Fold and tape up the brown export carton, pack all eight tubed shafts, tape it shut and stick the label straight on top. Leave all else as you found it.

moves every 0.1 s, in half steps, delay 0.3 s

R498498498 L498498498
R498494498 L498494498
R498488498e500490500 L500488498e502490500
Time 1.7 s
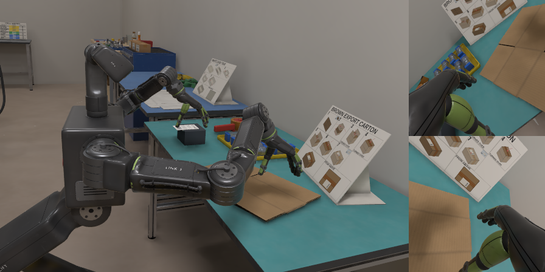C518 R567610527500600500598500522096t515488623i521606624m504606625r487607622l472604602e517590453 L493600612500600500402500478096t515512623i521394624m504394625r487393622l472396602e420590652

R500478498e500480500 L500478496e500480500
R500468498e500470500 L498468496e498470500
R498460498e500464500 L498460498e500462500
R498452498e500458502 L498452498e504460500
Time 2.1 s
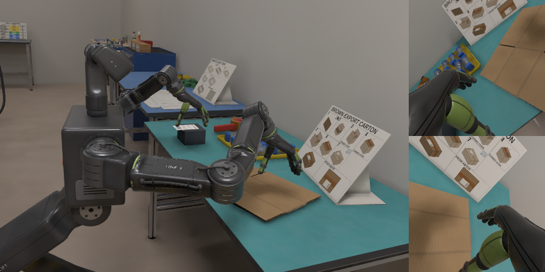C518 R567609527500600500598500522096t515488623i521606624m504606625r487607622l472604602e517589453 L493599612500600499402500478096t515512623i521394624m504394625r487393622l472396602e420589652

R498450498e500458502 L498450498e508462499
R500456498e500460500 L500456498e506464499
R500466498e500466500 L500464498e500466500
R500464496e500466500 L498462498e500464500
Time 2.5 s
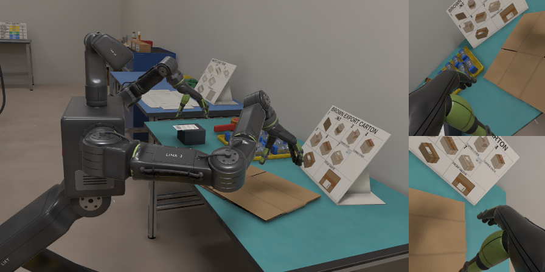C518 R567600527500600500598500522096t515488623i521606624m504606625r487607622l472604602e517581454 L493589612500600499402500478096t515512623i521394624m504394625r487393622l472396602e421582652

R498464496e500468500 L498464496e498466500
R498462496e500466500 L498462496e500466500
R498462498e500462500 L498460498e500462500
R498462498e500462500 L500462498e498462500
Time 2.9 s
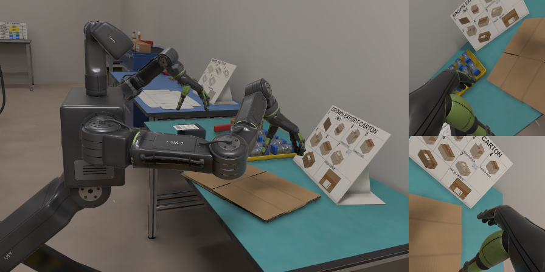C518 R567591526500600500598500522096t515488623i521606624m504606625r487607622l472604602e517572454 L493581612500600499402500478096t515512623i521394624m504394625r487393622l472396602e421574652

R498458498e500462500 L500460498e500462500
R500458498e500460500 L498458496e500460500
R500458498e500460500 L498456496e500460500
R498456496e500458500 L498456498e500458500
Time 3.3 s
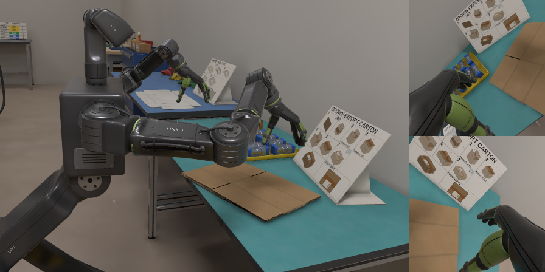C518 R567583527500600500598500522096t515488623i521606624m504606625r487607622l472604602e517564454 L493573612500600499402500478096t515512623i521394624m504394625r487393622l472396602e421566652

R498454498e500458500 L498454498e502458500
R498460498e500462500 L498458498e502462500
R498464498e500466500 L498464496e502466500
R498468496e500470500 L498468496e500468500
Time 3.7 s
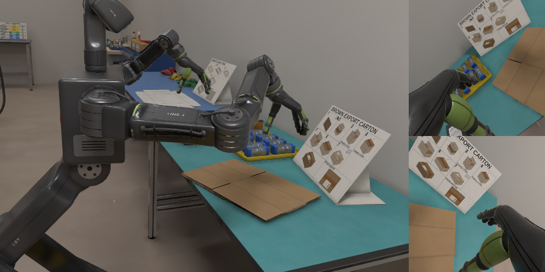C518 R567574526500600500598500522096t515488623i521606624m504606625r487607622l472604602e517555454 L493564612500600499402500478096t515512623i521394624m504394625r487393622l472396602e421556652

R498468496e500470500 L498468498e500470498
R498466498e500468502 L500464498e500468500
R500458498e500462502 L500458496e502460500
R500454498e500458502 L498456496e500456500
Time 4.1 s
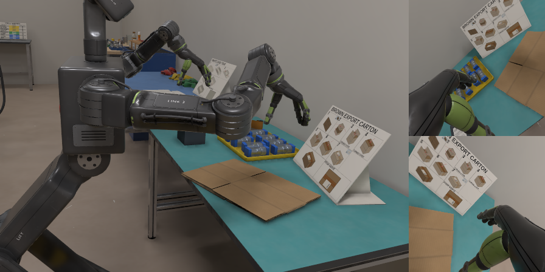C518 R567567526500600500598500522096t515488623i521606624m504606625r487607622l472604602e517547454 L493556612500600499402500478096t515512623i521394624m504394625r487393622l472396602e421548652

R498456496e500458500 L498456498e500458500
R498462496e500462500 L498460498e500462500
R498468496e500468500 L498468496e496466500
R498478498e500476500 L498478496e492470501
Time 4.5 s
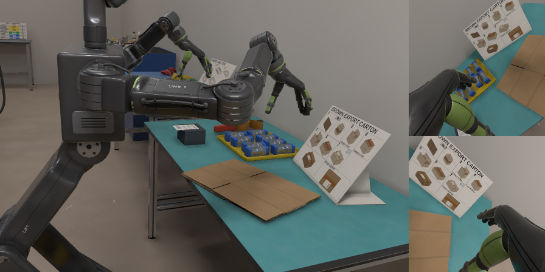C518 R567558527500600500598500522096t515488623i521606624m504606625r487607622l472604602e517539454 L493547612500600499402500478096t515512623i521394624m504394625r487393622l472396602e421540652

R498488498 L498488498
hold
hold
hold
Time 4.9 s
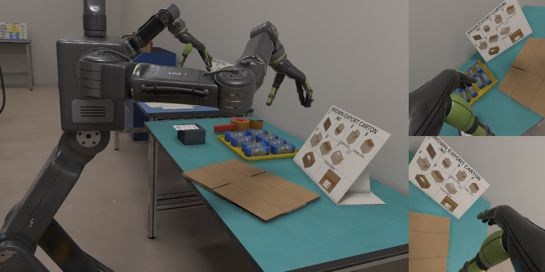C518 R567552527500600500598500522096t515488623i521606624m504606625r487607622l472604602e517532453 L493542612500600499402500478096t515512623i521394624m504394625r487393622l472396602e420532652

hold
hold
Lt507496501i500497499m500499500
Lt537473501i501491496m500491499r500496499
Lt558443487i503475486m500478495r498487495l497496497
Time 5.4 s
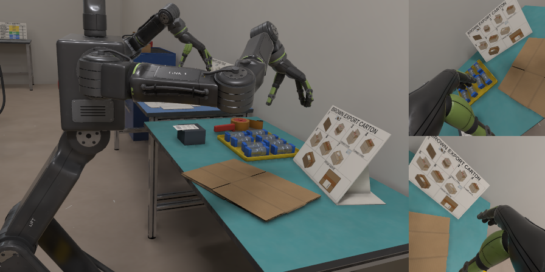C518 R567552527500600500598500522096t515488623i521606624m504606625r487607622l472604602e517531453 L493542612500600499402500478096t515512623i521394624m504394625r487393622l472396602e420532652

Lt550419467i505470479m500461483r496472485l494491493
Lt510413453i505473478m500465479r496470480l490484486
Lt485439464i503484485r497479484l491484485
Li501492491m500491491r498490490l494489489
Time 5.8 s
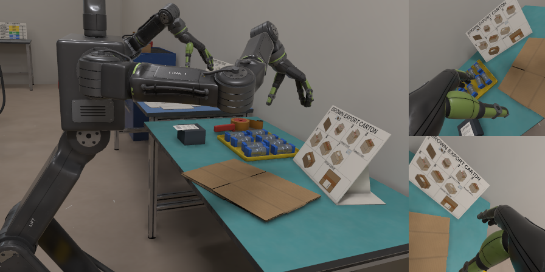C518 R567552527500600500598500522096t515488623i521606624m504606625r487607622l472604602e517531453 L493542612500600499402500478081t565474619i523378617m504377623r486384618l471395602e420532652

Lt487490496i500496495r499495495l497495494
Lt492496499i500498497l498497496
Rt507504501i500503499m500501500 Lt495497499l499497497
Rt537527501i501509496m500509499r500504499
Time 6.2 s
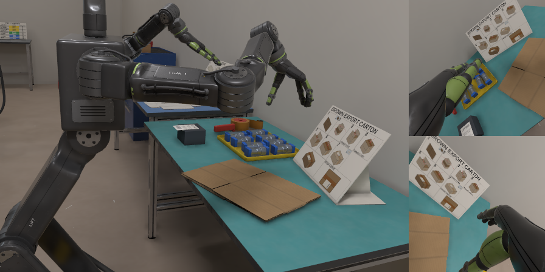C518 R567552527500600500598500522096t515488623i521606624m504606625r487607622l472604602e517531453 L493542612500600499402500478032t562400576i527358599m504347602r482357599l461379588e420532652

Rt558557487i503525486m500522495r499513495l497504497 Lt499499499
Rt550581467i505530479m500539482r497528485l494509493 Lt500500499
Rt510587453i505527478m500535479r496531480l490516486 Ll500501501
Rt485561464i503516485r496521484l491516485 Ll500501501
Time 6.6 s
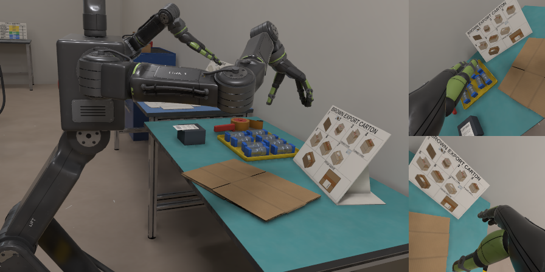C518 R567552527500600500598500522094t539502625i522611622m504612625r487609621l472604602e517531453 L493542612500600499402500478030t556396575i527356597m504346602r482355597l460377585e420532652

Ri501508491m501509492r498511489l494511489
Rt487510496i500504495l497505494
Rt492504499i500502497l498503496
Rl499503496
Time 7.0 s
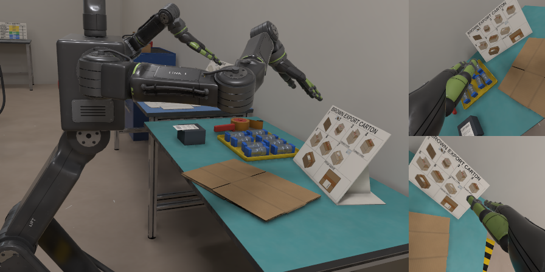C518 R567552527500600500598500522034t566597578i527641601m504651604r483642601l462619590e517531453 L493542612500600499402500478030t556396574i527356597m504346602r482355597l460377585e420532652

R496500500502500502500t497502498m500500499l499502497
R494502505506500503500l500502497
R491504509511502507500m500500499l500501499e500498498
R487504511513502511500l500502498e500498498
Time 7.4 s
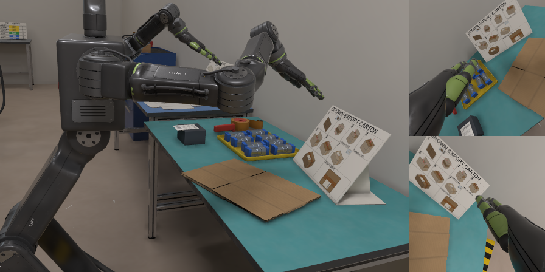C518 R567552527500600500598500522030t556603576i527643597m505654602r483645597l460622586e517531453 L493542612500600499402500478030t556397574i527356597m504346602r482355597l460377585e420532652

R484504518517502512500e500500498
R480508522522504516500m500500501l500502498e500502496
R478506524526506520500e500504496
R474504527529508525500e500504496
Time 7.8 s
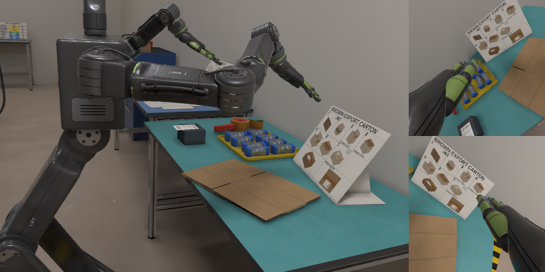C518 R565553530494599509598504521029t555604574i527644597m505653601r483645597l460623586e517531453 L493542612500600499402500478030t556397574i527356597m504346602r482355597l460377585e419531652

R471502531531510529500e500506498
R469498535533512533500e500504498
R467492537538514537500e500506496
R467486537540516540500e499504494
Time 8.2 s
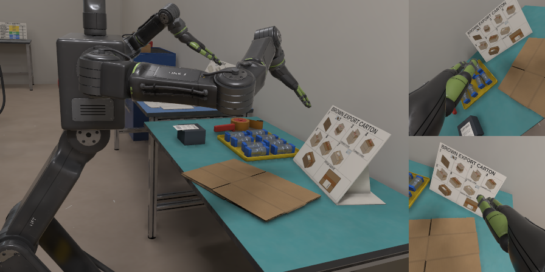C518 R559555537478593529597517518029t555604574i527644597m505654602r483645597l460624585e517532452 L493542612500600499402500478030t556397574i527356597m504346602r482355597l460377585e419531652

R465480537541518548500e497508490
R467470535543522552500e499506494
R473462535544524558500e497510490
R479454532542526564500e497508492
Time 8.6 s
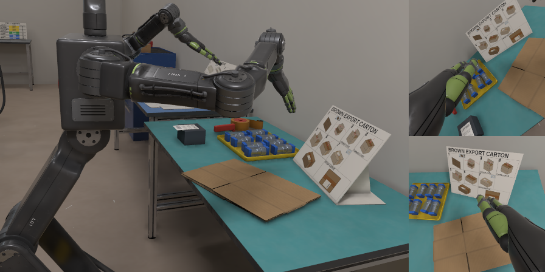C518 R551552547458571557590540516029t555604574i527644597m505653602r483645597l460624585e517533450 L493542612500600499402500478030t556397574i527356597m504346602r482355597l460377585e419531652

R485448530543528570500e497506490
R494442525541530574500e497508492
R504440518540530581500e497508492
R515438513541532589500e497508492
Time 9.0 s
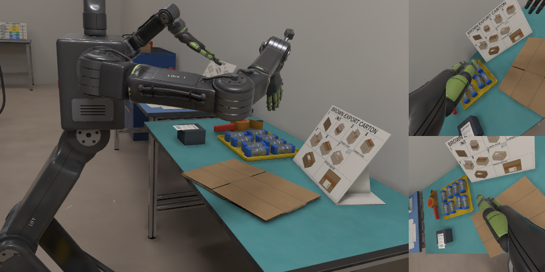C518 R546542557449525582567572519029t555604574i527644597m505653602r483645597l460624585e516535448 L493542612500600499402500478030t556397574i527356597m504346602r482355597l460377585e419531652

R527442507539532595500e500508498
R538446500538530599500e500506498
R552454493538528603500e498510496
R563466486536528607500e498514498
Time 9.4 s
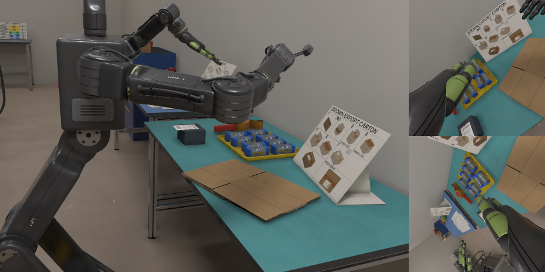C518 R549526562474470592518592535029t555604574i527644597m505653602r483645597l460624585e516536446 L493542612500600499402500478030t556397574i527356597m504346602r482355597l460377585e419531652

R570480479537528611500e498512496
R576496471537526615500e497510494
R577512466537524615500e497506494
R575526465537522615500e498508496
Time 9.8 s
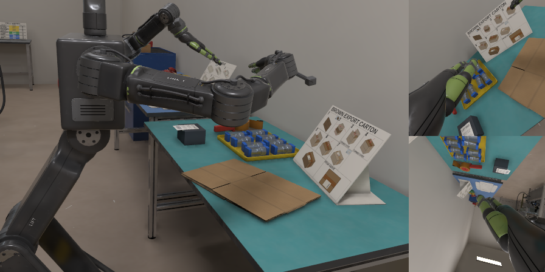C518 R564517560530446578460567562029t555604574i527644597m505653602r483645597l460624585e515538446 L493542612500600499402500478030t556397574i527356597m504346602r482355597l460377585e419531652

R571536463539522615500e498506496
R561540466539522613500
R549536471539522609500
R538528478536522603500
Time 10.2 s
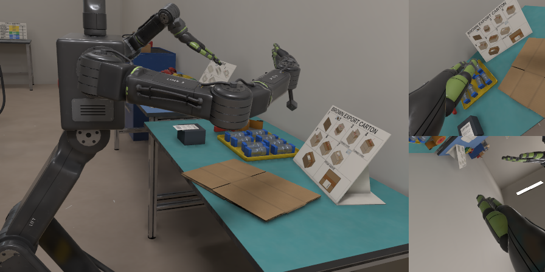C518 R584522552580478556443498582029t555604574i527644597m505653602r483645597l460624585e515539444 L493542612500600499402500478030t556397574i527356597m504346602r482355597l460377585e419531652

R526518481533522597500
R518508478533524591500e505462506
R513498471530528585500e500460500 Le506502499
R512490457528530580500e497452494
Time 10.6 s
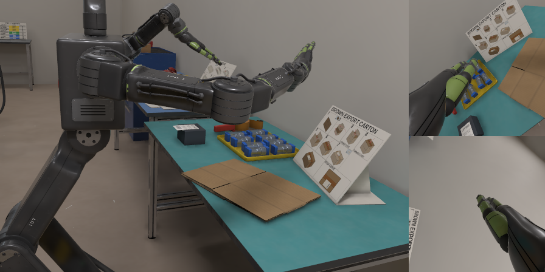C518 R595533546583535543484441579029t555604574i527644597m505653602r483645597l460624585e515536444 L493542612500600499402500478030t556397574i527356597m504346602r482355597l460377585e419531652

R512488435528536578500e492450483
R510500415530540580500e487460471
R505518405532542581500e485474465
R497532402534542585500e484486463
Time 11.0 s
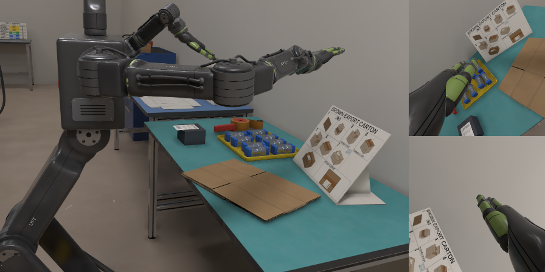C518 R597534538557572540543432560029t555604574i527644597m505653602r483645597l460624585e515527444 L493542612500600499402500478030t556397574i527356597m504346602r482355597l460377585e419531652

R487542407536542585500e484496463
R478542414536542581500e482500462
R470538422534542577500e482506464
R465530431533538573500e485502469
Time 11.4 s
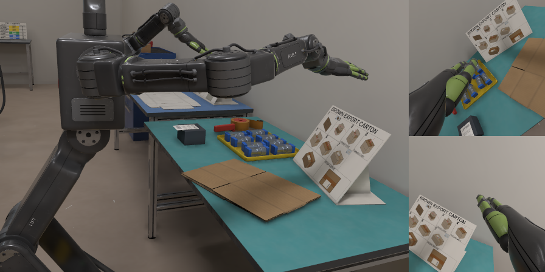C518 R596540518519585549591466523029t555604574i527644597m505653602r483645597l460624585e512520436 L493542612500600499402500478030t556397574i527356597m504346602r482355597l460377585e419531652

R464524439531534567500e485504471 L498498498
R463516445526532564500e486502475
R461510451524528558500
R462506459521524552500
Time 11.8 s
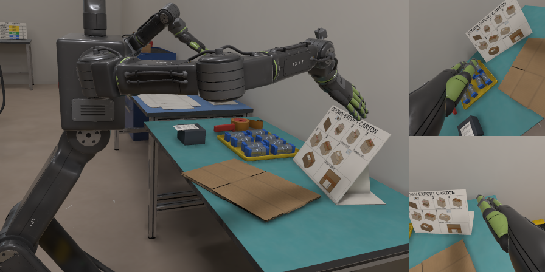C518 R589548503491571570597521491029t555604574i527644597m505653602r483645597l460624585e508521427 L493542612500600499402500478030t556397574i527356597m504346602r482355597l460377585e419531652

R465500465519520546500
R469498471516516541500
R473496474513514535500e489498487
R476496480511510529500e495496492
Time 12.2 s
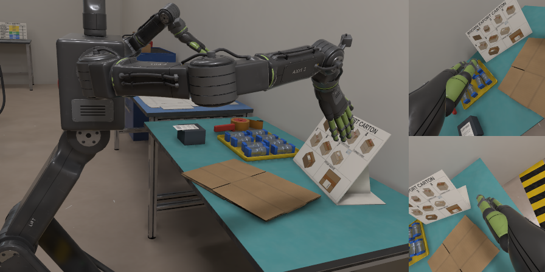C518 R580549493480550584575563480029t555604574i527644597m505653602r483645597l460624585e504522421 L493542612500600499402500478030t556397574i527356597m504346602r482355597l460377585e420532652

R480494484510508523500e497500494
R485496487508506517500
R487498491503504512500
R491498495503502506500
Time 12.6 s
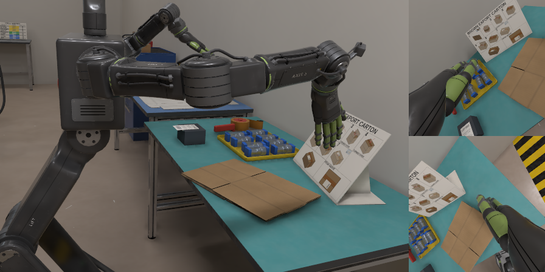C518 R575548489478536591555581481029t555604574i527644597m505653602r483645597l460624585e502522418 L493541612500600499402500478030t556397574i527356597m504346602r482355597l460377585e420531652

hold
hold
hold
hold
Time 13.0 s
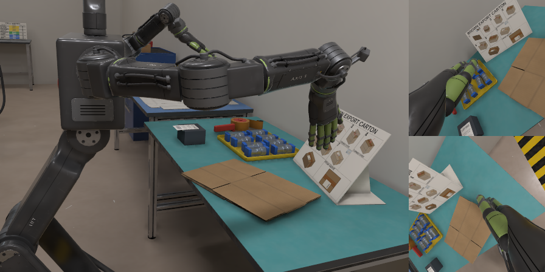C518 R573548487479531593548586482029t555604574i527644597m505653602r483645597l460624585e501522416 L493542612500600499402500478030t556397574i527356597m504346602r482355597l460377585e419531652

R498496500
R496494498
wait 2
R498502500 L502498500
R498520500 L520504504490494499500
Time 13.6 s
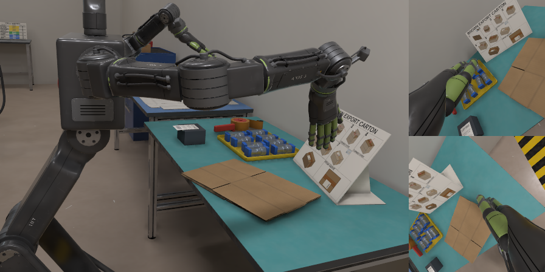C518 R573548487478531593548586482029t555604574i527644597m505653602r483645597l460624585e500522416 L493542612500600499402500478030t556397574i527356597m504346602r482355597l460377585e419531652

R498542500 L543512508480488498500
R498568500 L559526506470482499500
R498590500 L564536500462476500500
R498602498e500534498 L562548492458472500500
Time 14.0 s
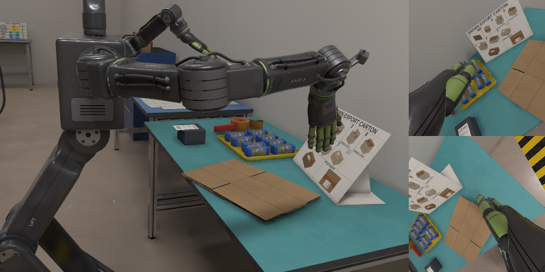C518 R573551487478531593548586483029t555604574i527644597m505653602r483645597l460624585e500523416 L497542612501600494403499475030t556397574i527356597m504346602r482355597l460377585e420532652

R496606498 L555556485456470502500
R496608498 L546562477456468502500
R496606498 L538564472458468504500
R496602498 L533570469458466506500
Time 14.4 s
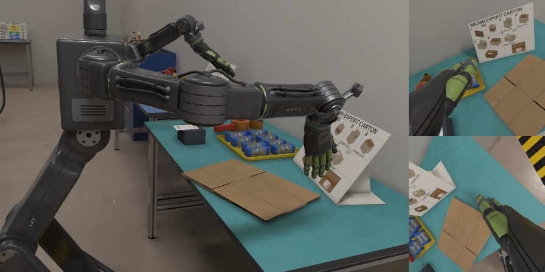C518 R573571487478531593548586483029t555604574i527644597m505653602r483645597l460624585e500530415 L511552610503594466409488459030t556397574i527356597m504346602r482355597l460377585e425537651

R498594498e508540519 L531572465459466508500
R498574500e506528518 L529572463459466510500
R498552500 L527572463459466510500
R498528500 L526574461461464512500
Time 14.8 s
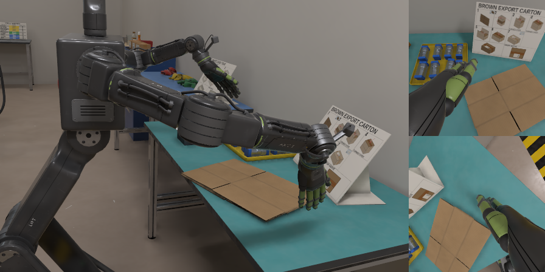C518 R573595487478531593548586483029t555604574i527644597m505653602r483645597l460624585e501541417 L520567603511578438423468445030t556397574i527356597m504346602r482355597l460377585e428544650

L524574461463464514500
L524574459463464514500
L524574459463464514500
L522570460465466515500
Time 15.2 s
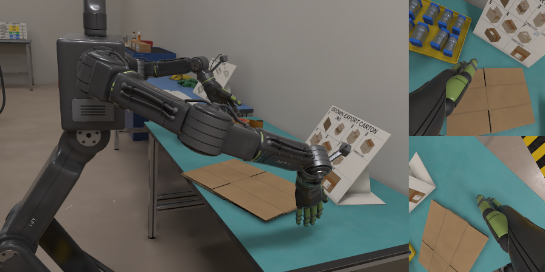C518 R573605487478531593548586483029t555604574i527644597m505653602r483645597l460624585e502546420 L527582594523558422442443441030t556397574i527356597m504346602r482355597l460377585e430553647

L518566462467468515500
L515552470475472512500
L510538479483480510500
L505520487490490505500e509510491
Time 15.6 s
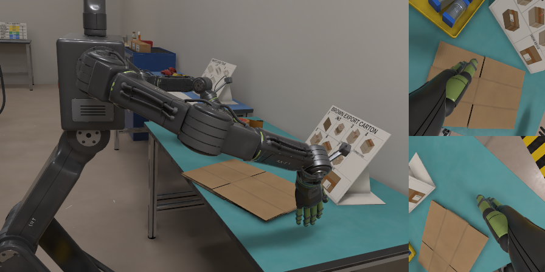C518 R573605487478531593548586482029t555604574i527644597m505653602r483645597l460624585e502546420 L533598585539538416465422448030t556397574i527356597m504346602r482355597l460377585e434564642

L500506496496496502500
hold
hold
hold
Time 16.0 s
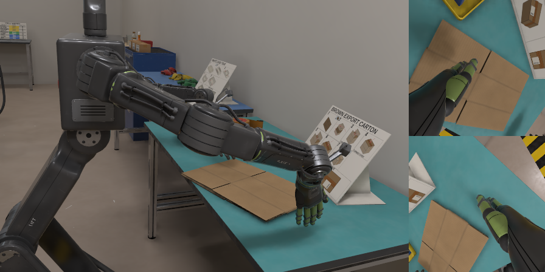C518 R573605487478531593548586482029t555604574i527644597m505653602r483645597l460624585e502546420 L536605580547531418477414454030t556397574i527356597m504346602r482355597l460377585e436571638

hold
L498496500
L498494500
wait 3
B500499504
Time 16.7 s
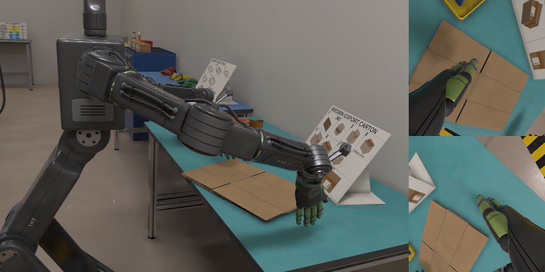C518 R573605487478531593548586482029t555604574i527644597m505653602r483645597l460624585e502546420 L536605581547531418477414454030t556397574i527356597m504346602r482355597l460377585e436570638

B500495517
B499489534
B499484549
B499481558
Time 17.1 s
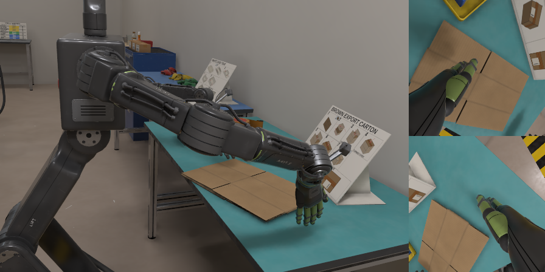C518 R573605488478531592548586483029t555604574i527644597m505653602r483645597l460624585e502546420 L535605582548531418477414454030t556397574i527356597m504346602r482355597l460377585e435570638

B499480563
B499481561
B499484553
B499488541
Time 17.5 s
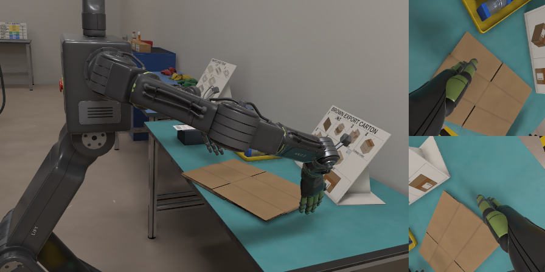C518 R577605506463531588550586491029t555604574i527644597m505653602r483645597l460624585e516546427 L525605592560531427485414451030t556397574i527356597m504346602r482355597l460377585e420570633

B499493524
L496498500
hold
hold
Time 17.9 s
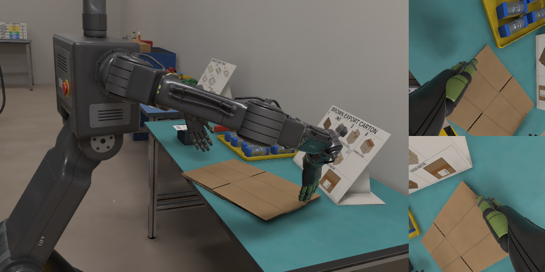C518 R578605523451531581551586498029t555604574i527644597m505653602r483645597l460624585e531546437 L514605601571532437492414449030t556397574i527356597m504346602r482355597l460377585e402570625

hold
hold
R498516498 L502516498
R496532498 L504534498
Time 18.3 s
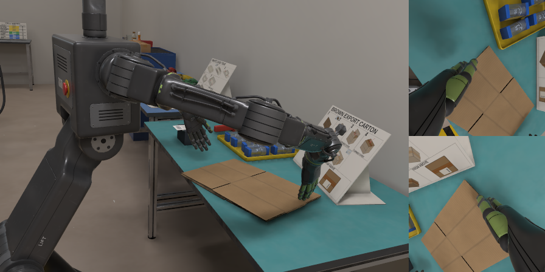C518 R578605524450531581551586498029t555604574i527644597m505653602r483645597l460624585e532546438 L513605601571531437493414449030t556397574i527356597m504346602r482355597l460377585e400570624

R496542500500502500500 L504546498
R496546502 L504548498500502500500
R492544505 L505546493
R491536509 L505538491
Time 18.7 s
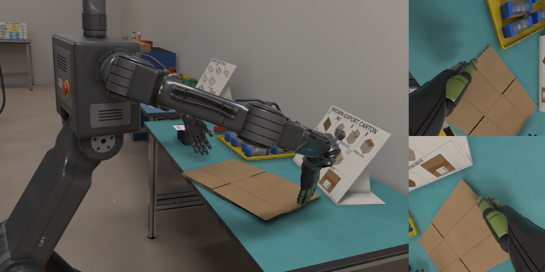C518 R578610523451531581551586498029t555604574i527644597m505653602r483645597l460624585e532548439 L514610601571531437493414449030t556397574i527356597m504346602r482355597l460377585e401572623

R484522518 L510526483
R474510527m500501499 L518514476
R467508533m498501498r498500500 L523510470m499500500
R467506535 L523510470
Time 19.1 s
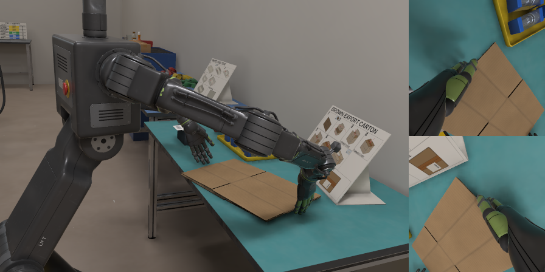C518 R577619525451531582551586498029t555604574i527644597m506653603r483645597l460624585e531553442 L516619599570531436492414449030t556397574i527356597m505347602r483355597l460377585e403576620

R476506524m496499501 L514510479m497501501r497501500
Rm497497503r497498503 L508510483r497502502
Rm497496504r496497503 Lm497504505r497504504
Rm497496504r496496505 Lm497505506r497504505
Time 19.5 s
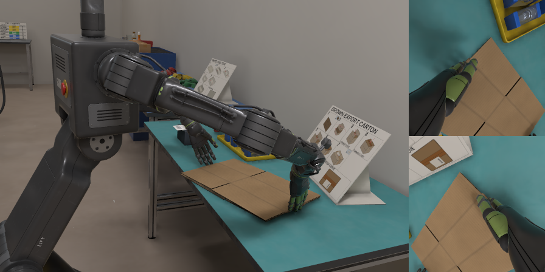C518 R573619530453534582554584495031t555604574i527644597m506657598r484647594l460624585e531553442 L520620595570535438494416446032t556397574i527356597m506343598r484353594l460377585e408579618

Rm497495505r496496505 Lm497505506r497503504
Rm497495505r496496505 Lm496506507r497503504
R481504514m497494505r496495505 Lm496506507r497504505
R478498518r496495506e501502506 L508508481m496507508r497505506
R474490523m498496503 L512508475m496508508r497506507
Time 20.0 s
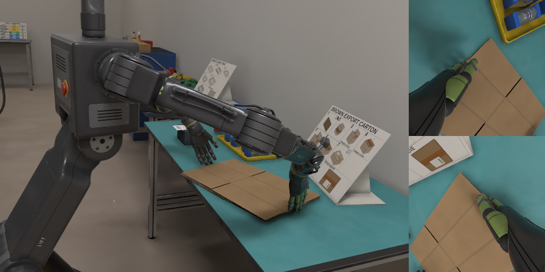C518 R573620530454536581555584494031t555604574i527644597m505657598r483647595l460624585e532552443 L520620595570536439495417445032t556397574i527356597m505343598r483353594l460377585e409579617

R476480522m498495504r497493508 L511510473m497508509
R478472520m500492508r499492510 L511508473m497508509
R478468522507498505500m501491511r501490512 Lm497510512
R476466524504500504500m502490512r501490512 L506506475483506488500m498511513r498508510
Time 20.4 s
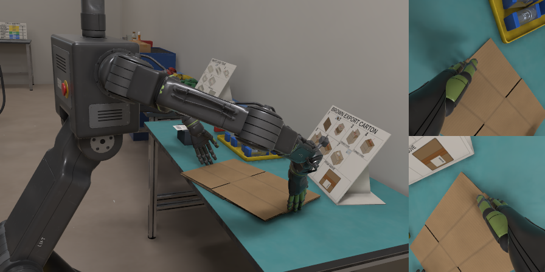C518 R572619531454536581555584494032t555604574i527644597m502659594r480650591l460624585e532550443 L521620594570537439496417444032t556397574i527356597m504343597r482352594l460377585e410579617

R475466529502500502500m502490513r502490513 L504506478m498512514r499509510
R473468533500500502500m503489514r502486516 L504504480481506488500m498511513r499510511
R471470535498500502500m503488515r503485517 L504504480479508486500m498512514r499510511
R471470535500502500500m502487516r502485518 L502502480479508486500m498514515r499511512
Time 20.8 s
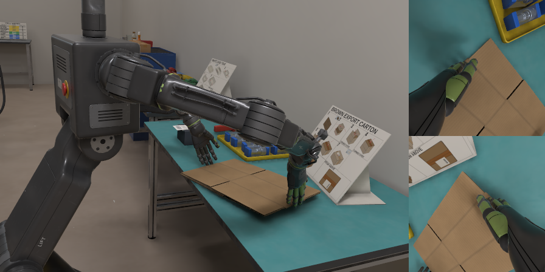C518 R571614532455538581555583492032t555604574i527644597m502659592r479651589l460624585e533546441 L522620594570538440497418443032t556397574i527356597m504342596r482351592l460377585e411579617

R469468537500502500500m502487516r502483519 L500504480481508486500m498516516r499512513
R468468539500502500500m501487516r502482520 L500502480479508486500m498516516r499513513
R466470541500500500500m501486516r501484518 L500500482479508486500r500513513
R462472544500500500500r501483518e506474522 L500500482479508486500m498515515e492504497
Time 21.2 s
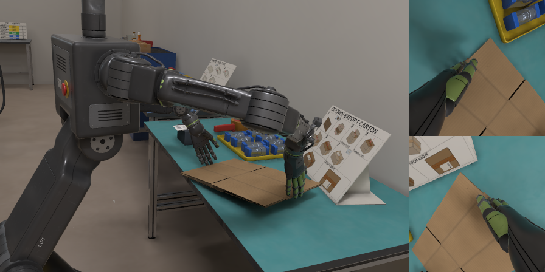C518 R570608535461546580559579484032t555604574i527644597m504659594r482651590l460624585e534539441 L521620595570536439495416445032t556397574i527356597m504343597r482352593l460377585e409579618

R458470548500502500500m500486516r501481519 L500500482479510486500r499512511
R462470546496504498500m500486515r500482517 L496498484479510486500m498514514r499511511
R459472552494506497500m500486514r500481517 L497498486476510484500r499511510
R453472559493506495500m499487513 L495498488476510484500r499510509
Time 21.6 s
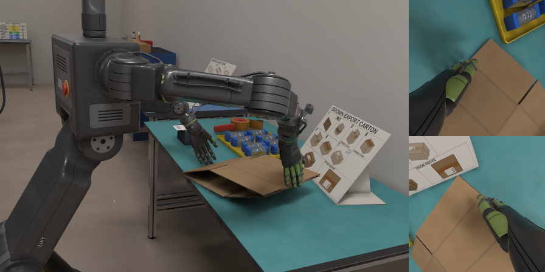C518 R568602539467555577564573475030t555604574i527644597m505655599r483648594l460624585e535531444 L519619596570532436491415448030t556397574i527356597m505346601r482356598l460377585e407578619

R448472563493506495500 L493498491476510484500r499508507
R446472567496504498500m498488510r499484514e500472562 L493496493474510484500r499506505
R444474568502500504500m498491508r498484513e497478557 L491496495474510484500m497512510r499504504
R442478564m497492507r498485512 L490496499476510484500m496511510r499503503
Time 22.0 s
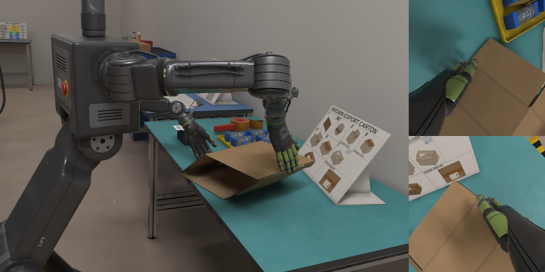C518 R563594546479566572568563463028t555604574i527644597m506651605r484644599l460624585e536522452 L517619598569525432485413454029t556397574i527356597m505348604r482359601l460377585e404577619

R445482560m498501499r499486509 L486496505476512482500m497509508r500499500
R451480553m500510491r500494504 L481492514478510482500m499505503r501493494
R449488553m501511490r500498502 L477492516480510484500m500502501r501493493
R449494555m501507493r500501500e491500555 L478494518483510486500r500494493
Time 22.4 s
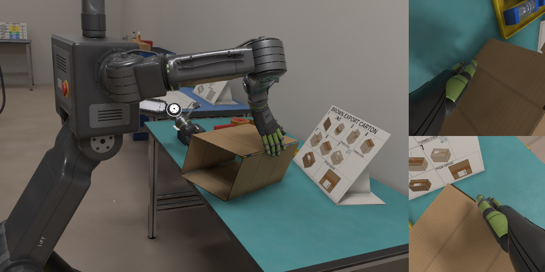C518 R553588560482571569569558458024t555604574i527644597m504642613r482631610l460624585e535515466 L514618600566511426476409465026t556397574i527356597m503355610r481363606l460377585e400579618

R451504555m500502497r500502499e488500559 L482498518483510486500m501501501r500495494
R451510555504500502500m500502497r501503498e487508557 L484500518485510485500m502502502
R451516551511496507500m500502498r501504497e492522543 L484500520485510487500m502501501r499496495
R452518547517492512500r501504497e497532528 L482500524485510487500m503500500r498495494
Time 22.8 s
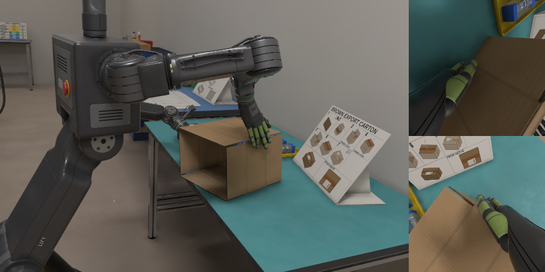C518 R542586572481569570568561459029t555604574i527644597m504653603r482630611l460624585e534515477 L510617604561493421464409480026t556397574i527356597m502355610r483358601l460377585e399582615

R457524538522488518500r500503497 L480502522485508487500m503499500r498495494
R462522528524486520500m500502497r500503497 L480500520489506489500m503498499
R480504496522490516500r499504496 L477490512498502496500m502498498r497495494
R499484464517492512500m500500499r499505495 L474480502506498503500t502501500m501498498r497495494
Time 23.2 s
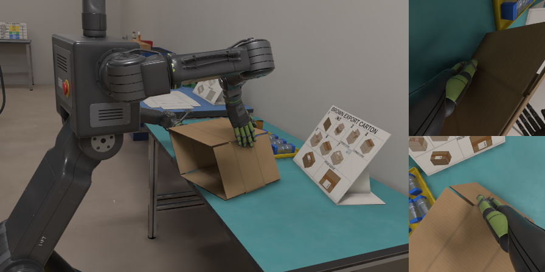C518 R532589585476563574566566466029t555604574i527644597m504653603r483637606l460624585e532518486 L506617609554477419454411494027t556397574i527356597m503353608r484357600l460377585e402585613

R507474443517490512500m500499501r499505494 L469470493511496507500
R512472433517490512500r499504496 L471464487513494509500t499500501m499497497r500500501e440468522
R517474428519490514500 L480460480515492509500r501503503
R519476430521488514500r500500501 L487458473515492509500t498499500r501503504
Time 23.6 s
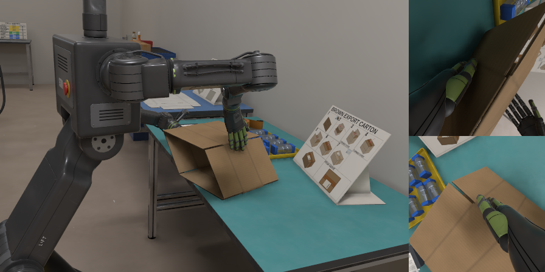C518 R527590585462547580560578482030t555604574i527644597m504655600r483642600l460624585e535525479 L501615613552473419451413498029t556397574i527356597m505349605r482353594l460377585e399585613

R521484430519488514500 L493458465515492511500
R521486428519488514500 L496458462515492511500
R521492428522486516500 L500458458515492511500
R521496430521486514500 L502458458513492509500
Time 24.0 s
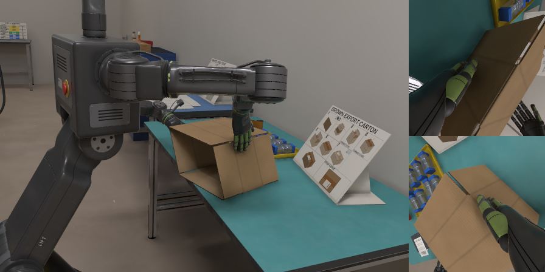C518 R530584571452531582553585498030t555604574i527644597m504654601r482646596l460624585e537529458 L497608609557486419458411486030t555397575i527356597m505347602r482354596l460377585e387577618

R520498438517490512500e481534446 L502464462511492507500
R513498450513492511500 L501472468511494507500
R505498473509494505500 L500484482
hold
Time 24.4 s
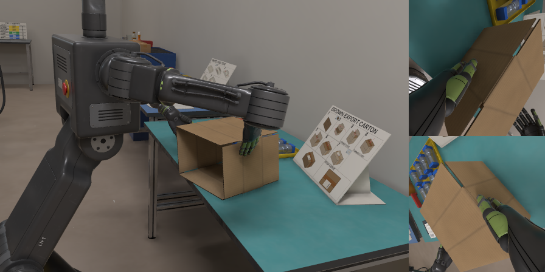C518 R534582555442513580542589516030t555604574i527644597m504654601r482645597l460624585e533539439 L497599600563499423466410473030t555396574i527356597m505347602r482355597l460377585e381567623

hold
R498498500 L498498500
Rm500499501
R498500498
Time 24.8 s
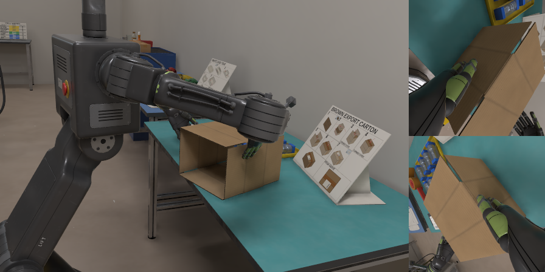C518 R536581548438505579537590524030t555604574i527644597m504654601r482645597l460624585e531543433 L497596596565505424470410468030t555396574i527356597m505347602r482355597l460377585e381564624

R496514498 L501498492
R494532499 L503498486
R494542497 L504498483
R492544499 L505498485
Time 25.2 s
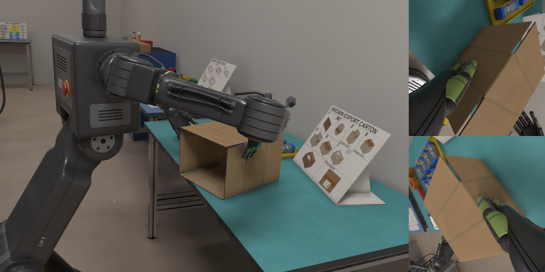C518 R536582548438505579537590524029t555604574i527644597m504653602r482645597l460624585e531543433 L497596596565505424469410468030t555396574i527356597m505347602r482355597l460377585e381564624

R490542503 L505498485
R490538505 L505498489
R492524503 L503498492
hold
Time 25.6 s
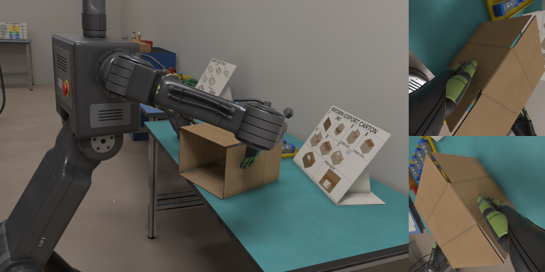C518 R535591548438505579537590524029t555604574i527644597m504654602r482645597l460624585e530547434 L498596593565505424469410468030t555396574i527356597m505346602r482355597l460377585e382565624

Rm499498503
Rm499497503 Lm499502502
Rm499497504
hold
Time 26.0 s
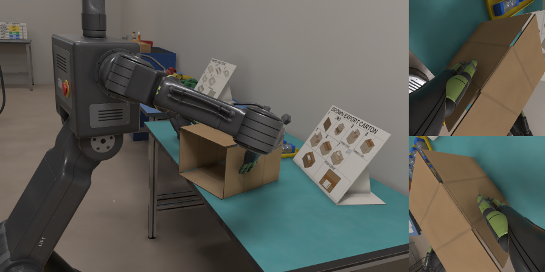C518 R535596549439506579538590523030t555604574i527644597m505655600r482645597l460624585e530550435 L499596592565506425470410467031t555396574i527356597m505345600r482355597l460377585e383566624

R496494502m499497504 L500494498m499503502
R494480503500500504500m499497503 L500480496496500500500m499503503
R494462503499500506500 L502464496496500502500
R494452503499498506500 L502454496496502504500m501503503r500499499
R496450502499498506500m500496505 L500452496494502505500
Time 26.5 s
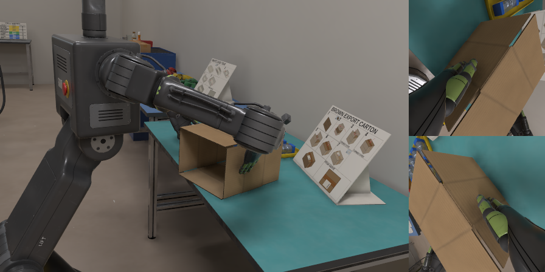C518 R535595549439506579538590522030t555604574i527644597m504655601r482645597l460624585e530549435 L499595592565506424470410468031t555396574i527356597m504345599r482355597l460377585e383566624

R498448502497498508500i500499501m500496505 L502450496492500505500m501505506r500499499
R498446502495500509500m500495505e507472505 L504450498490500505500m501507508r500501500
R501448506493500511500i500499502m501496505e509468513 L506450501489502507500m501507509r501501501
R503448508491498515500m501496505 L508450503487502511500r500500499
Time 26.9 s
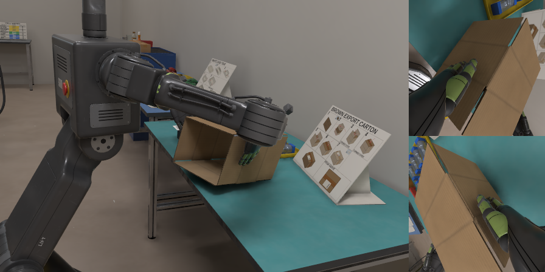C518 R535586549439506579534592520030t555604574i527644596m503654601r482645597l460624585e531545435 L499586592565506424474408470031t555396574i527356597m504344598r482354596l460377585e384562626

R505450510490498517500i500498502 L510452503485500513500m501505506r500501501
R507450511488498519500i500498502m501497503 L513452505483500516500m501505506
R507454513486498523500 L515454507482502518500m501506506
R509456515486500523500i500498502m501497503 L517456506480502518500m501506507
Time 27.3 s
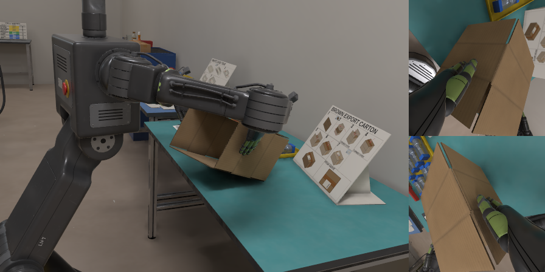C518 R536576550438507579526596512030t555604574i527645596m503654601r482645597l460624585e533539437 L501576593565506424483404477030t555396574i527356597m504345600r482354596l460377585e388560628

R511456515484500524500m501495504 L517458508478500520500
R511458515484498524500m501495505 L517460508478500520500
R509462515486498523500i499498502 L515464507480500518500
R507466513488500521500m501495506 L515468505481500516500
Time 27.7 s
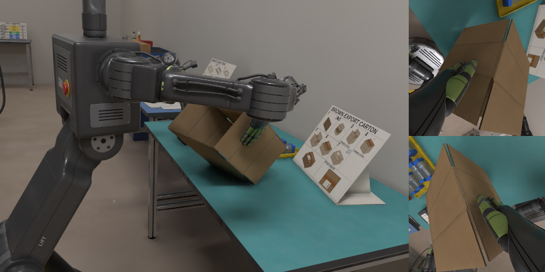C518 R539568553438507578511599500030t555604574i527644596m504654601r482645597l460624585e535534443 L504567596564507423498401489030t555396574i527356597m505346601r482355597l460377585e396558629

R501476508493500515500m500495506 L508478501487500509500
Ri499498502m500495505
Rm499496504 Lm500506507
Ri500498502 L501496494
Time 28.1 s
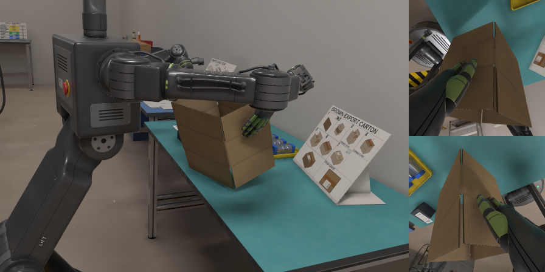C518 R542561555437507577496599488029t555604574i527643597m505653602r482645597l460624585e537530452 L507561598563507422513401502030t555396574i527356597m505346601r483355597l460377585e406556630

R494494503i500498503m499496505 Lm500506506
Lm500505505
Ri500498502m499496505 Lr500501501
Ri500499502 Lm500507507
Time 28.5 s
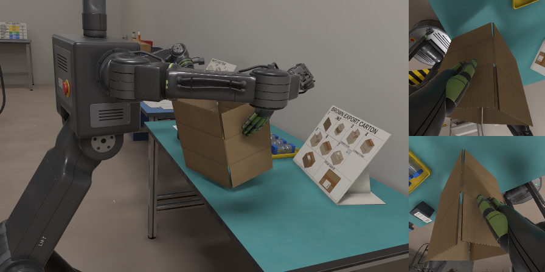C518 R542561555436507577495599487029t555604574i526643597m505653602r482645597l460624585e537530453 L506560598562507422514401502030t555396574i527356597m504346601r482355597l460377585e407555630

Rm499496504 Lm500508508r500501502
Rm499496504
Ri500496504m499496504
Ri500495505 Lm501508508r499500500
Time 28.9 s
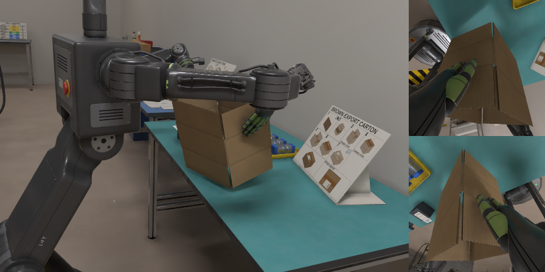C518 R542561555436507577495599487030t555604574i526644597m505654602r482645597l460624585e537530454 L507561599562507422514401502030t555396574i527356597m504346601r482355597l460377585e407556630

R496494498i500496504 L505496493
R496494484502506502500i501499500m499496504 L517496486496506496500m501508508r500501501
R501494466502514504500 L532496477496514496500m501508508r500500501
R505494449504520504500e488496433 L547496465498520496500m501507508e535506491
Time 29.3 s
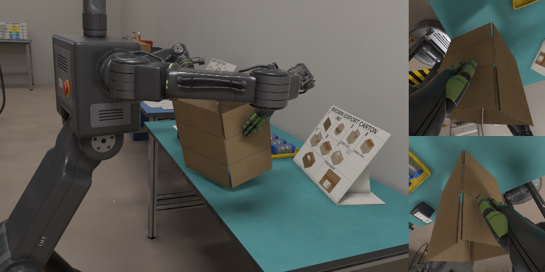C518 R542561555436507577495599487029t555604574i526643598m505653602r482645597l460624585e537530454 L507561599562507422514401502030t555396574i527356597m504347602r482355597l460377585e407555630

R506494437504524502500i501498502 L558496458498522496500e587498482
R504494433504526502500 L562496456498526498500
R504494437504526502500m499495505 L560496456496524498500r500501501
R501496452504522504500m499495506 L550496461496520498500m501506506r500500499
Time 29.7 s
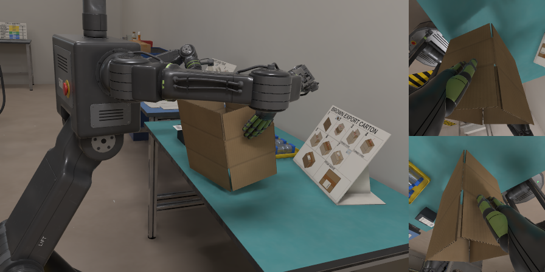C518 R544561547446507584494599488029t555604574i527644596m505654601r482645597l460624585e535529444 L514561594553507416514401500029t555396574i527356597m504347603r482355598l460377585e416555629

R499494466502516502500 L537496468496516496500
R496494482502510502500 L520496480496508496500
R494492499i500498503 Lm501505505
Lr500499497
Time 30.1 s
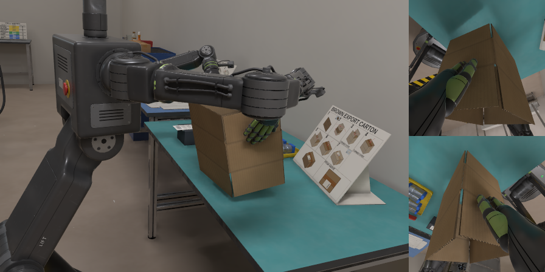C518 R547561534461507592491599489030t555604574i527644596m505654601r482645597l460624585e529529427 L525560586537507407514401498029t555396574i527356597m504348603r482356599l460377585e435554623

Ri500498503 Lm501504504r500499497
Lr500499496
Lr500498495
Ri500498503m498495506 Lr500498495
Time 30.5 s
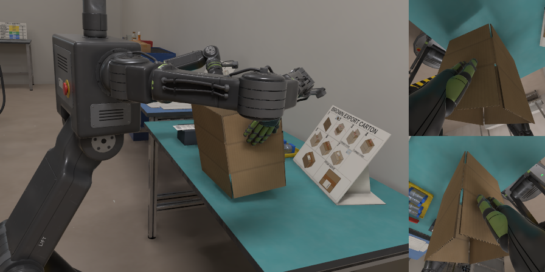C518 R547561532464507593491599489030t555604574i527644596m505654602r482645597l460624585e528528424 L526560585535507407514401498029t555396574i527356597m505348603r483357600l460377585e439553621

Lm500505505r500499498 B502500500
Ri500498502m499496505 Lr500502503 B504500500
R497496506504500502500m499494506 L502498498r500502504 B505500500
R497496506m499493507 Lm500506507r500502504 B506501500
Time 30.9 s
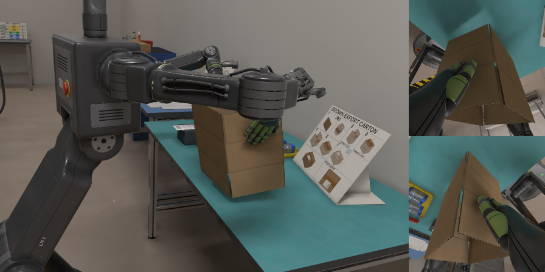C518 R547561532464507593491599489030t555604574i527644596m504653602r482645597l460624585e528528424 L526560584535507407514401498030t555396574i527356597m505346601r483354594l460377585e439553621

Ri500498502m499492507 Lm500506507r500501502 B507501500
Ri500498502m500495504 B509501499
Rm500497503 B509501499
Lm500507508 B509501500
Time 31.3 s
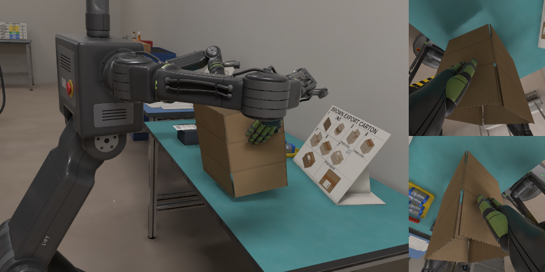C518 R549561534464507593491599489029t555604574i527643597m504652603r482645597l460624585e530529425 L529561586535507407514401498030t555396574i527356597m505346601r483354596l460377585e441553622

Lr500501502 B510500500
Rm500497503 B511500500
Lm500506507r500502502 B510501500
Lm500506506r500501501 B509501499
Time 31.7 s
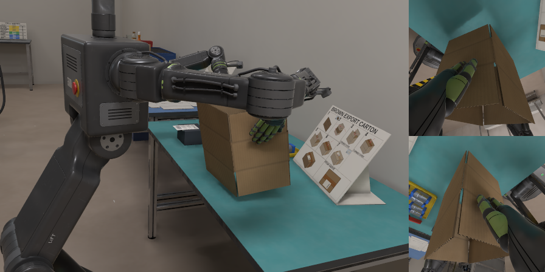C518 R552561536464507593491599489029t555604574i527643597m504653602r482645597l460624585e532529428 L532561588535507407514401498030t555396574i527356597m504346601r482354597l460377585e444553625

Lm500505505 B509501499
Rm499496504 Lr500501502 B508501500
Lm501507507r500501501 B507500500
Rm499496505 Lr500501500 B506500500
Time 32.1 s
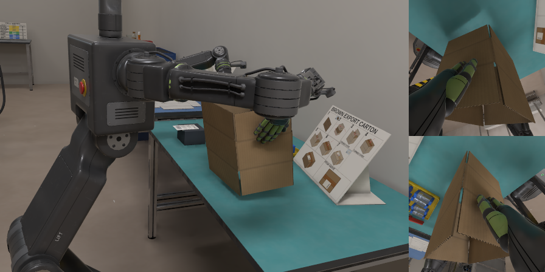C518 R556561538464507593491599489029t555604574i527644596m504653602r482645597l460624585e536529430 L536561591535507406514401498030t555396574i527356597m504346602r482355597l460377585e448553627

Rm499495505 Lr500501501 B505500500
Rm499496505 Lr500502501
Ri500497503 Lr500502502 B501500500
hold
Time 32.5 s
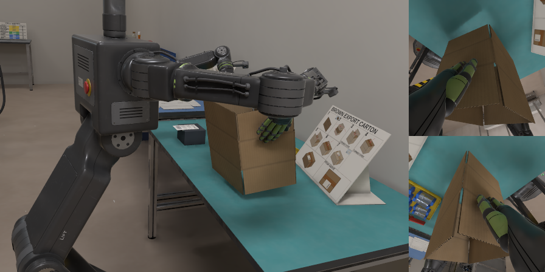C518 R559561540464507593491599489029t555604574i527644596m504653602r482645597l460624585e539529432 L538561592535507406514401498030t555396574i527356597m504347602r482355597l460377585e450553629

Lr500502503 B502501500
Ri500497504m500496504 B504501499
Lr500502502 B505500499
Lr500501501 B506500500
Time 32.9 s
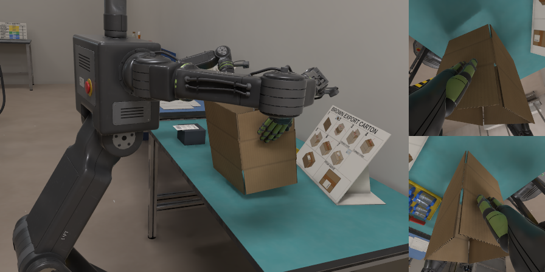C518 R559561540464507593491599489029t555604574i527643596m504653602r482645597l460624585e539528432 L538560593535507406514401498030t555396574i527356597m504347602r482355597l460377585e451553629

B507501500
Lm501505506 B508501500
B509500500
B509500500
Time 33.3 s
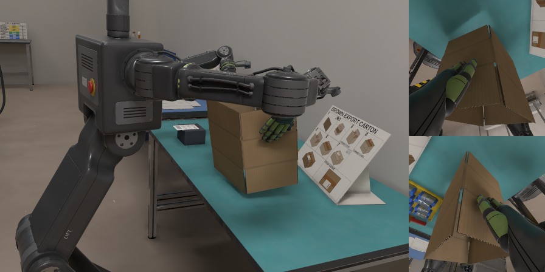C518 R561561542464507593491599489029t555604574i527644597m504653602r482645597l460624585e541529433 L541561594535507406514401498030t555396574i527356597m504347602r482356598l460377585e453553630

Ri499497503 B510501499
Rm499497504 Lm501505506r501501502 B510501499
Lm501505505 B510501500
Lm501506506 B510501500
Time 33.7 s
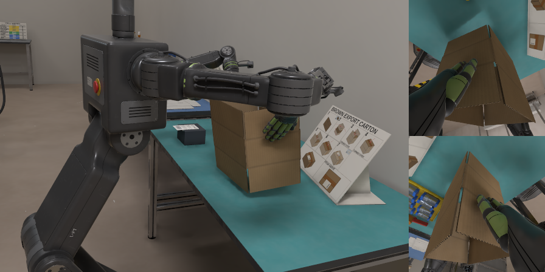C518 R564561544464507593491599489029t555604574i527644597m505653602r482645597l460624585e544528435 L544561596534507406514401498030t555396574i527356597m504346602r482355597l460377585e456553633

Rm499497503 Lm500507507r500503503 B509501499
Rm499498502 Lm500506506r500504504 B508500499
Lr500503503 B507500500
Ri500497504m500497504 Lr500501500 B507501500
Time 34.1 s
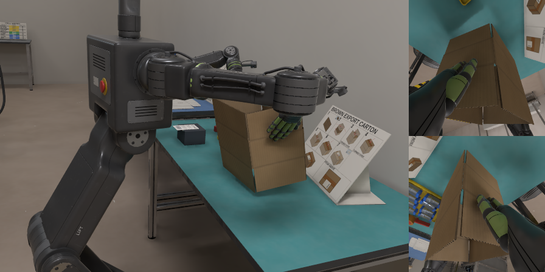C518 R568561546464507593491599489029t555604574i526643597m504654602r482645597l460624585e547529438 L548561599534507406514401498030t555396574i527356597m505346602r483355597l460377585e460553635

Rm500496504 B505501500
Rm500497503 B503500500
Ri500496504m500498502 Lr500501502 B502500500
Rm500496504 Lr500502502
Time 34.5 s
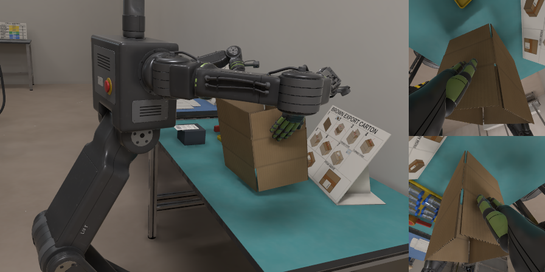C518 R570561548464507593491599489030t555604574i527644596m504654601r482645597l460624585e550528440 L550560600534507406514401497029t555396574i527356597m505347602r483356598l460377585e463553637

Lr500501502 B503500500
Lr500501501 B505500500
B506500500
Lm500505506 B505501499
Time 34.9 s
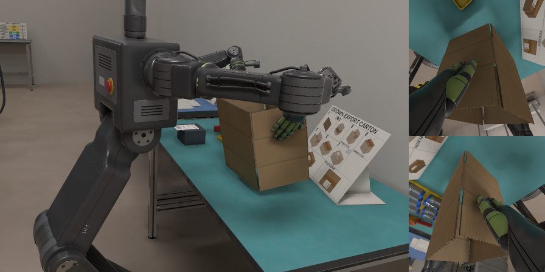C518 R571561548464507593491599489029t555604574i527643597m505653602r482645597l460624585e551528440 L551560601534507406514401498030t555396574i527356597m504347602r483356598l460377585e464553638

hold
Rm499497504
Ri499498503 Lr499501501
Lm501505506
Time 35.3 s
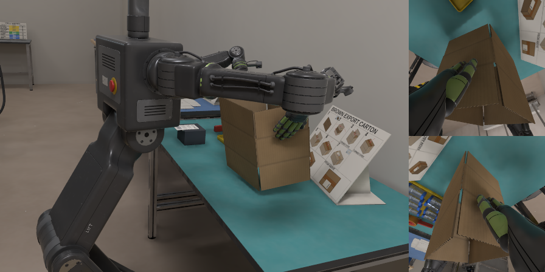C518 R574561550464507593491599489029t555604574i527643597m505653602r482645597l460624585e553529441 L554561602534507406514401498030t555396574i527356597m504346601r483355597l460377585e466553639

hold
Ri499496504m500497503 Lm501505505r500501502
Lm501505505
hold
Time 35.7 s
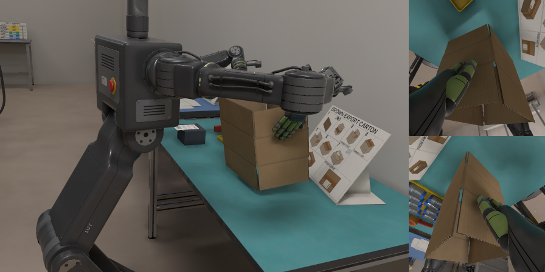C518 R573561549465507593491599489029t555604574i527644597m504653602r482645597l460624585e553528441 L553560602534507406514401498030t555396574i527356597m504346601r482355597l460377585e466553639

Ri500498502 Lm501506507
Lm501507507
Lr500502502
Lr500502502
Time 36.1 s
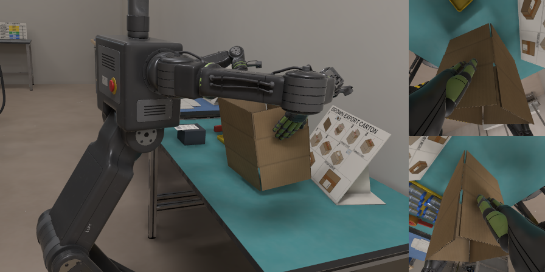C518 R573561550465507593491599489029t555604574i526643597m504653602r482645597l460624585e553529441 L553561602534507406514401498030t555396574i527356597m504346601r482354597l460377585e466553639

R492494505506500501500 L499498492
R489498507 L497502490494498497500m501506506r500501501
R487512507506498501500 L495518490m501507507
R487528507 L497532492
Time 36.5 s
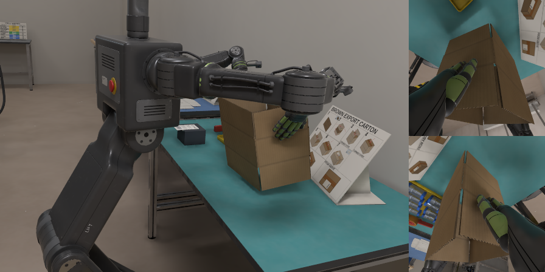C518 R573561550465507593491599489030t555604574i527644596m504654601r482645597l460624585e553529441 L553561602534507406514401498030t555396574i527356597m504347602r482355598l460377585e466553639

R491536509m499495505 L499538492
R493534509m499495506 L501536492m501508508
R493520509i500495505 L501524492m501508509
Rm500494506 L499510490m501508509
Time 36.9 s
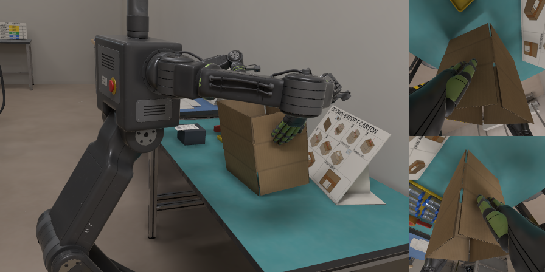C518 R572566550464506593491599490031t555604574i527645595m504655600r482645597l460624585e553530441 L552566602535507406514401498030t555396574i527356597m504346601r482355597l460377585e464555639

Ri499495505m500494506
Ri499495506m501494506 Lm501507507r500501501
Rm501494507 Lm501506507
hold
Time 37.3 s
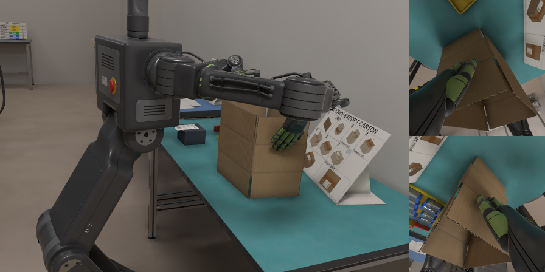C518 R572570550464507593491599489030t555604574i527644596m504654601r482645597l460624585e553532442 L552570602534507406514401497030t555396574i527356597m504347602r482355598l460377585e464558639

R491494507 L499500492
R496494498 L496500502
R501494486 L491500515m501507507
R504494476i499497503 L488500523m501507507
R507496471i499500500 L485498530494500497500m500502502r500499499
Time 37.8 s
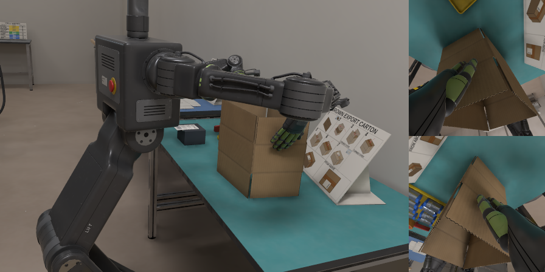C518 R572571549464507593492599489029t555604574i527643597m504653602r482645597l460624585e553532442 L552570602534507406514401497030t555396574i527356597m505347603r483355598l460377585e464558639

R507498473505494493500i500503496m500503497 L485500528499506490500m499495495
R506498479508484483500i501504496m500505495 L488500521506514481500m499494494
R506496479511474471500i501503497 L490498519513526471500m499495494
R506496475514466462500m500502497 L488496523518534462500
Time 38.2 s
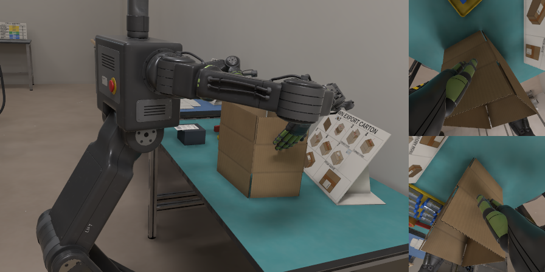C518 R574570544463504593491599492025t555604574i526640601m505648608r482645597l460624585e551533438 L550570607534504406512401500027t555396574i527356597m505353609r482356598l460377585e462558640

R505496473516460456500 L486496523520540458500
R505496473516456454500e502498504 L486494523520542456500
R506496475516456454500e505496508 L486494521522544456500
R502494478518456454500 L484494522522544456500
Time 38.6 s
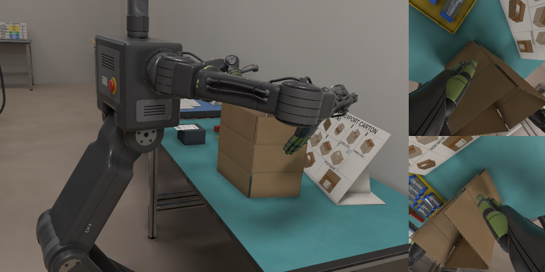C518 R575570538445507583516599502029t555604574i527643597m505653603r482645597l460624585e550534437 L547571612515509401487401489030t555396574i527356597m504347602r482355597l460377585e462557640

R502494478518454454500 L484494522520546456500
R502494476516454454500 L486494519520546458500
R500492478514454454500 L486494519522546458500
R500494478514454454500 L484494518520546458500
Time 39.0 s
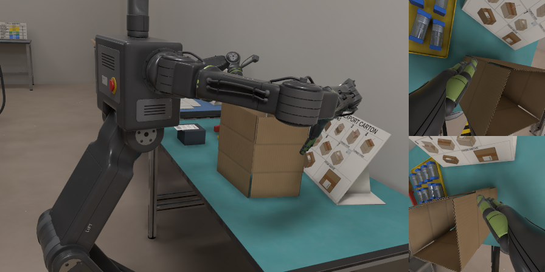C518 R575570532425521563544586525029t555604574i527643597m505653602r482645597l460624585e550534437 L544570617487524404451414486030t555396574i527356597m504347602r482355597l460377585e464554640

R500494478514454456500 L482494518520548460500
R498492478514452456500 L482492518520550460500
R498492478514452456500 L481492516520550462500
R496492478512452459500 L481494516520550462500
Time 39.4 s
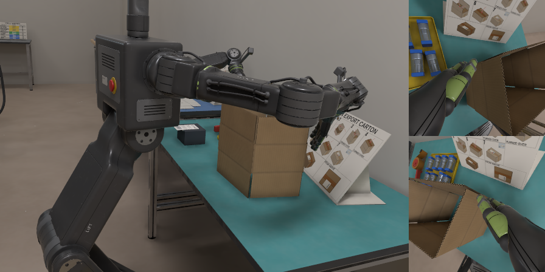C518 R576570526418543538557564551029t555604574i527643597m505653602r482645597l460624585e550534437 L540570622465546418423436497030t555396574i527356597m504347602r482355597l460377585e466551639

R496494478512450459500e500494500 L481494516518550462500
R496494476512450459500e500490498 L479494516518550462500e497488508
R496494476510450459500 L479496514519550464500e491488509
R494492478510450459500 L479496514519552464500
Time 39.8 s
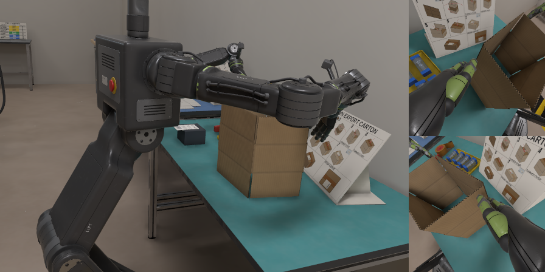C518 R576570520427567514550539577029t555604574i527643597m505653602r482645597l460624585e550534437 L536570627455569443411460522030t555396574i527356597m504347602r482355597l460377585e467549640

R492494479510450461500 L479496514519552466500
R492496477510448461500 L479496512519554466500
R492496481508448461500 L479496510519554466500
R490498483508448461500 L479498510519554468500
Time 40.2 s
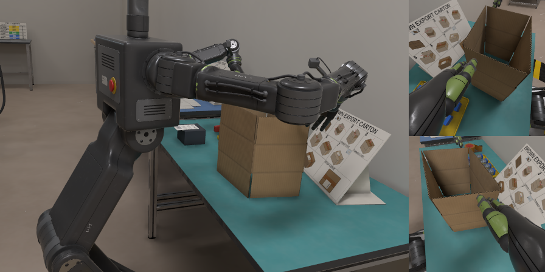C518 R577570514450586496526520594029t555604574i527643597m505653602r482645597l460624585e549532436 L533570631460587471417479552030t555396574i527356597m504347602r482355597l460377585e464547642

R489498485507448463500 L481498508517552470500
R487498487505450465500 L482498504515550470500
R489498491505460471500 L486498499514542477500
R491498495504470480500 L488500499510532483500
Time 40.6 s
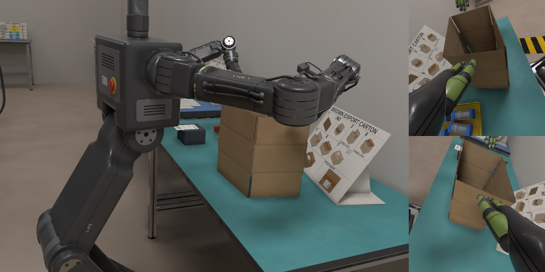C518 R576570510481597488491511599029t555604574i527643597m505653602r482645597l460624585e547532433 L529570634477597498441488580030t555396574i527356597m504347602r482355597l460377585e461547643

R494498499501482490500 L492500499505518489500
hold
hold
hold
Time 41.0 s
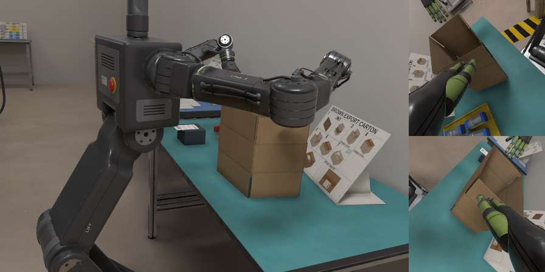C518 R576570508504599489466512593029t555604574i527643597m505653602r482645597l460624585e545532430 L528570635495599511464488592030t555396574i527356597m504347602r482355597l460377585e457549645

hold
Lt507505503i499503504m500501501
Lt522526516i498509510m500510509r501504504l501501501
L498498500t518556535i496523520m500523517r502512511l503504505
Lt489581545i496532522m500532517r503521517l506508509
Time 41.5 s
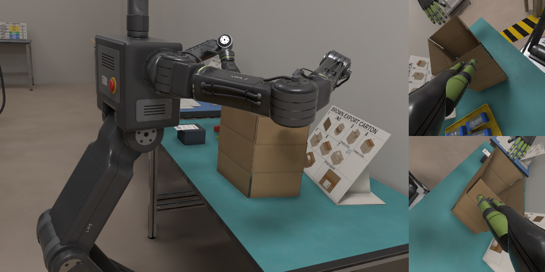C518 R576570508504599488465512593029t555604574i527643597m505653602r482645597l460624585e546532431 L528571635496599511465488593030t555396574i527356597m504347602r482355597l460377585e457549645

Lt443590534i497524515m500531512r504526517l509515514
Lt444563516i498513507m500524507l508511510
Lt466533501i499507503r502515507
Lt488513497r501510503l503505503
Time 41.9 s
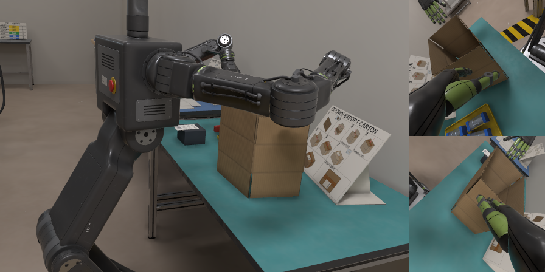C518 R576570508504599488465512593029t555604574i527643597m505653602r482645597l460624585e546532431 L528571635496599511465488593059t574448608i523378616m504369618r484367609l463381590e457549645

Lt494505498l501502502
Rr500501498 Lt495502499
Rt508495503i499497504m500499502
Rt522473517i497487513m500490509r501497502
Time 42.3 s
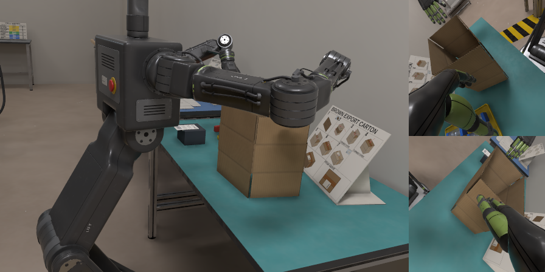C518 R576570508504599488465512593029t555604574i527643597m505653602r482645597l460624585e546532431 L528571635496599511465488593096t520510624i521394624m504393625r488390621l471396602e457549645

Rt518443535i496474521m499478517r502491509l502496505
Rt488418545i496472520m499464519r504475517l507489512
Rt443410533i497476514m500467513r504472516l509487513
Rt447438516m500477507r502478510l508486511
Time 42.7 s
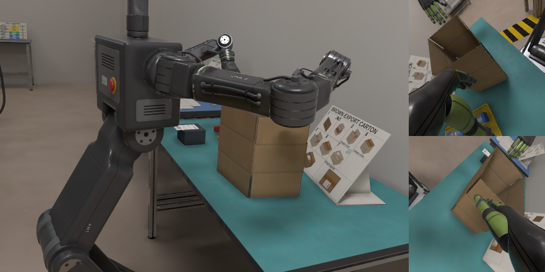C518 R576570508504599488465512593033t565597579i526639602m505650605r483643600l460624585e546532431 L528571635496599511465488593096t515512623i521394624m504393625r488393621l472396602e457549645

Rt463467500m500489502r501488504
Rt486488497r500494502l502495503
Rt493495498
hold
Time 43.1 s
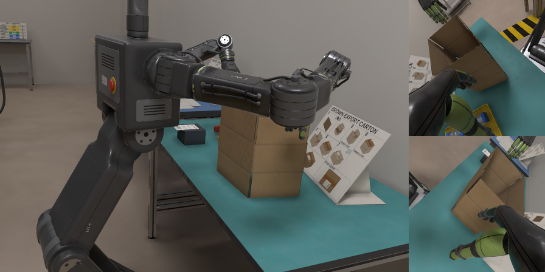C518 R576570508504599488465512593095t530500626i521608623m504611625r487613620l470609599e546532431 L528571635496599511465488593096t515512623i521394624m504393625r488393621l472395602e457549645

hold
hold
hold
hold
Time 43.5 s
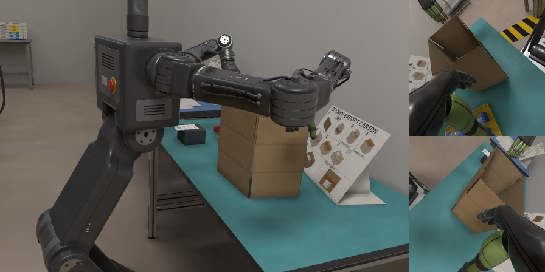C518 R576570508504599488465512593096t516488623i521606624m504606625r487607622l472601604e546532431 L528571635496599511465488593096t515512623i521394624m504393625r488393621l472395602e457549645

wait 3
R496498502 L498498496
R496502520500498498500 L504502480500498500500
R494506539500496498500 L510506463
R495508549500496498500 L514508454502496502500
R493508553498496498500e528498543 L515508450502496502500
R489508553498496498500e526496544 L517508448502496500500
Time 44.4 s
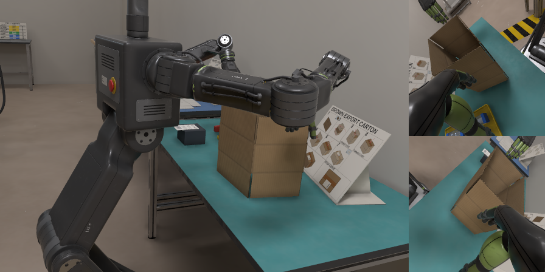C518 R575570510505599489464512593096t515487623i521606624m504606625r487607622l472601604e547532432 L528571633496599511464488592096t515512623i521394624m504393625r488393621l472395602e457549645

R487506551500496498500t500502501i500498501m500499500r500498500 L515506448t500499501i500501501m500502500r500501500l500501501e517504490
R481504550 L515502450500498500500
R477502550t500503501i500497501m500497500r500497500l500501499 L517502450t500497501i500503501m500503500r500503500l500502501
R475506549m500498500 L519506450
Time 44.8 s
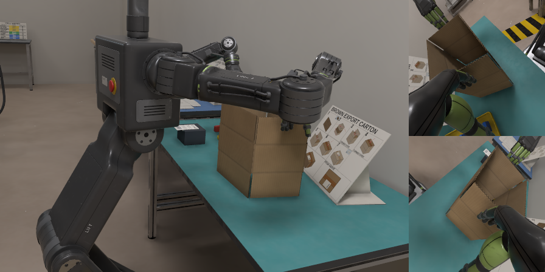C518 R574573522506599487462514591096t515487623i521606624m504606625r487607622l472601604e552532440 L532573622495599513462486591096t515512623i521394624m504393625r488393621l472395602e461552642

R475510549t500503501i500498501m500499500r500498500l499500500 L521512450t500497501i500502500m499500499r500503500l500501501
R477518548m500502499l499502499 L519522450t500493502i500499500
R476528544t500503501i500499500m500502499r500500499l499501499 L518528454t500497500i500498498r500502500l500499500
R480536538t500506502i500501500m500500499 L514536462t500495501i500494498m501500500l500501500
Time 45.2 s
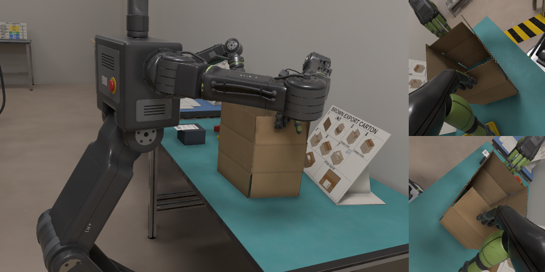C518 R571574532506599487461514591095t515490624i521602625m504599626r487602622l473599605e556533448 L536574612494599513461486591095t515510624i521399626m505401626r488396621l472399604e465553640

R483544530t500514502i500499500m500497500r500499499l499500500 L511544469t500488502i500498499m500504500r500504500l500503501
R488552523t500528502i500492502m500493501l500501500 L508552475t500472502i500505501m500508500
R492554517498500500500t501531500i500490502m500492501r500495500l500499500 L504556483502500502500t501469500i500507501m500509500r500506500l500501501
R495558507492500497500t502533495i499485501m500490499r500495500l500498501e504514520 L501560492508500503500t501468496i500511500m500509500l500501500
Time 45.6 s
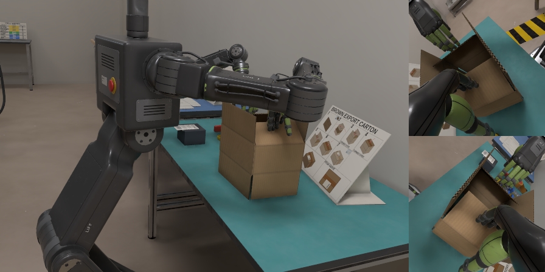C518 R567580542506599488461514591088t516494625i521596627m504598625r487600622l473597606e558536455 L540580602494599513461486591085t516505625i521407628m504402625r488398621l472400605e469556636

R498560498487500493500i499487500m500492499r500495500l500497501e504510520 L498558500513500505500t501480495i500510499m500507500r500505500l500501501
R503556488485500493500t499480499i500500497m500496500r500490500l500492503 L493556511515500507500t499522498i501498495m500501500r500508500l500505502
R506556483485500495500t498473499i501502496m500500501r500493500l500494502 L488572517513500509500t499526498i501494495m500499500r500508500l500506502
R514546477485500495500t498473499i502505495m500502500 L483578532511500509500t499528499i501495495r500505500
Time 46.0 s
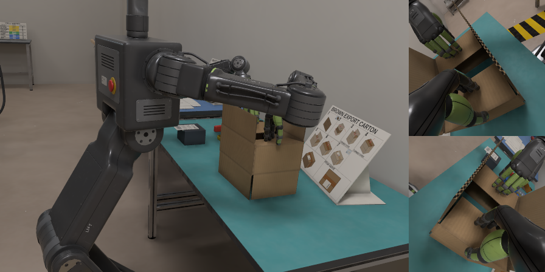C518 R565591546507599486461516591045t516528626i521587629m504589626r487595621l472596606e559540459 L542591598494599515461484591044t516473626i521415629m504412625r488405621l473405607e470561633

R513532471487500493500t499490499 L485538536511500505500t500509499i500497499l500502501
R506514477t500501500 L486514521t500498501i500500502
R499504488 Li500501502m500502500
R497500494i500499500m500498500
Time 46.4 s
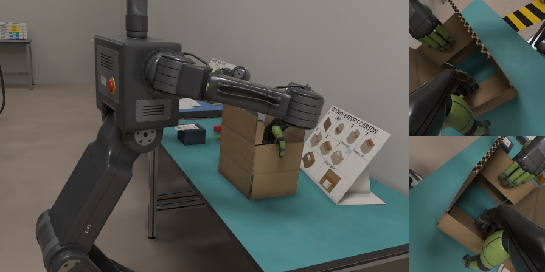C518 R567601542510597477462526589066t515506624i521587624m504587626r487587621l472589609e559542461 L541602602489596524462474589068t515496624i521413623m504412625r488413621l473411609e469563632

R498500496498500500500i500499501 Lt500498500m500503501
Ri500498502m500497500 Li499502501
hold
Ri500497502m501497501 Lm500503500
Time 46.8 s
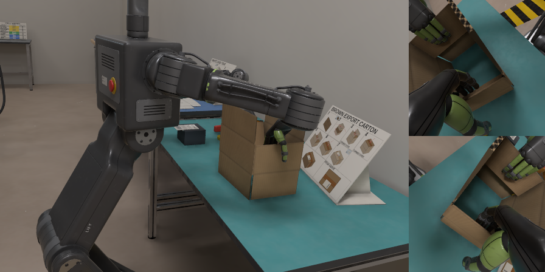C518 R568603540512596474462529588067t515507624i522589623m504588625r487587621l472589609e559542459 L539603604488596527462471588067t515494625i521412625m504412625r488413621l473411609e468564633

Rm501497501 Lm500503500
Ri499497501 Li500502500
Lm500504500
Lm500504499
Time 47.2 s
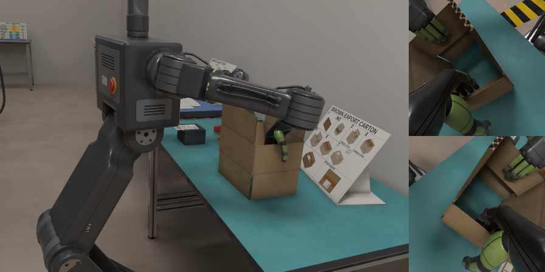C518 R568603539512596474462529588066t515507624i521588625m504587625r487587621l472589609e559542459 L539603604488596527462471588065t515493624i521413626m504412626r488413621l473411609e468564633

Ri500497500
R498496502m500498499 L500496498i500501499
R491482515504500502500 L505482485496500498500
R487464527510500503500 L510464475491500495500
R486448525513500505500 L510450475489500493500
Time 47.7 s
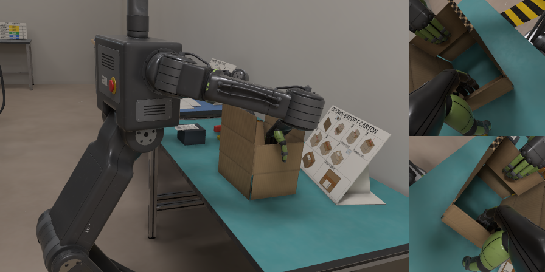C518 R568603539512596474462529588064t515507624i521587626m504586626r487587621l472589609e559542459 L539604604488596527462471588064t515493624i521414626m504413625r488413621l473411609e468564633

R490440517513500505500 L506444479487500495500i500499501m500502500
R495432511513500505500m499500500 L501436488487500495500
R499430512512500503500i500501500m500501500e502478496 L497432490489500495500m500499500
R509436527512500497500i500502500e505476514 L490436475492500497500m500498500
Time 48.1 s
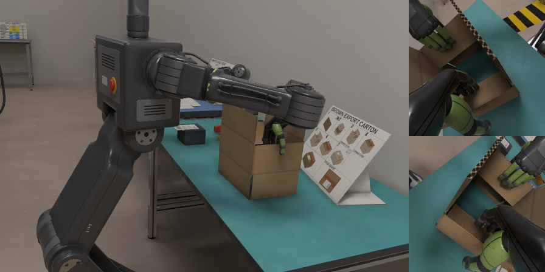C518 R566597544510597479462523589063t515507624i521586626m504585625r487587621l472589609e559541460 L541597600491597521462477589063t515493624i521415625m504415625r488413621l473411609e469562633

R518444544511498491500m500502500e509478529 L482444458494500499500
R523446556511498487500 L477444448494500497500m500498500e510486501
R524446558511500485500 L475444444
R526440558513500485500 L475440444496500498500
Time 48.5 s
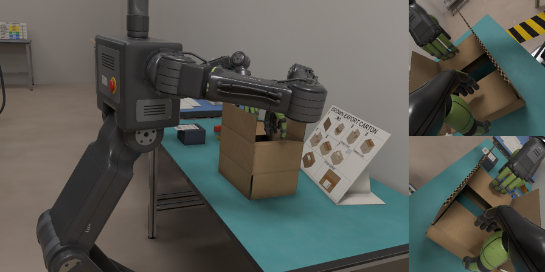C518 R566583548509599489461514591063t515507624i521585626m504585625r487587621l472589609e560537460 L541583596494599513461485591064t515493624i521414626m504415625r488413621l473411609e471559633

R525442556513500485500 L474442442494500499500
R523446552511500485500 L477446446494500499500
R523450548511500487500 L475452450496500498500
R534464541507500491500 L462468459
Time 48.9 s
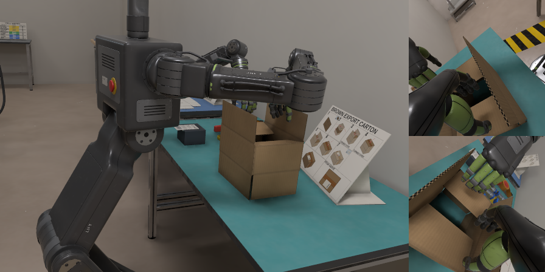C518 R573571561519598497462510592064t515507624i521586626m504587625r487587621l472589609e562532469 L536571584496599510461489591065t515493624i521414626m504413625r488413621l473411609e473555633

R547480534 L447484469
R555492531502500498500 L439498474
R555500527 L442508477
R546518522e495502537 L450522479
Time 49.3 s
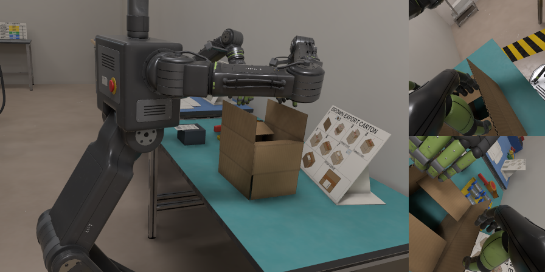C518 R580561572528596504462507592064t515507624i521586626m504587625r487587621l472589609e562528478 L530561573497600507461492592065t515493624i521414626m504413625r488413621l473411609e476553632

R534534515 L462534484
R513540505 L485540493
R496540496 L502538502
R491526495 L504524502
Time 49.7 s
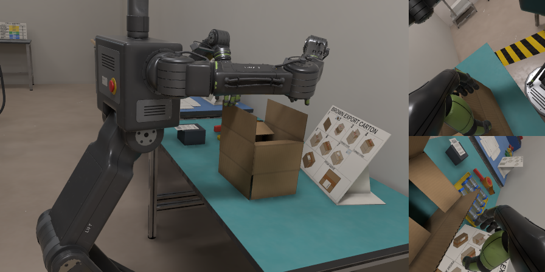C518 R592562578528596505462506592064t515507624i521586626m504587625r487587621l472589609e562528487 L518564568497600507461493592065t515493624i521414626m504413625r488413621l473411609e472556634

L502508500
hold
hold
R481504494 L511502509
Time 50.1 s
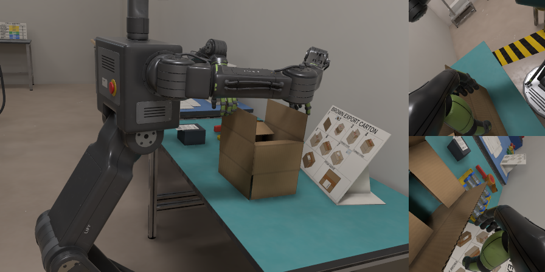C518 R593570579528596505463507592064t515507624i521586626m504587625r487587621l472589609e562532487 L517571567497600507461493592065t515493624i521414626m504413625r488413621l473411609e469561634

R467510487500502500500 L526506518500502500500
R460508482498502504500 L536506521
R456504480497500508500 L542502520l499498499
R454508480495500513500 L546504522
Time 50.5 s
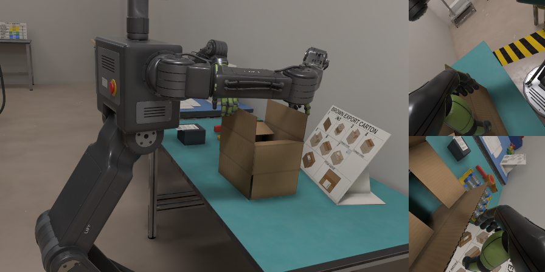C518 R592570578529596505462507592064t515507624i521586626m504587625r487587621l472589609e562533486 L518572568497600507461493592065t515493624i521414626m504413625r488413621l473411609e469561634

R454512480493500515500 L544510522
R459518476492498517500 L541516526l494498500
R463524471492498517500 L535522531500498498500
R469532471492498517500i503498500 L527528534l492497499
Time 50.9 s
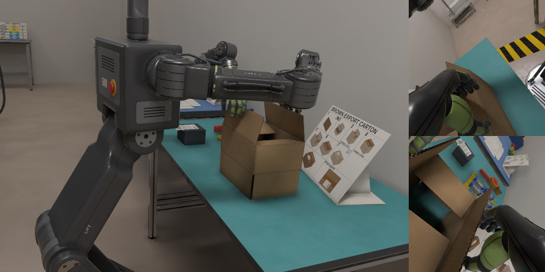C518 R583572574523597503464506593064t515507624i520587626m504587625r487587621l472589609e562534481 L527573572497600507462493592065t515493624i521414626m504413625r488413621l477412609e472561633

R475538468492498517500i505495500e499516486 L523534534l492498499
R481546468491496515500i504493500e499514488 L517542533r498503501
R487550473493496511500i504493500e497522488 L511548529l500499499
R490550481495498507500i503493500e497524494 L506548522r497505501l502499499
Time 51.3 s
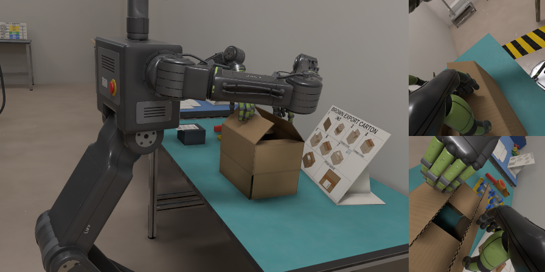C518 R576577569512599498463506593067t515507624i518592625m504587625r487587621l472589609e562537477 L535578578497600506463494593065t515493624i521414626m504413625r489410621l473409609e472562632

R493546489 L503544514r497507501
R495530494i502494501 L501530506r499502500
Ri501497501 Lr501499500
Ri501498501m501500501 L498520504
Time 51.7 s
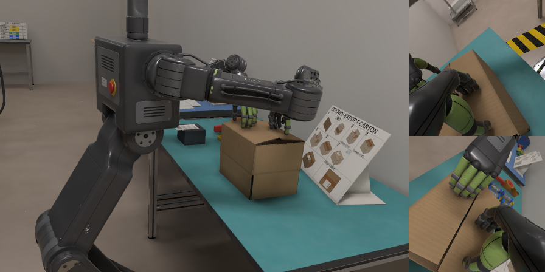C518 R573586564503600495462506592065t515507624i521588625m504587625r487587621l472589609e562540474 L538587583498600505462494592065t515493624i521414626m504412624r487412622l472412610e470565632

Ri500499501 Li499501500
hold
Ri500500501m500501501 L498520502i498501500m500501501
R500514496m500501501 L496518502
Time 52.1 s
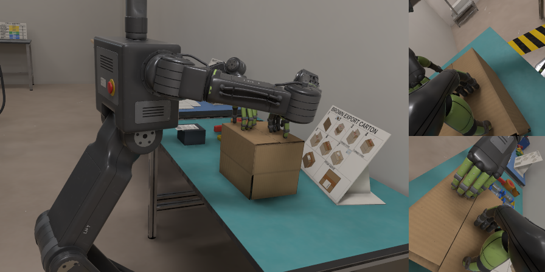C518 R572588564503600496462504592063t515507624i522584625m504586625r487587621l472589609e561542473 L539588584499600504462496592065t515493624i522413625m504413625r487413622l473413610e469566632

R500498496i500501500 L496506502
R500474496i500501500 L498494504
R498440498i500501500 L498478502i498501500
R496414498t500505500i500496500m500495500r500495500l500494500 L494460499i500501500
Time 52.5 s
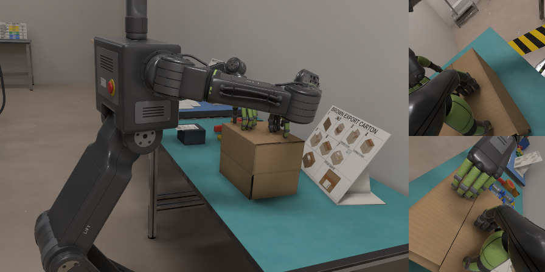C518 R572587564503600496462504592063t515507624i522585626m504587625r487587621l472589609e561542473 L539588583499600504462496592065t515493624i522413625m504413625r488413622l473413610e469566632

R496402498 L494448499i501500500
R496406498498502500500t500505500m500495499r500495500l500495500e501452512 L496442498e510482501
R498426500496512502500t500504500i500495499m500494499r500495500l500496500e501454512 L498438498e520468500
R500448500492524505500t500504500i500495500r500495500 L498438498t500506500i500494500m500494500r500494500l500493498
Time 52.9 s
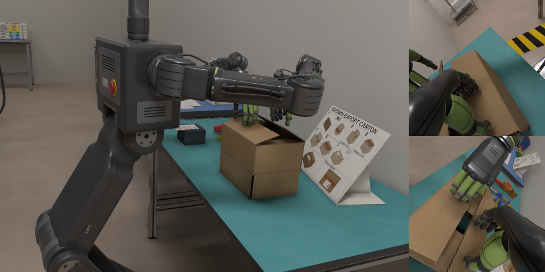C518 R572574563503600494462506592060t515509624i521584626m504585626r487585621l472585609e562537474 L539582584497600506462494592064t515493624i520414625m504414626r488413622l473413610e471563632

R505458493489538507500i500498500m500499500r500497500 L498442500t500517499i500482499m500482499r500484500l500485494
R510460483485548509500t501517497i499492499m500496499 L498446498502498502500t500518498i500482499m500481499r500481500
R517470470485552509500t500506500i499496500m500498500 L498456498504492504500
R524480461487556509500t501517497i500490499m500494499 L498466498507486505500t500505499m500495500r500495499l499494497
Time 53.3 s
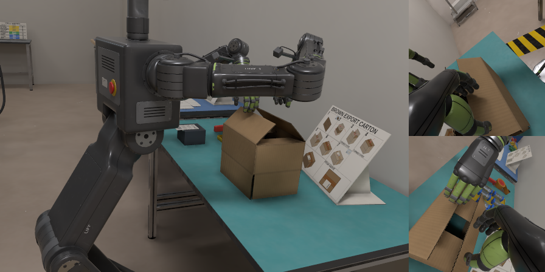C518 R572559563499600490474509596049t515515624i521578625m504578625r487578621l472580609e562527475 L539569584497600506462493592071t515496625i521410625m504410626r488409622l473410609e474556632

R528492455489558509500t500492502i500504501m500501501 L500472496511482507500
R529502449489558507500t500491501 L501474492513478507500
R531506445490558505500e492488459 L503474490513474505500
R533510443492558505500i500502500 L503474488513472505500
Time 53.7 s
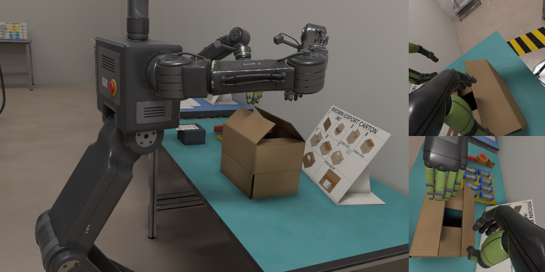C518 R577554556486597483513519597029t516528623i521570625m504574624r487578621l472580609e561522472 L539561584493599510455488589096t515512623i521394624m504394625r488393622l472397603e478550632

R533512443492558505500 L503478486515470505500e514460495
R534516440492558503500 L504484482514470501500e512448497
R534516440494558501500 L506488479514468499500
R532516439496558500500 L504490480512468497500
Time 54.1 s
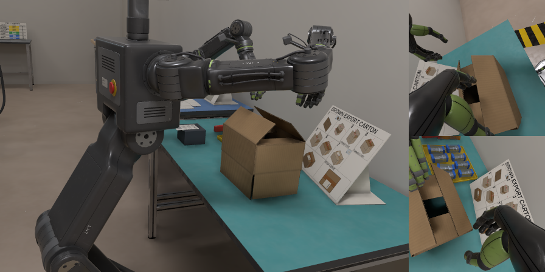C518 R584556543473595486553527580045t515517624i521577626m504577625r487578621l472580609e560520462 L540555582486597518439477576096t515512623i521394624m504393625r488393621l472396602e481543630

R532516437498560498500 L506492477512468495500
R532518439500560496500 L506496475511466493500
R532518439499558494500e484502463 L505498473511466489500
R532518437499558494500 L505500473509468487500e511472487
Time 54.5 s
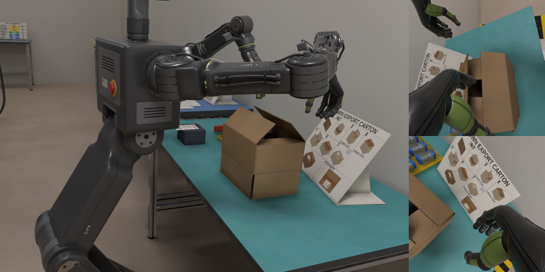C518 R592560530468595496582530548045t515517624i521577626m504577625r487578621l472580609e557521452 L541553577482595524422471556096t515512623i521394624m504393625r488393621l472396602e484535629

R530516437501560492500 L503500474507470485500e507462489
R528518437501558490500 L503502474506470483500e509464487
R530518437503558488500 L505502471504470482500e510462483
R530518439505558485500 L507502471504470480500e508460483
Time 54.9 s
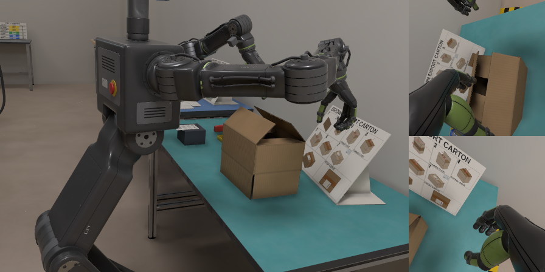C518 R600565516473596510596527507045t515517624i521577626m504577625r487578621l472580609e553522443 L543553572483595526409475532096t515512623i521394624m504393625r488393621l472396602e488530625

R528522439505556485500 L505508473502472480500e510468479
R528516439504556482500 L503504472502472476500e514478477
R528518439506556479500 L503506474499474474500e516492476
R528520441506554477500 L503506472499476474500
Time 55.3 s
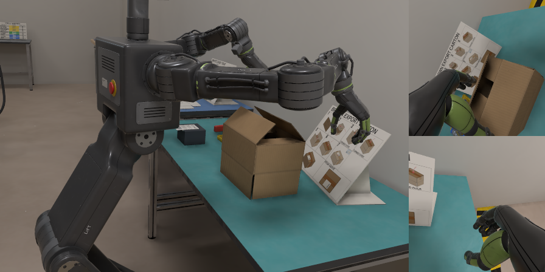C518 R608569502489597521592518464045t515517624i521577626m504577625r487578621l472580609e549525436 L546554565490596527401487510096t515512623i521394624m504393625r488393621l472396602e489521622

R526520441508554475500 L503506472498478474500
R526518441507552473500 L505504471495478472500e515492472
R526520441507550471500 L503508472495480470500e513480471
R526520441509550467500 L503506474495482470500e515490470
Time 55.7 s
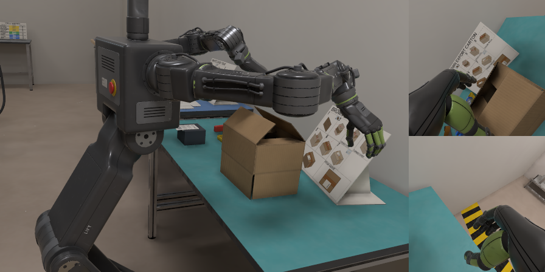C518 R616574489515596525571507430045t515517624i521577626m504577625r487578621l472580609e546527432 L547556559504596526401507490096t515512623i521394624m504393625r488393621l472396602e492518617

R526520441509548465500 L503506474493484471500e517504470
R527520443508546463500 L501508474491488471500
R527520447508544463500 L502506478492490475500
R525520449508540463500 L500506482492492479500
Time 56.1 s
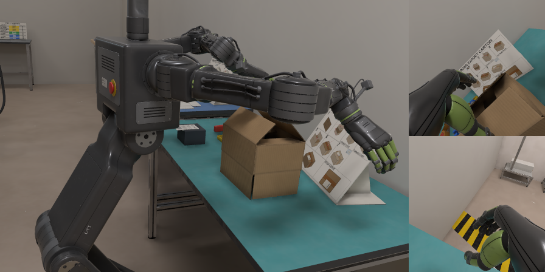C518 R623579475546587520540500408045t515517624i521577626m504577625r487578621l472580609e545530429 L550558552522595524407528475096t515512623i521394624m504393625r488393621l472396602e496516611

R520516458507532469500 L500506484494492480500
R513510471506522475500 L501504486494494482500
R505504485503512486500 L497500492497498490500
hold
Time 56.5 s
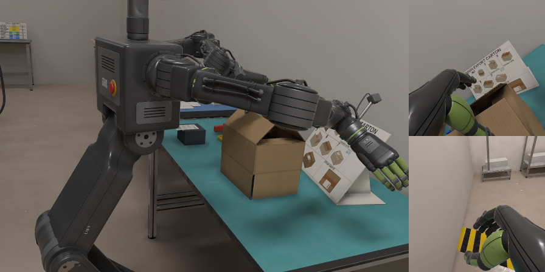C518 R631583463571570506509499400045t515517624i521577626m504577625r487578621l472580609e545534430 L551559547537591520416542466096t515512623i521394624m504393625r488393621l472396602e499519606

L496498502
hold
R498496500
hold
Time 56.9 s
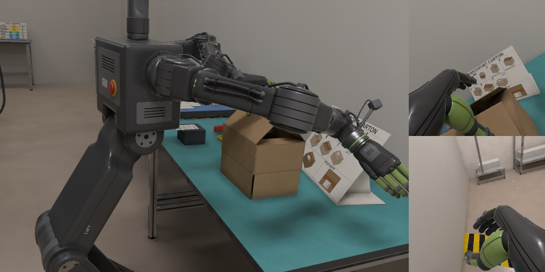C518 R632584460577564501502500400045t515517624i521577626m504577625r487578621l472580609e546536431 L552560545543588519419547464096t515512623i521394624m504393625r488393621l472396602e500520604

hold
hold
L496498502
hold
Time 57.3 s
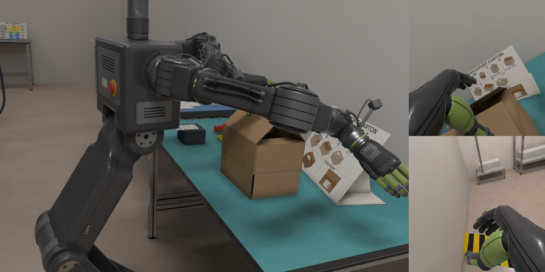C518 R632584460577564502502500400045t515517624i521577626m504577625r487578621l472580609e546536431 L552560546542589519419547464096t515512623i521394624m504393625r488393621l472396602e500521604

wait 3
Lt503499501i500498499
Lt526483503i501494497m500494499r500498500
Lt553454493i503477487m500485497r499489496l498497498
Lt556425474i505467478m500467488r497476489l495493495
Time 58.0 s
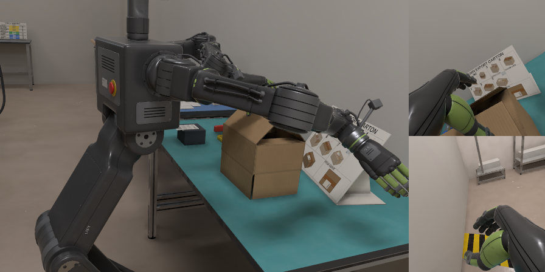C518 R632584460577564502502500400045t515517624i521577626m504577625r487578621l472580609e546536431 L552560546542589519419547464096t515512623i521394624m504393625r488393621l472396602e500521604

Lt526412456i505467475m500466484r496472483l491486489
Lt489426458i503479480m500472482l490485486
Li501492491m501487489r498490492
Lt483484492i501497496m501494493r499492492
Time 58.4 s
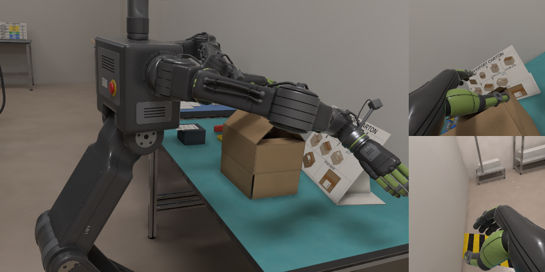C518 R632584460577564502502500400045t515517624i521577626m504577625r487578621l472580609e546536431 L552560546542589519419547464071t576455609i524371611m504368618r486375614l469393600e500521604

Lr499494493
Lt498498499m500498498r499496495l499498498 B500501500
Lt498499499l499496495 B501504502
Lt498499499 B503509504
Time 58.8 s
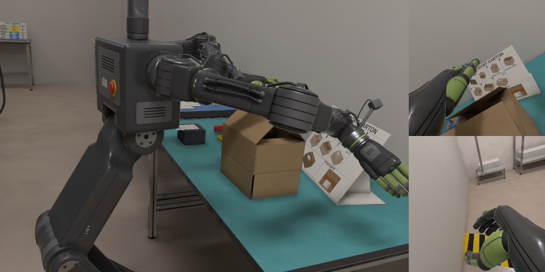C518 R632584460577564502502500400045t515517624i521577626m504577625r487578621l472580609e546536431 L552560546542589519419547464029t558398576i526360601m505348603r483358601l461382591e500521604

Lt497499500 B505515506
Lt498499500 B507520508
Lt498499500 B508526510
Lt501500500 B510531512
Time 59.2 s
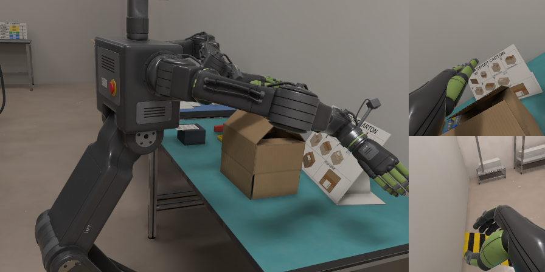C518 R632584463577564502503501400045t515517624i521577626m504577625r487578621l472580609e546536434 L551560549542588520419547464029t557397575i527359600m505346602r482355597l460380589e499521606

B512535515
B513539517
Lt501500500 B514545518
B515548519
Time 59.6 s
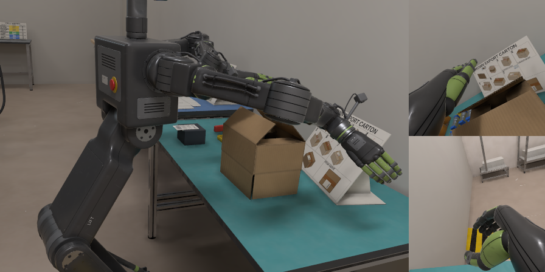C518 R631584483577564505506500400045t515517624i521577626m504577625r487578621l472580609e546536448 L547560565542589521421547461028t555396575i527359600m505346602r482355597l460380589e493521619

Lt499500500 B516552521
Lt497499500 B517556523
B518559524
Lt499499500 B519562525
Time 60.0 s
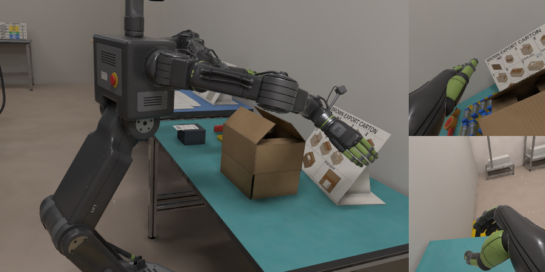C518 R628584514576564509512500401045t515517624i521577626m504577625r487578621l472580609e545536473 L539560591540589523423546456029t557397574i527359600m505346602r482355597l460380589e483521641

Lt501500500 B520564526
B520565526
Lt499500500 B520567527
Lt500500499 B520569528
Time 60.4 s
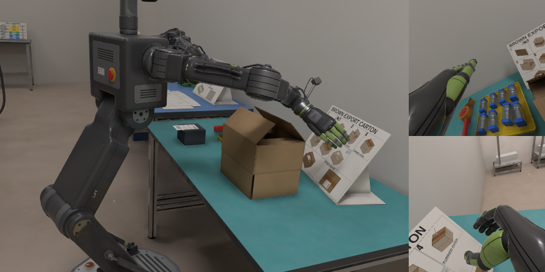C518 R621584554576564515519500402045t515517624i521577626m504577625r487578621l472580609e542536507 L527560625538589526427547451028t555396575i527359600m505346602r482355597l460380589e468521670

Lt501500500 B521569528
B522570528
B521569528
B521569528
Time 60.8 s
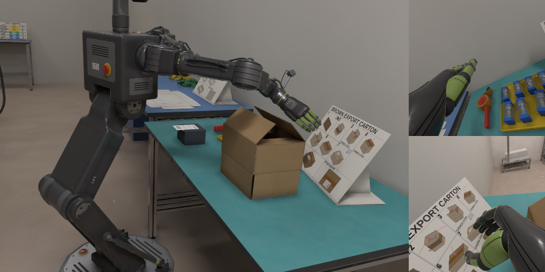C518 R610584599574564521527500404045t515517624i521577626m504577625r487578621l472580609e535536545 L510560662536589529431547445028t555396574i527359600m505346602r482355597l460380589e447521701

B521567527
B520565526
B519564526
B519562525
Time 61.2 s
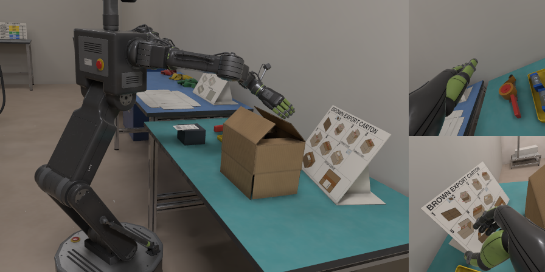C518 R594584645572564528536500407045t515517624i521577626m504577625r487578621l472580609e524536584 L489560698533589532436546439029t556396574i527359600m505346602r482355597l460380588e423521732

B518559524
B517556523
B516552521
B515548519
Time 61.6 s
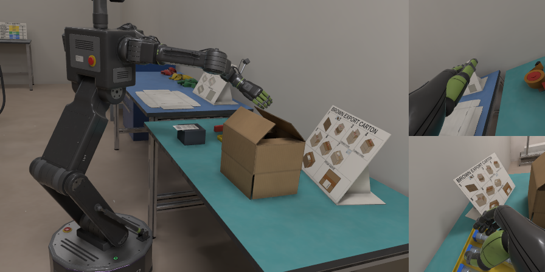C518 R577584684570564533543500410045t515517624i521577626m504577625r487578621l472580609e511536618 L468560729531589535441547434029t556396574i527359600m505346602r482355597l460380588e399521758

B514544518
B513540517
B511536515
B510531512
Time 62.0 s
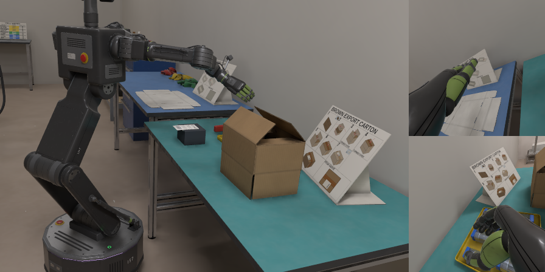C518 R560584715567564537548500413045t515517624i521577626m504577625r487578621l472580609e499536646 L448560753529589537445546430029t556396574i527359600m505346602r482355597l460380588e378521778

B508525510
B506520508
B505515506
B504510504
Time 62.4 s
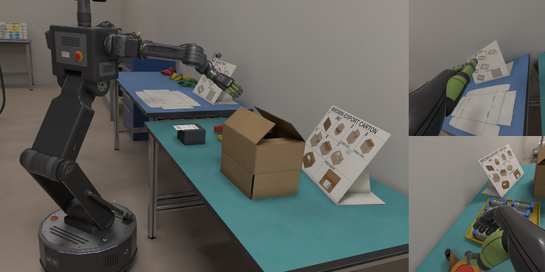C518 R548584736566564540552500415045t515517624i521577626m504577625r487578621l472580609e489536665 L435560769527589538449547428029t556396574i527359600m505346602r482355597l460380588e362521791

hold
hold
hold
hold
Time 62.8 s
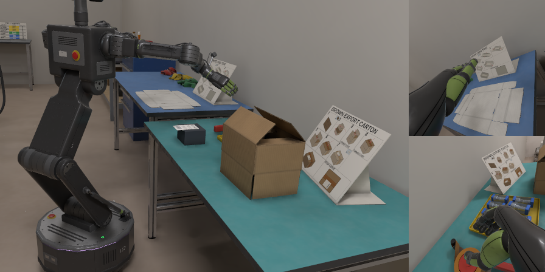C518 R543584743565564541554500416045t515517624i521577626m504577625r487578621l472580609e484536673 L429560775526589538450547427029t556396574i527359600m505346602r482355597l460380588e355521796

hold
hold
hold
hold
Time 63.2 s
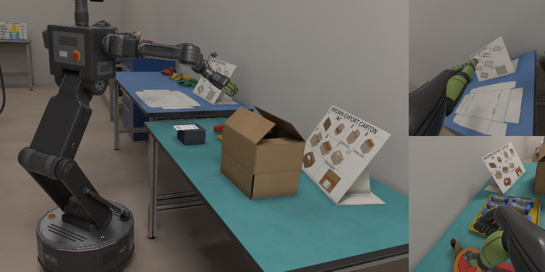C518 R544584742565564541554500416045t515517624i521577626m504577625r487578621l472580609e484536673 L430560774526588538450547427029t556396574i527359600m505346602r482355597l460380588e355521797

hold
R500518496
R499542494e498526504
R501558494500502500500e497544506 L496498500
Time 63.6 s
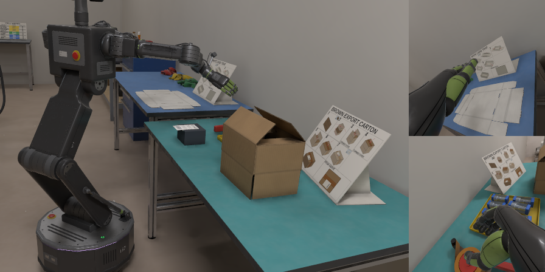C518 R543584743565564542554500416045t515517624i521577626m504577625r487578621l472580609e484536674 L429560774526589538450547427029t556396574i527359600m505346602r482355597l460380588e355521797

R503566490e492560501
R503568490500502500500e490560503
R503570488e488558505
R501568490500502500500e484562504
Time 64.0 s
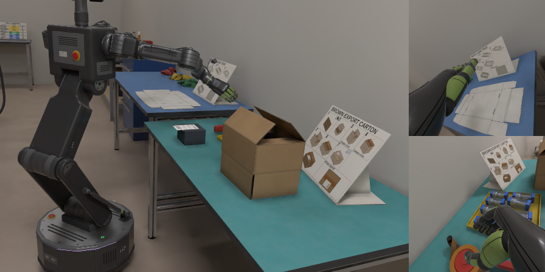C518 R544594742565564541553500415045t515517624i521577626m504577625r487578621l472580609e484541674 L429560774526589538450547427029t556396574i527359600m505346602r482355597l460380588e355521797

R501570490e482560506
R503568490500502500500e481556510
R503568490t500501500i500499500m500499500r500498500l500498500e479556512
R499568492t500507499i500496499m500498499e477556514
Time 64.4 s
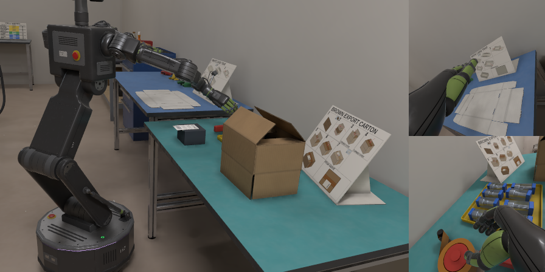C518 R545611740565564540552500414045t515517624i521577626m504577625r487578621l472580609e481554675 L429560774526589538450547427029t556396574i527359600m505346602r482355597l460380588e355521797

R498568496t500501500i500499500m500499500r500498500e476556518
R498560498t500507499i500496499m500498499e476548520
R498548498t500498500i500501500m500499500e480538518
R496524498e487522511
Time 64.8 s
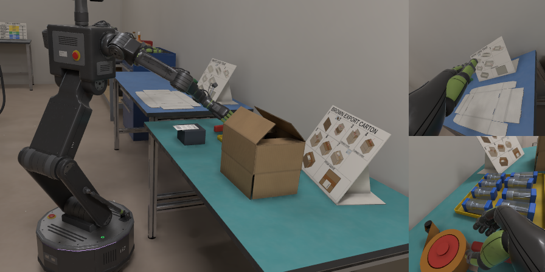C518 R546627738566564539551500414040t515520624i521575625m504576625r487576621l472578609e477566677 L429560774526589538450547427029t556396574i527359600m505346602r482355597l460380588e355521797

R496506498m500500501
hold
Rt500504500i500496500m500495500r500495500l500495500
hold
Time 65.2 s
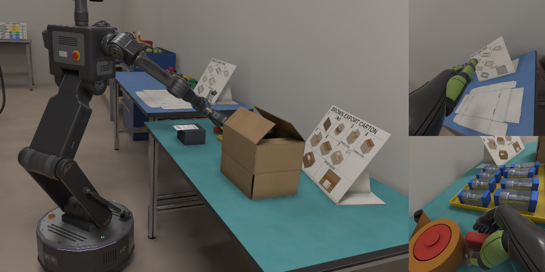C518 R546635738566564539551500414040t515520624i521575625m504575625r487576621l473578609e472574679 L429560774526588538450547427029t556396574i527359600m505346602r482355597l460380588e355521797

Ri500496501m500495500r500495500l500495500
Rt500503500i500496500m500495500r500495500l500495500
Ri500495500m500495500r500495500l500495500
Rt500503501i500494500m500495500r500495500l499495500
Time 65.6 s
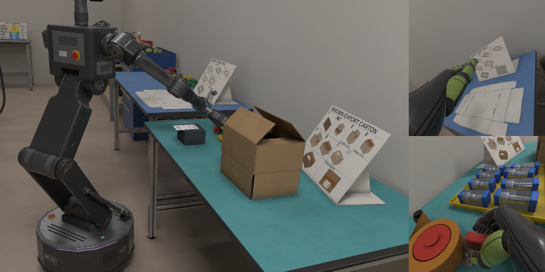C518 R547636738566565539551500414034t515522624i521572625m504570625r487572621l473574609e472574680 L429560774526589538450547427029t556396574i527359600m505346602r482355597l460380588e355520797

Ri500495500m500495500r500495500l499495500
Rt500504500i500494500m500495500r500495500l499495500
Rt499506500i500494500m500495500r500495500l500495500
Ri500494500m500500499r500495500l500495500
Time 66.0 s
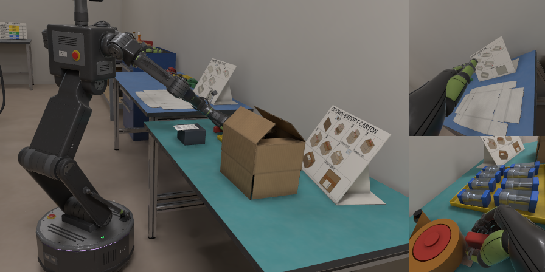C518 R547636738566565539551500414025t516525624i521566626m504565625r487566621l473568609e472574680 L429560774526589538450547427029t556396574i527359600m505346602r482355597l460380588e355521797

Rt500507499i500496499m500497499r500499500l500494500
Rt502523492i500488495m500493497r500497499
Rt504537482i499480491m500488495r501494498
Rt505541479i499478490m501488495l500498499
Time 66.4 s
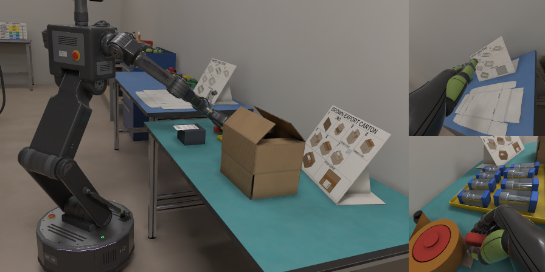C518 R547635738566565539551500414019t515528625i521561626m504562625r487561622l473562609e472574679 L429560774526589538450547427029t556396574i527359600m505346602r482355597l460380588e355521797

Rt505541479i499476490m501486495r501494498
hold
hold
hold
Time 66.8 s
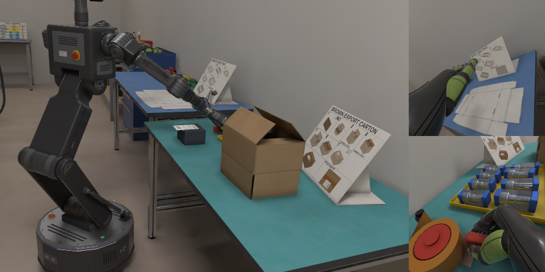C518 R547636738566565539551500414016t516530624i521561625m504561625r488561622l473559609e472574680 L429560775526589538450547427029t556396574i527359600m505346602r482355597l460380588e355521797

R494484503 L511518493500504500500
R494468503 L529542489500510500500e516542494
R500446500e508486483 L543562484500516500500e519580492
R500430498500500500500t504540479i504475489m501488494e512480479 L550574479500518498500e517602488
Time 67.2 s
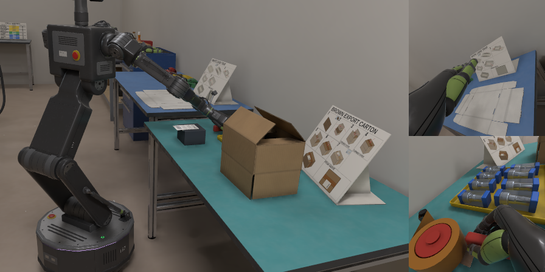C518 R547635738566565539551500414015t516530624i516561625m504560625r488559621l473558608e472574680 L430560774527588538449547427029t556396574i527359600m505346602r482355597l460380588e355520797

R496436498492494505500e516472480 L542568482502516498500e511600485
R500446500487486509500 L531548485502512498500e506578483
R500442500478478518500 L515526492500508498500e501546490
R498426500472472523500t502540479
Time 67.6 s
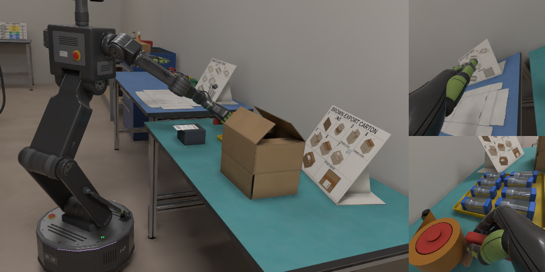C518 R546625738564566538552499414015t517531624i518561626m504560625r488558621l473558608e474571676 L440575771530589535441546433029t556396574i527359600m505346602r482355597l460380588e358536795

R496418500468470525500
R494418501466466527500
R492420503468462527500 L496498498
R492426501470462525500
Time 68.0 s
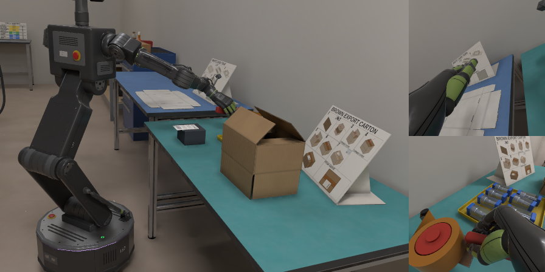C518 R546613738546582534567493426015t517530624i520561626m504560625r488559621l473558608e478561672 L444580769533588534439547437029t556396574i527359600m505346602r482355597l460380588e358546793

R490432501470460525500
R490438503470460525500t501540479i500476489
R488442503472458525500
R486446503476456524500
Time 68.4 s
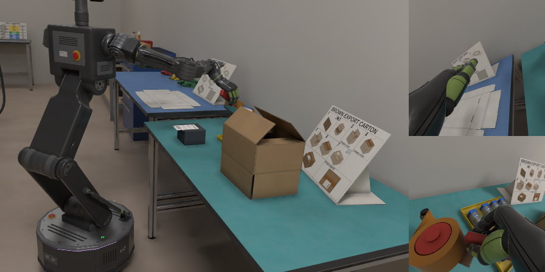C518 R544597738519596520586494449015t517530624i520561626m504560625r488559621l473558608e481552670 L444580769533588534439547437029t556396574i527359600m505346602r482355597l460380588e358546793

R486448501478454522500i497479490
R486448501478452522500
R486450501480452524500
R484452504482452524500i495481492m500489495
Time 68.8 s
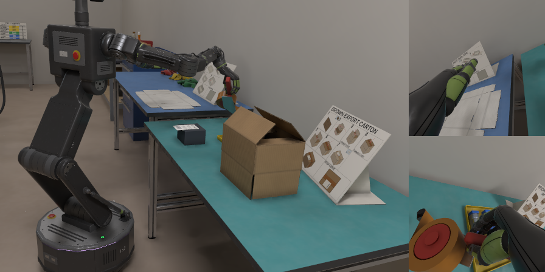C518 R541586738496600501598504480016t516529624i524559625m505560625r488559621l473558608e483547673 L444580769533588534439547436029t556396574i527359600m505346602r482355597l460380588e358546793

R484452504482450522500
R484454504484450522500
R482454502488448521500t502542479i497478490
R482452500492446521500
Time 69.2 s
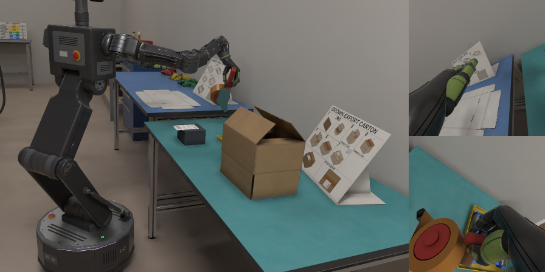C518 R538576738481596481597522515016t516529624i524560625m505560625r488559621l473558608e484543678 L444580769533588534439547437029t556396574i527359600m505346602r482355597l460380588e358546793

R482452500492446521500e501472528
R480452500494446521500e501470530
R480452500498446518500e501474526
R480454500500446516500
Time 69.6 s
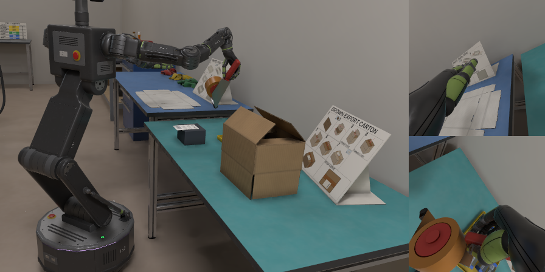C518 R534567738478591464579538548015t517530624i522561626m504560625r488559621l473558608e484539684 L444580769533588534439547436029t556396574i527359600m505346602r482355597l460380588e358546793

R480454498502446516500
R480450498506444516500
R478452498507444513500
R478452498511446511500t501541479i497476489
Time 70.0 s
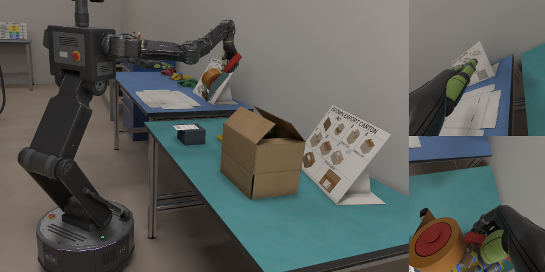C518 R531557737483587454547548574015t517530624i522561626m504560625r488559621l473558608e484534689 L444580769533588534439547436029t556396574i527359600m505346602r482355597l460380588e358547793

R478452496513446511500
R477452494515446511500e499470506
R477452494517448506500i492480491e499466494
R479450494520448504500e497466486
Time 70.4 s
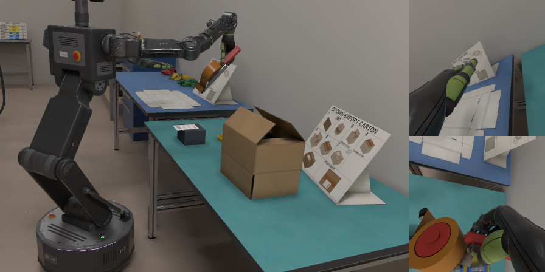C518 R528548737495590456508544589016t516529624i526560625m504560625r488559621l473558608e484529691 L444580769533588534439547436029t556396574i527359600m505346602r482355597l460380588e358547793

R479454494522448504500e497468488
R479452492524448504500t505541479i502475489e497464488
R479452492526450499500e496470484
R479452492528452497500e494476480
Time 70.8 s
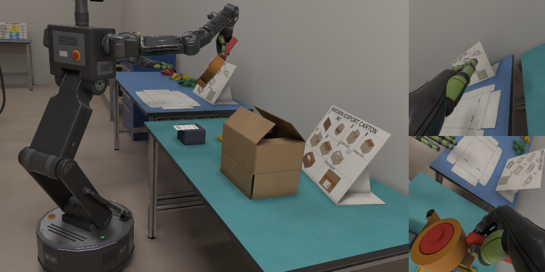C518 R525538737507595471469530590016t514530624i516562625m504560625r488558621l473558608e484523689 L444580769533588534439547436029t556396574i527359600m505346602r482355597l460380588e358546793

R479454492530454497500e494480480
R479454490532454495500i495477490e496482482
R479454490531454493500e494484482
R481454490533456493500e497480486
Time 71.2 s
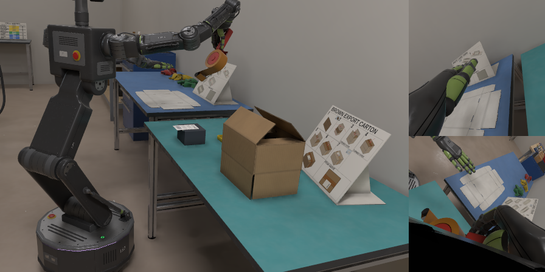C518 R521529737516599496436513576016t515529624i525560625m504560625r488559621l473558608e483517684 L444580769533588534439547436029t556396574i527359600m505346602r482355597l460380588e358546793

R481456492535458491500e496490484
R481458492537460488500e496498484
R481460492537464486500i501475488e498498482
R483462492535468489500e499496486
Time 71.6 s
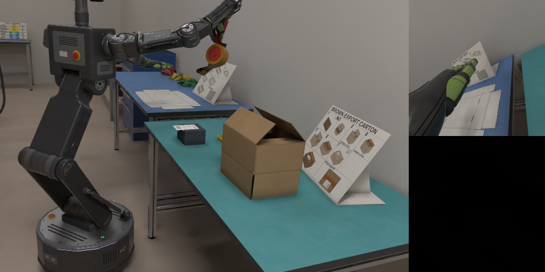C518 R518520736517595528414501552016t515530624i519561626m504560625r488558621l473558608e483514679 L444580769533588534439547437029t556396574i527359600m505346602r482355597l460380588e358546793

R485466491529472491500e497494492
R487476495521478492500e498492496
R492486497512488495500
R494492499
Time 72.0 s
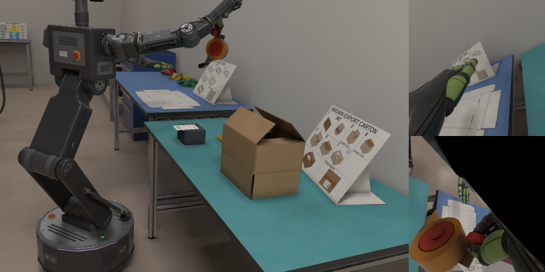C518 R515511735514581557404498527015t516530624i517562625m504560625r488557621l473558608e482514674 L444580769533588534439547436029t556396574i527359600m505346602r482355597l460380588e358546793

hold
hold
Ri503473489r500499500
hold
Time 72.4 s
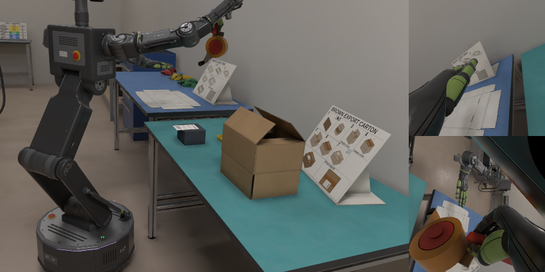C518 R514509735512576564402499519015t516530624i517562625m504560625r488557621l473558608e482513673 L444580769533588534439547436029t556396574i527359600m505346602r482355597l460380588e358546793

R492494499
hold
R494496499500500498500t502540480i499474488r500497499
R494496497
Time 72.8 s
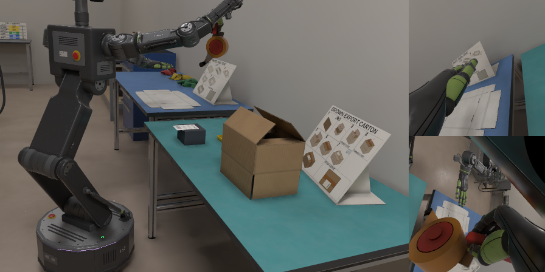C518 R514509736512576564402499519015t516530624i520562626m504560625r488558621l473558608e482513673 L444580769533588534439547436029t556396574i527359600m505346602r482355597l460380588e358546793

hold
Ri495477489r500495498
B500499499
Rt502542479i493479491 B501495494
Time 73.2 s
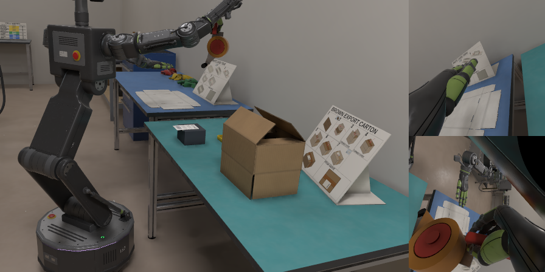C518 R514509735512576563402500519015t516530624i525560626m504560625r487559622l473558608e482513673 L444580769533588534439547436029t556396574i527359600m505346602r482355597l460380588e358546793

Ri489484493m500488495 B501489488
B502483482
Rt504543478i491480491l501500500 B502478476
Rt503541479i497476489m501487494r502495498 B503473470
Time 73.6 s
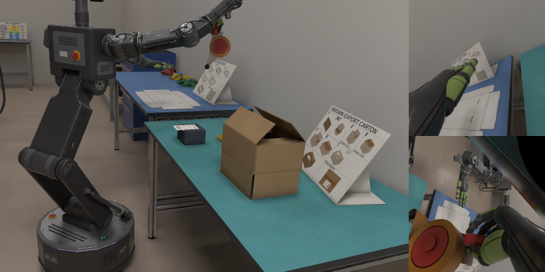C518 R515509733513576563402500520016t515528625i530557624m505561625r487558621l473558608e483513671 L446580768533588533438547437029t556396574i527359600m505346602r482355597l460380588e360546793

B503468465
B503464461
B503459456
Rt497540479i498474488m500488495r500497499l499501500 B504456451
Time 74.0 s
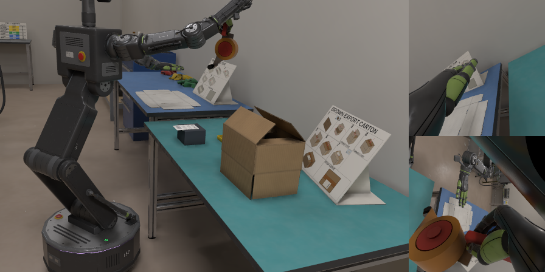C518 R528509716518576562404500528015t519531624i519562626m504560625r487557621l473558608e489513659 L461580756536588530433547442029t556396574i527359600m505346602r482355597l460380588e376546788

B504453448
B504450445
R494494501 B504447443
Rt497540480r501495498 B504446441
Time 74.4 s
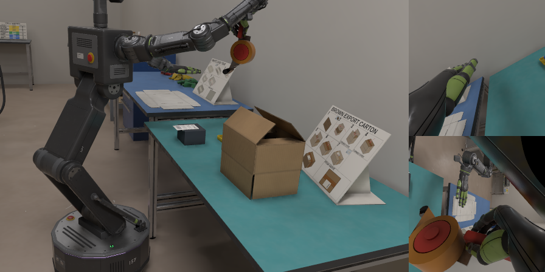C518 R545509683527576559409500541015t519531624i523561626m505560626r488558621l473558608e499513633 L485580732540588525426547452029t556396574i527359600m505346602r482355597l460380588e403546777

B503445440
B503445439
B504445440
B504446441
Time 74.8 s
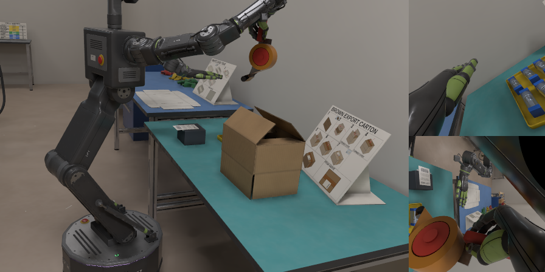C518 R561509639537576553418500557015t519530624i524561626m505561626r488558622l473559608e506513599 L510580698543588518418547466029t556396574i527359600m505346602r482355597l460380588e437546757

B504447442
B504450444
B504452447
B503455451
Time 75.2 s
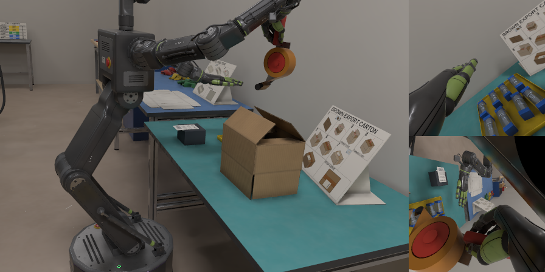C518 R568509591546576546430500571016t519530624i524560626m505561626r488558622l473559608e506513561 L529580658546588509413547482029t556396574i527359600m505346602r482355597l460380588e468546730

B503458454
B503462458
Rt496541479i496476489 B503467464
R494494505498500500500 B503472469
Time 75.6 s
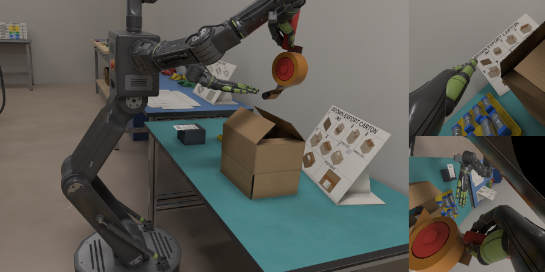C518 R567509549552576538442500581016t518530624i524560626m505561626r488558622l473559608e501513529 L539580622547588502412547496029t556396574i527359600m505346602r482355597l460380588e491546701

R495494509 B503476474
B502482480
B501487486
B501493492
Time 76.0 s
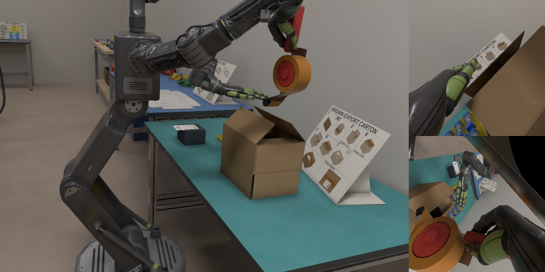C518 R562509521556577532451500587015t518530624i521561626m505561626r488558622l473559608e494513506 L542580596547588497412547506029t556396574i527359600m505346602r482355597l460380588e504546679

hold
hold
hold
hold
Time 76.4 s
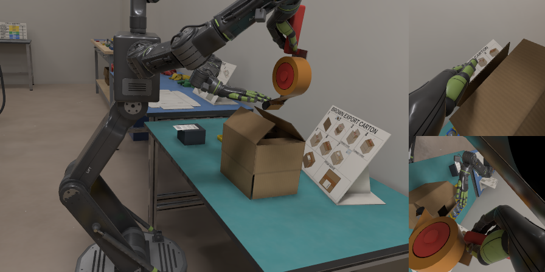C518 R560509511557577529454500589015t517530624i521561626m505561626r488558622l473559608e491513498 L543580587547588495412547509029t556396574i527359600m505346602r482355597l460380588e509546670

hold
hold
hold
Rt496540479r501494498
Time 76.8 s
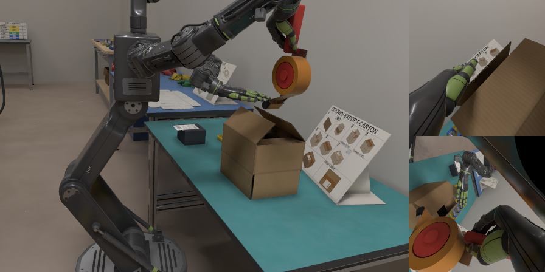C518 R560509512557577529454500589015t517530624i521561626m505561626r488558622l473559608e491513498 L543580588547588495412547509029t556396574i527359600m505346602r482355597l460380588e509546670

hold
hold
R501512508 L498510520e496522517
R507528513 L498524538e489544535
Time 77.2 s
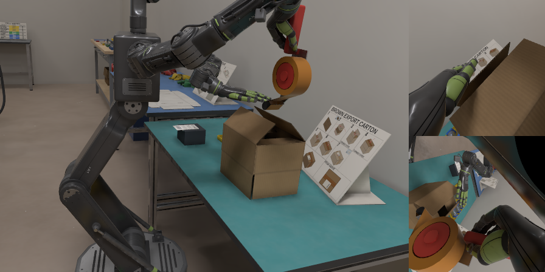C518 R560509512557577529454500589016t517530624i521561626m505561626r488558622l473559608e491513498 L543580588547588495412547509029t556396574i527359600m505346602r482355597l460380588e509546670

R512540519500502498500 L498534540e485552536
R514544521 L499540528e482554524
R516548519 L497550514e477564512
R516548521498500496500 L497560506500500502500e476560502
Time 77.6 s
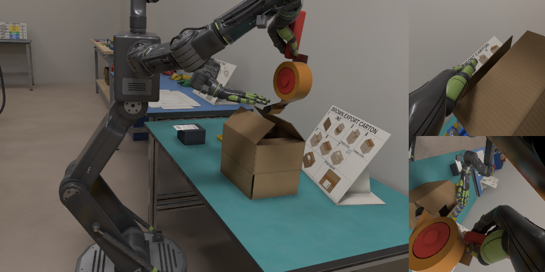C518 R562514514557577529454500589016t517530624i521561626m505561626r488558622l473559608e490515497 L543584593547588495412547509029t556396574i527359600m505346602r482355597l460380588e508551674

R516550521 L496566502
R518550522500502496500t496540480r501493497 L496570502502500504500i499499498
R518552522 L496566504503500510500i499499498
R516550523 L492556503501500512500i500499497
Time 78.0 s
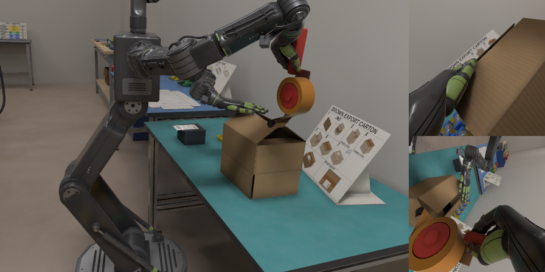C518 R566526518559576528455502589016t517530624i521561626m505561626r488558622l473559608e488520495 L543595595546589495412547509028t555395574i527358598m505346602r482355597l460380588e503564678

R518550520500500498500 L492536503501500510500t501501502i500499498l500498497
R518550520 Li500499498m500501501r500501501l500498497
R518548520498502496500 Li500503502m500502502r500501502l500499498
R516546521 Lt501502502i500501499l500499498
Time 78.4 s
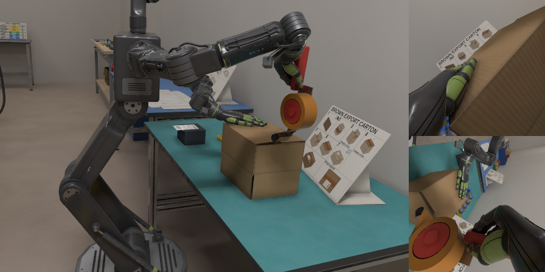C518 R571538522560575528456502590016t517530624i521561625m505561626r488558622l473559608e487525494 L543606595543590495410543509030t555395573i526356596m505345601r482355596l460378587e500570678

R514540519 Li500503501l500499498
R511532515500500498500 Li501500498r501502503l500499498
R505516510 Li501501498m499503503l500500498
Lt500501502i501499496m499504504r500502502l500500497
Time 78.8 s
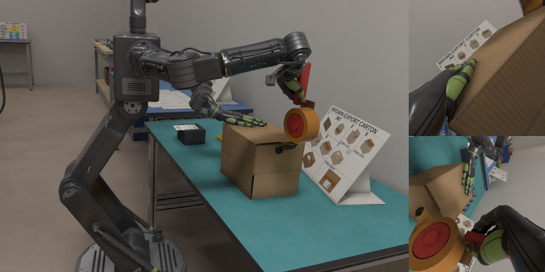C518 R576550526561574526457504590016t517530624i521561625m505561626r488558622l473559608e488528494 L543606595543590495410543509031t555396574i527355596m505345600r482354596l460377586e500571678

Ll499500497
Li499502504l499501498
Lt502502502i499502504r500504505l499498496
L496514504i499502504r501505506l500498499
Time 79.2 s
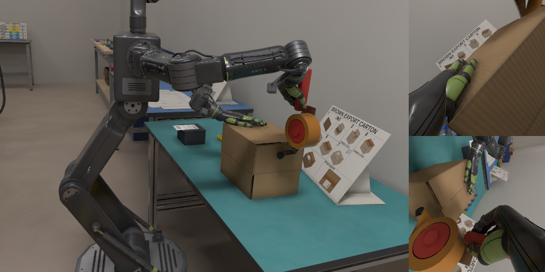C518 R577553528562574527457504590016t517530624i521561625m505561626r488558622l473559608e489529494 L542606595543590495410543509031t554396574i528355592m505345599r482353595l460377584e500571678

hold
R500494500t495540479 Li500501503m500504505l501502504
Lr501505506l500502503
Lm500505506r501506506l500502503
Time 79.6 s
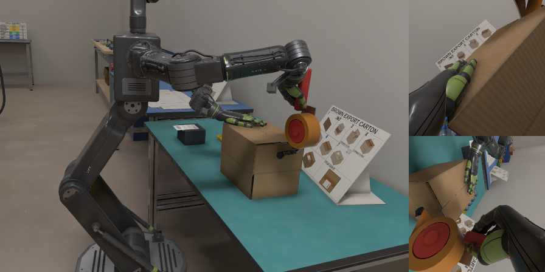C518 R577553528562574527457504590016t517530624i521561625m505561626r488558622l473559608e489529494 L542606595543590495410543509031t555396574i527355594m504344599r482353595l459375581e500571678

Li499503504
Lm499506507r500506507
R495496509 Lr500506507
R488496523 Lm499507508r500507507
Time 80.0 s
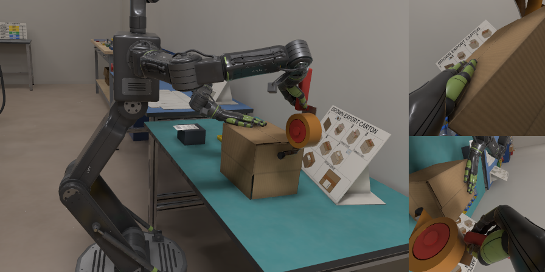C518 R577553528562574527457504590016t516530624i521560625m505561626r488558622l473559608e489529494 L543606595543590495410543509031t555396574i527355595m505345599r482354596l460377584e500571678

R485496534
R484496540 Lr501507507l501500501
R482494540e487496495 L496516504503500508500m500507508
R482494540e487492495 Lr501507508
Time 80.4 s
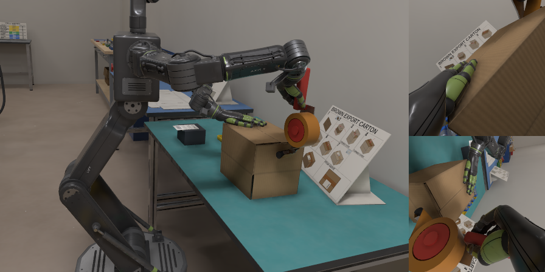C518 R576553531562574526457504590016t516530624i521560625m505561626r488558622l473559608e488529494 L543606595544590495411544509031t555396575i527355596m504345600r482355596l460377585e500571678

R482494540t497541480i499479491r501491496 Lt502501501l500500499
R482496538502500500500 Li500503503
R487496527t501542480i498483493l501498500 Ll499500499
Rt504543480i496487494m499489495 Li500503503
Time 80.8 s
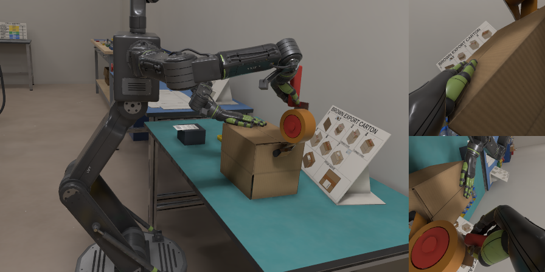C518 R573553539562574526457504590016t512528624i521557625m505561626r487560622l472560609e486528492 L543606595544590495411544509031t555396575i527356596m504346601r482355597l460377585e500571678

R497494506t506544480 Lt502501500i499504504
hold
R497494506t508544480l502496499 Lt501501500
Ll500499497
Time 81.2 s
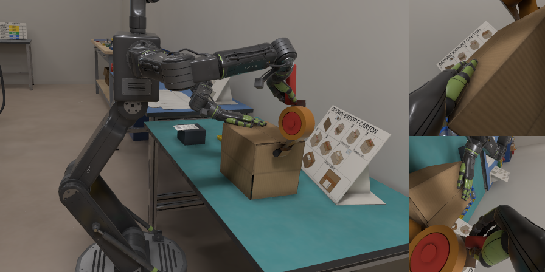C518 R571553543563574525458505590016t508526624i523554624m504560625r487560622l472562609e484529492 L543606595544590495411545509030t556396575i527356596m504346602r482355597l460378586e500571678

Rt509544479 Ll500499497
R495496507 Lt503501501i499504504l500499497
R493496511t510544479 Lt504501501l500499496
R493494513 Lt503501501i499504505m500506506l499498495
Lt500500501i500503504l499498495
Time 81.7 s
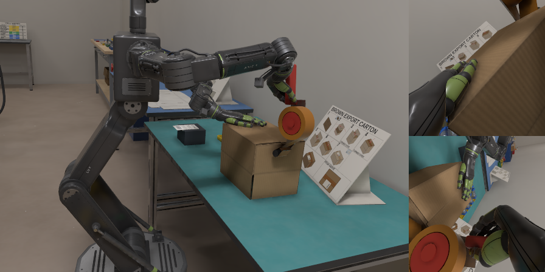C518 R571553543562574525458505590016t509526624i522555624m504560626r487560622l472562609e485528492 L543606595544589495411545509030t555396574i527357597m504346602r482355598l460378587e500571678

Rt511545479l501496499 Lt497499501i500504505m500507506l500500501
R497496508 Lt498500501
Rt512545479m501490496 Lm500507507r502506506
Lm501508508
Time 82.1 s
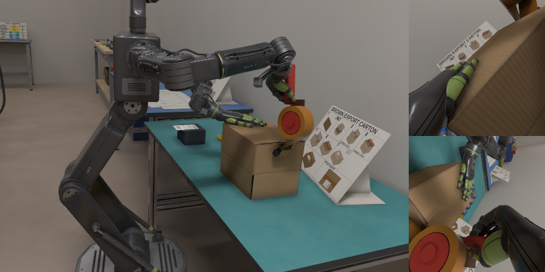C518 R571553544563574524458506590016t509526624i522554624m504560625r487560622l472562609e484529492 L543606595544589495411545509030t558397574i526356597m504346602r482355598l460376582e500571678

Lt501501501i500504504m501508508
R500496498t513545478 Lt501501501
R506496481 Lt500500501
R511496469 Lm500508508
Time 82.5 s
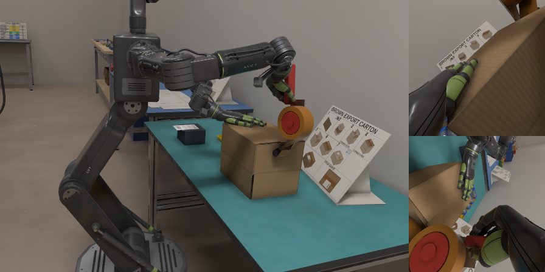C518 R571553544563574524458506590016t510526624i522554624m505559626r487560622l472562609e484529492 L543606595544589495411545509030t556396574i526357597m504347602r482356598l460377585e500571678

R514496460i497483493m500489495r502490495 Lm500508509r502505506
R516496458t509542479i497480491m500488494r502490495
R514496458t506539481i497476489m500486493r502490495l501498500
R509496471t503538482i498473488r501491496l501500500 Lt499500501m500507508r502505505
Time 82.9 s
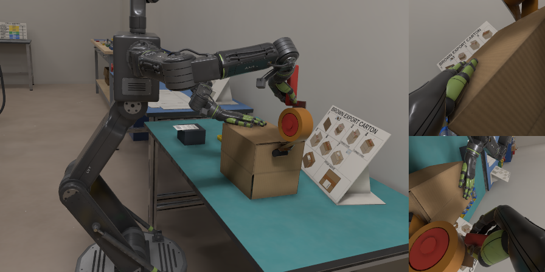C518 R573553540563574525457505590016t515529624i523559625m505561626r487560622l472560609e485529492 L543606595544589495411545509029t557396574i527357597m504347602r482356598l460377585e500571678

R505496487 Lr502504505
Rt499538481m500489495r500495498l500499500 Li500503504
Ri503476489l500500501 Lt500501501m501506506r502504504
Lr502509508
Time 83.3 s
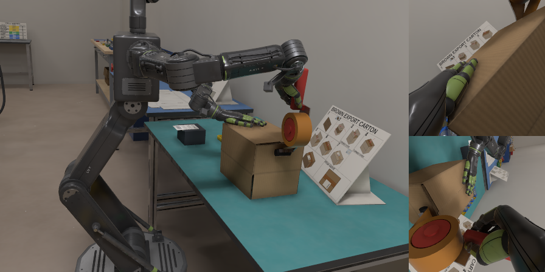C518 R576553531562574527457504590014t522531623i522562626m505559626r489556620l473558608e487529493 L543606595545589495411545509029t556396574i527357597m504347602r482355598l460377585e500571678

R488494505t497537482i504476490l500499500 Lt500501502r502505504
R475492510 Li500504504m500507507r501504504
R468494521 Lm500506506r501504503
R471494537t497538481l500499500 Lr501504502
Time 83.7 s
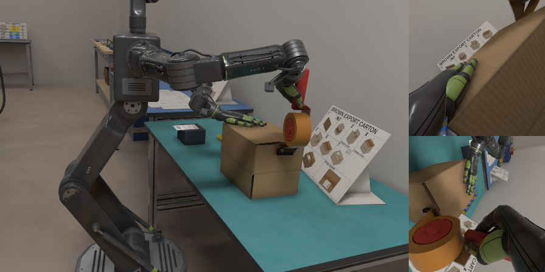C518 R576553531562574526457504590013t522532623i515562625m504559626r488555620l473558609e488529493 L543606595545589495411545509029t555396574i527357597m505347602r483356599l460377585e500571678

R478496546 Lt500501501i500502502
R481496550 Lt501501501r501504502
R484494540 Lt500501501r501505504
R488494521i503482492m500490494r501492496l502497499 Lm501506507r501505504
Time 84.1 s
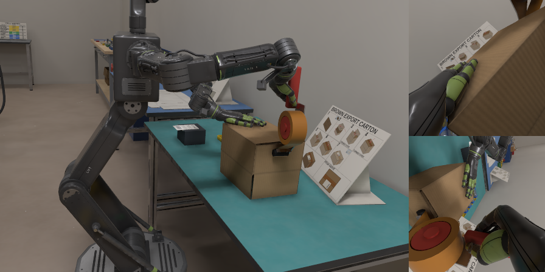C518 R571553535563574525457505590015t519531624i516561626m504560626r488558622l472557609e483529491 L543606595545589495411545509029t556396575i527357598m504347602r482356599l460377585e500571678

Ri503485493m500491495 Lt500500501
Lt500500501r501504504
hold
Lt501501501m501506506r501503504
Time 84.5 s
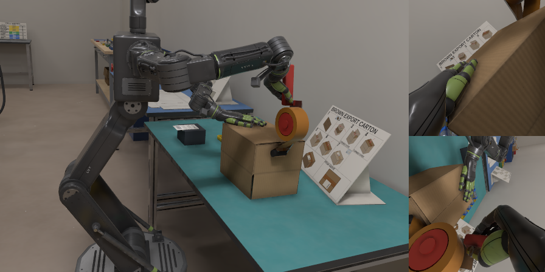C518 R569553542563574524458507590016t514526624i517556624m504558625r488559622l472559610e482529491 L543606595544589495411545509030t555396575i527356596m504346601r483356597l460377585e500571678

Lr501504505
R495494513t505544479i501486494r501493496l500497499 Li500504504
R490494521 Lm501507507r501505506
R490494521m500492496 Lt501501500
R491496515i500488495r500493497l501496499 Lr500504506
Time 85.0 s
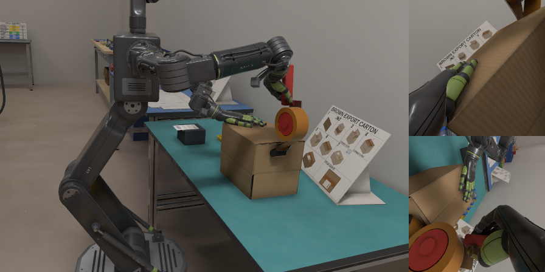C518 R569553542563574524458507590016t514526624i519556624m504558625r488559622l472559610e482529491 L543606595544590495411545509030t556396575i527356596m504346601r483356597l460377585e500571678

Rt507546479i500490496r500494497 Lt500501500i500504504m501507507r500505506
L496516502t500500501r500505506
Rr500493497 Lt503501501i500504505m501507508r500504505
Rt508546479r500494497 Lt502501501i500505505m501507508r500504505
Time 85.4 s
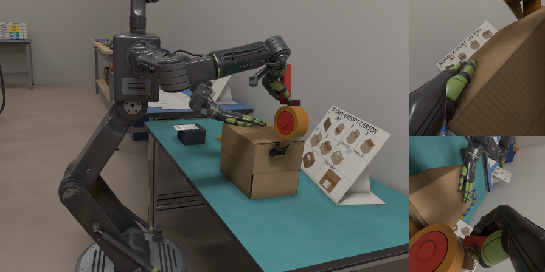C518 R567553544563574524458507590017t512525624i521554624m504558625r488560621l472560609e482529490 L543606595544589495411545509030t555396574i527357596m504347601r483355597l460377585e500571678

Lt500501501i501504505
R497496510 Lt500501501r500506506
R495496515t508546479
R493496515t509546479 Lt500500501
R493496513l501495499 Lm502507507r500504504
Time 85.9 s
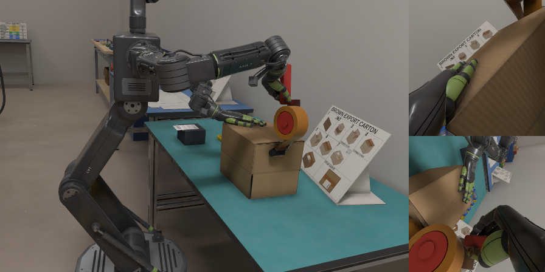C518 R567553544563574524458507590017t513525624i521555624m504558625r488560621l472560609e481529490 L543606595544589495411545508030t556396574i526357597m504346602r482355598l460377585e500571678

Ri499491496
Li501504504r501504504
Lt501501500
Rt509547478
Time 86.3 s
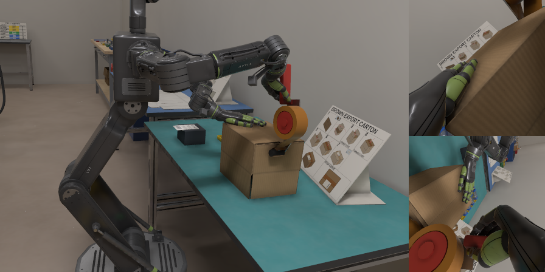C518 R567553545564574523458508591017t513524625i521554624m504558625r488560621l472560609e481529490 L543606595545589495411545508029t556396575i526357597m504347602r482355598l460377585e500571678

hold
R498496504 Lt500500501
R503496490 Lt502501501i501503504
R510496477r501495498 Lt500500501
R513496469
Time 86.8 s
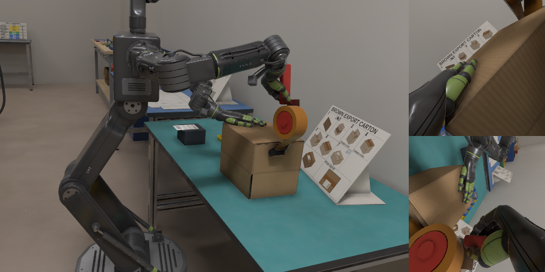C518 R567553545564574523458508591017t514524625i521554624m504558625r488560621l472560610e481529490 L543606595545589495411545508030t555396574i527357597m504347602r483355597l460377585e500571678

R515496464i499487495l501495499 Li501502503
R514496462t505543479i499483493m501490495r500495498 Lt501501501
R515496464t503540480i499479492m501489495 Li501504504
R513496465t501539480i498477490m501488494l502497499e509490507
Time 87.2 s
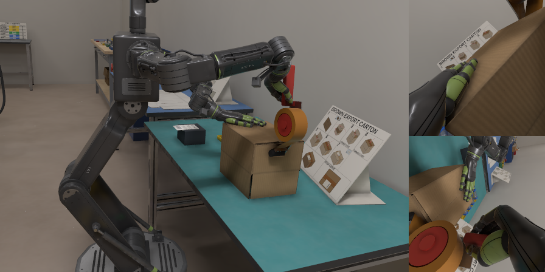C518 R569553540563574525457506590016t517528624i521559625m503559626r488560621l472558609e482529491 L543606595544589495411545508030t556396574i527356597m504347602r482355597l460377585e500571678

R508496475e504492502 Li501503503
R503494488t497538481i498475489m501488494l500499500 Li501503502
Lt500501501
Rt496536481i505474489l499501500 Li501503501r500503504
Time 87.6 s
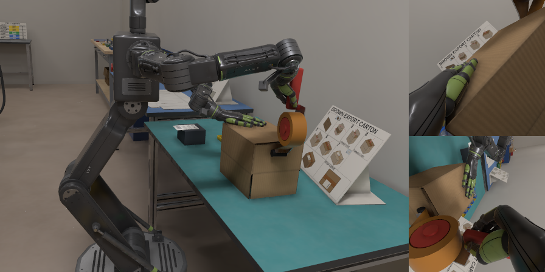C518 R573553532562574527457504590014t523532624i521563626m504560626r488558620l473555609e484529492 L543606595544589495411545508029t556396574i527357597m504347602r483355597l460377585e500571678

Lt500501501
R493494511t495536482i505473489r500499500 Li501502500
R486494523t494536482 Lt499501501r500503503
R481496534 Li500500499
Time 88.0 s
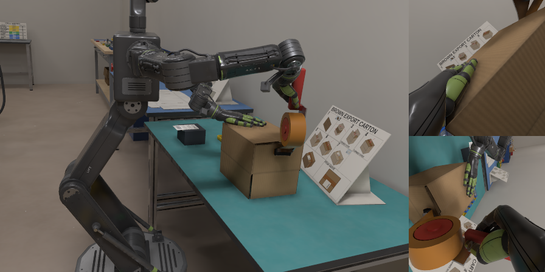C518 R573553530562574526457504590013t522533623i515563626m503559625r488557619l473554608e485529492 L543606595545589495411545508030t556396574i527356597m504347602r483355598l460377585e500571678

R480496542t494537481l501499500
R480496544 Li500499499r500504504
R480494542t497540480i504477490 Lt502501501i500503504r500504505
R485494532i504480491 Lt503501501i499501503
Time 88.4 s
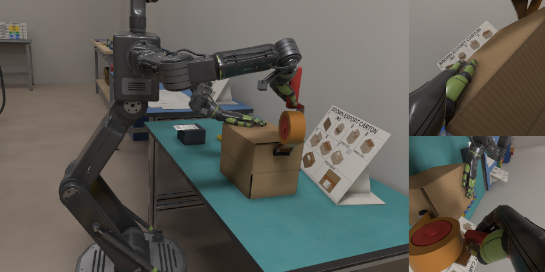C518 R571553534563574526457504590014t519532624i515562626m503560626r488558620l472556609e483529491 L543606595544590495411544508030t554396574i528357595m504346601r483355597l460377585e500571678

R490496517 Lt502501501i499501503m502508509
Ri503485494m501491496 Lt502501501i499499500r500505505
Rt502545479i501487495 Lt501501501i499502503
hold
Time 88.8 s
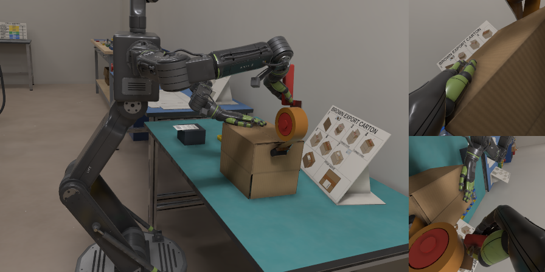C518 R568553541563574525458506590016t513526625i517557624m504558625r488559620l471558610e481529490 L543606595544590495411544508030t554396574i527356595m504346601r482354597l460377585e500571678

Rt503545479i499488496l503494498 Lm502508508
hold
R497496508
R495496513 Li500503503
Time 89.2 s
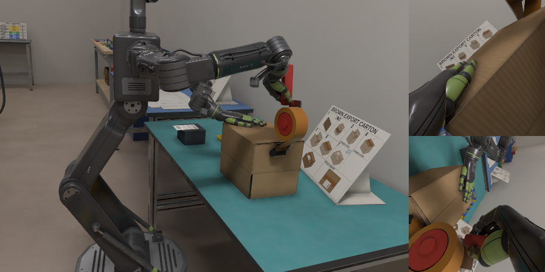C518 R568553542563574524458506590016t513526625i522556625m504558625r488560621l472559610e481529490 L543606595544590495411545508030t554396575i527356596m504346602r482355597l460377585e500571678

R493496513t504545479i499488495r500497499 Lm502508509
Ri499489495m500492496l503494498
hold
Ri498490495 Lt501500500
Rt505546478
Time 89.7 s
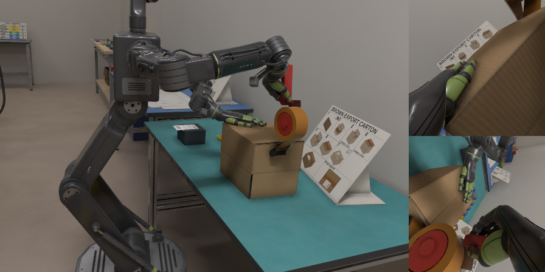C518 R568553543563574524458507590016t513525625i522555625m505558625r488560621l472559610e481529490 L543606595544590495411545508030t554396575i527356596m504346602r482355597l460377585e500571678

hold
Lt499500501m502509508
R500494498 Li500503504
R506494483t506545478 Lm502508507r501505505
R511496469i499488495 Lm503508508
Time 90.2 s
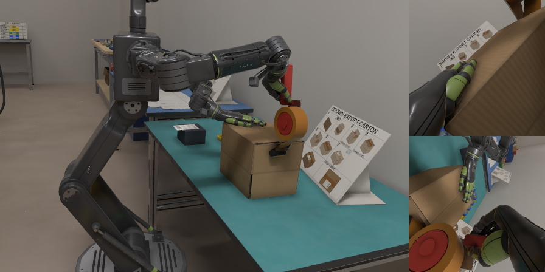C518 R568553542563574524458507590016t513526625i521556624m504558625r488560621l472559610e481529490 L543606595544589495411545508030t554396574i527356596m504346602r482355597l460377585e500571678

R514496460i499486495 Li500503503m503509509
R516496458t503542479i499483493m500490495
R516496458t501540480i500479492 Lr501505506
R511496469i500476490m501488495 Lm502510510
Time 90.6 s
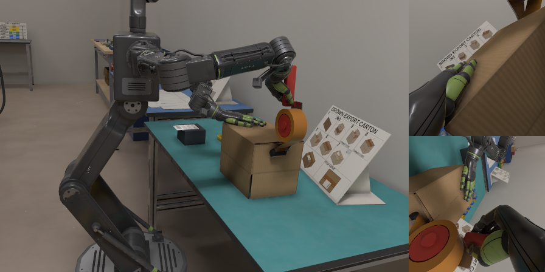C518 R570553537562574525457505590016t517529624i521560625m504560625r487560621l472557609e482529491 L543606595544590495411545509029t554396574i527356597m504347601r482355597l460377585e500571678

Lt498500501i500503504
hold
Rt497540480i493479492l502498499
Lt498500501i500502502
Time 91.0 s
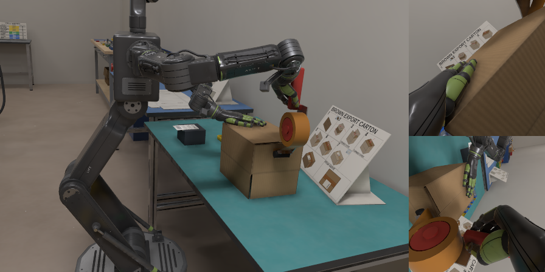C518 R573553530562574527457503590015t520531624i526562626m504560626r488559620l473555609e484529492 L543606595544589495411545509029t554396574i527356596m504347602r482355597l460377585e500571678

Lt497500501
R498496500t496538480i499475489m501488494r500499500l503499499 Lm503510510r501505505
Rt495537481i500473489 Lt498500501i500503503
R498498500
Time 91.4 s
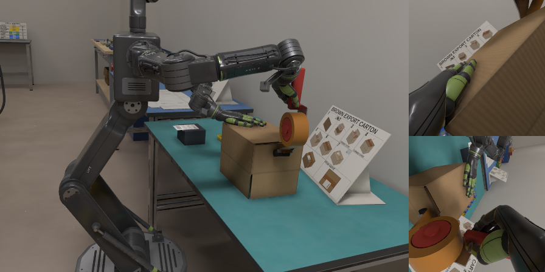C518 R573553530562574527457503590014t520532624i520564627m504560626r488558620l473555608e484529492 L543606595544589495411545509029t553395574i527356597m504347602r482355598l460377585e500571678

R498498500498500500500i496476490r500498500l501500500 Li500503503m502509510
R498496500t496542479i491484493m500489495
Lt499500500
R500494504t499543478r501496499l501498499 Lr501504505
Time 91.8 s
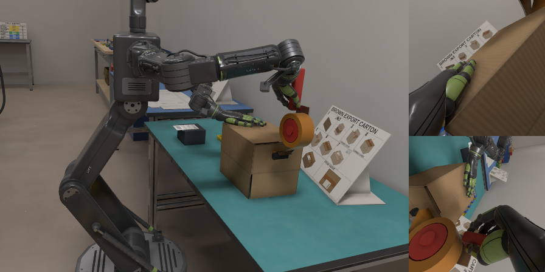C518 R573553530562574527457503590016t517527625i529557625m505559625r487559621l475557608e484529492 L543606595544589495411545509029t552395574i527357597m504347602r482355598l460377585e500571678

R509496513t500542479i497481492 Lm503508509
R518498522 Lm503508508
R515498529 Lm502510510r501504504
R505496532t499540480i499479491 Lm502513513
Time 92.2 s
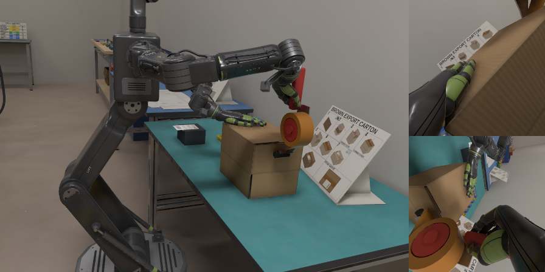C518 R573553530562574526457504590015t516530624i522561626m504560625r487559621l473557608e485529492 L543606595545589495411545509028t551395574i527357597m504347602r482355598l460377585e500571678

R492496537 Li500503503m502508508
R484494540e489494495 Lm502507507e500502500
R480494542 Lt500500501m502507506
R482494538 Li500502502m502507506
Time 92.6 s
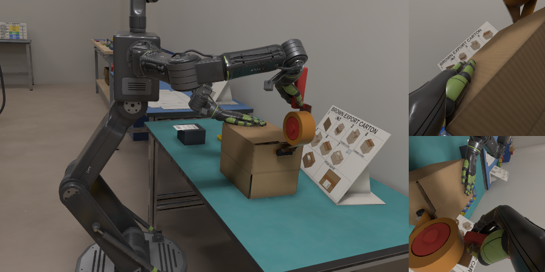C518 R576553536562574526457504590015t516530624i522560626m504560625r488559622l473557608e488529494 L543606595545589495411545508027t551395574i527357598m505348604r483356599l460377585e500571678

R488496525i497484493m501489495r501494498l502496499 Lm502507506r501502502
Rt504543480i498487495m500490496 Lt500501501i500501502m502507505
Lt499501501
Lt499501501i500502503m503506504
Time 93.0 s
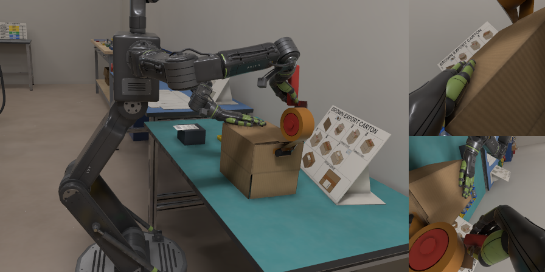C518 R573553543563574524458506590016t512527624i522556624m504559625r487561622l473561609e486528493 L543606595545589495411545508027t552395574i527358598m504348604r482356598l460377585e500571678

Rt506544479
Li500502502m502507506
R493492507 Lt501500501m502508507r500503504
R485480508502500500500 L496512502t502501501
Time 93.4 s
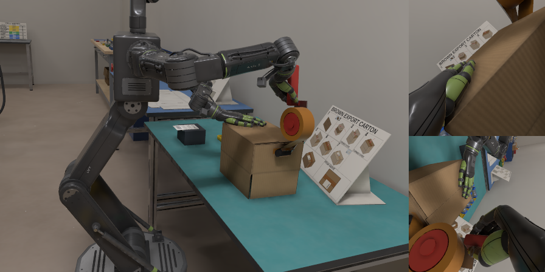C518 R573553544563574524458507590016t512527624i522556625m503559626r488561622l473561609e486528493 L543606595544590495411544508029t550395574i527356596m505347601r483355597l460377585e500571678

R475468510500500498500 L496510502t500500501i500503504m502507507
R471464515496500498500t507544479r500493497l501495498 Lt500501501
R472468521492498497500 Lm501506507r501503503
R477478530487498495500 Li500504504m501507508
R481484536481500492500 Li500505505
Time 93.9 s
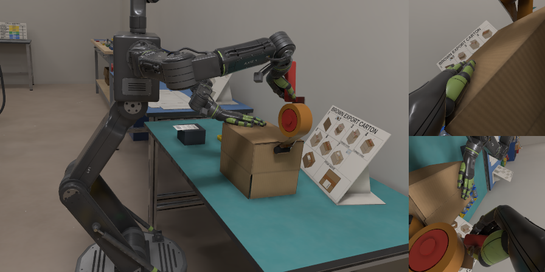C518 R570550544564574521458510590016t512527624i522557625m503559626r488561622l473561609e485528492 L543606595544590495411544509028t551395574i527356596m505347601r482355597l460377585e500571678

R482490540479500492500 Lt500500501i500504504m501508509r501504504
R482492542479498490500t507544479i498486494l501496499 Li500503503m501507508
R480498544477498490500 Lm501507508
R480504546477500490500i498483493 Lt500501500m501507508
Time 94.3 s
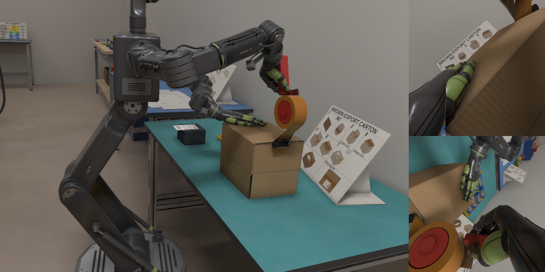C518 R566546550569572510459526587016t514528624i522558625m503559626r487560622l472560609e484527492 L543606595544590495411544509028t551395574i527357597m505347602r482355597l460377585e500571678

R480506546477500492500
R479506548479500492500e521484514 Lm500506507
R479506548483500494500 Lt501500501
R479504548485498495500 Lt502501501
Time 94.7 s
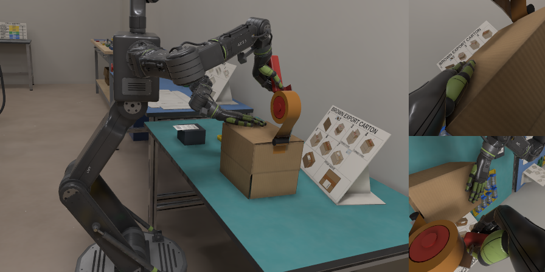C518 R563547558574567497462546580016t515529624i521560626m503560626r487560622l472559608e488525494 L543606595544590495411544509028t550395574i527357597m505347602r482356598l460377585e500571678

R479504548492498497500 Lt501500501m500506506
R481504550498500500500 Li500503503m500505506r500503504
R482502546t505541480i499481492m502488494l502496499 Lm500506506
R482502546 Li500503503m500505506
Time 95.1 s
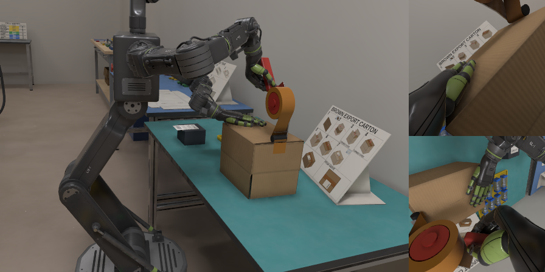C518 R559548568578562488464559572015t515529624i520560626m503560626r487560622l471559608e494521498 L542606595544590495411544509029t551395575i527357597m505346602r482355597l460377585e500571678

R482502544 Lm500506506
R482500540 Lt501501500m500505506r501503503
R488500525i501482493m500489495l503496499 Li500504504
Lt502501500m500505505
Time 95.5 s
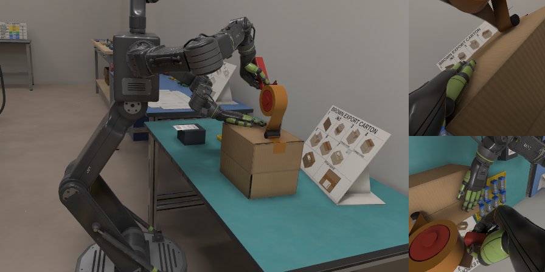C518 R555548578578562487465560572016t515529624i519560626m505560626r487560622l471558609e500519503 L542606595544590495411544509029t552395575i527356596m505346601r482355597l460377585e500571678

L498510502t502501500i500504505m500506506r500504504
Lt501500500i500503504
Li500504505m500507506
Lt499500500m500507507
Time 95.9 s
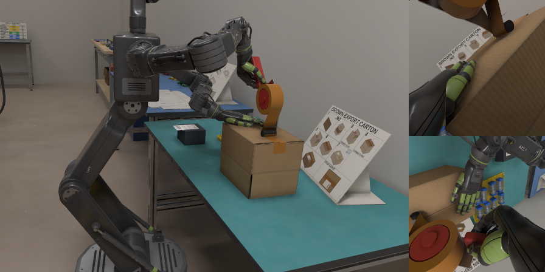C518 R554548582578562487465560572016t516529624i521560626m505560626r487560622l472558609e503518506 L542606595544590495411544509029t552395574i527356596m505346601r482355597l460377585e500571678

R498500504
R495500515 Lm500508508r501504504
R490502525e509490511 Lt499500500
R487502533 Lt500499500r501504505
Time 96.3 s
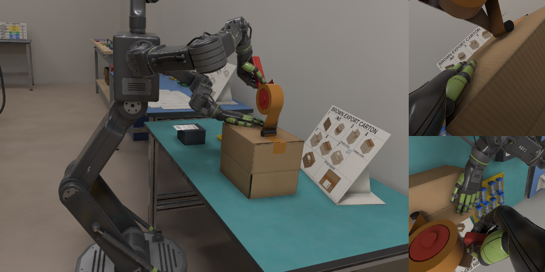C518 R554548582578562487465560572016t516529624i521560626m505560626r487560622l472558609e503518505 L543606595544590495411544509029t552395574i527356597m505347601r482355597l460377585e500570678

R486500538 L494510503t501500500m500508508r501503504
R487500535 L484504498504502516500t503500500r501504505
R487500531 L469494491504504522500t503501500r501503504
R488500525 L446492485504510522500t503501500m500508509e491514493
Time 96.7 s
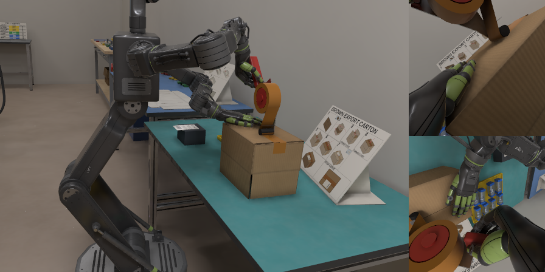C518 R552549588578561486465560572016t516529624i521560626m505560626r487560622l472558609e506516508 L543606595544590495411544509028t552395574i527357597m505347602r482355598l460377585e500570678

R490500521 L427490477502516520500i501503503
R490500519 L421488475502518518500m501507508r501504505
R490500521 L425488477504520518500m502506506r501505505
R490498521l504495498 L446484485504520520500i501501501r501504503
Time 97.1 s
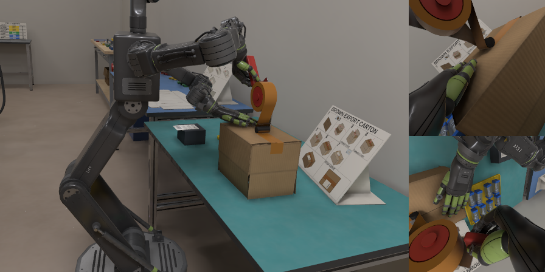C518 R550549594578562486465560572016t516529624i521560626m505560626r487560622l472558609e509514513 L535604593535594495407535514028t555396574i526358598m503347603r482356599l460377585e499571677

R490498521 L465478491506520524500i501499499r501500500e514478499
R489500529 L473474493509522527500i500497497m502503503r501498498e522462500
R487500535t504541480l503496498 L475472492509524529500m502502502r501497497e526450501
R482498546 L479478494506522525500m503501501r500497496e524446504
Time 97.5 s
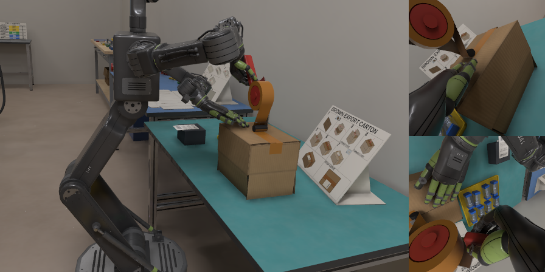C518 R548549598578562486465560572016t516529624i521560626m505560626r487560622l472559609e512513516 L522600589523597493407524527026t555396574i527360600m503350606r483360604l460377585e499572675

R477498554 L484486498504514518500r499497496e518454504
R476498559506500501500l503497499 L490492501503508510500m502500501r499497496e510472503
R476498559 Lm502500500
R477498556 Lm501501501
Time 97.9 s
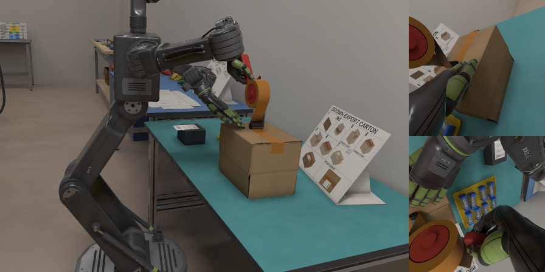C518 R545549606578562486465560572016t515529624i521560626m505560626r487560622l472559608e515511523 L517595588505600497410506542028t555396574i527357597m504349605r484359602l460377585e504563675

R477500556 Lm501501500
R475498557e513486549
R477498556e511486549 Lm501499498
R479498550e510492541 L496500500m500499497
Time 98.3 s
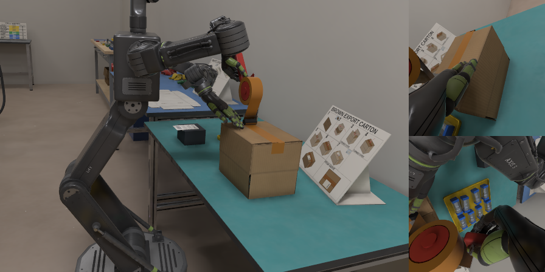C518 R541549618578562487465559572016t515529624i521559626m505560626r487560622l473560609e520507534 L516595588503600498410503544028t555396574i527357597m505349605r483358602l460377585e505559675

R486496538506500501500e507498527 Lm500499497
R495482509510500503500e499504490 Lm500499496
R506462479515500505500i499474489m500488494r501496498l498503501e491506451
R512450461517498506500e484508433 Lm500500497
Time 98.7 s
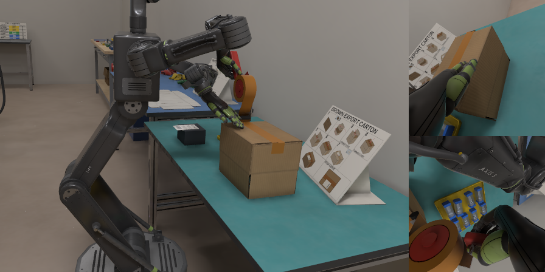C518 R536549630577562487464559573015t517530624i521561626m505560626r487559621l473558608e523504547 L516595588503600498410504544028t555396574i527357597m505349605r483358602l460377585e505559675

R514444456519498506500r500499500l498502501e479510430 Lm500500499
R514444456519500506500t493535481 Lm500499500
R514444460519502508500
R514446462519502508500t490535481i505472489r500499500l500499500
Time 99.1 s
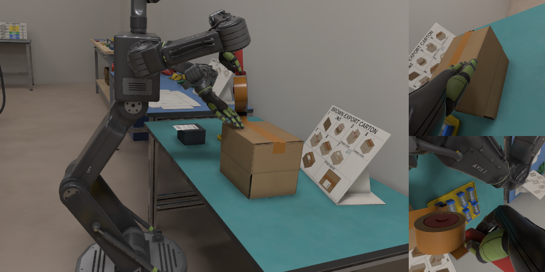C518 R538541625574567496462548579011t526535623i515564626m504557625r488553619l473559609e521505539 L516595588502600498411503545029t555396574i527357597m505348601r483358602l460377585e505559675

R514442462521500508500 Lm500500501
R514440462521500508500t489535481i505471488
R513444465519500508500
R506466479511500505500t489535481r500497499l500499500
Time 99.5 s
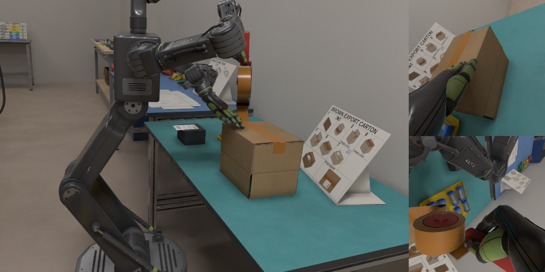C518 R542530616570571506459533585011t525535623i515565626m504558625r488553619l472558609e516508525 L516595588502600498411503545029t555396574i527357597m505347601r483358602l460377585e505559675

R500488496
R496496504
Rt490536481i503472488r501496498l501499500
hold
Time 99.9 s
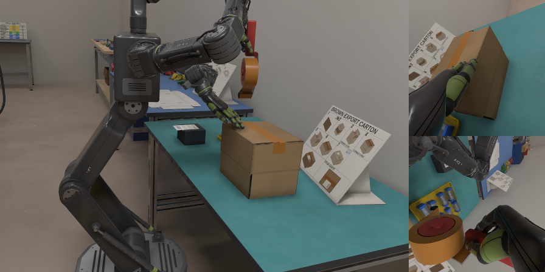C518 R544521610566573515458520588013t521533624i516564626m504559625r487554620l472558609e512511518 L516595587502600498411503545029t555396574i527357597m505347602r483358602l460377585e505559675

hold
Rt493539480i498478491m501489495l500499500
R494496503i498482493m501490495l501498499
hold
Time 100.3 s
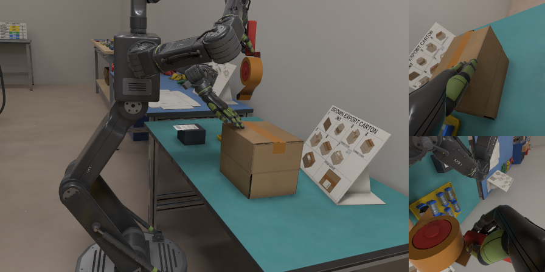C518 R544521610567573515458520588015t516529624i522561626m504559625r487557621l473557609e512511518 L516595588502600498411503545029t555396574i527357597m505347602r483358602l460377585e505559675

Ri500480492r501493497
hold
Ri499480492m500490496l500499500
R498496502498506504500
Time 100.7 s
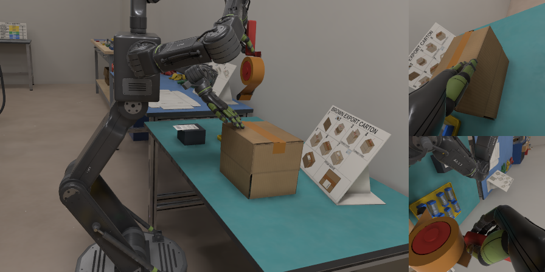C518 R544521610566573515458520588016t515529624i522560626m505559625r487557621l473556608e512511518 L516595588502600498410503545029t555396574i527357597m505347602r483358602l460377585e505559675

R503496506499514512500
R509496509500524522500e508484517
R513498511499534532500e510478525
R515498511500542538500e513478533
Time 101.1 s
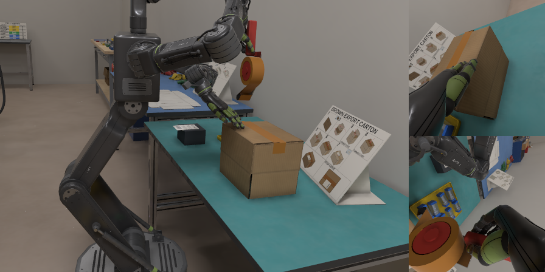C518 R544521610565575512460519590016t515529624i521560626m505559625r487557621l473556609e512511518 L516595587502600498411503545029t555396574i527357597m505347602r483358602l460377585e505559675

R517498510500546538500e513480535
R517498510498550538500e511480533
R515498509497550536500e509480533 Lm499500500
R511500507495550535500t497541480r501492496l500499500e507482531
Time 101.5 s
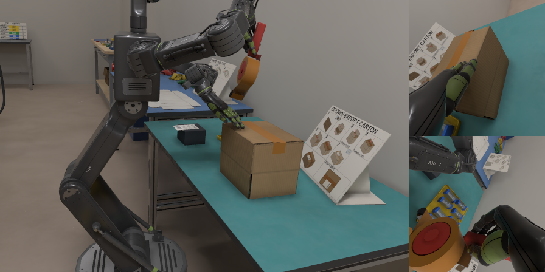C518 R548523611545589498482511598016t515529624i521560626m505559625r487557621l473556609e515507524 L516595588502600498411503545029t555396574i527357597m505347602r483358602l460377585e505559675

R509502505495552535500e507482529
R506504503495554531500e504484526
R504506502493556529500
R502508502493558527500
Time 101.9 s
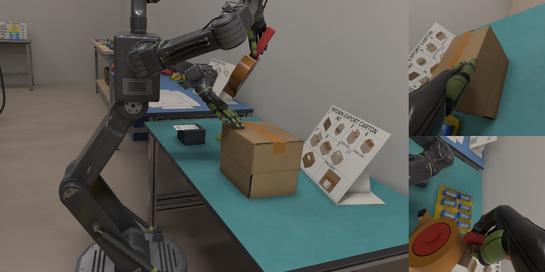C518 R550524612514598484518513598016t515529624i521560626m505559625r487557620l473556609e517502531 L516595588502600498411503545029t555396574i527357597m504347602r483358602l460377585e505559675

R500508500492556525500
R498508498490558523500e500484518
R496510498490558519500e498480516
R494510501489560515500e498482516
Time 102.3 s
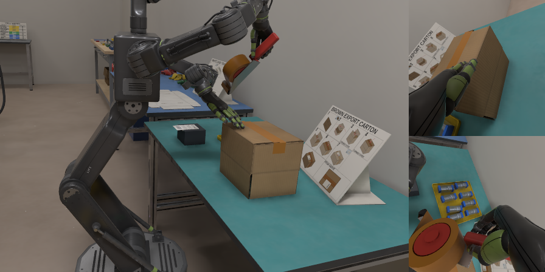C518 R551526612485597481553525581016t515529624i521560626m505559625r487557620l473555609e518499536 L516595588502600498411503545029t555396574i527357597m504347602r483358602l460377585e505559675

R492512499487560515500e498486518
R490512501487560513500e498486520
R488512503485560509500e498484522
R486512505482560506500e497482526
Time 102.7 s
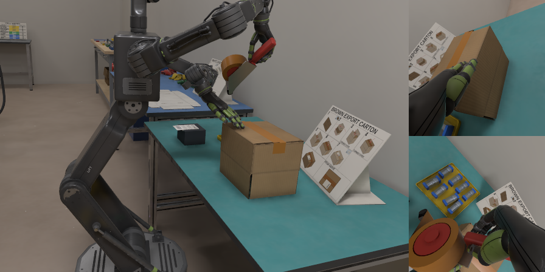C518 R550529611464592485579539548016t515529624i521560626m505559625r487557620l473555609e517495539 L516595588502600498411503545029t555396574i527357597m504347602r483358602l460377585e505559675

R482514506482560506500e497482528
R479514508482560502500e497482530
R477512508482558496500e495478533
R473514511479558494500e493478537
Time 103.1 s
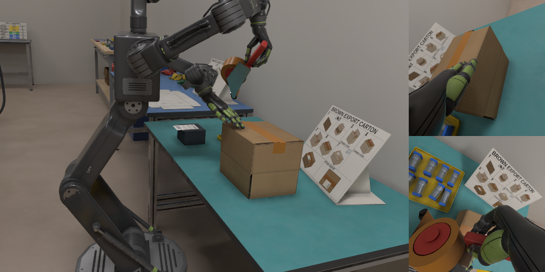C518 R547533612453588495588547503016t515529624i521560626m505559625r487557620l473555609e516492544 L516595588502600498411503545029t555396574i527357597m504346602r483358601l460377585e505559675

R467516513479558492500e492480543
R463518516479558486500e489476549
R460518518476556482500e476460561
R456520520476552480500e472460569 L496502502
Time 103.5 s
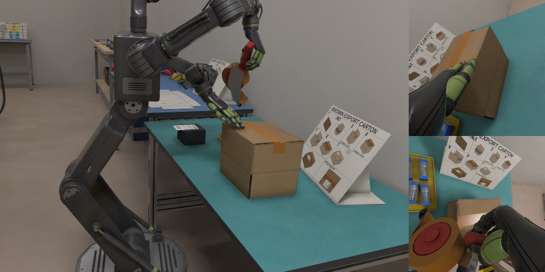C518 R542537614455589502581541458016t515529624i521560626m505559625r487557620l473555609e515487551 L516595588502600498411503545029t555396574i527357597m504347602r483358601l460377585e505559675

R450526523476550478500t498540480m500491496l501499500e477476573 L496512504
R448534523474542484500e487494574 L496518504
R448544523474530497500e497512575 L494522505500502502500
R460546518478516506500e508524562 L494526505m501503504r499498497
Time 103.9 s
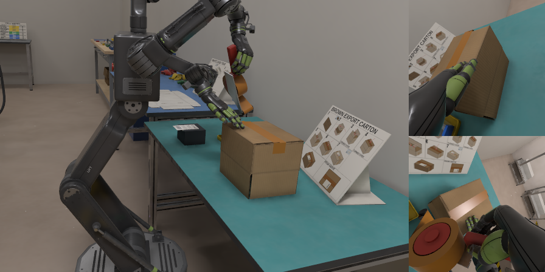C518 R533543618469595501559520422016t515529624i521560626m505559625r487557620l473555609e510479564 L516595588502600498411503545030t555396574i527357597m504346601r483358601l460377585e505559675

R479544508485506513500e522536536 L496530504503502506500m501504504
R494530501493500513500e523534514 L496530502m501505506r499500499
Lm501505507
R500498496502500500500 Lm501506508
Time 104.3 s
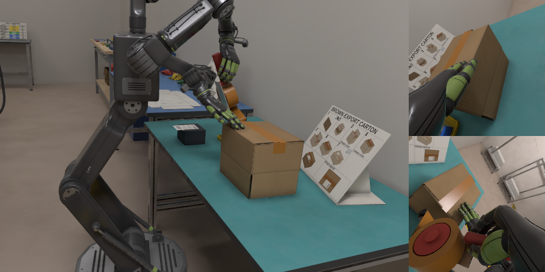C518 R524553622470595489543503410016t515529624i521560626m505559625r487557620l473555609e509481580 L515598588506600496411507545033t555396574i527355595m504342596r483353596l460377585e504561677

Lm502507509r500503502
R500496498 Li500504505m502509511r500503502
Li500505506r500503502
Lm502509512r500502501
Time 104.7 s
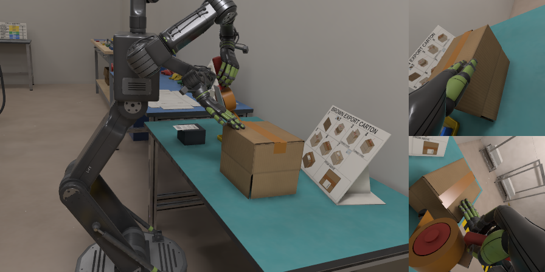C518 R523556622466593487543503410016t515529624i521560626m505559625r487557620l473555609e512485582 L516599588508600495411509545034t555396574i527354593m503341594r482352594l460377585e504562677

R502496496 Li500506506m502510512r500501499
R504496496 Li500506507m503511513r500501499
Li500507508m503513515r500500498
Li500506507r500500497
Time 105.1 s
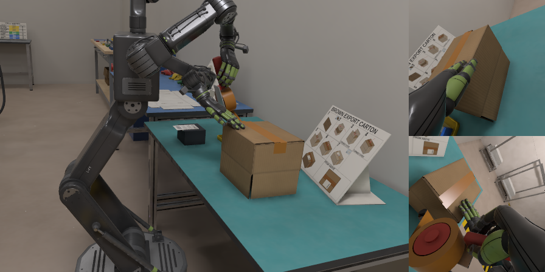C518 R524556622466593487543503410016t515529624i521560626m505559625r487557620l473555609e512485582 L516599588508600495411509545033t555396574i527354594m503341595r482352594l460377585e504562677

Li500507508m503514516r499499497
Rt499541480m500492497r501492496l500498499 Li500508508m503515516r499498495
Li500508509m503516517r500501500
R507496485 Lm502517518r501504506
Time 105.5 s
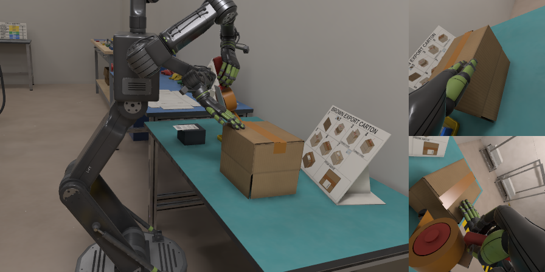C518 R524556622466593487543503410016t515529624i521560626m505559625r487557620l473555609e512485582 L516599588508600495411510545033t555396574i527355594m504342596r482352593l460377585e504562677

R515494468502500498500 Li499508508m502518518
R520492458 Li499508508m502519519
R522492454 Lm502520519r500501502
R526494455500500502500 Li498508508m502521519r500501502
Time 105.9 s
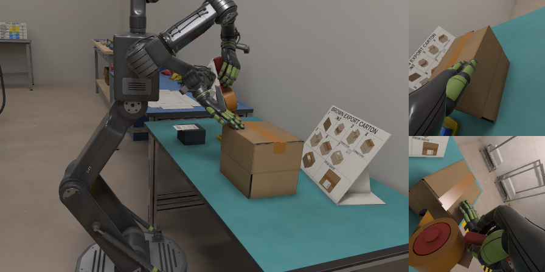C518 R525556620466593487543503410016t515529624i521560626m504559625r487557619l473554608e513485581 L516599588508599494411510545032t555396574i528356596m505343597r482353594l460377585e504562678

R530494459499500506500 Lm502522520
R530494461497500506500 Lr500502503
R526494461494500505500 Li498507508
R517494472494500503500t501542480i498483493l503497499 Lm501522519r500501502
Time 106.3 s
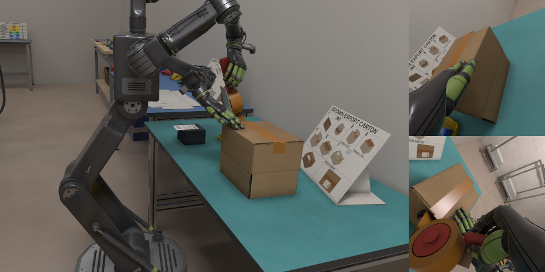C518 R530556610465593488543504410016t515529624i521560626m504559625r487557620l472555609e514484572 L516598588509599494411511545030t555396574i527357597m505345599r482354596l460377585e504562678

Ri499485494m500493497r502490495 Li498506507m501522520r501500500
Rt504544480i499487495l503495498 Li498506506r501501501
Rt505544480 Lm501522520
Rr501491495 Li497506506m501523520r500502501
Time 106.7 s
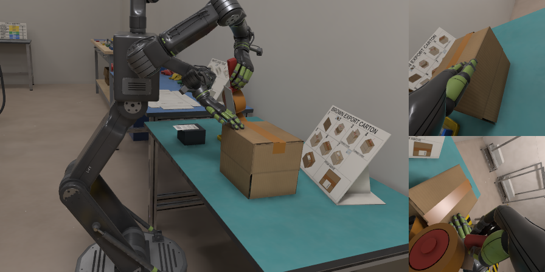C518 R535555605461591487544506410016t511526624i520557625m504558625r487559620l471558610e516486567 L516598588509599494412511546030t555396574i527358598m505345600r482354597l460377585e504562678

Rt506544480m500494498 Li497505505
R499494494 Lm501523520r500500499
R499482488498502498500r500492496l503495498 Li498504504r500500499
R496466480502500500500t507544480 Lm501523520r500500499
R498464474506498501500e480472476 Li497503503r500500498
R501470470508498503500e475470474 Lm501524520r500500498
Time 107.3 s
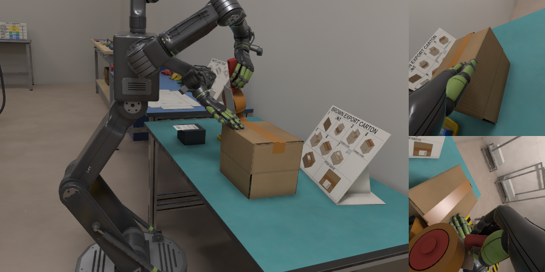C518 R535555604461591487544506410016t511527624i521557625m504559626r489559620l471559609e516486566 L516598588509599494412511546029t555396574i527358599m505346601r482356599l460377585e504562678

R509476465513496507500t507544480l503496499e484484461 Li498502502r500499497
R514484462517496508500e493500448 Li498502502r500498496
R518488462519494510500t508543480e499508444 Lr500497495
R520492462519494510500i499486494l503495498e501514444 Li498502502r500497494
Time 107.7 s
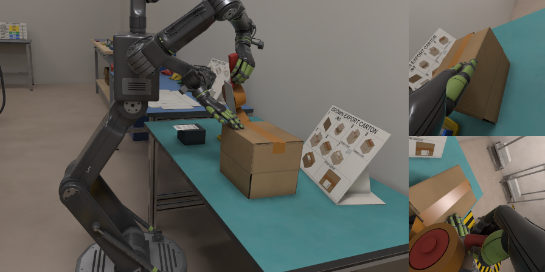C518 R534549601459591493546514412016t512527624i521557625m504559626r488560620l471559609e512481559 L516598588509599494412511546029t555396574i527358599m504346601r482356599l460377585e504562677

R520498460521494510500m501493497e499518446 Li498501501m501525520r500496493
R520504460521494510500i500483493 Lr500496492
R522504460519492510500 Lm501525521r500497495
R524502458519494508500m500492496l504497499 Li499501501r500501500
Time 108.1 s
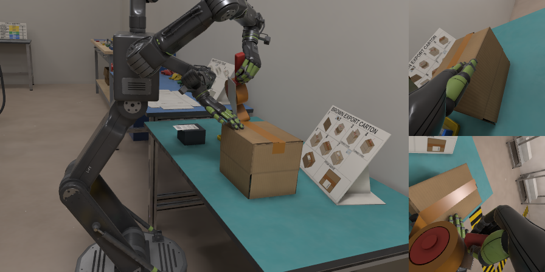C518 R538547593451587506548532419016t514528624i520559626m504559626r488560620l472559609e511483546 L516598588509599494412511546029t555396574i526358598m504346601r482355598l460377585e504562678

R524500456517496506500 Lm501526522r500503505
R522500456513496505500 Li499501501
R520500458506496503500
R518502458502498502500i498480492l503498499 Lm502527522
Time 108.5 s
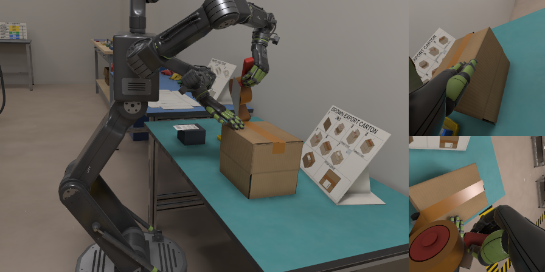C518 R542548585443581517549550429016t515529624i522560626m504560626r488560620l472558609e511489534 L516598588509599494412511546030t555396574i526357598m504345600r482352592l460377585e504562678

R516502458 Li500500501
R514500458 Lm502528523
R514498458e493502487
R514498460e493500489 Li500503503
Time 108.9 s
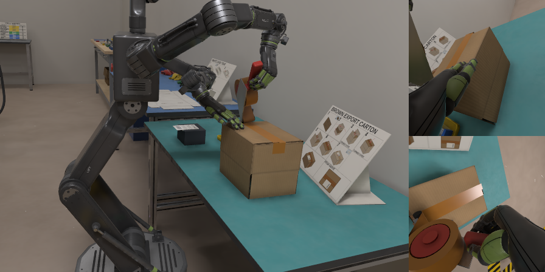C518 R547548575441577522549556434016t516530624i523561626m504560626r488560620l473558609e510493527 L516598588509599494412511546030t555396574i526357597m504345600r482354597l460377585e504562678

R504480482492502497500 Li501501500m502529523r500501500
R491460509483504494500 Li501503503
R481438530479506492500i497479491r500493497 Li501500499
R477424536477506490500i496477490m501491496r500494497l498502500
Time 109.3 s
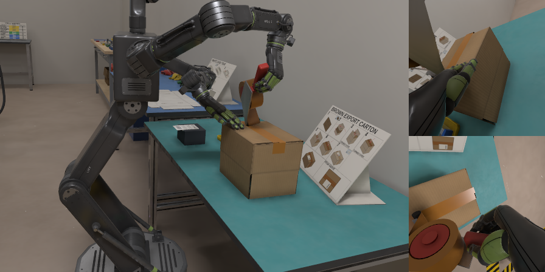C518 R551548566441577522549557434016t516530624i523561626m504560626r488560620l473559609e508495523 L516598588509599494412511546030t555396574i526357598m504346601r483354597l460377585e504562678

R479414534479506490500i496475489
R483414530481506490500e479444550
R485416528483506492500t498536481m500491496e466430564
R484418526485506493500t496536481i505473489m501490496r500502502e455426571
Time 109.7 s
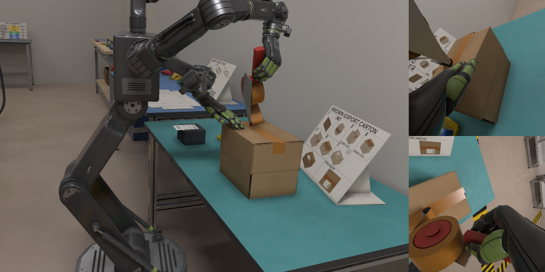C518 R548537570446583512549543424015t520531624i521563626m504560626r488556618l475557608e507487529 L516598588510599494412511545030t555396574i527357597m505346601r483355597l460377585e504562678

R490444517489504495500e465452550 Li500499500
R497478506t496537481i505472488m501490495r500505504e486484517
R502496500502500500500t495537481r500503502e498498502 Lm500528523
Lr500500501
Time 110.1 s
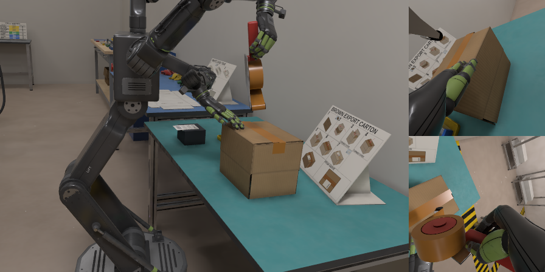C518 R544519575452588503548529417013t521533624i515564626m503559625r488553616l473559608e500473543 L516598588510599494412511545030t555396574i527357597m505346601r483355597l460377585e504562678

Rt495537481r500499500
R502498502502500496500 L495510507
R510502503503500492500t495537480 L495488507
R518504504505500489500 L488456525m499528521
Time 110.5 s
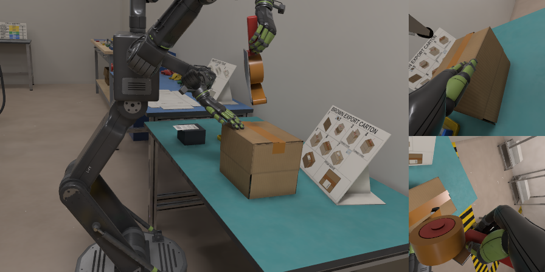C518 R544517576453588502547527416014t520533624i517564626m504560625r488557620l473559608e498471545 L516598588509599494412511545030t555396574i527356597m505346601r482355597l460377585e504562678

R520506504505500487500t495537481r500496498 L481428550m498523516
R521506508504500483500 L481426554500494516500m498514508e507466535
R523506512504500482500 L486440544494488523500m499485490e503478530
R527508509506500481500 L498450538489480529500m499475482e501474536
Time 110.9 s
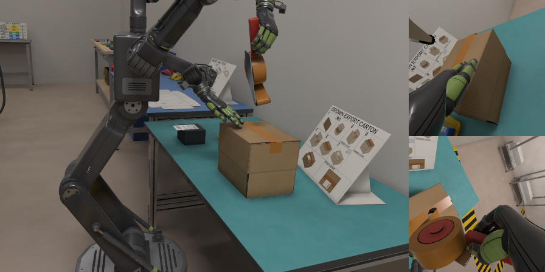C518 R547518576457590504549527417015t517532624i517563626m504560625r488557620l473559608e499471545 L515593590506600496411507546023t555396574i527356597m507361615r483355598l460377585e505559678

R531510505506500481500 L510452539483474536500m500477482e498470546
R528510503506500481500 L519456546480470540500m500489489e492470563
R525508506506498481500 L523462554478466540500e484482568
R519506506506498483500e506514481 L524470560478464540500e476504565
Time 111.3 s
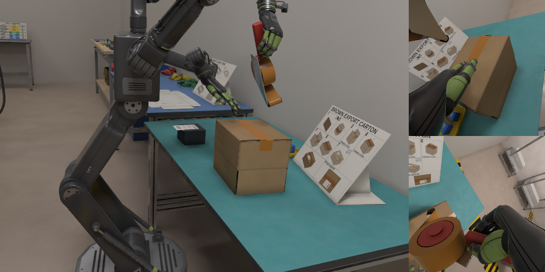C518 R554521578469595507552523418015t516531624i518563626m504560625r488556620l473559608e499472544 L513580600491599491408495538024t555396574i527356597m504358613r483355598l460377585e506553686

R515504505508498483500e510518475 L520480562478466538500m500499499
R520510494512496481500e510528457 L520486564478464538500
R529518483516496474500e509536443 L520490566475464537500
R536528472517496472500e510546435 L520492566475462537500
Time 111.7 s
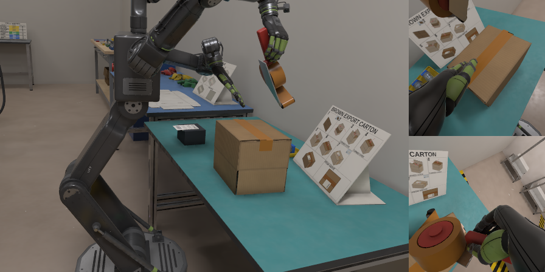C518 R561524579481598510555519419015t516531624i518563626m504560625r488556620l473559608e500473541 L517571610466589470406470517029t555396574i527356597m504347603r483355598l460377585e503550700

R537530466517496472500t497539480i502474489m501490496e505552431 L518492567477462536500
R539534462517494470500e499554432 L519494569477462534500
R540536458517494470500e495562432 L516496567475462533500
R540538454517496470500i499478491e492566434 L515498569475460533500
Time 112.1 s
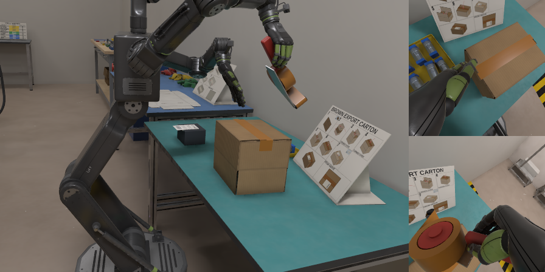C518 R568529576498598520561517422015t515531624i518562626m504560625r488556620l473559608e501481529 L522568623455570444416446499030t555396574i527356597m504346602r483355598l460377585e494556713

R540538452515496470500i499481492 L515498569475460533500e447528535
R538538452515496472500 L514496567475460531500e447526531
R538538452516494474500t501541479i500480491e485570449 L512498567475458531500
R539540450516496474500e483574453 L514498567475458531500
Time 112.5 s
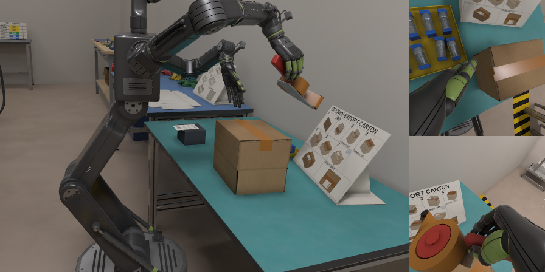C518 R579538567518593531567512427016t512528625i521559625m504559625r488558620l473559608e500494514 L527567637461545420436424489030t555396574i527356597m504346602r483355598l460377585e483561724

R539538450515496472500e480560462 L514498567475458529500
R536536452515496472500t503542480i500480492 L512496565474458527500
R534534457516496474500 L510496563474458527500
R532532461514496479500 L510498561474458525500
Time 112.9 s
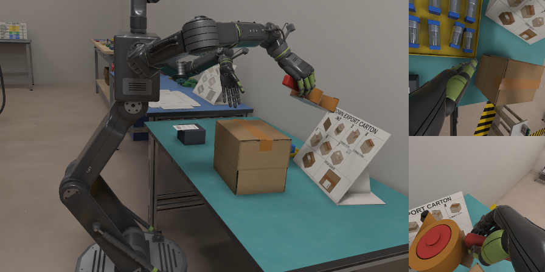C518 R589547556534584542571506430016t512528624i520559625m504559625r488558620l473559608e496508503 L531565651481521404460409488030t555396574i527356597m504346602r483355598l460377585e470565732

R529526465512498481500 L510496557476460520500
R523520470510498483500t504542479i498482492m500492497 L507496548479466516500
R518516476509498485500 L506496538483474514500
R509508485 L502498522491486507500
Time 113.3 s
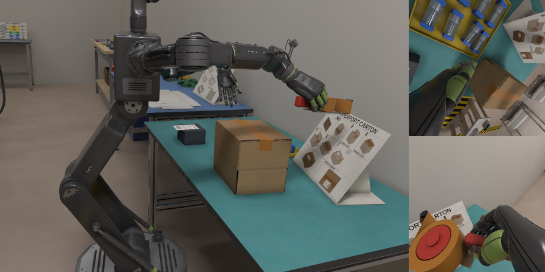C518 R597556546546572551574500433016t512528625i522559625m504559625r488558620l473559608e492518497 L536564665512500401482402498030t555396574i527356597m504346602r483355598l460377585e457565738

Rt505542480i500480492 L499498508496494502500
hold
R496494502502500498500
hold
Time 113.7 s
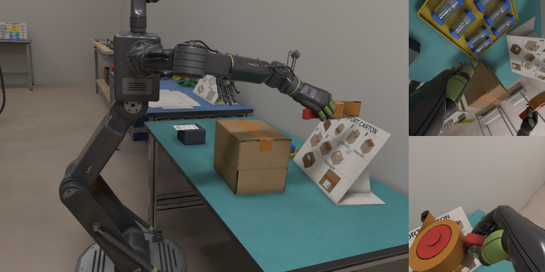C518 R602560541552565555575496434016t512528624i519559625m503559625r488558620l473559608e491522496 L539563673531491406492401507030t555396574i527356597m504346602r483355598l460377585e450565741

Rt506542479
hold
hold
hold
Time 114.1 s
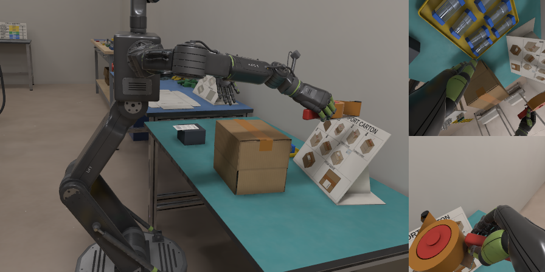C518 R602560541552565555575495434016t512528624i520559625m503559625r488558620l473559608e491522496 L539563674532490406492401508030t555396574i527356597m504346602r483355598l460377585e450565741

R496492502
hold
hold
hold
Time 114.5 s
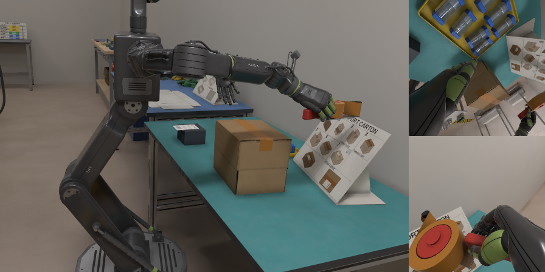C518 R602560541552565555575496434016t513528624i520559626m503559625r488558620l473559608e491522496 L539563673532490406492401507030t555396574i527356597m504346602r483355598l460377585e450565741

Rt507542479i500480491 B500499500
B500493500
R496496500 B500483501
R497498494504500500500 B500471501
R499500488 B500460501
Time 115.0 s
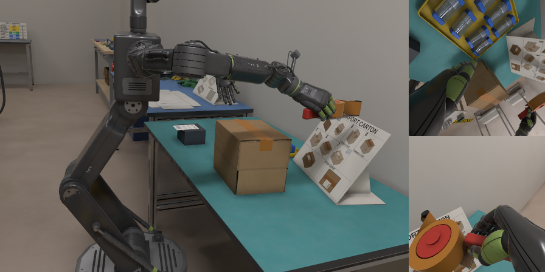C518 R602560541552565555575495434016t513528625i522559625m503559625r488558620l473559608e491522495 L539563673532490406492401508030t555396574i527356597m504346602r483355598l460377585e450565741

B499452501
B499447502
B500445502
Rt507543479i497481492 B500446502
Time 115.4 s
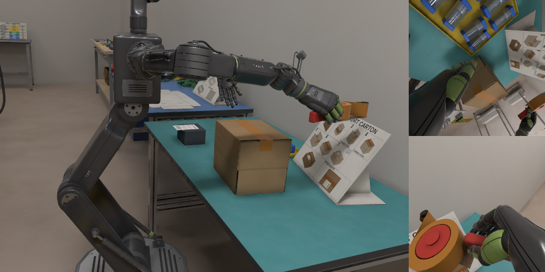C518 R605560528552565555575496434016t514528625i523559625m504559625r488558620l473559608e493522484 L541563660533490406492401508030t555396574i527356597m504346602r483355598l460377585e452565729

B500448502
B500453502
Ri500479491m501493498 B500459501
B499469501
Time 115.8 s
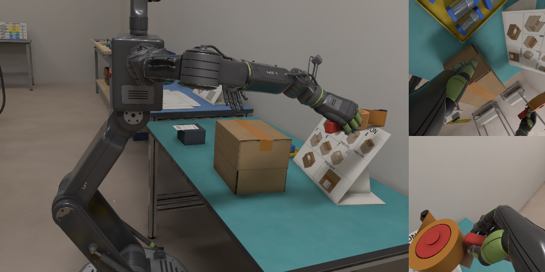C518 R610560504552565556576496435016t514528625i521560625m503559625r488557620l473559608e498522461 L545563636533491406492401507030t555396574i527356597m504346602r483355598l460377585e455565706

B499480501
B500492500
hold
hold
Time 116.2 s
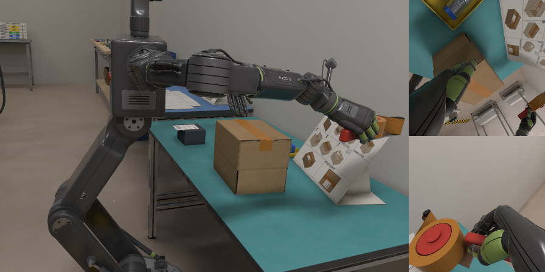C518 R613560488551565557576497435016t515529625i520560626m504559626r488557620l473559608e502522443 L548563620533491406492401507030t555396574i527356597m504346602r483355598l460377585e458565688

hold
hold
hold
R496496496502500498500
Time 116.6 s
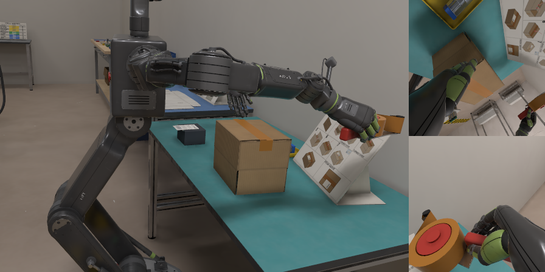C518 R613559490551565556576496435016t515529625i521560626m504559626r488557620l473559608e502522442 L548564621534490406492401508030t555396574i527356597m504346602r483355598l460377585e458565686

hold
hold
R496520504
R496550504
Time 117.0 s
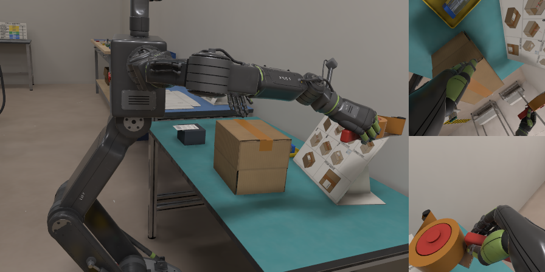C518 R613560488552565556576496435016t515529625i521560626m504559626r488557620l473559608e502522441 L548563619533491406492401507030t555396574i527356597m504346602r483355598l460377585e458565686

R496582502504500500500
R496602504
R494616505504500498500t507542479e525540514
R495618507e526550518 Le502500500
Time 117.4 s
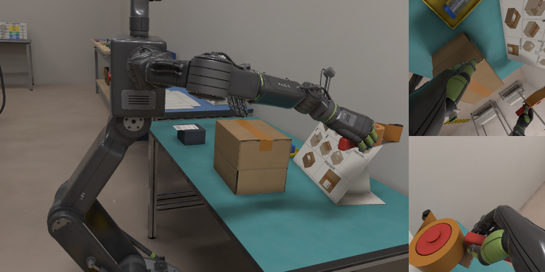C518 R613568489552565556576496435016t515529625i521560626m504559626r488557620l473559608e503524442 L548563620533490406492401507030t555396574i527356597m504346602r483355598l460377585e458565686

R495620507504500498500e526564522
R494620505
R495614507504500498500
R496606504e502592526
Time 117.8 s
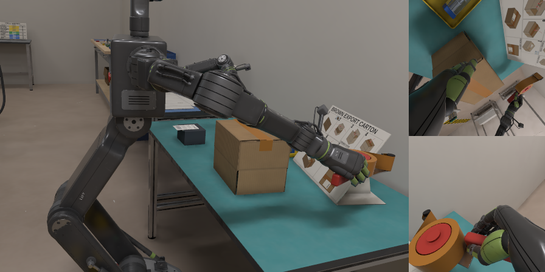C518 R613595490552563557576496435016t515529625i521560626m504559626r488557620l473559608e508533444 L548563620534490406492401507030t555396574i527356597m504346602r483355598l460377585e458565686

R496578500e494582521
R496550498e491558515
R500532500504502498500e493546515
R498534500e492546517
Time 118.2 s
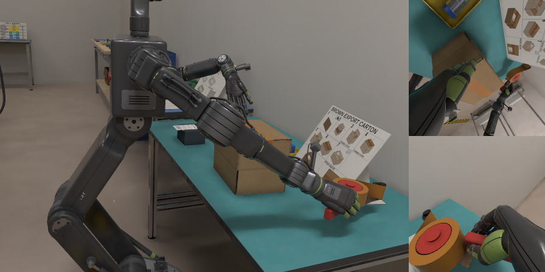C518 R612621492551563559577497436016t515529625i521560626m504559626r488557620l473559608e511551450 L548563620533491406492401507030t555396574i527356597m504346602r483355598l460377585e458565686

R498536500e490546519
R498534500e490544519
R498518500e493530513
R498504500500500498500t505536485i499482493m500494498r500497499
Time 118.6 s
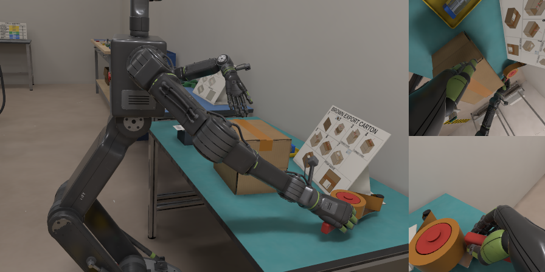C518 R612630491552562559576497435016t515529625i521560626m504559626r488557620l473559608e509562453 L548563620533490406492401507030t555396574i527356597m504346602r483355598l460377585e458565686

Rt502514496i500493498m500498499r500499499
R496494500t500499500i500501500m500501500r500501500l500501500
Rt500497500i501503500m500503500r500503500l500503500
Rt501496500i500505500m500505500r500504500l500505500
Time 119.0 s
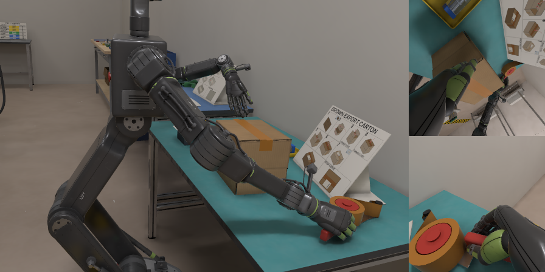C518 R613635491552562558576496435016t515529625i520560626m504559626r488557620l473559608e507568456 L548563620533490406492401507030t555396574i527356597m504346602r483355598l460377585e458565686

Rt501489499i500515499m500515499r500515501l500512501
Rt500488499i500515499m500516499l500515501
Rt500493500i500510500m500511500r500513501l500514501
Rr500507501l500508500
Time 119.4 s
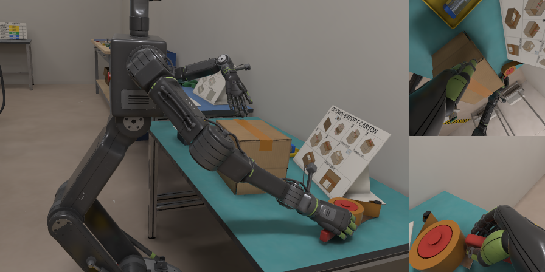C518 R612634491553561559576497435025t515524625i521565626m504564626r488561620l473563608e507568456 L548563620533490406492401507030t555396574i527356597m504346602r483355598l460377585e458565686

Rt500501500
hold
hold
hold
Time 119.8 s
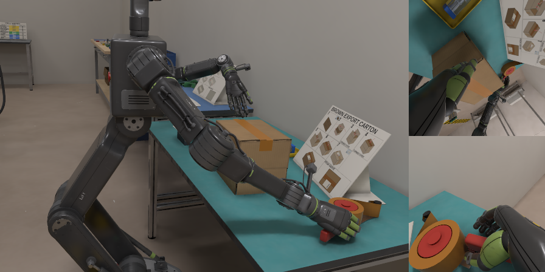C518 R612634491553561559576497435047t515515625i521577626m504577625r488577622l473579609e507568456 L548563620533490406492401507030t555396574i527356597m504346602r483355598l460377585e458565686

hold
hold
R498498500
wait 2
R500476500
R500448500e500470480
R498420498e493458469
R498404500500502500500t500495500i500506500m500506500r500506500l500506500e491452467
R498416500505510506500t500483500i500517500m500518500r500517500l500513499e498456476
R496440502509520511500t500473499i500527499m500526501r500527500l500520494e507464489
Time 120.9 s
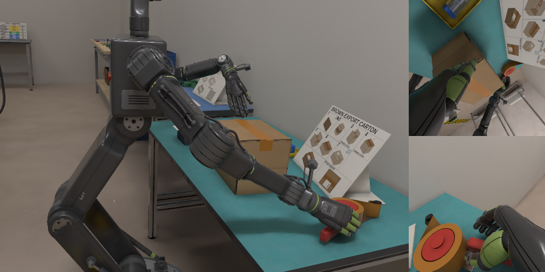C518 R613629491553561559576497435046t515516624i521577626m504577625r488577622l473579609e507565453 L548563620533490406492401507030t555396574i527356597m504346602r483355598l460377585e458565686

R495444509514528517500m500522499r500522500
R489440515518532524500l499511495
R482438522523532532500l499506497
R475438529526530538500t500499500l499506497
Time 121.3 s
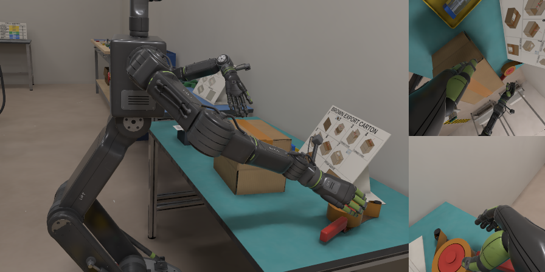C518 R612612491555562556570502429080t515500625i521595626m504594626r487595622l472594608e506555448 L548563620533490406492401507030t555396574i527356597m504346602r483355598l460377585e458565686

R471442533528522541500
R471446537530514543500
R471448537532506545500
R470450539536500543500
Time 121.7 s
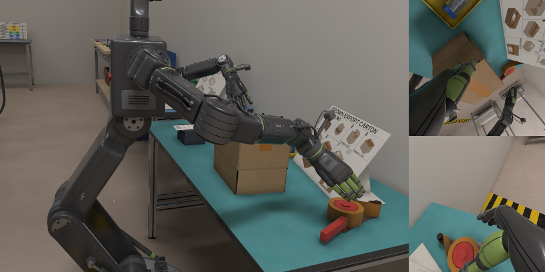C518 R609599495554565554548529417096t515488623i521604625m504606625r487606622l472602604e509548448 L548563620533490406492401507030t555396574i527356597m504346602r483355598l460377585e458565686

R468452541538492541500
R468454541540486538500
R468456541541482534500
R468458541543478530500
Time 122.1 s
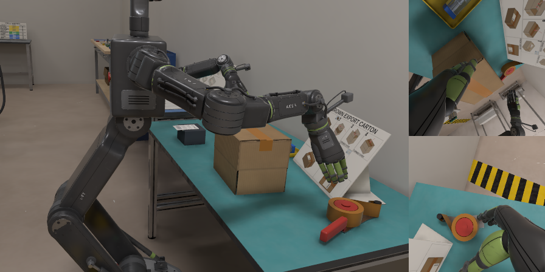C518 R601589504535565567528561426096t515488623i521604625m504606625r487606622l472604602e513544449 L548563620533490406492401507030t555396574i527356597m504346602r483355598l460377585e458565686

R468460543543474528500e513502515
R466462543542472524500
R466462545544470518500
R466464545544470516500
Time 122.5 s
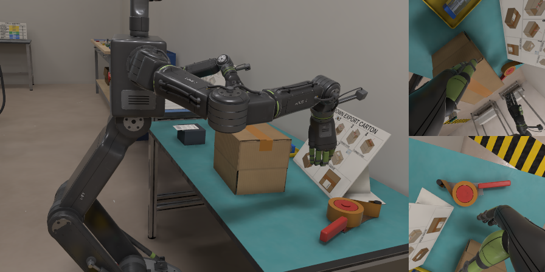C518 R593578515509547588516586452096t515488623i521604625m504606625r487606622l472604602e515543452 L548563620533490406492401507030t555396574i527356597m504346602r483355598l460377585e458565686

R466464543543470512500
R468468541539472508500
R473474535533476505500
R480478526524482504500
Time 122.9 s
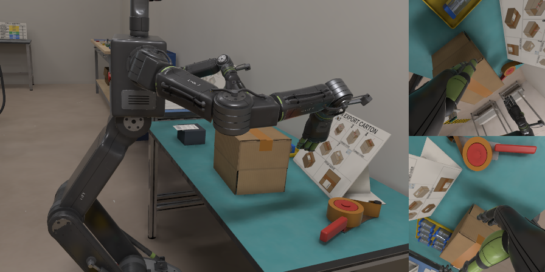C518 R585569525483515597509599486096t515488623i521604625m504606625r487606622l472604602e518546455 L548563620533490406492401507030t555396574i527356597m504346602r483355598l460377585e458565686

R489488513514490503500
R494494505
hold
hold
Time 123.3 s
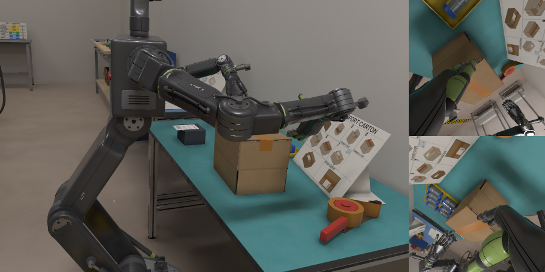C518 R579562533466490593504599512096t515488623i521604625m504606625r487606622l472604602e521550460 L548563620533490406492401507030t555396574i527356597m504346602r483355598l460377585e458565686

Ri501503499
Rt518511503i501509496m500503500r500501499
Rt548539497i503520490m500512498r499508497l499502499
Rt559568479i504532479m501533489r498521491l496506496
Rt536587459i505532476m501534486r497526487l492512490
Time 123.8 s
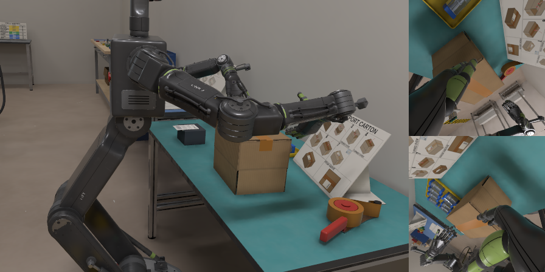C518 R578562533464487593504599515096t515488623i521604625m504606625r487606622l472604602e521551461 L548563620533490406492401507030t555396574i527356597m504346602r483355598l460377585e458565686

Rt498578456i503521482m501528484r496526481l490514487
Rt481549471i502509491m500514489l492513487
Rt481521488i501504496m500508492r498510490
Rt489507497i500501499m500504495
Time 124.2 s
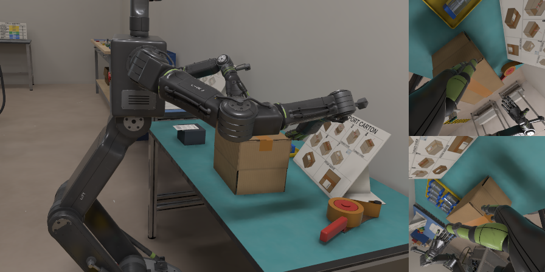C518 R578562533464488593504599515067t579553605i525632609m504637616r486626614l468609599e521551461 L548563620533490406492401507030t555396574i527356597m504346602r483355598l460377585e458565686

R494500503t494504499i500501498l499503496 L496500500
R481510510500502498500i500502497r500501499 L490508505500502498500
R466522519500506498500 L483518510500504496500
R452530527500508500500t499501499 L477526514498506496500
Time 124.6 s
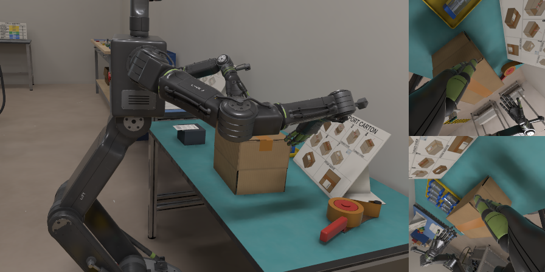C518 R578562533464488593504599515030t559601576i526641600m504652604r482644598l461620589e521551461 L548563620533490406492401507030t555396574i527356597m504346602r483355598l460377585e458565686

R447534531500508500500 L475530514498508496500
R455540528500506500500 L479536512500508496500
R466544521500504500500t501500500 L485540508500504496500
R479554516 L494552501500502498500
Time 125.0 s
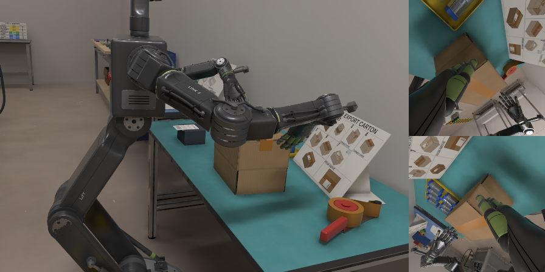C518 R572567537468488594505599514029t556604575i527643597m504653602r482645597l461620588e516553456 L545567622531489405490401508030t555396574i527356597m504346602r483355598l460377585e454565687

R491564511500502500500t501499500e496518504 L499564494
R495568509t499500500 L501568490
R495564509 L501564488
R492554517 L502552482500500500500
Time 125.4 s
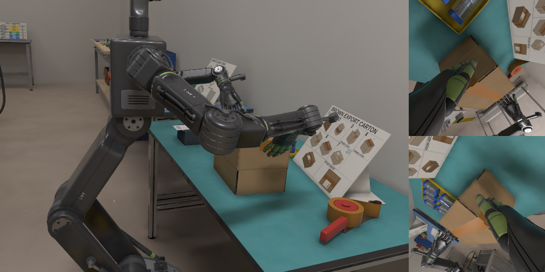C518 R565577543471488595505599514029t557604574i527643597m504653602r482645597l461620588e511557453 L542577624527488404488401509030t555396574i527356597m504346602r483355598l460377585e450568686

R490540525t497501500 L505540471
R489522533t501500500 L509522465
R487506535t501500500 L509508465
R490498523t501500500 L504498478
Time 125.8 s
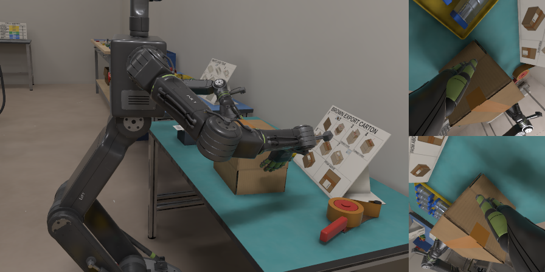C518 R564591545471488595505599515029t556604574i527643597m504653602r482645597l461620588e511562455 L542591621526488404488401510030t555396574i527356597m504346602r483355598l460377585e450575683

hold
hold
hold
R500484504 L504484498m500502502
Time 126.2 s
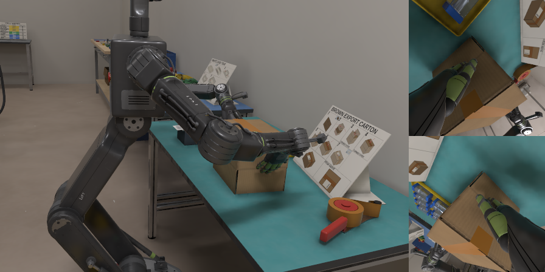C518 R563594552472488595506599514030t557604574i527643597m505655600r482645597l461621588e512565458 L544594615526488404488401509031t555396574i527356597m504345600r483355598l460377585e453577680

R505468506t501500500m499498503 L508468499m500503503
R509458505m499497504 L510458501
R511458505m499496505 L510456503m500504505
R515456507m500495506 L512456503
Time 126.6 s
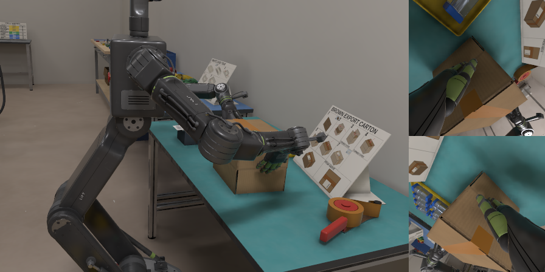C518 R563594552472489595506599513030t556604574i527643597m505655600r482645597l461621588e512564458 L545593614527489404489401508031t555396574i527356597m504344599r483355598l460377585e454577680

R517458506t499500500 L516460502m500504505
R519462508 L520462504m500505506
R517468508 L518466502m500506506
R509478505 L510478501m500506507
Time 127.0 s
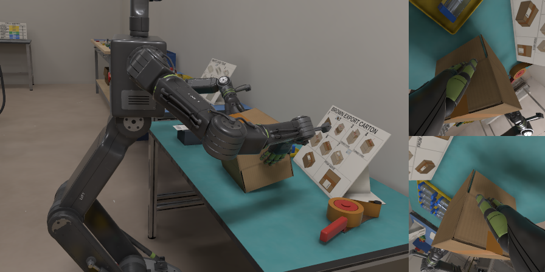C518 R566585553472489595506599513030t557604574i527643597m503655600r482645597l461621588e515562458 L548585615527489404489401508031t555396574i527356597m504345599r483355598l460377585e457575681

R500488504
Rm501496505
R496494502m501496505 Lm499505505
R496490502m500496504 L497490494
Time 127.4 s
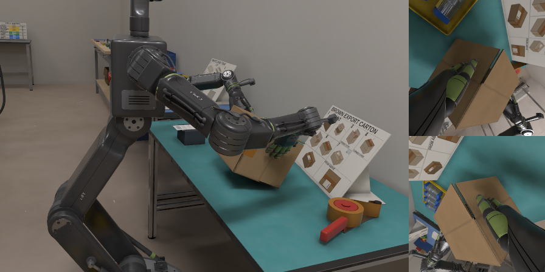C518 R570580554472489595506599513030t556604574i527643597m504655600r482645597l461621588e518560460 L552579617526489404489401508030t555396574i527356597m504346601r483355598l460377585e461573681

R496482502 L497482494
R494478503 L495476494
R490478501m500494506 L493478495
R486480499m500493507 L489480495
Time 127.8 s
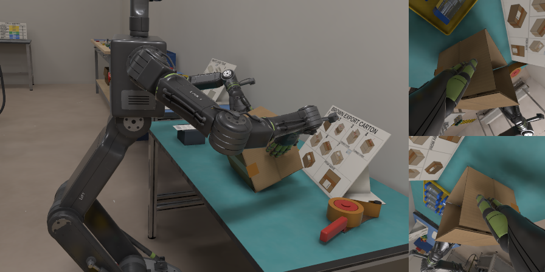C518 R570579554472489595506599513030t556604574i527643597m505655600r482645597l461621588e518559460 L551579617527489404489401508029t555396574i527356597m504347602r483355598l460377585e461573681

R486480499 L487482493m501504504
Rm500493507 L491488493
Rm500495506
Lm500505506
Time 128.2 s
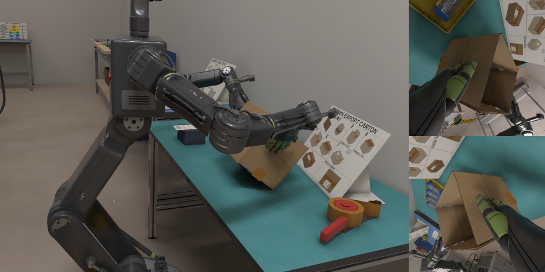C518 R569575553472489595506599513030t556604574i527643597m504654601r482645597l461621588e517558459 L551575616527489404489401508030t555396574i527356597m504347602r483355598l460377585e461571682

R494496505m500495506 L496496496
R486504501 L487504493
R476516496e489502489 L479516490
R471522495 L473522489m500506507
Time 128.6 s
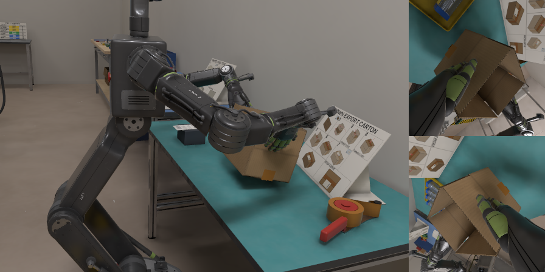C518 R568574553472489595506599513029t556604574i527643597m504653602r482645597l461621588e517558459 L550574616527489404489401508030t555396574i527356597m505346601r483355598l460377585e461571682

R471524495 L473524489
R472526497 L475526488
R472526497 L475526488
R474526497 L475526488m500505506
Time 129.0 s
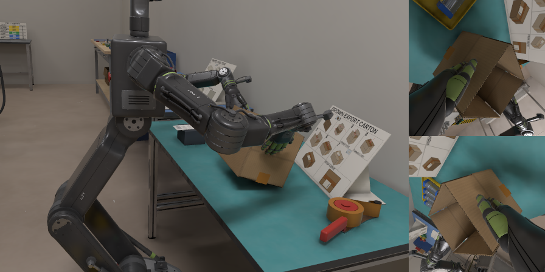C518 R564578552472490595506599513029t556604574i527643597m504653602r482645597l461621587e515558456 L546577615527489404489401508030t555396574i527356597m504346601r483355598l460377585e457572683

R476528496 L477528490m500506506
R478528498 L481530492
R482526500 L485528491m501507507
R488516503l500500499 L491516493m500505505
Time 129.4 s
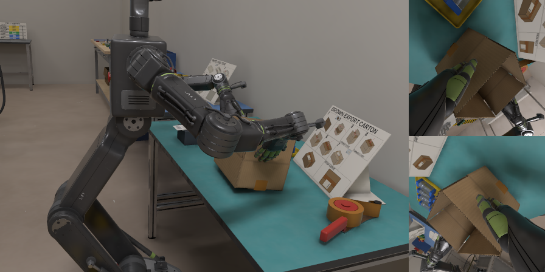C518 R559584550472490595506599513029t556604574i527643597m504653602r482645597l461622587e511559453 L541584614527489404489401508030t555396574i527356597m504346601r483355598l460377585e451573683

Rl499501498
R495502507504498504500
Rm497498503 Lm497502502
Rm497499502
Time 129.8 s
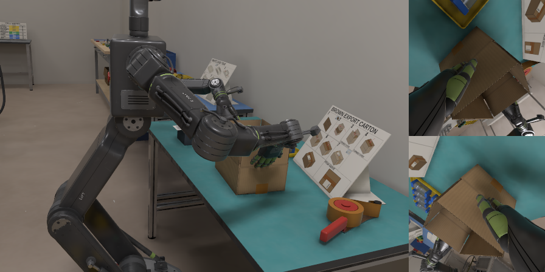C518 R557589549472490595507599512028t556604574i527643597m506651604r482645597l461621587e508561452 L538589613527490404488401507028t555396574i527356597m506349605r483355598l460377585e448574683

Lm497500500
R494500503m497498502 L495500494
R497500490m497498501 L492498505m497499500
R502496476 L490494519m497501501
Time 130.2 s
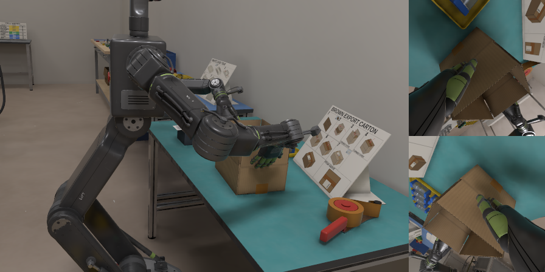C518 R557589549472491595506599512028t556604574i527643597m506651605r482645597l460620588e509561452 L538590613527490404488401507028t555396574i527356597m506350605r483355598l460377585e448574683

R507482467m498498501 L487484529m498500500
R509466465m501503497 L487474531m501498498
R507452469m502504496 L489462527m502497497
R505448473500498498500 L490456523
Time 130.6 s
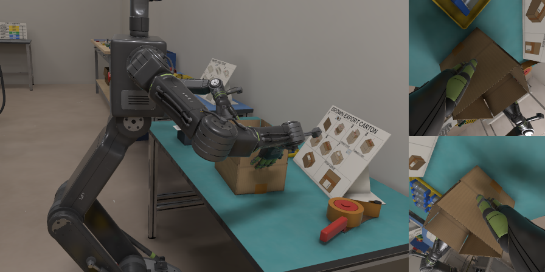C518 R557589547471489595505599513027t556604574i527643597m503650606r482645597l460620588e508561451 L538589615526489404488401508029t555396574i527356597m503349605r483355598l460377585e447573684

R506456479501492490500 L494458521503504494500
R505466485502484480500l500502497 L496462518507508487500
R507470487503476468500 L496468517512514481500
R508472483504470461500 L496474517518518474500
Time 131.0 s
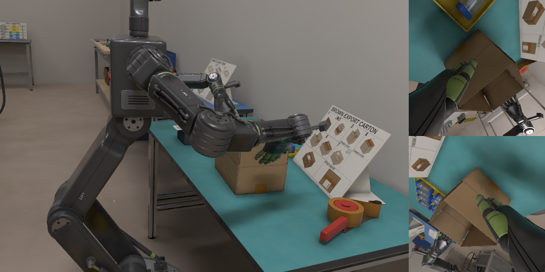C518 R559580540471489595506599514029t556604574i527643597m504653603r482645597l460621588e507556449 L535582621527488404488401509030t555396574i527356597m504347602r483355598l460377585e444568687

R508480481506466457500 L494480521519520470500
R508486479506464455500 L490484525521524468500
R506490479506464453500e519494514 L487488529525526465500
R506492477506464453500 L487494529527528463500
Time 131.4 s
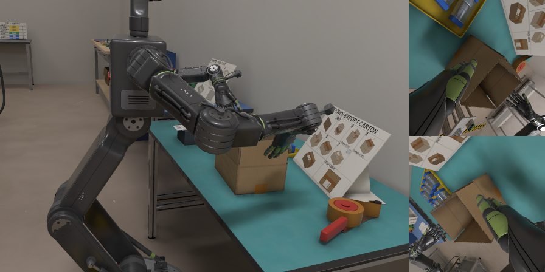C518 R560574536453495588525595518029t556604574i527643597m505653602r482645597l461620588e509555450 L534575625516494401475403502030t555396574i527356597m504346602r483355598l460377585e445565688

R506498477506462455500 L485498532525528463500
R504500480506460457500 L483500532525528465500
R504502480506460457500 L483504534527530465500
R504502480506460457500 L483506534525530465500
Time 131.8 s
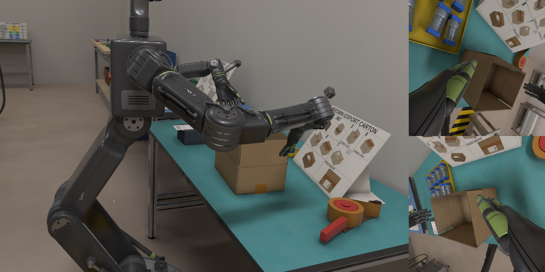C518 R561573531432512572549581532029t556604574i527643597m505653602r482645597l461620588e513554453 L532574632497510401450414492030t555396574i527356597m504346602r483355598l460377585e445563689

R504502478506460457500 L481508532525532467500
R502504478506458457500 L481508532527532467500
R500506478506458459500 L481510532527532469500
R500504478506456461500 L479510532525532469500
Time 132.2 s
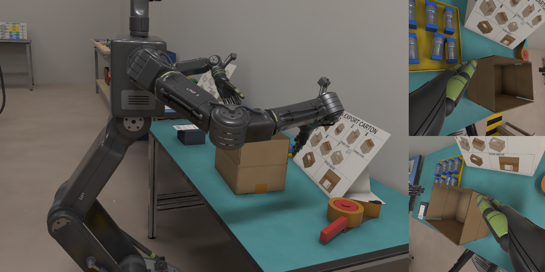C518 R562574525421534551560561552029t556604574i527643597m505653602r482645597l461620588e517555457 L528576639481532407427432491030t555396574i527356597m504346602r483355598l460377585e444561690

R500504478506456461500 L479510532525534469500
R500504478506456461500 L479512532527534469500
R500506478506454461500 L479512530527534471500
R498506478507454463500e504490502 L479510530527536471500
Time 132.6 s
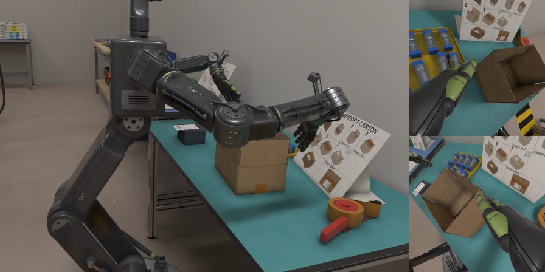C518 R563577520422557527555540574029t556604574i527643597m505653602r482645597l461621588e520554460 L524579647471555422412453500030t555396574i527356597m504346602r483355598l460377585e441559691

R498506476507454465500 L477512530528536473500
R498506476509452465500 L477514530528536473500
R498508476507452465500 L477514530528536473500
R498508474507452467500 L477512528526536475500
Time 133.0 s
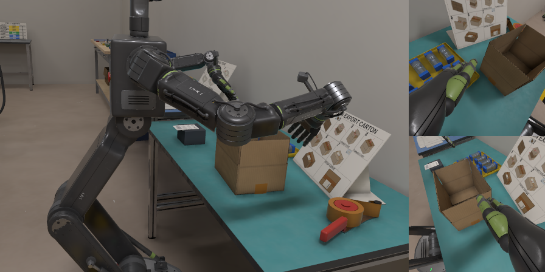C518 R564579514437577505535522591029t556604574i527643597m505653602r482645597l461621588e521553460 L519583656468577444405473517030t555396574i527356597m504346602r483355598l460377585e438556692

R498508474507452469500 L477512528528538477500
R496508474507450469500 L477514530528538477500
R496508474507450469500 L477514530528538477500
R498508474507450471500 L475516529526536477500
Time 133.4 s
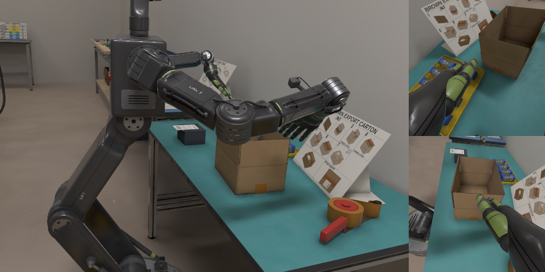C518 R565582508460591491504512599029t556604574i527643597m505653602r482645597l461621588e520552460 L515587664473591470409486538030t555396574i527356597m504346602r483355598l460377585e432552693

R498508474505452473500 L476514526524536482500
R498508474506454475500 L478514526525534484500
R498508480504462480500 L482510522521528486500
R496506484503472486500 L485508515515520491500
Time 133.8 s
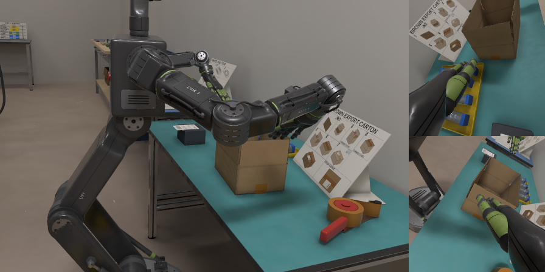C518 R566584503487598486469510595029t556604574i527643597m505653602r482645597l461621588e518553457 L511591672486599496421491560030t555396574i527356597m504346602r483355598l460377585e426554691

R497502490503484492500 L493502509510512495500
L496500502
R500498500500500500500
hold
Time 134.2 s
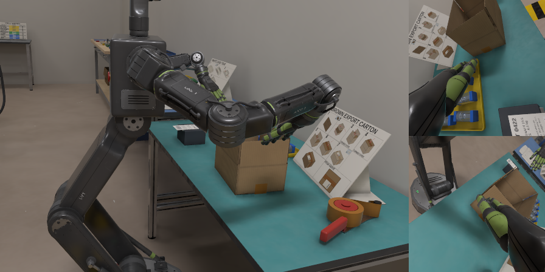C518 R566586498507599488445514582029t556604574i527643597m505653602r482645597l461621588e515553455 L507594677498599513434489574030t555396574i527356597m504346602r483355598l460377585e422559689

hold
hold
L498498496
L499498494
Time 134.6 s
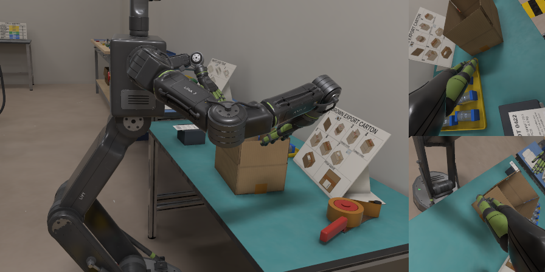C518 R566586498508599489443514581029t556604574i527643597m505653602r482645597l461621588e515553455 L507594678498599515435488575030t555396574i527356597m504346602r483355598l460377585e422559689

L500498496
hold
hold
Lt503502501i500502502m500501500
Lt519519511i498510510m500507506r500502502
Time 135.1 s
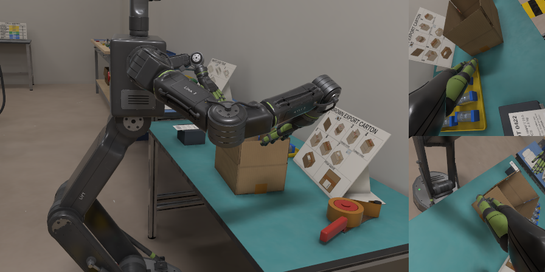C518 R566586498508599489443514581029t556604574i527643597m505653602r482645597l460621587e515553455 L507594677498599515435488575030t555396574i527356597m504346602r483355598l460377585e422559689

Lt522548530i496523520m500517514r502510510l502503504
Lt500575543i495531522m500529518r503518515l505508510
Lt456590540i497523515m500537516r504530519l510516515
Lt442570521i498517508m500528509r503522512l509515513
Rl500500499 Lt459539505m500516504r502517508l506510507
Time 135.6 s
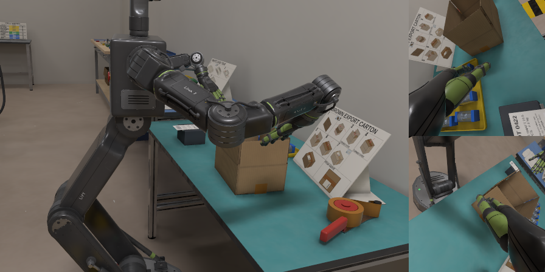C518 R566586498508599489443514581029t556604574i527643597m505653602r482645597l460622587e515553455 L507594677498599515435488575045t577425593i524372612m504359612r484361604l461379587e422559689

Rl500501498 Lt483519497r501509503l502504503
Lt491508497l501501501
hold
Rt501499501i500500501l500501499 Lt496501500
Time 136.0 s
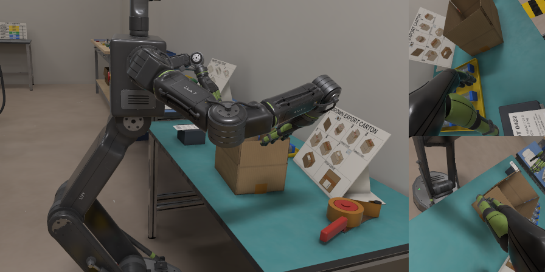C518 R566586498508599489443514581029t556604574i527643597m505653602r482645597l461621588e515553455 L507594677498599515435488575096t522506625i521394624m505392625r487389621l471395602e422559689

Rt516486509i499493508m500496505r500499501
Rt522459526i497482517m500483514r501491509l501500500
Rt506430542i496473521m499467520r503483515l504494506
Rt466412542i496474517m499463517r504469520l507490510
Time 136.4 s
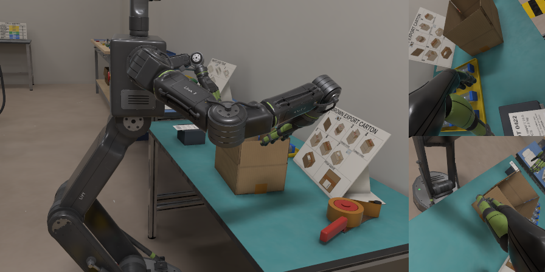C518 R566586498508599489443514581030t557603575i527643598m505653602r482645597l461621588e515553455 L507594677498599515435488575096t515512623i521394624m505394626r488393621l472396602e422559689

Rt445424525i497480511m500475509r504476514l508489509
Rt454453507m500485503r502483508l506494505
Rt477477497r501491503l504496503
Rt488491498l502496503
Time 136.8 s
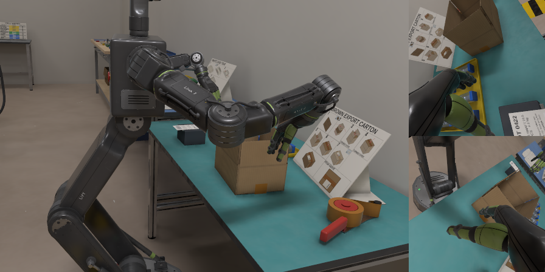C518 R566586498508599489443514581078t555522623i522614621m504616624r486620617l467612596e515553455 L507594677498599515435488575096t516512623i521394624m505394626r488393621l472396602e422559689

Ri500501500 B501502498
B505509490
B512520479
B519532467
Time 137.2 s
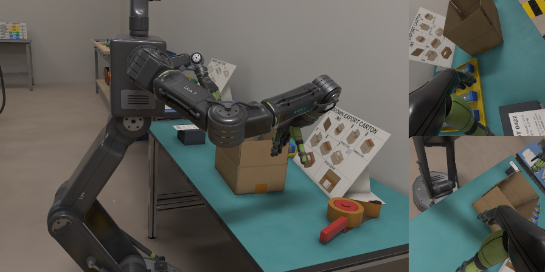C518 R566586498508599489443514581096t518488623i521605625m504607625r487607621l471606601e515553455 L507594677498599515435488575096t515512623i521394624m505394626r488393621l472396602e422559689

B525542457
L503504510 B529548450
B531551447
B531551447
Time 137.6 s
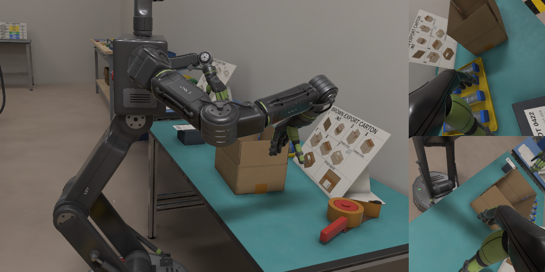C518 R564586499508599488450514585096t516488623i521606624m504607625r487607621l472605602e512553459 L520594682500599515441487580096t515512623i521394624m505394626r488393621l472396602e433559698

B530547450
B526542456
B521535464
B514524474
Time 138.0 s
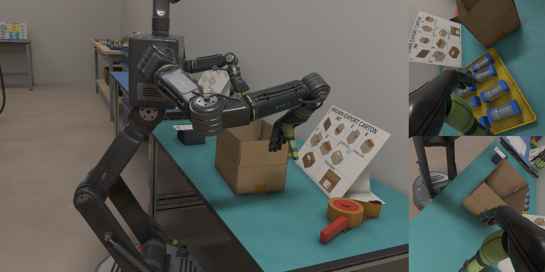C518 R564586506505599487464514592096t516488623i521606624m504607625r487607621l472605602e505553473 L549595694502599515455488588096t515512623i521394624m505394626r488393621l472396602e465559722

B507512487
hold
hold
hold
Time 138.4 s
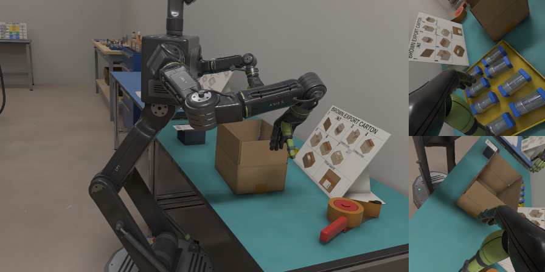C518 R564586509504599486473514595096t516488623i521606624m504607625r487607621l472605602e500553483 L568595697503599514464488593096t515512623i521394624m505394626r488393621l472396602e490559735

hold
hold
hold
hold
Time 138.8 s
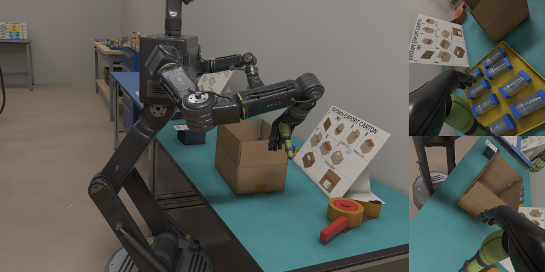C518 R562586507504599487473514595096t516488623i521606624m504607625r487607621l472605602e500553484 L567594696504599515464488592096t515512623i521394624m505394626r488393621l472396602e491559736

hold
hold
hold
hold
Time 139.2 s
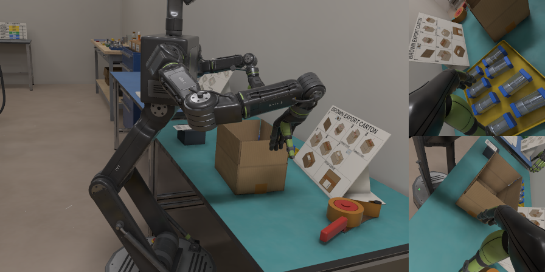C518 R563586508504599486473514595096t516488623i521606624m504607625r487607621l472605602e501553484 L567594697503599514464488592096t515512623i521394624m505394626r488393621l472396602e491559736

hold
hold
hold
hold
hold
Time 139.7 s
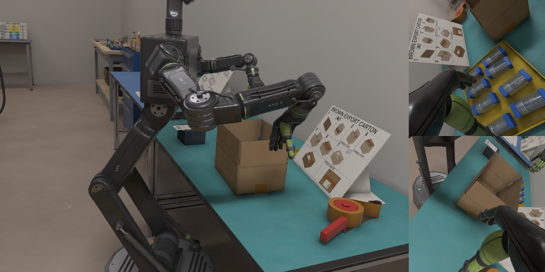C518 R563586508504599486473514595096t516488623i521606624m504607625r487607621l472605602e501553484 L567594697503599515464488592096t515512623i521394624m505394626r488393621l472396602e491559736

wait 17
L500508476502500500500t500489502i500508502m499506500r500506500l500504502
L501518452t500483502i500517502m499512500r500512500l500509505
L501528430504500502500i500515501r500512500
L502536411506498503500t499490500i500511500m500511500r500512500l501506503e548494495
L503542401506498501500t500491500i500510500m500511500r500512500l501508503e556538475
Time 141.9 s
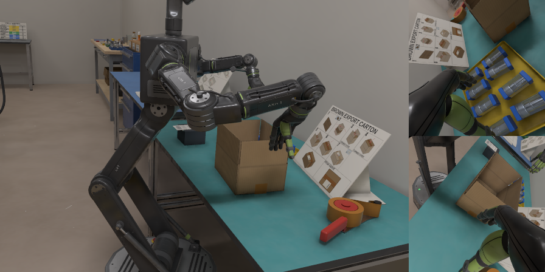C518 R563586508504599486473514595096t516488623i521606624m504607625r487607621l472605602e501553484 L567596693503599515464487592093t516506624i521399625m504397626r488397621l472398604e492558736

L502544391506500501500t500490500i500510500m500512500r500512500l501510502e562578452
L499546390506500501500i500504500m500511500r500505500l500510501e560590436
L498548394506500501500t500499500i500503500m500505500r500505500l500505500
L493548406506500501500t500499500m500504500l500504500
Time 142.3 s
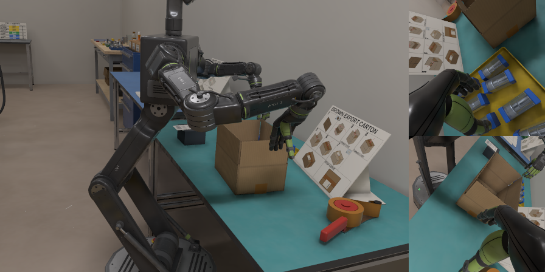C518 R563586508504599486473514595096t516488623i521606624m504607625r487607621l472605602e501553484 L568605674501598520464481591062t515491625i521417626m504412626r488413621l473409608e501559734

L489548425508500501500t500493499i500506499m500502499
L490542457506500501500t500498500i500501500l500502500
L494534480504500502500i500499500
L498520496t500503500
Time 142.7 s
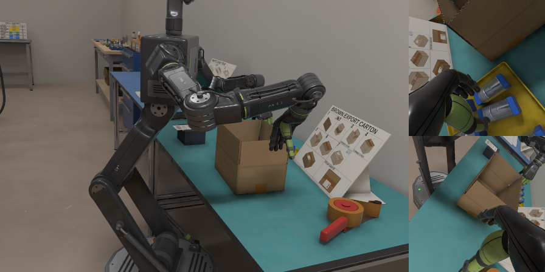C518 R563586508504599486473514595096t516488623i521606624m504607625r487607621l472605602e501553484 L567615652499597526464475590051t515486625i521421626m504420626r488420621l473418609e513577719

hold
hold
hold
hold
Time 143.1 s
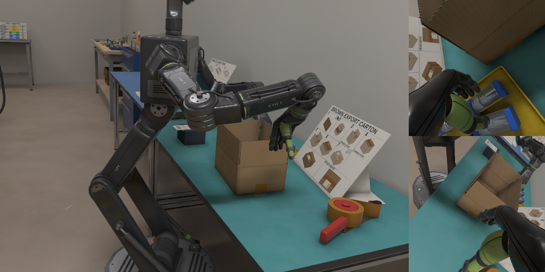C518 R563586508504599487473514595096t516488623i521606624m504607625r487607621l472605602e501552484 L567622647498596529465472589048t515485625i521422626m504422625r488420621l473419609e515583713

hold
L498498502
hold
L498498502
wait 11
L521490510t500502500i500497500m500497501r500498500l500497500
L546482522
L565478528i500498500
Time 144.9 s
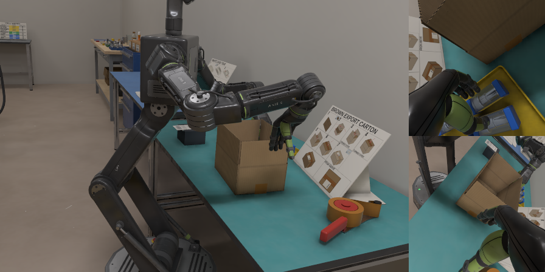C518 R563586508504599487473514595096t516488623i521606624m504607625r487607621l472605602e501553484 L567622648498596529465472589049t515485625i521421626m504422625r488420621l473419609e515582714

L576478533500502500500m500499500
L584482536500504500500
L590488540
L580502535500502498500
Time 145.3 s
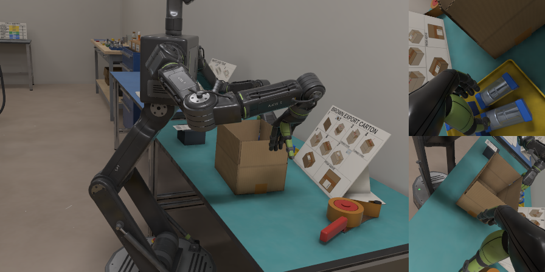C518 R563586508504599486473514595096t516488623i521606624m504607625r487607621l472605602e501553484 L576619651498596529465472589053t515487625i521419626m504419626r488418621l473416609e519580713

L561514526500504498500
L534520517
L509522507500502498500
L498514502
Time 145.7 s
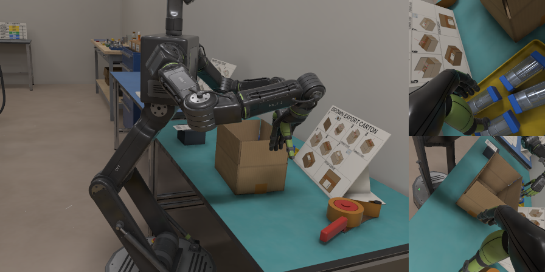C518 R563586508504599486473514595096t516488623i521606624m504607625r487607621l472605602e501552484 L595617659498596529467472590054t515487625i521419626m504419626r488418621l473416609e529577708

hold
hold
hold
hold
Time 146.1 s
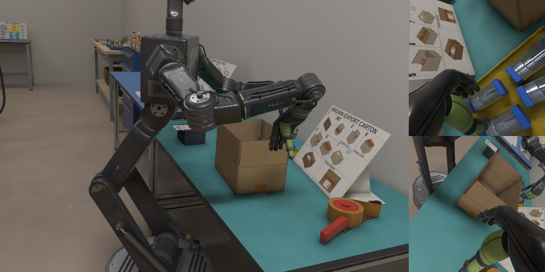C518 R563586508504599486473514595096t516488623i521606624m504607625r487607621l472605602e500552484 L599622661499596529468473591054t515487625i521419626m504419626r488418621l473416609e530578706

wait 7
Lt500499500i500501500m500502500r500501500l500501500
L498492500500492500500t500495500i500502500r500502500l500503500
L500486500500484500500t501485498i500508499m500504499
L500484502500474500500t500494499i500504499
L502486502500466500500t500503500i500499500m500501500
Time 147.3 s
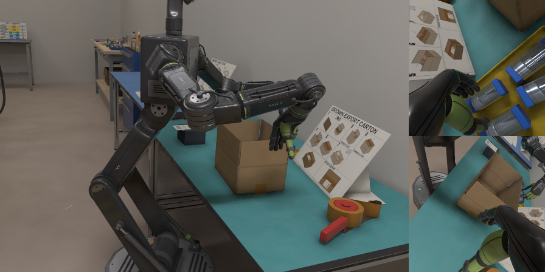C518 R563586508504599487473514595096t516488623i521606624m504607625r487607621l472605602e500552484 L599622661499596529468473591053t515487625i521419626m504419626r488418621l473416609e530578706

L502496502500462500500t499508501
L500506500500464498500
L500512500500470498500m500499500
L500514500500480500500
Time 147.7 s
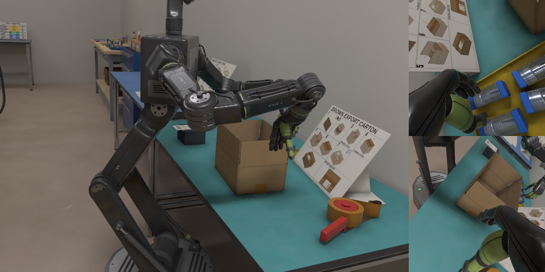C518 R563586508504599487473514595096t516488623i521606624m504607625r487607621l472605602e500552484 L600619661493596528452472583042t515479624i521424625m504422625r488420621l473419609e530578707

L500508500500490500500
hold
hold
hold
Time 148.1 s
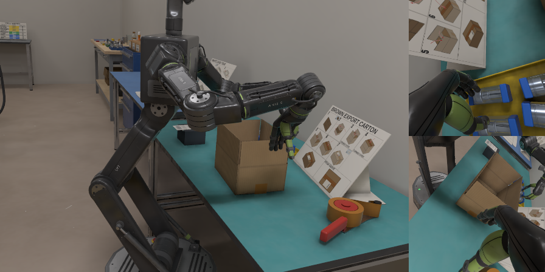C518 R563586508504599487473514595096t516488623i521606624m504607625r487607621l472605602e500552484 L600622661488596526434473570049t515485625i521421625m504421625r488420621l473419609e528580706

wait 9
L496490500500508500500
L496482500500516500500
L496480500500526500500
L496486500500534500500
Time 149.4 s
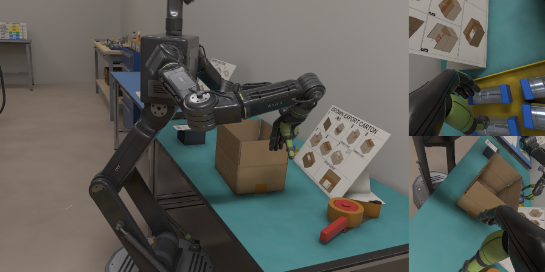C518 R563586508504599487473514595096t516488623i521606624m504607625r487607621l472605602e500552484 L600622661488596526434473570049t515485625i521421625m504421625r488420621l473419609e528580706

L494496501500538500500
L494506501500538500500
L496512500500530500500
L498512500500520500500
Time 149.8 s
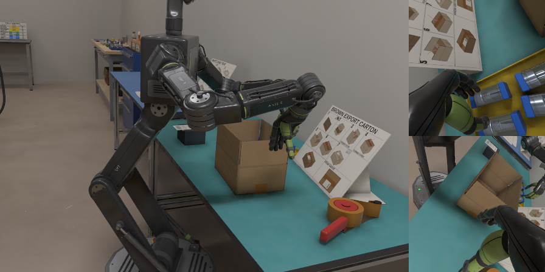C518 R563586508504599487473514595096t516488623i521606624m504607625r487607621l472605602e500552484 L600619661494596528451473582049t515485625i521421625m504421625r488420621l473419609e529578707

L498508500500510500500
hold
hold
hold
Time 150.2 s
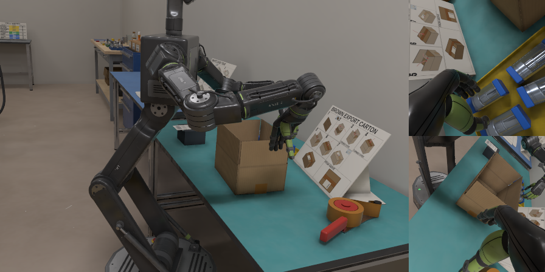C518 R563586508504599487473514595096t516488623i521606624m504607625r487607621l472605602e500552484 L599621661500596529468472591049t515485625i521421625m504421625r488420621l473419609e530577707

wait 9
L498492502500492500500
L498484502500484500500
L498482502500474500500
L500486502500466500500
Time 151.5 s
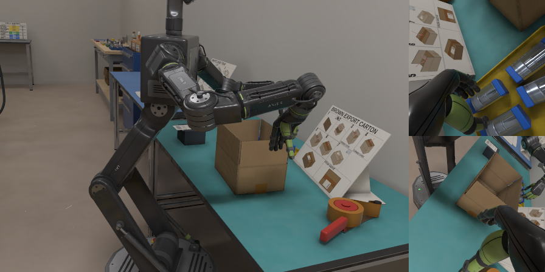C518 R563586508504599487473514595096t516488623i521606624m504607625r487607621l472605602e500552484 L599621661499596529468472590049t515485625i521421625m504421625r488420621l473419609e530577706

L500498504500464500500
L500508502500466500500
L500512502500472500500
L500512502500480498500
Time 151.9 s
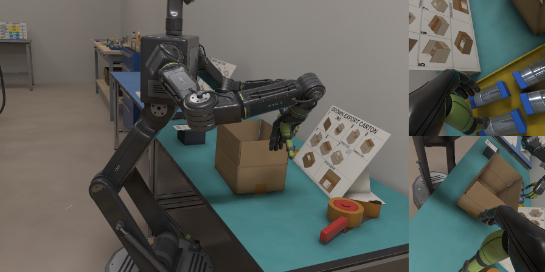C518 R563586508504599487473514595096t516488623i521606624m504607625r487607621l472605602e500552484 L599619661493596528449472581049t515485625i521421625m504421625r488420621l473419609e530578707

L498508500500490498500
hold
L498498500500500500500
hold
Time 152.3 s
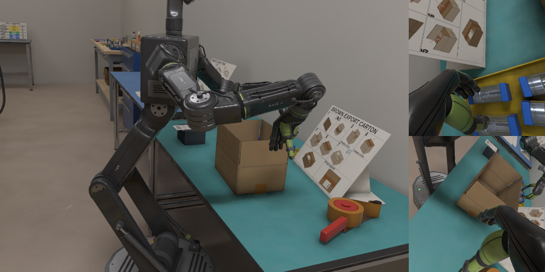C518 R563586508504599487473514595096t516488623i521606624m504607625r487607621l472605602e500552484 L600622661488596526434472570049t515485625i521421625m504421625r488420621l473419609e528579706

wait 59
L500492498500508500500t500503500i500498500m500498500r500498500l500497500
L500486496500516500500
L501484492500526500500i500498500
L501488490500534500500
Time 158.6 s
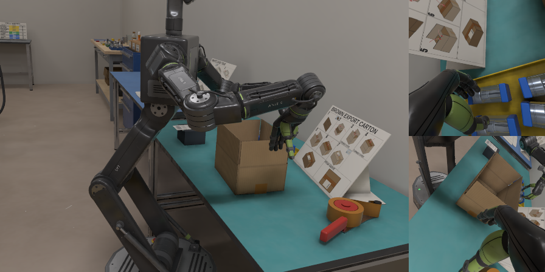C518 R563586508504599487473514595096t516488623i521606624m504607625r487607621l472605602e500552484 L599622661488596526435472571049t515485625i521421625m504421625r488420621l473419609e528580706

L501498488500538500500
L501506488500536500500
L501512492498528500500
L502512496498520500500
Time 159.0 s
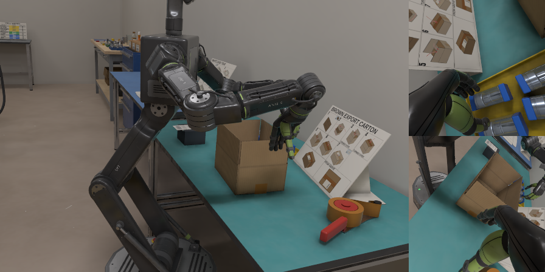C518 R563586508504599486473514595096t516488623i521606624m504607625r487607621l472605602e500552484 L600619659494596528452472583054t515488625i521419625m504419625r488418621l473416609e530578706

L500508498500512500500
L498502498
hold
hold
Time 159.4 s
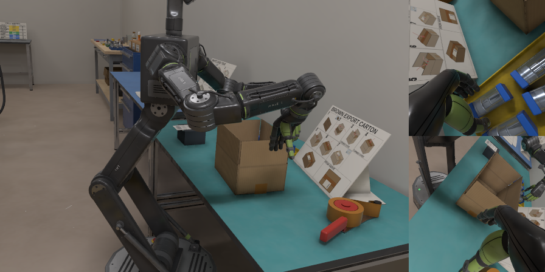C518 R563586508504599487473514595096t516488623i521606624m504607625r487607621l472605602e500552484 L601622657500596529469473591054t515488625i521419625m504419625r488418621l473416609e532578704

L498498502
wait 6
L498514500
L498530500
L498542500
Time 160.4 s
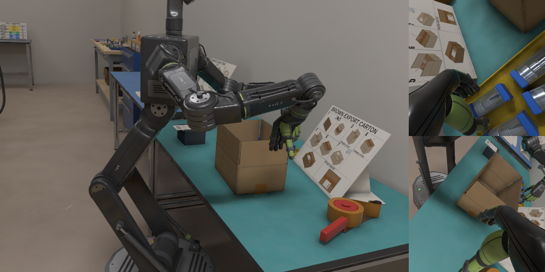C518 R563586508504599487473514595096t516488623i521606624m504607625r487607621l472605602e500552484 L601622657500596529470472591054t515488625i521419625m504419625r488418621l473416609e532578704

L498546502
L498544502
L498534502
L498518500
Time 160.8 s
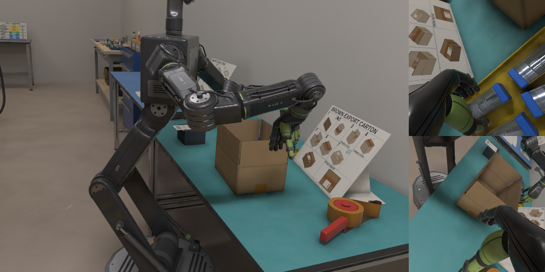C518 R563586508504599487473514595096t516488623i521606624m504607625r487607621l472605602e500552484 L601628657500596529470472591054t515488625i521419625m504419625r488418621l473416609e531580703

hold
L496506502t500488500i500512500m500511501r500512500l500512500
hold
Lt500488500i500511500m500507500r500511500l500511500
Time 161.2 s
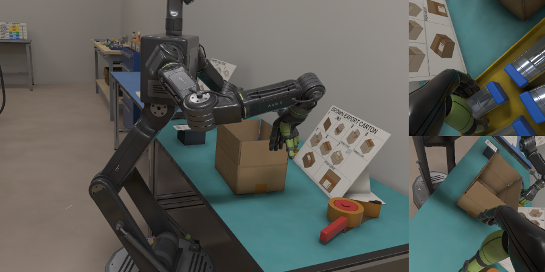C518 R563586508504599487473514595096t516488623i521606624m504607625r487607621l472605602e500552484 L601635657500596528469473591053t515488625i521419625m504421625r488418621l473416609e530582701

Lt501489498i500502499m500500499r500502500l500501500
Lt503471492i499510497m500504497r500503499l500499500
Lt504457483i499518494m501509496
Lt504459484i499520494m501511496r500506498
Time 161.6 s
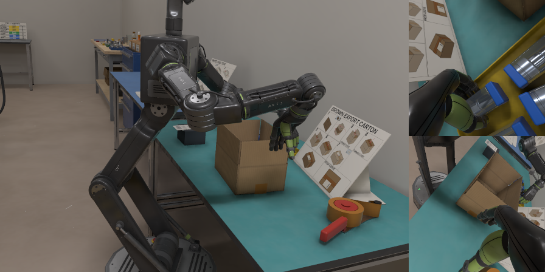C518 R563586508504599487473514595096t516488623i521606624m504607625r487607621l472605602e501553484 L601636657500596528470473591041t515483625i521427626m504427626r488429622l472428609e530582701

Lt504458483i500525493m501515496l500503500
Lt504460483
Lt504459483l500503500
Lr501506499
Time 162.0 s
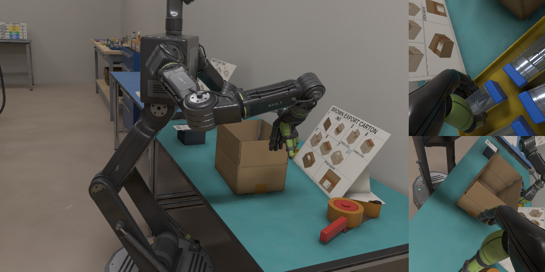C518 R563586508504599486473514595096t516488623i521606624m504607625r487607621l472605602e500552484 L601636657500596528470473591038t515478624i520426625m504426625r487427622l472427609e530582701

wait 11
L498498502
L498486502t502459483
L498468502
L500444500
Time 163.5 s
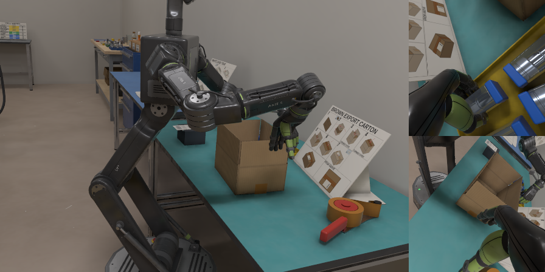C518 R563586508504599487473514595096t516488623i521606624m504607625r487607621l472605602e500552484 L601636657500596528470473591037t516479624i521426625m504426625r488427621l472430609e530582701

L500428498
L500424496
L497426492500498500500
L490418481500494500500
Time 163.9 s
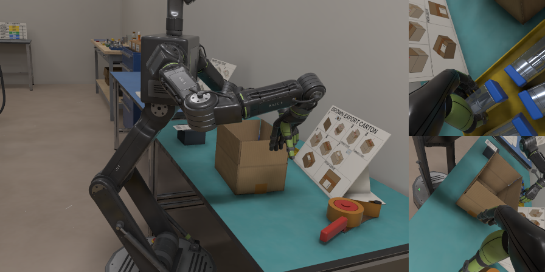C518 R563586508504599486473514595096t516488623i521606624m504607625r487607621l472605602e500552484 L601631658500596529470472591037t516478624i522426625m504426625r488427622l472430609e531580703

L481412470500490502500
L478418464500478502500
L480432462500466502500
L480442462502462502500
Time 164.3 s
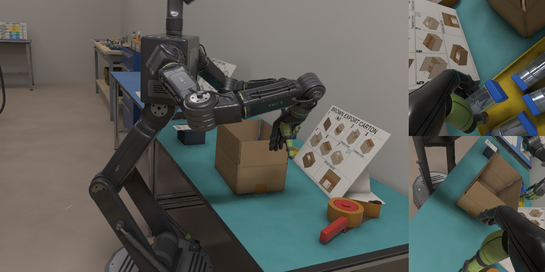C518 R563586508504599486473514595096t516488623i521606624m504607625r487607621l472605602e500552484 L600615655499596529468472591037t516478624i522426625m504426625r488427622l472430609e533576704

L480444462502464502500
L478446462500464502500t501460484r500507498l501501500
L476446460500462502500
L476448460502462502500e531474483
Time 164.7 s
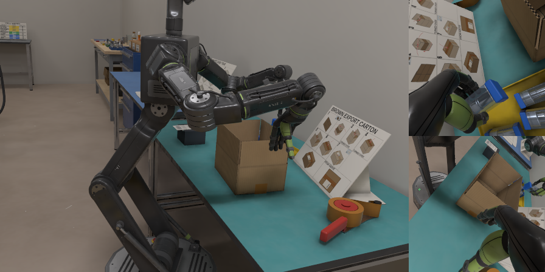C518 R563586508504599486473514595096t516488623i521606624m504607625r487607621l472605602e500552484 L595600647491595529449471581037t516478624i522426625m504426625r488427622l472430609e538574701

L474450458502462502500l501502500e535458491
L472452460502462502500e535454487
L470454457500464502500e534454483
L468456455500464502500e534454477
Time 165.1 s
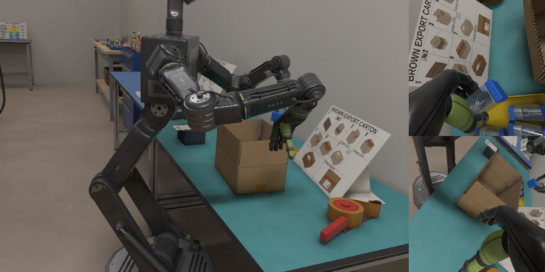C518 R563586508504599486473514595096t516488623i521606624m504607625r487607621l472605602e500553484 L590589638482595525429470563037t516478624i522426625m504426625r488427621l473430609e543571696

L463458451500462504500e535452470
L450460441500464502500e537446462
L437466430500466502500e538444452
L428474425500468502500e535444446
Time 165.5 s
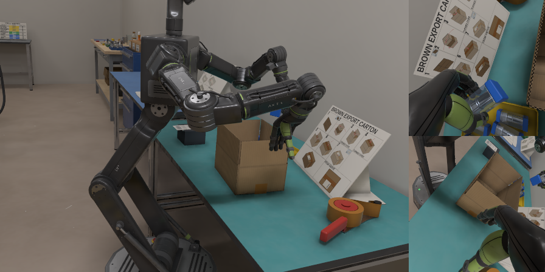C518 R563586508504599486473514595096t516488623i521606624m504607625r487607621l472605602e500553484 L583580628474595520414468541037t516478624i522426625m504426625r488428621l473431609e550561693

L426484425500468502500t500460484r501507498e530444439
L425494427500466502500e526446431
L425504429500466502500e521444428
L423514431500468502500e515446422
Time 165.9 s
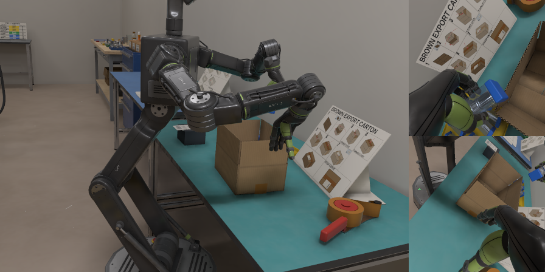C518 R563586508504599486473514595096t516488623i521606624m504607625r487607621l472605602e500553484 L570574613469594513407467517037t516478624i522426625m504426625r488428621l473431609e558549683

L426516437500470502500e509446423
Re506502501 L437516448500474502500e504448433
L452516464500480502500e499458450
L476504482e497472472
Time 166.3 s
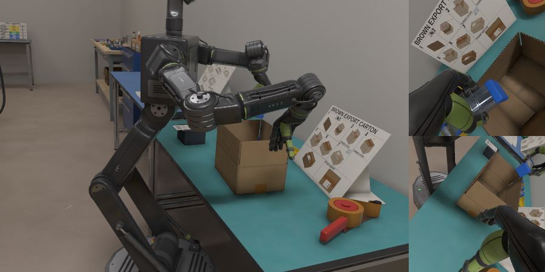C518 R563586508504599487473514595096t516488623i521606624m504607625r487607621l472605602e500552484 L553576597465594506406466494037t516478624i522426625m504426625r488428621l473431609e563537666

L492498497498496502500
hold
hold
hold
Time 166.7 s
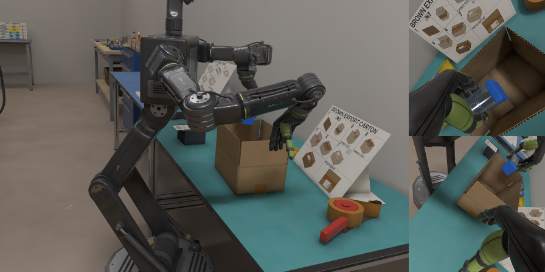C518 R563586507504599487473514595096t516488623i521606624m504607625r487607621l472605602e500553484 L543580588464593502408465480037t516478624i522426625m504426625r488428621l473431609e563528655

hold
Lt499460484l499502499
hold
hold
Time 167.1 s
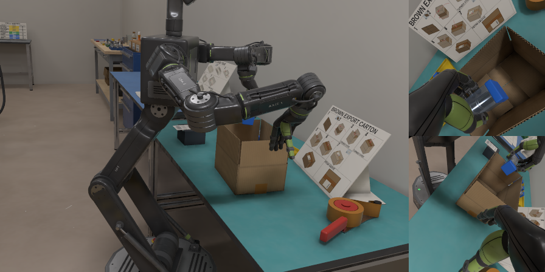C518 R563586508504599487473514595096t516488623i521606624m504607625r487607621l472605602e501553484 L543580588463593501409464480037t516478624i522426625m504426625r488428621l473431609e563529655

hold
hold
Re500492502 L505516493e499490492
L511540485e499488486
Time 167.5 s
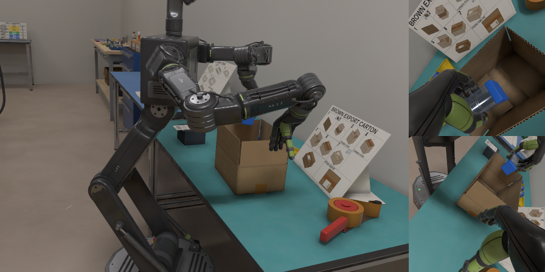C518 R563586508504599487473514595096t516488623i521606624m504607625r487607621l472605602e501553484 L543580588463593501409464480037t515478624i522426625m504426625r488427621l472431609e563529655

L516560482e498510482
Re502504502 L517576484e498538484
L513584489e496550484
L508588495
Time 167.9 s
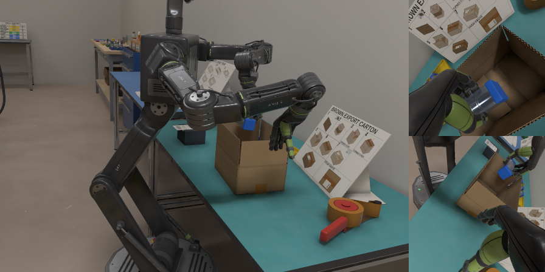C518 R563586508504599487473514595096t516488623i521606624m504607625r487607621l472605602e500552484 L545586586463593501409464480037t515478624i522426625m504426625r488427621l472431609e563527654

L500588504500500498500
L493588513l501502500
L484584524
L473580533
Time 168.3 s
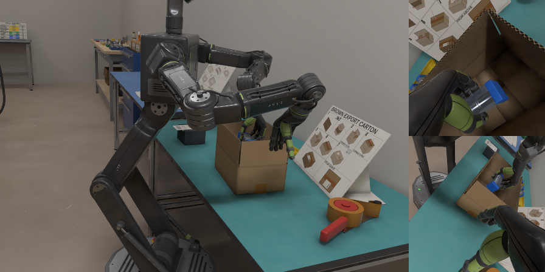C518 R563586508504599487473514595096t516488623i521606624m504607625r487607621l472605602e500552484 L547607583463593501409464480037t515478624i522426625m504426625r488427621l472431609e562537651

L463566538
L459554538
L470544525
L487534511
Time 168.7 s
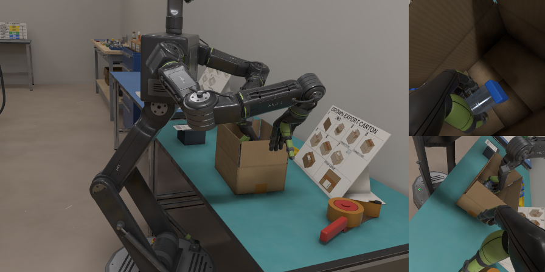C518 R563586508504599487473514595096t516488623i521606624m504607625r487607621l472605602e500552484 L543626588463593501409464480037t515478624i522426625m504426625r488427621l473431609e560549653

L496516504
L498506502t500468489i499518495m500511497r500505499
Lt500488498i500506499m500503500r500501500l500499500
Lt501500500i500498500m500498500r500498501l500498500
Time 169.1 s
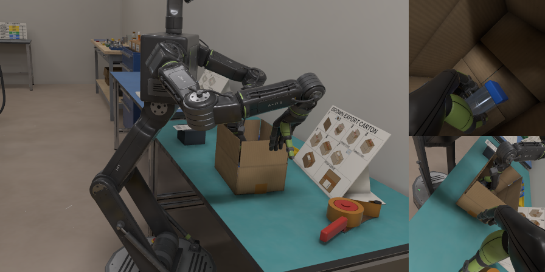C518 R563586508504599487473514595096t516488623i521606624m504607625r487607621l472605602e500552484 L539635592464593501409465480037t515479624i521427625m504427625r488428621l473431609e558557656

Lt500501500i501495501m500495501r500495501l500495500
Lt500502499i500493500m500494500r500493500l500494500
Lt500504499i500493500m500493500l500491500
Li500493500m500497500l500493500
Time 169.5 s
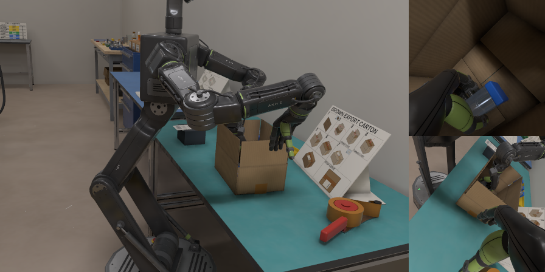C518 R563586508504599487473514595096t516488623i521606624m504607625r487607621l472605602e500552484 L538635592464593501409465480042t515483625i521426625m504426625r488427621l473430609e558557655

Lt500502500i500493500m500501500l500495500
Lt500499501
Li500494500
hold
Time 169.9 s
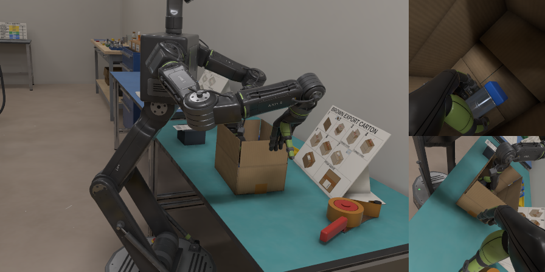C518 R563586508504599487473514595096t516488623i521606624m504607625r487607621l472605602e500552484 L538636592464593501409464480052t515486624i521421625m504419625r488421621l473421609e558557655

Lt500499500
Li500494501
hold
hold
hold
Li500494500
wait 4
Li500493499
L500498504
L504482502
L510460499i500496500
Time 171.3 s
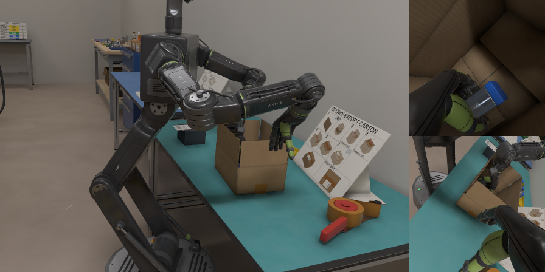C518 R563586508504599487473514595096t516488623i521606624m504607625r487607621l472605602e500552484 L538635592464593501409464480050t515485624i521419626m504422625r488421621l473419609e558557656

L525434492i500505501
L537412484i500509501e516446498
L529392487i500508500e516434496
L515378492e514428503
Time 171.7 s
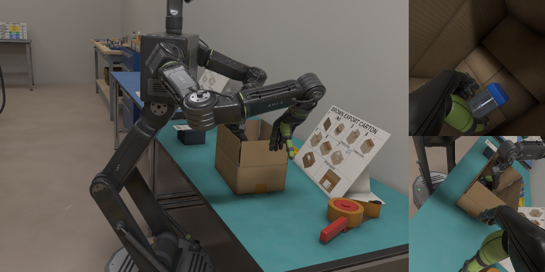C518 R563586508504599487473514595096t516488623i521606624m504607625r487607621l472605602e500552484 L540631592464593501409464480054t515486624i521413625m504422625r488421621l473419609e559555656

L511372505e511428515
L510376519t500503500i500497500m500497500r500497500l500497500e506432524
L522390536500506500500e504436544
L537406551498514498500e498444566
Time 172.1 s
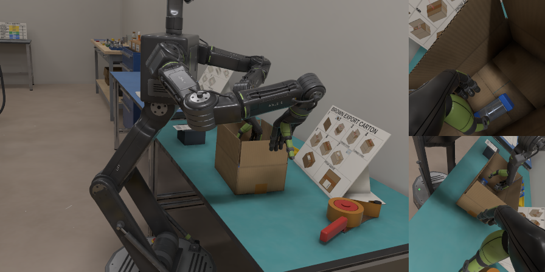C518 R563586508504599487473514595096t516488623i521606624m504607625r487607621l472605602e500552484 L546609589464593501409465480049t515485624i521421625m504422625r488421621l473419609e562541657

L546428558498530496500e492456579
L550448561497544494500
L552472563495552492500
L554492565495552490500
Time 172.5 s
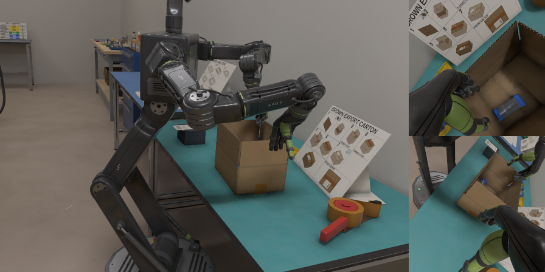C518 R563586508504599487473514595096t516488623i521606624m504607625r487607621l472605602e500551484 L552585596465594502407465485054t515487624i521419625m504419625r488418621l473417609e563527667

L553516567495552490500
L549534568495554490500
L537548567495554490500e456532585
L527560568495554490500e449530579
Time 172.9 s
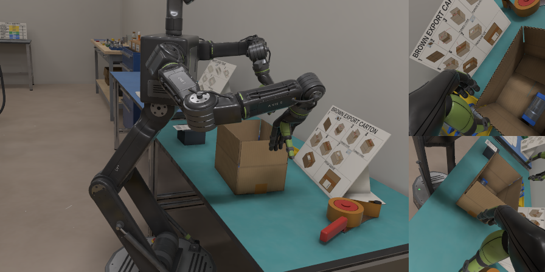C518 R563586508504599487473514595096t516488623i521606624m504607625r487607621l472605602e500552484 L564578610473596511406471520054t515488624i521419625m504419625r488418621l473417609e558524688

L514568565495554490500
L504576564495552490500
L492576561495552490500
L481578558495552490500
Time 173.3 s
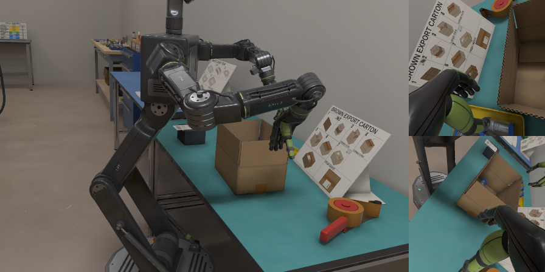C518 R563586508504599487473514595096t516488623i521606624m504607625r487607621l472605602e500552484 L574588624485598516421478557054t515488624i521419625m504419625r488418621l473417609e549531707

L473576549497544492500
L470576539497536494500
L476568522498520496500
L485560511e496516500
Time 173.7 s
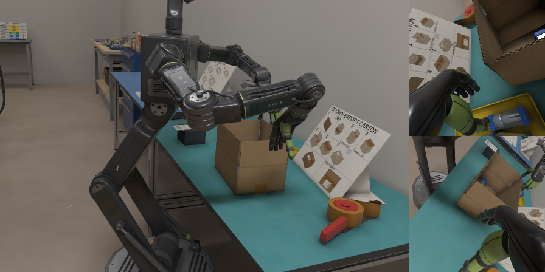C518 R563586508504599487473514595096t516488623i521606624m504607625r487607621l472605602e500552484 L573605638498599516449485585054t515488624i521419625m504419625r488418621l473417609e536538721

L492536505
hold
hold
hold
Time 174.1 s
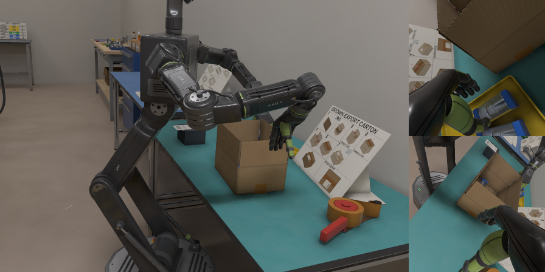C518 R563586508504599486473514595096t516488623i521606624m504607625r487607621l472605602e500552484 L569621643503599515463488592054t515488624i521419625m504419625r488418621l473417609e531543724

hold
L498498500
hold
L498498500500502500500
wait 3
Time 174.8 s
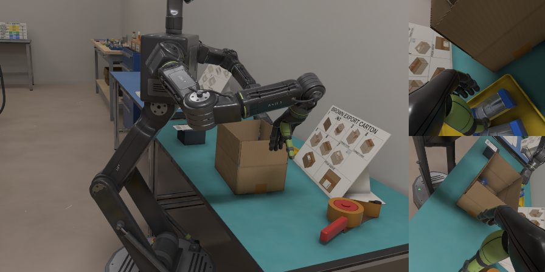C518 R563586508504599486473514595096t516488623i521606624m504607625r487607621l472605602e500552484 L568623643503599515463488592054t515488624i521419625m504419625r488418621l473417609e531543724

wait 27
L498514502t500499500r500503500l500502500
L498530502t501491500i500504500m500502500
L496542502500502500500t500498500i500503500
L496546502t501489499i500506500m500504500
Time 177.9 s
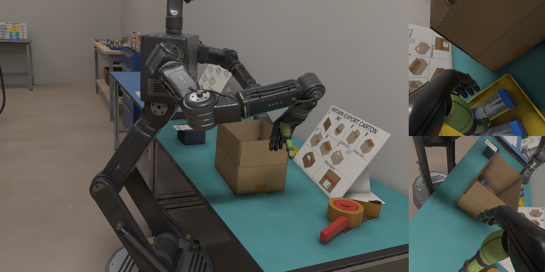C518 R563586508504599487473514595096t516488623i521606624m504607625r487607621l472605602e500552484 L569623643504599515464488592054t515488624i521419625m504419625r488418621l473417609e531543724

L496542502t500502500i501500500m500501500
L498534502t500502500i500499500
L498520500i500505500m500511500r500511500l500512500
L498506500t499500500i500508500m500508500r500508500l500508500
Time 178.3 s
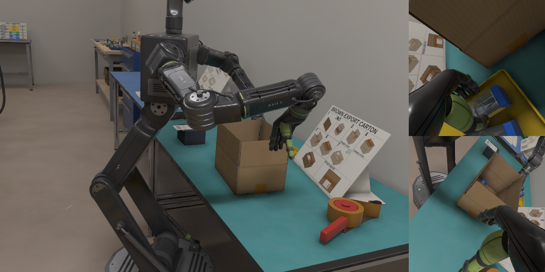C518 R563586508504599486473514595096t516488623i521606624m504607625r487607621l472605602e500552484 L568632644504599515465487593046t515484624i521423625m504422625r488421621l473418609e532547722

L498498500t501488498i500505499m500502499r500505500
Lt502472494i499510498m500502498
Lt504460487i499517495m500507497
Lt504460485i499522494m501511496r500507499
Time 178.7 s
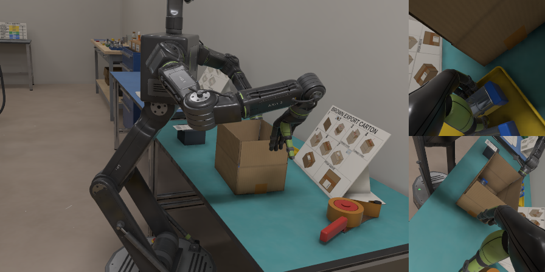C518 R563586508504599487473514595096t516488623i521606624m504607625r487607621l472605602e500552484 L568636644504599514465488593041t515484624i521428625m504428626r488429621l473427609e533549721

Lt503460485i500525493m501514496l500503500
Lt503460484i500526492
Lr501508498
hold
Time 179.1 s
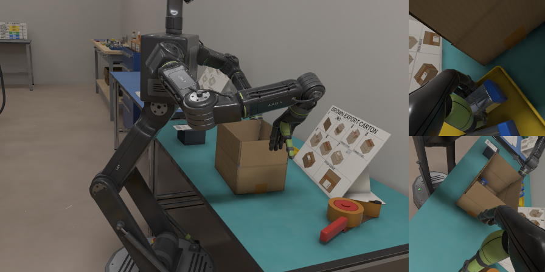C518 R563586508504599486473514595096t516488623i521606624m504607625r487607621l472605602e500552484 L568636644504599514465488593036t516478624i521426625m504427625r487428622l473427609e533549721

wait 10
L498484500
L498466500
L500444498
L500428500
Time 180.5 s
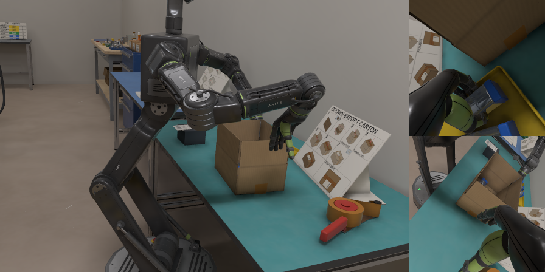C518 R563586508504599486473514595096t516488623i521606624m504607625r487607621l472605602e500552484 L568636644503599515465488593036t516478624i522427625m504427625r488429622l473429609e533549721

L502426498t501459483m500512496
L504430498
L516422494500498500500e506470499
L529412489500492500500e512466497
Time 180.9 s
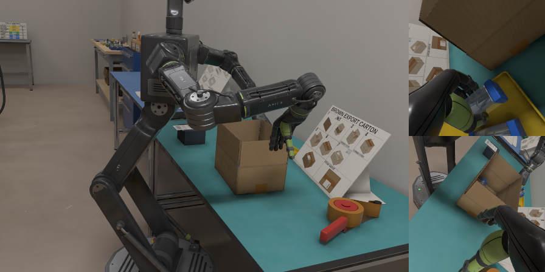C518 R563586508504599486473514595096t516488623i521606624m504607625r487607621l472605602e500552484 L568624644504599514465488593036t516478624i522427625m504427625r488429622l473429609e531545724

L533418487500480500500e515472492
L531430487500468500500e517476490
L527440487500464500500
L525444486500464498500
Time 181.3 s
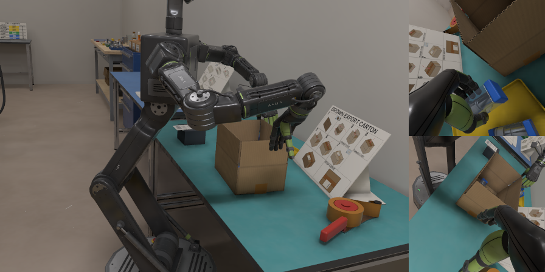C518 R563586508504599486473514595096t516488623i521606624m504607625r487607621l472605602e500552484 L573608642503599515460488591036t516478624i522427625m504427625r488429622l473429609e531538725

L523448484500464498500
L520448482500462500500
L516448480500462500500
L512450477502464498500
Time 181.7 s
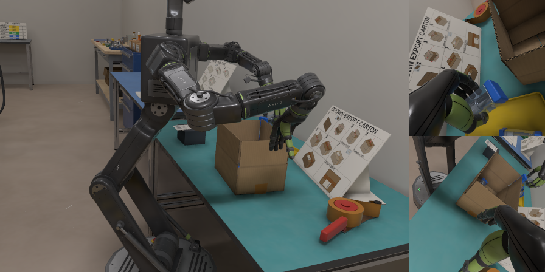C518 R563586508504599486473514595096t516488623i521606624m504607625r487607621l472605602e500552484 L579596639499599515437488577036t516478624i522427625m504427625r488429622l473429609e535534722

L507454473502464500500
L503456472500464500500
L497458466500464498500
L488460461500464498500
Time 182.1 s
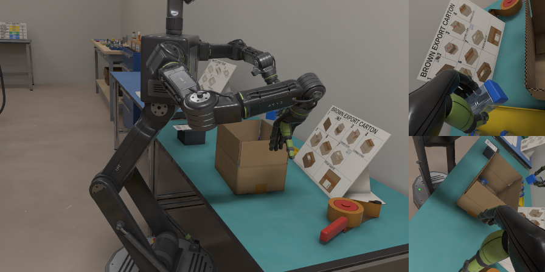C518 R563586508504599486473514595096t516488623i521606624m504607625r487607621l472605602e500552484 L583586634495599514418488556036t516478624i522427625m504427625r488429622l473429609e541531716

L475460444500464500500e545470429
L461460427500464500500
L450470416500464500500
L443482413500464500500
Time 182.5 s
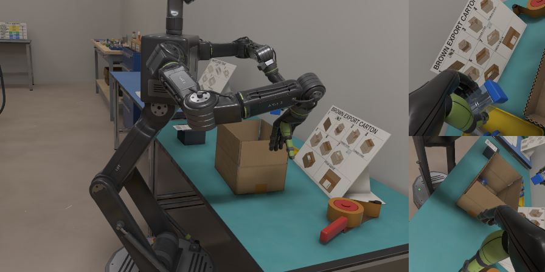C518 R563586508504599486473514595096t516488623i521606624m504607625r487607621l472605602e500552484 L581578626492599512406488531036t516478624i522427625m504427625r488428622l473429609e549527707

L439494413500464500500e534476374
L438506416500464502500e520456374
L440524423500464500500e508462375
L443542431500468500500e499482382
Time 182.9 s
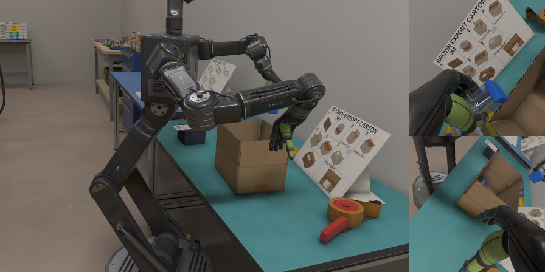C518 R563586508504599486473514595096t516488623i521606624m504607625r487607621l472605602e500552484 L570573607489599509401488504036t516478624i522427625m504427625r488429622l473429609e559522685

L448560441500480500500t500459483i499524493m500512497e494500398
L453572452e494526416
L463584469e499552444
L472592483e501588464
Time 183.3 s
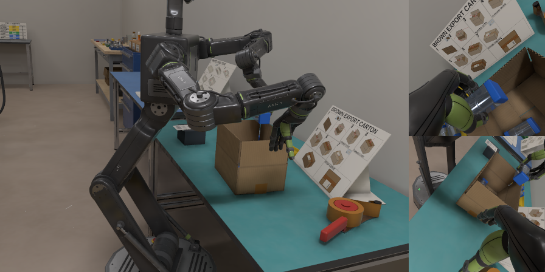C518 R563586508504599487473514595096t516488623i521606624m504607625r487607621l472605602e500552484 L557581590487599507403488480036t516478624i522427625m504427625r488429622l473429609e562516657

L484596500t501460484l500502500e501592488
L493600515e498584504
L503596530e498570516
L510588541e499550528
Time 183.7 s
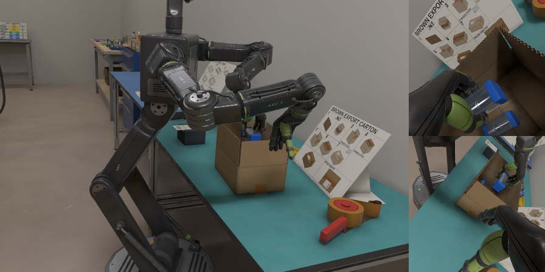C518 R563586508504599487473514595096t516488623i521606624m504607625r487607621l472605602e500552484 L550601584486599506403488478036t515478624i522427625m504427626r488428622l473429609e561527644

L513578553t501461485i499523493m501511497l500502500e499540536
L513566555e500534540
L510556541e495540535
L506542524e490546525
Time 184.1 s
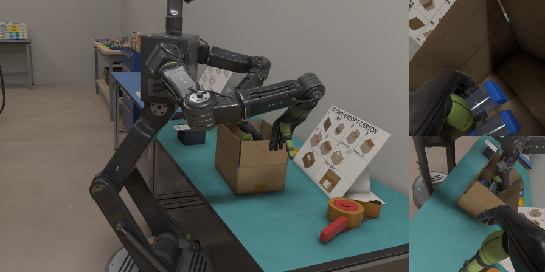C518 R563586508504599487473514595096t516488623i521606624m504607625r487607621l472605602e500552484 L551623590486599506403488479036t515478624i522427625m504427626r488428622l473430609e561543647

L501522512
L498506504t500470491i499517496m500508498r500506498
Lt500490498i500506499m500503499r500502500l500501500
Lt500501500i500499500m500499500r500499500l500499500
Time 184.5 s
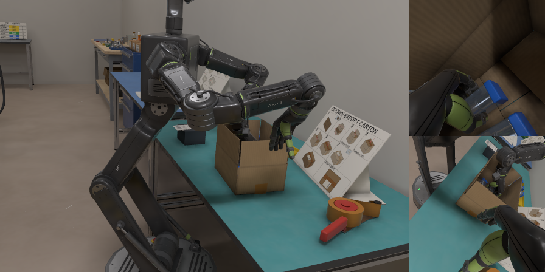C518 R563586508504599487473514595096t516488623i521606624m504607625r487607621l472605602e500552484 L554635598486599506403488479036t515479624i522427625m504427626r488428622l473430609e560552655

Lt500503500i500497500m500497500r500496500l500496500
Lt500504500i500495500m500495500r500494500l500494500
Lt500507500i500492500m500493500r500493500l500490500
Lt500504500i500496500m500497500r500497500
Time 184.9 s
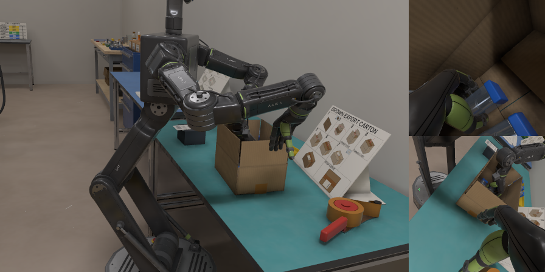C518 R563586508504599487473514595096t516488623i521606624m504607625r487607621l472605602e500552484 L554635598487599506403488479040t515481624i522426625m504426626r488427622l473430609e560553655

Lt500501500i499500500r500499500l500496500
L498498502
Lt500499500m500501500
Lt500499500i500501500
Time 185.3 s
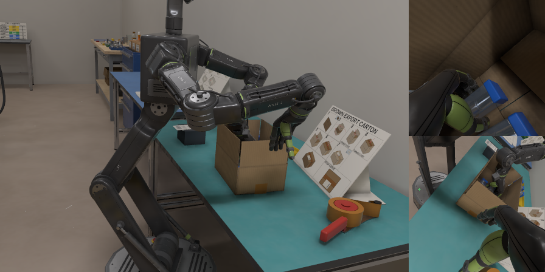C518 R563586508504599487473514595096t516488623i521606624m504607625r487607621l472605602e500552484 L554636598486599506403488479050t515486624i521421625m504421626r488421622l473419609e559553655

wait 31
L496476496
L491450489
L479426474
L470408463e507456463
L475390468e507444467
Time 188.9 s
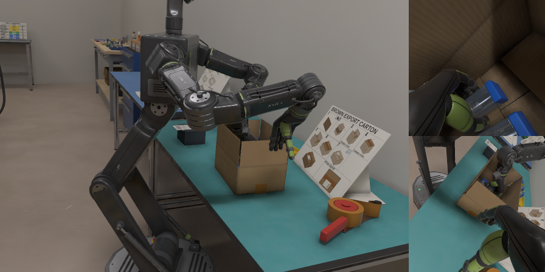C518 R563586508504599487473514595096t516488623i521606624m504607625r487607621l472605602e500552484 L553632597486599506403488478048t515485624i521422625m504422626r488421622l473419609e560552655

L484378481e506440483
L500374500e508412501
L516376519e506378522
L534388535e501380548
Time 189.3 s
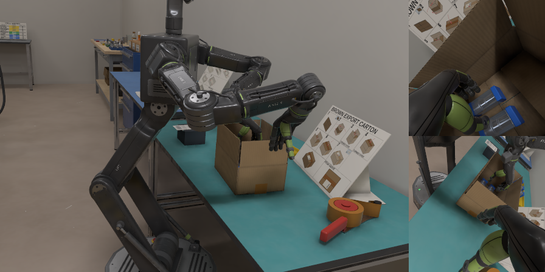C518 R563586507504599487473514595096t516488623i521606624m504607625r487607621l472605602e500552484 L548611590487599506403488478048t515485624i521422625m504422626r488421622l473419609e561543650

L545408546500504502500t500503500i500497500m500497500r500497500l500497500e497420571
L549436548498518504500e494456587
L547462546495536509500
L547482548493546511500
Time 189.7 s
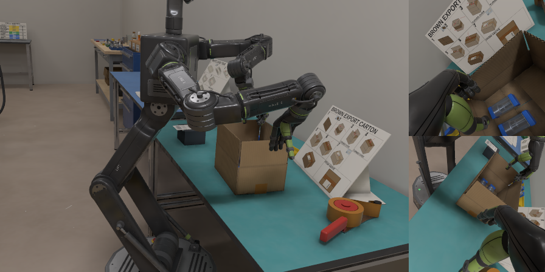C518 R563586508504599487473514595096t516488623i521606624m504607625r487607621l472605602e500552484 L553586595487599506403488479048t515485624i521422625m504422626r488421622l473419609e562520655

L545492554493550511500
L540504558493554511500
L534514563493554511500
L526524566493552511500
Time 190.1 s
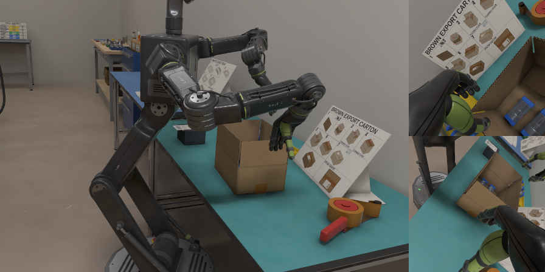C518 R563586508504599487473514595096t516488623i521606624m504607625r487607621l472605602e500552484 L564579605482598507402481507054t515487624i521419625m504419626r488418622l473416609e560515677

L520532566493552511500e458528582
L511540571493552511500
L503546576493550511500
L494560585493552511500
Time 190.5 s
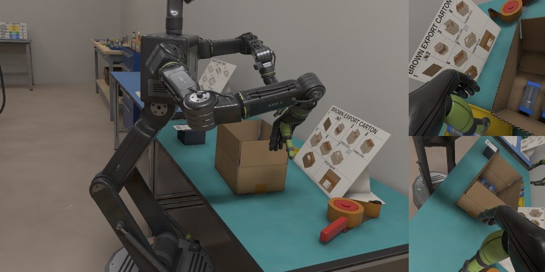C518 R563586508504599487473514595096t516488623i521606624m504607625r487607621l472605602e500552484 L571583619476597510415474546054t515487624i521419625m504419626r488418622l473416609e553522700

L489570592493552511500
L483576590493552511500
L478578584493552511500
L477578577495546509500
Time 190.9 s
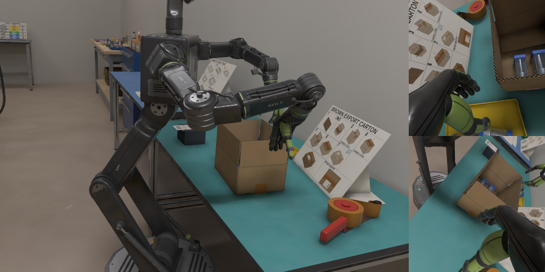C518 R563586508504599487473514595096t516488623i521606624m504607625r487607621l472605602e500552484 L572595636473595515441471576054t515487624i521419625m504419626r488418622l473416609e542529715

L478578566497538506500e483520512
L484568544498522504500
L492552521
L495530509
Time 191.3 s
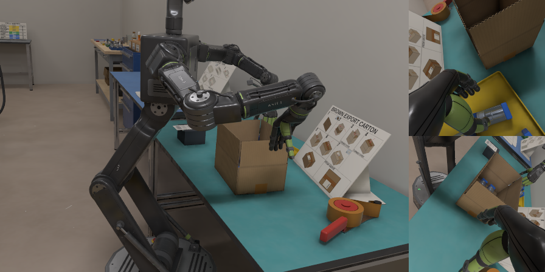C518 R563586508504599486473514595096t516488623i521606624m504607625r487607621l472605602e500552484 L568612654472594521474472592054t515487624i521419625m504419626r488418622l473416609e533537723

L498508502500500498500
hold
hold
hold
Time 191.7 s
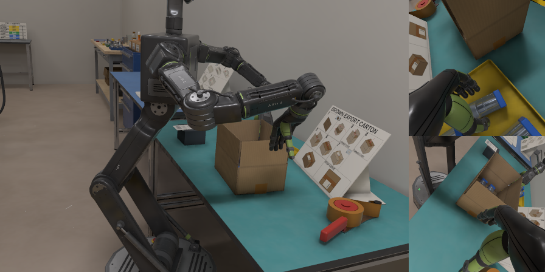C518 R563586508504599486473514595096t516488623i521606624m504607625r487607621l472605602e500552484 L566622659472593522480472594054t515487624i521419625m504419626r488418622l473416609e532540724

hold
L498498500
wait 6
L498514502
L498530502500498500500
L498542502
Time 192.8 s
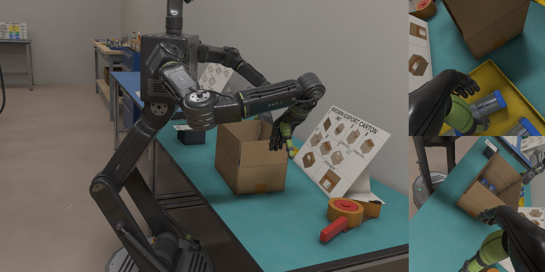C518 R563586508504599486473514595096t516488623i521606624m504607625r487607621l472605602e500552484 L566622659473594522480472594054t515487624i521419625m504419626r488418622l473416609e532540724

L498546502500498500500
L498542500
L498534500
L496520502
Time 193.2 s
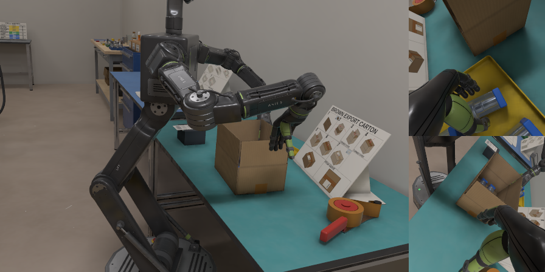C518 R563586508504599486473514595096t516488623i521606624m504607625r487607621l472605602e500552484 L566629659472594521479472594054t515487624i521419625m504419626r488418622l473416609e533543723

hold
hold
Lt500493500i500506500m500506500r500506500l500506500
Lt500487500i500512500m500512500r500512500l500512500
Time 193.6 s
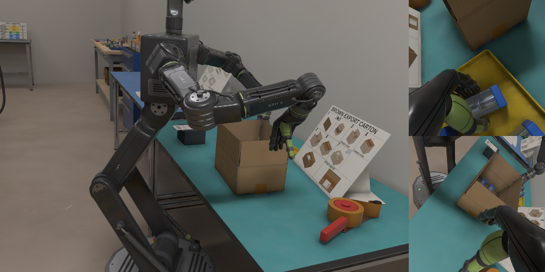C518 R563586508504599487473514595096t516488623i521606624m504607625r487607621l472605602e500552484 L566636659472594521479472594054t515487624i521419625m504419626r488418622l473416609e534546721

Li500512500m500513500r500512500l500511500
Lt500496499i500500499m500499499r500503500l500503500
Lt502480495i500504498m500501498r500503499
Lt503463488i500513496m500505496
Lt504459485i499519496m500510497r500507498
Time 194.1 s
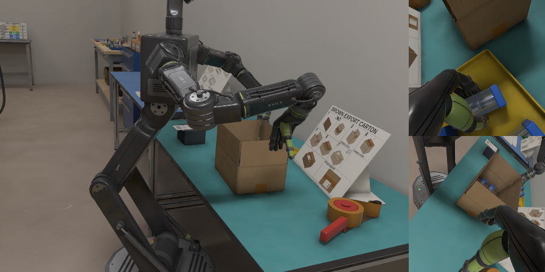C518 R563586508504599486473514595096t516488623i521606624m504607625r487607621l472605602e500552484 L566636659472594521479472594041t515483625i521428626m504426626r488426622l473427609e534546721

Lt503462486i499519495m500511497
L500498500t503460485i499524494m500515497l500503500
hold
Lt503460484m501514496
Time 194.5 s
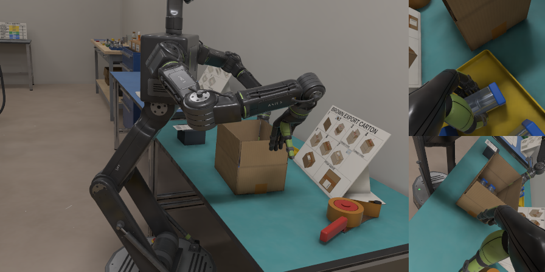C518 R563586508504599486473514595096t516488623i521606624m504607625r487607621l472605602e500552484 L566636659472594521479473594038t516479624i521426625m504425625r487425622l473426609e534546721

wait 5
Lt502459484l500502500
hold
hold
hold
hold
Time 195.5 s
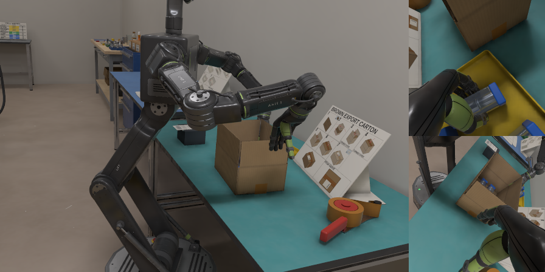C518 R563586508504599487473514595096t516488623i521606624m504607625r487607621l472605602e500552484 L566636659472594521479473594038t516479624i520427625m504426625r487426622l473428609e534546721

hold
L498484502
L498468500
L500446498t501459484i500523493r501507499
L500428498e493466513
L500426496
L499428494
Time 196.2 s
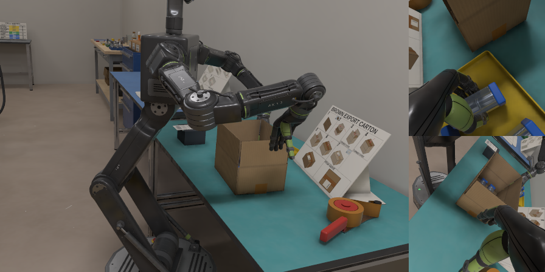C518 R563586508504599486473514595096t516488623i521606624m504607625r487607621l472605602e500552484 L566633659472594521479472594038t516479624i520427625m504426625r487426621l473429609e533545722

L501420486500496500500
L504410478500490500500
L504418476500480502500t500459484
L504432476502468502500
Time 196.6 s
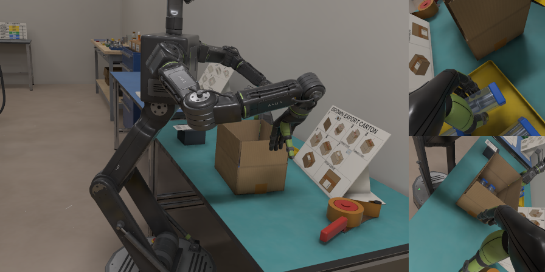C518 R563586508504599486473514595096t516488623i521606624m504607625r487607621l472605602e500552484 L566619659472594521479472594038t516479624i520427625m504426625r487426622l473429609e531539725

L504442478502464502500
L504448478500464502500e502478500
L506450477500464502500
L506450477502462502500
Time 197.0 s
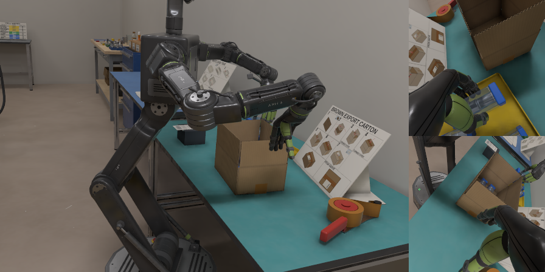C518 R563586508504599486473514595096t516488623i521606624m504607625r487607621l472605602e500552484 L567602654469593517465472589038t516479624i520427625m504426625r487426622l473428609e530534726

L504450476502464502500
L503452474502464502500
L501454472502464502500
L501456470500464502500
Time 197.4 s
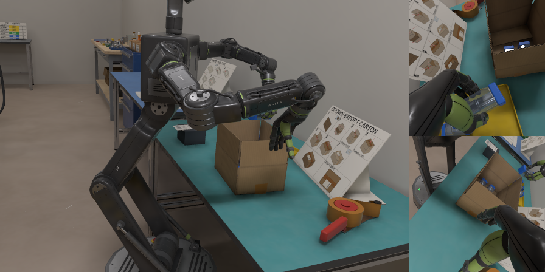C518 R563586508504599486473514595096t516488623i521606624m504607625r487607621l472605602e500552484 L569592648464593508442470576038t515479624i520427625m504426625r487426622l473428609e530530726

L501460470500464502500
L503460466502464502500
L500460456502466502500t499460484r501508498e531472471
L498462442500468500500e538468460
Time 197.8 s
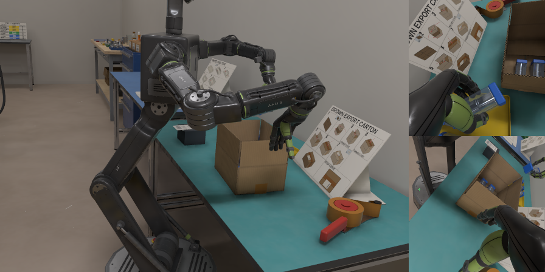C518 R563586508504599486473514595096t516488623i521606624m504607625r487607621l472605602e500552484 L569582642461592499424468557038t515479624i520427625m504426625r487426622l473428609e533526724

L493468422500468502500
L487476407502468502500
L480484399502470502500
L472494400500470502500
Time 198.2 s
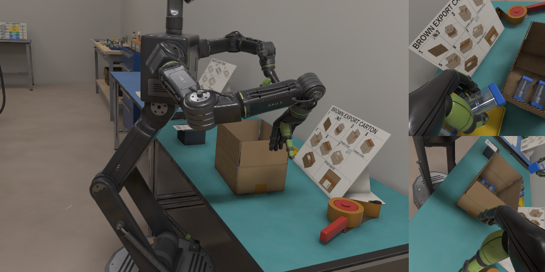C518 R563586508504599486473514595096t516488623i521606624m504607625r487607621l472605602e500552484 L570575631462592489412467535038t515479624i520427625m504426625r488426622l473428610e539521718

L463506405500468500500e551482399
L453518410500468500500e544484393
L450532420500468502500e536498394
L451548428500468502500e530514395
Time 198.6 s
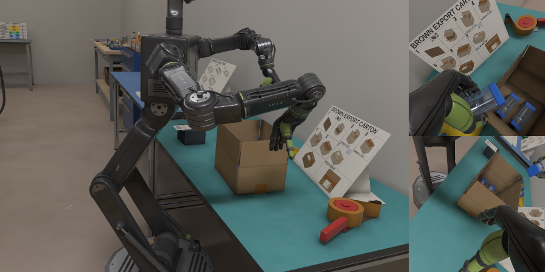C518 R563586508504599486473514595096t516488623i521606624m504607625r487607621l472605602e500552484 L566572610463591482407465513038t514479624i520427625m504426625r488426622l473428610e552516699

L454562438500470502500e525532401
L461570448500476500500e515540408
L472582457500486500500e508550421
L484588461e504560437
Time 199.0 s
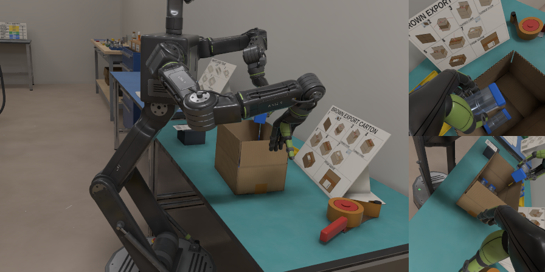C518 R563586508504599487473514595096t516488623i521606624m504607625r487607621l472605602e500552484 L555581590468591474407465490038t514479624i520427625m504426625r488426622l473428610e561516676

L495592466e501562450
Re504504504 L503594470e498564456
Re502494500 L505592465e490564455
L500588462e487560451
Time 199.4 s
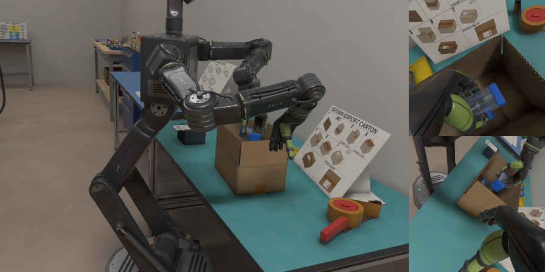C518 R563586508504599487473514595096t516488623i521606624m504607625r487607621l472605602e500552484 L549599579471591471409464480038t514479624i520427625m504426625r488426622l473428610e563527659

L490582457e481566448
L482570456e474582454
L481556472e474580476
L487546489e477566494
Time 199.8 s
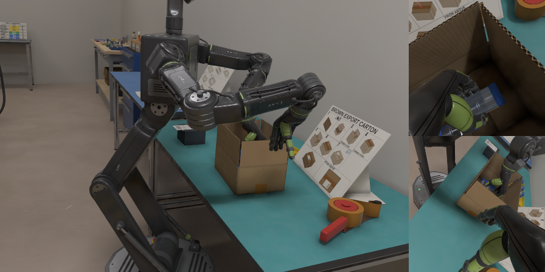C518 R563586508504599486473514595096t516488623i521606624m504607625r487607621l472605602e500552484 L550621570471591471409464480038t514479624i520427625m504426625r488426622l473428610e561541648

L492538503t506457483i500519495m500510498r500505499
L492534505t506465490i500513497m500507499r500503500
Lt503486498i500503500m500502500r500501500l499500500
Lt501499500i499498501m500499500r500499500l500498500
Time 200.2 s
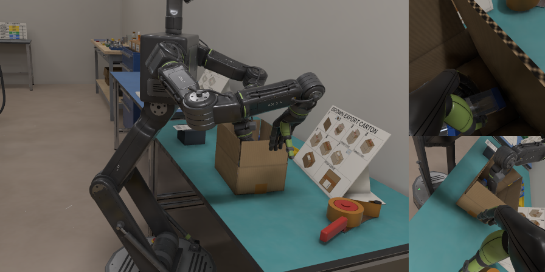C518 R563586508504599486473514595096t516488623i521606624m504607625r487607621l472605602e500551484 L547631563472591470408466480037t512482624i521432624m505429623r488428621l473428609e557555643

Lt501501500i499496501m500497500r500497500l500496500
Lt500501500i499495500m500495500r500494500l500494500
Lt501500500i500493500m500494501l500493500
Lt502498500i501492500m499496501
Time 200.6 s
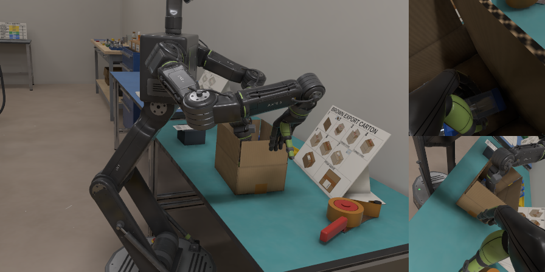C518 R563586508504599487473514595096t516488623i521606624m504607625r487607621l472605602e500552484 L547634562472591470408465480042t512486624i521431624m505428624r488427621l473428609e556557642

Lt503497501i501496501
Lt502496501i500500501l499499500
Lt502496501r499500501
Lt500498500i500501500m500500501
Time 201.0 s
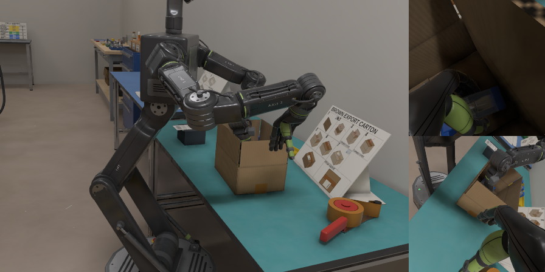C518 R563586508504599487473514595096t516488623i521606624m504607625r487607621l472605602e500551484 L546636563471591470409465480051t514488624i521422625m504422625r488422621l473420609e556558642

hold
hold
Lr500499500
hold
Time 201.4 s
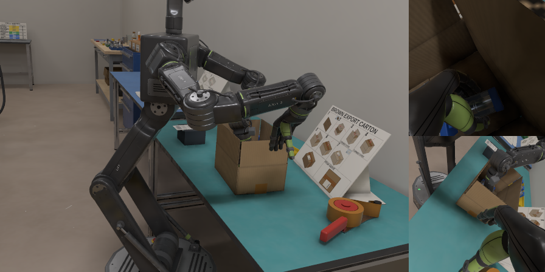C518 R563586508504599487473514595096t516488623i521606624m504607625r487607621l472605602e500551484 L547635563471591471409465480049t515485625i521422625m504422625r488422621l472419609e556558643

Lt500498499
hold
hold
Lt499498500
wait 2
L500482504t500497500e501506508
L507460507m501500500e504504518
L520434518
L527414528t500499500m500500499
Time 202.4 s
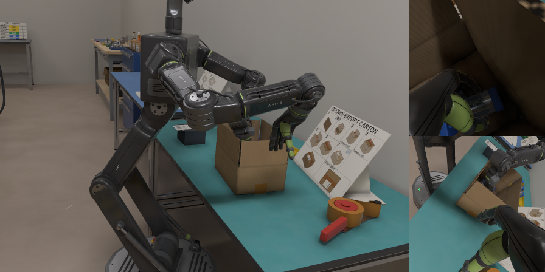C518 R563586508504599487473514595096t516488623i521606624m504607625r487607621l472605602e500551484 L547635563471591471409465480048t515485624i521422625m504422625r488421621l472419609e556558643

L518398536t500501500m499500500
L502386542t500502500e522434542
L492380547
L493380551t500504500i500497500m500497500r500497500l500497500
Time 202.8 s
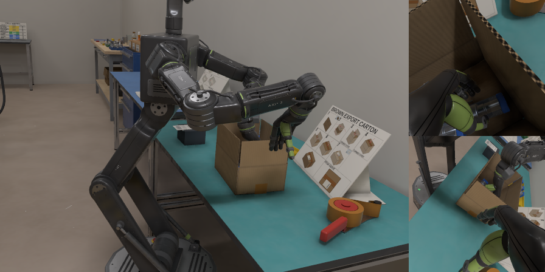C518 R563586508504599487473514595096t516488623i521606624m504607625r487607621l472605602e500552484 L550622566471591470409465480046t515483624i521422625m505422625r488421622l472419609e559554649

L506386560500508500500
L521394568498518500500r500498500e502434584
L538414579496534498500
L551434588495546494500
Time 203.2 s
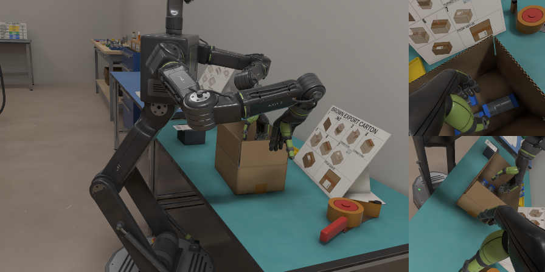C518 R563586508504599487473514595096t516488623i521606624m504607625r487607621l472605602e500552484 L551597576472591470409465480049t515485624i521421625m504421625r488420622l472419610e563540659

L558460599493552495500
L553486607493554495500e447508634
L539508615493552493500e432514627
L526522620493550493500
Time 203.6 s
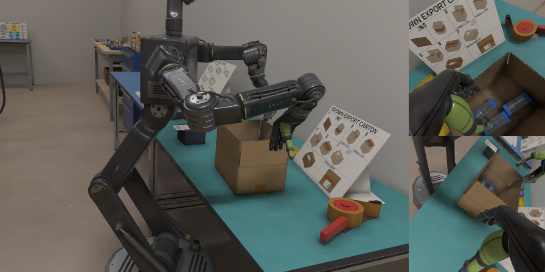C518 R563586508504599487473514595096t516488623i521606624m504607625r487607621l472605602e501553484 L559578593467591475406467502053t515487624i521419625m504419625r487418622l472417609e560529683

L510538622495548494500
L495544619495546494500
L483552614495542494500
L475558611495538494500
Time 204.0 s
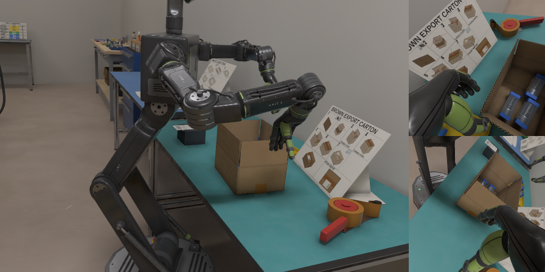C518 R563586508504599487473514595096t516488623i521606624m504607625r487607621l472605602e500551484 L568579618463592484413472540053t515487624i521419625m504419625r487418622l472417609e546532711

L470564607495538494500
L468566604495538494500
L466568602495538494500
L465570598498536496500
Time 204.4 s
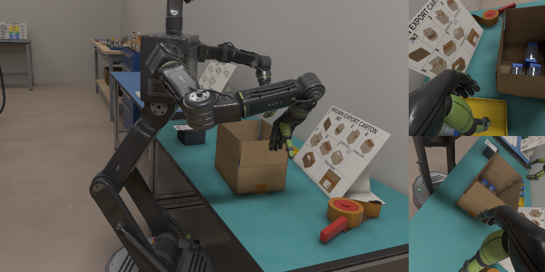C518 R563586508504599487473514595096t516488623i521606624m504607625r487607621l472605602e500552484 L566591644463593492429477567053t515487624i521419625m504419625r487418622l472417609e525536729

L467574592498532496500
L471574577498528496500
L481564550
L492550523500506498500
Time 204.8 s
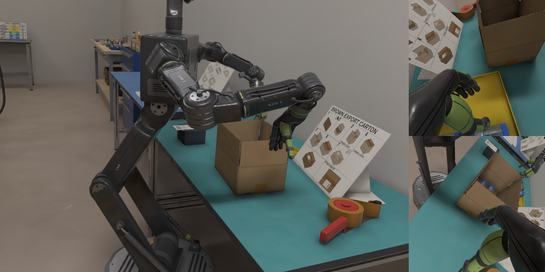C518 R563586508504599486473514595096t516488623i521606624m504607625r487607621l472605602e500552484 L559606667465594499449482584053t515487624i521419625m504419625r487418622l472417609e510536736

L495528509
hold
hold
hold
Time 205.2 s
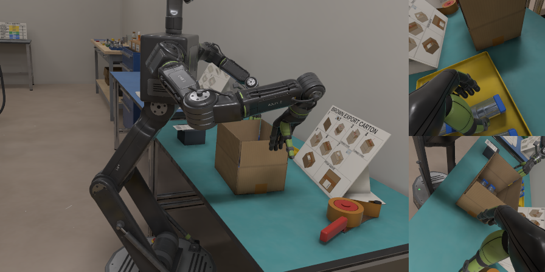C518 R563586508504599486473514595096t516488623i521606624m504607625r487607621l472605602e500552484 L555621679467594502460484590053t515487624i521419625m504419625r487418622l472417609e507537737

hold
hold
L500498498
L500498496
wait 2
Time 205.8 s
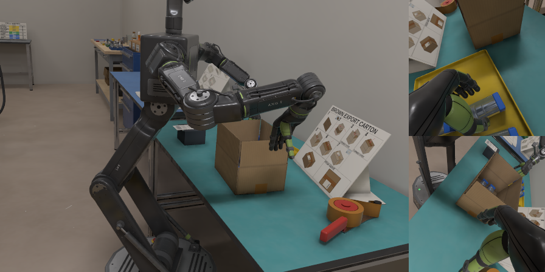C518 R563586508504599486473514595096t516488623i521606624m504607625r487607621l472605602e500552484 L555622679467595502460484590053t515487624i521419625m504419625r487418622l472417609e508538737

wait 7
L498500500
L500512500
L500528500
L500540500500498500500
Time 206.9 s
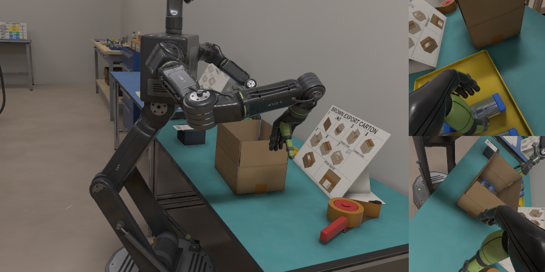C518 R563586508504599486473514595096t516488623i521606624m504607625r487607621l472605602e500552484 L555622679467595502460484590053t515487624i521419625m504419625r487418622l472417609e508538737

L498546500
L498544500e517512492
L498534500
L500518500
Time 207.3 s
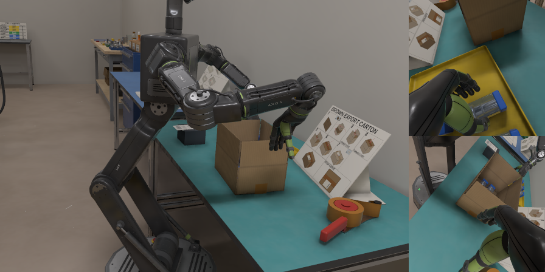C518 R563586508504599486473514595096t516488623i521606624m504607625r487607621l472605602e500552484 L555629678467594502460484590053t515487624i521419625m504419625r487418622l472417609e510540736

hold
hold
Lt500493500i500506500m500506500r500506500l500505500
Lt500487500i500512500m500512500r500512500l500511500
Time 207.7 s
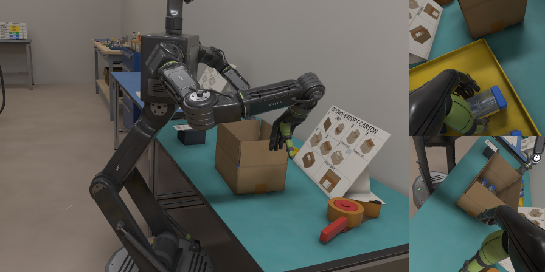C518 R563586508504599486473514595096t516488623i521606624m504607625r487607621l472605602e500552484 L555636679467594502459484590053t515487624i521419625m504419625r487418622l472417609e513543734

Li500512500m500512500r500512500l500511500
Lt500497500i500499500m500499500r500503500l500503500
Lt501483496i500504498m500499498r500501499
Lt503467489i499512496m501504497r500500499
Lt504460485i499519495m501509497r501507498
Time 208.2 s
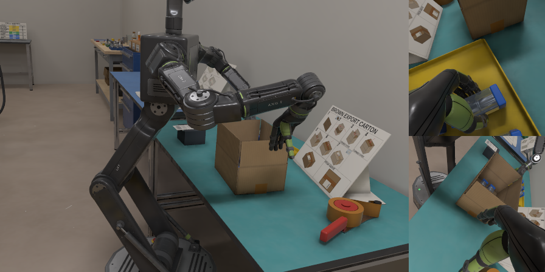C518 R563586508504599486473514595096t516488623i521606624m504607625r487607621l472605602e500552484 L555635679467594502459484590040t515482625i521428626m504427626r487427622l472426610e513543734

Lt503463486i499520495r501507499
Lt503461485i500525493m500514497l500504500
hold
Lr500507498
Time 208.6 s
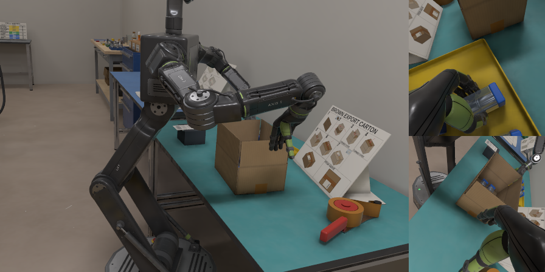C518 R563586508504599486473514595096t516488623i521606624m504607625r487607621l472605602e500552484 L555636679467594502459484590037t516477624i521426625m504425625r487425621l472425610e513543734

Lt503460483r500507498
hold
hold
hold
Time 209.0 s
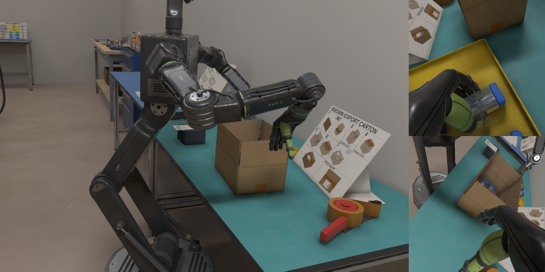C518 R563586508504599486473514595096t516488623i521606624m504607625r487607621l472605602e500552484 L555636679467595502460485590036t516478624i522427625m504426625r487427621l473428609e513543734

hold
hold
Ll501502499
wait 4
L498484500
L498466500
L500446498t501460484
L500428498
L500428496
L503434492
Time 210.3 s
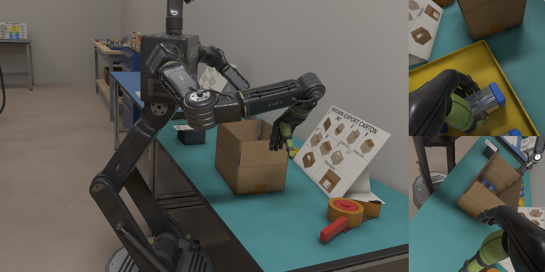C518 R563586508504599486473514595096t516488623i521606624m504607625r487607621l472605602e500552484 L555633679467594502460484590036t516478624i521427625m504426625r487427621l473429609e512541735

L514428479500498500500
L524418461500492500500
L529424451500480500500
L531434449500470500500
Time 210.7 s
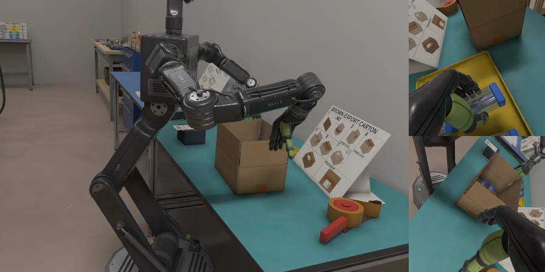C518 R563586508504599486473514595096t516488623i521606624m504607625r487607621l472605602e500552484 L555619678467595502459484590036t516478624i521427625m504426625r487427621l473429609e507537737

L533440449500466500500
L533444447500464500500
L533448445500464500500
L533448443500464498500e539494484
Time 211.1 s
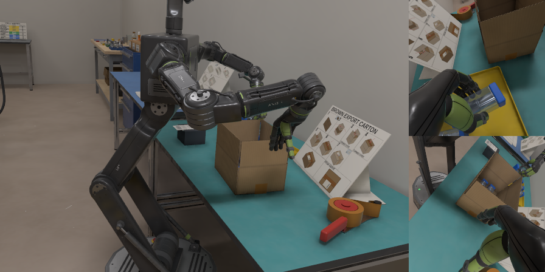C518 R563586508504599486473514595096t516488623i521606624m504607625r487607621l472605602e500552484 L562603668467594498447484584036t516478624i521427625m504426625r487427621l473429609e509536737

L533448443500462498500e540494482
L530450441498462500500e546494477
L528452439498464500500
L528454439500464500500
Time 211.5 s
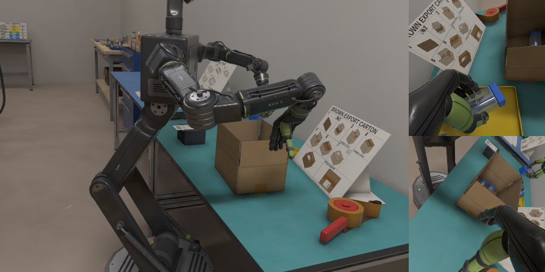C518 R563586508504599486473514595096t516488623i521606624m504607625r487607621l472605602e500552484 L570593656469595489427484566036t516478624i521427625m504426625r487427621l473429609e516535734

L524454431500464500500t500460484m501513496r501507499l499502500
L519454424500464498500
L512458412500468498500
L503464405500472500500
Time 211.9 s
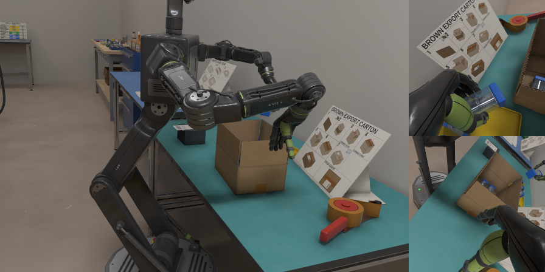C518 R563586508504599486473514595096t516488623i521606624m504607625r487607621l472605602e500552484 L577583642473594480411484544036t516478624i521427625m504426625r487427621l473429609e527534728

L490470400500474500500e576482416
L480476401500474500500
L469484403500474500500
L459490406500474500500
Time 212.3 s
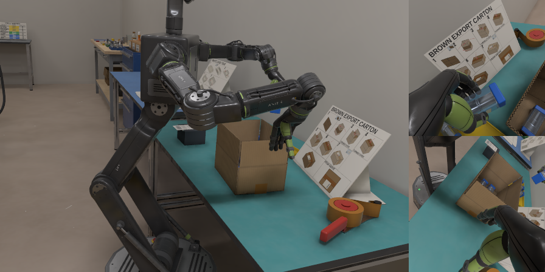C518 R563586508504599486473514595096t516488623i521606624m504607625r487607621l472605602e500552484 L580575623479595475404484521036t516478624i521427625m504426625r488427622l472429609e543533715

L449500412500474500500
L442510419500474500500
L437526430500474500500e528506391
Re504498502 L434544440498474500500t500460484r501508498l501502500e516520396
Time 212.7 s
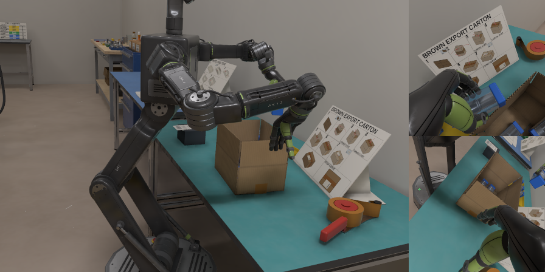C518 R563586508504599486473514595096t516488623i521606624m504607625r487607621l472605602e500552484 L574572601484595472401484502036t516478624i521427625m504426625r488427622l472429609e557530693

L439558452498482500500e505536409
L446572459500492500500e499548426
L461582468e495550446
L473590474e490554459
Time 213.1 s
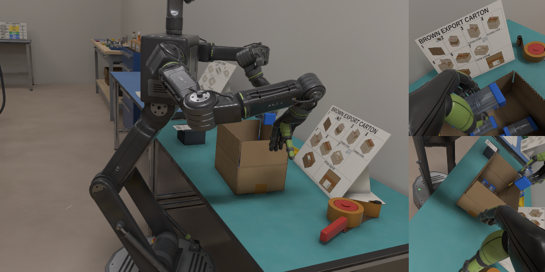C518 R563586508504599487473514595096t516488623i521606624m504607625r487607621l472605602e500552484 L561579584491595469403484482036t516478624i521427625m504426625r488427622l472428609e563532668

L490592479e489552473
L504594480e488550481
L516592480e487548485
L526590481e485546485
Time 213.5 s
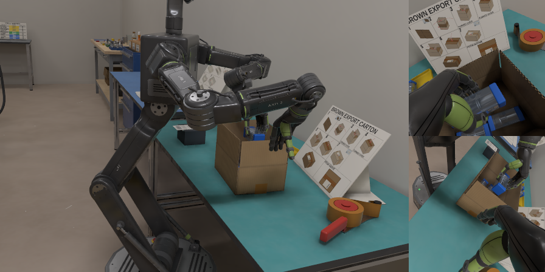C518 R563586508504599487473514595096t516488623i521606624m504607625r487607621l472605602e500551484 L552598576492595469404485479036t515478624i522427625m504426625r488427622l473428609e562543656

L536582482e485540485
L543572484e487532485
L531558491e489526487
L518544498e489524491
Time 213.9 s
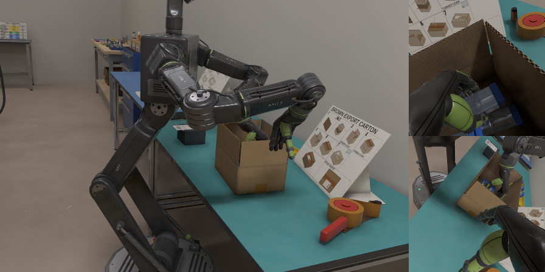C518 R563586508504599487473514595096t516488623i521606624m504607625r487607621l472605602e500551484 L555620571491595469404484479036t515478624i522427625m504426625r488427622l473428609e559555651

L508520501e493512495
L502506502t500468490i499518496m500510497r500506499l500501500e498504496
L500506504500498500500t500488498i500506499m500503499r500502500e500502496
Lt500501500i500498500m500498500r500498500l500498500
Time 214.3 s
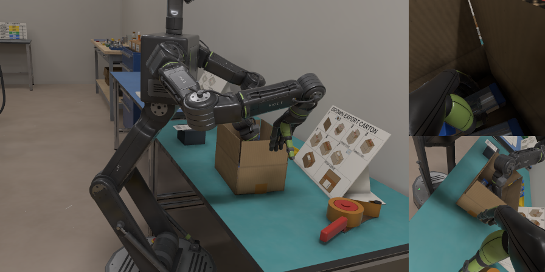C518 R563586508504599487473514595096t516488623i521606624m504607625r487607621l472605602e500551484 L562634568491595469404484479037t515479624i522428625m504427625r488427622l473428609e556561649

Lt500502499i500496500m500496500r500496500l500496500
Lt500503499i500494500m500494500r500494500l500494500
Lt500506499i500492500m500492500r500494500l500492500
Lt500504500i500496500m500492500r500498500
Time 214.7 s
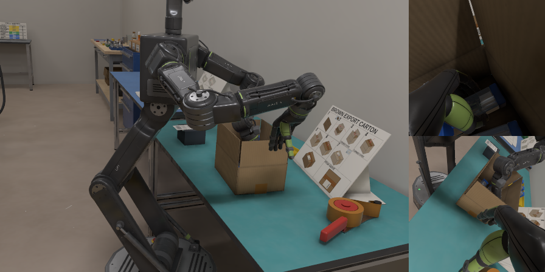C518 R563586508504599487473514595096t516488623i521606624m504607625r487607621l472605602e500552484 L562635567492594468404485478039t515481625i521427625m504427625r488427622l473428609e556561649

Li500501500m500492500
Lt500500501m500492500
hold
Lm500492500
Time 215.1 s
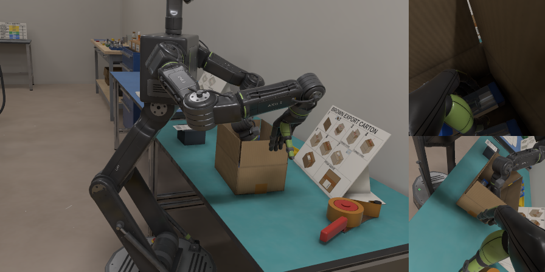C518 R563586508504599487473514595096t516488623i521606624m504607625r487607621l472605602e500552484 L562635567492595468404485478049t515485623i521419625m504422625r488420622l473420609e556562648

hold
hold
Lm500493500
Lt500502500i499500500
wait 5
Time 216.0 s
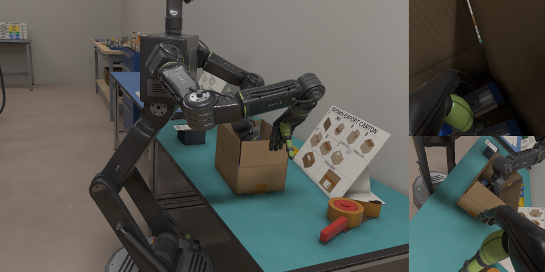C518 R563586508504599487473514595096t516488623i521606624m504607625r487607621l472605602e500552484 L562635567492594468404484478048t515484624i521422625m504419626r488421622l473419609e556562649

Lt500503500
Lm499493499
hold
hold
Lm500493500
Li501500500
hold
hold
Lt499502500
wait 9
Lm500494499
hold
hold
hold
hold
L501474506m500493500
L492446505t498502500
L478416504t499501500
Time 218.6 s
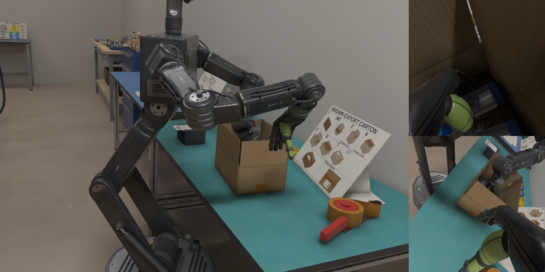C518 R563586508504599487473514595096t516488623i521606624m504607625r487607621l472605602e500552484 L561635567492594468404484478049t515485624i521421625m504420625r488421622l473419609e555562648

L463398508t500499500i499501500m500497500e516454500
L461386514t501498500m500505500e518442504
L472380523m500508500e519436512
L487380535e519436528
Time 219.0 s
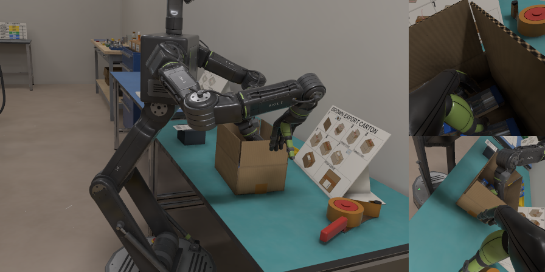C518 R563586508504599487473514595096t516488623i521606624m504607625r487607621l472605602e500552484 L560625567492594468404485478054t514486624i521421625m504413625r488421622l473419609e557558649

L500382544500502502500t501503500i500497500m500501500r500497500l499497500e516436543
L517396553502508502500e511436555
L530412557506518499500
L540432560510532499500t500501500
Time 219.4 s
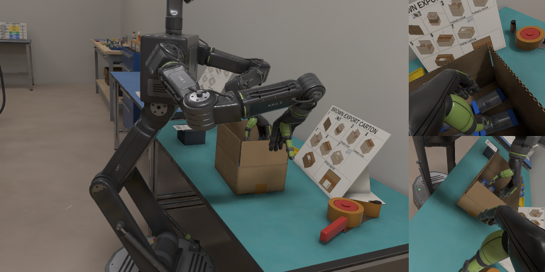C518 R563586508504599487473514595096t516488623i521606624m504607625r487607621l472605602e500551484 L554600572493594468404485478049t515485624i521422625m504420625r488421622l473419609e561544652

L546452564512546499500
L547472572514550499500
L548488580514550499500
L544502586514550497500e467494600
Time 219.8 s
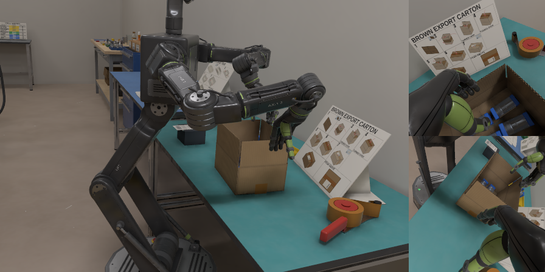C518 R563586508504599487473514595096t516488623i521606624m504607625r487607621l472605602e500552484 L560581583489596473401486491054t515488624i521419625m504419625r488418622l472416609e563532668

L541512591514550497500e461498594
L535520595514552499500e456506589
L534528599514550499500e454510583
L534536601512546497500e451510575
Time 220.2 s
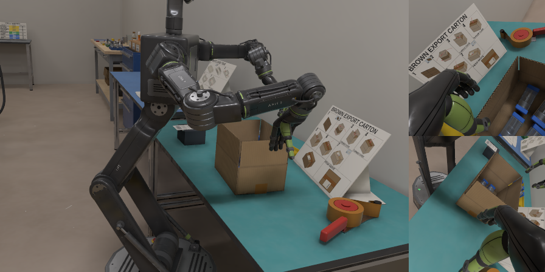C518 R563586508504599487473514595096t516488623i521606624m504607625r487607621l472605602e500551484 L571578601483598489405486527054t515488624i521419625m504419625r488418622l472416609e558528691

L532548605512542497500
L530552606510538497500
L528554606510538497500
L526558606510536499500
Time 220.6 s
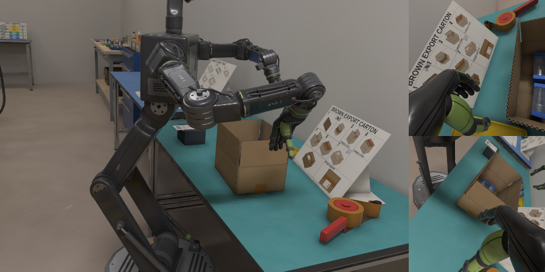C518 R563586508504599487473514595096t516488623i521606624m504607625r487607621l472605602e500551484 L579585623483598506421483559054t515488624i521419625m504419625r488418622l472416609e547530709

L526560604510536499500
L526564602510538497500
L526566600510538497500e481514514
L523568590510532497500e492512505
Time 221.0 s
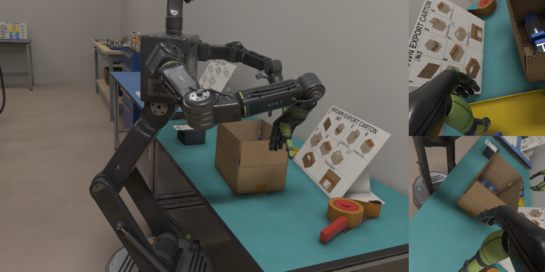C518 R563586508504599487473514595096t516488623i521606624m504607625r487607621l472605602e500551484 L587597646488598517440479577054t515488624i521419625m504419625r488418622l472416609e537534720

L519566576508524497500
L511558549504514498500
L504546522502506500500
L501524506
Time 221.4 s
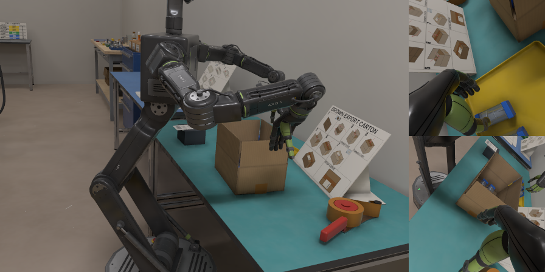C518 R563586508504599486473514595096t516488623i521606624m504607625r487607621l472605602e500551484 L593612668495596526462474589054t515488624i521419625m504419625r488418622l472416609e532538724

hold
hold
hold
hold
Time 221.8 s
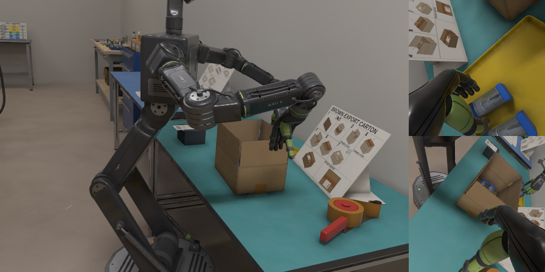C518 R563586508504599486473514595096t516488623i521606624m504607625r487607621l472605602e500551484 L595622675497596528468472590054t515488624i521419625m504419625r488418622l472416609e533542723

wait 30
L498500500
L498514496
L495528494
L496540496
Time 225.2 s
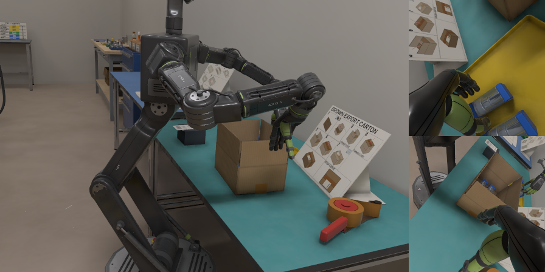C518 R563586508504599486473514595096t516488623i521606624m504607625r487607621l472605602e500551484 L595622675497596528468472590054t515488624i521419625m504419625r488418622l472416609e533541723

L496546498500502498500
L496544498
L498534500
L498518500500500500500
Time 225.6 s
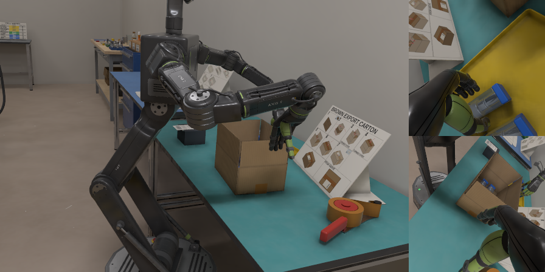C518 R563586508504599486473514595096t516488623i521606624m504607625r487607621l472605602e500551484 L595630674497596528468472590054t515488624i521419625m504419625r488418622l472416609e534544722

hold
hold
Lt500494500i500506500m500506500r500506500l500507500
Lt500488500i500512500m500512500r500512500l500513500
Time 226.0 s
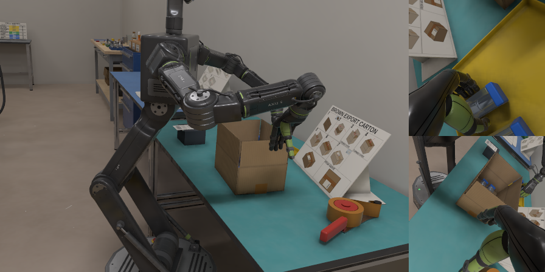C518 R563586508504599486473514595096t516488623i521606624m504607625r487607621l472605602e500551484 L594636674497596528468472591054t515488624i521419625m504419625r488418622l472416609e535548720

Lt500488500i500512500m500512500r500512500l500512500
Lt500497500i501500500m500499500r500503500l500502500
Lt501481496i500505499m500500499
Lt503465489i500514496m500505497
Lt504459484i499520494m500509497r500505499
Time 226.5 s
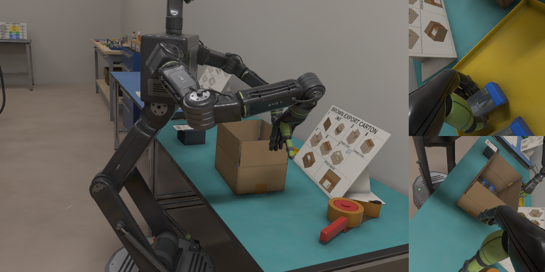C518 R563586508504599486473514595096t516488623i521606624m504607625r487607621l472605602e500551484 L594636674498596528468472591041t515483625i521427626m504427626r488428622l472428609e535548720

Lt503462485i499521494m501510497r500507498
Lt503460484i499526492m501515496r500508498l500504500
hold
Li500526493l500504500
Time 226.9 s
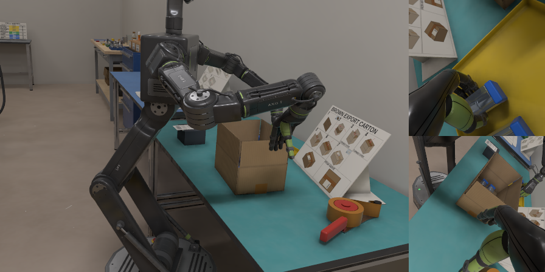C518 R563586508504599486473514595096t516488623i521606624m504607625r487607621l472605602e500551484 L594636674498596528468473591038t516478624i521425625m504425625r488426622l472425609e535548720

hold
hold
hold
L498500502
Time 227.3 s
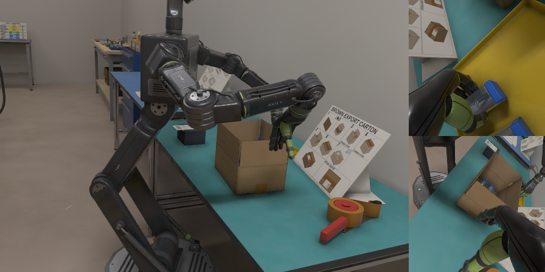C518 R563586508504599486473514595096t516488623i521606624m504607625r487607621l472605602e500551484 L594636674498596528468473591038t517479624i521426625m504426625r487428621l472430609e535548720

hold
hold
hold
hold
hold
Lt501459484m500513497
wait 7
L498484502
L498468500
L502446498
L500428496e497468510
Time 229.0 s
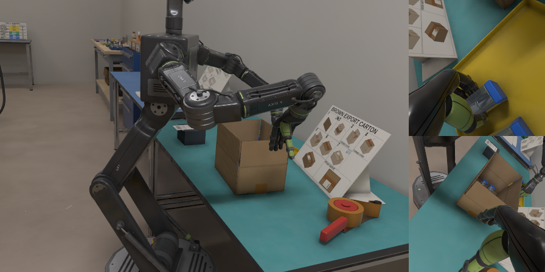C518 R563586508504599487473514595096t516488623i521606624m504607625r487607621l472605602e500551484 L594636674498596528468473591037t516478624i521426625m504426625r487428621l472430609e535548720

L497424494e497464510
L495428490
L490422477500496500500t500460484r501507499
L484412459500490500500
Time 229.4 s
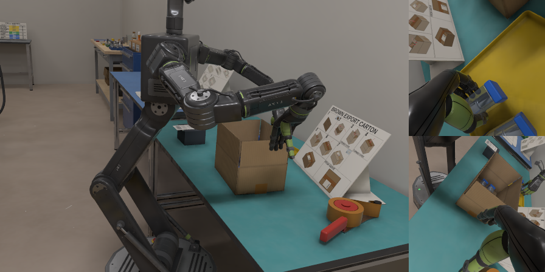C518 R563586508504599486473514595096t516488623i521606624m504607625r487607621l472605602e500551484 L594625674498596528468472591037t516478624i521426625m504426626r487428621l472430609e533543723

L479418450500478500500
L479428446500468500500
L477434444500464502500
L477438444500464502500m501514495r501508498
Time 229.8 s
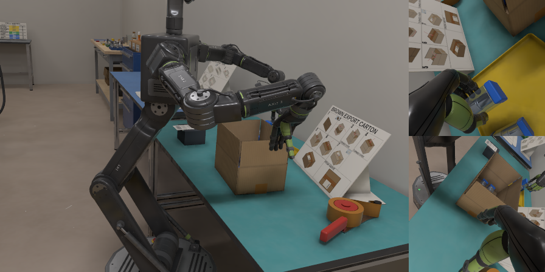C518 R563586508504599486473514595096t516488623i521606624m504607625r487607621l472605602e500551484 L592608668496596528463472589037t515478624i521426625m504426626r487427622l472430609e531537725

L477440444500464500500
L476442442500462500500
L474444440500462500500e531476471
L474444436500462500500e537472466
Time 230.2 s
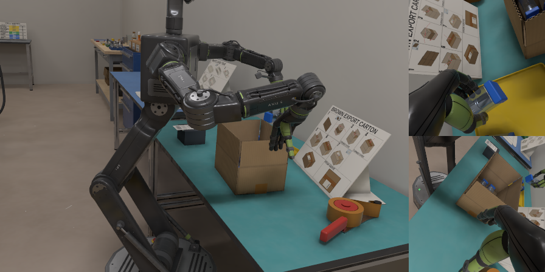C518 R563586508504599486473514595096t516488623i521606624m504607625r487607621l472605602e500551484 L587595656488596526441472576037t515478624i521426625m504426626r488427622l472430609e533533724

L474448438502462502500e540472460
L472452436500462502500e542474454
L469456433500464500500e545478443
L467458427500464500500e548474433
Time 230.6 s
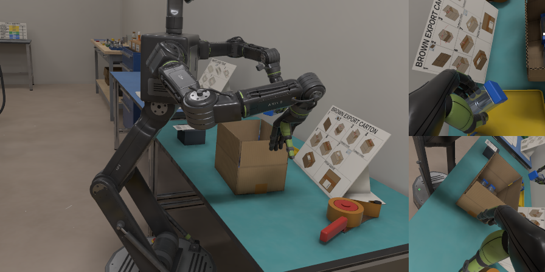C518 R563586508504599486473514595096t516488623i521606624m504607625r487607621l472605602e500551484 L581583643481596522422472555037t515478624i521426625m504426626r488427622l472430609e540528718

L462468419500464500500e549474423
L457476412500466500500e549476407
L455486406500468500500e546480395
L455494406500468500500e540486390
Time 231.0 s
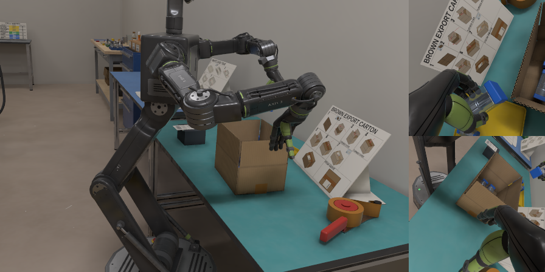C518 R563586508504599486473514595096t516488623i521606624m504607625r487607621l472605602e500551484 L574575627475596516409471532037t515478624i521426625m504426626r488427622l472430609e549523706

L451508410500466502500e531494386
L451518412500464502500e525506385
L454536420500466500500e516516390
L455550430500468500500e509528403
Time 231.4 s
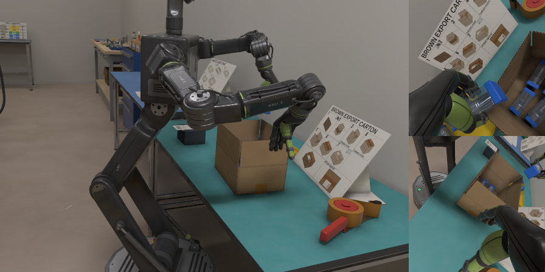C518 R563586508504599486473514595096t516488623i521606624m504607625r487607621l472605602e500552484 L564574606472596509404471508037t515478624i521426625m504426626r488427622l472430609e559518684

L457568446500474500500e502542415
L462578459498484498500t502460484e498546434
L468592477e498554456
L473594495
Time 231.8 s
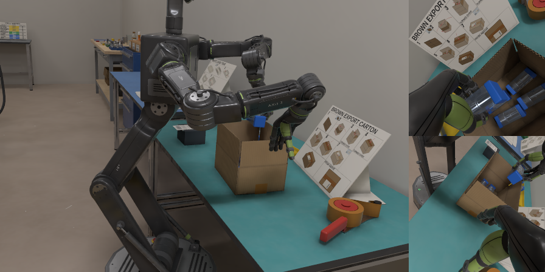C518 R563586508504599487473514595096t516488623i521606624m504607625r487607621l472605602e500551484 L554584588470595503406471484037t515478624i521426625m504426626r488427622l472430609e563522660

L471594515500500500500
L467588531
L460572542
L456556546e496534517
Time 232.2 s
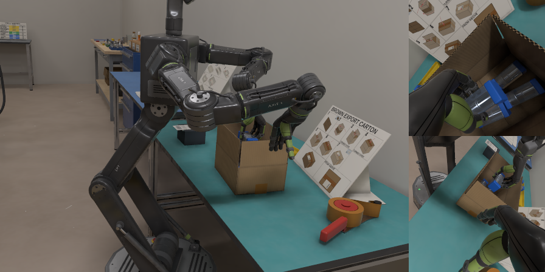C518 R563586508504599487473514595096t516488623i521606624m504607625r487607621l472605602e500552484 L547605584470595501407471479037t515478624i521426625m504426626r488427622l472430609e562534650

L467546533e495526509
L486536517e496520504
L495518507
L496506504t501468490i499519495m500510497r500505499
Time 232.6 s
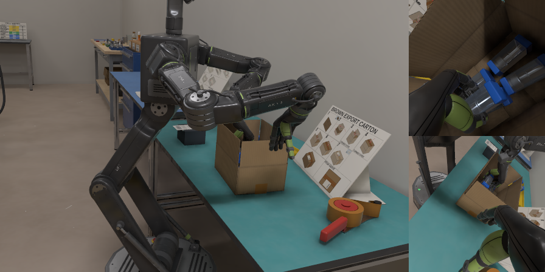C518 R563586508504599487473514595096t516488623i521606624m504607625r487607621l472605602e500552484 L539621592470595501407471479037t515478624i521426625m504426626r488427622l472430609e561545652

Lt500488498i500506499m500503500r500501500
Lt499500500i500498500m500498501r500498501l500499500
Lt500502499i501496500m500496500r500495501l500496500
Lt500503499i500494500m500494500r500494500l500494500
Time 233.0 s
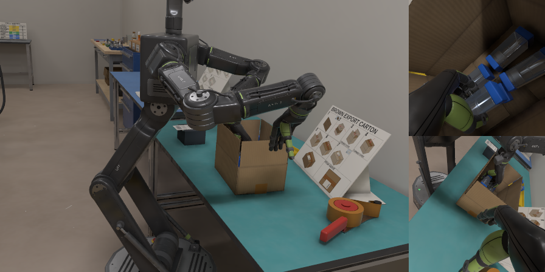C518 R563586508504599487473514595096t516488623i521606624m504607625r487607621l472605602e500551484 L538625593471596501406472479038t515480624i520427625m504427625r488428621l472430609e561547652

Lt500505500i500493500m500493500r500494500l500491500
Li500497500m500498500r500497500l500493500
Lt500501500i500501500m500501500r500499500
Lt500499500i500503500
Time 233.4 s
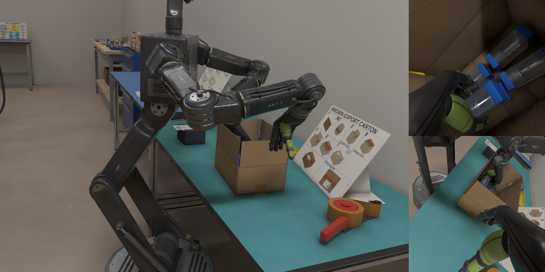C518 R563586508504599487473514595096t516488623i521606624m504607625r487607621l472605602e500551484 L538626593470596501406471479047t515483624i521422625m504422625r488423622l472425609e561548652

hold
hold
hold
hold
hold
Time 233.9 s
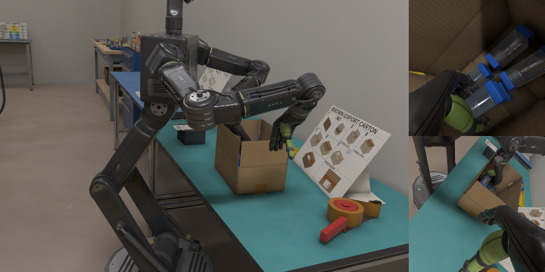C518 R563586508504599487473514595096t516488623i521606624m504607625r487607621l472605602e500551484 L538626593470595501407471479049t515485624i521422625m504421625r488421622l472419609e561548653

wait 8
L504478500
L512454495
L527434487
L540416482t500499500
L539396486e509430509
L528384499e508424517
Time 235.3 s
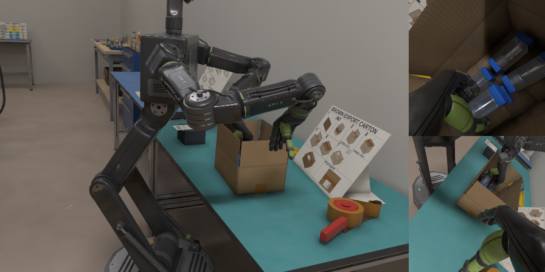C518 R563586508504599487473514595096t516488623i521606624m504607625r487607621l472605602e500551484 L540619592470595501407471479049t515485624i521422625m504421625r488421622l472419609e561545653

L526382518e503428536
L534392535500502500500t500503500i500497500m500497500r500497500l500497500
L543416546500514498500
L549438550498528496500
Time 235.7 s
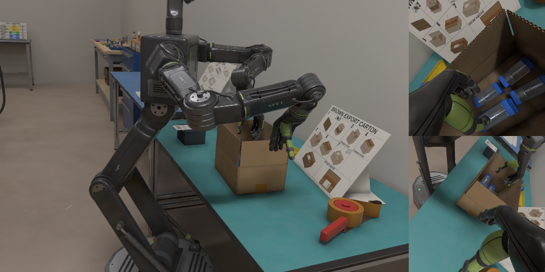C518 R563586508504599487473514595096t516488623i521606624m504607625r487607621l472605602e500552484 L548596590470596501407471479048t515485624i521422625m504421625r488421622l472419609e563531656

L551460553495540494500
L554478555495548492500
L556496559495550490500
L558510565495552490500
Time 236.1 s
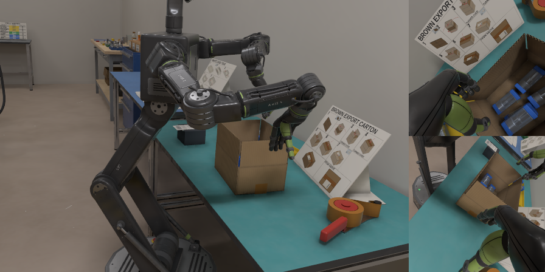C518 R563586508504599487473514595096t516488623i521606624m504607625r487607621l472605602e500551484 L558579600473596504404473494054t515487624i521419625m504419625r488418622l473417609e562520670

L553520569497552490500
L545526574495552490500
L534532581495550490500
L525536588495546490500e434522589
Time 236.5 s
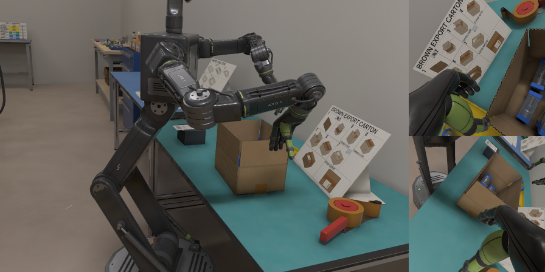C518 R563586508504599487473514595096t516488623i521606624m504607625r487607621l472605602e500551484 L571579613481598509407479532054t515487624i521419625m504419625r488418622l473417609e557521692

L514544599497538492500
L503548610497532494500
L487548614497528494500
L475550617497528494500
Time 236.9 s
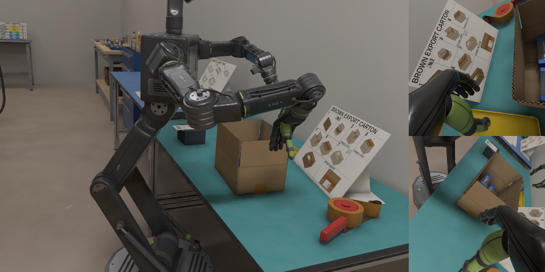C518 R563586508504599487473514595096t516488623i521606624m504607625r487607621l472605602e500551484 L579587631492599511424487563054t515487624i521419625m504419625r488418622l473417609e544527713

L461548612497528494500
L448546609498526496500
L438542602500526496500
L429538599499528494500
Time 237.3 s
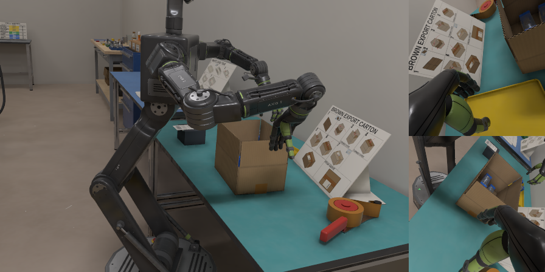C518 R563586508504599487473514595096t516488623i521606624m504607625r487607621l472605602e500551484 L576599656498600510439491579054t515487624i521419625m504419625r488418622l473417609e523532730

L423538594498528496500
L422540590498526496500e411490511
Re502504502 L429544577500522496500e426496505
L440544562500516496500
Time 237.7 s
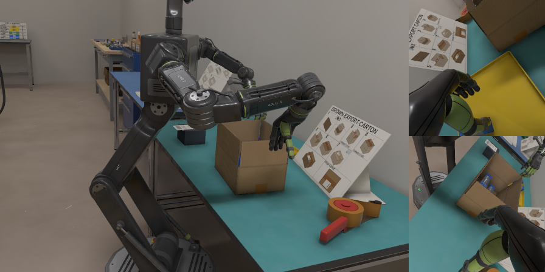C518 R563586508504599486473514595096t516488623i521606624m504607625r487607621l472605602e500551484 L563608679504600508455495589054t515487624i521419625m504419625r488418622l473417609e499532740

L461542538500510498500
L482538518
L494520505
hold
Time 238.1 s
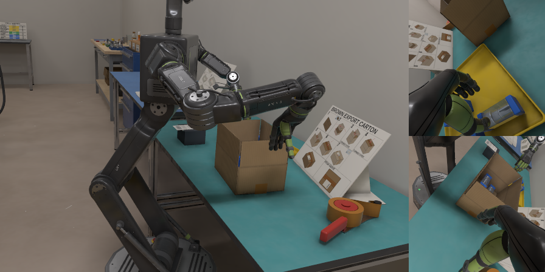C518 R563586508504599486473514595096t516488623i521606624m504607625r487607621l472605602e501552484 L549618695508600506468497595054t515487624i521419625m504419625r488418622l473417609e482530741

hold
L498498498
hold
hold
hold
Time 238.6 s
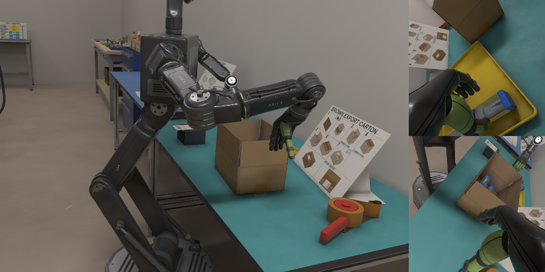C518 R563586508504599486473514595096t516488623i521606624m504607625r487607621l472605602e501552484 L548622696507600506469496595054t515487624i521419625m504419625r488418622l473417609e482530741

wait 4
L498514500
L500530500
L500542500
L498548498
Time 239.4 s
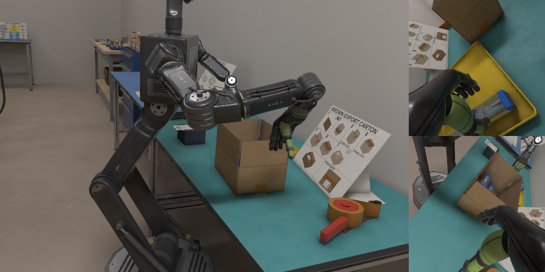C518 R563586508504599486473514595096t516488623i521606624m504607625r487607621l472605602e501552484 L548622696507600506469496595054t515487624i521419625m504419625r488418622l473417609e482530741

L498544500
L498534500
L498518500
hold
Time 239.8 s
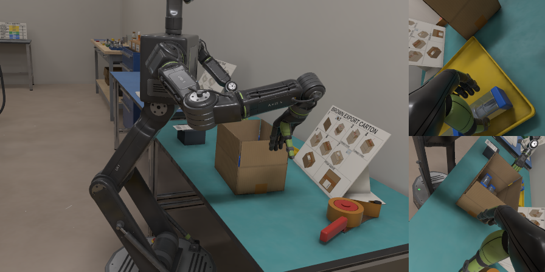C518 R563586508504599486473514595096t516488623i521606624m504607625r487607621l472605602e501552484 L548631696507600506469496595054t515487624i521419625m504419625r488418622l473417609e489532741

hold
Lt500493500i500506500m500506500r500506500l500506500
Lt500487500i500512500m500512500r500512500l500512500
Li500512500m500512500r500512500l500511500
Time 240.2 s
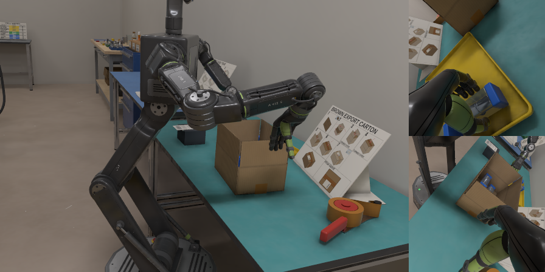C518 R563586508504599486473514595096t516488623i521606624m504607625r487607621l472605602e501552484 L548636696507600506469496595054t515487624i521419625m504419625r488418622l473417609e493533740

L498498498t500497500i500499500m500498500r500503500l500502500
Lt501484496i500504498m500499498
Lt503468489i500512496m501504497r500498499
Lt504460485i499519495m501509497r500502499
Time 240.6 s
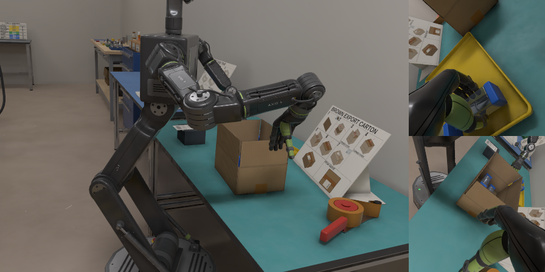C518 R563586508504599486473514595096t516488623i521606624m504607625r487607621l472605602e501552484 L548636696507600506469496595039t515482625i521428626m504428626r488428622l473428609e493533740

Lt503465487i499521495r500508498
Lt503462485i499526493m500514497l500504500
Li500526493
Li500525493m500513497l500504500
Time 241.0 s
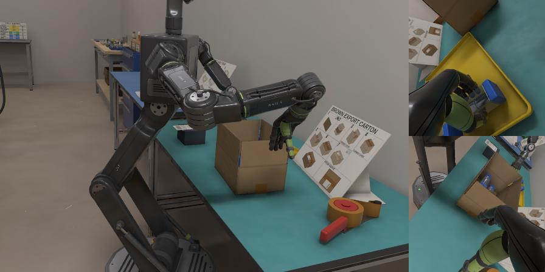C518 R563586508504599486473514595096t516488623i521606624m504607625r487607621l472605602e501552484 L548636696507600506469496595036t516476624i521425625m504425624r487426622l473425609e493533740

Lt503461484
hold
hold
hold
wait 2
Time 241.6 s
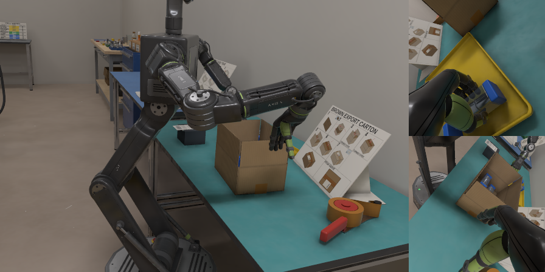C518 R563586508504599486473514595096t516488623i521606624m504607625r487607621l472605602e501552484 L548636696507600506469496595036t516477624i521426625m504427625r487428622l472429609e493533740

hold
hold
Lt502461483r501507499l500502500
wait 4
Lt501461484r501508498l501503500
L498494500
L498482500
L500464498
L500444498t500460484l500501499
L498430498
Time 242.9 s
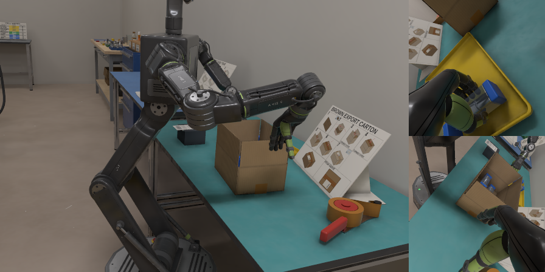C518 R563586508504599486473514595096t516488623i521606624m504607625r487607621l472605602e501552484 L548636696507600506469496595036t516478624i521427625m504427625r488428622l473430610e493533740

L498434498
L503442494
L522440480
L543436462500498500500
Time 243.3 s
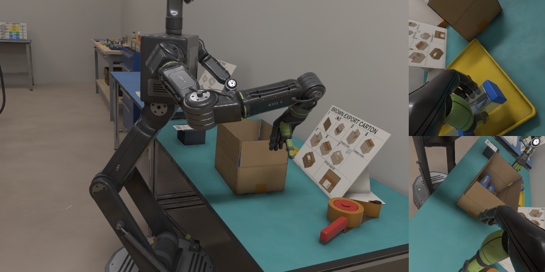C518 R563586508504599486473514595096t516488623i521606624m504607625r487607621l472605602e500552484 L548624696507600506469496595036t516478624i521427625m504427625r488428622l473430609e485531741

L559440446500488500500
L568448435500476500500
L572452429500470500500
L571454427500466500500
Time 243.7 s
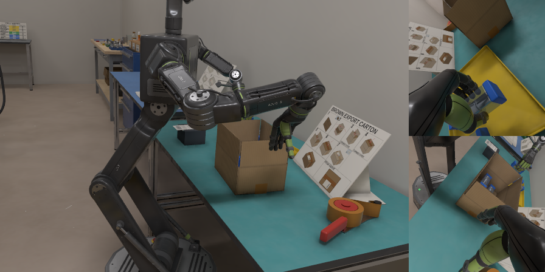C518 R563586508504599486473514595096t516488623i521606624m504607625r487607621l472605602e501552484 L554612690507600506467496594036t516478624i521427625m504427625r488428622l473430609e484530741

L567456425500466498500
L565456421500466498500
L560456418500466498500
L552454413500466498500e595500461
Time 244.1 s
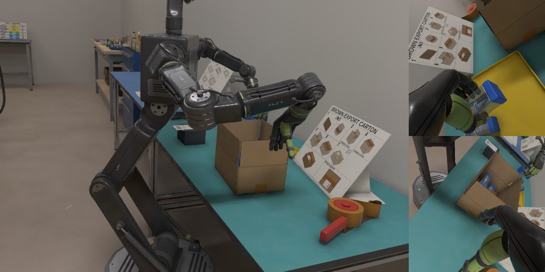C518 R563586508504599486473514595096t516488623i521606624m504607625r487607621l472605602e501552484 L570603675505600508447496584036t516478624i521427625m504427625r488428622l473430609e499532739

L544452409500466498500t499460483l501502500e596492453
L533450406500464498500e597492440
L519450404500464500500e594492433
L509446401500464500500e593484423
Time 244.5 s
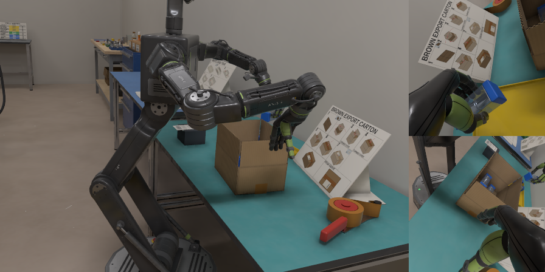C518 R563586508504599486473514595096t516488623i521606624m504607625r487607621l472605602e500552484 L583594656503600509427496568036t516478624i521427625m504427625r488428622l473430609e519533733

L495448404500462498500e586482413
L481448403500462498500e579478406
L465452405500464500500e572476397
L453458408500464500500e564474389
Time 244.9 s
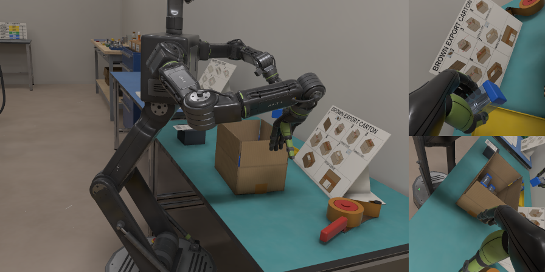C518 R563586508504599486473514595096t516488623i521606624m504607625r487607621l472605602e500552484 L587584635501600510411496546036t516478624i521427625m503427625r488428622l473430609e540531718

L443468413500466500500e553480382
L436476416500466500500e544486373
L430490420500464500500e530472371
L426506423500464500500e515452366
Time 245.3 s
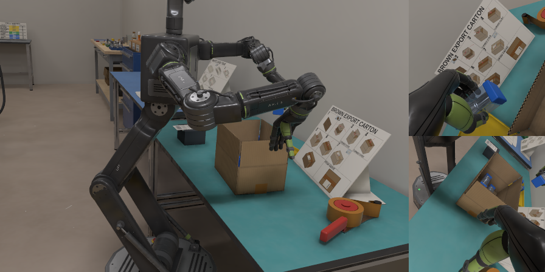C518 R563586508504599486473514595096t516488623i521606624m504607625r487607621l472605602e500552484 L579575614498600509402497520036t516478624i521427625m503427625r488428622l473430609e555526696

L427530431500464500500e501454367
L434544436500466500500e492462376
L445566449500478500500e488494395
L456580460500488500500e495550422
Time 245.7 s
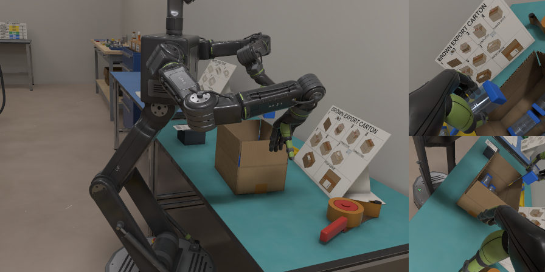C518 R563586508504599487473514595096t516488623i521606624m504607625r487607621l472605602e500552484 L563576596496600509400497493036t516478624i521427625m503427625r488428622l473430609e562520667

L468592479e502604458
L480598496e501628490
L492596519t499460484m501512496l500501500e497610512
L504590538e499570530
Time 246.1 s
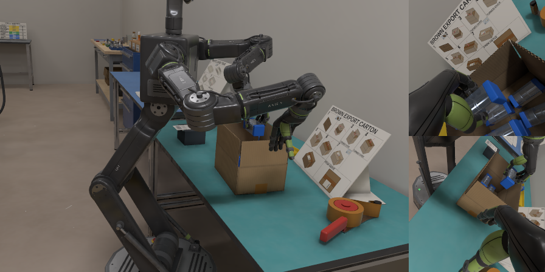C518 R563586507504599487473514595096t516488623i521606624m504607625r487607621l472605602e500552484 L552593585495599509402497478036t516478624i521427625m503427625r488428622l473430609e561520644

L511578555e502540544
L512560559
L508548543e498534540
L504538524e494532521
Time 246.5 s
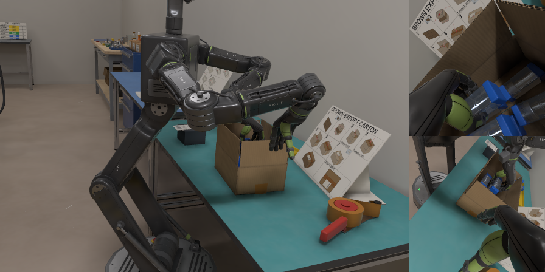C518 R563586508504599487473514595096t516488623i521606624m504607625r487607621l472605602e500552484 L552614590494599508402496478036t515478624i521427625m504427625r488428622l473429609e560543645

L501518510e497514506
L498504502t499470490i500516496m500508497r500505499e500502500
Lt499491498i500505499m500502499r500501500l500501500
Lt500501500i500499500m500499500r500499500l500499500
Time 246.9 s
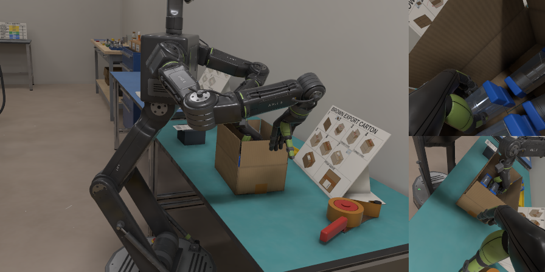C518 R563586508504599487473514595096t516488623i521606624m504607625r487607621l472605602e500552484 L554625597495600508402496478036t515478624i521428625m504428625r488428622l473429609e560550654

Lt500503500i500496500m500497500r500496500l500496500
Lt500505500i500494500m500494500r500494500l500494500
Lt500507500i500492500m500492501r500494500l500491500
Lt500505500i500497500m500497500l500494500
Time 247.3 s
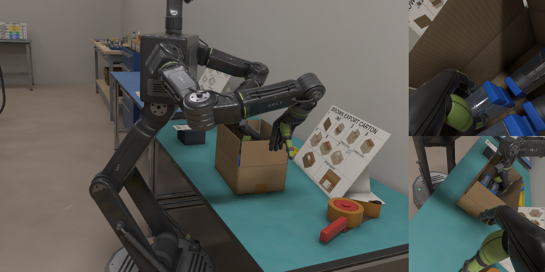C518 R563586508504599487473514595096t516488623i521606624m504607625r487607621l472605602e500552484 L554625597495600508402497478039t515481624i521426625m504427625r487427622l473428609e560550654

Lt500503500i500501500r500499500
Lm500502500
Lt500501500
hold
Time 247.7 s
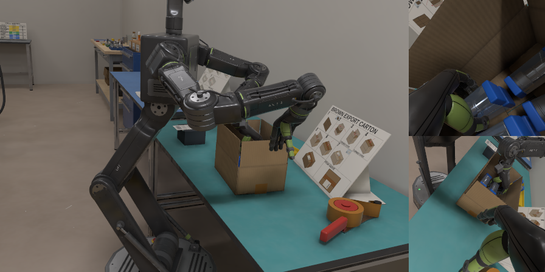C518 R563586508504599487473514595096t516488623i521606624m504607625r487607621l472605602e500552484 L554626597495600508402497478050t515485624i521420625m504420625r487421622l473420609e560551654

hold
hold
hold
hold
hold
Lt500501501
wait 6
L496476498t501501499
L491454491
L481434474t500500499
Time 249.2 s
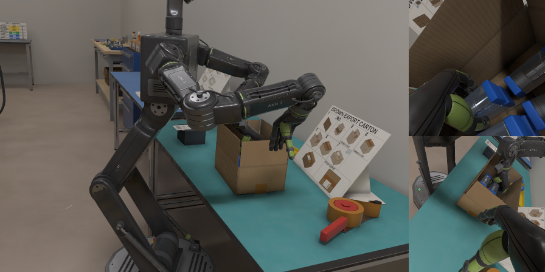C518 R563586508504599487473514595096t516488623i521606624m504607625r487607621l472605602e500552484 L553625597494600508402496478048t515485625i521422625m504422625r487421622l473420609e560550654

L472416462e502460456
L481398470e506410455
Re504500502 L494386484t500503500i500497500m500497500r500497500l500497500e506376475
L515386505498502500500e501370508
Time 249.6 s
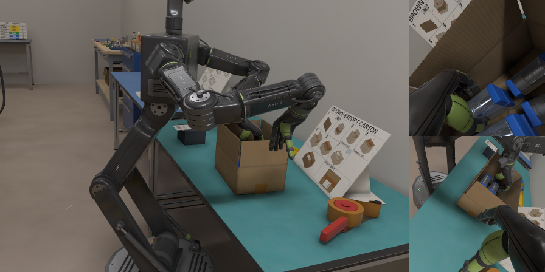C518 R563586508504599487473514595096t516488623i521606624m504607625r487607621l472605602e500552484 L551617594495600508402496478049t516486624i521421625m504421625r487421622l473420609e561547652

L530392521498506502500l500497500e498396540
L543414532501522506500e499430572
L548440536499540510500
L550462541499548512500
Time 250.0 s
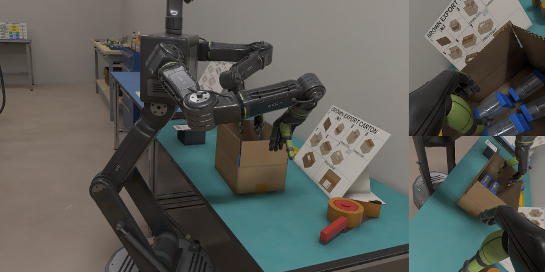C518 R563586507504599487473514595096t516488623i521606624m504607625r487607621l472605602e500552484 L550594590495600508402497479053t515487624i521420625m504419625r487419622l473417609e562524647

L553478547499550512500e491506613
L547492554497552510500e485526616
L544504562497554510500e475526617
L537512571499552512500
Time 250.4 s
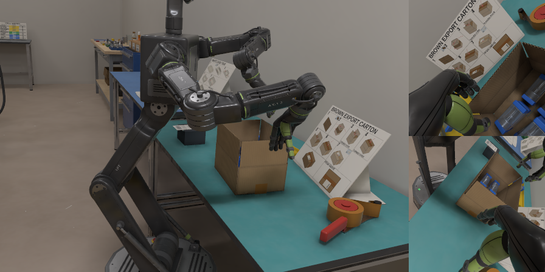C518 R563586508504599487473514595096t516488623i521606624m504607625r487607621l472605602e500552484 L561579598491599510401490504054t515488624i521419625m504419625r487418622l473416609e561513667

L530520578499548512500
L527528592499542508500
L526538608499536506500
L525544618499530506500
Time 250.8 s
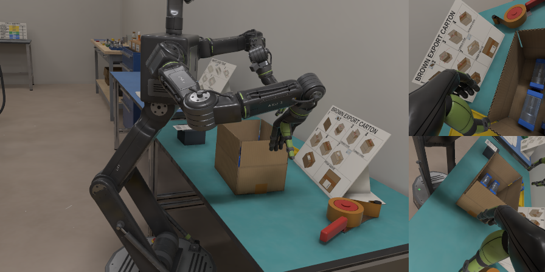C518 R563586508504599487473514595096t516488623i521606624m504607625r487607621l472605602e500552484 L571580611486598513411481542054t515488624i521419625m504419625r487418622l473416609e556518692

L523546618501526506500e433526579
L519550619501526506500e436520564
L517550619501526506500e439520550
L517550617500526504500e450520541
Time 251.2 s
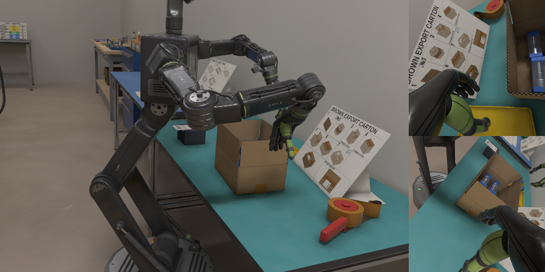C518 R563586508504599487473514595096t516488623i521606624m504607625r487607621l472605602e500552484 L577588633484597516428477565054t515488624i521419625m504419625r487418622l473416609e543526714

L517552617498528504500e459516530
L517554615499528506500e470520519
L519556613501528506500e483522510
L516560601500524504500e494518503
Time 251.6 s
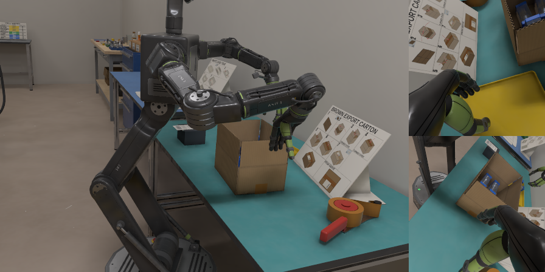C518 R563586508504599487473514595096t516488623i521606624m504607625r487607621l472605602e500552484 L582599659483597520443474578054t515488624i521419625m504419625r487418622l473416609e530530726

L512560585500518502500
L507554554
L502542524502504500500
L499522506
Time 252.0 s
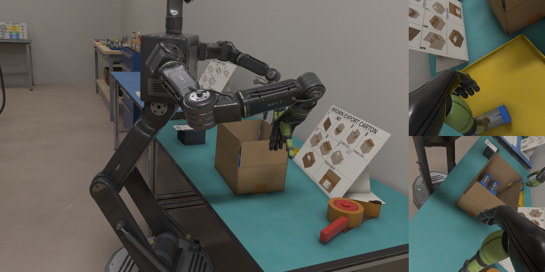C518 R563586508504599486473514595096t516488623i521606624m504607625r487607621l472605602e500552484 L587612684483596522460473588054t515488624i521419625m504419625r487418622l473416609e525534729

L498506500
hold
hold
hold
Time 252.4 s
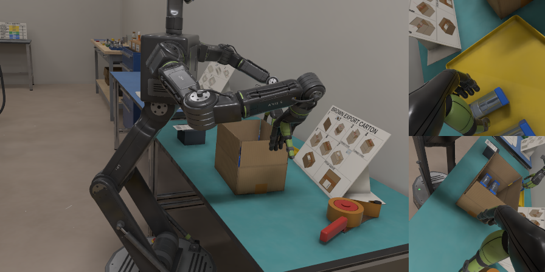C518 R563586508504599486473514595096t516488623i521606624m504607625r487607621l472605602e500552484 L588622692483596523464472589054t515488624i521419625m504419625r487418622l473416609e526538728

hold
L498496498
hold
hold
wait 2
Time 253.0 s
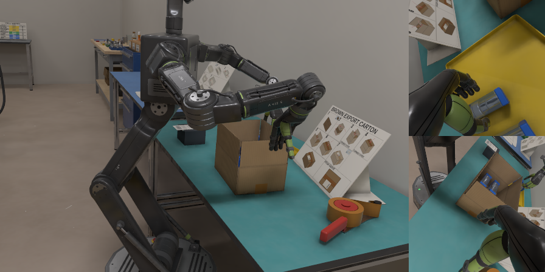C518 R563586508504599486473514595096t516488623i521606624m504607625r487607621l472605602e500552484 L588622691483596523464472589054t515488624i521419625m504419625r487418622l473416609e526538728

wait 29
L500512500
L500530500
L500542498
L498546500
L498544500
L498534500
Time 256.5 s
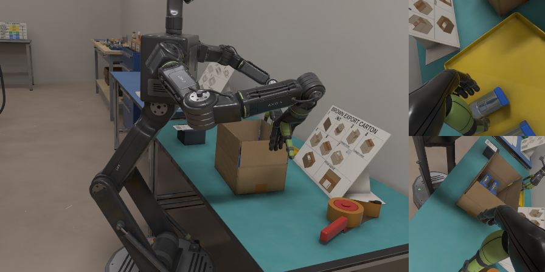C518 R563586508504599486473514595096t516488623i521606624m504607625r487607621l472605602e500552484 L588625691483596523464472589054t515488624i521419625m504419625r487418622l473416609e528539727

L498518500
hold
hold
Lt500493500i500506500m500506500r500506500l500506500
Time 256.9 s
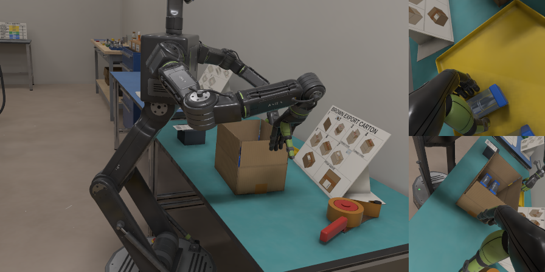C518 R563586508504599486473514595096t516488623i521606624m504607625r487607621l472605602e500552484 L588635691483596523464472589054t515488624i521419625m504419625r487418622l473416609e530543725

Lt500487500i500512500m500512500r500512500l500512500
Li500512500m500512500r500512500l500512500
Lt500497500i500499500m500499500r500503500l500503500
Lt501481496i500504499m501500499
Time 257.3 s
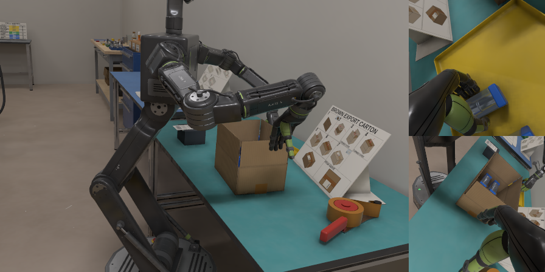C518 R563586508504599486473514595096t516488623i521606624m504607625r487607621l472605602e500552484 L588636691483596523464472589048t515485624i521422625m504422625r487422622l473419609e530544725

Lt503464489i500513496m501505497r500498499
Lt504459485i500519495m501509497r500503499
Lt503462486i500520495m500510497r501508498
Lt503460484i499525493m500515496r501508498l500504500
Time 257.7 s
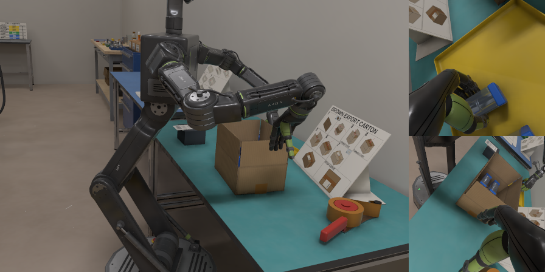C518 R563586508504599486473514595096t516488623i521606624m504607625r487607621l472605602e500552484 L588636691483596523464472589040t516481624i521426625m504425625r487426622l473426609e530544725

hold
hold
hold
L498498500500500500500
hold
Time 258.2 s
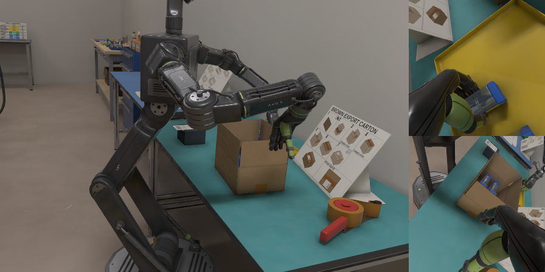C518 R563586508504599486473514595096t516488623i521606624m504607625r487607621l472605602e500552484 L588636691483596523464472589038t516479624i520426625m504426625r488427621l473429609e530544725

hold
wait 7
L498484498
L498468498e500480504
L502446498t501460484
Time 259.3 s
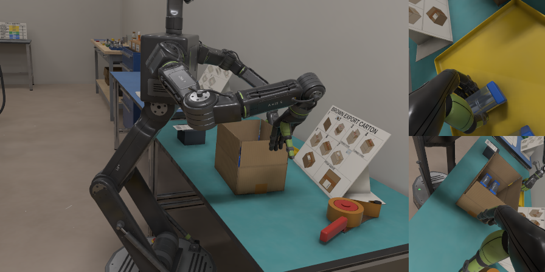C518 R563586508504599486473514595096t516488623i521606624m504607625r487607621l472605602e500552484 L588636691483596523465473589038t516479624i520426625m504426625r488427621l473429609e530544725

L500428498
L498426496
L497430490
L494426475500498500500
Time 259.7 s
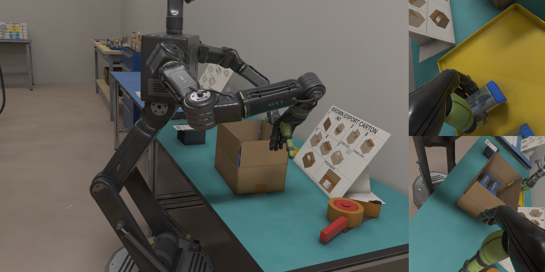C518 R563586508504599486473514595096t516488623i521606624m504607625r487607621l472605602e500552484 L588630691483596523465472589038t517478624i520426625m504426625r488427621l473429609e529540726

L490420457500492500500
L486424443500480500500
L486432435500470500500
L485438431500466500500e508478497
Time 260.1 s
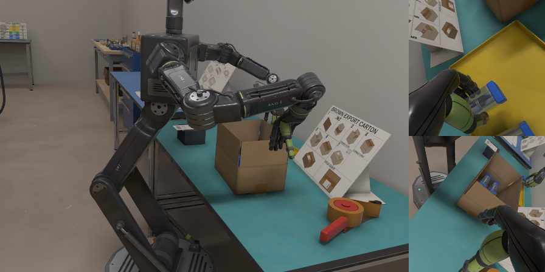C518 R563586508504599486473514595096t516488623i521606624m504607625r487607621l472605602e500552484 L588615689483596523464473589038t516478624i520426625m504426625r488427621l473429609e525535729

L483442429500464502500
L483444427500464502500
L483446425500464500500
L483446425500464500500
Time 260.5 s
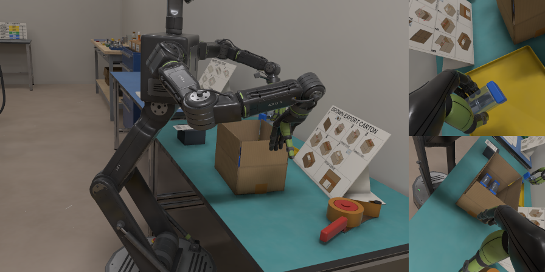C518 R563586508504599486473514595096t516488623i521606624m504607625r487607621l472605602e500551484 L584601675479596519447472580038t516478624i520426625m504426625r488427621l473429609e524531730

L483446425500464500500
L481448424500462502500t500460484i501525493e541472468
L480450422500462502500e545470464
L480452422500464500500e548470455
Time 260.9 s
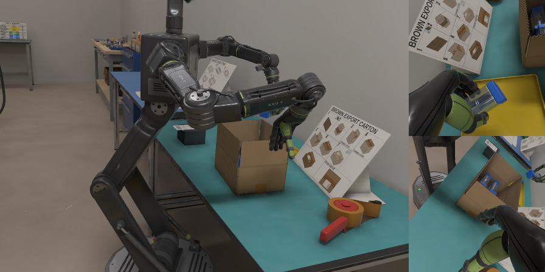C518 R563586508504599486473514595096t516488623i521606624m504607625r487607621l472605602e500551484 L581590659474596513427472563038t516478624i520426625m504426625r488427621l473429609e528527728

L478454420500466500500i499524493r500506499l500503500e551468447
L474460414500468502500e556466434
L471466408500470500500e559468420
L467476405500472500500e556470414
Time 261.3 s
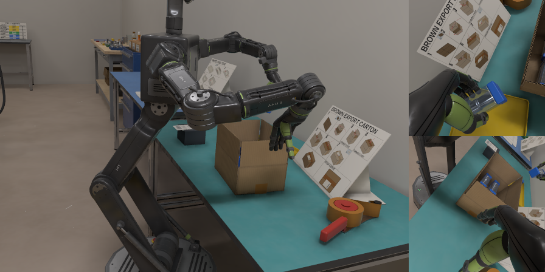C518 R563586508504599486473514595096t516488623i521606624m504607625r487607621l472605602e500552484 L577580642471596505413472540038t515478624i522426625m504425625r488426621l473429609e537521720

L463484405500474500500e551472409
L461492407500472500500e547476401
L457502410500472500500e542486391
L453514412500472500500e536494390
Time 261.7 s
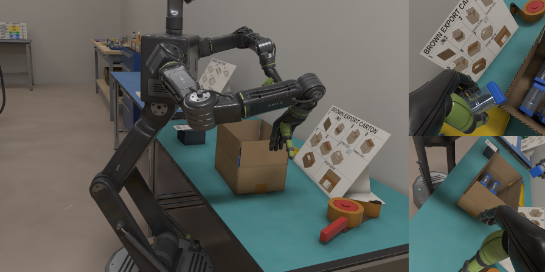C518 R563586508504599486473514595096t516488623i521606624m504607625r487607621l472605602e500552484 L570573621470595499406471519038t515478624i521426625m504425625r487426621l472429609e549514704

L454526416500472500500e527502389
L457540426498472500500e520516398
L459554434498474500500e515530402
L466566441500480500500e509538409
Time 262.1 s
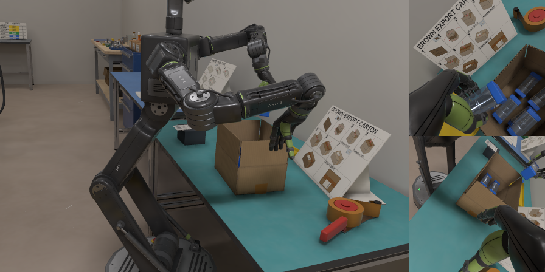C518 R563586508504599487473514595096t516488623i521606624m504607625r487607621l472605602e500552484 L561575600471596493404471499038t515478624i521426625m504425625r487426621l472429609e559511680

L473574446500488500500e504548419
L481582452e499552430
L490586457500498500500e496556440
Re502502502 L494586456e493576448
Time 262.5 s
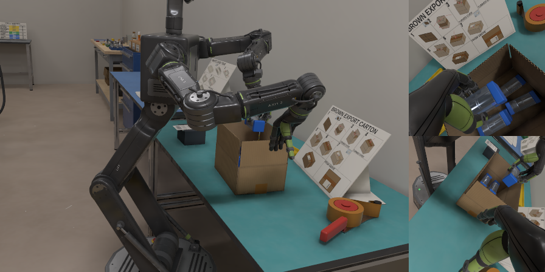C518 R563586508504599487473514595096t516488623i521606624m504607625r487607621l472605602e500552484 L552587584473596488406471481038t515478624i521426625m504425625r487426621l472429609e562517658

L493580452e488600457
L487574449e478614460
L481562452e470608465
L485552469e472586477
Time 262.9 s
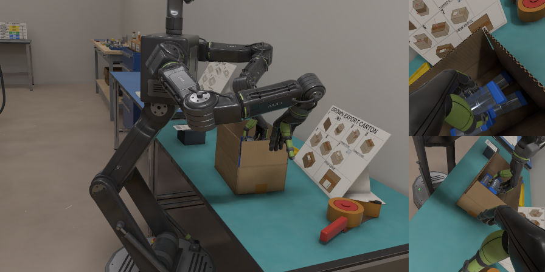C518 R563586508504599487473514595096t516488623i521606624m504607625r487607621l472605602e500552484 L550607573473595488407471479038t515478624i521426625m504425625r487426621l472429609e561531644

L491538489e479560494
L496518498l502503499
L496514502t501468490i500517496m500509498r500504500l501501500
Lt500488498i500506500m500503500r500501500l500499500
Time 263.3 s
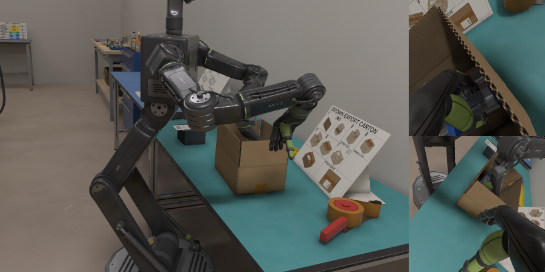C518 R563586508504599487473514595096t516488623i521606624m504607625r487607621l472605602e500552484 L547622563473595488407471479037t515478624i521427625m504426625r487427621l472429609e556553636

Lt500500499i500498501m500498501r500498500l499498500
Lt500501499i500496500m500496500r500496500l499496500
Lt501502500i500494500m500494500r500494500l500494500
Lt501504500i500493500m500493500r500495500l500491500
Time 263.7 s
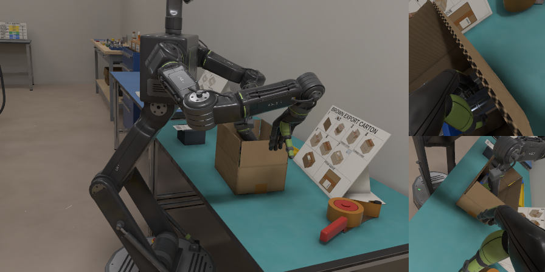C518 R563586508504599486473514595096t516488623i521606624m504607625r487607621l472605602e501552484 L547624562475596487406472479038t514481624i521428625m504428625r487428621l473430609e554556636

Lt502503500i500496500m500497500
Lt501501500i500501500m501500500
Lt501499500i500502500
hold
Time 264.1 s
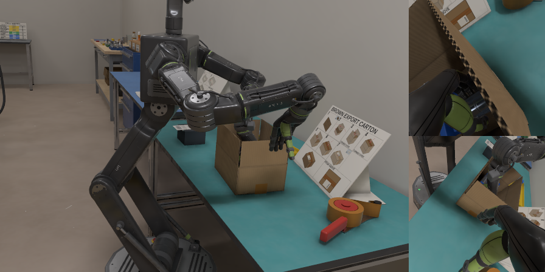C518 R563586508504599487473514595096t516488623i521606624m504607625r487607621l472605602e500552484 L547625562473596487407471479049t514485624i521421625m504421625r487422621l472423609e554557636

Lm500501500
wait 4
L498498504
hold
hold
hold
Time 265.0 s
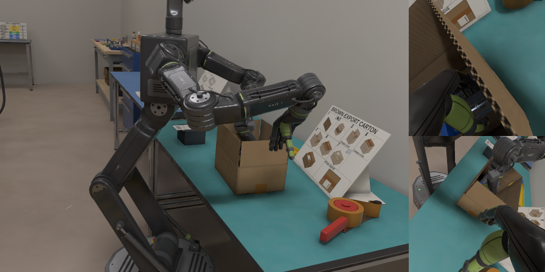C518 R563586508504599487473514595096t516488623i521606624m504607625r487607621l472605602e500552484 L546625562473595487407471479049t515485624i521422625m504422625r487421621l472420609e554557637

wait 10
L503480506e501504508
L507456509e503502514
L520436520e516474523
L529420533t500498500e525452532
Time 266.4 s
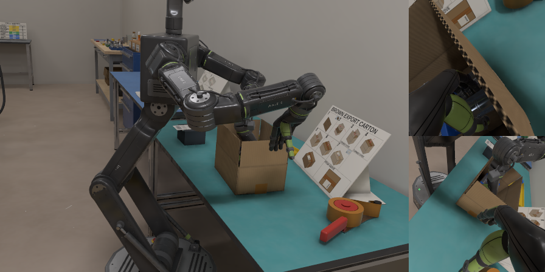C518 R563586508504599487473514595096t516488623i521606624m504607625r487607621l472605602e500552484 L547625562473595487407471479049t515485624i521422625m504422625r487421621l472420609e554557637

L518404544e526446542
L505394552t500503500i500497500m500497500r500497500l500497500e523448546
L502392560500502500500e521434552
L509396567500508500500e521414568
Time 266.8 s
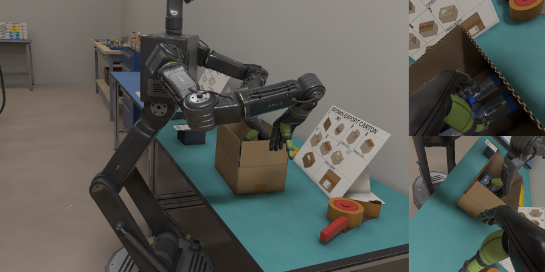C518 R563586508504599487473514595096t516488623i521606624m504607625r487607621l472605602e500552484 L551610568473595487407471479048t515485624i521422625m504422625r487421621l472420609e558552642

L523408576498524496500e513422591
L536424583495540494500
L549448588495548492500
L559470595495550492500
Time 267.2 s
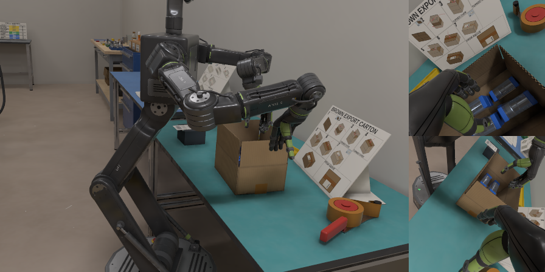C518 R563586508504599487473514595096t516488623i521606624m504607625r487607621l472605602e500552484 L554587581474596488405472484054t515488624i521419625m504419625r487419621l472417609e563537655

L562492601495550492500
L558510605495550490500
L547524610495550490500
L535530613495548490500
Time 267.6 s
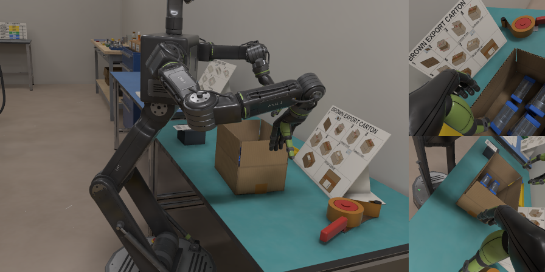C518 R563586508504599487473514595096t516488623i521606624m504607625r487607621l472605602e500552484 L566578601476597493405478520054t515488624i521419625m504419625r487419621l472417609e560530683

L521534616495540492500
L511538619497532494500
L505538618497526494500
L501540618497524494500
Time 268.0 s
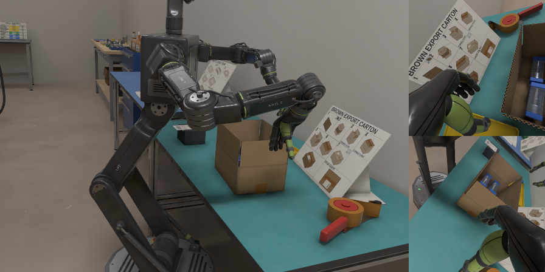C518 R563586508504599487473514595096t516488623i521606624m504607625r487607621l472605602e500552484 L576583625481598497417485553054t515488624i521419625m504419625r487418621l472417609e545535711

L499540617498522496500
L497540617500522496500
L497540615500522496500
L495540617498522496500
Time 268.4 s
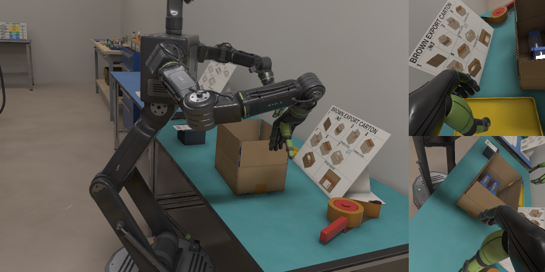C518 R563586508504599487473514595096t516488623i521606624m504607625r487607621l472605602e500552484 L578592651484599498428490569054t515488624i521419625m504419625r487419621l472417609e525537729

L495540615498522496500
L495540617500524496500
L497542613500524496500
L497546611497524494500
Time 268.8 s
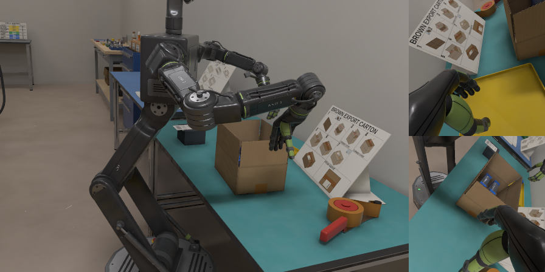C518 R563586508504599486473514595096t516488623i521606624m504607625r487607621l472605602e500552484 L578602677487599499440493580054t515488624i521419625m504419625r487419621l472417609e510535736

L497550597498520496500
L496550581500514496500
L496546547500508498500
L498538520
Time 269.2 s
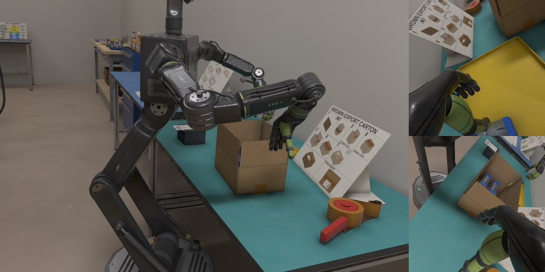C518 R563586508504599486473514595096t516488623i521606624m504607625r487607621l472605602e500552484 L577612702490599499454496589054t515488624i521419625m504419625r487419621l472417609e505535738

L498522504502502500500e512502495
hold
hold
hold
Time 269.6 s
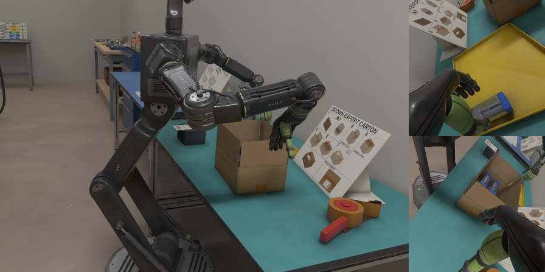C518 R563586508504599486473514595096t516488623i521606624m504607625r487607621l472605602e500552484 L577622712490599499459497591054t515488624i521419625m504419625r487419621l472417609e508539737

hold
hold
L500496498
L500496496
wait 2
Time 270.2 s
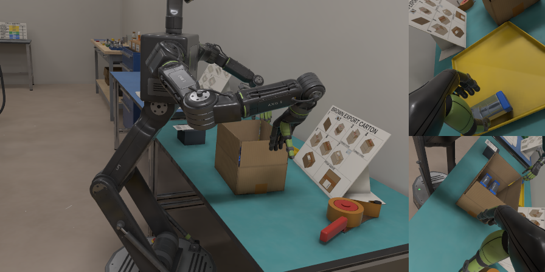C518 R563586508504599486473514595096t516488623i521606624m504607625r487607621l472605602e500552484 L577622712490600500459496591054t515488624i521419625m504419625r487419621l472417609e509538736

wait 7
L498500498
L498514498
L498528498500502500500
L498540498
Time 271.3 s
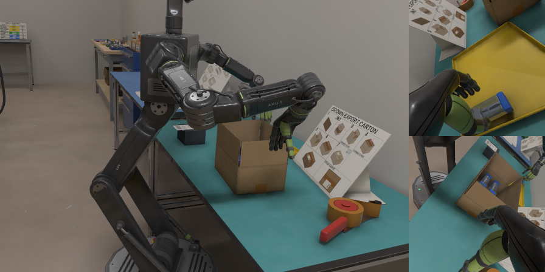C518 R563586508504599486473514595096t516488623i521606624m504607625r487607621l472605602e500552484 L578622711490600500459496591054t515488624i521419625m504419625r487419621l472417609e509538736

L498546498
L498542500
L498532500
L498518498
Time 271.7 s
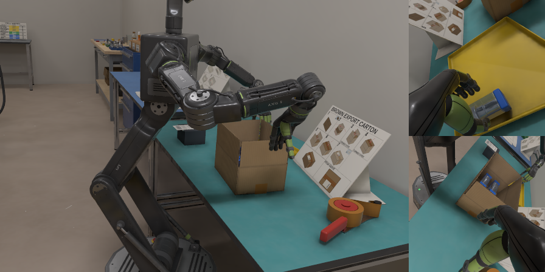C518 R563586508504599486473514595096t516488623i521606624m504607625r487607621l472605602e500552484 L577630711490600500460496592054t515488624i521419625m504419625r487419621l472417609e511541735

hold
hold
L498496500t500493500i500506500m500506500r500506500l500506500
Lt500487500i500512500m500512500r500512500l500512500
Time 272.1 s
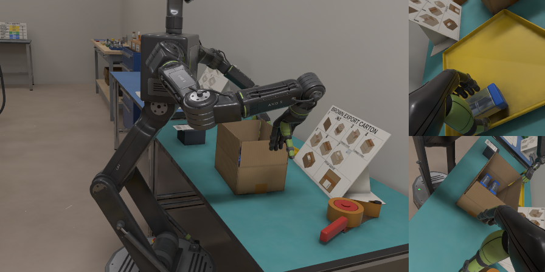C518 R563586508504599486473514595096t516488623i521606624m504607625r487607621l472605602e500552484 L577636711490600500460496592054t515488624i521419625m504419625r487419621l472417609e514545734

Li500512500m500512500r500512500l500512500
Lt500497500i500499500m500499500r500503500l500502500
Lt501484497i500503499m500499499r500501500
Lt503468490i499512496m500504497
Lt504460485i499519495m500509497r501506499
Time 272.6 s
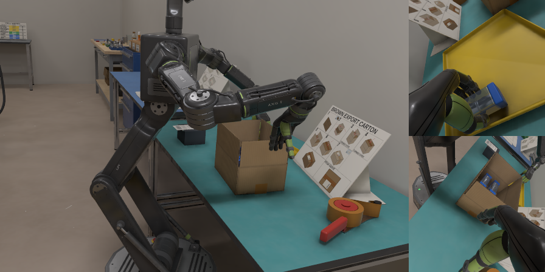C518 R563586508504599486473514595096t516488623i521606624m504607625r487607621l472605602e500552484 L577636711490600500460496591039t515482624i521428625m504428626r487428621l472427609e514544734

Lt503463486r501507498
Lt503461484i500525493m500514496r501508498l500505500
hold
Lt502461484
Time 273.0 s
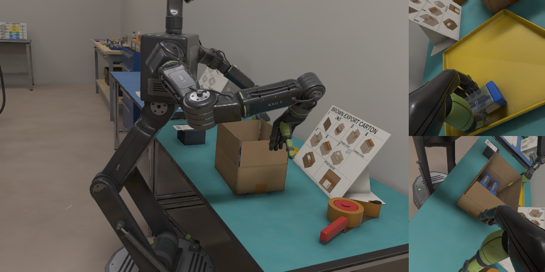C518 R563586508504599486473514595096t516488623i521606624m504607625r487607621l472605602e500552484 L577636711490600500460496592036t516477624i521426625m504426625r487426622l472425609e514545734

hold
hold
Lt502460483m501512497l501503500
hold
hold
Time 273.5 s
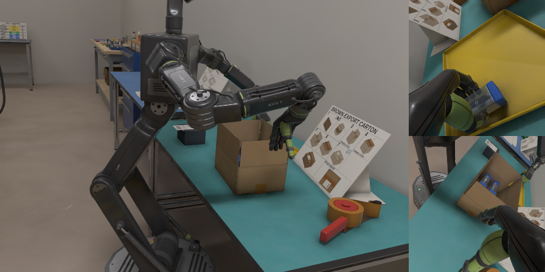C518 R563586508504599486473514595096t516488623i521606624m504607625r487607621l472605602e500552484 L577636711490600500460496592036t517478624i522427625m504427625r487428621l472429609e514545734

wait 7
L498484500t501460483
L498466500
L500444498
L498428498
L500428496
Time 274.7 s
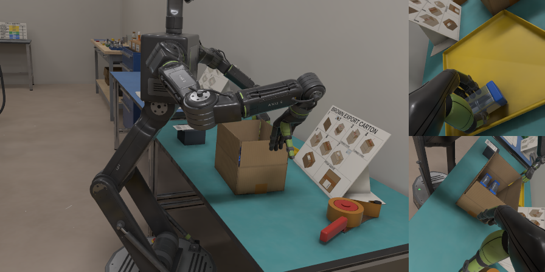C518 R563586508504599486473514595096t516488623i521606624m504607625r487607621l472605602e500552484 L577634711490599500460496592036t517478624i522427625m505427625r487428621l472429609e514544734

L501436490
L503436472
L507428451500496500500
L507432429500484500500t500460483
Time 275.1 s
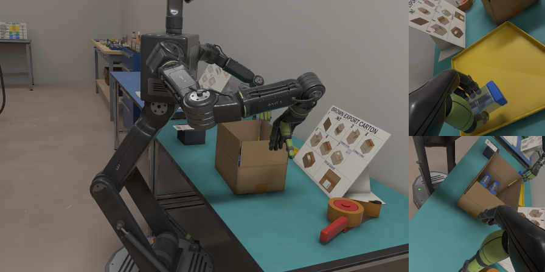C518 R563586508504599486473514595096t516488623i521606624m504607625r487607621l472605602e500552484 L577621711490600500460496591036t517478624i522427625m505427625r487428621l472429609e509539736

L510438415500474500500
L511444407500470498500
L513450404500468498500
L513454404500468500500
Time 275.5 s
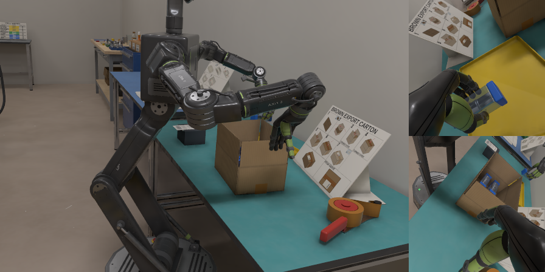C518 R563586508504599486473514595096t516488623i521606624m504607625r487607621l472605602e500552484 L579608699490600499453496588036t517478624i522427625m505427625r487428621l472429609e506535738

L513456402498470500500
L513456402498470500500e543502486
L513456400500468500500e556500479
L511456401500468498500e565502470
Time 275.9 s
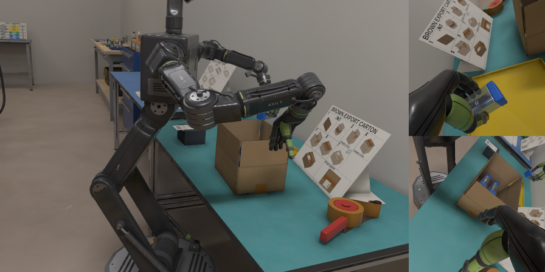C518 R563586508504599486473514595096t516488623i521606624m504607625r487607621l472605602e500552484 L582598678491600497434496575036t517478624i522427625m505427625r487428621l472429609e508534737

L509458401498470500500t499460483l501502499
L509458403498470500500
L507458403500470500500
L503460401500468500500
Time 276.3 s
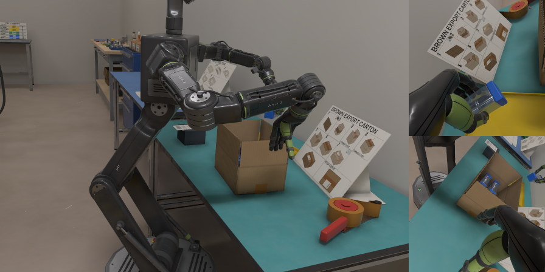C518 R563586508504599486473514595096t516488623i521606624m504607625r487607621l472605602e500552484 L585590656492600495418496558036t517478624i522427625m505427625r487428621l472429609e519535733

L498458400500468498500
L488460401500472498500
L481460403500474500500e575488406
L469464407500474500500e569482399
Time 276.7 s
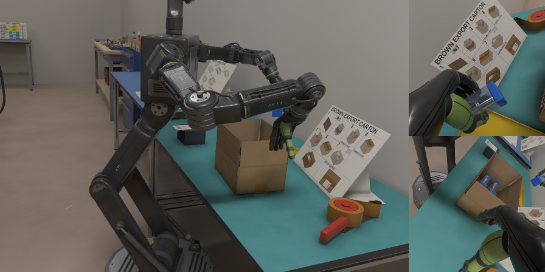C518 R563586508504599486473514595096t516488623i521606624m504607625r487607621l472605602e500552484 L586582634493600493407496537036t516478624i522427625m505427625r487428621l473429609e536536721

L459468409500472500500e560480396
L443478413500472500500e552486391
L436482418498474498500e541486386
Re504498502 L429502426500474500500e531484384
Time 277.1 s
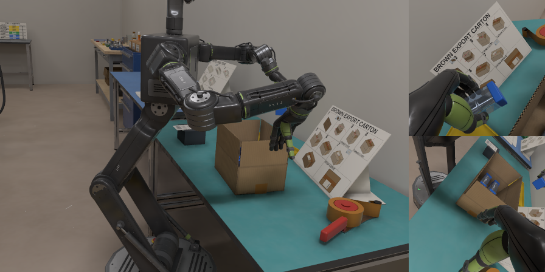C518 R563587508504599486473514595096t516488623i521606624m504607625r487607621l472605602e500552484 L582575613495600492402497517036t516478624i522427625m505427625r487428621l473429609e553534701

L427514431500472502500e521466385
L432530436500472500500e509452383
L436554444500474500500e499460388
L447568453500480500500e492490400
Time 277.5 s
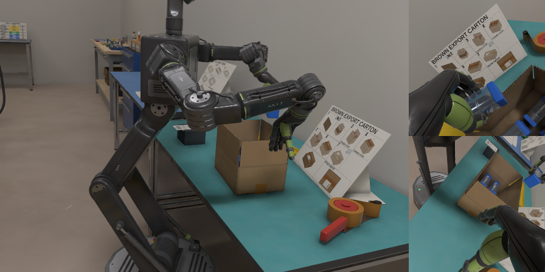C518 R563586508504599487473514595096t516488623i521606624m504607625r487607621l472605602e500552484 L567574594497600491400497497036t516478624i522427625m505427625r487428621l473429609e562531676

L462574455498488500500e492522420
Re502500502 L476588460e492568440
L490588463e488602461
L507590465e482620476
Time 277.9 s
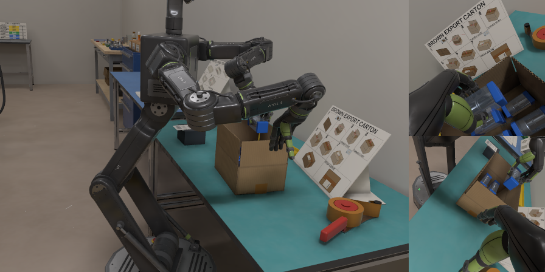C518 R563586507504599487473514595096t515488623i521606624m504607625r487607621l472605602e500552484 L555588582499600491402497480036t516478624i522428625m505427625r487428621l473429609e562524652

L525586465500498500500e475616486
L537576468e471600493
L541564472e469584495
L530554481e472568497
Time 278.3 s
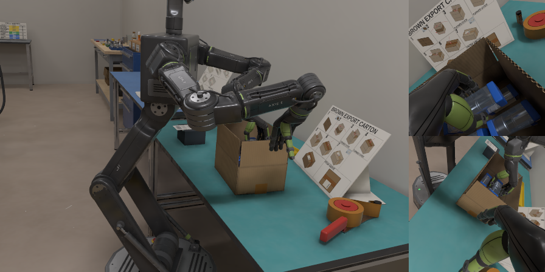C518 R563586508504599487473514595096t516488623i521606624m504607625r487607621l472605602e500552484 L554608573498600491402496478036t516478624i522428625m505427625r487428621l473429609e560544642

L516542494e476552500
L504518502
L500504504t499468489i499517495m500509497r500505499l500501500
Lt499488498i500506499m500503499r500502500
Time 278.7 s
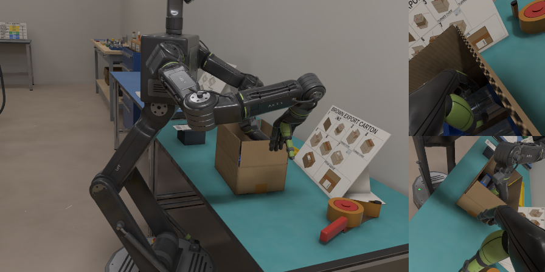C518 R563586508504599487473514595096t516488623i521606624m504607625r487607621l472605602e500552484 L562623567498600491403496478036t516478624i522428625m505427625r487428621l473429609e553563641

Lt500501500i500499500m500499500r500499500l500499500
Lt500503500i500496500m500497500r500497500l500497500
Lt500504499i500494500m500495500r500494500l500494500
Lt500507500i500492500m500493500r500493500l500492500
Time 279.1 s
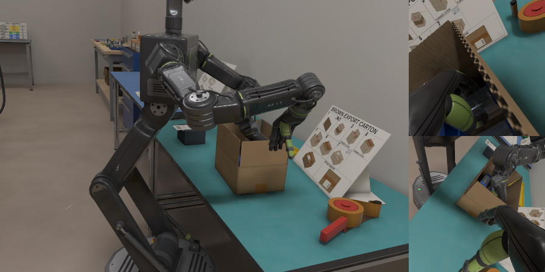C518 R563586508504599487473514595096t516488623i521606624m504607625r487607621l472605602e500552484 L562624566499600490403497478037t516480624i521428625m504427625r487428622l473429609e552566641

Lt500505500i500497500m500497500r500497500
L498498502t500501500i500501500r500499500
Lt499500500
Lt499499500i500501500
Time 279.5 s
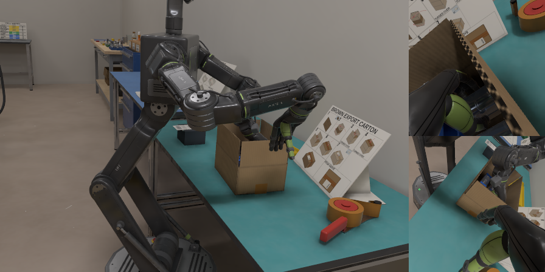C518 R563586508504599487473514595096t516488623i521606624m504607625r487607621l472605602e500552484 L562625567499600491403497478050t516485624i521420625m504421625r487421622l473421609e551566641

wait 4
L498498504t499501501
hold
L498498504
Lt500499499
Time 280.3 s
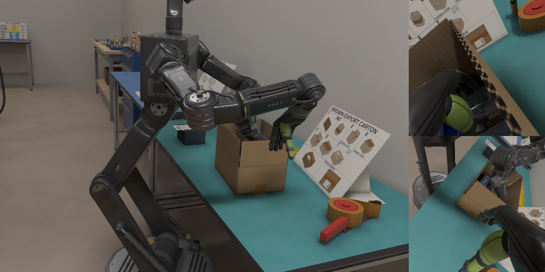C518 R563586508504599487473514595096t516488623i521606624m504607625r487607621l472605602e500552484 L562625567499600491403497478048t515484624i521422625m504421625r487421622l473420609e551566641

Lt501499499
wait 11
R501500510500510500500 L496478504e500502502
R504506518500522500500 L495454507e504494504
R506510524500532500500 L495436509
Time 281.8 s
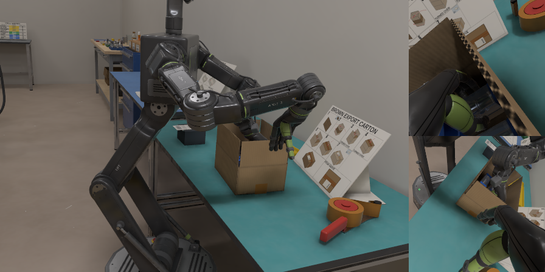C518 R563586508504599487473514595096t516488623i521606624m504607625r487607621l472605602e500552484 L562625567499600491403497478048t515484624i521422625m504421625r487421622l473420609e552566642

R509514529500542500500 L493424509
R511516533500546500500 L493418511
R511514533500544498500 L493416511e520450498
R509510527500536498500 L493416509e526428496
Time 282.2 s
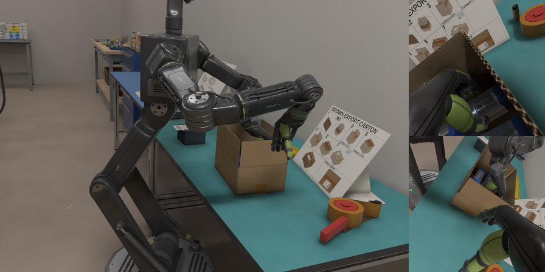C518 R564588511502599486488514598096t516488623i521606624m504607625r487607621l472605602e499553484 L562617568499600490403497478048t515484624i521422625m504421625r487421622l473420609e553565643

R504508520500526500500 L493416509e526416496
R501504510500512500500 L493418509e522410498
L493422509502502502500t500507500i500494500m500494500r500494500l500493500e516410500
L495438507507510507500t500518500i500482500m500482500r500482500l499483497e508424499
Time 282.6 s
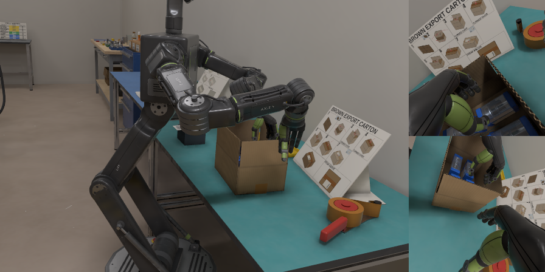C518 R567591517497599486520514597096t515488623i521606624m504607625r487607621l472605602e496555483 L560599570499600490403497478048t515484624i521422625m504421625r487421622l473420609e557554643

L499456506511518515500t500523500i499478500m500476500r500479500l499479494e507432505
R498498504 L507464513518526522500t500518499e503430512
L512466523523532528500i500494500r500491500e502432522
L522470536519538530500i500497500e504448538
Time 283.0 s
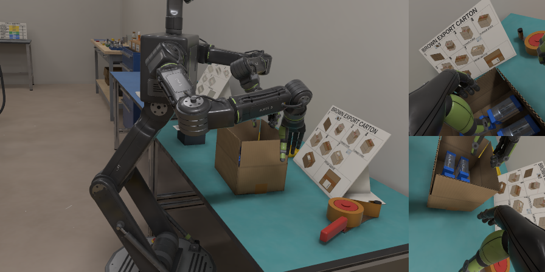C518 R567592518496599486525514596096t516488623i521606624m504607625r487607621l472605602e495555483 L559583571497600493402495481062t515491624i521414625m504414625r487414622l472411608e561535643

L529484547517542531500e505474548
L536494559513546531500t500501500
L538500563509548531500
L541508566505548530500
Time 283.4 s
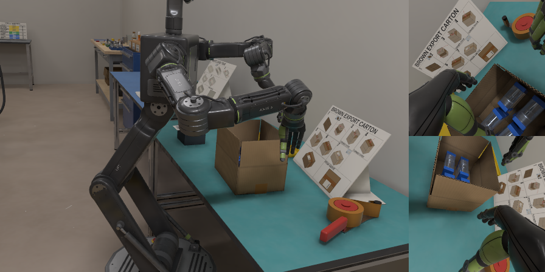C518 R567592518497599487525514596096t515488623i521606624m504607625r487607621l472605602e496555483 L561576576478597511403477502096t515509623i521398625m504396625r487397622l472397603e562521648

L541512568501550526500
L539516573496552524500
L537518575492552523500
L538520577488552519500
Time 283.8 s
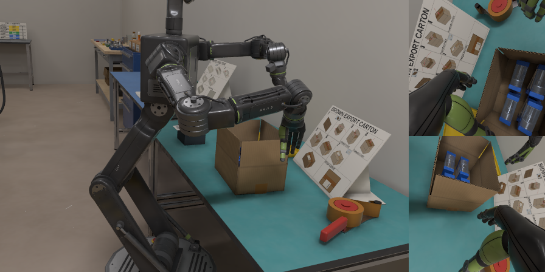C518 R567592518497599486525514596096t515488623i521606624m504607625r487607621l472605602e496556483 L570576590463588529417455532096t515510623i521397625m504396625r487396622l472397603e563523662

L538522577485552515500
L538524577481552512500
L536524577477552508500
L536522579474552504500
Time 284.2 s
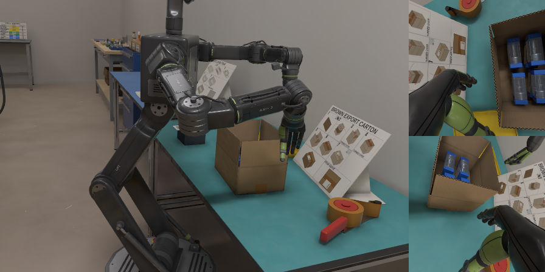C518 R567592518497599487525514596096t515488623i521606624m504607625r487607621l472605602e495556483 L579580606462583540445445563096t515510623i521397625m504396625r487396622l472397603e562530676

L536522581474552499500
L536524581471550493500
L534524579471548489500
L532522577473544487500
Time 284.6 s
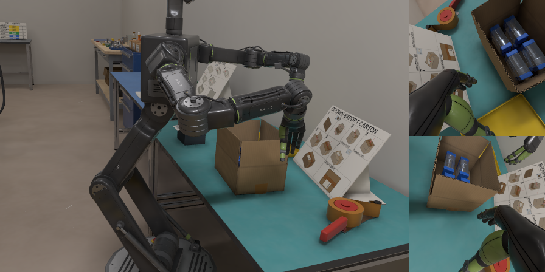C518 R567592518497599487525514596096t515488623i521606624m504607625r487607621l472605602e495556483 L588586623472588539479455587096t515510623i521397625m504396625r487396622l472397603e558538689

L529520574474538482500
L524518560478532482500
L518514544483524486500
L508506523491512493500
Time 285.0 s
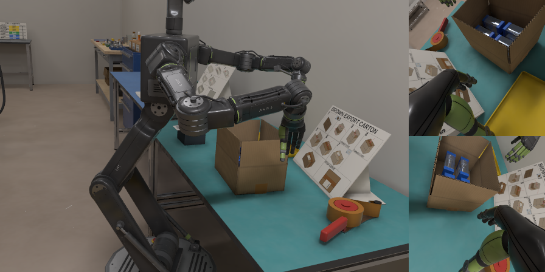C518 R567592518497599486525514596096t515488623i521606624m504607625r487607621l472605602e495556483 L597591639490596526510475596096t515510623i521397625m504396625r487396622l472397603e552543701

L503500508498504498500
hold
hold
L496498500
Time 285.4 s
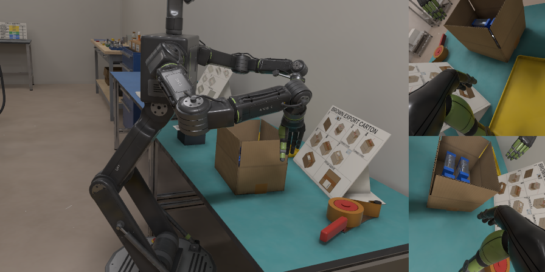C518 R567592518497599486525514596096t515488623i521606624m504607625r487607621l472605602e495556483 L602595649503599513525486596096t515510623i521397625m504396625r487396622l472397603e547546706

hold
hold
Li500499499
Lt500506498i500492497m500496499r500498499
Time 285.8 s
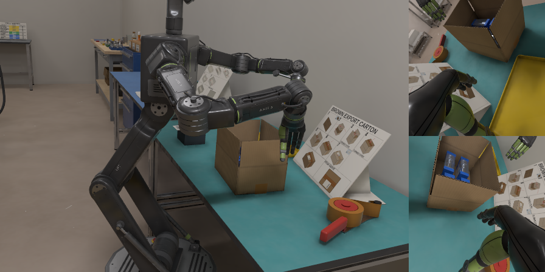C518 R567592518497599486525514596096t515488623i521606624m504607625r487607621l472605602e495556483 L602595649503599514525486596096t515510623i521397625m504396625r487396622l472397603e548546706

Lt500515493i500484492m500487494r500491496l500496498
Lt500521488i500478486m500479488r500482490l500491494
Lt500520486i500483486m500479486r501480487l498484487
Lt498511491i500488489l498483484
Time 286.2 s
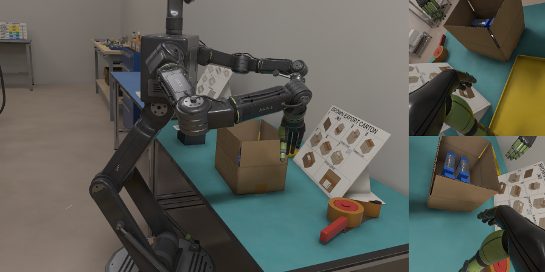C518 R567592518497599486525514596096t515488623i521606624m504607625r487607621l472605602e495556483 L602595649503599514525486596096t515513622i521391623m504394624r487395621l472397603e548546706

Lt500505494m500493494r500491493
Li500498498r500494495l499494493
Lt501501498
Ll499497496
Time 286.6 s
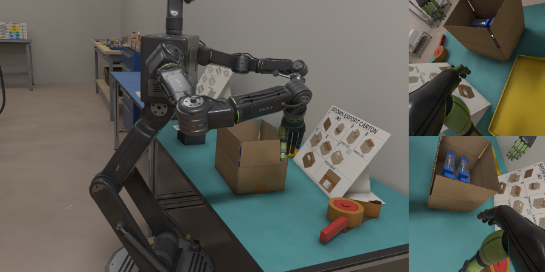C518 R567592518497599486525514596096t515488623i521606624m504607625r487607621l472605602e495556483 L602595649503599514525486596096t514535609i521371608m504371610r488374608l470380589e548546706

hold
B498498503
B493492510
B487482521
B480473532
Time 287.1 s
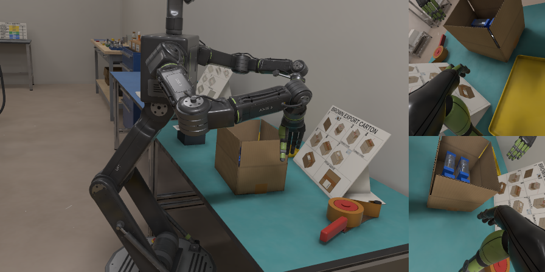C518 R567592518497599486525514596096t515488623i521606624m504607625r487607621l472605602e495556483 L602595649503599514525486596096t515536606i521370607m504369608r488369604l470377586e548546706

B474465542
R493498493 B470458550
B466453556
B464450560
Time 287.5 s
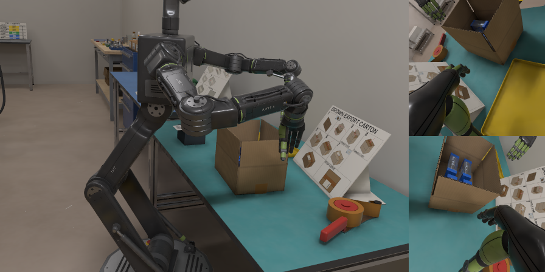C518 R567592519497599486519514597096t515488623i521606624m504607625r487607621l472605602e496555478 L593595652502599513519486597096t515536606i521370607m504369608r488369604l470377586e535546705

B463448561
B463448561
B465450559
B468454554
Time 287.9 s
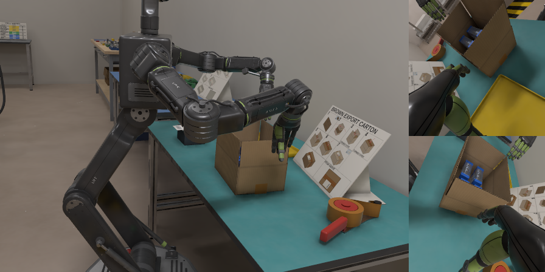C518 R563592518500599486503514599096t516488623i521606624m504607625r487607621l472605602e501555467 L567595653500599514503486599096t515536606i521370607m504369608r488369604l470377586e501546696

B471460548
B476467540
B481475530
B488484519
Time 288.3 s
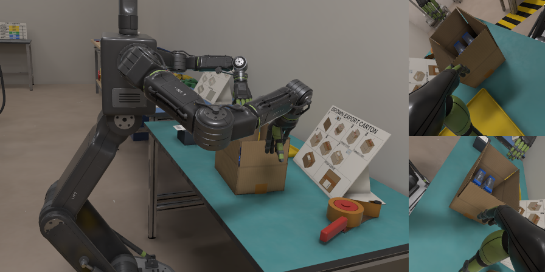C518 R560592516502599486485514598096t516488623i521606624m504607625r487607621l472605602e509556456 L540595650498599514485486598096t515536606i521370607m504369608r488369604l470377586e467546681

B495494508
hold
hold
hold
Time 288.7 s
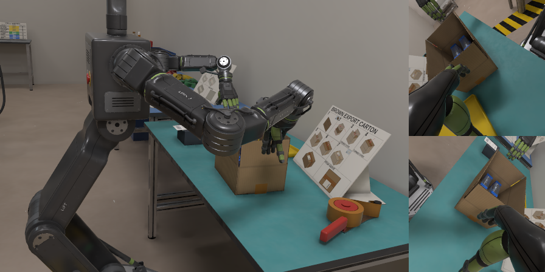C518 R559592515504599487475514596096t516488623i521606624m504607625r487607621l472605602e513556451 L525595646496599514476486596096t515536606i521370607m504369608r488369604l470377586e451546670

hold
hold
hold
hold
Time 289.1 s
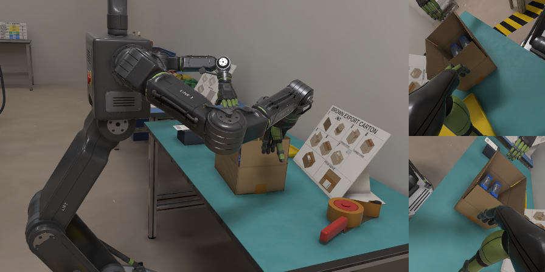C518 R559592517503599486475514596096t515488623i521606624m504607625r487607621l472605602e513556450 L526595648496599513475486596096t515536606i521370607m504369608r488369604l470377586e450546670

hold
hold
hold
hold
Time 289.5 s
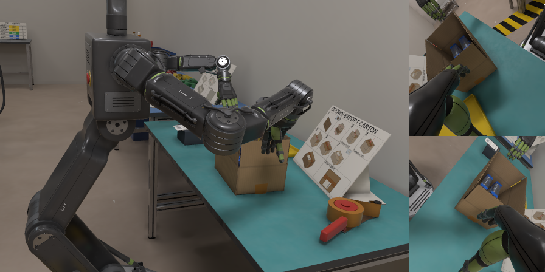C518 R559592516504599487475514596096t515488623i521606624m504607625r487607621l472605602e513555450 L525595647496599514475486596096t515536606i521370607m504369608r488369604l470377586e450546670

hold
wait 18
R494486519 L502484484t500493506i500512509m500511509r500511509l502510510
R492472539 L509470465t500488510i500513510m500512510r500512510l502512511
R491464551 L512462453i500513510m500513510r500512510l501512510
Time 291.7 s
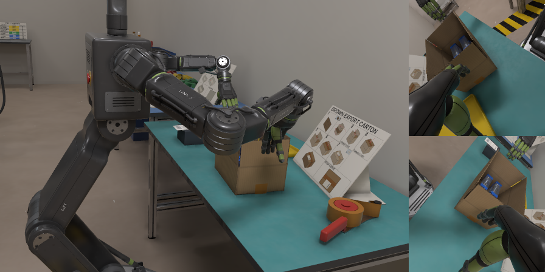C518 R559592516504599486475514596096t515488623i521606624m504607625r487607621l472605602e513555450 L525595647496599514475486596096t515536606i521370607m504369608r488369604l470377586e450546670

R491462555 L513460449500498500500t500492506i500512508m500513508r500512508l500505504
R497468557 L511466447498498498500t500495503i500511507m500511507r500512507l499504503
R506476558502498500500 L509476443t500496502i500506503m500506503r500506504
R516488559504498502500 L506484439496500498500t500496502i500504502m500504502r500504502
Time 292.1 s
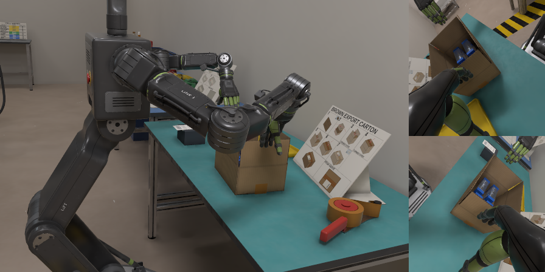C518 R558587523504599487475514596096t515488623i521606624m504607625r487607621l472605602e516556454 L527590640496599514475486596096t515526615i521382617m504381618r488380614l472391599e453545669

R524498562506500501500 L506490433494500499500t500494504
R528502564506500501500 L505494431494500499500t500496502i500502501m500502501e523500486
R528502562506500501500 L506494433494500499500t500487503i500508502m500506501
R525504554506500499500 L503496443494500499500t500496502i500499500m499500500
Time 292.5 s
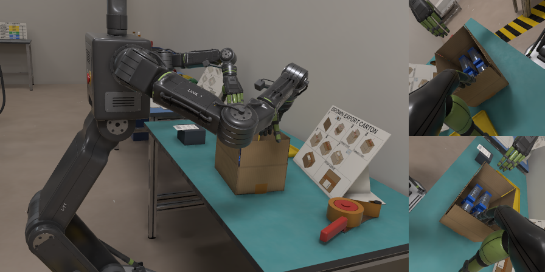C518 R559583536503599488474513596096t515488623i521606624m504607625r487607621l472605602e523556465 L530584628497599512475488596096t515520619i521394624m504391624r488390620l472395602e457544667

R520510544 L498508456496500498500t500500501i500496499m500498500
R519526526 L489528473
R517544512502500500500 L481544488
R521546506 L471542493
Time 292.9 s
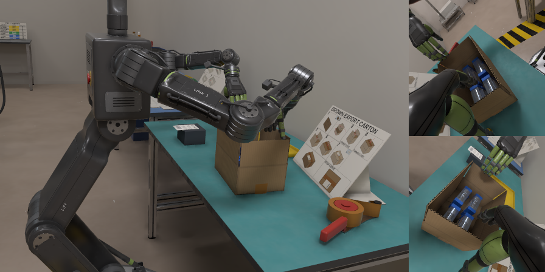C518 R566584550501600492474508596096t515488623i521606624m504607625r487607621l472605602e527556478 L531584613498600508474492596096t515510623i521399626m504396625r488392621l471395602e461545664

R529532507 L465530491
R539516510 L455514490
R541502512 L457500490
R510496503 L488492497
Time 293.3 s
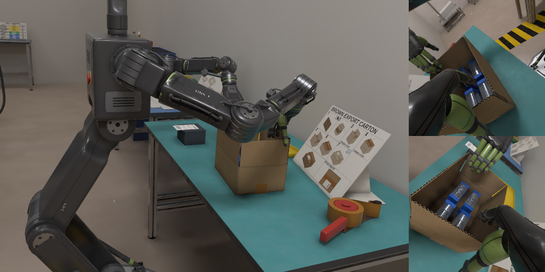C518 R571592554501600493474507596096t515488623i521606624m504607625r487607621l472605602e528559484 L528592609498600507474493596096t515513623i521395624m504392625r488392621l471395602e459549664

R475484494 L523484506i501498499
R465466487r498501500 L535466507i502498499
R465452487 L531454507i501498499e527474489
R468454483 L519456514
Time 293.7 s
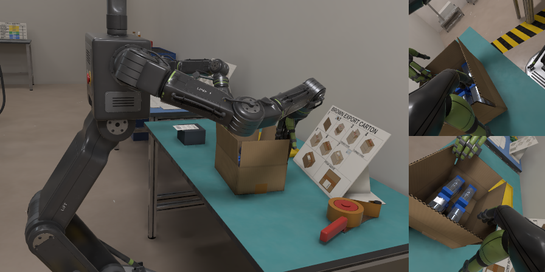C518 R577594556501600493474507596096t515488623i521606624m504607625r489606622l472605602e529557490 L521593608499600507474493596096t515513623i520395624m504392625r488392621l471395602e454551667

R469464475498500500500 L512468525502500500500
R468480461496500498500e492494457 L504484542504500502500
R465490449496500498500e487496445 L499496556504500502500
R464494441496500500500 L498502564504500502500
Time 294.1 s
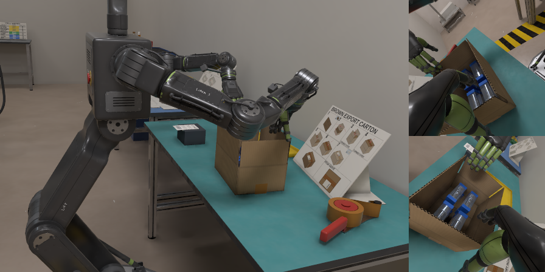C518 R570586553502600493474507596096t515488623i521606624m504607625r487607622l472605602e528556483 L528585610498600507474493596096t515513623i521397625m504392625r488392621l471395602e459546665

R464494439494500501500 L496504567506500501500t500503498i500489495m500496497r500496498l500496497
R464496441494500499500 L496504565506500499500t500512494i500482490m500486490r500484489l500487490
R469500445 L496508561504500500500t502519488i500480488m500482487l499484486
R481516452498500500500 L495522549504500502500t501516490i500486489
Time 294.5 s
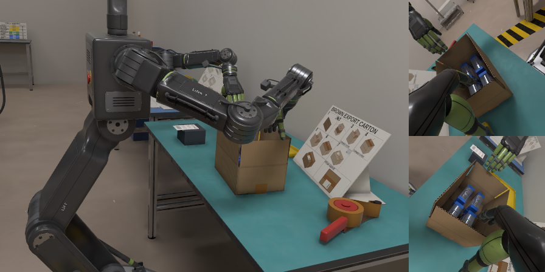C518 R563583542503599490474510596096t515488623i521606624m504607625r487607622l472605602e525556471 L529584622497599510474490596096t515513623i521397625m504392625r488392621l471395602e458544667

R494532460 L492536539t498508493i500492493r500494495
R501540470 L491542531t498502497
R503540474 L490540525
R502524484498500500500 L493524515
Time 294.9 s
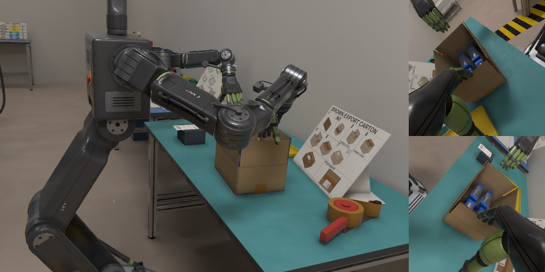C518 R557584530504599487474513596096t515488623i521606624m504607625r487607622l472605602e519556459 L528587635497599513475487596096t517531613i521378614m504375613r488377611l471380590e455545668

hold
hold
R498498500
hold
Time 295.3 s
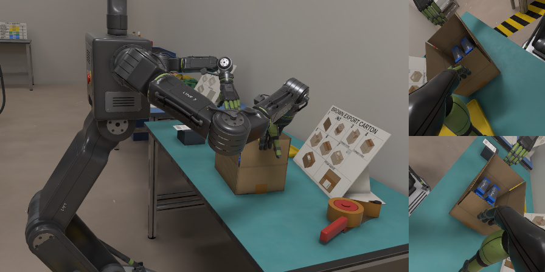C518 R558592525504599487474514596096t515488623i521606624m504607625r487607622l472605602e516558456 L527595641496599513475486596096t515533610i521374611m504374612r488373608l471379588e452548669

hold
hold
L500498498
hold
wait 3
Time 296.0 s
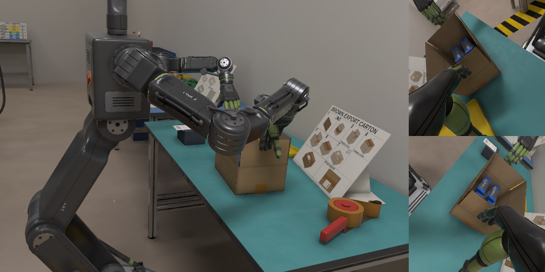C518 R558592524504599486474514596096t515488623i521606624m504607625r487607622l472605602e516558456 L527595640496599514475486596096t515533610i521374611m504374612r488373608l471379588e452548669

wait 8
R491506515 L500506484e508496497
R487516531 L505516467
R486516538 L508514461
R486510542500502500500 L510510459
R484506544 L510506455
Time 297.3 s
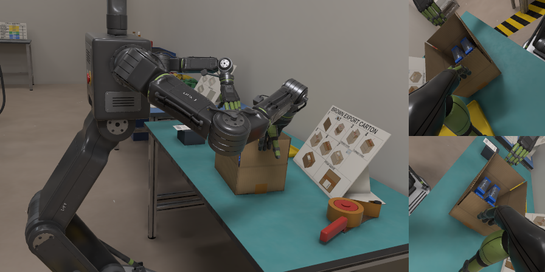C518 R557594527504599486474514596096t515488623i521606624m504607625r487607622l472605602e517558456 L528596638496599514475486596096t515533610i521374611m504374612r488373608l471379588e453547669

R484506548 L510506453
R485512550 L509512451
R484520548m500505499 L511520451m500497499
R486526544 L510530455500502500500m500497499
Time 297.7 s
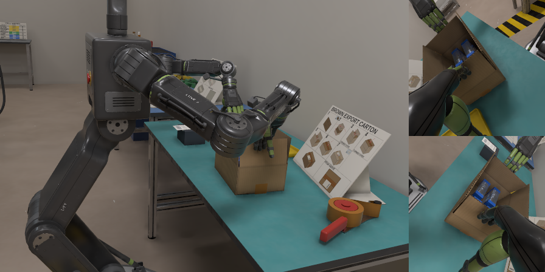C518 R555596536503599486475514596096t515488623i521606624m504603626r487607622l472605602e518561461 L530599629496599514474486596096t515533610i521374610m504375612r488373608l471379588e456549666

R488534539m500505499 L508536461r500498499
R489542531i500505498m500505498 L505542467m500495498r500499500
R490546525m500506498 L503546474i500499499
R494548517i500504498m499507498 L500546482m501493498
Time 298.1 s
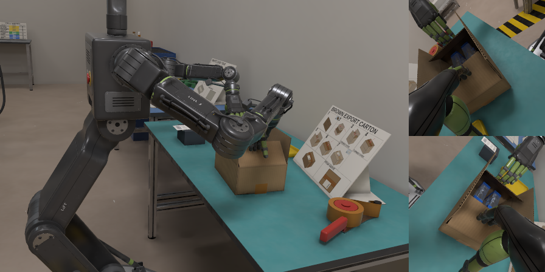C518 R552601545503599486475514596096t515488623i521602625m504604626r487607622l472605602e520564468 L533604619497599513475486596096t515533610i521375611m504376613r488373608l471379588e461552662

R495544509i500500501m499508499 L499542490m501495498
R496528502m499507500 L498528496
hold
hold
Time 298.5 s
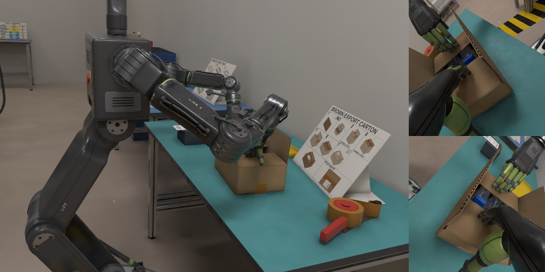C518 R551611550503599486475514596096t515488623i521608623m504605624r487607622l472605602e519569472 L534613614497599513475487596096t515533610i521374610m504372611r488373608l471379588e463557659

R498502498m500501500 Lm500501501
Rm500500501
Rm500499500 L498502502m500502502
R499492494m500498501 L497490506m500503502e502488504
R501470486 L493468515
R504446476m501496501 L492444525m500504502
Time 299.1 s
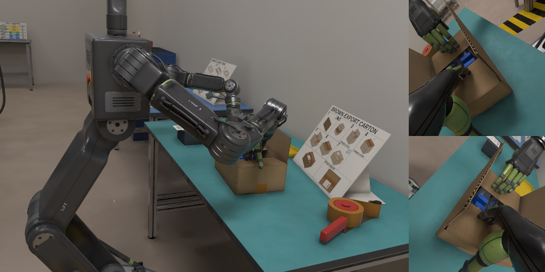C518 R551613551503599487475514596096t515488623i521606624m504610625r487607622l472605602e519570472 L534615614497599513475487596096t515533610i521374610m504370610r488373608l471379588e463558658

R505432471m501495501e510466481 L491430527m500504502
R510434477500504500500e513466487 L493434515500500500500m500503502
R520444494502512500500 L499454486498500500500
R533450513502522500500 L504470457496500500500m500499500
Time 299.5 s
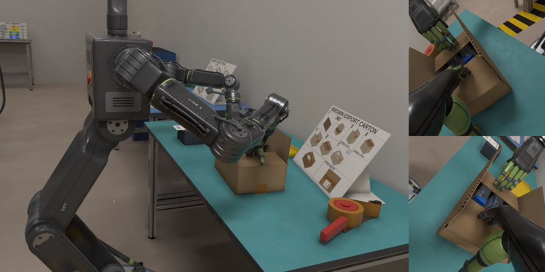C518 R552607548504599487475514596096t516488623i521606624m504609625r487607622l472605602e519568470 L533609617497599513475487596096t515533610i521374610m504372611r488373608l471379588e462555661

R549450527502532500500 L511474431494500499500m500499499
R558446537504540500500 L514476414492500497500
R562444538504544500500 L513478408492500497500e535496470
R558450537504544500500 L512478414492500497500
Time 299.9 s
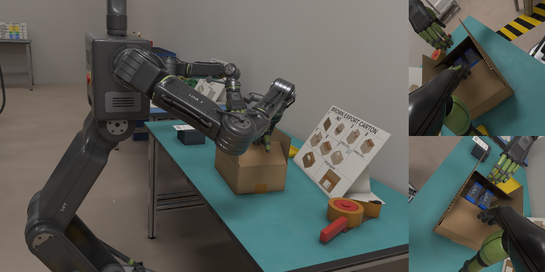C518 R556594546503599487484513598096t515488623i521606624m504606626r487607622l472605602e522562469 L533598615497599511475488596096t515533610i521374610m504375613r488373608l471379588e463551661

R549462531504540500500 L509480423492500499500
R542482524502536498500 L508482433494500499500
R540506518502536498500 L508484441494500497500
R533524511502534498500 L507492449
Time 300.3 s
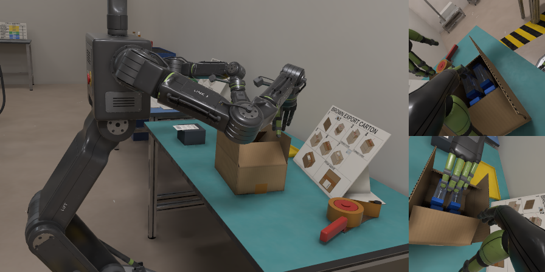C518 R570583555498599490516510598096t515488623i521606624m504606626r487607622l472605602e527557478 L537594595499600505475494597096t515533610i521374610m504374612r488373608l471379588e470550655

R523534506500528498500 L505510463496500498500
R510538503500520498500 L500528478
R496544500 L497542492
R490538499 L496546498
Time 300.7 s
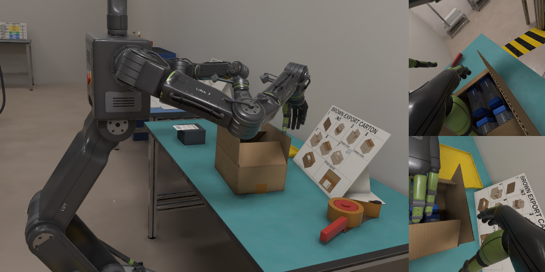C518 R579583559496600492542509590096t515488623i521606624m504606626r487607622l472605602e529556483 L539591582500600501475499597096t515533610i521374610m504374612r488373608l471379588e475551649

R490520499 L496542500
R492506499 L498540502
R494504499 L498540502e497514494
R494504499 L498542500
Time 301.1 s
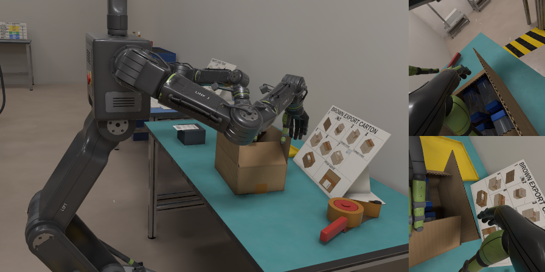C518 R580593559495600493550509586096t515488623i521606624m504606626r487607622l472605602e527560483 L539600578500600500475500597096t515533610i521374610m504374612r488373608l471379588e475556647

R494502501 L498544500
R494502501 L496546502t501500500
L496542502i500501501
R496500500 L496534502t501499501
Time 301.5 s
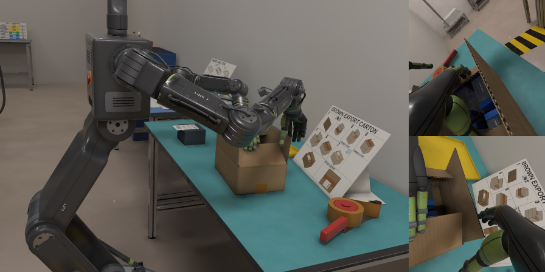C518 R579594559496600493550509586096t515488623i521606624m504606626r487607622l472605602e526561482 L540609579500600500475500597096t515533610i521374610m504373611r488373608l471379588e474560646

R496500500 L496520502
hold
R498498500 L496508502
Lt500498501
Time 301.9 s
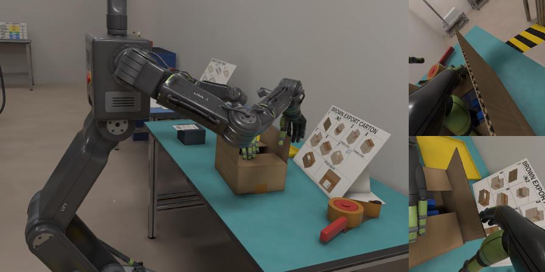C518 R578595559496600493550508586096t515488623i521606624m504606626r487607622l472605602e526562482 L540616578501600500475500597096t515534609i521374610m504373611r488373608l471379588e473563644

Lm499501502
Lt500498502
hold
R496498500
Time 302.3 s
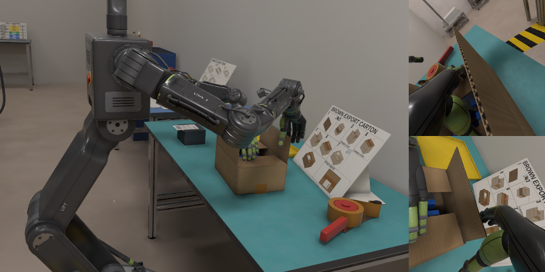C518 R578595559496600493550509586096t515488623i521606624m504606626r487607622l472605602e526562481 L540617578501600500475501597096t515534609i521374611m504373611r488373608l471379588e473564644

R486498497
R473498493 Lm499502501
R463498492
R457500490
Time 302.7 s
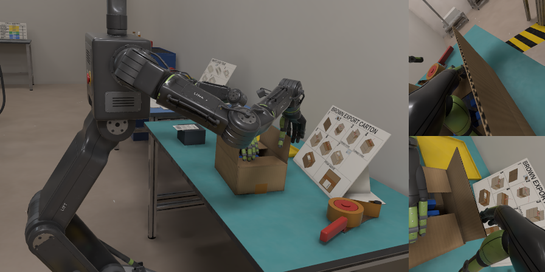C518 R578595559496600493550508586096t515488623i521606624m504606626r487607622l472605602e526562481 L540617578501600500475501597096t515533610i521374611m504373612r488373608l471379588e473564644

R453508488i500499501m500501500
R450516487
R449524489i502494502e483512471
R451534489i503492503e483512473 Lt500497502
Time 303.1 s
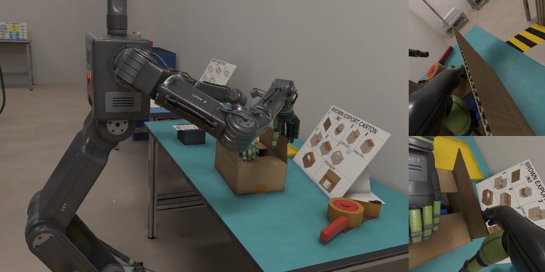C518 R571595557496600493550508586096t515488623i520608623m504606626r487607622l472605602e524564476 L540617578501600500475501597096t515533610i521374611m504373612r488373608l471379588e473564644

R457546490i504490504e482516480
R463552493i504489504
R473554495i504489504m500499500
R482552496 Lm499502501
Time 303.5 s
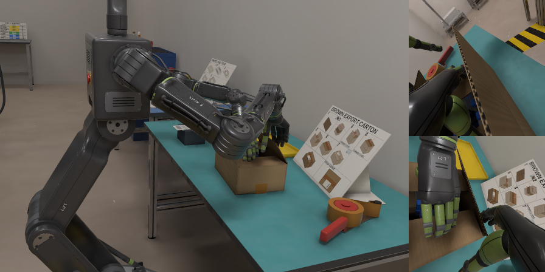C518 R562600554497600494551507586096t515488623i518612621m504607626r487607622l472605602e520566469 L540617578501600500475500597096t515533610i521374611m504373612r488373608l471379588e473564644

R488534497i502493502m500499500
R494516499m501498500
R496508500i499504499
Ri498507498m502496501 Lm500502501
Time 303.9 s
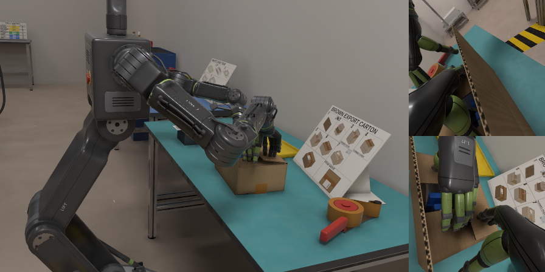C518 R557610553497600494551507586096t516488623i522602625m503608625r487607622l472605602e516570466 L540617578501600500475500597096t515533610i521374611m504373612r488373608l471379588e473564644

Lt501497501
Rm502495502
hold
Rm502494502
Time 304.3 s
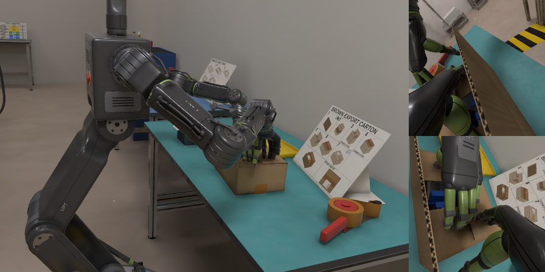C518 R557611553497600494551507586096t516488623i522603625m503609624r487607622l472605602e516570466 L540617578501600500475500597096t515533610i521374611m504373611r488373608l471379588e473564644

L496494502
Rm502494502 L496470502
L496442502500496502500t500496504i500509507m500510508r500510508l501509509
Rm502494502 L498414500500492500500t500491507i500512509m500512509r500512509l501511510
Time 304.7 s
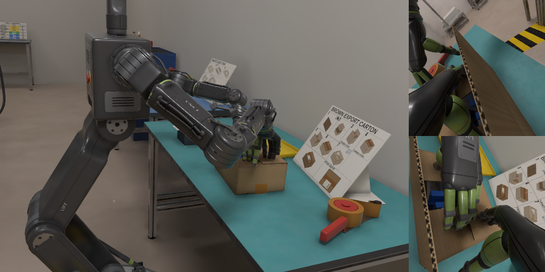C518 R557611553497600494551507586096t515488623i521606624m503608625r487607622l472605602e516570466 L540617578501600500475500597096t515532609i521374611m504373611r488373608l471379588e473564644

L498404500500486500500i500513509m500512509r500513509l501512510e508452519
Rm502494501 L498402500500480500500t500493505i500513508m500512508r500513507l501511508e506446522
Rm503493501 L496412504500476500500t500496503i500512506m500512505r500513505l500510506
L495436513500472500500t500496502i500514504m500513502r500512503l500510506
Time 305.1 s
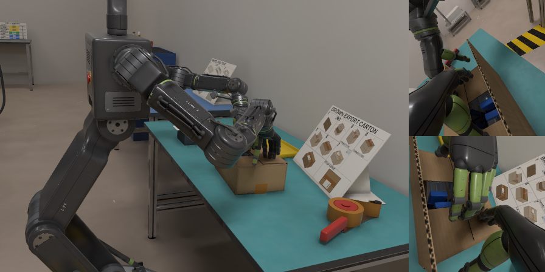C518 R557611553497600494551506586096t515488623i521606624m503607625r487607622l472605602e516570466 L539603579500600500471500596096t515525615i521383618m504383619r488382616l472388597e474559646

L492460519500468500500t500494503i500513502m500513500r500511501l500507504
L489478529500462500500t500492504i500509500m500512500r500512500
L487488535500458500500t500489504i500506498m500505500r500505500l500503501
Rm501494502 L489492535500456500500t500488503i500500499m500504500r500505500l500504502
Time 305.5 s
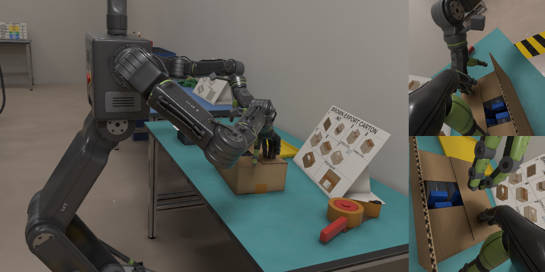C518 R557611553497600494551506586096t515488623i521606624m505606625r487607622l472605602e516570466 L539587580500600500453500588096t515518620i521402627m504399625r488398621l472400605e474549651

L489492535500456500500t500490501i500501500l500502501
L487492535500456500500l500502501
Rm500495501 L487492533500456500500t500496500
L487492533500454500500i500499500
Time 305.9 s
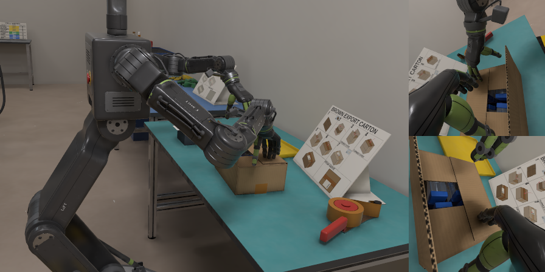C518 R557611553497600494551506586096t515488623i521606624m505606625r487607622l472605602e516570466 L537584588500600500427500568082t515505625i521408625m504408625r488407622l472405607e468547658

L487494527500456500500t500486501i500506500m500504500l500501500
Rm500496501 L485498513500456500500t500498500i500501500m500501500
L484502504500454498500t500490500i500505500m500503500
L483504496500456498500t500504499i500497500m500498500l500501500e511502491
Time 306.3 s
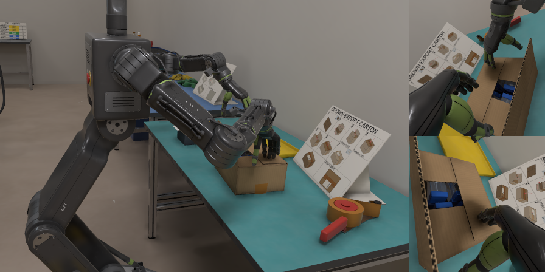C518 R557611553497600494550506586096t515488623i521606624m504605625r487607622l472605602e516570466 L535583595501600500408501540076t515500625i521409626m504409625r488409622l472407608e463546663

L481504494500456498500l501502501
L482504496502456498500
Rm501497501 L483510496502458498500
L489520495500466498500l499498500
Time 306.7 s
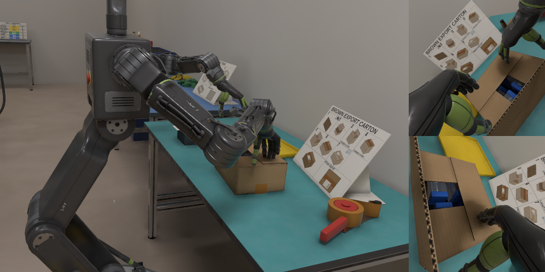C518 R557611553497600494550507586096t515488623i521606624m504606625r487607622l472605602e516570466 L531584596502600500400502507068t515493625i521411626m504411625r488409622l472408608e463547662

L494532497500476500500l499498499
L500544500500488500500
L508546503
L517530506
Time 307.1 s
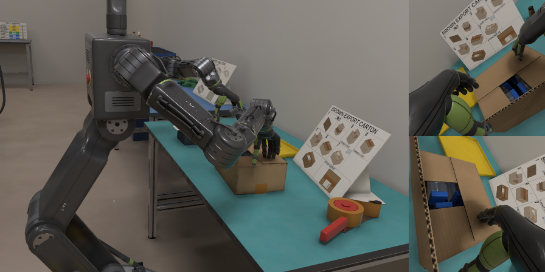C518 R557611553497600494550506586096t515488623i521606624m504606625r487607622l472605602e516570466 L529587595504600500403504478073t515497624i521409626m504409625r488409622l473408608e467550658

L525514508e504500498
L533506509e510492495
Rm500497501 L539506510
L541514512
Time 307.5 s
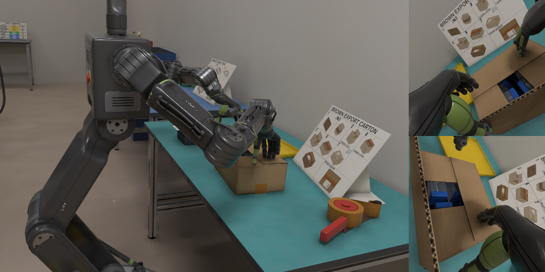C518 R557611553497600494550506586096t515488623i521606624m504606625r487607622l472605602e516570466 L532596596503600501403503475073t515498624i521409626m504409625r488409622l473411609e467555656

Rm501497501 L540522514t500495501
Rm501497501 L537532512t500493501
L531540511t500492501
L523546510t500490501
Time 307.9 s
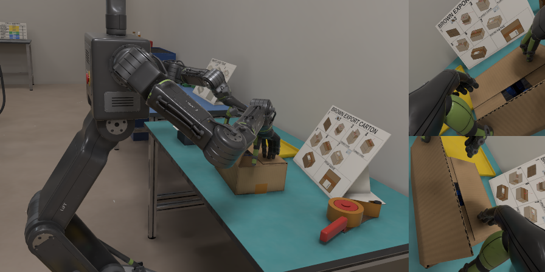C518 R556611553497600494550507586096t515488623i521606624m504607625r487607622l472605602e516570466 L540598598503600500403503475078t515502624i521409626m504409625r488409622l473411609e469554655

L517550506t501490501
L508550503
L500542504
L498526502
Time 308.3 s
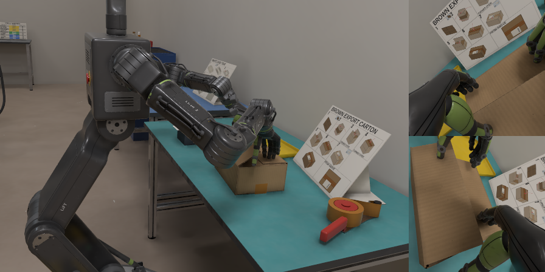C518 R557611553497600494550506586096t515488623i521606624m504606625r487607622l472605602e516570466 L547605600503600500403503475074t515498624i521409626m504409625r488409622l473411609e470557652

hold
hold
hold
hold
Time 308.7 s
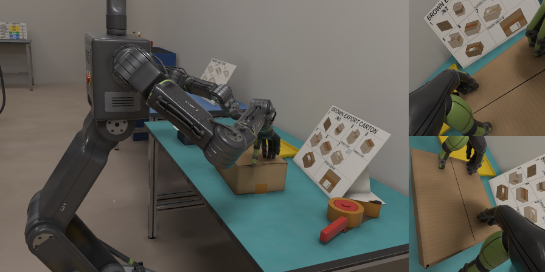C518 R557611553497600494550506586096t515488623i521606624m504606625r487607622l472605602e516570466 L548612600503600500403503475072t515496624i521409626m504409625r488409622l473411609e469560651

Lt501496500
hold
hold
Lt501497501
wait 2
R496496500 L496498500
R496476500 L496484500t501497500e502488504
R498448500m500497500 L496466502e505480506
R498424498t500502501i500499501m500497500r500499500l500499501 L496454502e507478505
R498410500t500517501i500483501m500489499r500488500l500491505 L496446500e507476505
R498406500t500517501i500484501m500489499 L496438500t501498500e509470505
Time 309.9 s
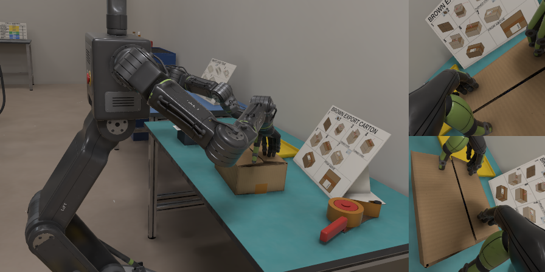C518 R556607553496600493550508586096t515488623i521606624m504606626r487607622l472605602e516569466 L548609600503600500403503475072t515497625i521409626m504409625r488409622l473411609e470559651

R498422500502508502500i500489500m500488500r500489500l500492504 L498432500t500499500
R498446500508518503500t500511500i500490500m500487501r500489500l500490503 L498434500t500502500i500499500m500499500r500499500l499495498
R503460494512526503500t500507500i500488500m500488500r500488500l500489502 L498442498t499515499i500488499m500487500r500490500l499488495
R509466485516534502500t500507500i500489500m500488500r500489500 L496456498502502496500t499525495i500476493m500475495r500476495l499476487
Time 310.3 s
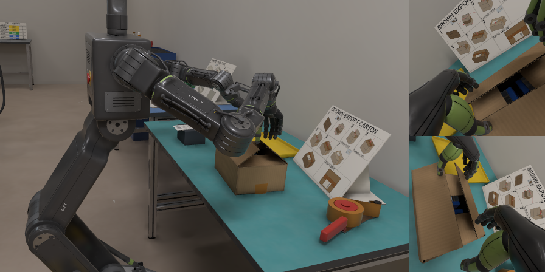C518 R556588553496600493551508586074t515504624i521590625m504594625r487596622l472597606e521563468 L548597600504600501403504475070t516494625i521409626m504409625r488409622l473411609e471553653

R518478474520540504500t500505500i500495500m500495500r500495500l500494500 L496466496501504494500t500528490i500467483m500470487r500469488l497470479
R527490463523546506500i500498500m500496500r500495500l500494500 L497470494501506492500t501528483i500477485m500474484r500473484l498479483
R536502454523548506500t500503500r500496500 L497474488501508490500t498518487i500484488
R543512448524548504500t500508499i500494499m500496499 L496476480501508490500t500510492m500492494r500492493l499495495
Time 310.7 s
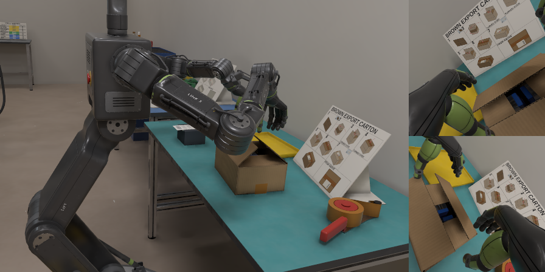C518 R558580551493600505569501573052t515512624i521578626m504579625r487582622l472585609e521561465 L548586600506600501403506476096t515513622i521392622m504391623r488391619l472394601e472548654

R547522441524548504500t499500500i500499500m500499500 L499484464501508488500l499496495
R548528437524548504500t499500500i500501500m500501500 L499494446500510484500t501502496
R552534437524548502500 L497504432500512484500t500501498e520512474
R554536435524548502500t500499500 L499508426500512484500e523510470
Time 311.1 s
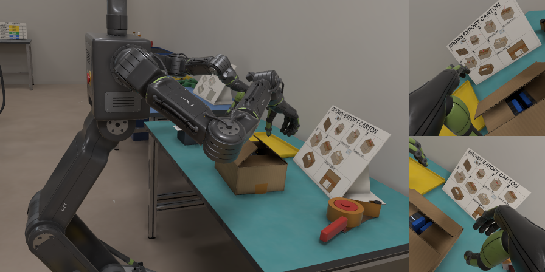C518 R567582541495596526590493542042t515518624i521574625m504576625r487578622l472580609e514563455 L548580596513599502403513481096t515535609i521370607m504370609r488370605l470377586e472547654

R554538433524548502500 L501512424502512484500e526518459
R554542431526548499500 L498518422502512484500e526526453
R556544430526548498500 L498522422500510484500e523528452
R559546426524548498500 L498524420501510486500e523526448
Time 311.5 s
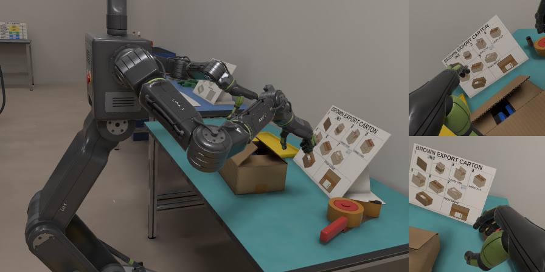C518 R579589527506589544599491505046t515516624i521577625m504577625r487578622l472579609e505565447 L549582581525597501404525490096t515536606i521370607m504370608r488369604l469375583e476549649

R561550426524548498500 L501522424501510486500e521524446
R563552424526548496500 L499522428501510486500e517524448
R561550426524544494500 L498520434501508488500e515522450
R560548430520542494500 L498520440501508490500e514518452
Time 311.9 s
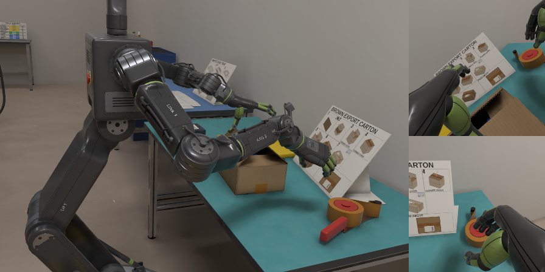C518 R594599511525579555594493468046t515516624i521577625m504578625r487578622l472579609e498570444 L549587563536593499407536499096t515536606i521370607m504370608r488369604l469375583e482555638

R551540443518534494500 L499516448499506490500
R538530456514526495500 L500514456499506492500
R522518474508516497500 L497508472501504494500
R507504493502508500500 L497500488
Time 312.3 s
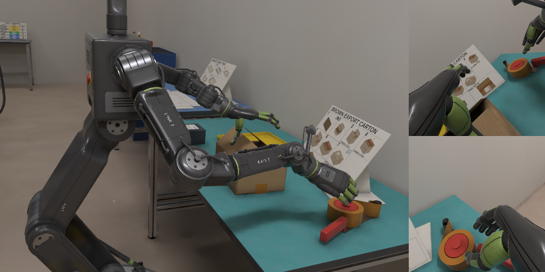C518 R608611494546568557579498439046t515516624i521577625m504578625r487578622l472579609e495580451 L550591548544590498410544505096t515536606i521370607m504370608r488369604l469375583e485559627

hold
hold
R498496502
hold
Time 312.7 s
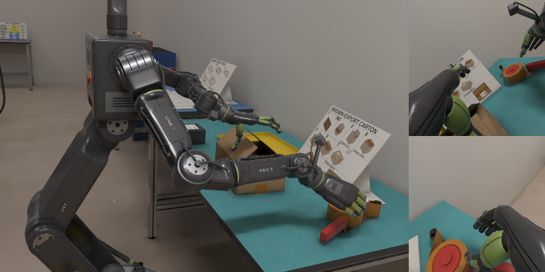C518 R613614489552565555572501431046t515516624i521577625m504578625r487578622l472579609e496584456 L550593543547588497412547507096t515536606i521370607m504370608r488369604l469375583e486562622

hold
R498496502 L496498502
R498494502
Re504494496
hold
L498498502
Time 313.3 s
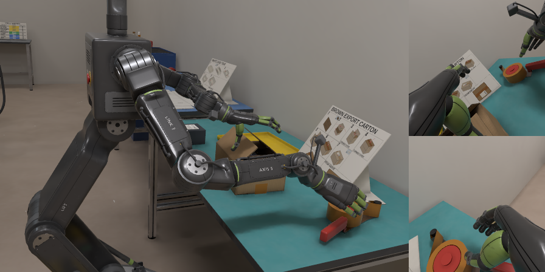C518 R613614489553565555572500431046t515516624i521577625m504578625r487578622l472579609e496584456 L550593543547588497412547507096t515536606i521370607m504370608r488369604l469375583e486562622

Lt501500500
Lt520487508i501498499m500498500
Lt551457509i503494496m500492500r499497500l499500500
Lt564424495i504492494m500487499r497492497l497501501
Lt544401472i505491493m501483495r496491497l493502502
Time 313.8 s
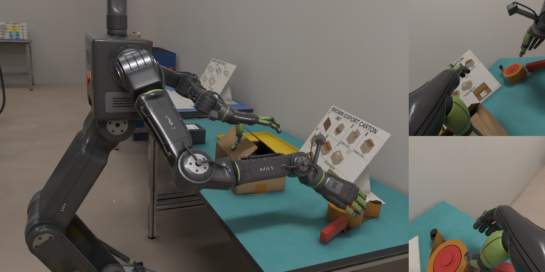C518 R613614489553565555572500431046t515516624i521577625m504578625r487578622l472579609e496583455 L550593543547588497412547507096t515536606i521370607m504370608r488369604l469375583e486562622

Lt499403459m501486495r496493496l492502501
Lt477435470
Lt477468484i500497498m500498499r499498499
Lt487489496i500498498m500500499l499500500
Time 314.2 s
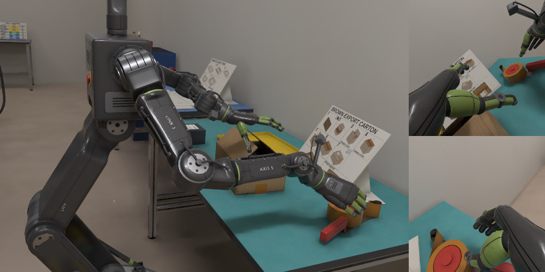C518 R613614489553565555572500431046t515516624i521577625m504578625r487578622l472579609e496583455 L550593543547588497412547507091t584464604i525361601m504355606r485361601l466376584e486562622

R496502502 Lt491495500m500498497r500498499
R497516506 Lt493498502i500499498m500497497r500498498
R495532509500502498500t500501500r500498500l500498500 Lt496498500i500498497
R493544511500504498500t501510499i500495500m500498500 Lt498499500
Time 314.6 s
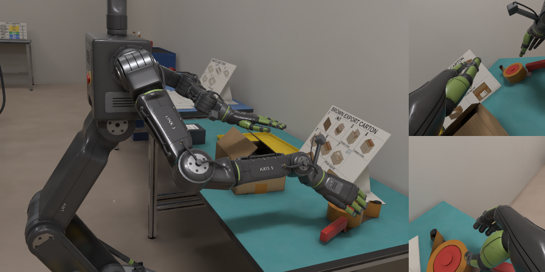C518 R613614489553565555572500431046t515516624i521577625m504578625r487578622l472579609e497583455 L550593543547588497412547507032t562399574i527356597m505348604r483357599l460377585e486562622

R493552513t500501500i500499500m499500500 Lm500499499
R497556508t501513498i500493499m500496499
R498554502t500497501i500501500m500499500 Lm500501501
R496548500
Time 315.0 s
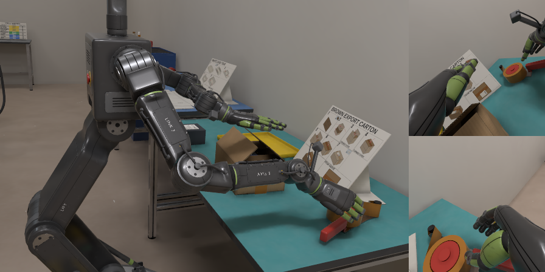C518 R613621491554564555571500430043t515518624i521576625m504577625r487576622l472578609e495587459 L550593543547588497412547507029t556396574i526359600m505346601r483355597l460377585e486562622

R496534500 Lt501500500
R498516502
R498502500 Lt501500500
R496500502 Lt499500500
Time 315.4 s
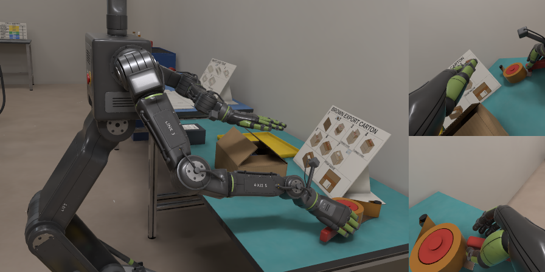C518 R612633492554564554571500430038t515521624i521574625m504575625r487576622l472578609e495591465 L550593543547588497412547507029t555396575i526359600m505346602r483355597l460377585e486562622

Rt500506500i500495500m500495500r500494500l500494500
Lt499500500
Rt500506500i500495500m500495500r500494500l500494500
Rt500505500i500495500m500495500r500494500l500495500
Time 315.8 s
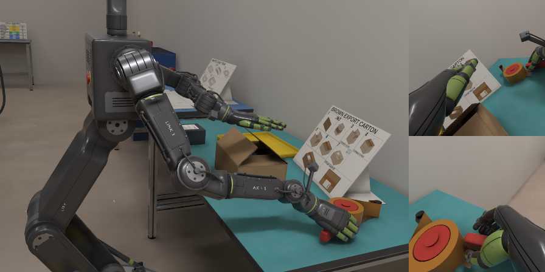C518 R612635491554565554571500430041t515519625i521575625m504575625r487576622l472578609e495591466 L550593543547588497412547507029t556396574i526359600m505346602r483355597l460377585e486562622

Rt500505500i500495500m500495500r500494500l500495500
Rt500505500i500495500m500495500r500494500l500495500
Rt500500499i500495500m500495500r500494500l500495500
Ri500495500m500495500r500494500l500495500
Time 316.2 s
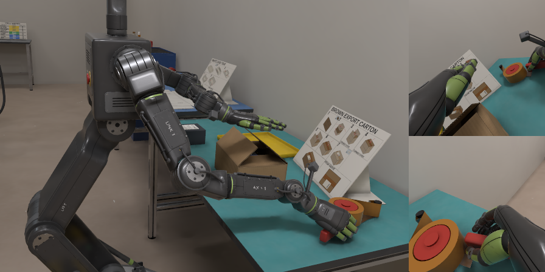C518 R612636492554565554571500430028t515526625i521569625m504569625r487568622l473570609e495591466 L550593543547588497412547507029t555396574i526359600m505346602r483355597l460377585e486562622

Ri500495500m500495500r500494500l500496500
Ri500495500m500495500r500494500l500496500
Ri500499500m500495500r500499499l500496500
Rt500510498i500495498m500498499r501497499l500495500
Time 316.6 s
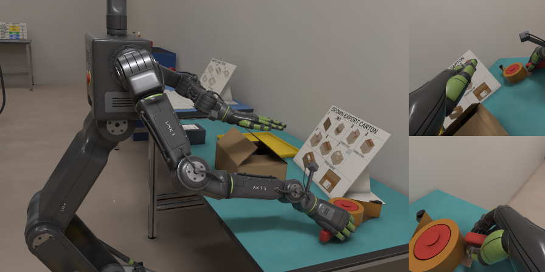C518 R612636492554565554571500430021t515526624i521563625m504563625r487561622l473564609e495591466 L550593543547588497412547507029t555396574i526359600m505346602r483355597l460377585e486562622

Rt502527491i499488495m500496497r501495498l500497501
Rt504540483i499480491m500491495r501494498l499499501
Rt505541480i499478490m501489494r501493497
Rt505541481i499477490m501488495l498499500
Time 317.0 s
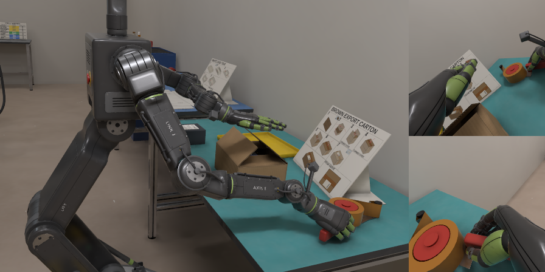C518 R612636491554565554571499430019t515525624i521560625m504559626r487558622l473559609e495591466 L550593543547588497412547507029t555396574i526359600m505346602r483355597l460377585e486562622

hold
Rt505541480i500476490
hold
R498496502 L496502500
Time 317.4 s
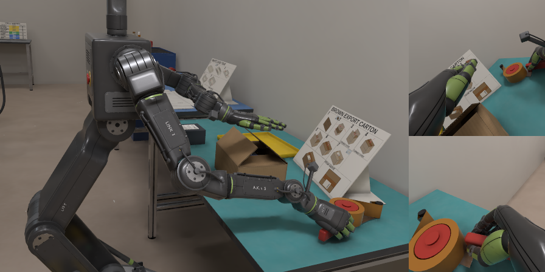C518 R612636492554565554571499430016t516529624i519559625m504559625r488558622l474557610e495591466 L550593543547588497412547507029t555396574i526359600m505346602r483355597l460377585e486562622

R498482502 L496520500
R498464502e504488482 L498538500
R500442500i498477490l500499500 L498544502
R500430500500500500500 L496538502e493514495
R498438500492492503500 L496520502
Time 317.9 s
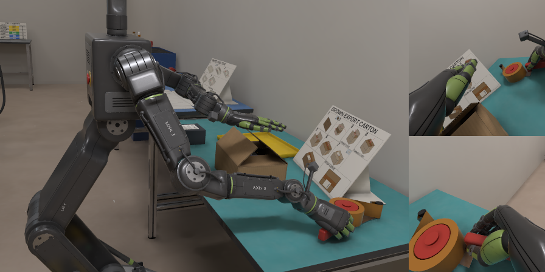C518 R612635492554565554571500430016t516528624i522559626m504559625r488558622l473556609e495591466 L550595543547588497412547507029t555396574i526359600m505346602r483355597l460377585e485563622

R500448498482484506500i501476489 L496504500
R500442484473476509500t504540480i502475488r500496498
R499430470467470511500
R494422462463464514500
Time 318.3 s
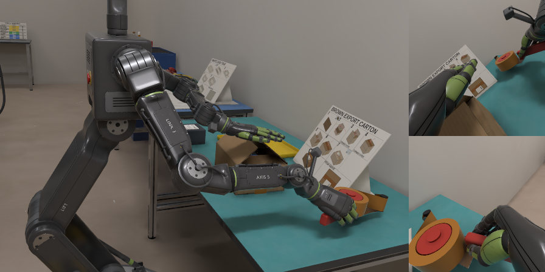C518 R612624492552568553573498431015t516529624i518560626m504559625r488556621l473555609e496587460 L550603543547588497412547507029t555396574i526359600m505346602r483355597l460377585e484566621

R493420465463460516500
R491424471465458513500
R488432479465456513500
R487440485467454513500
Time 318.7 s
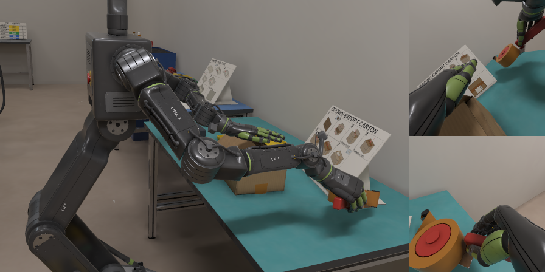C518 R612611486534584543586491450015t516528624i521559626m504558625r487557621l473555609e502571449 L550603543547588497412547507029t555396574i526359600m505346602r483355597l460377585e484566621

R487444489469452511500
R485452493473450509500
R483456494475448508500
R483460496476448506500t503541480i499476489r501496499
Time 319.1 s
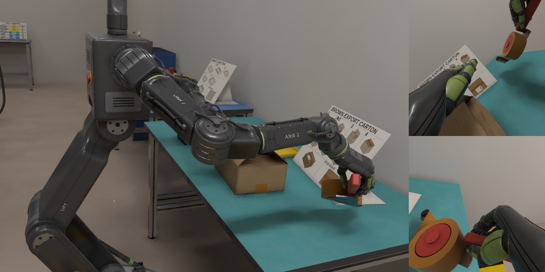C518 R609598480512596525598492484015t516528624i521559626m504558625r487557621l473555609e507558445 L550603543547588497412547507029t555396574i526359600m505346602r483355597l460377585e484566621

R482462498478446504500
R480466498480446502500
R480466498484444500500
R480466496486444499500
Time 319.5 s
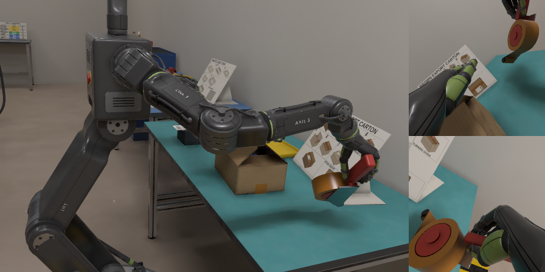C518 R606589477500600506597499524015t516528624i520559626m504558625r487557621l473555609e511552446 L550603543547588497412547507029t555396574i526358600m505346602r483355597l460377585e484566621

R480468496488444497500
R478468498491442493500
R478468496493442491500t502541480i501475488
R477468494495444488500
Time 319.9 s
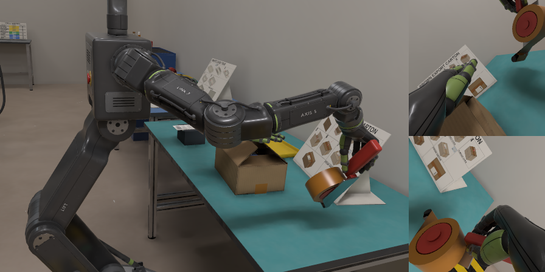C518 R602583476500600492579505562015t517529624i518560626m504558625r488556622l473555609e513549447 L550603543547588497412547507029t555396574i526358600m505346602r483355597l460377585e484566621

R475468494497444486500
R475468494498444484500
R475470492500446482500t501541480i498477489
R477472492504448478500
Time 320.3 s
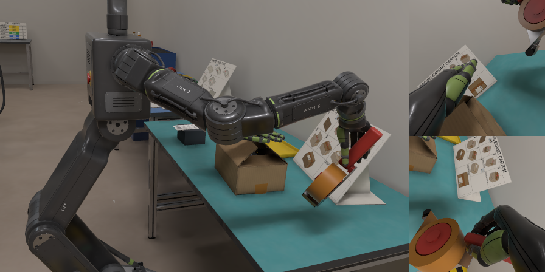C518 R598577475512599489545505589015t517528624i521559626m504558625r488556622l473555609e513547447 L550603543547588497412547507029t555396574i526358599m505346602r483355597l460377585e484566621

R475472492505448473500
R475470490505450471500i495480490
R475472490507452471500
R477474492507454469500
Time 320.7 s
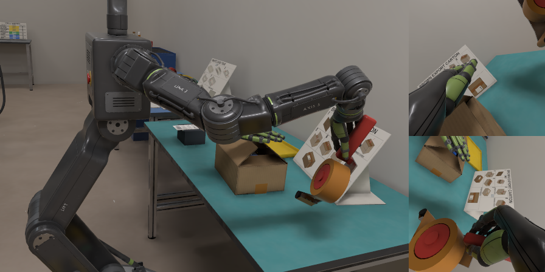C518 R595571473530595498506500600016t516527624i525558625m504558625r488557622l473555609e511546444 L550603543547588497412547507029t555396574i526358599m505346602r483355597l460377585e484566621

R479474492507460471500e487496489
R481478494508468475500e493498493
R485484495506476481500e498500498
Re504498502
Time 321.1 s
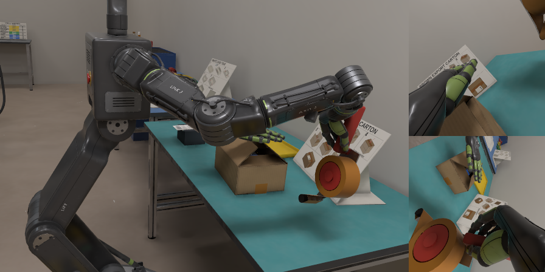C518 R591566472549585518469498595016t516527624i526557625m505559625r488557622l473555609e508546441 L550603543547588497412547507029t555396574i526358599m505346602r483355597l460377585e484566621

R494494501500496498500
R496494502
Ri493479491
Rt502542479
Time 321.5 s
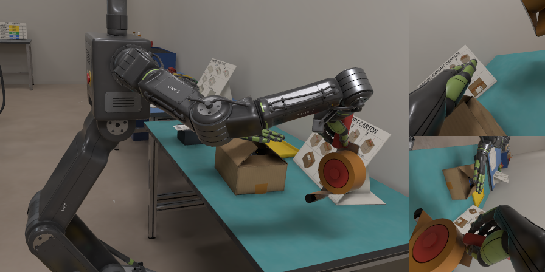C518 R589563471556577531452500588016t516527624i527557625m505559625r488557622l473555609e506546439 L550603543547588497412547507029t555396574i526358599m505346602r483355597l460377585e484566621

hold
Rt502542479i496477489r500495498
R492496501
hold
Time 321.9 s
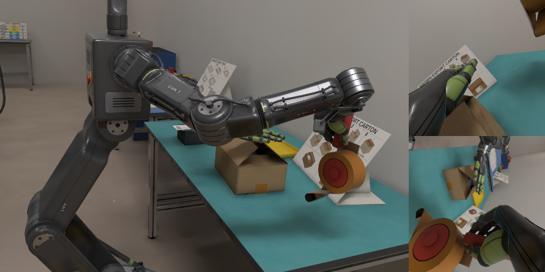C518 R589563471556577531451500587016t516528624i524558625m504559625r488557622l473555609e507546440 L550603543547588497412547507029t555396574i526358599m505346602r483355597l460377585e484566621

R494494503
hold
hold
hold
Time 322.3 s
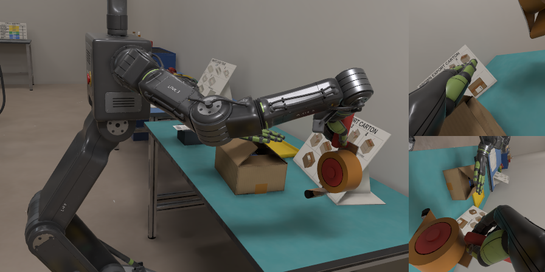C518 R589563471556577531452499587015t517529624i519560626m504559625r487556622l473555609e506546439 L550603543547588497412547507029t555396574i526358599m505346602r483355597l460377585e484566621

B500503499
Rt500540480i501475488 B502511497
B504522493
R493492509498500498500 L497496510498500500500 B506534490
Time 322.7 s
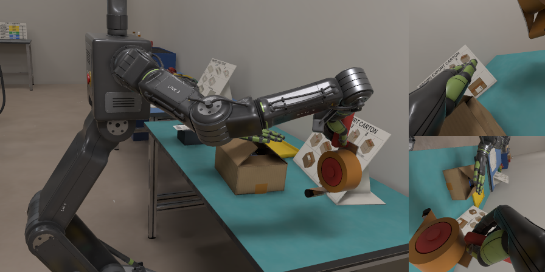C518 R589563471556577531452500587015t517529624i519560626m504559625r487556622l473555609e506546439 L550603543547588497412547507029t555396574i526358599m505346602r483355597l460377585e484566621

B508543488
B509551486
B510557484
B511561482
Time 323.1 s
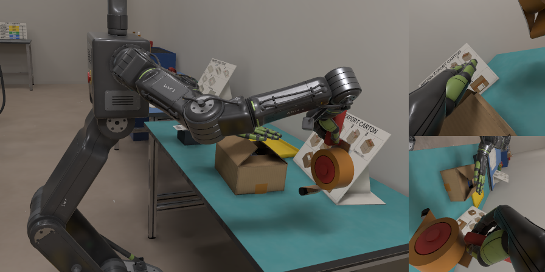C518 R585563478557577530454500589015t517529624i520560626m504559625r487556622l473555609e502546447 L548603551547588496412547509029t555396574i526358599m505346602r483355597l460377585e483566630

B512563481
B512563481
B512561482
B511557483
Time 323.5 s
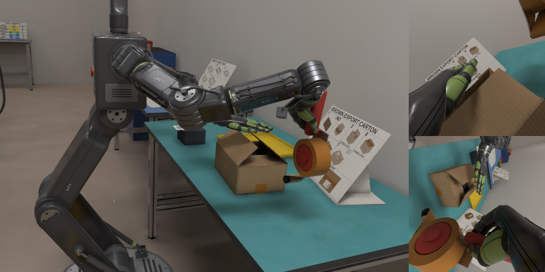C518 R576563496558577527458500591015t517529624i520560626m504559625r487556622l473555609e493546468 L543603571546588493413547513029t555396574i526358599m505346602r483355597l460377585e483566651

Rt499540480 B509552485
Li500499498 B508545487
L496498498 B506535490
Li500498497 B504525493
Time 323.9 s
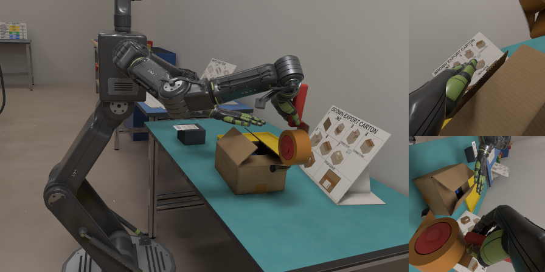C518 R569563515560577523463500593015t517529624i520560626m504559625r487556622l473555609e484546491 L540603591546588490413547518029t555396574i526358599m505346602r483355597l460377585e484566675

Li501497497 B502515496
hold
Li501497497
Li500498497
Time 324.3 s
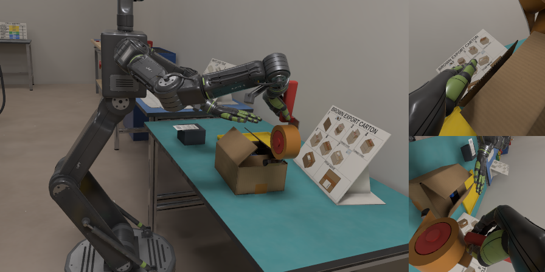C518 R565563526560577522466500594015t517529624i520560626m504559625r487556622l473555609e479546506 L539603602546588489414547520029t555396574i526359600m505346602r483355597l460377585e485566689

Rt498540480
hold
Li500499498
Li500499498
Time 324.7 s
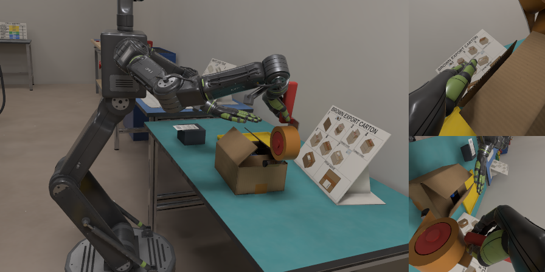C518 R565563524560577522466500594015t516529624i520560626m504559625r487556622l473555609e479546507 L539604601546588489414547521030t555396574i527357598m505346602r483355597l460377585e486566690

Li500499498
hold
hold
L496516504
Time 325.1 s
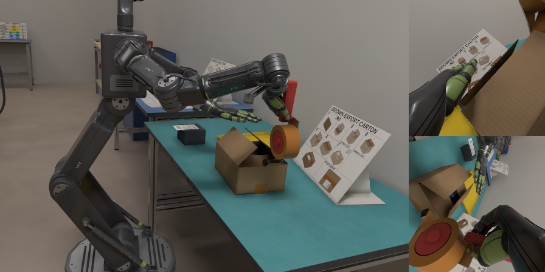C518 R565563526560577522466500594015t516529624i520560626m504559625r487556622l473555609e479546507 L539603603546588489414547520029t555396574i526359600m505346602r483355597l460377585e485566690

L496536504500498500500
L496548504
R494498503 L496552502e489520489
R495512509498498500500 L496554502500500502500e491518489
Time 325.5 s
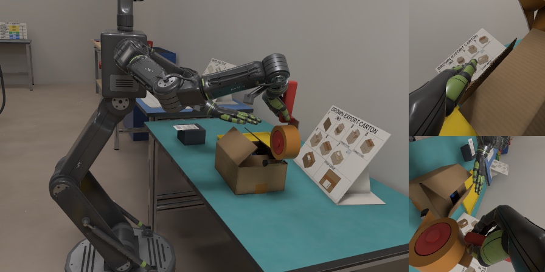C518 R565563525560577522466500594015t516529624i520560626m504559625r487556622l473555609e479546507 L539606602545588489414547520029t555396574i526359600m505346602r483355597l460377585e485567690

R493526515498496498500t497540480m501488494 L496554502t499500500e489522487
R492540521496496498500 L494560503500500504500t499500501e487524485
R492542521496496498500 L496556502502500504500
R492540521498494498500 L494554505503500508500t500500501i500498497e483528486
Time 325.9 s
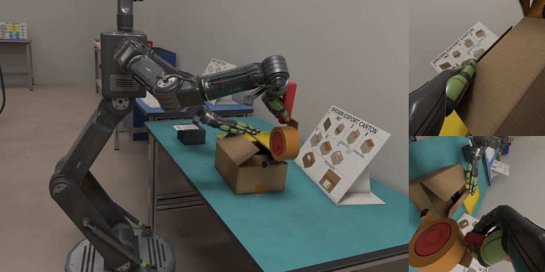C518 R565565526560577522465501594015t516529624i520560626m504559625r487556622l473555609e478546507 L539618603545589489413546519028t554395574i526358600m505346602r483355597l460377585e482572689

R494532519498494498500 L492548505503500510500t502501501i501498497e479532488
R495516511 L494532505503500508500t504502502i501498497e485522491
R496502504498500500500 Lt505503502i501499498m500501500r500501501
Li501500499m500501501r500502502
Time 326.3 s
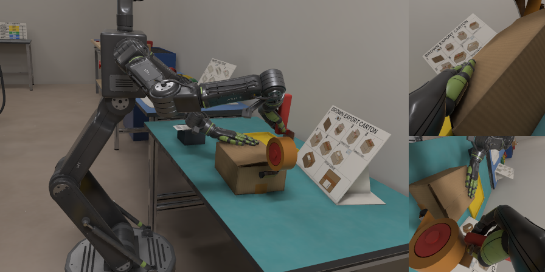C518 R564575531560577523462503592015t515529624i520560625m505559625r487557622l473555609e476550506 L538629602542590490412543520028t552394573i526357597m505346602r483355597l460377585e479577687

Li501501499m500503503r500503503l500501501
Lt504502502i501501499r500503504
Li501500498m500503504
Lt504503502i501499497l500501502
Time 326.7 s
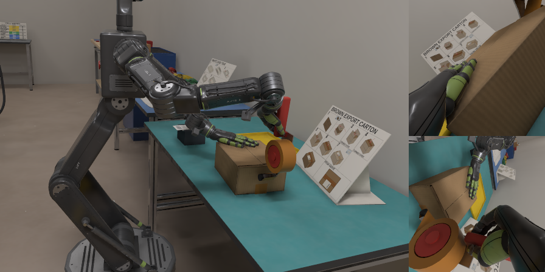C518 R564577531560577522461504592015t515529624i520560625m505559625r487557622l473555609e476551506 L538630602542590490412544520031t554395574i527355595m505344599r483353595l460377584e477580686

R500494502 Lt498500502i501499496m500504504
Lt500501502i501498496m500505505
R498496502 Lt504503502m500505506l500500501
Li499502503m500504505r500504504
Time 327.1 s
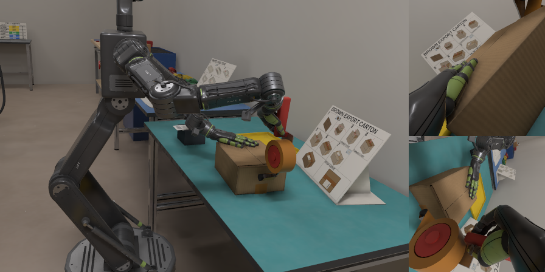C518 R564577531560577522461504592015t515529624i520560625m505559625r487557622l473555609e476551506 L538630602543590490412544520032t556396574i527354595m505345599r482353596l460376584e477580686

Ll500502502
R495494509 Lt503502502i499503505m499506507r500505505l500502502
R492496523 Li500501501l500501501
R489496533 Li500502502r499504505
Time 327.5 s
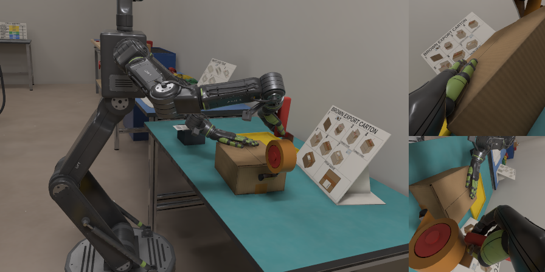C518 R564577531560577522461504592015t515529624i520560625m505559625r487557622l473555609e476551507 L538630602542590490412544520032t556396574i527354593m505345600r483354596l460377585e477580686

R486494540 Lt503502501i500502502m500506506r500505505
R486494542 Lt502502501l500500499
R486496542 Li500502503m500506507l500500499
R486496540i499476489r502493498l500498499 Lr500505506l500500499
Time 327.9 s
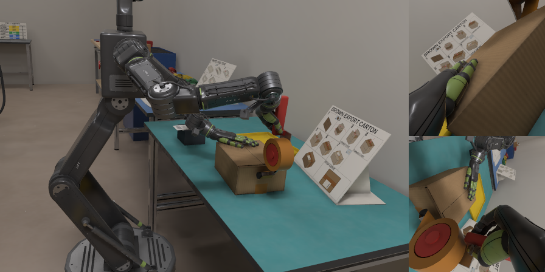C518 R563577537560577522461504592015t515529624i520559625m505559625r487557622l473555609e475551506 L538630602543590490413544520031t556396575i527356595m504346601r482355597l460378586e477580686

R486496540 Lt502501501i500502503l500500498
R491494531t502542480i499480491m500488494r502491497l502496499 Ll500500498
Rt504543480i497484492m500489495 Lm500505506l500499497
R497496506 Ll500498496
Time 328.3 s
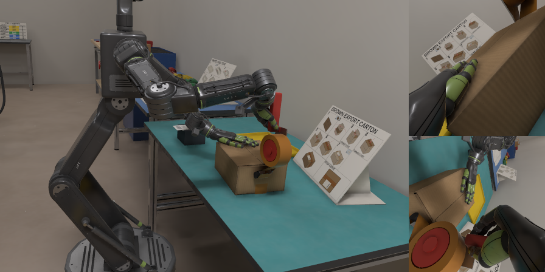C518 R560577545560577521461505592016t511527624i522556625m505559625r487559623l471557610e472551505 L538629602543590490413544520031t556397575i527356596m504346601r482355597l460378587e477580686

R496496504t507544480i503483492m500490495l504494498 Li500503503m500504505l500497495
Lt500501501m500506506l500497494
Rt507544480i500485493l503494498 Li501502503l499497493
Rt507544480i494489495 Lt500501501i501503503l499498496
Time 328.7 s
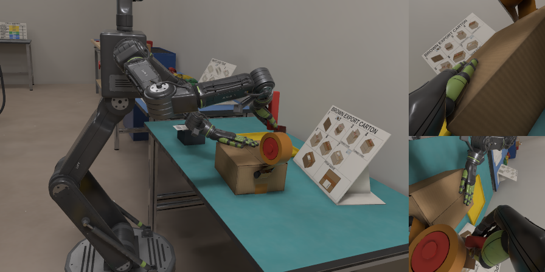C518 R560577547560577521461505592016t509525624i518555624m505558625r487559623l471558610e472551504 L538630602543590490413544520031t557397574i526356596m504346601r482355597l460377586e477580686

R495496507 Ll500501500
R494496517t509544480i496487494r501490496l503494498 Li501501502m501507507l500502503
R494496519 Lt502501501i500503504r501505506
Ll500501503
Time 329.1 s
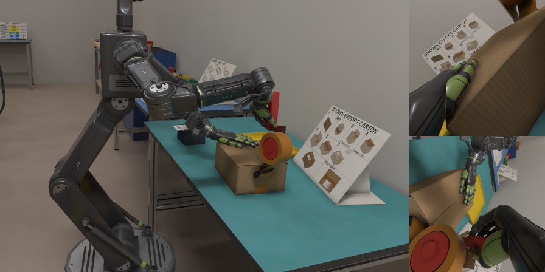C518 R560577548560577521461506592016t510525624i523554624m504558625r487559623l471558610e472551504 L538630602543590490413544520031t556397574i527356596m504346601r482355597l459375581e477580686

R497494508t510545480i499486494m500491496l504494498 Lt500500501m501507507
hold
Lr501506506
Rt511545479 Lt499500501i501504503m501508508l500499499
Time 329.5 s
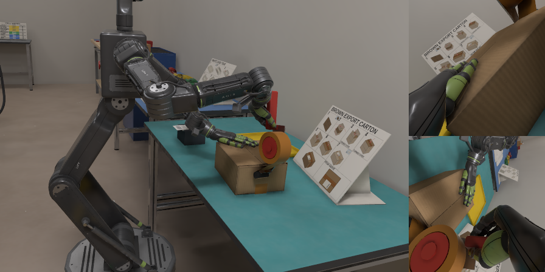C518 R559577549560577520462507592016t510525624i521554624m504558625r487559624l471559610e472551504 L538630602543590490413544520031t557397574i527356596m504346601r482355597l460376584e477580686

Lt501501501
R497486508 L495514507m501508509r501505505
R497470510502500500500t512545479 L494512505t499500501i500504504m501509509
R496462517496500498500 L494512505i500504504
R494466525490498497500 Lt500501501m501508508r501505505
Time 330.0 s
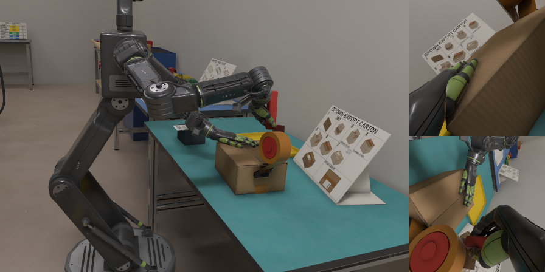C518 R559577549560577520461507592016t510525624i521554624m504558625r487559624l471559610e472551504 L538630602543590490413545520030t557396574i527356596m504346601r482355597l460376584e477580686

R491476531485498495500 Lt499500501m501508508
R489484535481500494500t512544479i499484493r501489495 Li500503504
R488490539479500494500 Lt498500501
R488492541479498494500 Lt499500501r501505505
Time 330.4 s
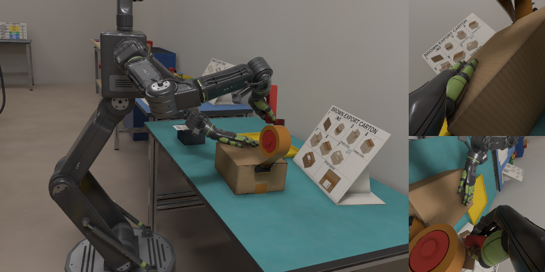C518 R559572552562577514461514591016t512526624i521556625m504558625r487559624l471559610e474550505 L538629602543590490413544520029t557396574i527357597m504347602r482356598l460376584e477580686

R486498544479498494500i500480491m501490495r502490496 Lt499500501m501508509
R486504546479500494500 Lt498500501
R484506548477500494500t506541480i497478490m501489494 L494514505t499501501m501507508
R486504548477500494500t501542480r501493497 Li500503503r501504504
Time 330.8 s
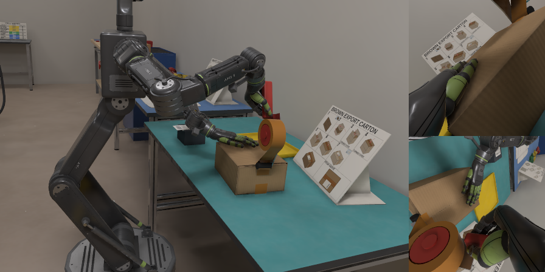C518 R557570558566575500462533587016t516528624i520559626m504559626r486558623l472557609e477549506 L538629602543590490412544520029t556396574i527357597m504347602r482356598l460376584e477580686

R484504548481500494500 Lt499500501m501507507
R485502550485500495500 Lt501501501r501503504
R485498552490500497500t499541481l503498499 Li500502503
R485498554 Lt499500501r501504505
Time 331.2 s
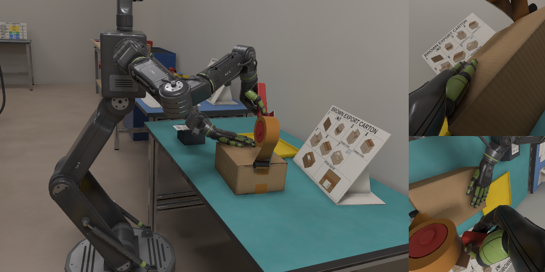C518 R555571567570570486465551579015t522528624i516559625m505558625r487555622l473556609e483551511 L538629602543590490413544520029t556397574i527357597m504347603r482356598l460376584e477580686

R483502550502500502500 Lt498500500m500507507r501504504
R484502546t497541481i504478490r502493497l502499499 Lt498499500
R486502544 Li499503503
R488502543 Lt501500500
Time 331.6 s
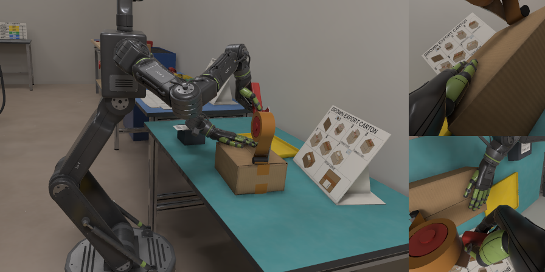C518 R552571577572566479467560573015t521529624i516559625m504558625r487555622l473556609e489553517 L538629602543590490412544520030t556397575i527357597m505347602r483355598l460376584e477580686

R489500533t496541481i504478490l503499499 L494512505t499500500
Lr500504504
R498500504
R498500500t495541480l502500500
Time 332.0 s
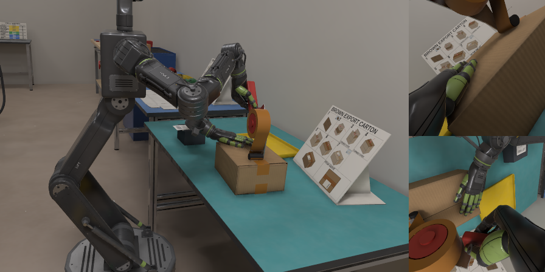C518 R549572587572566479467560573015t520528624i516558625m504558625r487556623l473556609e494555523 L538629602543590490412544520030t555396575i527356597m504347602r483355598l460376584e477580686

Lt501500500r500504505
Li499503504
hold
R499500508t494541480i501479490l502499499
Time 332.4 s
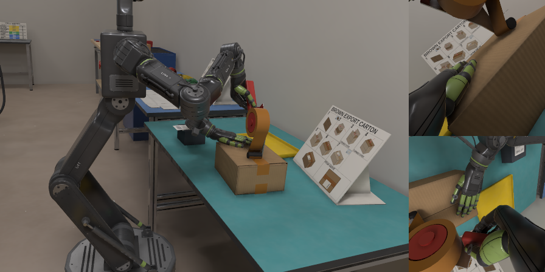C518 R549572589572566479467559573015t520528624i519558625m505558625r488556623l473557609e495556524 L538629602543590490412544520030t554396575i527356597m504346602r482355597l460376584e477580686

R498502522 Li499502503r501504504
R497502532 Lt501500500i500502502r501503504
R497500536
R495498537 L488504503i500503503r501503504
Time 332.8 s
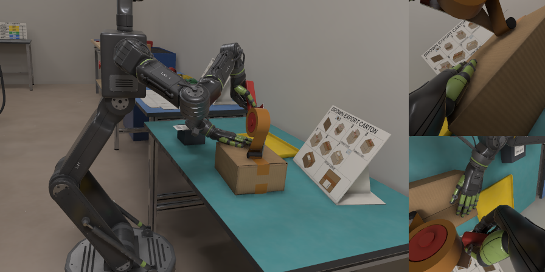C518 R549572589572566480467559573015t519528624i519558625m505559625r487556623l473558609e495556525 L538629602543590490412544520030t555396574i526356597m504346602r482355598l460376584e477580686

R491498535 L476488500503500512500t501500500r501507507
R489498531 L455478494503506514500r500504504
R489496527t495542480i502480491r501490496l502499499 L433478488503512514500t499500500m501506506r500502502
R490496521 L418480488503516514500i500499498r500499499e504492516
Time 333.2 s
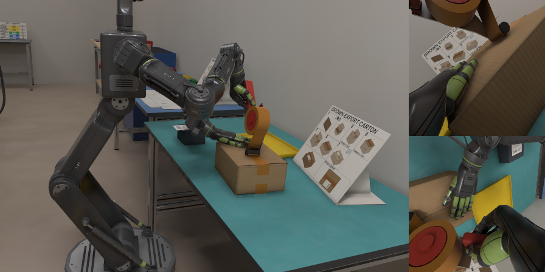C518 R549573597572567479466559573016t517527624i518558625m505559625r487557623l473559609e499557531 L537629603542590490412543520030t556396574i527356597m504347602r482355598l460376584e477580686

R492496521 L414480488503518514500i500498498r500497497e506488516
R494498521 L420476500506520516500i500498498m500501501r500497496e506486520
R494500521 L421466514508520519500m500497497e509480529
R492498525 L420460526510520521500m500494494e513474533
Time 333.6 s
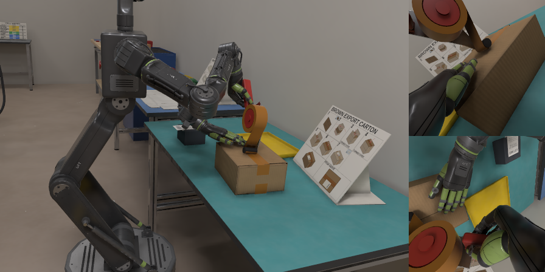C518 R547573602571567479466559573016t516527624i518557625m505559625r487557623l473560609e502558535 L524625600534594490411535528026t555396574i526359599m505352608r483358601l460376584e478579689

R489498533t495542480m500489495r502490495l501499500 L420458530512520523500m500494494e513470531
R486498542504500500500 L426460527510518521500e510474525
R483496550 L438466522508516517500e510476517
R481496556 L459478516507510511500
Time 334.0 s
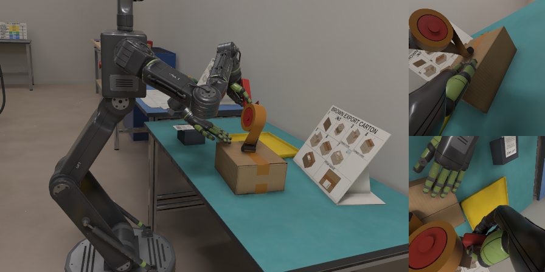C518 R546573607571567479466559573016t516527624i518557625m505559625r487557623l473560609e504558539 L506619603520598491412522543028t555396574i526357597m505350606r483356598l460376584e479575695

R481496558502500502500 L483488508
R481498558 L494496503500502502500
R481496558
R481496558502500500500
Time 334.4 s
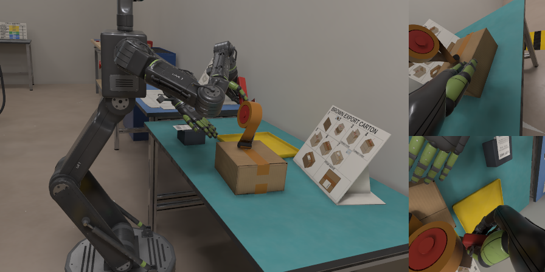C518 R543573617571567480466558574016t514527624i518557625m504559625r487557623l473561609e507559547 L493613608507600496416508554029t555396574i526357597m505347602r483355597l460376584e481570699

R481496556
R481498554
R484498546502500500500t498542480l500498499
R490488523506500501500
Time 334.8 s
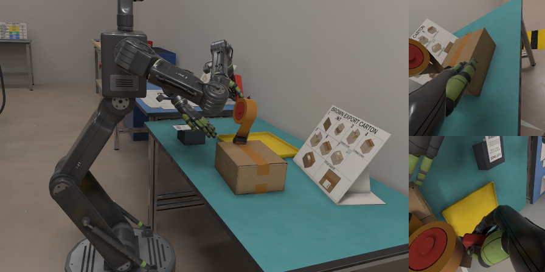C518 R540573630571568480466557575016t513527624i518557625m504559625r487557623l473561609e510559559 L492612608506600496416507554029t555396574i526357597m505347602r483355597l460376584e481570700

R499472490510500503500
R507458467516500502500
R510450455518500504500t499541480i502476489r501495498l500500501
R510446453519500506500
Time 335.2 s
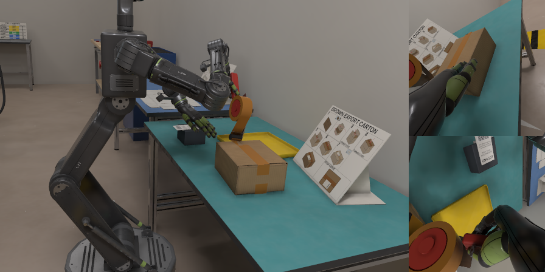C518 R537572639571568481466556575016t513527624i518558625m504559625r487557622l472560608e512558567 L492612608506600496416507554029t555396574i526357597m505347602r483355597l460376584e481570700

R512442455518500504500 L498498500
R510442459518500504500i500479491l501499500
R508442459521500506500
R508440459521500506500t500541480i497483493l500498500
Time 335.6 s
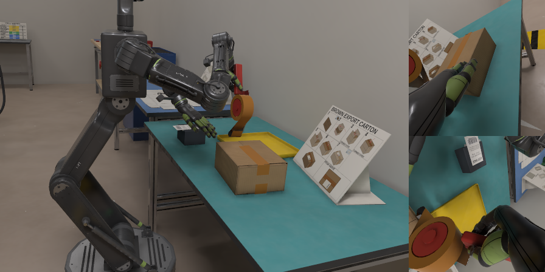C518 R539563631568573491464543582016t513528624i520559625m504559625r488554621l472559609e511557557 L492612608506600496416507554029t555396574i526357597m505347602r483355597l460376584e481570700

R510442461521500506500t503542480i492491497m500488495l500499500
R507454471517500504500
R501476488t505542480i495485494l500499500
Ri496480491r501493497
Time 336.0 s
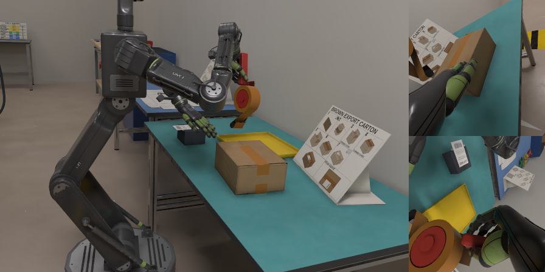C518 R542550622564576504462527588015t510527624i529556625m504559625r488554621l473558609e509555548 L492612608506600496416507554029t555396574i526357597m505347602r483355597l460376584e481570700

hold
Ri496478490l500499500
R496496500498500498500
R496496500498502500500t505540481i499477490l501499500
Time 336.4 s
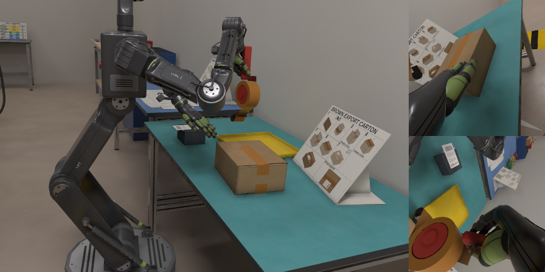C518 R543545618563577511461519590016t512529624i523560626m503560625r487554622l472557609e508554545 L492612608506600496416507554029t555396574i526357597m505347602r483355597l460376584e481570700

R494498505499510508500i504474488r501496498l501499500
R493500507498520518500
R491502509497530526500t502540480i499477490l500499500
R491504511497536534500e511480513
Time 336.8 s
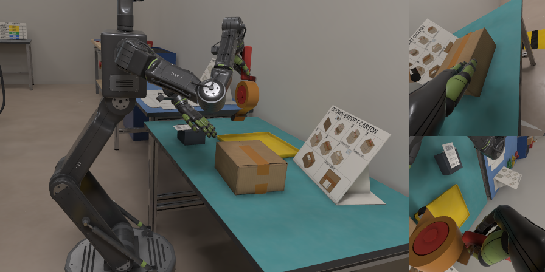C518 R543545618563577510462520590016t514529624i517560626m503560625r487553622l473556609e508554545 L492612608506600496416507554029t555396574i526357597m505347602r483355597l460376584e481570700

R491504513500542538500e511472509
R491504511498546540500e511466505
R491506511498546540500e508470503
R491506509498548538500e507478507
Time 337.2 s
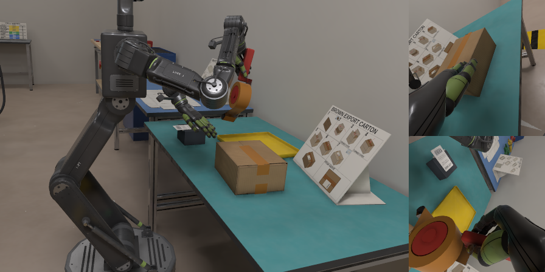C518 R541547619547588497478515596016t515529624i520560626m504559625r487553621l473554609e510551548 L492612608506600496416507554029t555396574i526357597m505347602r483355597l460376584e481570700

R491506511493550535500e506472503
R491506511491552531500e507472505
R491506511491552529500e507466505
R491508511491552529500e504472504
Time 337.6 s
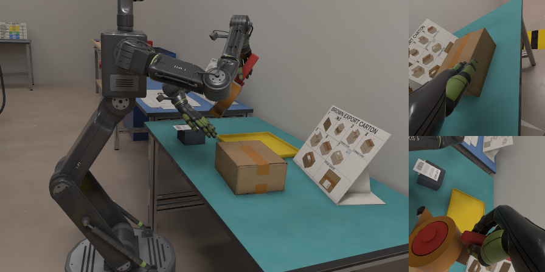C518 R539550620515598485510513599016t515529624i520560626m504559625r487553621l473554609e512545550 L492612608506600496416507554029t555396574i526357597m505347602r483355597l460376584e481570699

R491508509491554529500e505470506
R491508509491556527500e505474510
R491506509488558521500e503476506
R489506509486558517500e505464506
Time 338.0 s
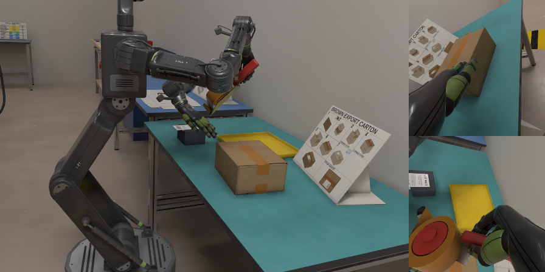C518 R537552622485597479543526587016t515529624i520560626m504559625r487553621l473554609e513538550 L492612608506600496416507554029t555396574i526357597m505347602r483355597l460376584e481570700

R489508509485558515500e502458504 Le500502502
R489508507485558513500e503470512
R487504507485558511500e501464510
R487510507483558510500i499476489r501498499l500499500e499458508
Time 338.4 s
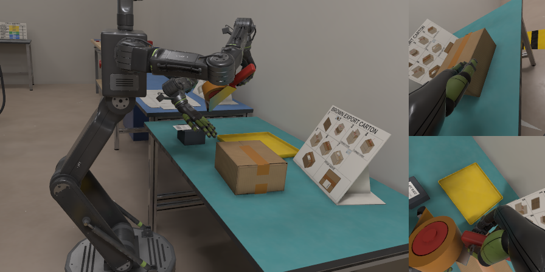C518 R534555624460590483570541559016t515529624i520560626m504560625r487553621l473554609e514532551 L492612608506600496416507554029t555396574i526357597m505347602r483355597l460376584e481570699

R486508505482558504500e499460514
R485504508483558496500i498477490e497456512
R485506508483558492500t503541480i494481492r501496498l500501500e496450517
R485504508481558492500e494448525
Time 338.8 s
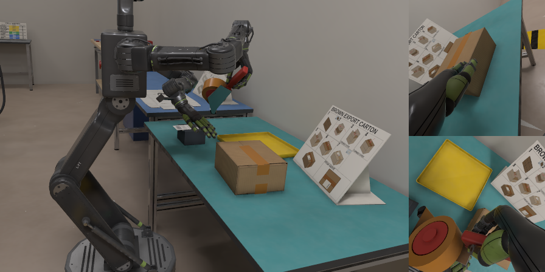C518 R531558625448585494583553518016t515529624i522560626m504560625r487553621l473554609e514523553 L492613608506600496416507554029t555396574i526357597m505347602r483355597l460376584e481570699

R485504508481558490500i498477490e493446531
R485506508483556486500i499475488m501487494l500499500e492448537
R483506508482554482500i502473488e488446543
R481506508482552478500i503472487r500498499e489452549
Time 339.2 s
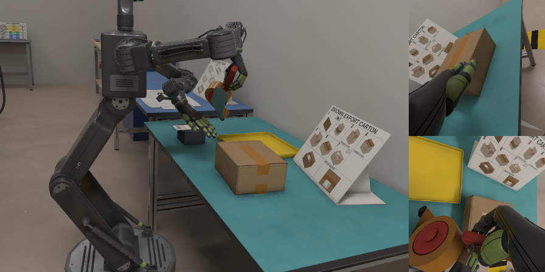C518 R529560627452588504584547473016t515529624i520561626m503560625r488553621l473554609e513512557 L492612608506600496416507554029t555396574i526357597m505347602r483355597l460376584e481570699

R481506508481552474500i499475489l500501500e483450558
R483508508481552474500e484460564
R483510508482550476500e490482563
R483516508480544482500e490490565
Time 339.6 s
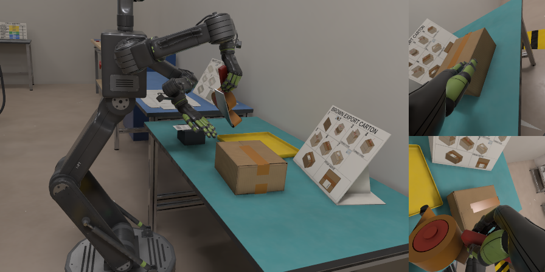C518 R526562628468594508569530434015t516530624i520561626m503559625r488552621l473553609e511501567 L492612608506600496416507554029t555396574i526357597m505347602r483355597l460376584e481570699

R487534507480530502500e494504565
R490548505482514522500t500540480i500474488r500499500l500499500e507532554
R494554503487506527500
R498550500492504521500
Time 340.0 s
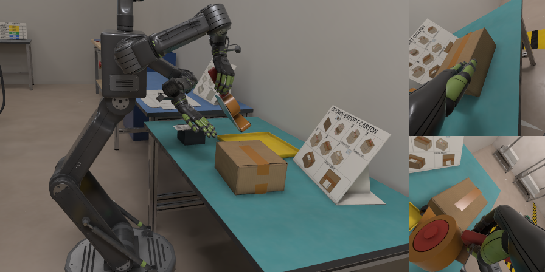C518 R523566630487599501543507410015t516530624i519561626m503559625r487552621l473554609e508495581 L492612608506600496416507554029t555396574i526357597m505347602r483355597l460376584e481570699

R498528498497502510500i498476489r500501500
R496506498
Ri497477490l500501500
Ri494481492r501495498
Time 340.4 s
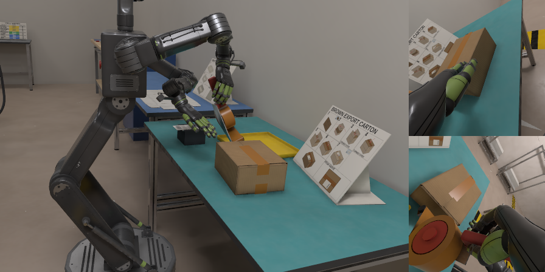C518 R522578630470595492535503406016t516529624i522560626m503560625r487553622l473554609e510504590 L492612608506600496416507554029t555396574i526357597m505347602r483355597l460376584e481570699

R500494498i496480491r501493497
R504494482500500502500t504540481i501475489l500499500
R507494465499500506500i499476489r501495498
R508494455497500508500t504540480r501497498
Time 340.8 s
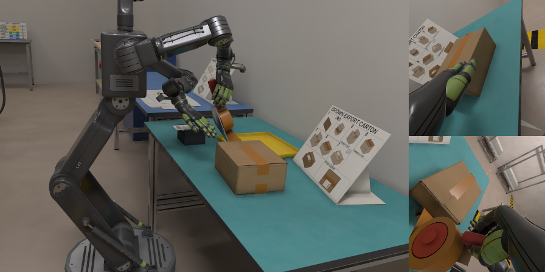C518 R521579630469595492535503406016t513529624i519560626m503560625r487554622l473554609e511505590 L492612608506600496416507554029t555396574i526357597m505347602r483355597l460376584e481570699

R510492453497500508500
R516492454497500506500i501475488l500501500
R522492456497500506500t505540480i502475489r502494497
R524492458497502506500t506541480i500478490
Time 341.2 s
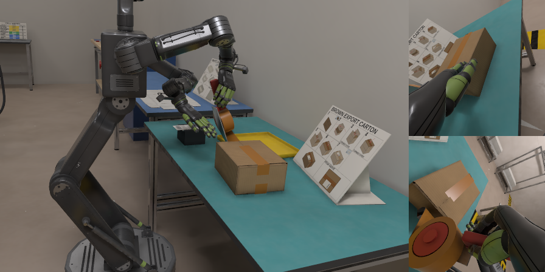C518 R523579624464593490534503406016t513529624i518560626m503560625r487554622l473553609e512505585 L492612608506600496416507554029t555396574i526357597m505347602r483355597l460376584e481570700

R523492464496502504500t508542480i498483493m501488495l501499499e500498484
R514494477
Rt511545480i499488495m501490496r501494497l501497499
Rt513545480i500487494l500498499
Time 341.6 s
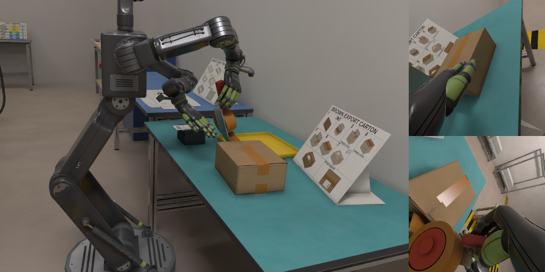C518 R527578615458590489534505406016t509526624i521555624m503559625r487555622l472555609e513505578 L492612608506600496416507554029t555396574i526357597m505347602r483355597l460376584e481570700

hold
hold
R499478488498500498500t513545479m501490495l500498500
R496464480502500500500e489468485
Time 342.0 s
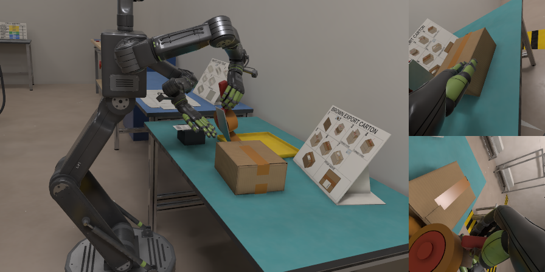C518 R528578612457590490535506406016t509525624i521554624m504558625r487555622l472556609e513505576 L492612608506600496416507554029t555396574i526357597m505347602r483355597l460376584e481570700

R498462474506498501500t514545479e486462479
R501470470510496503500e489474467
R507478465515496505500e491488453
R512484463519496506500t514545479m500489495l500497499
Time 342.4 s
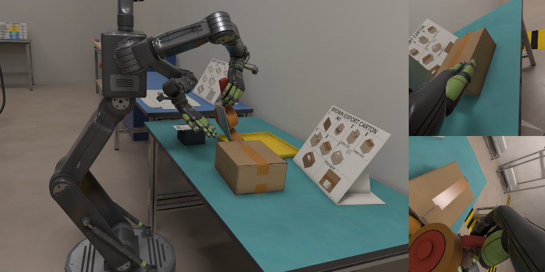C518 R528574610456589493536511407016t510525624i521554624m505558625r487555622l471556609e511502573 L492612608506600496416507554029t555396574i526357597m505347602r483355597l460376584e481570699

R516490460521494506500
R514494460521494506500t514545478
R514500460521494508500
R516504458521494508500i499482493m500488494l501499500
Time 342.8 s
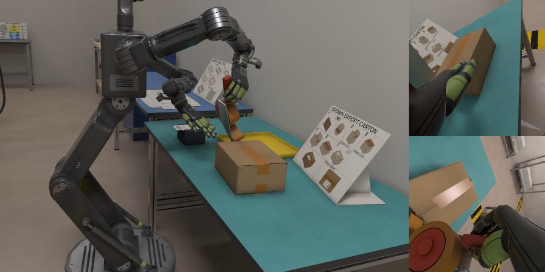C518 R530570603451587505539527412016t512526624i521556625m504559625r487555622l471555609e509498561 L492612608506600496416507554029t555396574i526357597m505347602r483355597l460376584e481570699

R518504456521494508500
R518504456519494508500t512542479i499481491l502499500
R516502456515494507500
R514500456510496503500e489508471
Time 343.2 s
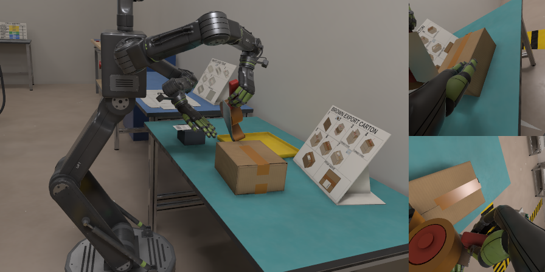C518 R534570595445582518542545421016t514528624i522558626m504560626r487555622l471555609e507502547 L492612608506600496416507554029t555396574i526357597m505347602r483355597l460376584e481570700

R512500457504498502500t507541480
R512498457502500502500
R512498457
R510500457t505540481i494479491l502499499
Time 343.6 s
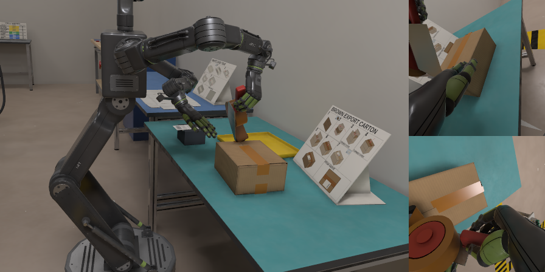C518 R538571585441577525542556429016t519529624i526559626m503560626r488554621l472554609e503506536 L492612608506600496416507554029t555396574i526357597m505347602r483355597l460376584e481570700

R508500459496500500500
R505496465494500501500
R497478488488502497500i495478490m501487493
R489456515483504494500
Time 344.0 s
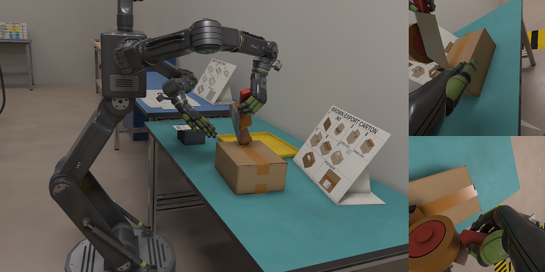C518 R540571575440576526542557430016t519529624i525560626m503560626r488554621l473554609e501507531 L492612608506600496416507554029t555396574i526357597m505347602r483355597l460376584e481570700

R483436534477506492500e503456534
R480422538475508492500t502538481i496474489r500498499l499501500e502446544
R482416538477506492500t498537481i496471487m502490495r500501501
R483416532479506492500t495536482i497469487
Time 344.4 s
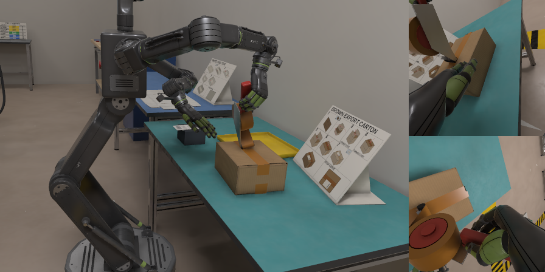C518 R540565573443580521542550424014t522531623i524562626m503558625r488551620l474553608e500505531 L492612608506600496416507554029t555396574i526357597m505347602r483355597l460376584e481570700

R485412530483506494500t494535483i499469486r500499500e494450545
R488418525485504495500e486444548
R492448517490502497500t493535482r500498499e489462533
Re495488513
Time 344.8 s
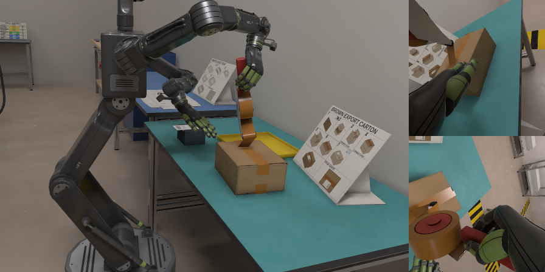C518 R537548580449585509540533414013t525532623i522564627m504557624r488551620l473554608e500494540 L492612608506600496416507554029t555396574i526357597m505347602r483355597l460376584e481570700

Rt492536482m501490495
R498496500502500500500
R498496502t491536482 L500496502498500500500
R504498504504500496500 L513490505488498499500
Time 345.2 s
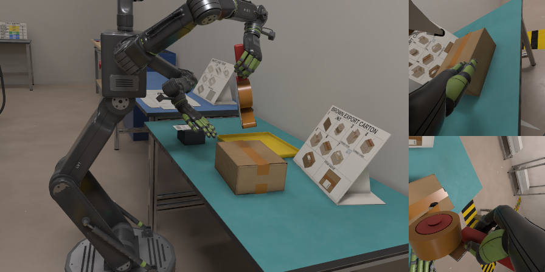C518 R536540583450587504539527412013t524532623i520563626m504557624r488550620l473554608e498486547 L492612608506600496416507554029t555396574i526357597m505347602r483355597l460376584e481570700

R511500505503500492500 L527484509476494498500
R515502507503500488500t491536481r501498499 L538484518462492498500
R517504508505500487500 L544486524451492497500
R521506508505500485500 L537492535447490497500
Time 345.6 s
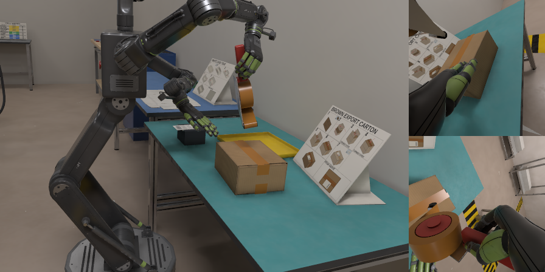C518 R537540583452587505540527412014t522531624i520563626m504558624r488550620l473554608e498486547 L495611608506599490416510553029t555396574i526357597m505347602r483355597l460376584e481571702

R525506506506500483500t491538481i500472487 L526496544443490495500e411532581
R525508506506500481500 L513496551443488493500e390542573
R525508508504500482500 L499496556445484491500e369556555
R523506508504500483500i499475489m501490496 L485496558449482491500
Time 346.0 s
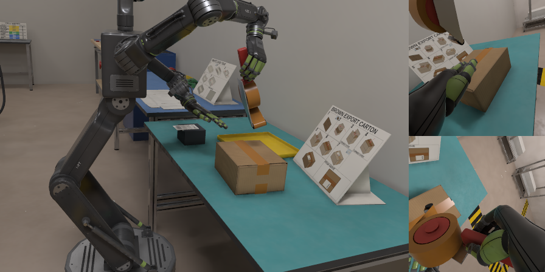C518 R542543584461592508542525413015t519530624i520561626m504558624r488551620l473554608e498487546 L504608612509589456413529539029t555396574i526357597m505347602r483355597l460376584e469576718

R523504506504500483500 L477492556453484490500
R517504504503502486500i498477490 L475488551457486490500
R512502503503506490500t498542480i495482492 L472488547463484490500
R508500501501506492500 L470488545467482489500
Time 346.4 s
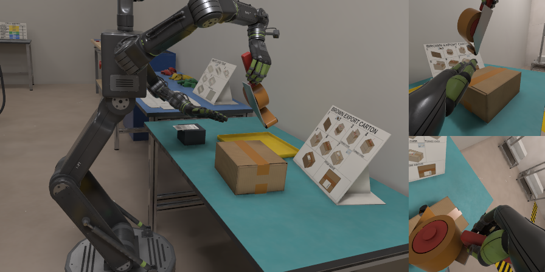C518 R549545586472596511545523414016t515528624i524559625m504559624r488552621l473554608e499488546 L504606623521564426412545515029t555396574i526357597m505347602r483355597l460376584e442586731

R510500497501506490500t500542480i498480491r500495498 L468486543467482487500
R509504493501508488500 L464484548467480487500
R509504489501510486500 L463482550467478487500
R512506483500512484500t502542480i492485494r501495498 L455480557464472483500
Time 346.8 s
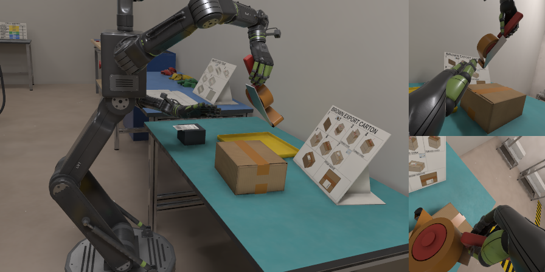C518 R552547586480597512544520412016t512527624i521558625m505559625r488552621l473554608e499489546 L499602634534540415416553491029t555396574i526357597m505347602r483355597l460376584e410596725

R515508472500516480500e492498485 L444478570464464477500
R516512456500518476500t504543480i492484493m500490496r501496498e487500473 L437478578467458475500e408462360
R515514444501518472500i495481491e486514457 L436482583473456474500e436460400
R514516436501520472500e489530445 L436484589481452472500e454462442
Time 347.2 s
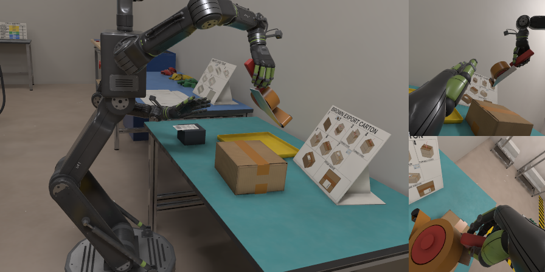C518 R556549583492599512538515409016t511527624i526557625m505559624r488551621l473554608e499489544 L490597646553512416427557462029t555396574i526357597m505347602r483355597l460376584e379599699

R514516432499520472500t505542480i495480491e488538443 L433484599489450471500e463466475
R511516431499520474500e486542443 L434486605502450476500e464468505
R509516429499520474500 L434486607514452483500e467468531
R509514429499518474500t506542479i502479490r501495497e479540450 L436486607525458490500e465460552
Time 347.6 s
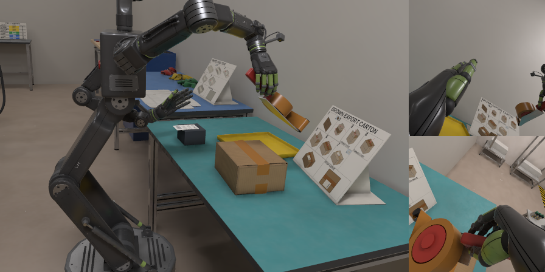C518 R560553570513598512526508404016t512527624i526557625m505559625r488552621l472554608e496492536 L477592665578486438457561433029t555396574i526357597m505347602r483355597l460376584e363590678

R507514429499518474500e479546450 L436484609532462497500e466456539
R507516429500518476500e479550454 L438484606537468505500e465452515
R509516427500518476500e478548458 L438484606541472512500e464450503
R509516427499518474500t506542480i503478490r501494497e474546460 L440484606544476520500
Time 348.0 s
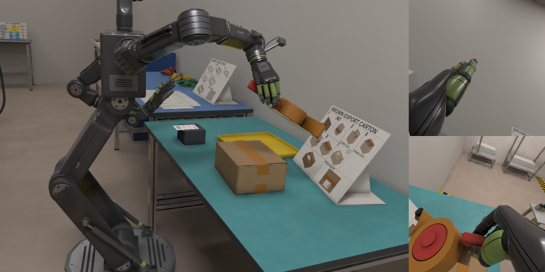C518 R564558553533594507513503401016t512527624i517558625m504559625r488552621l472554608e492501524 L463589689592484464487574434029t555396574i526357597m505347602r483355597l460376584e355582684

R507516427498518474500e474546464 L442482606545480526500e468444505
R507514429498518476500e475540470 L445480602541486532500e479464474
R509516431500516476500e475540472 L449482597538492541500e490486457
R509516431500516476500 L451482593534494545500e495494468
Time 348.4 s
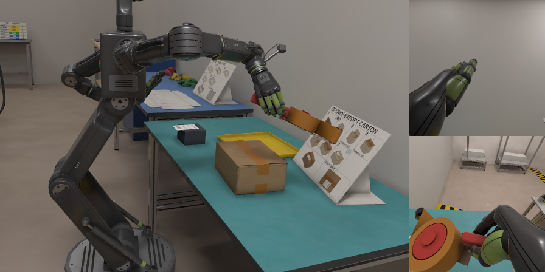C518 R567562536550587500499501400016t513528624i517558625m504559625r487551621l472554608e487512514 L450586713598504479488591460029t555396574i526357597m505347602r483355597l460376584e347570688

R509516431500516476500 L451480591531492547500e497494490
R508512441500514478500 L456482587525494548500e497492508
R505510451498514482500e487524489 L460484582521496546500e498492524
R506506461498512484500e491524493 L468488569516496539500e499494528
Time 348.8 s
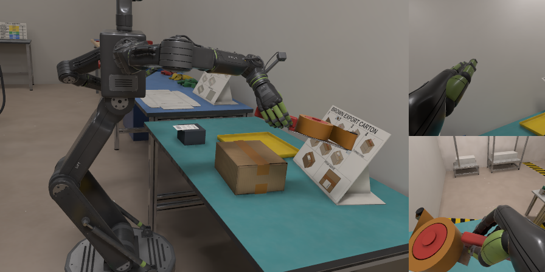C518 R569567520563577492486501401016t513528624i517558625m504559625r487551621l472554608e481520508 L439584734592539490460591485029t555396574i526357597m505347602r483355597l460376584e343565683

R505506465499508486500 L477490552513496529500e498494524
R502502478499504492500 L485494532508498517500e500496516
R499498494500502496500 Le501498506
hold
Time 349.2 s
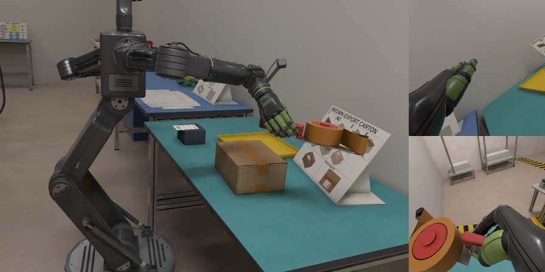C518 R571569509571569485477503403016t513528624i517558625m504559625r487551621l472554608e478525505 L430582750574567501433574496029t555396574i526357597m505347602r483355597l460376584e343563687

Rt507542480m500490497
hold
R500496502
hold
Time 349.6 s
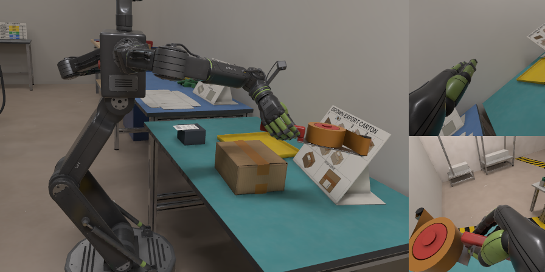C518 R571570507572567484476503403016t513528624i517558625m504559625r487551621l472554608e478525505 L428582753571570502430571498029t555396574i526357597m505347602r483355597l460376584e343562690

L502500502
hold
R498496502500500496500
hold
hold
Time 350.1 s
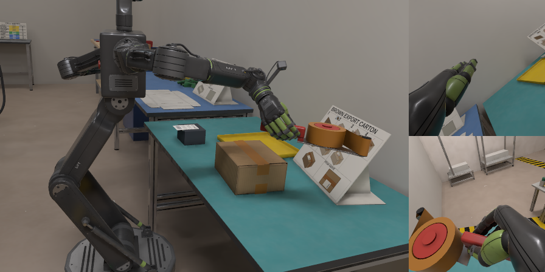C518 R571570506572567484476503403016t513528624i517558625m504559625r487551621l472554608e478525505 L428582753571570503430571497029t555396574i526357597m505347602r483355597l460376584e343562690

Lt502501501i500501501l500499499
Lt516514508i500507508m500504504r500505505
Lt523542526i499518517m501515513r501536521l502515513
R500494502 Lt506570541i498527521m501532519r505584512l509556520
Lt466588542i498528518m501536518r507595470l517581493
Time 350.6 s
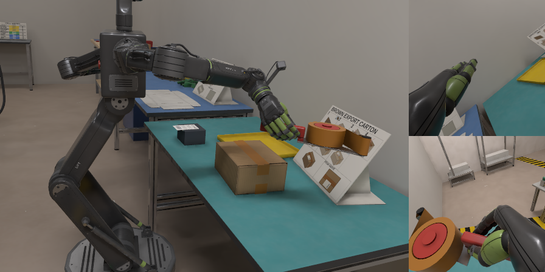C518 R571570507573567484476503403016t513528624i517558625m504559625r487551621l472554608e477525505 L429582753571570503430571498030t556396574i526357597m505347602r483355597l460376584e343562690

Lt444576525i498520511m501530510r506563450l516565463
Lt455547507
Lt477523498l505502480
Lt489509497r500500494l501500493
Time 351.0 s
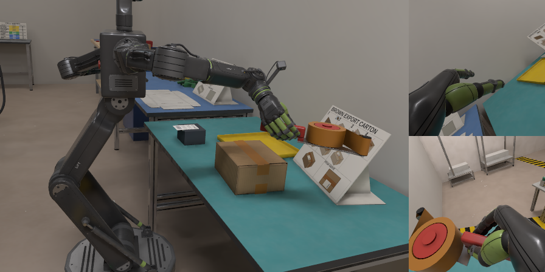C518 R571570506573567484476503403016t513528624i517558625m504559625r487551621l472554608e477525505 L429582753571570503430571498068t566463617i525383619m506377622r488440609l464434602e343562690

Lt493504499l501500496 B500501502
Ll500500498 B500506508
Lt498500500l500500499 B499514517
B498522528
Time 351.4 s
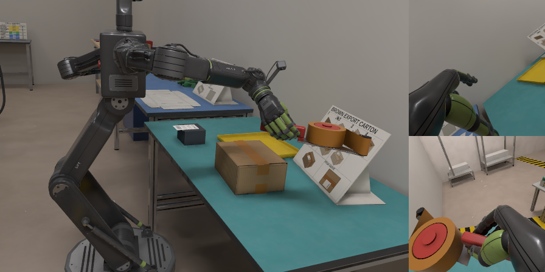C518 R571570506573567484476503403016t513528624i517558625m504559625r487551621l472554608e477525505 L429582753571570503430571498096t520512623i523395625m506393626r490460568l478461562e343562690

B497529538
B497536547
Ri502477490m500491497 B496542555
B495547562
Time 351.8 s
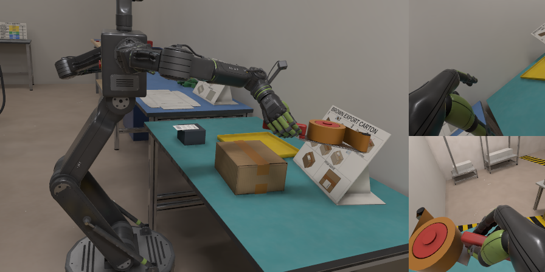C518 R576570519573567488481503402016t513528624i517559625m504559625r487551621l472554608e482525513 L421581758571570506430571494096t515512623i523396625m506393626r490460566l479461560e338562692

Rt507542479i501479491 B494551568
Ri497484493 B493555572
Ri494488495 B492558576
Ri492490496m501490496 L496500502500500500500 B492559578
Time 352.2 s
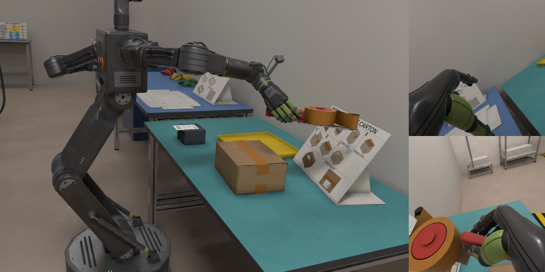C518 R585570565574567500498503400016t514528624i524558625m503559625r488551621l473554608e493525543 L393582775569570518432571482096t515512623i523396625m506393626r490460566l479461560e322562695

R494494501500500498500i495483493 L496500500 B492559579
Rt506540480i496478491m502488495 B492559578
B493557575
B494554571
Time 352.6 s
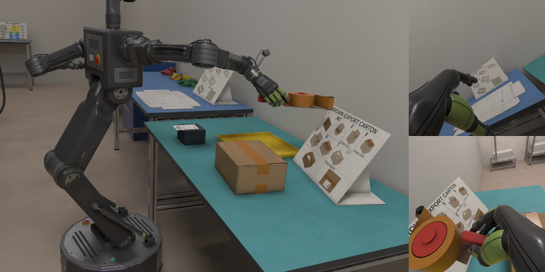C518 R585570629572567517520503402016t515529624i524561626m502561626r488550620l473554608e501525586 L350582789563571533438571467096t515512623i523396625m506393626r490460566l479461560e299562695

B494549565
B495546560
B496540552
B497533544
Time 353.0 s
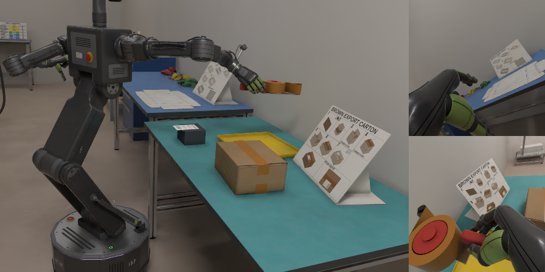C518 R570570692566567533542503409016t516530624i523561626m503561626r488550620l473554608e498525630 L304582793553571546447571454096t515512623i523396625m506393626r490460566l479461560e277562689

R502498498502500498500 B497526535
Rt505539481i497477490m501487494 B498519525
B499511514
hold
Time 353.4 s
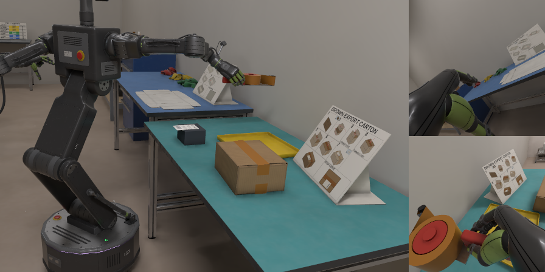C518 R550569733560567543557502418016t516530624i523561626m503561626r488550620l473554608e490525661 L271582789545570555455571445096t515512623i523396625m506393626r490460566l479461560e262562682

Rt505542480i491484494m501488495
hold
Rt507542479i492483493
Rt507540480i496477490m501487494
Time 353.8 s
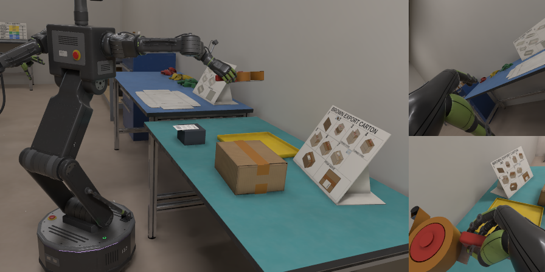C518 R543569745558567546561502421016t515527624i530557625m504560626r488549620l473554608e486525670 L261582786542570557458571443096t515512623i523396625m506393626r490460566l479461560e258562679

hold
hold
hold
hold
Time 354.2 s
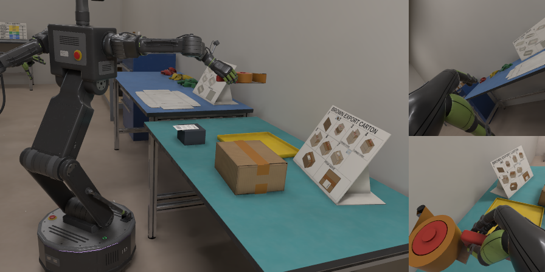C518 R544570744558567546561503421016t516530624i522561626m503561626r488550620l473554608e487525670 L262582786542571557458571443096t515512623i523396625m506393626r490460566l479461560e258562680

R500520496
R501546490
R504570483
R504580480502502498500
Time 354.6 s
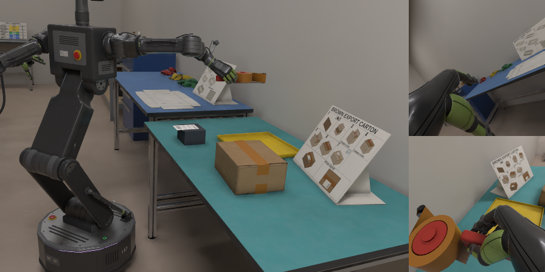C518 R544570744558567547561503421016t516530624i522561626m503561626r488550620l473554608e487525670 L262582786542570557458571443096t515512623i523396625m506393626r490460566l479461560e258562680

R502576482t505539481e500532500 Le500500500
R503564488e499546494 Le500500500
R503558486e495554488
R503556486e493556487
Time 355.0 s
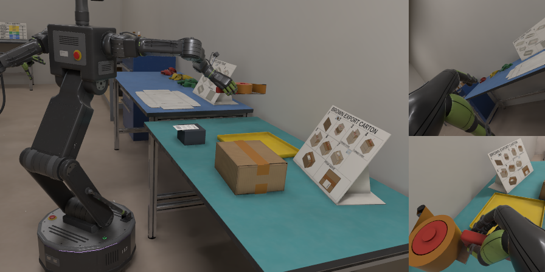C518 R545587740559567546560502420016t516530624i522561626m503561626r488550620l473554608e487529670 L262582786542570557458571443096t515512623i523396625m506393626r490460566l479461560e258562680

R503558486504502498500e491556489
R503560486e489556493
R503562488e487558495
R503574488e482568496
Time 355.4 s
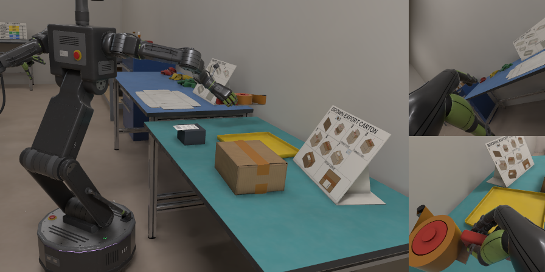C518 R546601737559567546560502420016t516530624i522561626m503561626r488550620l473554608e486540668 L262582786542571557458571443096t515512623i523396625m506393626r490460566l479461560e258562680

R503584486504502498500e476576500
R501568488e478560502
R499544494e484540504
R498532500t504539481i497475489m501486494e489532507
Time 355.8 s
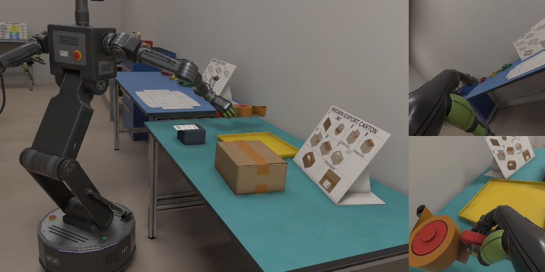C518 R547618734559566546559503420016t516530624i522561626m503561626r488550620l473554608e483554668 L262582786542570557458571443096t515512623i523396625m506393626r490460566l479461560e258562680

R496534500e487532509
R496534500e487532509
R498530500i494477489e487528509
R498518500
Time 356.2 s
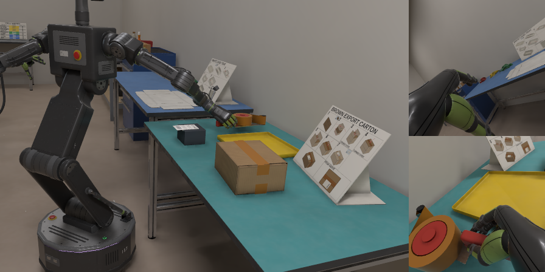C518 R547629732560565546559503419016t516529624i525560626m503560626r488550620l473554608e479565668 L262582786542570557458571443096t515512623i523396625m506393626r490460566l479461560e258562680

R500504502500502500500t504533487i494482492m501490495r501497498
Rt501512497i498495498m500496498r500499499
R498494502t500499500i501501500m500501500r500501500l500501500
Rt501497500i503503500m500503500r500503500l500503500
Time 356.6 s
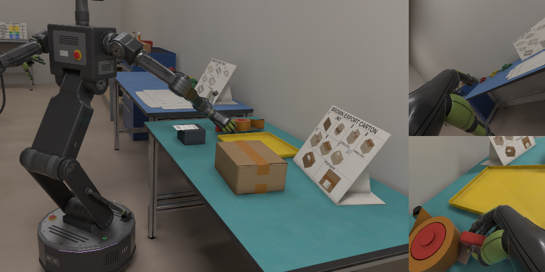C518 R547635732560566546559503419016t515528624i526558626m504560626r488550620l473554608e476570670 L262582786542571557458571443096t515512623i523396625m506393626r490460566l479461560e258562680

Rt501496499i502505500m500505500r500505500l500506500
Rt501488499i502518499m500512499r499521501l499518501
Rt500488500i499516500m500515500r499528501l499516502
Rt500493501i498511500m500511500r500524499l500513501
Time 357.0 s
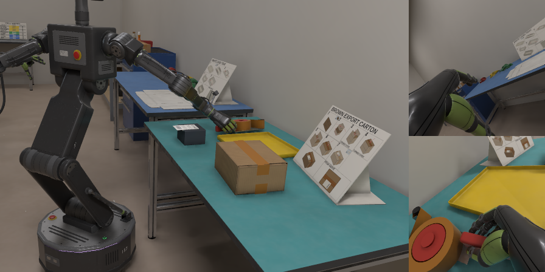C518 R547635733560566545558503419022t515525624i526561626m504563626r488553620l473556608e476570671 L262582786542570557458571443096t515512623i523396625m506393626r490460566l479461560e258562680

Rt500499500i496503500r501510500l501509500
Rt500502500i496500500m501501500r501500500
Rr500497501
Rm500499500
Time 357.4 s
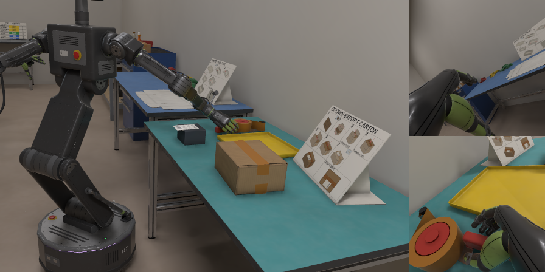C518 R547635732560565546558503419048t515514624i525577626m503577626r487581621l472574610e476570670 L262582786542570557458571443096t515512623i523396625m506393626r490460566l479461560e258562680

Ri499500500
Rr500499500
hold
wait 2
R500500502
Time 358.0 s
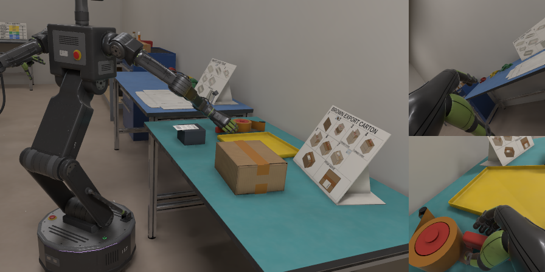C518 R547635732560566546558503419046t515516624i521577625m504577626r487578622l473579610e476570670 L262582786542570557458571443096t515512623i523396625m506393626r490460566l479461560e258562680

R502500504
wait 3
R501500506500506498500e493516511
R501502508498514496500e484530524
R499504508498518496500e481536530
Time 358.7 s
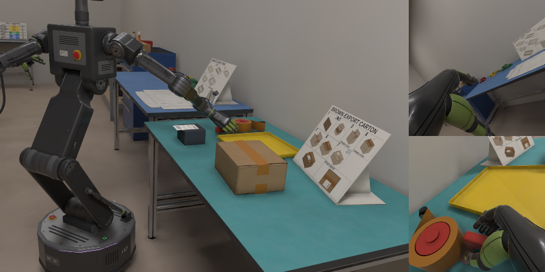C518 R548635733560566546558503419046t515516624i521577625m504577626r487578622l473579610e476570671 L262582786542570557458571443096t515512623i523396625m506393626r490460566l479461560e258562680

R501502508498516496500e481532532
R501502506498510498500e488520521
hold
hold
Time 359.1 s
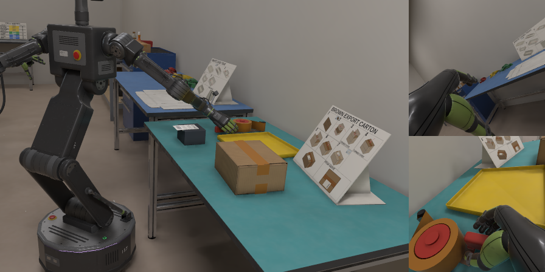C518 R548635734566565538550501413046t515516624i521577625m504577626r487578622l473579610e473576675 L262582786542570557458571443096t515512623i523396625m506393626r490460566l479461560e258562680

Rt500505500i500495500m500494500r500495500l500497500
hold
Rt500505500i500495500m500494500r500495500l500497500
Rt500504500i500495500m500494500r500495500l500496500
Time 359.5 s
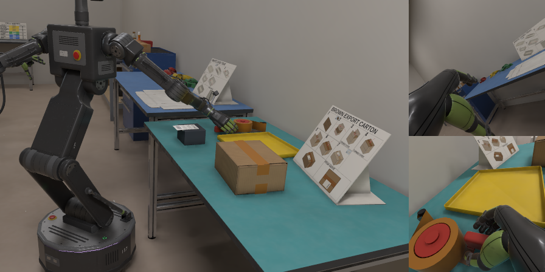C518 R548635734567565536547500412046t515516624i521577625m504577626r487578622l473579610e472578677 L262582786542570557458571443096t515512623i523396625m506393626r490460566l479461560e258562680

Rt500504500i500495500m500494500r500495500
Rt500504500i500495500m500494500r500495500l500496500
Rt500504500i500495500m500494500r500495500l500496500
Rt500504500i500495500m500494500r500495500l500496500
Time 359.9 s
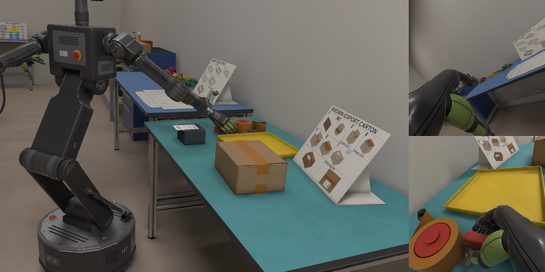C518 R548635734567565536547500412032t515522624i521570625m504568626r487571622l473574610e472578677 L262582786542570557458571443096t515512623i523396625m506393626r490460566l479461560e258562680

Rt500504500i500495500m500494500r500495500l500495500
Rt500504500i500494500m500499499r500495500l500495500
Rt499500500i500494500r500495500l500495500
Rt500508498i500496498m501495498r500493500l500490500
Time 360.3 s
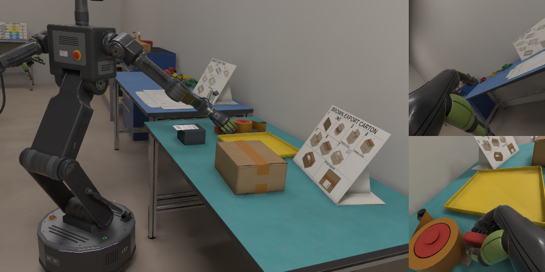C518 R548635734567565536547500412021t515527624i521564626m504562626r487564622l473570610e472578677 L262582786542570557458571443096t515512623i523396625m506393626r490460566l479461560e258562680

Rt502524492i499488495m501490497
Rt504539482i499481491m501487495r501495498l499495500
Rt505543479i499479491m500487495r501492497l498500500
Ri499478491m500486494
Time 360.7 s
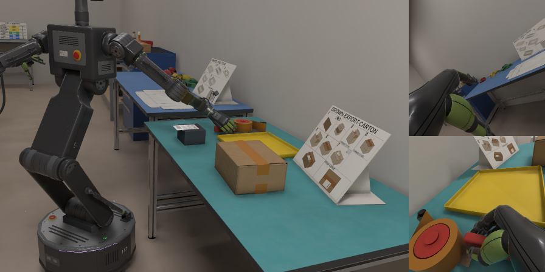C518 R548635734567565536547500412018t515527625i521561625m504560625r487559622l473561610e472578677 L262582786542570557458571443096t515512623i523396625m506393626r490460566l479461560e258562680

Rr501493497
Rr502492497l498500500
R500502500
R500500500
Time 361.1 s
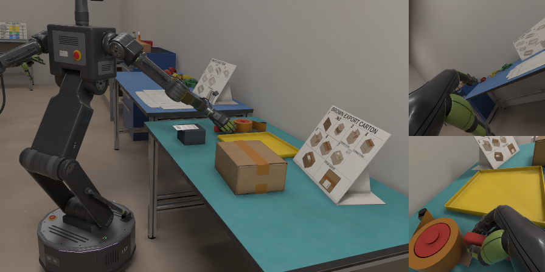C518 R548635734567565536547500412015t515529624i518560625m503560626r487558622l473558609e472578677 L262582786542570557458571443096t515512623i523396625m506393626r490460566l479461560e258562680

R500488500e497502494 L500500502506500501500
R500470500e497504488 L500500500512500503500e522536502
R502448502m502487494r501494497l501498500e498502482 L500500498520500504500e537558507
R502434500500500500500e498500480 L500502498525500506500e545570512
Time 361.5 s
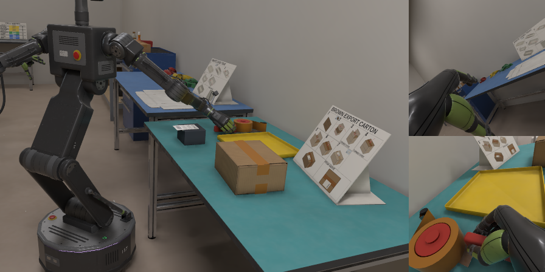C518 R548635734567565536547500412015t515529624i516560625m503559625r487557622l472558609e472578677 L262582786542570557458571444096t515512623i523396625m506393626r490460566l479461560e258562680

R502438500496492504500t503541479i504477489e504494476 L498502498527500507500e546570518
R500452500491482511500 L498504498525500506500
R496448504486472519500r500497499 L498502500508500501500
R491436509484464524500t501541479i502478490 L498498502490500497500
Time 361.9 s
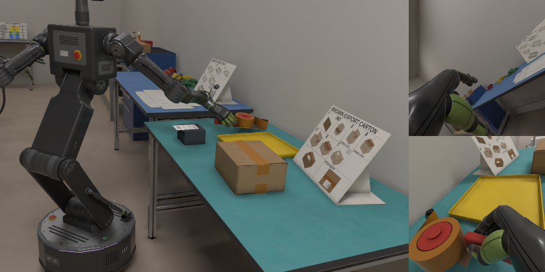C518 R548625734566566536548500412015t517530624i516561625m504559625r488556621l473557609e471578674 L262582786540561568455578456096t515512623i523396625m506393626r490460566l479461560e265573681

R479432514482456524500 L498498504475500494500
R469434517480452524500i498480491r500495498 L498498504469500493500e472468497
R464438522480450522500t504543479i491487495m500488495 L496498504473500495500e482486506
R460444524484450520500 L496498504480500496500e491498509
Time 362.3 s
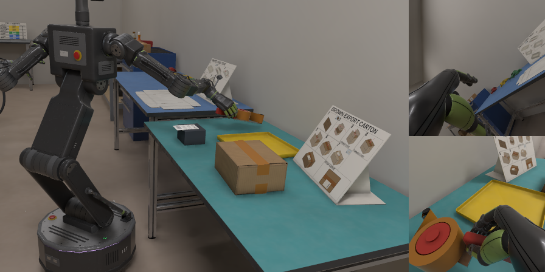C518 R546614735545580540567500426016t516528624i527559625m505559625r488557622l473556609e475570667 L262582786539560569455578457096t515512623i523396625m506393626r490460566l479461560e268578682

R456450526485448515500t506543478i496483493 L498498504490500497500
R455452528485446513500t506542479i498480491m501487494
R455456528487446511500
R453458529489444509500
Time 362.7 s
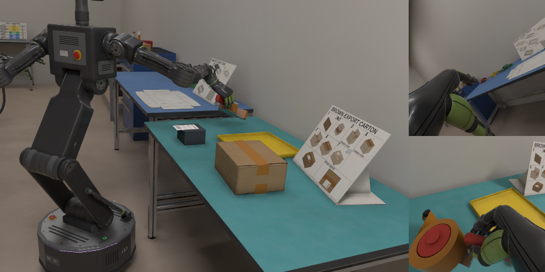C518 R537602739515591538590504457016t515529624i522560625m504559626r487557622l473556609e480558660 L262582786542570557458571444096t515512623i523396625m506393626r490460566l479461560e264574683

R451458529489444507500
R451460529490444503500
R451462529492442503500
R449462529492442503500
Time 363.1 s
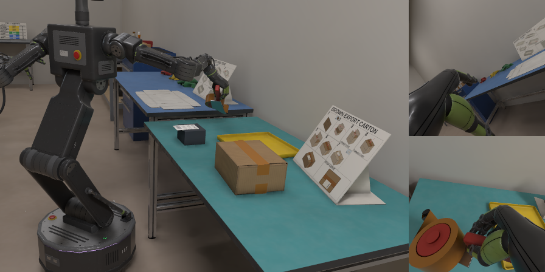C518 R525594745493595529600509497016t516529624i524560625m505559625r487557622l473556609e482550658 L262582786542570557458571444096t515512623i523396625m506393626r490460566l479461560e264574683

R447462531494444499500
R447462531498444496500
R447462529498442496500
R447462529497442494500
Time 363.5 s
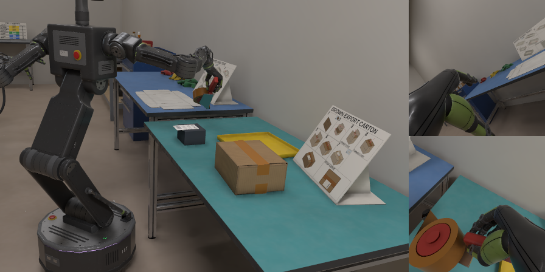C518 R514586751482597516591511539016t516529624i524560625m505559625r487557622l473556609e483548659 L262582786542570557458571444096t515512623i523396625m506393626r490460566l479461560e264574683

R445464529499442492500r502494497
R445464529501444490500
R445464529501444490500
R445466529501444490500
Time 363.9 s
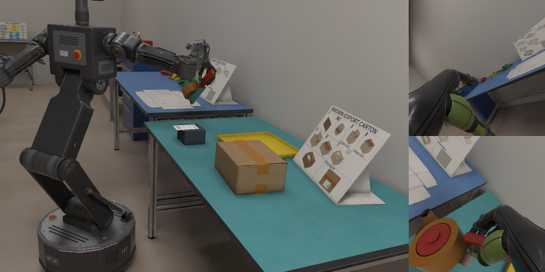C518 R502579757482598505566509574016t516529624i524560625m505559625r487557622l473556609e483549663 L262582786542570557458571444096t515512623i523396625m506393626r490460566l479461560e264574683

R445466531503444488500
R443466530505444487500
R443466530507444487500
R445466529507446485500
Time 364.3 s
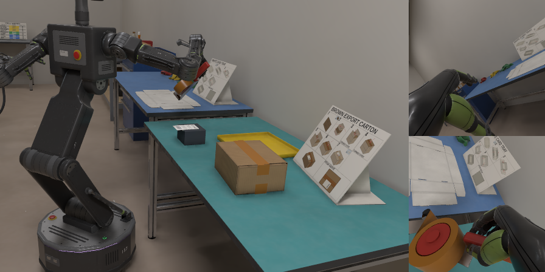C518 R490572763491600499529504596016t516529624i524560625m505559625r488557622l473556609e484551669 L262582786542570557458571444096t515512623i523396625m506393626r490460566l479461560e264574683

R444468527508446483500
R442468528510446483500
R442466528510446483500
R444466527510448483500
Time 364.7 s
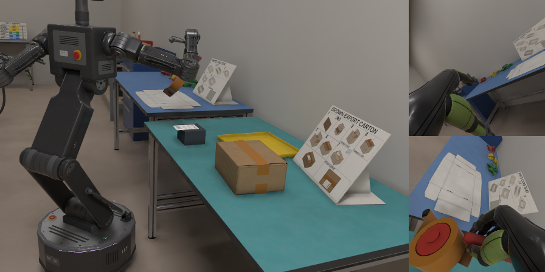C518 R478565770503600502487498599016t516529624i524560625m505559625r488557622l473556609e484553678 L262582786542570557458571444096t515512623i523396625m506393626r490460566l479461560e264574683

R442468526510446483500t505542479i496479491r500495498
R444468525512448483500
R444468525514448483500
R444468525516448482500
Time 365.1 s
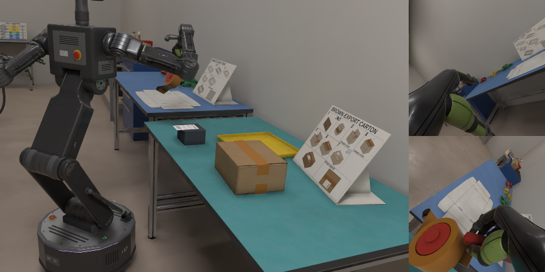C518 R466558776515598514448495585016t516529624i524560625m505559625r488557622l473556609e484554688 L262582786542570557458571444096t515512623i523396625m506393626r490460566l479461560e264574683

R444468525516448482500
R444468523516448480500
R446470523516450480500
R446470525518450482500
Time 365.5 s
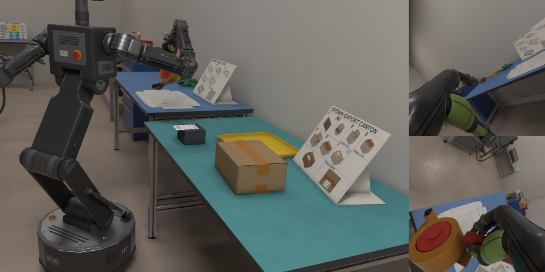C518 R454552783519593533418497557015t518529624i522561626m505558625r487556621l473556609e482553699 L262582786542570557458571444096t515512623i523396625m506393626r490460566l479461560e264574683

R450470525519452484500i497477490m500487493r501495498e490482539
R454474521519454484500e491480533
R461478516515462487500t501540480
R471482513511472491500t498537481
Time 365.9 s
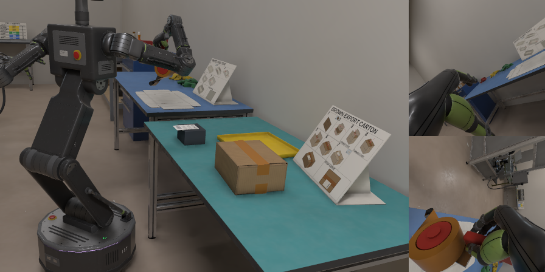C518 R442545789516584552402505521015t519530624i522562626m505558625r487555621l473556609e479552710 L262582786542570557458571444096t515512623i523396625m506393626r490460566l479461560e264574683

R487488507508486495500t495536482i505475490
R498494500502496498500
Rt494536482i505474489r500499500
hold
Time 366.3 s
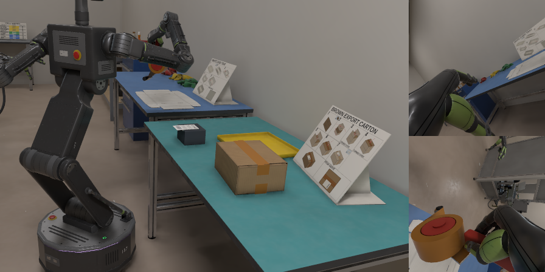C518 R434541793508577563401513497013t523532623i515562625m504558625r488551620l473556609e477549717 L262582786542570557458571444096t515512623i523396625m506393626r490460566l479461560e264574683

Rt493536482
hold
R500496496t492536482r500498499 L502498498
L502496496
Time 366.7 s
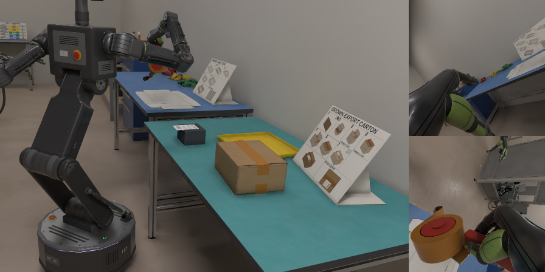C518 R434541793508577563401514496013t522532624i515562625m504558625r488551620l473556609e476548718 L262582786542570557458571444096t515512623i523396625m506393626r490460566l479461560e264574683

R502496496t491537481i504473488
hold
hold
Rt492539480i498478491r501494497
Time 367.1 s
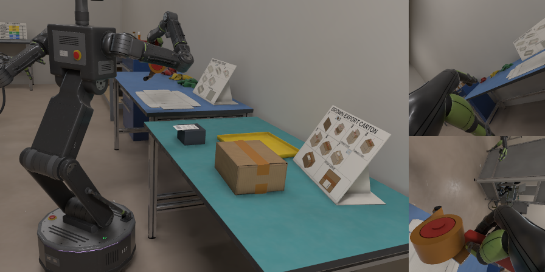C518 R434541793508577563401514496013t521532624i515562625m504558625r488551620l473556609e476548717 L262582786542570557458571444096t515512623i523396625m506393626r490460566l479461560e264574683

Ri497483493m500488494r501492496 B500499498
B502497493
Ri501480491 B504494485
L504498500 B506491476
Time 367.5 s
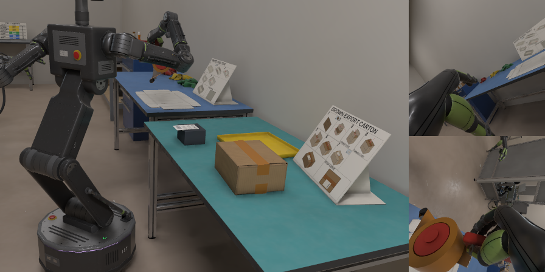C518 R434541793508577563401514496015t516528624i520560625m505558625r487556621l473556609e476548717 L262582786542570557458571444096t515512623i523396625m506393626r490460566l479461560e264574683

Ri500481492 B508487469
B510484461
Ri498483493 B512481454
B513479448
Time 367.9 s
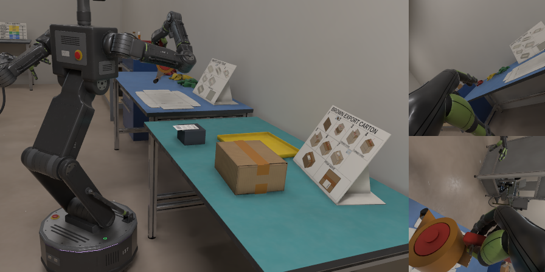C518 R442541789512577563401514502016t516528624i522559625m505558625r487556621l473556609e480548712 L270582791545570555455571446096t515512623i523396625m506393626r490460566l479461560e266574687

B514477442
B515474437
Rr502491496 B517472432
B518470427
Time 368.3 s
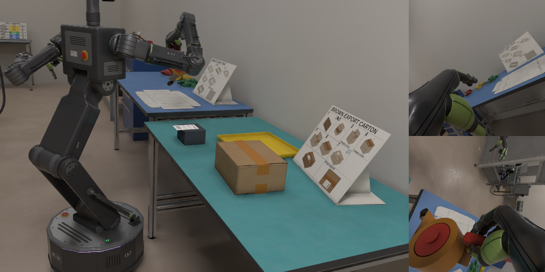C518 R466541775521577560402513516016t515528624i522559625m505558625r487556621l473556609e491548695 L296582803553570548447571453096t515512623i523396625m506393626r490460566l479461560e275574700

B518469424
B518468422
B519467420
R496496496500500498500 L498498496500500500500 B519466419
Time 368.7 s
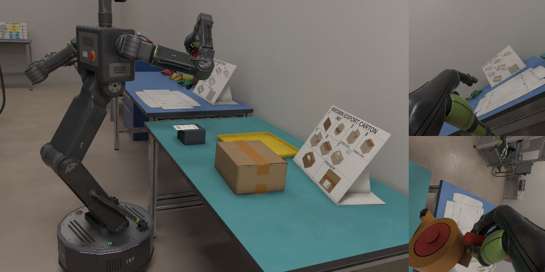C518 R495541750533577555408513537016t515528624i522559625m505558625r487556621l473556609e502548667 L335582814562570535439571466096t515512623i523396625m506393626r490460566l479461560e292574717

B519466419
Rt497541481r502490495 B519467419
B519467421
B518468423
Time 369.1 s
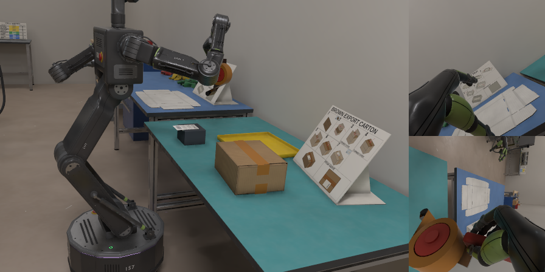C518 R520541714546577545420514558016t515528624i522559625m505558625r487556621l473556609e507548633 L381582815568571519432571482096t515512623i523396625m506393626r490460566l479461560e315574731

B517470427
B517471430
R496494498 B516473435
L498498500 B514476440
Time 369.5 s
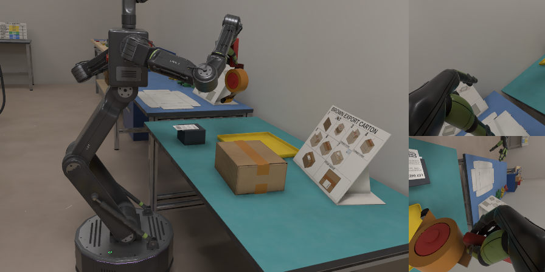C518 R536541674555577532436514576016t515528624i522559625m505558625r488556621l473556609e503548598 L426582805571571502429571499096t515512623i523396625m506393626r490460566l479461560e341574740

B513478445
B512481452
Rt497541480m500489495r501491495 B511483459
B509486466
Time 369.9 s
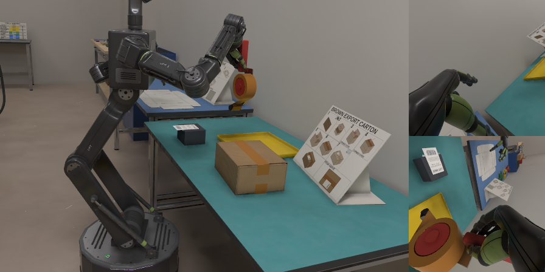C518 R542541639560577521452514587016t515528624i522559625m505558625r488556621l473556609e494548570 L459582789570571488430571513096t515512623i523396625m506393626r490460566l479461560e365574742

B506490474
B504493482
Rr500492496 B503496490
hold
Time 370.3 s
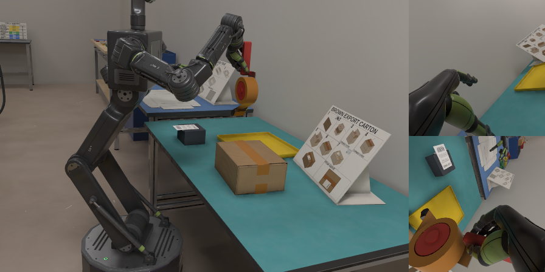C518 R542541617562577514463514592016t515528624i522559625m505558625r489556620l473556609e485548553 L478582776568571480432571521096t515512623i523396625m506393626r490460566l479461560e379574741

hold
hold
hold
hold
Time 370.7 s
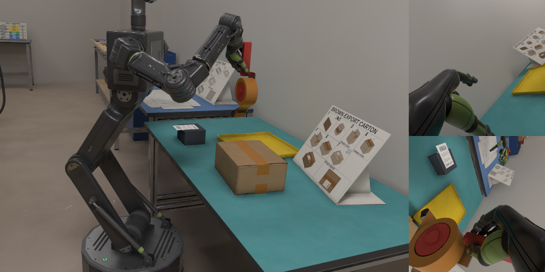C518 R541541613563577512466514593016t515528624i522559625m505558625r488556620l473556609e482548549 L481582774567571478433571522096t515512623i523396625m506393626r490460566l479461560e383574740

R492504505500486498500
R487510511498476500500t498541480m500489495r501491495
R486514517497490514500
R486514519497510530500
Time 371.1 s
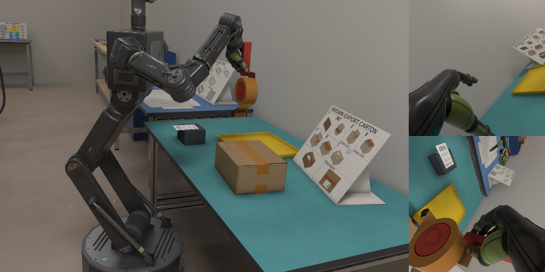C518 R541541613563577513464514592016t515528624i522559625m505558625r488556620l473556609e482548549 L481582774567570478433571522096t515512623i523396625m506393626r490460566l479461560e383574740

R490510517496526543500
R493508515494538547500
R495508513494544547500
R495506513492546543500
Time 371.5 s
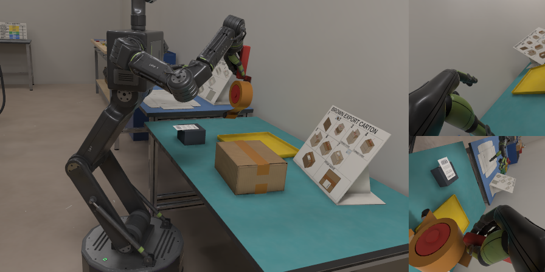C518 R538545617550586513460509591016t515528624i521560625m504558625r488556620l473556609e485549551 L481582774567570478433571522096t515512623i523396625m506393626r490460566l479461560e383574740

R495508513488548541500
R495508513488550541500
R495510511488550539500
R495510509486550538500
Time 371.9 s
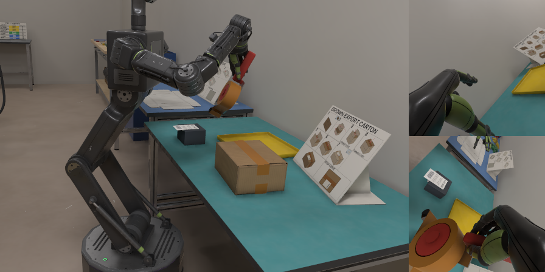C518 R536548620519598497491505599016t515528624i521559625m504558625r488556620l473556609e489544556 L481582774567570478433571522096t515512623i523396625m506393626r490460566l479461560e383574740

R495510511483552536500e511482515
R495512511483552532500e507470505
R495512509483554530500e507470505
R495512509481554530500e507476509
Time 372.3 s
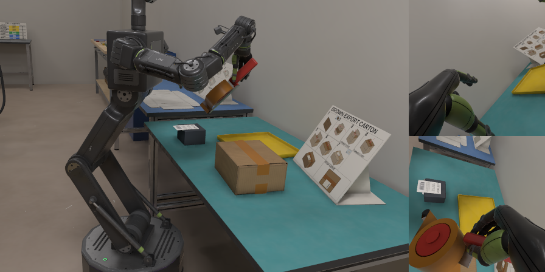C518 R534551622485598486526518595016t515528624i521559625m504558625r488556620l473556609e493541560 L481582774567570478433571522096t515512623i523396625m506393626r490460566l479461560e383574740

R493514509479556528500e507464507
R493512507478556524500e505466506
R493512507476556520500e505468508 Le500498500
R493514507476556520500e507466513
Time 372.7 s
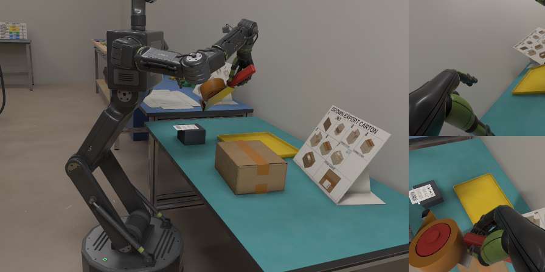C518 R532555624457589485555539573016t515528624i521560625m504558625r488556620l473556609e495535562 L481582774567570478433571522096t515512623i523396625m506393626r490460566l479461560e383574740

R492514505476556518500e508470515
R491512507473556515500e506462516
R489512507471556509500e504458516
R489510507468556505500e504454520
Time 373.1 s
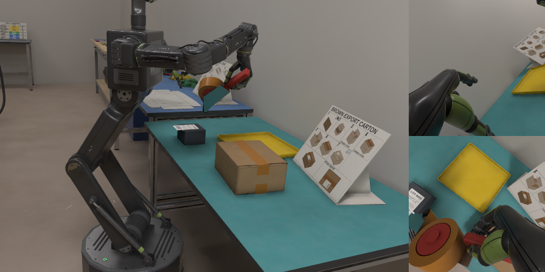C518 R529558626439579492572560536016t515528624i521560625m504558625r488556620l473556609e496528564 L481582774567570478433571522096t515512623i523396625m506393626r490460566l479461560e383574740

R488514505468556505500e504462522
R490512505468556503500e505454530
R490514505466554497500e503454532
R488512505465552491500e502450538
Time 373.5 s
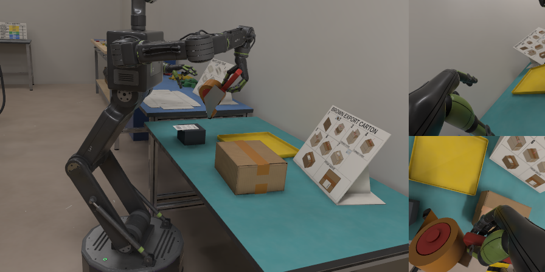C518 R527562629433574503573567489016t515528624i521560625m504558625r488556619l473556609e497519567 L481582774567570478433571522096t515512623i523396625m506393626r490460566l479461560e383574740

R486514505465552489500e504460542
R488514505464550485500e506472546
R488518505464548481500e509482547
R488522505464548477500e509486549
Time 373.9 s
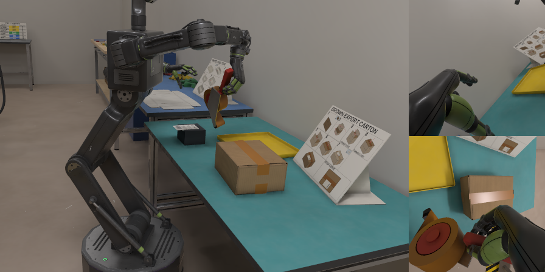C518 R525566630439578509561555443016t515528624i521560625m504558625r488556619l473556609e497509574 L481582774567570478433571522096t515512623i523396625m506393626r490460566l479461560e383574740

R488528505463544475500
R490532505465538475500
R494532503474532478500
R498528500483524486500
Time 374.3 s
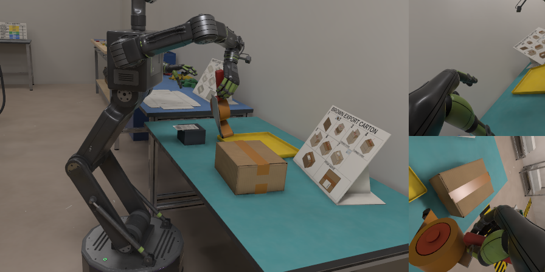C518 R523571632455589506540526412016t515528624i521560625m504558625r488556619l473556609e499504585 L481582774567570478433571522096t515512623i523396625m506393626r490460566l479461560e383574740

R498516498491514493500t499541480
hold
R500496498500500498500
hold
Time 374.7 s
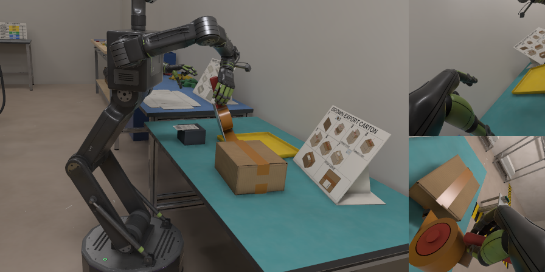C518 R523579633467594496522504402016t515528624i521560625m504558625r488556619l473556609e501506595 L481582774567570478433571522096t515512623i523396625m506393626r490460566l479461560e383574740

R502496496
R508494481
R517494464502502502500
R524494454
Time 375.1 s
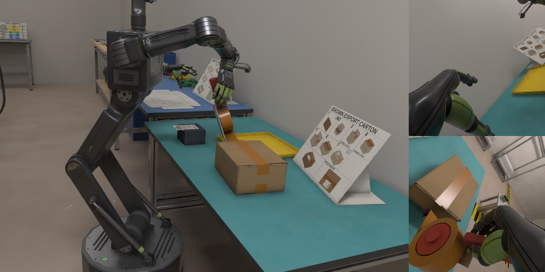C518 R523579633468595496521503402016t515528624i521560625m504558625r488556619l473556609e502506596 L481582774567570478433571522096t515512623i523396625m506393626r490460566l479461560e383574740

R525494451500502504500
R526494453499500506500
R528494453497500506500t501541480i499485494m500490496r502490495
R528494453496502504500
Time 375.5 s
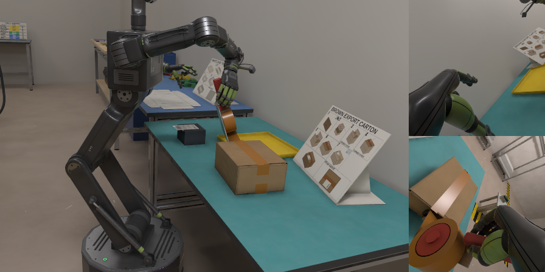C518 R527579625467594497520504402016t515528624i521559625m504558625r488557620l473556609e501506591 L481582774567570478433571522096t515512623i523396625m506393626r490460566l479461560e383574740

R524494458496502504500t505543480i499489496r502489494l501497499
R513494471t507544480i499492497m500491496r501490495
R505496485r500490495
R501496494494502497500t509544480m501492496r500490495l503494498
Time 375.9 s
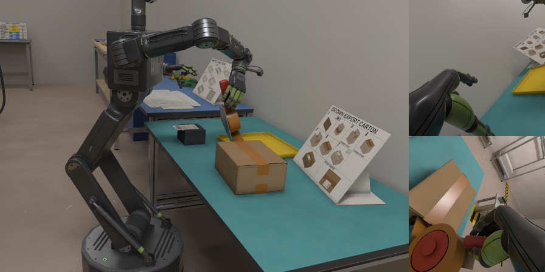C518 R532578616461592497520506402016t510525624i522555624m504558625r489559620l471558610e501508586 L481582774567570478433571522096t515512623i523396625m506393626r490460566l479461560e383574740

Rt510544480e501492514
hold
Rt510544480m500491496
R499494492t511544480
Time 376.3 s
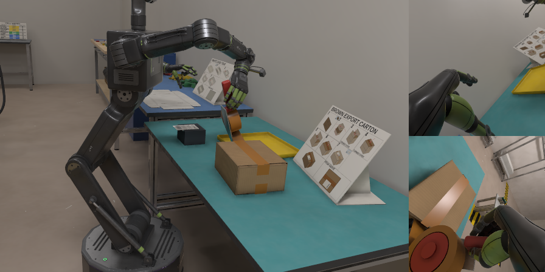C518 R533578614459591498521507402016t509525624i521555624m503558626r489560620l471560610e501508585 L481582774567570478433571522096t515512623i523396625m506393626r490460566l479461560e383574740

R491482489496502496500
R485468485500502498500t512545480i499493497m501492496
R484464479504500500500
R488468477508496501500i499492497
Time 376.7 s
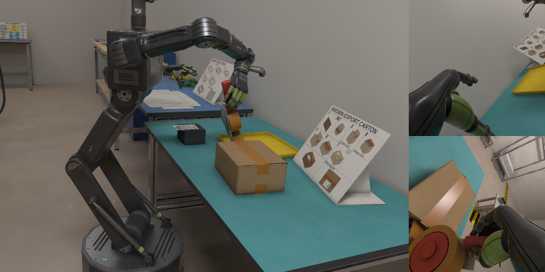C518 R533577614459591498521507402016t510525624i521555624m503558626r489560620l471559610e500507585 L481582774567570478433571522096t515512623i523396625m506393626r490460566l479461560e383574740

R495476468512494501500t512544479m501491495e479474470
R504486461514492503500i499489496m501490495e477474468
R508490459517490504500i499488495e478488462
R512492457518490504500t509542480e480500458
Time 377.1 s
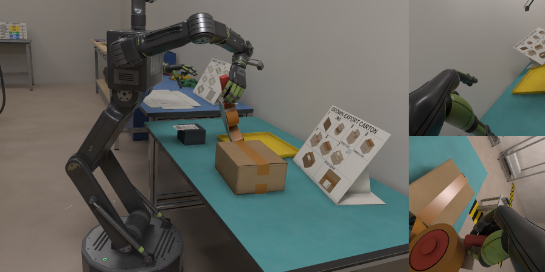C518 R530571611458591504524515404016t512527624i521557625m503559626r489560620l471559610e497503578 L481582774567570478433571522096t515512623i523396625m506393626r490460566l479461560e383574740

R514496456518488504500i499485494
R516500456518488504500m501489494r500491495l503496499
R518504458518488504500
R518504458519488506500t506539482i500482493m501488494l504497499
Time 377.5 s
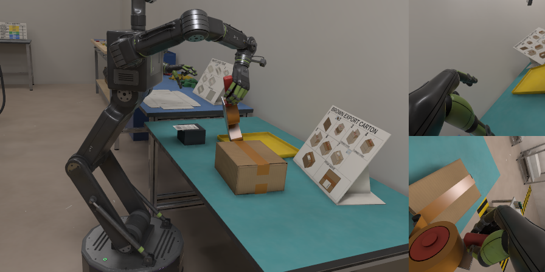C518 R532569603454587515532532411016t516529624i520560626m503559626r489559620l471557609e492501568 L481582774567570478433571522096t515512623i523396625m506393626r490460566l479461560e383574740

R518506456517490506500
R520506454515492505500
R520504454512492503500t503538482i499480492
R517504452508494501500
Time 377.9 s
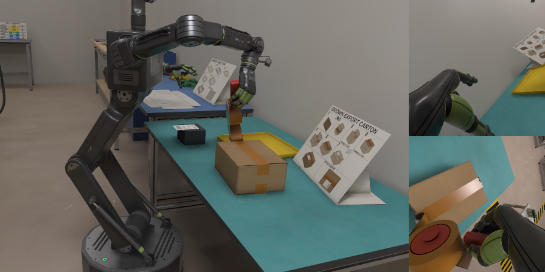C518 R535570594448582525538548421015t518530624i520562626m503559626r488558619l472556609e488505560 L481582774567570478433571522096t515512623i523396625m506393626r490460566l479461560e383574740

R514504452504498502500
R514502454
R514502454e500502498
R512502455
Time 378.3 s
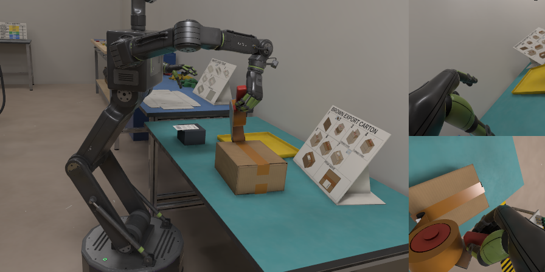C518 R539571585444577530540557429015t518530624i519562626m503559626r488557619l473556609e487509555 L481582774567570478433571522096t515512623i523396625m506393626r490460566l479461560e383574740

R510500457t502538482m501487493r501493497l501498499
R508498463
R501480486490504497500
R489456513482508496500t501537483l502498499
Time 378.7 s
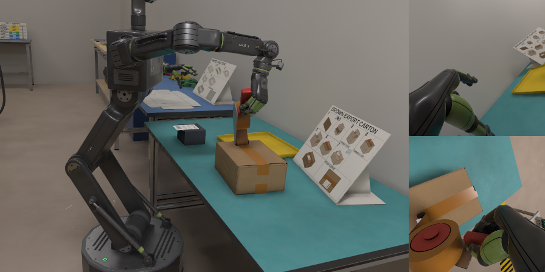C518 R542571575444577531540558429015t518530624i519562626m503559626r488557619l473556609e486511554 L481582774567570478433571522096t515512623i523396625m506393626r490460566l479461560e383574740

R483434530475510492500i501478491e491448515
R480422538473512493500t499536483m502488494l499501500e492442523
R482416538477512492500t496535483i502474489r500498499e495446527
R483414534481510494500e495448531
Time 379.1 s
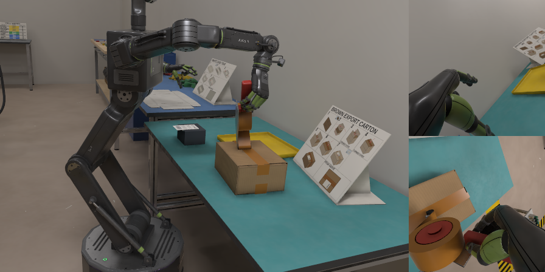C518 R541565573447580527538551423014t520532623i518564626m503558625r489554617l474554608e485509554 L481582774567571478433571522096t515512623i523396625m506393626r490460566l479461560e383574740

R487414529483510496500t494537482i497477491r500499500e494440541
R490422525483510496500t496542480i491485494m501489494r500496498e494444543
R493450515e497468526
R496482504498502500500t497540480i498482492r500497499
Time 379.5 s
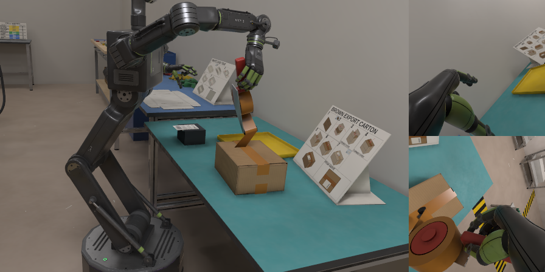C518 R538548581453587516533534412015t520527625i530557624m504557625r489556618l473555608e484496559 L481582774567570478433571522096t515512623i523396625m506393626r490460566l479461560e383574740

hold
hold
hold
R506502479503500494500 L520498496t500493502i500506501m500506500e515516505
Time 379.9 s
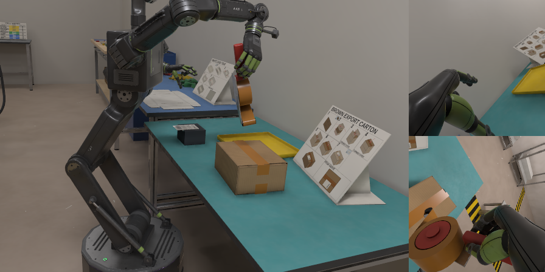C518 R537540584455589512530527409015t519529624i523561625m504558625r489555618l473555608e483489566 L481582774567570478433571522096t515512623i523396625m506393626r490460566l479461560e383574740

R516506458507500487500 L541498492t500486502i500512501m500513500e529530511
R528512433508500479500t496539481i497480493 L563496486t500486501e535526525
R534518414507500473500 L577496485t500490500i501505499m500511500e534514537
R535520406509500471500 L569496485i501507499m500511500e532506537
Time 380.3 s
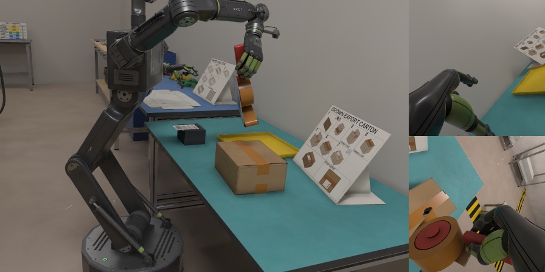C518 R538541581458590513531528409015t519530624i523561625m504558625r489555618l473555608e482489564 L484582774567570478433571522096t515509624i523400626m506397626r490460566l479461560e385575741

R534518412509500473500t495539481i499479492 L549496489500500500500i500509499m500512499e523504526
R527512427506502479500 L524496494t500498498i500510500m500512500
R518510440502508484500 Lt500492499i500511500m500512500
R507518429500516480500 L498498500t500489500i500512500m500512500
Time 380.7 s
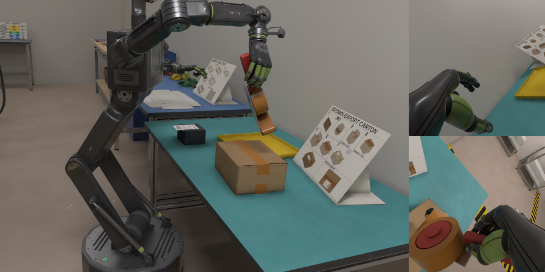C518 R546545563475595518536527411015t519530624i521562626m504558625r489555618l473555608e477493554 L499582771567571477433571523068t515495626i524412626m506412626r490460566l479461560e392579747

R496530412501524474500 Lt500489500i500512500m500511500
R479538406503534468500 Lt500489500i500506500m500505500
R467540409503540464500 Lt500490500i500505500m500504500
R464538419499542464500 Lt500497500i500502500m500501500
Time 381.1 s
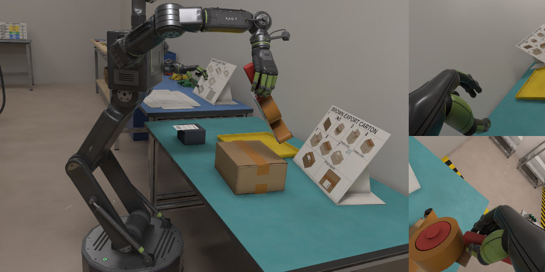C518 R551550547491597521532523408015t518529624i522561626m504558625r489555618l473555608e472498546 L501582770567571477433571522045t515487624i524426626m506428625r490460566l479461560e394579749

R463534431495544464500t495539480 Lt500492498i499508498m500507498r500500499l500500499
R464532441493544467500e442552461 Lt500496500i500501500m500501500r500499500l501500500
R464532441491544467500 Lt500489498i499505499m500505498r500500499l500500499
R464536439487544467500 Lt502477493i499510497m499509496r500500497l500500498
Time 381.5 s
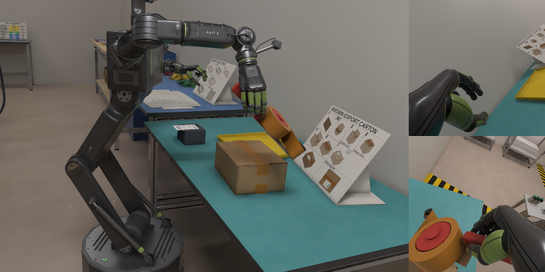C518 R545560527522596518508517402015t517529625i522561626m504558625r489556618l473555608e458506534 L501581770567571477433571523030t515478624i524432626m506433625r490460566l479461560e394579749

R464536441485542467500 Lt500501501i500498501m500497501r500500501l500500501
R464536443481540468500e471540487 Li501494501l500500501
R465536445479540468500t498541480i498483493r500497499e479542490 Li501492502r500500502
R467534449477536468500e487540493 Lt499505501
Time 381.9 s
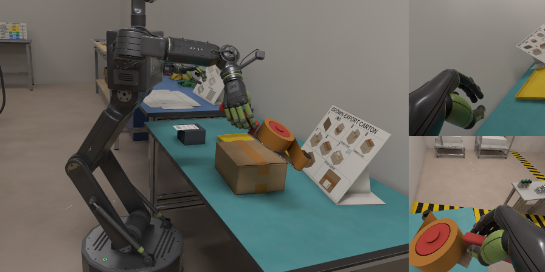C518 R538569513548588498478510403016t515528624i522560626m504558625r489556618l472555608e447516527 L501581770567571477433571523004t516460620i523442623m506441622r490460564l479461558e394579749

R471530453475532470500e496532496
R476526460478526476500e498532496
R483518469482518482500e500532498
R488508483491512489500e500520498
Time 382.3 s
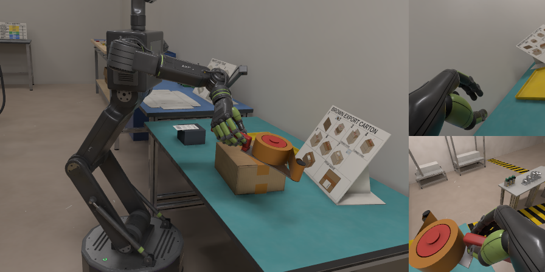C518 R531577499562572469453502412016t514528624i520559625m504558625r488557618l472555608e442525525 L501581770567571477433571523025t515473625i524433625m506433625r490460566l478461560e394579749

R496498496497504494500
hold
Rt501541480r501496499
R500496502498500498500
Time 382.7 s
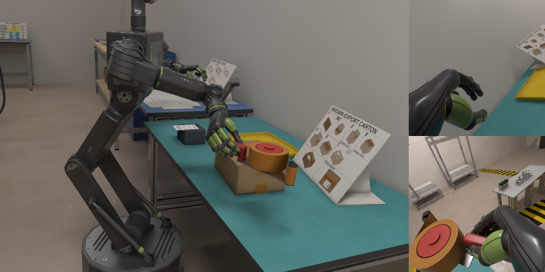C518 R528580493564562454442499418016t513528624i520559625m504558625r488557619l472555608e442531524 L501581770567571477433571523025t515473625i524433625m506433626r490460566l478461560e393580749

R500496502
L500502504
L501502506
hold
hold
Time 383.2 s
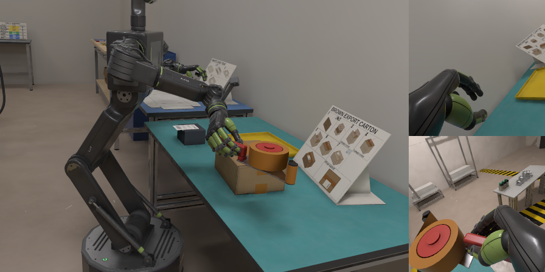C518 R528580493564561454442499418016t513528624i520559625m504558625r489557619l472555608e442531524 L501581770567571477433571523025t515473625i524433625m506433626r490460566l478461560e393580749

Rt502541480m500488495
hold
B499501502
B498503507
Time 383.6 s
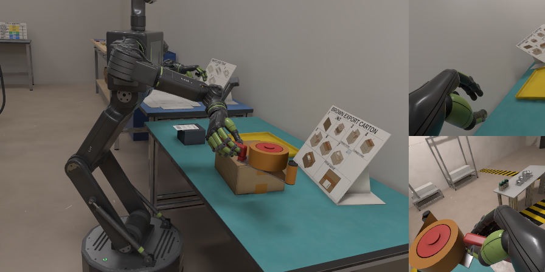C518 R528580493564561454442499418016t513528624i520559625m504558625r489557619l472555608e442531524 L501582770567571477433571523025t515473625i524433625m506433626r490460566l478461560e394580750

B496506515
B493509524
B491512532
R497492506498500496500t503541480i500482492m502489495r500497499 B489515539
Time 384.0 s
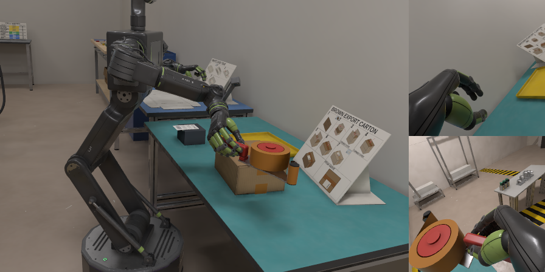C518 R530581495565561455444499417016t513528624i520559625m503558625r489557619l472555608e443531525 L499581772567571479433571522025t515473625i524433625m506433626r490460566l478461560e393580750

B486518546
B484520553
B483522559
B481524564
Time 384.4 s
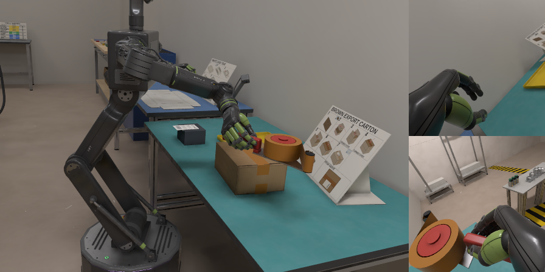C518 R544580514570561462453499412016t513528624i520559625m503558625r489557619l472555608e452531533 L483582786569571486431571514025t515473625i524433625m506433626r490460566l478461560e381580752

B479525569
B478526573
B477528576
Rt504541480 B476529579
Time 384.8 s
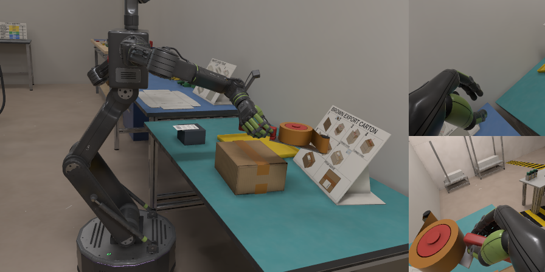C518 R562581549575561475470499405016t514528624i520559625m503558625r489557619l472555608e467531550 L452582805571571499429571501025t515473625i524433625m506433626r490460566l478461560e359580753

B476529580
B476530581
B476530581
B476529580
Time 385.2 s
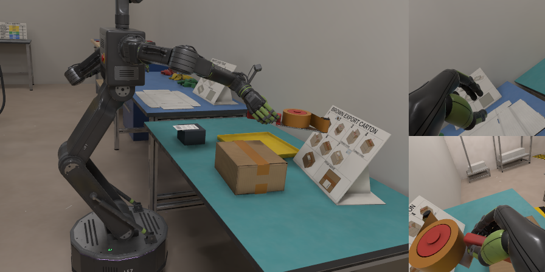C518 R575580598579561494493499400016t514528624i520559625m504558625r489557619l472555608e483531576 L407582821569571516431571484025t515473625i524433625m506433626r490460566l478461560e330580748

B476529578
B477528576
B478527573
B479526570
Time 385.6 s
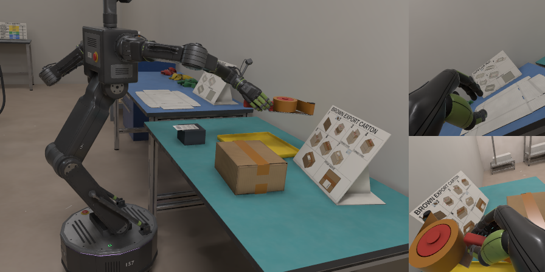C518 R575580652578561514518499402016t514528624i520560625m504558625r489557619l472555608e492531608 L358582826563571532437571468025t515473625i524433625m506433626r490460566l478461560e301580736

B481523564
Rt505542480 B483521558
B485520552
B487518546
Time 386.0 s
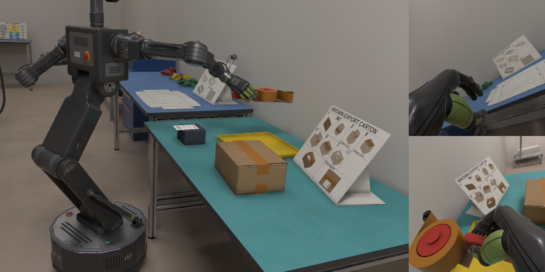C518 R564580698573561531540499408016t514528624i520559625m504558625r489557619l472555608e493531637 L314582820555571545446571455025t515473625i524433625m506433626r490460566l478461560e278580719

B489515539
B491511531
B493509523
B495506516
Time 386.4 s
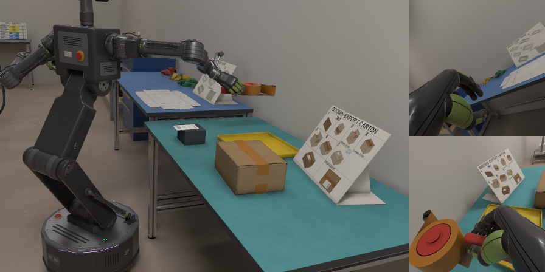C518 R551580728568561542553499415016t515528624i520560625m504558625r489557619l472555608e490531658 L285582809547570553454571447025t515473625i524433625m506433626r490460566l478461560e264580704

hold
hold
hold
hold
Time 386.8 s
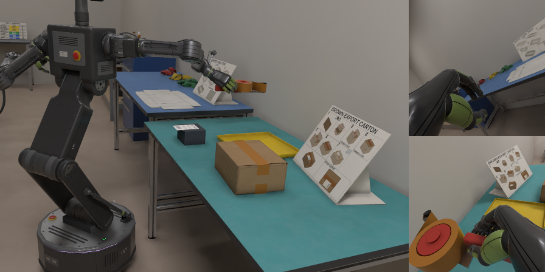C518 R544580739565561546559499419016t515528624i520560625m504558625r489557619l472555608e487531668 L273582804543570556457571444025t515473625i524433625m506433626r490460566l478461560e258580696

hold
hold
R498518496e500524496 Le500500500
R499544490e497548492 Le500500500
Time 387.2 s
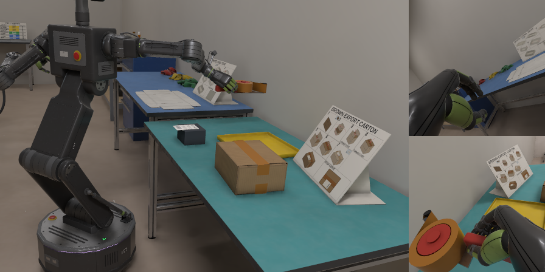C518 R545581739565561546559499419016t515528624i520560625m504558625r489557619l472555608e487531668 L274581804543571556457571444025t515473625i524433625m506433626r490460566l478461560e258580696

R501560486e495556492
R503558488e493556495
R503560486502502498500e489560491
R500566484e485566493
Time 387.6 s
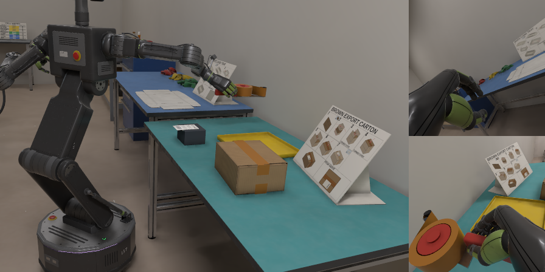C518 R545587738565561546558498419016t515528624i520560625m504558625r489557619l472555608e487536667 L274582804543571556457571444025t515473625i524433625m506433626r490460566l478461560e258580696

R500576484e481570494
R502584484e475578494
R502590482502502496500e470580499
R500584484e470570505
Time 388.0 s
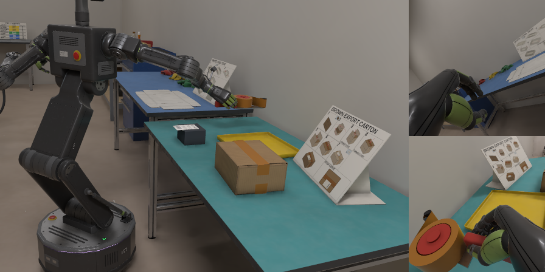C518 R546603735565561545558498418016t515529624i520560625m504558625r489557619l472555608e484550665 L274581804543571556457571444025t515473625i524433625m506433626r490460566l478461560e258580696

R499558492504502498500e476550506
R498536498e483538508
R498532500e485532508
R498536500e483532512
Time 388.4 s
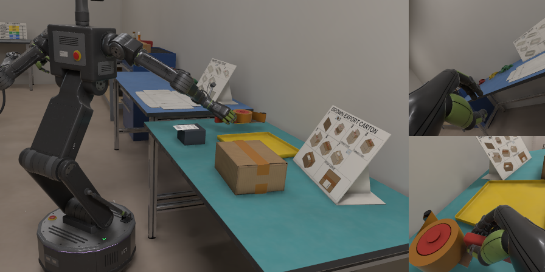C518 R547623731566560544557498418016t515529624i520560625m504558625r489557619l472555608e478566665 L274581804543571556457571444025t515473625i524433625m506433626r490460566l478461560e258580696

R498534500e483532514
R498526500e487524511
R498510500
R498498500500502498500t502525492i500490497m500494498r500499500
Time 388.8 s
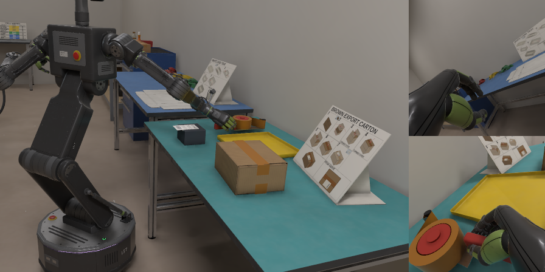C518 R547631731567560544557498418016t515529624i520560625m504558625r489557619l472555608e474574667 L274581804543571556457571444025t515473625i524433625m506433626r490460566l478461560e258580696

R498496500t500502500i500499500m500499500r500499500
R498496502500500500500t500498500i500502500m500502500r500502500l500502500
Rt501497499i500504500m500504500r500504500l500504500
Rt501494499i500510500m500510500r500506500l499513501
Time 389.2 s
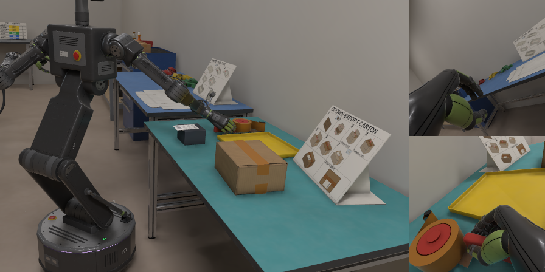C518 R547634731567560544556498417016t515528625i520560625m503559625r488557619l472555608e472577669 L274582804543571556457571444025t515473625i524433625m506433626r490460566l478461560e258580696

Rt501486499i500517500m501517500r500518502l499518502
Rt500491500i501512500r499513502
R500500500t500496500r499511501l501512500
Rm500502500
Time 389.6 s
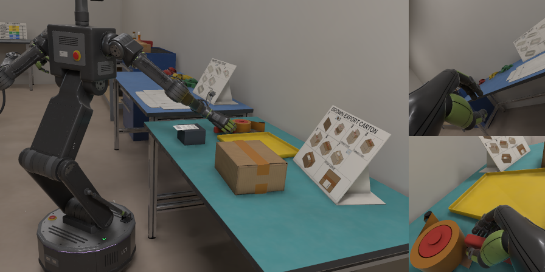C518 R547634731567560544556498417030t515522624i520568625m503566625r488563619l472564609e472577669 L273582804543571556457571444025t515473625i524433625m506433626r490460566l478461560e258580696

Rr500503500l501504499
Rt500501500
hold
hold
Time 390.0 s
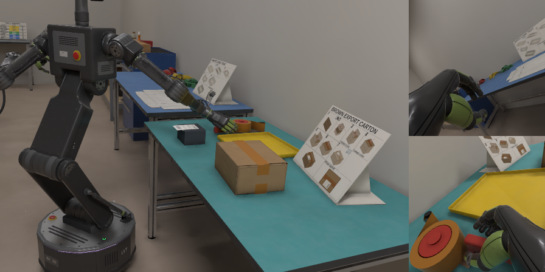C518 R547634731567560544556498417047t515515624i521577625m504577625r487576621l472579610e472577669 L274582804543571556457571444025t515473625i524433625m506433626r490460566l478461560e258580696

hold
hold
R500498502
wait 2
R498476502e501498490 L498520500502500498500
R498450502e502494480 L494544499506500495500
R500422500e501492472 L492568497509500493500
R500406502500498500500t500506500i500494500m500494500r500495501l500494500e501488470 L489586495511500493500
R502416500494490505500t500512500i500488500m500488500r500489501l500488500e509474469 L488596497511500491500
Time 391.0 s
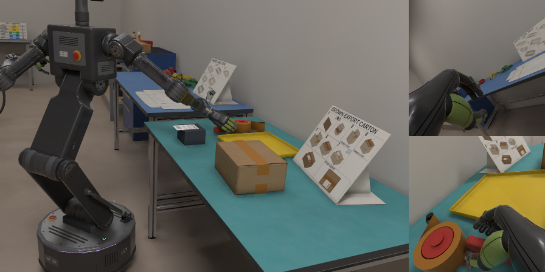C518 R547630731567560544556498417046t515516624i521577625m504577625r488577621l472579609e472577668 L273585804544569557458572445025t515473625i524433625m506433626r490460566l478461560e259581696

R502436502487480513500t500512500m500489500r500489500 L490592497509500491500
R496442504482470520500t500510498i500495499m500498499r500494500l500495500 L494576497507500493500
R485442508478462522500t500501500i500498500m500498500r500497500l500498500 L494552499506500495500
R473446511476456524500t500507498i500494498m500497499r500499500 L496528500
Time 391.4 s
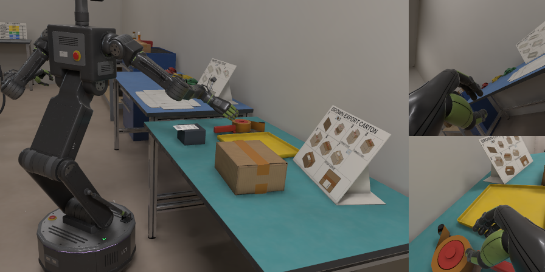C518 R547613731563564545561497420030t515524624i521569626m504569625r488570622l472571609e473573661 L271603803548561563463579452025t515473625i524433625m506433626r490460566l478461560e270591698

R463456516474452525500t502521493i500486496m500492498
R456464518474450521500t500503500i500498500m500499500
R450470521476448518500t501511497i500495499m500497499
R446476521477446516500t499487505i500508503m500503502
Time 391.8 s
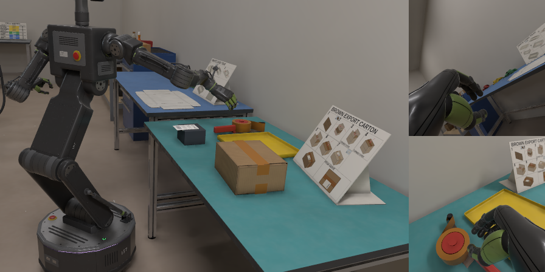C518 R541602733536580548582498442016t515532623i521562624m504565624r488565622l472567609e479558654 L271613803550557565465582455025t515473625i524433625m506433626r490460566l478461560e274596702

R442478524477446514500t499489503
R440482524479446512500
R440484526481444510500m500501500
R438486526483444508500
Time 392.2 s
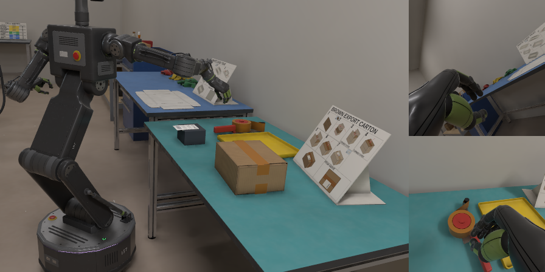C518 R529596737506591540598503479010t516537623i521560625m504563625r488565622l472567609e481545649 L271613803550557565465582454025t515473625i524433625m506433626r490460566l478461560e274596701

R438486526483442508500
R436486526482442506500
R434486528484442504500
R434488528486442503500
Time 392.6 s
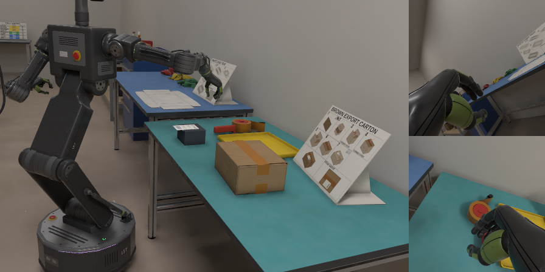C518 R514593742486596525597509520020t515529624i521564626m504565625r488565622l472567609e481542649 L271613803550557565465582454025t515473625i524433625m506433626r490460566l478461560e274595701

R434488528488442503500
R432488527490442501500
R430490527492440501500
R430490527492440501500
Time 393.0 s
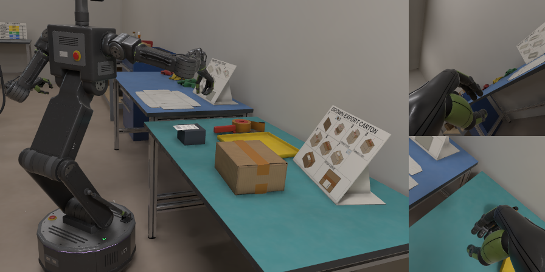C518 R500591747476597504579517559021t515529624i521564626m504565625r488565622l472567609e482547654 L271613803550557565465582454025t515473625i524433625m506433626r490460566l478461560e274595701

R432488525494442501500
R432488525496442498500
R430488525496440498500
R430488525496440500500
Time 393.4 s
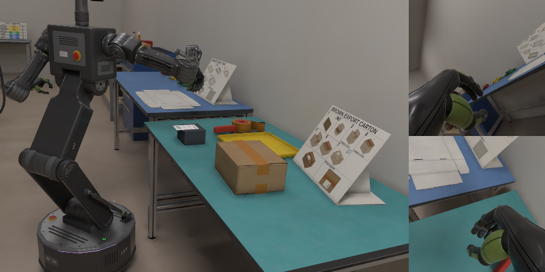C518 R484588752478597487545522586021t515529624i521564626m504565625r488565622l472567609e483553662 L271613803550558565465582454025t515473625i524433625m506433626r490460566l478461560e274595701

R428490525498440500500
R430490525500442500500
R430488523502442502500
R432488521502442502500
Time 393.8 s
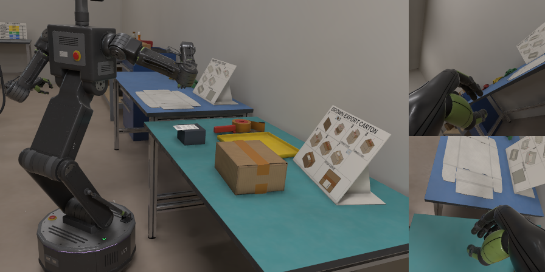C518 R469586757487596476502524597021t515529624i521564626m504565625r488565622l472567609e483558673 L271613803550558565465582454025t515473625i524433625m506433626r490460566l478461560e274595701

R438490520504446502500
R449492517504456502500
R463492512502468502500
R478494504500484502500
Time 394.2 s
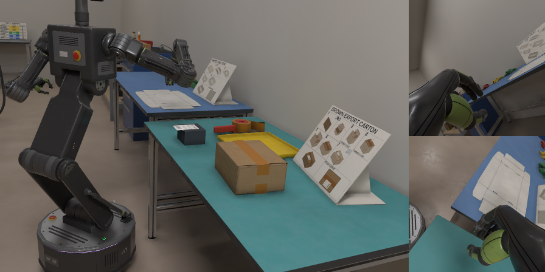C518 R454584762499597475460523589021t515529624i521564626m504565625r488565622l472567609e481562686 L271613803550558565465582454025t515473625i524433625m506433626r490460566l478461560e274595701

R494498501
R502500500500500500500
R502500500
hold
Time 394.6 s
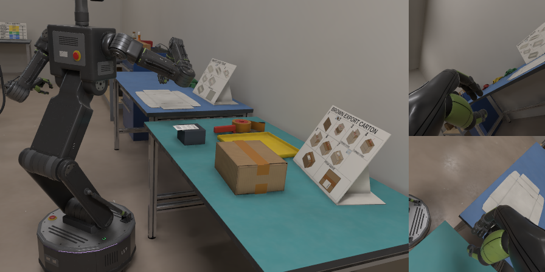C518 R447583764503597476443521579021t515529624i521564626m504565625r488565622l472567609e479563693 L271613803550558565465582454025t515473625i524433625m506433626r490460566l478461560e274595701

hold
hold
L502498498
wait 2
L500498500
hold
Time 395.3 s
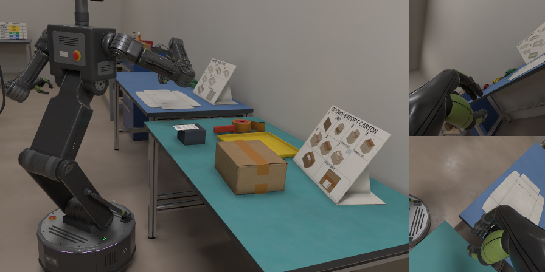C518 R448583765503597476443521579021t515529624i521564626m504565625r488565622l472567609e479563693 L271613803550558565465582454025t515473625i524433625m506433626r490460566l478461560e274595701

B500499500
B499495498
B498490496
R504498496 B497485493
B495479491
B494474489
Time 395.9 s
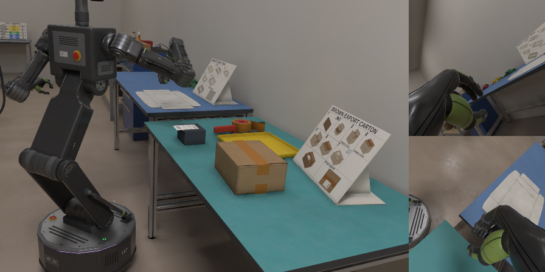C518 R449583764503597476443522580021t515529624i521564626m504565625r488565622l472567609e480563693 L272613803551558564465582454025t515473625i524433625m506433626r490460566l478461560e275595701

B494470487
B493465485
B491461484
B490457482
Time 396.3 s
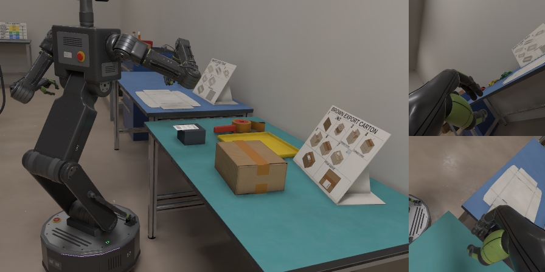C518 R459583754502597476446521581021t515529624i521564626m504565625r488565622l472567609e487563683 L283613798552558563464582455025t515473625i524433625m506433626r490460566l478461560e282595697

B489452480
B489449478
B488446477
B487443476
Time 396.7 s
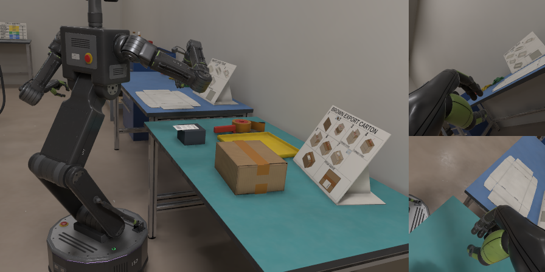C518 R475583736501597475450522584021t515529624i521564626m504565625r488565622l472567609e499563665 L303613790556558560461582457025t515473625i524433625m506433626r490460566l478461560e295595689

B486440475
B486438474
B486436473
B485435472
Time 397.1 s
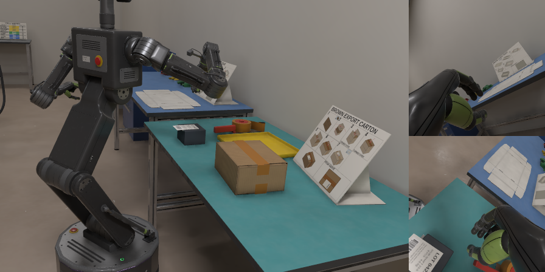C518 R497583711499597476456521587021t515529624i521564626m504565625r488565622l472567609e515563639 L329613777560558556458582460025t515473625i524433625m506433626r490460566l478461560e313595677

B484434472
B484432471
B485433471
B484433471
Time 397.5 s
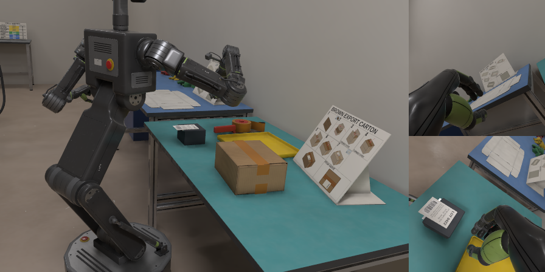C518 R520583679497597476464521591021t515529624i521564626m504565625r488565622l472567609e532563607 L358613759564558550455582464025t515473625i524433625m506433626r490460566l478461560e334595662

B484433472
B485434472
B486436473
B486437473
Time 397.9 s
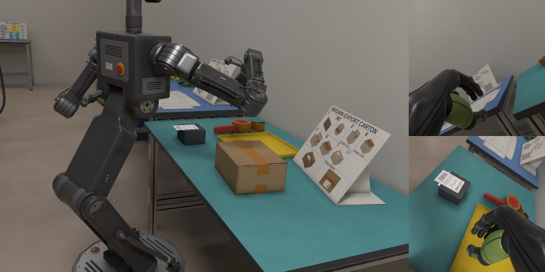C518 R541583644494597476472521594021t515529624i521564626m504565625r488565622l472567609e546563571 L387613738569558545452582468025t515473625i524433625m506433626r490460566l478461560e354595643

B486439474
B486442475
B487444476
B488446478
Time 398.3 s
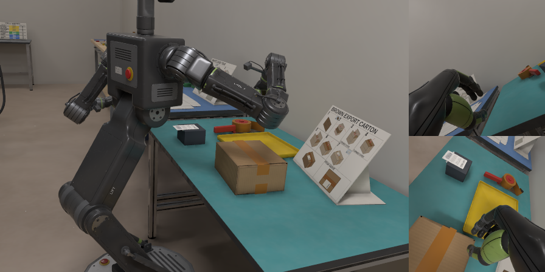C518 R558583608492597477480521596021t515529624i521564626m504565625r488565622l472567609e557563535 L412613715572558539449582472025t515473625i524433625m506433626r490460566l478461560e372595624

B489450479
B490454480
B491459482
B492463485
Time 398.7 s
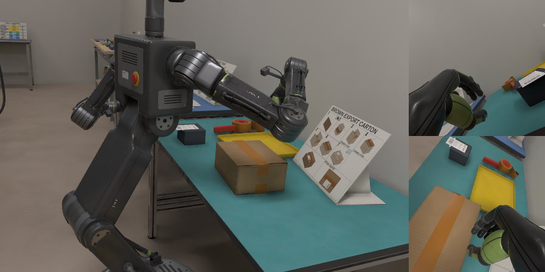C518 R570583577491597478487521597021t515529624i521564626m504565625r488565622l472567609e564563503 L432613694575558533448582476025t515473625i524433625m506433626r490460566l478461560e385595606

B493467486
B494472488
B495477490
B496482493
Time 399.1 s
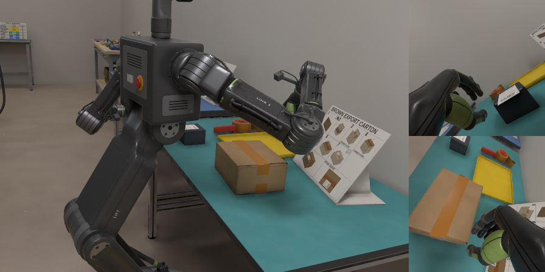C518 R577583554490597478492521597021t515529624i521564626m504565625r488565622l472567609e567563480 L446613678576558529446582479025t515473625i524433625m506433626r490460566l478461560e395595592

B497487495
B498492497
hold
hold
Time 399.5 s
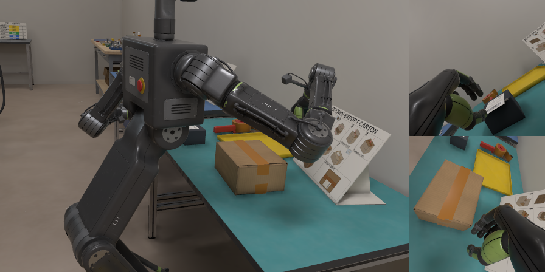C518 R581583541489597479495521598021t515529624i521564626m504565625r488565622l472567609e569563466 L453613669577558527446582480025t515473625i524433625m506433626r490460566l478461560e400595583

L500502504
L509510509
L517518514500498500500
L522522518
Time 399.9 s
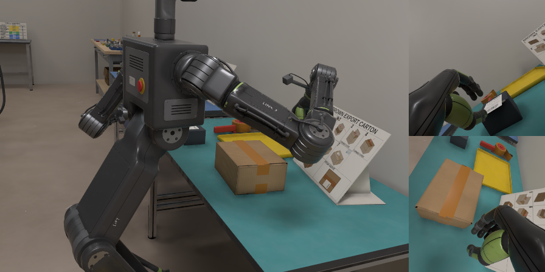C518 R581583540489597478495521598021t515529624i521564626m504565625r488565622l472567609e569563463 L453613669577558527446582481025t515473625i524433625m506433626r490460566l478461560e401595582

L524526520500498500500
L524526524
L524526522502496500500
L526522520
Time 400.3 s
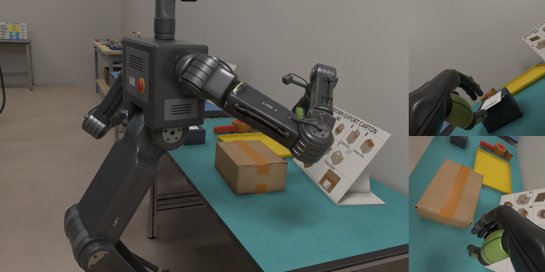C518 R581583540489597478495521598021t515529624i521564626m504565625r488565622l472567609e569563463 L457617672577557528446582480025t515473625i524433625m506433626r490460566l478461560e403597584

L530516517
L536510517
L538506516
L538500514
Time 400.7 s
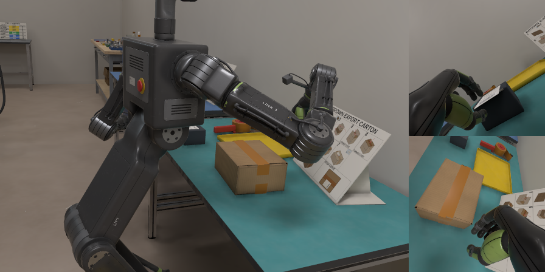C518 R581583540489597478495521598021t515529624i521564626m504565625r488565622l472567609e569563463 L463623677577557529447582479025t515473625i524433625m506433626r490460566l478461560e408600589

L531498511e519508510
L519498506
hold
hold
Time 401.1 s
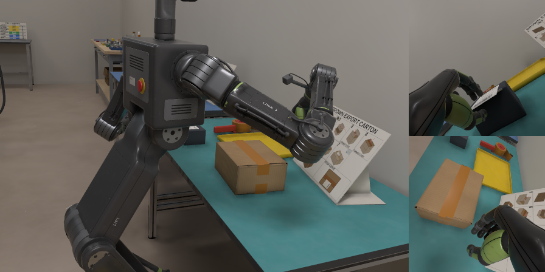C518 R581583540489597478495521598021t515529624i521564626m504565625r488565622l472567609e569563463 L471624681577557529447582480025t515473625i524433625m506433626r490460566l478461560e411602593

Lt500494500i500505500m500505500
hold
Lt500494500i500506500m500506500
Lt500495500i500506500m500506500
Lt500495500i500506500m500506500
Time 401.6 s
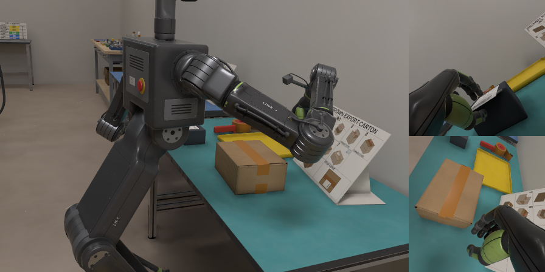C518 R581583540489597478495521598021t515529624i521564626m504565625r488565622l472567609e569563463 L473624681577557529447582480023t515472625i524434626m506434626r490460566l478461560e413602594

Lt500495500i500506500m500506500
Lt500495500i500506500m500506500
Lt500495500i500506500m500506500
Li500503499m500502499
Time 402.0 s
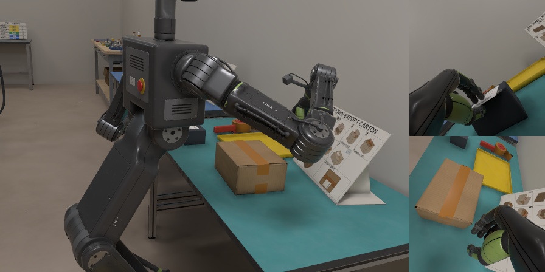C518 R581583540489597478495521598021t515529624i521564626m504565625r488565622l472567609e569563463 L473624681577557530447582480008t515465625i524442626m506442626r490460566l478461560e413602594

Lt500493497i499504498m500504497r500500499
Lt501489495i498505497m499505496r500500497l501500498
Lt501487495i498507497m499507496
Lt501489496r500500497l501499497
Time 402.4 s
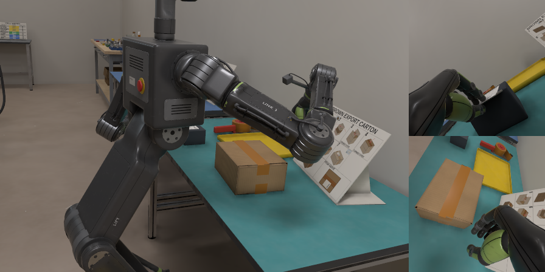C518 R581583540489597478495521598021t515529624i521564626m504565625r488565622l472567609e569563463 L473624681577557530447582480003t515463626i525446627m507445627r490460566l478461560e413602594

Lt502491497i498507497r500500497
Lr500500497l501500497
Lr500500497l500500498
Lr500500497l500500498
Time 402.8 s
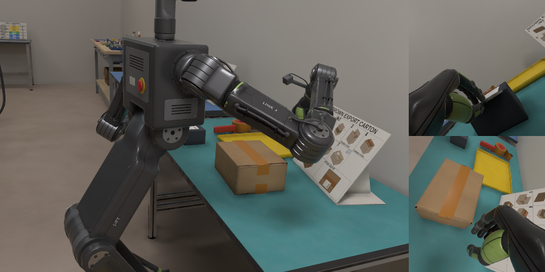C518 R581583540489597478495521598021t515529624i521564626m504565625r488565622l472567609e569563463 L473624681577557530447582480000t515459624i524446626m506445625r490460563l479461557e413602594

R496498498 L498500498
R474498499500498500500 L496488496r500499498l500499498
R452498499500496500500 L493474495
R442498498500496500500 L485458491
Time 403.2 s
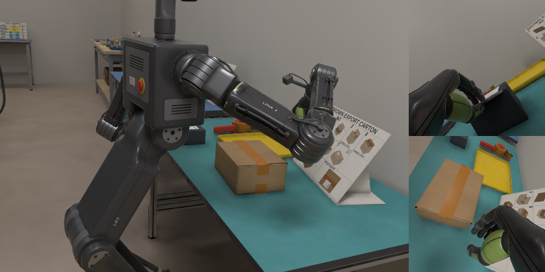C518 R581583540489597478495521598021t515529624i521564626m504565625r488565622l472567609e569563463 L473624681577557530447582480000t515459624i523446625m506445625r491460559l479460554e413602594

R445498497502496500500 L481446490m500504498r499499499l500499498
R466498497 L483440490500500500500
R490498497500498502500 L485442491
L487454495498506496500r500499499
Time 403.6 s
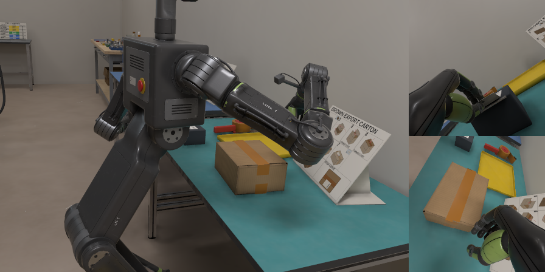C518 R573583540490597478493521597021t515529624i521564626m504565625r488565622l472567609e568564462 L472619681577557530447582479000t515459624i523448625m506448624r491459558l479459553e410601592

L492468499495514490500e494494521
L499466494495520486500e499498526
L508458483494526484500e497494528
L529454463492534481500e503496528
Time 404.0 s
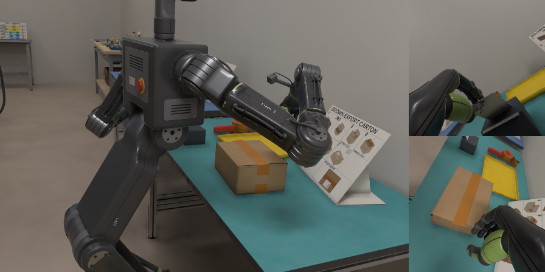C518 R568583540490597478491521597021t515529624i521564626m504565625r488565622l472567609e567564461 L468608679577557528447582480000t515459624i523448625m507447624r490458557l478458551e404597591

L551456447490542479500e513502529
L572466431492548479500
R500500500 L585476420494550478500
L590484415496548482500
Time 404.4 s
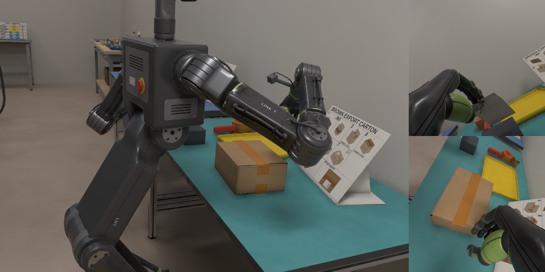C518 R568583540490597478491521597021t515529624i521564626m504565625r488565622l472567609e567564461 L471599674587548509454587485000t515459624i523448625m507447624r490458556l478458551e404597597

L592488417499548486500e546518524
L592490417501546490500e553520527
L594492415503546492500e557516529
L594492415505544493500e561514532
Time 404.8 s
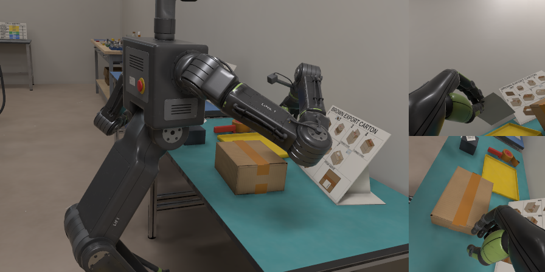C518 R568583540489597478491521597021t515529624i521564626m504565625r488565622l472567609e567564461 L489593656590534473464593496000t515459624i523448625m507447624r490458556l478458551e410599603

L594492415508542495500e568512534
L594492415510542497500e576508535
L596492414512540501500e584504534
L598492412514538503500e591500531
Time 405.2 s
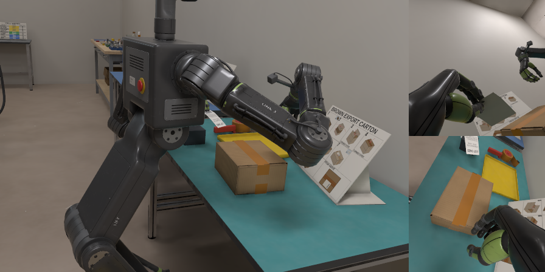C518 R568583540490597478491521597021t515529624i521564626m504565625r488565622l472567609e567564461 L509591636578529444472595509000t515459624i523448625m507447624r490458556l478458551e423603609

L596492412517538504500t500491497i500504499m499504499r500499499e599496529
L596490412518536504500e607488524
L596490412519532506500e610482518
R498498498 L594490413521530508500e612474511
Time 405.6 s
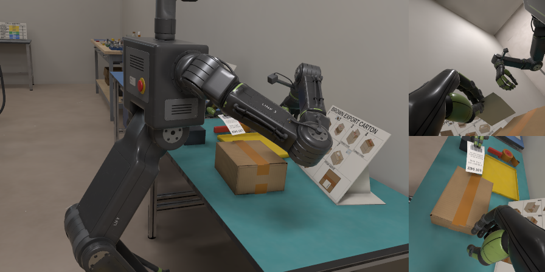C518 R569583540490597478491521597021t515529624i521564626m504565625r488565622l472567609e567564461 L530589616557534425478594526000t515459624i523448625m507447624r490458556l478458551e441604616

L590490417521528510500e613468505
L572492433519520508500
L552494451515514505500
L526494475e535480505
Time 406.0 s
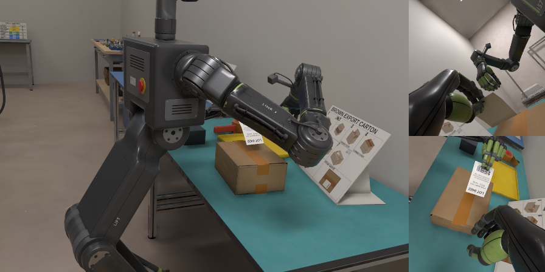C518 R569583540489597478491521597021t515529624i521564626m504565625r488565622l472567609e567564461 L550588596533547418483588544000t515459624i524448625m506447625r490457556l478458551e466600620

L505496493502500500500
hold
hold
hold
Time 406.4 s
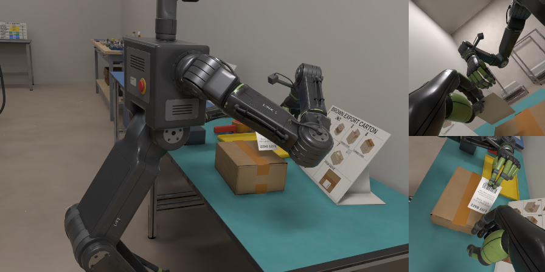C518 R569583540489597478491521597021t515529624i521564626m504565625r488565622l472567609e567564461 L562587585521557420486582555000t515459624i524448625m506447625r490457556l478458551e481594621

L500498500
hold
R496498498
hold
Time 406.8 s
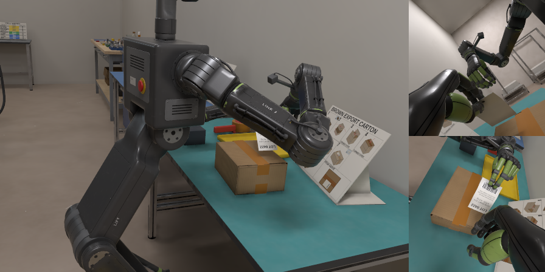C518 R569583540489597478491521597021t515529624i521564626m504565625r488565622l472567609e567564461 L561588585521557421485582555000t515459624i524448625m506447625r490457556l478458551e480594621

hold
hold
L500516502
R496500502 L502536504e501496506
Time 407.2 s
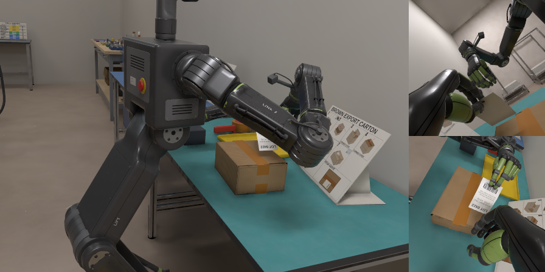C518 R568583540489597478491521597021t515529624i521564626m504565625r488565622l472567609e567564461 L562588585521557421485582555000t515459624i524448625m506447625r490457556l478458551e480594621

R495508515 L499544508e497494514
R493518529 L496542517
R492524539 L492540523
R492528543 L491538527
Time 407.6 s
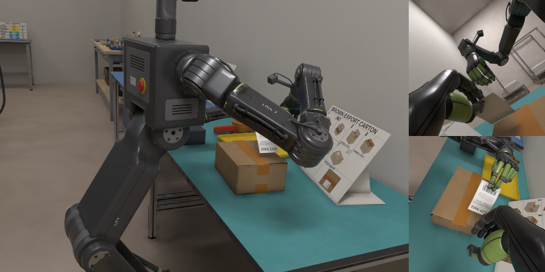C518 R568583540489597478491521597021t515529624i521564626m504565625r488565622l472567609e567564461 L562592585521557421485582555000t515459624i524448625m506447625r490457556l478458551e480594621

R492530543 L489536529
R492528541 L489534529
R493526537 L491532529
R493522533 L490530525
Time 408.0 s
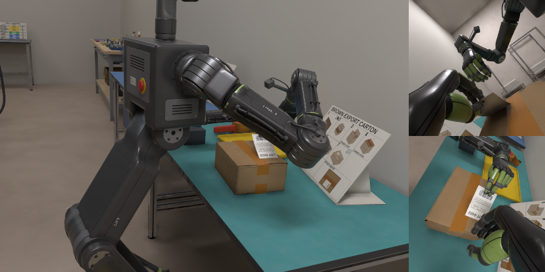C518 R567589548489597478491521597021t515529624i521564626m504565625r488565622l472567609e568568468 L561601590521557421485582555000t515459624i524448625m506447625r490457556l478458551e479593623

R494512519 L493516515
R496502504 L497502506
Lt501491497i498506498m500505497
L498498498
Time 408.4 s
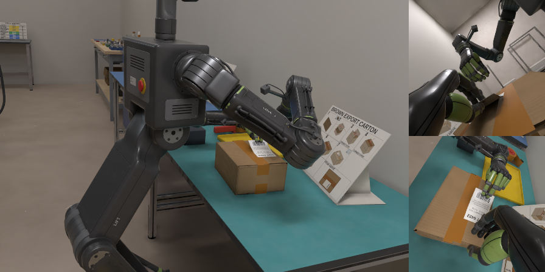C518 R566595556489597478491521597021t515529624i521564626m504565625r488565622l472567609e568572475 L560609596521557420485582555000t515459624i524448625m506447625r490457556l478458551e480592624

hold
R498498500500502500500 Li499505498
R498498500 L498498498
hold
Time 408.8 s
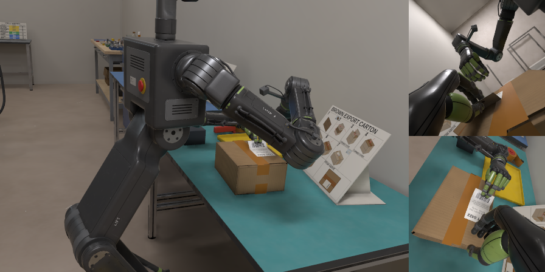C518 R566595557489597478491521597021t515529624i521564626m504565625r488565622l472567609e568572475 L559609597521557421485582555000t514459624i524448625m506447625r490457556l478458551e480592625

hold
R495506513 L496494500
R491516527 L496492502
R489522535
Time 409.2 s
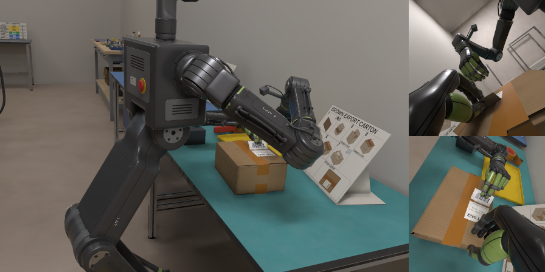C518 R566595557489597478492521597021t515529624i521564626m504565625r488565622l472567609e568572475 L560610596521557421485582555000t514459624i524448625m506447625r490457556l478458551e480592625

R488522537
R488522537
R487524535
R489528529
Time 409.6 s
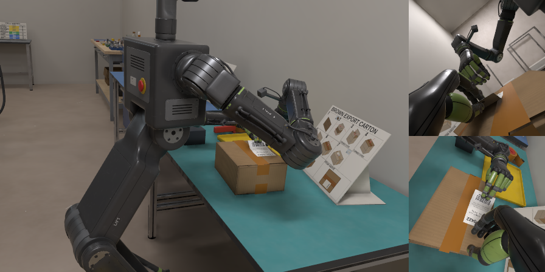C518 R565599562489597478492521597021t515529624i521564626m504565625r488565622l472567609e567574479 L559609597521557421485582555000t514459624i524448625m506447625r490457556l478458551e480592625

R492532521
R493534515
R493532511
R494518505
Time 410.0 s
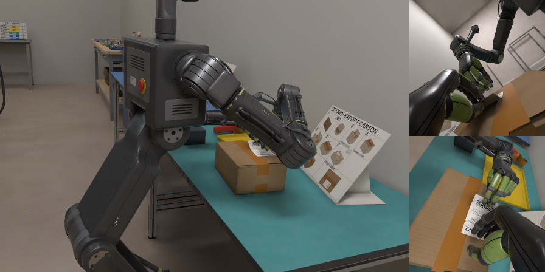C518 R563605570489597478492521597021t515529624i521564626m504565625r488565622l472567609e566577486 L559609597521557421485582555000t514459624i524448625m506447625r490457556l478458551e480592625

R498506500 Lt503492497
Ri501502500
Rm500503502
Rr500502501
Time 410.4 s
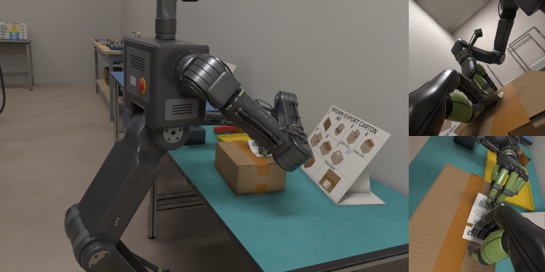C518 R562611572489597478492521598019t515529624i521563625m504563624r488564621l472567609e564579487 L559609597521557421485582555000t514459624i524448625m506447625r490457556l478458551e480592625

Ri500503500m500504502
Rm500505502r499503501 Lt503487496i498507497m499506497r500500501l500500501
Lt505475488i497513494m499512493
R498506498i500502501m500506503 L496496500t504476489
Rr500503501 Lt501492497i499504498m500504498
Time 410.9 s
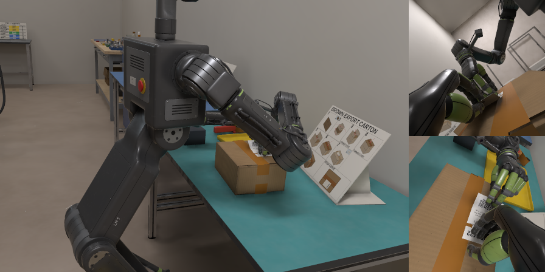C518 R562611573490597479492520598019t515529624i521564625m504562624r488564621l472567609e564579487 L559609597521557421485582555000t514459624i524448625m506448625r490457556l478458551e480592625

Rm500507503r500504501 Lt500502500i499498500m500498500r500500499l500500499
Rm499508503 L496498500t500504500i499496500m500496500
Lt500504500i500496500m500496500
Rm499509503 Li500497500
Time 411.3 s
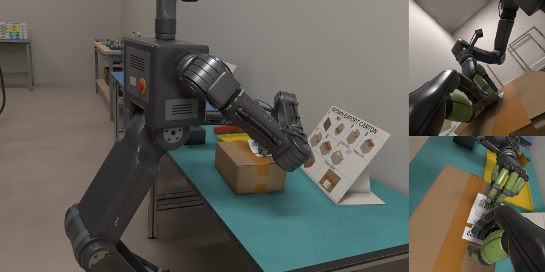C518 R562611573490597479492520598019t515529624i521565625m504562624r487564621l472567609e564579487 L559609597521557421485582555000t515458624i525449625m507448625r490457557l478458551e480592625

L498498502t500506500i500494500m499494500r500501501l501500501
Rm500509503 L495498513t501507501r500503503l501502503
Rm500509503 L493496527t501507501i499496501m500496501r500502506l501502505
Rm500509503 L488490541t501505501r500501504l500501503
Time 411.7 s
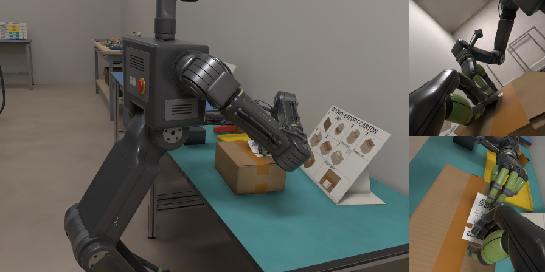C518 R562611573490597479492520598020t515529624i521564625m504563625r487566622l472567609e564579487 L559609597521557421485582555004t514463624i524444625m507444625r490457556l478458551e480592625

Ri500499500r500499500 L485482550t501504500i500499500r500500503l500501505
L485468554t500501500r500500502
Rr500498500 L486460548t500498500l501500504
Rm499506504 L486450548t500497500r500500502
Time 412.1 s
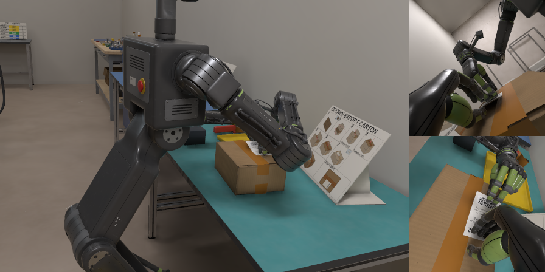C518 R562611573490597480492520598023t515529624i521566626m504567625r487568622l472567609e564579488 L558608601521557421485582555016t515470625i524439626m506438625r490460561l478460555e480591627

R498508496 L485448552t500497500r500500502
R493508513 L483448552r500500502
R487508533 L485448550r500500502
R483506550r500501500 L488456543
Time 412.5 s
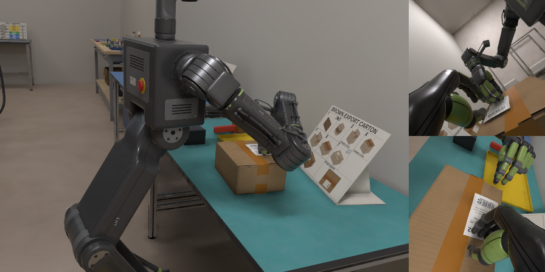C518 R562611573490597480492520598022t515529624i521565626m504566625r487566622l472567609e564579488 L555600613521557421485582555016t515470625i524439625m506438626r490460563l479461559e479586633

R481506558 L489466535
R480506560m500511504 L492480519
R483508556m500512504r500502500
R494508543i500505501m500514504
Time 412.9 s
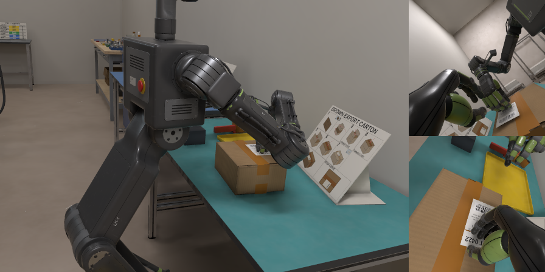C518 R560611580490597479492520598019t515529624i521564625m504562625r488564622l472567609e564579495 L552590624521557421485582555015t516468625i524439625m506438626r490460566l479461560e478581639

R508506525 L500498498
R520506498i500503500m500515504
R526506473500500500500i500501500m500515504
R525508451i500499500
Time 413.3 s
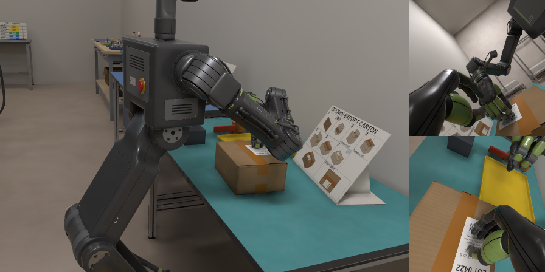C518 R558611592490597478492521597019t515529624i521564625m504561625r488565621l472567609e563578506 L551588627521557421485582555015t516468625i524439625m506438626r490460566l479461560e478579640

R524510435i500498500
R521512428m499505503r500499500
R517514426m499501503
R509516431m499498502
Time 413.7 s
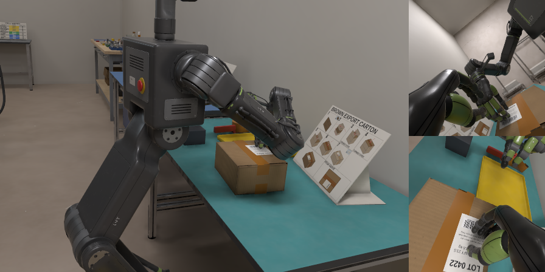C518 R562610589490597480492519598025t515529624i521566626m505571626r488566621l472567609e564578503 L551588627521557421485582555015t516468625i524439625m506438626r490460566l479461560e478579640

R500516440m499496502
R479514454m499497502
R463514467m499497501
R459512492m500499501
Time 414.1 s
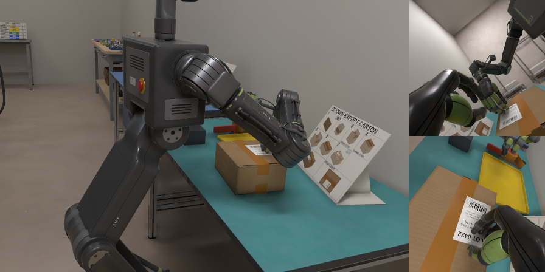C518 R566610577491598481492518598025t515529624i521565626m504572627r488565621l472567609e565579490 L551587627521557421485582555015t516468625i524439625m506438626r490460566l479461560e478579640

R461510516
R468506539
R475506555m500507503
R480506560i500503500m500509503
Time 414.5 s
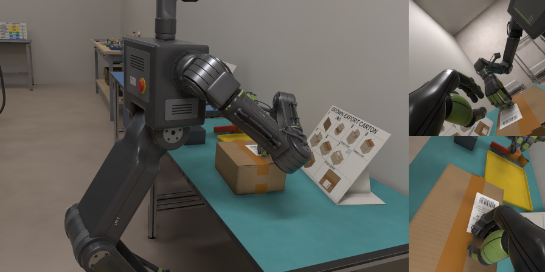C518 R560611571490597480493520598020t515529624i521564625m503562625r488565621l472567609e563580486 L551588626521557421485582555015t516468625i524439625m506438626r490460566l479461560e478579640

R482504560i500504501m500510504r500502501
R483504556i500505501m500511504
R484504546m500512504r500503501
R488506525m500513504
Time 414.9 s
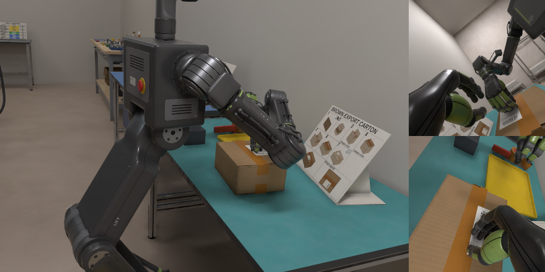C518 R555611582490597479492521598017t515529624i521562625m504560624r488564621l472567609e563581497 L551588626521557421485582555015t516468625i524439625m506438626r490460566l479461560e478579640

R495506507i501504501
Rm500513504
Rm500514504
R498504496 L496496498t499506500i500494501m500494500
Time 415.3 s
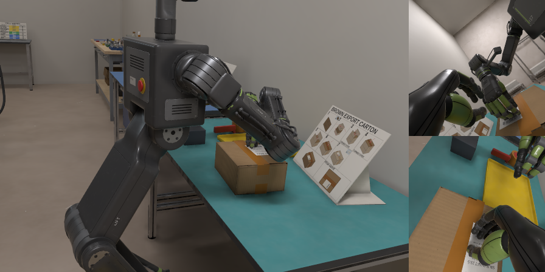C518 R552611592490597478492521597019t515529624i521564625m504561625r488565621l472567609e561580507 L551588627521557421485582555015t516468625i524439625m506438626r490460566l479461560e478579640

R497486492m500514503 L481488494t499517500i500482501m500482500e486512497
R499466486t500494500i500508501m500520503r500506500l500506500 L465478489t500528500i500472500m500472500e466522499
R499450474t500482500i500516499m500526498r500515500l499518500 L450472485t500535499i500466499m500470500
R500440458t500472500i499526499m500520497r500524500l498525498 L442466481t500529498i500473498m500472499
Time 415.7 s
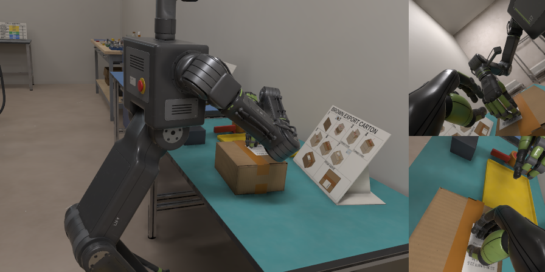C518 R552611592490597479492521598021t515529624i521566625m504563625r488566622l472567609e561580507 L551587626521557421485582555017t515469625i524437625m506437626r490460566l479461560e478579640

R502440440t501469499i499528499m500523497r500528501l500525495 L442462479
R505442425t500476498i500520499m500515499r500524499l501517494 L444464479
R504444419t500486498m500509500r500515499l502509496 L450470483
R504444417i500505499r500508499l501505497 L459476488
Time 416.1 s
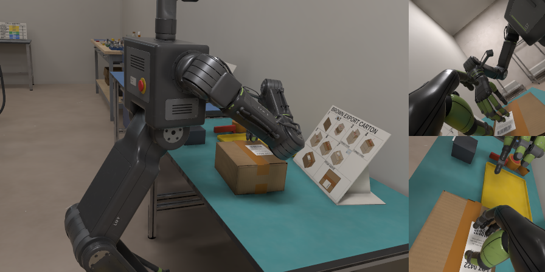C518 R552601587490597478492521598060t515513625i521583626m504592626r488581622l471585609e564577504 L541582624522557421485582555091t515506625i524399625m506402626r490460566l479461560e467584641

R504444417l500504498 L477486492
R504444417t500499500r500501500l500502499
R504444419e518458434 L500498496
R505446423e519448430
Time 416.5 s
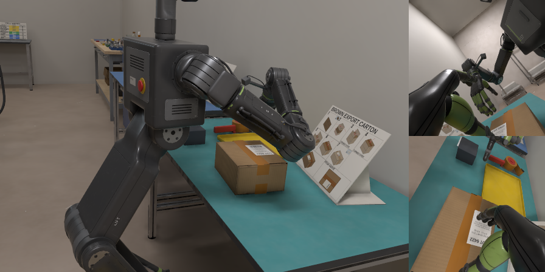C518 R553589570490597479492520598096t515489623i521604625m504607625r488606622l472602603e568574492 L530576621522557421485582555096t515512623i524395624m506394625r490460566l479461560e455586642

R504454435e511460445
R501466452e503478464
R499482474l500501500e500488482
hold
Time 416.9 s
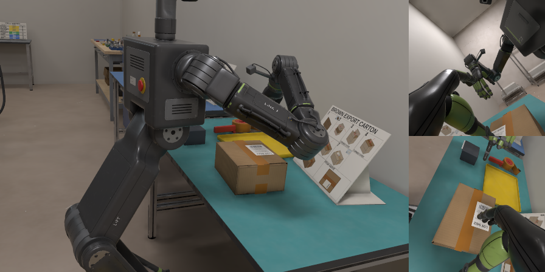C518 R554577553490597479492520598096t515487623i521606624m504607625r488607622l472604602e571565477 L530575621521557421485582555096t515512623i524395624m506394625r490460566l479461560e455586642

R498498500
hold
hold
hold
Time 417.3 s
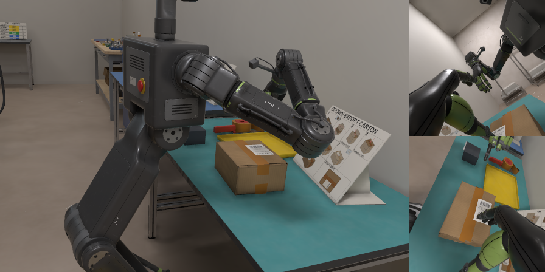C518 R554573546490597479492521598096t515487623i521606624m504607625r488607622l472604603e572562471 L530575621521557421485582555096t515512623i524395624m506394625r490460566l479461560e455586642

hold
hold
hold
hold
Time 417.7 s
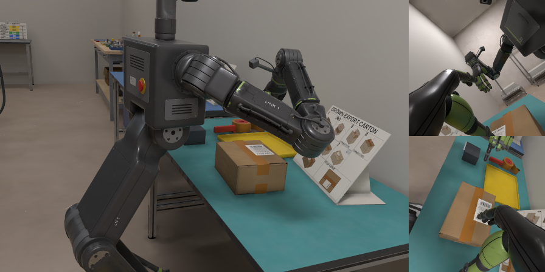C518 R554573547490597478492521597096t515487623i521606624m504607625r488607622l472603603e572562472 L530575621521557421485582555096t515512623i524395624m506394625r490460566l479461560e455586642

hold
hold
hold
hold
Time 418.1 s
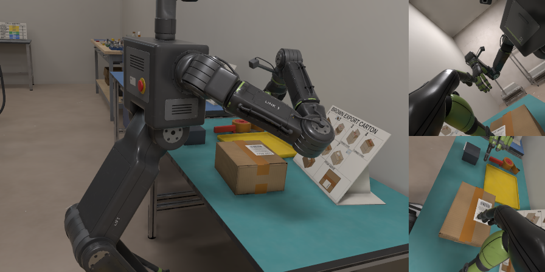C518 R554573547489597478492521597096t515487623i521606624m504607625r488607622l472603603e572562472 L530575621521557421485582555096t515512623i524395624m506394625r490460566l479461560e455586642

done
